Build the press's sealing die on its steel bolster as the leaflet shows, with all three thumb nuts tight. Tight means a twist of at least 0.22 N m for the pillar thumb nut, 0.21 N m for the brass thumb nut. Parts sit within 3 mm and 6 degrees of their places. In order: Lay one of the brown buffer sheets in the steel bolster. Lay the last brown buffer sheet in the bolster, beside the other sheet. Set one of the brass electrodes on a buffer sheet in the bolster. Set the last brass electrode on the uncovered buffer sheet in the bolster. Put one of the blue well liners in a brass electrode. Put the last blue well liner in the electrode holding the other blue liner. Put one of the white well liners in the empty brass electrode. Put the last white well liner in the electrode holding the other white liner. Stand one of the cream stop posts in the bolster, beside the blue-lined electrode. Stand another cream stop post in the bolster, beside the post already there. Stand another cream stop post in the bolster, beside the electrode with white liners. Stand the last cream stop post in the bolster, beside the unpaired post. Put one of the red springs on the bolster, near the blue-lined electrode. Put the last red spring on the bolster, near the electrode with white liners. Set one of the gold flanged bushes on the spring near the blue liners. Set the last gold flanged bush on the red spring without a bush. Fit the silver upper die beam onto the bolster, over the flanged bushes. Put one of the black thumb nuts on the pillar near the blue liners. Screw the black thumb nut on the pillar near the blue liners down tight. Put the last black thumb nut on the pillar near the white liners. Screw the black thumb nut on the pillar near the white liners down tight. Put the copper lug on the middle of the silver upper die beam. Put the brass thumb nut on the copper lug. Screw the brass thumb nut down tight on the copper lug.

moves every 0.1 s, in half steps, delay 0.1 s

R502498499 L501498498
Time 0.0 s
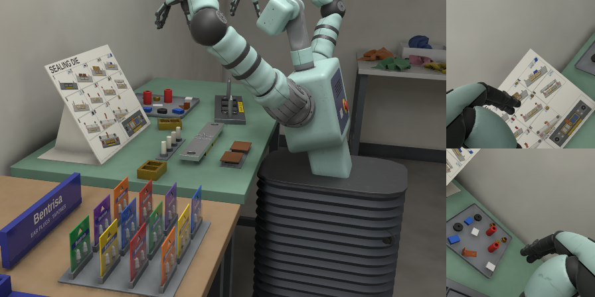C519 R521548764500600500405500530081t513490603i518589604m503590605e603543780 L465551672500600500595500470081t513510603i518411604m503410605e492541599

R497504505502494501500
R492512515507482504500e482528539
R484524530510470507500
R477538542515458510500 L502496501
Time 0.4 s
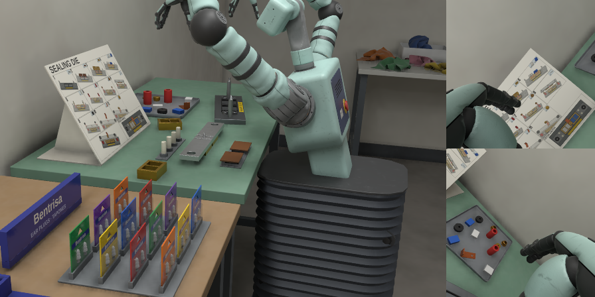C519 R519551766498600503402497521081t513490603i518589604m503590605e602545784 L465551672500600500595500470081t513510603i518411604m503410605e492542599

R472544548518452513500
R473544550518448513500
R473544550520448513500
R471544550520448513500
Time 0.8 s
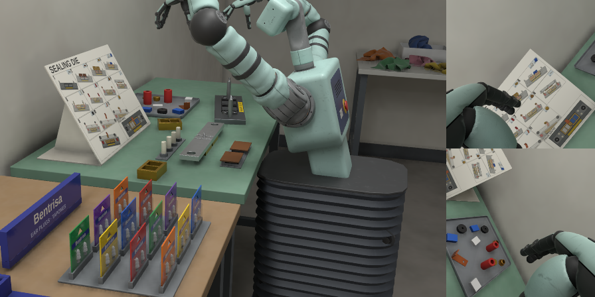C519 R513561778485598513402487483081t513490603i518589604m503590605e595563799 L465551672500600500595500470081t513510603i518411604m503410605e492541599

R473546550520450513500
R472544548520452511500
R476536540517458510500
R484526530513468509500
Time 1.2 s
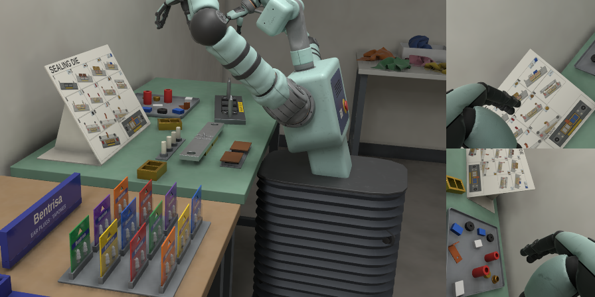C519 R505571789470594518417484446081t513490603i518589604m503590605e587582807 L465551672500600500595500470081t513510603i518411604m503410605e492541599

R492514515507482504500
R499504502504494501500
hold
R503496497
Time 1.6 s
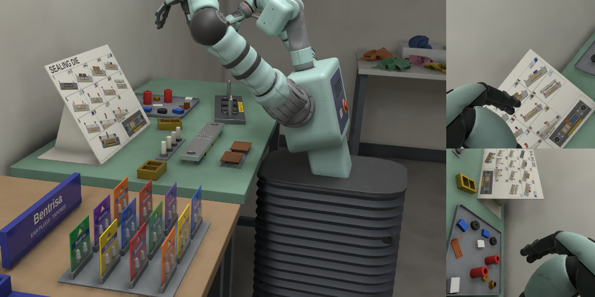C519 R503574793465592519425484436081t513490603i518589604m503590605e584589809 L465551672500600500595500470081t513510603i518411604m503410605e492541599

R501496498500500500500
B499497501
B496489505
R506498500 B492479510
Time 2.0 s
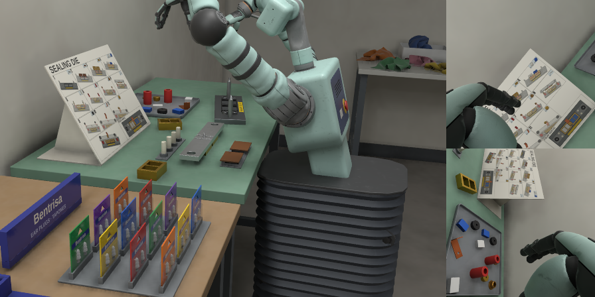C519 R503574793465592519425485436081t513490603i518589604m503590605e584589809 L466551672501600500596499470081t513510603i518411604m503410605e493541599

B488469515
B485460519
B482452522
B480445525
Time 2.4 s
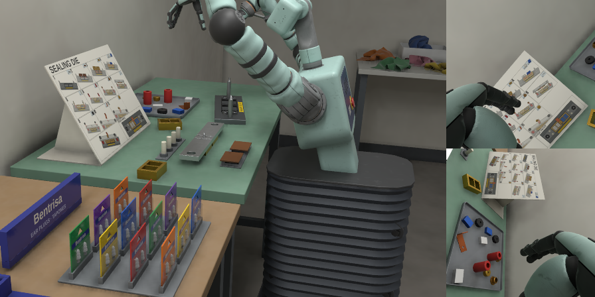C519 R507574801464592517428484432081t513490603i518589604m503590605e586589820 L476551679500600500597500475081t513510603i518411604m503410605e504541606

B479441527
B478439528
B478438529
B479440528
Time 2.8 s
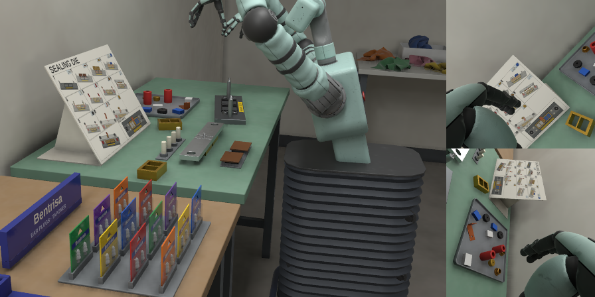C519 R513574816462592514434484426081t513490603i518589604m503590605e590589841 L492551692500600500599500483081t513510603i518411604m503410605e525541621

B480444526
B481449524
B483456520
B487464516
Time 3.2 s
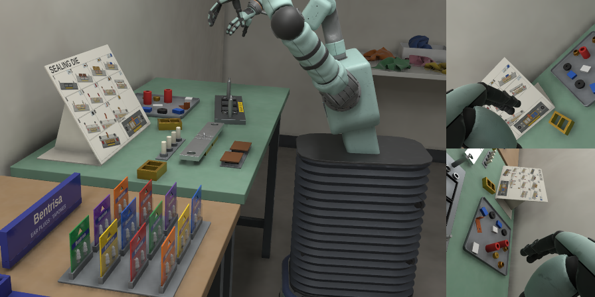C519 R517574831461592511440484422081t513490603i518589604m503590605e592589861 L505551705500600500600500491081t513510603i518411604m503410605e545542637

B491474512
B494485507
hold
hold
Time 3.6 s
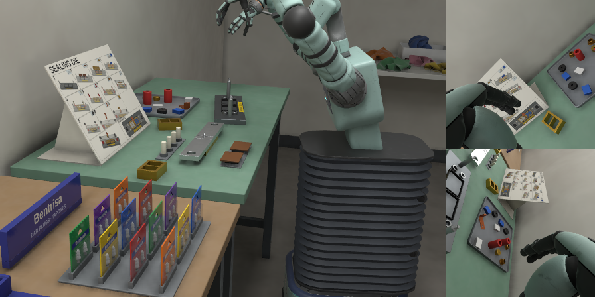C519 R518574837461592510443484420081t513490603i518589604m503590605e592589871 L511551711500600500600500494081t513510603i518411604m503410605e554542645

hold
hold
hold
L504482499
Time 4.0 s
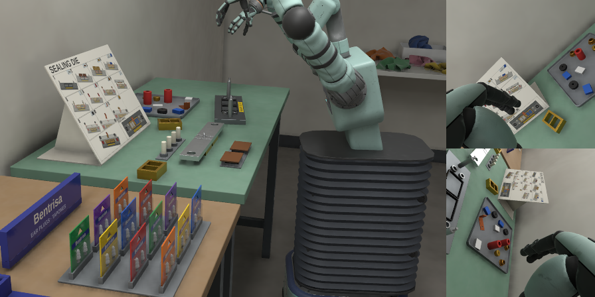C519 R518574836461592510442484420081t513490603i518589604m503590605e592589872 L510551710500600500600500494081t513510603i518411604m503410605e554541646

L504470484
R503496495 L505480461501504498500
L506498436501508496500
L510518412498510492500
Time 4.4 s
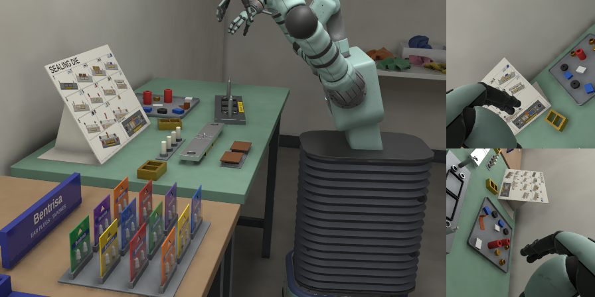C519 R518574837461592510443484420081t513490603i518589604m503590605e592589872 L511547705502600500600498492081t513510603i518411604m503410605e556541644

L512532397498510492500
L513542392500510492500
L513548392499512490500
L510550391497512490500
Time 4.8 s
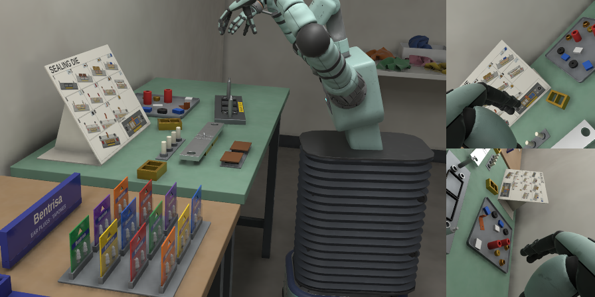C519 R518574836461592510443484420081t513490603i518589604m503590605e592589871 L513557680508600499598492483081t513510603i518411604m503410605e565554624

L511552393497512490500
L511554395497512490500
L511554395495510491500
L512556397495510491500
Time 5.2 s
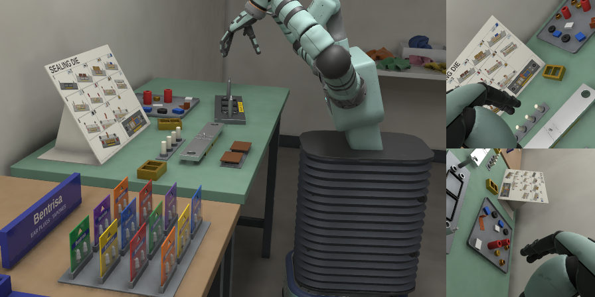C519 R518574836461592510443484420081t513490603i518589604m503590605e592589871 L515568659514599497596486475081t513510603i518411604m503410605e575563615

L512556399497512490500
L510558399496512493500
L510558399496510493500
L510556404496510493500
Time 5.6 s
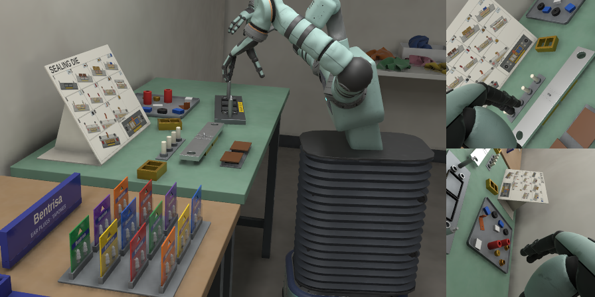C519 R518574836461592510443484420081t513490603i518589604m503590605e592589872 L517581637519598493592479467081t513510603i518411604m503410605e588569610

L508554414496510493500
L508542435496506495500
L507528458497504497500
L505514480
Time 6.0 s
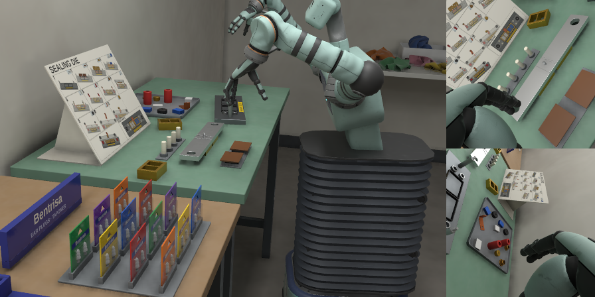C519 R518574836461592510443484420081t513490603i518589604m503590605e592589872 L519592620524597491589475462081t513510603i518411604m503410605e596572608

hold
hold
hold
hold
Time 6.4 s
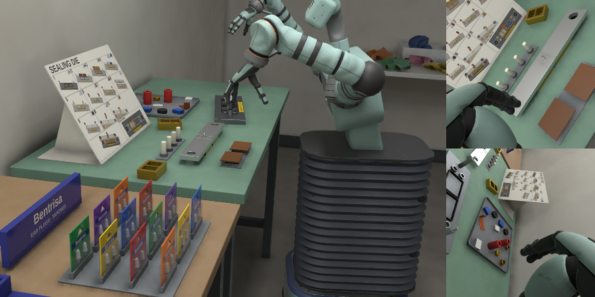C519 R518574836461592510442484420081t513490603i518589604m503590605e592589871 L519594618524597490589474462081t513510603i518411604m503410605e596572608

hold
L502494501
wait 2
L504496501
hold
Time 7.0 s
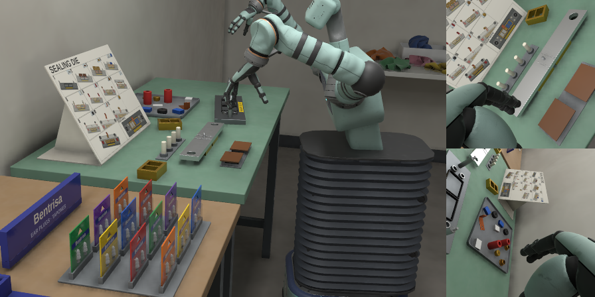C519 R518574836461592510442484420081t513490603i518589604m503590605e592589871 L519593618524597490589474462081t513510603i518411604m503410605e596572608

hold
hold
Li501500500m501500500
Li502500500
Lm502500500
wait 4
L501502510501498504500
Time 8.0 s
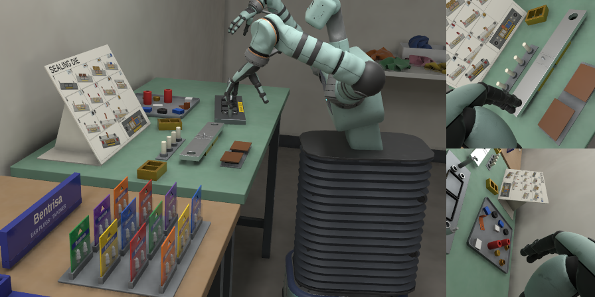C519 R518574836461592510442484420081t513490603i518589604m503590605e592589871 L520593618524597490589474462081t513510603i520411604m505411605e597572608

L501510525502496508500t500498501i500505501m500503500
L501526546505492511500t500496501i500508501m500505500e518512497
L501544562506488515500t500495501m500505500
L501560577507486519500t500495501i500505500m500505500
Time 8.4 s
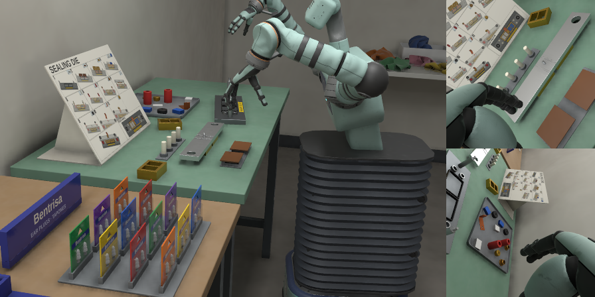C519 R518574836461592510442484420081t513490603i518589604m503590605e592589871 L519597624519598492591479465081t513509604i520416605m505413605e599573608

L500570585508484521500m500505500
L499572584508484521500t500497500m500504500
L501566575507486519500t500497500m500503500
L502552556506490515500e499504498
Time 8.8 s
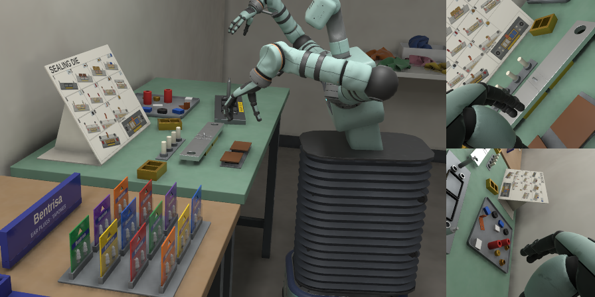C519 R518574836461592510442484420081t513490603i518589604m503590605e592589871 L518612641506600498597493475072t513504605i520421605m505419605e605574608

L502538537505494511500
L501518518t500497500i500502500m500503500
L502504506t500499500i501500500m500501500
Li500499500m500499500
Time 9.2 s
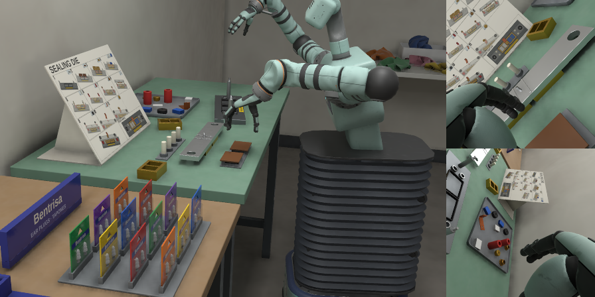C519 R518574836461592510442484420081t513490603i518589604m503590605e592589871 L518621650498600501598502480068t513501605i520421605m505421605e605575608

Lm500499500
L504500499m500499500
L503514497
L501532496
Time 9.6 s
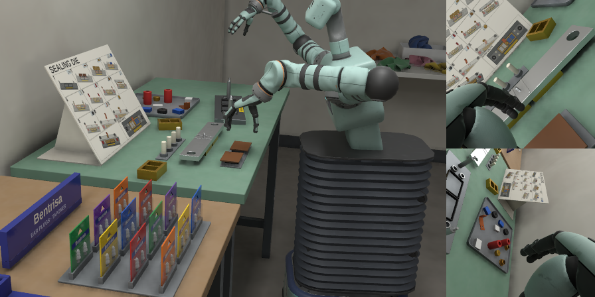C519 R518574836461592510442484420081t513490603i518589604m503590605e592589871 L518623650498600501598502480067t513501605i520420605m505421605e606575608

L501540496
L501538498
L501534498
L502528499
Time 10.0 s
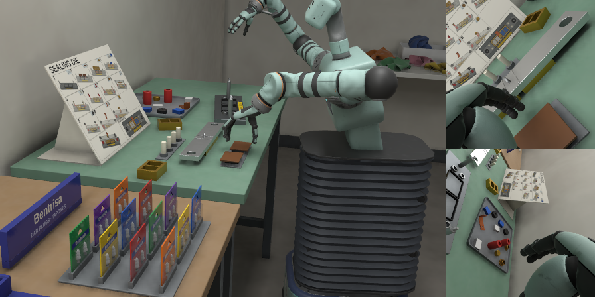C519 R518574836461592510442484420081t513490603i518589604m503590605e592589871 L518631650499600501598502480068t513501605i520420605m505421605e605574608

L502516499
hold
hold
Lt500498500i500503500m500503500
Lt500496500i500505500m500505500
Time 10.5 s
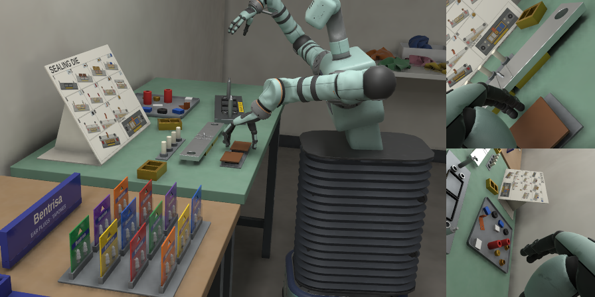C519 R518574836461592510442484420081t513490603i518589604m503590605e592589871 L518634650498600501598502480068t513501605i520420605m505421605e604574608

Lm500505500
Lt500496500i500505500m500505500
Lt500496500i500505500m500505500
Lt500496500i500505500m500505500
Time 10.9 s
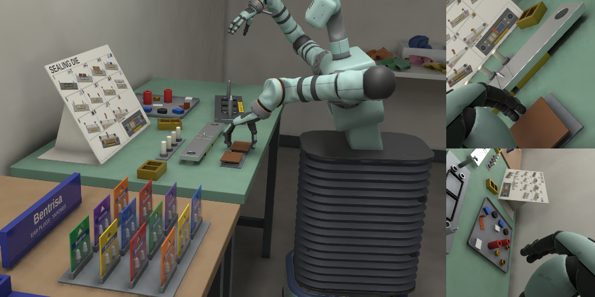C519 R518574836461592510442484420081t513490603i518589604m503590605e592589871 L518634650498600501598502480057t513496605i520426605m505426605e604574608

Lt500496500i500505500m500505500
Lt500496500i500505500m500505500
Lt499500500i501500500m500501500
Lt500495500i500501500m500501500
Lt500490500i500503500m500503499
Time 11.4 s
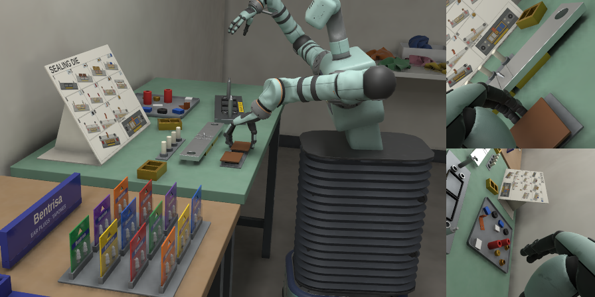C519 R518574836461592510442484420081t513490603i518589604m503590605e592589871 L518634650498600501598502480051t513495605i520431605m505431605e604574608

Lt501488500i499505500m500505499
hold
Lt501489499i500506499m500506499
hold
hold
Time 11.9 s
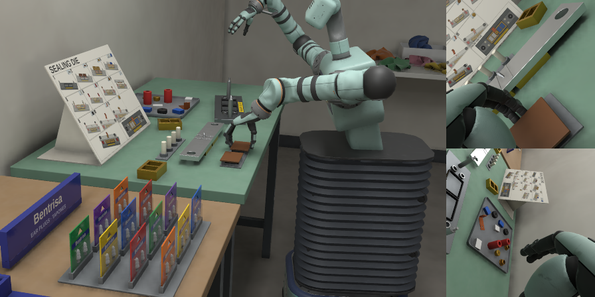C519 R518574836461592510442484420081t513490603i518589604m503590605e592589871 L518634650498600501598502480050t513493605i520431605m505431605e604574608

hold
L502476501
L502454508
L501442531500498500500
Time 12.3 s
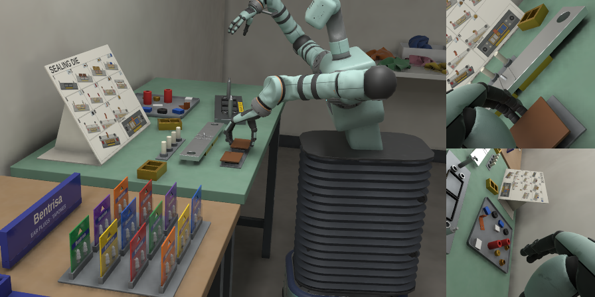C519 R518574836461592510442484420081t513490603i518589604m503590605e592589871 L518631650498600501598502480050t513493605i520431605m506431605e604574608

L498438557
L495442585500496500500
L495448606500494500500
L496454616500494500500
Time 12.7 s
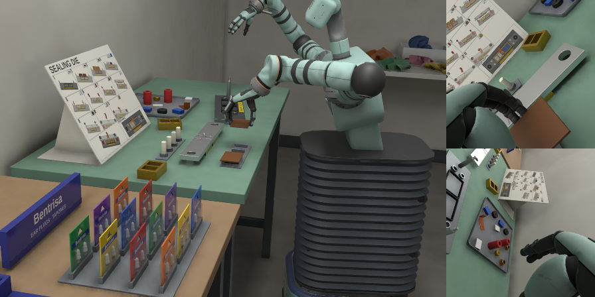C519 R518574836461592510442484420081t513490603i518589604m503590605e592589871 L516617668499600500599501484050t513493605i520431605m506431605e591572609

L495460618
L495466620501496502500e371466552
L495468620502494501500
L497470620502494499500
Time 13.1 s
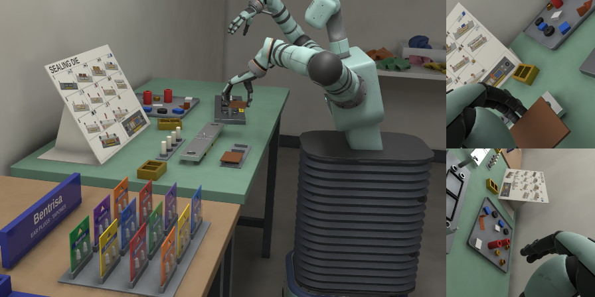C519 R518574836461592510442485420081t513490603i518589604m503590605e592589871 L515610691498600500599502487050t513493605i520431605m506431605e570567615

L498476621502494499500
L496480622501494502500
L494484623501494502500
L496486622502494499500
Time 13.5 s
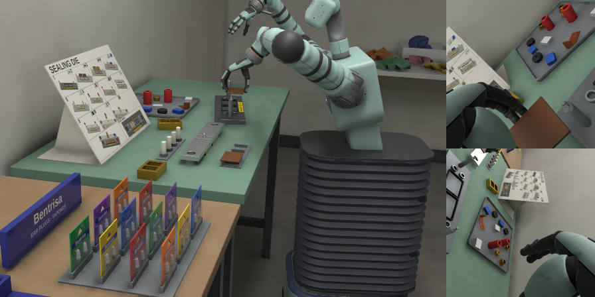C519 R518574836461592510442485420081t513490603i518589604m503590605e592589871 L514606718498600499600502492050t513493605i520431605m506431605e547557638

L495490620502494499500
L495496620502496501500
L495500620502496501500
L493506621502494501500
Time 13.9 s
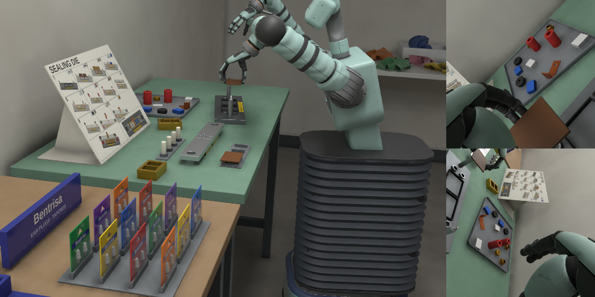C519 R518574836461592510442484420081t513490603i518589604m503590605e592589871 L512605745499600499600501496050t513493605i520431605m506431605e537550666

L493518619504494501500
L494534608504496501500
L496548593502496501500
L496564559
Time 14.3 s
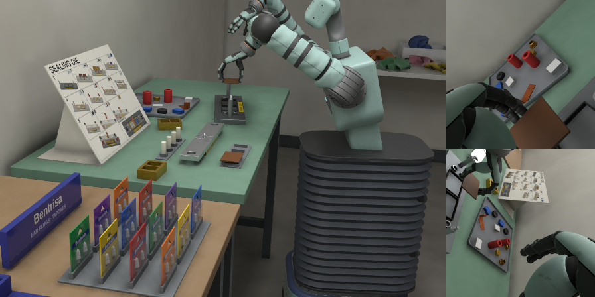C519 R518574837461592510442484420081t513490603i518589604m503590605e592589871 L511611770499600499600501500050t513493605i520431605m506431605e535552694

L497572526
L499566504
L499552498
L501528498
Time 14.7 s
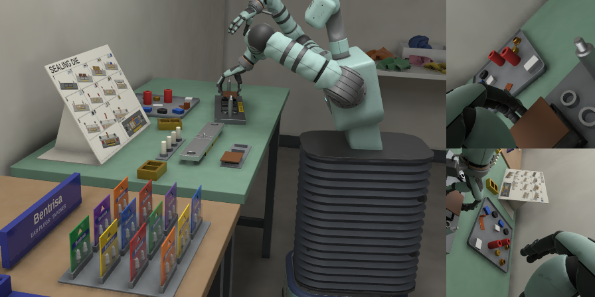C519 R518574836461592510442484420081t513490603i518589604m503590605e592589871 L510626777498600499600502501050t513493605i520431605m506431605e533560704

L501506498
hold
L501496498502500499500
hold
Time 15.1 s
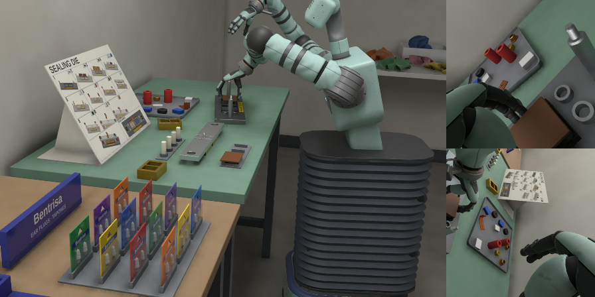C519 R518574836461592510442484420081t513490603i518589604m503590605e592589871 L510628777499600500600501501050t513493605i520431605m506431605e533563705

L498500494
L497502490
L498504492
L501504498
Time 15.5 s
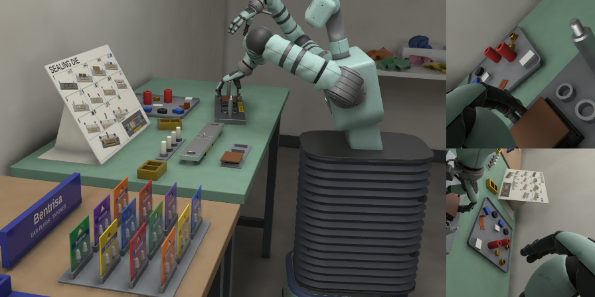C519 R518574836461592510442484420081t513490603i518589604m503590605e592589871 L509629776499600500600501501050t513493605i520431605m506431605e532563704

L504502499
hold
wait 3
L501498496
hold
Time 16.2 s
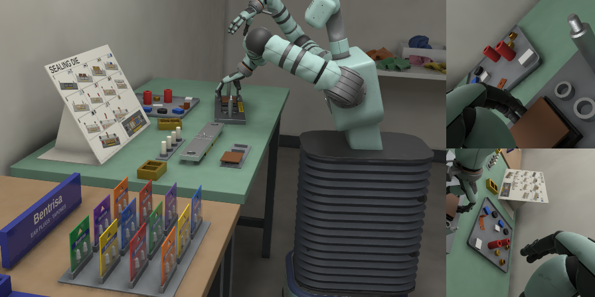C519 R518574836461592510442484420081t513490603i518589604m503590605e592589871 L509630776499600500600501501050t513493605i520431605m506431605e532564704

L503498495
Lt501489499i498505500
hold
hold
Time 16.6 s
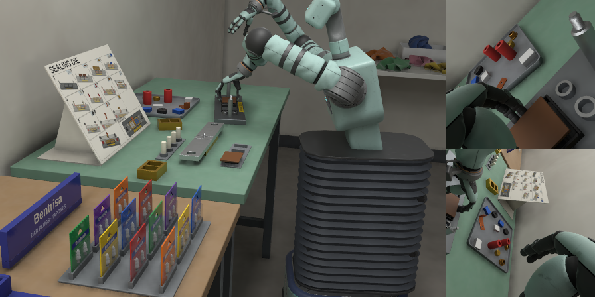C519 R518574836461592510442484420081t513490603i518589604m503590605e592589871 L509630775499600500600501501050t514493605i520431605m506431605e532564703

Lt500495500i500503500m500503500
Lt499500500i501500500m501500500
Lt500501500i501499500m500499500
Lt500502500i501498500m500498500
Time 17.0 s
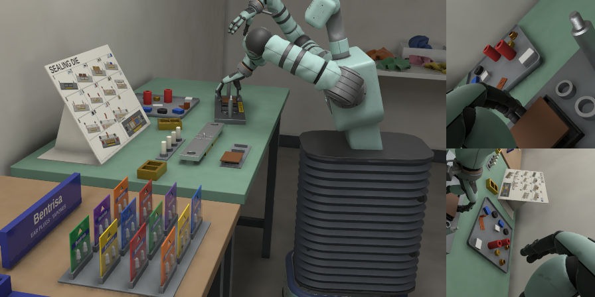C519 R518574836461592510442484420081t513490603i518589604m503590605e592589871 L509630775499600500600501501051t514494604i519430605m506430605e532564703

Lt500502500i500498500m500498500
Lt500503500i500497500m500497500
Lt499505500i500495500m500495500
Lt499505500
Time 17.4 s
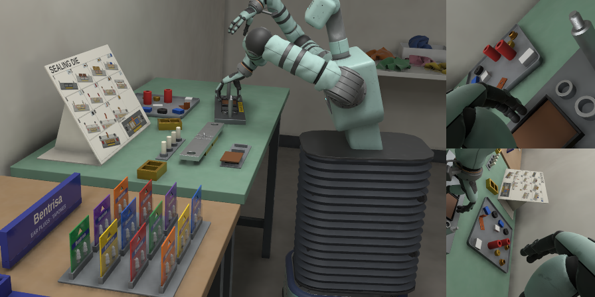C519 R518574836461592510442484420081t513490603i518589604m503590605e592589871 L509630775499600500600501501055t514496604i520428605m506428605e532564703

Lt499502500
Lt499499500
hold
hold
L501474498
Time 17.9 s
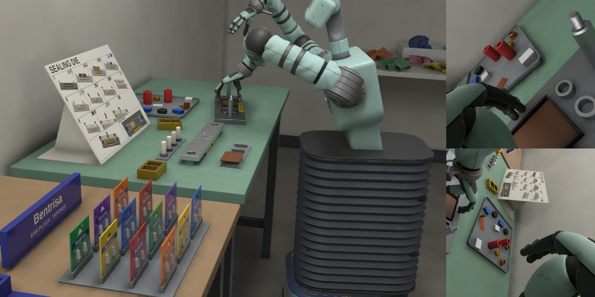C519 R518574836461592510442484420081t513490603i518589604m503590605e592589871 L509630775499600500600501501062t513499604i520424605m506424605e532564703

L502454491t500502500i500497500m500497500
L503448466501502502500t500503500m500496500
L504452434
L501458404500504500500e493480404
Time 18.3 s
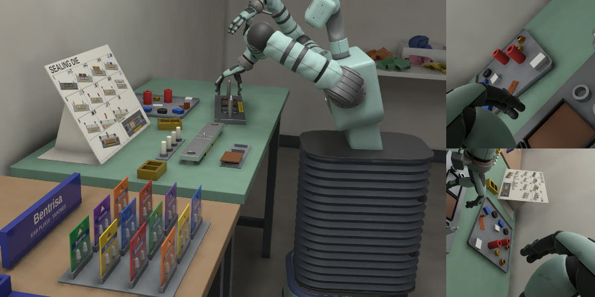C519 R518574837461592510443484420081t513490603i518589604m503590605e592589871 L510622771498600501600502500067t513500604i520421605m506421605e533559699

L501466383499504498500
L503474372499504498500
L503480372498504499500
L503486372498504499500
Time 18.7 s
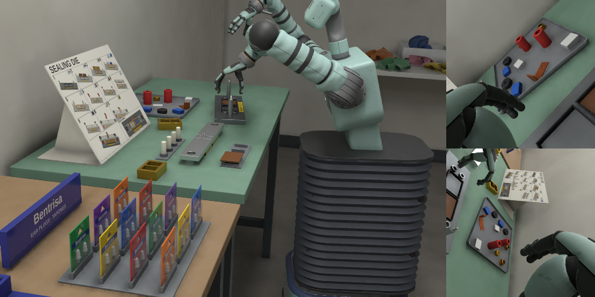C519 R518574836461592510443484420081t513490603i518589604m503590605e592589871 L510615746498600502600502497068t513501604i520421605m506420605e533554674

L504488370498504499500
L503490368498506501500
L503494368
L502496370498504499500
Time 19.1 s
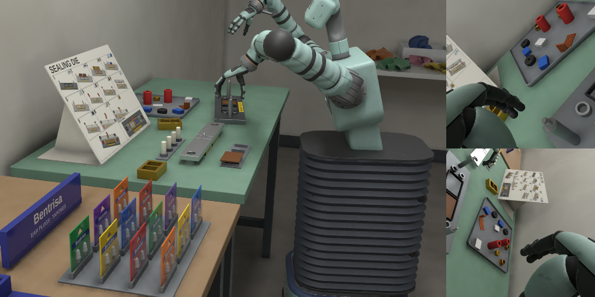C519 R518574836461592510443484420081t513490603i518589604m503590605e592589872 L510613718498600502600503492068t513501604i520421605m506420605e542557645

L502496370498504499500
L504498370499504498500
L504500370499504498500
L502500370498506501500
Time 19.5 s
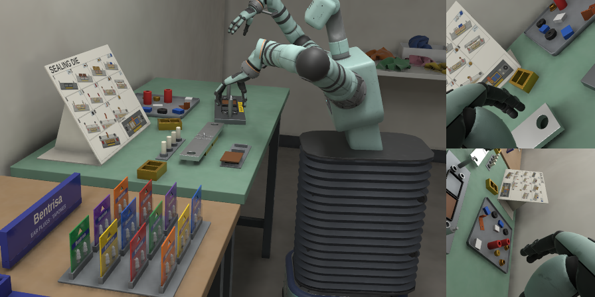C519 R518574836461592510443484420081t513490603i518589604m503590605e592589872 L510613690498600502599502489068t513501604i520421605m506420605e562566620

L502502370
L503504372498504499500
L503506372498506499500
L503508372
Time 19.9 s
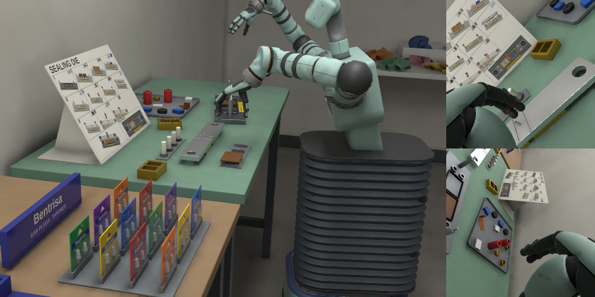C519 R518574836461592510443484420081t513490603i518589604m503590605e592589871 L510614661499600501599502485068t513501604i520421605m506420605e588572609

L503508374498504501500e563516494
L503512380498506501500e545516497
L503516389e529512500
L503520416498502501500
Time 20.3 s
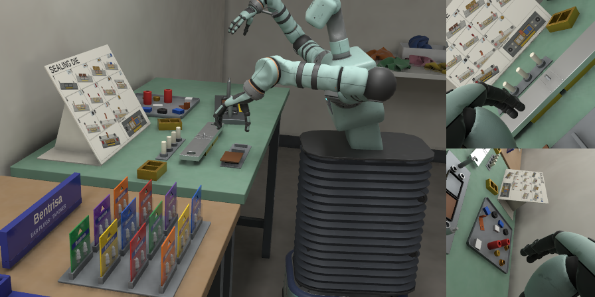C519 R518574836461592510443484420081t513490603i518589604m503590605e592589871 L511617634498600501598502481068t513501604i520421605m506420605e604575607

L501518448498502501500
L503512474
hold
hold
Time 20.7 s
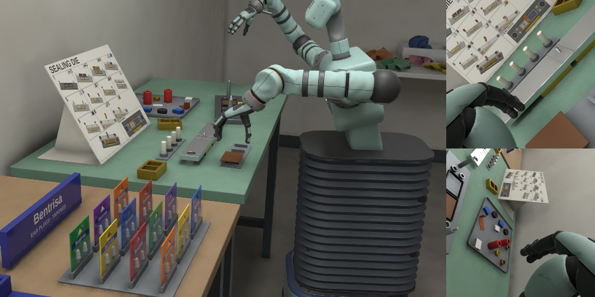C519 R518574836461592510442484420081t513490603i518589604m503590605e592589871 L511621624498600501598502480068t513501604i520421605m506420605e607576608

L501496502500500500500
hold
L502500499
L501514502
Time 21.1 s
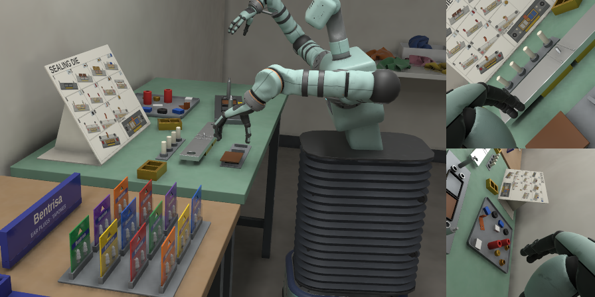C519 R518574836461592510442484420081t513490603i518589604m503590605e592589871 L511621624498600501598502480068t513501604i520421605m506420605e607576608

L501530502
L501538502
L501538502
L501534502
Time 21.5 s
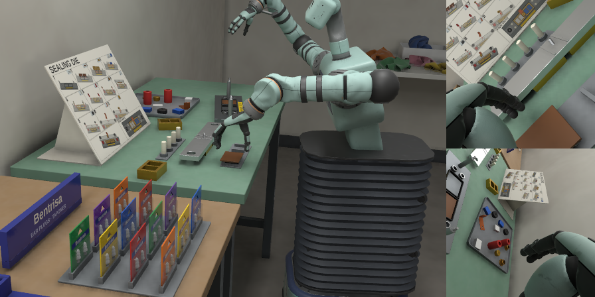C519 R518574836461592510442484420081t513490603i518589604m503590605e592589871 L510628624498600501598502480068t513501604i520421605m506420605e606576608

L502528499
L502514499
hold
L502498501
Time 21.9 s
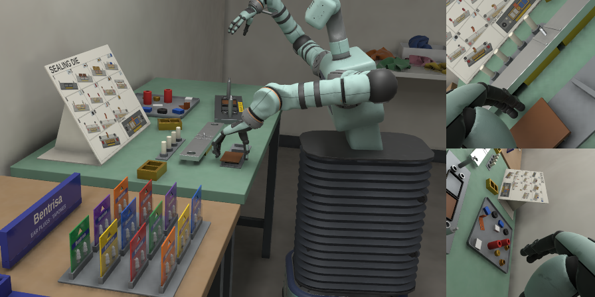C519 R518574836461592510442484420081t513490603i518589604m503590605e592589871 L510634624498600501598502480068t513501604i520421605m506420605e605576607

Lt500497500i500504500m500503500
Lt500494500i500506500m500505500
Li500506500
Lt500494500i500506500m500505500
Lt500495500i500506500m500505500
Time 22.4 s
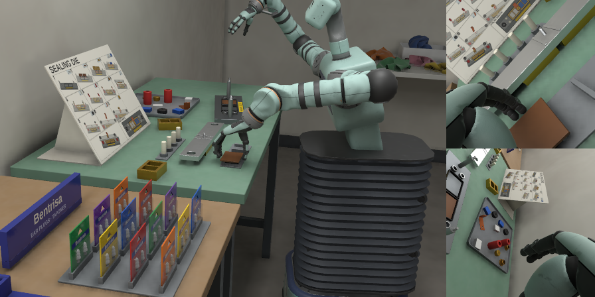C519 R518574836461592510442484420081t513490603i518589604m503590605e592589871 L510634625498600501598502480058t513496604i520427605m506425605e605576607

Lt500495500i500506500m500505500
Lt499500500i500501500m500505500
Lm500505500
Lt500499500i500501500m499500500
Lt501493500i500503500m500501500
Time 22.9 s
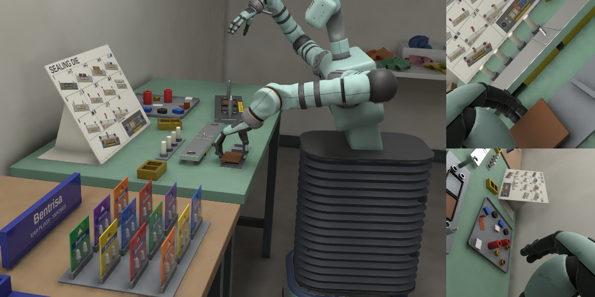C519 R518574836461592510442484420081t513490603i518589604m503590605e592589871 L510634625498600501598502480052t512495604i520430605m506431605e605576607

Lt501488500i500505500m500502499
Lt501487500i499506500m500505499
hold
Li499507499m500506499
hold
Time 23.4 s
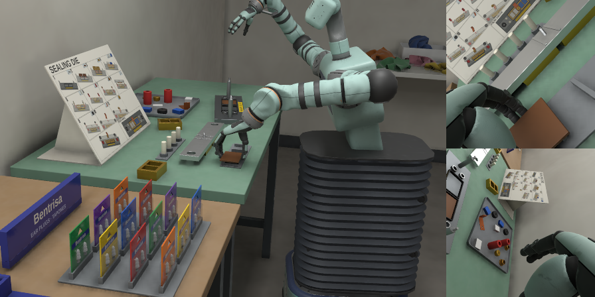C519 R518574836461592510442484420081t513490603i518589604m503590605e592589871 L510634625498600501598502480050t513492605i520430605m505430605e605576607

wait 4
L502498501
hold
hold
hold
L502474501
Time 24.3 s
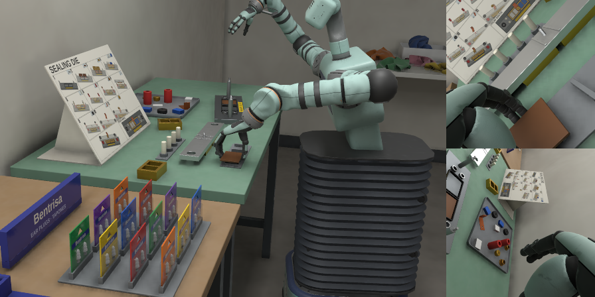C519 R518574836461592510442484420081t513490603i518589604m503590605e592589871 L510634625498600501598502480050t513493605i520431605m506430605e605576607

L502452508
L503440530
L503438560500498500500e487500499
L501442589500496500500e472500498
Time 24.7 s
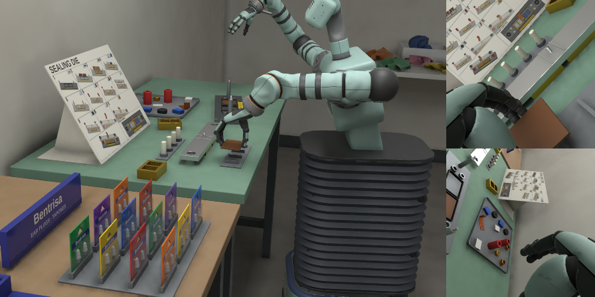C519 R518574836461592510442484420081t513490603i518589604m503590605e592589871 L510624629498600501598502481050t513493605i520431605m506431605e606575608

L500448606500494500500
L500454616502494499500
L502460620502494499500
L502466622502494499500
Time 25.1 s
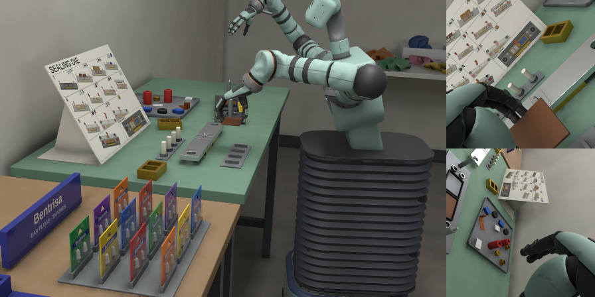C519 R518574836461592510442484420081t513490603i518589604m503590605e592589871 L510614653499600500599501485050t513493605i520431605m506431605e598574608

L502470622502494499500t500488499i500506500
L502474622502494499500
L502476622500494500500
L503478624500494500500e385462564
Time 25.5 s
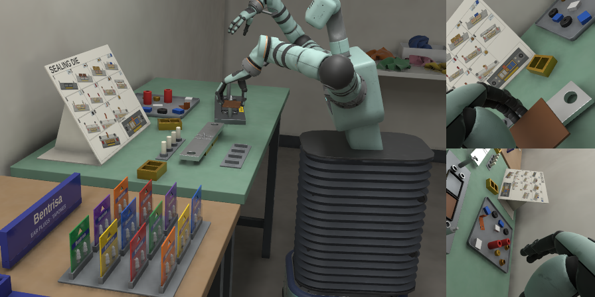C519 R518574836461592510442484420081t513490603i518589604m503590605e592589871 L510607683499600500600501490050t512493605i520431605m506431605e570567615

L503482624502494501500e393456583
L503486624502494501500e403454595
L503490624502494499500e410458607
L503494624502494499500
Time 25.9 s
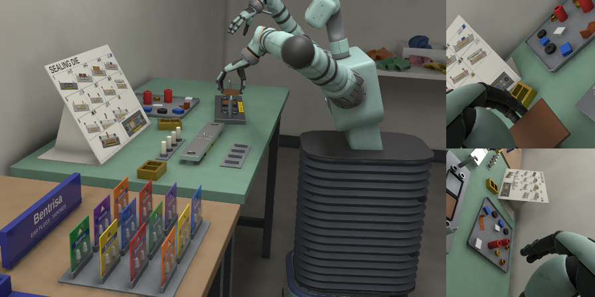C519 R518574836461592510442484420081t513490603i518589604m503590605e592589871 L510605711499600500600501495050t512493605i520431605m506431605e548557636

L502500622502494501500
L502508622502494501500
L502518620502494501500
L501532610502496501500
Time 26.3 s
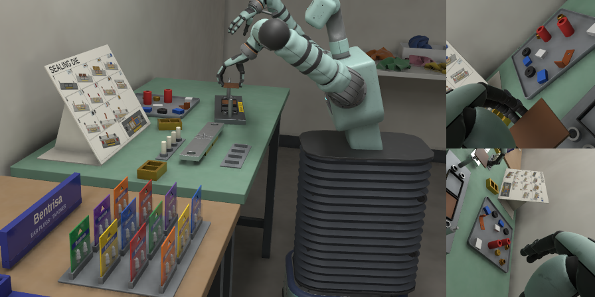C519 R518574836461592510442484420081t513490603i518589604m503590605e592589872 L510606736499600500600501499050t512493605i520431605m506431605e539552657

L501548596502496501500
L501564562
L502574529
L500568506
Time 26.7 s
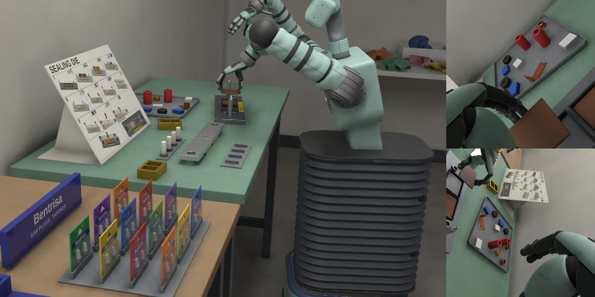C519 R518574837461592510442484420081t513490603i518589604m503590605e592589871 L510618754498600499600502502050t512493605i520431605m506431605e533554680

L499552498502500499500
L503528497
hold
hold
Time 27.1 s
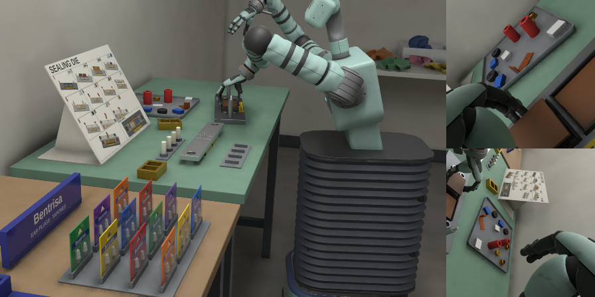C519 R518574836461592510442484420081t513490603i518589604m503590605e592589871 L510628754499600500600501502050t512493605i520431605m506431605e530560683

hold
hold
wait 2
L499496496
hold
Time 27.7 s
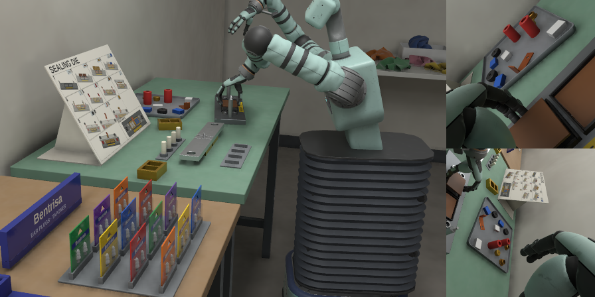C519 R518574836461592510442484420081t513490603i518589604m503590605e592589871 L510628754499600500600501502050t512493605i520431605m506431605e530560683

hold
hold
L503504497501496502500t502488499i499506500m500505500
L503510497501492502500
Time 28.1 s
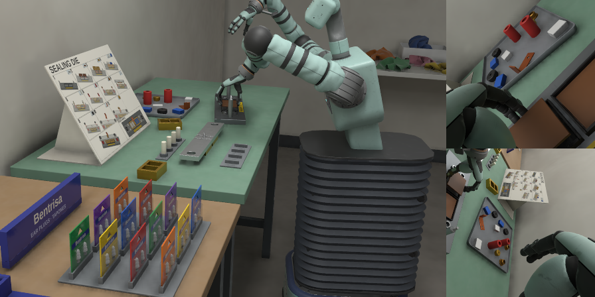C519 R518574836461592510442484420081t513490603i518589604m503590605e592589871 L510628754499600500600501503050t512493605i520431605m506431605e529560683

hold
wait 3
L502498499
hold
L504498499
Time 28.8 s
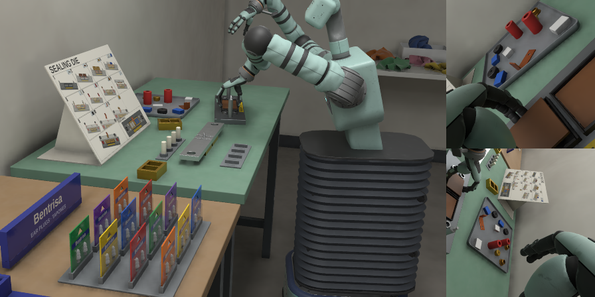C519 R518574836461592510442484420081t513490603i518589604m503590605e592589871 L510630754498600500600502506050t513492605i520430605m506430606e529560684

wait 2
Lt500492499i500505499m500504499
Lt500497500i500502500m500501500
Lt500501500i500499500m500499500
Lt500501500i500498500m500499500
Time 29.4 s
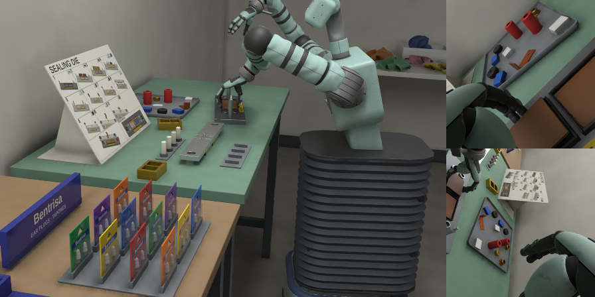C519 R518574836461592510442484420081t513490603i518589604m503590605e592589871 L510630754498600500600502506051t513493604i520430605m506429606e530560684

Lt500502500i500498500m500498500
Lt500502500i500497500m500497500
Lt500505500i500495500m500494500
Lt500504500
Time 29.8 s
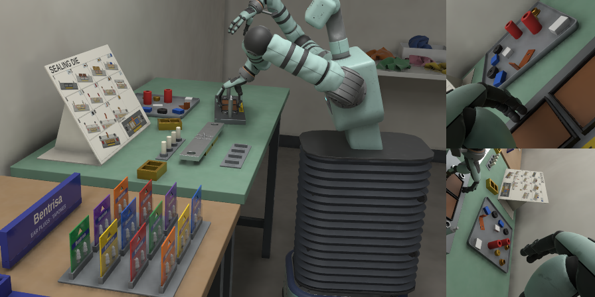C519 R518574836461592510442484420081t513490603i518589604m503590605e592589871 L510630754498600500600502506057t513496604i520426605m506426606e530560684

Lt500502500m500497500
hold
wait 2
L498478494500502500500
L492460488500508500500t500503500i500497500m500498500
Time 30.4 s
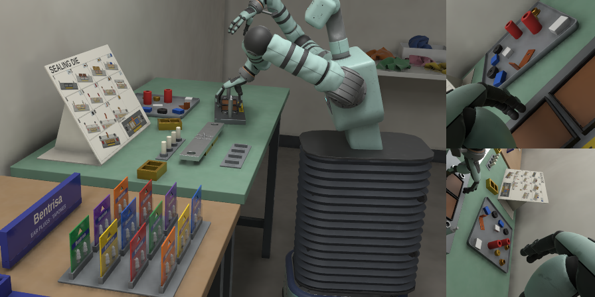C519 R518574836461592510442484420081t513490603i518589604m503590605e592589871 L510630754498600500600502505062t513498604i520424605m506423606e530560684

L475452470500522500500t500505500i500495500m500495500
L456456450500536500500
L439462432500550500500
L428470423499560498500
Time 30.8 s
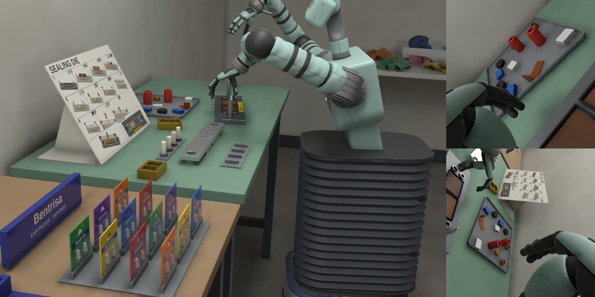C519 R518574836461592510443484420081t513490603i518589604m503590605e592589871 L503620746499600501599502485071t513503604i520419605m506419606e530561671

L423476420499564498500
L422482418500564500500
L424488418500564500500
L422492418498564501500
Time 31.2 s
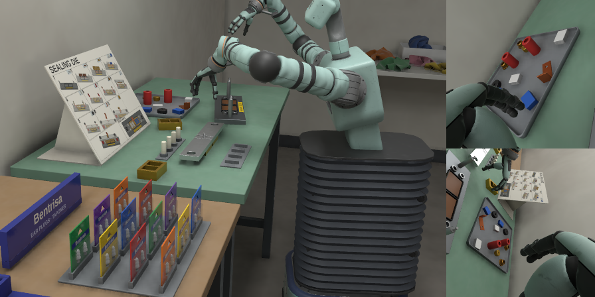C519 R518574836461592510443484420081t513490603i518589604m503590605e592589872 L485616729501600501581500441072t513503604i520419605m506418606e533573648

L422496418498564501500
L425502420500562500500
L431508426501558502500
L440512436499552502500
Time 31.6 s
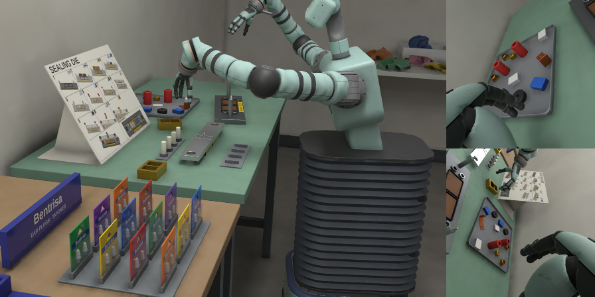C519 R518574836461592510442484420081t513490603i518589604m503590605e592589872 L468616711502600501545500411072t513503604i520419605m506418606e533584643

L458518454499538502500
L475520472499524502500
L492512486
L501502496
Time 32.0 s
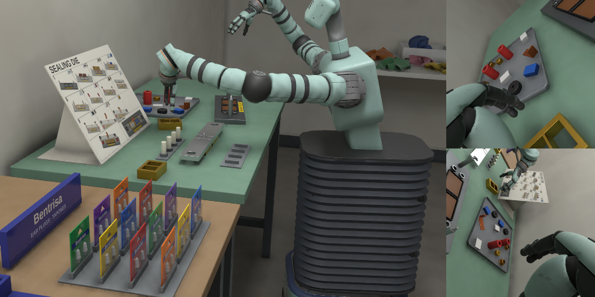C519 R518574836461592510442484420081t513490603i518589604m503590605e592589872 L459620703501600501521501402072t513503604i520419605m506418606e528589651

L504498499498500501500
hold
hold
L500514500
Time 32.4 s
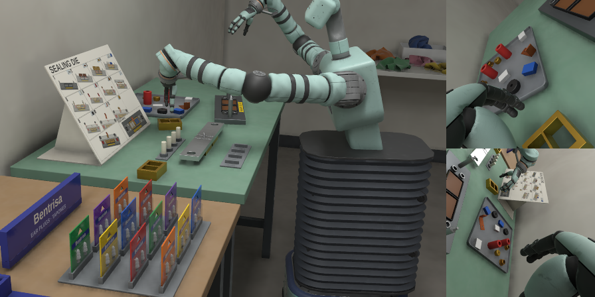C519 R518574836461592510442484420081t513490603i518589604m503590605e592589872 L459621703501600500521500402072t513503604i520419605m506418606e528589652

L500532500498502501500
L502540499
L501540498
L501534498
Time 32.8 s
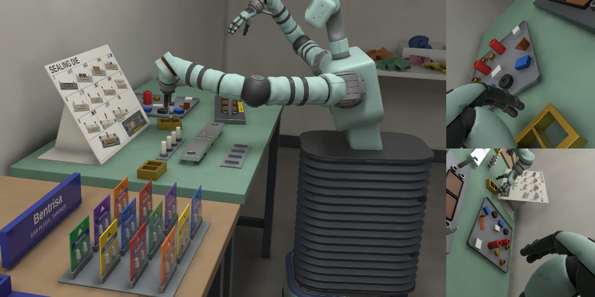C519 R518574836461592510442484420081t513490603i518589604m503590605e592589872 L459628703501600499520499402072t513503604i520419605m506418606e527593652

L504528499
L504514499
hold
L504498499
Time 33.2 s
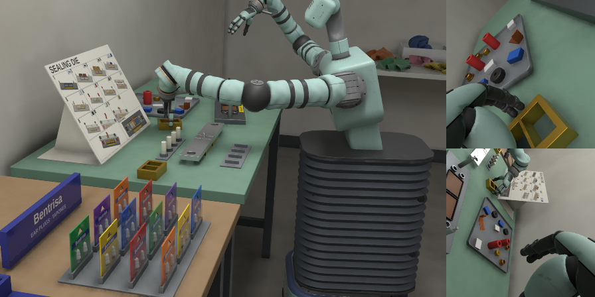C519 R518574836461592510442484420081t513490603i518589604m503590605e592589872 L459633703501600499520499402072t513503604i520419605m506418606e528596652

Lt500497500i500503500m500502500
Lt500494500i500505500m500504500
Li500505500
Lt500495500i500505500m500504500
Lt500495500i500505500m500505500
Lt500495500i500505500
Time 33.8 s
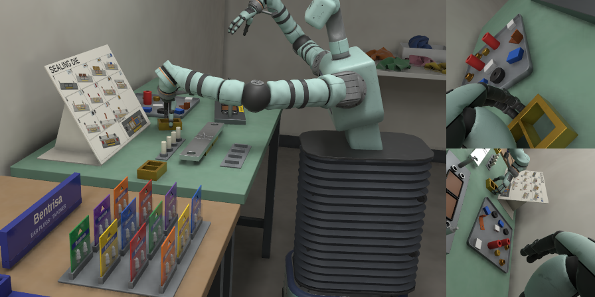C519 R518574836461592510442484420081t513490603i518589604m503590605e592589872 L459633703501600499520499402062t513497604i520424605m506422606e528596652

Lt500495500i500505500m500505500
Lt500495500i500505500m500505500
Lt500501500i500501500m500505500
Lt500501500m500505500
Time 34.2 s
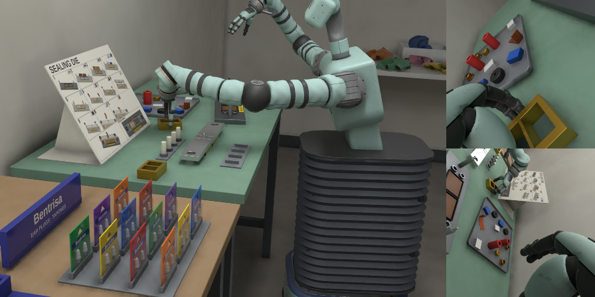C519 R518574836461592510442484420081t513490603i518589604m503590605e592589872 L459633703501600499520499402052t513493604i520429605m506428606e528596652

Lt500495500i500503500m500502499
Lt501481498i499508499m499507498
Lt502470495i499514499m499512497
Lt502468493i499515498m499514497
Lt502468493i499517498m500516497
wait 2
Lm499515496
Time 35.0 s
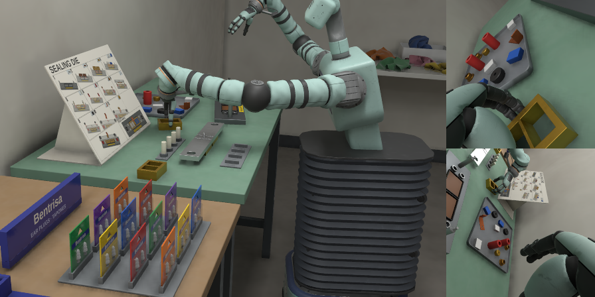C519 R518574836461592510442484420081t513490603i518589604m503590605e592589872 L459633703501600499520499402048t513491605i520431605m505431605e528596652

hold
L501494498
L502478499
L505458503500498500500
L517444514500492500500
L527438530501482502500
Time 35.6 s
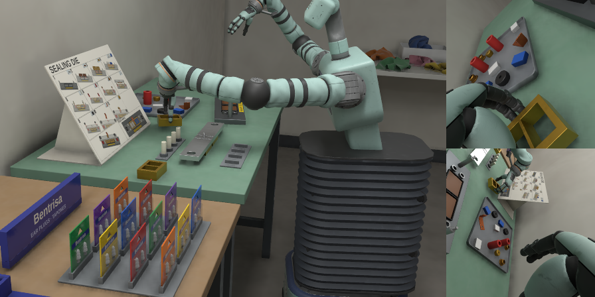C519 R517574836461592510442484420081t513490603i518589604m503590605e592589872 L459628703501600499521499402048t513492605i520431605m505431605e528594652

L540442551501472502500
L551452567500464500500
L558464577502458499500e507458494
L559470581502456499500
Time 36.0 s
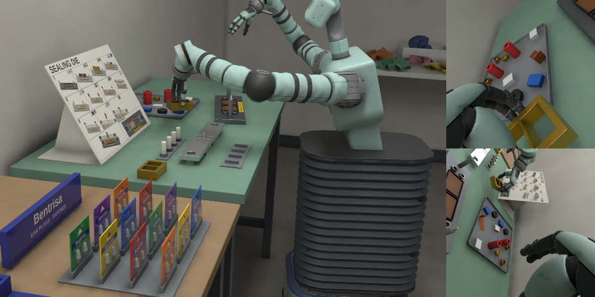C519 R518574836461592510442484420081t513490603i518589604m503590605e592589872 L468618716500600499543499410048t513492605i520431605m505431605e530587647

L561476580502456499500
L561480580502456499500
L561484582502456499500
L561488582502456499500
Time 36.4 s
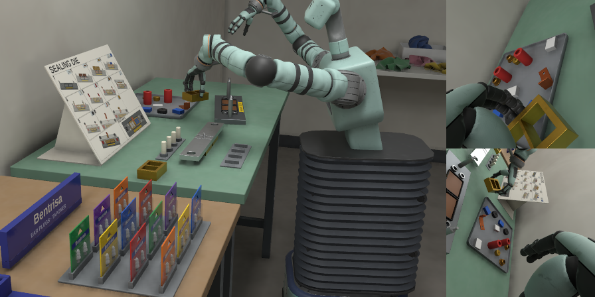C519 R518574836461592510442484420081t513490603i518589604m503590605e592589872 L481615734501600499571499429048t513492605i520431605m505431605e530577650

L561492580500454500500
L561494580500454500500
L561496580502456499500
L559500581502456499500
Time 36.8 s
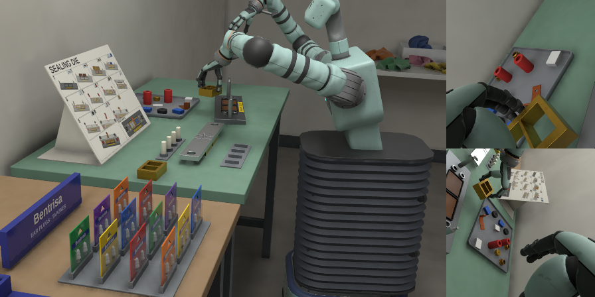C519 R518574836461592510442484420081t513490603i518589604m503590605e592589872 L493614752501600499590499457048t513492605i520431605m505431605e529566666

L558506579502454499500
L558512577500456500500
L551520567501464502500
L542526550502470501500
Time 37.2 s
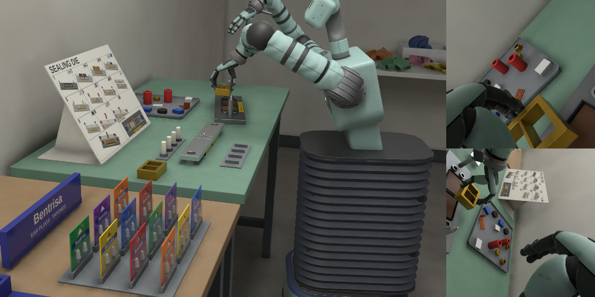C519 R518574837461592510442484420081t513490603i518589604m503590605e592589871 L507619772501600499600499492048t513492605i520431605m505431605e533556696

L525528528502482499500
L512526511500492500500
L504516501
hold
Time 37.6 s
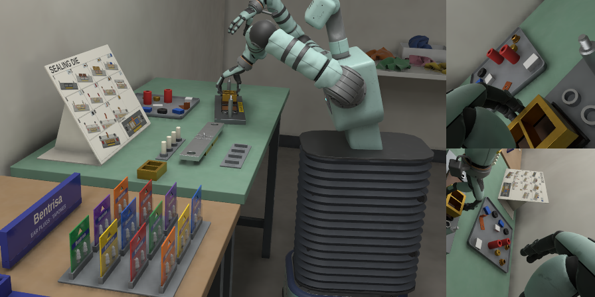C519 R518574836461592510442484420081t513490603i518589604m503590605e592589871 L510625776501600500600499501048t513492605i520431605m505431605e535558704

hold
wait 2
L501498498502500501500
L501504498
L501506498
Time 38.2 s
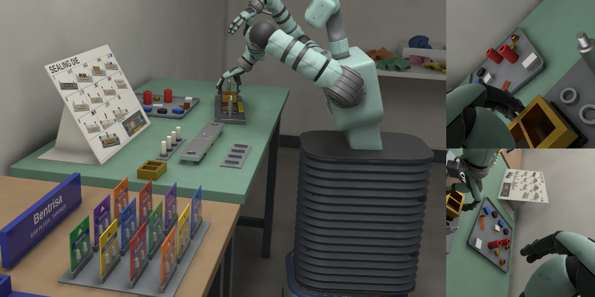C519 R518574836461592510442484420081t513490603i518589604m503590605e592589871 L510626776501600500600499501048t513492605i520431605m505431605e534558704

L503506497
hold
hold
hold
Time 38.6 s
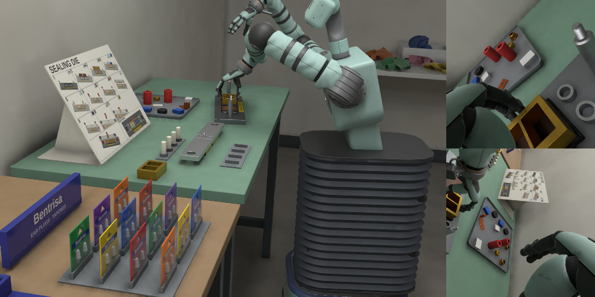C519 R518574836461592510442484420081t513490603i518589604m503590605e592589871 L510628776500600501600499501048t513492605i520431605m505431605e534559704

L501496498t501483498i499508499m500508499
Lt500499500i500501500m500501500
Lt500501500i500499500m500499500
Lt500501500i500498500m500498500
Lt500501500i500498500m500498500
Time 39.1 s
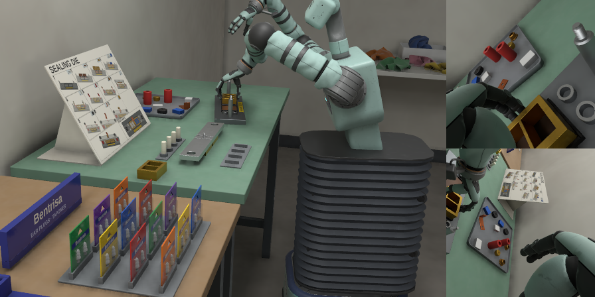C519 R518574836461592510442484420081t513490603i518589604m503590605e592589871 L510628776501600501600499501052t513494605i520430605m505429606e534559704

Lt500502500i500497500m500497500
Lt500508500i500492500m500493500
Lt500506500i500494500m500494500
Lt500503500
hold
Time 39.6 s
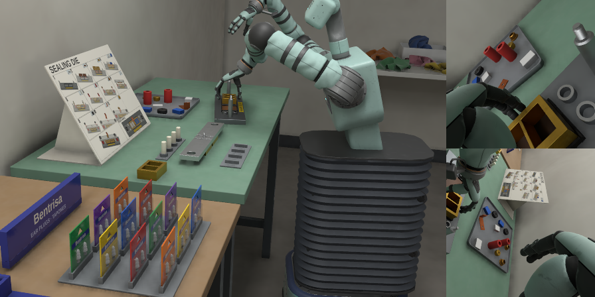C519 R518574836461592510442484420081t513490603i518589604m503590605e592589871 L510628776500600501600500501065t512500605i520422606m505423606e534559704

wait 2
L509472495
L519448493
L538434487
L553432482
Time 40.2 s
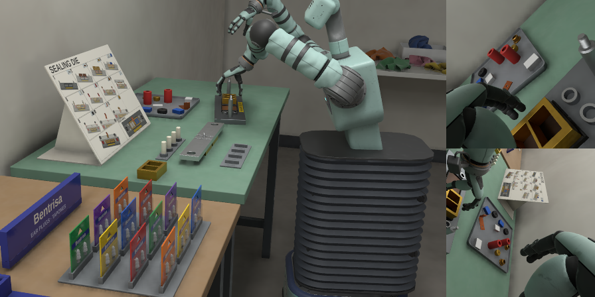C519 R518574836461592510442484420081t513490603i518589604m503590605e592589871 L511622775500600501600500501065t512500605i520422605m505422606e535556703

L551452481
L538478487
L519492493
L507496496
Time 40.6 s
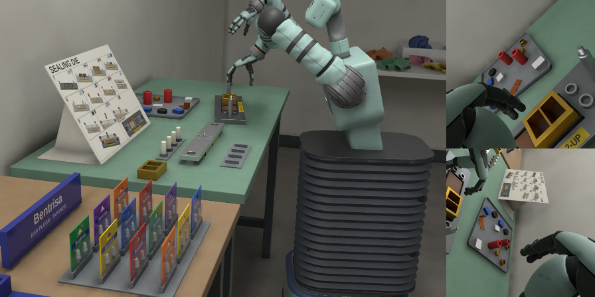C519 R518574836461592510443484420081t513490603i518589604m503590605e592589871 L521613772500600501600500501065t512500605i520422605m505422606e540547700

hold
hold
hold
hold
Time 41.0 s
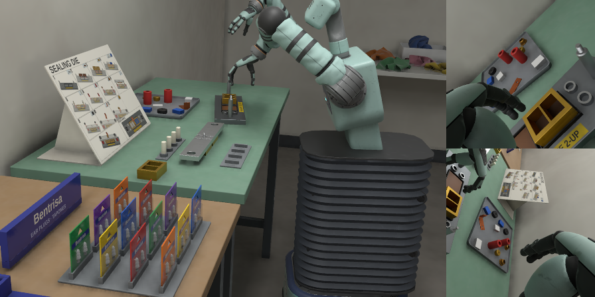C519 R518574836461592510442484420081t513490603i518589604m503590605e592589871 L522613772500600501600500501065t512500605i520422605m505422606e541546700

B501502502
B502510508
B505522516
B508534524
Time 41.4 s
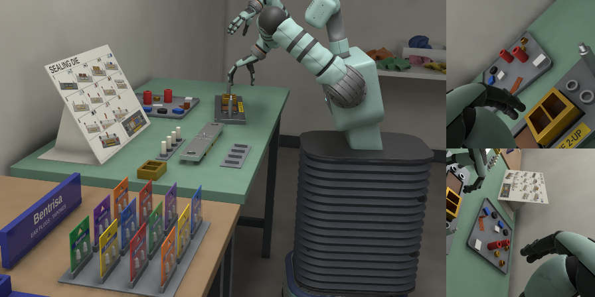C519 R517575835461592509443484419081t513490603i518589604m503590605e590589869 L521613770500600500600500502065t512500605i520422605m505422606e541546697

B510543531
B511551537
B512557542
B512561545
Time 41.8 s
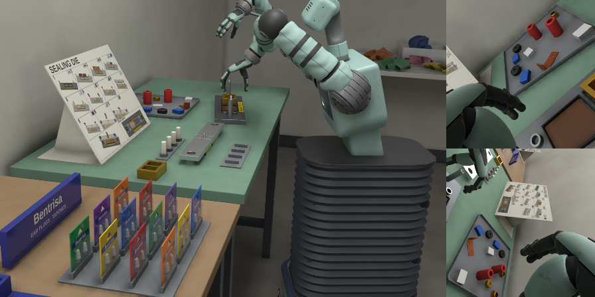C519 R503574804460592506451484414081t513490603i518589604m503590605e574588847 L513613741501600501599499511065t512500605i520422605m505422606e540546670

B513563546
B513563545
B512560543
B511554539
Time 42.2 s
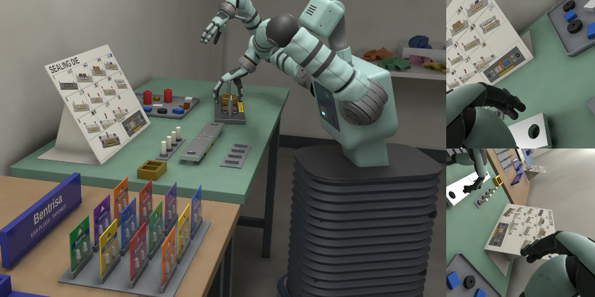C519 R488574759460592501463484408081t513490603i518589604m503590605e553589811 L507613698500600501597499525065t512500605i520422605m505422606e543546632

B510547534
B509538528
B507527520
B504516512
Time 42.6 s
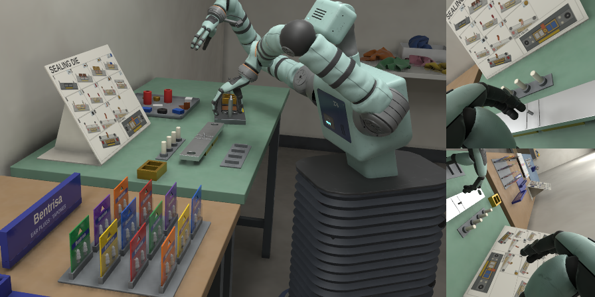C519 R482574723460592497473485405081t513490603i518589604m503590605e540589782 L507613664500600501594499535065t512500605i520422605m505422606e549546603

B502507505
B505507506
B511516514
B518526523
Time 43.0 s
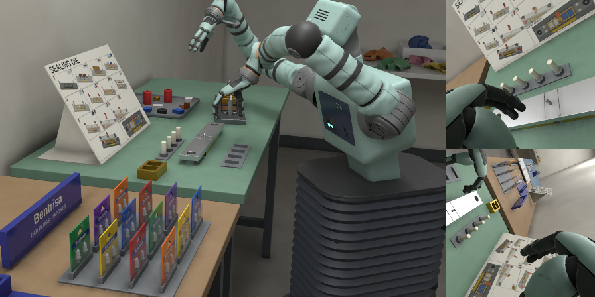C519 R480574715460591495476484404081t513490603i518589604m503590605e536589774 L507612656500600500593500538065t512500605i520422605m505422606e551546595

B524535531
B529543538
B532549542
B533553545
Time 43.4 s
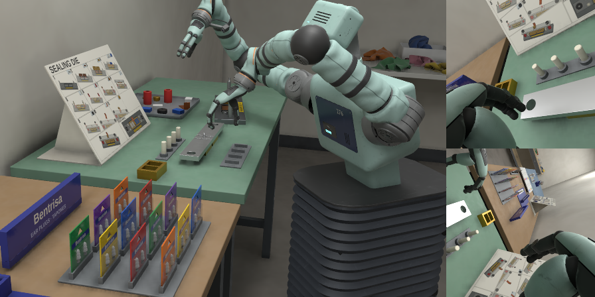C519 R471574683461592492485485402081t513490603i518589604m503590605e522588748 L503613627500600501589499546065t512500605i520422605m505422606e553547571

B534554546
B534553546
B533550544
B530545539
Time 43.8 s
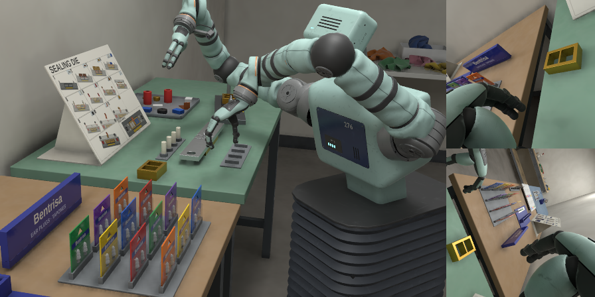C519 R464574635462592486498484401081t513490603i518589604m503590605e505589707 L503613585500600501582499558065t512500605i520422605m505422606e560546536

B525539533
B520531527
B514521519
B507510509
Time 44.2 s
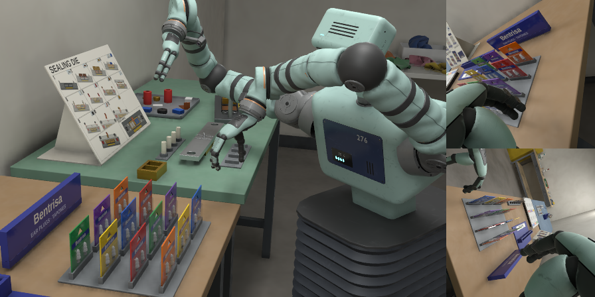C519 R462574598464592483509485402081t513490603i518589604m503590605e496589674 L507613552500600501575499566065t512500605i520422605m505422606e568546511

hold
hold
hold
hold
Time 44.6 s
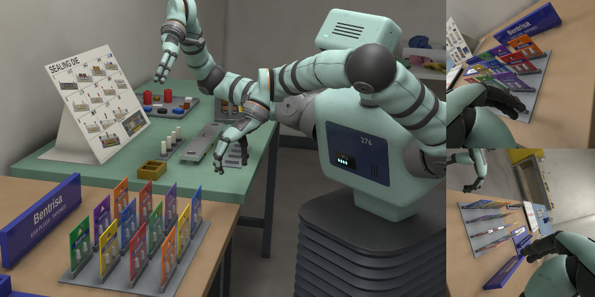C519 R462574594464592481510484402081t513490603i518589604m503590605e495589669 L508613548500600501574500567065t512500605i520422605m505422606e570546507

hold
hold
hold
hold
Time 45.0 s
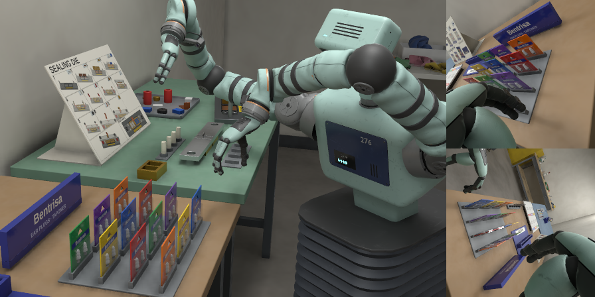C519 R462574593464592482510484402081t513490603i518589604m503590605e495589669 L508613548500600501574499567065t512500605i520422605m505422606e570546507

hold
hold
hold
R507496494501498502500
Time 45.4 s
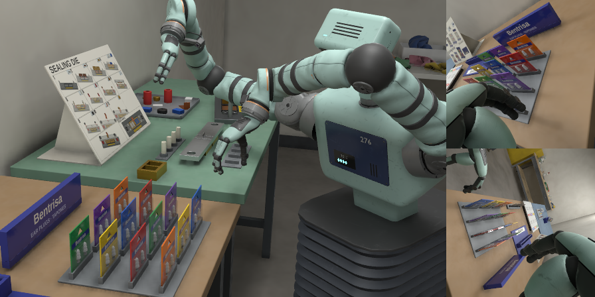C519 R462574594464592482510484402081t513490603i518589604m503590605e495589669 L508613548500600501574500567065t512500605i520422605m505422606e570546507

R509494487502496501500
R510492478505494503500e494478487
R513492473506492505500
R516490470506492507500
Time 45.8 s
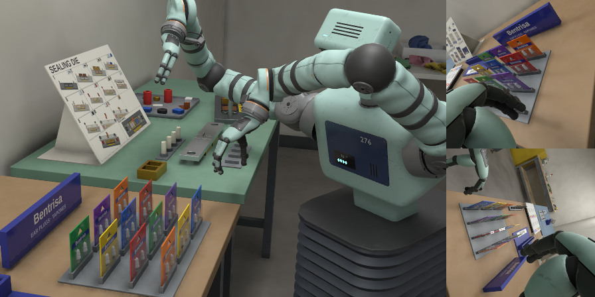C519 R463574591464592483513487402081t513490603i518589604m503590605e494586668 L508613548500600501574500567065t512500605i520422605m505422606e570546507

R516490470508494506500e501464489
R514490475508494506500e504460491
R511490482506496505500e510462497
R507490490506498505500e513464502
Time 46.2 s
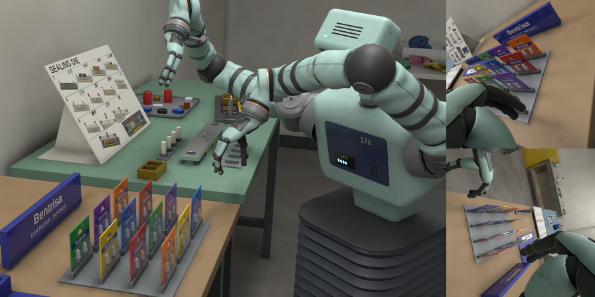C519 R466572584460591487519494402081t513490603i518589604m503590605e496576666 L508613548500600501574500567065t512500605i520422605m505422606e570546507

R502492499503500503500e519466507
R498490509501502502500e523472514
R497494518498504501500e524482518
R494498523496506499500e525488520
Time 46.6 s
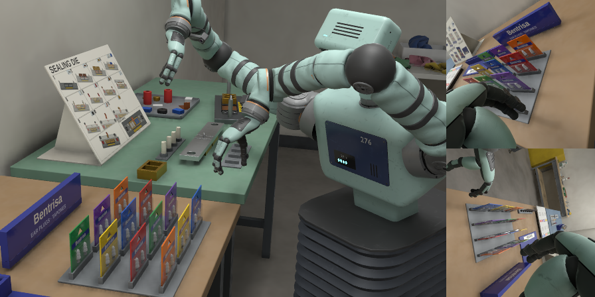C519 R466571585459590489519497402081t513490603i518589604m503590605e499570668 L508613548500600501574499567065t512500605i520422605m505422606e570547507

R493500525495508497500
R493502525493506496500
R494506523490506495500e516504520
R495506520492504494500e511512518
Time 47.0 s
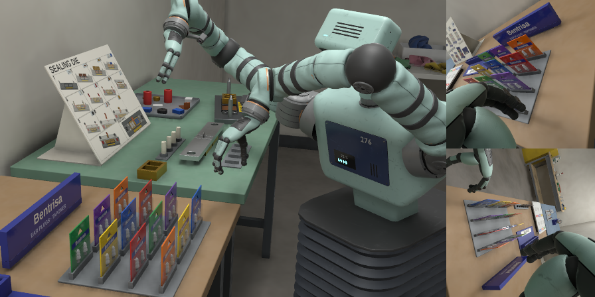C519 R463572590460591487514492401081t513490603i518589604m503590605e505568674 L508613548500600501574500567065t512500605i520422605m505422606e570546507

R496506516492502494500e506514513
R497506511494502495500
R500504506495502497500
R503500503
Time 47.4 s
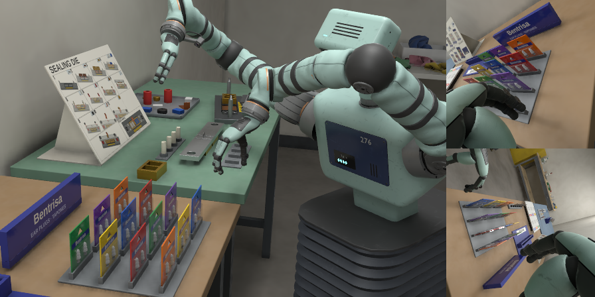C519 R462574593464591482511485402081t513490603i518589604m503590605e508571677 L508613548500600501574500567065t512500605i520422605m505422606e570546507

hold
hold
hold
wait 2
R506494500
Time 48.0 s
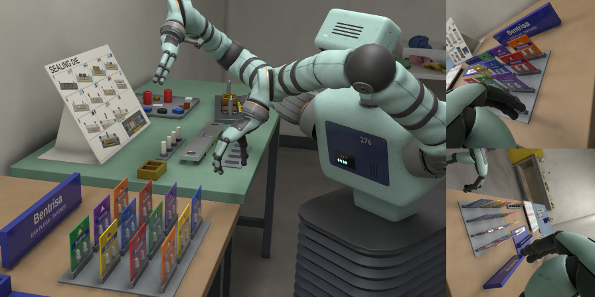C519 R462574594464591482510484402081t513490603i518589604m503590605e509571678 L508613548500600501574500567065t512500605i520422605m505422606e570546507

hold
R504494499
hold
hold
hold
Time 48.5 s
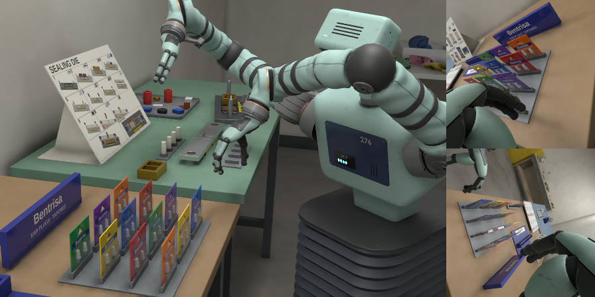C519 R462574594464591482510484402081t513490603i519589604m504590605e508571678 L508613548500600501574500567065t512500605i520422605m505422606e570546507

hold
Ri501500500m501500500
Ri502500500
Rm502500500
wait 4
R504502499501512498500 L504474499
R502510499503524495500 L508450493500502500500
R499524498502540493500 L521440473498508499500
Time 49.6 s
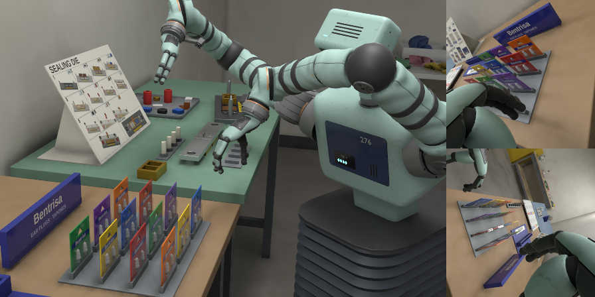C519 R462575594464592483506485401081t513490603i520589604m505590605e509571678 L508611548500600501574500567065t512500605i520422605m505422606e571546507

R497536497503554489500t500502501i500495501m500497500 L537438448493516498500
R497542497502560487500t500504501i500493501m500495500 L554438426491522498500
R497546497502562487500t500505501m500495500 L563444409489526497500
R497548497501564487500t500505501m500495500 L569452401489530497500
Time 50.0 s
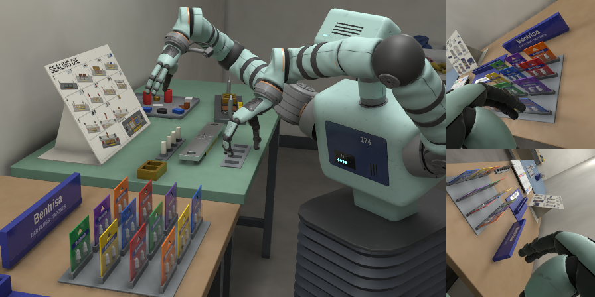C519 R461583594469595498469488406081t513491604i520584605m506587605e509571678 L515598538500600497581502558065t512500605i520422605m505422606e582541496

R496548499496564487500m500496500 L571458400487530498500
R494548502494564487500t500503500 L573460400487530498500
R494550502495564489500t500502501i500498500 L573464400487530498500
R494552502493564490500t500509502i500494501m500495500 L572468398485530498500
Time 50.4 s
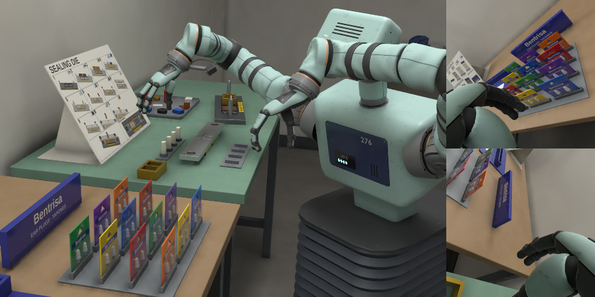C519 R460594594481598509427492432073t513496605i520582605m506582605e507570676 L530588516499599488592506538065t512500605i520422605m505422606e604545475

R496550499491564490500t500500499i500499500m500499500 L574470395485530500500
R496552501491564490500t500505500i500497500m500496500 L574470395488532501500
R494554502489564491500t500494498i500503499m500503500e469500465 L576472395488532501500
R495554504488564493500t500496499e471498465 L576474395486530502500
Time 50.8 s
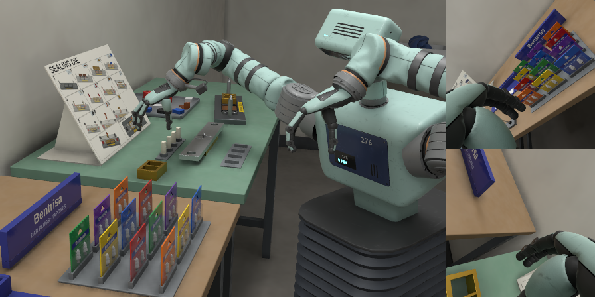C519 R458607594493599509403496474066t513501606i520579606m506579605e501571670 L545582493494598479599509514065t512500605i520422605m505422606e631556464

R497550503488562495500m500503500 L574474395487530504500
R497544503491548498500 L574476397488530503500
R497532503494534500500 L574478397488530503500
R499516502496518499500 L569480401489530505500
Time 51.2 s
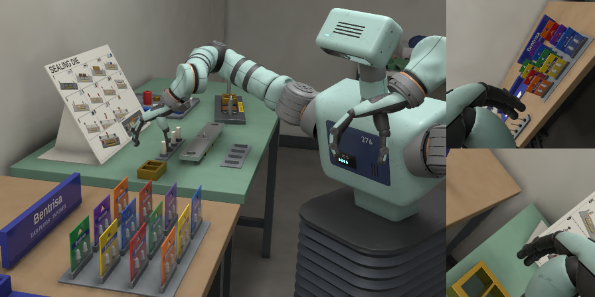C519 R457618595500600502402500518072t513497605i520581605m506582605e495571664 L561577469485595473599513490065t512500605i520422605m505422606e657566467

L564484411489528505500
R502498501 L549490432491522505500
L533496455493514504500
L517498479496506501500
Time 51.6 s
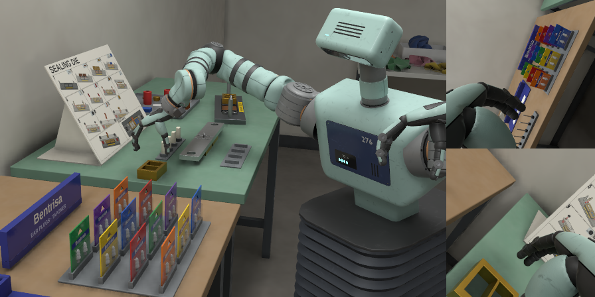C519 R457621595500600500403500526072t513497605i520581605m506582605e494571663 L574574450474592471594516469065t512500605i520422605m505422606e668570472

hold
hold
hold
L502496501
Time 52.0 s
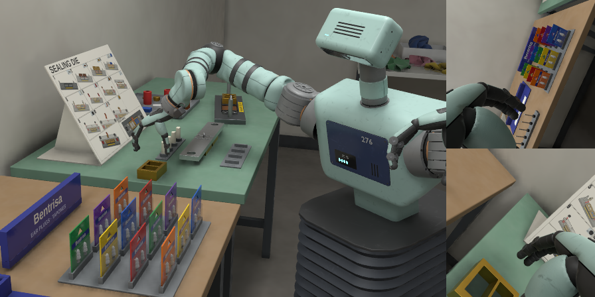C519 R457621595500600500403500526072t513497605i520581605m506582605e494571663 L576574447473592470593516466065t512500605i520422605m505422606e669570473

hold
hold
R501498502
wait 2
R501514504
R501532504
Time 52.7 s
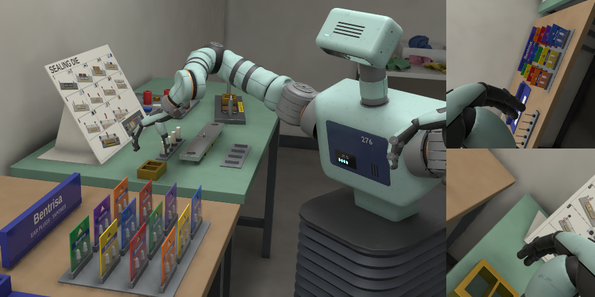C519 R457621595500600500403500525072t513497605i520581605m506582605e494571663 L576574447473592470593516466065t512500605i520422605m505422606e669570473

R501538504
R501538502
R501534502
R502528501
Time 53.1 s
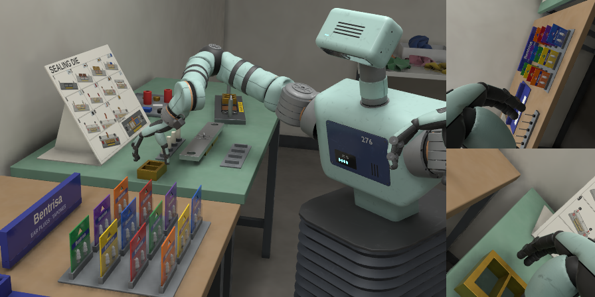C519 R457629595500600500403500526072t513497605i520581605m506582605e494573662 L576574447473592470593516466065t512500605i520422605m505422606e669570473

R502514501
R501502502500502500500
hold
Rt500502500i500496501m500497500
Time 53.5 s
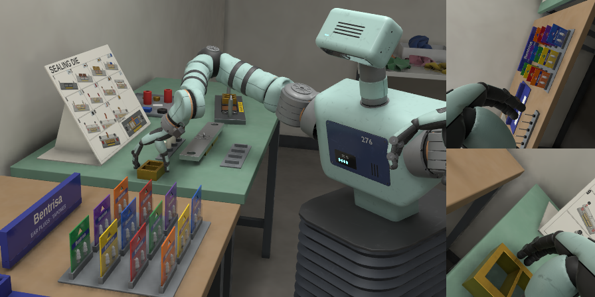C519 R457633595500600500403500526072t513497605i520581605m506582605e493574662 L576574447473592470593516466065t512500605i520422605m505422606e669570473

R502498501t500504500i500493501m500495500
Ri500494500m500495500
Rt500504500m500495500
Rt500504500i500497500m500495500
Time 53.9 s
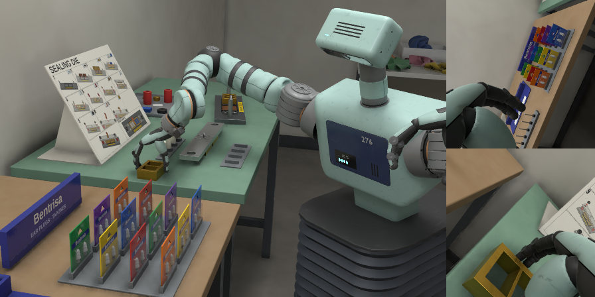C519 R457634595500600500404500526064t513500605i520575606m506578605e493574662 L576574447473592470593516466065t512500605i520422605m505422606e669570473

Ri500495500m500495500
Rt500504500i500495500m500495500
Rt500504500i500495500m500495500
Ri500495500m500495500
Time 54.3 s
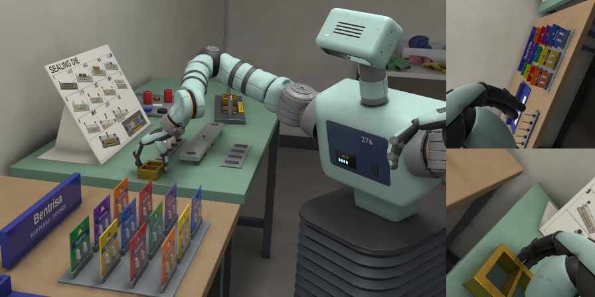C519 R457634595500600500404500526055t513504605i520570605m505572605e493574662 L576574447473592470593516466065t512500605i520422605m505422606e669570473

Rt500499500i501500500m500495500
Rt500505500i500497500m500497500
Rt500518498i499492499m500493498
Rt501530495i499486498m499488497
Rt502531494i499485498m499486496
Rt502531493i499483497m499484496
hold
Rm500484496
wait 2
R501472502
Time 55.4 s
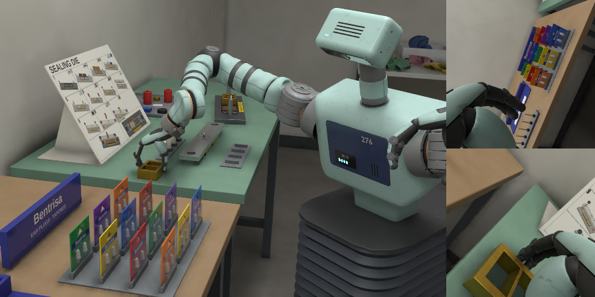C519 R457634595500600500404500526048t513507604i520568605m505568605e493574662 L576574447473592470593516466065t512500605i520422605m505422606e669570473

R502446501
R502422501
R502404501
R502412501
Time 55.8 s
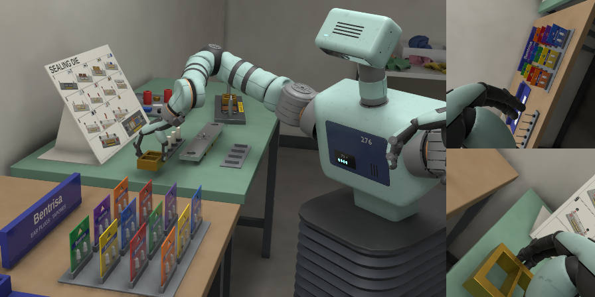C519 R457622595500600500404500526048t513507604i520568605m506568605e495571663 L576574447473592470593516466065t512500605i520422605m505422606e669570473

R502436501
R502466499
R502486499
hold
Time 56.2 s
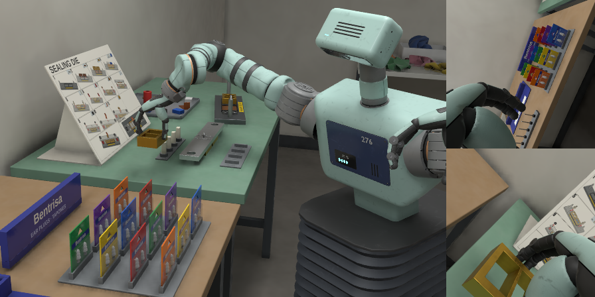C519 R457611595501600500404500526048t513507604i520568605m506568605e495570663 L576574447473592470593516466065t512500605i520422605m505422606e669570473

hold
hold
B499498494
B498494484
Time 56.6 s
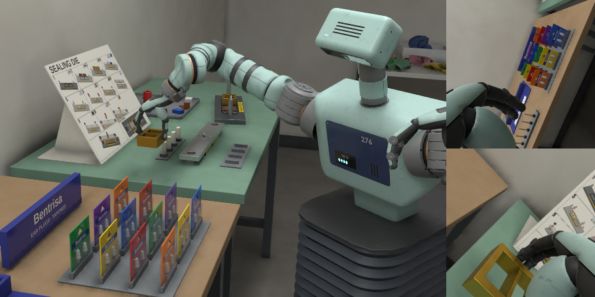C519 R457611595500600500404500526048t513507604i520568605m506568605e495570663 L576574447473592470593516466065t512500605i520422605m505422606e669570473

B497490474
L498494509 B496487463
Rt503531493i498483497 B494483453
B493479445
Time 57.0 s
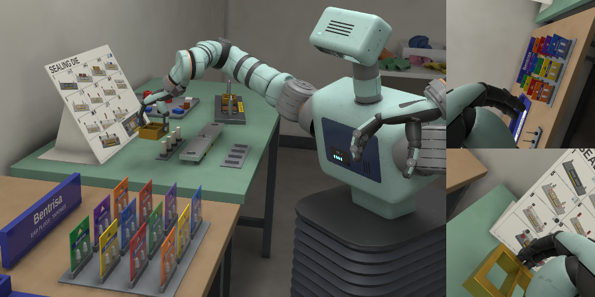C519 R456611615500600501406500535048t513507604i520568605m506568605e499570676 L560574456470592473589516458065t512500605i520422605m505422606e658570473

B492477437
B490475431
B489473426
B489472423
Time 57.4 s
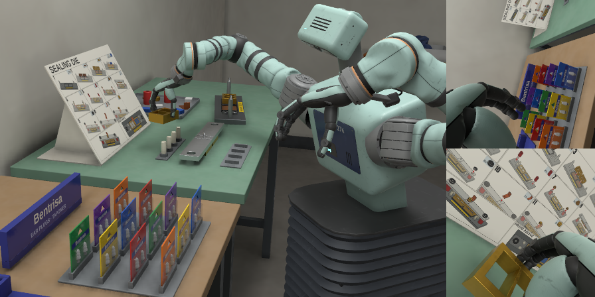C519 R462611662501600500417500556048t514507604i520568605m506568605e520570714 L527574484465592480577516439065t512500605i520422605m505422606e624570479

R503494503 B490472422
B490472422
B489472424
B490474428
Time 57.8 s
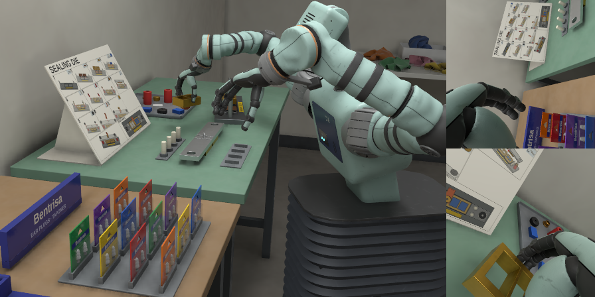C519 R476611704501600500430501572048t514507604i520568605m506568605e540570739 L503574516462592488563516424065t512500605i520422605m505422606e600570488

B491476434
B492478440
B493481447
B494484457
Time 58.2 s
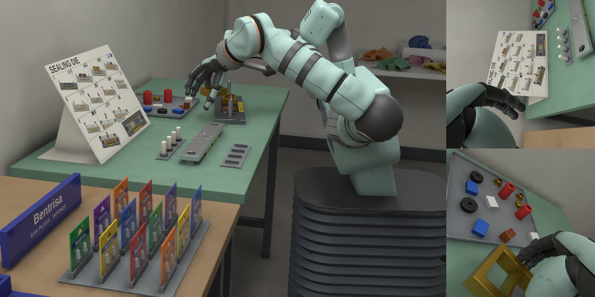C519 R497611739500600500446501584048t514507604i520568605m505568605e568570762 L487574550460592495547516413065t512500605i520422605m505422606e576570504

B496488467
B497492477
B499496488
Rt501531493
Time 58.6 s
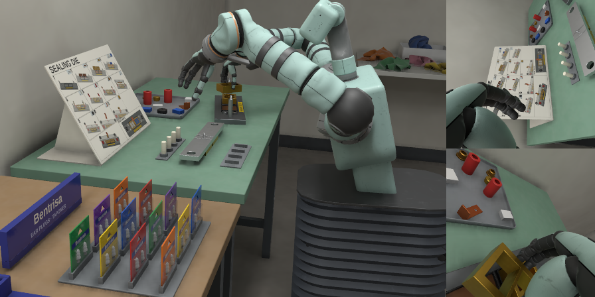C519 R510611754501600500454501589048t514507604i520568605m505568605e584570771 L482574566460592499539516409065t512500605i520422605m505422606e565570514

hold
hold
hold
hold
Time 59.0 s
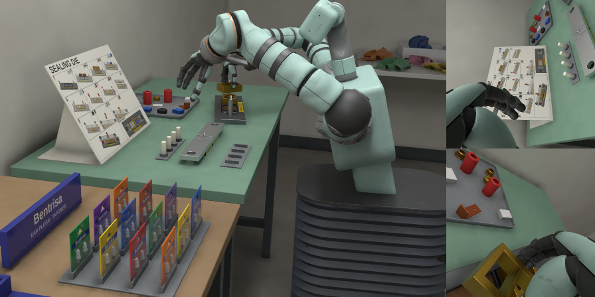C519 R509611754501600500454500589048t514507604i520568605m505568605e585570772 L481574566460592499538516409065t512500605i520422605m505422606e564570515

hold
hold
R501494498500498500500
R502494499500488500500
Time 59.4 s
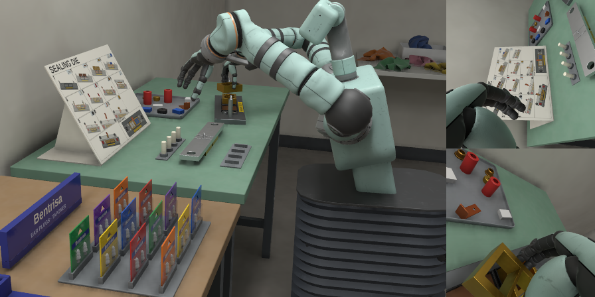C519 R509611754501600500453500589048t514507604i520568605m505568605e585570772 L482574566460592499538516409065t512500605i520422605m505422606e564570515

R504496499500478500500
R504502499500466500500
R504506499501458502500
R504510499501454502500
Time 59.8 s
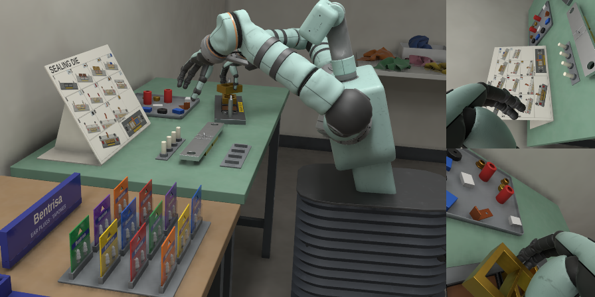C519 R509613754501600500434500575048t513507604i520568605m505568605e591571773 L482574566460592499538516409065t512500605i520422605m505422606e564570515

R502512499500454500500
R502514499498454501500
R502514499498452501500
R504516499500452500500
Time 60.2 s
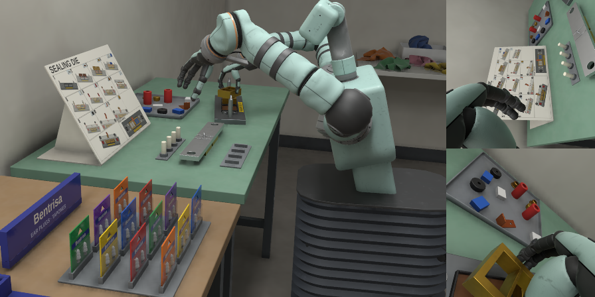C519 R509616754501600500414500551048t513507604i520568605m505568605e597571773 L482574566460592499538516409065t512500605i520422605m505422606e564570515

R504516499501454502500
R502518499499454502500
R502518499498454501500
R502518499500460500500
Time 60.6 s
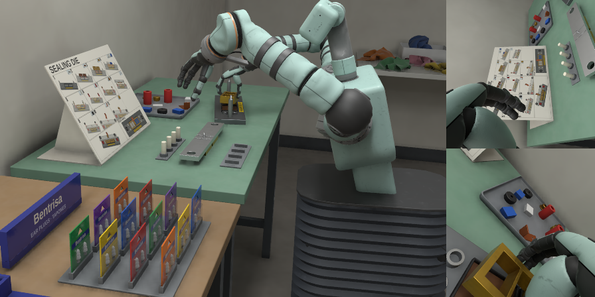C519 R509622753500600500401500513048t513507604i520568605m505568605e604572772 L482574566460592499538516409065t512500605i520422605m505422606e564570515

R502516499500470500500
R504508499498484501500
hold
hold
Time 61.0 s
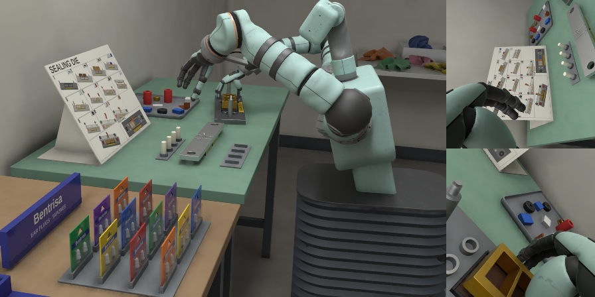C519 R509625754500600500400500499048t513507604i520568605m505568605e604572772 L482574566460592499538516409065t512500605i520422605m505422606e564570515

hold
R502496499
R504498499502502499500
R504506499t500531494
R504510499500500500500
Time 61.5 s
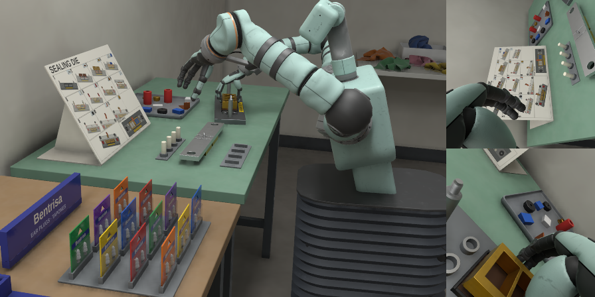C519 R510626753500600500400500500048t513507604i520568605m505568605e604572772 L482574566460592499538516409065t512500605i520422605m505422606e564570515

R502506499
hold
hold
R502496499t502524496i499488498m500488497
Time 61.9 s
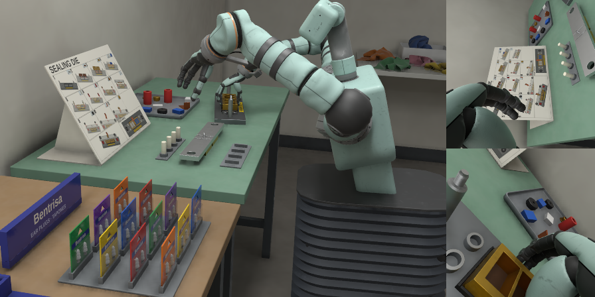C519 R510628754500600500400500500048t512507604i520568605m506568605e604572773 L482574566460592499538516409065t512500605i520422605m505422606e564570515

Rt500508500i500496500m500496500
Rt500499500i500501500m500501500
Rt500499500i500501500m500501500
Rt500499500i500502500m500502500
Rt500498500i500502500m500502500
Rt500495500i500506500m500506500
Rt500494500i500508500m500508500
Rt501497500i500506500m500506500
hold
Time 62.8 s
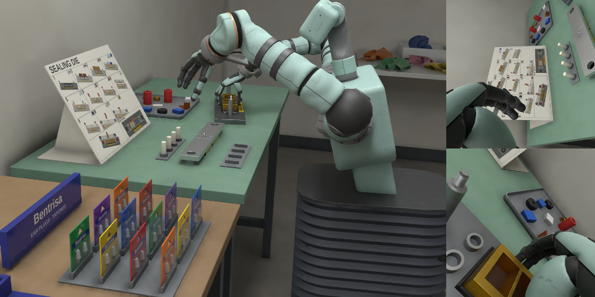C519 R510628753500600500400500500061t512501605i520575605m506575606e604572773 L482574566460592499538516409065t512500605i520422605m505422606e564570515

Rt501501500
Rt500501500
Rt500501500
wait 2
R502476499
R499456498500498500500t500503500i500497500m500497500
R484444496500488500500t500508500i500492500m500492500
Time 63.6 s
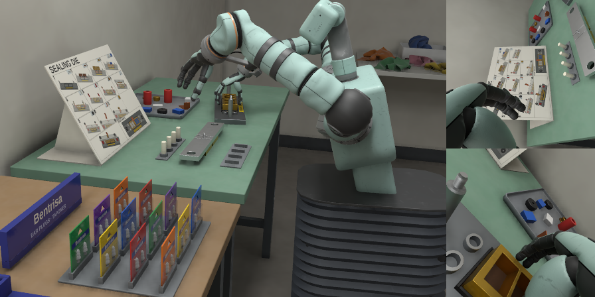C519 R510626753500600500400500500064t513500605i520577605m506578605e604572772 L482574566460592499538516409065t512500605i520422605m505422606e564570515

R465440494500478500500t500503500i500499500m500499500
R439450491500462500500t500513500i500494500m500494499
R418464489500450500500t500503500m500496500
R406480486500444500500t500504500m500495500e391502492
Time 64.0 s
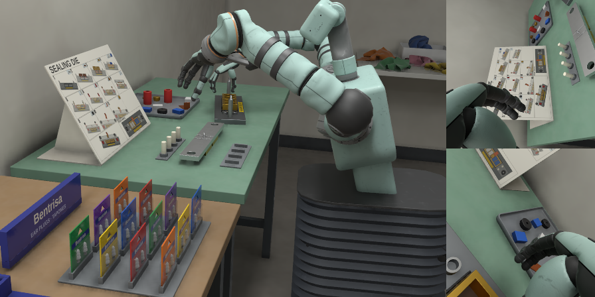C519 R502615752501600500402501482054t513507605i520573605m506573605e596572773 L482574566460592499538516409065t512500605i520422605m505422606e564570515

R404492486501442502500t500503500
R404502486501442502500t501515498i500493500m500493499
R408514485501442502500t500502500i500498500m500498500
R415522487501448504500t500497500
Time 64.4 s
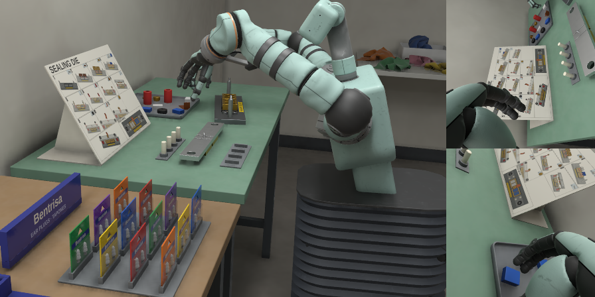C519 R480613749501600500418501442041t513514605i520567605m506567605e570574769 L482574566460592499538516409065t512500605i520422605m505422606e564570515

R428528490501456504500i500502500
R452530493501470502500e415546452
R476528495502484501500m500501500e447542469
R491518498502494501500
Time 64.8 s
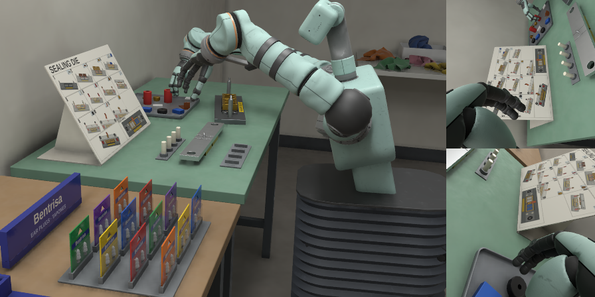C519 R464619747500600499442499418042t513512605i520567605m506566605e548582759 L481574566460592499538516409065t512500605i520422605m505422606e564570515

R500504500
hold
R504498501
R502500501
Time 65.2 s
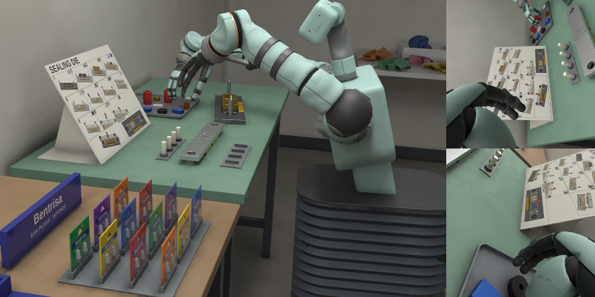C519 R463621747500600500445500417043t513511605i520567605m506567605e545585757 L482574566460592499538516409065t512500605i520422605m505422606e564570515

R502516501
R505532503e496528501
R505538503500502500500e497538503
R505540503e496536501
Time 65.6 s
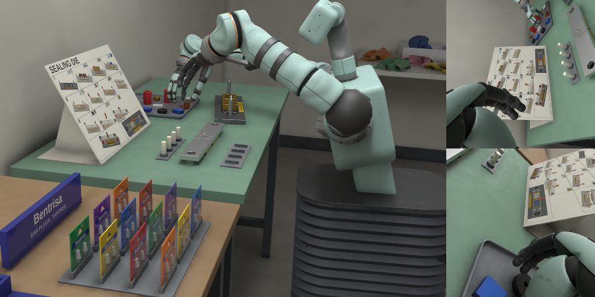C519 R463625747500600500445500417043t513511605i520567605m506567605e546588758 L482574566460592499538516409065t512500605i520422605m505422606e564570515

R504536501e496528499
R502528499
R504516499
R502502499
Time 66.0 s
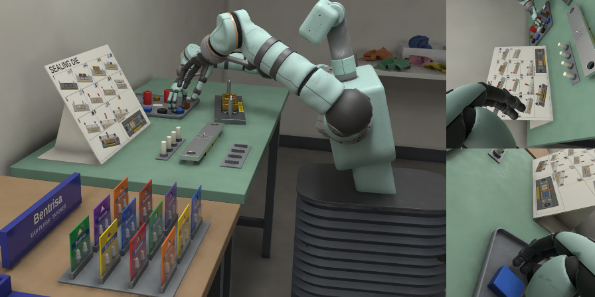C519 R463634747500600500444500417043t513511605i520567605m506567605e546594759 L482574566460592499538516409065t512500605i520422605m505422606e564570515

hold
Rt500503500i500497500m500497500
Rt500505500i500495500m500495500
Rt500505500i500495500m500495500
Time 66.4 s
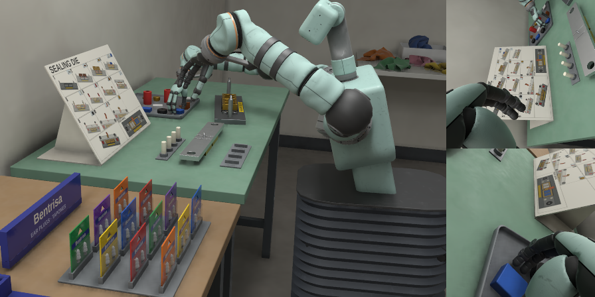C519 R463635747500600500444500417042t513512605i520566605m506567605e546594759 L482574566460592499538516409065t512500605i520422605m505422606e564570515

Rt500505500i500495500m500495500
Rt500504500i500495500m500495500
Rt500504500i500494500m500495500
Rt499504500i500494500m500495500
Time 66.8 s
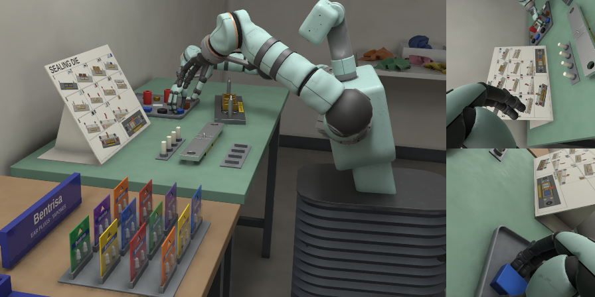C519 R463635747500600500444500417029t513518605i520559606m506559605e546594759 L482574566460592499538516409065t512500605i520422605m505422606e564570515

Rt499504500i500494500m500495500
Rt499500500i500499500m500497500
Rt501506499i500497499m500498499
Rt501512497i499495498m499496498
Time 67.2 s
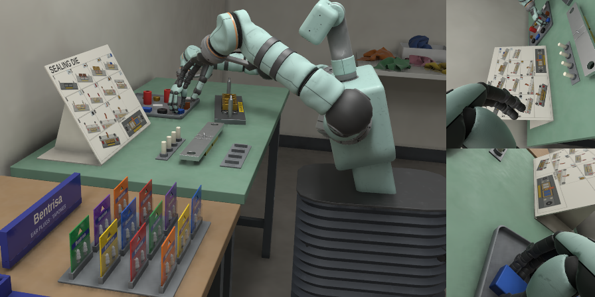C519 R463634747500600500444500417025t512518605i520555606m506556606e546594759 L482574566460592499538516409065t512500605i520422605m505422606e564570515

Rt502516496i499493498m499495497
hold
Ri499492498m500493498
hold
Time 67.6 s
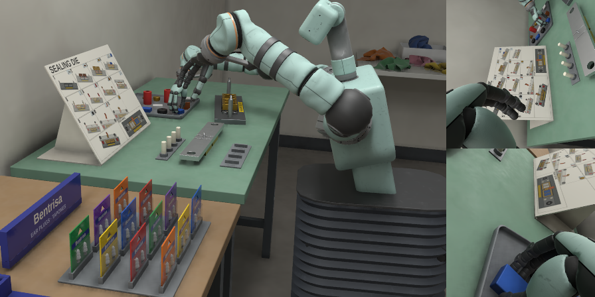C519 R463635747500600500444500417023t513520604i520555605m505556605e546594759 L482574566460592499538516409065t512500605i520422605m505422606e564570515

hold
R504472501500502500500
R509448502500506500500
R520438511500526500500
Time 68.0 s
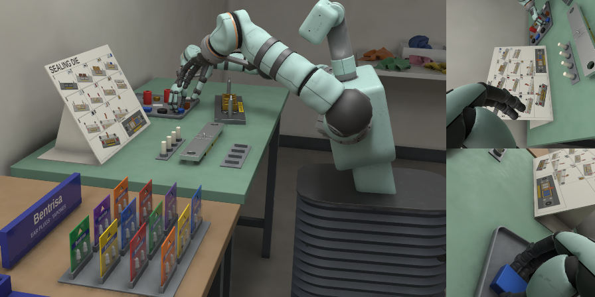C519 R463632748500600500443500418023t513520604i520555605m505556605e546593759 L482574566460592499538516409065t512500605i520422605m505422606e564570515

R533438522500548500500
R543448527500558500500
R546460528500564500500
R544470529498566501500
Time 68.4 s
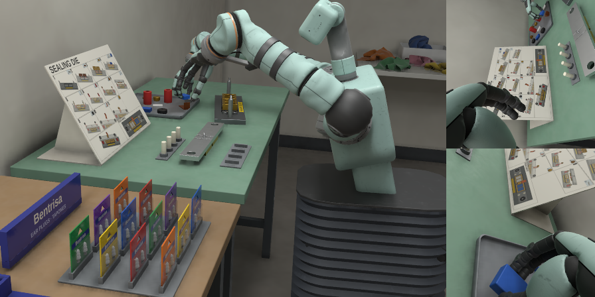C519 R469620751500600501421501439023t513520604i520555605m506556605e558585767 L482574566460592499538516409065t512500605i520422605m505422606e564570515

R544476529498566501500
R544480531498566499500
R544480529498566499500
R544484529500566500500
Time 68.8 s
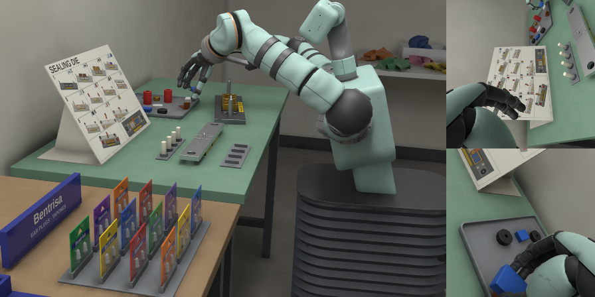C519 R478615758500600500401500485023t513520604i520555605m506556605e574578772 L482574566460592499538516409065t512500605i520422605m505422606e564570515

R544486529500566500500
R544488529499566498500
R544492529499566498500
R544494529500566500500
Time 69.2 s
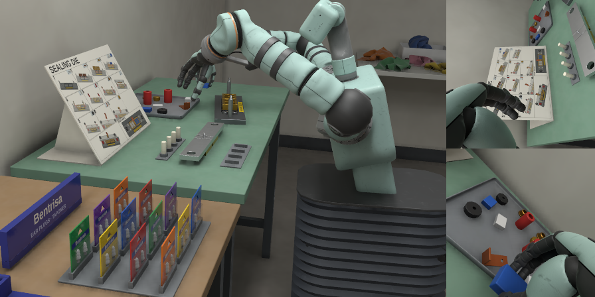C519 R488613765500600500406500535023t513520604i520555605m506556605e583574773 L482574566460592499538516409065t512500605i520422605m505422606e564570515

R544494531500568500500
R544496529499568498500
R544500529499566498500
R544504529499566498500
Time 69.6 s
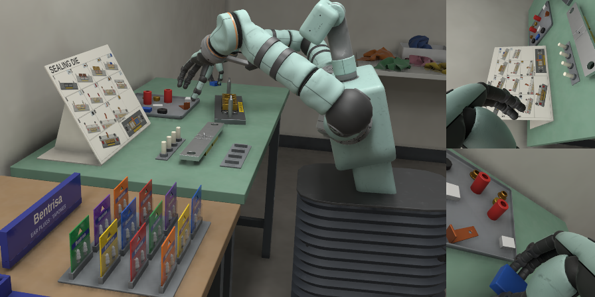C519 R497612771499600500435500576023t513520604i520555605m506556605e586573773 L482574566460592499538516409065t512500605i520422605m505422606e564570515

R544508529499568498500
R542516530501566498500
R539524528501560498500e487498498
R528534519499542498500
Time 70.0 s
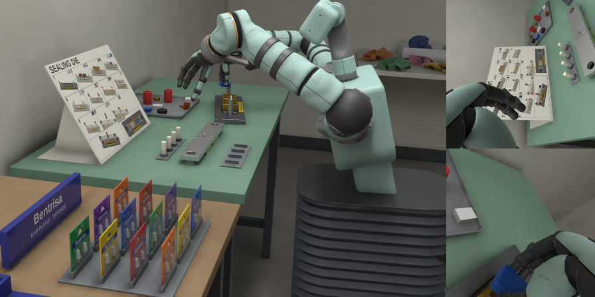C519 R507616779499600500485500599023t513520604i520555605m506556605e585573773 L482574566460592499538516409065t512500605i520422605m505422606e564570515

R517536508499524498500
R507524502
hold
R502498499500500500500
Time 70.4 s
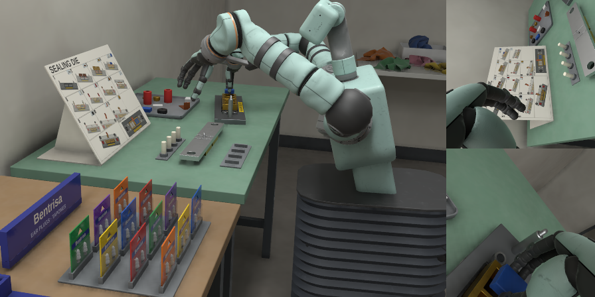C519 R510622781500600500501500600023t513520604i520555605m506556605e584574773 L482574566460592499538516409065t512500605i520422605m505422606e564570515

hold
R504498499
R504506499
R502512499
R502508499
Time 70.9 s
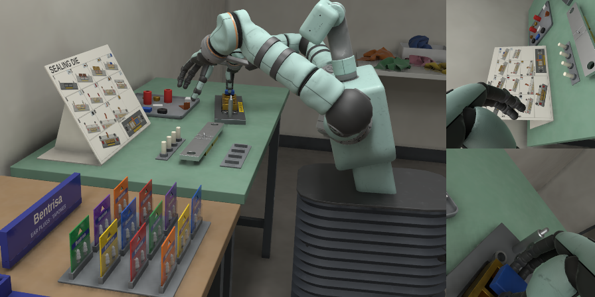C519 R510623781500600500501500600023t513520604i520555605m506556605e584574773 L482574566460592499538516409065t512500605i520422605m505422606e564570515

hold
hold
hold
Rt501507499i499496499m500497499
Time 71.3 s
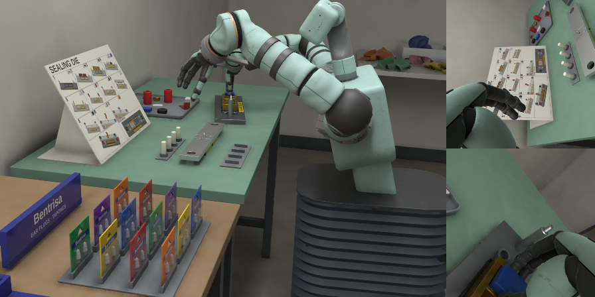C519 R510624781500600500501500600023t513520604i520555605m506556605e584574773 L482574566460592499538516409065t512500605i520422605m505422606e564570515

Rt499500500i500499500m500499500
R502498499t500499500i500501500m500501500
Rt500499500i500502500m500502500
Rt500498500i500503500m500503500
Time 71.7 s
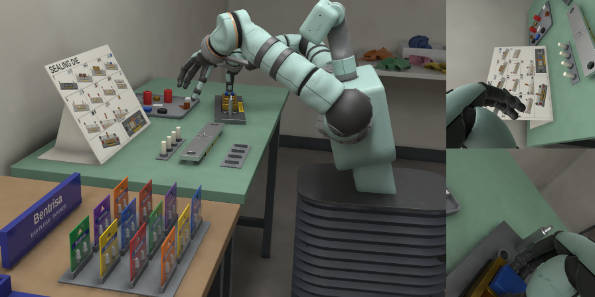C519 R510624781500600500501500600025t513518605i520556606m506556606e584574773 L482574566460592499538516409065t512500605i520422605m505422606e564570515

Rt500498500i500503500m500503500
Rt500495500i500507500m500507500
Rt500497500m500507500
Rt500499500i500504500m500505500
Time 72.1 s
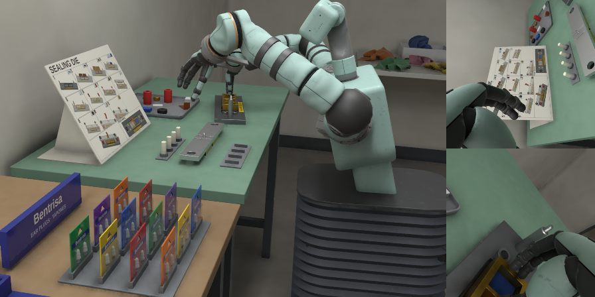C519 R510624780500600500501500600031t513516605i520560606m506560605e584574773 L482574566460592499538516409065t512500605i520422605m505422606e564570515

hold
Rm500499500
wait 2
R502482499
R502466499
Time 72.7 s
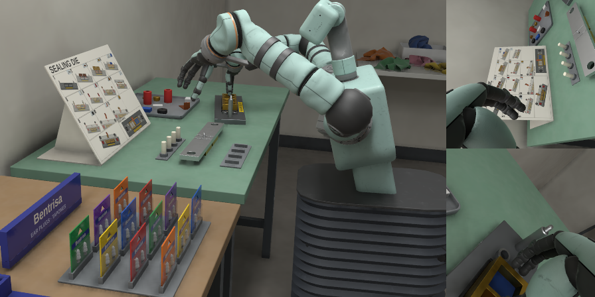C519 R510624780500600500501500600036t513515605i520564606m506564605e584574773 L482574566460592499538516409065t512500605i520422605m505422606e564570515

R502462499
R502468499
R502478499
hold
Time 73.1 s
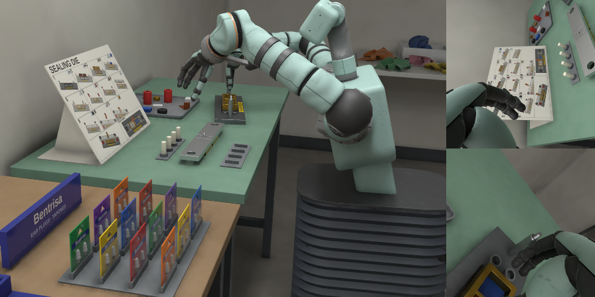C519 R510618780500600500501500600036t513515605i520564606m506564605e584573773 L482574566460592499538516409065t512500605i520422605m505422606e564570515

hold
hold
B500500503
B501502513
B502505526
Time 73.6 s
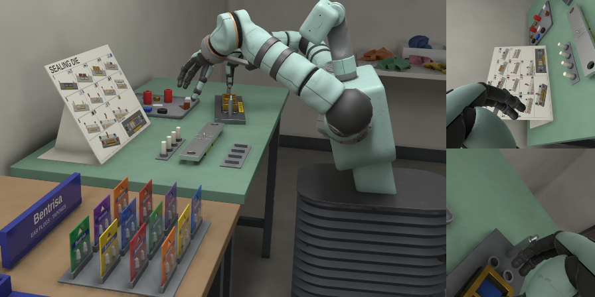C519 R509617780500600500500500600036t513515605i520564606m506564605e582573772 L482574565460592499539516409065t512500605i520422605m505422606e566570514

R501496496 B502507540
B503509551
B504510561
B504511568
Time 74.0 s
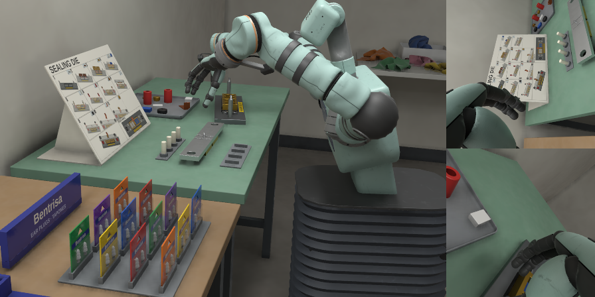C519 R493617765500600500490500599036t513515605i520564606m506564605e567573765 L490574548460592494549516414065t512500605i520422605m505422606e577570507

B504512571
B504513573
B504513571
B503511566
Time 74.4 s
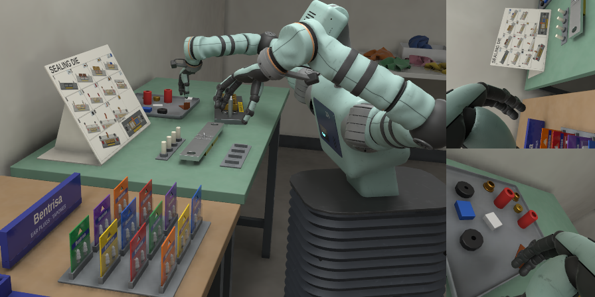C519 R464617726500600500466500594036t513515605i520564606m506564605e533573742 L512574515463592485568516428065t512500605i520422605m505422606e611570495

B503510559
B503508549
B502506537
B501504523
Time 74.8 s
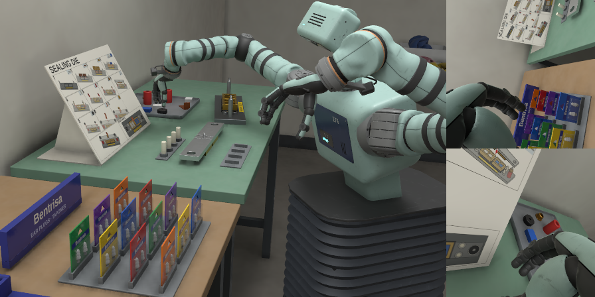C519 R450617695500600500451500587036t513515605i520564606m506564605e516573725 L533574495466592479579516441065t512500605i520422605m505422606e631570493

B501502510
hold
hold
hold
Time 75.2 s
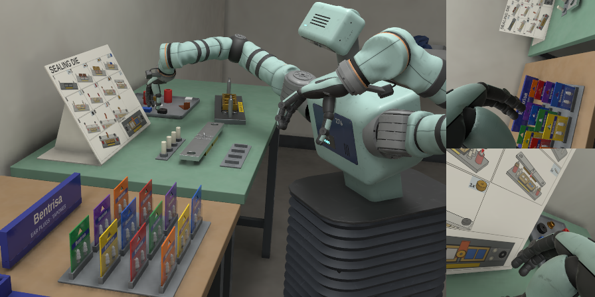C519 R448617690500600500448500586036t513515605i520564606m506564605e514573722 L537574492466592478581516443065t512500605i520422605m505422606e634570493

hold
hold
R500486515500504500500
R495474533500512500500t500499500i500501500m500501500
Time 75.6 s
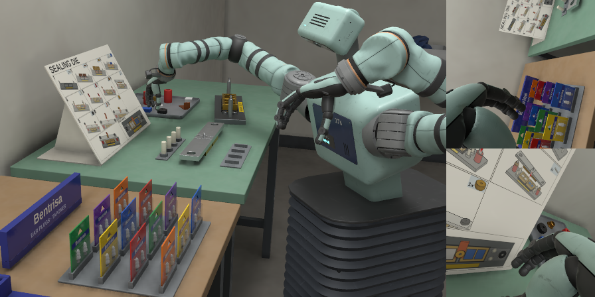C519 R448617690500600500449500586036t513515605i520564606m506564605e514573722 L537574493466592478581516443065t512500605i520422605m505422606e633570493

R488464558500520500500
R483456578500526500500
R479454593500534500500
R478456604502538499500
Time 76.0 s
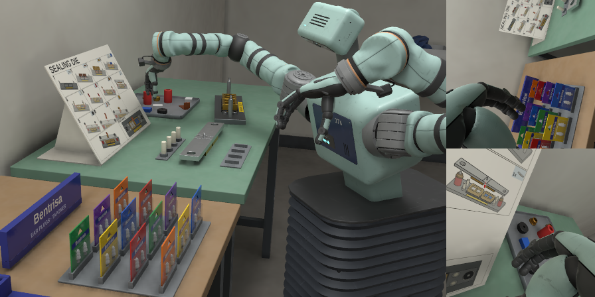C519 R444609704500600499464501593038t513514605i520565606m506564605e516572723 L537574493466592478581516443065t512500605i520422605m505422606e633570493

R476460611502538501500
R475466614502540501500
R475478615502540501500
R477492613502540501500
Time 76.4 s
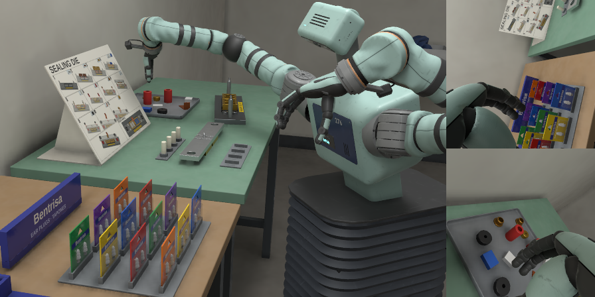C519 R438601729501600499493501600038t513514605i520565606m506565605e513572721 L537574493466592478581516443065t512500605i520422605m505422606e633570493

R480518595502534501500
R486542573504526501500
R492566546504516501500
R496578522502508501500
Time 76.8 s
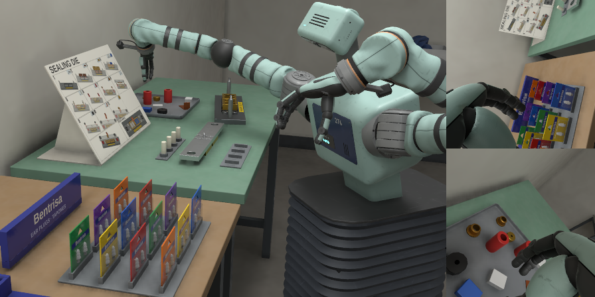C519 R434610748501600499517501598038t513514605i520565606m506565605e503577712 L536574493466592478581516443065t512500605i520422605m505422606e633570493

R501570510
R503550503
R504524499
hold
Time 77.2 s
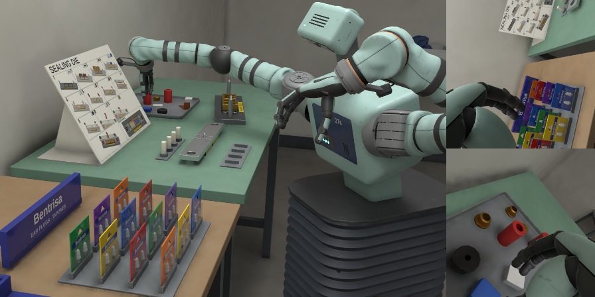C519 R434622750501600500519500598038t513514605i520565606m506565605e504581714 L536574493466592478581516443065t512500605i520422605m505422606e633570493

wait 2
R502498499
hold
R504506499
R504522499501500502500
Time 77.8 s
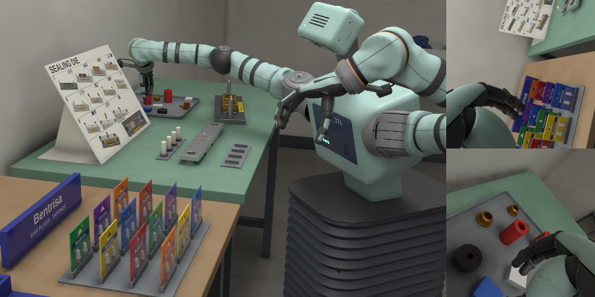C519 R434622749501600499518500598038t513514605i520565606m506565605e504582714 L536574493466592478581516443065t512500605i520422605m505422606e633570493

R502534499
R502538499
R504536499
R504532499
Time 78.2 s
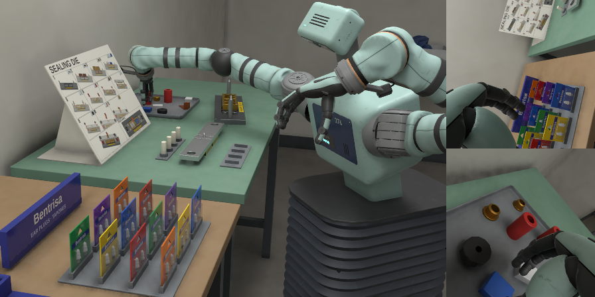C519 R433629749500600500518500598038t513514605i520565606m506565605e504584716 L536574493466592478581516443065t512500605i520422605m505422606e633570493

R502520499e491502492
R502506499e491500492
hold
hold
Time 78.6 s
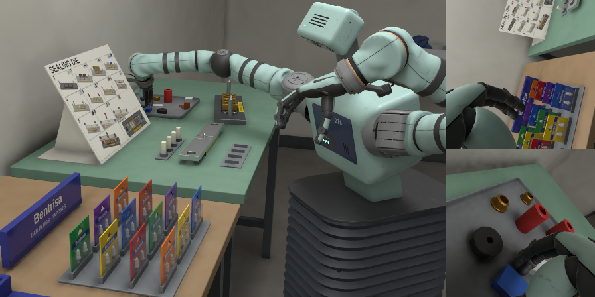C519 R433635749500600500518500598038t513514605i520565606m506565605e504585716 L536574493466592478581516443065t512500605i520422605m505422606e633570493

Rt500506500i500494500m500495500
hold
Ri500494500m500495500
Rt500505500i500493500m500494500
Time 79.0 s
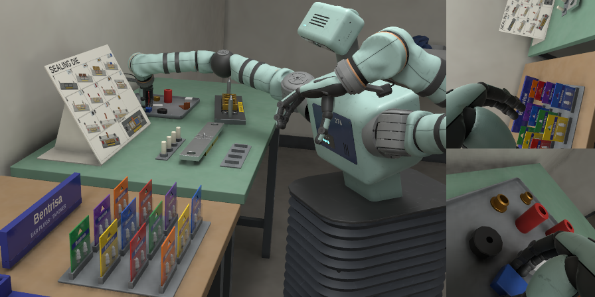C519 R434635749500600500518500598029t513519605i520560606m506561605e504585716 L536574493466592478581516443065t512500605i520422605m505422606e633570493

Rt500505500i500494500m500494500
Rt500500499i500498500m500494500
Rt500505499i499497499m500499499
Rt501511497i499495498m499497498
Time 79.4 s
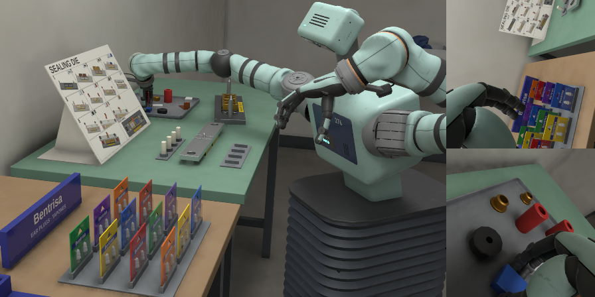C519 R434634749500600500518500598025t513519605i520556606m506556606e504585716 L536574493466592478581516443065t512500605i520422605m505422606e633570493

Rt501516496i499493498m499496497
Rt501516496m500494498
Ri499492498m500494498
hold
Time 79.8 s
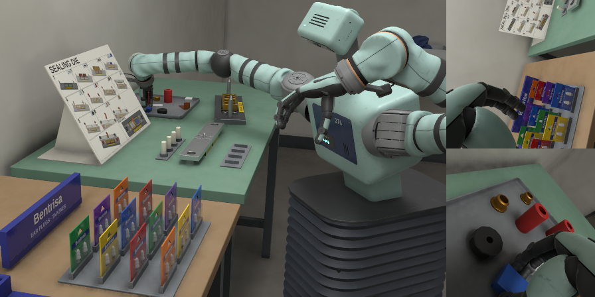C519 R433635749500600500518500598023t513521604i520556606m505557605e504585716 L536574493466592478581516443065t512500605i520422605m505422606e633570493

hold
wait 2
R503496497
hold
hold
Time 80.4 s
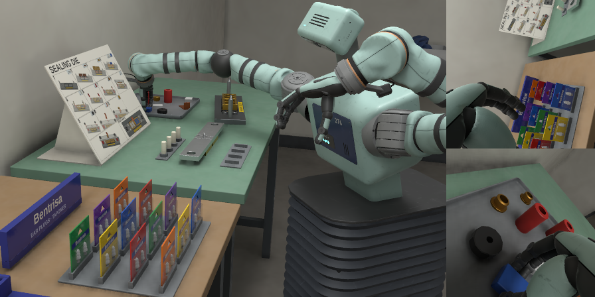C519 R434635749500600500518500598023t512521604i520556606m505557605e504585716 L536574493466592478581516443065t512500605i520422605m505422606e633570493

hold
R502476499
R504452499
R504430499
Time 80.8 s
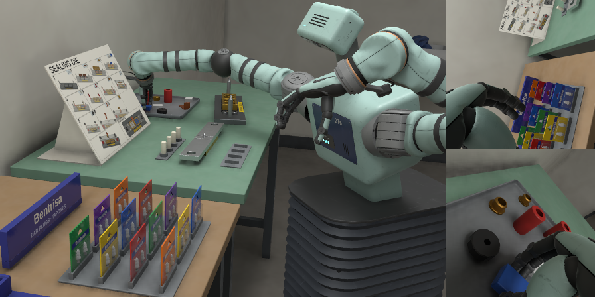C519 R433630749500600500518500598023t512521604i520556606m505557605e504583716 L536574493466592478581516443065t512500605i520422605m505422606e633570493

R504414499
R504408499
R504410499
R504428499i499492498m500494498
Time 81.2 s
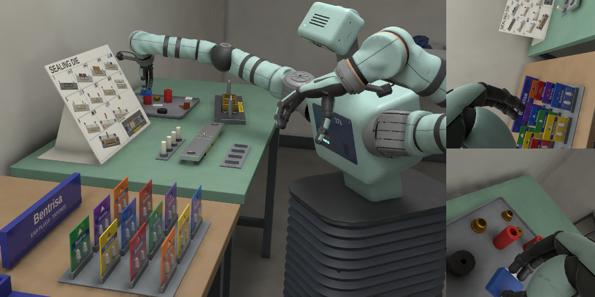C519 R434613749500600499518501598012t513528603i519552605m505553604e504579714 L537574493466592478581516443065t512500605i520422605m505422606e633570493

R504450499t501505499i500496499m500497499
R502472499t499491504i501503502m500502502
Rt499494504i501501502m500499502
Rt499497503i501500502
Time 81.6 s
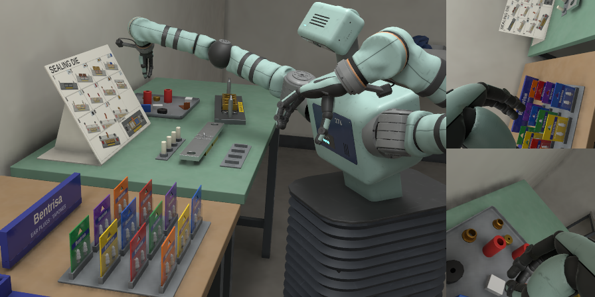C519 R434604749500600499518501598006t513531603i520549605m505551604e502576710 L536574493466592478581516443065t512500605i520422605m505422606e633570493

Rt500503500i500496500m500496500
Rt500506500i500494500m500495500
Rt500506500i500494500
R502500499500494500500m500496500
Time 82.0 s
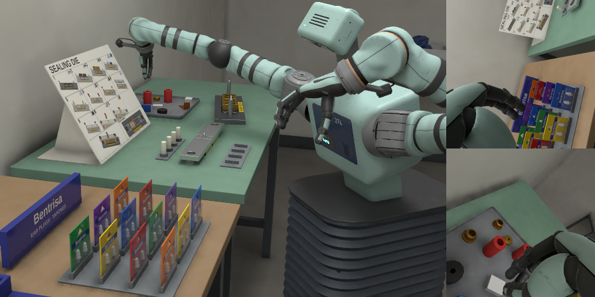C519 R433605749500600500518500598001t513533605i520546606m505547605e502576710 L536574493466592478581516443065t512500605i520422605m505422606e633570493

R502506501500488500500t500499500i500500499m500501500
R503522503500480500500t500491500i500509500m500507500
R501540504500470500500t500486499i501513499m500513500
R499552504500464500500t500482500i501518500m500515500
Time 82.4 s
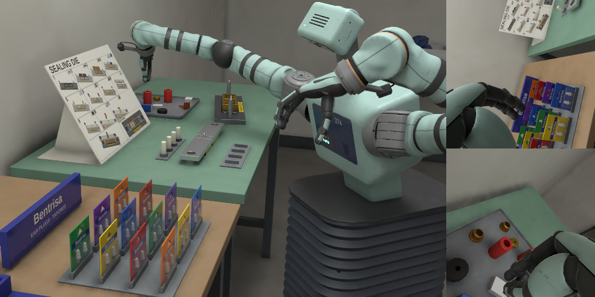C519 R433609749500600500507500600004t513531605i520546606m505549605e505576714 L536574493466592478581516443065t512500605i520422605m505422606e633570493

R499558504498462501500t500483500i500515500m500516501
R501550502498468501500i499513500m500511500
R501536502498480501500
R502520501499490502500
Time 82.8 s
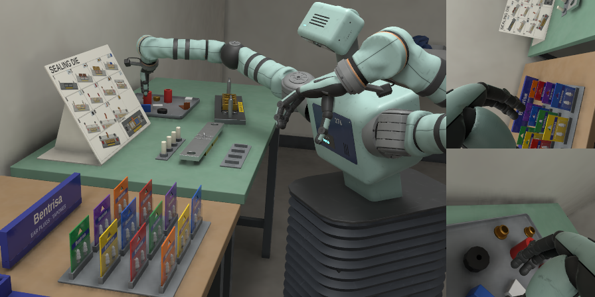C519 R433621750501600500482500598040t513513605i520565606m505566605e512578722 L537574493466592478581516443065t512500605i520422605m505422606e633570493

hold
R502496499500500500500
R502496499
hold
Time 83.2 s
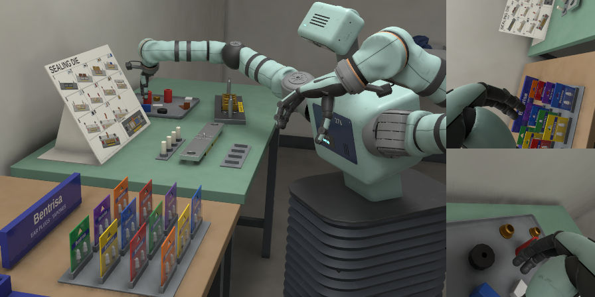C519 R432623750500600500479500598043t513511605i520567606m505567605e513579723 L536574493466592478581516443065t512500605i520422605m505422606e633570493

R502512501
R502528501
R500532500
R501530502
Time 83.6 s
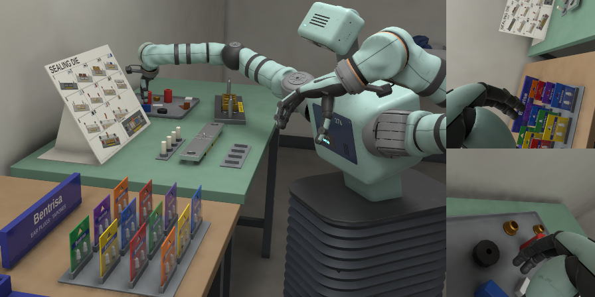C519 R432627750500600500479500598043t513511605i520567606m505567605e513579723 L537574493466592478581516443065t512500605i520422605m505422606e633570493

R501520504
R501508510
R499500513
R499496513
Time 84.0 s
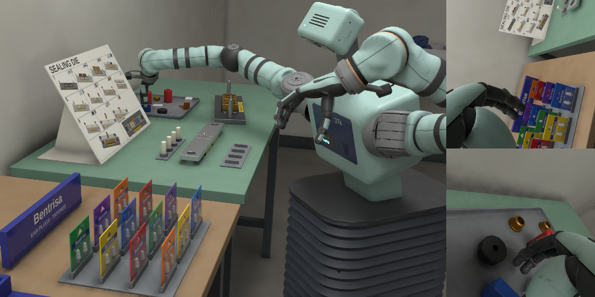C519 R432631752500600500479500598043t513511605i520567606m505567605e512581723 L536574493466592478581516443065t512500605i520422605m505422606e633570493

R500496515
R500496515
R501496510
hold
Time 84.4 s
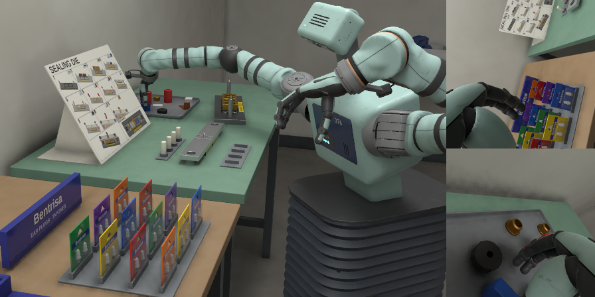C519 R431631755500600500479500598043t513511605i520567606m505567605e511582722 L536574493466592478581516443065t512500605i520422605m505422606e633570493

hold
R503498495t500503500i500498500m500499500
R505498490t500508500i500492500m500493500
R505498488500502500500t500509500i500491500m500491500
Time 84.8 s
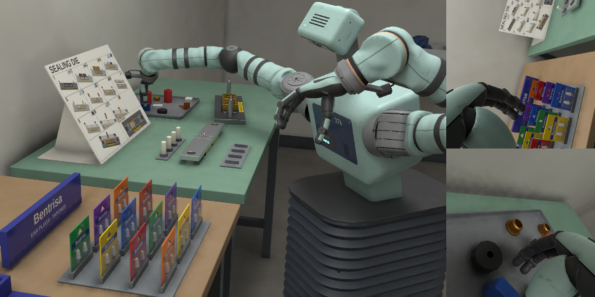C519 R431632754500600500479500598041t513512605i520566606m505567605e511582722 L536574493466592478581516443065t512500605i520422605m505422606e633570493

R505498488t500505499i500498499m500498499
R505498490500502500500t500501500i500498500m500499500
R505496490t500504500i500496500m500496500
Rt500504499i500496500m500497500
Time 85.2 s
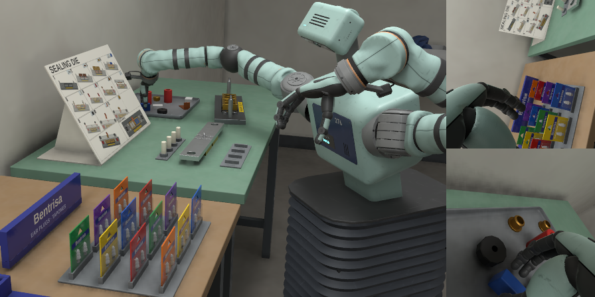C519 R432632752500600500481500598030t513519604i520561605m505561605e512581723 L536574493466592478581516443065t512500605i520422605m505422606e633570493

Rt500501500i500498500m500499500
Rt500504500i500495500m500496500
R502498499i500495500
Rt500504500i500494500
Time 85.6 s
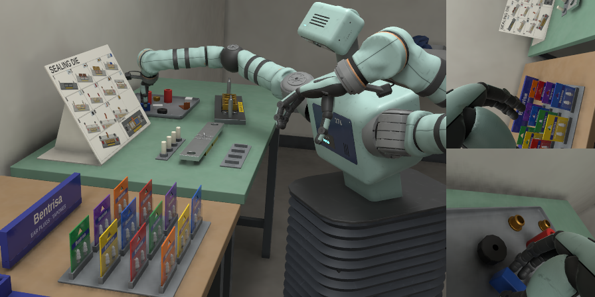C519 R432632751500600500481500598021t513523604i520555606m505557605e512581723 L536574493466592478581516443065t512500605i520422605m505422606e633570493

Rt500504500i500494500m500495500
Rt500504500i500495500
Rt500504500i500494500m500496500
Rt500499500i500499499m500495500
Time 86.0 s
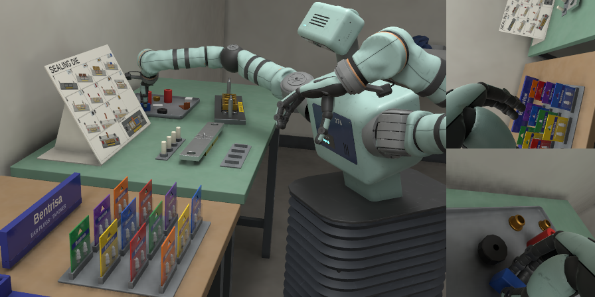C519 R432632751500600500481500598012t513526605i520550606m505552605e512581723 L536574493466592478581516443065t512500605i520422605m505422606e633570493

Rm500495500
Rt500505499i499496499m500499500
Rt501512497i499494499m500499499
Rt501517495i498491498m500497498
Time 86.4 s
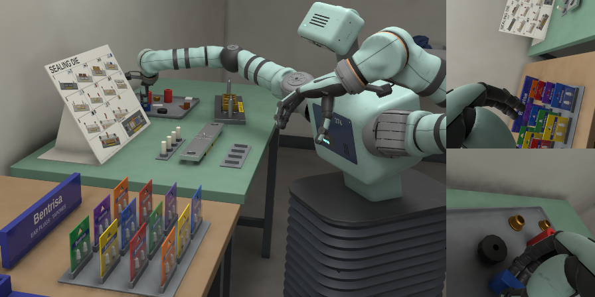C519 R432632751500600500481500598011t513525605i520548606m505549606e512581723 L536574493466592478581516443065t512500605i520422605m505422606e633570493

Rt501516495i498491497m499495497
Rm499494497
Rt502515495
hold
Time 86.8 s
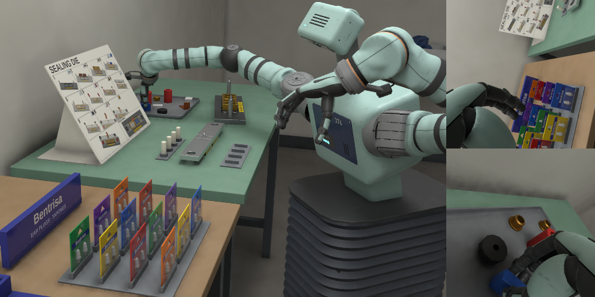C519 R432632751500600500481500598009t512527604i520548606m505550605e512581723 L536574493466592478581516443065t512500605i520422605m505422606e633570493

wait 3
R502498501
hold
hold
R504474499
R505450496498498499500
R513438482489492497500t503515495i498490496
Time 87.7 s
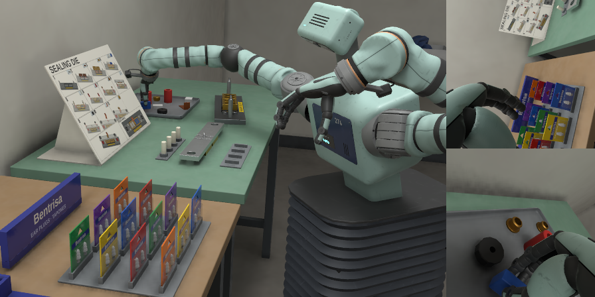C519 R432629751501600500480500598009t512527604i520548606m505550605e512581723 L536574493466592478581516443065t512500605i520422605m505422606e633570493

R524440462478484496500
R535458440466474491500
R542480421456466484500
R546502414452464478500
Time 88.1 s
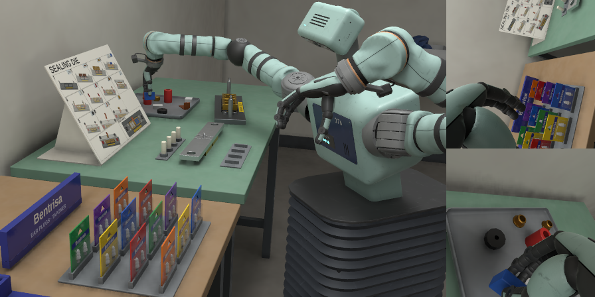C519 R438619741507598481467520592009t512527605i521548606m505550605e517576726 L537574493466592478581516443065t512500605i520422605m505422606e633570493

R545518412453462476500
R541530417457464475500
R537538427462470476500
R527540449472478481500
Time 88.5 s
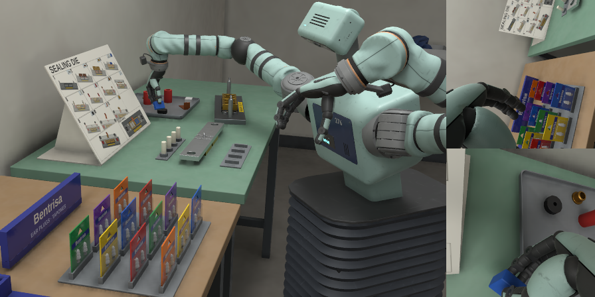C519 R448624722532584457451554569009t512527605i521548606m505550605e521575728 L536574493466592478581516443065t512500605i520422605m505422606e633570493

R516536470484488488500
R509522487
R505506496498498499500
hold
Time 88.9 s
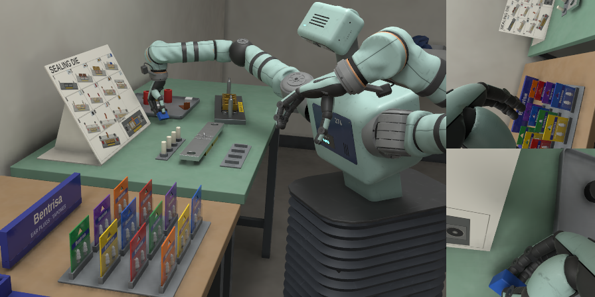C519 R451630716542577452451564559009t512527605i521548606m505550605e519577727 L536574493466592478581516443065t512500605i520422605m505422606e633570493

hold
R500504500503508497500
R499512498507516494500
R499514498505514494500
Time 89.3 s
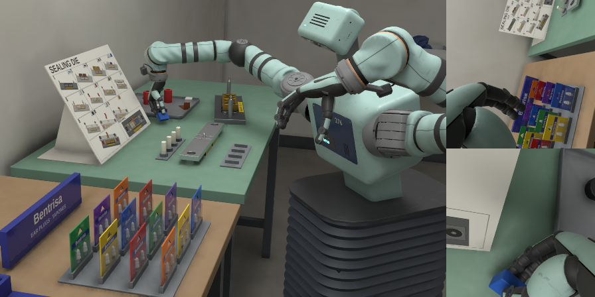C519 R451631716541577451454564562009t512527605i521548606m505550605e519577727 L537574493466592478581516443065t512500605i520422605m505422606e633570493

R500512500t503511497i498492497m500496498
R502506501502502499500t501504499i499497499m500499499
Rt500499500i500501500m500501500
R502496501500500500500t500499500i500502500m500502500
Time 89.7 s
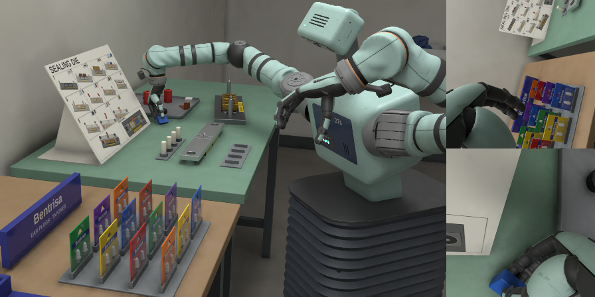C519 R450634715540577451458564565010t512526605i520548606m505550605e518578727 L536574493466592478581516443065t512500605i520422605m505422606e633570493

R502496499t500499500i500502500m500502500
Rt500498500i500502500m500503500
Rt500495500i500506500m500505500
Ri500507499m500504500
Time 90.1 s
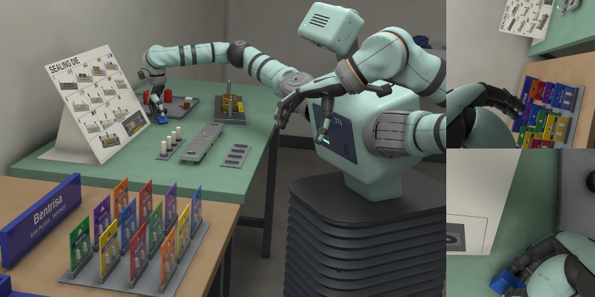C519 R450634715541577450458564565015t512524605i521551606m505553605e517578727 L536574493466592478581516443065t512500605i520422605m505422606e633570493

Rt501498499
Rt501500500
Rt500499500i500503500m500502500
R499492504t500493500i500507500m500508500
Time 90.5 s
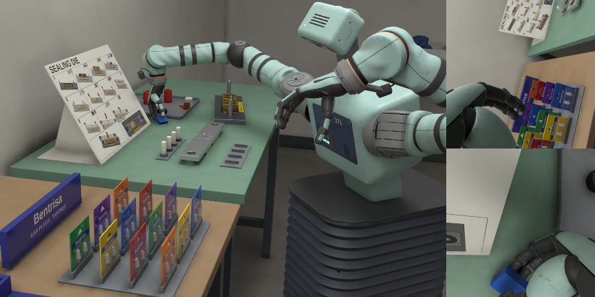C519 R450634715541577450458564565023t513521604i521557605m505556605e518578727 L536574493466592478581516443065t512500605i520422605m505422606e633570493

R498486507t500490500i500510500m500511500
R498480507506500505500t500492500
R497476505512498511500
R500476500518496518500
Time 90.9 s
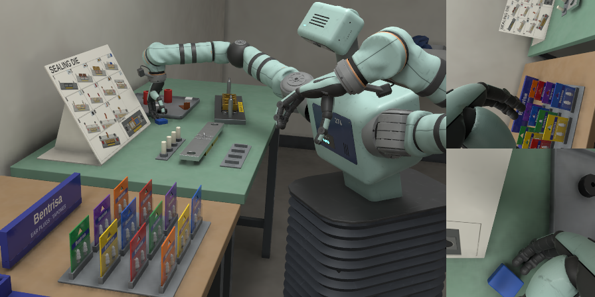C519 R449631717538580454456559567042t512512605i521567605m505567605e518577727 L536574493466592478581516443065t512500605i520422605m505422606e633570493

R505480496523496521500
R507482496525496522500
R507482496525494522500
R507482494525494522500
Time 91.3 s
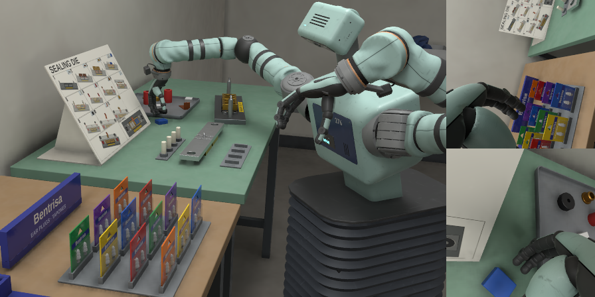C519 R449628717527591469446541574043t512512605i521567605m505568605e523574729 L537574493466592478581516443065t512500605i520422605m505422606e633570493

R507482494523496521500
R507484494523496521500
R507484496525496522500
R507484496523496522500
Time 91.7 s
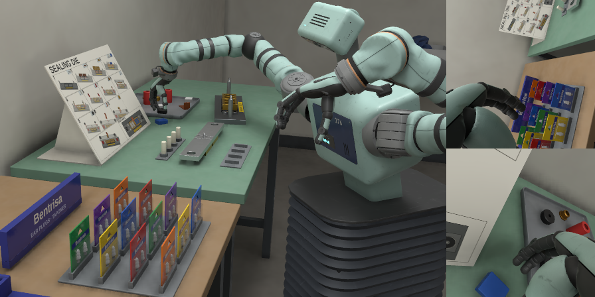C519 R450625716512599488439517577043t512512605i521567605m505568605e529571731 L536574493466592478581516443065t512500605i520422605m505422606e633570493

R507486496520494519500
R505490496514496511500
hold
hold
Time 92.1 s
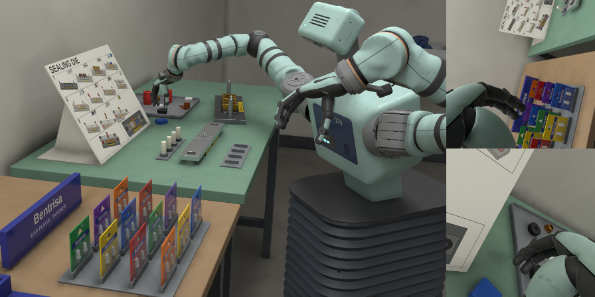C519 R450623716501600501435500576043t512512605i521567605m505568605e532570732 L537574493466592478581516443065t512500605i520422605m505422606e633570493

hold
R502516501498504501500
R504532501498506501500
R504538499500506500500
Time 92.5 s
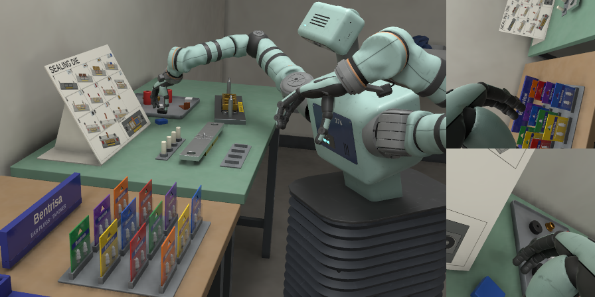C519 R450626716501600500437501577043t512512605i521567605m505568605e532570732 L537574493466592478581516443065t512500605i520422605m505422606e633570493

R504538499500504500500
R502534499
R502528501
R502516501
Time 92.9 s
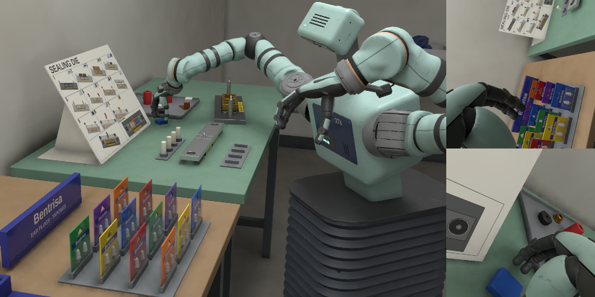C519 R451634715501600500438501579043t512512605i521567605m505568605e530571732 L536574493466592478581516443065t512500605i520422605m505422606e633570493

hold
hold
Rt500504500i499497500m500497500
Rt500506500i499495500m500495500
Rt500506500
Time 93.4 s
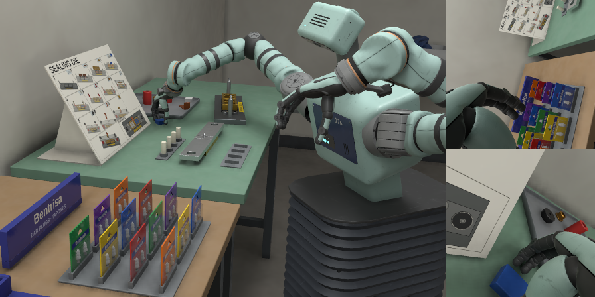C519 R451636715501600500438501579040t512513605i520566605m505566605e529572732 L537574493466592478581516443065t512500605i520422605m505422606e633570493

Rt500505500i500496500m500495500
Rt500504500i500496500m500495500
Rt500504500i500496500m500495500
Rt500504500i500496500m500495500
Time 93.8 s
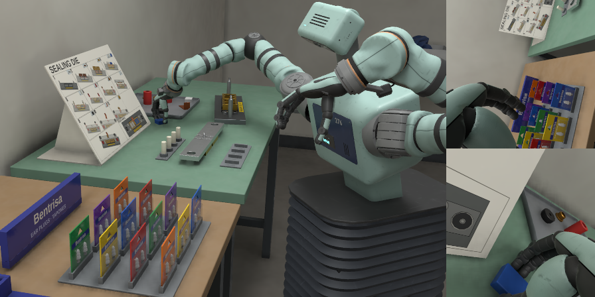C519 R451636715501600500438501579028t513519605i520561605m505560605e529572732 L537574493466592478581516443065t512500605i520422605m505422606e633570493

Rt500505500i500496500m500495500
Rt500500499i500496500m500501500
Rt500504499i500499500m500499499
Rt501510497i500498499m500496498
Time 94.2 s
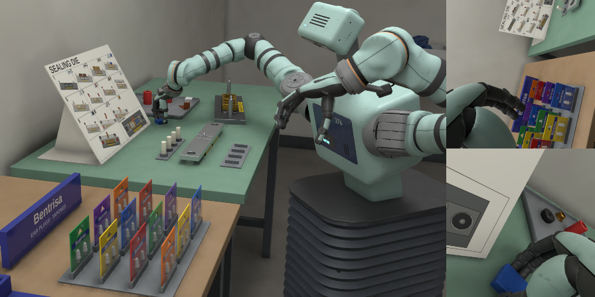C519 R451636716501600500438501579025t513520605i520557605m505558605e529572732 L537574493466592478581516443065t512500605i520422605m505422606e633570493

Rt501515497i499496499m500493498
Rt501514496i499495498
Rt501513497i499494499
Rm500493498
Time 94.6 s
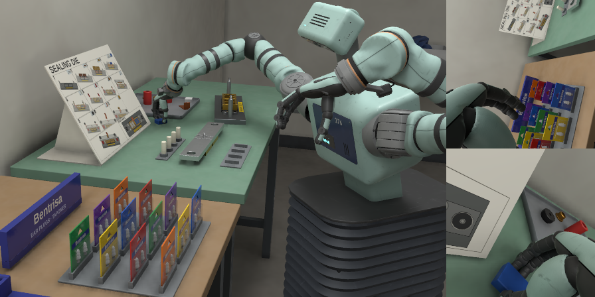C519 R451636715501600500438501579023t513522604i520558605m505558605e529572732 L536574493466592478581516443065t512500605i520422605m505422606e633570493

hold
hold
R502478499
R502456501
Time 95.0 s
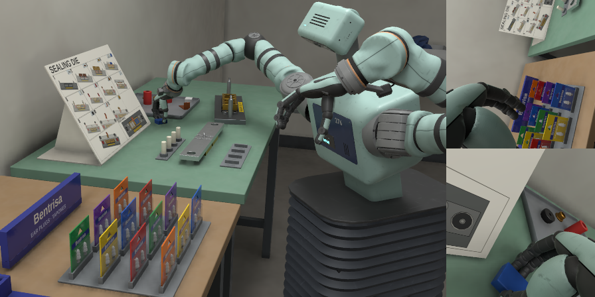C519 R451635715501600500438501579023t513522604i520558605m506558605e529572732 L536574493466592478581516443065t512500605i520422605m505422606e633570493

R504436501
R504424501
R502432501
R502450499
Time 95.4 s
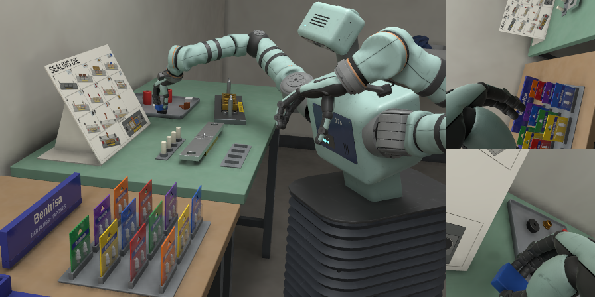C519 R451620716500600500438501579023t513522604i520558605m506558605e532569732 L537574493466592478581516443065t512500605i520422605m505422606e633570493

R500472500
hold
R502498501
hold
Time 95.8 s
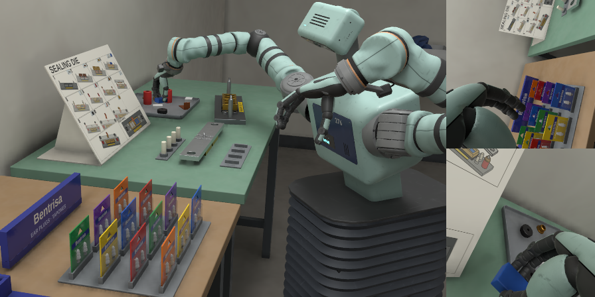C519 R451617716501600500438501579023t513522604i520558605m506558605e532569732 L536574493466592478581516443065t512500605i520422605m505422606e633570493

hold
hold
B500500496
B499499484
B497497468
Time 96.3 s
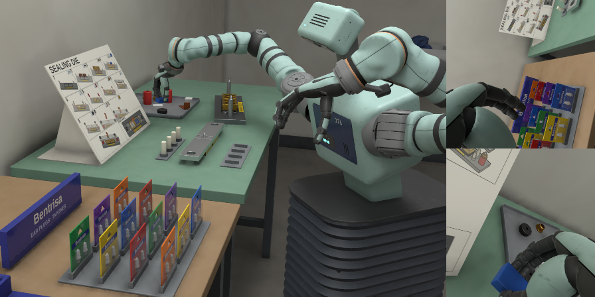C519 R452617717501600500439501579023t513522604i520558605m506558605e533569732 L535574493466592478580516442065t512500605i520422605m505422606e633570493

B496496454
B495496443
B494495435
B494495433
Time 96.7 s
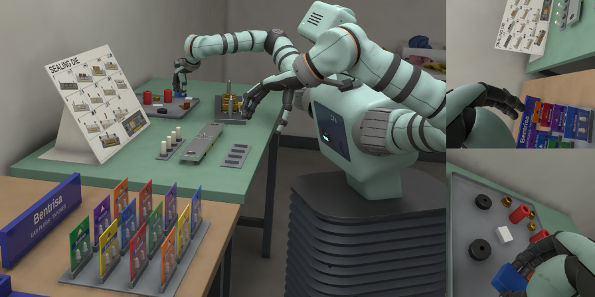C519 R469617743501600500452501588023t513522604i520558605m506558605e549569744 L517574509463592484570516431065t512500605i520422605m505422606e616570493

B495495436
B495495443
B496496454
B498498470
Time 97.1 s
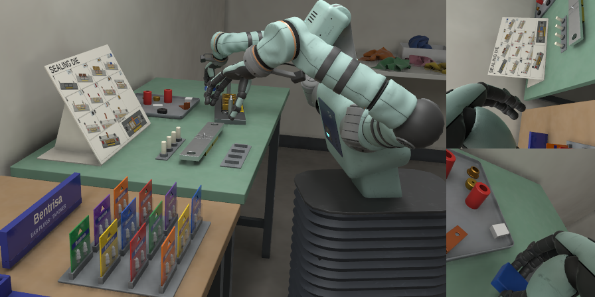C519 R494617770501600499469501595023t513522604i520558605m506558605e574569757 L499574531461592491557516419065t512500605i520422605m505422606e592570498

B499499486
hold
hold
hold
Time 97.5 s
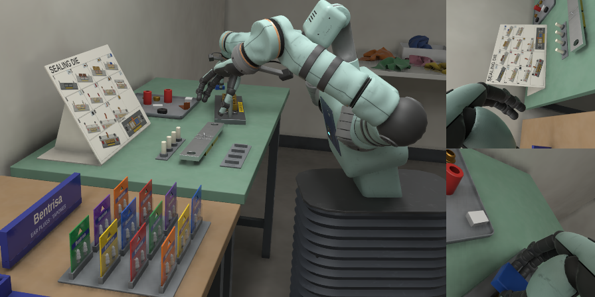C519 R500617775501600499473501596023t513522604i520558605m506558605e582569759 L496574536461592492553516417065t512500605i520422605m505422606e585570500

hold
R512496499500506500500
R523496493500514500500
R535504490500524500500
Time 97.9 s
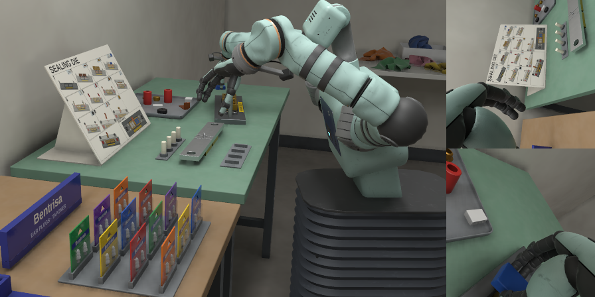C519 R502617774501600499476501597023t513522604i520558605m506558605e582569759 L496574536461592492553516417065t512500605i520422605m505422606e585570500

R545516489502530499500
R539522491502526499500
R527520492500518500500
R513512496
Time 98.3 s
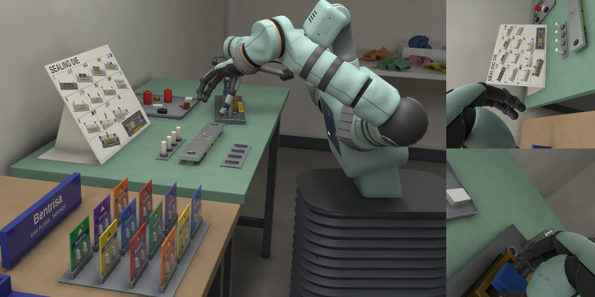C519 R509621772500600500495500600023t513522604i520558605m506558605e585568759 L496574536461592492553516417065t512500605i520422605m505422606e586570500

hold
hold
R502496501500502500500
hold
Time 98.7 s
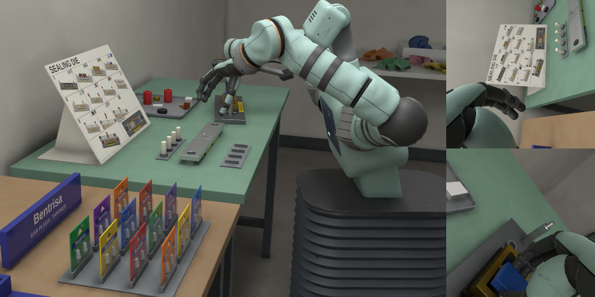C519 R510622772500600500497500600023t513522604i520558605m506558605e585567759 L496574536461592492553516417065t512500605i520422605m505422606e586570500

hold
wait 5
R504506501
R504514499
hold
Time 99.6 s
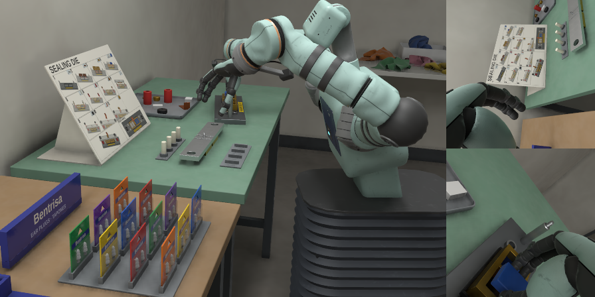C519 R510623772500600500497500600023t513522604i520558605m506558605e585567759 L496574536461592492553516417065t512500605i520422605m505422606e586570500

R502500499
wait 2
Rt500506499i500497499m500496499
Rt499500500i500499500m500499500
Rt500499500i500501500m500501500
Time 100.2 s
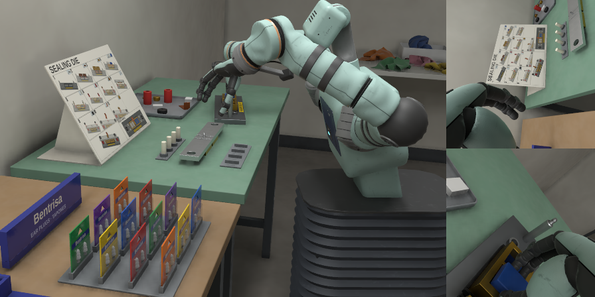C519 R510624772500600500497500600023t513522604i520558605m506558605e585568759 L496574536461592492553516417065t512500605i520422605m505422606e586570500

Rt500499500i500502500m500502500
Rt500498500i500503500m500503500
Rt500498500i500503500m500503500
Rt500495500i500504500m500504500
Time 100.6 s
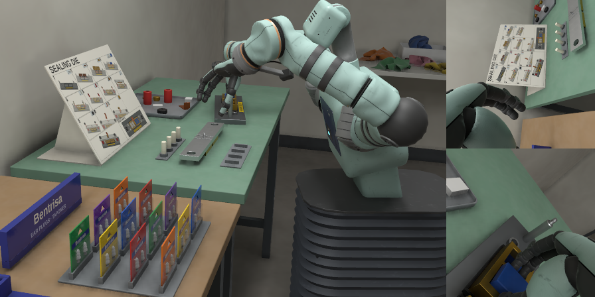C519 R510624772500600500497500600027t513520605i520560605m506560605e585568759 L496574536461592492553516417065t512500605i520422605m505422606e586570500

hold
hold
hold
hold
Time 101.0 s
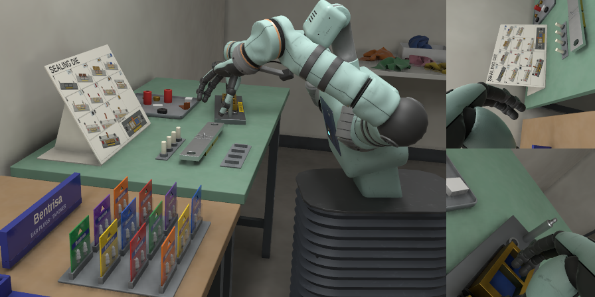C519 R510624772500600500497500600036t513515605i520564605m506564606e585568759 L496574536461592492553516417065t512500605i520422605m505422606e586570500

hold
R489482497498490501500
R469468494498478501500t500498500i500502500m500502500
R445468491500462500500t500492500i500507500m500507500
R425474486501446502500i500507500m500508500
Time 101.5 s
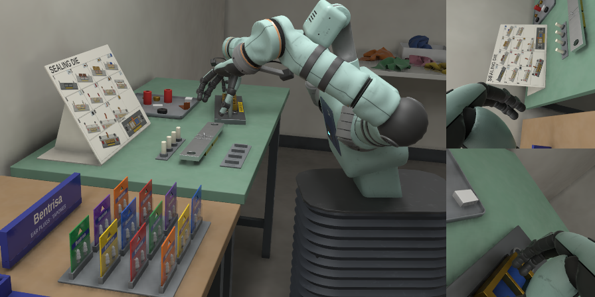C519 R503620771501600499481501598040t512513605i520566605m506566606e582569759 L496574536460592492553516417065t512500605i520422605m505422606e586570500

R413480486501438502500m500506500
R408484485501434502500
R408488485501432502500
R408490483501432502500
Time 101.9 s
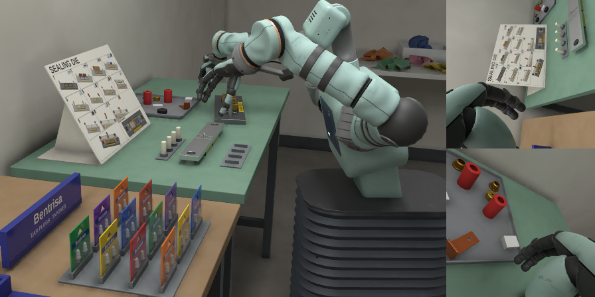C519 R486617768501600499442501582051t512508605i520571605m506572606e575572760 L496574536461592492553516417065t512500605i520422605m505422606e586570500

R406492484501434504500
R406496484501434504500
R406500484501432502500e424530481
R408502483501434502500
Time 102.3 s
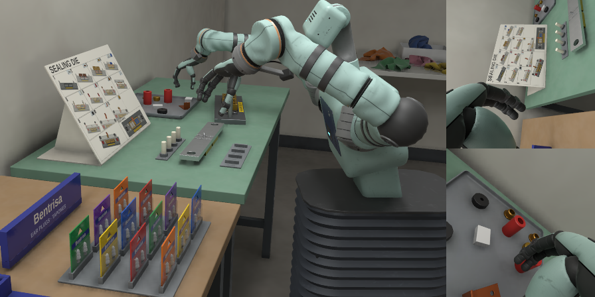C519 R465616765502600500410502543051t512508605i520571605m506572606e562578759 L496574536460592492553516417065t512500605i520422605m505422606e586570500

R410506484501436504500
R417512487499442504500
R438518489499456504500
R464522492501472504500
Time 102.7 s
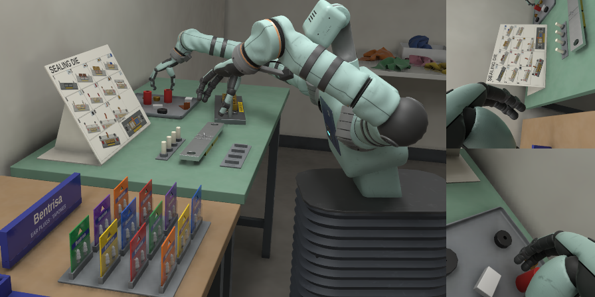C519 R445619761501600499400501496051t512508605i520571605m506572606e538587748 L496574536461592492553516417065t512500605i520422605m505422606e586570500

R484512496502486501500
R498502499
hold
R504498499
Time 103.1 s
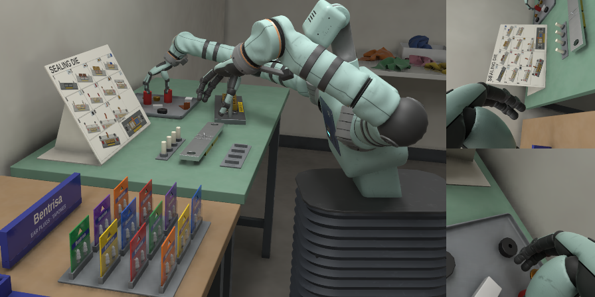C519 R442621761500600500401501490051t512508605i520571605m506572606e534589745 L496574536460592492553516417065t512500605i520422605m505422606e586570500

hold
R504500499
R504516499
R504532499
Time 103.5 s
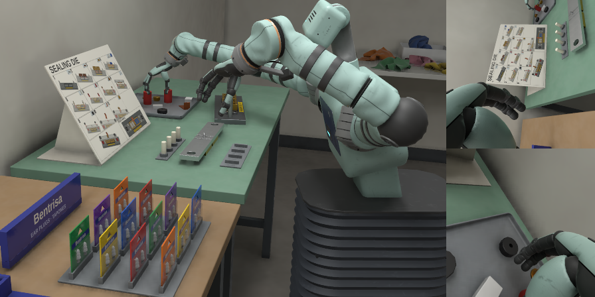C519 R442622761500600501400500490051t512508605i520571605m506572606e535589745 L496574536461592492553516417065t512500605i520422605m505422606e586570500

R502538499
R502538499501502502500
R504536499
R504528499
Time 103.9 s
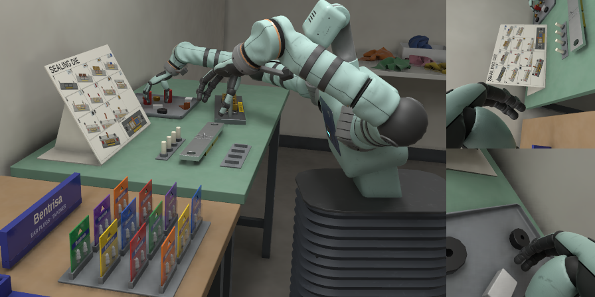C519 R442631761500600501400500491051t512508605i520571605m506572606e536593746 L496574536461592492553516417065t512500605i520422605m505422606e586570500

R504514499
hold
hold
Rt500503500i500497500m500497500
Rt500506500i500495500m500495500
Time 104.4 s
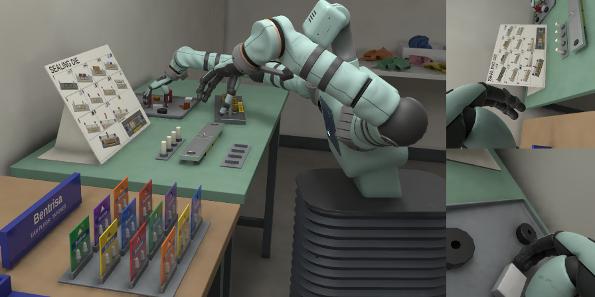C519 R443634761500600501400500491051t512508605i520571605m506572606e537594747 L496574536461592492553516417065t512500605i520422605m505422606e586570500

Rm500495500
Rt500505500i500495500m500495500
Rt500504500i500495500m500494500
Rt500504500i500495500m500494500
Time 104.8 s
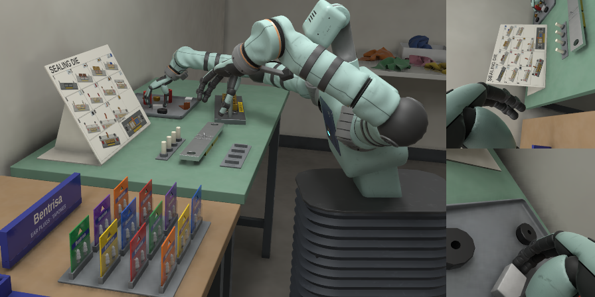C519 R443634761500600501400500491040t513513605i520565605m506566606e537594747 L496574536461592492553516417065t512500605i520422605m505422606e586570500

Rt500504500i500495500m500494500
Rt500501500i500495500m500494500
Rt500502500i500499500m500498500
R502498499t501508498i500498499m500497498
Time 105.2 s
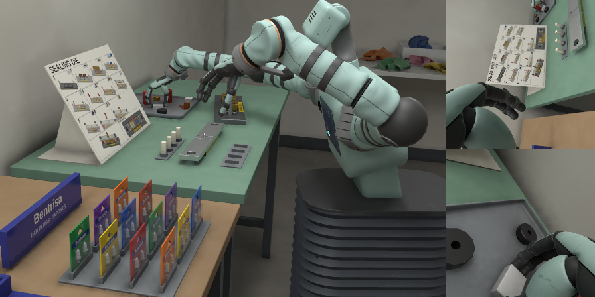C519 R443634761500600501400500491034t513514605i520561606m506560606e537594747 L496574536461592492553516417065t512500605i520422605m505422606e586570500

Rt501514497i500496499m499496498
Rt501515497i499495499m499494498
Ri499493499m499492498
Rm500492498
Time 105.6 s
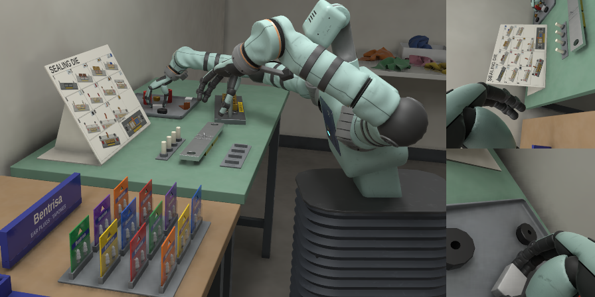C519 R442635761500600501400500491032t513517604i520561605m505561605e536595747 L496574536461592492553516417065t512500605i520422605m505422606e586570500

hold
hold
R504476499
R504454499
R504436499
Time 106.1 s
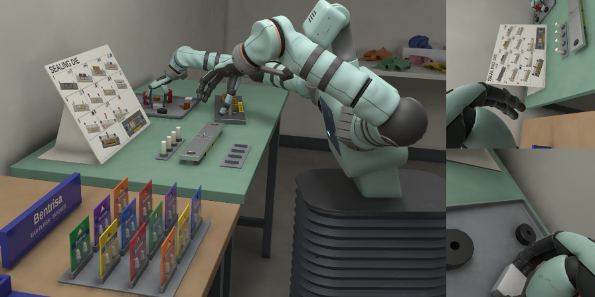C519 R442633761500600501400500491032t513516604i520561605m505561605e536594747 L496574536461592492553516417065t512500605i520422605m505422606e586570500

R502426499
R502432499
R504450499
R504472499
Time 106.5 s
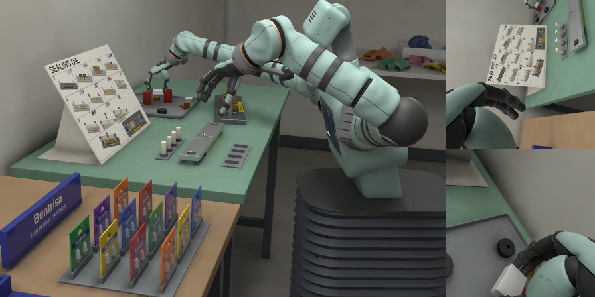C519 R442619761500600501400500491032t513516604i520561605m505561605e535588745 L496574536460592492553516417065t512500605i520422605m505422606e586570500

hold
R502496499
hold
hold
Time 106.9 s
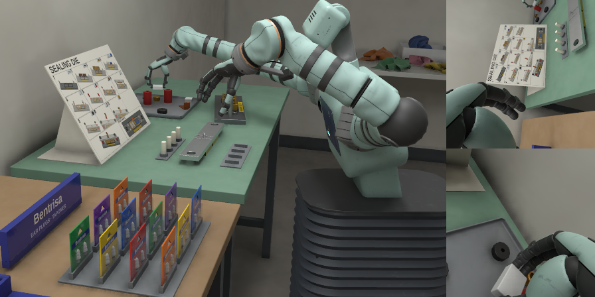C519 R442616761500600501400500491032t513516604i520561605m505561605e534587744 L496574536461592492553516417065t512500605i520422605m505422606e586570500

B499499499
B494492493
B485481484
B478472477
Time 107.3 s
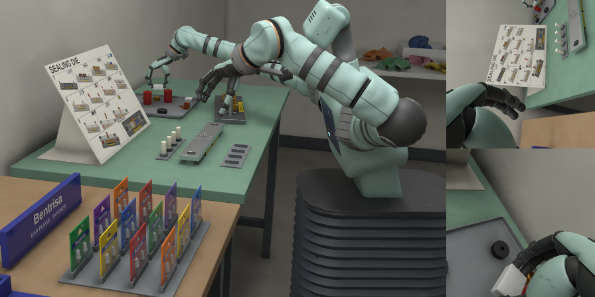C519 R444616763500600501400500492032t513516604i520561605m505561605e536587746 L495575537461592493553516417065t512500605i520422605m505422606e586570501

B476471476
Rt499514498m500493498 B481477481
B491489491
hold
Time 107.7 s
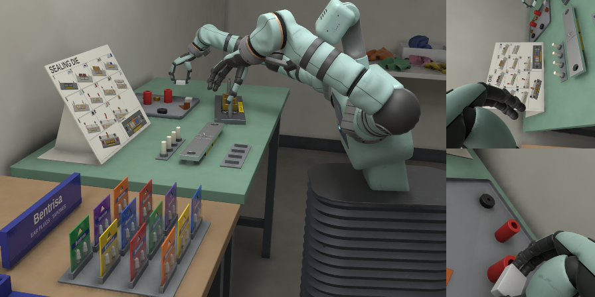C519 R464616788499600500400499499032t513516604i520561605m505561605e553587763 L501572560459591494547516413065t512500605i520422605m505422606e587570515

hold
hold
Rt502514497
hold
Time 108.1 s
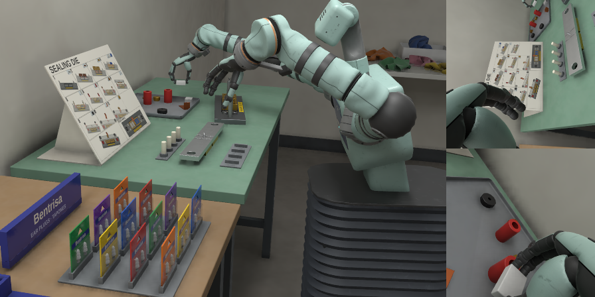C519 R462616785500600501400500499032t511516605i520560605m506561605e553587763 L498575557461592496547516413065t512500605i520422605m505422606e586570515

hold
hold
hold
hold
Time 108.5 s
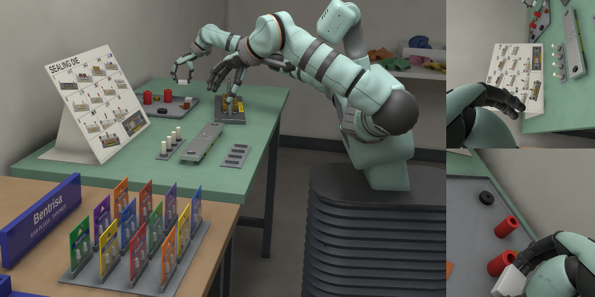C519 R464616787500600501400500499032t512516605i520560605m506561605e554587763 L500574559460592495547516413065t512500605i520422605m505422606e587570515

R517492493
R534488482
R555488467
R574490454
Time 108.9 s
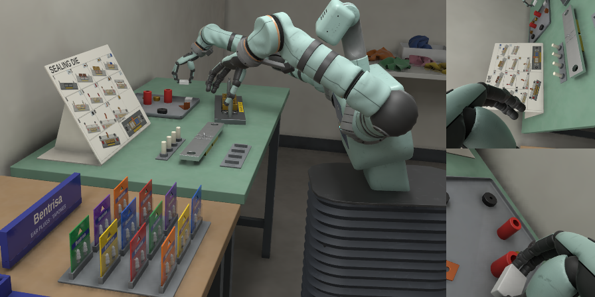C519 R467615785500600501400500499032t512516605i520560605m506561605e559586767 L500574558460592495547516413065t512500605i520422605m505422606e587570515

R590492443
R599496438498500499500
R602502435
R602508435
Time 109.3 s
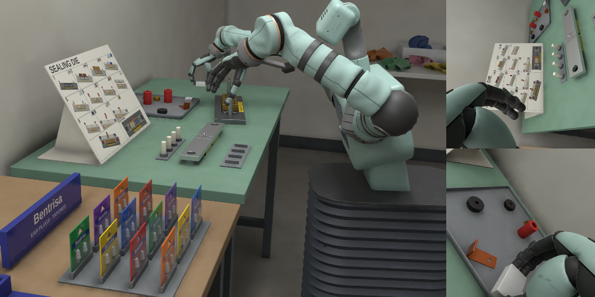C519 R485614774499600502400499499032t512516605i520560605m506561605e581580775 L500574558460592495547516413065t512500605i520422605m505422606e587570515

R595514439
R584518446495500497500
R562522461
R539524476
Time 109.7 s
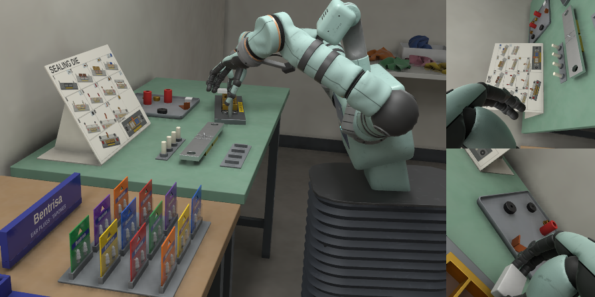C519 R505618760499600501400499499032t512516605i520560605m506561605e601568774 L500574558460592495547516413065t512500605i520422605m505422606e586570515

R518516489
R505504496
hold
hold
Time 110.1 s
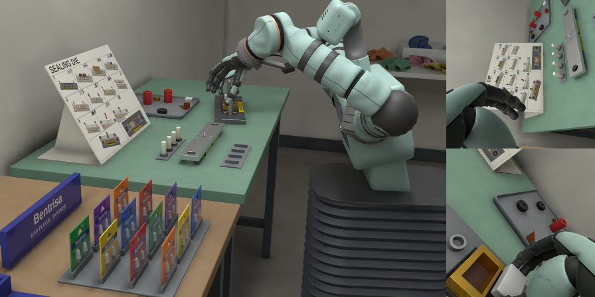C519 R509622757500600500400500499032t512516605i520560605m506561605e604566773 L500574558460592495547516413065t512500605i520422605m505422606e586570515

R505498503
R505502503
R502508501
R502512501
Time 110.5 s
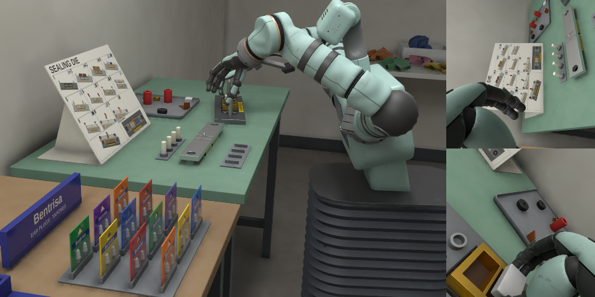C519 R510622758500600500400500499032t512516605i520560605m506561605e605566773 L500574558460592495547516413065t512500605i520422605m505422606e586570515

hold
R502500499
hold
hold
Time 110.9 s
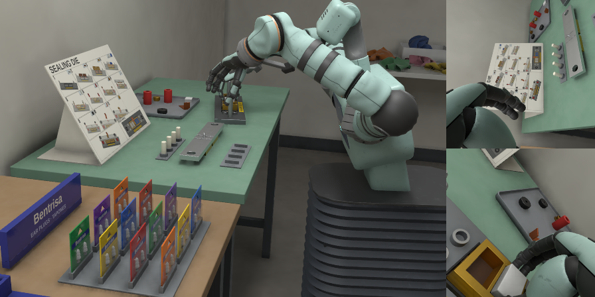C519 R510624758500600500400500499032t512516605i520560605m506561605e604566773 L500574558460592495547516413065t512500605i520422605m505422606e586570515

Rt501511498i500495499m499495499
Rt500504500i500498500m500498500
Rt500499500i500501500m500501500
Rt500499500i500501500m500501500
Rt500499500i500502500m500502500
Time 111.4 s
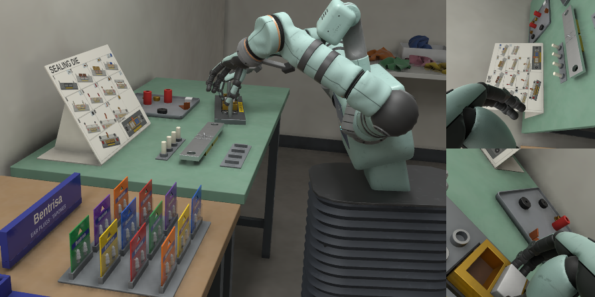C519 R510624758500600500400500499034t512515605i520561606m506561606e604566773 L500574558460592495547516413065t512500605i520422605m505422606e586570515

Rt500498500i500503500m500503500
Rt500495500i500506500m500507500
Rm500507500
Rt501498500m500506500
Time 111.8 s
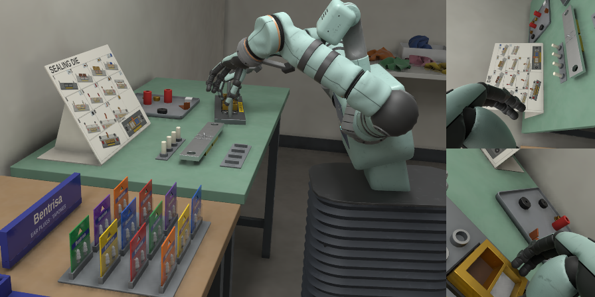C519 R510624758500600500400500499039t512512605i520564606m506565606e604566773 L500574558460592495547516413065t512500605i520422605m505422606e586570515

Rm500502500
hold
Rm500499500
hold
Rm500499500
hold
R501494502
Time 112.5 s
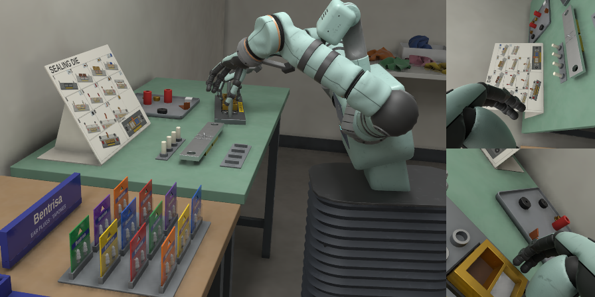C519 R510624758500600500400500499045t513510605i520568605m506569606e604566773 L500574558460592495547516413065t512500605i520422605m505422606e586570515

R492480509
R480468518500502500500t500503500i500497500m500497500
R459466539t500505500i500495500m500495500
R437470556501504502500m500495500
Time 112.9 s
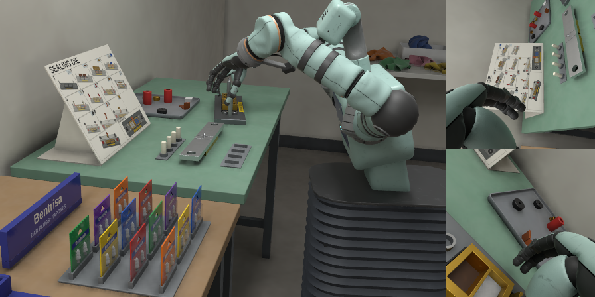C519 R506620761501600500400501500043t513511605i520567606m506567606e603567774 L500574558460592495547516413065t512500605i520422605m505422606e586570515

R423478566t500502500i500499500m500499500
R419486571502504501500t500506499i500497499m500496499
R417492574502506501500t500502500i500498500m500498500e405550496
R417498574502506501500t500506499i500496500m500496499e402544485
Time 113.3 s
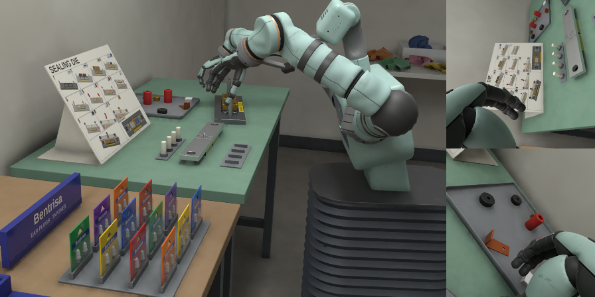C519 R487616778501600499400501503032t513517604i520562605m506562605e583580776 L500574558460592495547516413065t512500605i520422605m505422606e586570515

R422504568502506501500t500499500i500501500m500501500
R430514560i500501500m500501500
R452520541
R474522524
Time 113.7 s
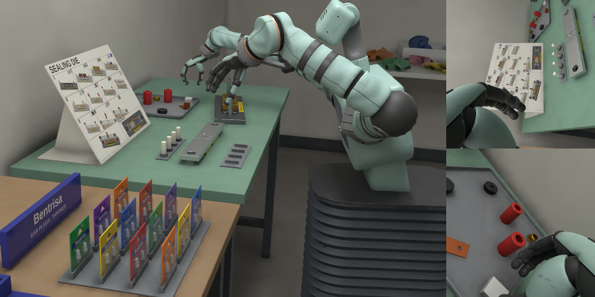C519 R472619790501600499400501505033t513517604i520562605m506562605e564587770 L499574558460592495547516413065t512500605i520422605m505422606e586570515

R489514514
R499502504502502501500
hold
hold
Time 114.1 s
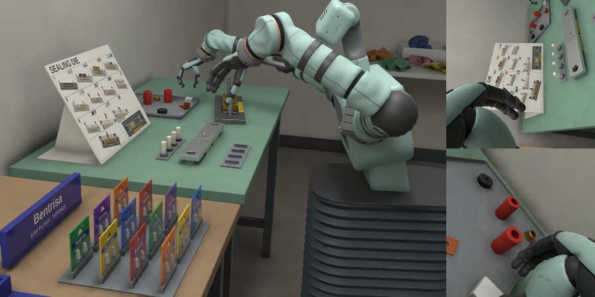C519 R470621792500600500400500506033t513517604i520562605m506562605e562588769 L500574558460592495547516413065t512500605i520422605m505422606e587570515

R502516499
R500534500502502501500
R500540500
R502540499
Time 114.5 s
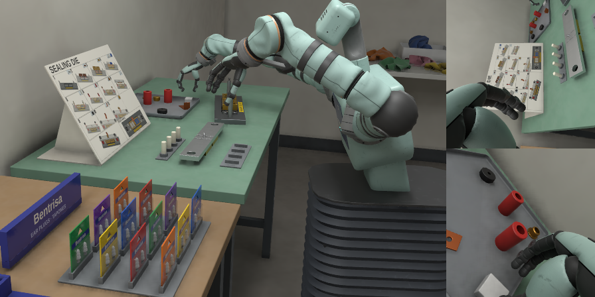C519 R470626792500600501400500507033t513517604i520562605m506562605e562590769 L500574558460592495547516413065t512500605i520422605m505422606e586570515

R502536499
R502528499
R504516499
hold
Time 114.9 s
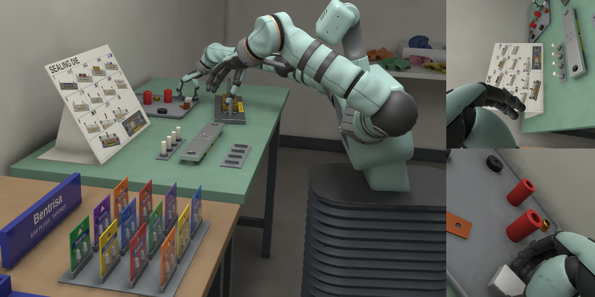C519 R470634792500600501400500507033t513517604i520562605m506562605e563594770 L500574558460592495547516413065t512500605i520422605m505422606e586570515

hold
Rt500503500i500497500m500497500
Rt500505500i500495500m500495500
Ri500495500
Rt500504500i500495500m500495500
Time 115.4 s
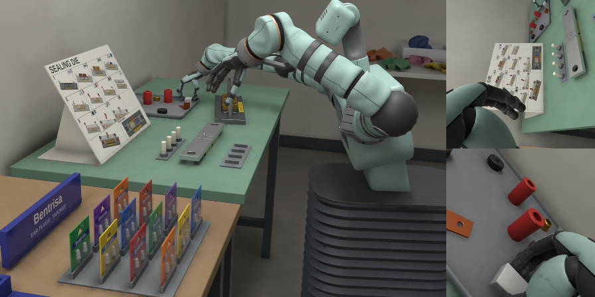C519 R470635792500600501400500507027t513519604i520559605m506559605e563594770 L500574558460592495547516413065t512500605i520422605m505422606e586570515

Rt500499500i500499500m500498500
Rt500505499i500498499m500498499
Rt501511498i499496499m500497499
Rt501515496i499494498m500495498
hold
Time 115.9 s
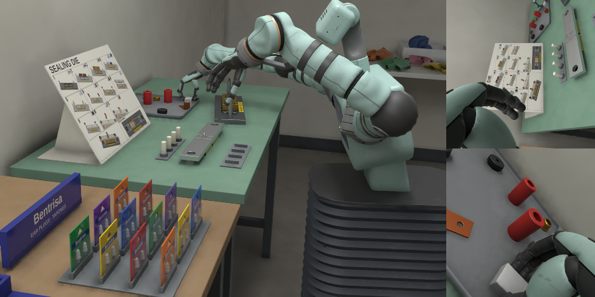C519 R470635792500600501400500507024t513521604i520557605m506557605e563594770 L500574558460592495547516413065t512500605i520422605m505422606e586570515

Ri499493499m499493498
hold
hold
R502476499i499492498
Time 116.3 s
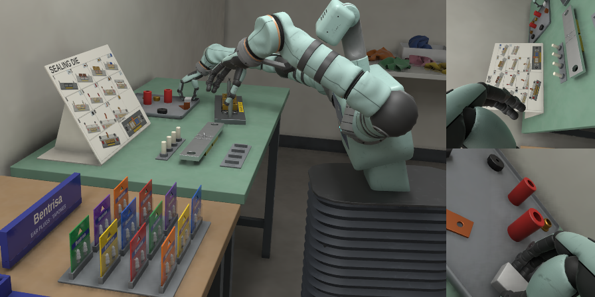C519 R470635792500600501400500507023t513522604i520557606m505557605e563594770 L500574558460592495547516413065t512500605i520422605m505422606e586570515

R502454499
R503434497
R503424497
R504432499
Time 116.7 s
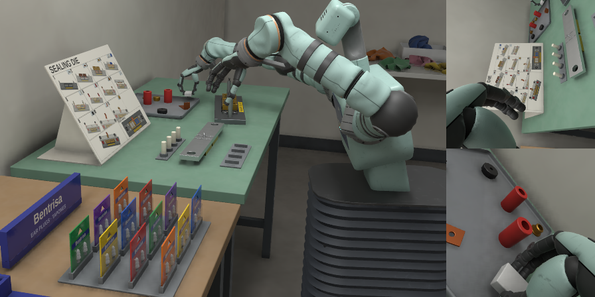C519 R470626792500600501400500507023t513521604i520557605m505557605e563591769 L500574558460592495547516413065t512500605i520422605m505422606e586570515

R502450499
R502472499
hold
hold
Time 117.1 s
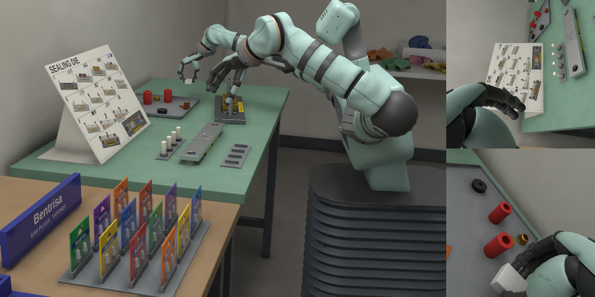C519 R470616792500600501400500507023t513521604i520557605m505557605e561587768 L500574558460592495547516413065t512500605i520422605m505422606e586570515

hold
B499504500
B496515499
B492530498
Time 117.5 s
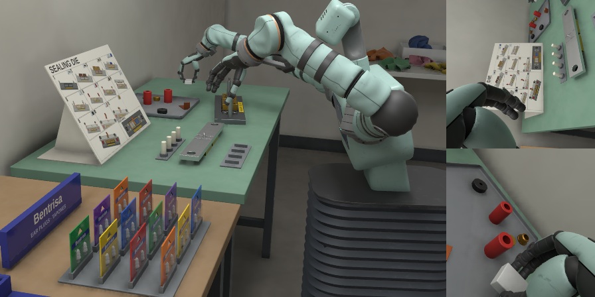C519 R470617792500600501400500507023t513521604i520557605m505557605e561587767 L500574558460592495547516413065t512500605i520422605m505422606e587570515

B489542498
B487549498
B486549498
B488543498
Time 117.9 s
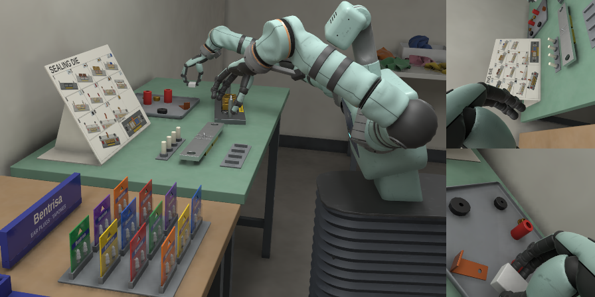C519 R475615772500600501400500508023t513521604i520557605m505557605e565587751 L503574538460592496546516413065t512500605i520422605m505422606e590570498

B492532499
B496516500
hold
hold
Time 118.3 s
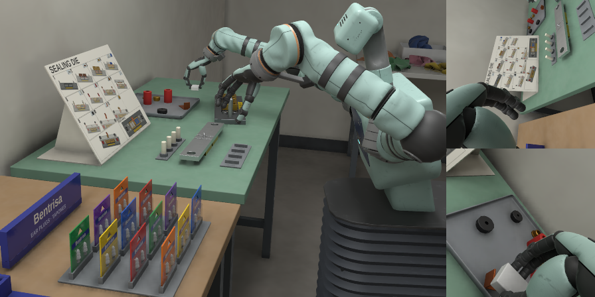C519 R478615761500600502400500508023t513521604i520557605m505557605e568587737 L505574526460592496546516413065t512500605i520422605m505422606e591570484

hold
Rt500513497i500493498
hold
hold
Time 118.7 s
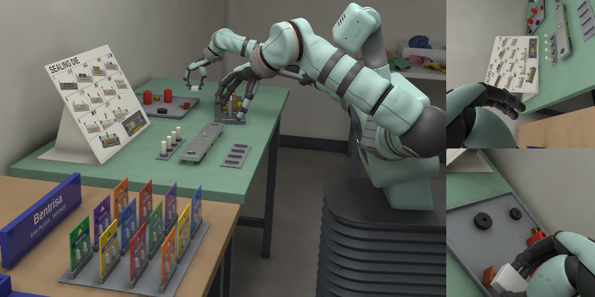C519 R478616762500600501400500508023t512521604i520556605m505557605e568587737 L505574528460592496546516413065t512500605i520422605m505422606e592570484

hold
hold
hold
R513494494500512500500
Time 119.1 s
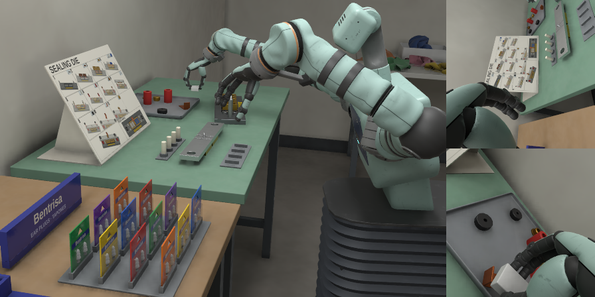C519 R477616762500600501400500508023t512521604i520556605m505557605e568587737 L505574528460592496546516413065t512500605i520422605m505422606e592570484

R524492491500526500500
R538494487500544500500
R547498482500556500500
R551502481498564501500
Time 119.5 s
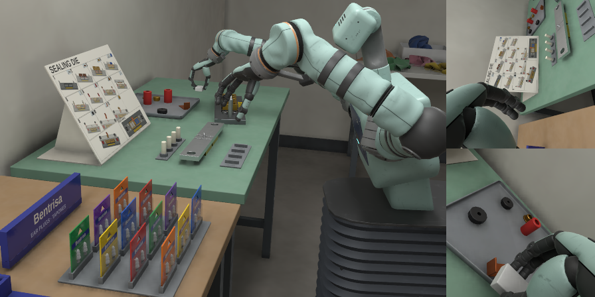C519 R483616760500600502405500533023t512521604i520556605m505557605e576585741 L505574528460592496546516413065t512500605i520422605m505422606e592570484

R553504481498566501500
R553504481498566501500
R553506481498566499500
R553506481499566498500
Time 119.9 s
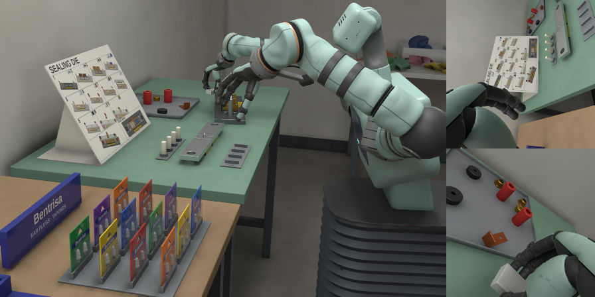C519 R494617756500600501432499574023t512521604i520556605m505557605e585580743 L505574528460592496546516413065t512500605i520422605m505422606e591570484

R553506481499566498500
R553510482499566498500
R549510482499564498500
R539512484499552498500
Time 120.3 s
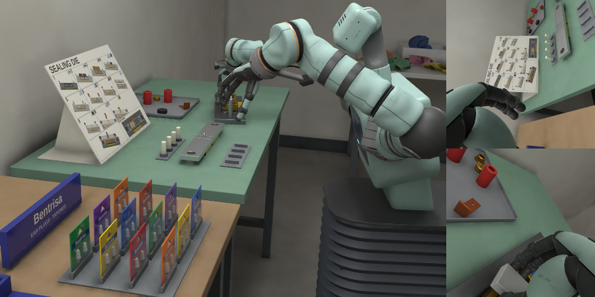C519 R507620751500600501482499598023t512521604i520556605m505557605e586579743 L505574528460592496546516413065t512500605i520422605m505422606e591570484

R528510490499536498500t502514497
R517504493499520498500
hold
R502498499
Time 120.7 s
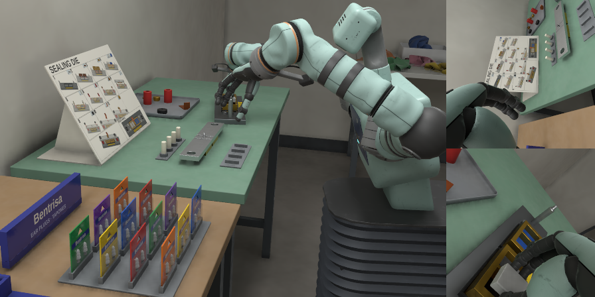C519 R511622750500600501499499600023t512521604i520556605m505557605e585578743 L505574528460592496546516413065t512500605i520422605m505422606e591570484

hold
hold
R502504499498500501500
R500512500496500501500
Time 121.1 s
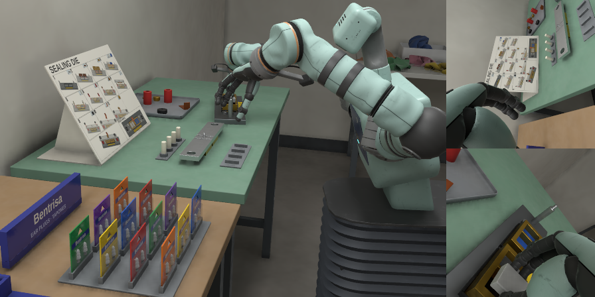C519 R511623750500600500499500600023t512521604i520556605m505557605e585579743 L505574528460592496546516413065t512500605i520422605m505422606e591570484

R501508502
hold
R504498499
hold
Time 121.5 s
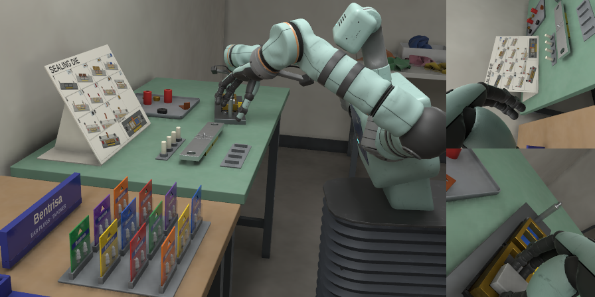C519 R510624750500600499499501600023t512521605i520556605m505557605e585579743 L505574528460592496546516413065t512500605i520422605m505422606e591570484

Rt502510498i499495499m500495499
Rt501504499i500498499m500498499
Rt500499500i500501500m500501500
Ri500501500m500502500
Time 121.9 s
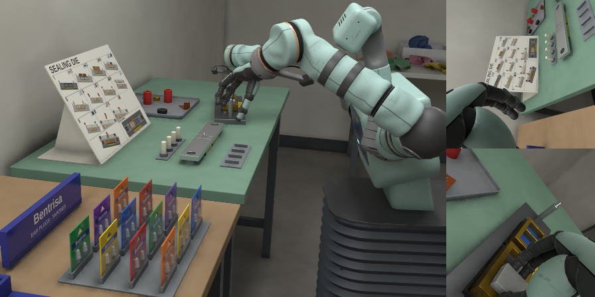C519 R511624750500600499499501600024t513520605i520557605m505557605e585579743 L505574528460592496546516413065t512500605i520422605m505422606e591570484

Rt499498500i500502500m500502500
Rt500498500i500503500m500503500
Rt500495500i500505500m500506500
Rt500496500m500507500
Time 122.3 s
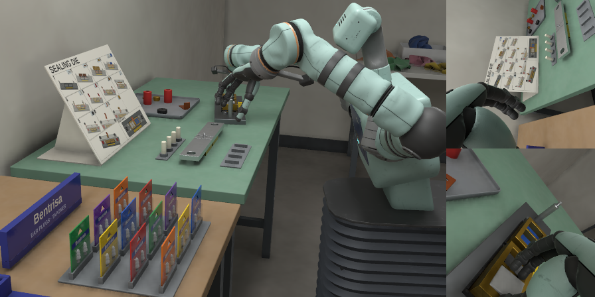C519 R511624750500600499499501600029t512518605i520559605m505559605e585579743 L505574528460592496546516413065t512500605i520422605m505422606e591570484

Ri500503500
Rt500499500m500501500
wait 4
R500496500
hold
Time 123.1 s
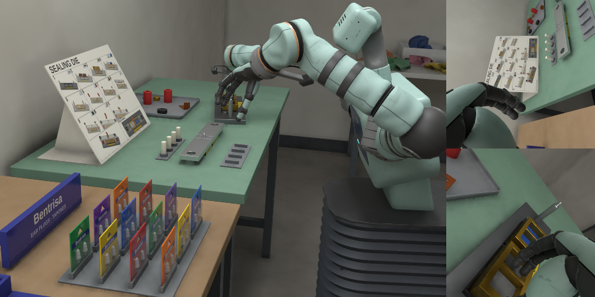C519 R511624750500600499499501600036t512514605i520563605m505564605e585579743 L505574528460592496546516413065t512500605i520422605m505422606e591570484

hold
hold
R502476499
R501452498500498500500t500504500i500497500m500498500
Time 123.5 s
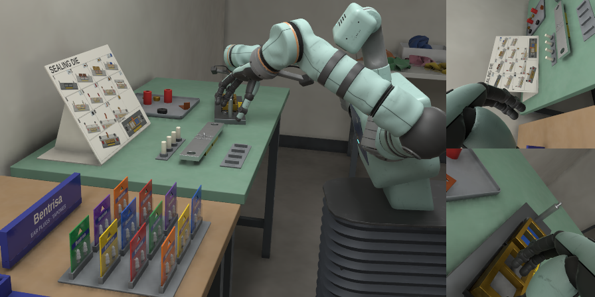C519 R510623750500600499499501600036t512514605i520563605m505564605e585579743 L505574528460592496546516413065t512500605i520422605m505422606e591570484

R496438487500492500500t500503500i500499500m500499500
R490436472500486500500t501508499i499497500m500497500
R476444447500472500500t500502500i500498500m500497500
R463456421500458500500t500505499i500498500m500498500
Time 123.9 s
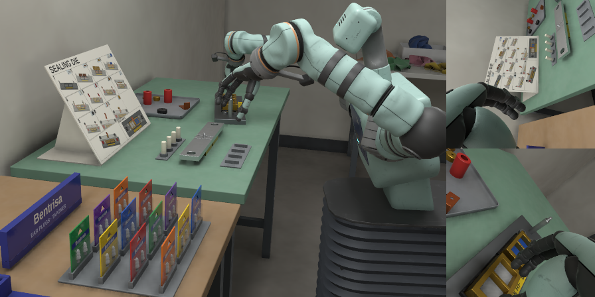C519 R508611745500600499490501600029t513519604i520561605m505562605e583577742 L505574528460592496546516413065t512500605i520422605m505422606e591570484

R456470405500448500500t500499500
R451482396501444502500m500499500
R450492392501444502500
R450500394500442500500
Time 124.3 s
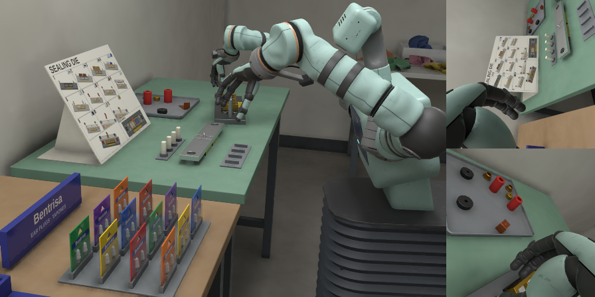C519 R498606724500600500453500588027t513520604i520560605m505560605e575577739 L505574528460592496546516413065t512500605i520422605m505422606e591570484

R448504394500442500500
R448508392498442501500
R448512394498442501500
R450514394499442502500
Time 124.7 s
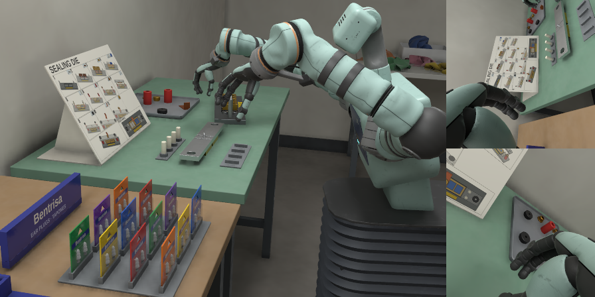C519 R486607700501600500420501560027t513519604i520560605m505559605e563581733 L505574528460592496546516413065t512500605i520422605m505422606e591570484

R450516394499442502500
R452518397499444502500
R454520407499448502500
R462520419499456502500
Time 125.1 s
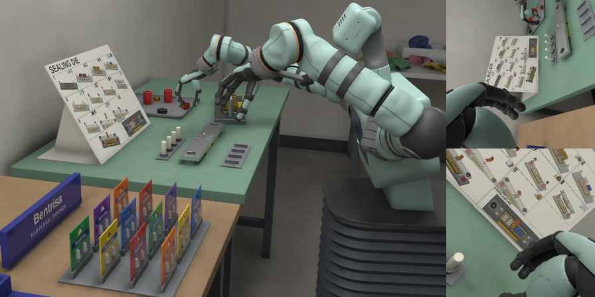C519 R475611678501600501402500521027t513519604i520560605m505559605e551588723 L505574528460592496546516413065t512500605i520422605m505422606e592570484

R473518441499468502500
R483514461498478501500
R493508481498488501500
hold
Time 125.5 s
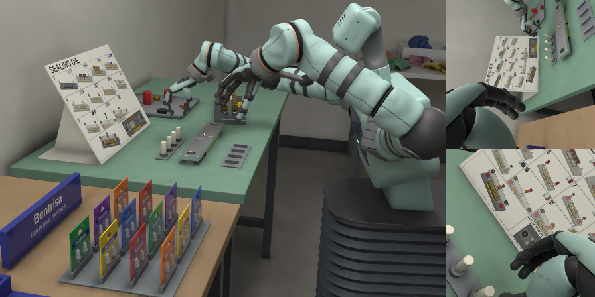C519 R469615666501600501400501498027t513519604i520560605m505559605e544594715 L505574527460592496546516413065t512500605i520422605m505422606e592570484

hold
hold
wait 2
R503496503
hold
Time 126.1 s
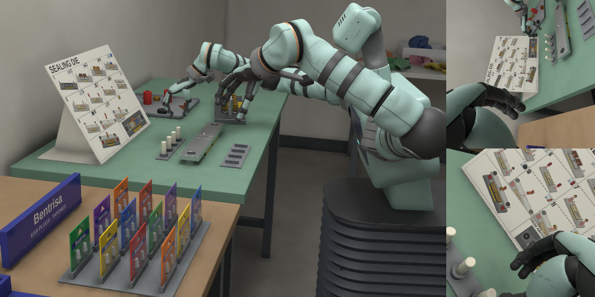C519 R468615666500600500400500498027t513519604i520560605m505559605e544594715 L505574528460592496546516413065t512500605i520422605m505422606e592570484

hold
R502498501
hold
R502500501
R502514501
R503530503
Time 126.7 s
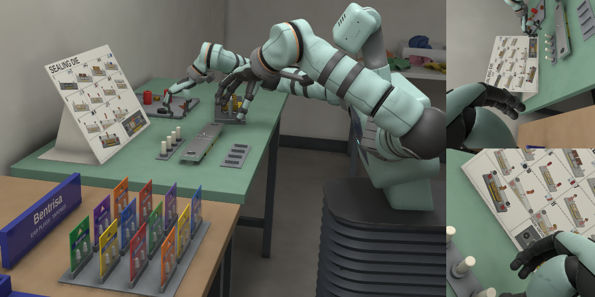C519 R469616666500600500400500498027t513519604i520560605m505559605e544594715 L505574528460592496546516413065t512500605i520422605m505422606e592570484

R503538503
R502538501
R502536501
R502530501
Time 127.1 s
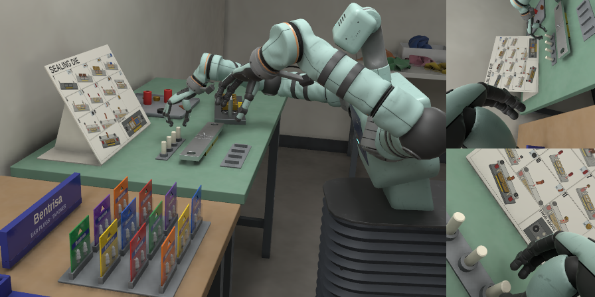C519 R469625666500600500400500498027t513519604i520560605m505559605e545599716 L505574528460592496546516413065t512500605i520422605m505422606e592570484

R502516501
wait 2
Rt500502500i500498500m500498500
Rt500504500i500495500m500496500
Rt500504500
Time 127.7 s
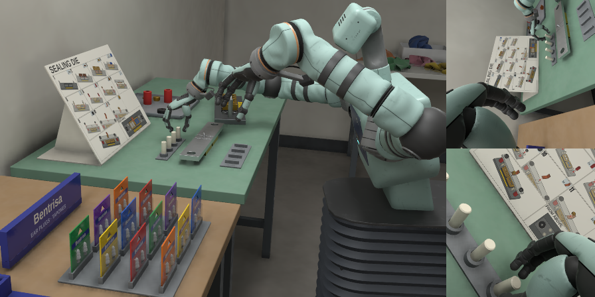C519 R469628666500600500400500498027t513520604i520559605m505559605e545601716 L505574528460592496546516413065t512500605i520422605m505422606e592570484

Rt500504500i500495500m500496500
Rt500504500i500495500m500496500
Ri500495500m500496500
Rt500503500i500495500m500496500
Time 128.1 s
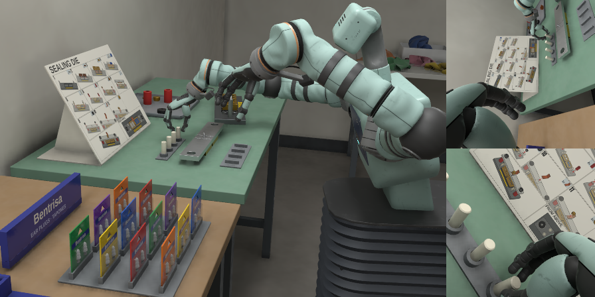C519 R469628666500600500400500498015t513525604i520552605m505553605e545601716 L505574528460592496546516413065t512500605i520422605m505422606e592570484

Rt500504500i500495500m500496500
Ri500495500m500496500
Rt500502500i500495500m500496500
Rt500499500i499500500m500496500
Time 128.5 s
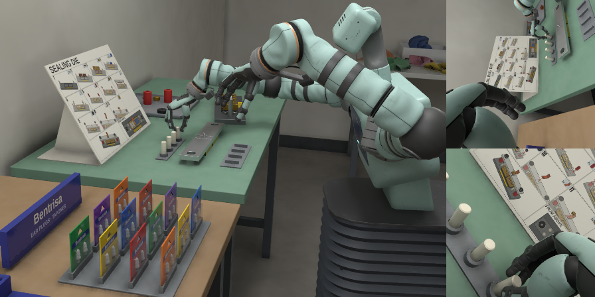C519 R469628666500600500400500498009t513527605i521548606m505550605e545601716 L505574528460592496546516413065t512500605i520422605m505422606e592570484

Rt500503499i499498499m500500499
Rt500508498i499497499m500499499
Rt500507498m500500499
Rt500505499
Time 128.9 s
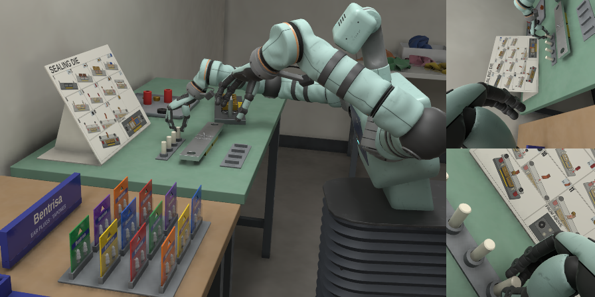C519 R469628666500600500400500498008t513527604i520547606m505548605e545601716 L505574528460592496546516413065t512500605i520422605m505422606e592570484

hold
Rt501504499
hold
hold
R503474503
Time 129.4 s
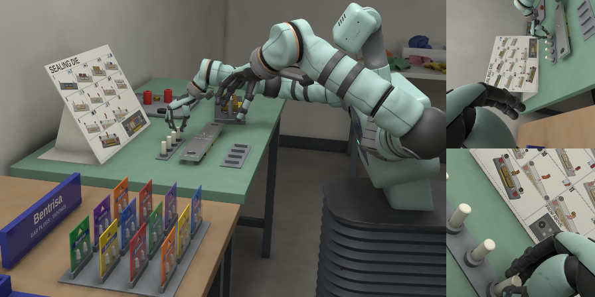C519 R469628666500600500400500498008t513528604i520547606m505549605e545601716 L505574528460592496546516413065t512500605i520422605m505422606e592570484

R505452509
R512442534501504502500
R522442562500510500500t501505499
R531448593500514500500
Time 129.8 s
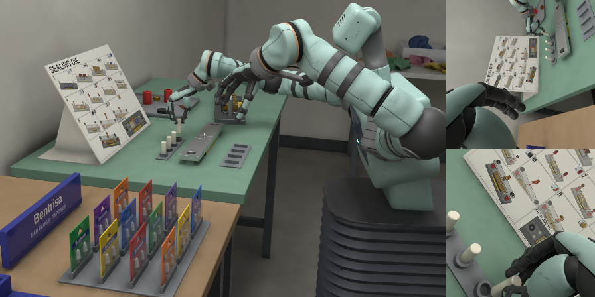C519 R469620669500600501400500500008t513528604i520547606m505549605e546597718 L505574527460592496546516413065t512500605i520422605m505422606e592570484

R535456613500516500500m500498499
R537464620500518500500i499496498
R538472624500518500500
R538476624500518500500t501506498
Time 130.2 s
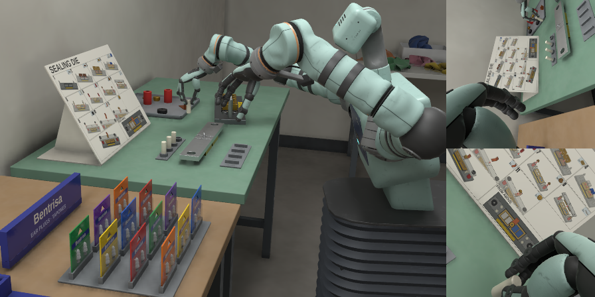C519 R476611692499600500401499512007t513528605i520547606m505549605e558591730 L505574528460592496546516413065t512500605i520422605m505422606e592570484

R538480622499518498500
R538484624499520498500
R538486624500520500500
R538488624500518500500
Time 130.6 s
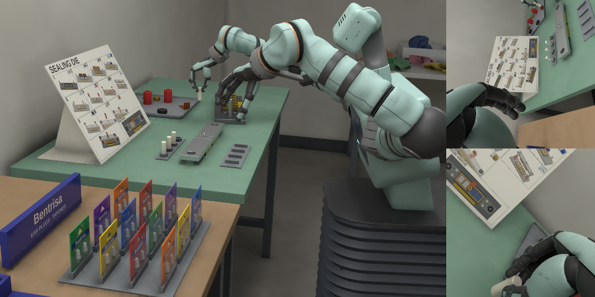C519 R484607719500600499403500525007t513528604i520547605m505549605e573587740 L505574528460592496546516413065t512500605i520422605m505422606e592570484

R538492624500518500500
R538496624501520502500
R538498622500520500500
R538502624500520500500
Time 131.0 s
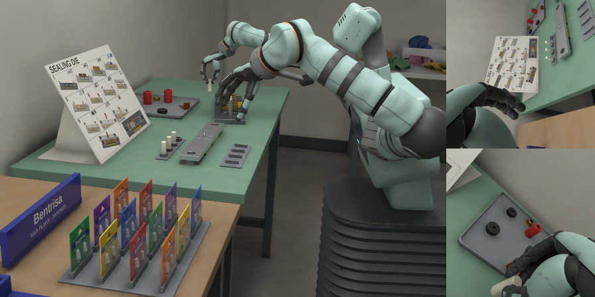C519 R492606747499600499408499539007t513528604i520547605m505549605e586583744 L505574528460592496546516413065t512500605i520422605m505422606e592570484

R538506622500518500500
R539512622502518499500
R538522618502518501500
R531534601502516501500
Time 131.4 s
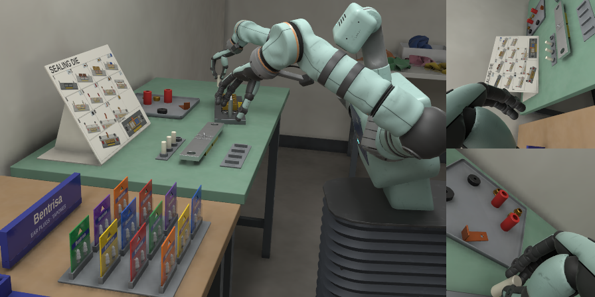C519 R500608774499600498414500551007t513528604i520547605m505549605e591582745 L505574528460592496546516413065t512500605i520422605m505422606e591570484

R524544576502514499500e489512499
R514548542e492514502
R506542513e501512502
R504524501e501508502
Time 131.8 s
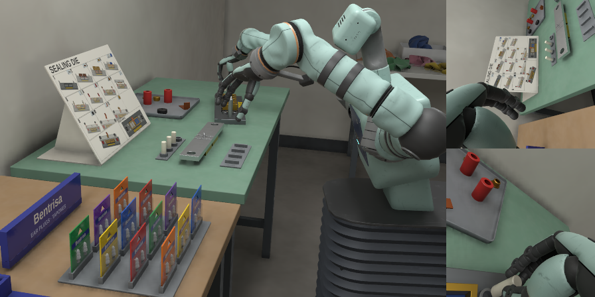C519 R505617792499600499419500559007t513528604i520547605m505549605e590585745 L505574528460592496546516413065t512500605i520422605m505422606e591571484

R503508497e494510502
Re496506499
R501498498
hold
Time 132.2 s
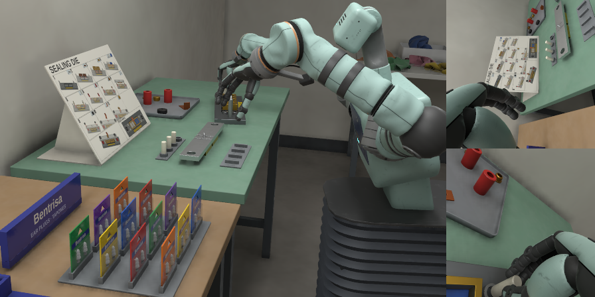C519 R506621792499600499419499559007t513528604i520547605m505549605e591585746 L505574528460592496546516413065t512500605i520422605m505422606e592570484

hold
hold
R501496498
R503496495
R503496495
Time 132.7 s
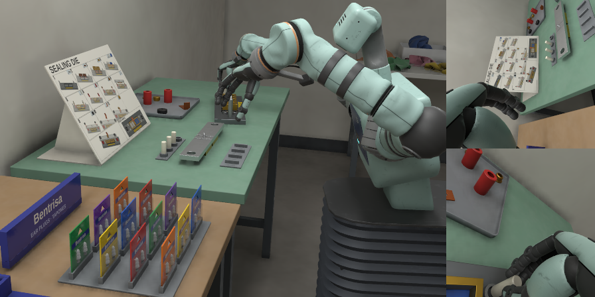C519 R506621792499600499419499559007t513528604i520547605m505549605e591585746 L505574528460592496546516413065t512500605i520422605m505422606e591570484

hold
hold
R502498499501500502500
R502500499
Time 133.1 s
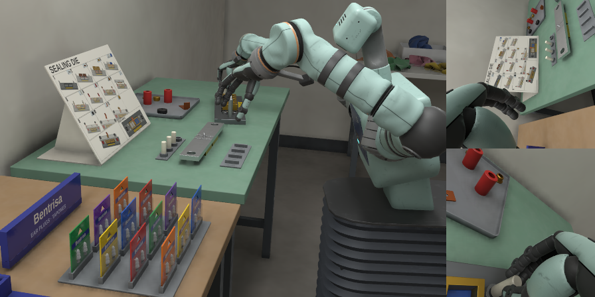C519 R505621791498600499419499559007t513528604i520547605m505549605e591585746 L505574528460592496546516413065t512500605i520422605m505422606e591570484

R504508499
R504514499
R504510499
hold
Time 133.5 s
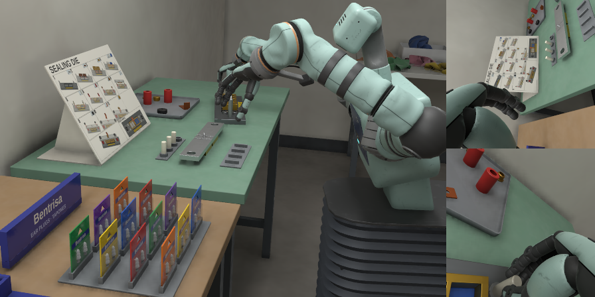C519 R506624792498600500419499559007t513528604i520547605m505549605e592586746 L505574528460592496546516413065t512500605i520422605m505422606e591570484

R502496499
hold
hold
R504498499
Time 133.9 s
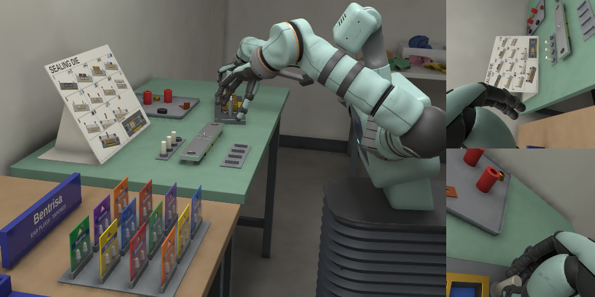C519 R506624792498600500419499559007t513528604i520547605m505549605e592586746 L505574528460592496546516413065t512500605i520422605m505422606e591570484

R504502499t502504499i499498499
Rt501501500i500499500m500499500
R501498498t500499500i500501500m500501500
Rt499499500i500501500m500502500
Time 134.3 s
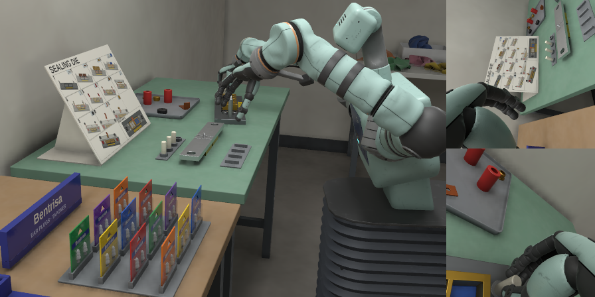C519 R506624792498600500419499559008t513527604i521548606m505549605e592586746 L505574528460592496546516413065t512500605i520422605m505422606e591570484

Rt499498500i500502500m500503500
Rt500498500i500502500m500503500
Rt500495500i500507500m500505500
Rt500497500i500507500m500505500
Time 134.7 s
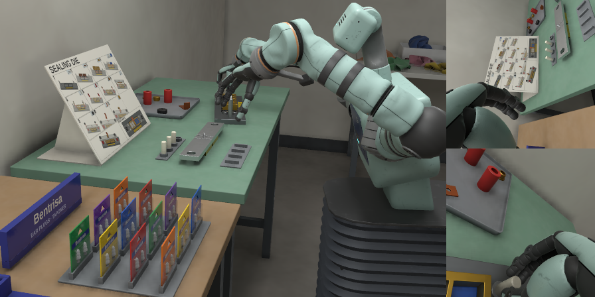C519 R506624792498600500419499559013t513525604i521550606m505552605e592586746 L505574528460592496546516413065t512500605i520422605m505422606e591570484

hold
Rt500499500
hold
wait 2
R502480493
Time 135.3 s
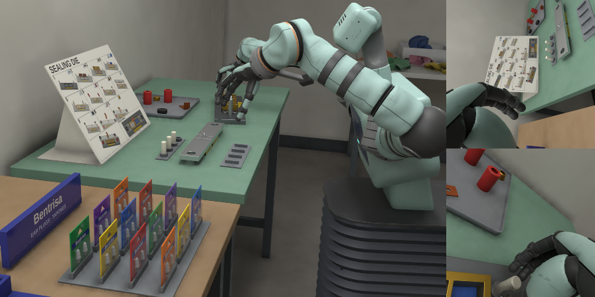C519 R506624792498600500419499559021t513522604i521556606m505556605e592586746 L505574528460592496546516413065t512500605i520422605m505422606e591570484

R499462482501498502500t500498500i499502500m500502501
R489458453501494502500t500497500i499503500m500503501
R479464421500490500500m500503500
R474472397499486498500i500502500
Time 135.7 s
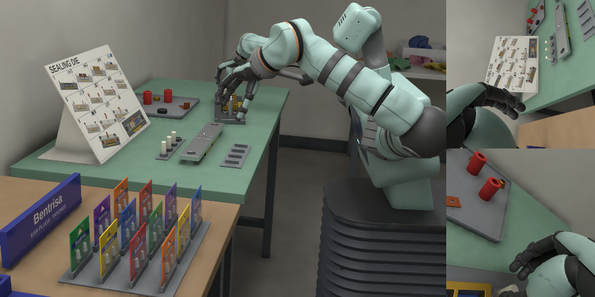C519 R504619787497600500418498558024t512521604i520558606m505558606e593584746 L505574528460592496546516413065t512500605i520422605m505422606e591570484

R470476382500484500500
R466482377500482500500
R466486375498482499500
R466490375498482499500
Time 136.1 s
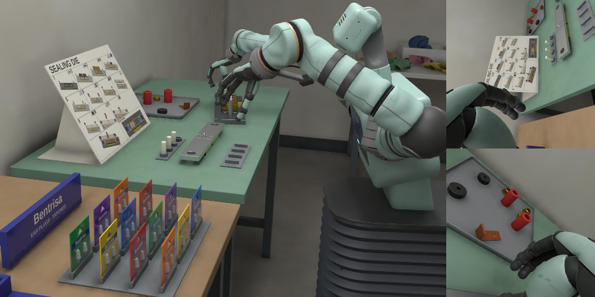C519 R497614762498600501412498548027t512520604i520560606m505560605e592582745 L505574528460592496546516413065t512500605i520422605m505422606e591570484

R466492375500482500500
R468492374500484500500e446514486
R468492376498484501500e441516482
R466494377498482501500
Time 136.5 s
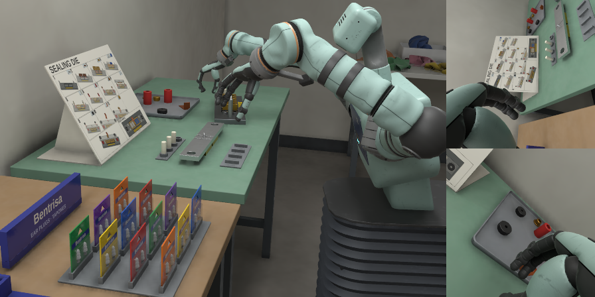C519 R488613731498600500406498535028t512519604i520560606m505560605e580586742 L505574528460592496546516413065t512500605i520422605m505422606e591570484

R466498377499482498500
R466496377499482498500
R466496377500482500500
R468498376500484500500
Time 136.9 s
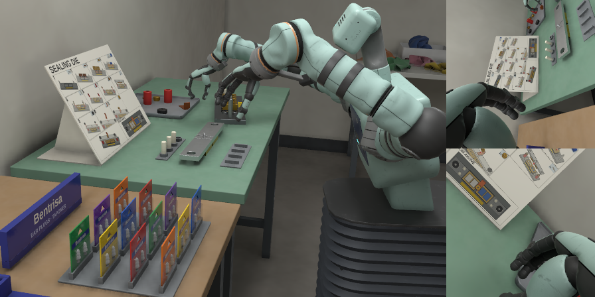C519 R481613707500600500403500524028t512519604i520560606m505560605e567589737 L505574528460592496546516413065t512500605i520422605m505422606e591570484

R468500376498484501500
R469500378498482501500
R467502378500482500500
R469504384500484500500
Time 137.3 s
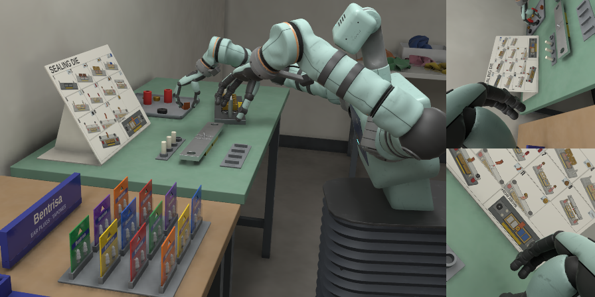C519 R473613677500600500400500509028t512519604i520560606m505560605e547592720 L505574528460592496546516413065t512500605i520422605m505422606e591570484

R473504391499486502500
R480504416499488502500
R488504445501492502500
R495502474
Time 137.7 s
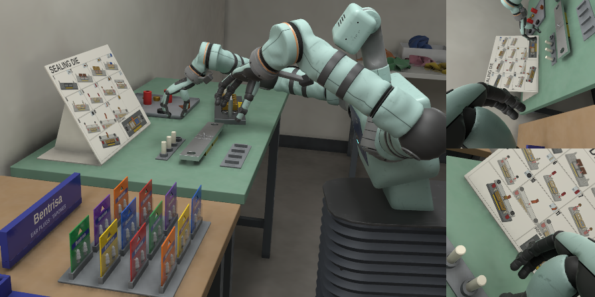C519 R467615657500600501400500500028t512519604i520560606m505560605e540593709 L505574527460592496546516413065t512500605i520422605m505422606e591570484

R501500496498498501500
R503498503
hold
hold
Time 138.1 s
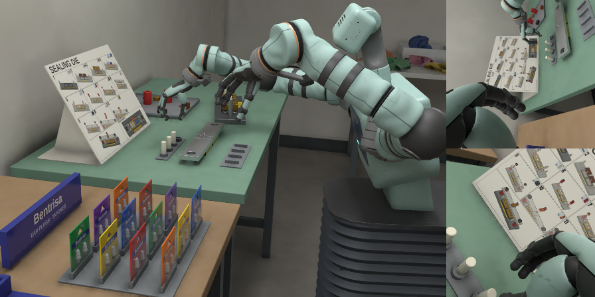C519 R466615653500600500400500498028t512519604i520560606m505560605e539593706 L505574528460592496546516413065t512500605i520422605m505422606e592570484

hold
R503498503
R502498506
hold
hold
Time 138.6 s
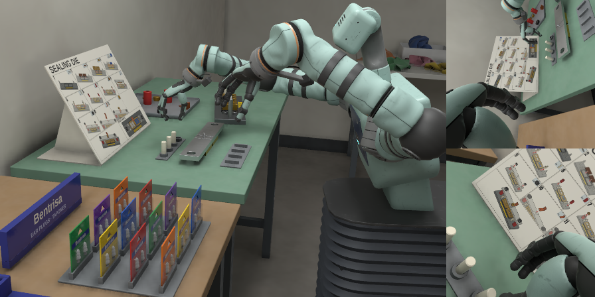C519 R466615654500600500400500498028t512519604i520560606m505560605e539593706 L505574527460592496546516413065t512500605i520422605m505422606e592570484

hold
R504514501
R504532501
R503538503
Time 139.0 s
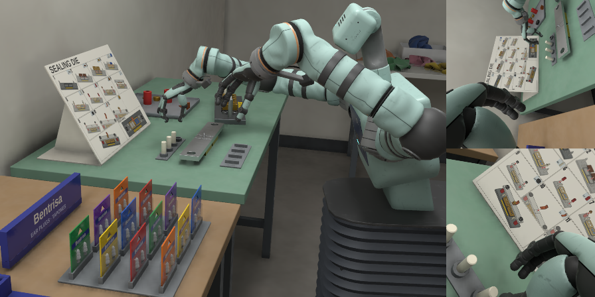C519 R466618654500600500400500498028t512519604i520560606m505560605e539594707 L505574527460592496546516413065t512500605i520422605m505422606e592570484

R503538503
R502534501
R502528501
R504516501
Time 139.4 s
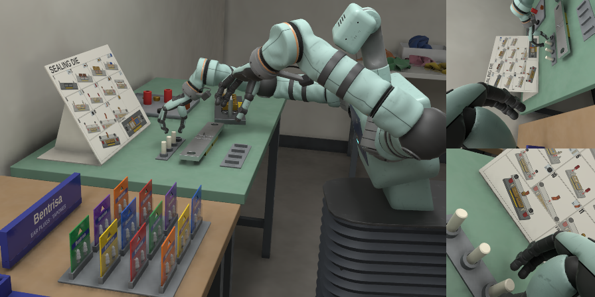C519 R466626654500600500400500498028t512519604i520560606m505560605e539599708 L505574528460592496546516413065t512500605i520422605m505422606e592570484

hold
hold
Rt500503500i500496500m500498500
Rt500505500i500494500m500495500
Rt500505500i500494500
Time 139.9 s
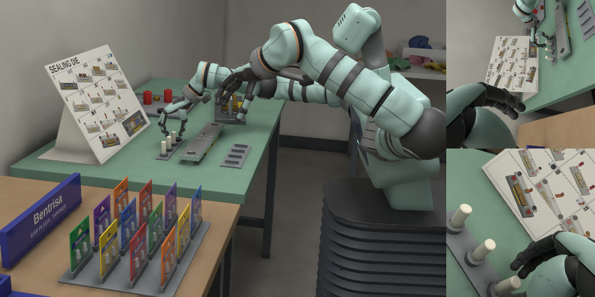C519 R466628654500600500400500498027t512520604i520559606m505559605e540600708 L505574527460592496546516413065t512500605i520422605m505422606e592570484

Rt500505500i500494500m500495500
Rt500504500i500494500m500495500
Rt500504500i500494500m500495500
Rt500504500i500493499m500495500
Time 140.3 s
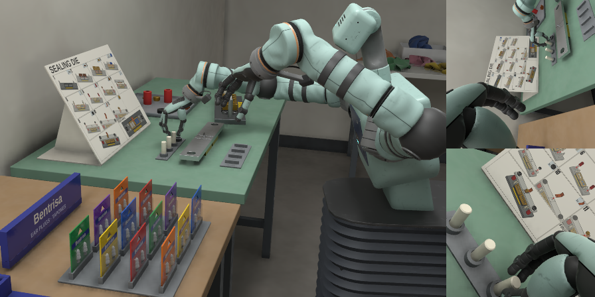C519 R466628654500600500400500498013t513526604i520551606m505553605e540600708 L505574527460592496546516413065t512500605i520422605m505422606e592570484

Rt500504500i500493499m500495500
Rt500499500i500498500m500495500
Rt500503499i500498499m500500499
Rt501508498i499497499m500499499
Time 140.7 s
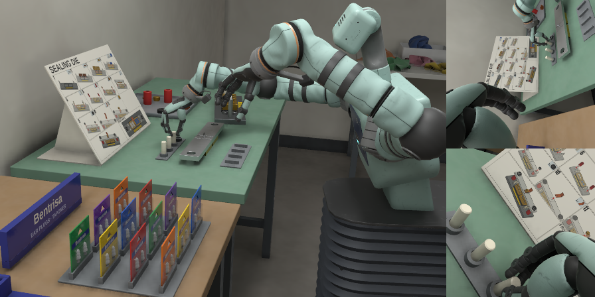C519 R466628654500600500400500498009t512526605i520547606m505548606e540600708 L505574527460592496546516413065t512500605i520422605m505422606e592570484

Rt501508498i499498499m500500499
Rt501506498
Rt501505499i499497499m500498499
hold
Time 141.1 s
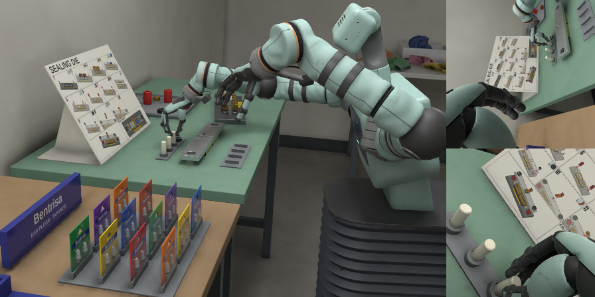C519 R466628654500600500400500498008t512528604i520547606m505549605e540600708 L505574527460592496546516413065t512500605i520422605m505422606e592570484

hold
R503474503
R505452511500504500500
R514444533500514500500
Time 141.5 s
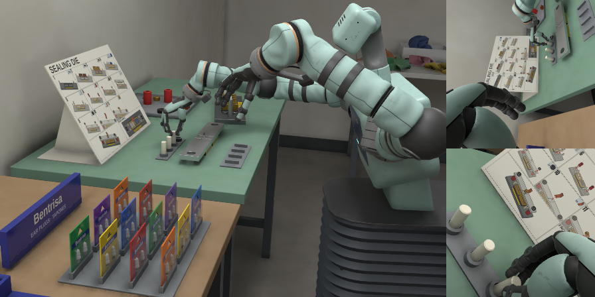C519 R466626654500600500400500498008t512528605i520547606m505549605e540599708 L505574528460592496546516413065t512500605i520422605m505422606e592570484

R524446562500524500500
R532452591500536500500
R539458612500544500500t501506498i499496498m500497499
R543464621500550500500
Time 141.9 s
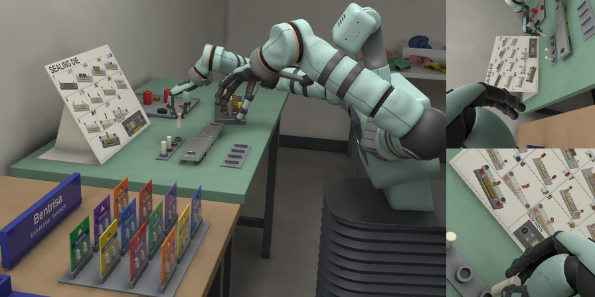C519 R471615666500600500401500516008t512528605i520547606m505549605e544592715 L505574527460592496546516413065t512500605i520422605m505422606e592570484

R544470625500552500500
R544476625500550500500i499496499
R544480625499550498500
R545484626499552498500
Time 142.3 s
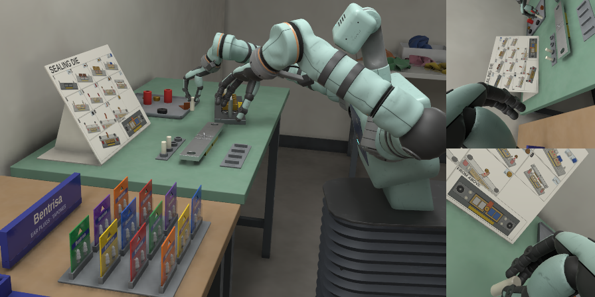C519 R480609693499600500414499551007t513528604i520547605m505549605e556585728 L505574528460592496546516413065t512500605i520422605m505422606e592570484

R545486626500552500500
R547488626502552499500
R547490626501552498500
R545492626499552498500
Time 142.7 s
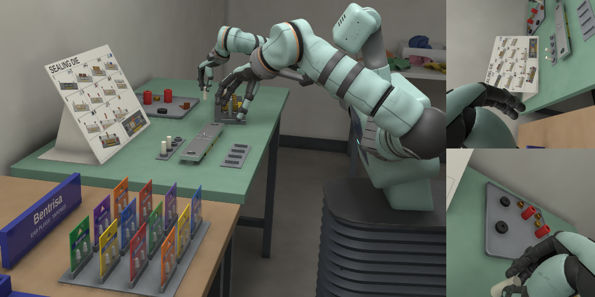C519 R489606720499600499439500580007t513528604i520547606m505549605e569580736 L505574528460592496546516413065t512500605i520422605m505422606e591570484

R545496626500552500500
R545498626502552499500
R545500626502552499500
R545504626502552499500
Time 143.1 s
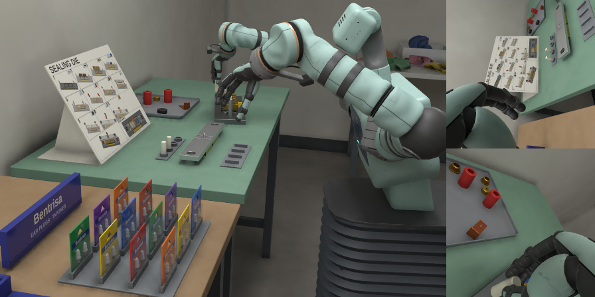C519 R499606747499600499474501597007t513528604i520547606m505549605e578578740 L505574528460592496546516413065t512500605i520422605m505422606e591570484

R547508626502552499500
R546514624502550501500
R543522619502548501500
R538534602502542499500
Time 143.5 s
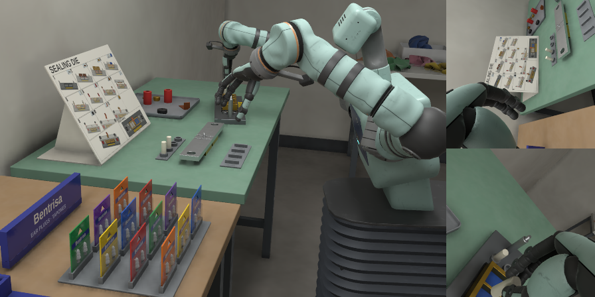C519 R508608775499600499512501599007t513528604i520547606m505549605e579579741 L505574528460592496546516413065t512500605i520422605m505422606e591570484

R531544577504534499500
R519546544504520501500
R509542516
R505524503
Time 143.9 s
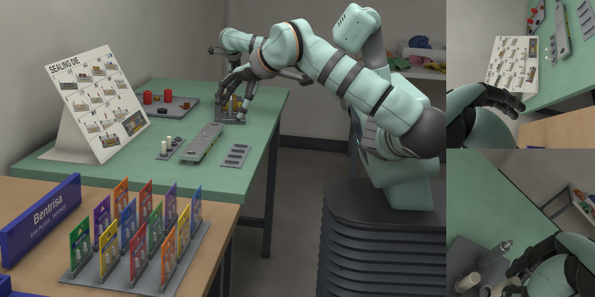C519 R514618792498600500537500593007t513528604i520547606m505549605e576583740 L505574528460592496546516413065t512500605i520422605m505422606e591570484

R502506499
hold
hold
hold
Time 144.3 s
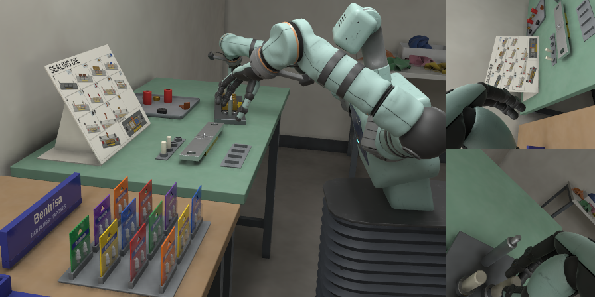C519 R514621792498600501537500593007t513528604i520547606m505549605e576584740 L505574528460592496546516413065t512500605i520422605m505422606e591570484

hold
R503496497
R503496495
hold
hold
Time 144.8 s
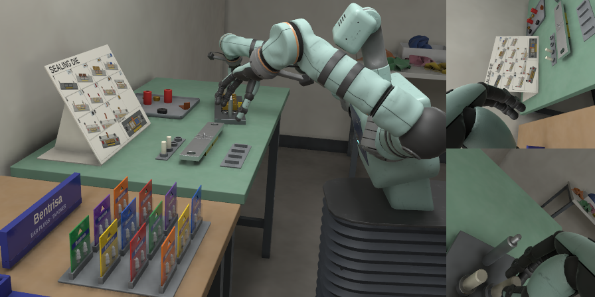C519 R514620792498600501537500593007t513528604i520547606m505549605e576584741 L505574528460592496546516413065t512500605i520422605m505422606e591570484

hold
R504498499
R504502501499500498500
R502508501
R502514499
R501510498
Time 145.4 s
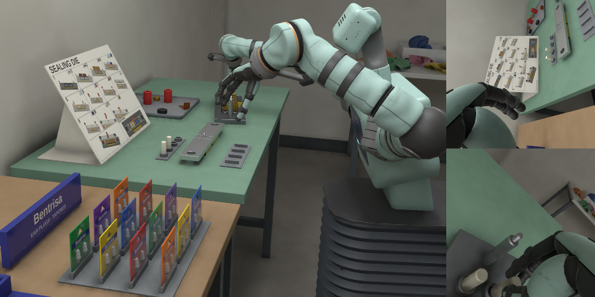C519 R514622792499600501537500593007t513528604i520547606m505549605e576585741 L505574528460592496546516413065t512500605i520422605m505422606e591570484

hold
R504496499
R504496499
hold
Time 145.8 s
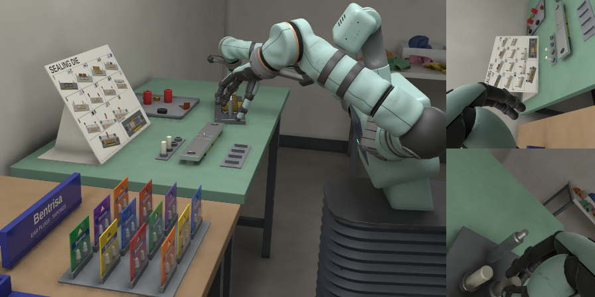C519 R514623792499600501537500593007t513528604i520547606m505549605e576585741 L505574528460592496546516413065t512500605i520422605m505422606e591570484

R502500499
R502502499t500504499i500497499m500498499
Rt500501500i500499500m500499500
Rt500499500i500501500m500501500
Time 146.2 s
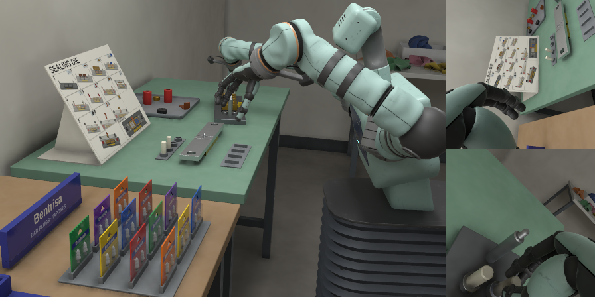C519 R514624792499600501537500593007t512528605i520547606m505549605e576585741 L505574528460592496546516413065t512500605i520422605m505422606e591570484

Rt500499500i499502500m500502500
Rt500498500i500502500m500502500
Rt500498500i500503500m500503500
Rt500495500i500507500m500506500
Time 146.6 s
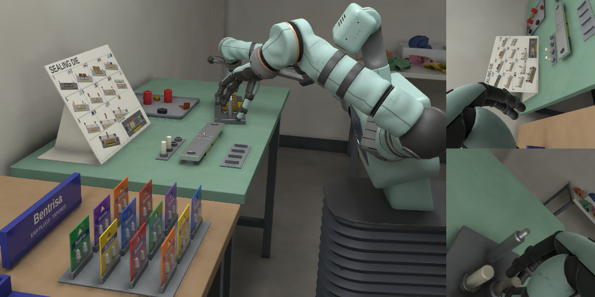C519 R514624792499600501537500593011t512526605i520549606m505551605e576585741 L505574528460592496546516413065t512500605i520422605m505422606e591570484

Rt500496500i500508500
hold
Ri500503500
hold
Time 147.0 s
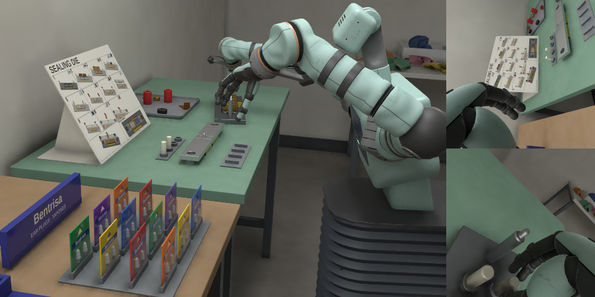C519 R514624792499600501537500593022t512522605i520557606m505556605e576585741 L505574528460592496546516413065t512500605i520422605m505422606e591570484

hold
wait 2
R503476497
R502456491500498500500t501498500i500502500m500502500
R494452473500490500500t501497500i500503500m500503500
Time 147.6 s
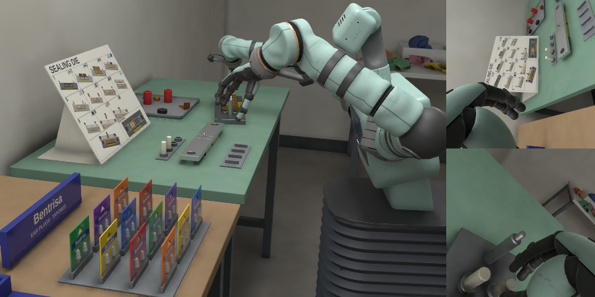C519 R514621792499600501537500593023t512522605i520557606m505557605e576585741 L505574528460592496546516413065t512500605i520422605m505422606e591570484

R485456448500480500500
R477462419500468500500
R468470397500460500500
R465478387498456501500
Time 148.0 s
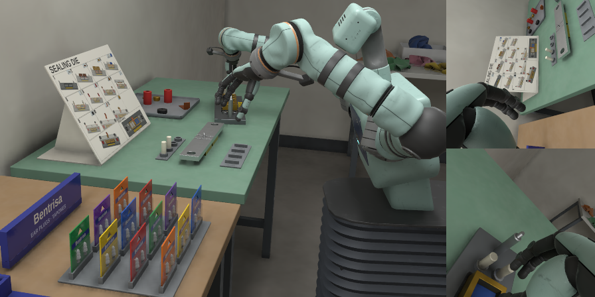C519 R510613778499600501518499598028t513519605i520560606m506559605e579581741 L505574528460592496546516413065t512500605i520422605m505422606e591570484

R464484383498452501500
R462488382498452499500
R461490380498454499500
R461494380498452499500
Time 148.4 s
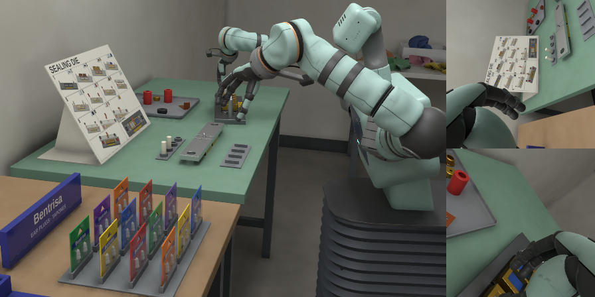C519 R501610753499600501483499599028t513519605i520560606m506560605e580579741 L505574528460592496546516413065t512500605i520422605m505422606e591570484

R461496380498452501500
R464496381498452501500
R464498381498452499500
R461498380498452501500e449510473
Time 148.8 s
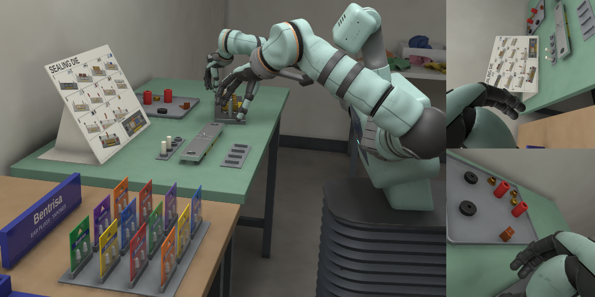C519 R493610727499600501450499586028t513519605i520560606m505560605e573581739 L505574528460592496546516413065t512500605i520422605m505422606e591570484

R461500380498452501500e445510468
R463502380498452501500
R463502380498452501500
R462502382500452500500
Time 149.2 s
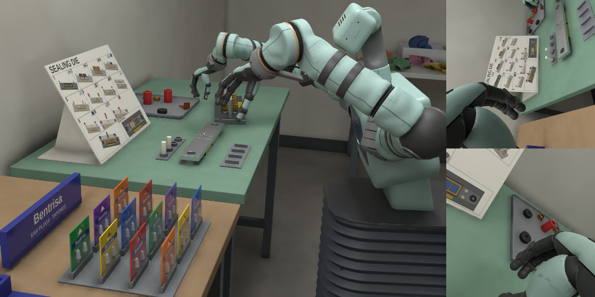C519 R484610701500600500422500563028t513519605i520560606m505560605e562583732 L505574528460592496546516413065t512500605i520422605m505422606e591570484

R462504382500452500500
R464506381498452501500
R464506381498452501500
R462506382498452501500
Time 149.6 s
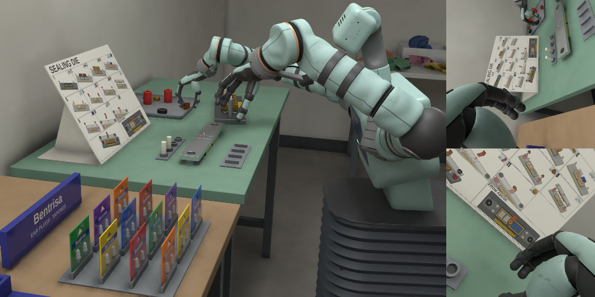C519 R474612672501600501404500527028t513519605i520560606m505560605e546588718 L505574528460592496546516413065t512500605i520422605m505422606e591570484

R464508383498452501500
R466508391499456502500
R470508403499462502500
R478508425499470502500
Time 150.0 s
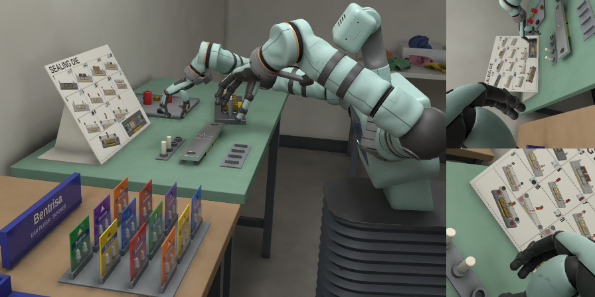C519 R467614651501600501400501498028t513519605i520560606m505560605e539591706 L505574527460592496546516413065t512500605i520422605m505422606e592570484

R486508450499480502500
R493504477499490502500
hold
hold
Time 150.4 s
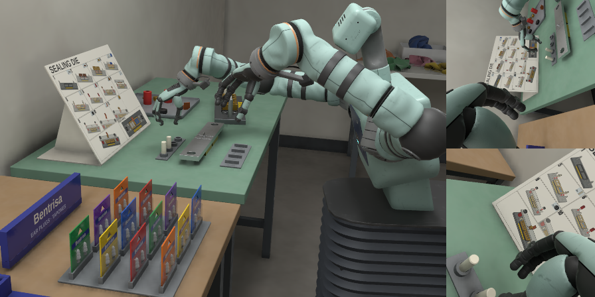C519 R464615641500600501401500486028t513519605i520560606m505560605e535593697 L505574527460592496546516413065t512500605i520422605m505422606e592570484

hold
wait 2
R503496503
R504496505
hold
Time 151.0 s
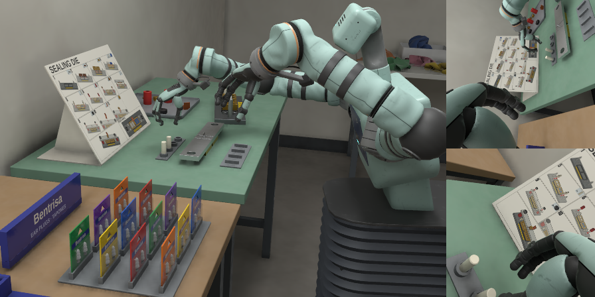C519 R464615641500600501401500486028t513519605i520560606m505560605e535594697 L505574527460592496546516413065t512500605i520422605m505422606e592570484

hold
hold
R502516501
R502534501499498498500
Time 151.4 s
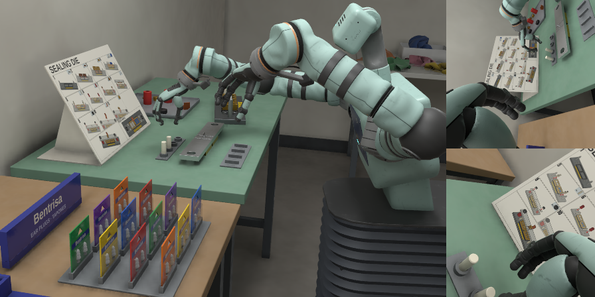C519 R464616641500600501401500486028t513519605i520560606m505560605e535594698 L505574527460592496546516413065t512500605i520422605m505422606e592570484

R502538501
R502538501
R502534501
R504528501
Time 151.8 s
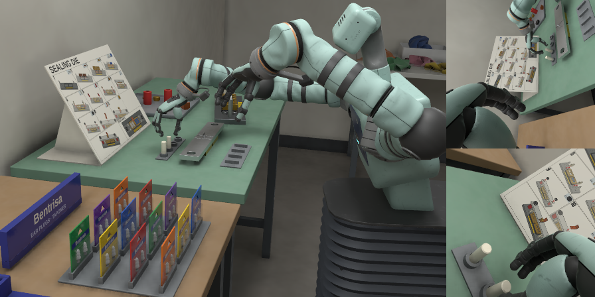C519 R464625641501600500401501485028t513519605i520560606m505560605e535598699 L505574528460592496546516413065t512500605i520422605m505422606e592570484

R503514503
hold
R502498501
Rt500504500i500496500m500497500
Rt500507500i500493500m500495500
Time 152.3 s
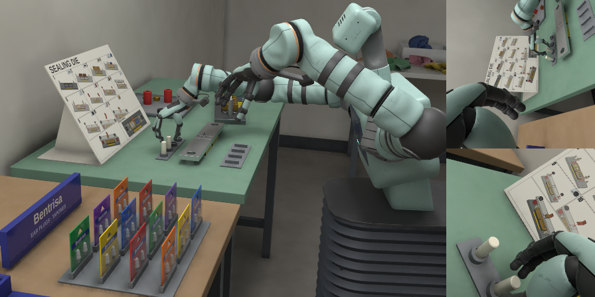C519 R464628642501600500401501485028t513519605i520560606m505560605e536601699 L505574527460592496546516413065t512500605i520422605m505422606e592570484

Rm500495500
Rt500505500i500493500m500495500
Rt500505500i500493500m500495500
Rt500505500i500493500m500495500
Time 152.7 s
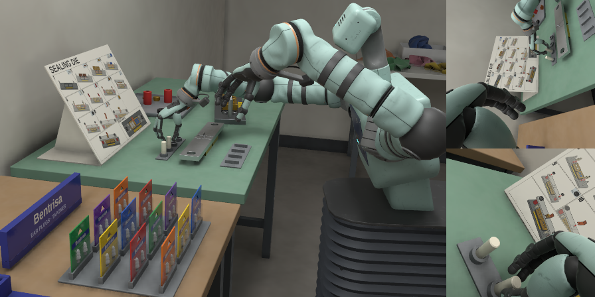C519 R464628641501600500401501485016t513525605i520553606m505554605e536601699 L505574527460592496546516413065t512500605i520422605m505422606e592570484

Rt500505500i500493500m500495500
Rt500501500i500496500m500495500
Rt500503499i499496499m500499500
Rt500508498i499495498m500498499
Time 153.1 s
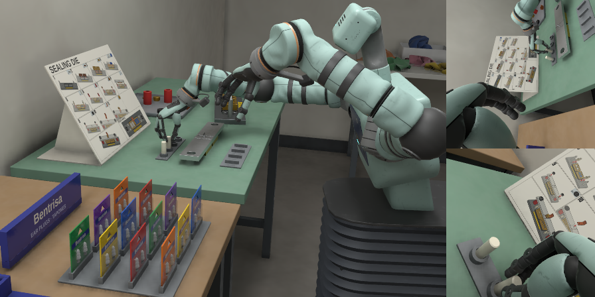C519 R464628641501600500401501485008t513528605i521547607m506549606e536601699 L505574527460592496546516413065t512500605i520422605m505422606e592570484

Rt501509497i499496498m500499498
Rm500498498
Rt501507498
hold
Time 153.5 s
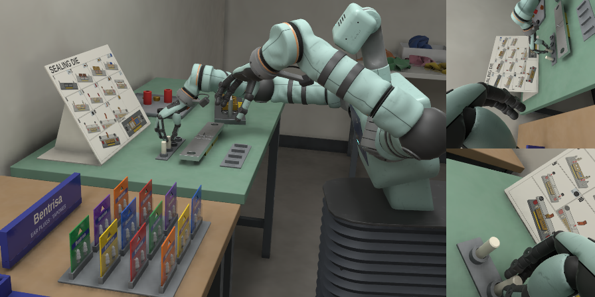C519 R464628641501600500401501485006t513529605i521546606m506550605e536601699 L505574527460592496546516413065t512500605i520422605m505422606e592570484

hold
R503474503
R504452507
R514444527500504500500
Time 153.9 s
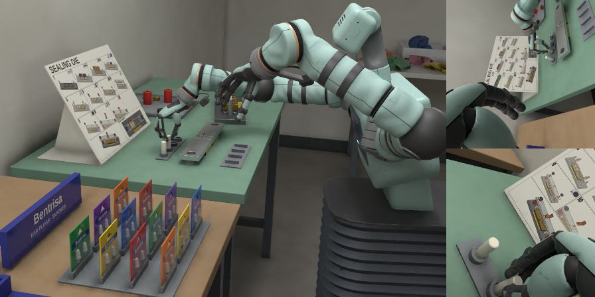C519 R464626642501600500401501485007t513529605i521546606m506550605e536600699 L505574528460592496546516413065t512500605i520422605m505422606e592570484

R525442551500508500500
R537446577500512500500
R544452595498514501500
R548462607498516501500
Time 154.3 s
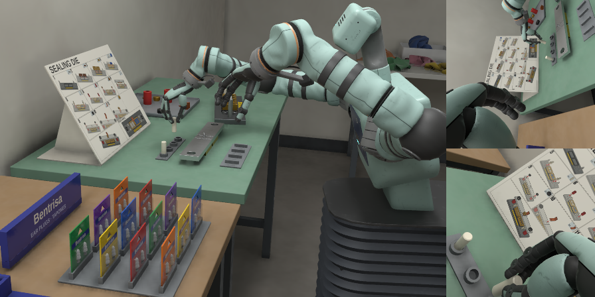C519 R468615652500600500400500490007t513529605i521546606m506550605e539594707 L505574527460592496546516413065t512500605i520422605m505422606e592570484

R549470611500518500500
R551474610499518498500
R551480612499518498500
R551484612501518498500
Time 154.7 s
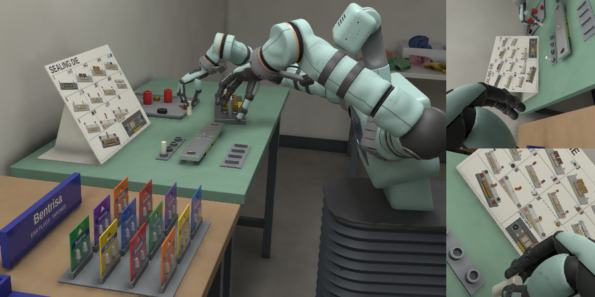C519 R478608675499600499400499503007t513529605i521546606m506550605e552590725 L505574528460592496546516413065t512500605i520422605m505422606e592570484

R551488612501518498500
R551492612500518500500
R552496614500518500500
R551500612500518500500t502507498
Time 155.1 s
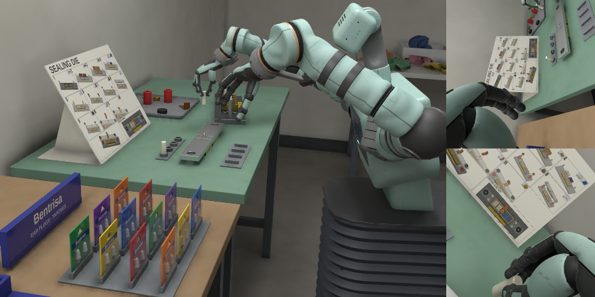C519 R489606699499600499401499516007t513529605i521546606m506550605e570586738 L505574528460592496546516413065t512500605i520422605m505422606e592570484

R551506610500516500500
R550514608502516499500
R547522605501518498500
R539534584500514500500
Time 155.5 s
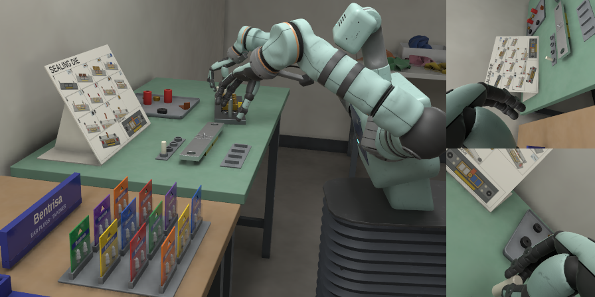C519 R500608723498600499404498529006t513529605i521546606m506550605e592579744 L505574528460592496546516413065t512500605i520422605m505422606e591570484

R530544562500510500500
R518546534
R507542510
R502524501
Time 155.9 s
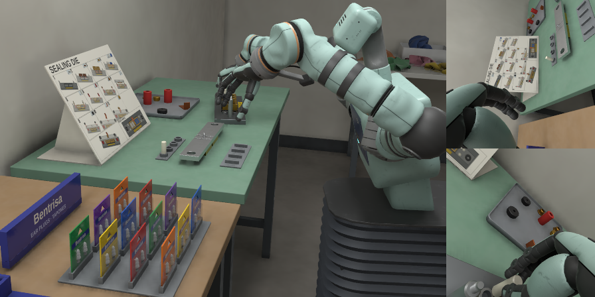C519 R506617737498600499407499536006t513529605i521546606m506550605e602573744 L505574528460592496546516413065t512500605i520422605m505422606e591570484

hold
hold
hold
R502498499
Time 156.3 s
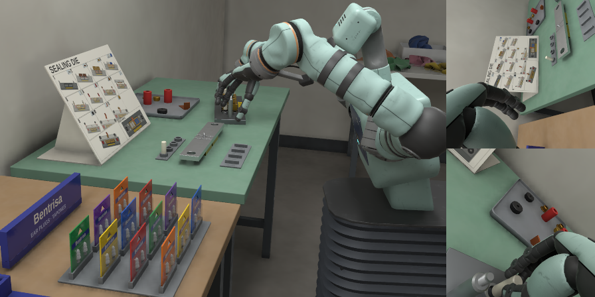C519 R506621738499600500407499536006t513529605i521546606m506550605e602573744 L505574528460592496546516413065t512500605i520422605m505422606e591570484

hold
R501500498
R501500498499500502500
R502504499
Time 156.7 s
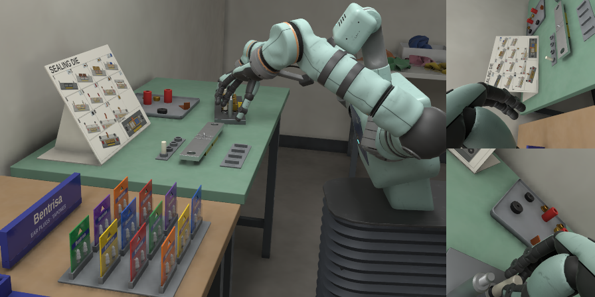C519 R506621738499600500407499536006t513529605i521546606m506550605e602573744 L505574528460592496546516413065t512500605i520422605m505422606e591570484

R502506499
R502508499
R502508499
hold
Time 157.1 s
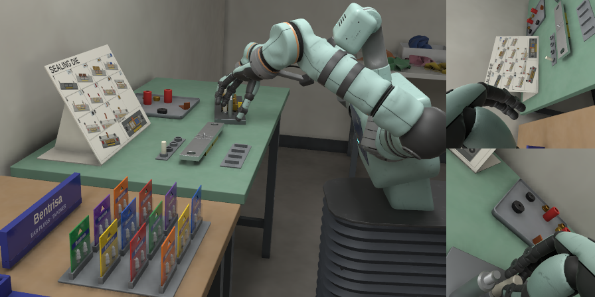C519 R506623737498600499407498536006t513529605i521546606m506550605e602573744 L505574528460592496546516413065t512500605i520422605m505422606e591570484

hold
hold
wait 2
R502498499
hold
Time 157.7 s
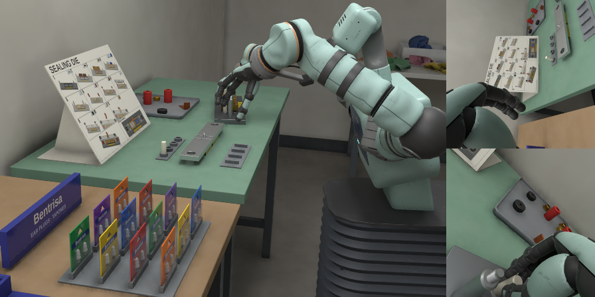C519 R506624737498600499407498536006t513529605i521546606m506550605e602573744 L505574528460592496546516413065t512500605i520422605m505422606e591570484

hold
hold
R504500499
R504502499t501505499i499497499
R502500499t500502500i500499500m500499500
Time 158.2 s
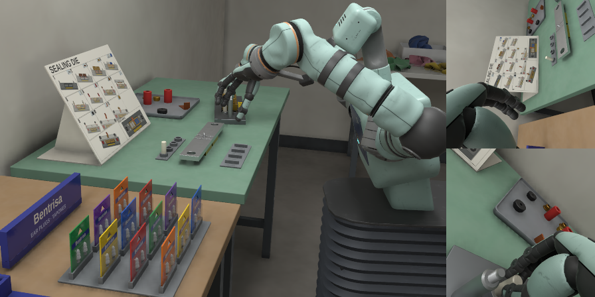C519 R506624737498600499407498536006t513529605i521546606m506550605e602573744 L505574528460592496546516413065t512500605i520422605m505422606e591570484

Rt500499500i500501500m500501500
Rt500499500i500501500m500502500
Rt500498500i500502500m500502500
Rt500498500i500503500m500503500
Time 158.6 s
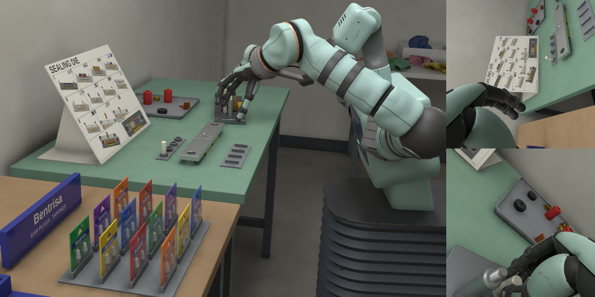C519 R506625737498600499407498536009t513527605i521548606m506551605e602574744 L505574528460592496546516413065t512500605i520422605m505422606e591570484

Rt500495500i500507500m500506500
Ri499509499
Ri499507499m500503500
hold
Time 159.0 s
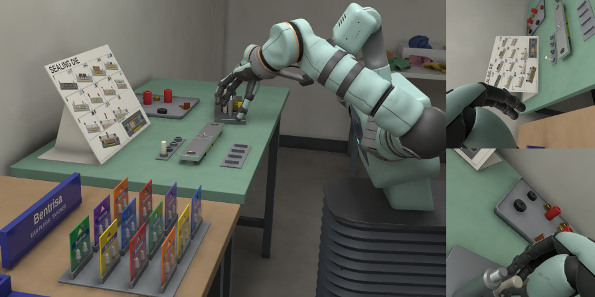C519 R506625737498600499407498536020t513523605i521555606m506557605e602574744 L505574528460592496546516413065t512500605i520422605m505422606e591570484

Ri500501500
hold
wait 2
R502472499
R501444498t500498499i500502500m500502500
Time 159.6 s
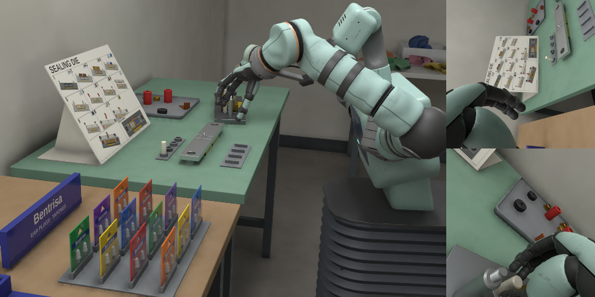C519 R506624737498600499407498536022t513522605i520557605m506557605e602574744 L505574528460592496546516413065t512500605i520422605m505422606e591570484

R499426490t500497499i500503500m500503500
R493420477500498500500t500497500
R480428445500492500500t500498500
R467444416499488498500
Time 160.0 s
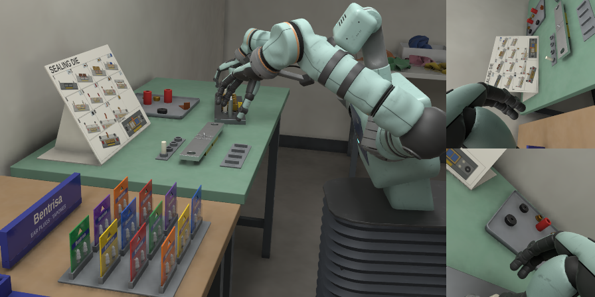C519 R505608733498600499406498535027t513519604i520560605m506560605e601574744 L505574528460592496546516413065t512500605i520422605m505422606e591570484

R457464396499486498500
R452480385500484500500
R453490380502482501500
R455496380502482499500
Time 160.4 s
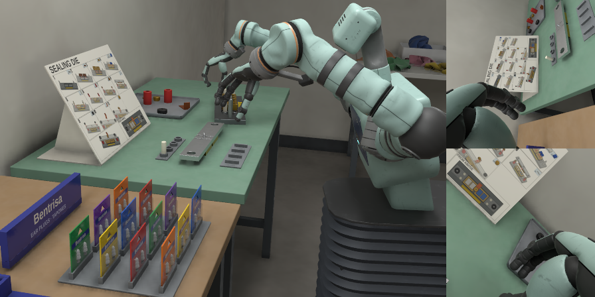C519 R494602710499600499403499524028t513519604i520560605m506560605e581583742 L505574528460592496546516413065t512500605i520422605m505422606e591570484

R455502380500484500500
R453508380500484500500
R453512382500484500500
R454514384501484502500
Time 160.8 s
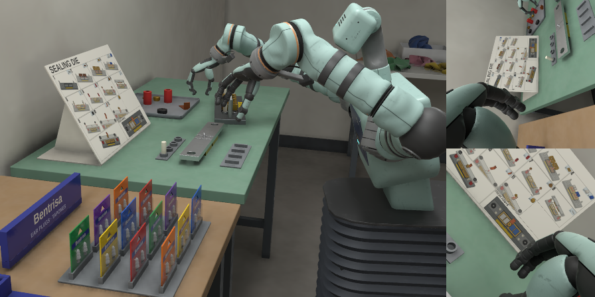C519 R484603683500600500401500512028t513519604i520560605m506560605e559587731 L505574528460592496546516413065t512500605i520422605m505422606e591570484

R454516384499484502500
R454520384498482501500
R454522384500482500500
R455524386501484502500
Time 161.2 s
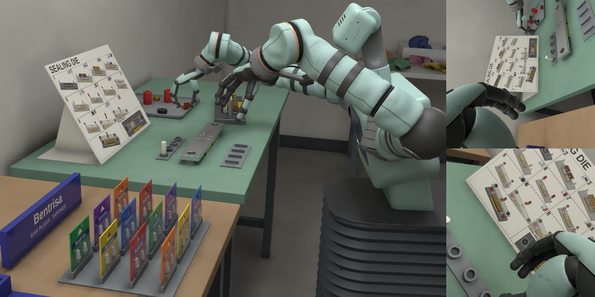C519 R473608657501600500400501499028t513519604i520560605m506560605e543590714 L505574528460592496546516413065t512500605i520422605m505422606e591570484

R456526392499486502500
R459526402499486502500
R469522423499488502500
R480518452499492502500
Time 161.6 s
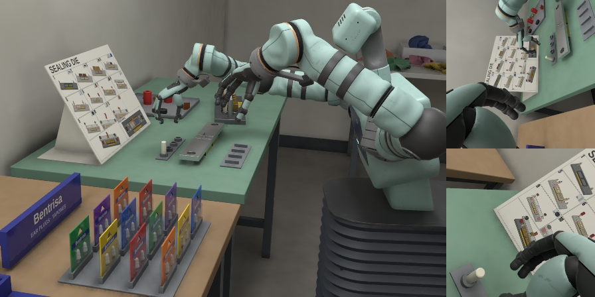C519 R463613634501600501401501488028t513519604i520560605m506560605e533592692 L505574527460592496546516413065t512500605i520422605m505422606e592570484

R490510480
hold
R503498503
hold
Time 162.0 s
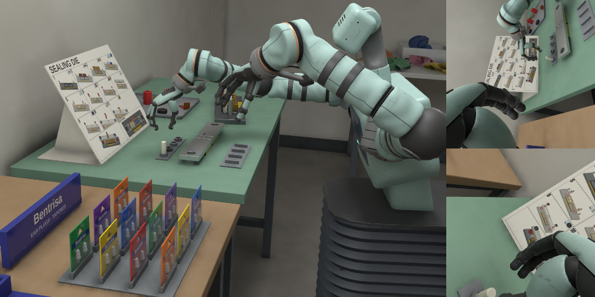C519 R461615629500600501401500485028t513519604i520560605m506560605e532593686 L505574528460592496546516413065t512500605i520422605m505422606e592570484

hold
hold
R501498504
R502498506
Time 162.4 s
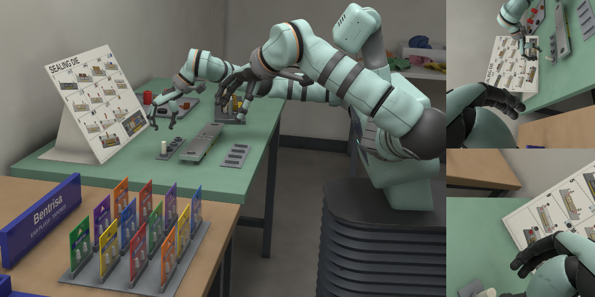C519 R461615629500600501401500485028t513519604i520560605m506560605e532593686 L505574527460592496546516413065t512500605i520422605m505422606e592570484

hold
hold
hold
R504514501
R504530501
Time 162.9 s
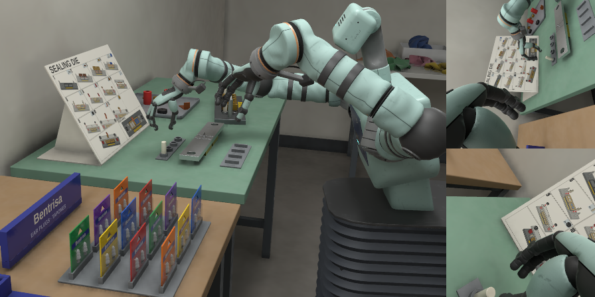C519 R461616629500600501401500485028t513519604i520560605m506560605e532594686 L505574527460592496546516413065t512500605i520422605m505422606e592570484

R503538503
R502536501
R502534501
R502528501
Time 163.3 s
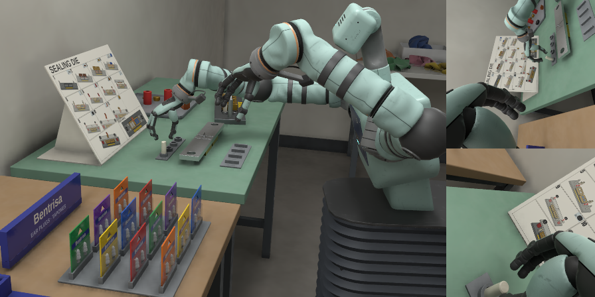C519 R461624629500600501401500485028t513519604i520560605m506560605e532598687 L505574528460592496546516413065t512500605i520422605m505422606e592570484

R503516503
hold
R504496501
Rt500503500i500497500m500497500
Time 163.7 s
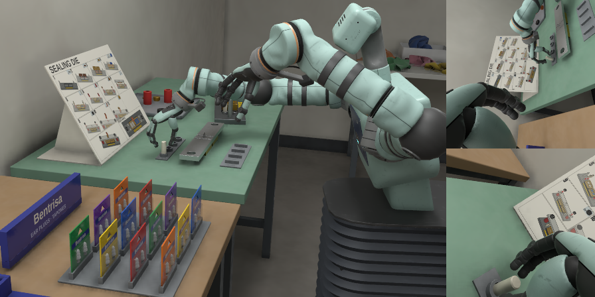C519 R461628629500600501401500485028t513519604i520560605m506560605e532601688 L505574527460592496546516413065t512500605i520422605m505422606e592570484

R502496501t500505500i500495500m500495500
Ri500495500
Rt500504500i500495500m500495500
Rt500504500i500495500m500495500
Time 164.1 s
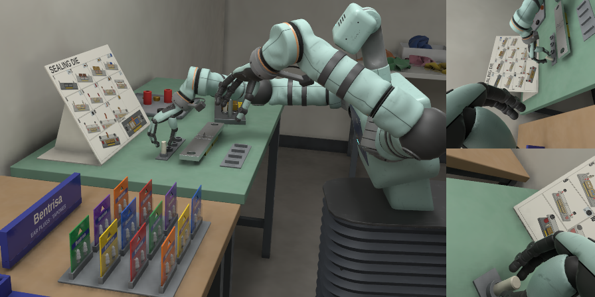C519 R461628629500600501401500485019t513523604i520555605m506555605e532601688 L505574527460592496546516413065t512500605i520422605m505422606e592570484

Ri500495500m500495500
Rt500504500i500495500m500495500
Rt500504500i500494500m500495500
Rt500504500i500494500m500495500
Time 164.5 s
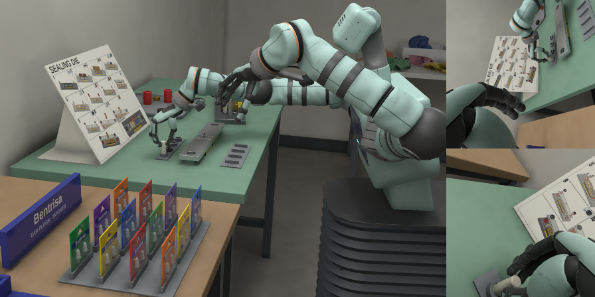C519 R461628629500600501401500485010t513527604i520550606m506550605e532601688 L505574527460592496546516413065t512500605i520422605m505422606e592570484

Rt500499500i499494500m499500500
Rt500505499i499498499m499498499
Rt501508497
Rt501507498
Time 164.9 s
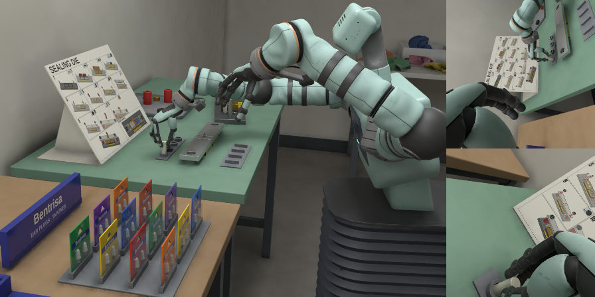C519 R461628629500600501401500485009t512526605i520546606m505548606e532601688 L505574527460592496546516413065t512500605i520422605m505422606e592570484

Rt501507498i499498499m500497499
Rt500505499i499496499m500496499
hold
hold
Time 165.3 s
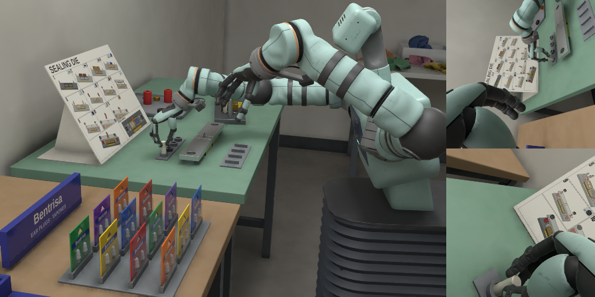C519 R461628629500600501401500485007t513528604i520548606m505548606e532601688 L505574527460592496546516413065t512500605i520422605m505422606e592570484

R502478501
R502456501
R502434501
R503424503
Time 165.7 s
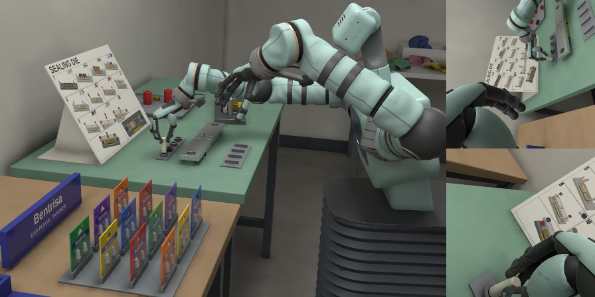C519 R461624629500600501401500485007t512527605i520547606m505548606e532598687 L505574528460592496546516413065t512500605i520422605m505422606e592570484

R503432503
R502450501t501507498
R502472501
R502488501
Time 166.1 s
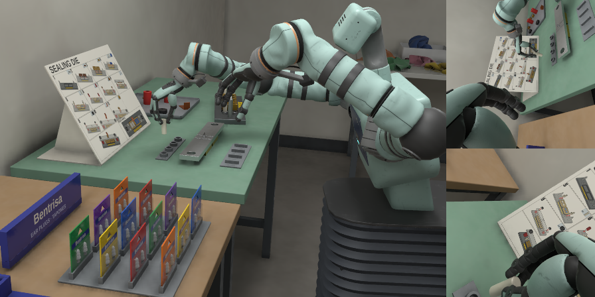C519 R461610629500600501401500485007t512527605i520547606m505548606e532591685 L505574527460592496546516413065t512500605i520422605m505422606e592570484

hold
hold
hold
B499497501
B497491504
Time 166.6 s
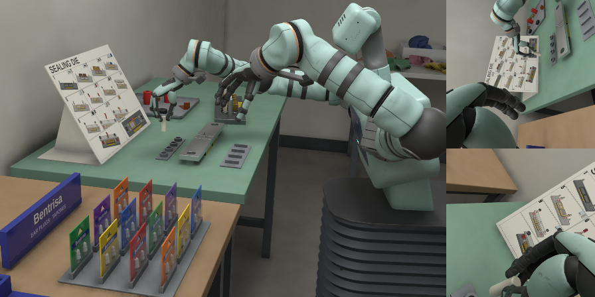C519 R461609629500600501401500485007t513528604i520547606m505548606e532590685 L505574528460592496546516413065t512500605i520422605m505422606e592570484

B495484507
B492477510
B490471512
B489465514
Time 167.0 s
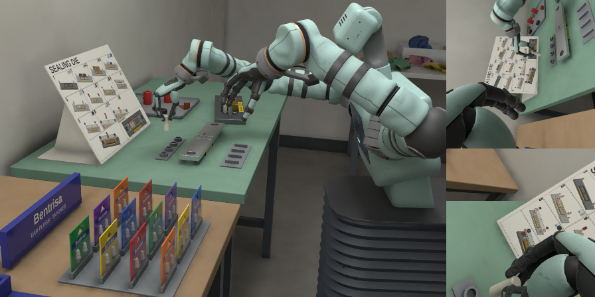C519 R463609632500600501401500483007t513528604i520547606m505548606e533590690 L509574531460592495548516414065t512500605i520422605m505422606e597570490

B487459517
B485454520
B484449521
B483444523
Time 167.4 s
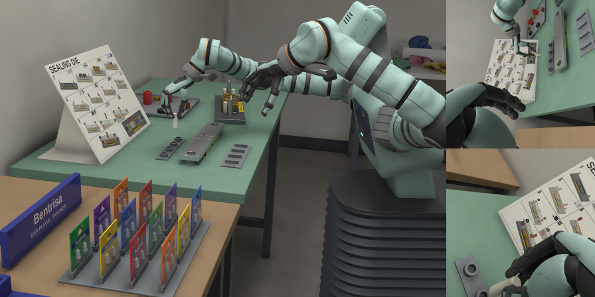C519 R469609640500600501402500478007t513528604i520547606m505548606e536590701 L520574542460592493552516416065t512500605i520422605m505422606e610570505

B482440525
B481438526
B480435527
B479433528
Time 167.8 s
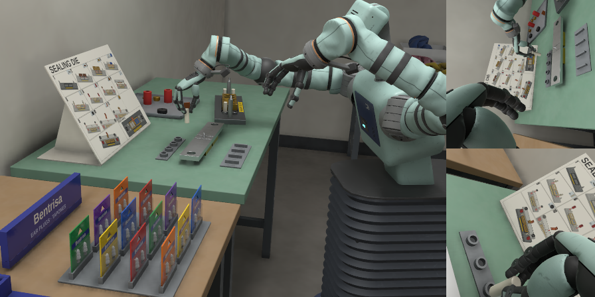C519 R477609654500600501404500471007t513528604i520547606m505548606e539590719 L535574560461592490558516420065t512500605i520422605m505422606e627570529

B479432528
B479432528
B479432528
B480432528
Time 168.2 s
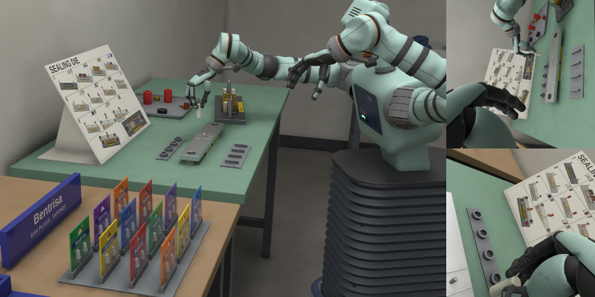C519 R485609670500600501407500463007t513528604i520547606m505548606e541590740 L551574581462592487565516426065t512500605i520422605m505422606e645570558

B480434528
B480437527
B481439525
B483443523
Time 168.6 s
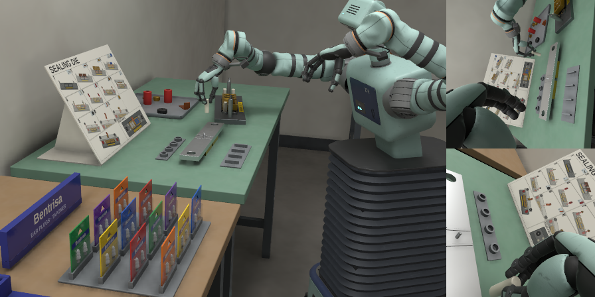C519 R491609685500600500411500455007t513528604i520547606m505548606e541590760 L564574603463592483571516431065t512500605i520422605m505422606e660570588

B484447522
B485451520
B486456518
B488462516
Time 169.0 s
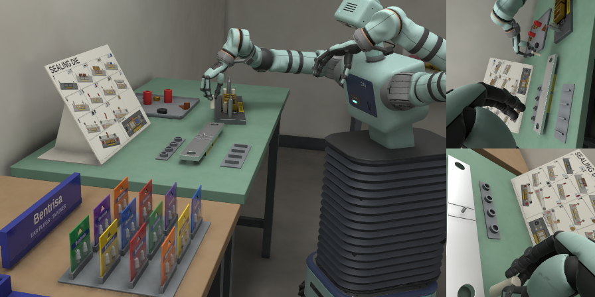C519 R494609699500600500414500449007t513528604i520547606m505548606e539590777 L574574621465592481576516436065t512500605i520422605m505422606e670570613

B490468514
B491474511
B493481508
B496488505
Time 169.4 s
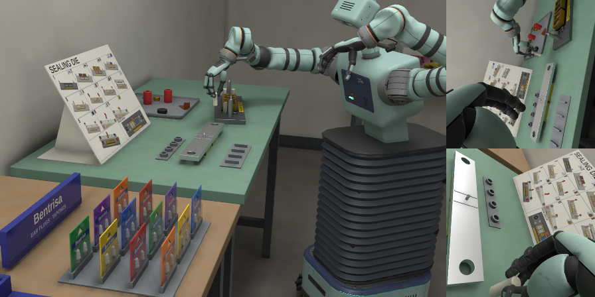C519 R497609707500600500416500446007t513528604i520547606m505548606e538590787 L579574633465592479578516440065t512500605i520422605m505422606e676570629

B498494503
hold
hold
Ri500497499m500496498
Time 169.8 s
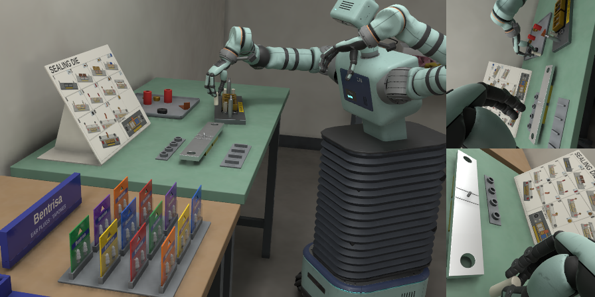C519 R497609709500600500417500445007t513528604i520547606m505548606e538590789 L580574636466592479579516441065t512500605i520422605m505422606e677570633

hold
hold
hold
Rt500506499
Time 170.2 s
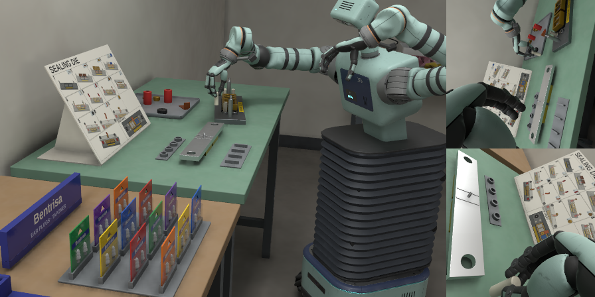C519 R497609709500600500417500445007t513528605i521547606m505548606e538590789 L581574636466592479579516441065t512500605i520422605m505422606e677570633

hold
hold
hold
Re501484502
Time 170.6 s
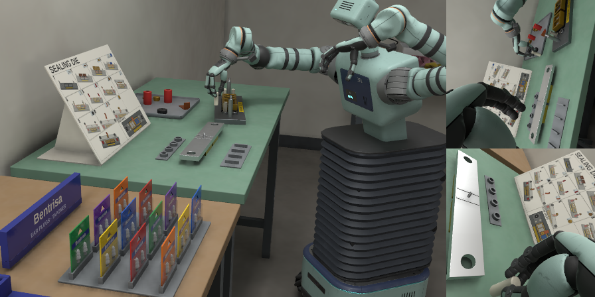C519 R497609709500600501417500445007t513527605i521547606m505547606e538590789 L580574636466592479579516441065t512500605i520422605m505422606e677570633

Re501462510
Re503448510
R503496503e507444508
Re508448506
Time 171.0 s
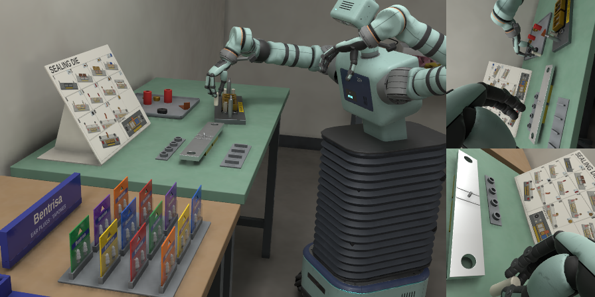C519 R497609709499600501417500445007t513527605i521547606m505547606e538579792 L580574636466592479579516441065t512500605i520422605m505422606e677570633

Re511450501
Re514450498
Re512462492
hold
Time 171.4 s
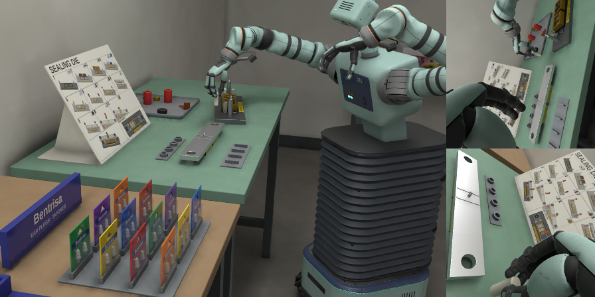C519 R497609709500600501417500445007t513527605i521547606m505547606e540570793 L580574636466592479579516441065t512500605i520422605m505422606e677570633

Rt501507498
hold
hold
R504474505500496500500
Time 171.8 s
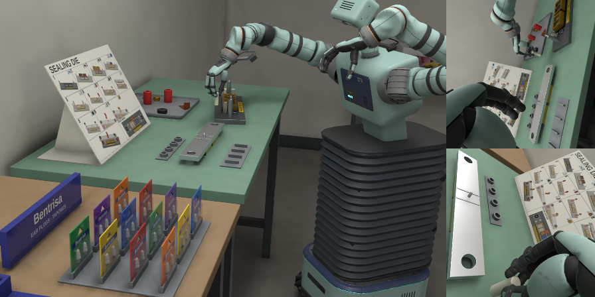C519 R497609709500600501417500445007t513527605i521547606m505547606e541568793 L581574636466592479579516441065t512500605i520422605m505422606e677570633

R508452512500488500500
R516446527500468500500
R524452541500448500500
R527466549498438501500
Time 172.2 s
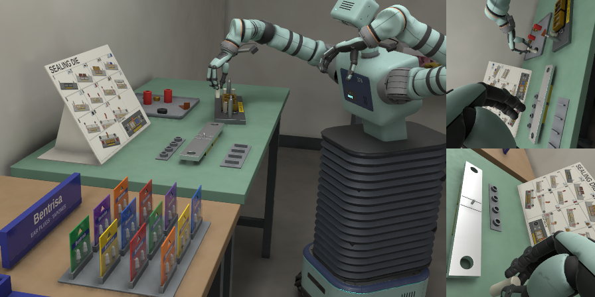C519 R499602711500600501424500435007t513527605i521547606m505547606e541567797 L581574635466592479579516441065t512500605i520422605m505422606e677570633

R529478550498434501500
R531488549500434500500e492524550
R531496549502434499500
R531504549500432500500
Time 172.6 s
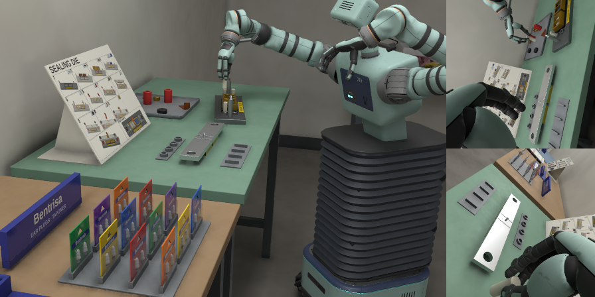C519 R506597723498600500468499405007t513527605i521547606m505547606e538572813 L580574636466592479579516441065t512500605i520422605m505422606e677570633

R529514550499432498500
R529528550501434498500
R528544548500436500500
R524568539499448498500
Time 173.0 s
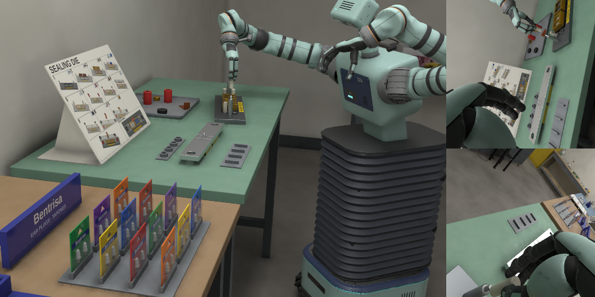C519 R511600732498600499512499401007t513527605i521547606m505547606e537578818 L581574636466592479579516441065t512500605i520422605m505422606e677570633

R519584528501462498500
R511578516502480499500
R504558505
R502528501
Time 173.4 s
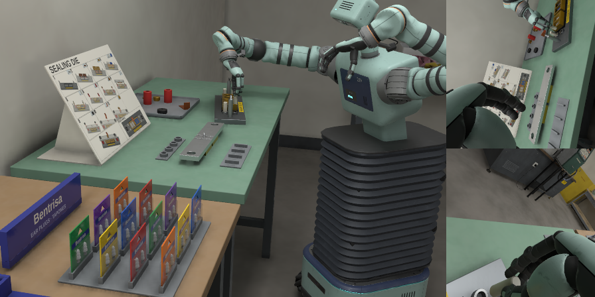C519 R515618737498600499540499408007t513527605i521547606m505547606e536591822 L580574636466592479579516441065t512500605i520422605m505422606e677570633

R502506501
hold
hold
R501500504
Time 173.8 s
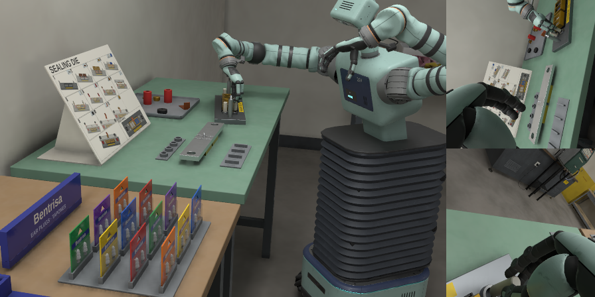C519 R515621737498600499540500408007t513527605i521547606m505547606e536591822 L581574636466592479579516441065t512500605i520422605m505422606e677570633

R501502504502500499500
R501504504
R501506502
R502508501
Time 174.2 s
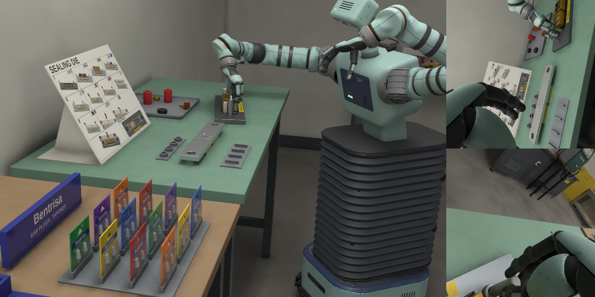C519 R515622738499600500540500408007t513527605i521547606m505547606e536592822 L580574636466592479579516441065t512500605i520422605m505422606e677570633

R502508501
hold
hold
hold
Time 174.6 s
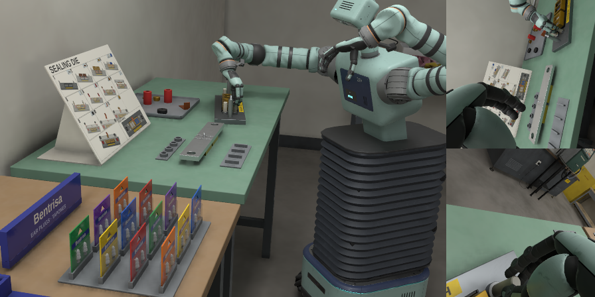C519 R515624737499600500540500408007t513527605i521547606m505547606e536593822 L580574636466592479579516441065t512500605i520422605m505422606e677570633

R501500504e499496496
R501504504t500505499i499498500m500497499
Rt500502500i500499500m500499500
Rt500499500i500501500m500501500
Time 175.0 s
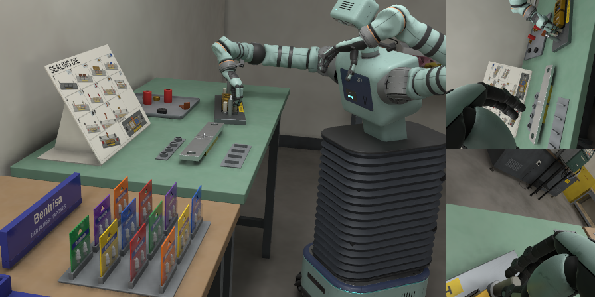C519 R515624738499600500540500408007t513527605i521547606m505548606e536592822 L580574636466592479579516441065t512500605i520422605m505422606e677570633

Rt500499500m500501500
Rt500498500i500502500m500502500
Rt500498500i500503500m500503500
R502498501t500495500i500507500m500507500
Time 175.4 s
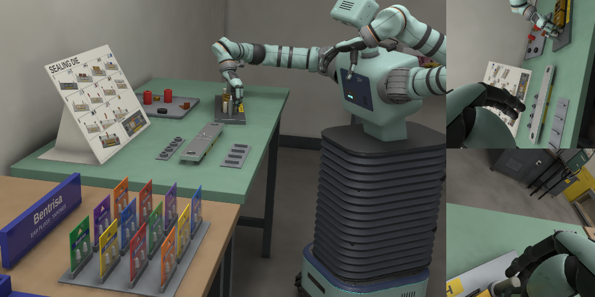C519 R515624738499600500540500408010t513525605i521548606m505549606e536592822 L580574636466592479579516441065t512500605i520422605m505422606e677570633

Ri500508499m500507499
Rt500498499i499506499
hold
Rm500501500
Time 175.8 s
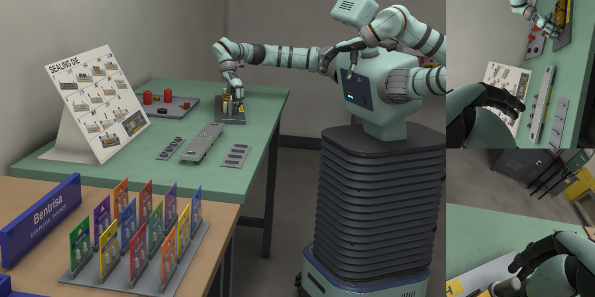C519 R515625737499600500540500408022t513522605i520556605m505556605e536593822 L580574636466592479579516441065t512500605i520422605m505422606e677570633

hold
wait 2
R497478505500502500500
R491460511500508500500t500496500i500504500m500503500
R472458525500522500500t500491500i500509500m500509500
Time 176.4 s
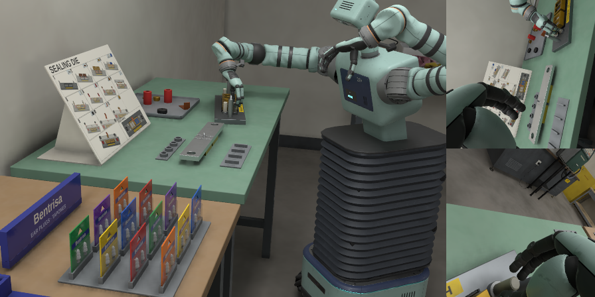C519 R514623738499600500539500408022t513522604i520556605m505557605e536592822 L580574636466592479579516441065t512500605i520422605m505422606e677570633

R451462539500538500500t500488500i500512500m500512500
R432468553500550500500t500490500m500510500
R422476562500558500500
R417482566500564500500i500502500
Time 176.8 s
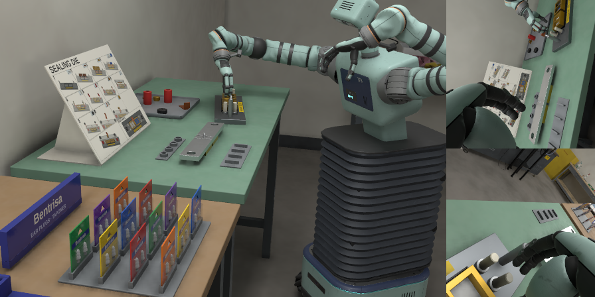C519 R502615747499600500508500400045t513511604i520568605m505568605e538586830 L581574636466592479579516441065t512500605i520422605m505422606e677570633

R417488566500564500500
R419490565498564501500
R416492564501564502500
R416496564501564502500e502484501
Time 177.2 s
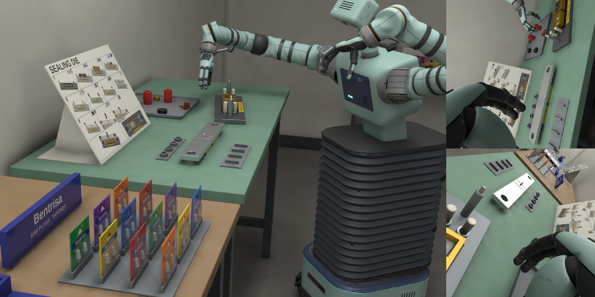C519 R486613759500600500466500406048t513509604i520569605m505570605e540584834 L580574636466592479579516441065t512500605i520422605m505422606e677570633

R416498564501564502500
R417498566501564502500
R418502563501562502500
R423502558501560502500
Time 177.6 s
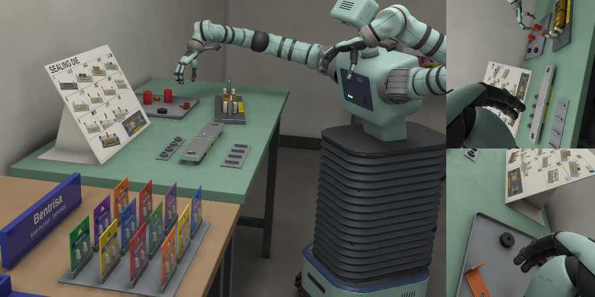C519 R467612773501600500426501433048t513509604i520569605m505570605e540581834 L580574636466592479579516441065t512500605i520422605m505422606e677570633

R432504553502554501500
R449506540503540503500
R468506526501526504500
R485504515501514502500
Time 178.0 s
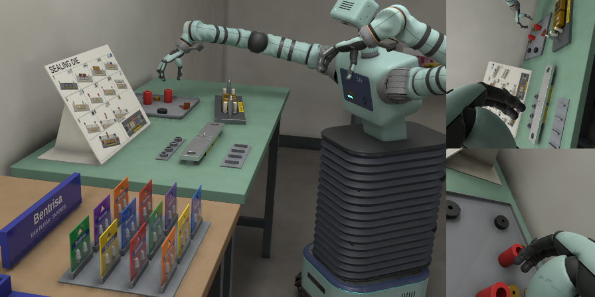C519 R452614784501600500406501465048t513509604i520569605m505570605e538581827 L580574636466592479579516441065t512500605i520422605m505422606e677570633

hold
hold
hold
hold
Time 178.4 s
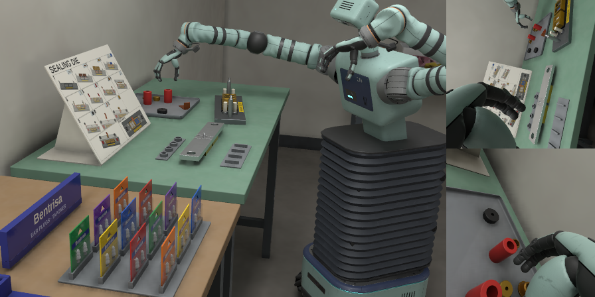C519 R449614786500600500404500471048t513509604i520569605m505570605e538581825 L580574636466592479579516441065t512500605i520422605m505422606e677570633

hold
R504498499
hold
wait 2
R503514503
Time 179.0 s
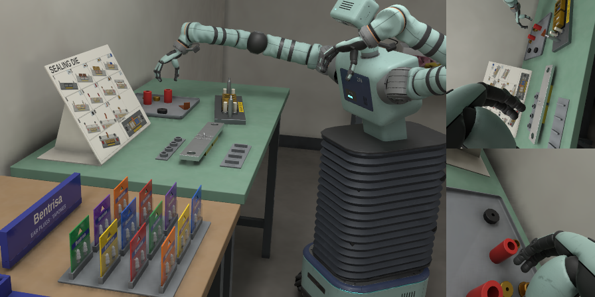C519 R450615786500600500404500471048t513509604i520569605m505570605e538581825 L580574636466592479579516441065t512500605i520422605m505422606e677570633

R503532503
R503538503
R503536503501502502500
R505532503
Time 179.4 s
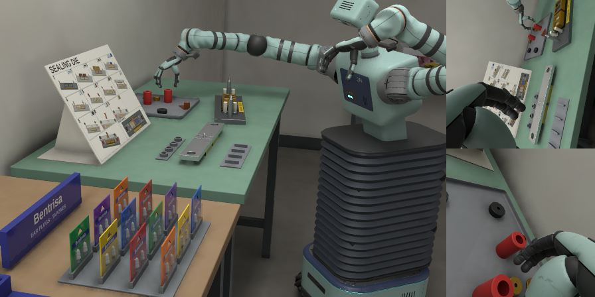C519 R450622786500600500404500471048t513509604i520569605m505570605e538584827 L580574636466592479579516441065t512500605i520422605m505422606e677570633

R505528503
R502516501
hold
hold
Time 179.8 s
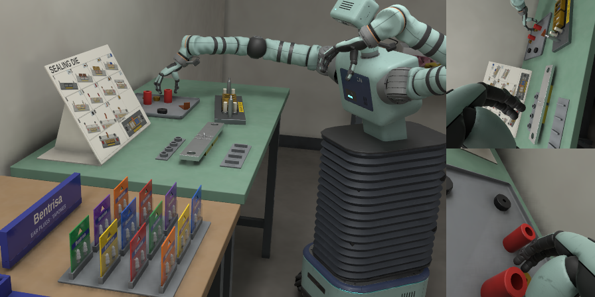C519 R450627786499600501404500472048t513509604i520569605m505570605e538587828 L580574636466592479579516441065t512500605i520422605m505422606e677570633

Rt500504500i500497500m500497500
Rt500506500i500495500m500495500
Ri500495500
Rt500505500i500495500m500495500
Rt500504500i500495500m500495500
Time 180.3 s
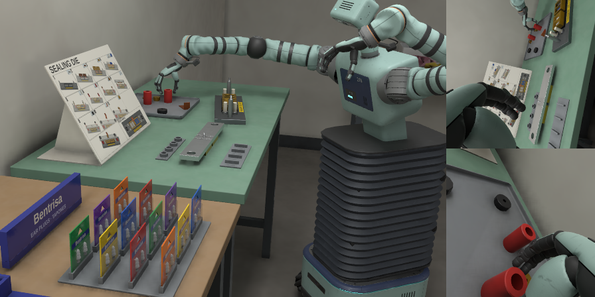C519 R450627786499600500404500472038t513514604i520565605m505565605e538587828 L580574636466592479579516441065t512500605i520422605m505422606e677570633

Rm500495500
Rt500504500i500496500m500495500
Ri500496500m500495500
Rt500504500i500496500m500495500
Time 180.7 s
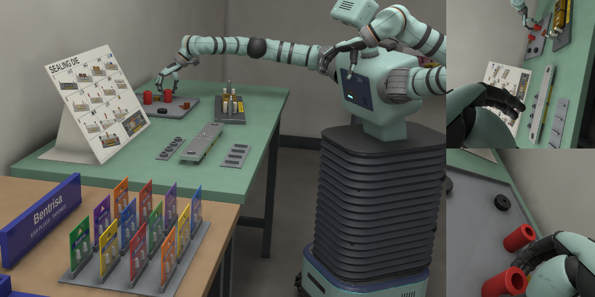C519 R450627786499600500404500472029t513518604i520560605m505559605e538587828 L580574636466592479579516441065t512500605i520422605m505422606e677570633

Rt500499500i500501500m500495500
Rt500504499i500499500m500499499
Rt501510498i499497499m500497498
Rt501514497i499495499m500497498
Rt500509498i500496499
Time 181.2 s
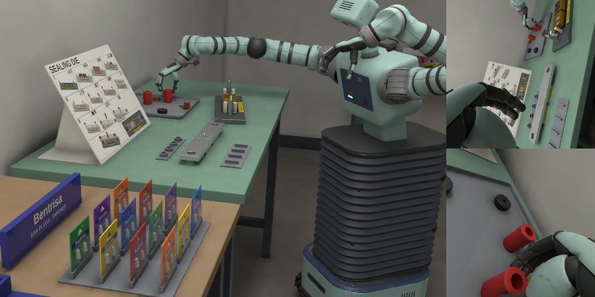C519 R450627786499600500404500472027t513518604i520559605m505557605e538587828 L580574636466592479579516441065t512500605i520422605m505422606e677570633

Rt500509498i500495499m500495499
hold
hold
R505474503t501510498
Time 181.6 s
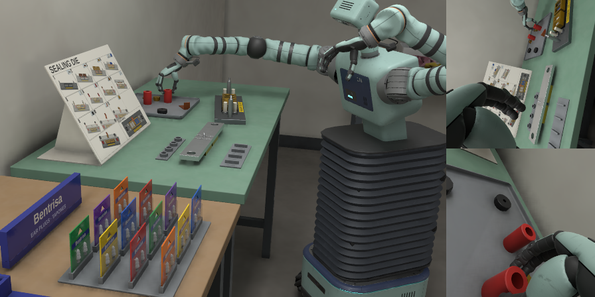C519 R450627786499600500404500472026t513520604i520558605m506557605e538587828 L580574636466592479579516441065t512500605i520422605m505422606e677570633

R509448504e500474494
R531430508
R556422515i499494499
R582424524t501511498m499494498
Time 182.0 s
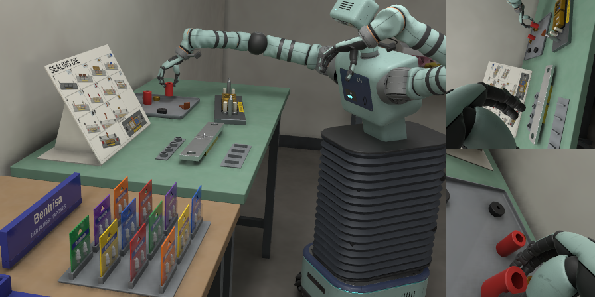C519 R454616787499600500404499472026t513520604i520558605m506557605e541579834 L580574636466592479579516441065t512500605i520422605m505422606e677570633

R601434531499498498500t501513497
R611448532
R616458533i499493498
R616466533499500496500
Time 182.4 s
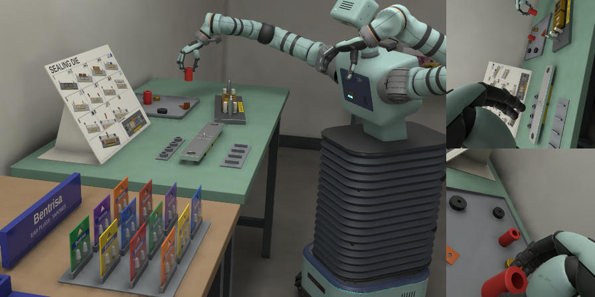C519 R476604793498600500404498471025t513520604i520558605m505557605e553572854 L581574636466592479579516441065t512500605i520422605m505422606e677570633

R618472533
R616482533
R605494530
R578508523
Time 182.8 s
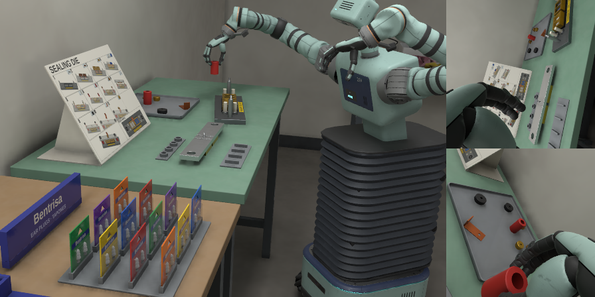C519 R498599799499600500404499472025t513520604i520558605m505557605e565570865 L580574636466592479579516441065t512500605i520422605m505422606e677570633

R550514515
R524510505499500498500
R509502502
R502498501
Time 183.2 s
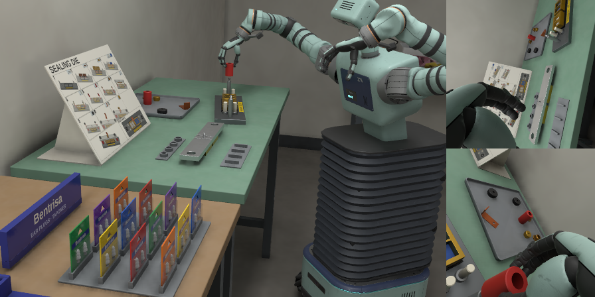C519 R510602802499600499404499472025t513520604i520558605m505557605e574570871 L580574636466592479579516441065t512500605i520422605m505422606e677570633

hold
R502498501
R502504501
R500512500
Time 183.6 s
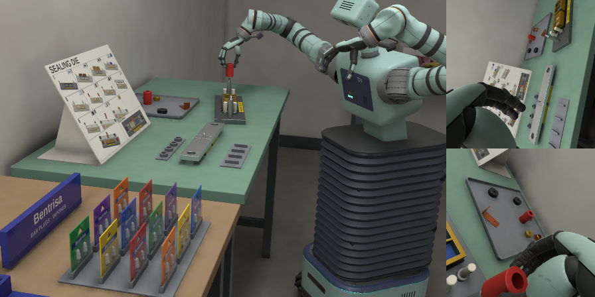C519 R510602802500600499404500472025t513520604i520558605m505557605e574570871 L580574636466592479579516441065t512500605i520422605m505422606e677570633

R500518500
R502520499
R502520501
R502518501
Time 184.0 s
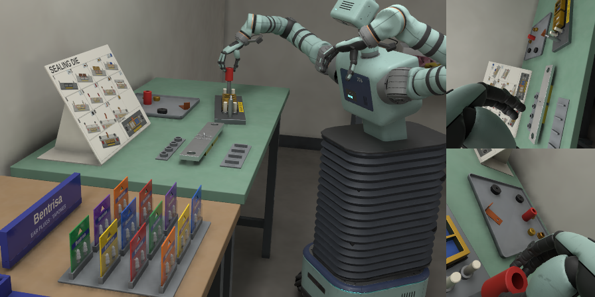C519 R509607802500600499404500472025t513520604i520558605m505557605e574571871 L580574636466592479579516441065t512500605i520422605m505422606e677570633

R502508501
R502500501
hold
hold
R502518501
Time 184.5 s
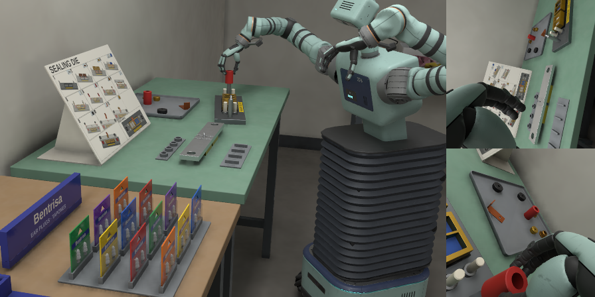C519 R510609802500600499404500472025t513520604i520558605m505557605e574571871 L580574636466592479579516441065t512500605i520422605m505422606e677570633

R502540501
R502550499t500512497
R500552500
R502540501
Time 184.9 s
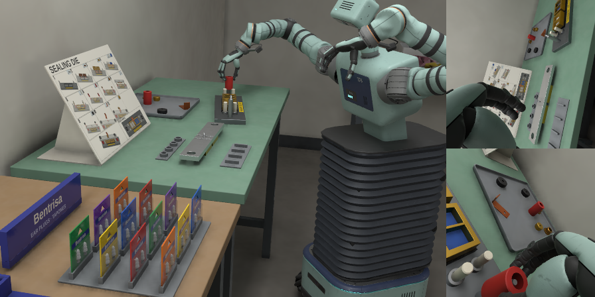C519 R510618802500600499404500472025t513520604i520558605m505557605e574572872 L580574636466592479579516441065t512500605i520422605m505422606e677570633

R502524501t500510498i499495499m500495498
R502512501t500503500i500499500m500498500
Rt500499500i500501500m500501500
Ri500501500m500502500
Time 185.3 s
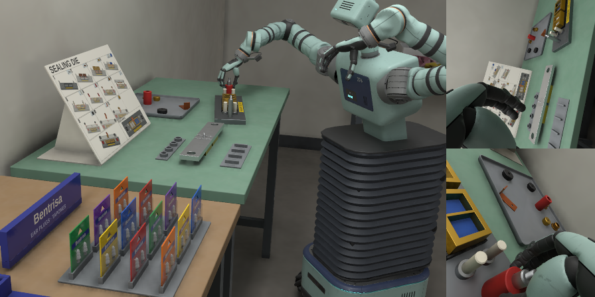C519 R510624802500600499404500472026t512519604i520558605m505557605e574573872 L580574636466592479579516441065t512500605i520422605m505422606e677570633

Rt500499500i500502500m500502500
Rt500498500i500503500m500503500
Rt500494500i500506500m500507500
Ri500506500m500507500
hold
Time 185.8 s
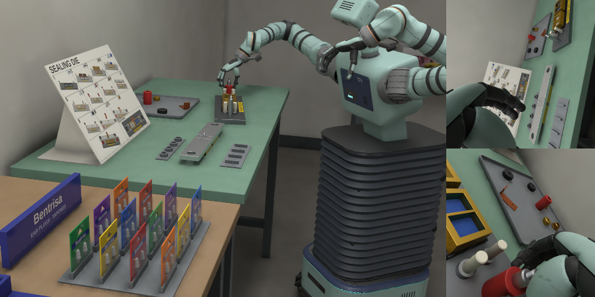C519 R510624802500600499404500472036t512515604i520563605m505563605e574573872 L580574636466592479579516441065t512500605i520422605m505422606e677570633

hold
hold
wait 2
R501478502
R502456501m501500500
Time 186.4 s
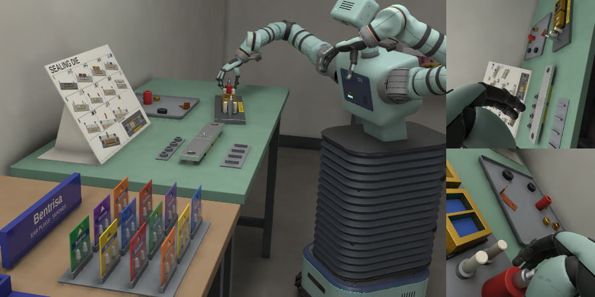C519 R510622802500600499404500472042t512512604i520566605m505566605e574573872 L580574636466592479579516441065t512500605i520422605m505422606e677570633

R502436501
R502424501
R502432501
R502450501
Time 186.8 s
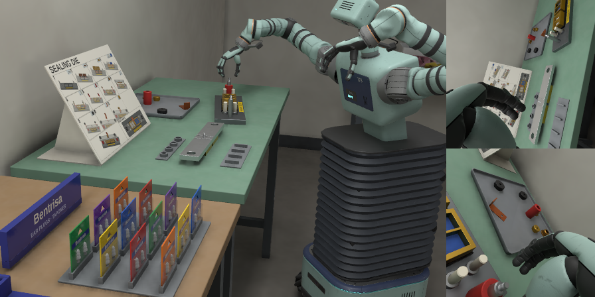C519 R510609802500600499404499472042t512512604i520566605m506566605e574571872 L580574636466592479579516441065t512500605i520422605m505422606e677570633

R502474499
R500490500
hold
hold
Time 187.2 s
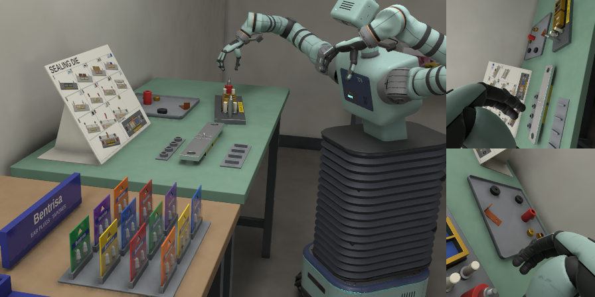C519 R510605802500600499404500472042t512512604i520566605m506566605e574571871 L580574636466592479579516441065t512500605i520422605m505422606e677570633

B500500501
B504498510
B510496526
R498500501 B515494543
B520493555
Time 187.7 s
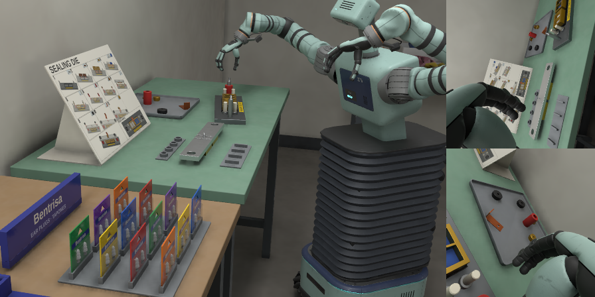C519 R507604797499600499405499468042t512512604i520566605m506566605e568571868 L584574633466591478581516444065t512500605i520422605m505422606e680570634

B522492560
B522492559
B519493552
B514495539
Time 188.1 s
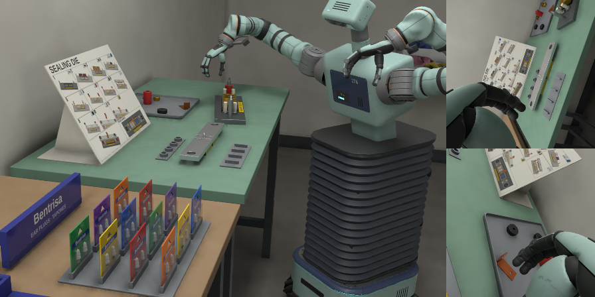C519 R493605769500600499412500452042t512512604i520566605m506566605e542571850 L597574621471592472590516458065t512500605i520422605m505422606e692570639

B507497521
hold
hold
hold
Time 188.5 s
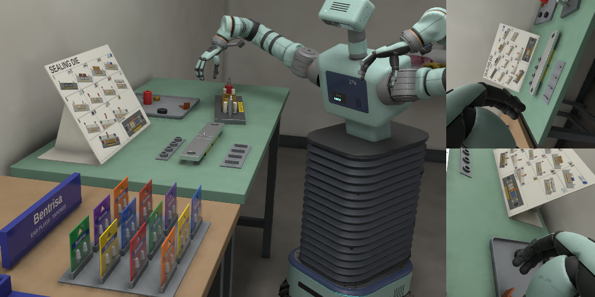C519 R490605757500600499416500446042t512512604i520566605m506566605e532571841 L605574617473592470592516465065t512500605i520422605m505422606e698570642

hold
R496498499
R485496506500502500500
R467496514500506500500t500498500i500503500m500503500
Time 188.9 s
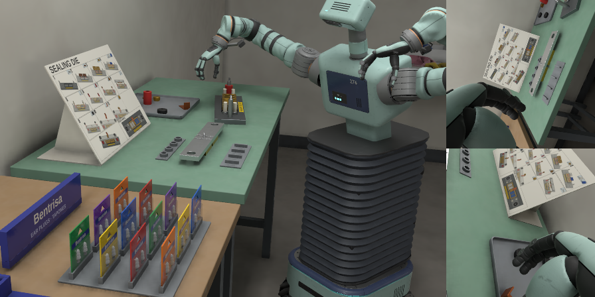C519 R489605757500600499416500446042t512512604i520566605m506566605e532571841 L604574617473592470592516465065t512500605i520422605m505422606e698570642

R436500523500510500500t500497500
R411506530500512500500i500503500
R392512536501514502500
R382514538501516502500
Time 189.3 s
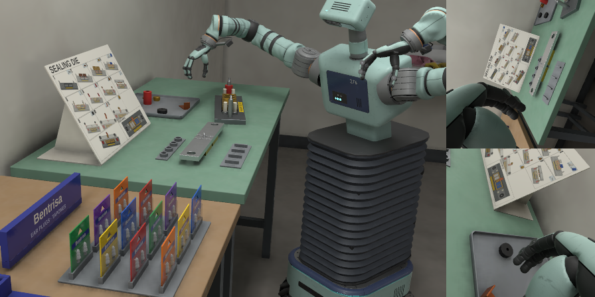C519 R476606762501600500413501451047t512510604i520569605m506569605e530572839 L605574617473592470592516465065t512500605i520422605m505422606e698570642

R379518541501518502500
R381520541501518502500
R386520539501518504500
R395520534501516504500
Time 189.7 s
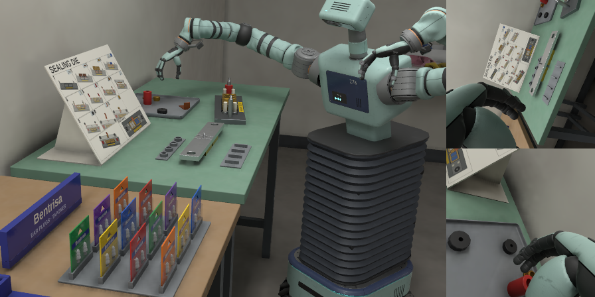C519 R450610770502600500407501462048t512509604i520569605m506569605e523575831 L604574617473592470592516465065t512500605i520422605m505422606e698570642

R422518527501512504500
R449514519501508504500e483512461
R476506509e487504477
R495498504e493502490
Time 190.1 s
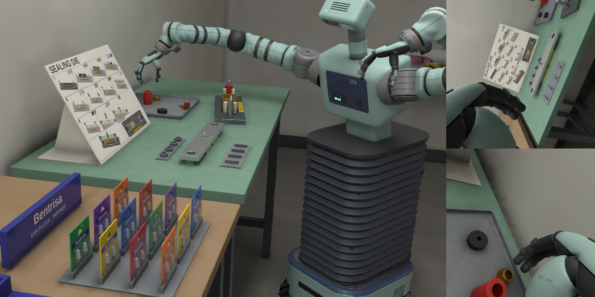C519 R432615776501600500404501471048t512509604i520569605m506569605e516579821 L604574617473592470592516465065t512500605i520422605m505422606e698570642

Re496504495
L502496501
hold
hold
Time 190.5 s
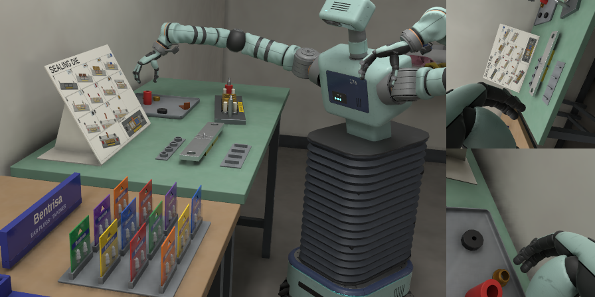C519 R431615776500600501404500471048t512509604i520569605m506569605e516579821 L604574617473592470592516465065t512500605i520422605m505422606e698570642

hold
R502496499
R501496498
hold
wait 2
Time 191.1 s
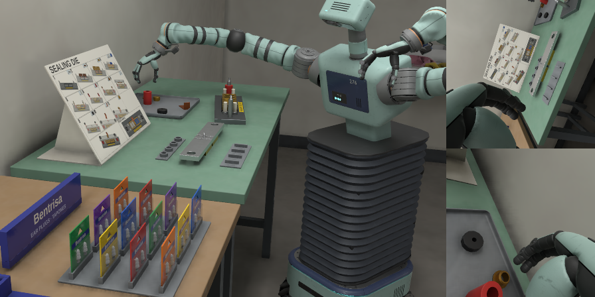C519 R430615776500600501404500471048t512509604i520569605m506569605e516579820 L604574617473592470592516465065t512500605i520422605m505422606e698570642

R505512503
R506530505
R504536505
R502536501
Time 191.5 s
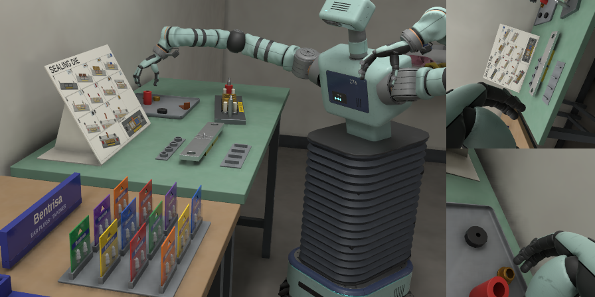C519 R431619776500600501404500471048t512509604i520569605m506569605e516580822 L605574617473592470592516465065t512500605i520422605m505422606e698570642

R502532501
R502526501
R502514501
hold
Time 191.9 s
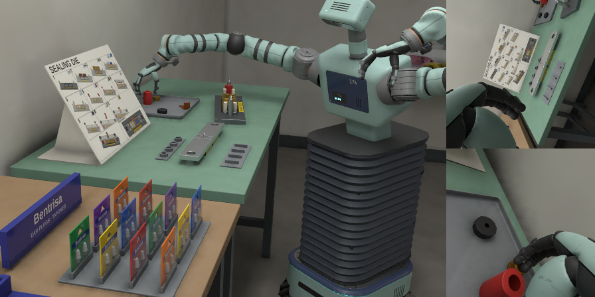C519 R431627776500600501404500471048t512509604i520569605m506569605e516583823 L604574617473592470592516465065t512500605i520422605m505422606e698570642

hold
Rt501504500i500497500m500497500
Rt501506500i500495500m500495500
Ri500495500m500495500
Rt500505500i500495500m500495500
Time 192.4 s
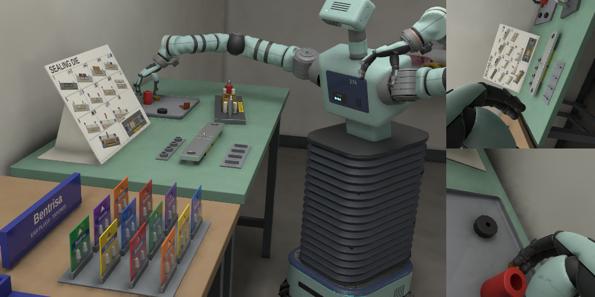C519 R431627776500600501404500471039t513513604i520565605m506565605e516583823 L604574617473592470592516465065t512500605i520422605m505422606e698570642

Rt500504500i500495500m500495500
Rt500504500i500495500m500495500
Rt500504500i500495500m500495500
Rt500504500i500495500m500495500
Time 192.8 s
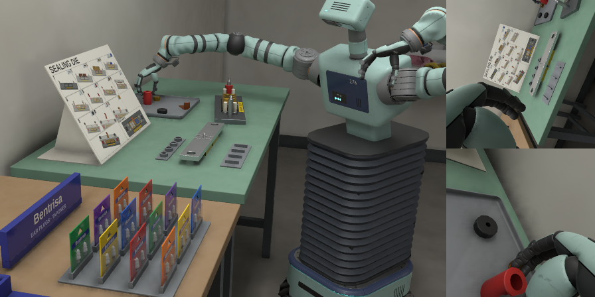C519 R431627776500600501404500471029t513518604i520560605m506559605e516583823 L604574617473592470592516465065t512500605i520422605m505422606e698570642

Rt500504500i500495500m500495500
Rt500501500i499500500m500499500
Rt500506499i499498500m499498499
Rt501512498i499496499m499496498
Rt501515496i500494498m499493497
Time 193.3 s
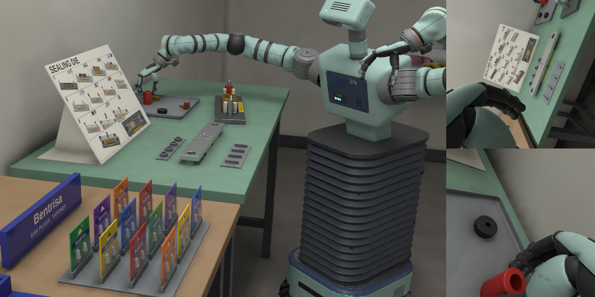C519 R431627776500600501404500471027t513518605i520558606m506558606e516583823 L604574617473592470592516465065t512500605i520422605m505422606e698570642

hold
Rt501514496i499492498m500492497
hold
Rt500513497m500492498
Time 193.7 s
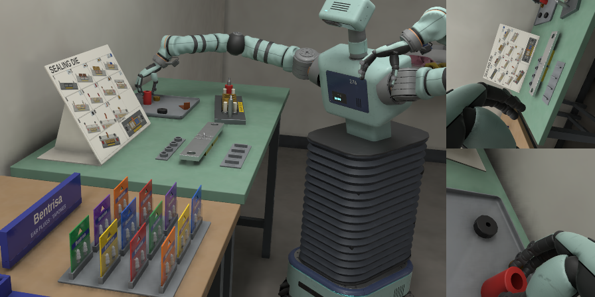C519 R431627776500600501404500471025t513520604i520558605m505557605e516583823 L604574617473592470592516465065t512500605i520422605m505422606e698570642

R504492501
R504474501
R508452498500498500500
R529436483500494500500
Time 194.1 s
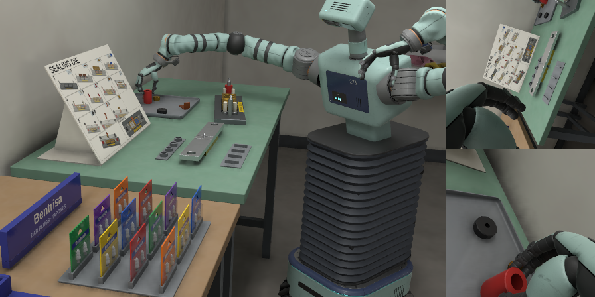C519 R431625776500600500404500471025t513520604i520557605m505557605e516582823 L604574617473592470592516465065t512500605i520422605m505422606e698570642

R553432468500490500500
R578436454500486500500
R596444443500482500500e518470520
R603454439499482498500
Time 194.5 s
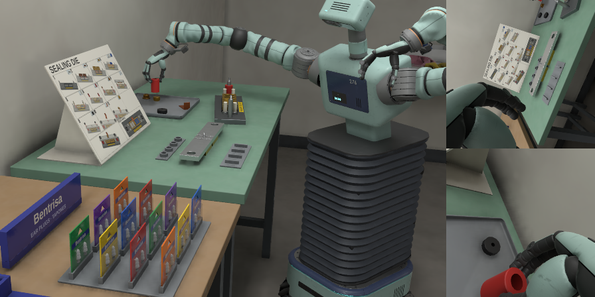C519 R441612770499600501406500465025t513519604i520557605m505557606e519577826 L604574617473592470592516465065t512500605i520422605m505422606e698570642

R606460436499480498500
R606466434499480498500
R608472433499480498500
R610474433499478498500
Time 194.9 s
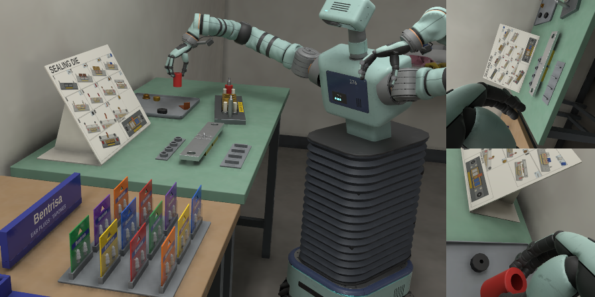C519 R464603756499600501412499452025t513519604i520557605m505557606e523573830 L605574617473592470592516465065t512500605i520422605m505422606e698570642

R610478435499478496500
R610484435499480496500
R610488433499480498500
R606494436499480498500
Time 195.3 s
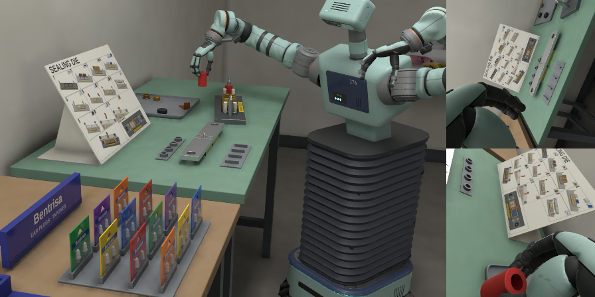C519 R487599741499600500421500439025t513519604i520557605m505557606e522571827 L605574617473592470592516465065t512500605i520422605m505422606e698570642

R597500441499480498500e486484458
R573510456501486498500e488488464
R549514473499490498500
R524510489
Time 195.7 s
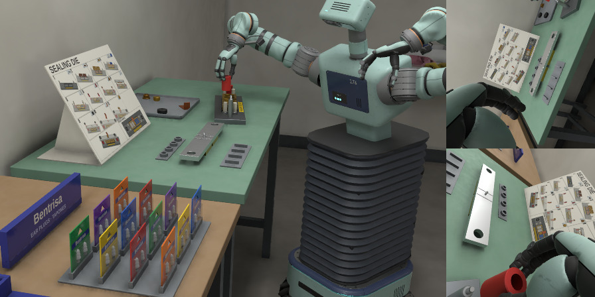C519 R508600728500600501430500429025t513519604i520557605m505557606e518568818 L605574617473592470592516465065t512500605i520422605m505422606e698570642

R508502498
hold
hold
hold
hold
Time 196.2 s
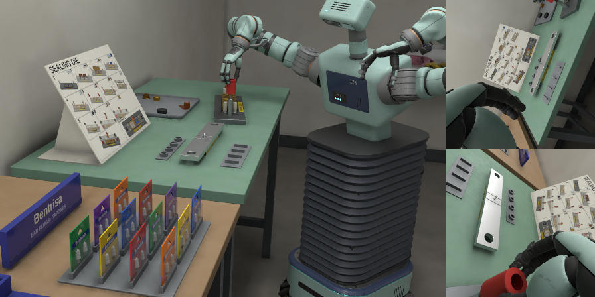C519 R510601727500600500431500428025t513519604i520557605m505557606e518568818 L605574617473592470592516465065t512500605i520422605m505422606e698570642

R501498504
hold
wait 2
R501500504502500501500
R501504504503500503500
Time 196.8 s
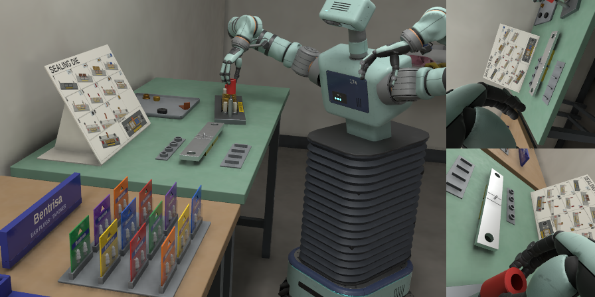C519 R510602727500600500431500428025t513519604i520557605m505557606e518568818 L605574617473592470592516465065t512500605i520422605m505422606e698570642

R501512502
R501522502
R501526502
R501524502
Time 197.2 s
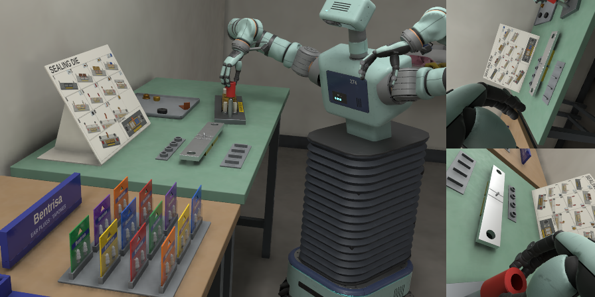C519 R510606727499600502431500428025t513519604i520557605m505557606e518570818 L605574617473592470592516465065t512500605i520422605m505422606e698570642

R503514503
hold
R501496502
hold
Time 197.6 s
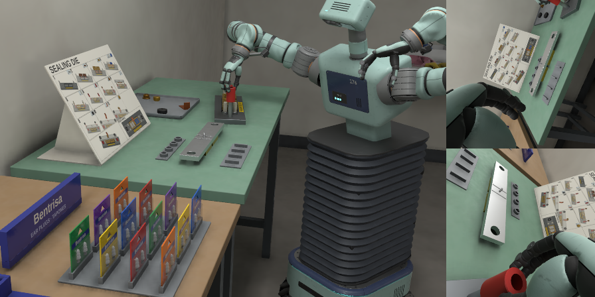C519 R510609727499600501431500428025t513519604i520557605m505557606e517570818 L605574617473592470592516465065t512500605i520422605m505422606e698570642

R501500502
R501518502
R501538502
R501550502
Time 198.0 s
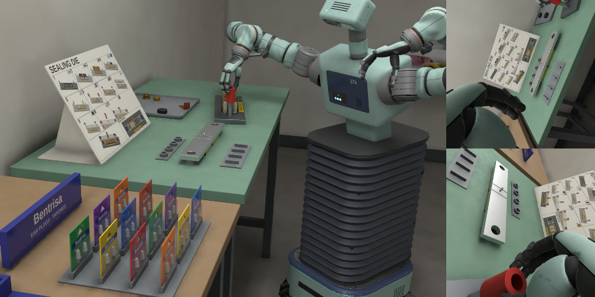C519 R510610727499600502431500428025t513519604i520557605m505557606e517571818 L605574617473592470592516465065t512500605i520422605m505422606e698570642

R501552502
R501540502
R501526502t499511498i499495499m501495498
R501512502t500504500i500498500m500498500
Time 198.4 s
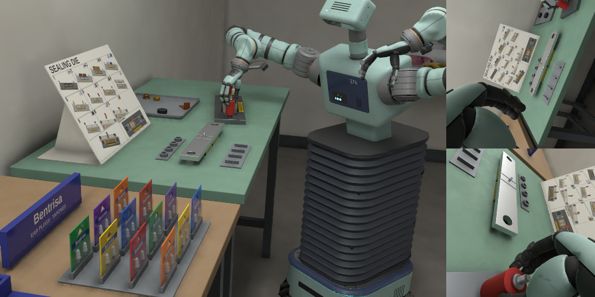C519 R510621727499600502431500428025t513519604i520557605m505556605e516575818 L605574617473592470592516465065t512500605i520422605m505422606e698570642

Rt500499500i500501500m500501500
Ri500502500m499501500
Rt500499500i500502500m500502500
Rt500498500i500503500m500503500
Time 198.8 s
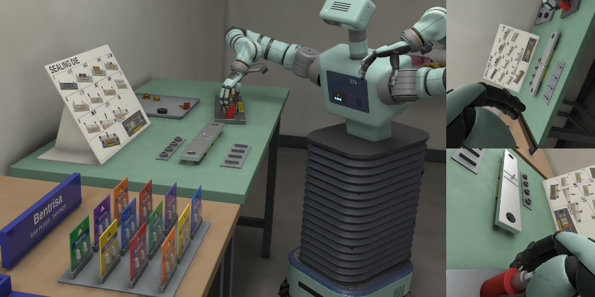C519 R510623727499600502431500428029t513517605i520559605m505558606e516576818 L605574617473592470592516465065t512500605i520422605m505422606e698570642

Rt500495500i500506500m500507500
Rt500493500i500507500m500508500
Rt500496500
Rt500499500i500503500
hold
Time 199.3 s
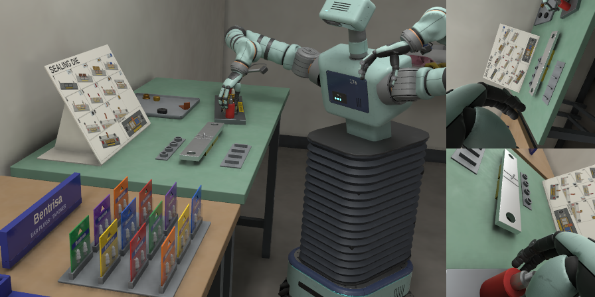C519 R510623727499600502431500428042t512511605i520566605m505566606e516576818 L605574617473592470592516465065t512500605i520422605m505422606e698570642

hold
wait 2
R497480505
R489464514500502500500
R468460532500508500500
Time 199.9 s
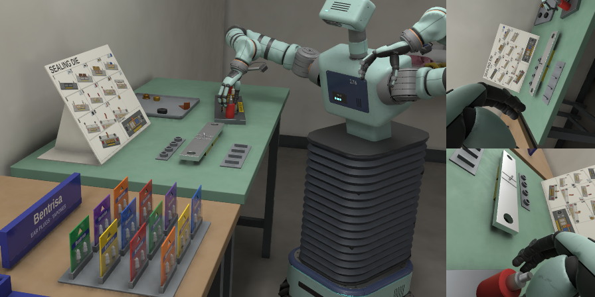C519 R509621728499600502431500428042t513512605i520566605m505567606e516575818 L605574617473592470592516465065t512500605i520422605m505422606e698570642

R444464552500514500500
R424472568500518500500
R410478578500520500500
R407484581500520500500
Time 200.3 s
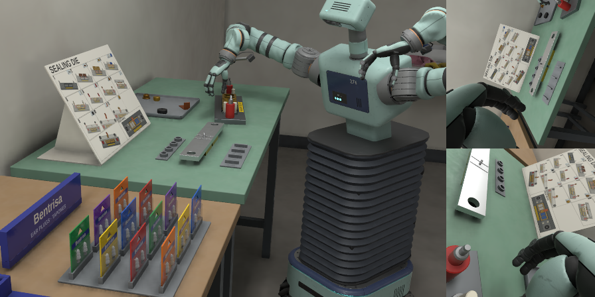C519 R495614739499600501423500436042t513512605i520566605m505567606e521573827 L605574617473592470592516465065t512500605i520422605m505422606e698570642

R407490583500522500500
R407494583501522502500
R405496582501522502500
R405498582501522502500
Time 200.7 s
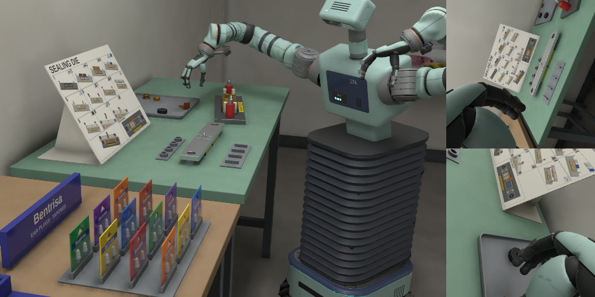C519 R475612757500600501414501449042t513512605i520566605m505567606e526573836 L605574617473592470592516465065t512500605i520422605m505422606e698570642

R407502581501522502500
R407504583501522502500
R407506581500522500500
R407508581501522502500
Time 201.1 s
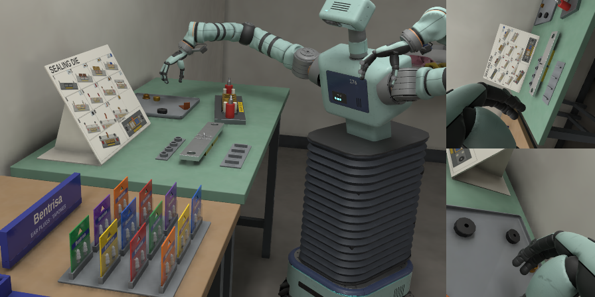C519 R454613775501600501407501463042t513512605i520566605m505567606e527574837 L604574617473592470592516465065t512500605i520422605m505422606e698570642

R408510579501520502500e480508473
R413516575501520502500
R421518567501518504500
R444524550501514502500
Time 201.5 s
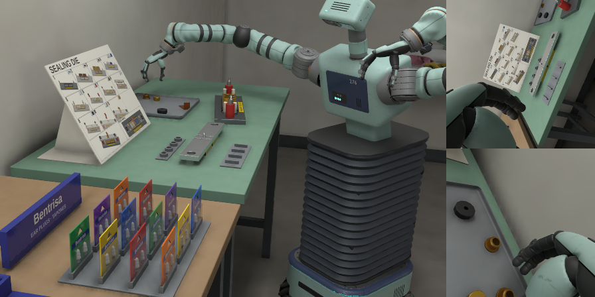C519 R434617792501600501402501478042t513512605i520566605m505567606e523577832 L604574617473592470592516465065t512500605i520422605m505422606e698570642

R465522531501510502500
R484512515
hold
hold
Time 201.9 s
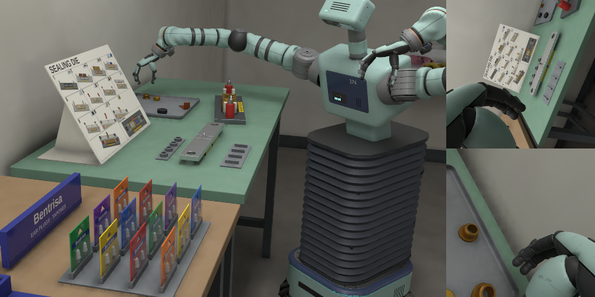C519 R426621799501600501401501484042t513512605i520566605m505567606e519580827 L604574617473592470592516465065t512500605i520422605m505422606e698570642

hold
hold
R502498499
R501498498
hold
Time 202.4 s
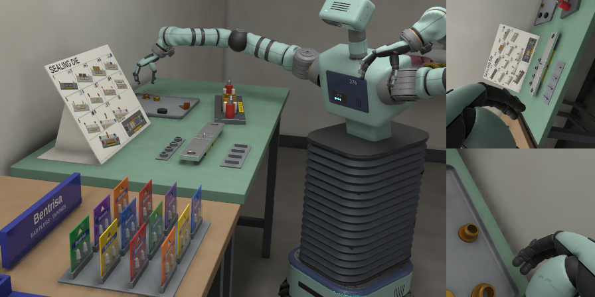C519 R426621798500600501401500484042t513512605i520566605m505567606e519580827 L604574617473592470592516465065t512500605i520422605m505422606e698570642

hold
R504496499
hold
hold
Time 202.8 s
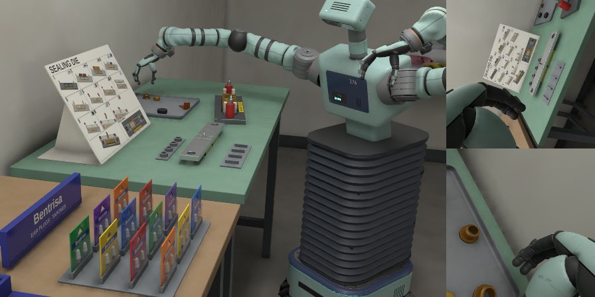C519 R427621798500600501401500484042t513512605i520566605m505567606e519580827 L604574617473592470592516465065t512500605i520422605m505422606e698570642

R502514501
R503534503
R503540503499500502500
R504538501
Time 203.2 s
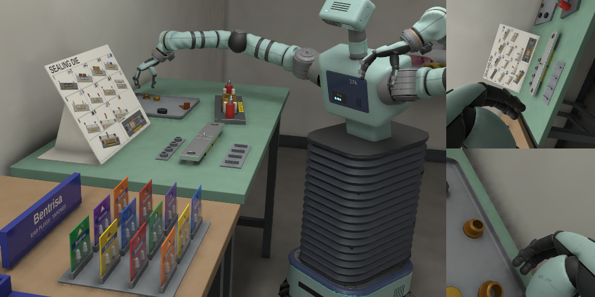C519 R427626798500600501401500484042t513512605i520566605m505567606e519581828 L604574617473592470592516465065t512500605i520422605m505422606e698570642

R504534501
R502528501
R502514501
R502502499
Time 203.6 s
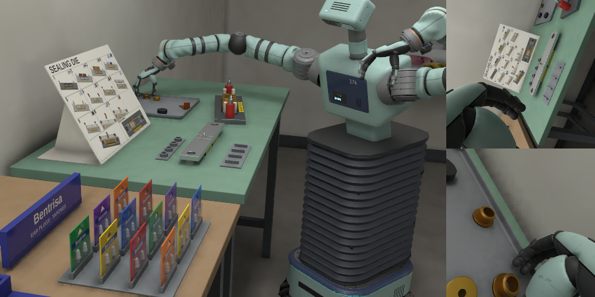C519 R427634798499600500401500484042t513512605i520566605m505567606e519583829 L604574617473592470592516465065t512500605i520422605m505422606e698570642

hold
R502496501t500504500i500497500m500496500
Rt500506500i500495500m500494500
Rt500506500i500495500
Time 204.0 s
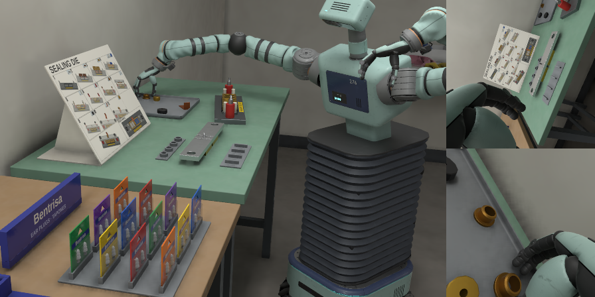C519 R427634798499600500401499484039t513513605i520565605m505565606e519584829 L604574617473592470592516465065t512500605i520422605m505422606e698570642

Rt500505500i500495500m501494500
Rt500505500i500495500m501494500
Rt500505500i500495500m500494500
Rt500505500i500495500m500494500
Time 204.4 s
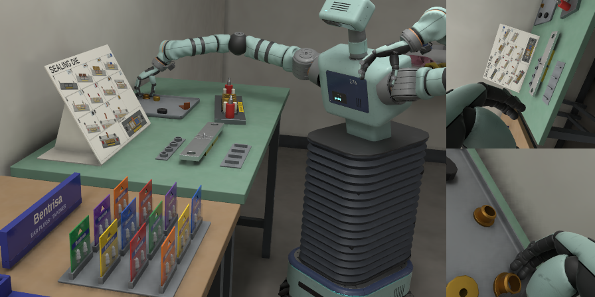C519 R427634798499600500401500484026t513520605i520559605m506557606e519584829 L604574617473592470592516465065t512500605i520422605m505422606e698570642

Rt500506500i500495500m500493500
Rt500503500i500495500m500493499
Rt500500499i500495500m500499499
Rt500505498i500499499m500496498
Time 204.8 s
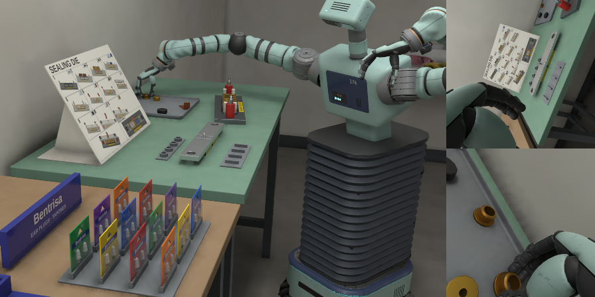C519 R427634798499600500401499484019t513521605i520553606m506553606e519584829 L604574617473592470592516465065t512500605i520422605m505422606e698570642

Rt501511497i499498499m500495498
Rt501515497i499497499m499494498
Rt501511498i499497499
hold
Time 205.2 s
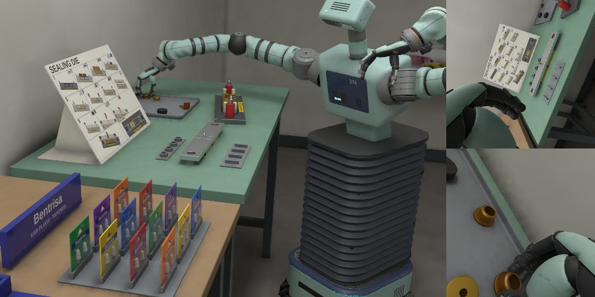C519 R427634798499600500401499484017t513524605i520554605m505553606e519584829 L604574617473592470592516465065t512500605i520422605m505422606e698570642

Rt500509498i499496499
hold
hold
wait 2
R502494501
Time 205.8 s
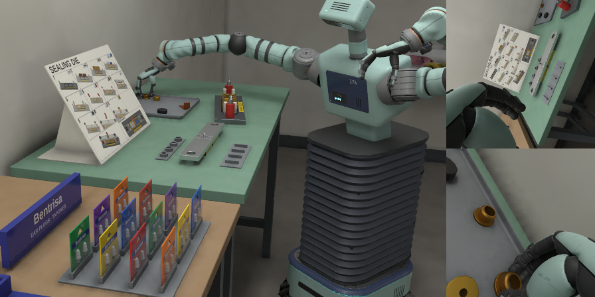C519 R427634798499600500401499484017t513523605i520554605m505553606e519584829 L604574617473592470592516465065t512500605i520422605m505422606e698570642

hold
hold
hold
R504478501
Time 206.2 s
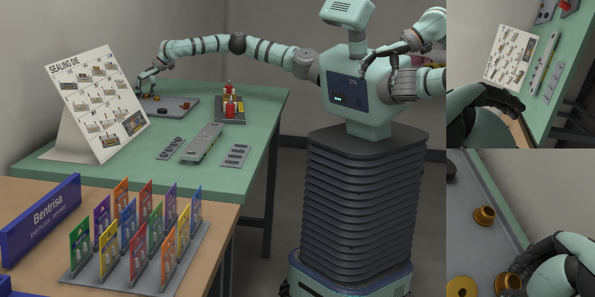C519 R427634798499600500401500484017t513523605i520554605m505553606e519584829 L604574617473592470592516465065t512500605i520422605m505422606e698570642

R502454501
R502434499
R502424499
R502430499
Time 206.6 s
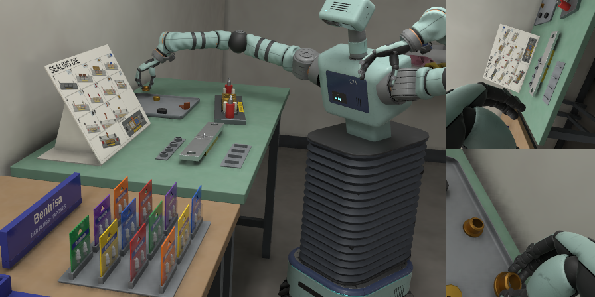C519 R427623798499600500401499484017t513523605i520554605m505553606e519581829 L604574617473592470592516465065t512500605i520422605m505422606e698570642

R502448499
R502472499
hold
hold
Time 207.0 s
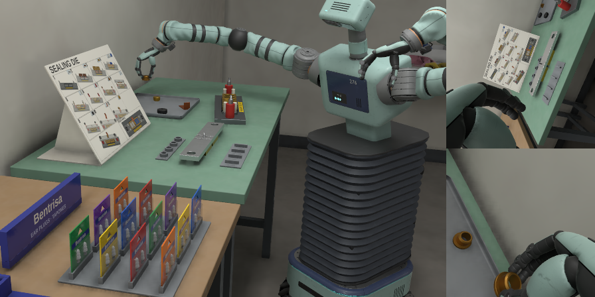C519 R427615798500600500401500484017t513523605i520554605m505553606e519579827 L604574617473592470592516465065t512500605i520422605m505422606e698570642

R502496501
hold
Rt499509498 B499506497
B498517491
B496529485
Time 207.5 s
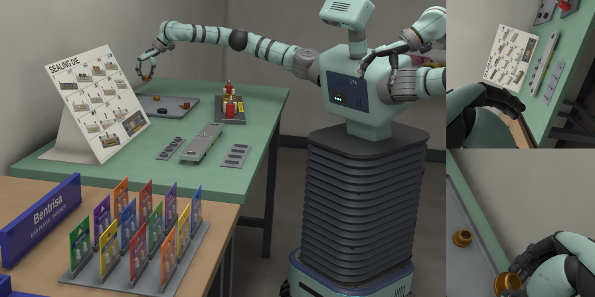C519 R427616799500600500401500484017t512523605i520553605m505553606e520579827 L604573617473592470592516464065t512500605i520422605m505422606e698570641

B495540479
B494549474
B493556470
B493560468
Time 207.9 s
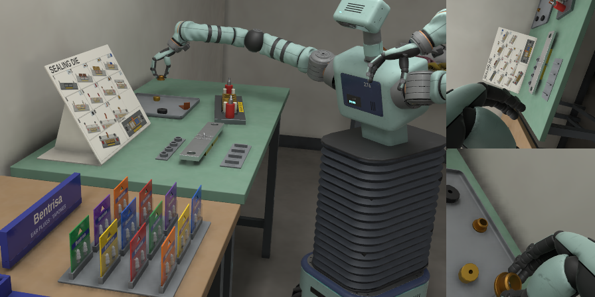C519 R447615800499600500400499492017t512523605i520553605m505553606e542579820 L608574604470592473589516457065t512500605i520422605m505422606e704570620

B493563466
B492564466
B493561467
B493557470
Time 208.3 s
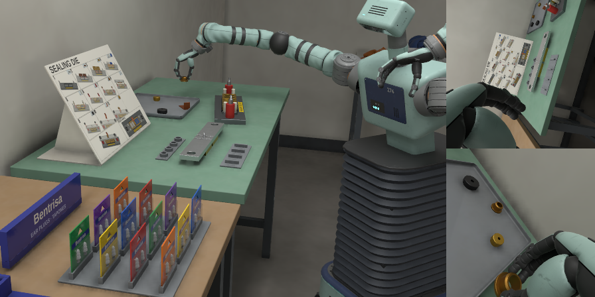C519 R468615800500600500400500501017t512523605i520553605m505553606e561579813 L610574590468592476585516449065t512500605i520422605m505422606e706570601

B494550474
B495540478
B496530484
B497519490
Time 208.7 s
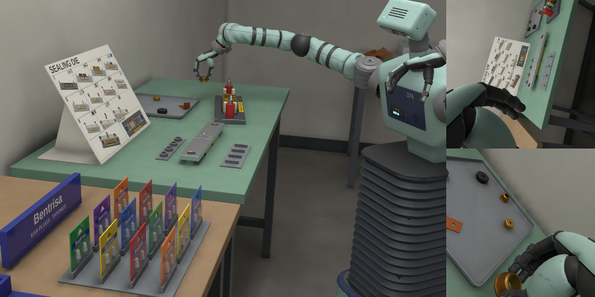C519 R485614797499600501400499509017t512523605i520553605m505553606e580579803 L612574577466592478581516443065t512500605i520422605m505422606e708570580

hold
hold
hold
hold
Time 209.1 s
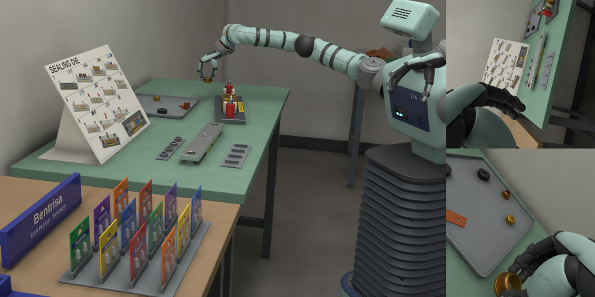C519 R488615798500600500401500510017t512523605i520553605m505553606e584579801 L611574577466592478580516442065t512500605i520422605m505422606e708570575

hold
hold
hold
hold
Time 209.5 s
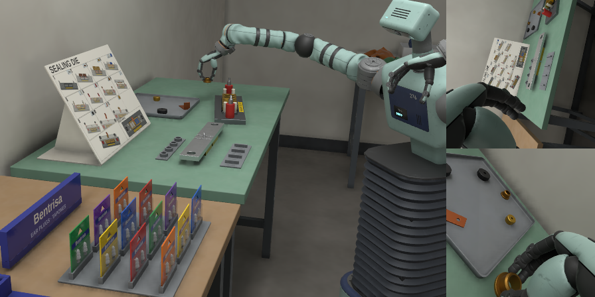C519 R488615798499600501401499510017t512523605i520553605m505553606e584579801 L612574576466592478580516442065t512500605i520422605m505422606e708570575

R504496501
R513488502
R528480504
R551474510t501510497m501495498
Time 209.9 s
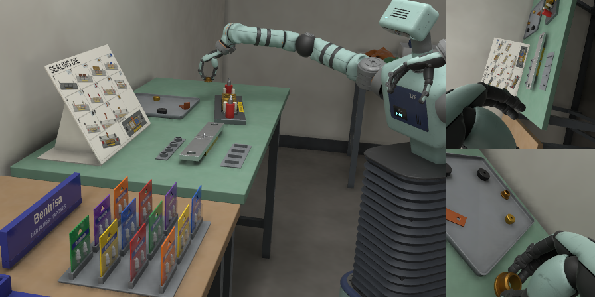C519 R489614798499600500401499510017t512523605i520553605m505553606e585579802 L611574576466592478580516442065t512500605i520422605m505422606e708570575

R567474514
R573476516t501511497i500495498m500494498
R571482517498498499500t501512497m500493498
R556492513497498497500t502513497i499494498
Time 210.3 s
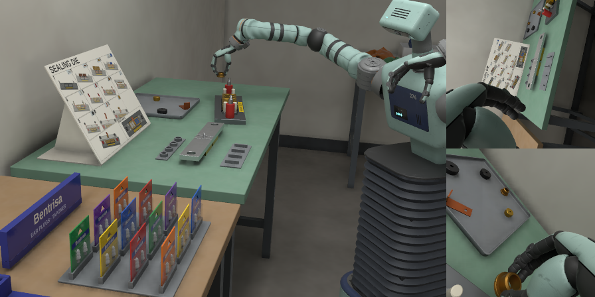C519 R505609802499600500400499510017t512523604i520553605m506553606e601573813 L612574577466592478580516442065t512500605i520422605m505422606e708570575

R537498506
R520500503m499493497
Rt501511497i499495498
Rt501509498i499496499m499494498
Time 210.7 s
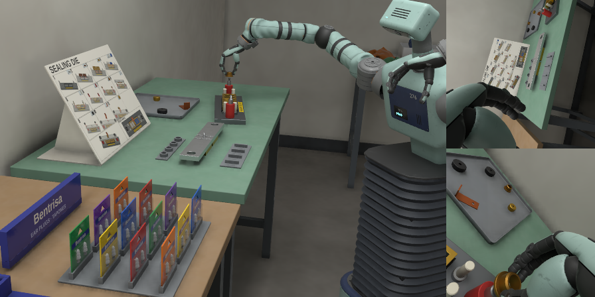C519 R510609802500600500400500509017t512523605i520553605m506553606e605572814 L612574576466592478580516442065t512500605i520422605m505422606e708570575

hold
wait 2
R502496501
hold
hold
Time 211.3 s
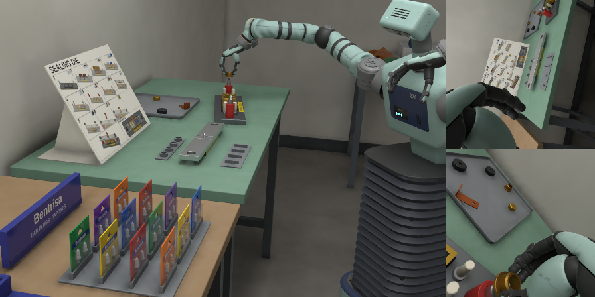C519 R510609803500600499400500509017t512523605i520553605m505553607e605572814 L612574576466592478580516442065t512500605i520422605m505422606e708570575

hold
R504502499504500501500
R503508497506500500500
R502512499504500501500
R502516499502500499500
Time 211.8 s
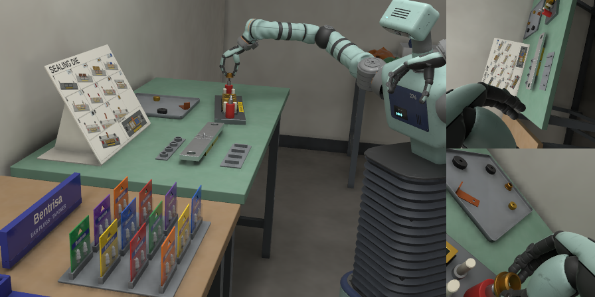C519 R510610802500600502400500510017t512523605i520553605m505553607e606572815 L612574576466592478580516442065t512500605i520422605m505422606e708570575

R502518499
R502516499
R502508501
hold
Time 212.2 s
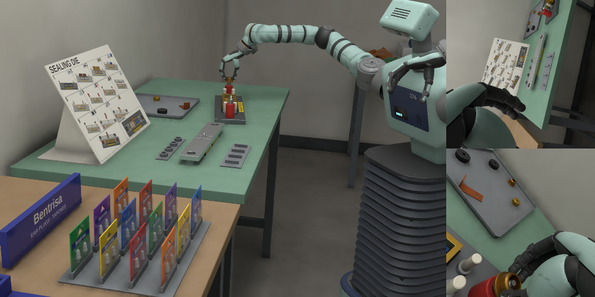C519 R510615802500600503400500510017t512523605i520553605m505553607e605572815 L612574576466592478580516442065t512500605i520422605m505422606e708570575

hold
R502500499
R502506499
R502508499
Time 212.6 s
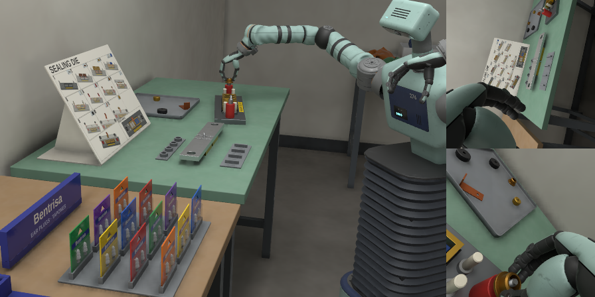C519 R510616802500600503400500510017t513523605i520553605m505553607e605572815 L612574576466592478580516442065t512500605i520422605m505422606e708570575

R502508499t500507498i500497499m500496498
Rt500502500i500499500m500499500
Rt500499500i500501500m500501500
Rt500499500i500502500m500501500
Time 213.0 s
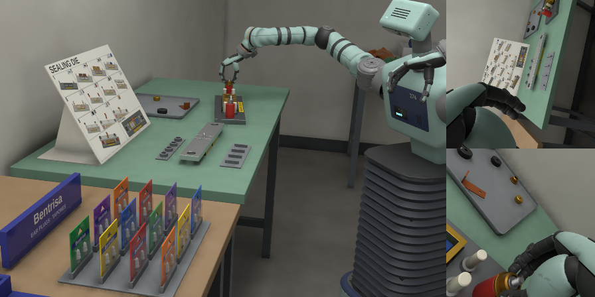C519 R510618802501600503400500510018t512523605i520553605m505553606e605572815 L612574576466592478580516442065t512500605i520422605m505422606e708570575

Rt500498500i500502500m500502500
Rt500498500i500503500m500503500
Rt500495499i500506500m500507499
Rt500495500i500507500m500509499
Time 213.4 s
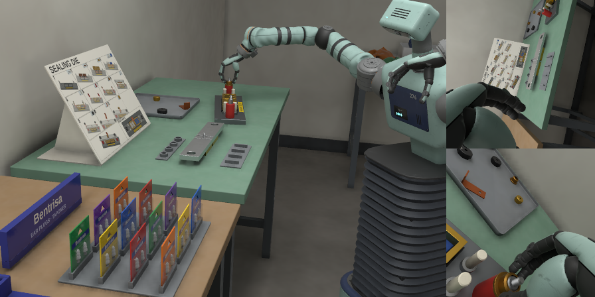C519 R510618802500600503400500510023t512520605i520556605m505556607e605572815 L612574576466592478580516442065t512500605i520422605m505422606e708570575

Rm500506499
hold
hold
Rt501500500
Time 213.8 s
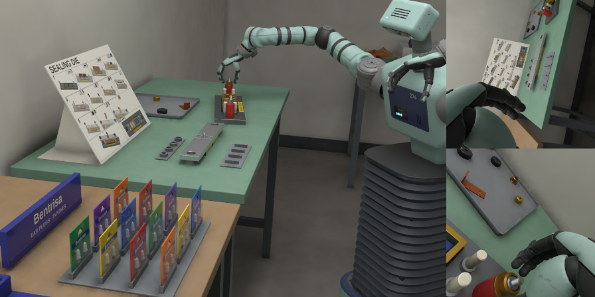C519 R510618802500600503400500510035t512515605i520563605m505563606e605572815 L612574576466592478580516442065t512500605i520422605m505422606e708570575

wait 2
R502474501
R502452501
R504446501
R502450501
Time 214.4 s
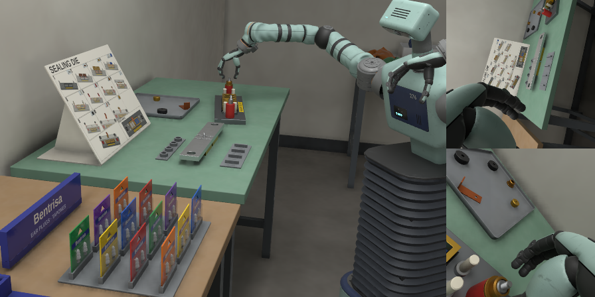C519 R510611803500600503400500510035t513515605i520563605m505563606e605572815 L612574576466592478580516442065t512500605i520422605m505422606e708570575

R502470499
R502488499
hold
hold
hold
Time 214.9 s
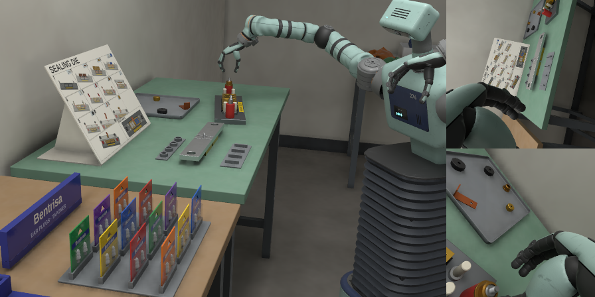C519 R510606802501600503400500510035t513515605i520563605m505563606e605572814 L612574576466592478580516442065t512500605i520422605m505422606e708570575

B506500501
B515499503
B526498505
B536497507
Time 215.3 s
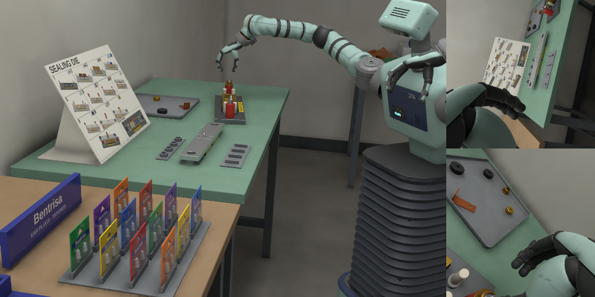C519 R506606800500600503400500509035t513515605i520563605m505563606e601572813 L609573575466591478580516443065t512500605i520422605m505422606e706570574

B545497508
B552496509
B557496510
B560496511
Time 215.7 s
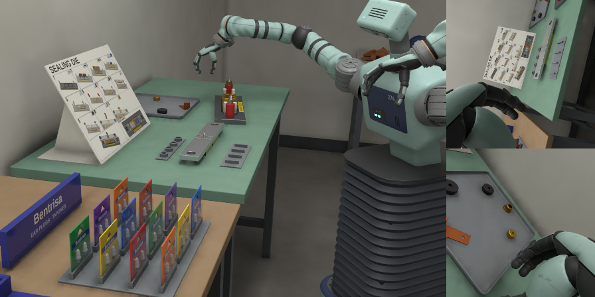C519 R483607789500600503400500506035t513515605i520563605m505563606e581572805 L592574566467592477582516445065t512500605i520422605m505422606e690570569

B562496512
B562496512
B559496511
B554496510
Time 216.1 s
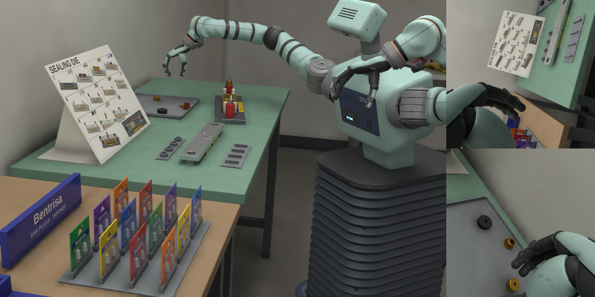C519 R454607773500600503400500503035t513515605i520563605m505563606e552572792 L571574554468592476584516448065t512500605i520422605m505422606e670570561

B549496509
B541497507
B531498506
B521498504
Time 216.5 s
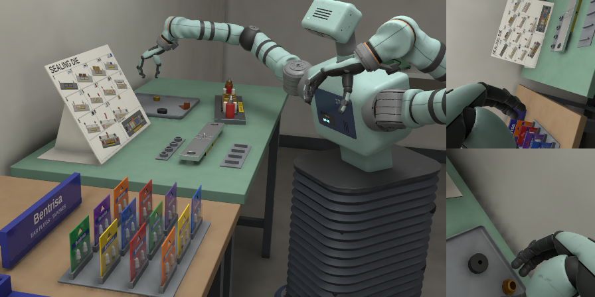C519 R433607761500600503400500500035t513515605i520563605m505563606e530572782 L556574545468592475585516450065t512500605i520422605m505422606e654570554

B510499502
hold
hold
hold
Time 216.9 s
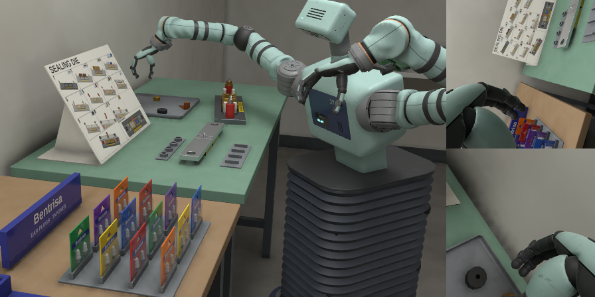C519 R431606758500600503400500500035t513515605i520563605m505563606e524572779 L554573544468591475585516450065t512500605i520422605m505422606e650570552

hold
hold
hold
hold
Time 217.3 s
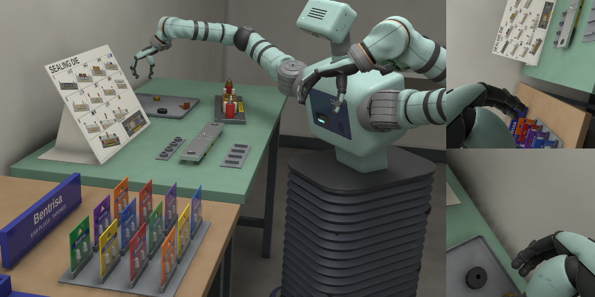C519 R430607758500600503400500500035t513515605i520563605m505563606e523572779 L553574543469592475585516450065t512500605i520422605m505422606e650570552

R500496506500512500500
R495498512500526500500i500501500m500501500
R489506518498540501500
R484512525498554501500
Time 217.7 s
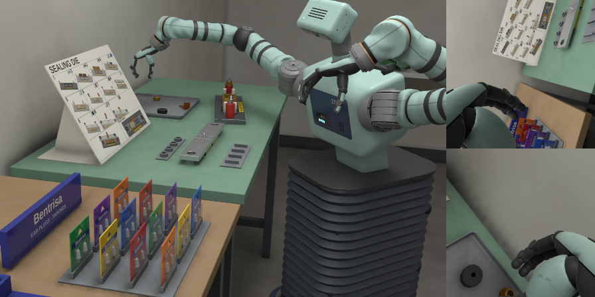C519 R429607760501600502401500513035t513515605i520563605m505563606e523572779 L554574543468592475585516450065t512500605i520422605m505422606e650570552

R484514530500562500500
R483516528501562502500
R483518528501562502500
R484520530501564502500
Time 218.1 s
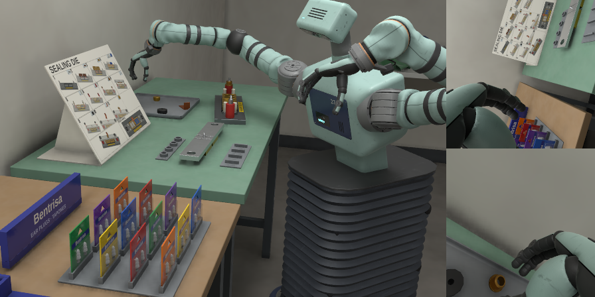C519 R424611767501600500420501560036t513515605i520563605m505564606e515575774 L554574543468592475585516450065t512500605i520422605m505422606e650570552

R484522530501564502500
R484522530502562499500
R484522530502562499500
R483524528501560502500
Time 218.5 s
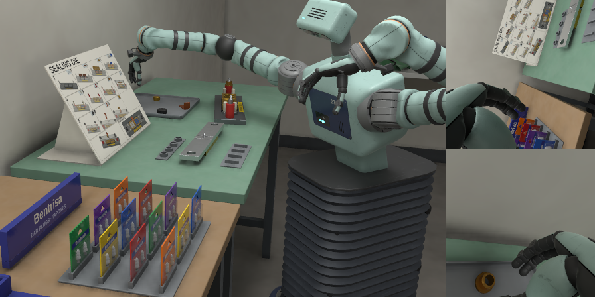C519 R421616773501600500452501587036t513515605i520564605m505564606e507579767 L554574543468592475585516450065t512500605i520422605m505422606e650570552

R487522520501548502500
R492518515502534501500
R498508509502518501500
R502500501502506499500
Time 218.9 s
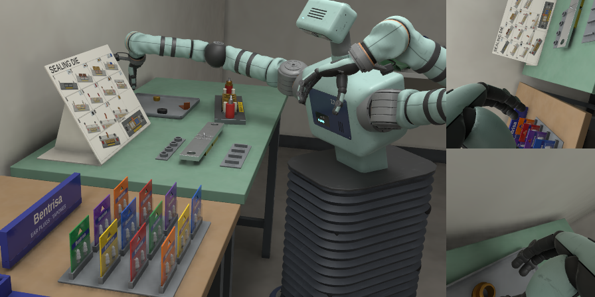C519 R417621777500600500482501598036t513515605i520564605m505564606e498584755 L553574543468592475585516450065t512500605i520422605m505422606e650570552

hold
hold
R504516499
R504534499
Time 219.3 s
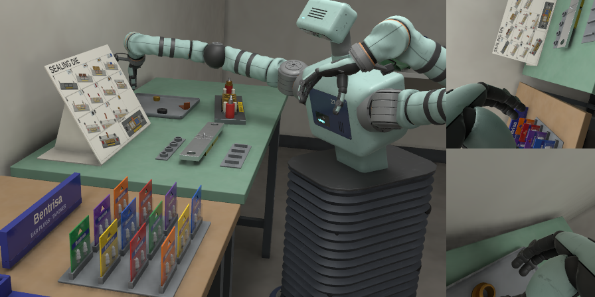C519 R417621777501600500483500599036t513515605i520564605m505564606e497584753 L554574543468592475585516450065t512500605i520422605m505422606e650570552

R502540501
R502538501
R502534499e499508498
R504526499e499506498 Le495500497
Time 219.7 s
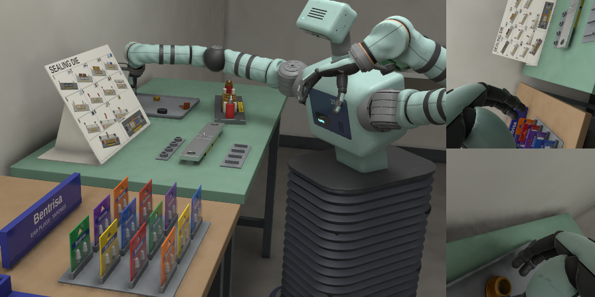C519 R417631777501600500483500599036t513515605i520564605m505564606e497587755 L554574543468592475585516450065t512500605i520422605m505422606e650570552

R504512499
R504500501
hold
Rt500504500i500497500m500496500
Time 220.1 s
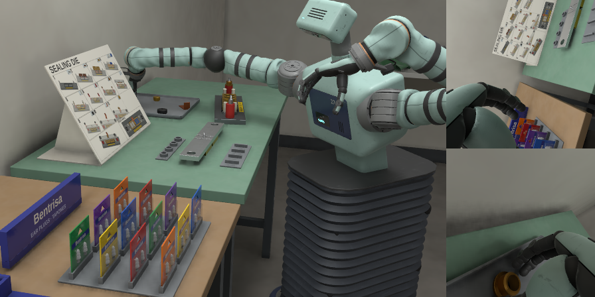C519 R418634777501600500483500599036t513515605i520564605m505564606e497588755 L554574543468592475585516450065t512500605i520422605m505422606e650570552

Rt500506500i500495500m500494500
Rt500506500i500495500
Rt500506500i500495500m500494500
R504496501501500502500t500505500i500495500m500494500
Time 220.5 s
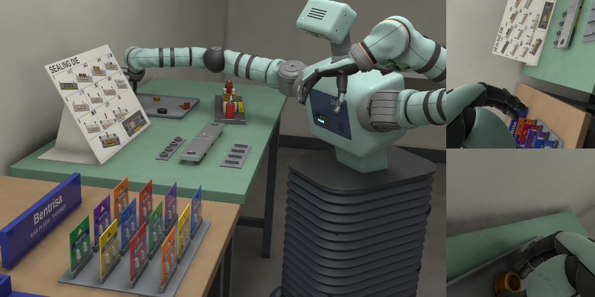C519 R417634777501600500483500599025t513521605i520559605m505558606e497588755 L553574543468592475585516450065t512500605i520422605m505422606e650570552

Rt500505500i500495500m500494500
Rt500501500i500495500
Rt500504499i500499500m500498499
Rt500509497i500498499m500497498
Rt501514496i499497499m500496498
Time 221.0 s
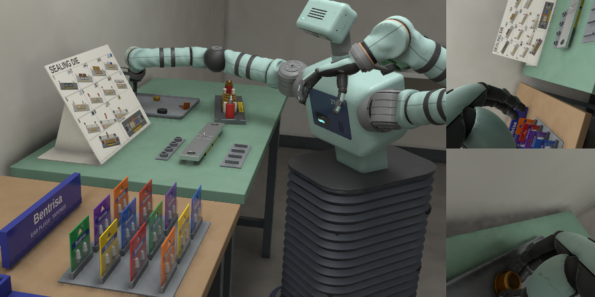C519 R418634777500600501483500599019t513522605i520555606m505554606e497588756 L554574543468592475585516450065t512500605i520422605m505422606e650570552

Ri499495498
Ri499494498m500494498
hold
hold
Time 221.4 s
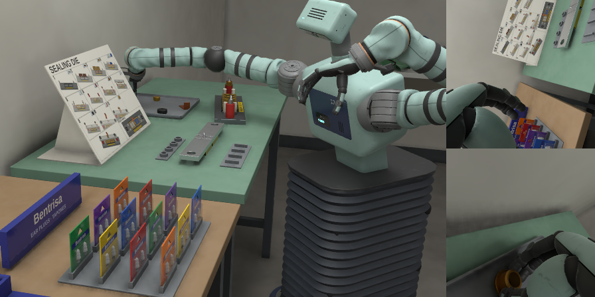C519 R417634777500600500483500599017t513525604i520556605m505554606e497588756 L554574543468592475585516450065t512500605i520422605m505422606e650570552

R504478499
R506458498
R515436496
R528424490
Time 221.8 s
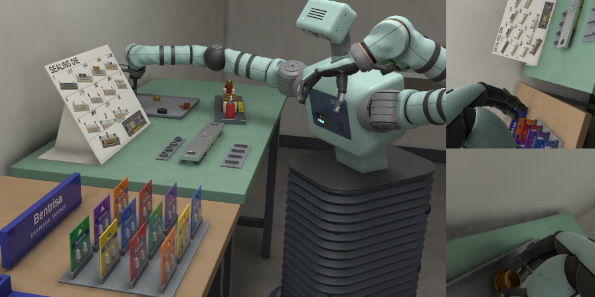C519 R418628776500600501483500599017t513525604i520555605m506554605e499585757 L553574543468592475585516450065t512500605i520422605m505422606e650570552

R543430481
R548446480
R541468484
R530488487
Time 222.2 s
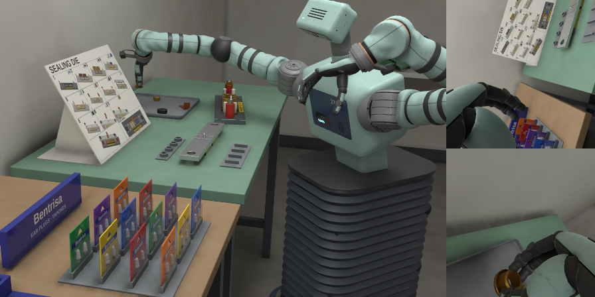C519 R425616773499600501483499599017t513525604i520555605m506554605e504579763 L554574543468592475585516450065t512500605i520422605m505422606e650570552

R516498491 L500498500
hold
hold
hold
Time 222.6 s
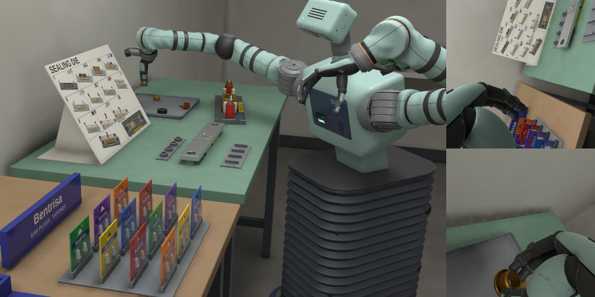C519 R429615771500600501483499599017t513525604i520555605m506554605e506578766 L553574543468592475585516450065t512500605i520422605m505422606e650570552

hold
B496506495
B490517486
B483529476
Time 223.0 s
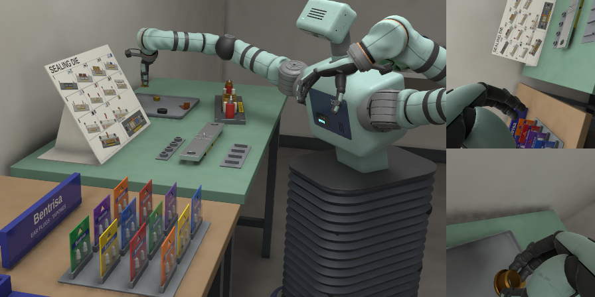C519 R433617774501600500485500599017t513525604i520555605m506554605e511578766 L552574543468592475584515448065t512500605i520422605m505422606e651570549

B478539468
B474546461
B471550458
R500500500 B470552457
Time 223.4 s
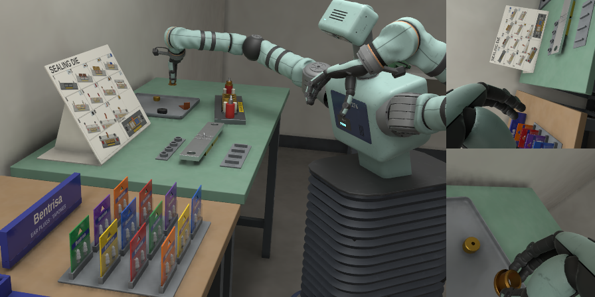C519 R460615780500600500494500600017t513525604i520555605m506554605e532578766 L557574539465591479579516441065t512500605i520422605m505422606e654570538

B471550458
B474545462
B479537469
B484527477
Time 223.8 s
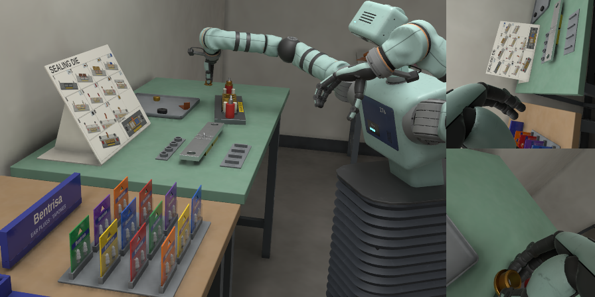C519 R493614784500600501507499600017t513525604i520555605m506554605e563578762 L561574533463591483571516432065t512500605i520422605m505422606e655570521

B491515487
hold
hold
hold
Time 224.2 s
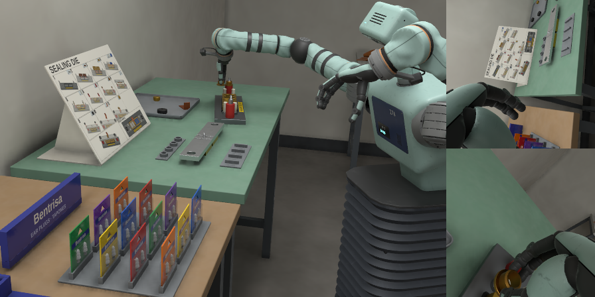C519 R502615785500600500510500600017t513525604i520555605m506554605e574578759 L561574532463592485569516429065t512500605i520422605m505422606e655570514

hold
hold
hold
hold
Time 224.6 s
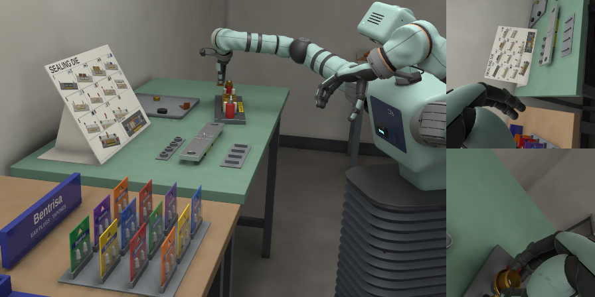C519 R502615785500600500510500600017t513525604i520555605m506554605e575578760 L561574532463591485569516429065t512500605i520422605m505422606e656570515

hold
hold
hold
R507490488500490500500
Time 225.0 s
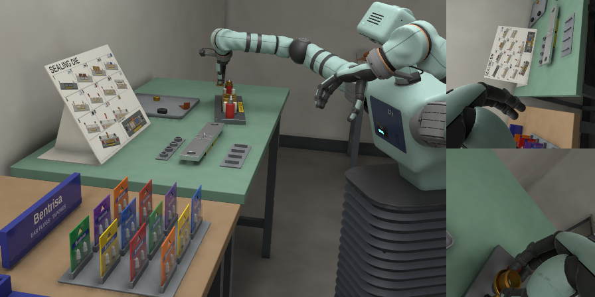C519 R501615785500600500510500600017t513525604i520555605m506554605e574578760 L560574532463592485569516429065t512500605i520422605m505422606e656570515

R508486471500478500500
R509484454500464500500
R511484438500452500500
R514484427500442500500
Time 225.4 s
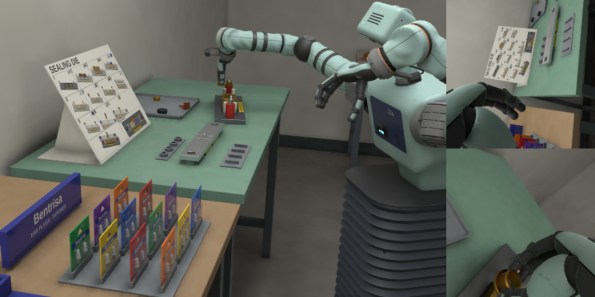C519 R503613778500600501489499599017t513525604i520555605m506554605e579576762 L561574532463592485569516429065t512500605i520422605m505422606e656570515

R515484421498438501500
R516486418498438499500
R516486420498436499500
R515488421498436499500
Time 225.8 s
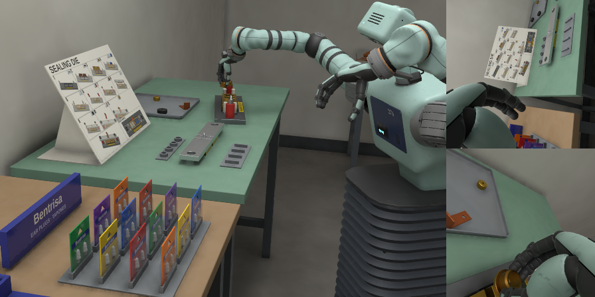C519 R505611760500600501445499584017t513525604i520555605m506554605e588573766 L561574532463592485569516429065t512500605i520422605m505422606e656570515

R515488421498436499500
R514490419498436501500
R515490421498436501500
R515492423498438499500
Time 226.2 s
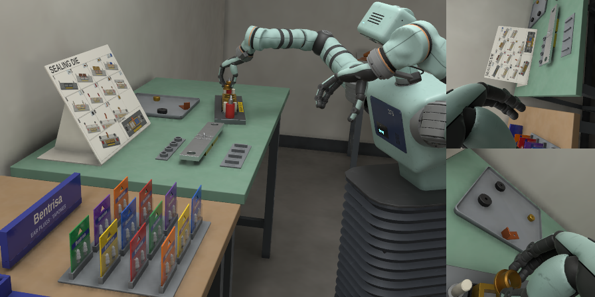C519 R508609743500600501413499549017t513525604i520555605m506554605e594571767 L561574532463592485569516429065t512500605i520422605m505422606e655570515

R513492430498444499500
R509496445498456501500
R506500463498470501500t502511497
R505500482498484501500
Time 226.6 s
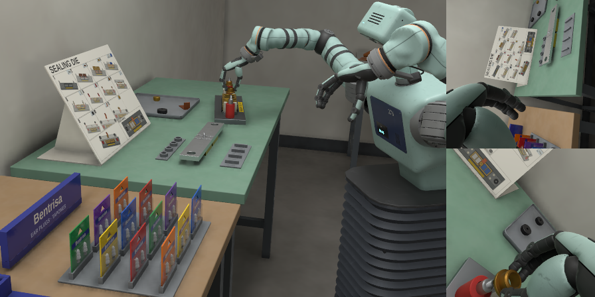C519 R510609729500600501401500513017t513525604i520555605m506554605e596571768 L561574532463592485569516429065t512500605i520422605m505422606e655570515

hold
R502496499
hold
R502498499
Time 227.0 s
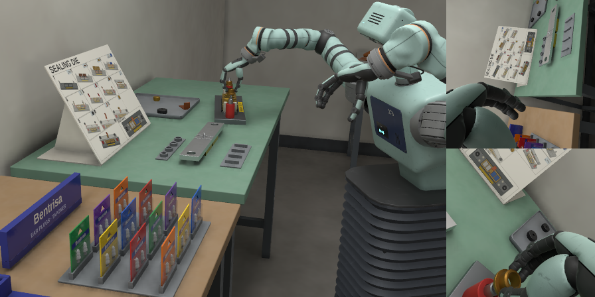C519 R511609728500600501400500509017t514525605i520555605m506554605e596571768 L561574532463592485569516429065t512500605i520422605m505422606e655570515

R502508501499500498500
R502520501
R502526501
R502524501
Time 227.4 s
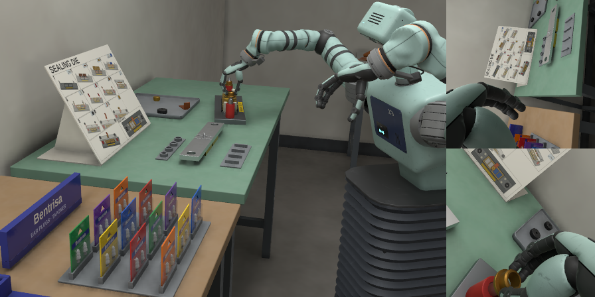C519 R511613728501600500400501509017t514525605i520555605m506554605e596571768 L561574532463592485569516429065t512500605i520422605m505422606e655570515

R502512499
hold
hold
hold
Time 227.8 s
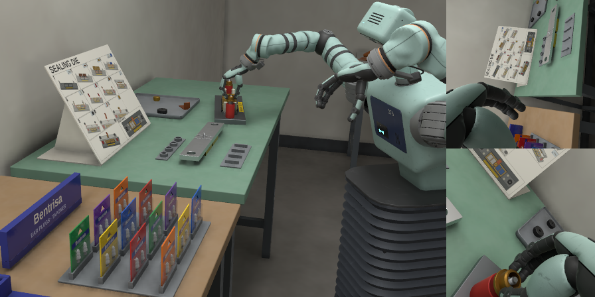C519 R511615728501600500400501509017t514525605i520555605m506554605e596571768 L561574532463592485569516429065t512500605i520422605m505422606e655570515

R502502501
R502508501
R502510501
R502508499t500508498i499495499m500496498
R502504499t500503500i500498500m500499500
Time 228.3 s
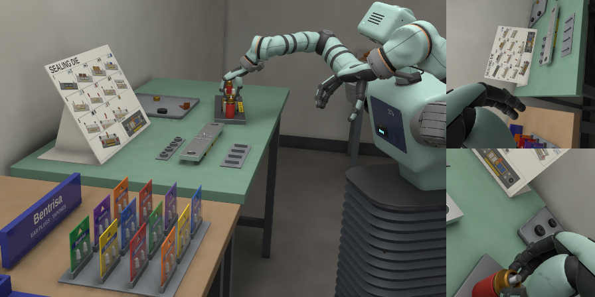C519 R511617728501600500400501509017t514525605i520555605m506554605e596571768 L561574532463592485569516429065t512500605i520422605m505422606e655570515

Rt500499500i500501500m500501500
Rt500499500i500502500m500501500
Rt500498500i500502500m500502500
Rt500498500i500503500m500503500
Rt500494500i500505500m500507500
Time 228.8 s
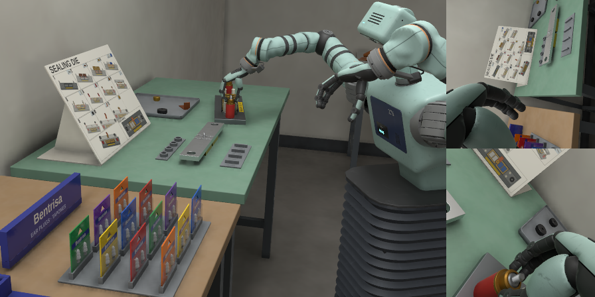C519 R511618728501600500400501509021t514523605i520557605m506555606e596571768 L561574532463592485569516429065t512500605i520422605m505422606e655570515

Rt499494500i500505500m500508500
Ri500503500
Rm500502500
hold
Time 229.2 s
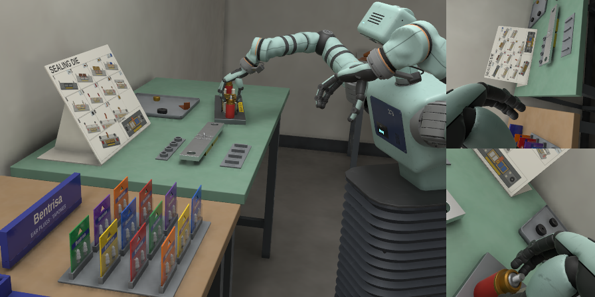C519 R511618728501600500400501509034t513516605i520562605m506563606e596571768 L561574532463592485569516429065t512500605i520422605m505422606e655570515

hold
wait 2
R500476494
R497458482500502500500t500498500i500502500m500501500
R486456452t500493500i500507500m500507500
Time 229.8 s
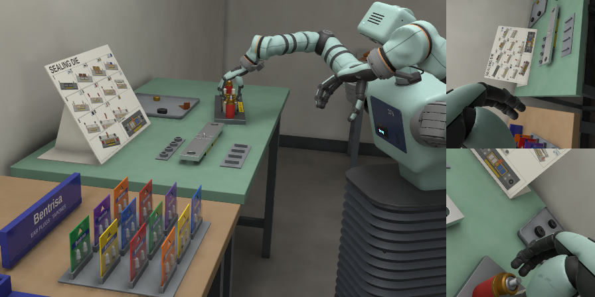C519 R510614726501600500400501509034t513516605i520563605m506563606e594571767 L561574532463592485569516429065t512500605i520422605m505422606e655570515

R475464420500504500500t500487500i500513500m500512500
R467478395500506500500t500483500i500516500m500516500e400516456
R465490379501506502500t500485500i500514500m500514500e392508437
R465496373501506502500t500491499e393510425
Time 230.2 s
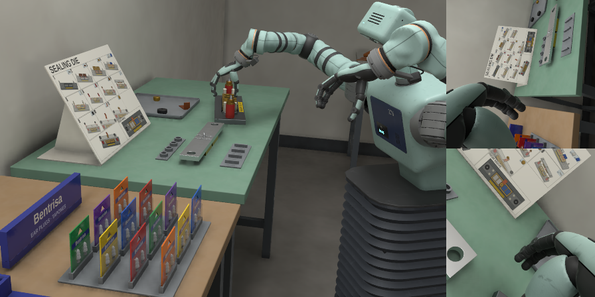C519 R504609708501600500401501513062t513502605i520577606m506576606e580574762 L560574532463592484569516429065t512500605i520422605m505422606e655570515

R466504375501506502500e397512411
R464510377501506502500
R464516377499506502500
R466524383499506502500
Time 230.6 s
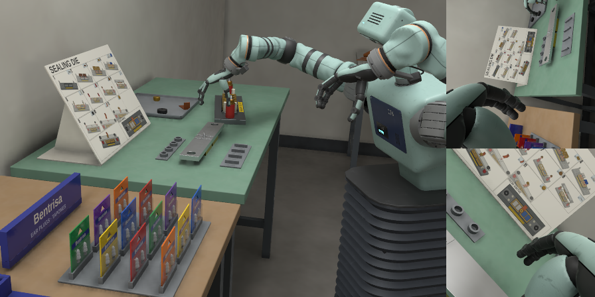C519 R496611680501600501402501518074t513496604i520583606m506582606e558576743 L561574532463592484569516429065t512500605i520422605m505422606e656570515

R469530394498506501500
R478532423
R489532453499502502500
R494518481
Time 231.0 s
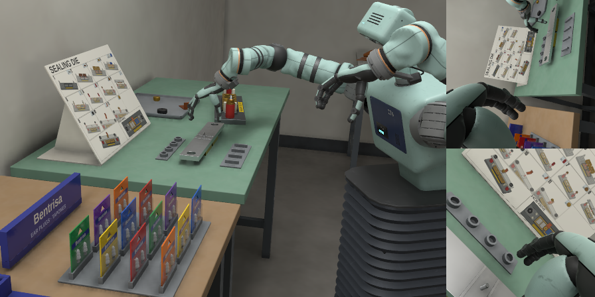C519 R489619658501600501402501522074t513496604i520583606m506583606e546580721 L561574532463592485569516429065t512500605i520422605m505422606e656570515

R499504498
hold
hold
hold
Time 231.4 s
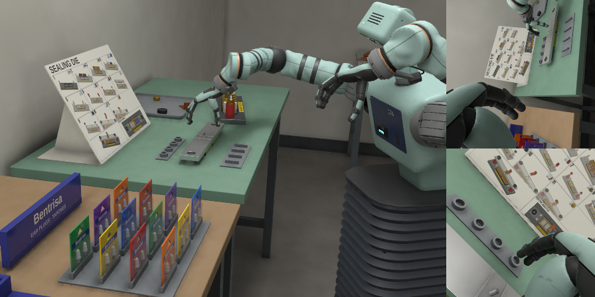C519 R489620658500600500402500522074t513496604i520583606m506583606e545580720 L561574532463592485569516429065t512500605i520422605m505422606e656570515

hold
R501498504
R502498506
hold
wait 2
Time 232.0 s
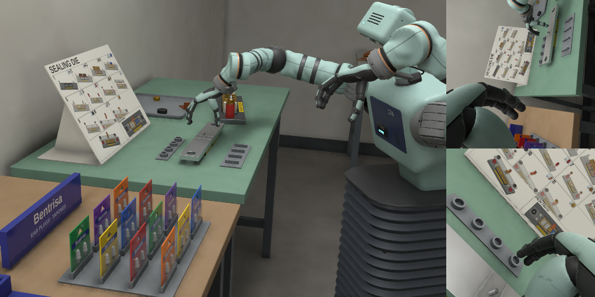C519 R489620658500600500402500521074t513496604i520583606m506583606e546580721 L561574532463592485569516429065t512500605i520422605m505422606e656570515

R502516501
R502534501
R502540501
R502538501
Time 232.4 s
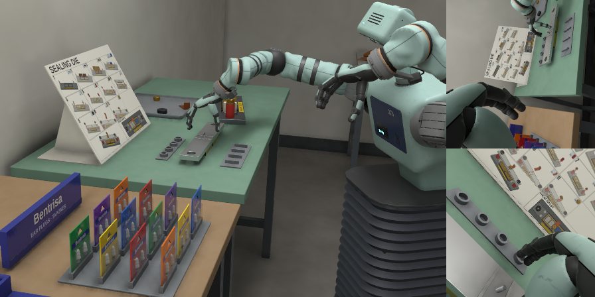C519 R489625658500600500402500521074t513496604i520583606m506583606e545582721 L561574532463592485569516429065t512500605i520422605m505422606e656570515

R503536503
R503528503
R502516501
hold
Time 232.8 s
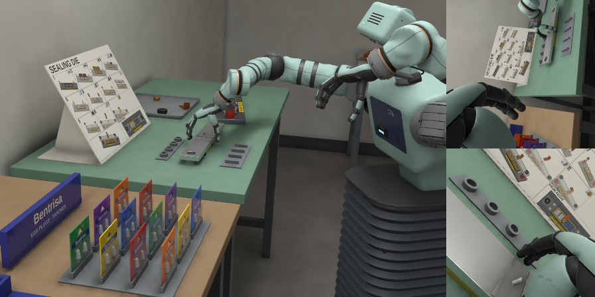C519 R489633658500600500402500522074t513496604i520583606m506583606e545587721 L561574532463592485569516429065t512500605i520422605m505422606e656570515

hold
Rt500504500i500498500m500498500
Rt500506500i500496500m500496500
Rt500506500
Rt500506500i500496500m500496500
Rt500506500i500496500m500496500
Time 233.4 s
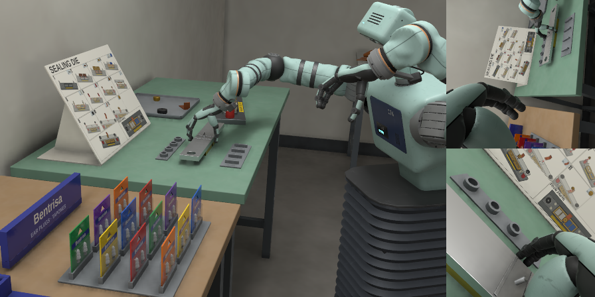C519 R489633658500600500402500521065t513501604i520579606m506579606e545587721 L561574532463592485569516429065t512500605i520422605m505422606e656570515

Rt499506500i500496500m500495500
Rt499505500i500496500m500495500
Rt499500500i500496500m500495500
Ri500496500m500495500
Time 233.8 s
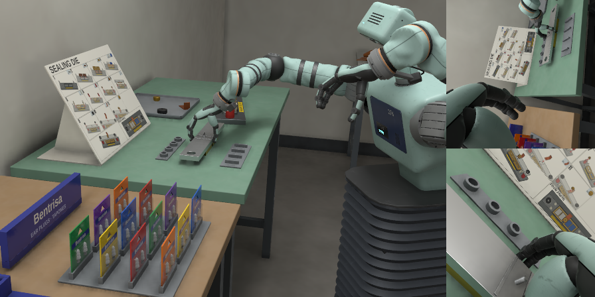C519 R489633658500600500402500521056t513506604i520574606m506574606e545587721 L561574532463592485569516429065t512500605i520422605m505422606e656570515

Ri500496500m500495500
Ri500496500m500500499
Rt500501500i500496500
Rt501512500i499496500m500494499
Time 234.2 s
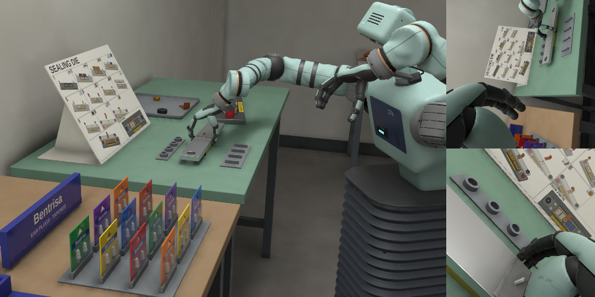C519 R489633658500600500402500522054t513504604i520571606m506571605e545587721 L561574532463592485569516429065t512500605i520422605m505422606e656570515

Rt501524498i499491499m499488498
Rt502533494i498486498m499484497
Rt502531494i499485498
Rt502531493i499484498m500484496
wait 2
R503476503
R502454501
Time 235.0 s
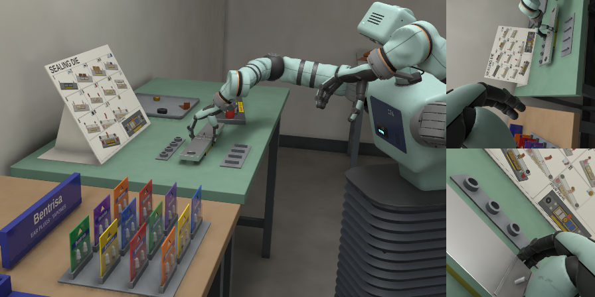C519 R489633658500600500402500521050t513507604i520570605m506570605e545587721 L561574532463592485569516429065t512500605i520422605m505422606e656570515

R502424501
R504398501
R504390501
R502400501
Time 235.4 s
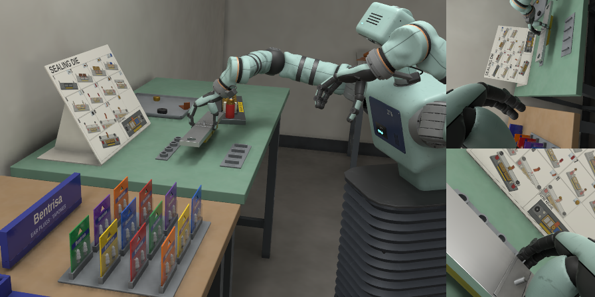C519 R489620658500600500402500521050t513507604i520570605m506570605e546580721 L560574532463592485569516429065t512500605i520422605m505422606e656570515

R501422502
R502442501
R502466501
R503482503
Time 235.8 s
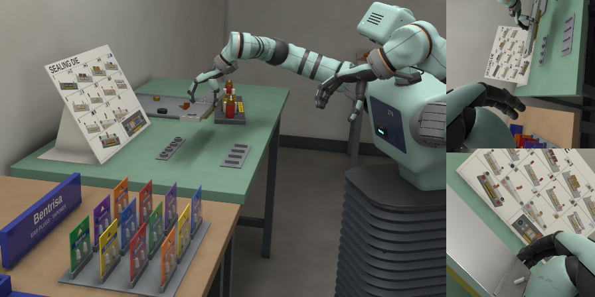C519 R489604658500600500402500521050t513507604i520570605m506570605e547573719 L560574532463592485569516429065t512500605i520422605m505422606e656570515

hold
hold
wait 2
R504492501
hold
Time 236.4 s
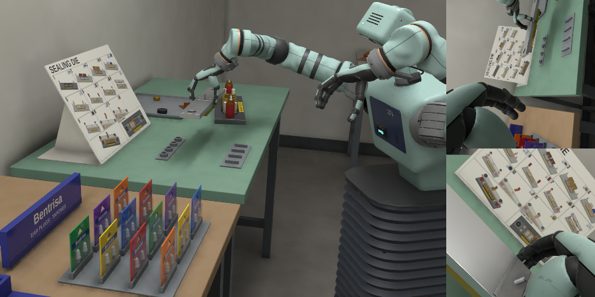C519 R489603658500600500402500522050t513507604i520570605m506570605e547572719 L560574532463592485569516429065t512500605i520422605m505422606e656570515

hold
hold
B501498497
B505492489
B510484477
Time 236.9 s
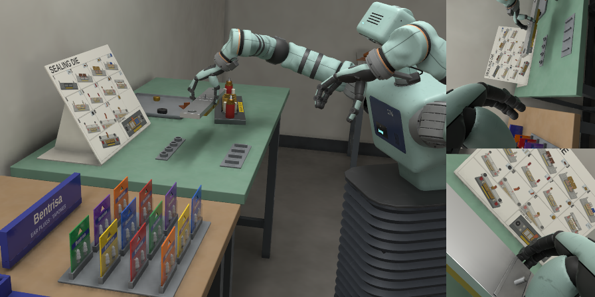C519 R489603659500600500403500522050t513507604i520570605m506570605e547572719 L560574533463592485568516429065t512500605i520422605m505422606e655570515

B514476465
B518468454
B522461445
R506490505 B525455437
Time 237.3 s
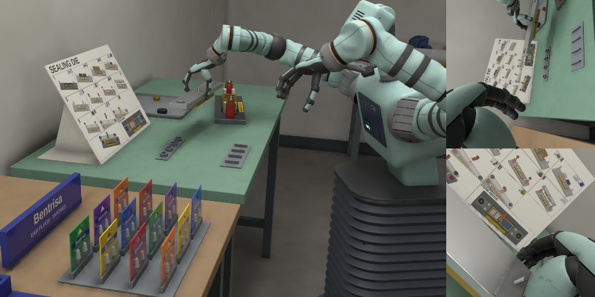C519 R482603690500600500406500534050t513507604i520570605m506570605e547573739 L537574556461592490559516421065t512500605i520422605m505422606e633570525

B527450431
B529447426
B529446424
B529446424
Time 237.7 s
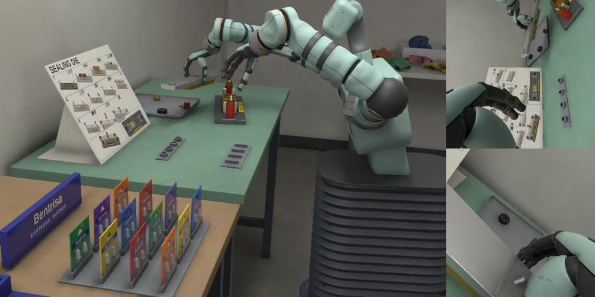C519 R479603747500600500415500553050t513507604i520570605m506570605e553572779 L504574604460592498541516410065t512500605i520422605m505422606e594570551

R508488500500500500500 B528447426
B527450430
B525454436
B523460444
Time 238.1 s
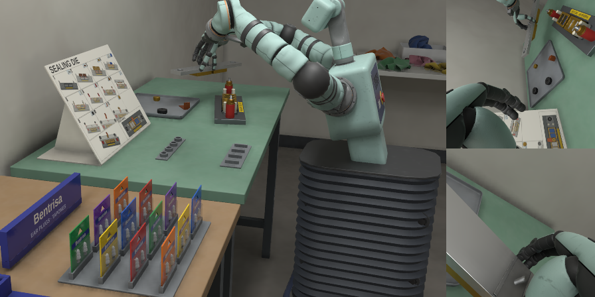C519 R490603805501600500429501570050t513507604i520570605m506570605e569572820 L483574660460592507520516403065t512500605i520422605m505422606e558570589

B519467453
B515474463
B510483475
B505492488
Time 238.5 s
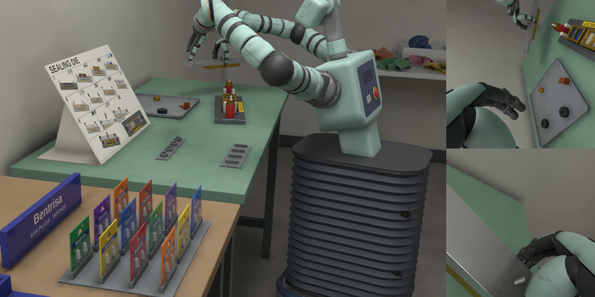C519 R502604838500600499439501579050t513507604i520570605m506570605e584572845 L476574696462592511507515401065t512500605i520422605m505422606e539570618

hold
hold
R501490496
hold
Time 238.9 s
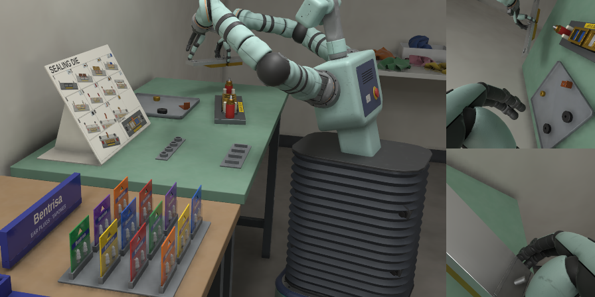C519 R503603839500600500440500580050t513507604i520570605m506570605e587572848 L476574697462592513506516402065t512500605i520422605m505422606e537570622

hold
hold
hold
hold
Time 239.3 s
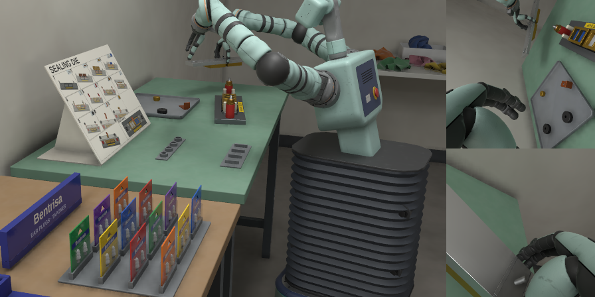C519 R503603840501600500440501580050t513507604i520570605m506570605e587572848 L475574698462592512506516401065t512500605i520422605m505422606e537570622

hold
R503488497
R504478486500496500500
R508468469500488500500
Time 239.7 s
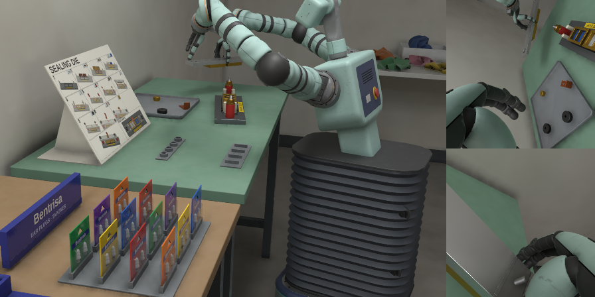C519 R503602838501600500439501579050t513507604i520570605m506570605e586572848 L475574697462592512506516401065t512500605i520422605m505422606e537570622

R510468443500480500500
R512476419500472500500
R511484401500466500500
R511490393500462500500
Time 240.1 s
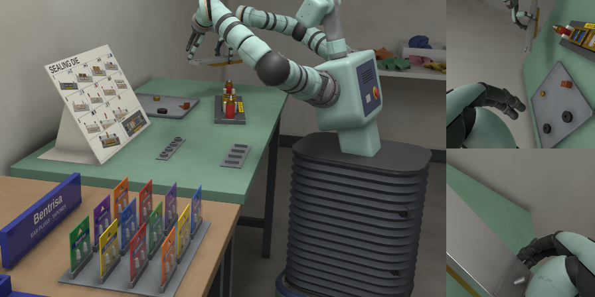C519 R504599825501600500427500568050t513507604i520570605m506570605e586570847 L475574697462592512506516401065t512500605i520422605m505422606e537570622

R512494390500460500500
R514498390498460501500
R514500390498460501500
R514504390498460501500
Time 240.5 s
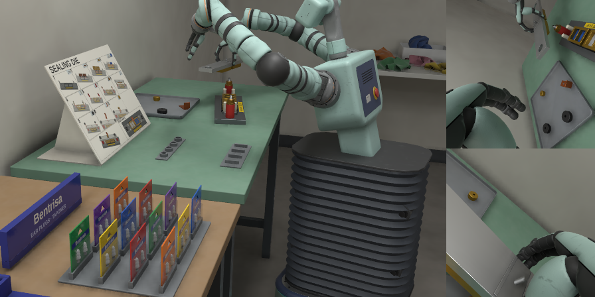C519 R506600801500600501410500543050t513507604i520570605m506570605e581569843 L475574697462592512506516401065t512500605i520422605m505422606e537570622

R513508392500462500500
R511512395500462500500
R511514401498464499500e457532467
R510518414498470501500e462534469
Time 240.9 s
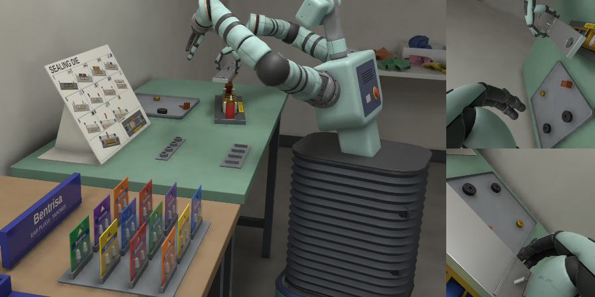C519 R508604775501600501401500512050t513507604i520570605m506570605e571573834 L475574697462592512506516401065t512500605i520422605m505422606e536570622

R509520439498478501500
R508518464500486500500
R506508484
R505496494498498501500
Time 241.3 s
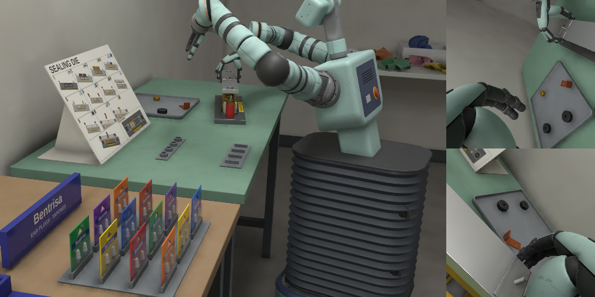C519 R509609765500600502400500501050t513507604i520570605m506570605e567577831 L475574697462592512506516402065t512500605i520422605m505422606e537570622

R504492501
hold
hold
hold
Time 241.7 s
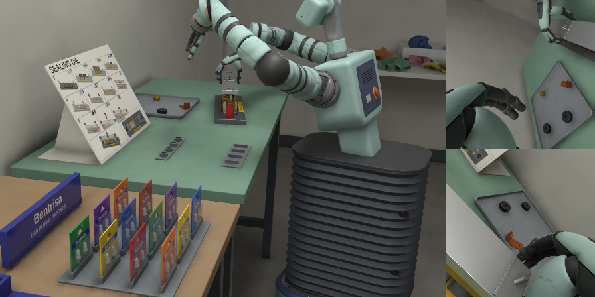C519 R509610765500600501400500500050t513507604i520570605m506570605e567578831 L475574697462592512506516401065t512500605i520422605m505422606e537570622

hold
R502488501
hold
R504490501
hold
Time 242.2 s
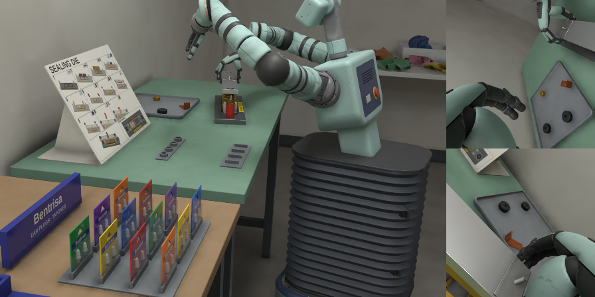C519 R509610765500600501400500500050t513507604i520570605m506570605e567577831 L475574697462592512506516402065t512500605i520422605m505422606e537570622

hold
R508494498
R510500497
R508502498
R506504500
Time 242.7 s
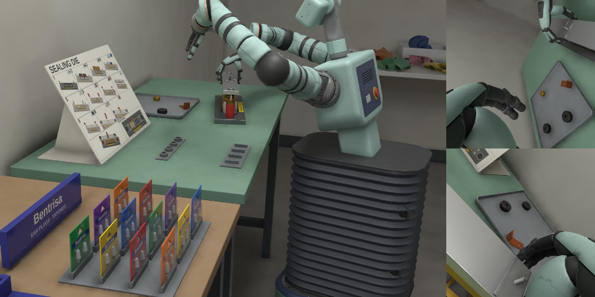C519 R510611765500600501400500500050t513507604i520570605m506570605e567578831 L475574697462592512506516402065t512500605i520422605m505422606e537570622

R504504501
R504502501
hold
R504492499
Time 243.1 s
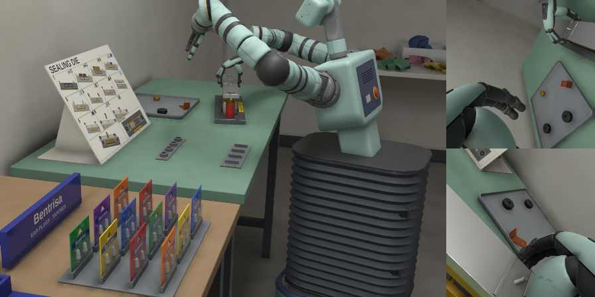C519 R510614765500600501400500500050t513507604i520570605m506570605e566579831 L475574697462592512506516402065t512500605i520422605m505422606e537570622

hold
hold
R502496501
R502500501501500502500
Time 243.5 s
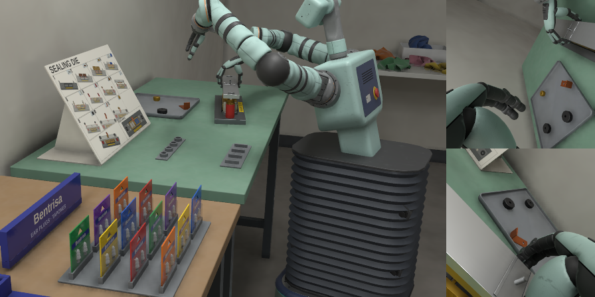C519 R510614765500600501400500500050t513507604i520570605m506570605e566579831 L475574697462592512506516402065t512500605i520422605m505422606e537570622

R504504501
R504502501
R504498501
hold
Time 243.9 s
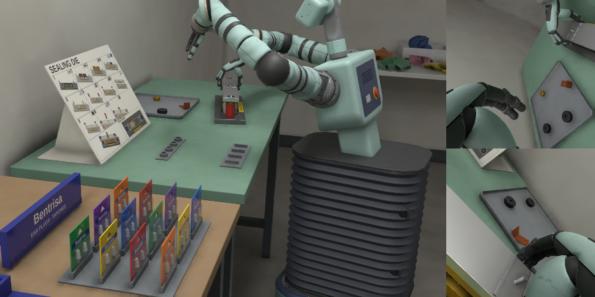C519 R510616765500600501400500500050t513507604i520570605m506570605e566581831 L475574697462592512506516402065t512500605i520422605m505422606e537570622

hold
hold
R504496499
R504508499t501524497i499489499m499488498
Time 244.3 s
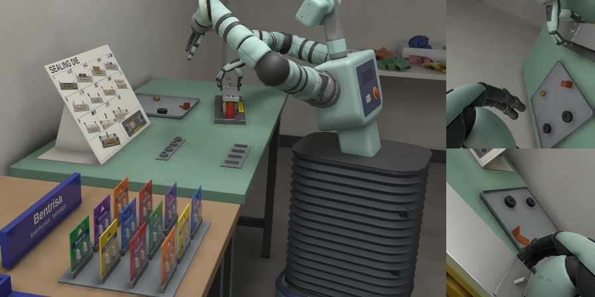C519 R510616765500600501400500500050t513507604i520570605m506570605e566581832 L475574697462592512506516402065t512500605i520422605m505422606e537570622

R504506501t500508500i500496500m500496500
Rt500499500i500501500m500501500
Rt500499500i500501500m500501500
R502496501t500499500i500502500m500502500
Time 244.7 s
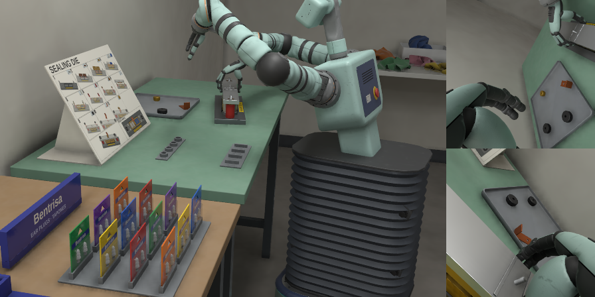C519 R510618765500600501400500500053t513506605i521571606m506572605e566582832 L475574697462592513506516402065t512500605i520422605m505422606e537570622

Rt500498500i500502500m500502500
Rt500494500i500506500m500505500
Rt500492500i500509500m500508500
Rt500494500i499506500m500506500
Rt500498500
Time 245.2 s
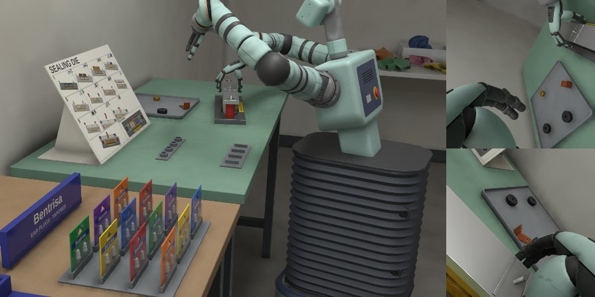C519 R510618765500600501400500500067t513499605i521579606m506578606e566583832 L475574697462592512506516402065t512500605i520422605m505422606e536570622

Rt500501500
Rm499500500
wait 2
R506476507 L497502511499494498500
R513454515502498501500 L490512524498486494500t500498500i500502500m500502500
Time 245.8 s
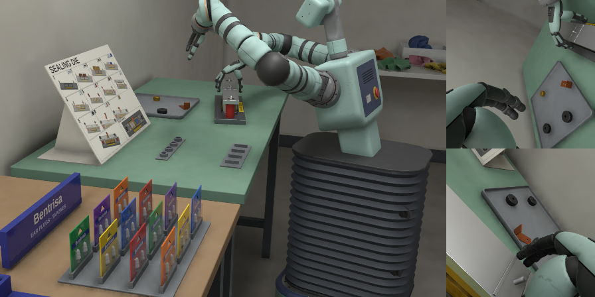C519 R510618765500600501400500500069t513499605i520580606m505580606e566583832 L475574697462592512507516402065t512500605i520422605m505422606e536570622

R529442542505494503500 L481528543497476490500t500496500i500504500m500504500
R543438569507490504500 L471544558497466488500i500504500m500504500
R555440588509486504500 L463560573497458484500t500496500i500504500m500504500
R559442597511486503500e580492566 L457572583501452481500i499502500m500502499
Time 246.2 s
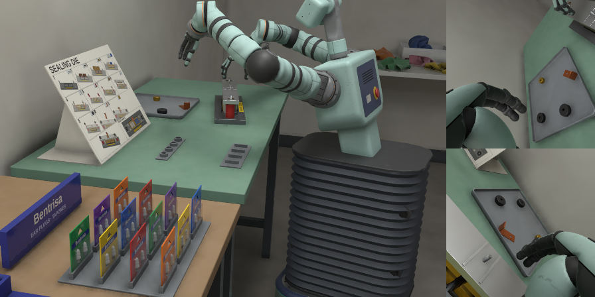C519 R516606776497600505400497495069t513499605i520580606m505580606e574576839 L469583707469595503529512405058t513496605i520426605m505425606e530569627

R563444603512486505500 L452580587503448480500t501488500i499506500m500506499
R564448604512484505500 L452582585503448480500t500499500i500501500m500501500
R566450604512484505500 L453580582505448482500m500499500
R566452606512484505500 L454580580508448483500i500498500e440512588
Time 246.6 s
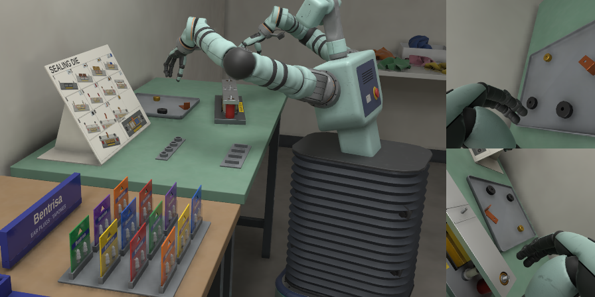C519 R529595798491599512402493482069t513499605i520580606m505580606e594575853 L459601725486599495564505423048t513490605i520429605m505429605e514571642

R567454608512484507500 L459578574510452485500
R567456608512484507500 L463570567509458489500i500499500
R566458606510486507500 L473554550508470491500
R566460606510486507500 L484536530507480496500
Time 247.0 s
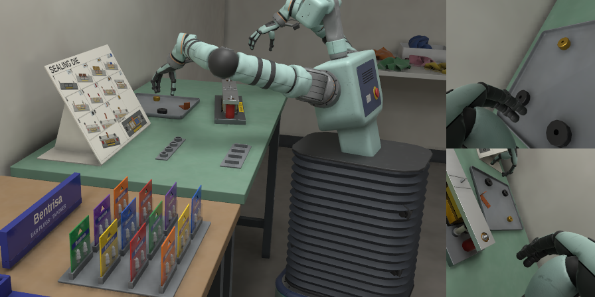C519 R543585822483597519405489470069t513499605i520580606m505580606e622576861 L450618741499600498586500449054t513494605i520428605m505427605e503574660

R569460607510484507500 L493518512504490499500
R568462605510484507500
R564464600510484507500
R558468592510486507500
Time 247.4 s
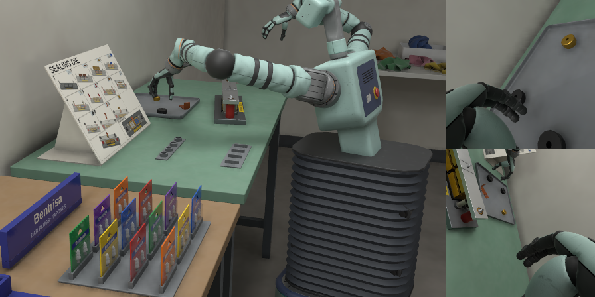C519 R557577845475594523410486458069t513499605i520580606m505580606e651570855 L449622744501600500589499454054t513494605i520428605m505427605e501576664

R545478570508490506500
R530490547506494505500
R515496525 L500498500
hold
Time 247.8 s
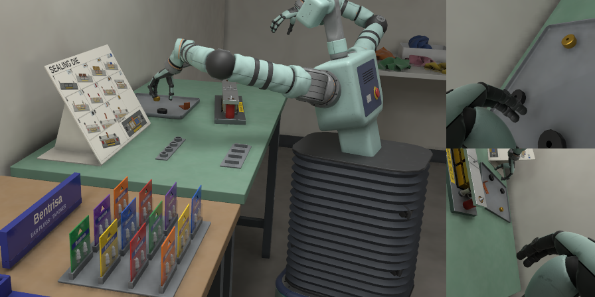C519 R565573859468591525414483451069t513499605i520580606m505580606e663562845 L449622744501600500589499454054t513494605i520428605m505427605e501576665

hold
hold
hold
hold
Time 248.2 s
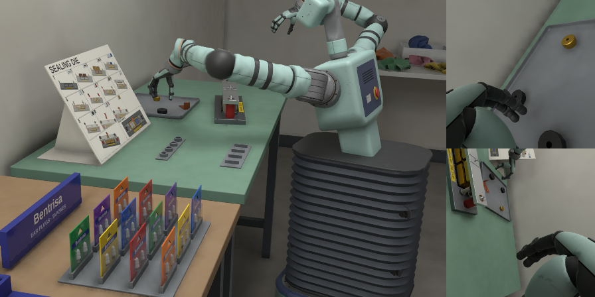C519 R565573860469591526414484451069t513499605i520580606m505580606e664562845 L449622744501600500589500454054t513494605i520428605m505427605e501576665

R501498496
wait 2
R501498498
hold
L501500498
L501514498
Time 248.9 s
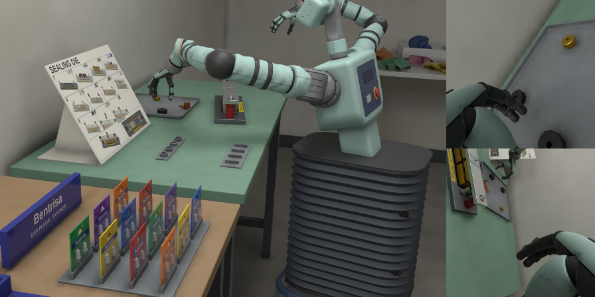C519 R565574859469591526414484451069t513499605i520580606m505580606e664562845 L449622744501600500589500454054t513494605i520428605m505427605e501576665

L501530498
L499538498
L499540496
L501534498
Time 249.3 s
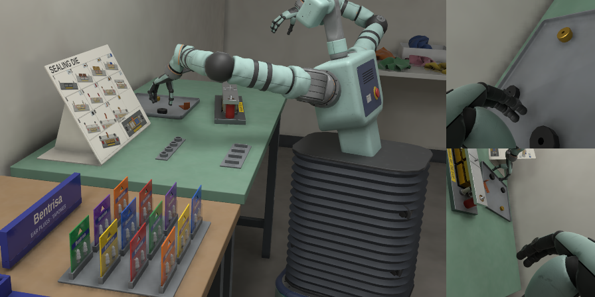C519 R565574859469591526414484451069t513499605i520580606m505580606e664562845 L449628744501600500589499454054t513494605i520428605m505427605e500579665

L503528497
L501514498
hold
hold
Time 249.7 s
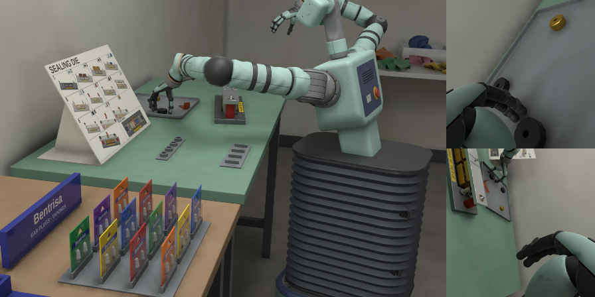C519 R565574859469591526414484451069t513499605i520580606m505580606e664562845 L449635744501600500589499454054t513494605i520428605m505427605e500582664

Lt500498500i500502500m500503500
Lt500496500i500505500m500505500
hold
Lt500496500i500505500m500505500
Lt500496500i500505500m500505500
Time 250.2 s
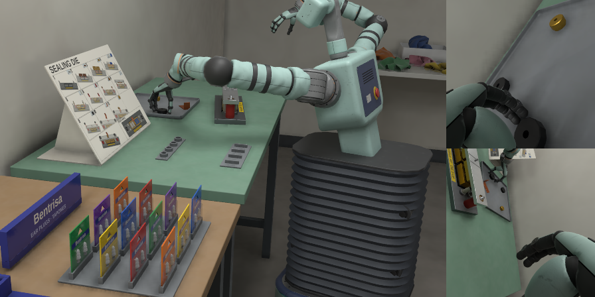C519 R565574859469591526414484451069t513499605i520580606m505580606e664562845 L448634744501600500589500454046t513491605i520432605m505431605e500582664

Li500505500m500505500
Lt500496500i500505500m500505500
Lt500496500i500505500m500505500
Lt500496500i500506500m500505500
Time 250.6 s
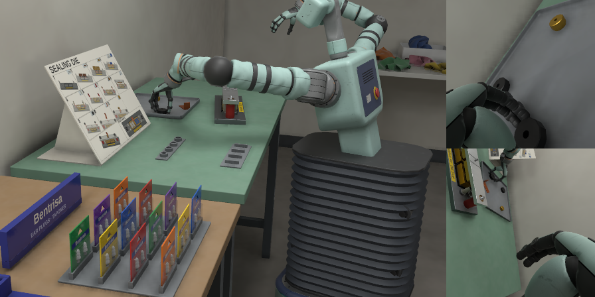C519 R565574859469591526414484451069t513499605i520580606m505580606e664562845 L448634744501600500589500454037t513487605i520438606m505437605e500581664

Lt500495500i500506500m500505500
Lt500497500i500501500m500501500
Lt500491498i499503499m500502499
Lt501486497i499505498m500504498
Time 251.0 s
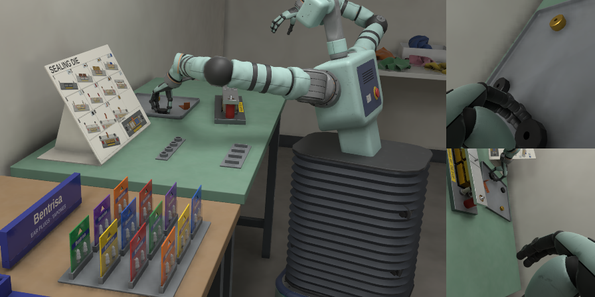C519 R565574859469591526414484451069t513499605i520580606m505580606e664562845 L448634744501600500589500454033t513486605i520440606m505440606e500581664

Lt501485497i499506498m500506498
Lt501485497i499508498m500508498
Lt501486497
hold
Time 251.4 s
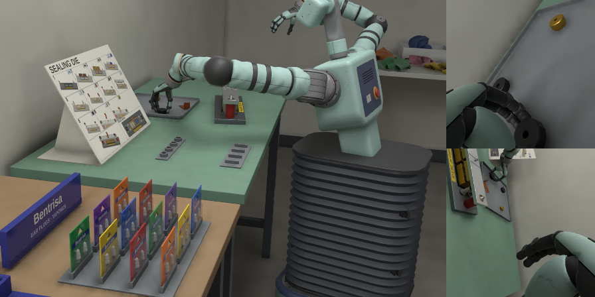C519 R565574859469591526414484451069t513499605i520580606m505580606e664562845 L448635744501600500589500454031t513484604i520440605m505440605e500582664

hold
L502476499500498500500
L507454502
L521440517500494500500
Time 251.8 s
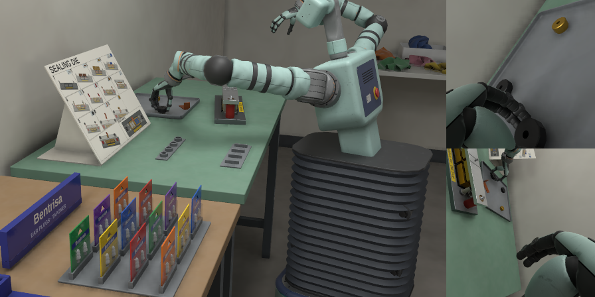C519 R565574859469591526414484451069t513499605i520580606m505580606e664562845 L449630744501600500589499455031t513484604i520440605m505440605e500580665

L539434533500488500500
L559436552500482500500e500458544
L574444568500478500500e499454563
L581452577500476500500e500458579
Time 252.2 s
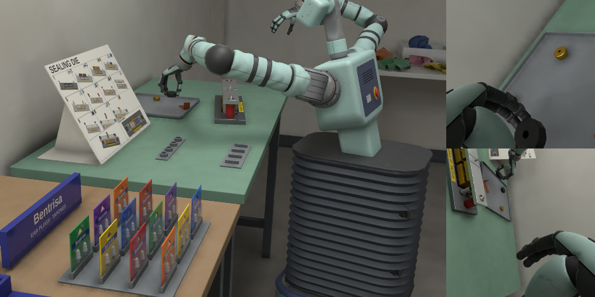C519 R565574859469591526414484451069t513499605i520580606m505580606e664562845 L458618753501600501594500465031t513484604i520440605m505440605e500573670

L583458578500476500500e509456587
L585464577500476500500
L585472577500474500500
L584474580500474500500
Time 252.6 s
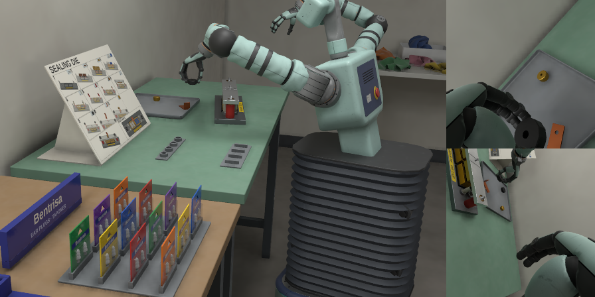C519 R565574860469591526414484451069t513499605i520580606m505580606e664562845 L476610770500600500598500483031t513484604i520440605m505440605e502563688

L585476579500474500500
L587480579500474500500
L585486577502476499500
L579492573502478499500
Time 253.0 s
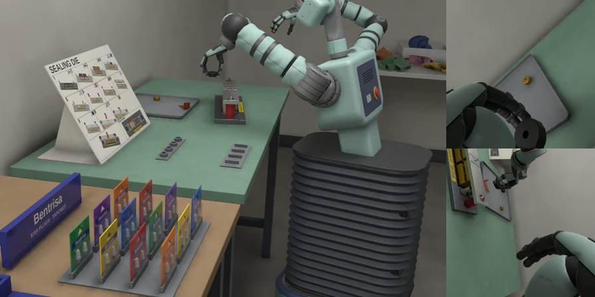C519 R565574860469591526414484451069t513499605i520580606m505580606e664562845 L497606791500600500600500505031t513484604i520440605m505440605e515553717

L573500564502478499500
L553510547502484499500
L533514528500490500500
L515510510
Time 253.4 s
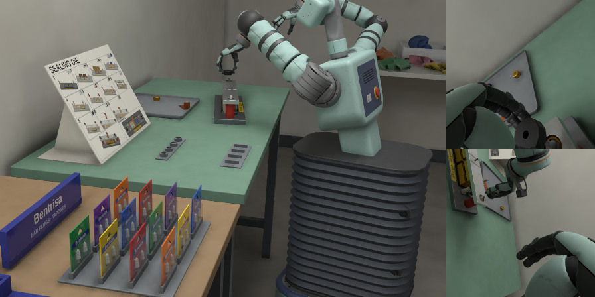C519 R565574860469591526414484451069t513499605i520580606m505580606e663562845 L509608802500600500599500517031t513484604i520440605m505440605e525552729

hold
hold
hold
L501500498502500499500
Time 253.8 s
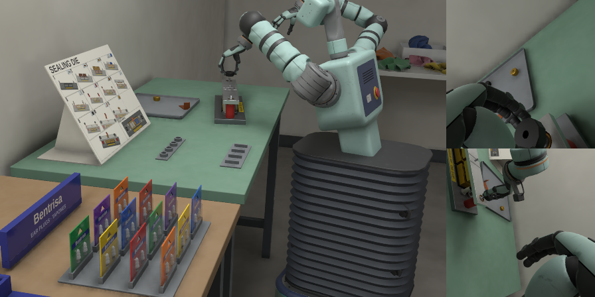C519 R565574859469591526414484451069t513499605i520580606m505580606e663562845 L510609802500600500598500518031t513484604i520440605m505440605e527553732

L499504496
L499508496
L501510496
L501506496
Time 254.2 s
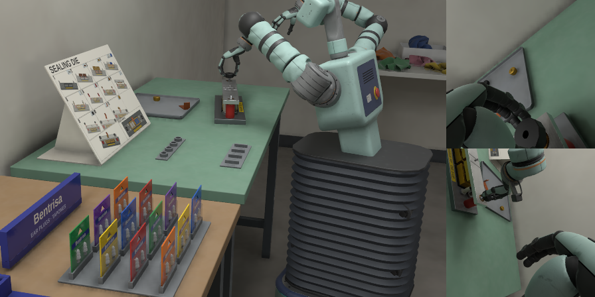C519 R565574860469591526414484451069t513499605i520580606m505580606e663562845 L510611802501600501598499518031t513484604i520440605m505440605e526554732

hold
hold
hold
L501500498
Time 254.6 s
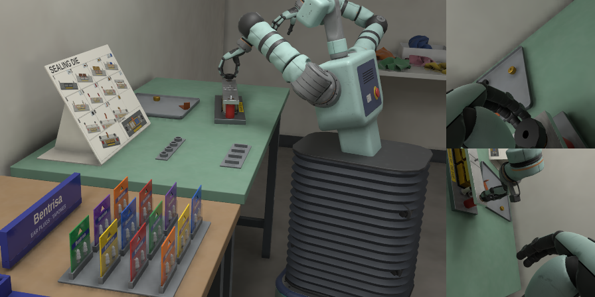C519 R565574860469591525414484451069t513499605i520580606m505580606e663562845 L509612802501600501598499518031t513484604i520440605m505440605e526554732

L501502498500502500500
L501502498500514500500
L501500498501528502500
L501498498500550500500
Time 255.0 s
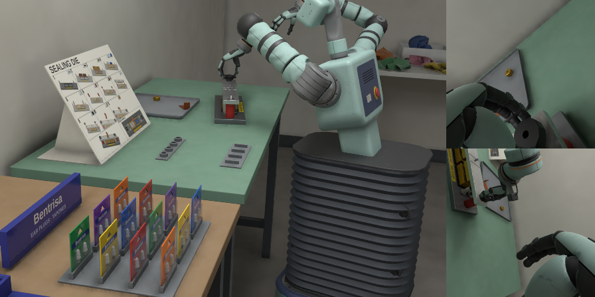C519 R565574860469591525414484451069t513499605i520580606m505580606e663562845 L509613802500600500599499511031t513484604i520440605m505440605e525555731

L501496498500570500500
L501498498502588499500
L501498498502602499500
L501498498502608499500
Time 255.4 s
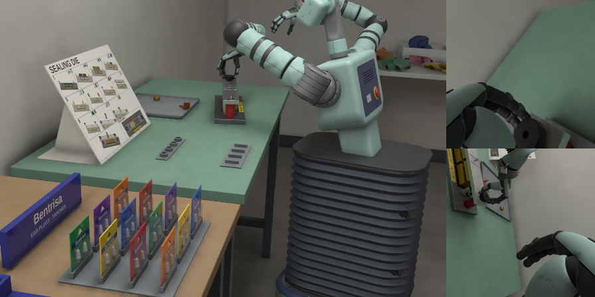C519 R565574859469591525414484451069t513499605i520580606m505580606e663562845 L510613802500600500584500446031t513484604i520441605m505440605e509563717

L501498498500610500500
L499496498500610500500
L500496500502608499500
L502498499502608499500
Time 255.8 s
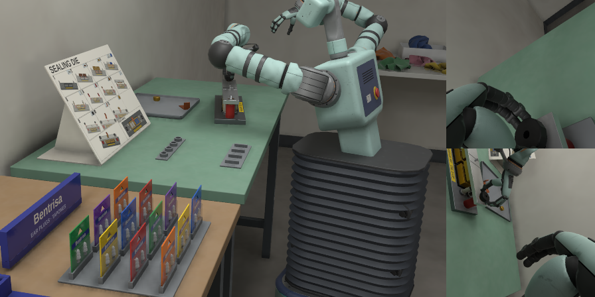C519 R565574860469591525414484451069t513499605i520580606m505580606e664562845 L510613803500600500527500404031t514484604i520441605m505441605e502576708

L499498498499608498500t500489498i499505499m500505498
L499496498499610498500t500496500i500502500m500502500
L502496499501596498500t499500500i500499500m500499500
L502498499501518498500t498501500m500498500
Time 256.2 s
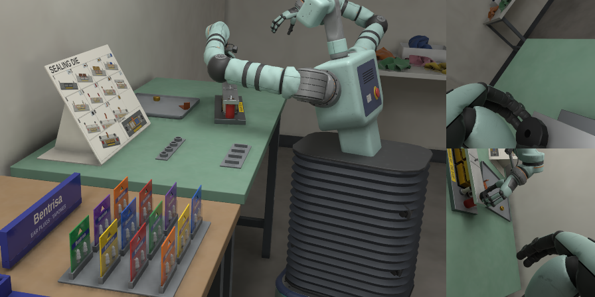C519 R565574860469591526414484451069t513499605i520580606m505580606e664562845 L510613803500600500449500414032t516485605i520440606m505440605e501588713

L501498498499434498500t498502500i500499500m500498500
L502496493498398501500t498502500i500498500m500497500
L503496495500392500500t499504500i500494500m500494500
L503498497501392498500t499503500i499494500
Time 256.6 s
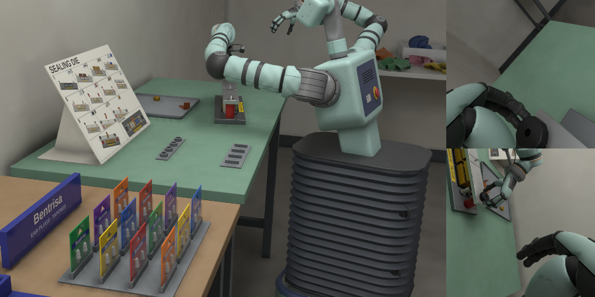C519 R565574859469591526414484451069t513499605i520580606m505580606e664562845 L509613802500600500492500400037t514487605i520437605m505438605e500585709

L504498499501392498500t499501500m500496500
L501496498500390500500i500499500
L501496498500390500500
L501496498500390500500
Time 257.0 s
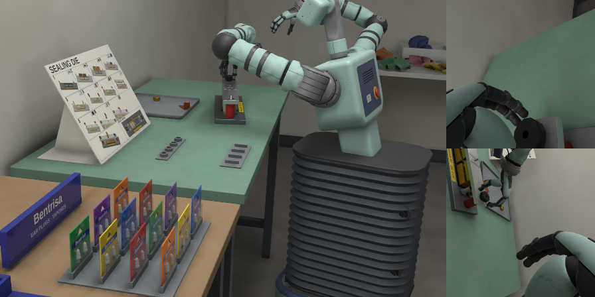C519 R565574860469591526414484451069t513499605i520580606m505580606e664562845 L510613803501600500568499426044t513489605i520433605m505433605e504569711

L501496496498390501500t499496500i500503500m500503500
L501494496498390501500t499494500i500505500m500505500
L501494498499406502500i500505500m500505500
L503494497499482502500t500498500i500505500m500505500
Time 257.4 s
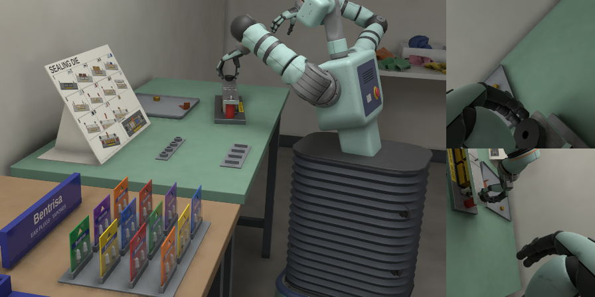C519 R565574860469591526414484451069t513499605i520580606m505580606e663562845 L509613802501600501600499506036t512486605i520437606m505437605e523555729

R501496496 L503496497498564501500t501500500i500506500m500505500
L499498496500602500500i500506500m500501500
L499498496500610500500t500497499i500501499m500501499
L501496498500610500500t500490498i499502499m500503498
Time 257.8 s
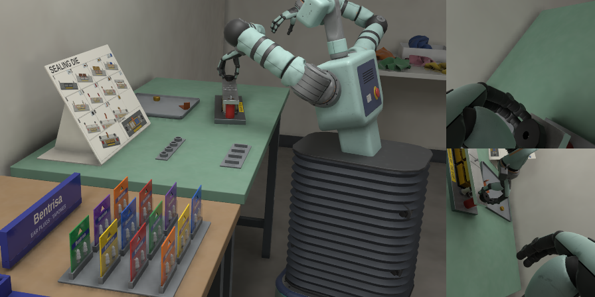C519 R565574859469591526414484451069t513499605i520580606m505580606e663562845 L509613802501600500589500455034t514487605i520441606m505439606e514559721

L504496499500610500500t499484497i499504498m500505498
L502496499502608499500t500484497i499507499m500506499
L500496500502608499500m500506499
L499496498502610499500
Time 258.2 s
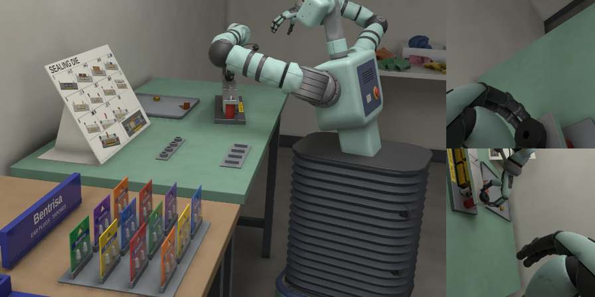C519 R565574859469591525414484451069t513499605i520580606m505580606e664562845 L510613802500600500527500404031t513484604i520440605m505440605e502575708

L500498500500610500500t500489498i500505499m500504499
L500498500499610498500t499497499i500502499m500501499
L502496499501596498500t498501500i500500499m500499500
L502496499501518498500t498502500i499499500m500499500
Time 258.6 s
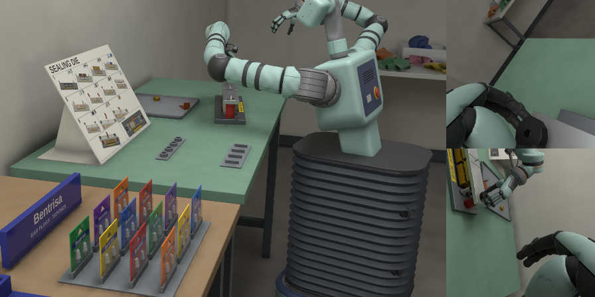C519 R565574860469591526414484451069t513499605i520580606m505580606e664562845 L509613803500600500449500414032t515484604i520439605m505440605e501588712

L501498498499436498500t498502500i499499500m500498500
L503496495500400500500t499502500i500497500m500497500
L503496495500392500500t500504500i500496500m500495500
L503496497501390498500t500503500
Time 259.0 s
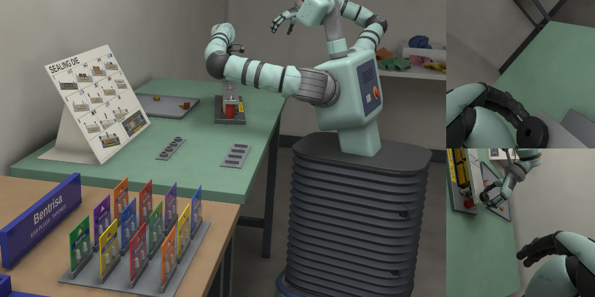C519 R565573859469591526414484451069t513499605i520580606m505580606e664562845 L509613802500600500502500400039t513488604i520436605m505437605e500581707

L504498499501390498500t500501500i500497500m500496500
L501498498500390500500
L501496498500390500500
L501494498500390500500
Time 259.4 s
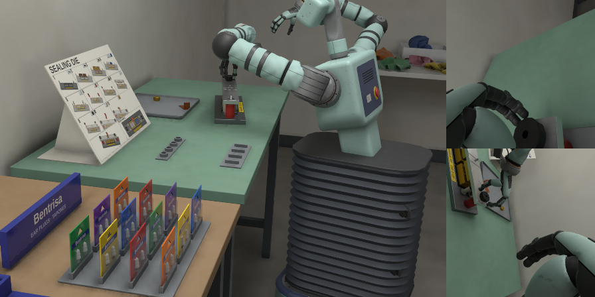C519 R565574860469591525414484451069t513499605i520580606m505580606e664562845 L510613802501600501568500426043t513489604i520433605m505433605e504569710

L501496496498390501500t500496500i500503500m500503500
L501496496496390501500t500494500i500505500m500505500
L501494498499406502500
L502494499499482502500t500495500i500505500m500505500
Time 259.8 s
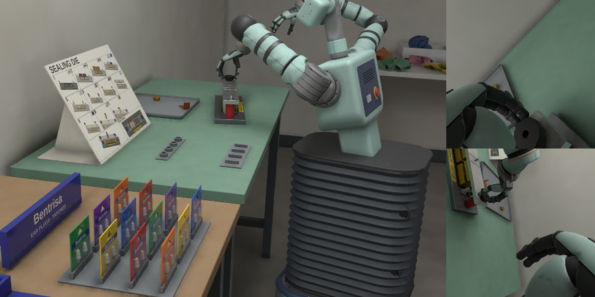C519 R565574860469591526414484451069t513499605i520580606m505580606e664562845 L509613802501600501600499499037t513486605i520436605m505436605e519556726

L501496498498564501500t501501500i500505500m500505500
L498498494500602500500m501500500
L499496496500610500500t500495499i500501500m500502499
L504496499500610500500t500488498i500502499m500503499
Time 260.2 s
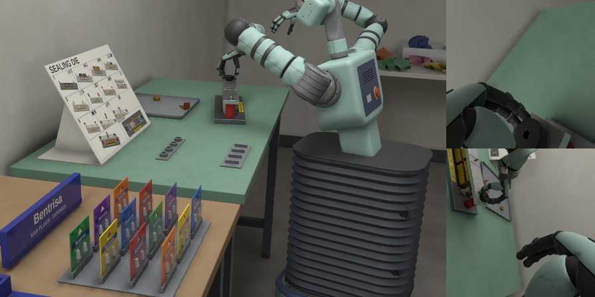C519 R565574859469591526414484451069t513499605i520580606m505580606e663562845 L509613802501600500589499455035t513487605i520440605m505439605e514559720

L504496499501610502500t500483497i499504499m500506498
L500498500502610499500t499485497
L498498501502610499500i499506499m500506498
L498496499502610499500
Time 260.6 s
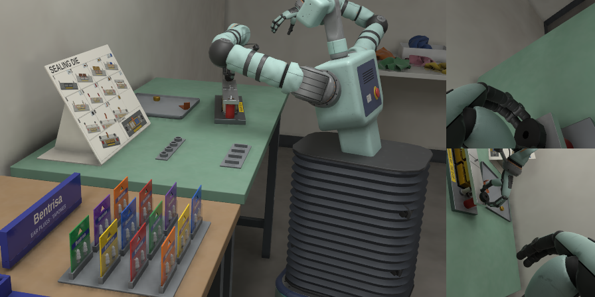C519 R565574859468591526414484451069t513499605i520580606m505580606e664562845 L510613802500600500527500404032t514484604i520440605m506440605e502574708

L500496500500608500500t499489498i500504499m500504499
L501498502500610500500t499496500i500502500m500501500
L500496500501596498500t499500500i500499500m500499500
L502496499501518498500t499501500m500498500
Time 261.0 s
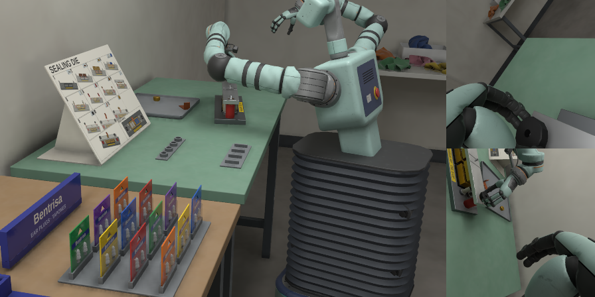C519 R565574860469591526414484451069t513499605i520580606m505580606e664562845 L509613803499600500449500414033t515484605i520439605m506440605e501587712

L502498499499436498500t499502500i499499500m500498500
L503496495499400498500t499502500i500498500m500497500
L505496494502392499500t501503500i500496500m500496500
L503496497502392499500i500496500m500496500
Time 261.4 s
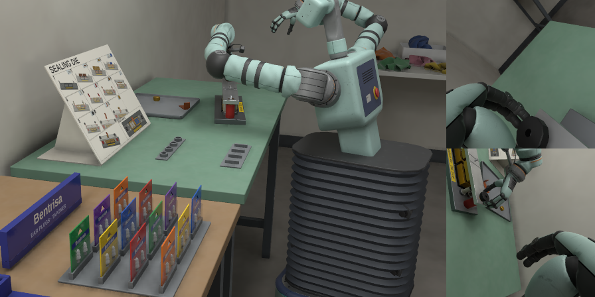C519 R565574859469591526414484451069t513499605i520580606m505580606e664562845 L509613803500600500492500400037t513487605i520437605m505437605e500584709

L501496498499392498500t500501500
L501496498499390498500i500498500m500498500
L501496498500390500500
L501496498501390502500
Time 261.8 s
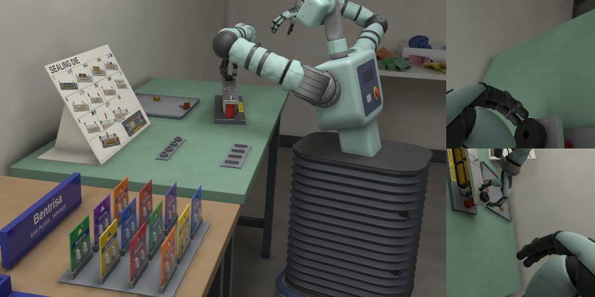C519 R565574860469591525414484451069t513499605i520580606m505580606e664562845 L510613802502600500568499426043t513489605i520434605m505433605e505568710

L501496498498390501500t499496500i500503500m500502500
L501496496498390501500t499494500i500505500m500505500
L501494498499398502500
L503494497499436502500t500500499i500505500m500504500
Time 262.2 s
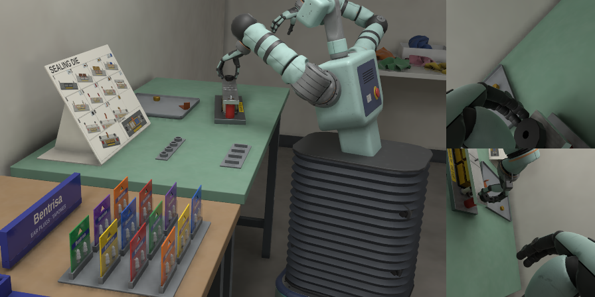C519 R565574860469591526414484451069t513499605i520580606m505580606e664562845 L509613802501600501600499499037t512486605i520436605m506436605e520555726

L503494497t502500500i500505500m500504500
Li500505500m500504500
Lt501496500i500501500m500501500
Lt501489498i500502499m500501499
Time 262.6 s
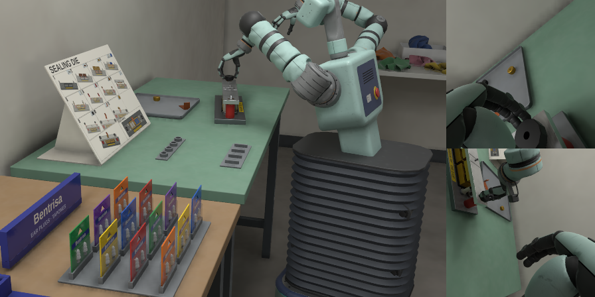C519 R565574860469591526414484451069t513499605i520580606m505580606e663562845 L509613802500600501598500518034t512487605i520441606m506440605e527553732

L503500497500512500500t501485498i500504499m500503499
L501502498500528500500
L499502496499550498500t500487498i499507499m500506499
L499500496499570498500t500487497i499508498m500507498
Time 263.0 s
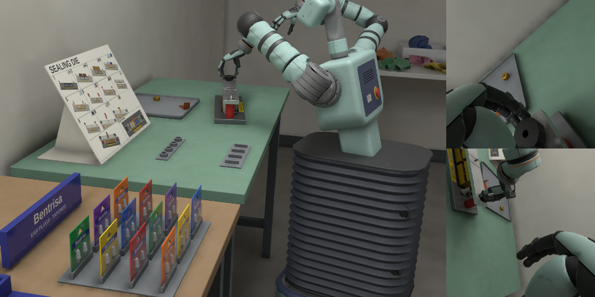C519 R565574860468591525414484451069t513499605i520580606m505580606e664562845 L510613802500600501600500503032t513483604i520440605m506439605e524554730

L499502498500590500500
L499502498500604500500
L501500496500610500500
L501500498502610499500
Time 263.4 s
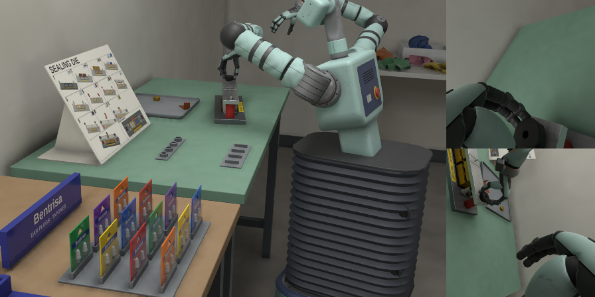C519 R565574859469591525414484451069t513499605i520580606m505580606e663562845 L510613802501600499578499438031t513484604i520441605m506440605e510561717

L499500498502610499500
L499500498502610499500
L499500498502610499500
L499500498502610499500t500489498i499505499m500504499
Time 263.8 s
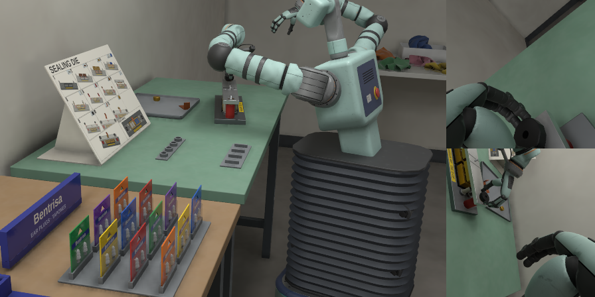C519 R565574859469591526414484451069t513499605i520580606m505580606e664562845 L510613802500600499507499400031t513484604i520441605m506440605e501578707

L499500498500610500500t500496500i500502500m500501500
L499500498501596498500t499500500i500499500m500499500
L500500500501520498500t499501500i500499500m500499500
L499500498500436500500t499502500i500498500m500498500
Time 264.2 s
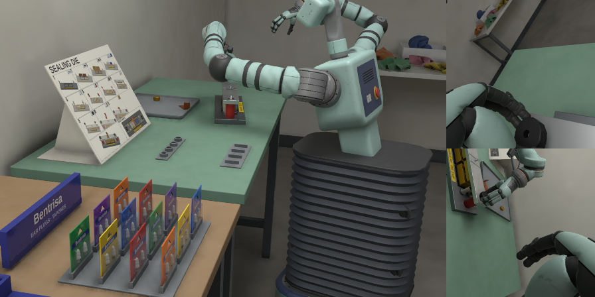C519 R565574860469591526414484451069t513499605i520580606m505580606e664562845 L510613803501600500442501418034t514486605i520439605m506439605e502588715

L501496496500398500500t499502500i500498500m500497500
L503494495500392500500t500503500i500496500m500496500
L503496497500392500500t500502500i500496500m500496500
L501498498502392499500
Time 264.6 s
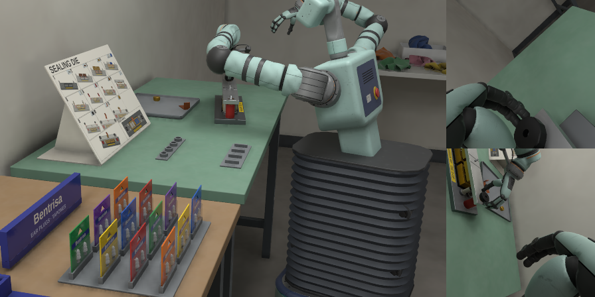C519 R565574859469591526414484451069t513499605i520580606m505580606e664562845 L510613802501600499512499401040t513488604i520436605m506436605e500580707

L501496498502390499500i500498500
L501496496500390500500m500499500
L499496496499390502500
L501494498499390502500t500496500i500503500m499502500
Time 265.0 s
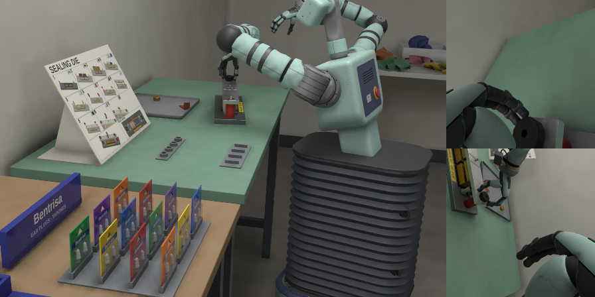C519 R565574860469591526414484451069t513499605i520580606m505580606e664562845 L510614802502600501581499442043t513489604i520434605m506434605e508564713

L501494498498390501500t500494500i500505500m499504500
L501494498498406501500m500504500
L503494497499484502500t500501500i500505500m500504500
L501496498499564502500t500501500i500505500m500504500
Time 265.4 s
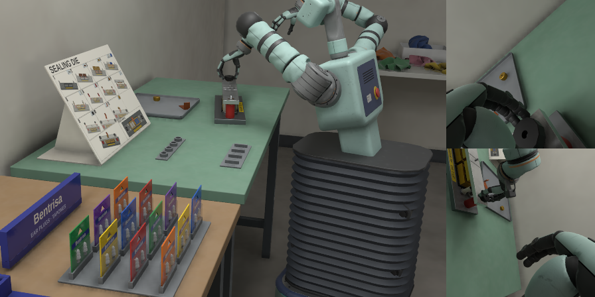C519 R565574860469591525414484451069t513499605i520580606m505580606e663562845 L510613803501600501600499507035t513485605i520438605m505437605e524554730

L498498494500602500500i500505500m500499500
L501498496500610500500t500496500i499501500m500501500
L503496497500610500500t501490498i499503499m500502499
L504496499500610500500t501485497i499505498m500506498
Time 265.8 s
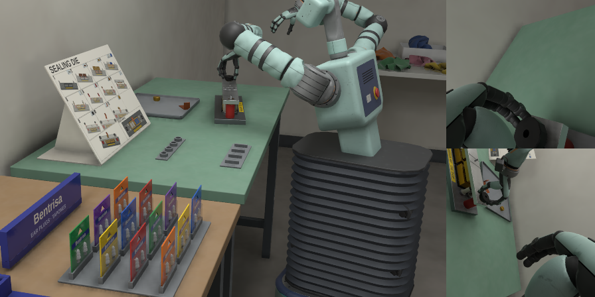C519 R565574859469591526414484451069t513499605i520580606m505580606e663562845 L509613802501600499578499437034t513486605i520439606m505438605e510561717

L502498499502610499500i499507498
L500496500501610498500t500487498i499509498m500506499
L502496499501608498500
L502496499502608499500t500490498i500506499m500503499
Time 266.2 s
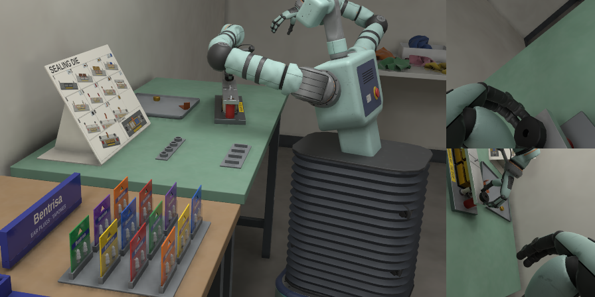C519 R565574859469591526414484451069t513499605i520580606m505580606e664562845 L509613802500600499506499400031t513484604i520440605m505440604e501577707

L502496499502610499500t500496500i500502500m500501500
L502496499501596498500t500500499i500499500m500499500
L501498498501518498500t499501500i500499500m500498500
L501498498499434498500t499502500i500498500m500497500
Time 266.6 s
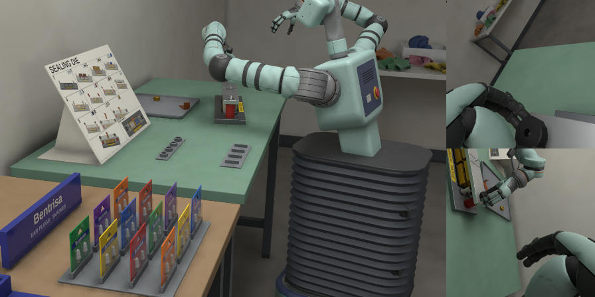C519 R565574860469591526414484451069t513499605i520580606m505580606e664562845 L509613803500600501442501419034t514485604i520439605m505440605e502588715

L503496495498398499500t499502500i500497500m500496500
L505496494500392500500t500503500i500496500
L503496497500392500500t500502500m500497500
L501496498500392500500i500498500
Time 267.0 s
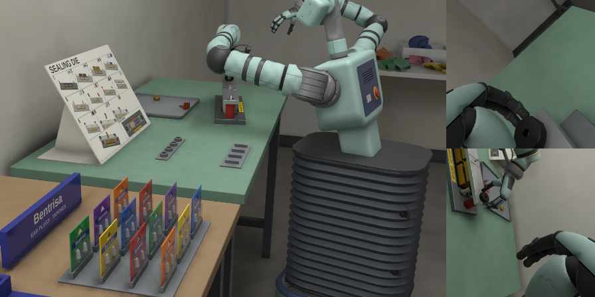C519 R565574859469591526414484451069t513499605i520580606m505580606e664562845 L510614802500600499512499401040t513488604i520435605m505436605e500580707

L501498498500390500500m500498500
L501496498500390500500i500499500
L501494496501390502500
L501496496499390502500t500496500i500503500m500502500
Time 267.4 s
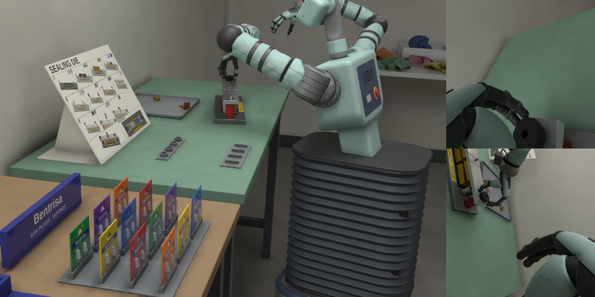C519 R565574860469591526414484451069t513499605i520580606m505580606e664562845 L510614802502600501587499450042t513489604i520434605m505434605e511560717

L501496498498390501500t500494500i500505500m500504500
L503494497498406501500i500505500
L503494497499482502500t500501500i500505500m500504501
L501496498499564502500t501501500i500505500m500504501
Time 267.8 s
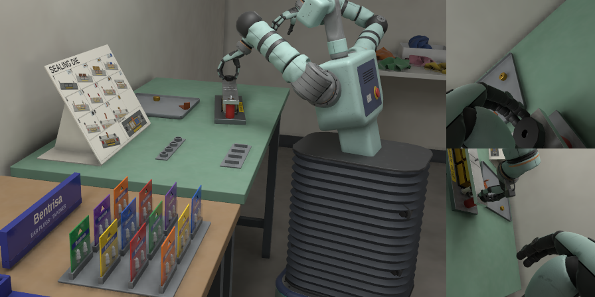C519 R565574860469591525414484451069t513499605i520580606m505580606e663562845 L510613802501600501600499506035t512485605i520438605m505437605e524554729

L498498494498602501500t501498500i500501500m500501500
L499496496500608500500t501492499i499503499m500502499e425554428
L502496499502608499500t501486498i499505499m500504498
L504496501500610500500t500486497i499506498
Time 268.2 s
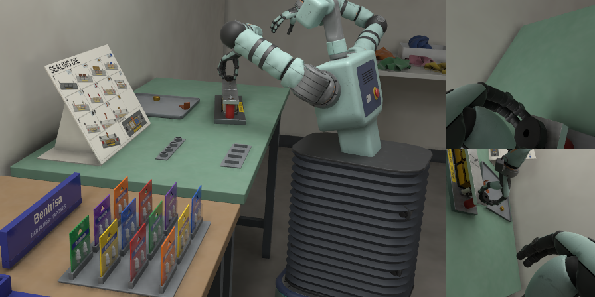C519 R565574859469591525414484451069t513499605i520580606m505580606e663563845 L509614802501600500578499438033t514484605i520439605m505439605e511560717

L502496499500610500500t500486497i500508498m500505498
L502496499502610499500m500506498
L500496500501610498500i500508499
L500496500501610498500t500490498i499506499m500504499
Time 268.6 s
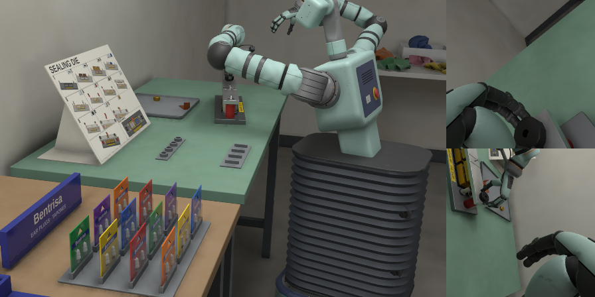C519 R565574860469591525414484451069t513499605i520580606m505580606e663563845 L509614802500600499507499400031t513483604i520439605m505440604e501576707

L502496499501610498500t500496500i499502500m500501500
L504496499501596498500t499500500i500499500m500499500
L502496499501518498500t499501500i500499500m500498500
L501496498500436500500t499502500i500498500m500497500
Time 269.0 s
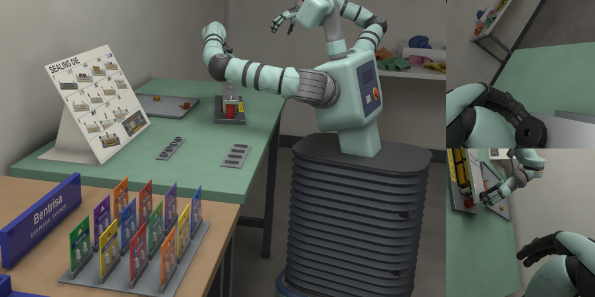C519 R565574860469591525414484451069t513499605i520580606m505580606e663563845 L509613803500600500442501418034t514485605i520438605m505439605e502588715

L503496495498400501500t499502500i500497500m500497500
L505496494499392498500t500503500i500496500m500496500
L503498497502390499500
L501498498500392500500i500498500m500497500
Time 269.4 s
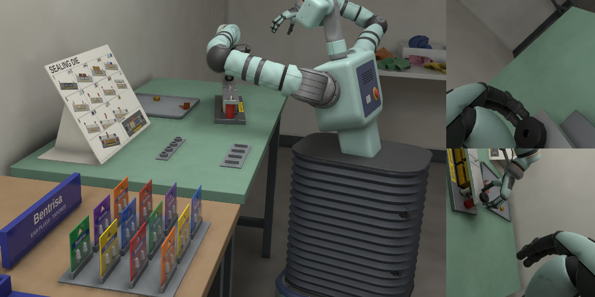C519 R565574859469591526414484451069t513499605i520580606m505580606e663563845 L510613802501600499512499401040t513488605i520435605m505436605e500579707

L499496498500392500500
L499496498500390500500i500499500
L501496498498390501500
L501494496499390502500t500496500i500503500m500502501
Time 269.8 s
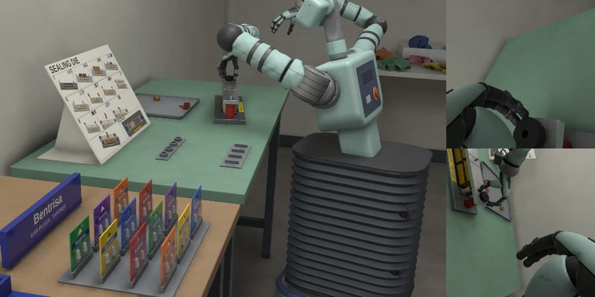C519 R565574860469591526414484451069t513499605i520580606m505580606e663563845 L509614802502600500581499442043t513489605i520434605m505433605e508563713

L501494496499390502500t500494500i500505500m500504501
L503494497499398502500i500505500m500505500
L504494499497436503500t500500499i500505500m500505500
L501494498498476501500t501501500i500505500m500506500
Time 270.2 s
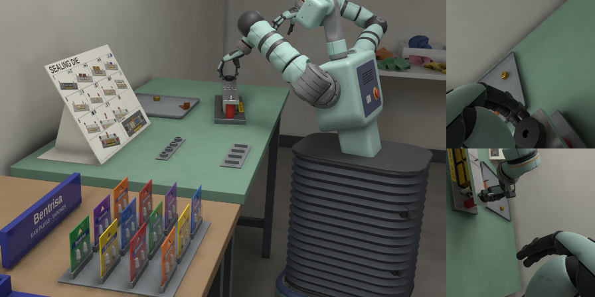C519 R565574860469591526414484451069t513499605i520580606m505580606e663563845 L510613802501600501599499514035t512485605i520438605m505437605e525553730

Lt501500500i500501500m500501500
Lt501494500i500502500m500502499
Lt501487498i499503499m500503498
Lt501484497i499506498m500505498
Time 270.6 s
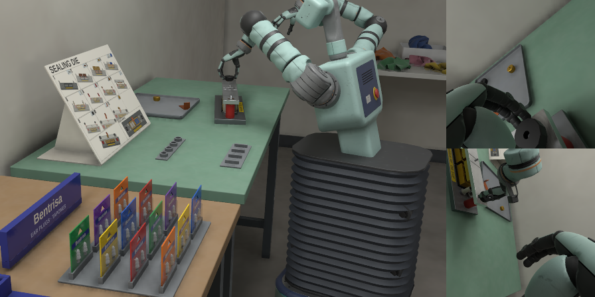C519 R565574859469591526414484451069t513499605i520580606m505580606e663563845 L509613802501600501598499518033t513486605i520440606m506439605e528553732

L502498499501508502500t500486497m500506498
L501500498501520502500t500486497i499508498m500508498
L503500497500538500500
L501500498498560501500
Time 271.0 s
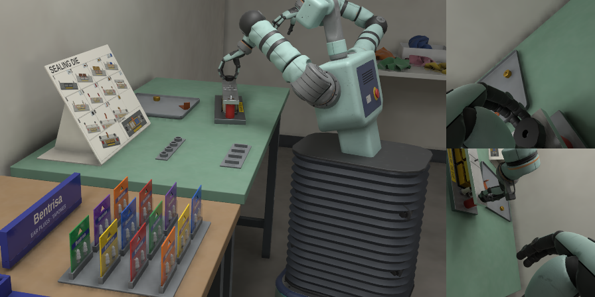C519 R565574860469591526414484451069t513499605i520580606m505580606e663563845 L510614802500600500600500508031t513483604i520440605m506439605e527553731

L501500498500582500500
L501498498500598500500
L501498498500606500500e424558426
L502500499500610500500
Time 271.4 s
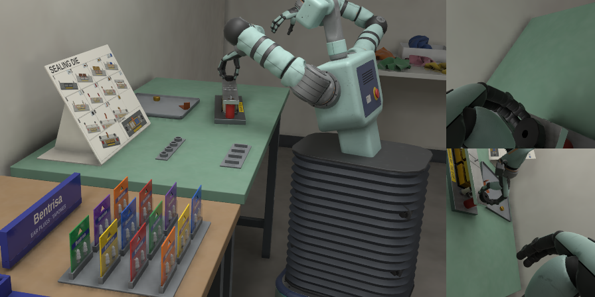C519 R565574859469591525414484451069t513499605i520580606m505580606e663563845 L510614802500600499584500446031t512483604i520440605m506440605e514558719

L502500499500610500500
L501498498501610498500
L499498498501610498500
L500498500502610499500
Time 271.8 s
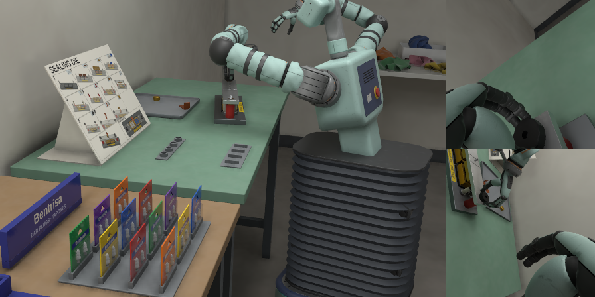C519 R565574860469591526414484451069t513499605i520580606m505580606e664562845 L510614802499600499507499400031t513484604i520441605m506440605e501577707

L502498499500610500500t500493499i500503500m500503499
L502498499499610498500t499499500i500499500m500499500
L502498499501562498500t499500500i500499500m500498500
L501498498502474499500t498501500i500498500m500498500
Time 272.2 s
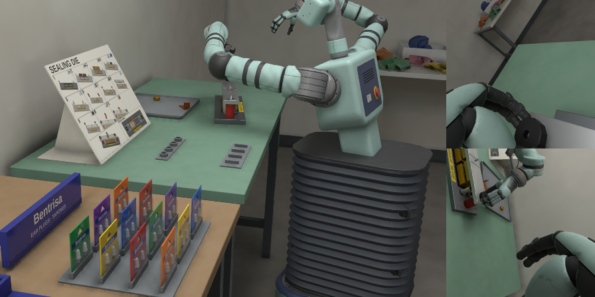C519 R565574860469591526414484451069t513499605i520580606m505580606e664562845 L510614803500600500443500418033t514486604i520440605m506440605e502586714

L501498496500412500500t498501500i500497500m500497500
L501498496502394499500t499502500i500497500m500497500
L503496497502392499500t500503500i500496500m500496500
L503496497502392499500
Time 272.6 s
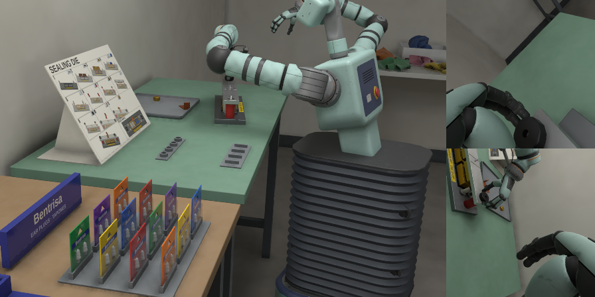C519 R565574859469591526414484451069t513499605i520580606m505580606e664562845 L510614802500600499502499400038t512488605i520437605m506436605e500580707

L501496498502390499500t500501500i500497500m500497500
L499496498500390500500t501500500
L499496498500390500500
L501494496501390502500
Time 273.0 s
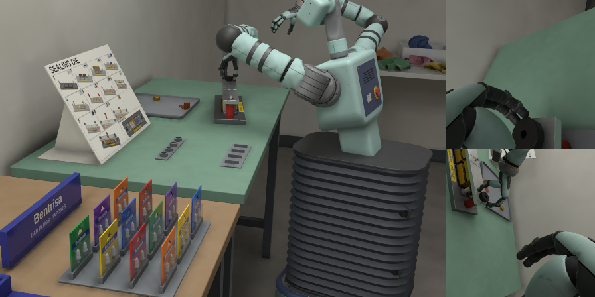C519 R565574860469591526414484451069t513499605i520580606m505580606e664562845 L510614803501600500581499442043t512489604i520434605m506433605e511560716

L503494495499390502500t500494500i500505500m500505500e587448585
L501494496499390502500
L501494498499440502500i500505500m500505500
L502494499499528502500t500501500i500505500m500505500
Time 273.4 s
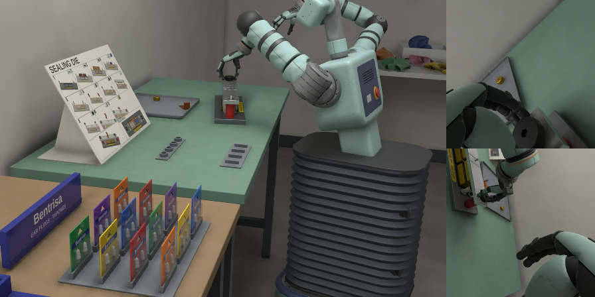C519 R565574860469591525414484451069t513499605i520580606m505580606e663562845 L510614802500600501600500505035t512485605i520438605m506437605e524552729

L501496496498588501500t500501500i500505500m499500500
L500498494500606500500t500498500i500501500m500501500
L501496498500610500500t500490499i499502500m500502499
L504496501500610500500t501486497i499505498m500506498
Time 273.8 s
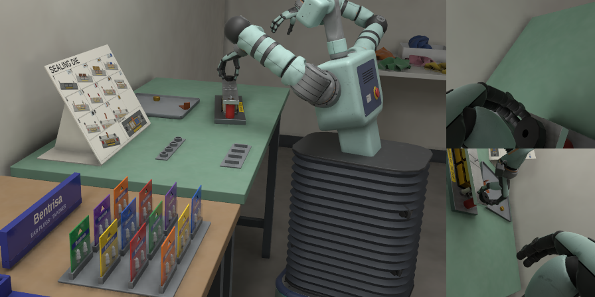C519 R565574859469591526414484451069t513499605i520580606m505580606e663562845 L509614802500600500584500446034t513485605i520439606m505438605e514557719

L502498499500610500500t501486497i499507498
L501498498500610500500t501486497i499508498m500508498
L499496498501610498500
L500496500501610498500t500486497
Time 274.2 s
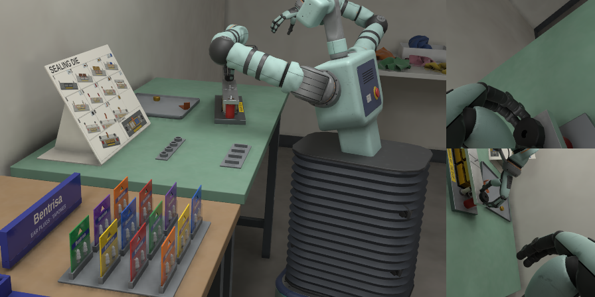C519 R565574860469591525414484451069t513499605i520580606m505580606e664562845 L510614802499600499517499401031t513483604i520440605m505439605e502572707

L502496499499610498500t499493499i500503500m500503499
L502496499499610498500t499500500i500499500m500499500
L502496499501560498500t499501500i500499500m500498500
L502496499501472498500t498501500i500498500m500498500
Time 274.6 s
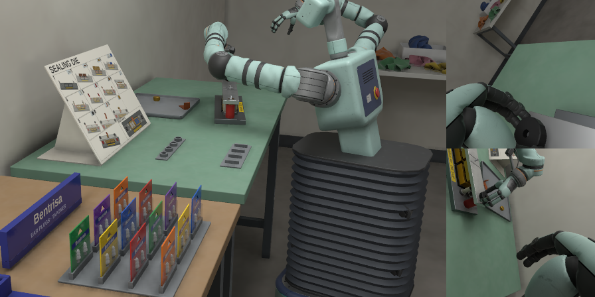C519 R565574860469591526414484451069t513499605i520580606m505580606e664562845 L510614803499600500443500418033t515485605i520439605m505439605e502586713

L501496498500412500500t498501500i500498500m500497500
L503496495500394500500t499502500i500497500m500497500
L503498497502392499500t500503500i500497500m500496500
L503498497502392499500i500497500
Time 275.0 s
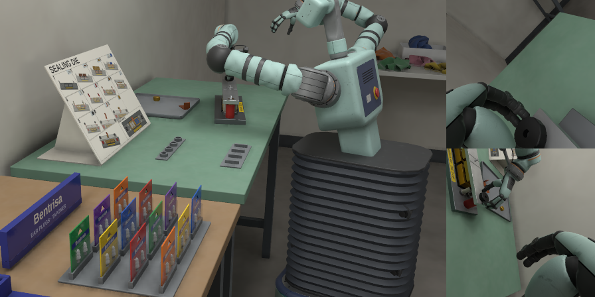C519 R565574859469591526414484451069t513499605i520580606m505580606e664562845 L510614802500600499502499400038t513487605i520436605m505436605e501579707

L501496498502392499500t500501500
L501496498500390500500i500498500e552420550
Re492508509 L501496498500390500500
L501494498501390502500
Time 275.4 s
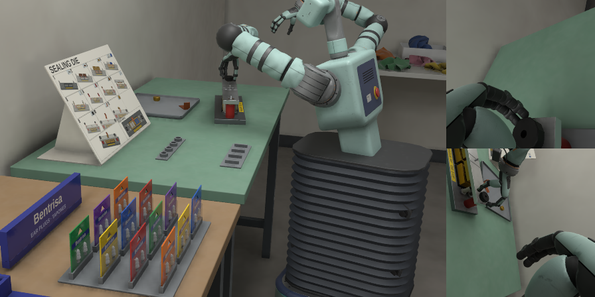C519 R565574860469591526414484451069t513499605i520580606m505580606e664562845 L510614802501600501581499442043t513489605i520434605m505433605e511558716

L501498496499390502500t500494500i500505500m500505500
L501494496499390502500i500505500
Li500505500m500505500
L503494497498528501500t500500499i500505500m500505500
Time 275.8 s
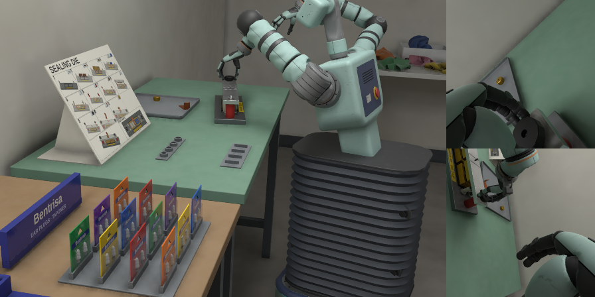C519 R565574860469591526414484451069t513499605i520580606m505580606e663563845 L510614802500600501600500505035t513485605i520437605m505437605e525552728

L499496496498588501500t500499500i500501500m500501500
L499496496498608501500t500494499i500502500m500503499e421542427
L501498498500610500500t500487498i499504499m500504498
L502498499500610500500t499484497i499505499m500505498
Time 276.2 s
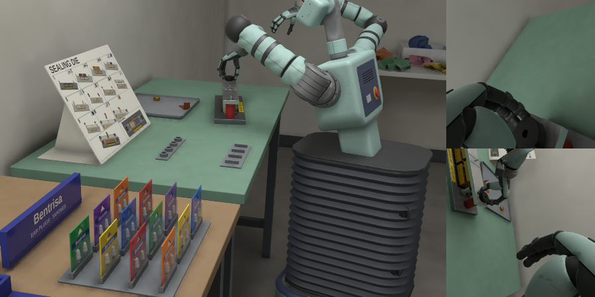C519 R565574859469591526414484451069t513499605i520580606m505580606e663563845 L510614802500600500578500437032t514484605i520439605m505439605e511559715

L502498499500610500500t499486497i499506499
L500496500500608500500t500486497i500507499m500506499
L500496500501608498500i500506499
L500496500501610498500
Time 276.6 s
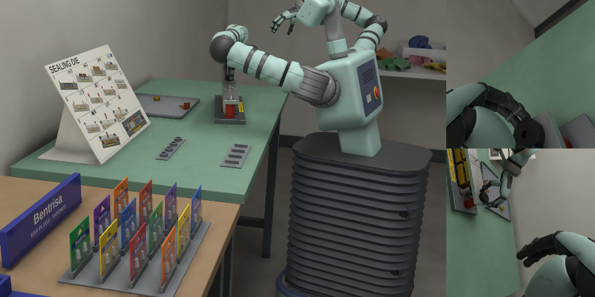C519 R565574859469591526414484451069t513499605i520580606m505580606e663563845 L510614802499600499518499402031t513483605i520440605m505439605e502571707

L500498500499610498500t500492499i499503499m500503499
L500498500499610498500t499500500i499500500m500499500
L502496501501562498500t498501500i500499500
L502498499502474499500t498501500i500499500m500498500
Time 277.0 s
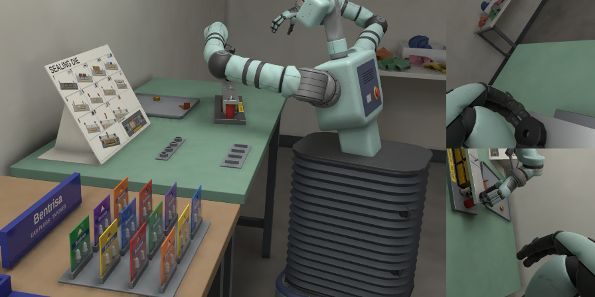C519 R565574860469591526414484451069t513499605i520580606m505580606e664563845 L510614803500600500443500418034t516485605i520439605m505439605e502585713

L501498498500412500500t498501500i500497500m500497500
L503496495502394499500t499501500i500497500m500496500
L503496497502392499500t500503500i500496500m500496500
L503496497501392498500e525418507
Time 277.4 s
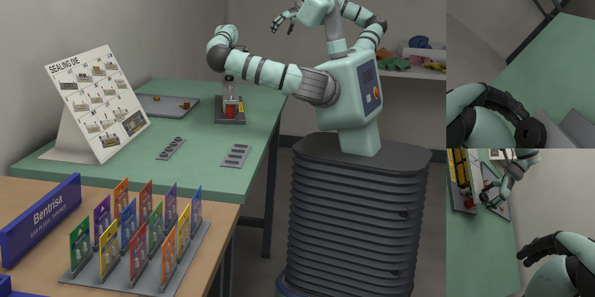C519 R565574859469591526414484451069t513499605i520580606m505580606e664563845 L510614802499600500502500400039t513487605i520436605m505436605e500579707

L501496498502392499500
L499496498500390500500t499500500i500498500m500499500
L499496498500390500500i500499500
L501496496499390502500
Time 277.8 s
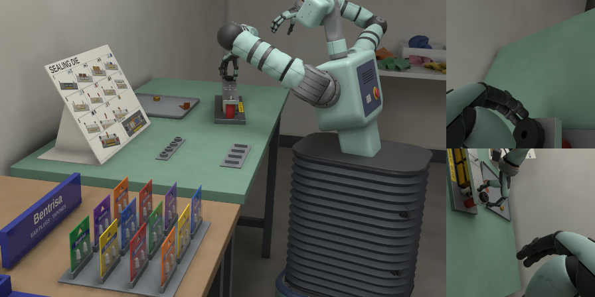C519 R565574860469591526414484451069t513499605i520580606m505580606e663563845 L510614803501600500575499433043t513489605i520433605m505433605e508561712

L501494496499390502500t500494500i500505500m500505500
L501494498499388502500
L503494497499414502500i500505500m500505500
L504494499499460502500t500500499i500505500m500505500
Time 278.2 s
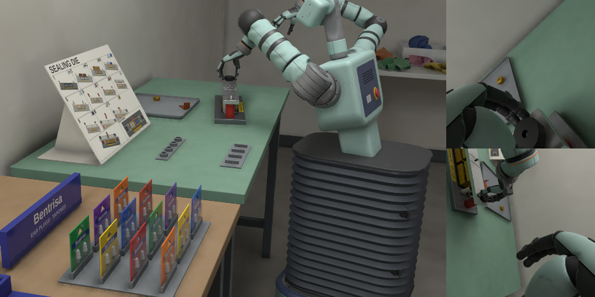C519 R565574860469591526414484451069t513499605i520580606m505580606e663563845 L510614802500600501600500508035t512485605i520437605m505437605e525551729

L501496498498490501500i500505500m500501500
Lt500496499i500501500m500502499
Lt501489498i500502499m500504498
L503496497500508500500t501490499i500501499m500503499
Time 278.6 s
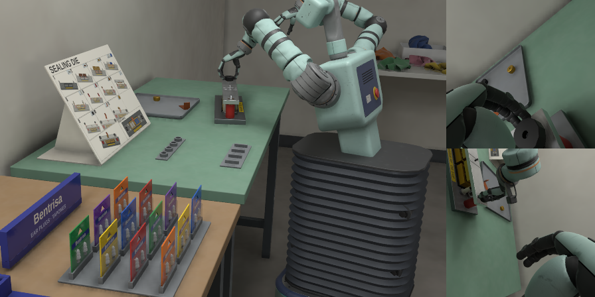C519 R565574859469591526414484451069t513499605i520580606m505580606e663563845 L510614802500600500598500518034t512485604i520439606m505438605e530551733

L503498495500520500500t501490499i499503499m500504499
L500498494500538500500m500505499
L499498496499560498500i499505500
L499498498499582498500t499490498i499505499
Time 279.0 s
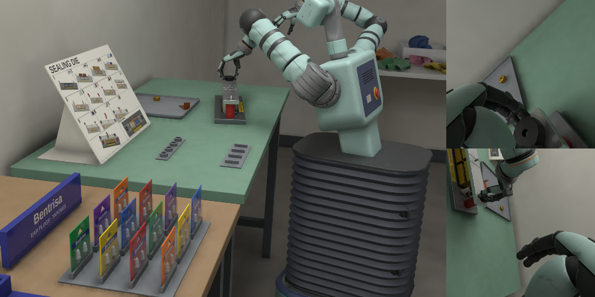C519 R565574860469591525414484451069t513499605i520580606m505580606e663563845 L510614802500600500600500497032t514483604i520438605m505438605e526551729

L501498496502598499500t498489498i500506499m500506498
L501498498502606499500t498487497e424552424
L501498498500610500500m500507498
L501498498500610500500
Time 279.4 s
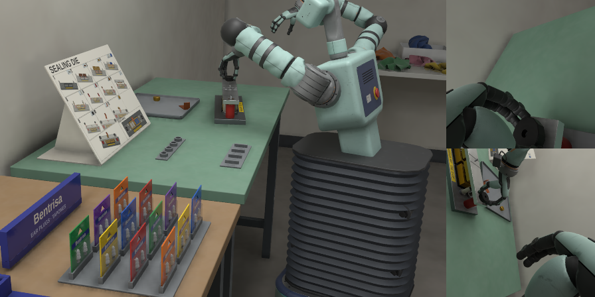C519 R565574859469591525414484451069t513499605i520580606m505580606e663563845 L510614802500600499571499430031t513482604i520439605m506438605e511558715

L499498498502610499500i499506499
L499496498502610499500
L499496498501608498500
L500498500501608498500t500494499i500503499m500503499
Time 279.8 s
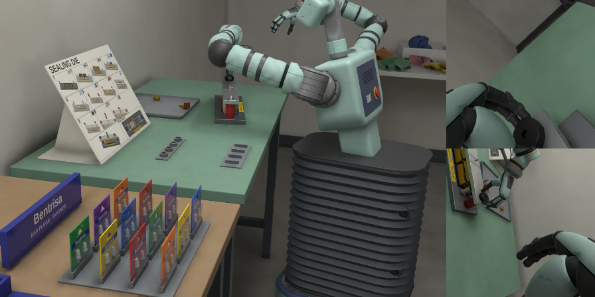C519 R565574859469591526414484451069t513499605i520580606m505580606e664563845 L510614802499600499497499400031t513483604i520439605m506438605e501574706

L500498500502610499500t499500500i501500500m500499500
Lt499501500i500499500
L502498499499474498500t499501500i500498500m500498500
L501496498499412498500t499501500i499497500m500497500
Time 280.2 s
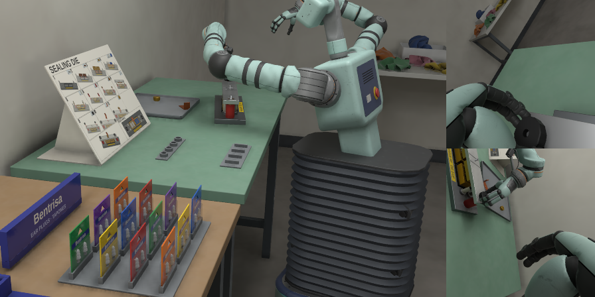C519 R565574860469591525414484451069t513499605i520580606m505580606e663563845 L510614803500600500446500416035t514485605i521439605m506438605e502585714

L503496495502394499500t499501500i500497500m500497500
L503496495502392499500t500503500i500497500m500497500
L503496497500390500500i500497500
L501496498500390500500
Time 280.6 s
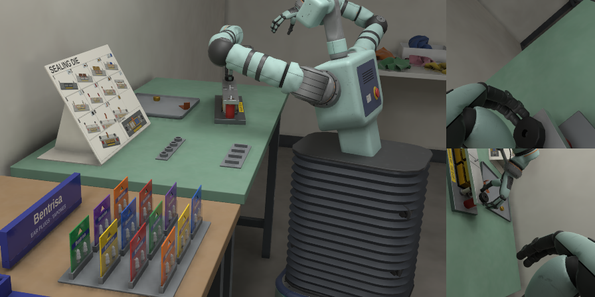C519 R565574859469591526414484451069t513499605i520580606m505580606e664563845 L510614802501600499532499405041t512488605i520435605m506434605e503569707

L499496498501390502500m500499500
L499496496501390502500e568428568
L501494496501390502500
L501494496499390502500t500494500i500505500m500505500
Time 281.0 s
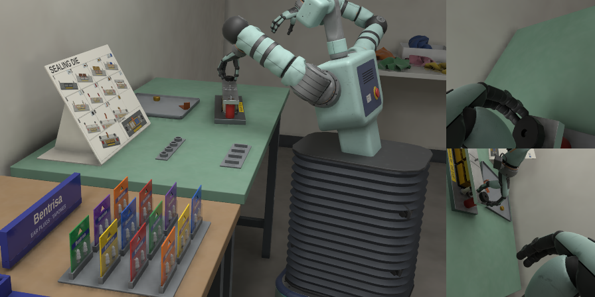C519 R565574860469591526414484451069t513499605i520580606m505580606e663563845 L510614802501600501587499451043t512489605i520434605m506433605e512556715

L501496498498390501500
L503494497499440502500i500505500
L503494497499528502500t501500500i500505500m500505500
L501496496498588501500t501498500i500501500m500501500
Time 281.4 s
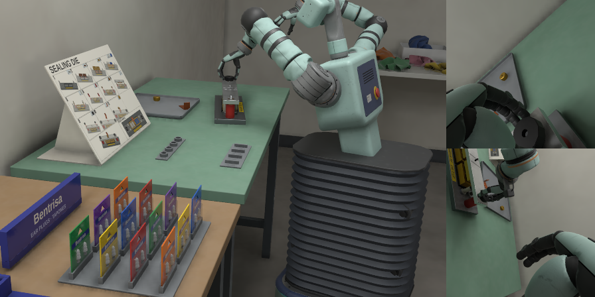C519 R565574860469591525414484451069t513499605i520580606m505580606e663563845 L510614802500600500600500502034t512484605i520437605m506437605e528550730

L501496496500606500500t500493499i499502500m500503499
L501498498500610500500t500487497i499504499m500504498
L502498499500610500500t499486497i499506499m500505498
L502496499502610499500t499486497i500508498m500507498
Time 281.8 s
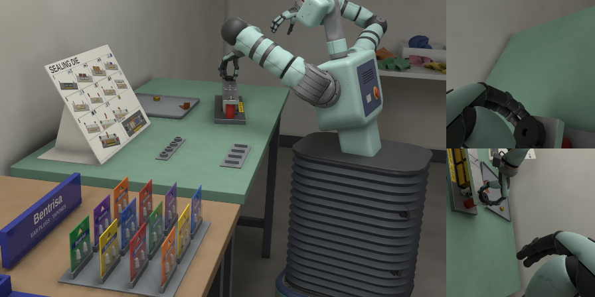C519 R565574859469591526414484451069t513499605i520580606m505580606e663563845 L510614802500600499571499430032t514483604i520438605m506438605e512557715

L500496500502610499500
L500496500501610498500
L500496500499610498500i499506499
L502496499500608500500t500493499i499503500m500503500
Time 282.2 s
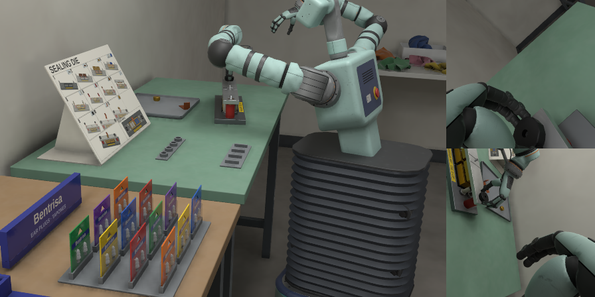C519 R565574859469591526414484451069t513499605i520580606m505580606e664563845 L510614802500600499496499400031t513483604i521439605m506439605e501574706

L502496499501610498500t499500500i499500500m499500500
L502496499501562498500t499501500i500499500m500499500
L502496499501474498500t499501500i500499500m500498500
L503496497499412498500t499501500i500498500m500497500e491456455
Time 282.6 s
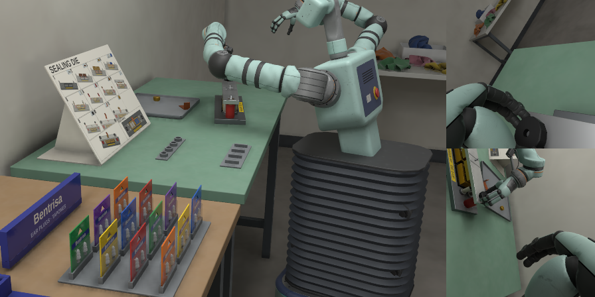C519 R565574860469591525414484451069t513499605i520580606m505580606e664563845 L510614803500600500446500416035t513486605i520438605m505438605e502585714

L503496495500394500500t499502500i500497500m500496500
L503496495502392499500t500503500i500496500
L503498497502390499500m500498500
L501498498500390500500
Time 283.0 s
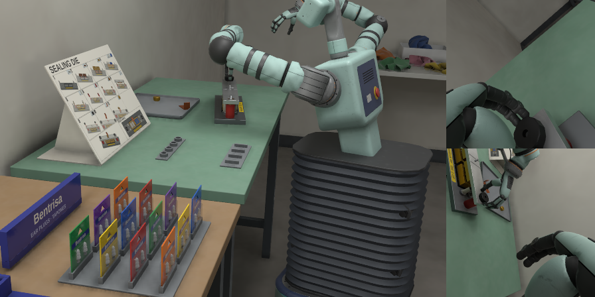C519 R565574859469591526414484451069t513499605i520580606m505580606e664563845 L510614802501600500532500405041t512488605i520434605m505434605e504567707

L499496498500390500500m500499500
L499496498500390500500
L501496498499390502500
L501496496499390502500t500494500i500505500m500505500
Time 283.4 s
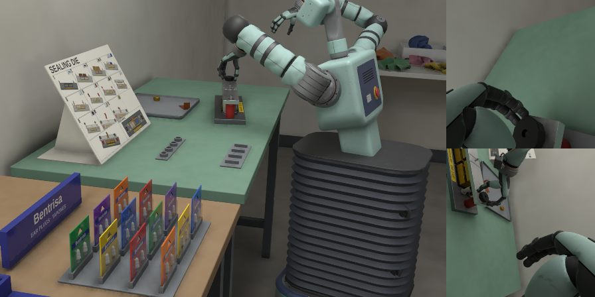C519 R565574860469591526414484451069t513499605i520580606m505580606e663563845 L510614802502600501591499460043t512489605i520434605m505433605e517553720

L501494496499390502500
L503494497i500505500m500505500
L504494499499526502500t501500500i500505500m500505500
L501496498498588501500i500502500m500501500e437516439
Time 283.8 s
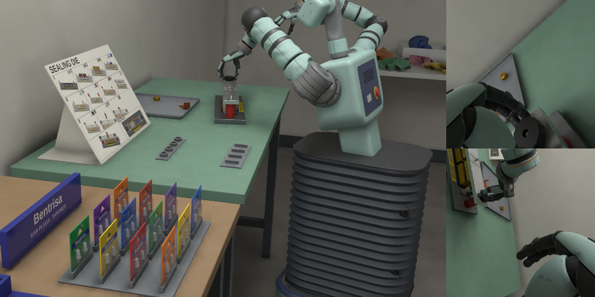C519 R565574860469591525414484451069t513499605i520580606m505580606e663563845 L510614802500600501600500502034t512484605i520438605m505437605e528550730

L501496496500608500500t501495499m500502499
L501498498500610500500t500488498i499503499m500503499
L502496499500610500500t501484497i499507499m500506498
L504496499500610500500t500487497
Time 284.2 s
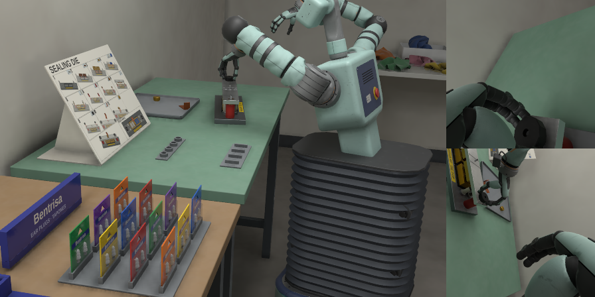C519 R565574859469591526414484451069t513499605i520580606m505580606e663563845 L510614802500600499571499430032t513483604i520438605m505439605e512556715

L502496499502610499500t501487497i499509498m500507498
L502496499501610498500
L502496499499608498500t502486497i500508498
L502496499500610500500t501493499i500504499m500503499
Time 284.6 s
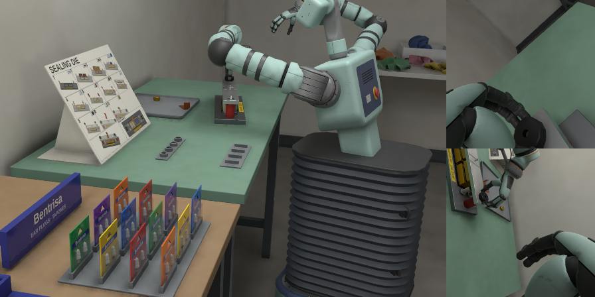C519 R565574860469591525414484451069t513499605i520580606m505580606e664563845 L510614802500600499496499400031t512483604i520439605m505440605e502573706

L504496499502610499500t499500500i500499500m500499500
L503496497502560499500t499501500m500498500
L503496497500472500500t499501500i500498500m500498500
L501498496498412501500t499501500i500497500m500497500
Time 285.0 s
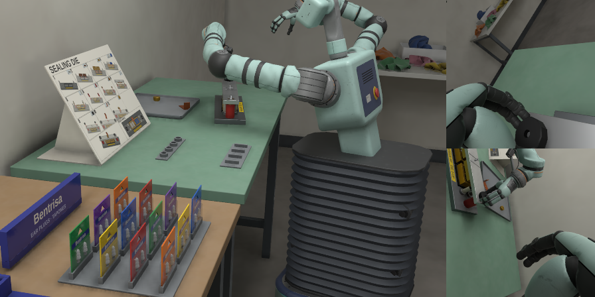C519 R565574860469591525414484451069t513499605i520580606m505580606e664563845 L510614803500600500446500416035t513486605i520438605m505439605e502585714

L503496495500394500500t500502500i500496500m500497500e501432460
L503496495500392500500t500503500i500496500m500496500
L501498498500390500500t500502500i500497500
L499498498501390502500t501501500m500497500
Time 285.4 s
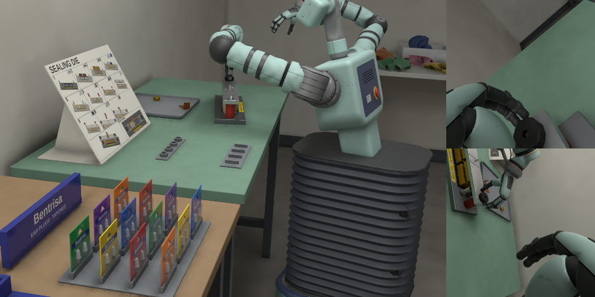C519 R565574859469591526414484451069t513499605i520580606m505580606e664563845 L510614802501600499522499402041t512488605i520434605m505435605e502571706

L499496498501390502500
L501496496501390502500
L501496496499390502500e584440580
L499494496499388502500t500494500i500505500m500505500
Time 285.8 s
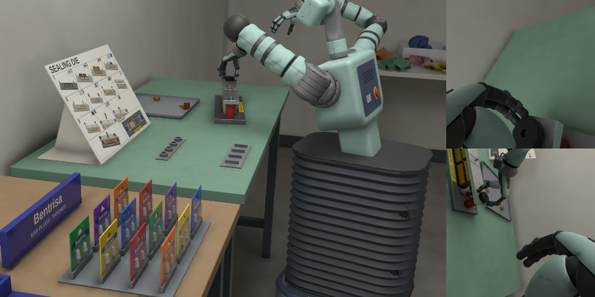C519 R565574860469591526414484451069t513499605i520580606m505580606e663563845 L510614802502600500587498450043t513488605i520433605m505433605e513555715

L499494496499388502500
L501494496497414505500i500505500
L501494498497460505500t500499500i500505500m500505500
L501494496499490502500i500500501m500499500
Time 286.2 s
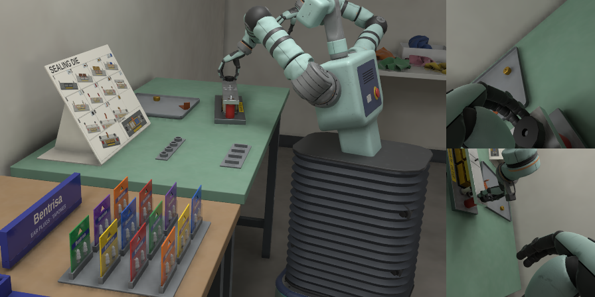C519 R565574860469591525414484451069t513499605i520580606m505580606e663563845 L510614802501600500598499517034t512484605i520438605m505437605e532549733

Lt501494499i500502500m500502500
Lt501488498i499504499m500504499
Lt501485497i499507498m500506498
L499496498501502502500
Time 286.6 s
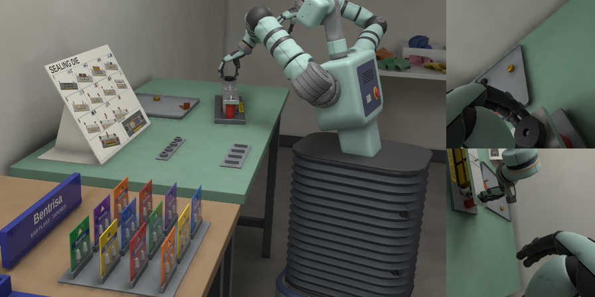C519 R565574860469591526414484451069t513499605i520580606m505580606e663563845 L510614802500600500598500518032t512483605i520438605m505438605e532549733

L498496499501512502500t501486497i499508498m500507498
L498496499502528499500
L497496497500550500500t501485497
L497498497500572500500
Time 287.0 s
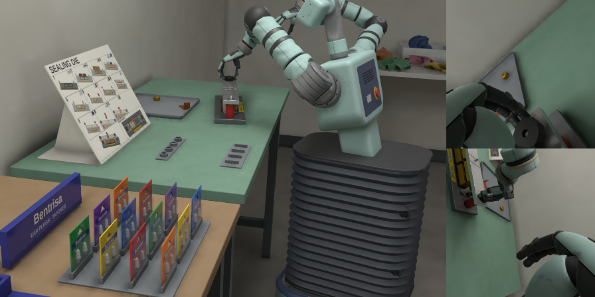C519 R565574860469591526414484451069t513499605i520580606m505580606e663563845 L510614802500600500600500503031t512483605i520439605m505439605e530549731

L498498499500590500500
L499496498500604500500
L499496498502610499500
L499496498502610499500
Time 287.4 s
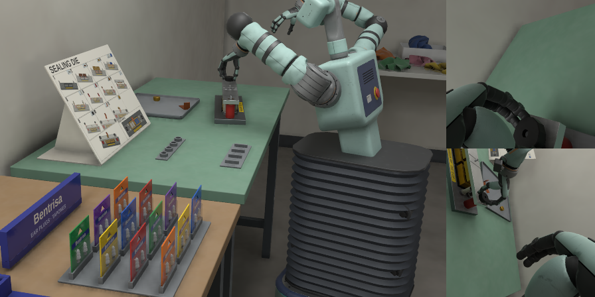C519 R565574859469591525414484451069t513499605i520580606m505580606e663563845 L510614802500600499578499438031t512483605i520439605m505439605e515554717

L500496500502610501500
L500496500502610501500t501488498i500504500m500504499
L498496501502610499500t500496500i500501500m500501500
L498496501502596499500t500501500i500499500m500499500
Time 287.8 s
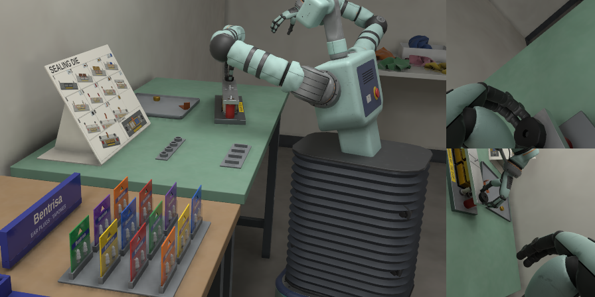C519 R565574859469591526414484451069t513499605i520580606m505580606e663563845 L510614802499600499507499400032t513484605i520439605m505439605e503570706

L500496500502518499500i500499500m500498500
L501498498502436499500t499501500i500498500m500497500
L503496495502400499500t499501500i500497500m500497500e524418497
L505496494502392499500t501503500i500495500m500496500
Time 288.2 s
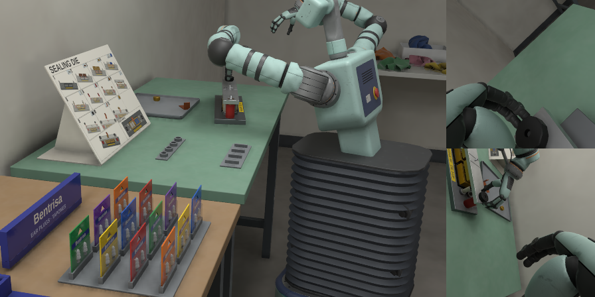C519 R565574860469591525414484451069t513499605i520580606m505580606e663563845 L509614803500600500512500401037t512487605i520438605m505437605e502573706

L503496497502390499500
L499496498500390500500t501502499m500497500
L499496496500390500500
L499496496501390502500t500496500i500503500m500503500
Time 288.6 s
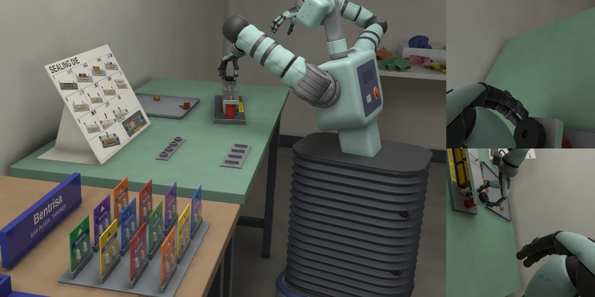C519 R565574860469591526414484451069t513499605i520580606m505580606e663563845 L509614802501600500581499442043t513489605i520433605m505434605e512556714

L501494496499390502500t500494500i500505500m500505500
L503494497499398502500
L504494499501436502500t501500500i500505500m500505500
Li500505500m500504500
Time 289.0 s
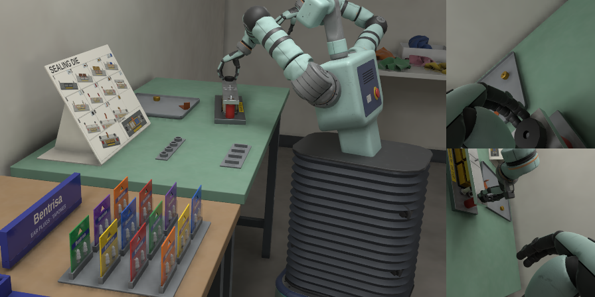C519 R565574860469591526414484451069t513499605i520580606m505580606e663563845 L510614802500600501599500514035t512486605i520438605m505438605e530549731

L501498496498496501500i500505500m500500501
Lt500495500i500501500m500501500
Lt500490499i499502499m500503499
L503496497500502500500t500488498i499503499m500504498
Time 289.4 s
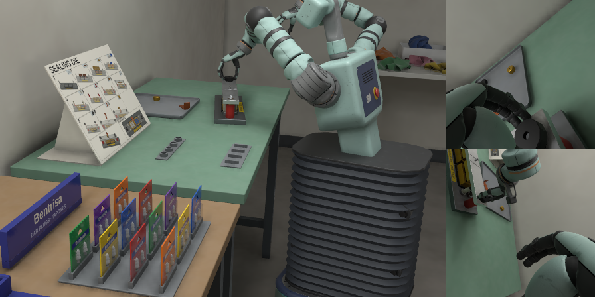C519 R565574860469591526414484451069t513499605i520580606m505580606e663563845 L509614802500600500598500518033t513485605i520440605m505439605e533549733

L501498498500514500500t501487498i499507499m500506498
L501498496502526499500t501484496i499509498m500508497
L503498495501536498500t502481495i499511497m500510497
L501498498500546500500
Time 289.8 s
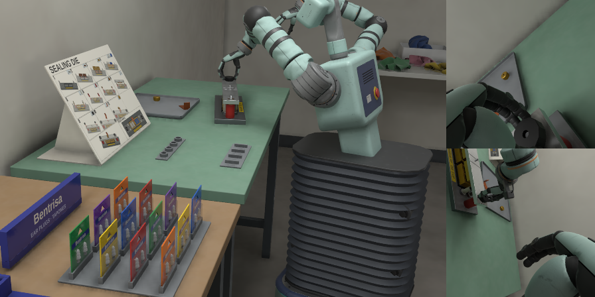C519 R565574860469591525414484451069t513499605i520580606m505580606e663563845 L510614802500600501600500505031t513483604i520440605m505440605e530549731

L501496498500560500500t501479495i498512497m499510497
L501496498500568500500t500480495i498511497e448514449
L501496498500546500500
Lt500477493i499512497m500510496
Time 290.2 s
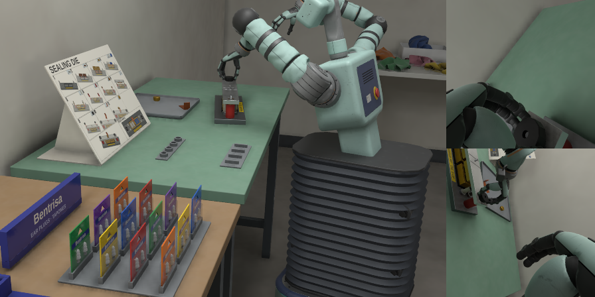C519 R565574860469591525414484451069t513499605i520580606m505580606e663563845 L510614802500600500592500462030t514483604i520440605m504440605e521550722

Lt501474492i499514496m501511496
Lt500476493i499513497
L501496496502508499500t500479494i498511497m501510497
L501498498500546500500t500480495m500509497
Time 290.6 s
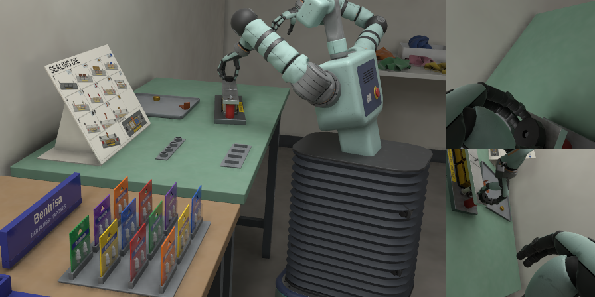C519 R565574860469591525414484451069t513499605i520580606m505580606e663563845 L510614802500600500591500459030t513483604i521440605m505440605e519550720

L501498498500586500500t500482495i498510497m500508497
L501498496502606499500i499510498
L499496498502602499500t501479494i499512497m500510496
L499496498502562501500t501476493i499513497m500512496
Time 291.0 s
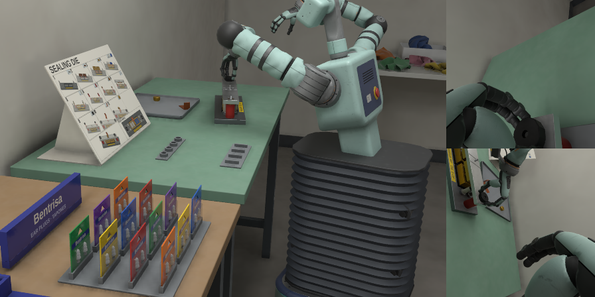C519 R565574859469591526414484451069t513499605i520580606m505580606e663563845 L510614802500600500549500413030t514483604i520440605m505440605e508560710

L499496498502522499500t500473491i498514496m500512496
hold
Lt498473491
L501496498500508500500
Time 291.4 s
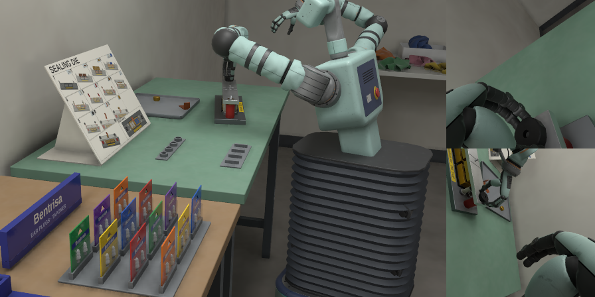C519 R565574860469591525414484451069t513499605i520580606m505580606e664563845 L510614802500600501532501405030t515483604i520441605m505441605e504566706

L502498499500546500500
L502498499500586500500
L501496498500606500500
L502496499500604500500
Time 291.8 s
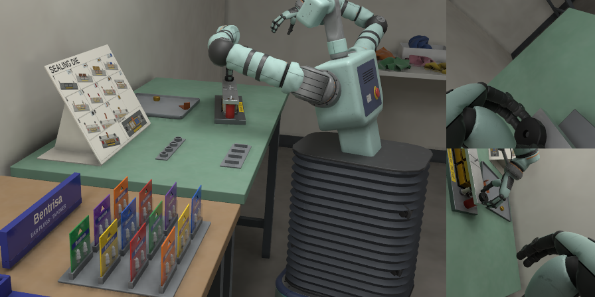C519 R565574859469591526414484451069t513499605i520580606m505580606e663563845 L510614802500600500489500401030t516483604i520440605m505441605e502573706

L504496499502566499500t494474491i499515496
L503496497502524499500
Lt488473491m501509497
hold
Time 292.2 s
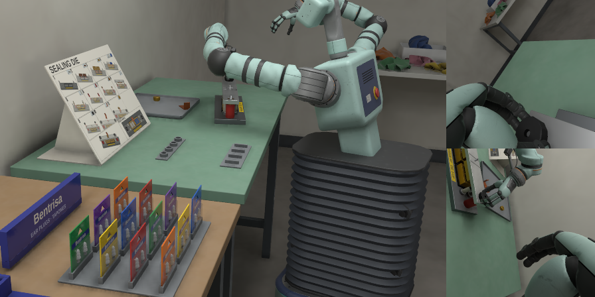C519 R565574860469591526414484451069t513499605i520580606m505580606e664563845 L510614803500600501452501412028t521482604i519441605m505442604e501582711

L503496497t487473491
hold
Lt486473490
L503496497
hold
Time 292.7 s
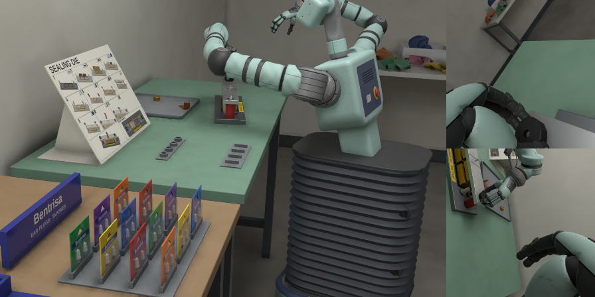C519 R565574860469591526414484451069t513499605i520580606m505580606e664563845 L510614803500600500453501412029t519483604i519441605m505442605e501582711

Lt486473490i500514496
hold
hold
Lt495486497i499507498m500505498
Lt502500500i499500500m500501500
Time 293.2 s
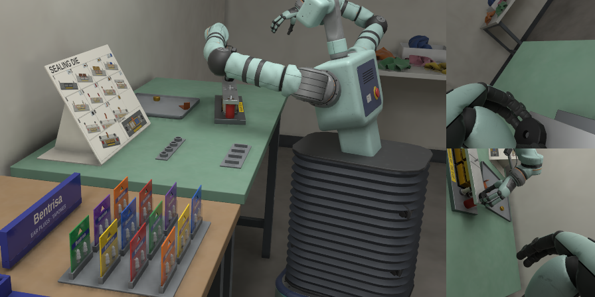C519 R565574859469591526414484451069t513499605i520580606m505580606e664563845 L510614802500600500453501412029t517483604i521441605m505441605e501582711

Lt502501500i499499500m500499500
L501496498t500501500i499498500
Lt499501500i500497500m500498500
Lt499502500i500497500m500497500
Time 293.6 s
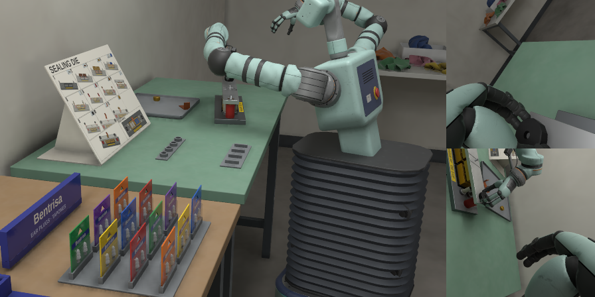C519 R565574860469591526414484451069t513499605i520580606m505580606e664563845 L510614803500600500452501412034t519486604i520438605m505439605e501582711

Lt497506500i500493500m500493500
Lt495505500m500493500
Lt495503500
Lt496500500
hold
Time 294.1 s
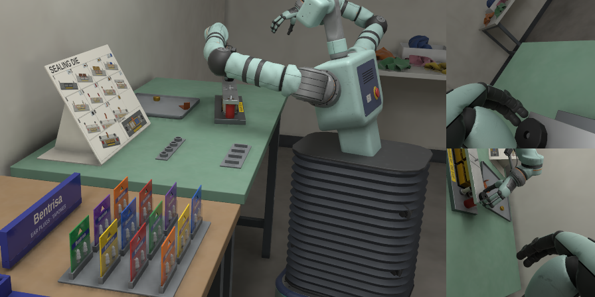C519 R565574860469591525414484451069t513499605i520580606m505580606e664563845 L510614803500600500452501412046t514490604i520432605m505432605e501582711

Lm501500500
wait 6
L496480495500498500500
L489464491500494500500t500502500i500497500m500497500
L469464480500482500500t500504500i500495500m500495500
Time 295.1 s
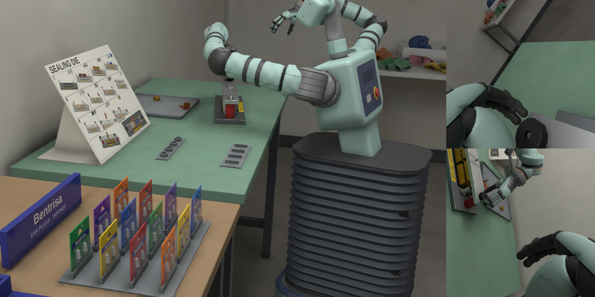C519 R565574860469591525414484451069t513499605i520580606m505580606e664563845 L509612802501600500453501412045t513490604i520432605m506432605e501581711

L444472466500470500500
L422480454500456500500
L405488446500446500500e490480443
L398494442501442502500
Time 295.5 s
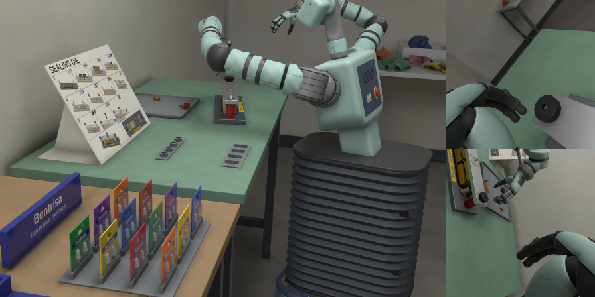C519 R565574860469591525414484451069t513499605i520580606m505580606e664563845 L498607796501600500473500404053t513493604i520428605m506428605e500578703

L395498441501440502500
L397502440500440500500
L397508440500440500500
L395510441500440500500
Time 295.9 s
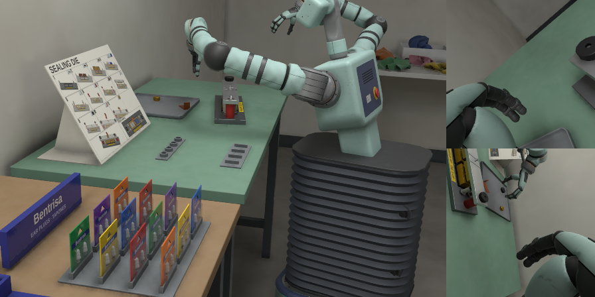C519 R565574860469591525414484451069t513499605i520580606m505580606e663563845 L475607784501600501517500402054t513493604i520427605m506427605e498574691

L395512441499440502500
L396516443499442502500e503494495
L398518442500442500500
L398520442500440500500
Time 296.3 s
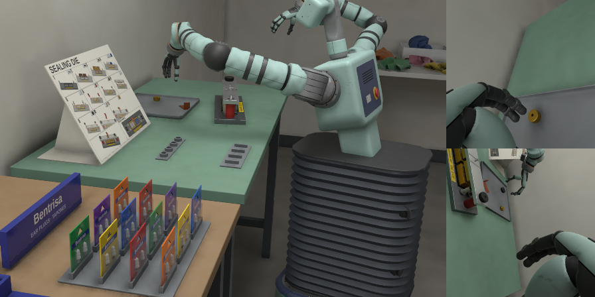C519 R565574860469591526414484451069t513499605i520580606m505580606e663563845 L449611770501600501563500422054t513494604i520427605m506427605e498573687

L400522444499442502500
L408526450499448502500
L423528458499456502500
L447528469499468502500
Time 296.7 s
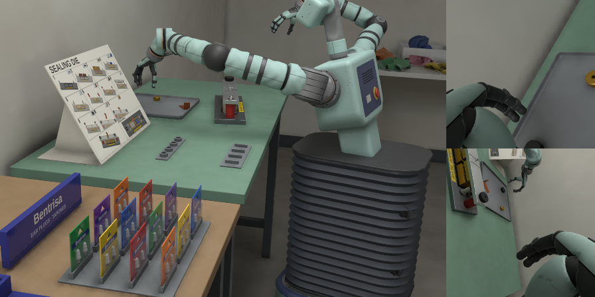C519 R565574859469591526414484451069t513499605i520580606m505580606e663563845 L430616760502600501587499451054t513494604i520427605m506427605e498576691

L469524480499480502500
L486514489499490502500
hold
hold
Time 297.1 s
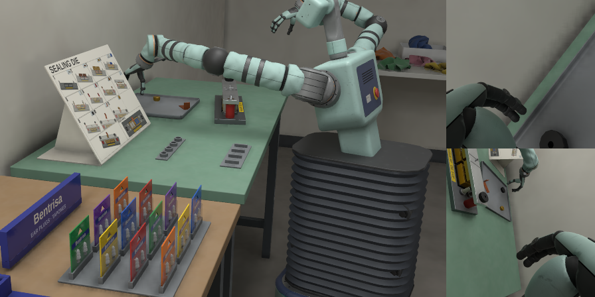C519 R565574860469591526414484451069t513499605i520580606m505580606e664563845 L421621755501600500594499466054t513494604i520427605m506427605e498580696

hold
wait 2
L504498499
hold
L504496499
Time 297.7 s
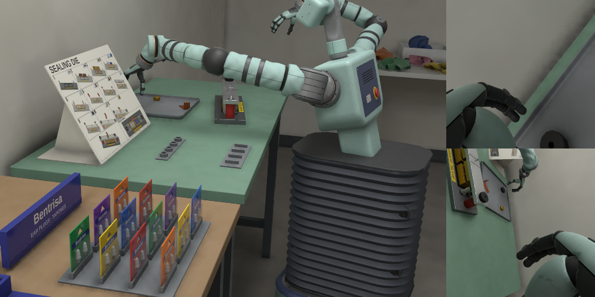C519 R565574860469591526414484451069t513499605i520580606m505580606e664563845 L421621755500600500594500467054t513494604i520427605m506427605e498580696

hold
hold
L503516497502500499500
L505536494
L503542495
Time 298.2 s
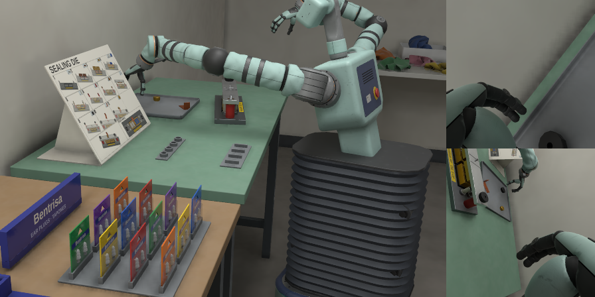C519 R565574860469591526414484451069t513499605i520580606m505580606e664563845 L421623755501600501594500467054t513494604i520427605m506427605e498580696

L503540495
L503534497
L503530497
L503516497
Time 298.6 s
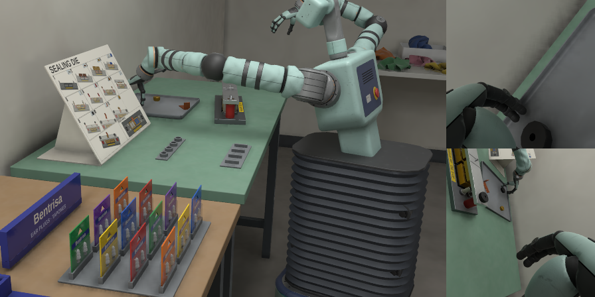C519 R565574859469591526414484451069t513499605i520580606m505580606e664563845 L421632755501600501594500467054t513494604i520427605m506427605e497584695

hold
hold
Lt500496500i500504500m500503500
Lt500494500i500506500m500505500
hold
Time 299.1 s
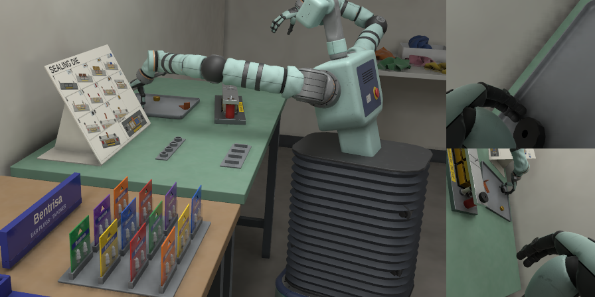C519 R565574859469591526414484451069t513499605i520580606m505580606e664563845 L421635755501600501594500467053t513493604i520428605m506428605e497586695

Lt500495500i500505500m500505500
Lt500496500i500505500m500505500
Lt500496500m500505500
Lt499496500i500504500m500505500
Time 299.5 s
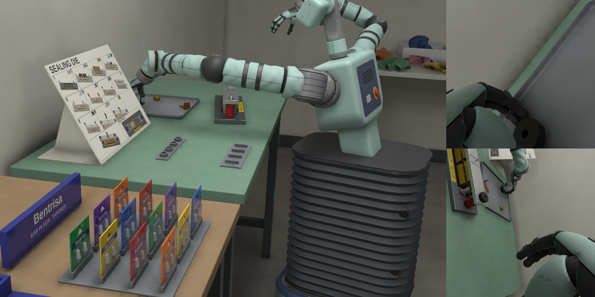C519 R565574860469591526414484451069t513499605i520580606m505580606e664563845 L421635755501600501594500467040t513487604i520435605m506434605e497586695

Lt499496500i500504500m500505500
Lt500496500i500504500m500505500
Lt500501500i500504500m500499500
Lt500496499i500500501m500501499
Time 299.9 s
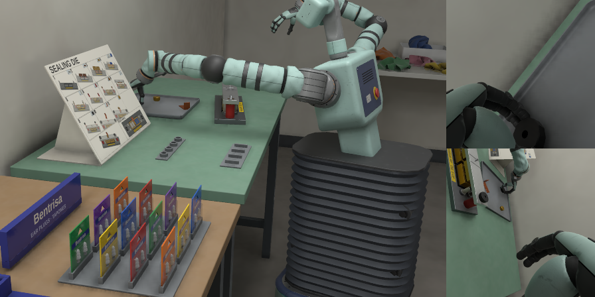C519 R565574860469591526414484451069t513499605i520580606m505580606e664563845 L421635755501600501594500467033t513484605i520439605m506438605e497586695

Lt501490499i500502500m499504499
Lt501484497i499504499m499507498
Lt501486497i499506498
Lt501486497i499507498m500509498
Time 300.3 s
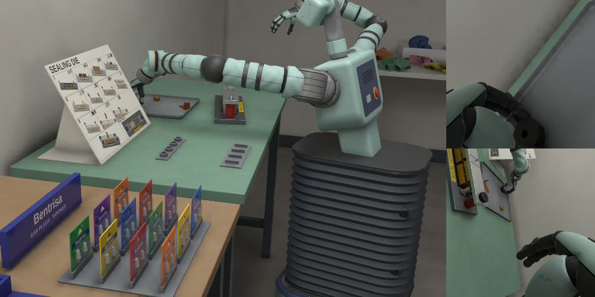C519 R565574860469591526414484451069t513499605i520580606m505580606e664563845 L421635755501600501594500467032t513483605i520439606m505438605e497586695

hold
hold
L503478497t500486497
L504456499e505480511
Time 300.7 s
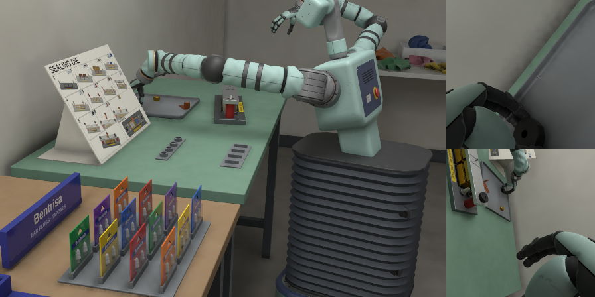C519 R565574860469591526414484451069t513499605i520580606m505580606e664563845 L421634755501600501594500467031t513482604i520439605m505439605e497586695

L504434499
L504422499
L504432499
L503450497
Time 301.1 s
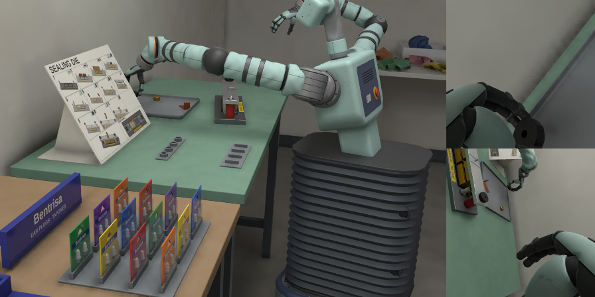C519 R565574859469591526414484451069t513499605i520580606m505580606e664563845 L421620755501600501594500467031t513482604i520439605m505439605e498580696

L501472498
hold
L503496497
hold
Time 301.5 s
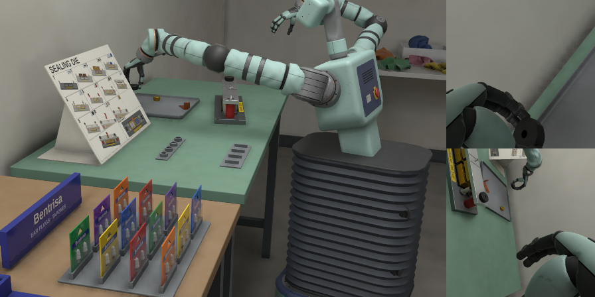C519 R565574860469591526414484451069t513499605i520580606m505580606e664563845 L421616755501600501594500467031t513482604i520439605m505439605e498577697

hold
B495494507
B488485519
B480475531
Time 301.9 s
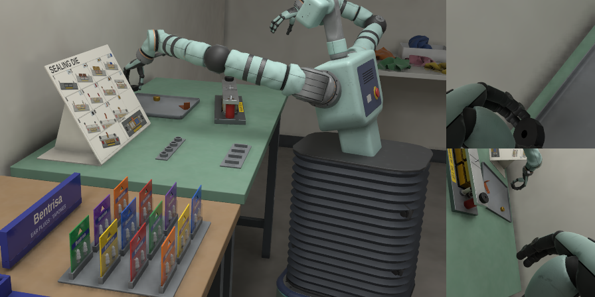C519 R564574859469592525415485450069t513499605i520580606m505580606e664563846 L422617753501600501595499468031t513482604i520439605m505439605e500577696

B473465541
B467458549
B464453555
B463451558
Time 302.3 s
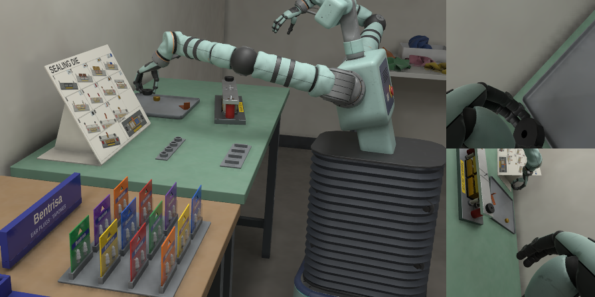C519 R566573858465591521422484439069t513499605i520580606m505580606e666563857 L439615734500600501598500481031t513482604i520439605m505439605e520577689

B464453557
B467457552
B471462545
B477471535
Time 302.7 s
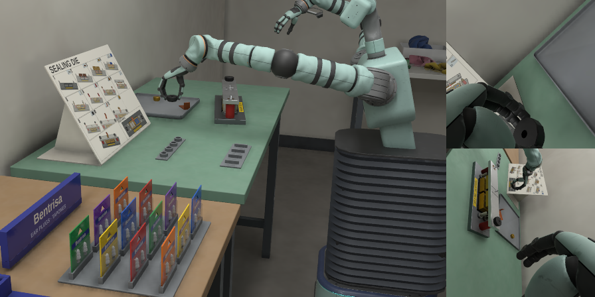C519 R567574858462591514433484427069t513499605i520580606m505580606e664563873 L462615715500600501600500497031t513482604i520439605m505439605e550577684

Lt499486497 B485481523
B493491510
hold
hold
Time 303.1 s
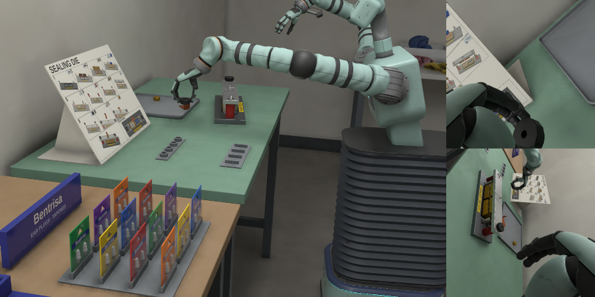C519 R567574858461591512438484423069t513499605i520580606m505580606e663563881 L471616709500600501600500503031t512482604i520440605m505438606e564578683

hold
hold
hold
hold
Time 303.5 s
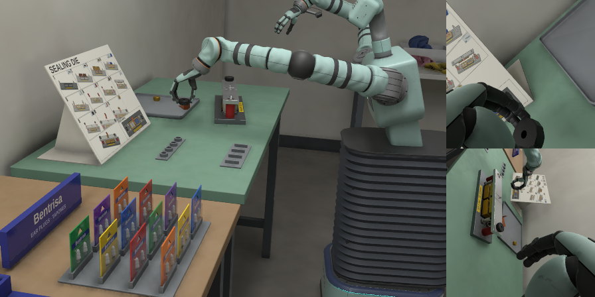C519 R567574858461591512438484423069t513499605i520580606m505580606e664563881 L471616709500600501600500503031t512482604i520440605m505438606e564577683

hold
hold
hold
L518490505500492500500
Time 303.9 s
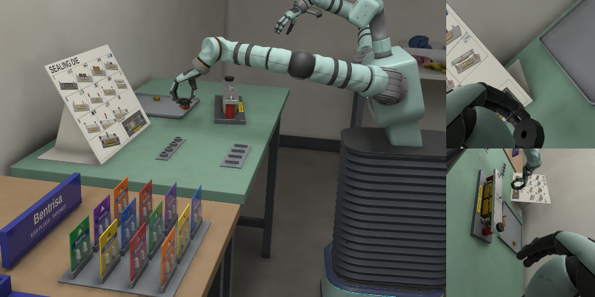C519 R566574858462591512438484423069t513499605i520580606m505580606e664563881 L471616709500600501600500503031t512482604i520440605m505438606e564577683

L537482514500482500500
L562478526500468500500
L581478537499454498500
L599478546499442498500
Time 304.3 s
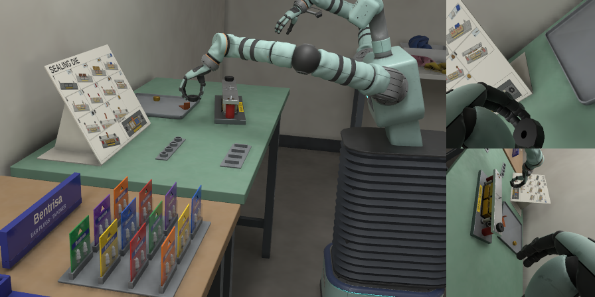C519 R567574858462591512438484423069t513499605i520580606m505580606e664563881 L480613713500600501598500521031t512482604i520440605m505438606e566572678

L608480550499436498500e520434527
L605482547498438499500e516442541
L593486542497446497500e513452551
L567494531499460496500t502486497m500509497
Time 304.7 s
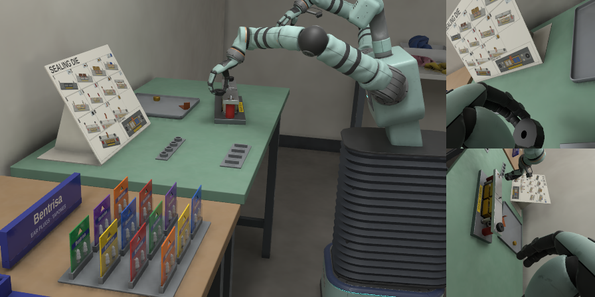C519 R567574858462591512438484423069t513499605i520580606m505580606e664563881 L502610724499600500579500562031t512482604i520440605m505438606e571558681

L545498518499474496500
L525500507499486498500
hold
hold
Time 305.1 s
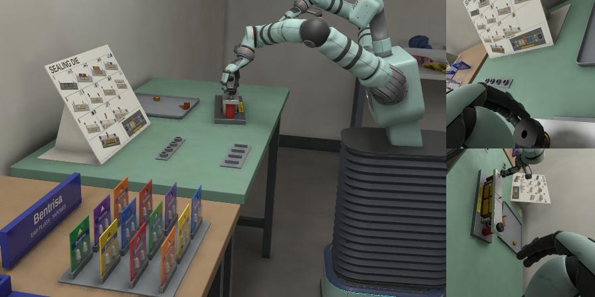C519 R567574858462591512438484423069t513499605i520580606m505580606e663563881 L510610728500600500567500574031t513483605i520440605m506439605e573552687

L501498498499500498500
hold
hold
L504506499
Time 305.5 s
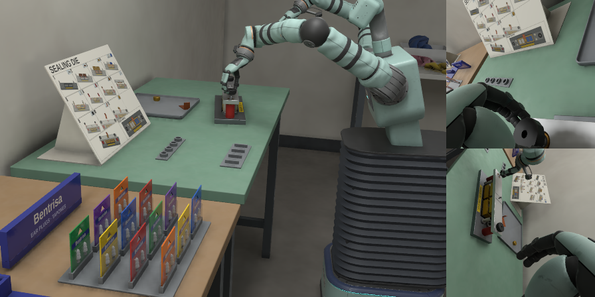C519 R567574858462591512438484423069t513499605i520580606m505580606e664563881 L510610728501600500567500574031t513483605i520440605m506439605e573552688

L504514499502500499500
hold
hold
L502498499
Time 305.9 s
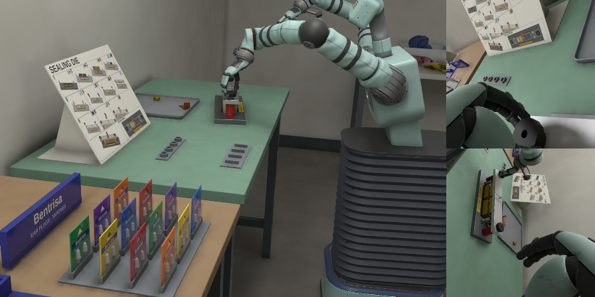C519 R567574858462591512438484423069t513499605i520580606m505580606e664563881 L510612728501600500567499574031t513483605i520440605m506439605e573553687

hold
hold
L502500499
L502504499500502500500
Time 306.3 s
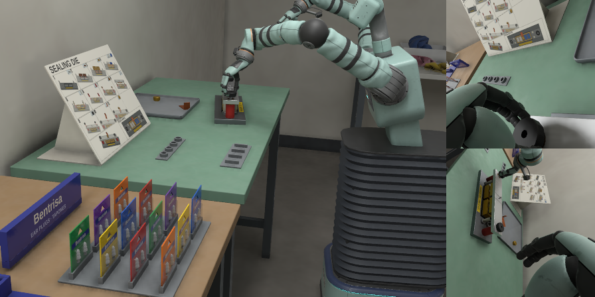C519 R567574858461591512438484423069t513499605i520580606m505580606e664563881 L510612728501600500567499574031t513482604i520440605m506439605e572554687

L502502499501514502500
L502500499501530502500
L502498499502550499500
L502498499502570499500
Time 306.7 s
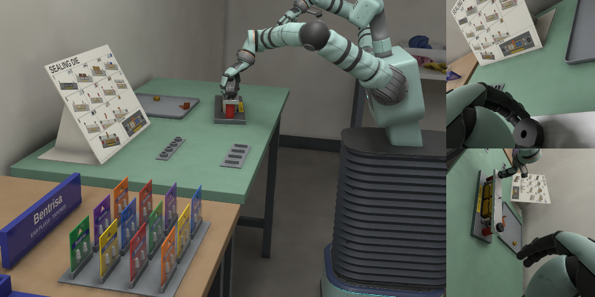C519 R567574858461591512438484423069t513499605i520580606m505580606e664563881 L510613728501600500578499563031t512482604i520440605m505438605e573554684

L502500499502590499500
L502500499502602499500
L500498500502608499500
L500498500502610499500
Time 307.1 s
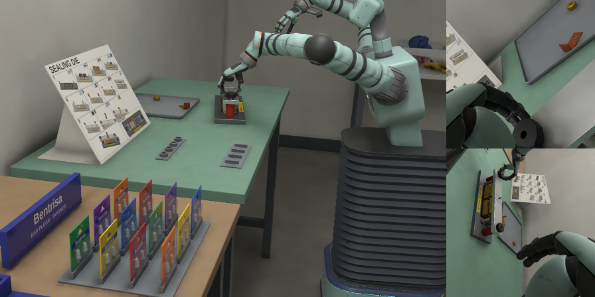C519 R567574858461591512438484423069t513499605i520580606m505580606e663563881 L510613728502600500599498488031t512483604i519440605m505439605e575565663

L500498500502610501500
L500498500502608501500
L500498500504608499500
L498498501504610499500t499488498i500504500m500505499
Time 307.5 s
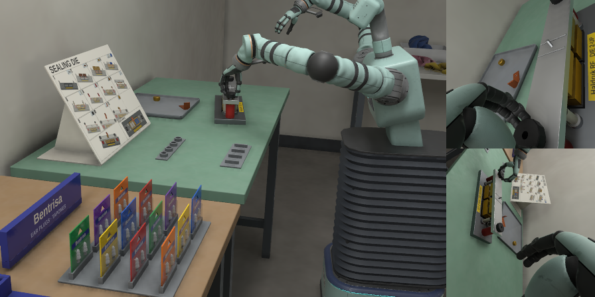C519 R567574858461591512438484423069t513499605i520580606m505580606e663563881 L510613728501600499566499425031t514484605i519441605m505440605e576574657

L499498502502610499500t499496500i500501500m500501500
L501498502502596499500t498500500i500499500m500499500
L501498502502518499500t498501500i500499500m500498500
L500500500500436500500t498501500i500498500m500497500
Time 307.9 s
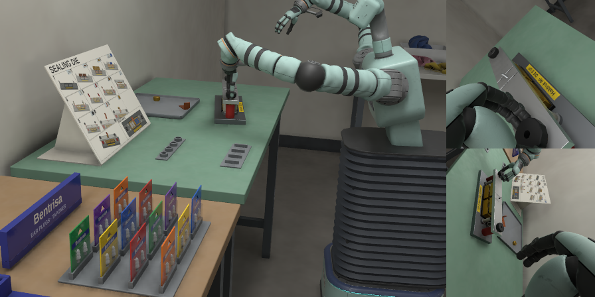C519 R567574858461591512438484423069t513499605i520580606m505580606e663563881 L510613728501600500503500400034t516487605i520440605m506440605e568583666

L503498497500398500500t498501500i500497500m500497500
L506496498502392499500t499502499i500495500m500495500
L506496500502390499500
L502496501500390500500i500496500m500496500
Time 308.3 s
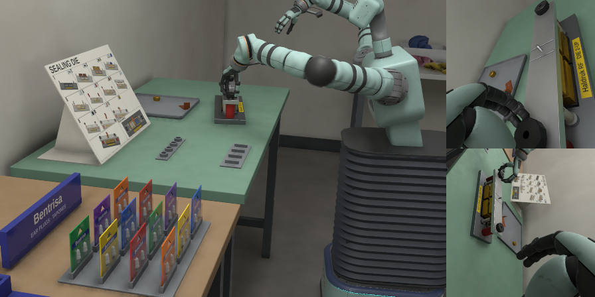C519 R567573858461591512438484423069t513499605i520580606m505580606e664563881 L510613728501600500570499428040t513488605i520436605m506436605e574577657

L502496499500390500500t499500500
L502498499498390501500t500499500
L501496498498390501500
L501494498498390501500t500497500i500503500m500503500
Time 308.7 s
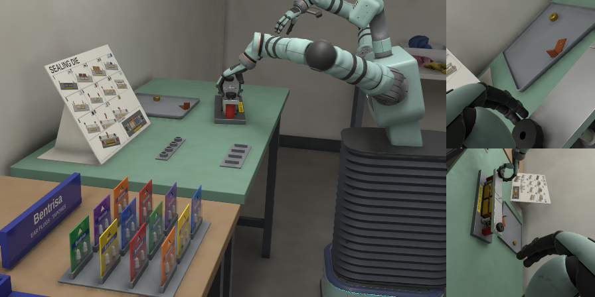C519 R567574858462591512438484423069t513499605i520580606m505580606e663563881 L510614728502600501600498503043t512489604i520433605m506433605e575566663

L501496498496390501500t500495500i500505500m500505500
L504496499496404501500t500495500
L504494499496480501500t500495500i500504500m500505500
L501494498498564501500t500496500i500504500m499500500
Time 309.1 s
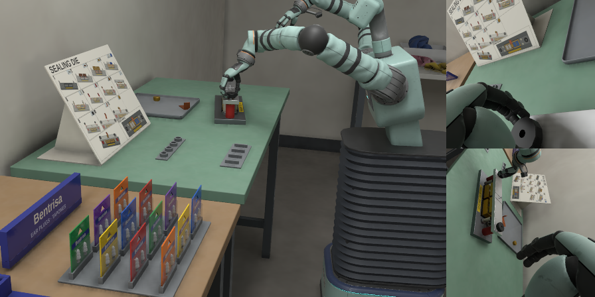C519 R566574858462591512438484423069t513499605i520580606m505580606e663563881 L510613728501600501575499566036t513485604i520437605m506435605e571558681

L503496495500602500500t500496500i500499500
L503496495500608500500t500499500i500500501m500501500e515546416
L501498498502608499500t499494499i500503500m500504499
L499498498502610501500t499489498i499506499m500507499
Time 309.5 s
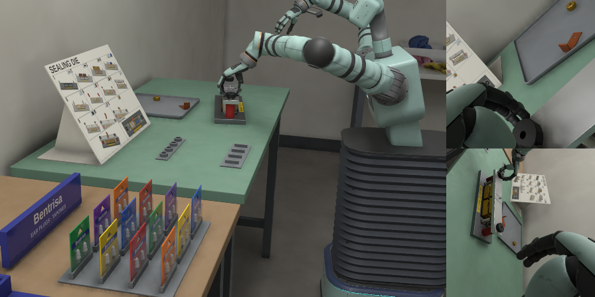C519 R567573858461591512438484423069t513499605i520580606m505580606e664563881 L510613728502600500599498488033t514483605i520439606m505437605e575567663

L499498496502610501500t499487497i499506498m500507498
L499498496502608499500
L497498497502608499500t498486497i500503499
L496496499502610499500t498490498i500502500m500503499
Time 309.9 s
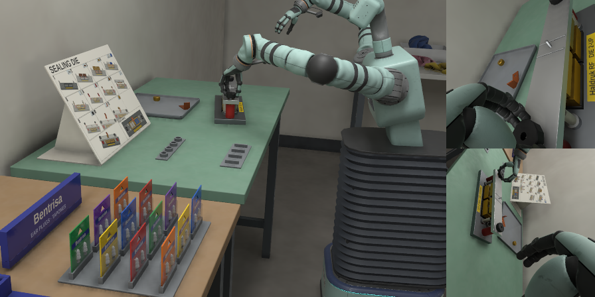C519 R567574858461591512438484423069t513499605i520580606m505580606e664563881 L511613728501600499566499425030t516483604i520441605m505439605e575575657

L496496499504610499500t498496500i500501500m500501500
L496496501504596499500t498500500i499500500m500499500
L499498502502518499500t497501500i499499500m500498500e485518521
L501498502499436498500t497501500i499499500m500497500
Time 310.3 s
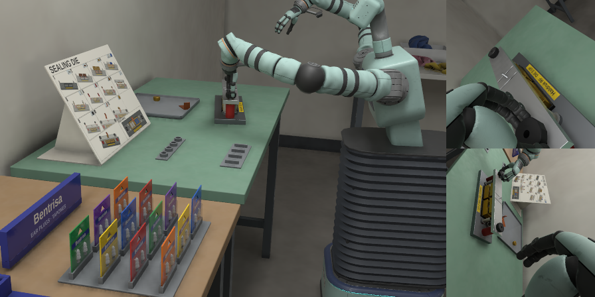C519 R566574858462592512438484423069t513499605i520580606m505580606e663563881 L510613728501600500509500400034t519486605i520440605m505439605e569585665

L504496499500400500500t497501500i500497500m500496500
L506496498500392500500t499502500i500496500m500496500
L506496498500390500500
L502498501500392500500i500497500
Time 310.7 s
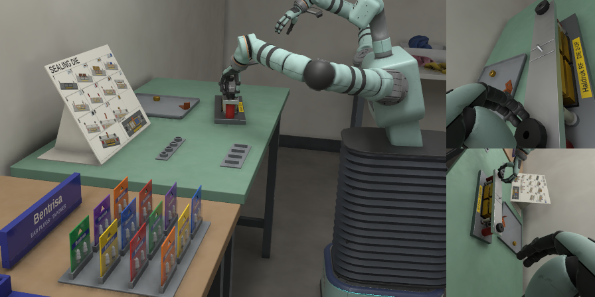C519 R567573858461591512438484423069t513499605i520580606m505580606e664563881 L510613728501600500570499429040t515488605i519437605m505435605e574579657

L500498500500392500500t499500499m500499500
L502496499500390500500t498500499i501498500
L501496498498390501500t498500500
L501496498496390501500t498497500i500503500m500502500
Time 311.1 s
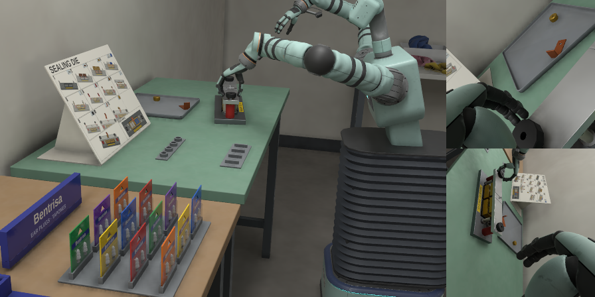C519 R567574858462591512438484423069t513499605i520580606m505580606e663563881 L510613728502600502600498503042t514489604i520434605m505434605e574570662

L503496497496390501500t499495500i500505500m500504500e480450604
L504494499496404501500t499495500
L502494499496482501500t500495500i500504500m500504500
L501496498498564499500t500496500i500502500m500499500
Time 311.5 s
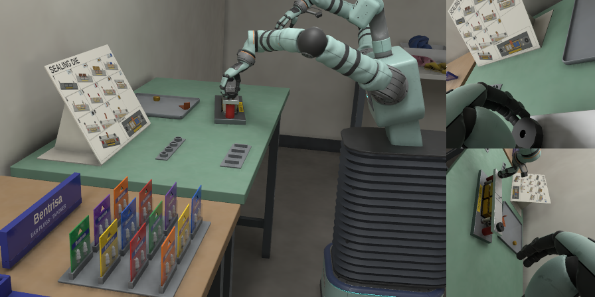C519 R567574858462591512438484423069t513499605i520580606m505580606e664563881 L510613728500600501575499566035t513484604i520438605m505436605e571559680

L503496495499600498500t500496500i500499500
L503496495500608500500t499499500i500501500m501501500
L501496498501610502500t498494499i500503500m500504500
L499498496502610501500t499489498i499506499m500506499
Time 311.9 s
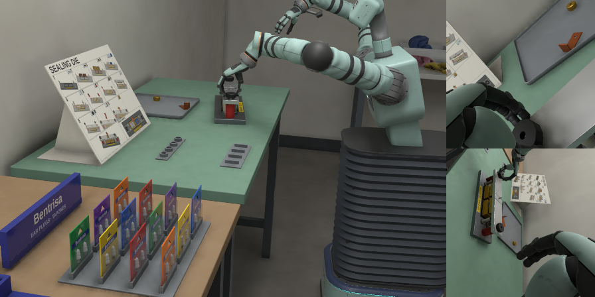C519 R567574858461591512438484423069t513499605i520580606m505580606e664563881 L510613728501600500599499488033t515483605i520439605m505437605e574570662

L499498496502610499500t499486497i499506499m500506498
L498498494502610499500t499485497i499506499m500506499
L497498497502610499500
L495498497502610499500t497489497i500503499m500504499
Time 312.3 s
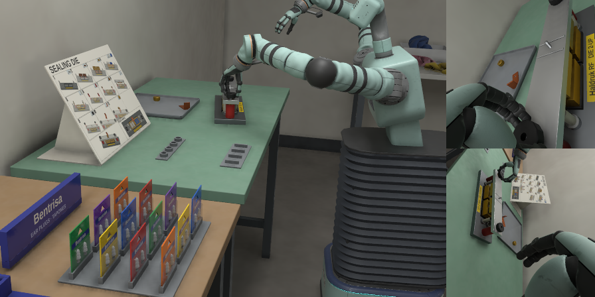C519 R567574858461591512438484423069t513499605i520580606m505580606e663563881 L511613728501600499558499419030t518483605i520442605m505440605e574581658

L496498499502610499500t498496499i500501499m500501499
L496498499504596499500t497500500i500499500m500499500
L496498501502518499500t497501500i499499500m500498500e489500520
L498498501499436498500t496501500i499498500m500497500
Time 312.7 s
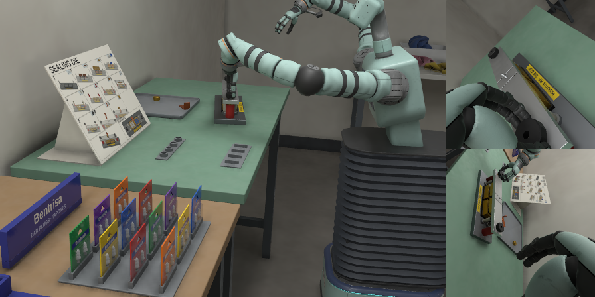C519 R567574858461591512438484423069t513499605i520580606m505580606e663563881 L510613728500600501504501400033t521485605i520440605m505439605e568586666

L504496499499400498500t496501500i500498500m500496500
L506496498500392500500t498502500i500496500m500495500
L504496499501392502500m500497500
L502496501500392500500
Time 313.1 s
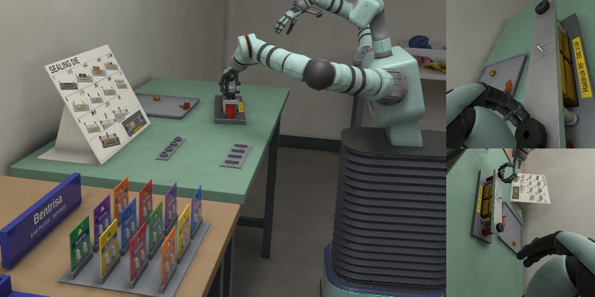C519 R567573858461591512438484423069t513499605i520580606m505580606e664563881 L510613728501600500577499436040t516488605i520437605m505434605e575577657

L502496501500390500500t498500500i500497500
L502498499498390501500
L501496498498390501500t497500499i500497500m500499500e483446571
L501496498498390501500t498496500i500503501m500502501
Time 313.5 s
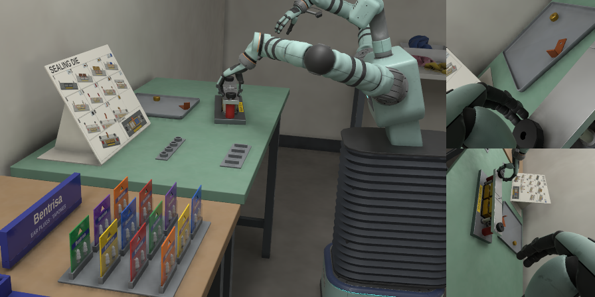C519 R567574858462591512438484423069t513499605i520580606m505580606e663563881 L510614728502600501600498503042t515488605i520434605m505434605e574569662

L501494498496390501500t498495500i500504500m500504500
L502494499496398499500t499495500m500505500
L504494499496436501500t500495500i500506500m500505500
Lt500496500m500502500
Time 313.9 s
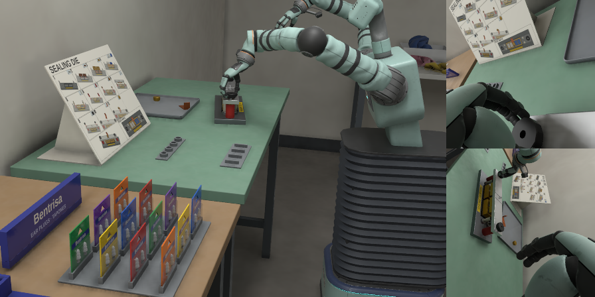C519 R567574858462591512438484423069t513499605i520580606m505580606e663563881 L510613728501600502570498571034t513484605i520438605m506436605e571559681

L503494497498496499500t500496500i500499500m500501500
Li500501499m500503499
Lt501492498i500504499m500505498
Lt501487497i499507499m499508498
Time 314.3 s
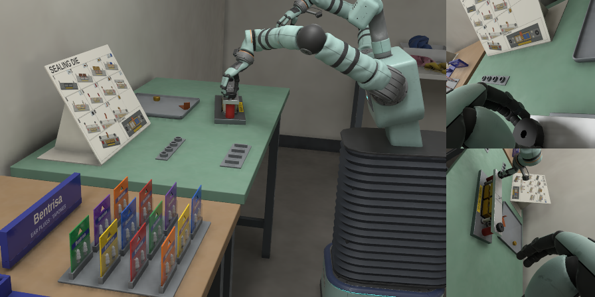C519 R567574858461591512438484423069t513499605i520580606m505580606e663563881 L510613728501600500567499574033t513483605i520438605m506437606e571558685

Li499507499
L503496497t501487497i499508499m499508498
L503496495m500508498
hold
Lt500486497
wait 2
L505496494501514502500
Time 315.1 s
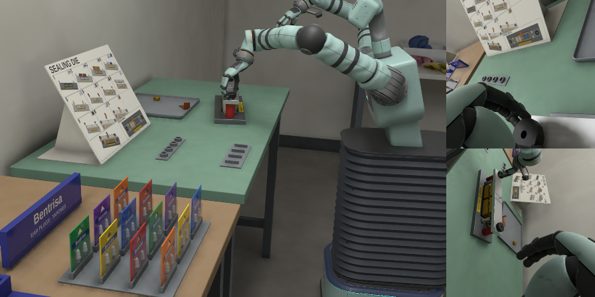C519 R567574858461591512438484423069t513499605i520580606m505580606e663563881 L510613728501600500567499574030t513482604i520440606m505438605e571558685

L505496494501530502500
L505496494502550501500
L505496494502570499500
L503498495500590500500
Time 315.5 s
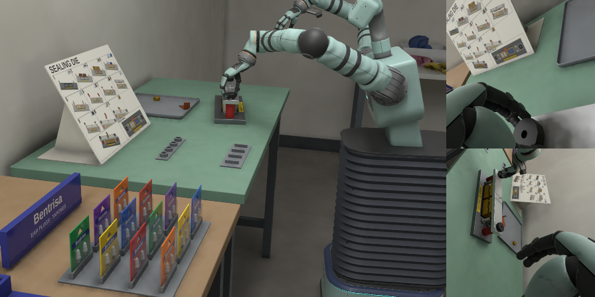C519 R567574858462591512438484423069t513499605i520580606m505580606e663563881 L510613728500600501585499552030t514482605i520440606m505438605e571560678

L503496495501604502500
L503496495501610502500
L501496496500610500500
L501496496502610501500t497486497
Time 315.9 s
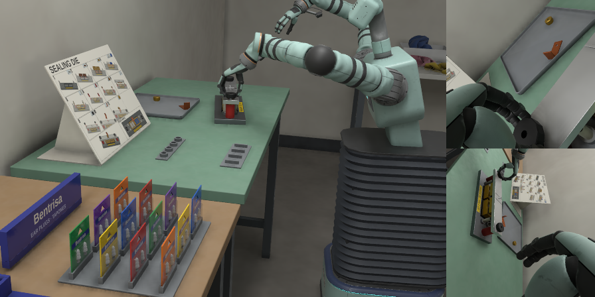C519 R567574858461591512438484423069t513499605i520580606m505580606e663563881 L510613728501600499595499468030t514482605i520440606m505439605e575572659

L499496496502610501500
L499496496502610501500
L499496496502610501500t498489498i499505499m500505499
L498496499502610501500t499496500i500502500m500501500
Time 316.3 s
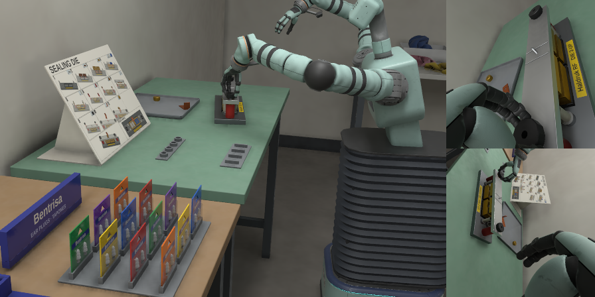C519 R567574858461591512438484423069t513499605i520580606m505580606e663563881 L511613727500600500549500413030t514482605i520440606m505439605e574580657

L498496499502594501500t500501500i500499500m500499500e461520567
L499496498500518500500i500499500m500498500
L500496500500436500500t498501500i500498500m500498500
L503498497500398500500t498501500i500498500m500497500
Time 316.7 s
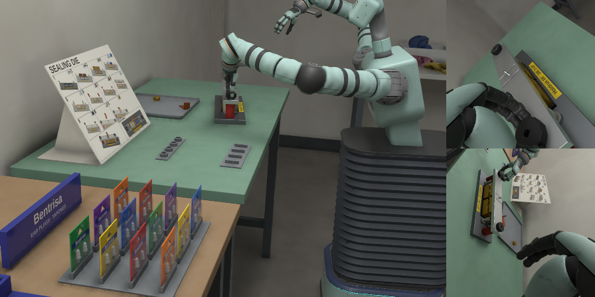C519 R566574858462592512438484423069t513499605i520580606m505580606e664563881 L510613727500600500517500401035t515485605i520438606m505437606e569584664

L503496497500392500500t500504500i500493500m500495500
L504496499502392499500t500504499i500495499
L502496501502390501500t499503499
Re494502502 L502496499501390502500e497448532
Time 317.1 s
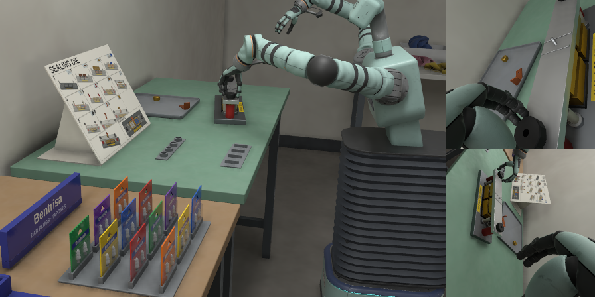C519 R567574858461591512438484423069t513499605i520580606m505580606e664563881 L510613727501600500583499444043t514488605i520433605m505433606e575576656

L502496499500390500500t499500500m500500499
L504494499500390500500
L501494498498390501500t500496500i500503500m500503499
L501496498496390501500t500495500i500505500m500505500
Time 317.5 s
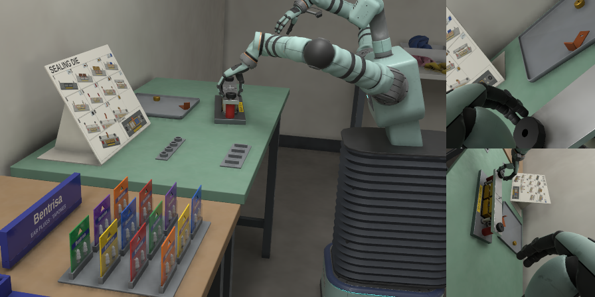C519 R567574858462591512438484423069t513499605i520580606m505580606e664563881 L510613727501600502597498524044t513489604i520432605m505433605e574565665

L504494499496406501500t500495500
L502494499498482501500t500496500i500505500m500504500
L501496498498564501500t500496500i500504500m500504500
L502498493498602501500t500496500i500504500m500499500e513542415
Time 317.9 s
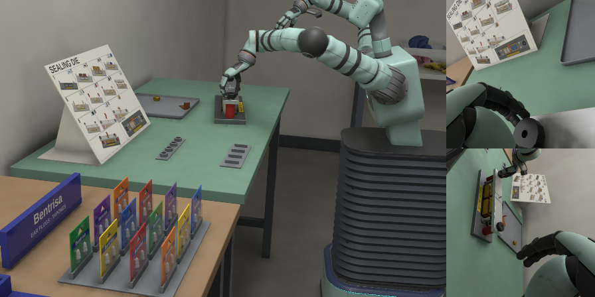C519 R566574859462592512438484423069t513499605i520580606m505580606e664563881 L510613728500600501583499556034t513484604i520438605m505437605e571559679

L503496495501608502500t499498500i499500500m500501500
L501496498501610502500t498493499i499502500m500502500
L501496498500610500500t498488497i499505499m500506498
L501498498500610500500t499487497i499506499
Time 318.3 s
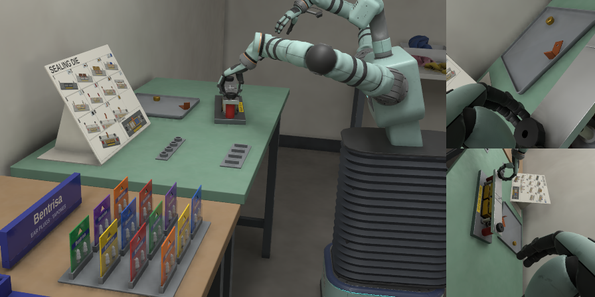C519 R567574858461591512438484423069t513499605i520580606m505580606e664563881 L510613727501600500597499478033t514483605i520438605m505438605e575569661

L499496498502610501500t499486497i500508499m500507498
L499496496502610501500
L498496499502610501500t499490498i500505499m500505499
L498496501502610499500t499497500i499501500m500501500
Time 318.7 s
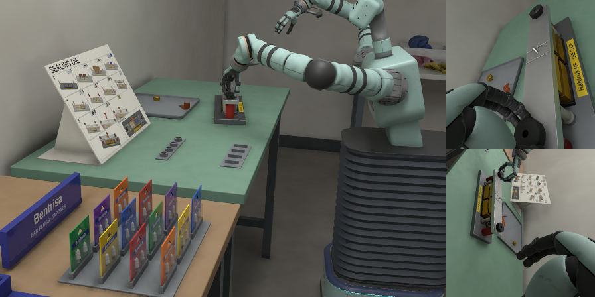C519 R567574858461591512438484423069t513499605i520580606m505580606e664563881 L510613727500600500550500413031t514483604i521439605m506438605e574579657

L500496500502596499500t499500500i499499500m500499500
L500496500502520499500t499501500i499498500m500498500
L500498500500436500500t498501500i500498500m500497500e524480462
L503496497500398500500t498501500i500497500m500497500
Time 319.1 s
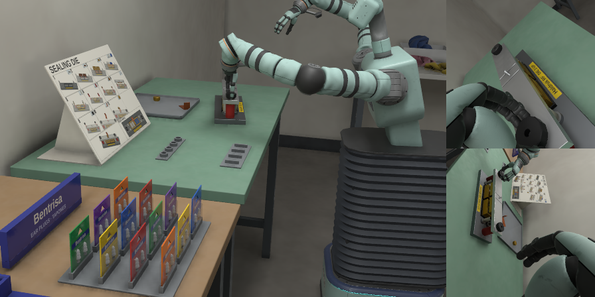C519 R566574858462592512438484423069t513499605i520580606m505580606e664563881 L510613727500600500526500404036t514485605i520437606m506437605e571583661

L506496498502392499500t499503500i500497500m500497500
L504496501502392499500t500502500
L502496499500392500500t500502500i500498500
L502498499500390500500m500499500
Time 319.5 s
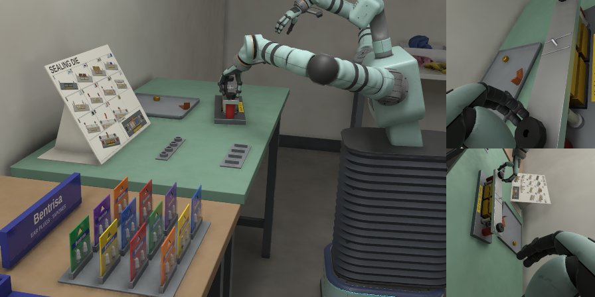C519 R567574858461591512438484423069t513499605i520580606m505580606e664563881 L510613727501600500583499444040t514487605i520434606m506434605e576575656

L502496499500390500500t499501500i500499500
L502494499498390501500
L502496499498390501500t499497500i500503500m500503500e478450590
L504496499498390501500t500495500i500505500m500505500
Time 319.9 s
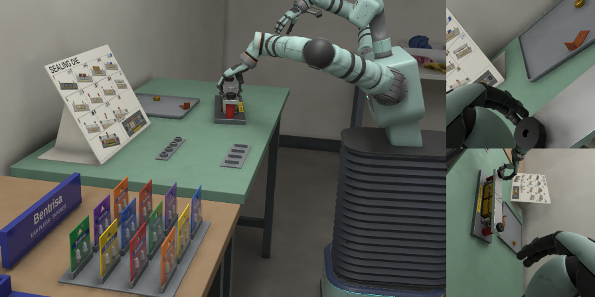C519 R567574858462591512438484423069t513499605i520580606m505580606e664563881 L510614727501600502594498533041t513488605i520434606m506434605e573562670

L503494497496404501500t500495500i500505500
L501494498496482501500t500495500i500505500m500505500
L501494498498564501500t500499500m500502500
L503496495500600500500t500495499
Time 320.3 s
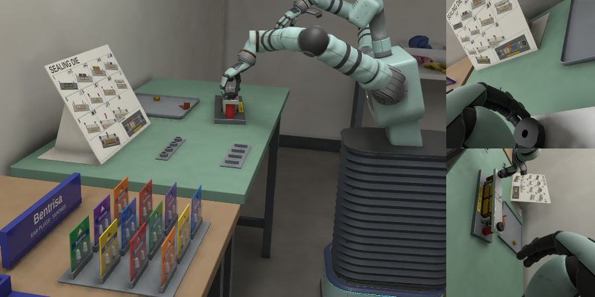C519 R566574859462592512438484423069t513499605i520580606m505580606e664563881 L510613727500600501583499556033t513484605i520438606m506438605e572558679

L503496495501608502500t500490498i499504499m500504499
L502496499501610502500t499485497i499506499m499506498
L500496500500610500500i499507498e515544446
L499496498500610500500t499486497i499509498m500508498
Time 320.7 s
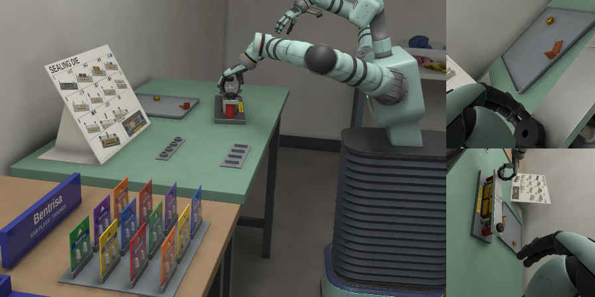C519 R567574858461591512438484423069t513499605i520580606m505580606e664563881 L510613727501600500595499468031t514483605i520439606m505439605e576571659

L499496498501610502500
L499496498502610501500i500507499
L499496498502610499500t499489498i500505499m500505499
L500496500502610499500t499496500i500502500m500502500
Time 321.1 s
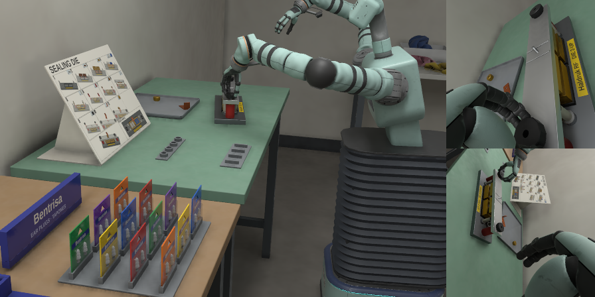C519 R567574858461591512438484423069t513499605i520580606m505580606e664563881 L510613727500600499550500413031t514483605i520439605m506439605e575578657

L501496502502596499500t499500500i499500500m500499500
L500496500502520499500t499501500i499499500m500499500
L502496499500436500500t499502500i499498500m500498500
L503496497500398500500t499502500i500497500m500497500e536464450
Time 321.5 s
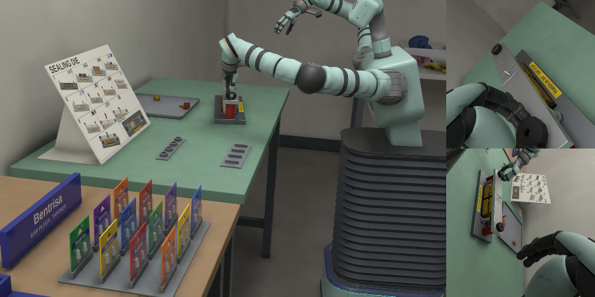C519 R566574858462592512438484423069t513499605i520580606m505580606e663563881 L510613727500600500517500401035t514485605i520438606m506438606e569584664

L506496498502392499500t499504500i500495500m500495500
L504496499502392499500i500496500
L502498501502390499500
L502498501502390499500
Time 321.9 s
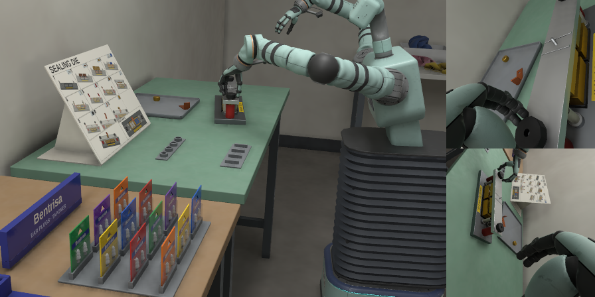C519 R567574858461591512438484423069t513499605i520580606m505580606e664563881 L510613727501600500583500444043t513489605i520433606m506433606e576575656

L502496499500390500500
L502496499498390501500t500500499e480448575
L502496499498390501500t500496500i500503500m500504500
L501494498498390501500t500494500i500505500m500506500
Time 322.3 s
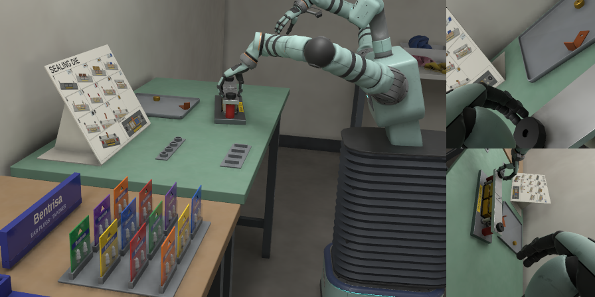C519 R567574858462591512438484423069t513499605i520580606m505580606e664562881 L510613727501600502594499533043t513488605i520433606m506433606e573561670

L501494498498396499500i500505500
L502494499496436501500t499495500i500506500m500506500
L504494499496478501500t500500499i500506500m500506500
Lt500499499i500502499m500502499
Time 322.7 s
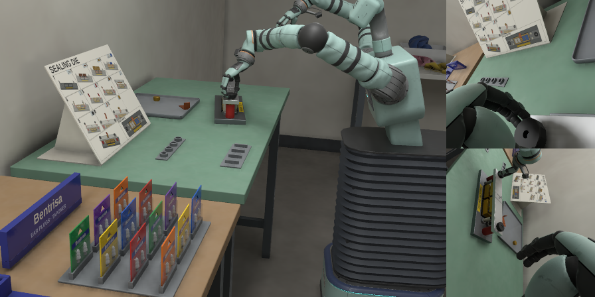C519 R566574858462592512438484423069t513499605i520580606m505580606e664562881 L510613727499600501568500574034t512484605i520438606m506438606e571557684

L503496497t501493499i500503499m499504498
Lt501486498i499505499m499505498
L504496501500512500500t502484497i499507499m499506498
L502498501500528500500
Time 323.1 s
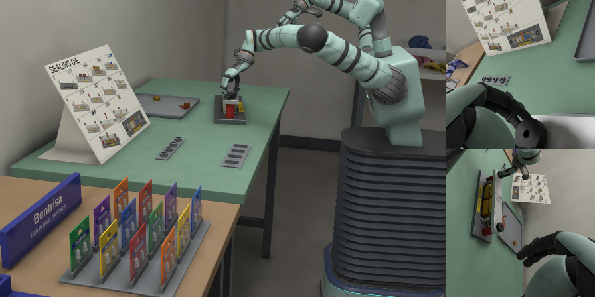C519 R567574858461591512438484423069t513499605i520580606m505580606e664562881 L510613727500600501568500573032t512483604i520439606m505439605e571556684

L502498499500550500500i499509498m500508497
L501498498500570500500t501487497
L501500498500590500500
L502498499500602500500
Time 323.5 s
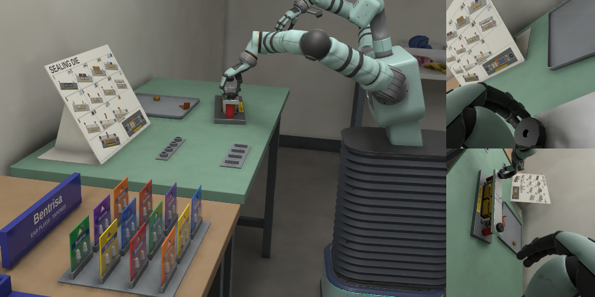C519 R567574858461591512438484423069t513499605i520580606m505580606e664562881 L510613727500600500593500537031t513483604i520439605m505439605e572560674

L502498499502608499500
L502498499502610499500
L502498499500610500500
L502498501500608500500
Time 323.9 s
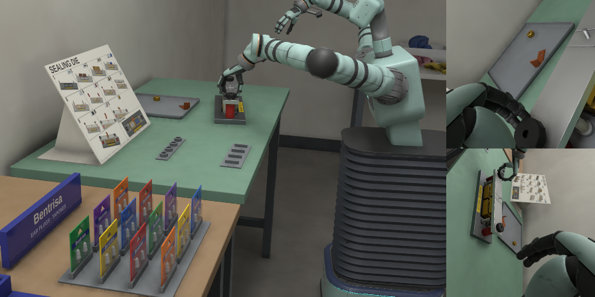C519 R567574858461591512438484423069t513499605i520580606m505580606e664562881 L510613727501600499591499458031t513483604i520439605m505440605e576571659

L501498502502608499500
L501498502502610499500t500489498i499506499m501505499
L502498501502610499500t500496500i500502500m500501500
L502496501502596499500t499500500i500499500m500499500
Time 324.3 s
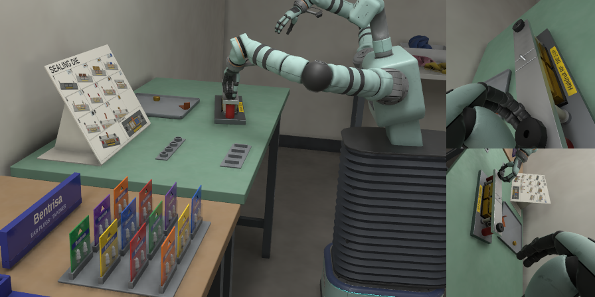C519 R567574858461591512438484423069t513499605i520580606m505580606e664562881 L510613727500600500531500405031t514484604i520440605m505440605e573581659

L502498501500518500500t499501500i500498500m500498500
L502498499499436498500t499501500i500498500m500497500
L505496496499398498500t499501500i500497500m500497500
L506496498500392500500t500503500i500496500m500496500
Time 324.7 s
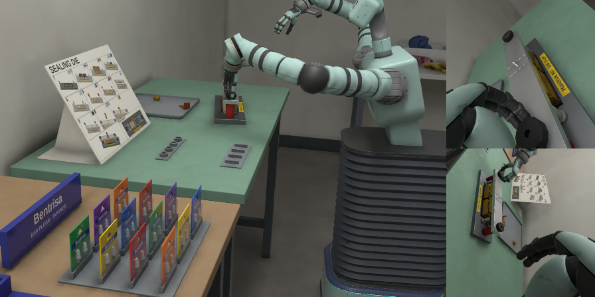C519 R566574858462591512438484423069t513499605i520580606m505580606e664562881 L510614727501600500536499407036t513486605i520438605m505438605e571583661

L504498501500390500500
L502498501500390500500t500502500i500497500m500497500
L502498499501390502500
L501496498501390502500
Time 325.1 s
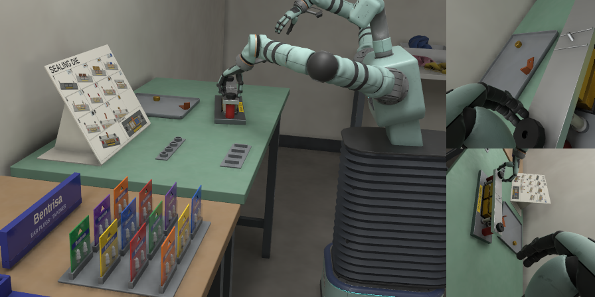C519 R567574858462591512438484423069t513499605i520580606m505580606e664562881 L510614727501600501596499472043t513489605i520433605m505434605e575571659

L501496498498390501500
L501496498498390501500t500496500i500503500m500503500
L502496499498390501500t500494500i500505500m500505500
L504494499496404501500i500505500
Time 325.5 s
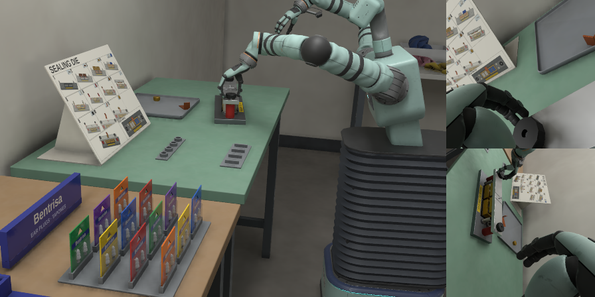C519 R567574858462591512438484423069t513499605i520580606m505580606e664562881 L510614727501600502590498543040t513487605i520434606m505435605e572564670

L503492497496480501500t500495500i500506500m500505500
L501494498498562501500t500495500i500501500m501500500
L503496495498600501500t500499500i500501500m501501500
L503496495501608502500t500494499i499503499m500503499
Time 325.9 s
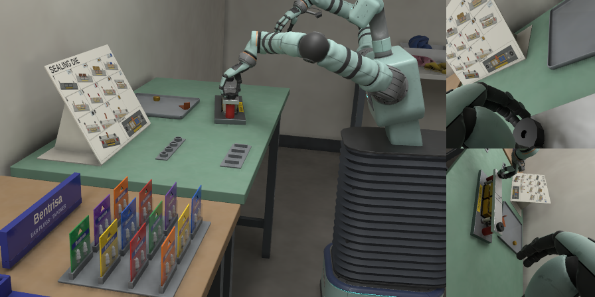C519 R567574858461591512438484423069t513499605i520580606m505580606e664562881 L510614728501600501592499539034t513483605i520438606m505437606e571562674

L501498498500610500500t500489497i499506498m500506498
L500498500500610500500t500486497i499508499m500507498
L500496500502610499500
L499496498502608499500t500486497m500506498
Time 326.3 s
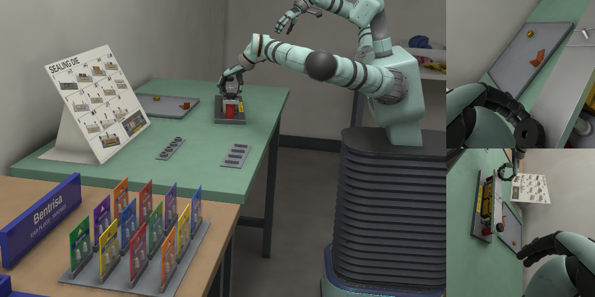C519 R567574858461591512438484423069t513499605i520580606m505580606e664562881 L510614727501600499591499458031t514483605i520439605m505438605e575573659

L500496500502608501500
L500496500502610499500t499489498i500505499m500504499
L500496500501610498500t499496500i500501500m500501500
L501496502502596499500t499500500i500499500m500499500
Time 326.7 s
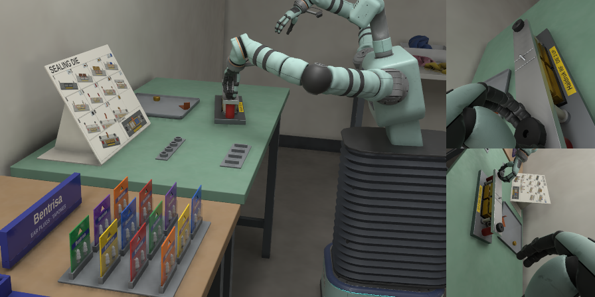C519 R567574858461591512438484423069t513499605i520580606m505580606e664562881 L510613727500600499531499405031t515483605i520439606m505439605e572583659

L501498502502518499500t499501500i499499500m500498500e490500517
L502498501499436498500t498502500i499498500m500497500
L504496499499400498500t498501500i500497500m500497500
L506496498500392500500t499504500i500494500m500495500
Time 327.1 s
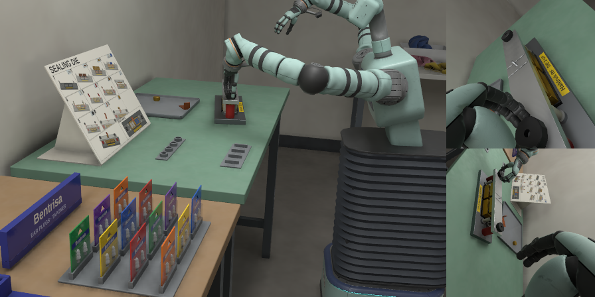C519 R566574858462591512438484423069t513499605i520580606m505580606e664563881 L510614727501600499535499406036t514486605i520437606m505436605e571583661

L504496501502390501500t499504499m500497500
L502496501502390501500t499502499i500497499
L502498499500390500500
L502498499500390500500
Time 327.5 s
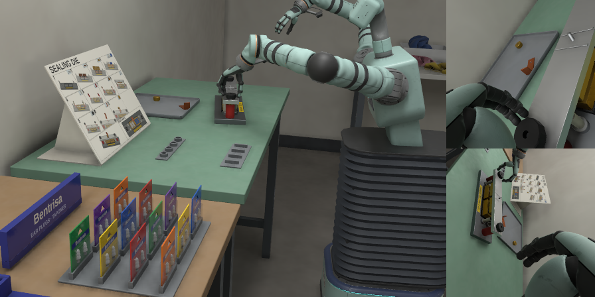C519 R567574858461591512438484423069t513499605i520580606m505580606e664563881 L510614727501600500593499462044t513489604i520433605m505433605e576574657

L502496499500390500500e479450573
L502494499498390501500t500497500i500503500m500503500
L502494499496388501500t500494500i500505500m500505500
L504496499496404501500
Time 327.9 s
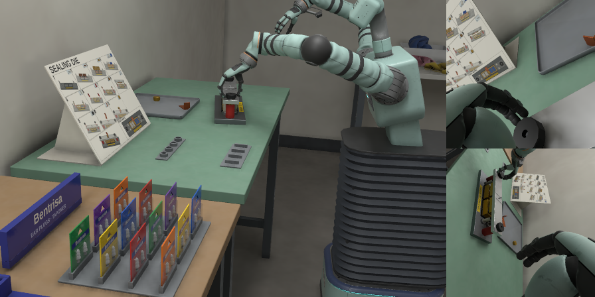C519 R567574858462591512438484423069t513499605i520580606m505580606e664563881 L510614727501600502590499543041t513488604i520434605m505434605e572563670

L501494498498482501500t500495500i500505500m500505500
L501496498498564501500t500496500i500504500m499500500
L503496495498600501500t500501500i500504500
L503496495500608500500t499500500i500499500m500501499
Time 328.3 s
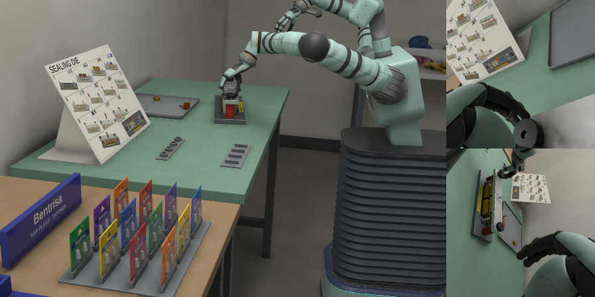C519 R567574858461591512438484423069t513499605i520580606m505580606e664563881 L510614728500600500596500529033t514484604i520439605m505437605e572565669

L501496498500610500500t499495499i500502500m500504499
L502498499500610500500t499488498i499504499m500506499
L502498499502610499500t500486498i499507499m500507499
L499498498502610499500
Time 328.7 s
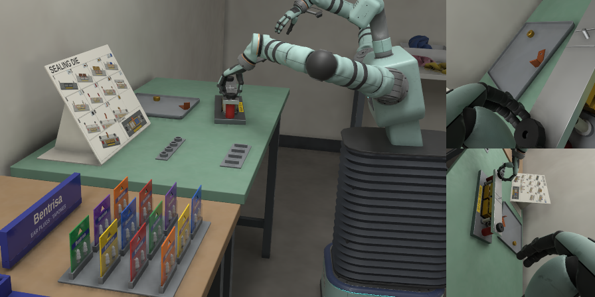C519 R567574858461591512438484423069t513499605i520580606m505580606e664563881 L511613727501600499591499458032t514483604i520439605m505438605e575573659

L499498498502610499500t500487497m501507498
L500498500502610499500t499490498i500504499m500505498
L501498502502610499500t499497500i500501500m500502500
L501498502502594499500t499500500i500499500m499499500
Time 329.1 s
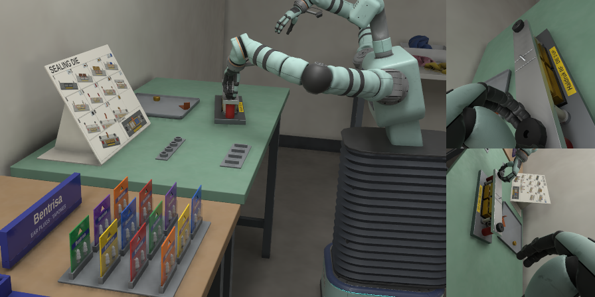C519 R567574858461591512438484423069t513499605i520580606m505580606e664563881 L510613727500600499531499405031t515483605i520439605m505439605e572583659

L501498502501518498500t499501500i499498500m500498500e489500520
L502498501499436498500t498501500m500497500
L504496499500400500500t498501500i500497500m500496500
L506494498502392499500t500503500i500496500m500496500
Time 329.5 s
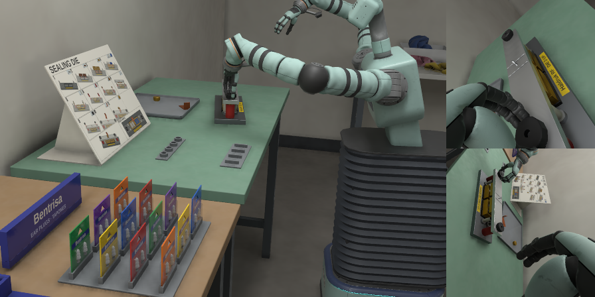C519 R566574858462591512438484423069t513499605i520580606m505580606e663563881 L510614727500600499536499407036t514486605i519437605m505437605e571583661

L504496501502392499500
L502498501500392500500t500502500i500498500
L502498499500390500500
L502496499500390500500
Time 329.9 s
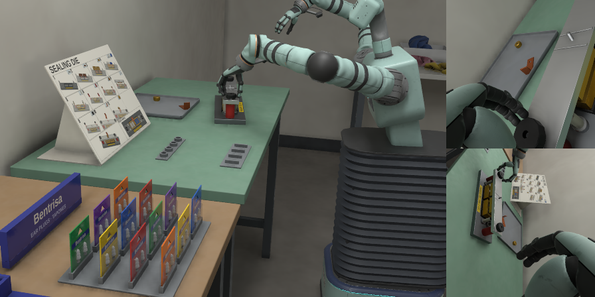C519 R567574858461591512438484423069t513499605i520580606m505580606e664563881 L510614727501600500593499462042t514488605i519434605m505433605e576574657

L502496499498390501500t499500500m501500500e481448572
L502496499498388501500t499496500i500502500m501503500
L502494499498390501500t499494500i500505500m501505500
L502494499496398501500m500505500
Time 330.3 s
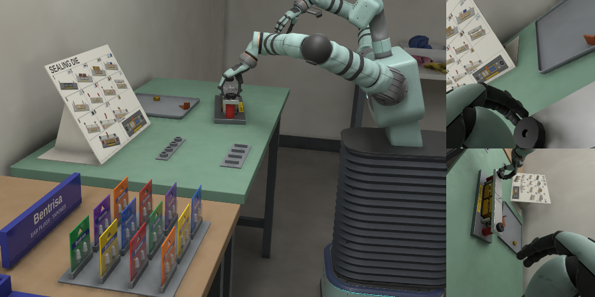C519 R567574858462591512438484423069t513499605i520580606m505580606e663563881 L510614727501600502590498543040t513487605i520435605m505435605e573563671

L502494499496436501500t500495500i500505500m500505500
L504494499496476501500t500499500i501500500m500501500
Lt501494499i500502500m500503499
L503496497t502489497i499505499m500505498
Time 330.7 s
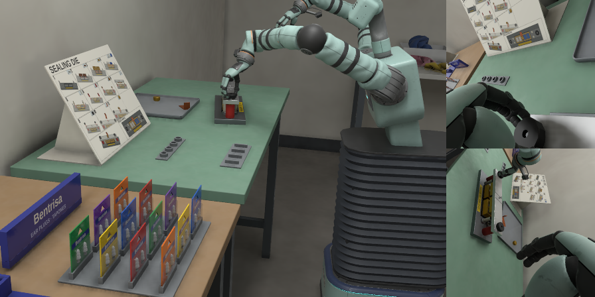C519 R566574858462591512438484423069t513499605i520580606m505580606e663563881 L510613727500600500567500574034t512484605i520437605m506437606e571557684

L501496498500502500500t502486497i499507499m499507498
L501498498500514500500
L501498496500528500500t502486497i499508498m500507498
L501498496502550499500t501486497
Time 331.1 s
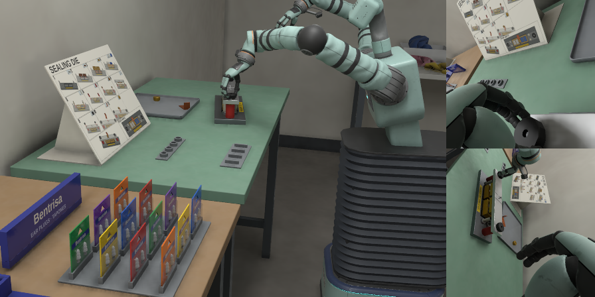C519 R567574858461591512438484423069t513499605i520580606m505580606e664563881 L510614727500600500572500569031t513482604i520438605m505439605e571558683

L501498498502570499500i499507499
L501498498500590500500
L501498498500602500500
L501498498502608499500e517548429
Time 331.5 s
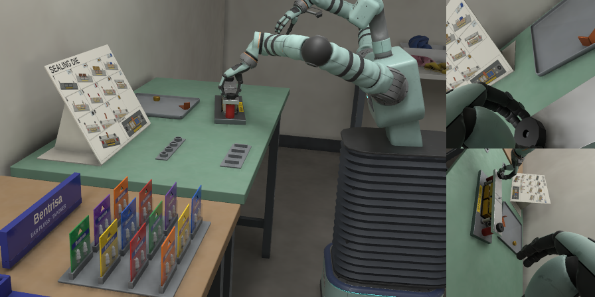C519 R567574858461591512438484423069t513499605i520580606m505580606e664563881 L510614727501600500600499509031t513483605i520439605m505439605e573567665

L500498500502610499500
L500498500502610501500
L500498500502610501500
L500498500502610499500
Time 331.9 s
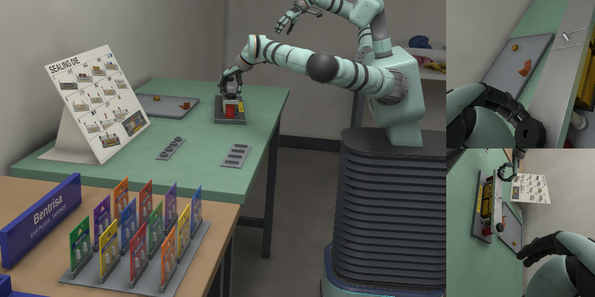C519 R567574858461591512438484423069t513499605i520580606m505580606e664563881 L510614727501600499580499440031t513483605i520439605m505439605e576574657

L500498500502608499500t500489498i500505499m500504499
L501498502502610499500t499496500i500502500m500501500
L502498501502596499500t499500500i500499500m500499500
L502498501502518499500t499501500m500498500
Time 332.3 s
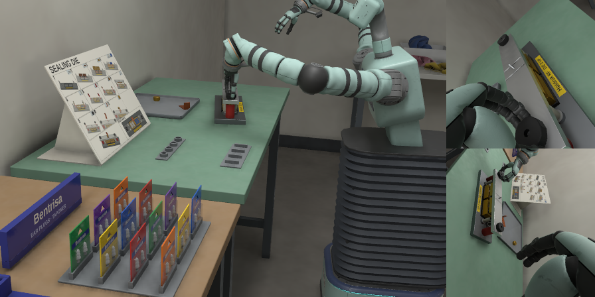C519 R567574858461591512438484423069t513499605i520580606m505580606e664563881 L510614727500600500511500401033t515484605i520438606m506439605e570584662

L502498499499436498500t499502500i500498500m500498500e524482462
L503496497499398498500t499502500i500497500m500497500
L506496498502392499500t500504500i500495500m500496500
L504496501502392501500
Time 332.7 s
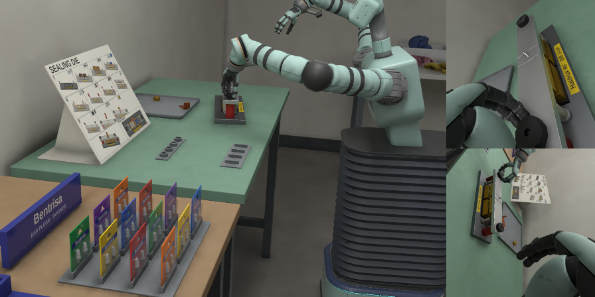C519 R567573858461591512438484423069t513499605i520580606m505580606e664563881 L510614727501600499554499416038t513486605i520436606m506436605e573581658

L502498501500390500500t500502500i500498500
L502498501500390500500
L502496499500390500500
L501496498498390501500e480448575
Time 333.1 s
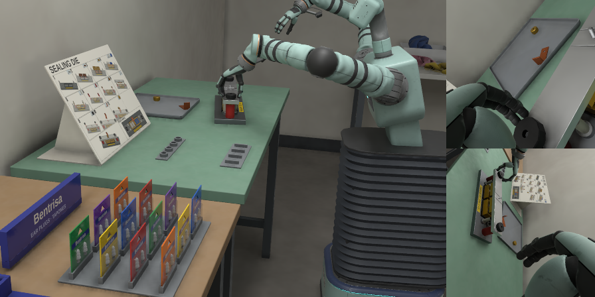C519 R567574858462591512438484423069t513499605i520580606m505580606e664563881 L510614727502600501600499492043t513489605i520433605m506434605e575568662

L501496498498388501500t500496500i500503500m500502501
L504494499498390501500t500494500i500505500m500505501
L504494499496404501500i500505500m500505500
L502494499496482501500t499495500i500505500m500506500
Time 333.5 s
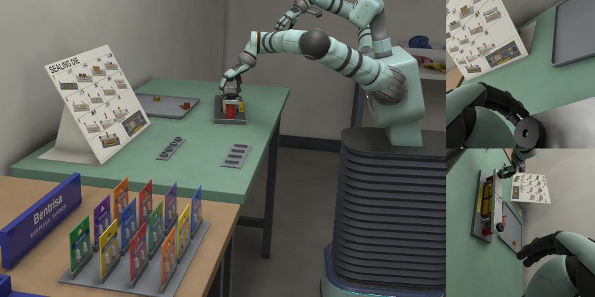C519 R567574858462591512438484423069t513499605i520580606m505580606e664563881 L510614727501600502576499565035t513485605i520437606m506437606e571558680

L502496499498564501500t500499500i500506500m500506500
L503498495500600500500t500498499i500502499m500502499
L503498495500608500500t501492498i499503499m500504498
L502498499500610500500t500486497i499505499m500505498
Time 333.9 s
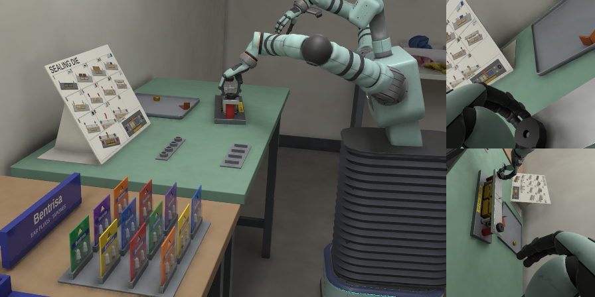C519 R567574858461591512438484423069t513499605i520580606m505580606e664563881 L510614727501600500600499509033t513484605i520438605m505439605e574566665

L502496501502610501500t500485497i499507499m500506498
L502496499502610501500
L500496500502610499500i499508498m500507498
L500496500502608499500
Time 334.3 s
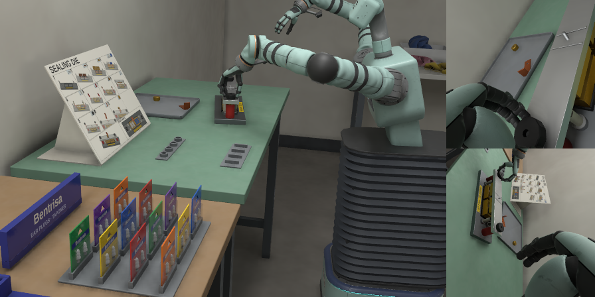C519 R567574858461591512438484423069t513499605i520580606m505580606e664563881 L510614727500600499580499440031t513483604i520439605m505439605e576574657

L501496502502610499500t500490498i499506499m500505499
L502496501502610499500t500496500i500502500m500501500e458534558
L502496501502596499500t499500500i500499500m500499500
L502496501502518499500t499501500i500499500m500498500
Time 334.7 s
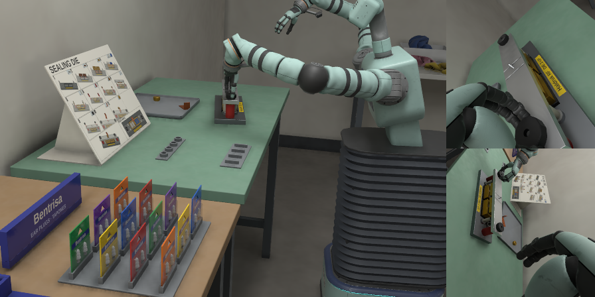C519 R567574858461591512438484423069t513499605i520580606m505580606e664563881 L510614727500600500512500401032t514483605i520438605m505439606e570583662

L502496501501436498500t499502500i500498500m500498500
L506496498499400498500t499502500i500497500m500497500
L506496498500392500500t500504500i500495500m500495500
L504498501502390499500i500497500e523444487
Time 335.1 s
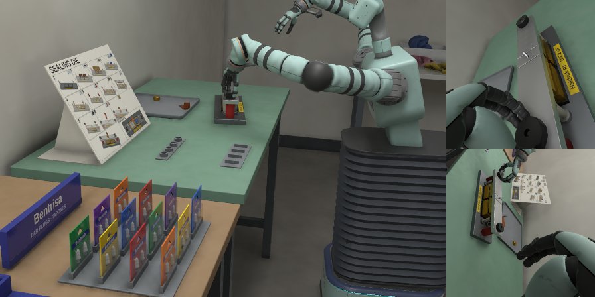C519 R567573858461591512438484423069t513499605i520580606m505580606e664563881 L510614727501600499554499416038t513486605i520435605m505437606e573581658

L502498501502390499500t500502500
L502498499500390500500
L502496499500390500500
L502496499500390500500
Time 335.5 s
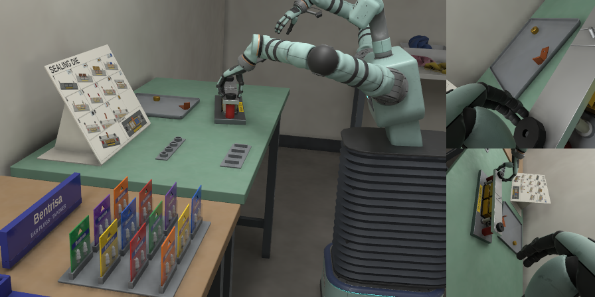C519 R567574858462591512438484423069t513499605i520580606m505580606e664563881 L510614727501600501598499482043t513489605i520433605m505433606e576569659

L501496498498390501500t500496500i500503500m500503500
L501496498496390499500t500494500i500505500m500505500
L502494499496404499500i500505500m500505500
L502494499496480501500t500495500i500505500m500505500
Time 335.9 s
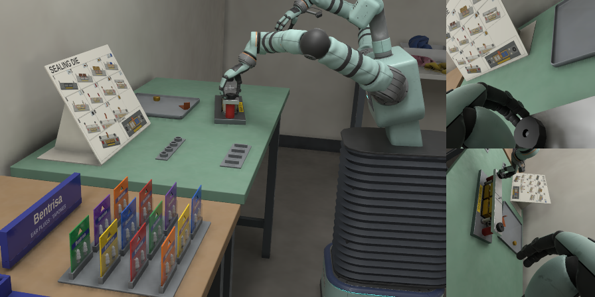C519 R567574858462591512438484423069t513499605i520580606m505580606e664563881 L510614727501600502581498559036t513485605i520436605m505436606e572560676

L502494499499564502500t500500499i500505500m500506500
L503496495500600500500t500497499i500502499m500502499
L503496495500608500500t500492498i499503499m500504498e517546416
L502496499500610500500t500486498i499505499m500505498
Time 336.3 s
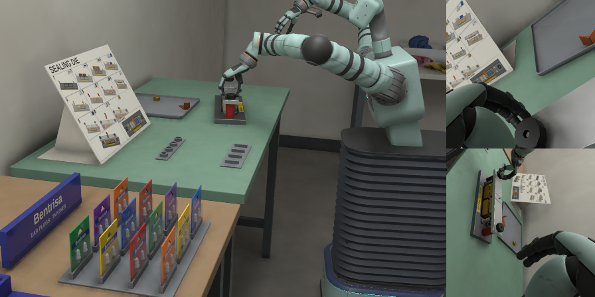C519 R567574858461591512438484423069t513499605i520580606m505580606e664563881 L510614727501600500598499519033t513485604i520439605m505439606e573563670

L502496501501610502500t500485497i499507499
L500496500502610501500m500506498
L500496500502610499500i499508499m500507498
L500496500502608499500
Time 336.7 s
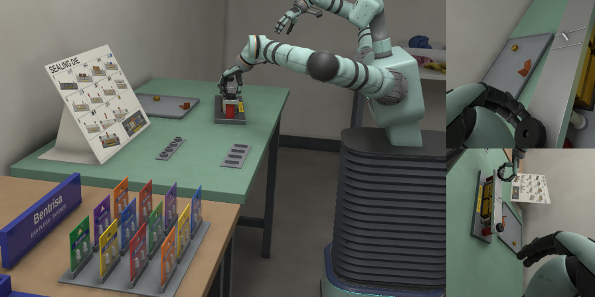C519 R567574858461591512438484423069t513499605i520580606m505580606e664563881 L510614727500600499580499440031t513483604i520439605m505439605e576573657

L501496502502608499500t500490498i499506499m500505499
L501496502502610499500t499497500i500502500m500501500
L502496501502596499500t499500500i500499500m500499500
L502496501501518498500t499501500i500499500m500498500e484518523
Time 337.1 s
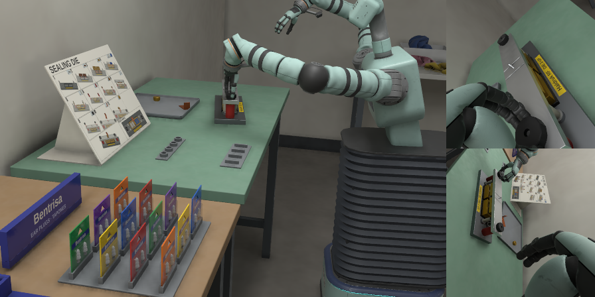C519 R567574858461591512438484423069t513499605i520580606m505580606e664563881 L510614727499600500512500401032t514483605i520438606m505439606e570583662

L502496501501436498500t499502500i500498500m500498500
L504496499500398500500t499502500i500497500m500497500
L506496498500392500500t500503500i500496500m500496500
L504498501502390499500t500503500
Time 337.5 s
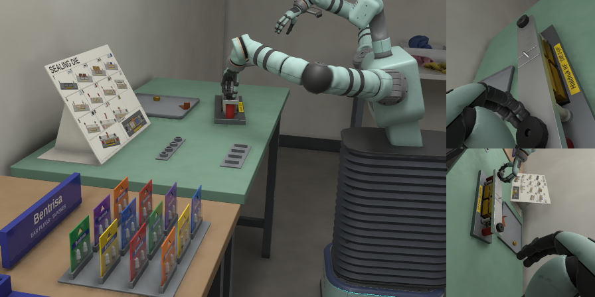C519 R567573858461591512438484423069t513499605i520580606m505580606e664563881 L510614727500600499554499416038t513486605i520436606m505436606e573582658

L502498501502390499500t500502500m500497500
L501498502502390499500
L502498499500390500500m501499500
L501496498498390501500
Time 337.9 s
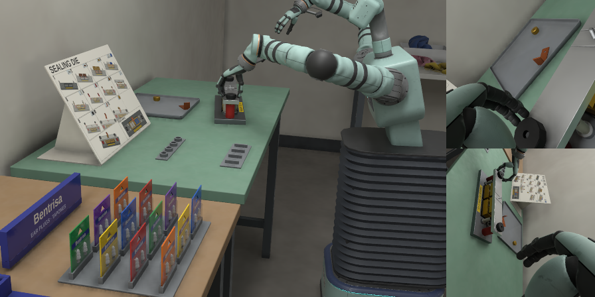C519 R567574858462591512438484423069t513499605i520580606m505580606e664563881 L510614727501600501600499493043t513488605i520433606m505433606e574570661

L501496498498390499500t500496500i500503500m501503500e476450590
L504496499498390499500t500495500i500506500m500505500
L504494499496396501500t500495500i500506500m500505500
L502492499496436501500t500495500i500507500m500506500
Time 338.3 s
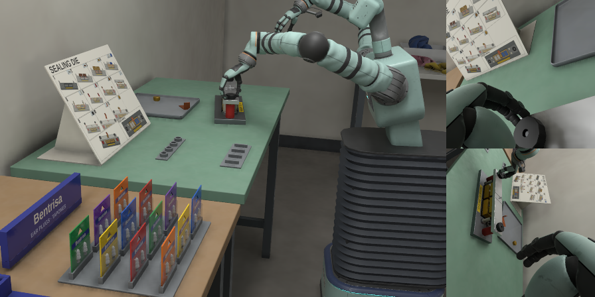C519 R567574858462591512438484423069t513499605i520580606m505580606e664563881 L510614727501600502574498567035t513485605i520438606m505437606e571560680

L501494498496476501500t500501500i500502500m500506500
Lt501497499i499503499m500502499
Lt502491498i499505498m500503498
L504496499500500500500t502485497i499507498m499504498
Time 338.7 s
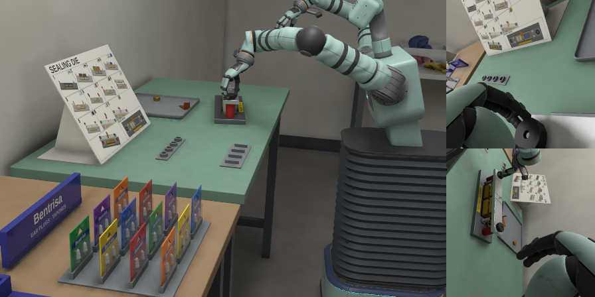C519 R567574858462591512438484423069t513499605i520580606m505580606e664563881 L510614727500600500567500574033t512485605i520439606m506439606e570559684

L504496499500506500500t502485497m499505498
L502496499500518500500i499508499
L502496499502534499500m500506498
L502496499502556499500
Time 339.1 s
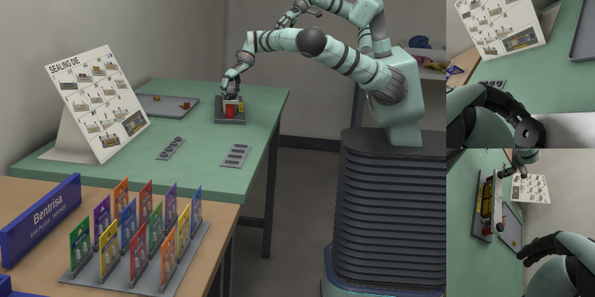C519 R567574858461591512438484423069t513499605i520580606m505580606e664563881 L510614727500600500574500567031t513483604i520439606m505439605e570559682

L502498499500576500500t501487497i499509498
L502498499501594502500
L502498499502604501500
L502496499502608499500
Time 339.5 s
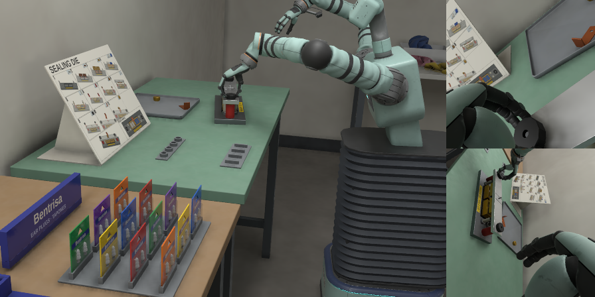C519 R567574858461591512438484423069t513499605i520580606m505580606e664563881 L510614727500600500599500512031t512483604i520440606m505439605e572567667

L502496499500610500500e515542452
L502496501501610502500
L502496501501610502500
L502496501500610500500t497486497m501504499
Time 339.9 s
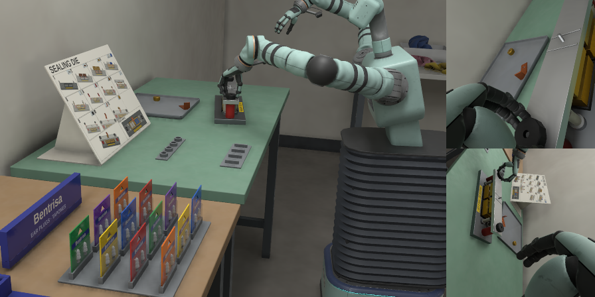C519 R567574858461591512438484423069t513499605i520580606m505580606e664563881 L510614727501600500577499436031t516483604i520440605m504440605e576576656

L502496501500610500500t496492499i500505499m501502500
L502498499501612502500t497499500i500499500m500501500
L499498498502578501500t495502500i500497500m500499500
L497500497500492500500t494503500i500496500m499498500
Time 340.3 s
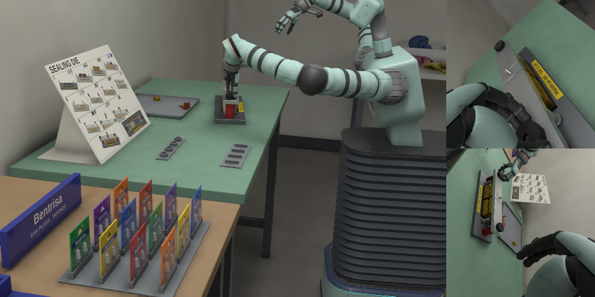C519 R567574858461591512438484423069t513499605i520580606m505580606e664563881 L511614728500600501508501400029t523482604i520441605m505440605e570585663

L497500497498422499500t494503500i500496500m500497500
L503498497498396499500t496502500i500496500m500497500
L506496498500392500500t498503500i500496500m500496500e529450471
L506496498500392500500t499503500
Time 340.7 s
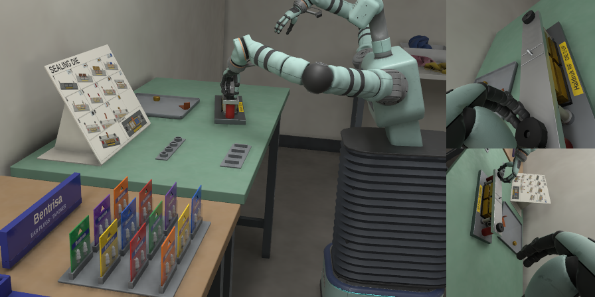C519 R567574858462591512438484423069t513499605i520580606m505580606e664563881 L510614727501600500559500419038t516487604i520436605m505437605e573582658

L504496499500392500500t498501500i500497500m500497500
L502498499498390501500
L499498498498390501500t498499500m501498500
L501496498498390501500
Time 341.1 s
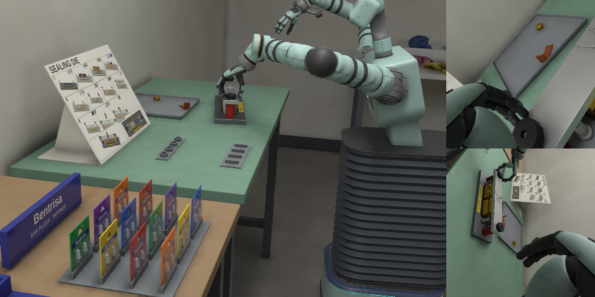C519 R567574858462591512438484423069t513499605i520580606m505580606e664563881 L510614728502600502599499489043t514489604i520433605m505434605e575571660

L503494497496390501500t499495500i500504500m501504500
L503494497496390501500t499495500i500505500
L501492498496424501500t499495500i500505500
L501494498496508501500t500496500i500505500m500505500
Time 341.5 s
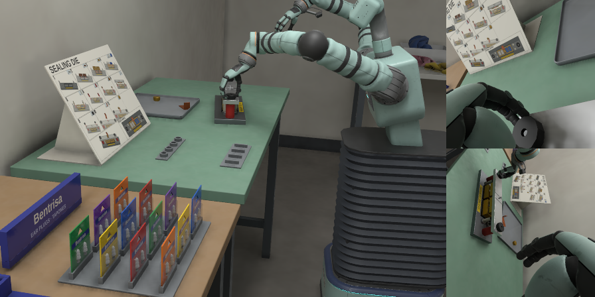C519 R567574858462591512438484423069t513499605i520580606m505580606e664563881 L510614728501600503578498563036t513485604i520436605m506436605e571561677

L503496497496580501500t500496500i500505500m499500500e510530433
L503496495499606502500t500499500i500499500
L501496498501610502500t499496499i499502499m500502499
L501496498500610500500t499491498i499504499m500505499
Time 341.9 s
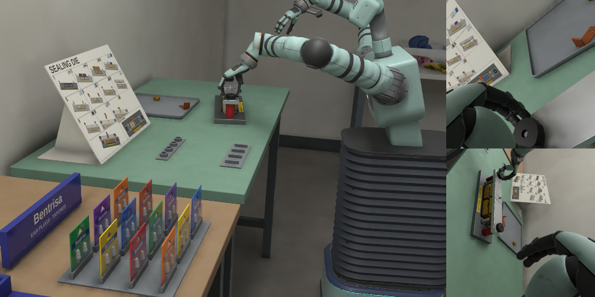C519 R567573858461591512438484423069t513499605i520580606m505580606e664563881 L510614728501600501599499513034t514483605i520438605m505436605e573565668

L499496498500610500500t499487497i499507499m500507498
L499498496502610501500
L499498496502608501500t497487497
L499498496502608499500t493488497m501505499
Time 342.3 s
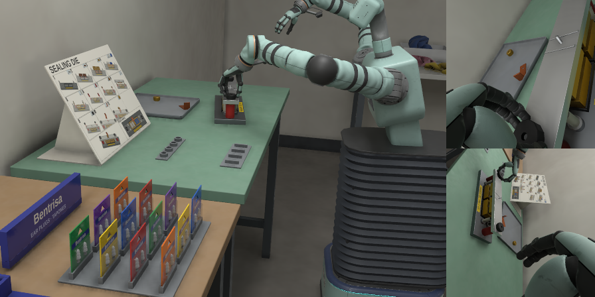C519 R567574858461591512438484423069t513499605i520580606m505580606e664563881 L511614728501600500576499435029t520481604i519441605m505439605e575576656

L496498495502610499500t495494499i500502500m500503500
L494498495502612499500t496501500i500499500m500499500
L494498493502578499500t494505501i500497500m499498500
L494498493500492500500t494507501i500496500m500496500e500494500
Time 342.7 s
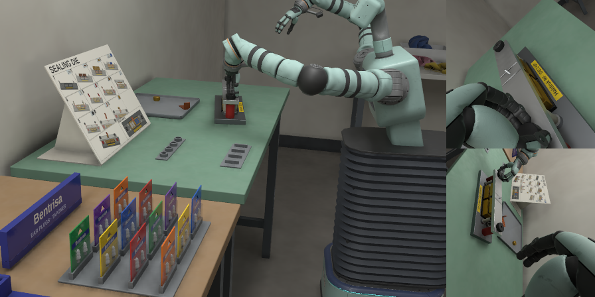C519 R567574858461591512438484423069t513499605i520580606m505580606e663563881 L511614728500600501508501400025t527478603i519442605m505440604e569585663

L499500496499420498500t494505501i500497500m500496500e526476455
L503498497500396500500t494503500i500497500m500496500
L504496499500392500500t494503500i500496500
L504496499502390499500i500497500
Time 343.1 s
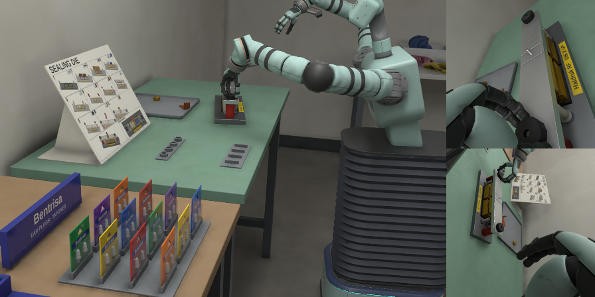C519 R567574858461591512438484423069t513499605i520580606m505580606e663563881 L510614727500600500559500419036t521485604i519437605m505435604e573581658

L504496499502390499500t498502500
L502496499500390500500t498501500i500499500m500499500
L502496499500390500500t497501500i500499500e484446561
L502496499498390501500t496501501m501499501
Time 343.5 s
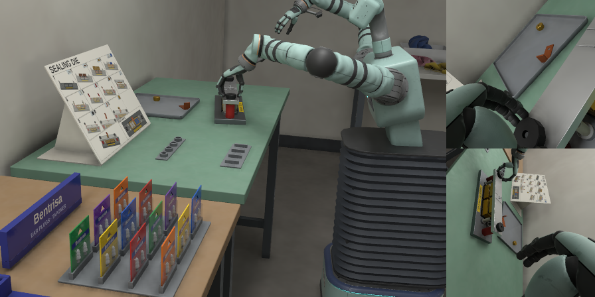C519 R567574858462591512438484423069t513499605i520580606m505580606e663563881 L510614727501600502599499489040t518487604i519435605m504434604e575571659

L503496497498390501500t496496501i501504501m501503501
L504498499498388499500t497495500
L502494499496406499500t498495500i500505500m500505500
L501492498496450501500t499495500i500506500m500505500
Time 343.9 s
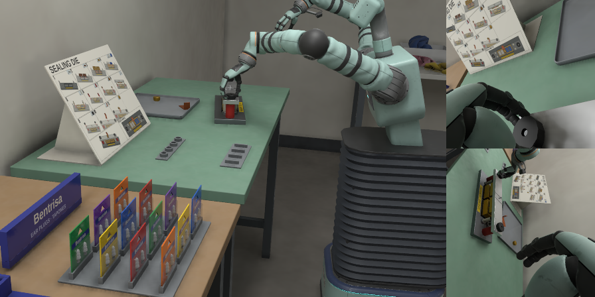C519 R567574858462591512438484423069t513499605i520580606m505580606e664562881 L510614727501600502577498564035t513484604i520437606m505436605e571560677

Lt499500500i500502500m500501500
L505494494498498501500t501495499i499504499m500503499
Lt501489498i499506499m500505498
L504496499498504501500t502481495i498509497m500509497
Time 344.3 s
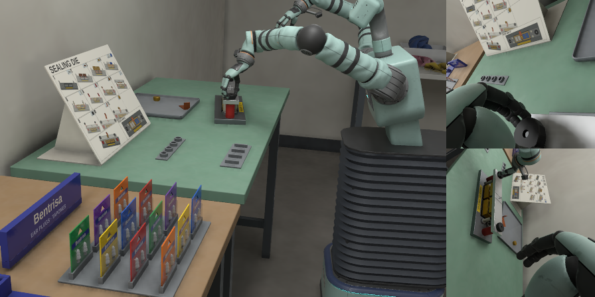C519 R567574858462591512438484423069t513499605i520580606m505580606e664562881 L510614727500600501567499574033t513483605i520439606m506437606e571558684

L503496497498516501500t502473491i498514496m499513495
L503496497498534501500t502472490i498515495m499514495
L503496497500556500500t502471490i498516496m499514495
L503496495500576500500t500472490
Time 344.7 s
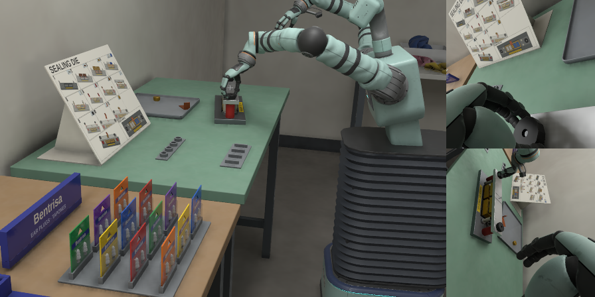C519 R567574858461591512438484423069t513499605i520580606m505580606e664562881 L510614727500600500580500560029t516481604i520439605m504439605e571559680

L501498498500594500500t497472490i499517496
L500498500500606500500t494472490i499518495m501512496
L500496500502610499500
L502496501502594499500t490473490
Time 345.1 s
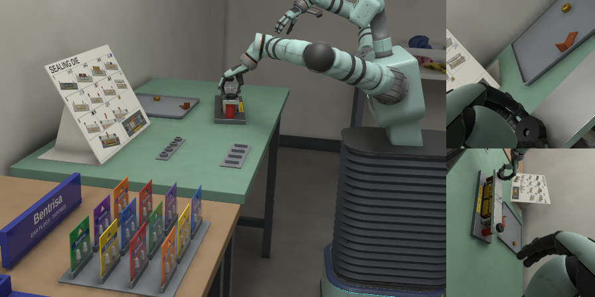C519 R567574858461591512438484423069t513499605i520580606m505580606e664562881 L510614727501600499600499493028t522480604i519439605m503441604e574568664

L502496501501552502500
L502496499501518502500t484474490
Lt483474490i499514496
L503496495
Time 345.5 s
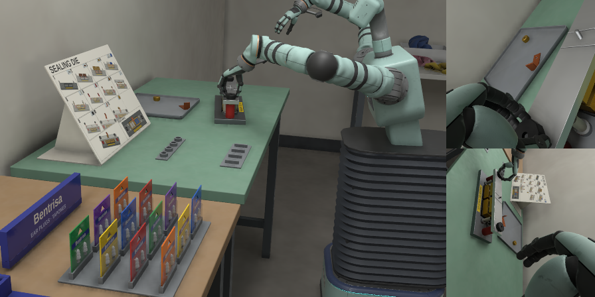C519 R567574858461591512438484424069t513499605i520580606m505580606e664562881 L510614728499600500592500461025t524479604i519442605m504441605e576573657

L503496495500508500500t482474489
L503496495499524498500
L503496495499530498500e499504498
L500496492500520500500
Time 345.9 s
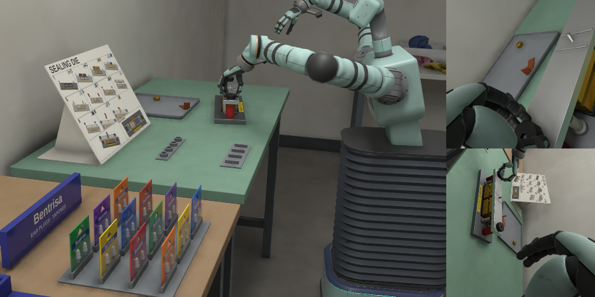C519 R567574858461591512438484423069t513499605i520580606m505580606e664562881 L511614728500600500588500452023t523478604i520443605m504440605e576574657

L499496490t482476490i499511497m502513495
hold
Li500508498
Lt492485495i500505498m500508497
L496496487498500501500t498498500i500501500m499501500
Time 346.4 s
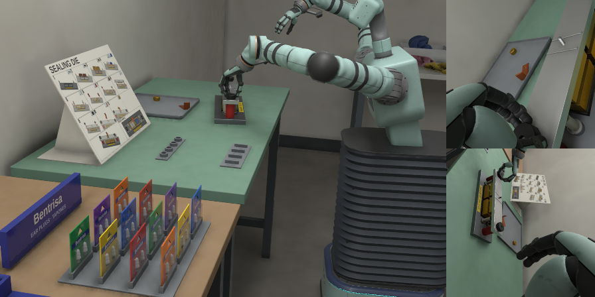C519 R567574859461591512438484423069t513499605i520580606m505580606e663563881 L511614729500600501585501447022t521477603i521445604m506440605e576574656

Lt500501500i499499500m499499500
Lt498501500i499499500m499499500
Lt497502500i499498500m500498500
Lt496502500i499498500m500498500
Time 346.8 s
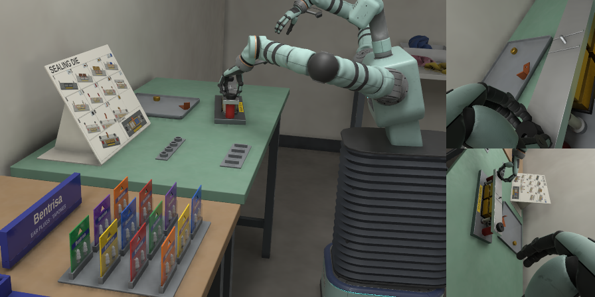C519 R567574858461591512438484423069t513499605i520580606m505580606e663563881 L510614728499600500585501447027t526479603i521442605m505438605e576574656

Lt494509500i499493500m500493500
Lt491511501i499490500m500492500
Lt490511501i499490500m501495500
Lt492505500i500495500m501499500
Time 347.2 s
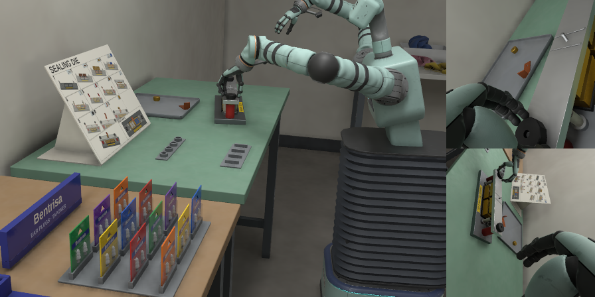C519 R566574858462591512438484423069t513499605i520580606m505580606e663563881 L510614727499600500585501447043t519488604i520434605m505431605e576574656

L504498499t496500500i500499500
Lm500501500
hold
Lt500499500
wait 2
L504474499
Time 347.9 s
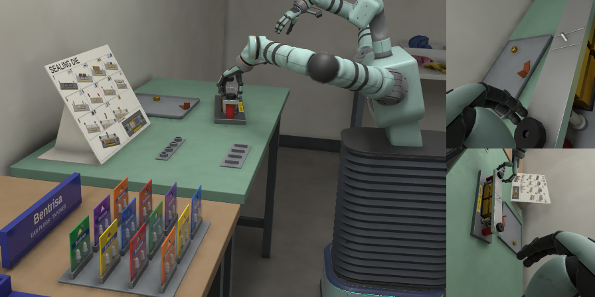C519 R567574858461591512438484423069t513499605i520580606m505580606e664563881 L510614727500600500585500447046t513490604i520431605m505432605e576574656

L503452497
L503444497
L504450499
L504468499
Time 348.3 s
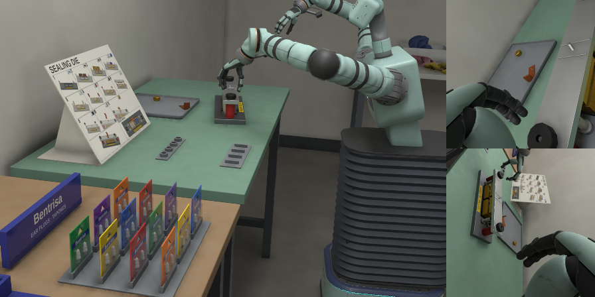C519 R567574858461591512438484423069t513499605i520580606m505580606e664563881 L510606727500600500585500447046t513490604i520431605m505432605e577571657

hold
hold
hold
hold
hold
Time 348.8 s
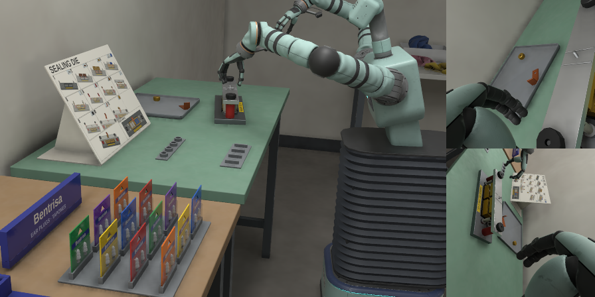C519 R567574858462591512438484423069t513499605i520580606m505580606e664563881 L511603727500600500585500447046t513490604i520431605m505432605e577570657

B502498506
B505495517
B508491529
L498500501 B511488541
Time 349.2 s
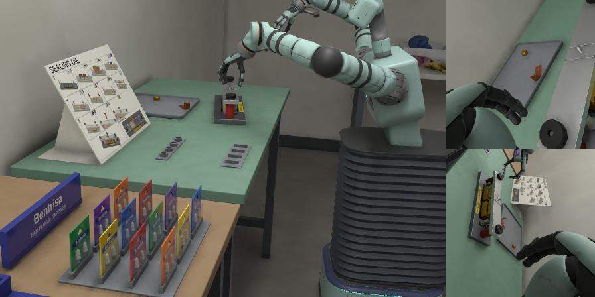C519 R562573856461591511440484421069t513499605i520580606m505580606e660563881 L511602723500600500587500450046t513490604i520431605m505432605e578570656

B514485551
B516483560
B518481567
B520479572
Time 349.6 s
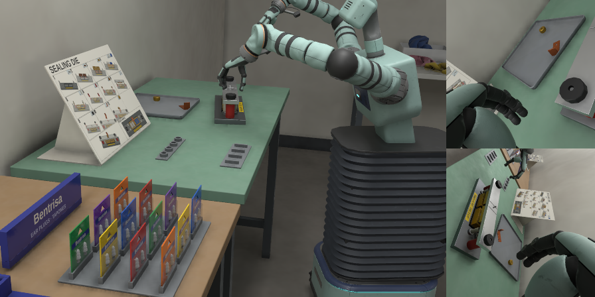C519 R540574844460591504454484413069t513499605i520580606m505580606e635563885 L511603704500600500594500465046t513490604i520431605m505432605e588570650

B522478575
B522478576
B521479575
B520480573
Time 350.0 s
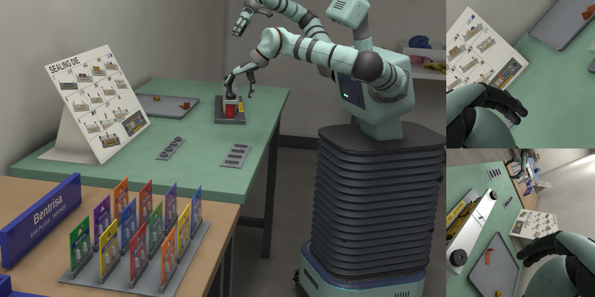C519 R514574821460592495475484404069t513499605i520580606m505580606e598563883 L518603679500600500599500487046t513490604i520431605m505432605e605570644

B519481568
B517482561
B515485552
B512488542
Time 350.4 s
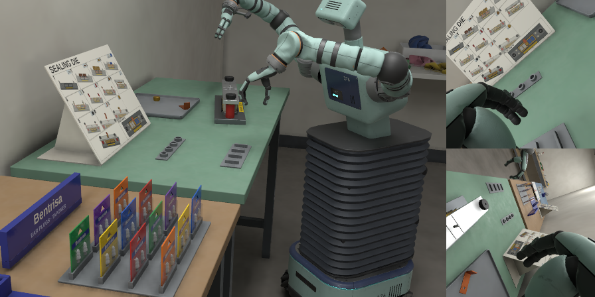C519 R496574797462592487495484401069t513499605i520580606m505580606e565563874 L528603658500600500600500507046t513490604i520431605m505432605e622570641

B508491531
B505494519
hold
hold
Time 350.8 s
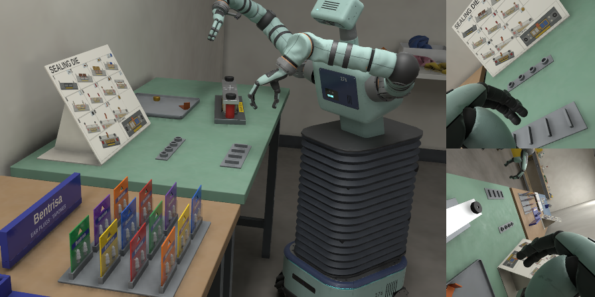C519 R491574786463591484503484401069t513499605i520580606m505580606e550563867 L534603650500600500599500515046t513490604i520431605m505432605e630570641

hold
hold
hold
R496506493501496498500 L506476498
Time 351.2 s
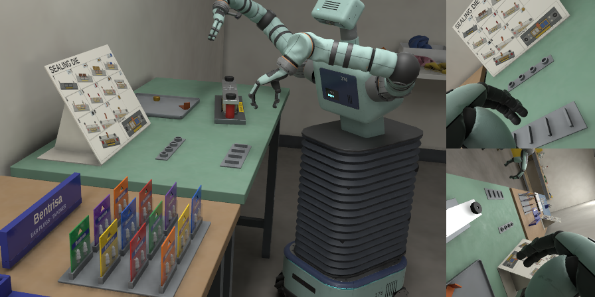C519 R491574786463591484503484401069t513499605i520580606m505580606e549563867 L534603650500600500599500515046t513490604i520431605m505432605e629570641

R489516484502492493500t500502500i500498500m500498500 L516454497498504501500
R480538475505488488500t500508500i500493500m500492500 L541442490492510502500
R470560463508484485500t500511500i500489500m500488500 L568436482487518504500
R463578450511478482500t500511500i500489500m500488500 L590438474483524505500
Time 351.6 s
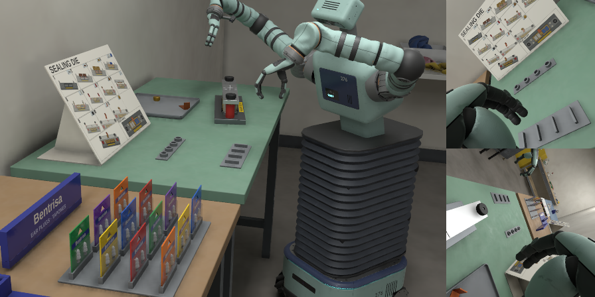C519 R487580782470594484509487401060t513503605i520576606m505575606e542567864 L540593649498600496599502510046t513490604i520431605m505432605e633567641

R457588444513474480500t500511500i500490500m500488500 L604444470481526507500
R454594442515474481500t500510500i500489500m500490500 L611450468481528507500
R458596441516476483500t500509500i500495500m500494500 L613456467481530507500
R461592445516478483500t500503500i500494500m500496500 L615460467482530509500
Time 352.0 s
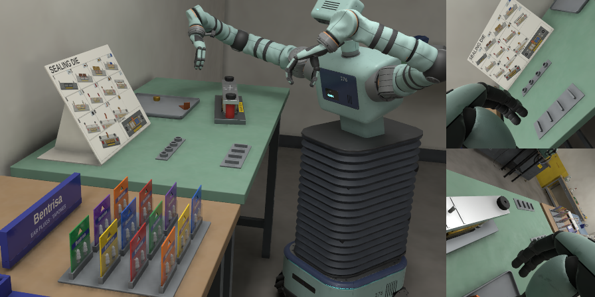C519 R477601770488599490526494404034t513515605i520562606m505561606e521583849 L561582642490598482599508489046t513490604i520431605m505432605e654567640

R465582452515480485500t500503500 L616464469484528511500
R475562465512484492500t500505499i500495499m500496499 L608470471484526511500
R486542479507490496500t500502500i500499500m500499500 L597476474486524510500
R493520492504496499500 L572484481490518507500
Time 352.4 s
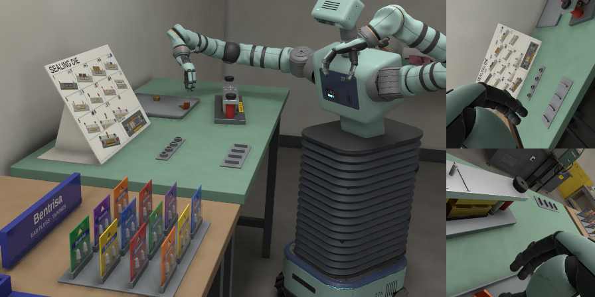C519 R471618761499600499539499408024t513520604i520557605m505558605e511593831 L584575634476593473593514467046t513490604i520431605m505432605e678569646

Rm500501500 L547492489495512504500
L523496493498506501500
R501498502 L508498498
hold
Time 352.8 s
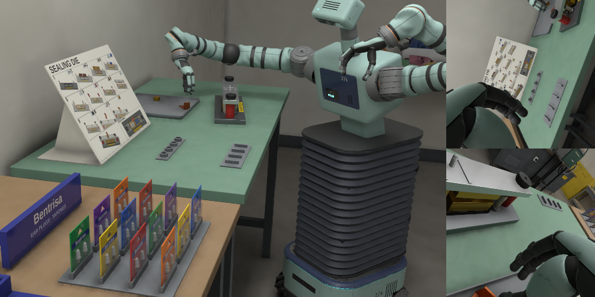C519 R470620760500600500540500408026t513520605i520558606m505558605e510594828 L593574632471592472590516460046t513490604i520431605m505432605e688570651

hold
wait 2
R501496502
hold
hold
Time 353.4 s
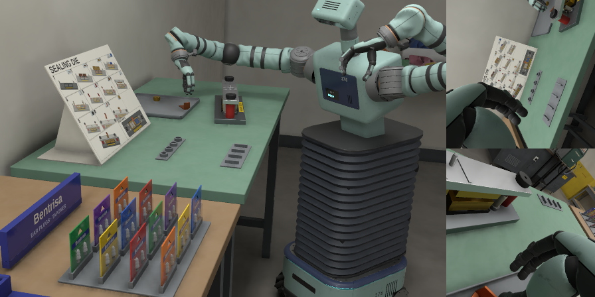C519 R470620760500600500540500408026t513520605i520558606m505558605e510594828 L593574632472592472590515460046t513490604i520431605m505432605e688570651

R502496501
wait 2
R502514501
R502532501
R502538501498498501500
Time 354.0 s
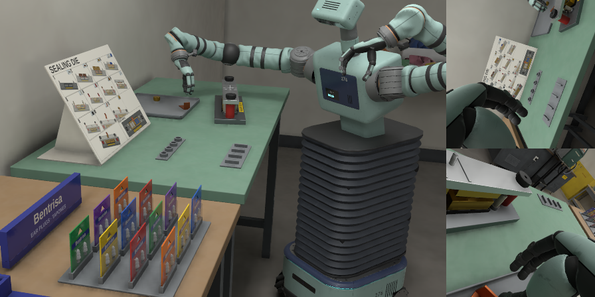C519 R470621760499600500540500408026t513520605i520558606m505558605e510595828 L593574632472592472590516460046t513490604i520431605m505432605e687570651

R502536501
R502534501e500512500
R502528501
R502514501
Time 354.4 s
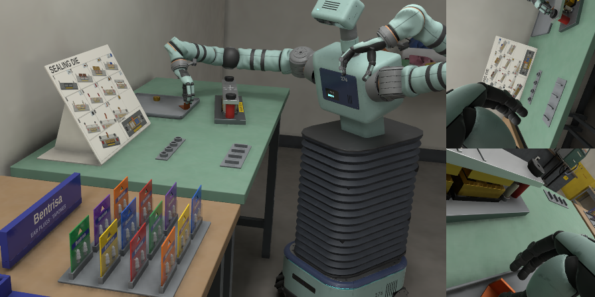C519 R470630760499600500541500409026t513520605i520558606m505558605e511599829 L593574632472592472590515460046t513490604i520431605m505432605e687570651

hold
hold
Rt500504500i500496500m500497500
Rt500506500i500494500m500495500
Rt500506500i500493500
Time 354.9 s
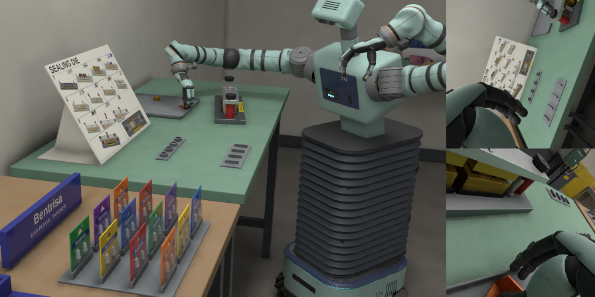C519 R470632760499600499541500409023t513521605i520557606m505557605e511600830 L593574632472592472590515460046t513490604i520431605m505432605e688570651

Rt500506500i500493500m500495500
Rt500506500i500493500m500495500
Rt500505500i500493500m500495500
Rt500506500i500493500m500495500
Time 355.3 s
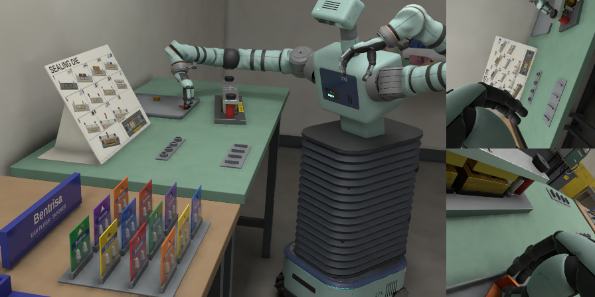C519 R470632760499600499541500409010t513528605i520550606m505552605e511600830 L593574632472592472590515460046t513490604i520431605m505432605e688570651

Rt500506500i500494499m500495500
Rt500506500m500495500
Rt500501499m500495500
Rt500506498i499496499m500499499
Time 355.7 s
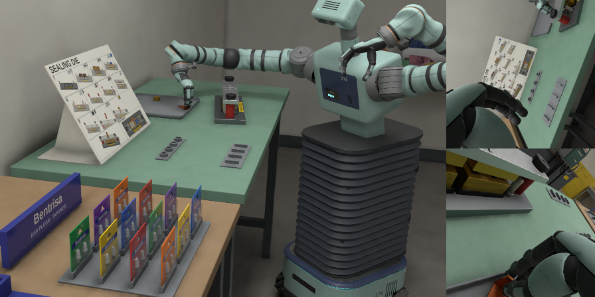C519 R470632760499600499541500409000t513532606i521544606m505546606e511600830 L593574632472592472590515460046t513490604i520431605m505432605e688570651

Rt501512495i498493498m500497497
Rt502518493i497491497m500495496
R502494501
R502474501500502500500m499493497
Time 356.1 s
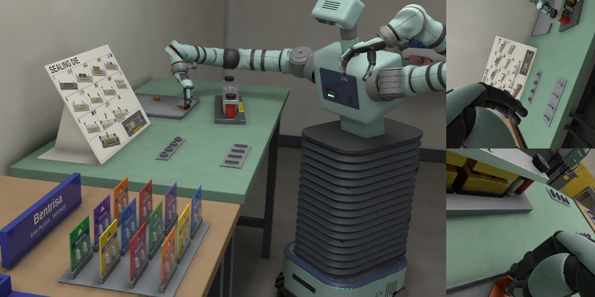C519 R470632760499600499541500409000t512533605i520543606m506546605e511600830 L593574632472592472590515460046t513490604i520431605m505432605e687570651

R505448503500506500500
R519430507500524500500m499494497
R535424513500544500500
R545430518500556500500
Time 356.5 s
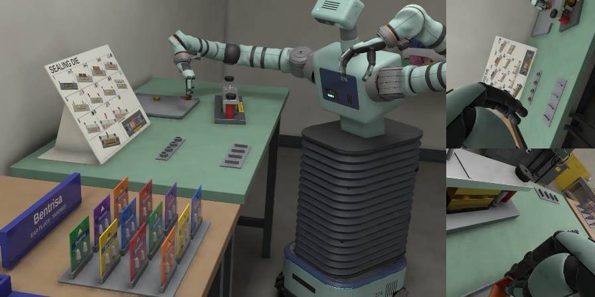C519 R473621761499600500528500404000t512533605i519543606m505545605e512595832 L593574632472592472590515460046t513490604i520431605m505432605e688570651

R549442519500562500500
R549452517498566499500
R549458517498566499500
R549462517499564498500
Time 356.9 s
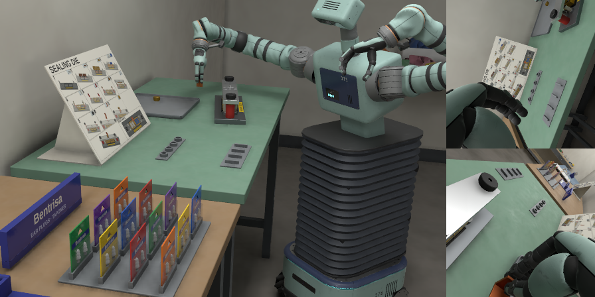C519 R484608765499600500475500403000t512533605i519543606m505545605e522581850 L593574632472592472590515460046t513490604i520431605m505432605e687570651

R549466517500564500500
R549470517498566501500
R549472517498566499500
R549474517499566498500
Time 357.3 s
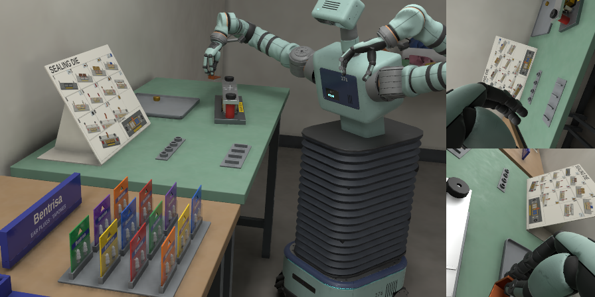C519 R493603768498600500436499423000t512533605i519543606m505545605e528575856 L593574632472592472590515460046t513490604i520431605m505432605e687570651

R549476517499566498500
R549478517499566498500
R549482517501566498500
R549488517502566499500
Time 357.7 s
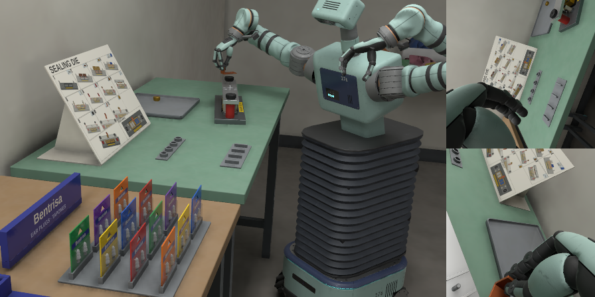C519 R504598772499600500407499463000t512533605i519543606m505545605e528573854 L593574632472592472590515460046t513490604i520431605m505432605e687570651

R546494516502562499500
R537502512502548499500
R525508507502534499500
R514508504502518499500
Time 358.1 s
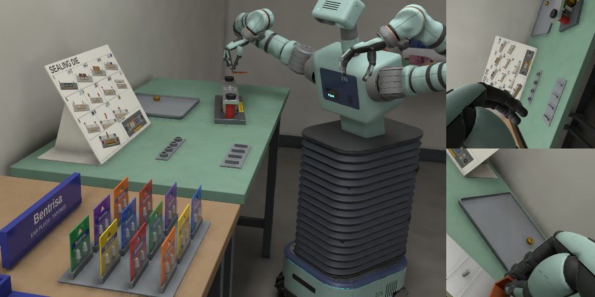C519 R512598775498600500400498503000t512533605i519543606m505545605e524569847 L593574632472592472590515460046t513490604i520431605m505432605e687570651

hold
hold
hold
hold
hold
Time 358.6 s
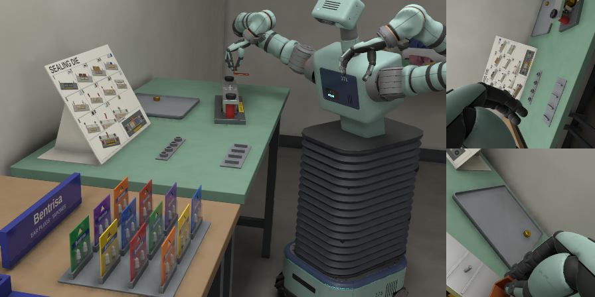C519 R513599775499600501400499508000t512533605i519543606m505545605e523568845 L593574632472592472590516460046t513490604i520431605m505432605e687570651

R502498501
hold
Rt504516494
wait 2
R489498497498502499500e501496498
R472500489e498496494
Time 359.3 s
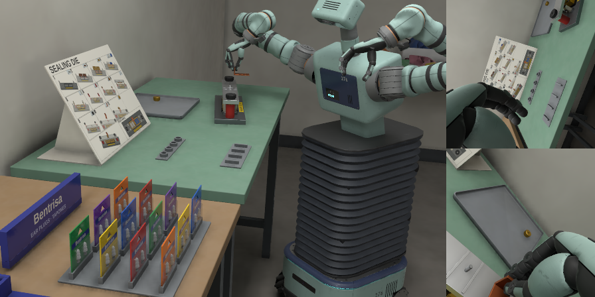C519 R513600775499600501400499508000t512533605i519543606m505545605e523567845 L593574632472592472590515460046t513490604i520431605m505432605e687570651

R453510482496504501500
R439524478494506502500
R447530482
R465526487496502501500
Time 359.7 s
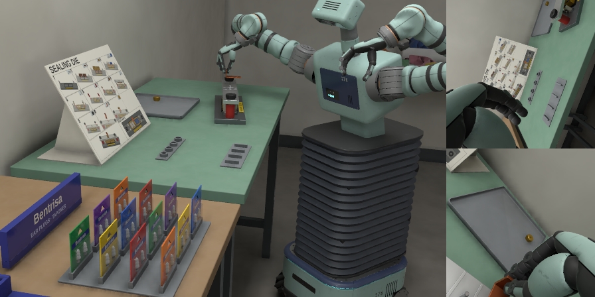C519 R504602771499600498401500512000t512533605i519543606m505545605e521569843 L593574632472592472590516460046t513490604i520431605m505432605e687570651

R484514494
hold
hold
hold
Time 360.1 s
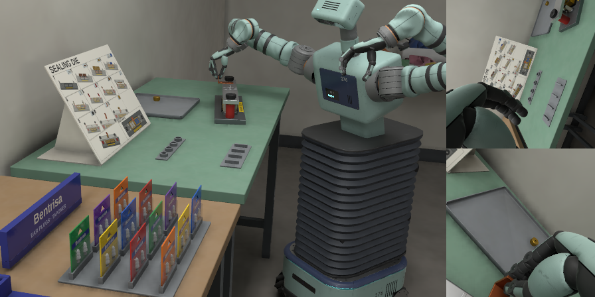C519 R499607769499600497401500513000t512533605i519543606m505545605e520572842 L593574632472592472590515460046t513490604i520431605m505432605e687570651

R501496489
R500498479
R501498481501500498500
R503498489
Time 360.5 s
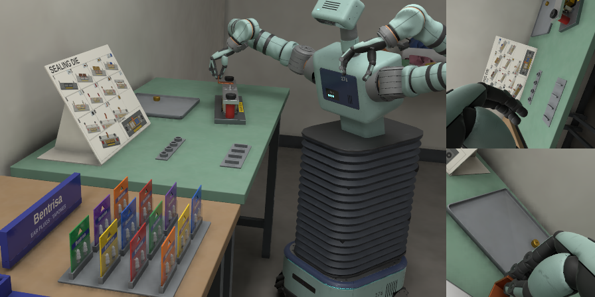C519 R499607766499600497401500513000t512533605i519543606m505545605e519572839 L593574632472592472590515460046t513490604i520431605m505432605e687570651

R503496495
hold
hold
hold
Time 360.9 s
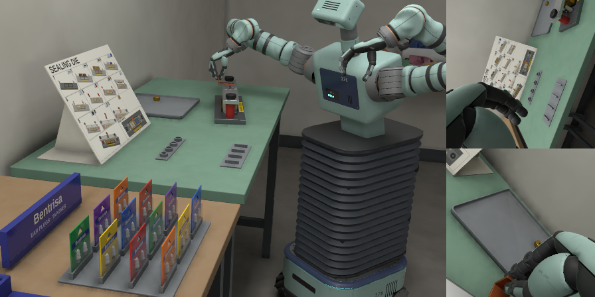C519 R499607764500600498401500512000t512533605i519543606m505545605e518571837 L593574632472592472590516460046t513490604i520431605m505432605e687570651

R501498502
hold
R501498502
R501500502
R501506502
R502510501
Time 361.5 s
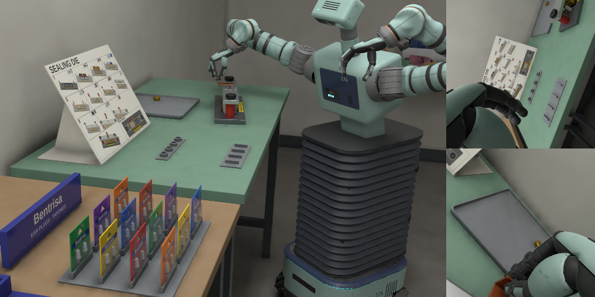C519 R498607764500600498401500512000t512533605i519543606m505545605e518572837 L593574632472592472590516460046t513490604i520431605m505432605e687570651

R503506503
hold
hold
hold
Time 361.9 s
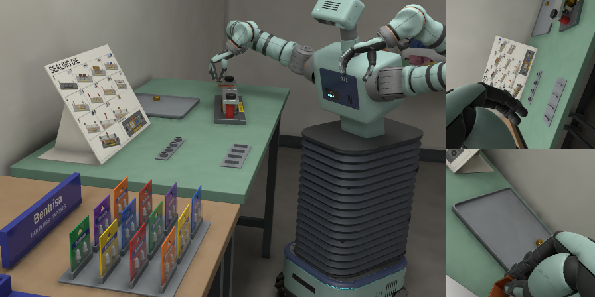C519 R499609765500600498401500512000t512533605i519543606m505545605e517572838 L593574632472592472590516460046t513490604i520431605m505432605e687570651

hold
hold
R499496502
hold
hold
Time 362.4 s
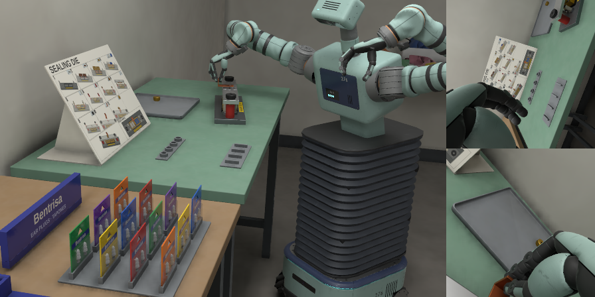C519 R498609765500600498401501512000t512533605i519542606m505545605e517572838 L593574632472592472590516460046t513490604i520431605m505432605e687570651

R501504502
R500510500
hold
R501500502
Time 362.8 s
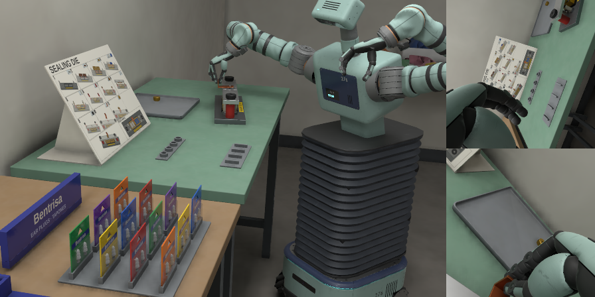C519 R498610764500600498401501512000t512533605i519543606m505545605e517573837 L593574632472592472590515460046t513490604i520431605m505432605e687570651

hold
hold
R502486501
R503476503501500502500
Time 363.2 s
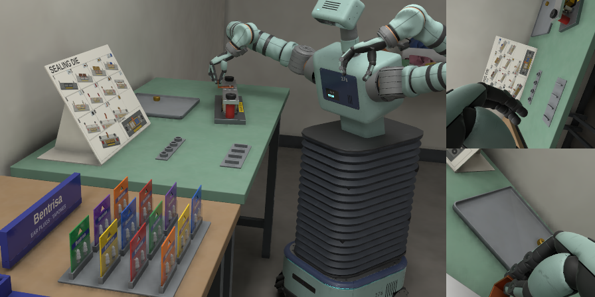C519 R498610765500600498401501512000t512533605i519543606m505545605e517573838 L593574632472592472590516460046t513490604i520431605m505432605e687570651

R502478508502498506500
R502484514503498512500
R506490521505498517500
R508494521506496519500
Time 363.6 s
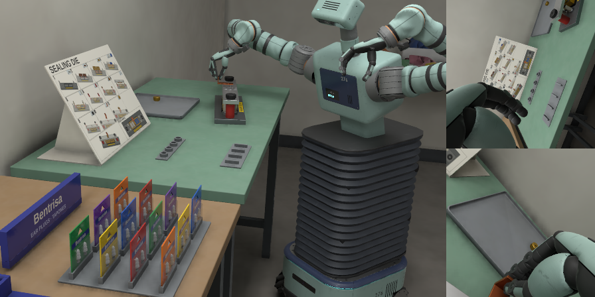C519 R498607766494600499401494511000t512533605i519543606m505545605e518571838 L593574632472592472590515460046t513490604i520431605m505432605e687570651

R506496513503498512500
R502496506501500504500
hold
hold
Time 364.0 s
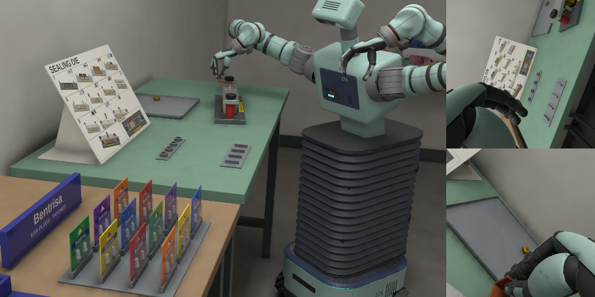C519 R499606769486599501401486510000t512533605i519543606m505545605e519571840 L593574632472592472590516460046t513490604i520431605m505432605e687570651

R502500491499496498500
R502502479501494498500
R501502481502494499500
R501500489500496500500
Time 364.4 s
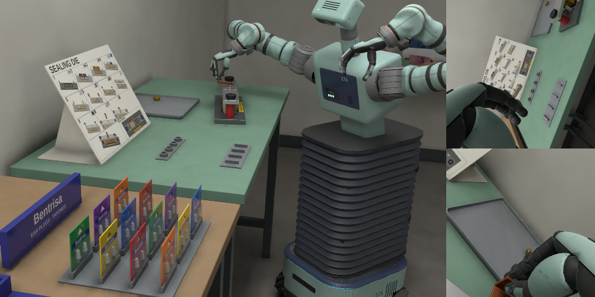C519 R499607766487599502401487507000t512533605i519542606m505546605e518571838 L593574632472592472590515460046t513490604i520431605m505432605e687570651

R501498496i499494497
hold
hold
hold
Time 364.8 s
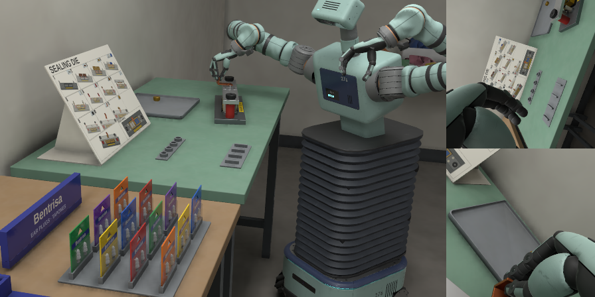C519 R499607765487599502401487505000t511533605i520541605m505546605e517572837 L593574632472592472590515460046t513490604i520431605m505432605e687570651

R504500499503514512500
R506502498506524521500i499496499e491474455
R505500496503516518500
Rt506517493
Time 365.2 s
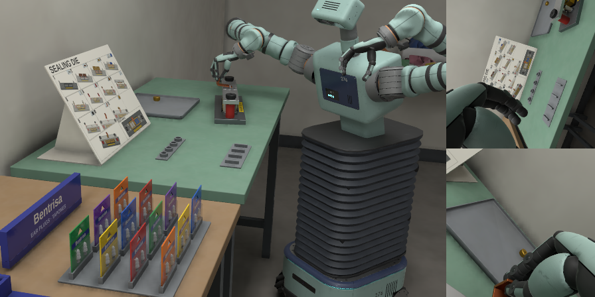C519 R499608764478597506404477516000t511533605i520541605m505547605e516568831 L593574632472592472590515460046t513490604i520431605m505432605e687570651

R501504502501502502500
R501512504e499496496
Rt507517494m499491496
hold
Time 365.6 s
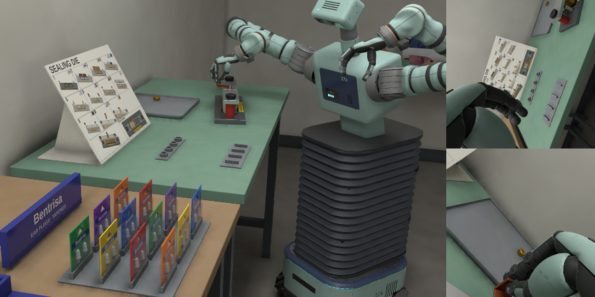C519 R499610764477597506404476516000t511534604i520541605m505548606e516568831 L593574632472592472590516460046t513490604i520431605m505432605e687570651

hold
hold
hold
R502496499
R499496498500506500500e501488487
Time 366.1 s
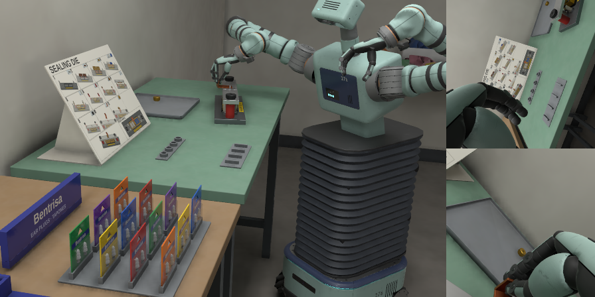C519 R499610764477597507404476516000t511534605i520541605m504548606e516567831 L593574632472592472590515460046t513490604i520431605m505432605e687570651

R499496496500510500500e501480483
Rt508516493m500490495
hold
R501502502
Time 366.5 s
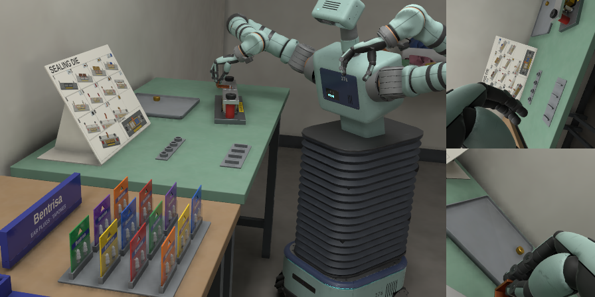C519 R498610764477597508405476520000t510534605i520541605m504548606e517565829 L593574632472592472590516460046t513490604i520431605m505432605e687570651

R501506502
R502504501t509517494
hold
hold
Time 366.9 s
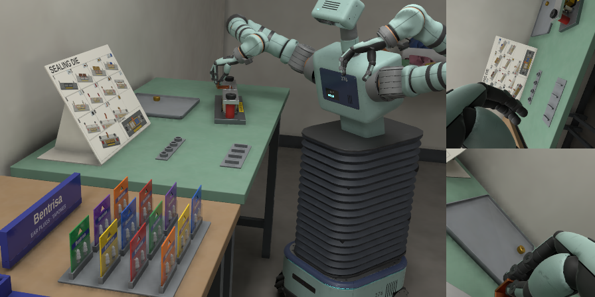C519 R498611764477597508405476520000t511534604i520541605m505548606e517565829 L593574632472592472590515460046t513490604i520431605m505432605e687570651

hold
Rt510516493m500489494e503492495
R502496499498502501500
R502496499498508501500
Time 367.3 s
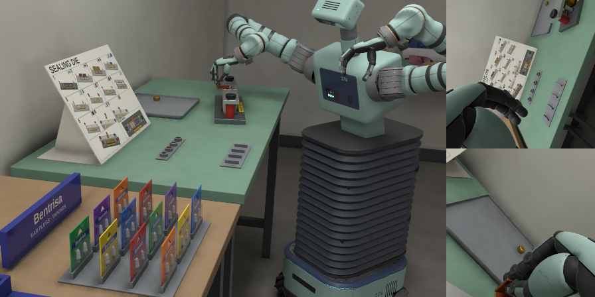C519 R498611764477597507405476521000t511534604i520541605m506548606e517564828 L593574632472592472590515460046t513490604i520431605m505432605e687570651

R501496502500514500500e502482479
hold
hold
R500502500
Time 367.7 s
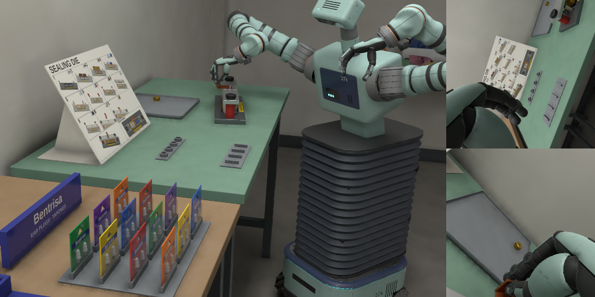C519 R498611764478597509406476526000t511534604i520541605m506549606e518561827 L593574632472592472590516460046t513490604i520431605m505432605e687570651

R500506500m498488494e500498492
R502504501
R502502501500502500500t510516494m499489495
hold
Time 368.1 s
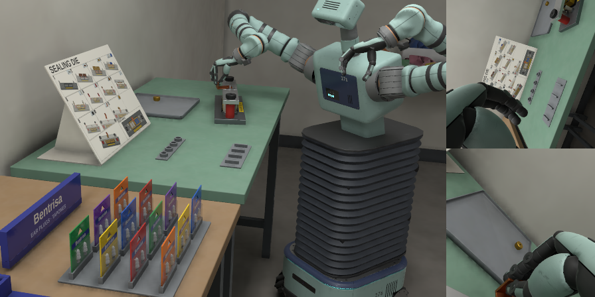C519 R498611764478597509406476526000t511534604i520541605m504549606e518561826 L593574632472592472590515460046t513490604i520431605m505432605e687570651

R502500501
R502498501m499487493
R502490501
R502480501e506486500
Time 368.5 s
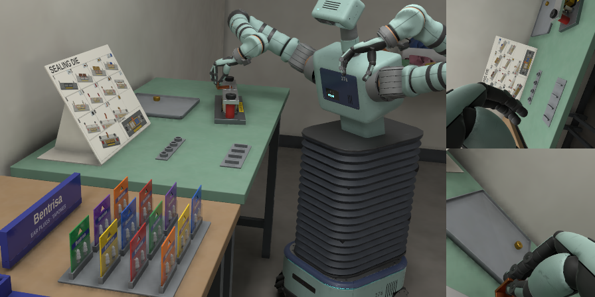C519 R498611764478597509407476527000t511534604i520541605m507549606e518561826 L593574632472592472590515460046t513490604i520431605m505432605e687570651

R504478505498502507500e510480499
R506482507497502511500e514474498
R507490510497502518500e532440489
R510496512496502522500e567392466
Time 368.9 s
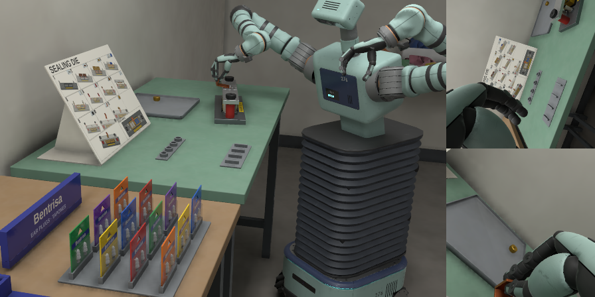C519 R499608765473596508408471528000t512534605i520541605m507548605e520556826 L593574632472592472590515460046t513490604i520431605m505432605e687570651

R508494514494504523500e600364442
R503490518496504516500e589398447
R499488513e545454475
Re509490489
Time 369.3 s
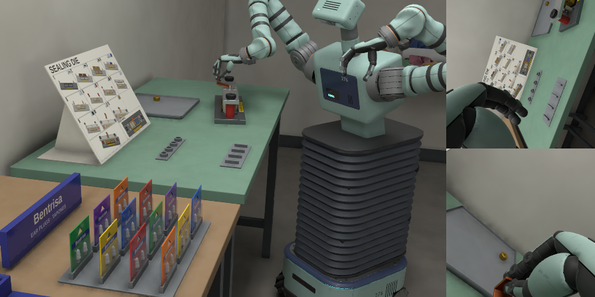C519 R499607767460591506413460530000t513534605i520542605m507547604e539532818 L593574631472592472590516460046t513490604i520431605m505432605e687570651

hold
hold
R501496502499500498500
R501496502497502488500e484518525
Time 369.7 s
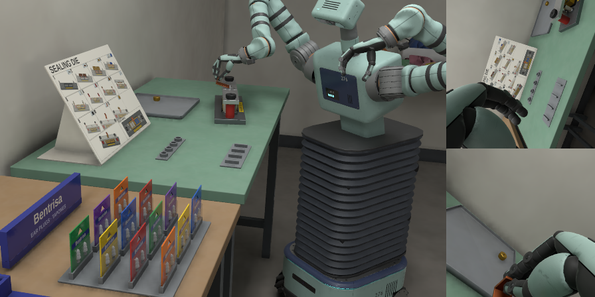C519 R499607767460592506413460530000t513533605i520542605m507547604e539532817 L593574632472592472590515460046t513490604i520431605m505432605e687570651

R499498504495502476500e472536548
R496498509493502469500e470542555
R495498510493502469500e474540547
R496498507493502469500m498491496e478540538
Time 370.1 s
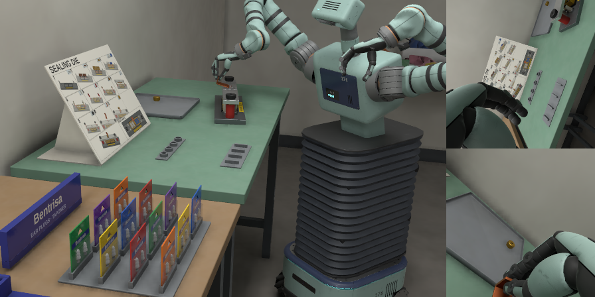C519 R499607768478597503408478532000t513533605i520542605m506546604e535538826 L593574632472592472590516460046t513490604i520431605m505432605e687570651

R498498507494502471500e479538529
hold
R501496502498500494500
Rm499493497
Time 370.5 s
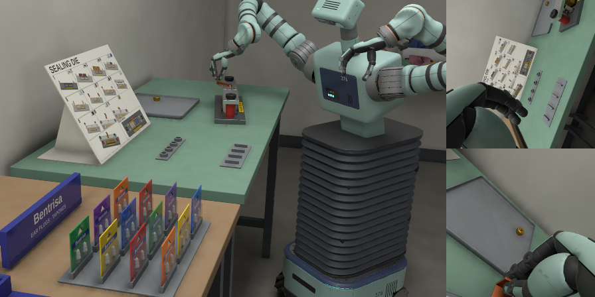C519 R498608769494600500406495534000t513533605i520542606m505546604e531544833 L593574632472592472590516460046t513490604i520431605m505432605e687570651

hold
R502498499501498502500
R503500489504480507500e485518498
R503500476507462510500e476534505
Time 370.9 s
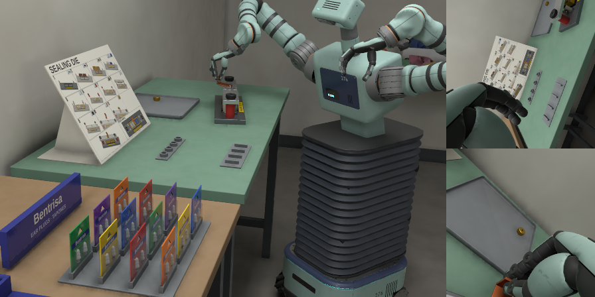C519 R499608768493600500405494531000t513533605i520542605m505546604e531545833 L593574632472592472590516460046t513490604i520431605m505432605e687570651

R503500480507466508500e480530504
R503500489504478505500e488520501
R503498495e494508500
hold
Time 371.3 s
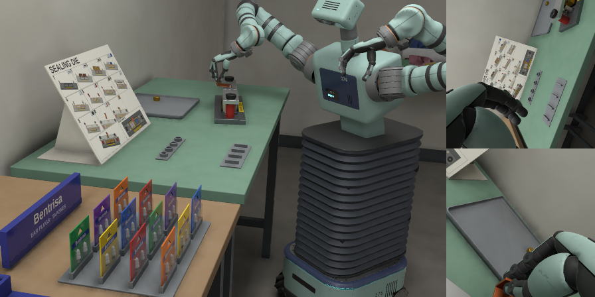C519 R499608764488599503401487509000t513533605i520542605m505547605e527550834 L593574632472592472590515460046t513490604i520431605m505432605e687570651

R502496501500500500500
hold
R502496499499502502500
R504496499495506512500e493502492
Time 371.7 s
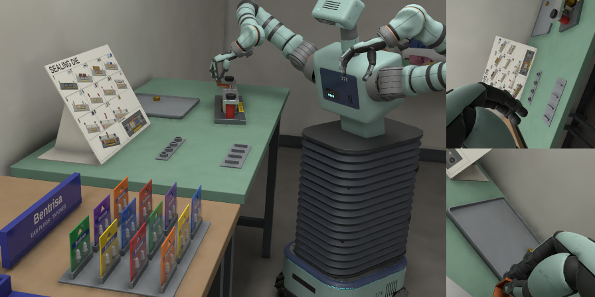C519 R499608764487599503401487509000t513533605i520542605m505547605e527550834 L593574632472592472590515460046t513490604i520431605m505432605e687570651

R506498500493510521500
R504498501494508516500e492502488
hold
R501506502
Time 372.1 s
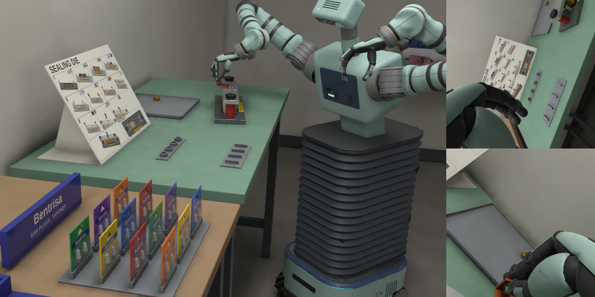C519 R499608764477597500404477514000t512533605i520541605m505547605e526551833 L593574632472592472590516460046t513490604i520431605m505432605e687570651

R502512501500502500500
R502508501
hold
R502498501m500490495
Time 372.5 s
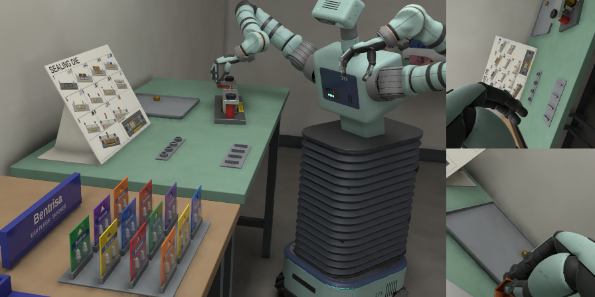C519 R499610764477597501404477514000t512533605i520541605m505548605e525551832 L593574632472592472590515460046t513490604i520431605m505432605e687570651

hold
hold
hold
R502496501500502500500m498489494
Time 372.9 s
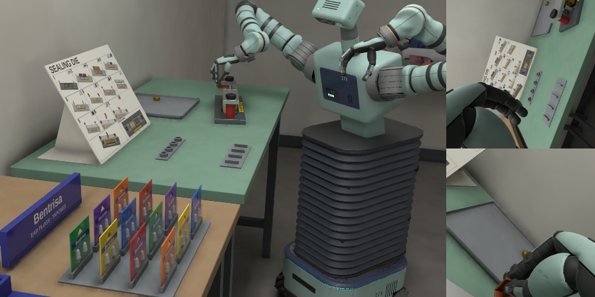C519 R499610764477597501404477515000t512533605i520542605m506548605e525551832 L593574632472592472590515460046t513490604i520431605m505432605e688570651

R500494500500512500500
R500496500498522501500
R500496500498518501500
R500498500t509517493m499490495
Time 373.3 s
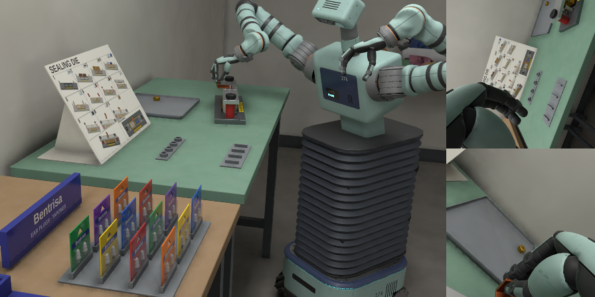C519 R499610764477597503406477524000t512533605i520541605m505548605e526549829 L593574632472592472590515460046t513490604i520431605m505432605e688570651

R500502500
R500506500
hold
hold
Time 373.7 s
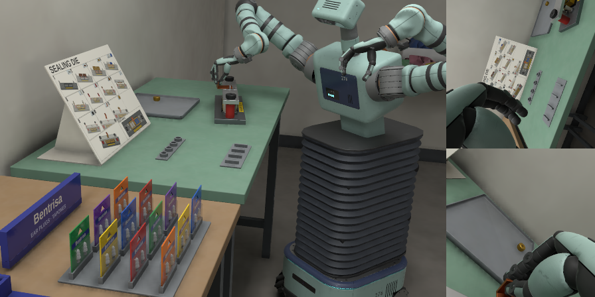C519 R498611764477597503406477525000t511534605i520541605m504549606e525549827 L593574632472592472590515460046t513490604i520431605m505432605e687570651

hold
R502498501
R502498501500502500500
R500496500500510500500
R500496500500516500500
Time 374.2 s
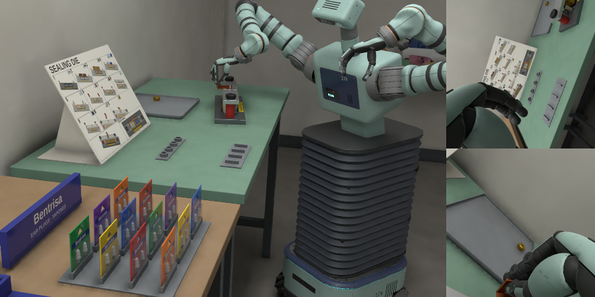C519 R498611764477597504406477526000t511534605i520541605m504549606e525549827 L593574632472592472590515460046t513490604i520431605m505432605e687570651

hold
R502498499
R500502500498502501500
R500506500
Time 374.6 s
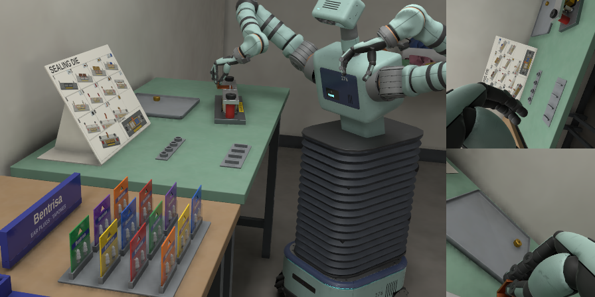C519 R498611764478597505408477531000t511534604i520541605m504549606e526547824 L593574632472592472590515460046t513490604i520431605m505432605e687570651

R502506499
hold
hold
hold
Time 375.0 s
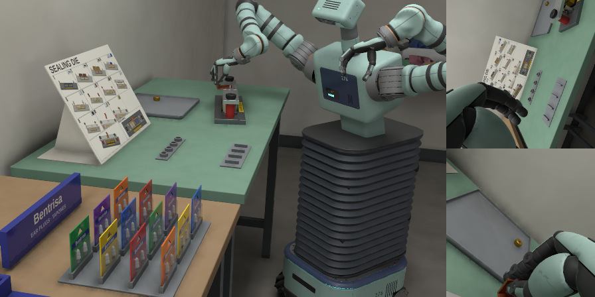C519 R498612764477597505408477532000t510535604i520541605m504550606e525547824 L593574632472592472590515460046t513490604i520431605m505432605e687570651

R502492501
R502482501
R504480505496502507500
R505484509492502515500e509490504
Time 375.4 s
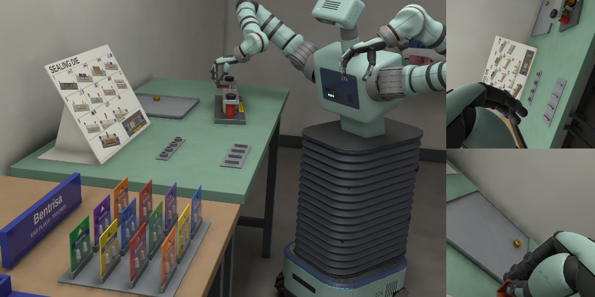C519 R498610764477597504408477532000t511534604i520541605m504550606e526547825 L593574632472592472590515460046t513490604i520431605m505432605e687570651

R507492510489502520500m500487494e537452485
R503496512491502519500e573412458
R499492513496502514500e561432466
Re525474486
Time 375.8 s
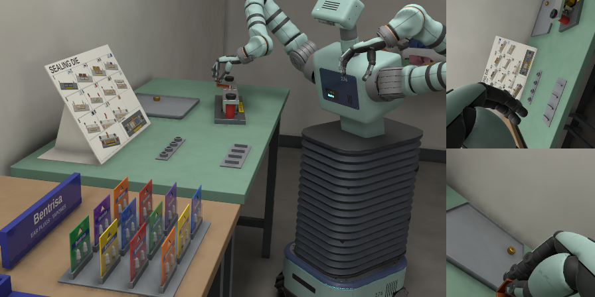C519 R498609766465593499412467534000t511534604i520541605m504548605e534537822 L593574632472592472590515460046t513490604i520431605m505432605e687570651

hold
hold
R499494504500492492500e486518529
R500490506502484485500e475538557
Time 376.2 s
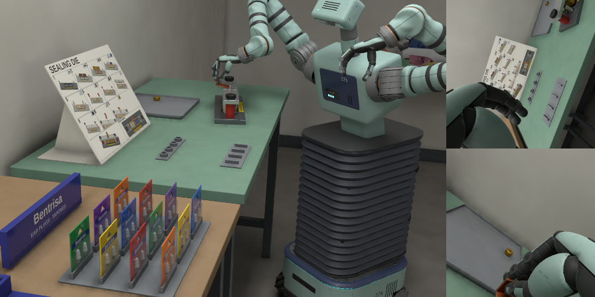C519 R498608767464593498412467534000t511534604i520541605m504548605e538533821 L593574632472592472590515460046t513490604i520431605m505432605e687570650

R498490509503482482500e474548562
R498492509503482480500e479550556
R498492507503482480500e482548547
R497490505505482480500i498494497m501492495e484544538
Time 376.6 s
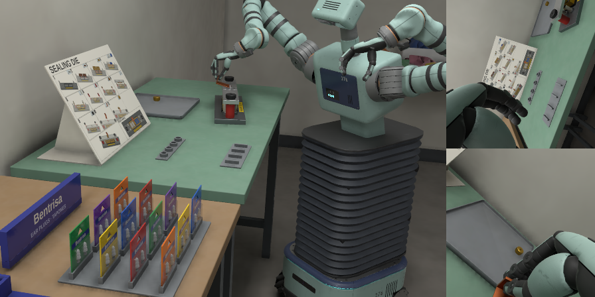C519 R498607768478598497404480520000t513533605i521542606m504545604e533543834 L593574632472592472590516460046t513490604i520431605m505432605e687570651

R500490506505482480500e486540531
R500492506503482480500e489536528
R500492506503482480500e492530521
R500492506503484482500t505517493i497492497m499494497e492526515
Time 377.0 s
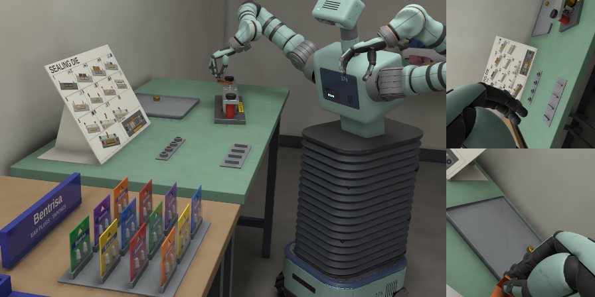C519 R498606769494600498400494506000t515533605i521543606m505544603e531551842 L593574632472592472590516460046t513490604i520431605m505432605e687570651

R500494506501490489500
hold
hold
Rt504517493m500495498
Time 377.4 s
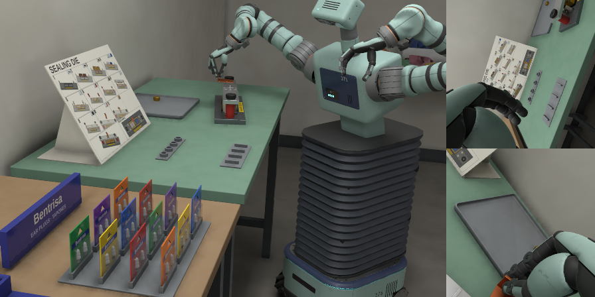C519 R498605769501600499400501500000t515533605i520543606m504544603e530555845 L593574632472592472590515460046t513490604i520431605m505432605e687570651

hold
R501498498491500498500
R503498495480500497500e497526520
R503498497475500499500
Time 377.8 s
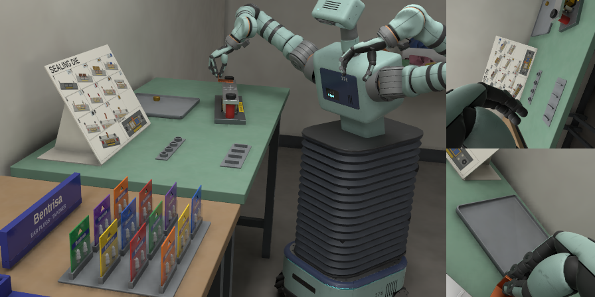C519 R498605768501600494400501500000t514533605i520543606m504544604e530556846 L593574632472592472590516460046t513490604i520431605m505432605e687570651

R503500497475500499500
R504500493480498497500
R504500491487498498500
R504502491494500500500
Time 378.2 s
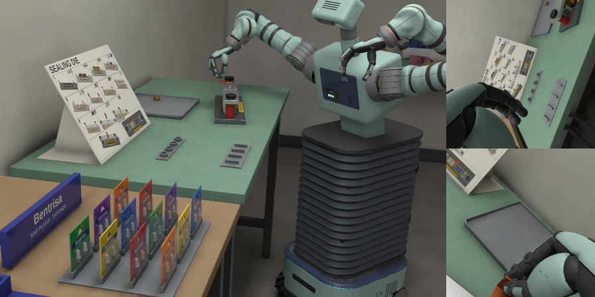C519 R499606766503598478400503499000t514533605i520542606m504544604e531562851 L593574632472592472590515460046t513490604i520431605m505432605e687570651

R502502491
R503500495
hold
hold
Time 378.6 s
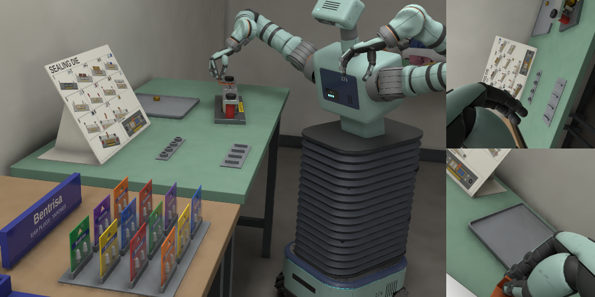C519 R499606764503597477400503499000t514533605i520542606m504544604e530561850 L593574632472592472590515460046t513490604i520431605m505432605e687570651

Rt503518493i498493497m500496498
R501498502
R501502502
R499508502
R499510504
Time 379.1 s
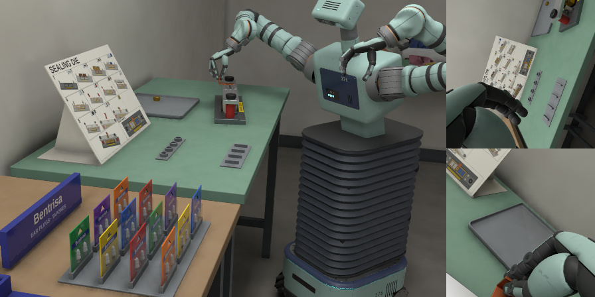C519 R499607764503597477400503499000t513533605i520542605m505544604e530561850 L593574632472592472590516460046t513490604i520431605m505432605e687570651

R501510504
hold
R502500501
hold
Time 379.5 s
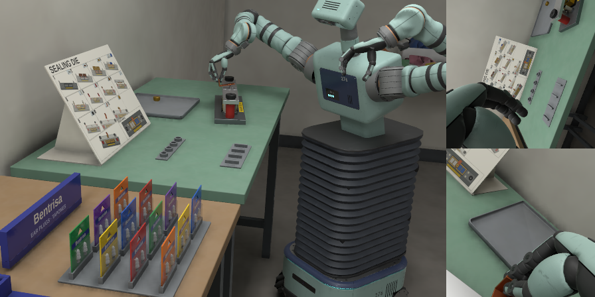C519 R499609765503597477400503499000t513533605i520542605m505545604e530562850 L593574632472592472590515460046t513490604i520431605m505432605e687570651

hold
R502494501
R502490501
R500488500
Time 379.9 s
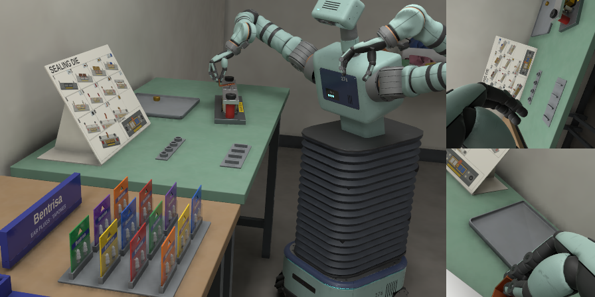C519 R499609765503597477400503499000t513533605i520542605m505545604e530562850 L593574632472592472590515460046t513490604i520431605m505432605e687570651

R500490500
hold
hold
R503496503
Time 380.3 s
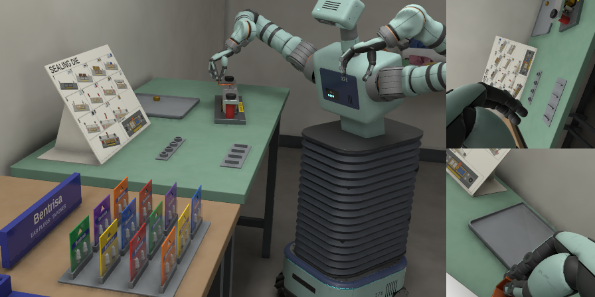C519 R499608764503597477400503499000t513533605i520542605m505545604e530562850 L593574632472592472590515460046t513490604i520431605m505432605e687570651

hold
hold
R501496502500508500500
R501496502500518500500
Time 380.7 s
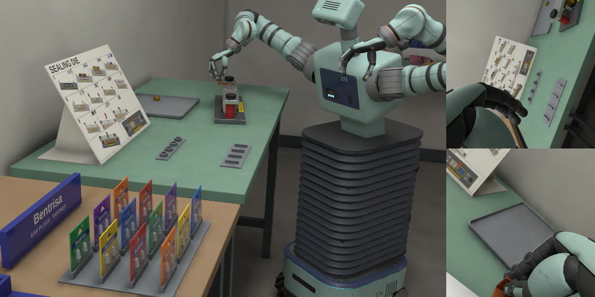C519 R499607765502597477400503501000t513533605i520542605m505545604e530561850 L593574632472592472590515460046t513490604i520431605m505432605e687570651

R503496503500520500500
R503496503500518500500
R501496502500512500500
R501496502
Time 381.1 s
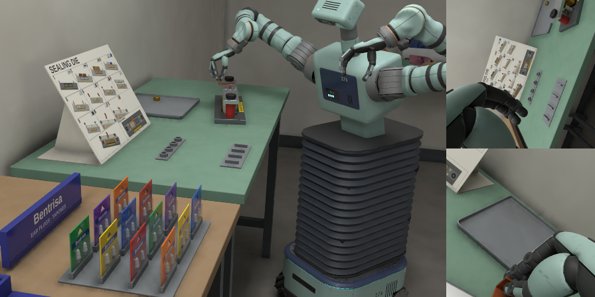C519 R499607765500597477401503513000t513533605i520542605m505545604e529559847 L593574632472592472590515460046t513490604i520431605m505432605e687570651

hold
hold
R501500502
hold
R501500502
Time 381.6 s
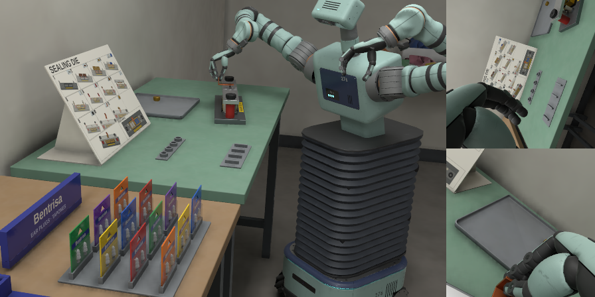C519 R499608765499597477401503514000t513533605i520542605m505545604e529559847 L593574632472592472590516460046t513490604i520431605m505432605e687570651

hold
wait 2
R501498502
R501500502
R502502501
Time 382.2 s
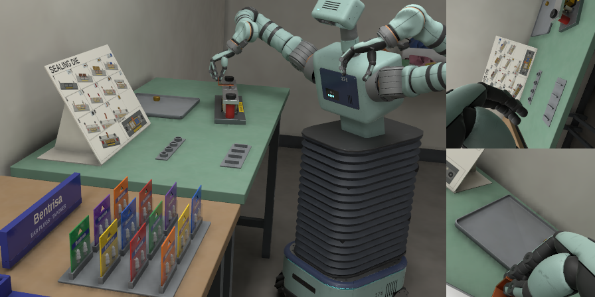C519 R498608765499597477401503514000t513533605i520542605m505545604e529559847 L593574632472592472590516460046t513490604i520431605m505432605e687570651

R502502501
R501500502
hold
hold
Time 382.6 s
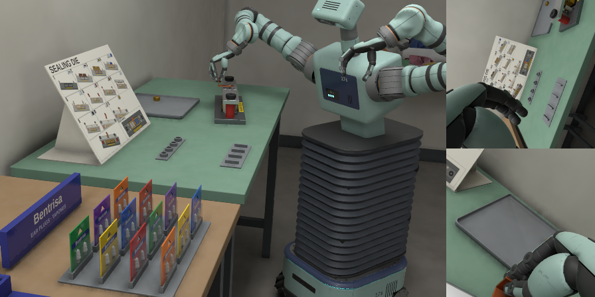C519 R498609765499597477401503514000t513533605i520542605m505545604e528559847 L593574632472592472590515460046t513490604i520431605m505432605e687570651

R502502501503500503500
R504506501508500506500
R504508499508500506500
R502506499
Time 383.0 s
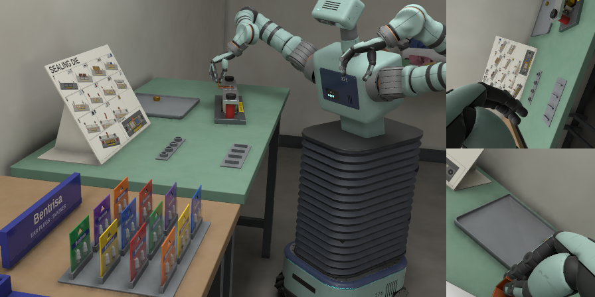C519 R499610765497598479401500514000t513533605i520542605m505545604e528559845 L593574632472592472590515460046t513490604i520431605m505432605e687570651

R502502501
hold
hold
hold
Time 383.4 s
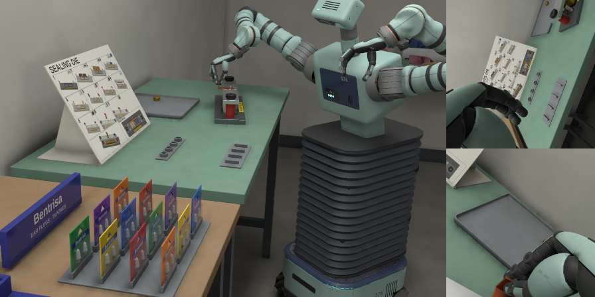C519 R499611764496598481401499514000t513533605i520542605m505545604e527558844 L593574632472592472590515460046t513490604i520431605m505432605e687570651

R501498502
R501500502t503514495i499495498m500496498
Rt501505499i500498500m500499500
Rt500499500i500501500m500501500
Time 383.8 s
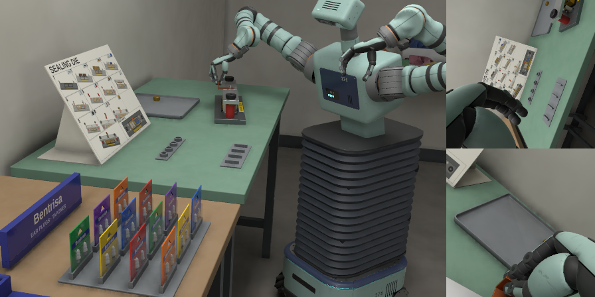C519 R499612764496598481401499514000t513533605i520542605m505545605e527558844 L593574632472592472590516460046t513490604i520431605m505432605e687570651

Rt500499500m500501500
Rt500499500i500503501m500502500
Rt500498500i500504501m500503500
R503498503501500502500t501495499i500508500m500506500
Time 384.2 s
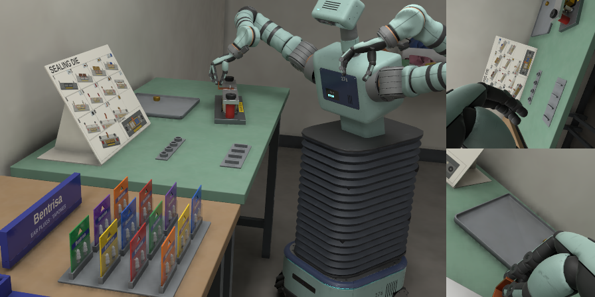C519 R499612764496598481401499514003t512530605i520544606m505547605e527558844 L593574632472592472590515460046t513490604i520431605m505432605e687570651

Rt501490499i500516500m500511500
Rt500493499i500513499m500509500
Ri500508500m501504501
Ri500502499
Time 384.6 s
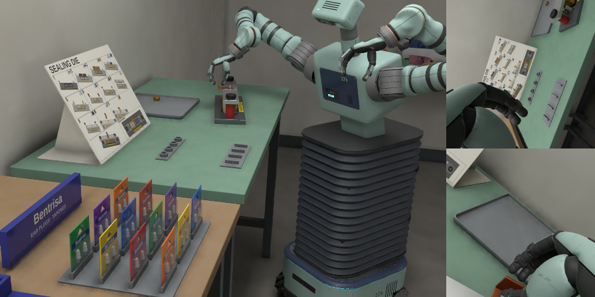C519 R499612765495598481401498514022t513522604i520557606m505557605e527558844 L593574632472592472590516460046t513490604i520431605m505432605e687570651

hold
R501496502
hold
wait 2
R501476502
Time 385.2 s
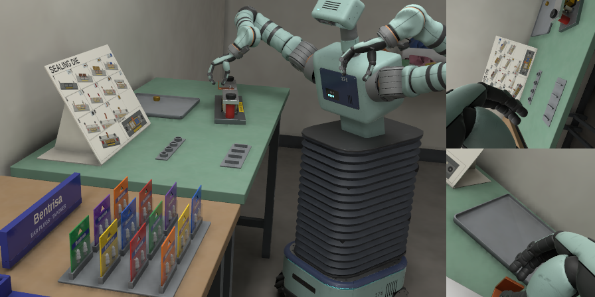C519 R499612765495598481401498514022t512522604i520557605m506556606e527558844 L593574632472592472590516460046t513490604i520431605m505432605e687570651

R501454502
R501446502
R499450502498500501500
R499470504
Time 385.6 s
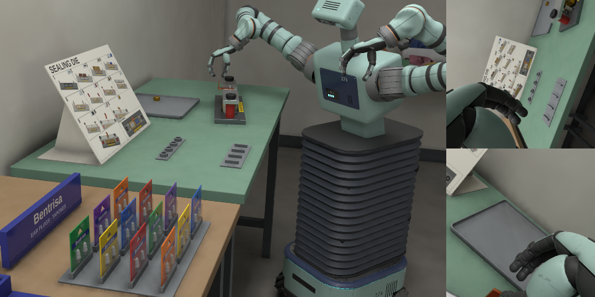C519 R499603765495598481401498514022t512522604i520557605m506556606e529557845 L593574632472592472590516460046t513490604i520431605m505432605e687570651

hold
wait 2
R502496501
R502496501 B500501497
B500504491
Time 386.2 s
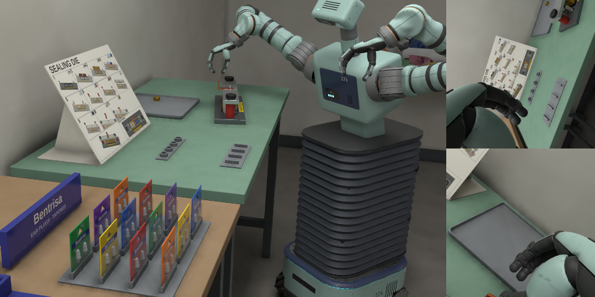C519 R498600765495598481401498514022t512522604i520557605m506556606e530557845 L593574632472592472590515460046t513490604i520431605m505432605e687570650

B501507483
B501510476
B501512470
B502515463
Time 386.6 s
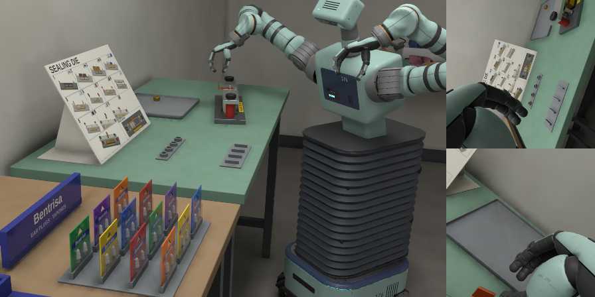C519 R499601769494598481402498519022t512522604i520557605m506556606e534557848 L587574632470592473588515456046t513490604i520431605m505432605e683570646

B502518457
B502520451
B503522446
B503524441
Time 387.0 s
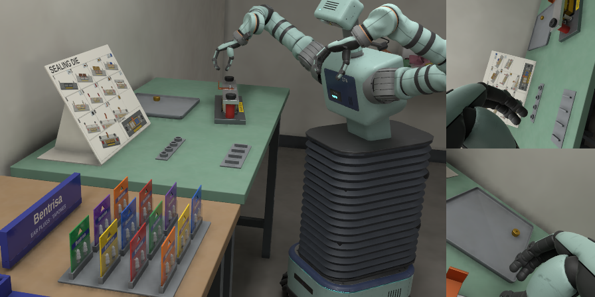C519 R503601781492598482405498531022t512522604i520557605m506556606e548557854 L573574633467592477582515445046t513490604i520431605m505432605e669570635

B503526436
B504528431
B504530427
B504531424
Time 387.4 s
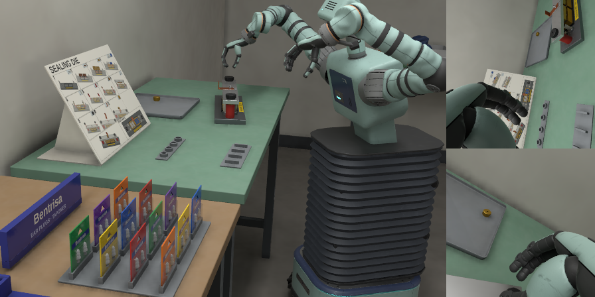C519 R511600797488598484413498549022t512522604i520557605m506556606e569557860 L551574639463592484570515430046t513490604i520431605m505432605e646570622

B505532422
B505532420
B505533418
B505534417
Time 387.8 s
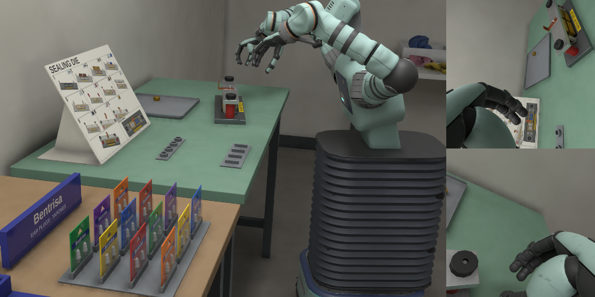C519 R525600814485598487427498568022t512522604i520557605m506556606e597557862 L526574651461592493551516415046t513490604i520431605m505432605e614570612

B505534417
B505534417
B505533417
B505532419
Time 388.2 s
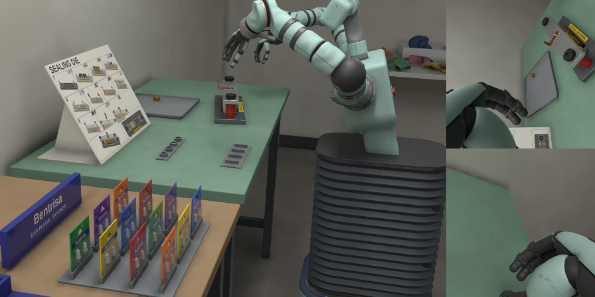C519 R545600828482598491447498585022t512522604i520557605m506556606e626557856 L504574670460592503528516405046t513490604i520431605m505432605e579570610

B505532422
B505531424
B504530427
B504528430
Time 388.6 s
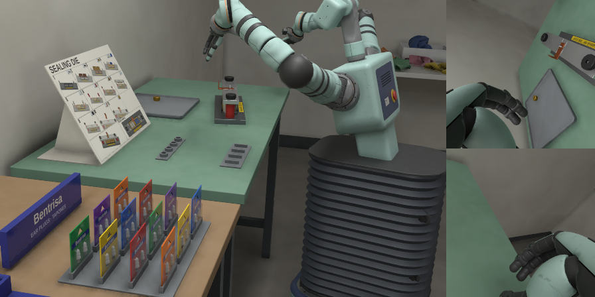C519 R565600836480598496469498595022t512522604i520557605m506556606e651557844 L488574693462592513504515401046t513490604i520431605m505432605e547570616

B504526435
B503525440
B503523444
B502520450
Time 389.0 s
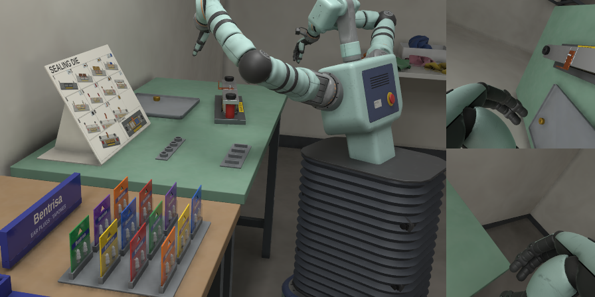C519 R586601839480598500491498600022t512522604i520557605m506556606e673557826 L479574717466592521482515403046t513490604i520431605m505432605e516570631

B502518456
B502516462
B501513468
B501510475
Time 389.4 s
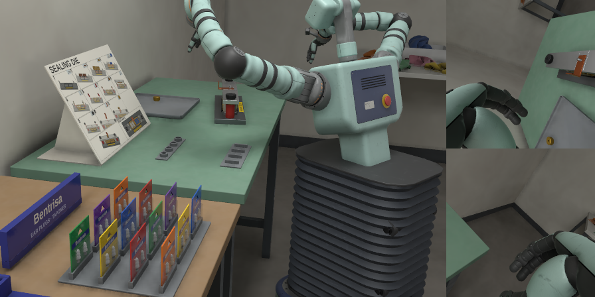C519 R597600839480598503503498600022t512522604i520557605m506556606e680557818 L476574730469592525471516406046t513490604i520431605m505432605e506570638

B501507482
B500504489
hold
hold
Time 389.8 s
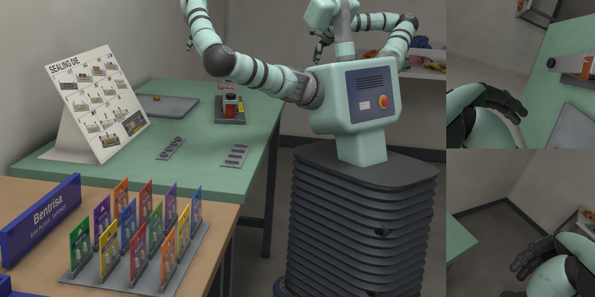C519 R602600838480598504509498600022t512522604i520557605m506556606e685557812 L475574737470592527465516408046t513490604i520431605m505432605e499570643

hold
hold
hold
R506478500501488496500 L496502507499494498500
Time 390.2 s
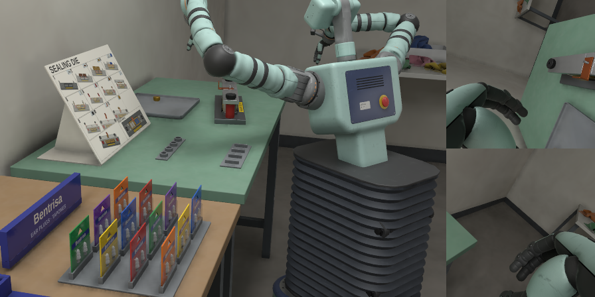C519 R603600838480598504509498600022t512522604i520557605m506556606e685557812 L475574737470592527465515408046t513490604i520431605m505432605e499570643

R512458505502474491500 L489508520497488497500t500499500
R519450509504458486500 L478522538494480495500i500501500m500501500
R524452512508444483500 L466538554493472492500
R525456514511438480500 L455552569492462488500
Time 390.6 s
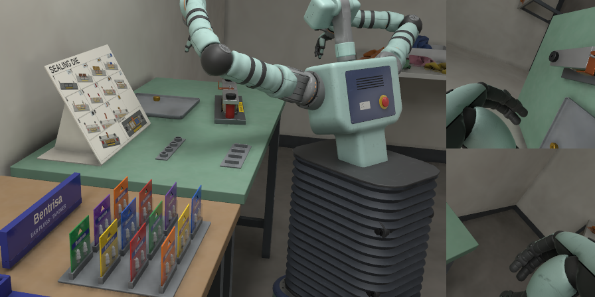C519 R605594839486599502489496599022t512522604i520557605m506556606e689558811 L472577741471593522474514404045t513489604i520431605m505432605e497570647

R526460511513438482500 L449562577492456486500
R526464511514436483500 L445566583494454485500
R528464511516436485500 L445566583496454485500
R528466511519436486500 L446568580498454486500e472516591
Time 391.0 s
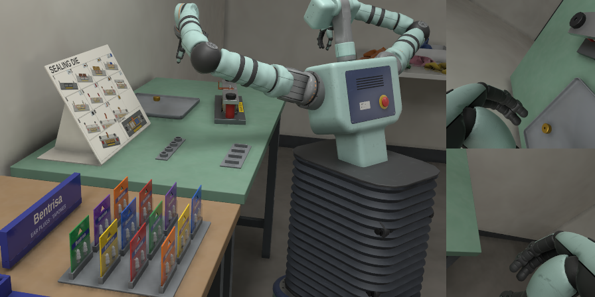C519 R610585843498600508444492583022t512522604i520557605m506556606e696564808 L461590757477597507506509401044t513489604i520432605m505432605e488572663

R528468509520436490500 L446570578500454485500e479516593
R529470508522436491500 L446570578500454485500
R530472510523436493500 L446570578502456485500
R530474510522436498500 L450566571502460487500
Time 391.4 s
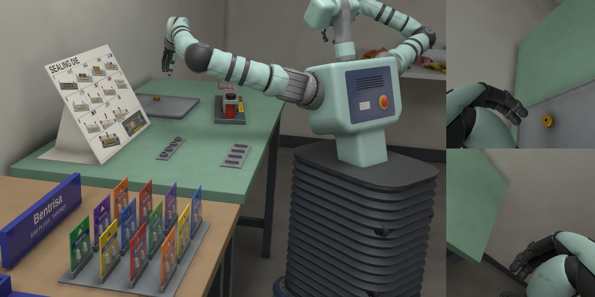C519 R616579846499597523411488545022t512522604i520557605m506556606e701569805 L449606775490599499540503408044t513489604i520432605m505433605e484575684

R530476510521438500500 L457560560504464491500
R525484507519450501500 L469546544505472494500
R518490505515464502500 L479530529503482497500
R511494501507480502500 L489514512502490499500
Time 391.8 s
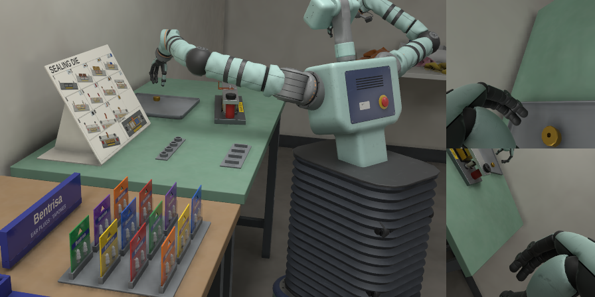C519 R622574849486593535401485501022t512522604i520557605m506556606e705573803 L440620788500600499562499422044t513489604i520432605m505433605e484581702

L496504501
hold
hold
hold
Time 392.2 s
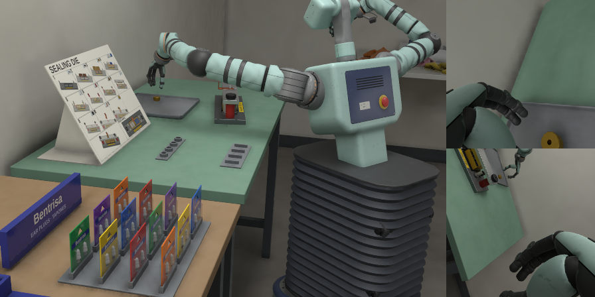C519 R623574849482592536402484491022t512522604i520557605m506556606e706573802 L438622790500600500566500424044t513489604i520432605m505433605e484583705

hold
R501498496 L502496499
hold
hold
L501498498
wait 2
L501514498502500499500
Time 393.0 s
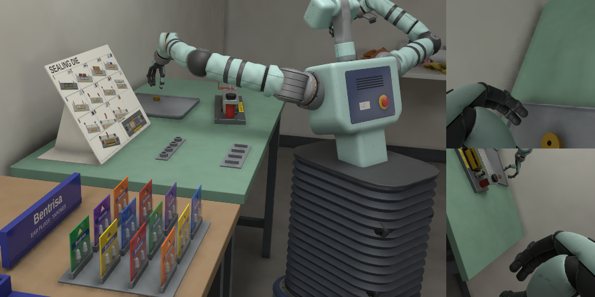C519 R623574849482592536402484491022t512522604i520557605m506556606e706573802 L438622791500600500566500424044t513489604i520432605m505433605e484583705

L501532498
L501538498
L501538498
L502532499
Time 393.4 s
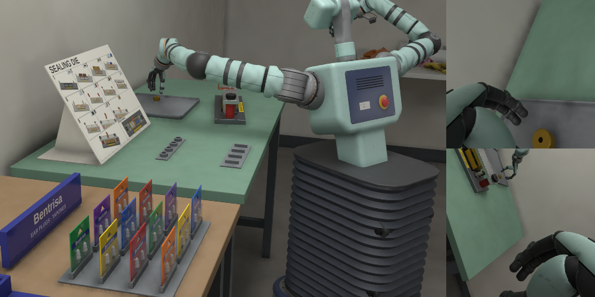C519 R623574849482592536402484491022t512522604i520557605m506556606e706573802 L438628791500600500566500425044t513489604i520432605m505433605e484586704

L502528499
L501514498
hold
hold
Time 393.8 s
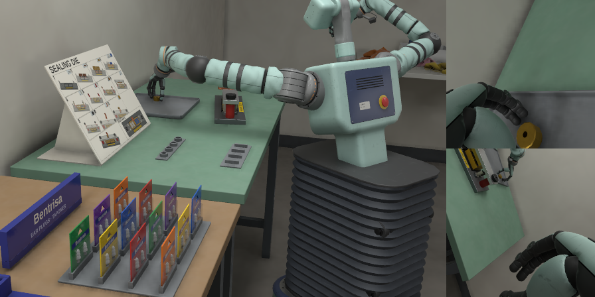C519 R623574849482592536402484491022t512522604i520557605m506556606e706573802 L438635791500600500566500424044t513489604i520432605m505433605e483588705

Lt500497500i500503500m500503500
L501498498t500495500i500505500m500505500
Lm500505500
Lt499496500i500505500m500505500
Lt499496500i500504500m500505500
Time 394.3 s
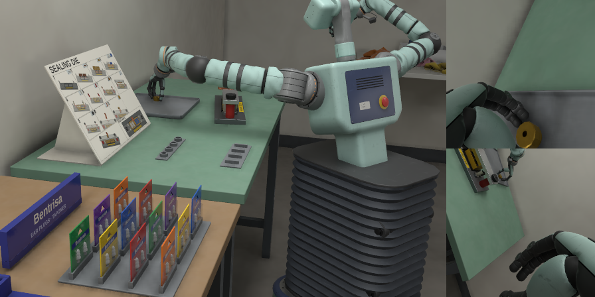C519 R623574849482592536402484491022t512522604i520557605m506556606e706573802 L438635791500600500566500425036t513485604i520436605m505437605e483588704

Lt500496500i500504500m500505500
Lt500496500i500504500m500505500
Lt500496500i501504500m500505500
Lt500496500i501504500m500505500
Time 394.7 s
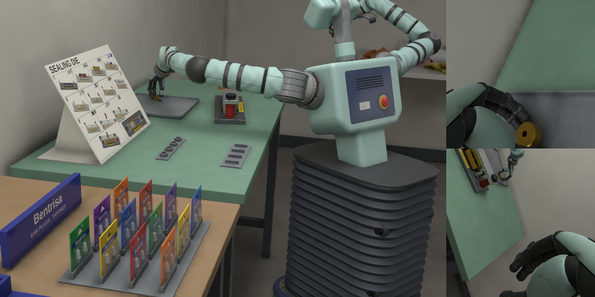C519 R623574849482592536402484491022t512522604i520557605m506556606e706573802 L438635791500600500566500425027t513481604i519441605m505442605e483588704

Lt500501500i500504500m500500499
Li500505500m500499499
Lt500498500i499500500m500502500
Lt501491498i500501499m500505499
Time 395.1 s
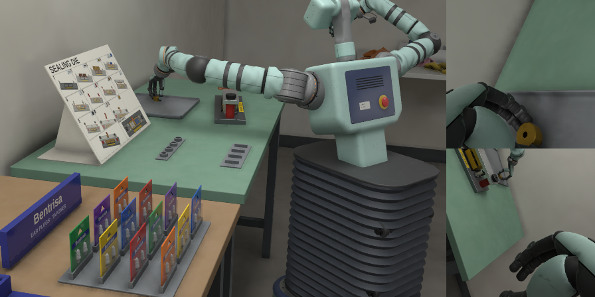C519 R623574849482592536402484491022t512522604i520557605m506556606e706573802 L438635791500600500566500425025t513482605i520445606m505443605e483588704

Lt501487498i499503499m500506499
Lt501490498i500503499
Lt500490498i499504499
Lm500506498
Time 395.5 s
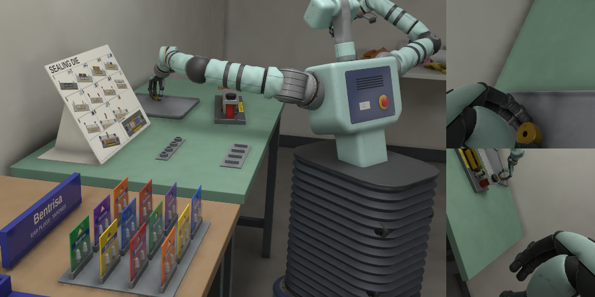C519 R623574849482592536402484491022t512522604i520557605m506556606e706573802 L439635791500600500566500425022t513479604i520444605m506445605e483588704

hold
hold
L503474497
L507448496499498498500e506474505
L528428488500492500500
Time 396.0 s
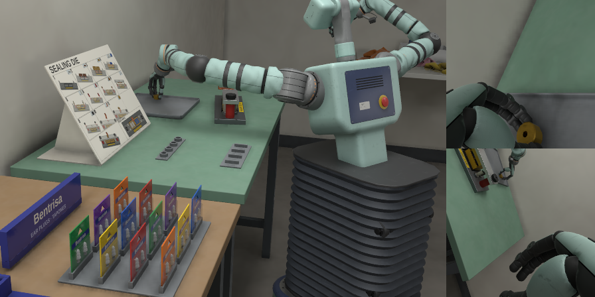C519 R623574849482592536402484491022t512522604i520557605m506556606e706573802 L439630791501600500566500425022t513479605i520445605m506445605e484585704

L552420479500484500500
L577420469500476500500t500489497i500505499m499507497
L592426465500472500500t500487497
L602434462499468498500i499506498m499508497
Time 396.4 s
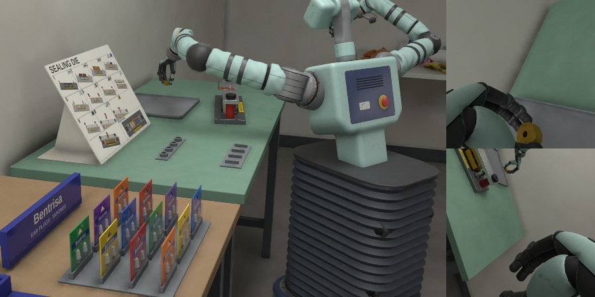C519 R623574849482592536402484491022t512522604i520557605m506556606e706573802 L451615786500600501576501434021t513479604i520445605m505445605e484577698

L605442461499466498500
L607450459498466499500
L611456458498466499500t500486496i499505499
L612462457498466499500e526442509
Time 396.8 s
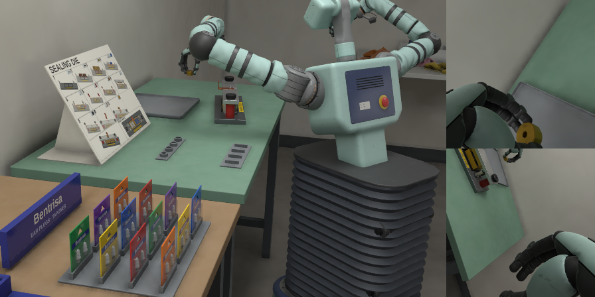C519 R623574849482592536402484491022t512522604i520557605m506556606e706573802 L474604778500600501589501455021t513479605i520445605m505445605e486567692

L615468458498464499500
L615478458499464498500
L609494458498466499500
L586514467498472499500
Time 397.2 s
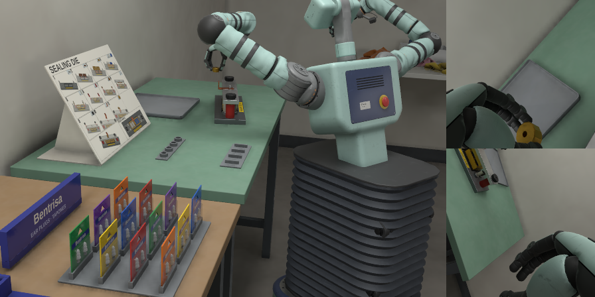C519 R623574849482592536402484491022t512522604i520557605m506556606e706573802 L502599768499600502599501483021t513478604i520445605m505445605e495551694

L562530476498480499500
R499496496 L533542486497488497500
L510542493
L501524496
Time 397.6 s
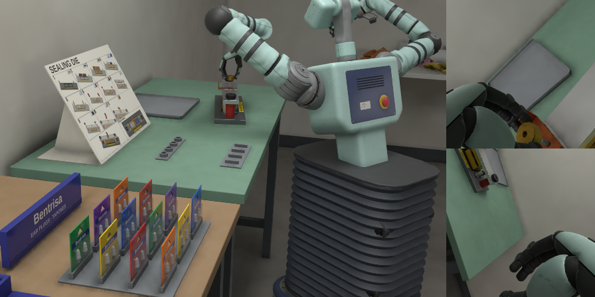C519 R623574849482592536402484491022t512522604i520557605m506556606e706573802 L510607765500600500600500493021t513478604i520445605m505445605e498548698

hold
L501498498t499487496
hold
hold
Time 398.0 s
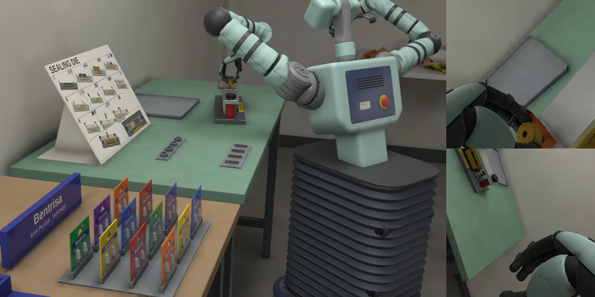C519 R623574849482592536402484491022t512522604i520557605m506556606e706573802 L510609765501600500600499493021t513478604i520445605m505445605e497549699

L497498497
L495502497501500502500
L497506497
L501510496
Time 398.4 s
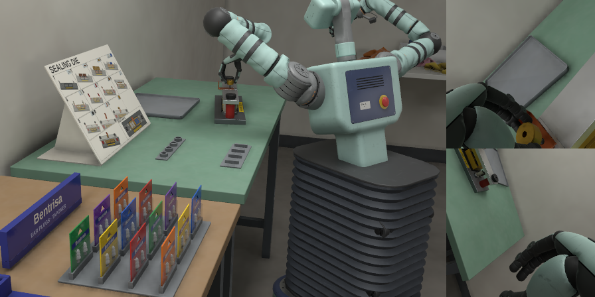C519 R623574849482592536402484491022t512522604i520557605m506556606e706573802 L510610765500600500600500493021t512479604i520445605m505445605e497549700

L501506498
L499500498
hold
hold
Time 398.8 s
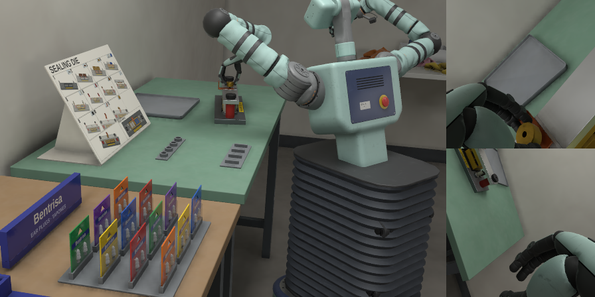C519 R623574849482592536402484491022t512522604i520557605m506556606e706573802 L510611765500600500600500493021t512479604i520445605m505445605e496550700

hold
hold
L501502498
L501506498500502500500
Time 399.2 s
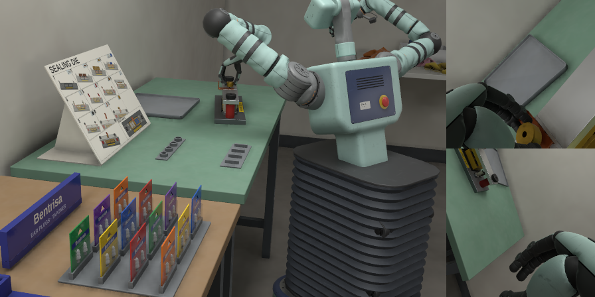C519 R623574849482592536402484491022t512522604i520557605m506556606e706573802 L510611765500600500600500493021t512479604i520445605m505445605e496550700

L499504496500514500500
L499500496500528500500
L499498496500550500500
L499500496499570498500
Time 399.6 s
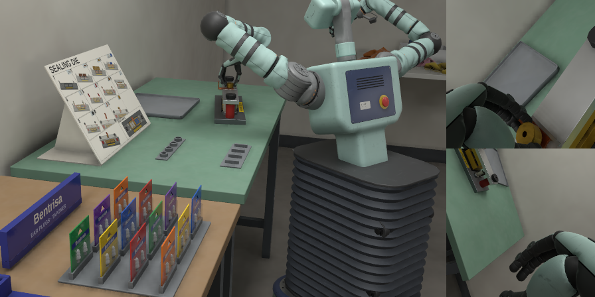C519 R623574849482592536402484491022t512522604i520557605m506556606e706573802 L510612765500600500596500471021t512479604i520445605m504445605e493555696

L499500496501588498500
L499498498502604499500
L499498498500608500500
L499500498500610500500
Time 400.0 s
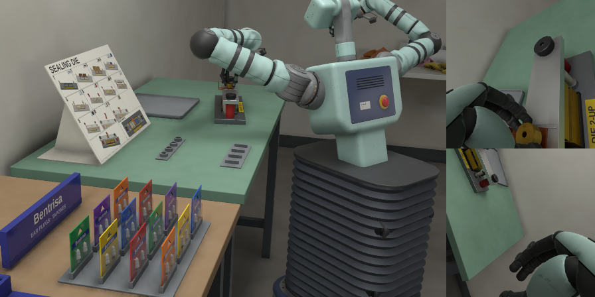C519 R623574849482592536402484491022t512522604i520557605m506556606e706573802 L510613765500600499552499414021t512479604i520445605m504445605e487567679

L499498498502610499500
L498498499502610499500
L498498499502610499500
L498498501501608498500t499490498i500504499m501505498
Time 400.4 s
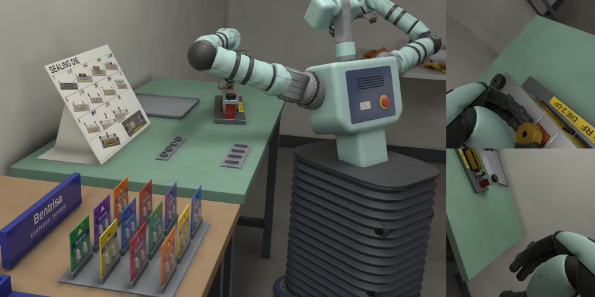C519 R623574849482592536402484491022t512522604i520557605m506556606e706573802 L510613765499600499481499402021t513479604i520445605m504446605e486571671

L498498501499608498500t499497500i500501500m500502500
L500498500499596498500t499500500i500499500m500499500
L500498500499518498500t499501500m499499500
L500498500500436500500t499502500i499499500m500498500e508484462
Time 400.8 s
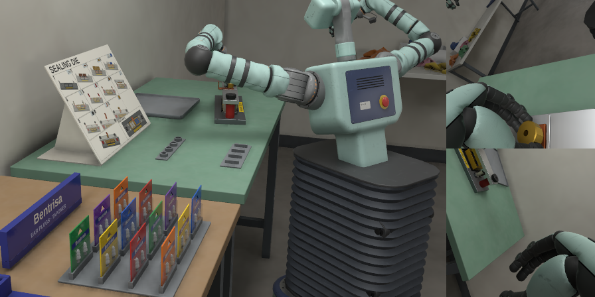C519 R623574849482592536402484491022t512522604i520557605m506556606e706573802 L510613765500600500423500436023t514480605i520444605m505445605e484576680

L501496496500400500500t499502500i499498500m500497500
L503496495502392499500t500504500i500496500m500495500
L501498498502390499500
L502498499502390499500t500501500i500497500m500496500
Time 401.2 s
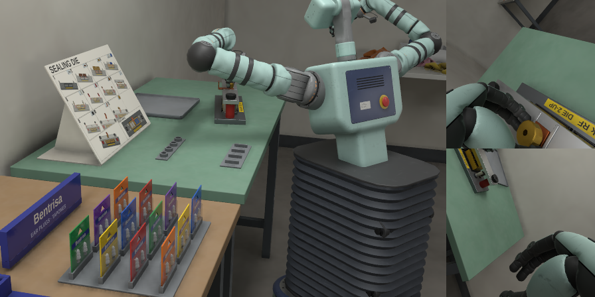C519 R623574848482592536402484491022t512522604i520557605m506556606e706573802 L510613765500600499497499400031t513483604i520440605m504440605e486571671

L502496499502390499500
L499496498502390499500i500499500e505466567
L499496498502388499500m501499500
L501496498501388502500t500496500i500503500m501503500
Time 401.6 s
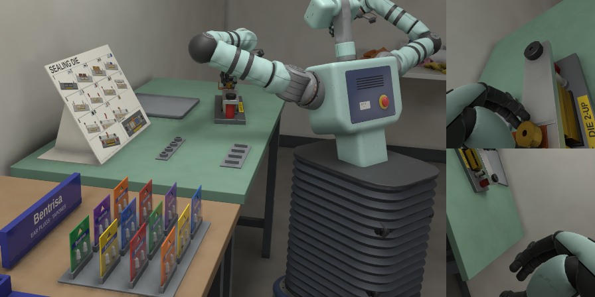C519 R623574849482592536402484492022t512522604i520557605m506556606e706573802 L510613765501600500564499423032t513483604i520438605m505438605e487567679

L501496498499390502500t500494500i500505500m501505500
L501494498499406502500i500505500m500505500
L501494498499482502500t500498500i500505500m500505500
L499496498499564502500t500501500i500505500m500505500
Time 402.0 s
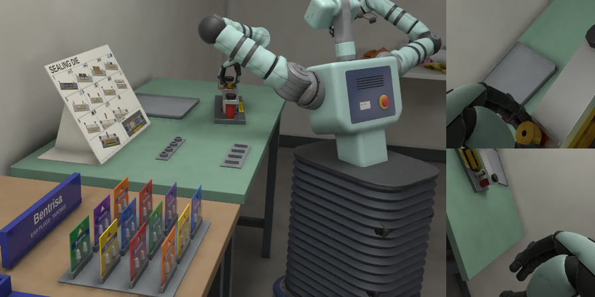C519 R623574849482592536402484492022t512522604i520557605m506556606e706573802 L510613765501600501598499481024t512479605i520443606m505442605e493555697

L496498495501602502500t501499500i500501500m500501500
L499498496501608502500t501493498i500502499m500503498e474554410
L501498498500608500500t501486497i499504498m500503498
L502498499500610500500t500484496i499506498m500504498
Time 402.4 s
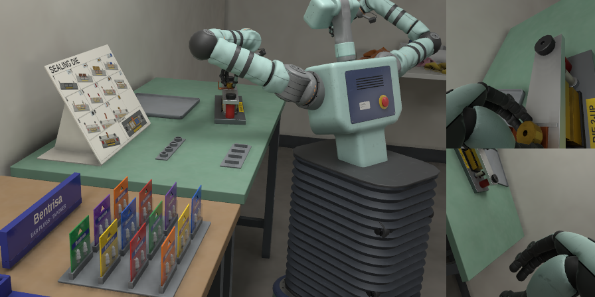C519 R623574849482592536402484491022t512522604i520557605m506556606e706573802 L510613765500600499552500414022t514479604i520444605m505444605e487567678

L500496500500610500500i499507498m500505498
L500496500502610499500
L500496500501610498500
L501496502499608498500t500490498i500505499m500504499
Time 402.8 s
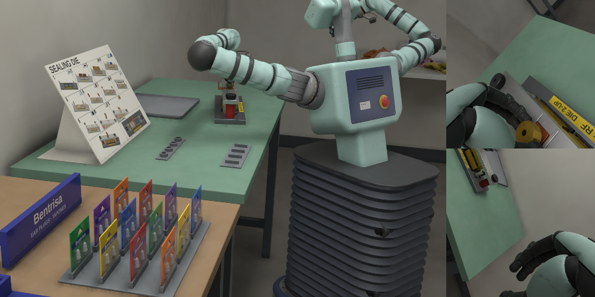C519 R623574849482592536402484491022t512522604i520557605m506556606e706573802 L510613765499600500481499402022t513478604i520444605m506444605e486571671

L501496502499608498500t500497500i500502500m500501500
L502496501501596498500t500501500i500499500m500499500
L502496501501518498500t499501500m500498500
L502496499499436498500t499502500i499498500m500497500
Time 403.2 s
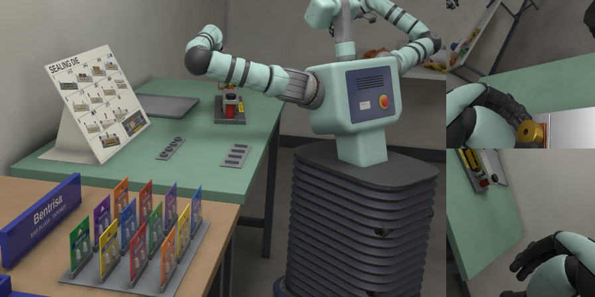C519 R623574849482592536402484491022t512522604i520557605m506556606e706573802 L510613765499600501423500436024t514480605i520443606m506444605e484577679

L503496495499400498500t499502500i500497500m500497500
L503496495499392498500t500503500i500496500m500496500
L503496497499390498500
L502498499502390499500e506472515
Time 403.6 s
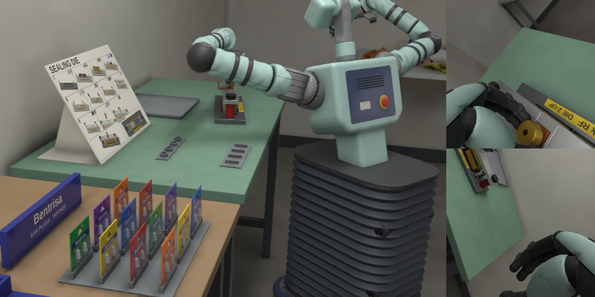C519 R623574848482592536402484491022t512522604i520557605m506556606e706573802 L510613765500600499486499401030t513482605i520439605m506440605e486573672

L500498500502390499500
L499496498502388499500
L501496498500388500500
L501496498499390502500t500495500i500503500m500502500
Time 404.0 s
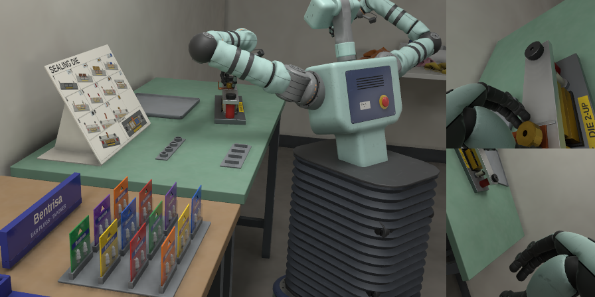C519 R623574849482592536402484492022t512522604i520557605m506556606e706573802 L510613765501600500564499423032t513483605i520438605m506438605e487567679

L502496499499390502500t500493500i500505500m500505500
L501496498499404502500t500493500i500505500
L499494498499482502500t500499500i500505500m500505500
L499496498499564502500i500505500m500505500
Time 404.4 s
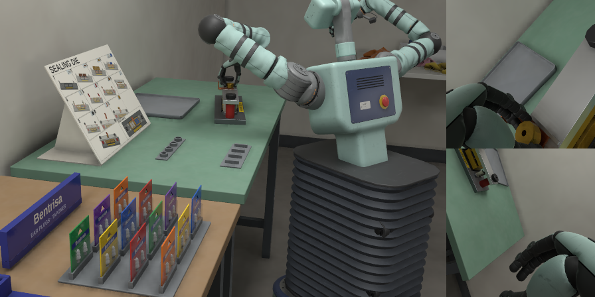C519 R623574849482592536402484491022t512522604i520557605m506556606e706573802 L510613765501600501597499476024t512479605i520443606m506442605e492555696

L496498495499600502500t500496499i500501500m500501500
L498498494501608502500t500489497i500502499m500503498
L501498498500610500500t500484496i499504498m500504498
L500498500500610500500t500484495i499506498e495536426
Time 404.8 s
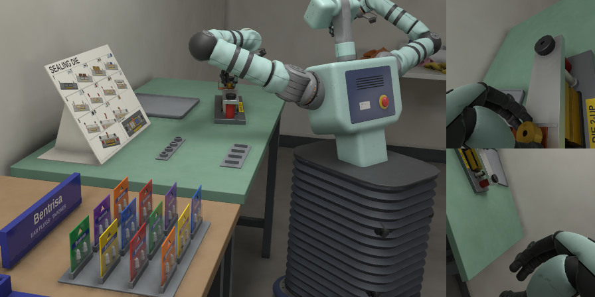C519 R623574849482592536402484491022t512522604i520557605m506556606e706573802 L510613765500600500560500420022t514478605i520444605m506443605e487566683

L500496500500610500500t500485496m500506498
L498496501501610498500
L499496502501610498500
L501496502501608498500t500489497i499505499m500504499
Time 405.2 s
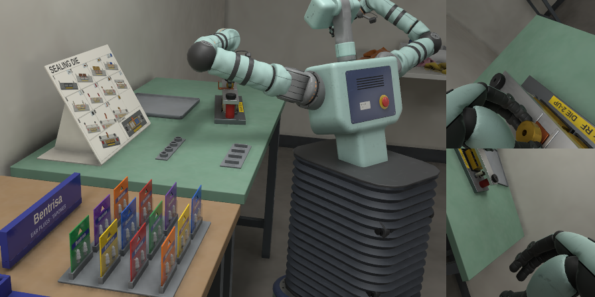C519 R623574849482592536402484491022t512522604i520557605m506556606e706573802 L510613765499600500481499402021t514478605i520444605m506444605e486572671

L501496502499608498500t499496499i500502500m500501500
L502496501499594498500t499500500i500499500m500499500e489518562
L502496501499520498500t499501500m500498500
L502496499499436498500t499502500i500498500m500498500
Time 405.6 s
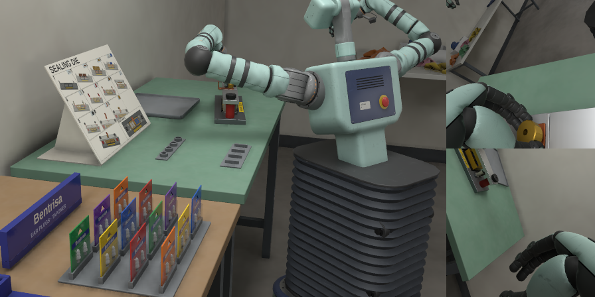C519 R623574849482592536402484491022t512522604i520557605m506556606e706573802 L510613765500600501423500436024t515479605i520443605m506443605e484577679

L501496498500398500500t499502500i500498500m500497500
L503496495502392499500t499503500i500496500m500496500
L503496497501392498500t500503500m500497500
L502498499501390498500
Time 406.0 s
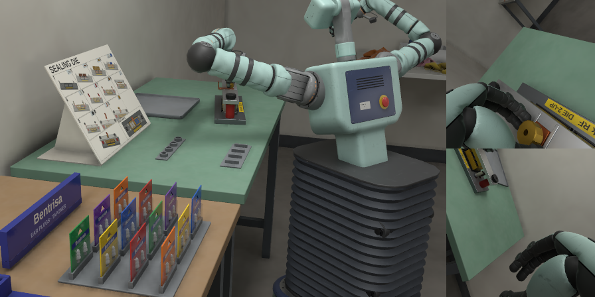C519 R623574849482592536402484491022t512522604i520557605m506556606e706573802 L510613765500600500497500400031t513482605i520439605m506439605e486572671

L500498500500390500500t500501500
L500496500500390500500e503464568
L501496498500390500500
L501496498501388502500t499496500i500503500m500503500
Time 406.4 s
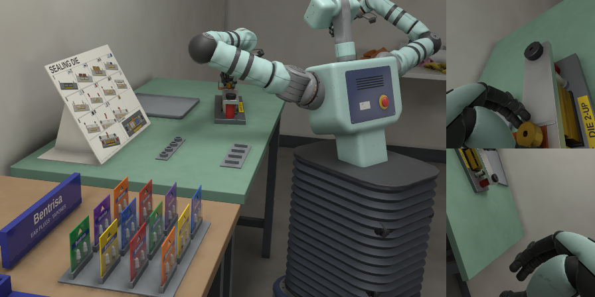C519 R623574849482592536402484492022t512522604i520557605m506556606e706573802 L510613765502600500571499430032t513484605i520438605m506438605e487564683

L501496498499388502500t499494500i500505500m500505500
L501496498499398502500t499494500i500505500
L499494498499436504500t500494500i500506500m500505500
L499494498497476503500t501500500i500506500m500503500
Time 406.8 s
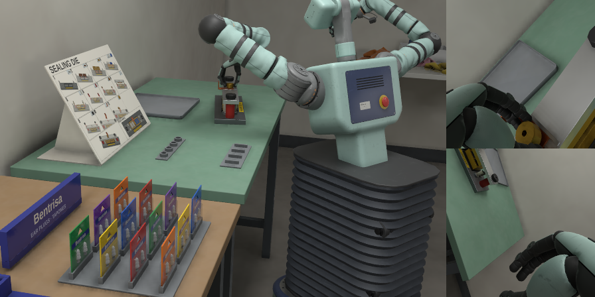C519 R623574849482592536402484492022t512522604i520557605m506556606e706573802 L510613765501600502599499488024t512479605i520443605m506442605e493554698

L499496496i500506500m499500500
Lt502493498i499502499m499503499
Lt502486497i499503498m499505498
Lt501488497m500504498
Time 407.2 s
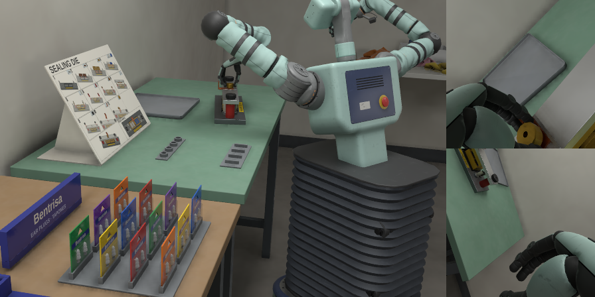C519 R623574849482592536402484491022t512522604i520557605m506556606e706573802 L510613765500600500600500493022t512480605i521445606m505444605e495552701

L501498496500508500500t501491498i499503499m500502499
L499498496502520499500t501490498i499504499m500503499
L499498496502538499500t501489498i499505499m500505499
L499498498500560500500t500489497i499506498
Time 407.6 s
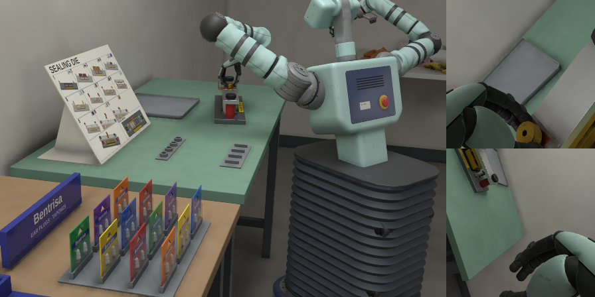C519 R623574849482592536402484491022t512522604i520557605m506556606e706573802 L510613765500600501598500482021t513478605i520444605m505444605e494553699

L499498498500580500500t500487496i499507498m500505498
L499498498500596500500t500486496m500506498
L499498498500606500500t501485496
L499498498502610499500
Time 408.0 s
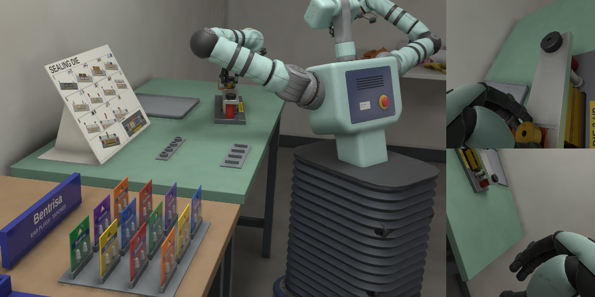C519 R623574849482592536402484491022t512522604i520557605m506556606e706573802 L510613765500600499568499427021t512478604i520445605m505444605e487564686

L499498498502610499500
L499498498502610499500
L500498500502610499500e498514486
L500498500501610498500
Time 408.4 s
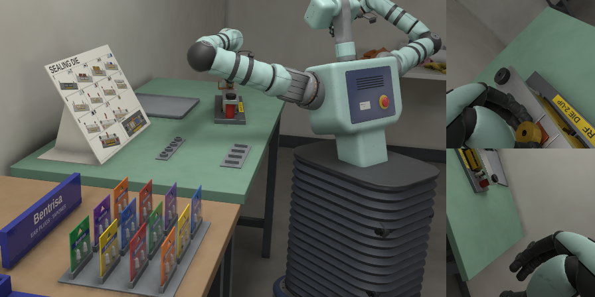C519 R623574849482592536402484491022t512522604i520557605m506556606e706573802 L510613765499600499492499400020t513477605i520445605m505444605e486572672

L500498500499608498500t500493498i499504499m500503499
L501498502499608498500t499500500i500501500m500499500
L502498501501560498500t499501500i500499500
L502498499501474498500t499501500i500498500m500498500
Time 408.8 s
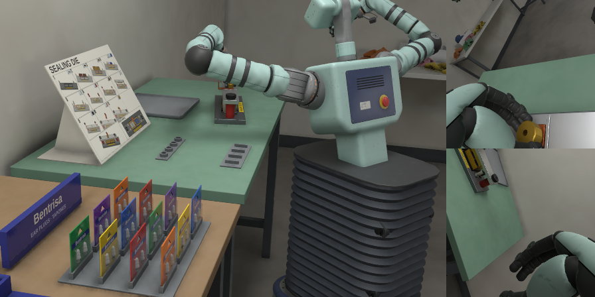C519 R623574849482592536402484492022t512522604i520557605m506556606e706573802 L510613765500600500424500435023t514479605i521444605m505444605e484576678

L501496498500412500500t499501500i500498500m500497500
L503496495500392500500t500502500i500497500m500496500
L503496497501392498500t500504500i500496500m500496500
L502496499501392498500m500497500
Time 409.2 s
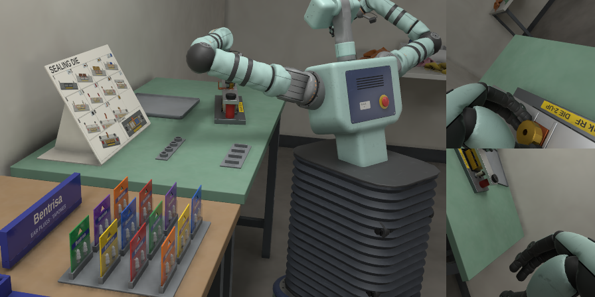C519 R623574848482592536402484491022t512522604i520557605m506556606e706573802 L510613765500600500486500401029t513482605i521440605m505440605e486572671

L500498500499390498500
L501498498500390500500t500501500
L501496498501388502500m501499500e506458577
L501496498501388502500
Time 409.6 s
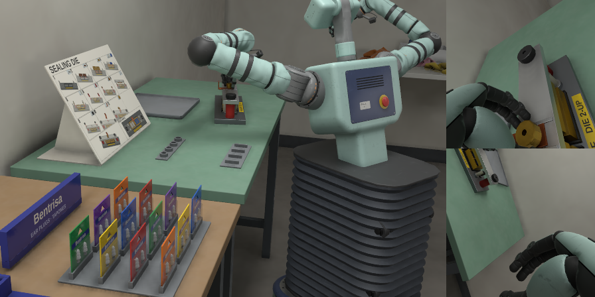C519 R623574849482592536402484492022t512522604i520557605m506556606e706573802 L510613765502600500555499417033t512484605i521438605m505439605e486569677

L501496498501390502500t500493500i499505500m500505500
L501496498499390502500m500505500
L501494498499440502500i500505500m500505500
L499494498499528502500i500505500m500505500
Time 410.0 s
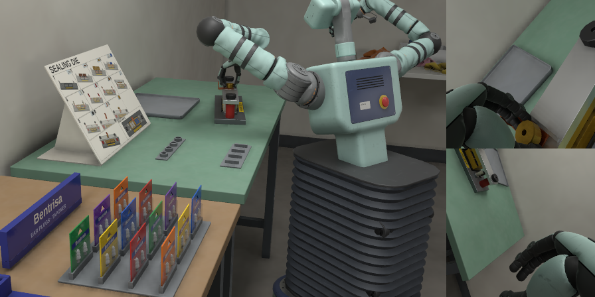C519 R623574849482592536402484492022t512522604i520557605m506556606e706573802 L510613765501600501598499480025t512479605i520442605m505442605e492556696

L499498496498588501500i500501500m500501500
L496498495501606502500t501493498i499502499m500503498
L499498496501608502500t501488497i499504499m500505498
L502498499500610500500t500485495i499506498m500506497
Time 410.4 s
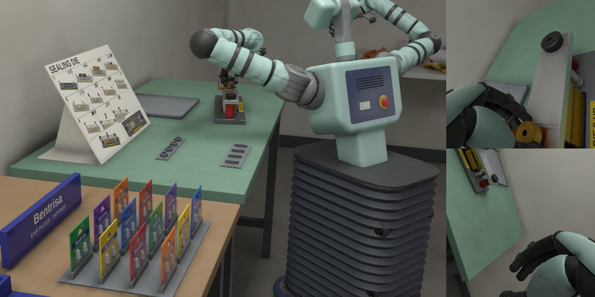C519 R623574849482592536402484491022t512522604i520557605m506556606e706573802 L510613765500600500568500427022t514478605i520444605m505443605e487564685

L500498500502610499500t499486496m500505498
L500496500502610499500i499506498m500506498
L500496500502610499500t500486496
L500496500501610498500e492518515
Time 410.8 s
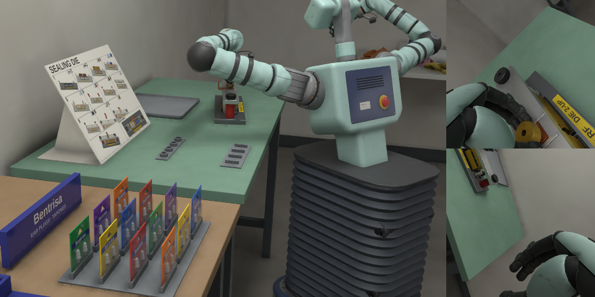C519 R623574849482592536402484491022t512522604i520557605m506556606e706573802 L510613764499600499492499400021t513477604i520444605m505444605e486572672

L501496502499610498500t500493498i500503499m500503499
L501496502499610498500t499500500i500501500m500500499
L502496501501560498500t499501500i500499500m500499500
L502496501501472498500t499502500i500499500m500498500
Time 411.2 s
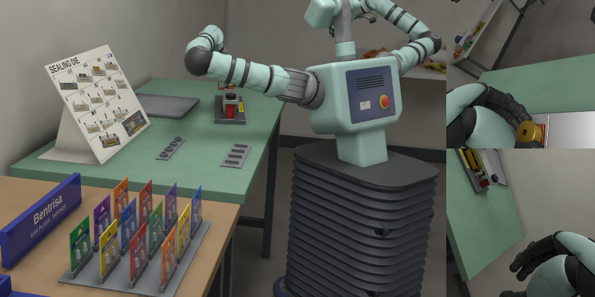C519 R623574849482592536402484492022t512522604i520557605m506556606e706573802 L510613765500600500424500435023t514479605i520443605m505443604e484577678

L501496498500412500500t499501500i500498500m500497500
L503496495500394500500t499502500i500497500m500496500
L503496497499392498500t500503500i500497500
L502498499501390498500
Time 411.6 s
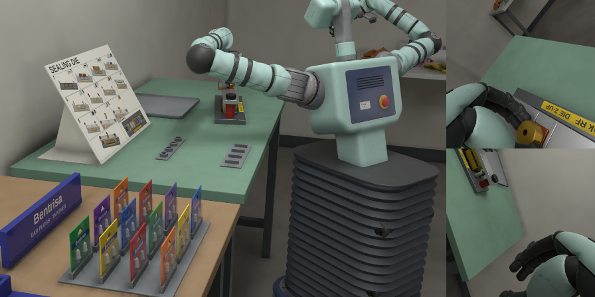C519 R623574848482592536402484491022t512522604i520557605m506556606e706573802 L510613765499600500476500403028t513481605i520441605m505440604e485574672

L500498500502390499500e504472528
L501496498500390500500i500499500m500499501
L501496498500388500500i500499500
L501496498500390500500
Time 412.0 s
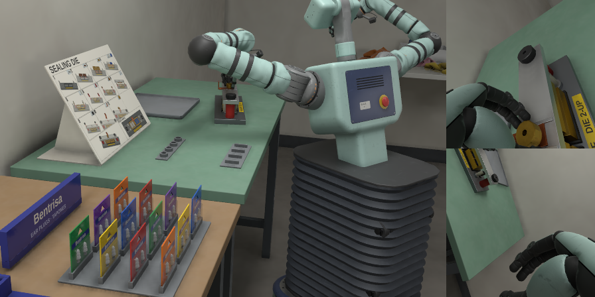C519 R623574849482592536402484492022t512522604i520557605m506556606e706573802 L510613765501600500556499417032t513483605i520439605m505438605e486568677

L501496498499390502500t500494500i500504500m500505500
L501496498499390502500
L499494498499440502500i500504500m500505500
L499496498499528502500i500504500m500505500
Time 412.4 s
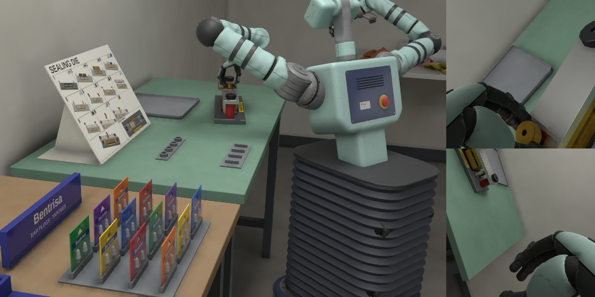C519 R623574849482592536402484492022t512522604i520557605m506556606e706573802 L510613765501600501598499480025t513479605i520442605m505442605e491557696

L499498496499588502500t500500499i500504500m501500500
L498498494501606502500i500504500m500500499
L499498496501608502500t499495499i500501500m500502499
L501498498500610500500t500489498i499503499m500505498
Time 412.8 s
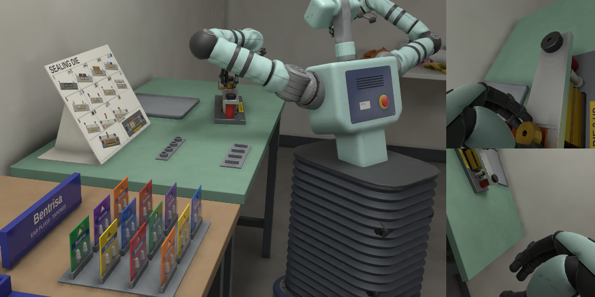C519 R623574849482592536402484491022t512522604i520557605m506556606e706573802 L510613765501600500568500427024t513480604i520444606m505443605e487565685

L502496499500610500500t501485497i499505498m500508498
L500496500502610499500i499506498
L500496500501610498500e497516484
L500496500501610498500
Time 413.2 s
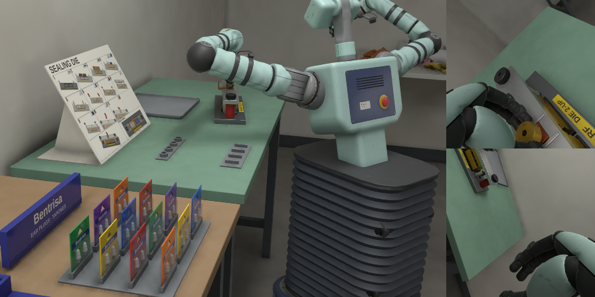C519 R623574849482592536402484491022t512522604i520557605m506556606e706573802 L510613764499600499492499400021t514477604i520444605m505444605e486572672

L501496502502610499500t500493499i499503500m500504499
L502496501500610500500t499500500i500501500m500499500
L502496499499560498500t499501500i500499500
L502498499499472498500t499502500i500499500m500498500
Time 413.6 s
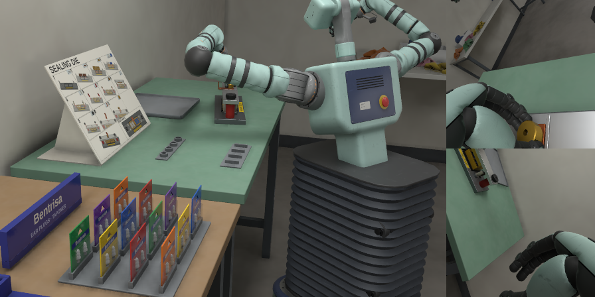C519 R623574849482592536402484491022t512522604i520557605m506556606e706573802 L510613765500600501424500435024t515479605i520443606m505443605e483577679

L501496498499412498500t499502500i500498500m500497500
L503496495501394498500t499502500i500497500m500497500
L503496497501392498500t500503500i500496500m500496500
L502498499500390500500i500497500
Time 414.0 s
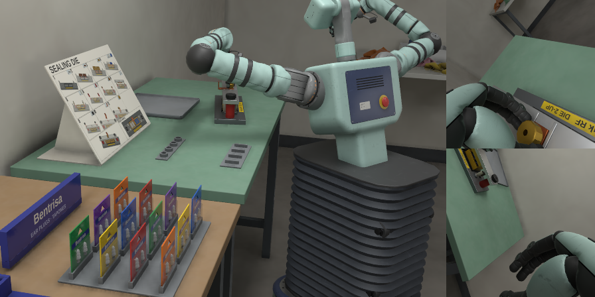C519 R623574848482592536402484491022t512522604i520557605m506556606e706573802 L510613765500600500476500403028t514481605i520441605m505440605e485574672

L500498500500390500500t499502500
L500496500502390499500e502470556
L501496498502390499500
L501496498500390500500
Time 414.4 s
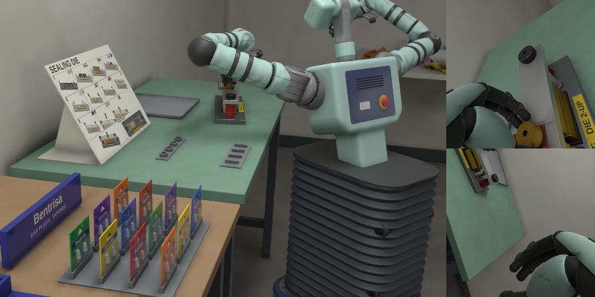C519 R623574849482592536402484492022t512522604i520557605m506556606e706573802 L510613765501600500556500417033t513483605i520438606m505438606e486569677

L501496498498390501500t500493500i500506500m500506500
L501496498497390503500e546424601
L501496498497414505500t500493500i500506500m500506500
L499494498499458504500t500499500i500506500m500506500
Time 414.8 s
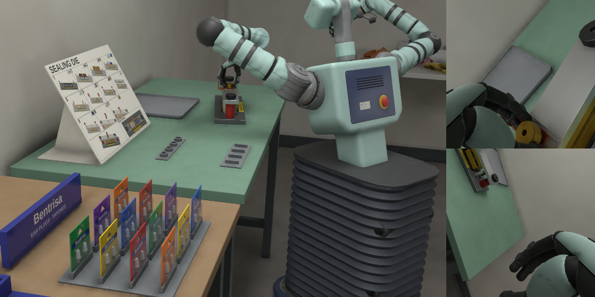C519 R623574849482592536402484492022t512522604i520557605m506556606e706573802 L510613765501600501598499482024t512479605i520443606m505442606e492556696

Lt501497499i500502499m500502499
L498496494t502492498i499504499m500504498
Lt502486496i499505498m500505497
L501496498498506501500t502483495i498506498m499506497
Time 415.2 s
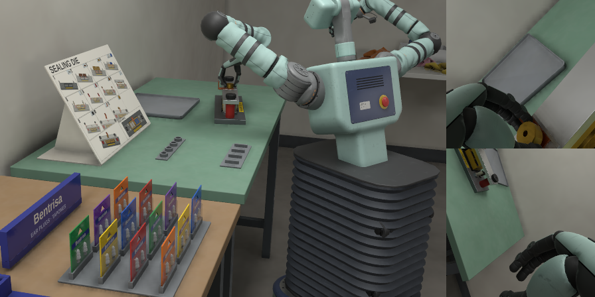C519 R623574849482592536402484491022t512522604i520557605m506556606e706573802 L510613765500600501600500493022t513479605i521445605m506444605e495552700

L499496496498518499500
L499496496499538498500i499507498m500507498
L499496496500562500500t501485496i499508498m500506498
L499496496500582500500
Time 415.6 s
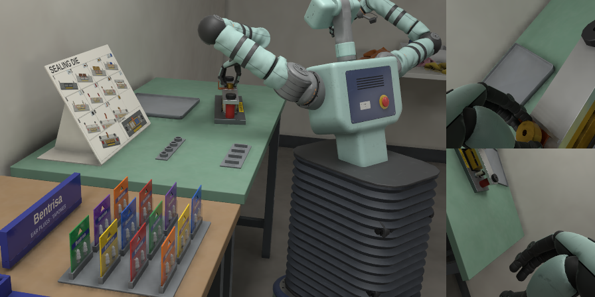C519 R623574849482592536402484491022t512522604i520557605m506556606e706573802 L510613765501600499593499464020t514477604i520444605m505444605e491558694

L499498498502596499500
L499498498502606499500
L499496498502610499500
L499496498502610499500
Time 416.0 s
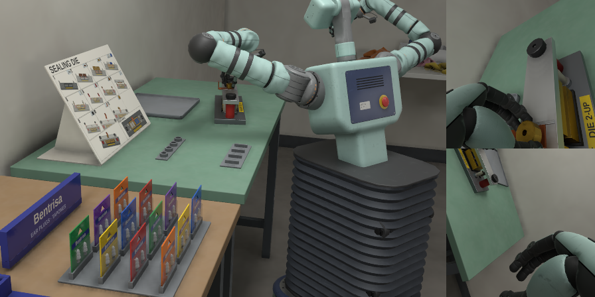C519 R623574849482592536402484491022t512522604i520557605m506556606e706573802 L510613765500600499551499414020t514477605i520444605m505445605e486567681

L499496498502610499500t499486496
L500496500501610498500
L500496500501608498500
L500496500501610498500t499493498i499504499m500503499
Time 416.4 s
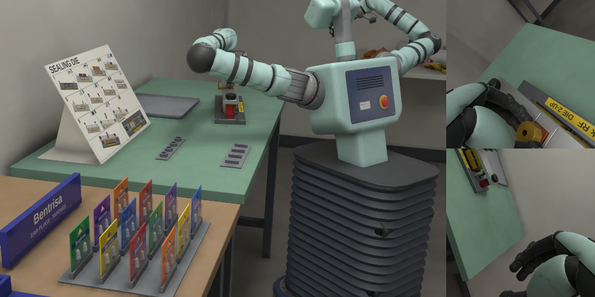C519 R623574849482592536402484491022t512522604i520557605m506556606e706573802 L510613765500600499462499408020t513477605i520444605m505444605e485574673

L500498500499610498500t501500500i499500500m500501500
L502496499501560498500t500501500i500499500m500499500
L502496499499472498500t500501500i500499500m500498500
L501496496498412501500t499501500i500498500m500497500
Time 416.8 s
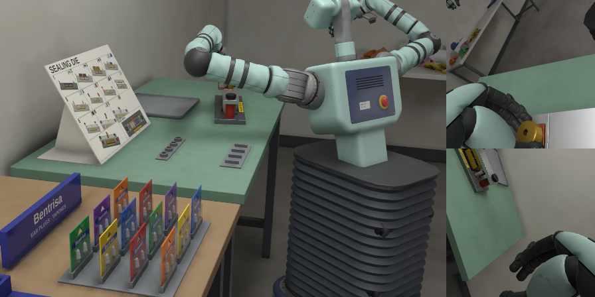C519 R623574849482592536402484491022t512522604i520557605m506556606e706573802 L510613765500600500427500432024t514479605i520443606m505444605e483578679

L501496496500394500500t499502500i500497500m500497500
L501496498502392499500t500505500i500495500m500496500
L502498499502390499500t499504500e508472500
L502498499500390500500i500498500
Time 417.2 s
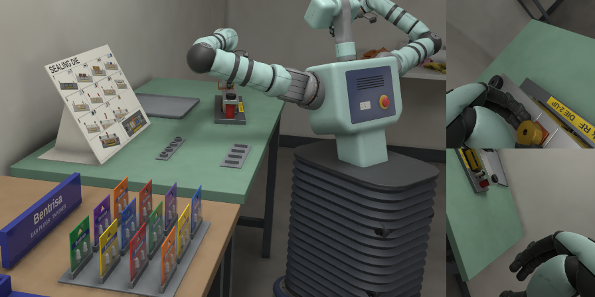C519 R623574849482592536402484491022t512522604i520557605m506556606e706573802 L510613764501600499497499400031t513482605i520439606m505440605e486573671

L501496498500390500500m501499500
L499496498501390502500
L499496498499390502500
L501496498499390502500t500494500i500507500m500505500
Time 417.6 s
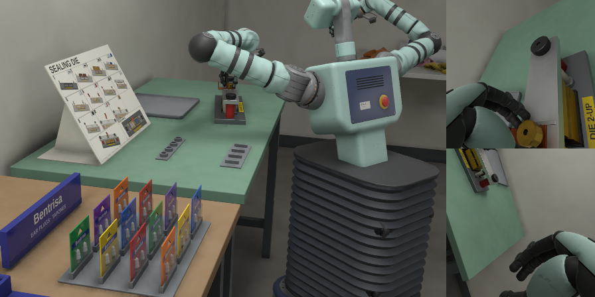C519 R623574849482592536402484492022t512522604i520557605m506556606e706573802 L510613764502600500572498430033t513484605i520437606m506438605e486567681

L502496499499390502500
L501496498499440504500t500494500i500507500m500505500
L501496498499528504500i500507500m500505500
L499498496498588501500t500500499i500502500m500503500
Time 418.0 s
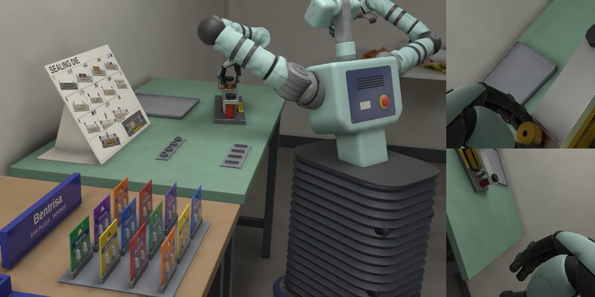C519 R623574849482592536402484491022t512522604i520557605m506556606e706573802 L510613765501600500597499476024t512479605i520444606m505442606e492556697

L496498495500606500500t501495499i499504499m500503499
L499498496500610500500t501489497i499506498m500504498
L501498498500610500500t500484496i498508497m500505498
L501498498502610499500e501524433
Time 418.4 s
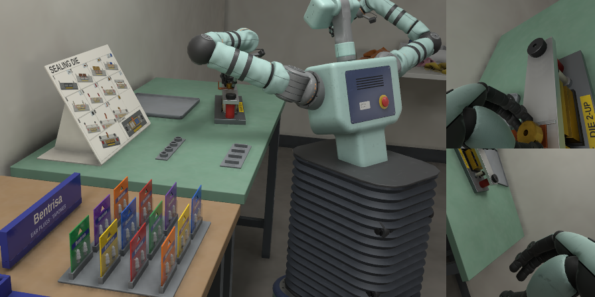C519 R623574849482592536402484491022t512522604i520557605m506556606e706573802 L510613764501600498551498414021t514478604i521444606m505444605e486568681

L501496498501610498500t500487496m500505498
L500496500501610498500
L500498500501610498500t501488497i499509498m500506498
L500496500501608498500t500493499i500504499m500503499
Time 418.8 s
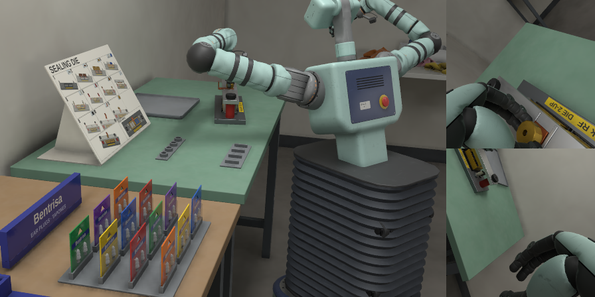C519 R623574849482592536402484491022t512522604i520557605m506556606e706573802 L510613765499600499461499408021t513477604i520444606m505444605e485574673

L502496499501608498500t499500500i499500500m500500501
Lt499501500i500499500m500499500
L502496499499474498500t499501500i500498500m500498500
L501496498498412499500t499501500i500498500m500497500
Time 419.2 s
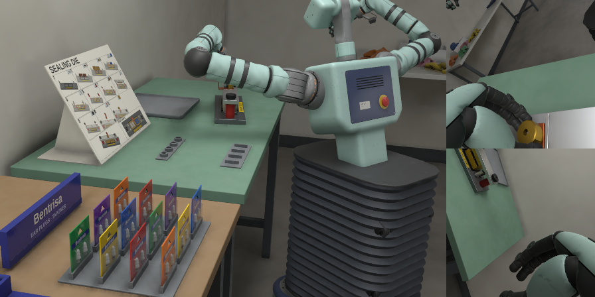C519 R623574849482592536402484491022t512522604i520557605m506556606e706573802 L510613765500600500427500432024t513480605i520443606m505443606e483578679

L501496496500394500500t500502500i500497500m500496500
L501496498500390500500t500504500i500495500m500496500
L502498499502390499500i500497500
L502498499502390499500t500502500
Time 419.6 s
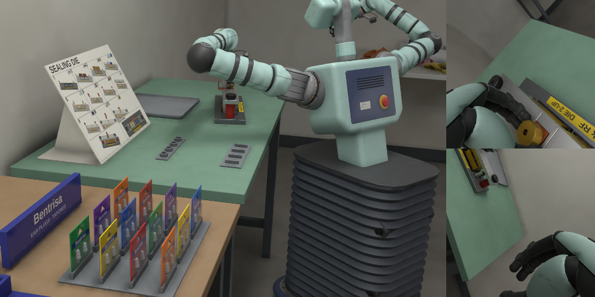C519 R623574849482592536402484491022t512522604i520557605m506556606e706573802 L510613764501600499497499400031t512482605i520438606m505439605e486573672

L501496498500390500500
L499496498501390502500e506460577
L499496498501390502500
L501496498499390502500t500494500i500507500m500505500
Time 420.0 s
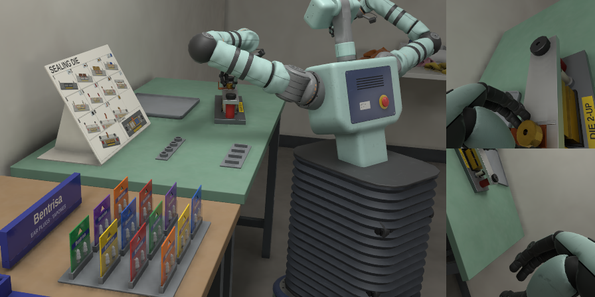C519 R623574849482592536402484492022t512522604i520557605m506556606e706573802 L510613764502600500571499430033t512483605i520438606m505438605e486567681

L502496499497390503500
L501494498i500508499m500505500
L501494498499526502500t501500500i500508499m500506500
L499496496501588502500t501501500i500503500m500506500
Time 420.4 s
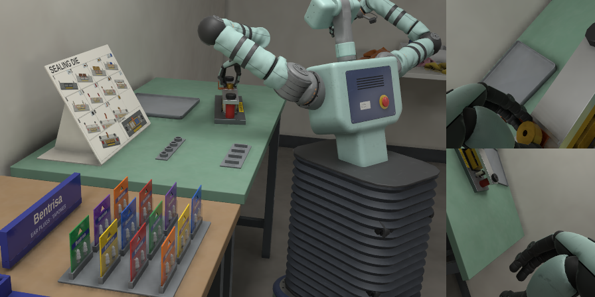C519 R623574849482592536402484491022t512522604i520557605m506556606e705573802 L510613765501600500597499477023t512479605i520444606m505442606e492556698

L496498495502606501500t501495499i499504499m500503499
L501498496500610500500t500488497i499505498m500503497
L503498497500610500500t500483495i498508497m500504497
L502498499502610499500t499486496
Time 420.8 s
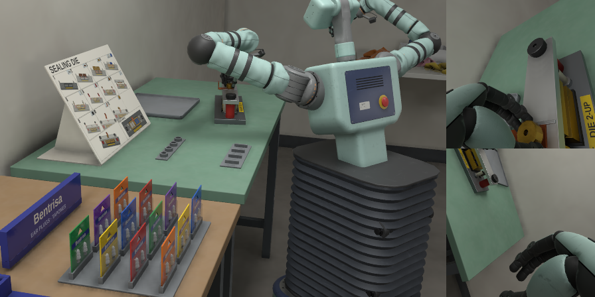C519 R623574849482592536402484491022t512522604i520557605m506556606e706573802 L510613764501600499552499414022t513478604i521444606m505444605e486568681

L500496500502610499500m500506498
L499496498501610498500t501487497
L500496500501610498500
L500496500501610498500t501494499i499505499m500503499e488522543
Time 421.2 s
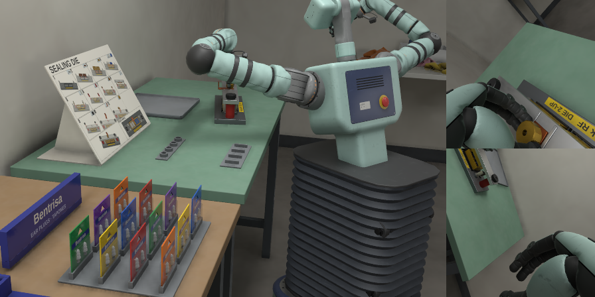C519 R623574849482592536402484491022t512522604i520557605m506556606e706573802 L510613764500600499472499404021t512477604i520444606m505444605e485574672

L502496499499610498500t499500500i500501500m500499500
L502496499501560498500t499501500i500499500
L502496499499472498500t499501500i500499500m500498500
L501496498498412501500t499501500i500498500m500497500
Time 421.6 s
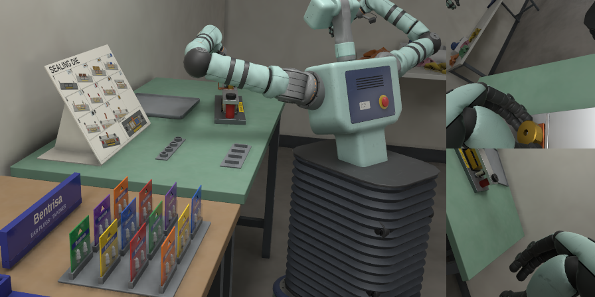C519 R623574849482592536402484491022t512522604i520557605m506556606e706573802 L510613765500600500427500432024t512480605i520443606m505443605e483578679

L501496496500394500500t500502500i500497500m500497500
L501496496502392499500t500504500i500496500m500497500
L501498498502390499500t500503500i500496500
L500498500500390500500t501502500m500498500
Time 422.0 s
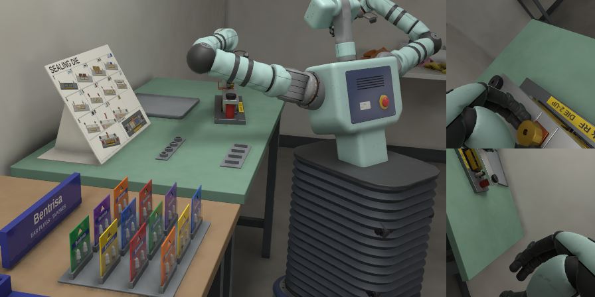C519 R623574849482592536402484491022t512522604i520557605m506556606e706573802 L510613764500600499497499400030t512482605i520439606m505439605e486573671

L500496500500390500500e501472560
L502496499500390500500i500500499
L501496498501390502500
L501496498499390502500t500494500i500507500m500505500e529436600
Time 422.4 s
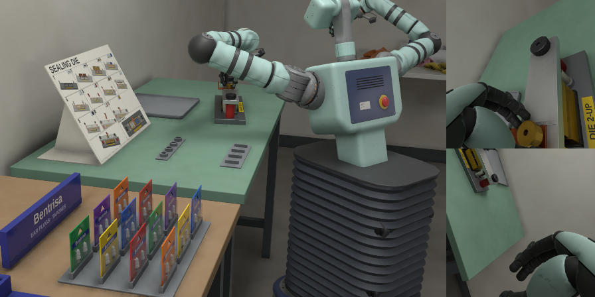C519 R623574849482592536402484492022t512522604i520557605m506556606e706573802 L510613764502600500571498430033t513483605i520438605m505438605e486568681

L501496498497390503500i500505500
L499494498497414505500i500505500m500505500
L499494498499458504500t500500499i500506500m500505500
Lt501500500i500501500m500505500
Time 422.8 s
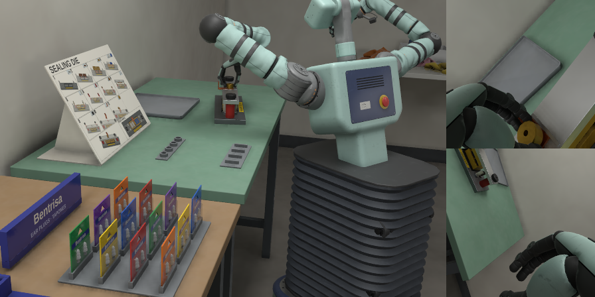C519 R623574849482592536402484492022t512522604i520557605m506556606e706573802 L510613765501600500600499492024t512479605i520443606m505443605e494553700

Lt501497499i499501499m500501499
Lt501490499i499503499m500502499
Lt501485496i499505498m500503498
Lt501484496i499506498m500505498
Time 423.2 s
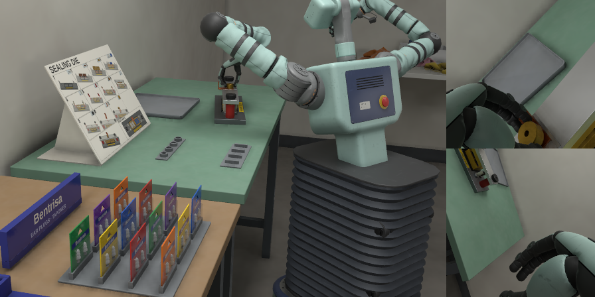C519 R623574849482592536402484491022t512522604i520557605m506556606e706573802 L510613764500600500600500492022t512478605i520444605m505444605e494553700

L499500498500512500500i499508498m500506498
L499500498500528500500
L499500498500550500500
L499500498500570500500
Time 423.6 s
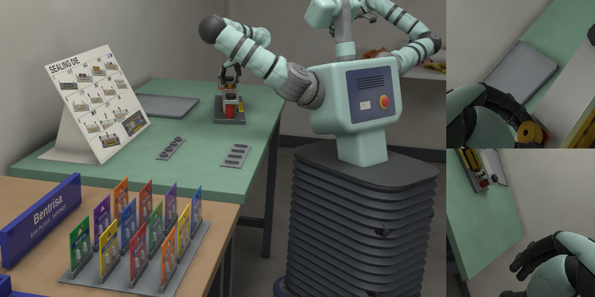C519 R623574849482592536402484491022t512522604i520557605m506556606e706573802 L510613765500600500597500477021t512477604i520444605m505444605e493555699

L499500498499590498500
L500500500501604498500
L500500500502608499500
L499500498502610499500
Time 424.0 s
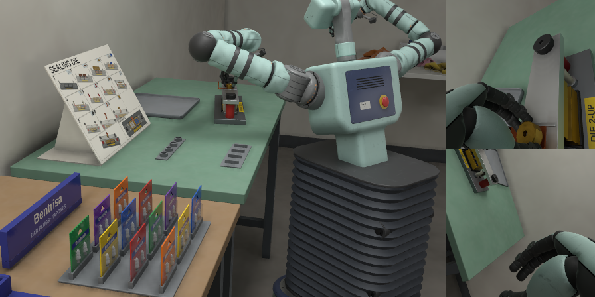C519 R623574849482592536402484491022t512522604i520557605m506556606e706573802 L510613765501600499560499420020t512478604i520445605m505445605e486567683

L502500499502612499500
L502500499502610499500
L500500500501608498500
L500500500501610498500t501489498i499505499m500504499
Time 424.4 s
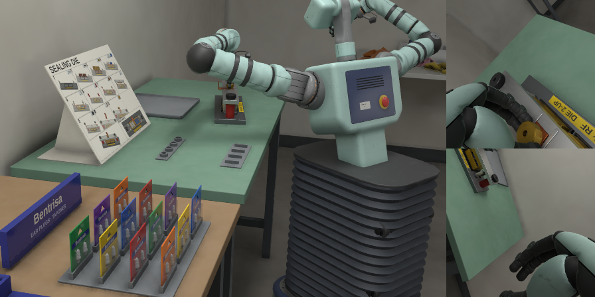C519 R623574849482592536402484491022t512522604i520557605m506556606e706573802 L510613765499600499482499402020t512478604i520444605m505445605e486573672

L502498501501610498500t500496500i500502500m500501500
L502498501501594498500t499500500i500499500m500499500
L502500499499518498500t499501500m500498500
L501500498498436501500t499501500i500498500m500497500
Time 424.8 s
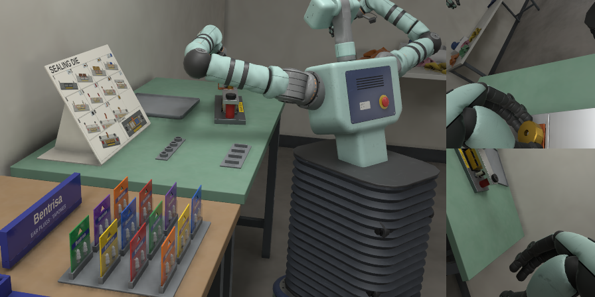C519 R623574849482592536402484491022t512522604i520557605m506556606e706573802 L510613765500600500424500435023t513480605i521443605m505444605e483579680

L503496495500400500500t500502499i500498500m500497500
L503496495502392499500t500504499i500496500m500495500
L501496498502390499500t501504500e511470486
L502496499500390500500t501502500
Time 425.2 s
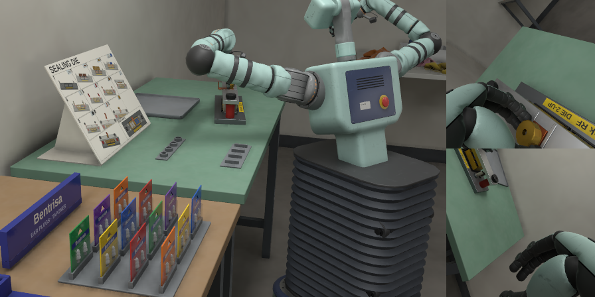C519 R623574848482592536402484491022t512522604i520557605m506556606e706573802 L510614764500600499487499401030t512482604i521440605m505440605e485575672

L502496499500390500500
L500498500501390502500i499499500
L500496500501390502500
L501496498501390502500t500497500i500503500m500502500
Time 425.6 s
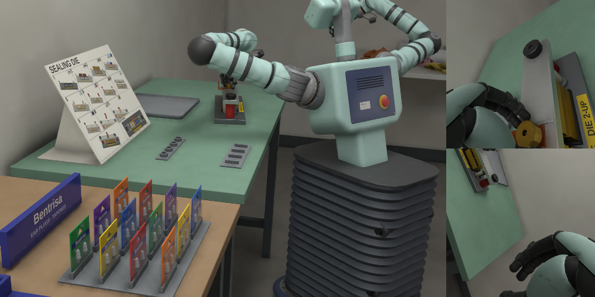C519 R623574849482592536402484492022t512522604i520557605m506556606e706573802 L510614765502600499564498423033t513483604i520438605m505438605e486569679

L501496498499390502500t500495500i500505500m500504500
L501494498499404502500i500505500m500504500
L501494498499482504500t500496500i500506500m500504500
L499498498499564502500t500501500i500506500m500504500
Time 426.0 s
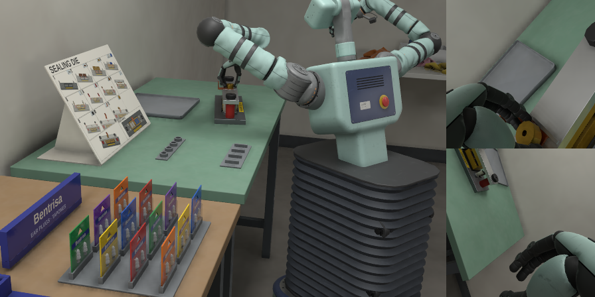C519 R623574849482592536402484492022t512522604i520557605m506556606e706573802 L510613765501600500598499481025t513480604i520442606m505442605e492557698

L496500495500602500500t500498500i500502500m500501500
L498498494502608499500t500493499i499502499m500502499
L501498498502610499500t501486496i499504498m500503498
L502498499500610500500i499506498m500505498
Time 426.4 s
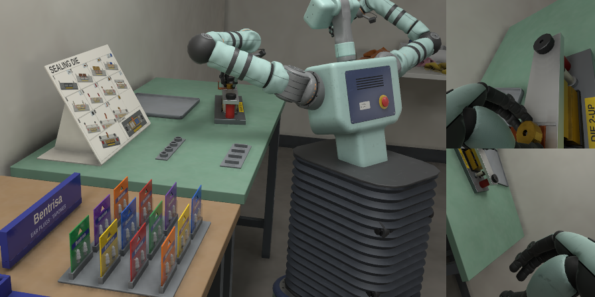C519 R623574849482592536402484491022t512522604i520557605m506556606e706573802 L510614765501600499560499420023t514479605i520444606m505443605e486568684

L500496500500610500500t500486496i499508498m500507498
L500496500502610499500t500488497e500516473
L500496500503610497500t500487497
L500496500501608498500t500490498i499506499m500504499
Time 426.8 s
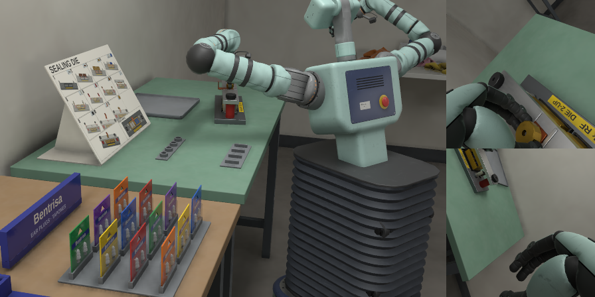C519 R623574849482592536402484491022t512522604i520557605m506556606e706573802 L510614765499600499471499404021t514478604i520444605m505444605e485575672

L500496500499610498500t500496499i500502499m500501499
L502496501499596498500t500500499i500499500m500499500
L502496501501518498500t499501500i500499500m500499500
L502496499499436498500t499501500i500498500m500498500
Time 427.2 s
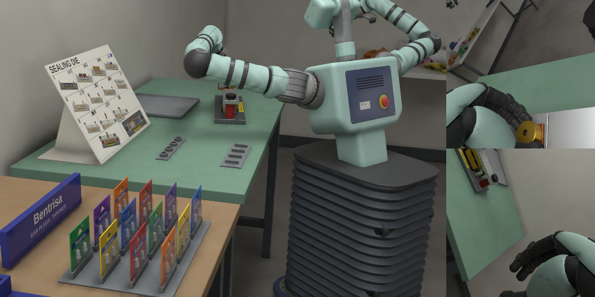C519 R623574849482592536402484491022t512522604i520557605m506556606e706573802 L510614765500600500423500436024t515480604i520443605m505443605e483579680

L503496495499398498500t499501500i500497500m500497500
L503496495500392500500t500503500i500496500m500496500
L501496498500392500500t500502500i500497500
L500498500502390499500i500497500
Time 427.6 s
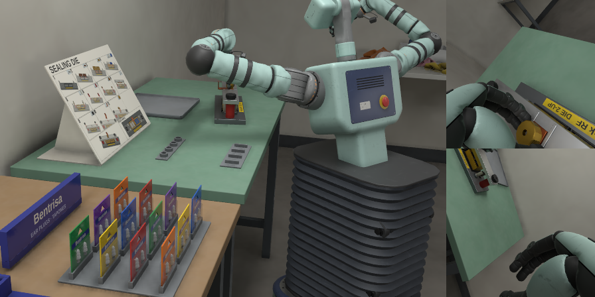C519 R623574849482592536402484491022t512522604i520557605m506556606e706573802 L510613764500600499496499400030t514482604i520439606m505439605e485574672

L500498500502388499500t499501500m500499500e502472543
L502496499500390500500i500499500
L501496498500390500500m500499500
L501496498499390502500t499497500i500504500m500502500
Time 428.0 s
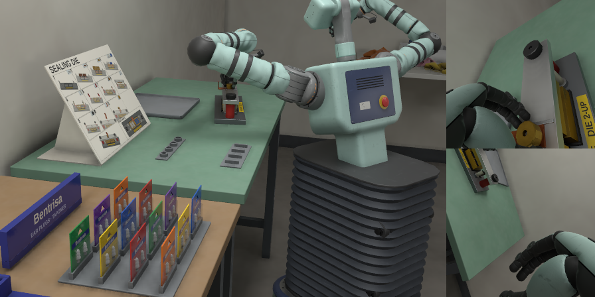C519 R623574849482592536402484492022t512522604i520557605m506556606e706573802 L510614765502600500564499423032t513483604i520438606m505439605e486569679

L501496498497390503500t500495500i500506500m500504500
L501494498499404502500i500506500
L499494498499482504500t500496500i500506499m500504500
L499498498499564502500t500496500i500506499m500504500
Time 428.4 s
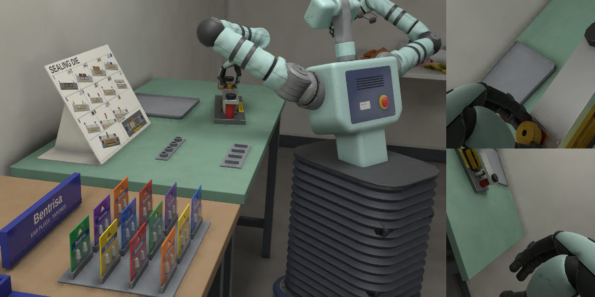C519 R623574849482592536402484492022t512522604i520557605m506556606e706573802 L510613765501600501598499481024t513479604i520443606m505442605e492557698

L498500494500600500500t499500500i500501500m500500501
L498498494500608500500t500495499i499503499m500502499
L499498496500610500500t499490497i499505499m500504498
L499498498500612500500t500486496i499507498m500505498
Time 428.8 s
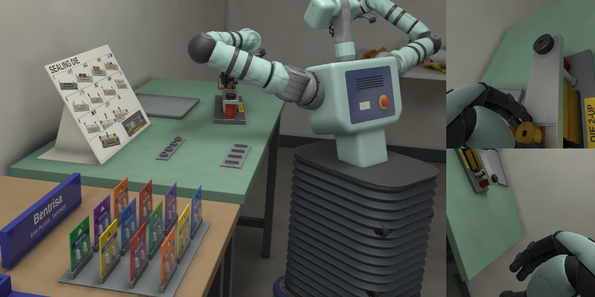C519 R623574849482592536402484491022t512522604i520557605m506556606e706573802 L510613765501600499560499420023t514479605i520444605m505443605e486568684

L500496500502610499500
L500496500502610499500t500487497i499508498m500506499
L500496500502610499500m500506498
L501496502501610498500t500490498i499506499m500504499e490520530
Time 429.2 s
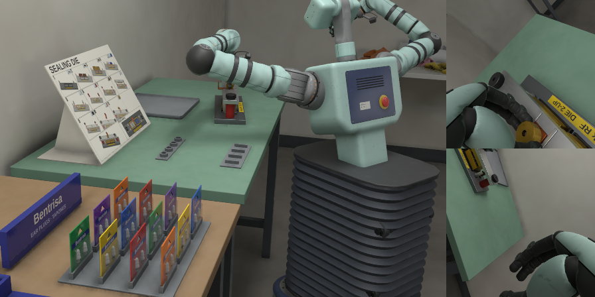C519 R623574849482592536402484491022t512522604i520557605m506556606e706573802 L510613765499600499482499402021t513478604i520445605m505444605e485574672

L501496502499610498500t500497499i500502499m500501499
L500496500501596498500t499500500i500499500m500499500
L502498499501518498500t499501500i500498500m500498500
L502498499499436498500t499502500i500498500m500497500
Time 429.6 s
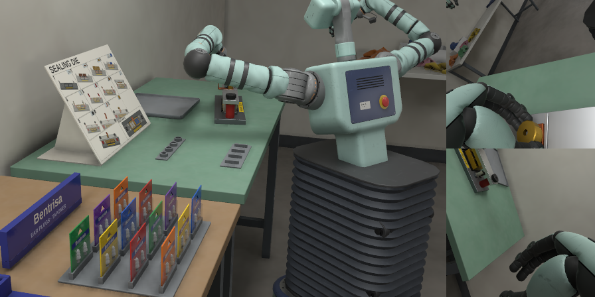C519 R623574849482592536402484491022t512522604i520557605m506556606e706573802 L510613765500600501423500436023t514479605i521443605m505443605e483579680

L501496498498398499500t499502500i500498500m500496500
L503494497499392498500t500503500i500497500
L503496497502392499500m500498500
L502498499500390500500i499497500
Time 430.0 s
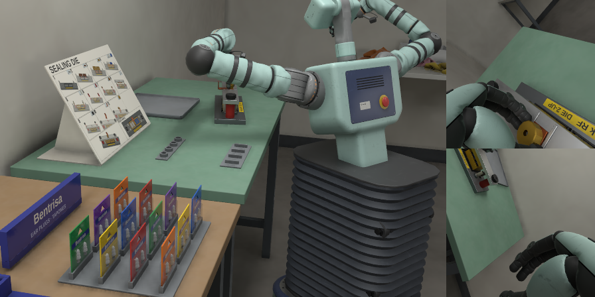C519 R623574849482592536402484491022t512522604i520557605m506556606e706573802 L510613765500600499497499400030t513482605i521440606m505439605e485574672

L500498500500390500500m500499500
L499496498501390502500m500499500e502464566
L501496498501390502500t499501500
L501496498501390502500t499496500i500504500m500503500
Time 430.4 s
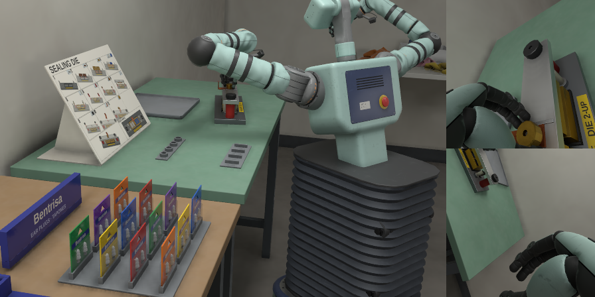C519 R623574849482592536402484492022t512522604i520557605m506556606e706573802 L510614765502600500564499423032t513483605i520438606m505438605e486569679

L501496498499390502500t499494500i500506500m500505500
L501496498497398503500t500494500
L499494498497436503500t500495500i500506500m500505500
L499494498499476502500t501500500i500501500m500505500
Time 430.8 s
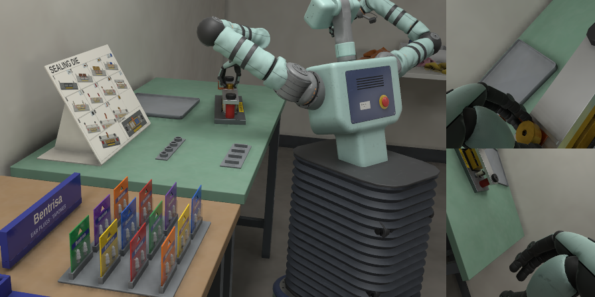C519 R623574849482592536402484492022t512522604i520557605m506556606e706573802 L510613765501600501599499488024t512479605i520443606m505442605e492557698

Lt501495499i500503499m500501499
Lt502490497i499505498m500503498
L501496496498502501500t502484496i499507498m500505498
L499496496498514501500
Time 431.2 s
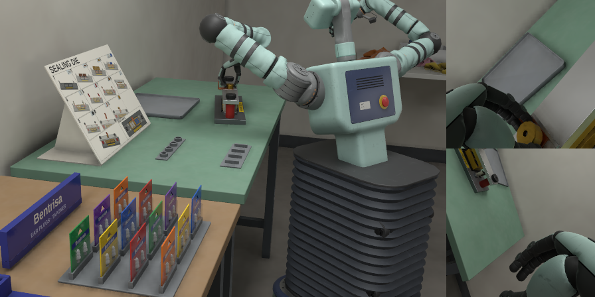C519 R623574849482592536402484491022t512522604i520557605m506556606e706573802 L510613765500600500600500492022t512478605i520444605m506444605e494554701

L499498496500528500500t502485496i499508498m499506498
L499498496500550500500
L497498497500570500500
L497498497502590499500
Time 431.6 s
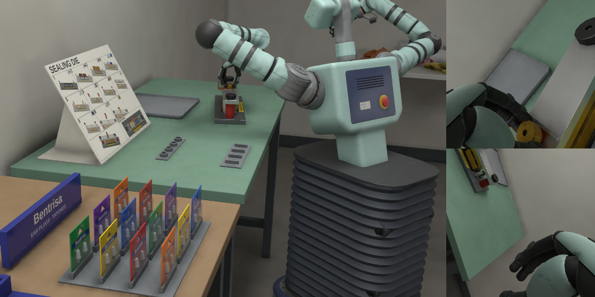C519 R623574849482592536402484491022t512522604i520557605m506556606e706573802 L510613765500600499593500464021t513478605i520444605m505445605e491558696

L499498498501602498500
L499498498500608500500
L499498498500612500500
L499498498502610499500
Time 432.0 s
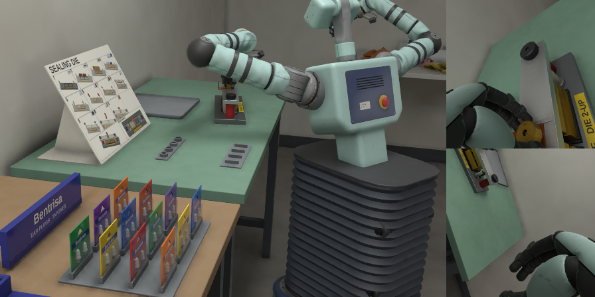C519 R623574849482592536402484491022t512522604i520557605m506556606e706573802 L510614764500600498542499409020t514477605i520444605m504445605e485570679

L499496498501610498500
L500496500501610498500t499486496
L500498500501610498500t499490497i499506498m501504499
L500496500501610498500t500496500i500502500m500501500
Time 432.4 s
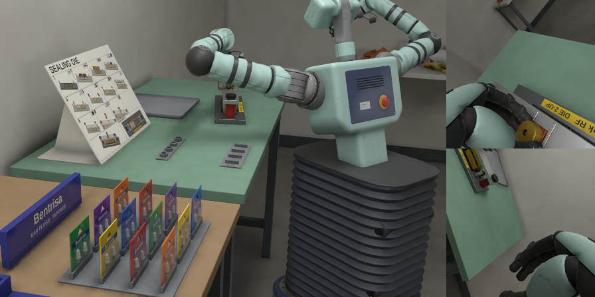C519 R623574849482592536402484491022t512522604i520557605m506556606e706573802 L510614765499600499462499408020t514477605i520444605m504445605e485576672

L502496499501594498500t500501500i500499500m500499500
L502498499501518498500i500499500m500499500e496504516
L501498498500436500500t499502500i500498500m500498500
L503496495498400501500t499502500i500498500m500497500
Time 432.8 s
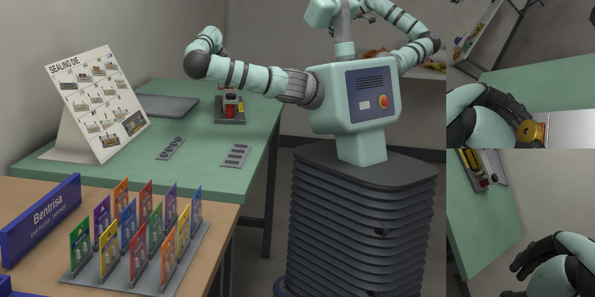C519 R623574849482592536402484491022t512522604i520557605m506556606e706573802 L509614765500600500440499420024t514479605i521442606m505443605e484578676

L503496495500392500500t499504500i500495500m500495500
L499498498502390499500i499496500m500496500
L500498500502390499500
L502496499500390500500i499500499m501499500
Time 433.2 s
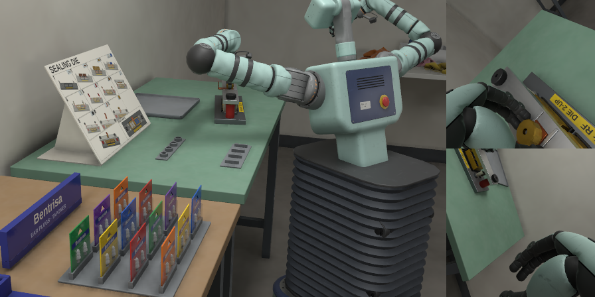C519 R623574849482592536402484492022t512522604i520557605m506556606e706573802 L510614764500600499507499400032t514483605i520437606m505439605e485574671

L502496499501390502500e502466570
L501496498501390502500
L501496498501390502500t499496499i500502500m500502500
L501496498499390502500t499494499i500503500m500505500
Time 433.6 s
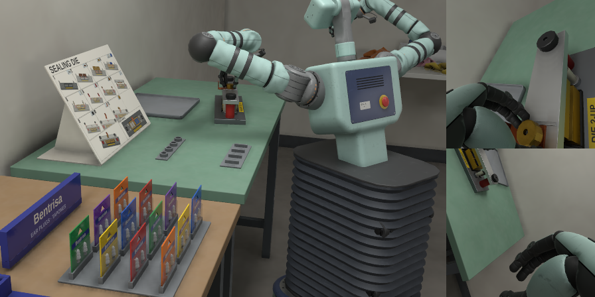C519 R623574849482592536402484492022t512522604i520557605m506556606e706573802 L510614764502600500579498438032t513483605i520438605m506438605e486567684

L501494498499398504500t500494500i500503501
L499494498499436504500t500496500i500504500m500504500
L499496496499476502500t500502500i500504500m500505500
Li500505500m499500500
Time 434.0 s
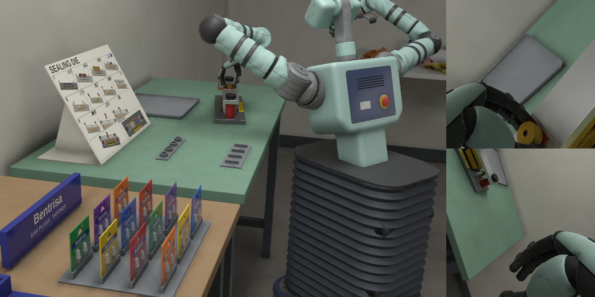C519 R623574849482592536402484492022t512522604i520557605m506556606e706573802 L510613765500600500600500493024t512479605i520442605m506443605e493555700

Lt501499500i501500500m499500500
Lt501491498i500501499m500501499
Lt501487497i499503498m500505498
L500498500500508500500t501487497i499505498
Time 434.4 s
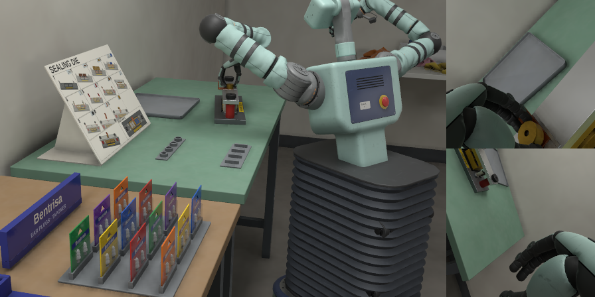C519 R623574849482592536402484491022t512522604i520557605m506556606e706573802 L510613764500600500600500493023t513479604i520443605m505444605e494554701

L500498500500520500500t501486497i499507499m500506498
L500496500502538499500t502483495i499509498m500508497
L498498501502558499500t502480494i499510498m500509497
L498498501500576500500t502478493i499511497m500510496
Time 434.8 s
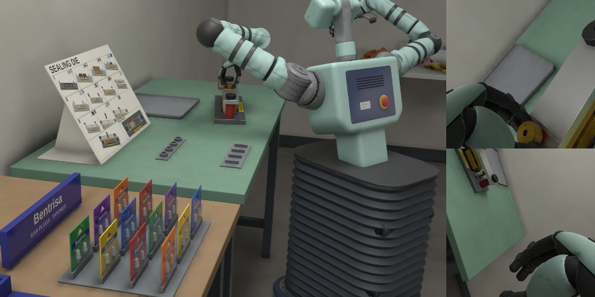C519 R623574849482592536402484491022t512522604i520557605m506556606e706573802 L510613765500600500596500472020t513478604i520444605m505445605e491557698

L500498500500594500500t502475490i499512496m500511495
L500496500502580499500t501472489i498513496m500512495
L500496500502540501500
Lt497472489
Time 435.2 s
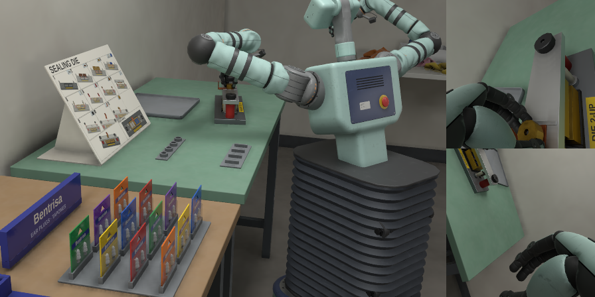C519 R623574848482592536402484491022t512522604i520557605m506556606e706573802 L509614764501600500566500425019t517477604i520445605m505447604e486568684

L503496503m500510495
hold
L502496501500508500500t495472488
L502496501500522500500
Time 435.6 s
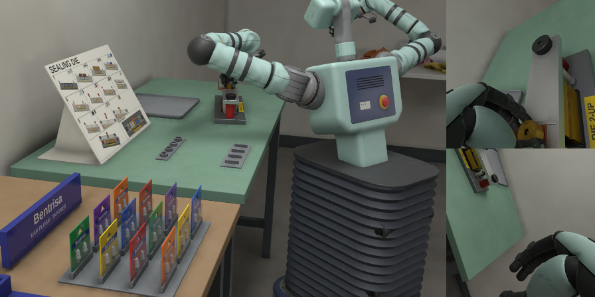C519 R623574849482592536402484491022t512522604i520557605m506556606e706573802 L509613764500600500565500424019t518477604i519445605m504447604e486569682

L503496503500522500500t496485496i500507498m500505498
L502496501502512499500t500501500i500501500m501500500
Lt500501500i500499500m500499500
Lt499501500i500498500m500498500
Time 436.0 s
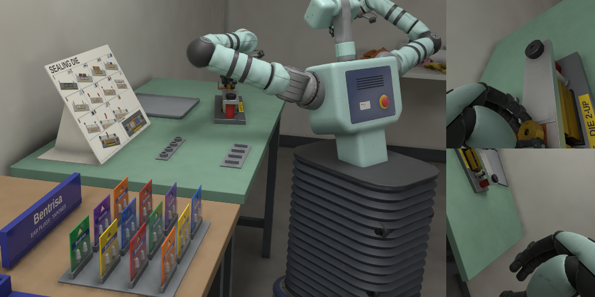C519 R623574849482592536402484491022t512522604i520557605m506556606e706573802 L509613764500600501556500417021t519479605i520444605m504447605e485570680

Lt499501500i500498500m500498500
Lt499502500i500497500m500497500
Lt498506500i500494500m501492500
L499498498t496505500i500496500
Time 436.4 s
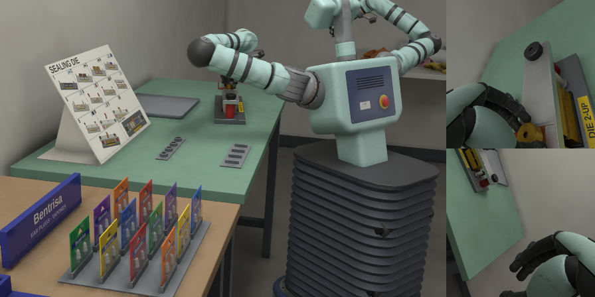C519 R623574849482592536402484492022t512522604i520557605m506556606e706573802 L510613765500600501555500417026t518481605i519441605m504443605e485570679

Lt496503500i500497500
Lt497500500
hold
hold
L501496496498488501500t499499500m500501500
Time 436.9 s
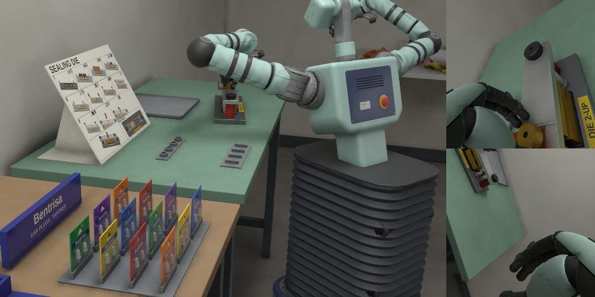C519 R623574849482592536402484491022t512522604i520557605m506556606e706573802 L510613765500600501555500417035t513485605i519437605m505437605e485570679

L503496495498470499500
L503498497498450499500i501501500
L501498498498434501500
L501498498498416501500
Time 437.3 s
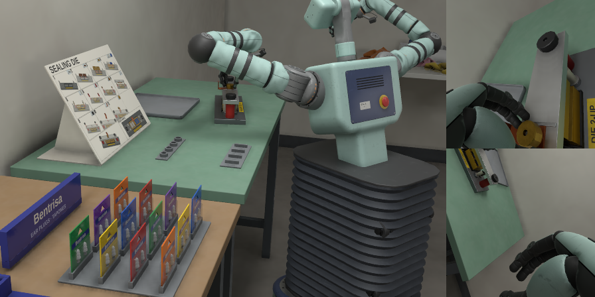C519 R623574849482592536402484492022t512522604i520557605m506556606e706573802 L510614764501600499581498441034t513484605i520438605m505438605e487566688

L501496498499408502500
L499494498499440504500
L499496496501478502500m500498501
hold
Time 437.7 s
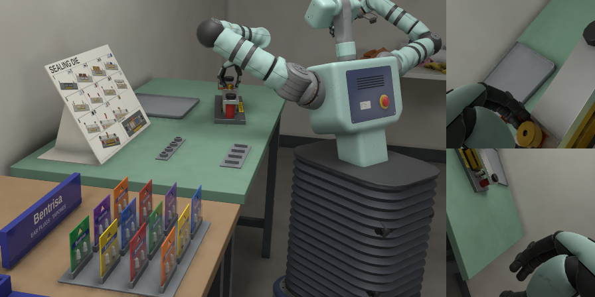C519 R623574849482592536402484492022t512522604i520557605m506556606e706573802 L510613765500600499598499481033t513484605i520438605m505439605e491558699

Lt500497500i500503500m500502501
Lt500494500i500505500m500505500
Lm500505500
Lt500495500i500505500m500506500
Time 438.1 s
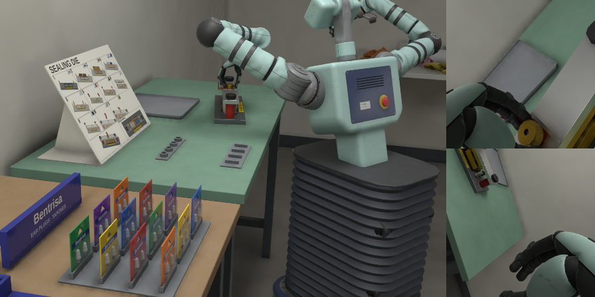C519 R623574849482592536402484491022t512522604i520557605m506556606e706573802 L510613764500600499598499482026t513481605i520441605m506442605e492557699

Lt500495500i499505500m500505500
Lt500498500i499501500m500501500
Lt501488496i499505498m499505497
Lt502477492i498510497m499511495
L501498498500506500500t503471488i498514495m499514493
L499498498500538500500t502479493i499511497m500510496
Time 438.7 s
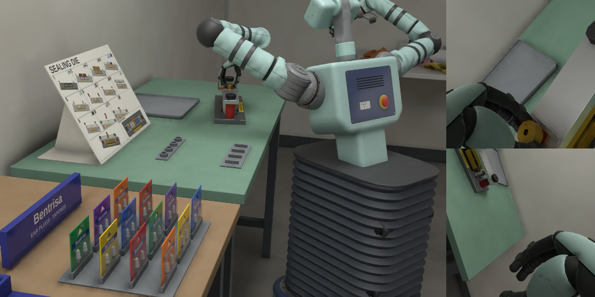C519 R623574849482592536402484491022t512522604i520557605m506556606e706573802 L510613764501600499598499481020t513477604i520444605m505445605e491558699

L499498498502574499500t502481494i499510497
L499496498501590498500t500480493i499511497
L500496500502586499500t497477491i498513496m500510496
L503496503502554501500t496474489i498515495m500510495
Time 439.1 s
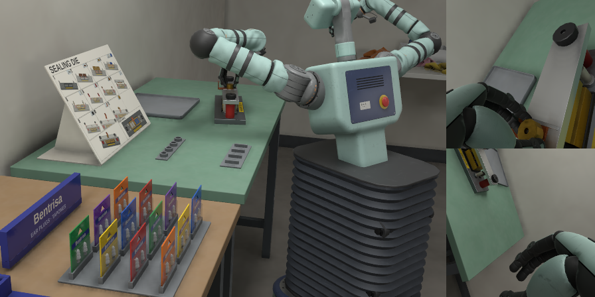C519 R623574848482592536402484491022t512522604i520557605m506556606e706573802 L510613764501600499580498440020t517477604i520443605m504446605e486566688

L505496503501520502500t496473489i498516495
Lt495473489m501509496
Lt494474489
L503496503501506498500
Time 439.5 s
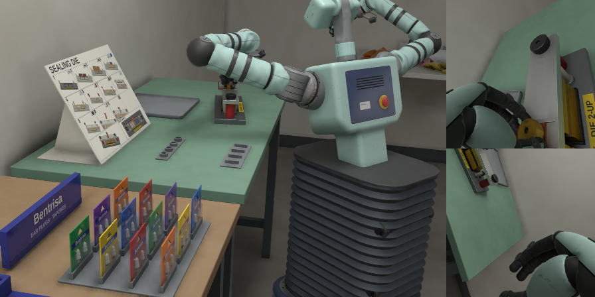C519 R623574849482592536402484491022t512522604i520557605m506556606e706573802 L509614764500600499564499423018t518476604i519443605m504448604e485570682

L505496503501530498500
L505496503500548500500t493473489i499515495
L505496503500536500500
Lt491473488
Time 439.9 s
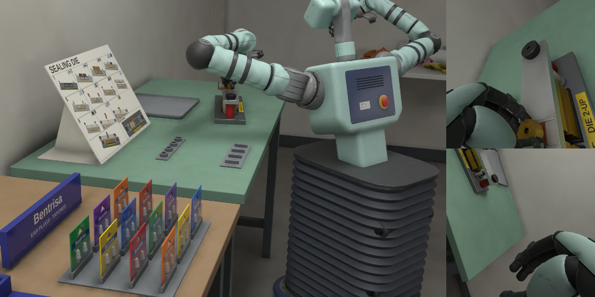C519 R623574849482592536402484491022t512522604i520557605m506556606e706573802 L509614764500600499548499412018t518476604i520443605m504448604e485572678

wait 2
Lt496486496i499507498m501505498
Lt501500500i499500500m500501500
Lt500501500i500499500m500499500
Lt499501500i500498500m500498500
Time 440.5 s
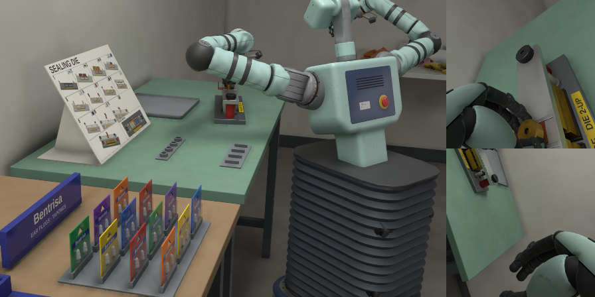C519 R623574849482592536402484491022t512522604i520557605m506556606e706573802 L509613764500600499543499410019t519477604i520443605m504448605e485572677

L504496501500502500500t498501500i500498500m500497500
L504496499t499502500i500497500m500497500
Lt497506500i500494500m501492500
Lt496506500i500496500m501491500
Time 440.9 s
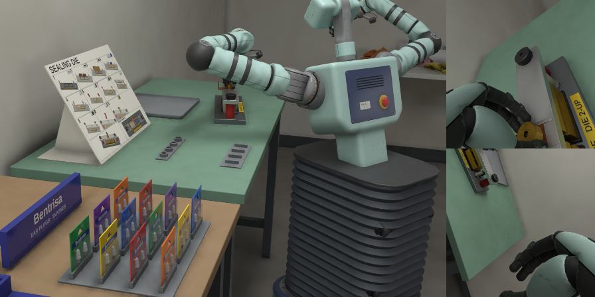C519 R623574849482592536402484492022t512522604i520557605m506556606e706573802 L510613765500600499542499409025t518480605i520441605m504444605e485572677

Lt496504500m501494500
Lt497501500m501498500
Lt498500500
hold
hold
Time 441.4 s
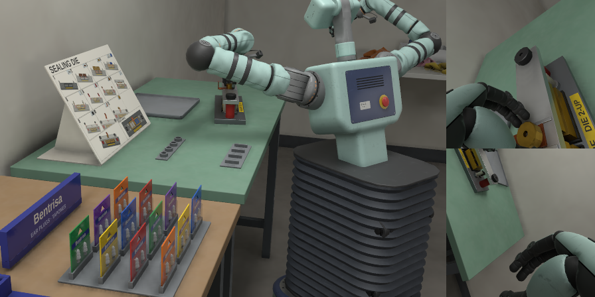C519 R623574849482592536402484491022t512522604i520557605m506556606e706573802 L510613765500600499542499409036t513485605i520437605m505436605e485572677

L501476498
L501454498
L501446498
L502450499
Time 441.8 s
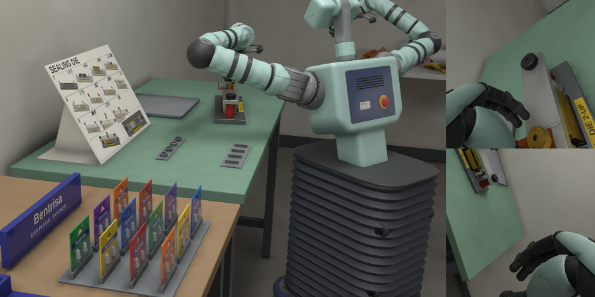C519 R623574849482592536402484491022t512522604i520557605m506556606e706573802 L510607765500600499542499409036t513485605i520437605m505436605e485571677

L500468500
hold
hold
hold
B496502501
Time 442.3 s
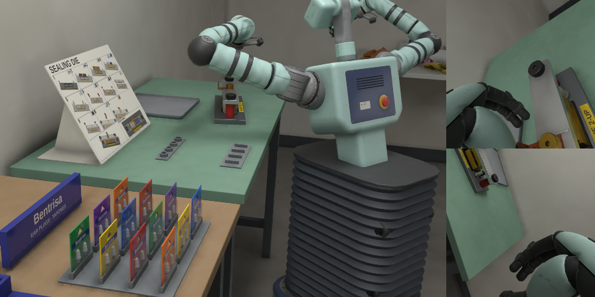C519 R623574849482592536402484491022t512522604i520557605m506556606e706573802 L510602765500600499542499409036t513485605i520437605m505436605e486569678

B486507507
B473514514
L501492483 B462519520
B455523524
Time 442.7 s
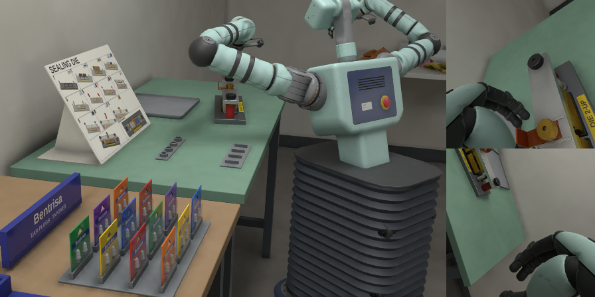C519 R620575841481592535402484489022t512522604i520557605m506556606e704573794 L510602754500600498545499411036t513485605i520437605m505436605e489569660

B453524524
B457521522
B466516518
B479510511
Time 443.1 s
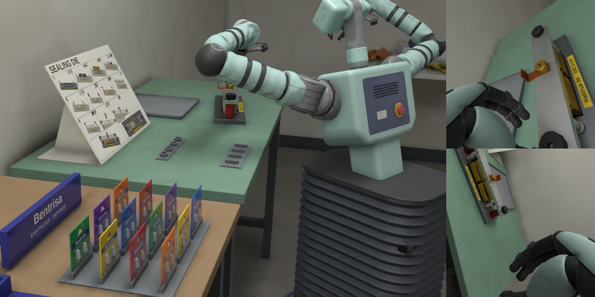C519 R615573819479591535403484482022t512522604i520557605m506556606e702573782 L510602725500600500550500414036t513485605i520437605m505436605e494569637

L501500510
hold
hold
hold
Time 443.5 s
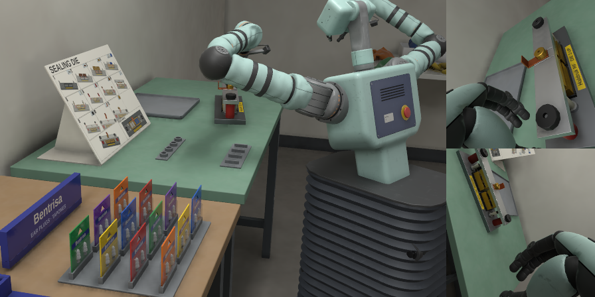C519 R613574814478592534403484481022t512522604i520557605m506556606e701573778 L511602719500600499552499415036t513485605i520437605m505436605e496569629

hold
hold
hold
hold
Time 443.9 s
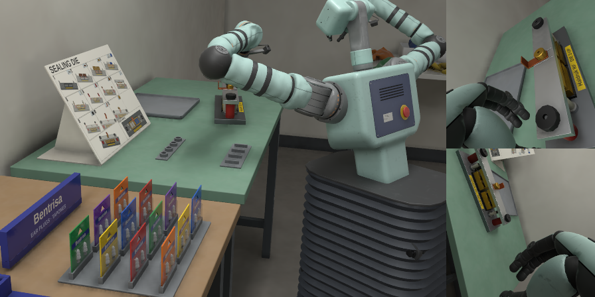C519 R614573814478591534403484481022t512522604i520557605m506556606e701573777 L511602718500600499552499415036t513485605i520437605m505436605e497569629

hold
hold
L501496504t499504500i500495500m500496500
L500496515500498500500t499506500i500494500m500494500
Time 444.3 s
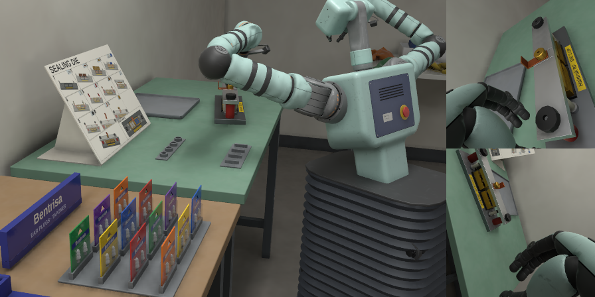C519 R614574815478592534403484481022t512522604i520557605m506556606e701573777 L511602719500600499552499415036t513485605i520437605m505436605e497569629

L500508527502496499500m500495500
L498520536502496499500t500503500
L498524530502496499500
L499522517
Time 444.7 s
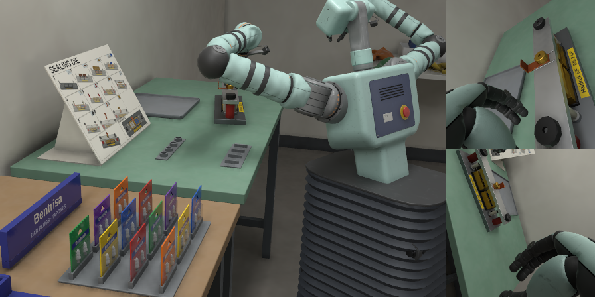C519 R614574815478592534403484481022t512522604i520557605m506556606e701573777 L510604725501600499554499416046t512490605i520431605m505431605e495570636

L500512506
hold
hold
hold
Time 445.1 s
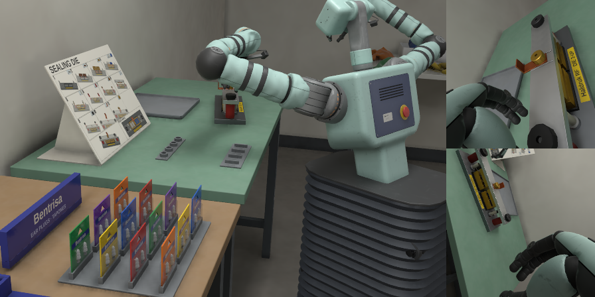C519 R614574814478592534403484481022t512522604i520557605m506556606e701573777 L510608727501600500555500416047t513490605i520431605m505431605e494571638

hold
hold
hold
L501498496
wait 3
L499508498
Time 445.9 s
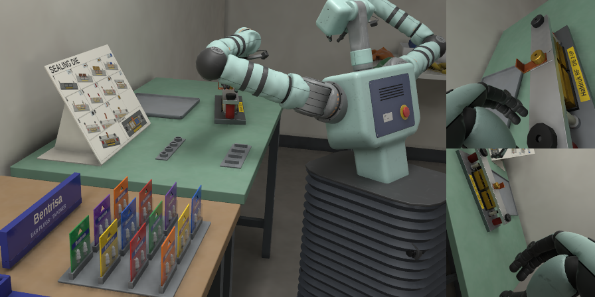C519 R614574814478592534403484481022t512522604i520557605m506556606e701573777 L510608727501600500555500416047t513490605i520431605m505431605e494571638

L499520498
L501526498
L501524498
L501514498
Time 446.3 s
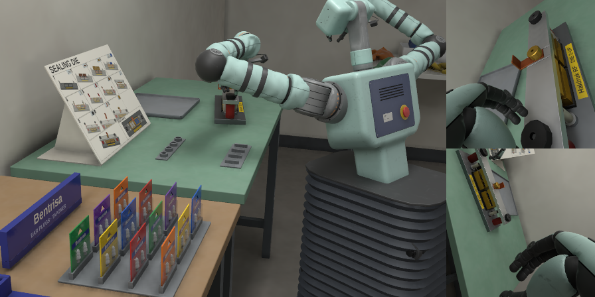C519 R614574815478592534403484481022t512522604i520557605m506556606e701573777 L510612727501600500555500416047t513490605i520431605m505431605e494573638

hold
hold
Lt500497500i500503500m500503500
Lt500494500i500505500m500505500
Li500505500
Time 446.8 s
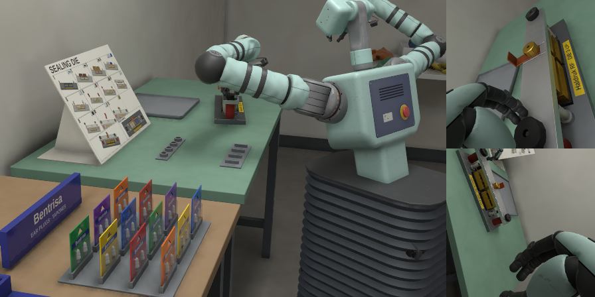C519 R614574815478592534403484481022t512522604i520557605m506556606e701573777 L510614727501600500555500416045t513489605i520432605m505432605e494574638

Lt500495500i500505500m500505500
Lt500495500i500505500m500505500
Li500505500m500505500
Lt500501500i500501500m500505500
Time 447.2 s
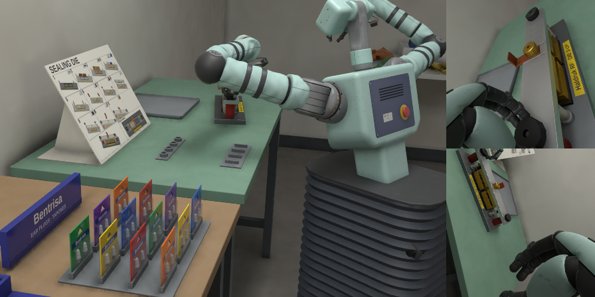C519 R614574815478592534403484481022t512522604i520557605m506556606e701573777 L510614727501600500555500416034t513485605i520438605m505439605e494574638

Lt500494498i500503499m500502499
Lt501482495i499508498m500507497
Lt503471491i498513497m499511496
Lt503470490i498514496m499513495
Li498515496
Lm500513495
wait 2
L500496500498540501500
L500498500498582501500
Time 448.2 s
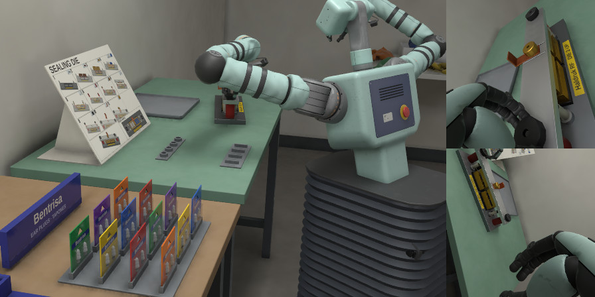C519 R614574814478592534403484481022t512522604i520557605m506556606e701573777 L510614727501600500555500416030t512482604i520439605m505440605e493574638

L502496499502598499500
L504496499502592499500t496471490m501511496
L506496500502558501500t490473490i500516496
L504496499502524501500
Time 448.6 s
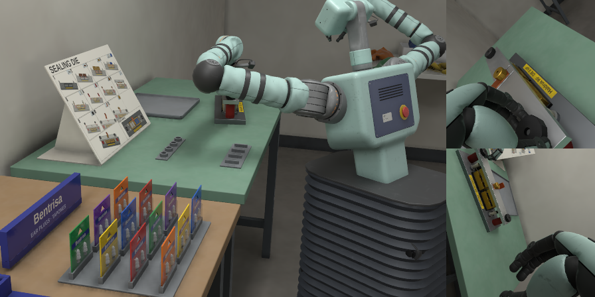C519 R613574814478592534403484481022t512522604i520557605m506556606e701573777 L510614727501600499494499400027t525480604i518439605m504442604e493579633

Lt484473490
L504496499
Lt489478493i499512497m501508497
Lt495493499i499503499m501503499
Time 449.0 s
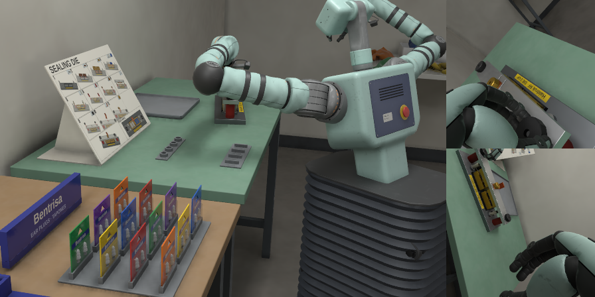C519 R614574814478592534403484481022t512522604i520557605m506556606e701573777 L510614727500600500484500401026t524480604i520440605m504442604e493580633

Lt501500500i499499500m501500500
Lt501501500i499498500m500499500
Lt500502500i499498500m500498500
Lt499502500i500497500m500497500
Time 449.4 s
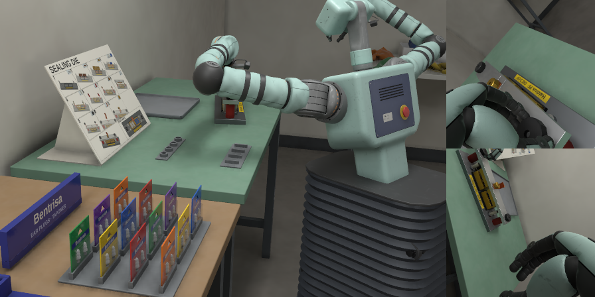C519 R614574815478592534403484481022t512522604i520557605m506556606e701573777 L510614728500600500484500401030t527482604i519438605m504441604e493580633

Lt497507500i500494500m500494500
Lt491509500i501494500m501492500
Lt490506500i501497500
Lt491503500
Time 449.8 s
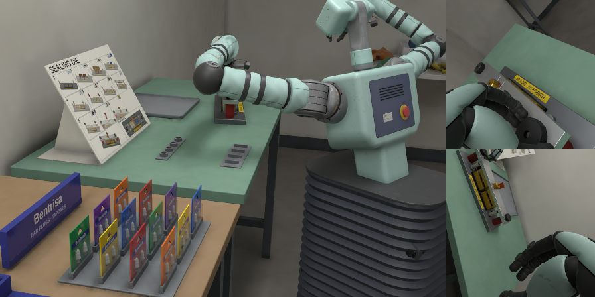C519 R614574814478592534403484481022t512522604i520557605m506556606e701573777 L510614728500600500483500401043t521489604i519432605m504434605e493580633

Lt494500500
Lm501500501
hold
hold
L504474501500496500500
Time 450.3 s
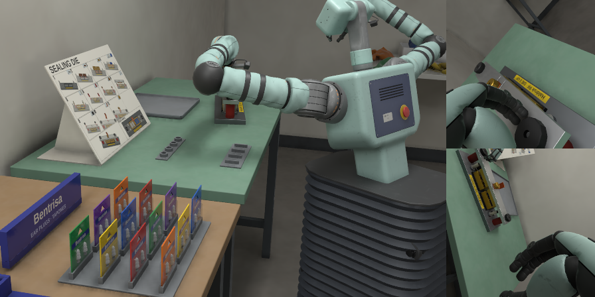C519 R614574814478592534403484481022t512522604i520557605m506556606e701573777 L510614728500600500483500401045t514490604i520432605m505432605e493581633

L509448508500488500500t499502501i500497501m500498500
L524434526500470500500t499508501i500492501m500492500
L541432547500452500500t499513500i500487500m500487500
L549438561500442500500t500516499i500484499m500483500
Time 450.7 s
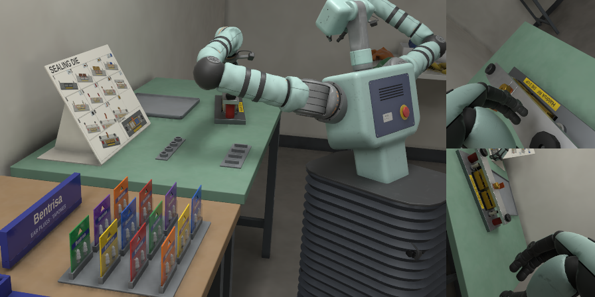C519 R614574814478592534403484481022t512522604i520557605m506556606e701573777 L512605730500600500495500400050t513492605i520429606m505430605e493576637

L552446566500436500500t500514498i500487498m500485499
L555454567502432499500i500492499
L555462567502432501500i500496499m500496500
L552468564502434501500t500502500
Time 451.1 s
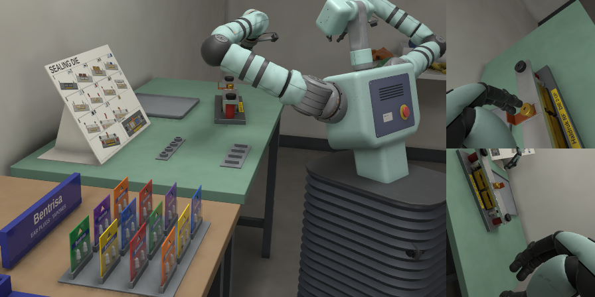C519 R614574815478592534403484481022t512522604i520557605m506556606e701573777 L523594745501600499541499409081t513508603i520412605m505412605e498563658

L548474557502440501500
L538484543501454502500
L525494528501468502500
L512498511502484499500
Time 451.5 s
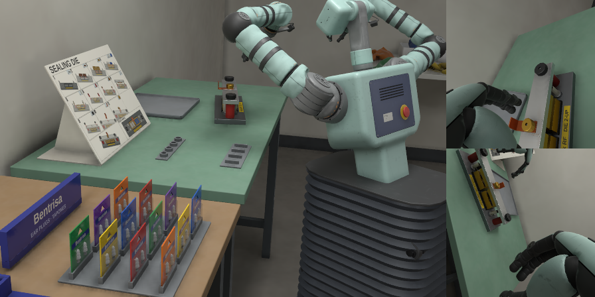C519 R614574815478592534403484481022t512522604i520557605m506556606e701573777 L534589758500600500576499435081t513511603i520410604m505410606e513549677

hold
hold
hold
hold
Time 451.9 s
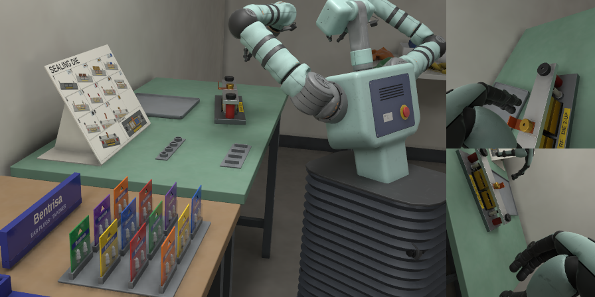C519 R614574814478592534403484481022t512522604i520557605m506556606e701573777 L535589760501600500580500440081t513510603i520410604m505410606e516547680

hold
hold
hold
hold
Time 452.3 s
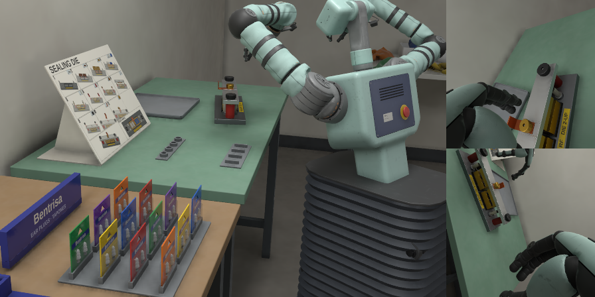C519 R614574815478592534403484481022t512522604i520557605m506556606e701573777 L535589760501600500580500440081t513510603i520410604m505410606e516547680

hold
hold
hold
hold
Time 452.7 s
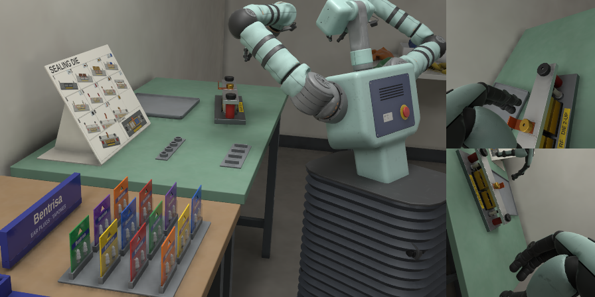C519 R614574815478592534403484481022t512522604i520557605m506556606e701573777 L535589760501600500580500440081t513510603i520410604m505410606e516547680

hold
hold
hold
hold
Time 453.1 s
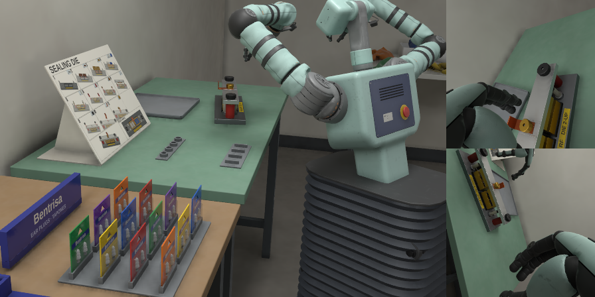C519 R614574815478592534403484481022t512522604i520557605m506556606e701573777 L535589760501600500580500440081t513510603i520410604m505410606e516547680

done
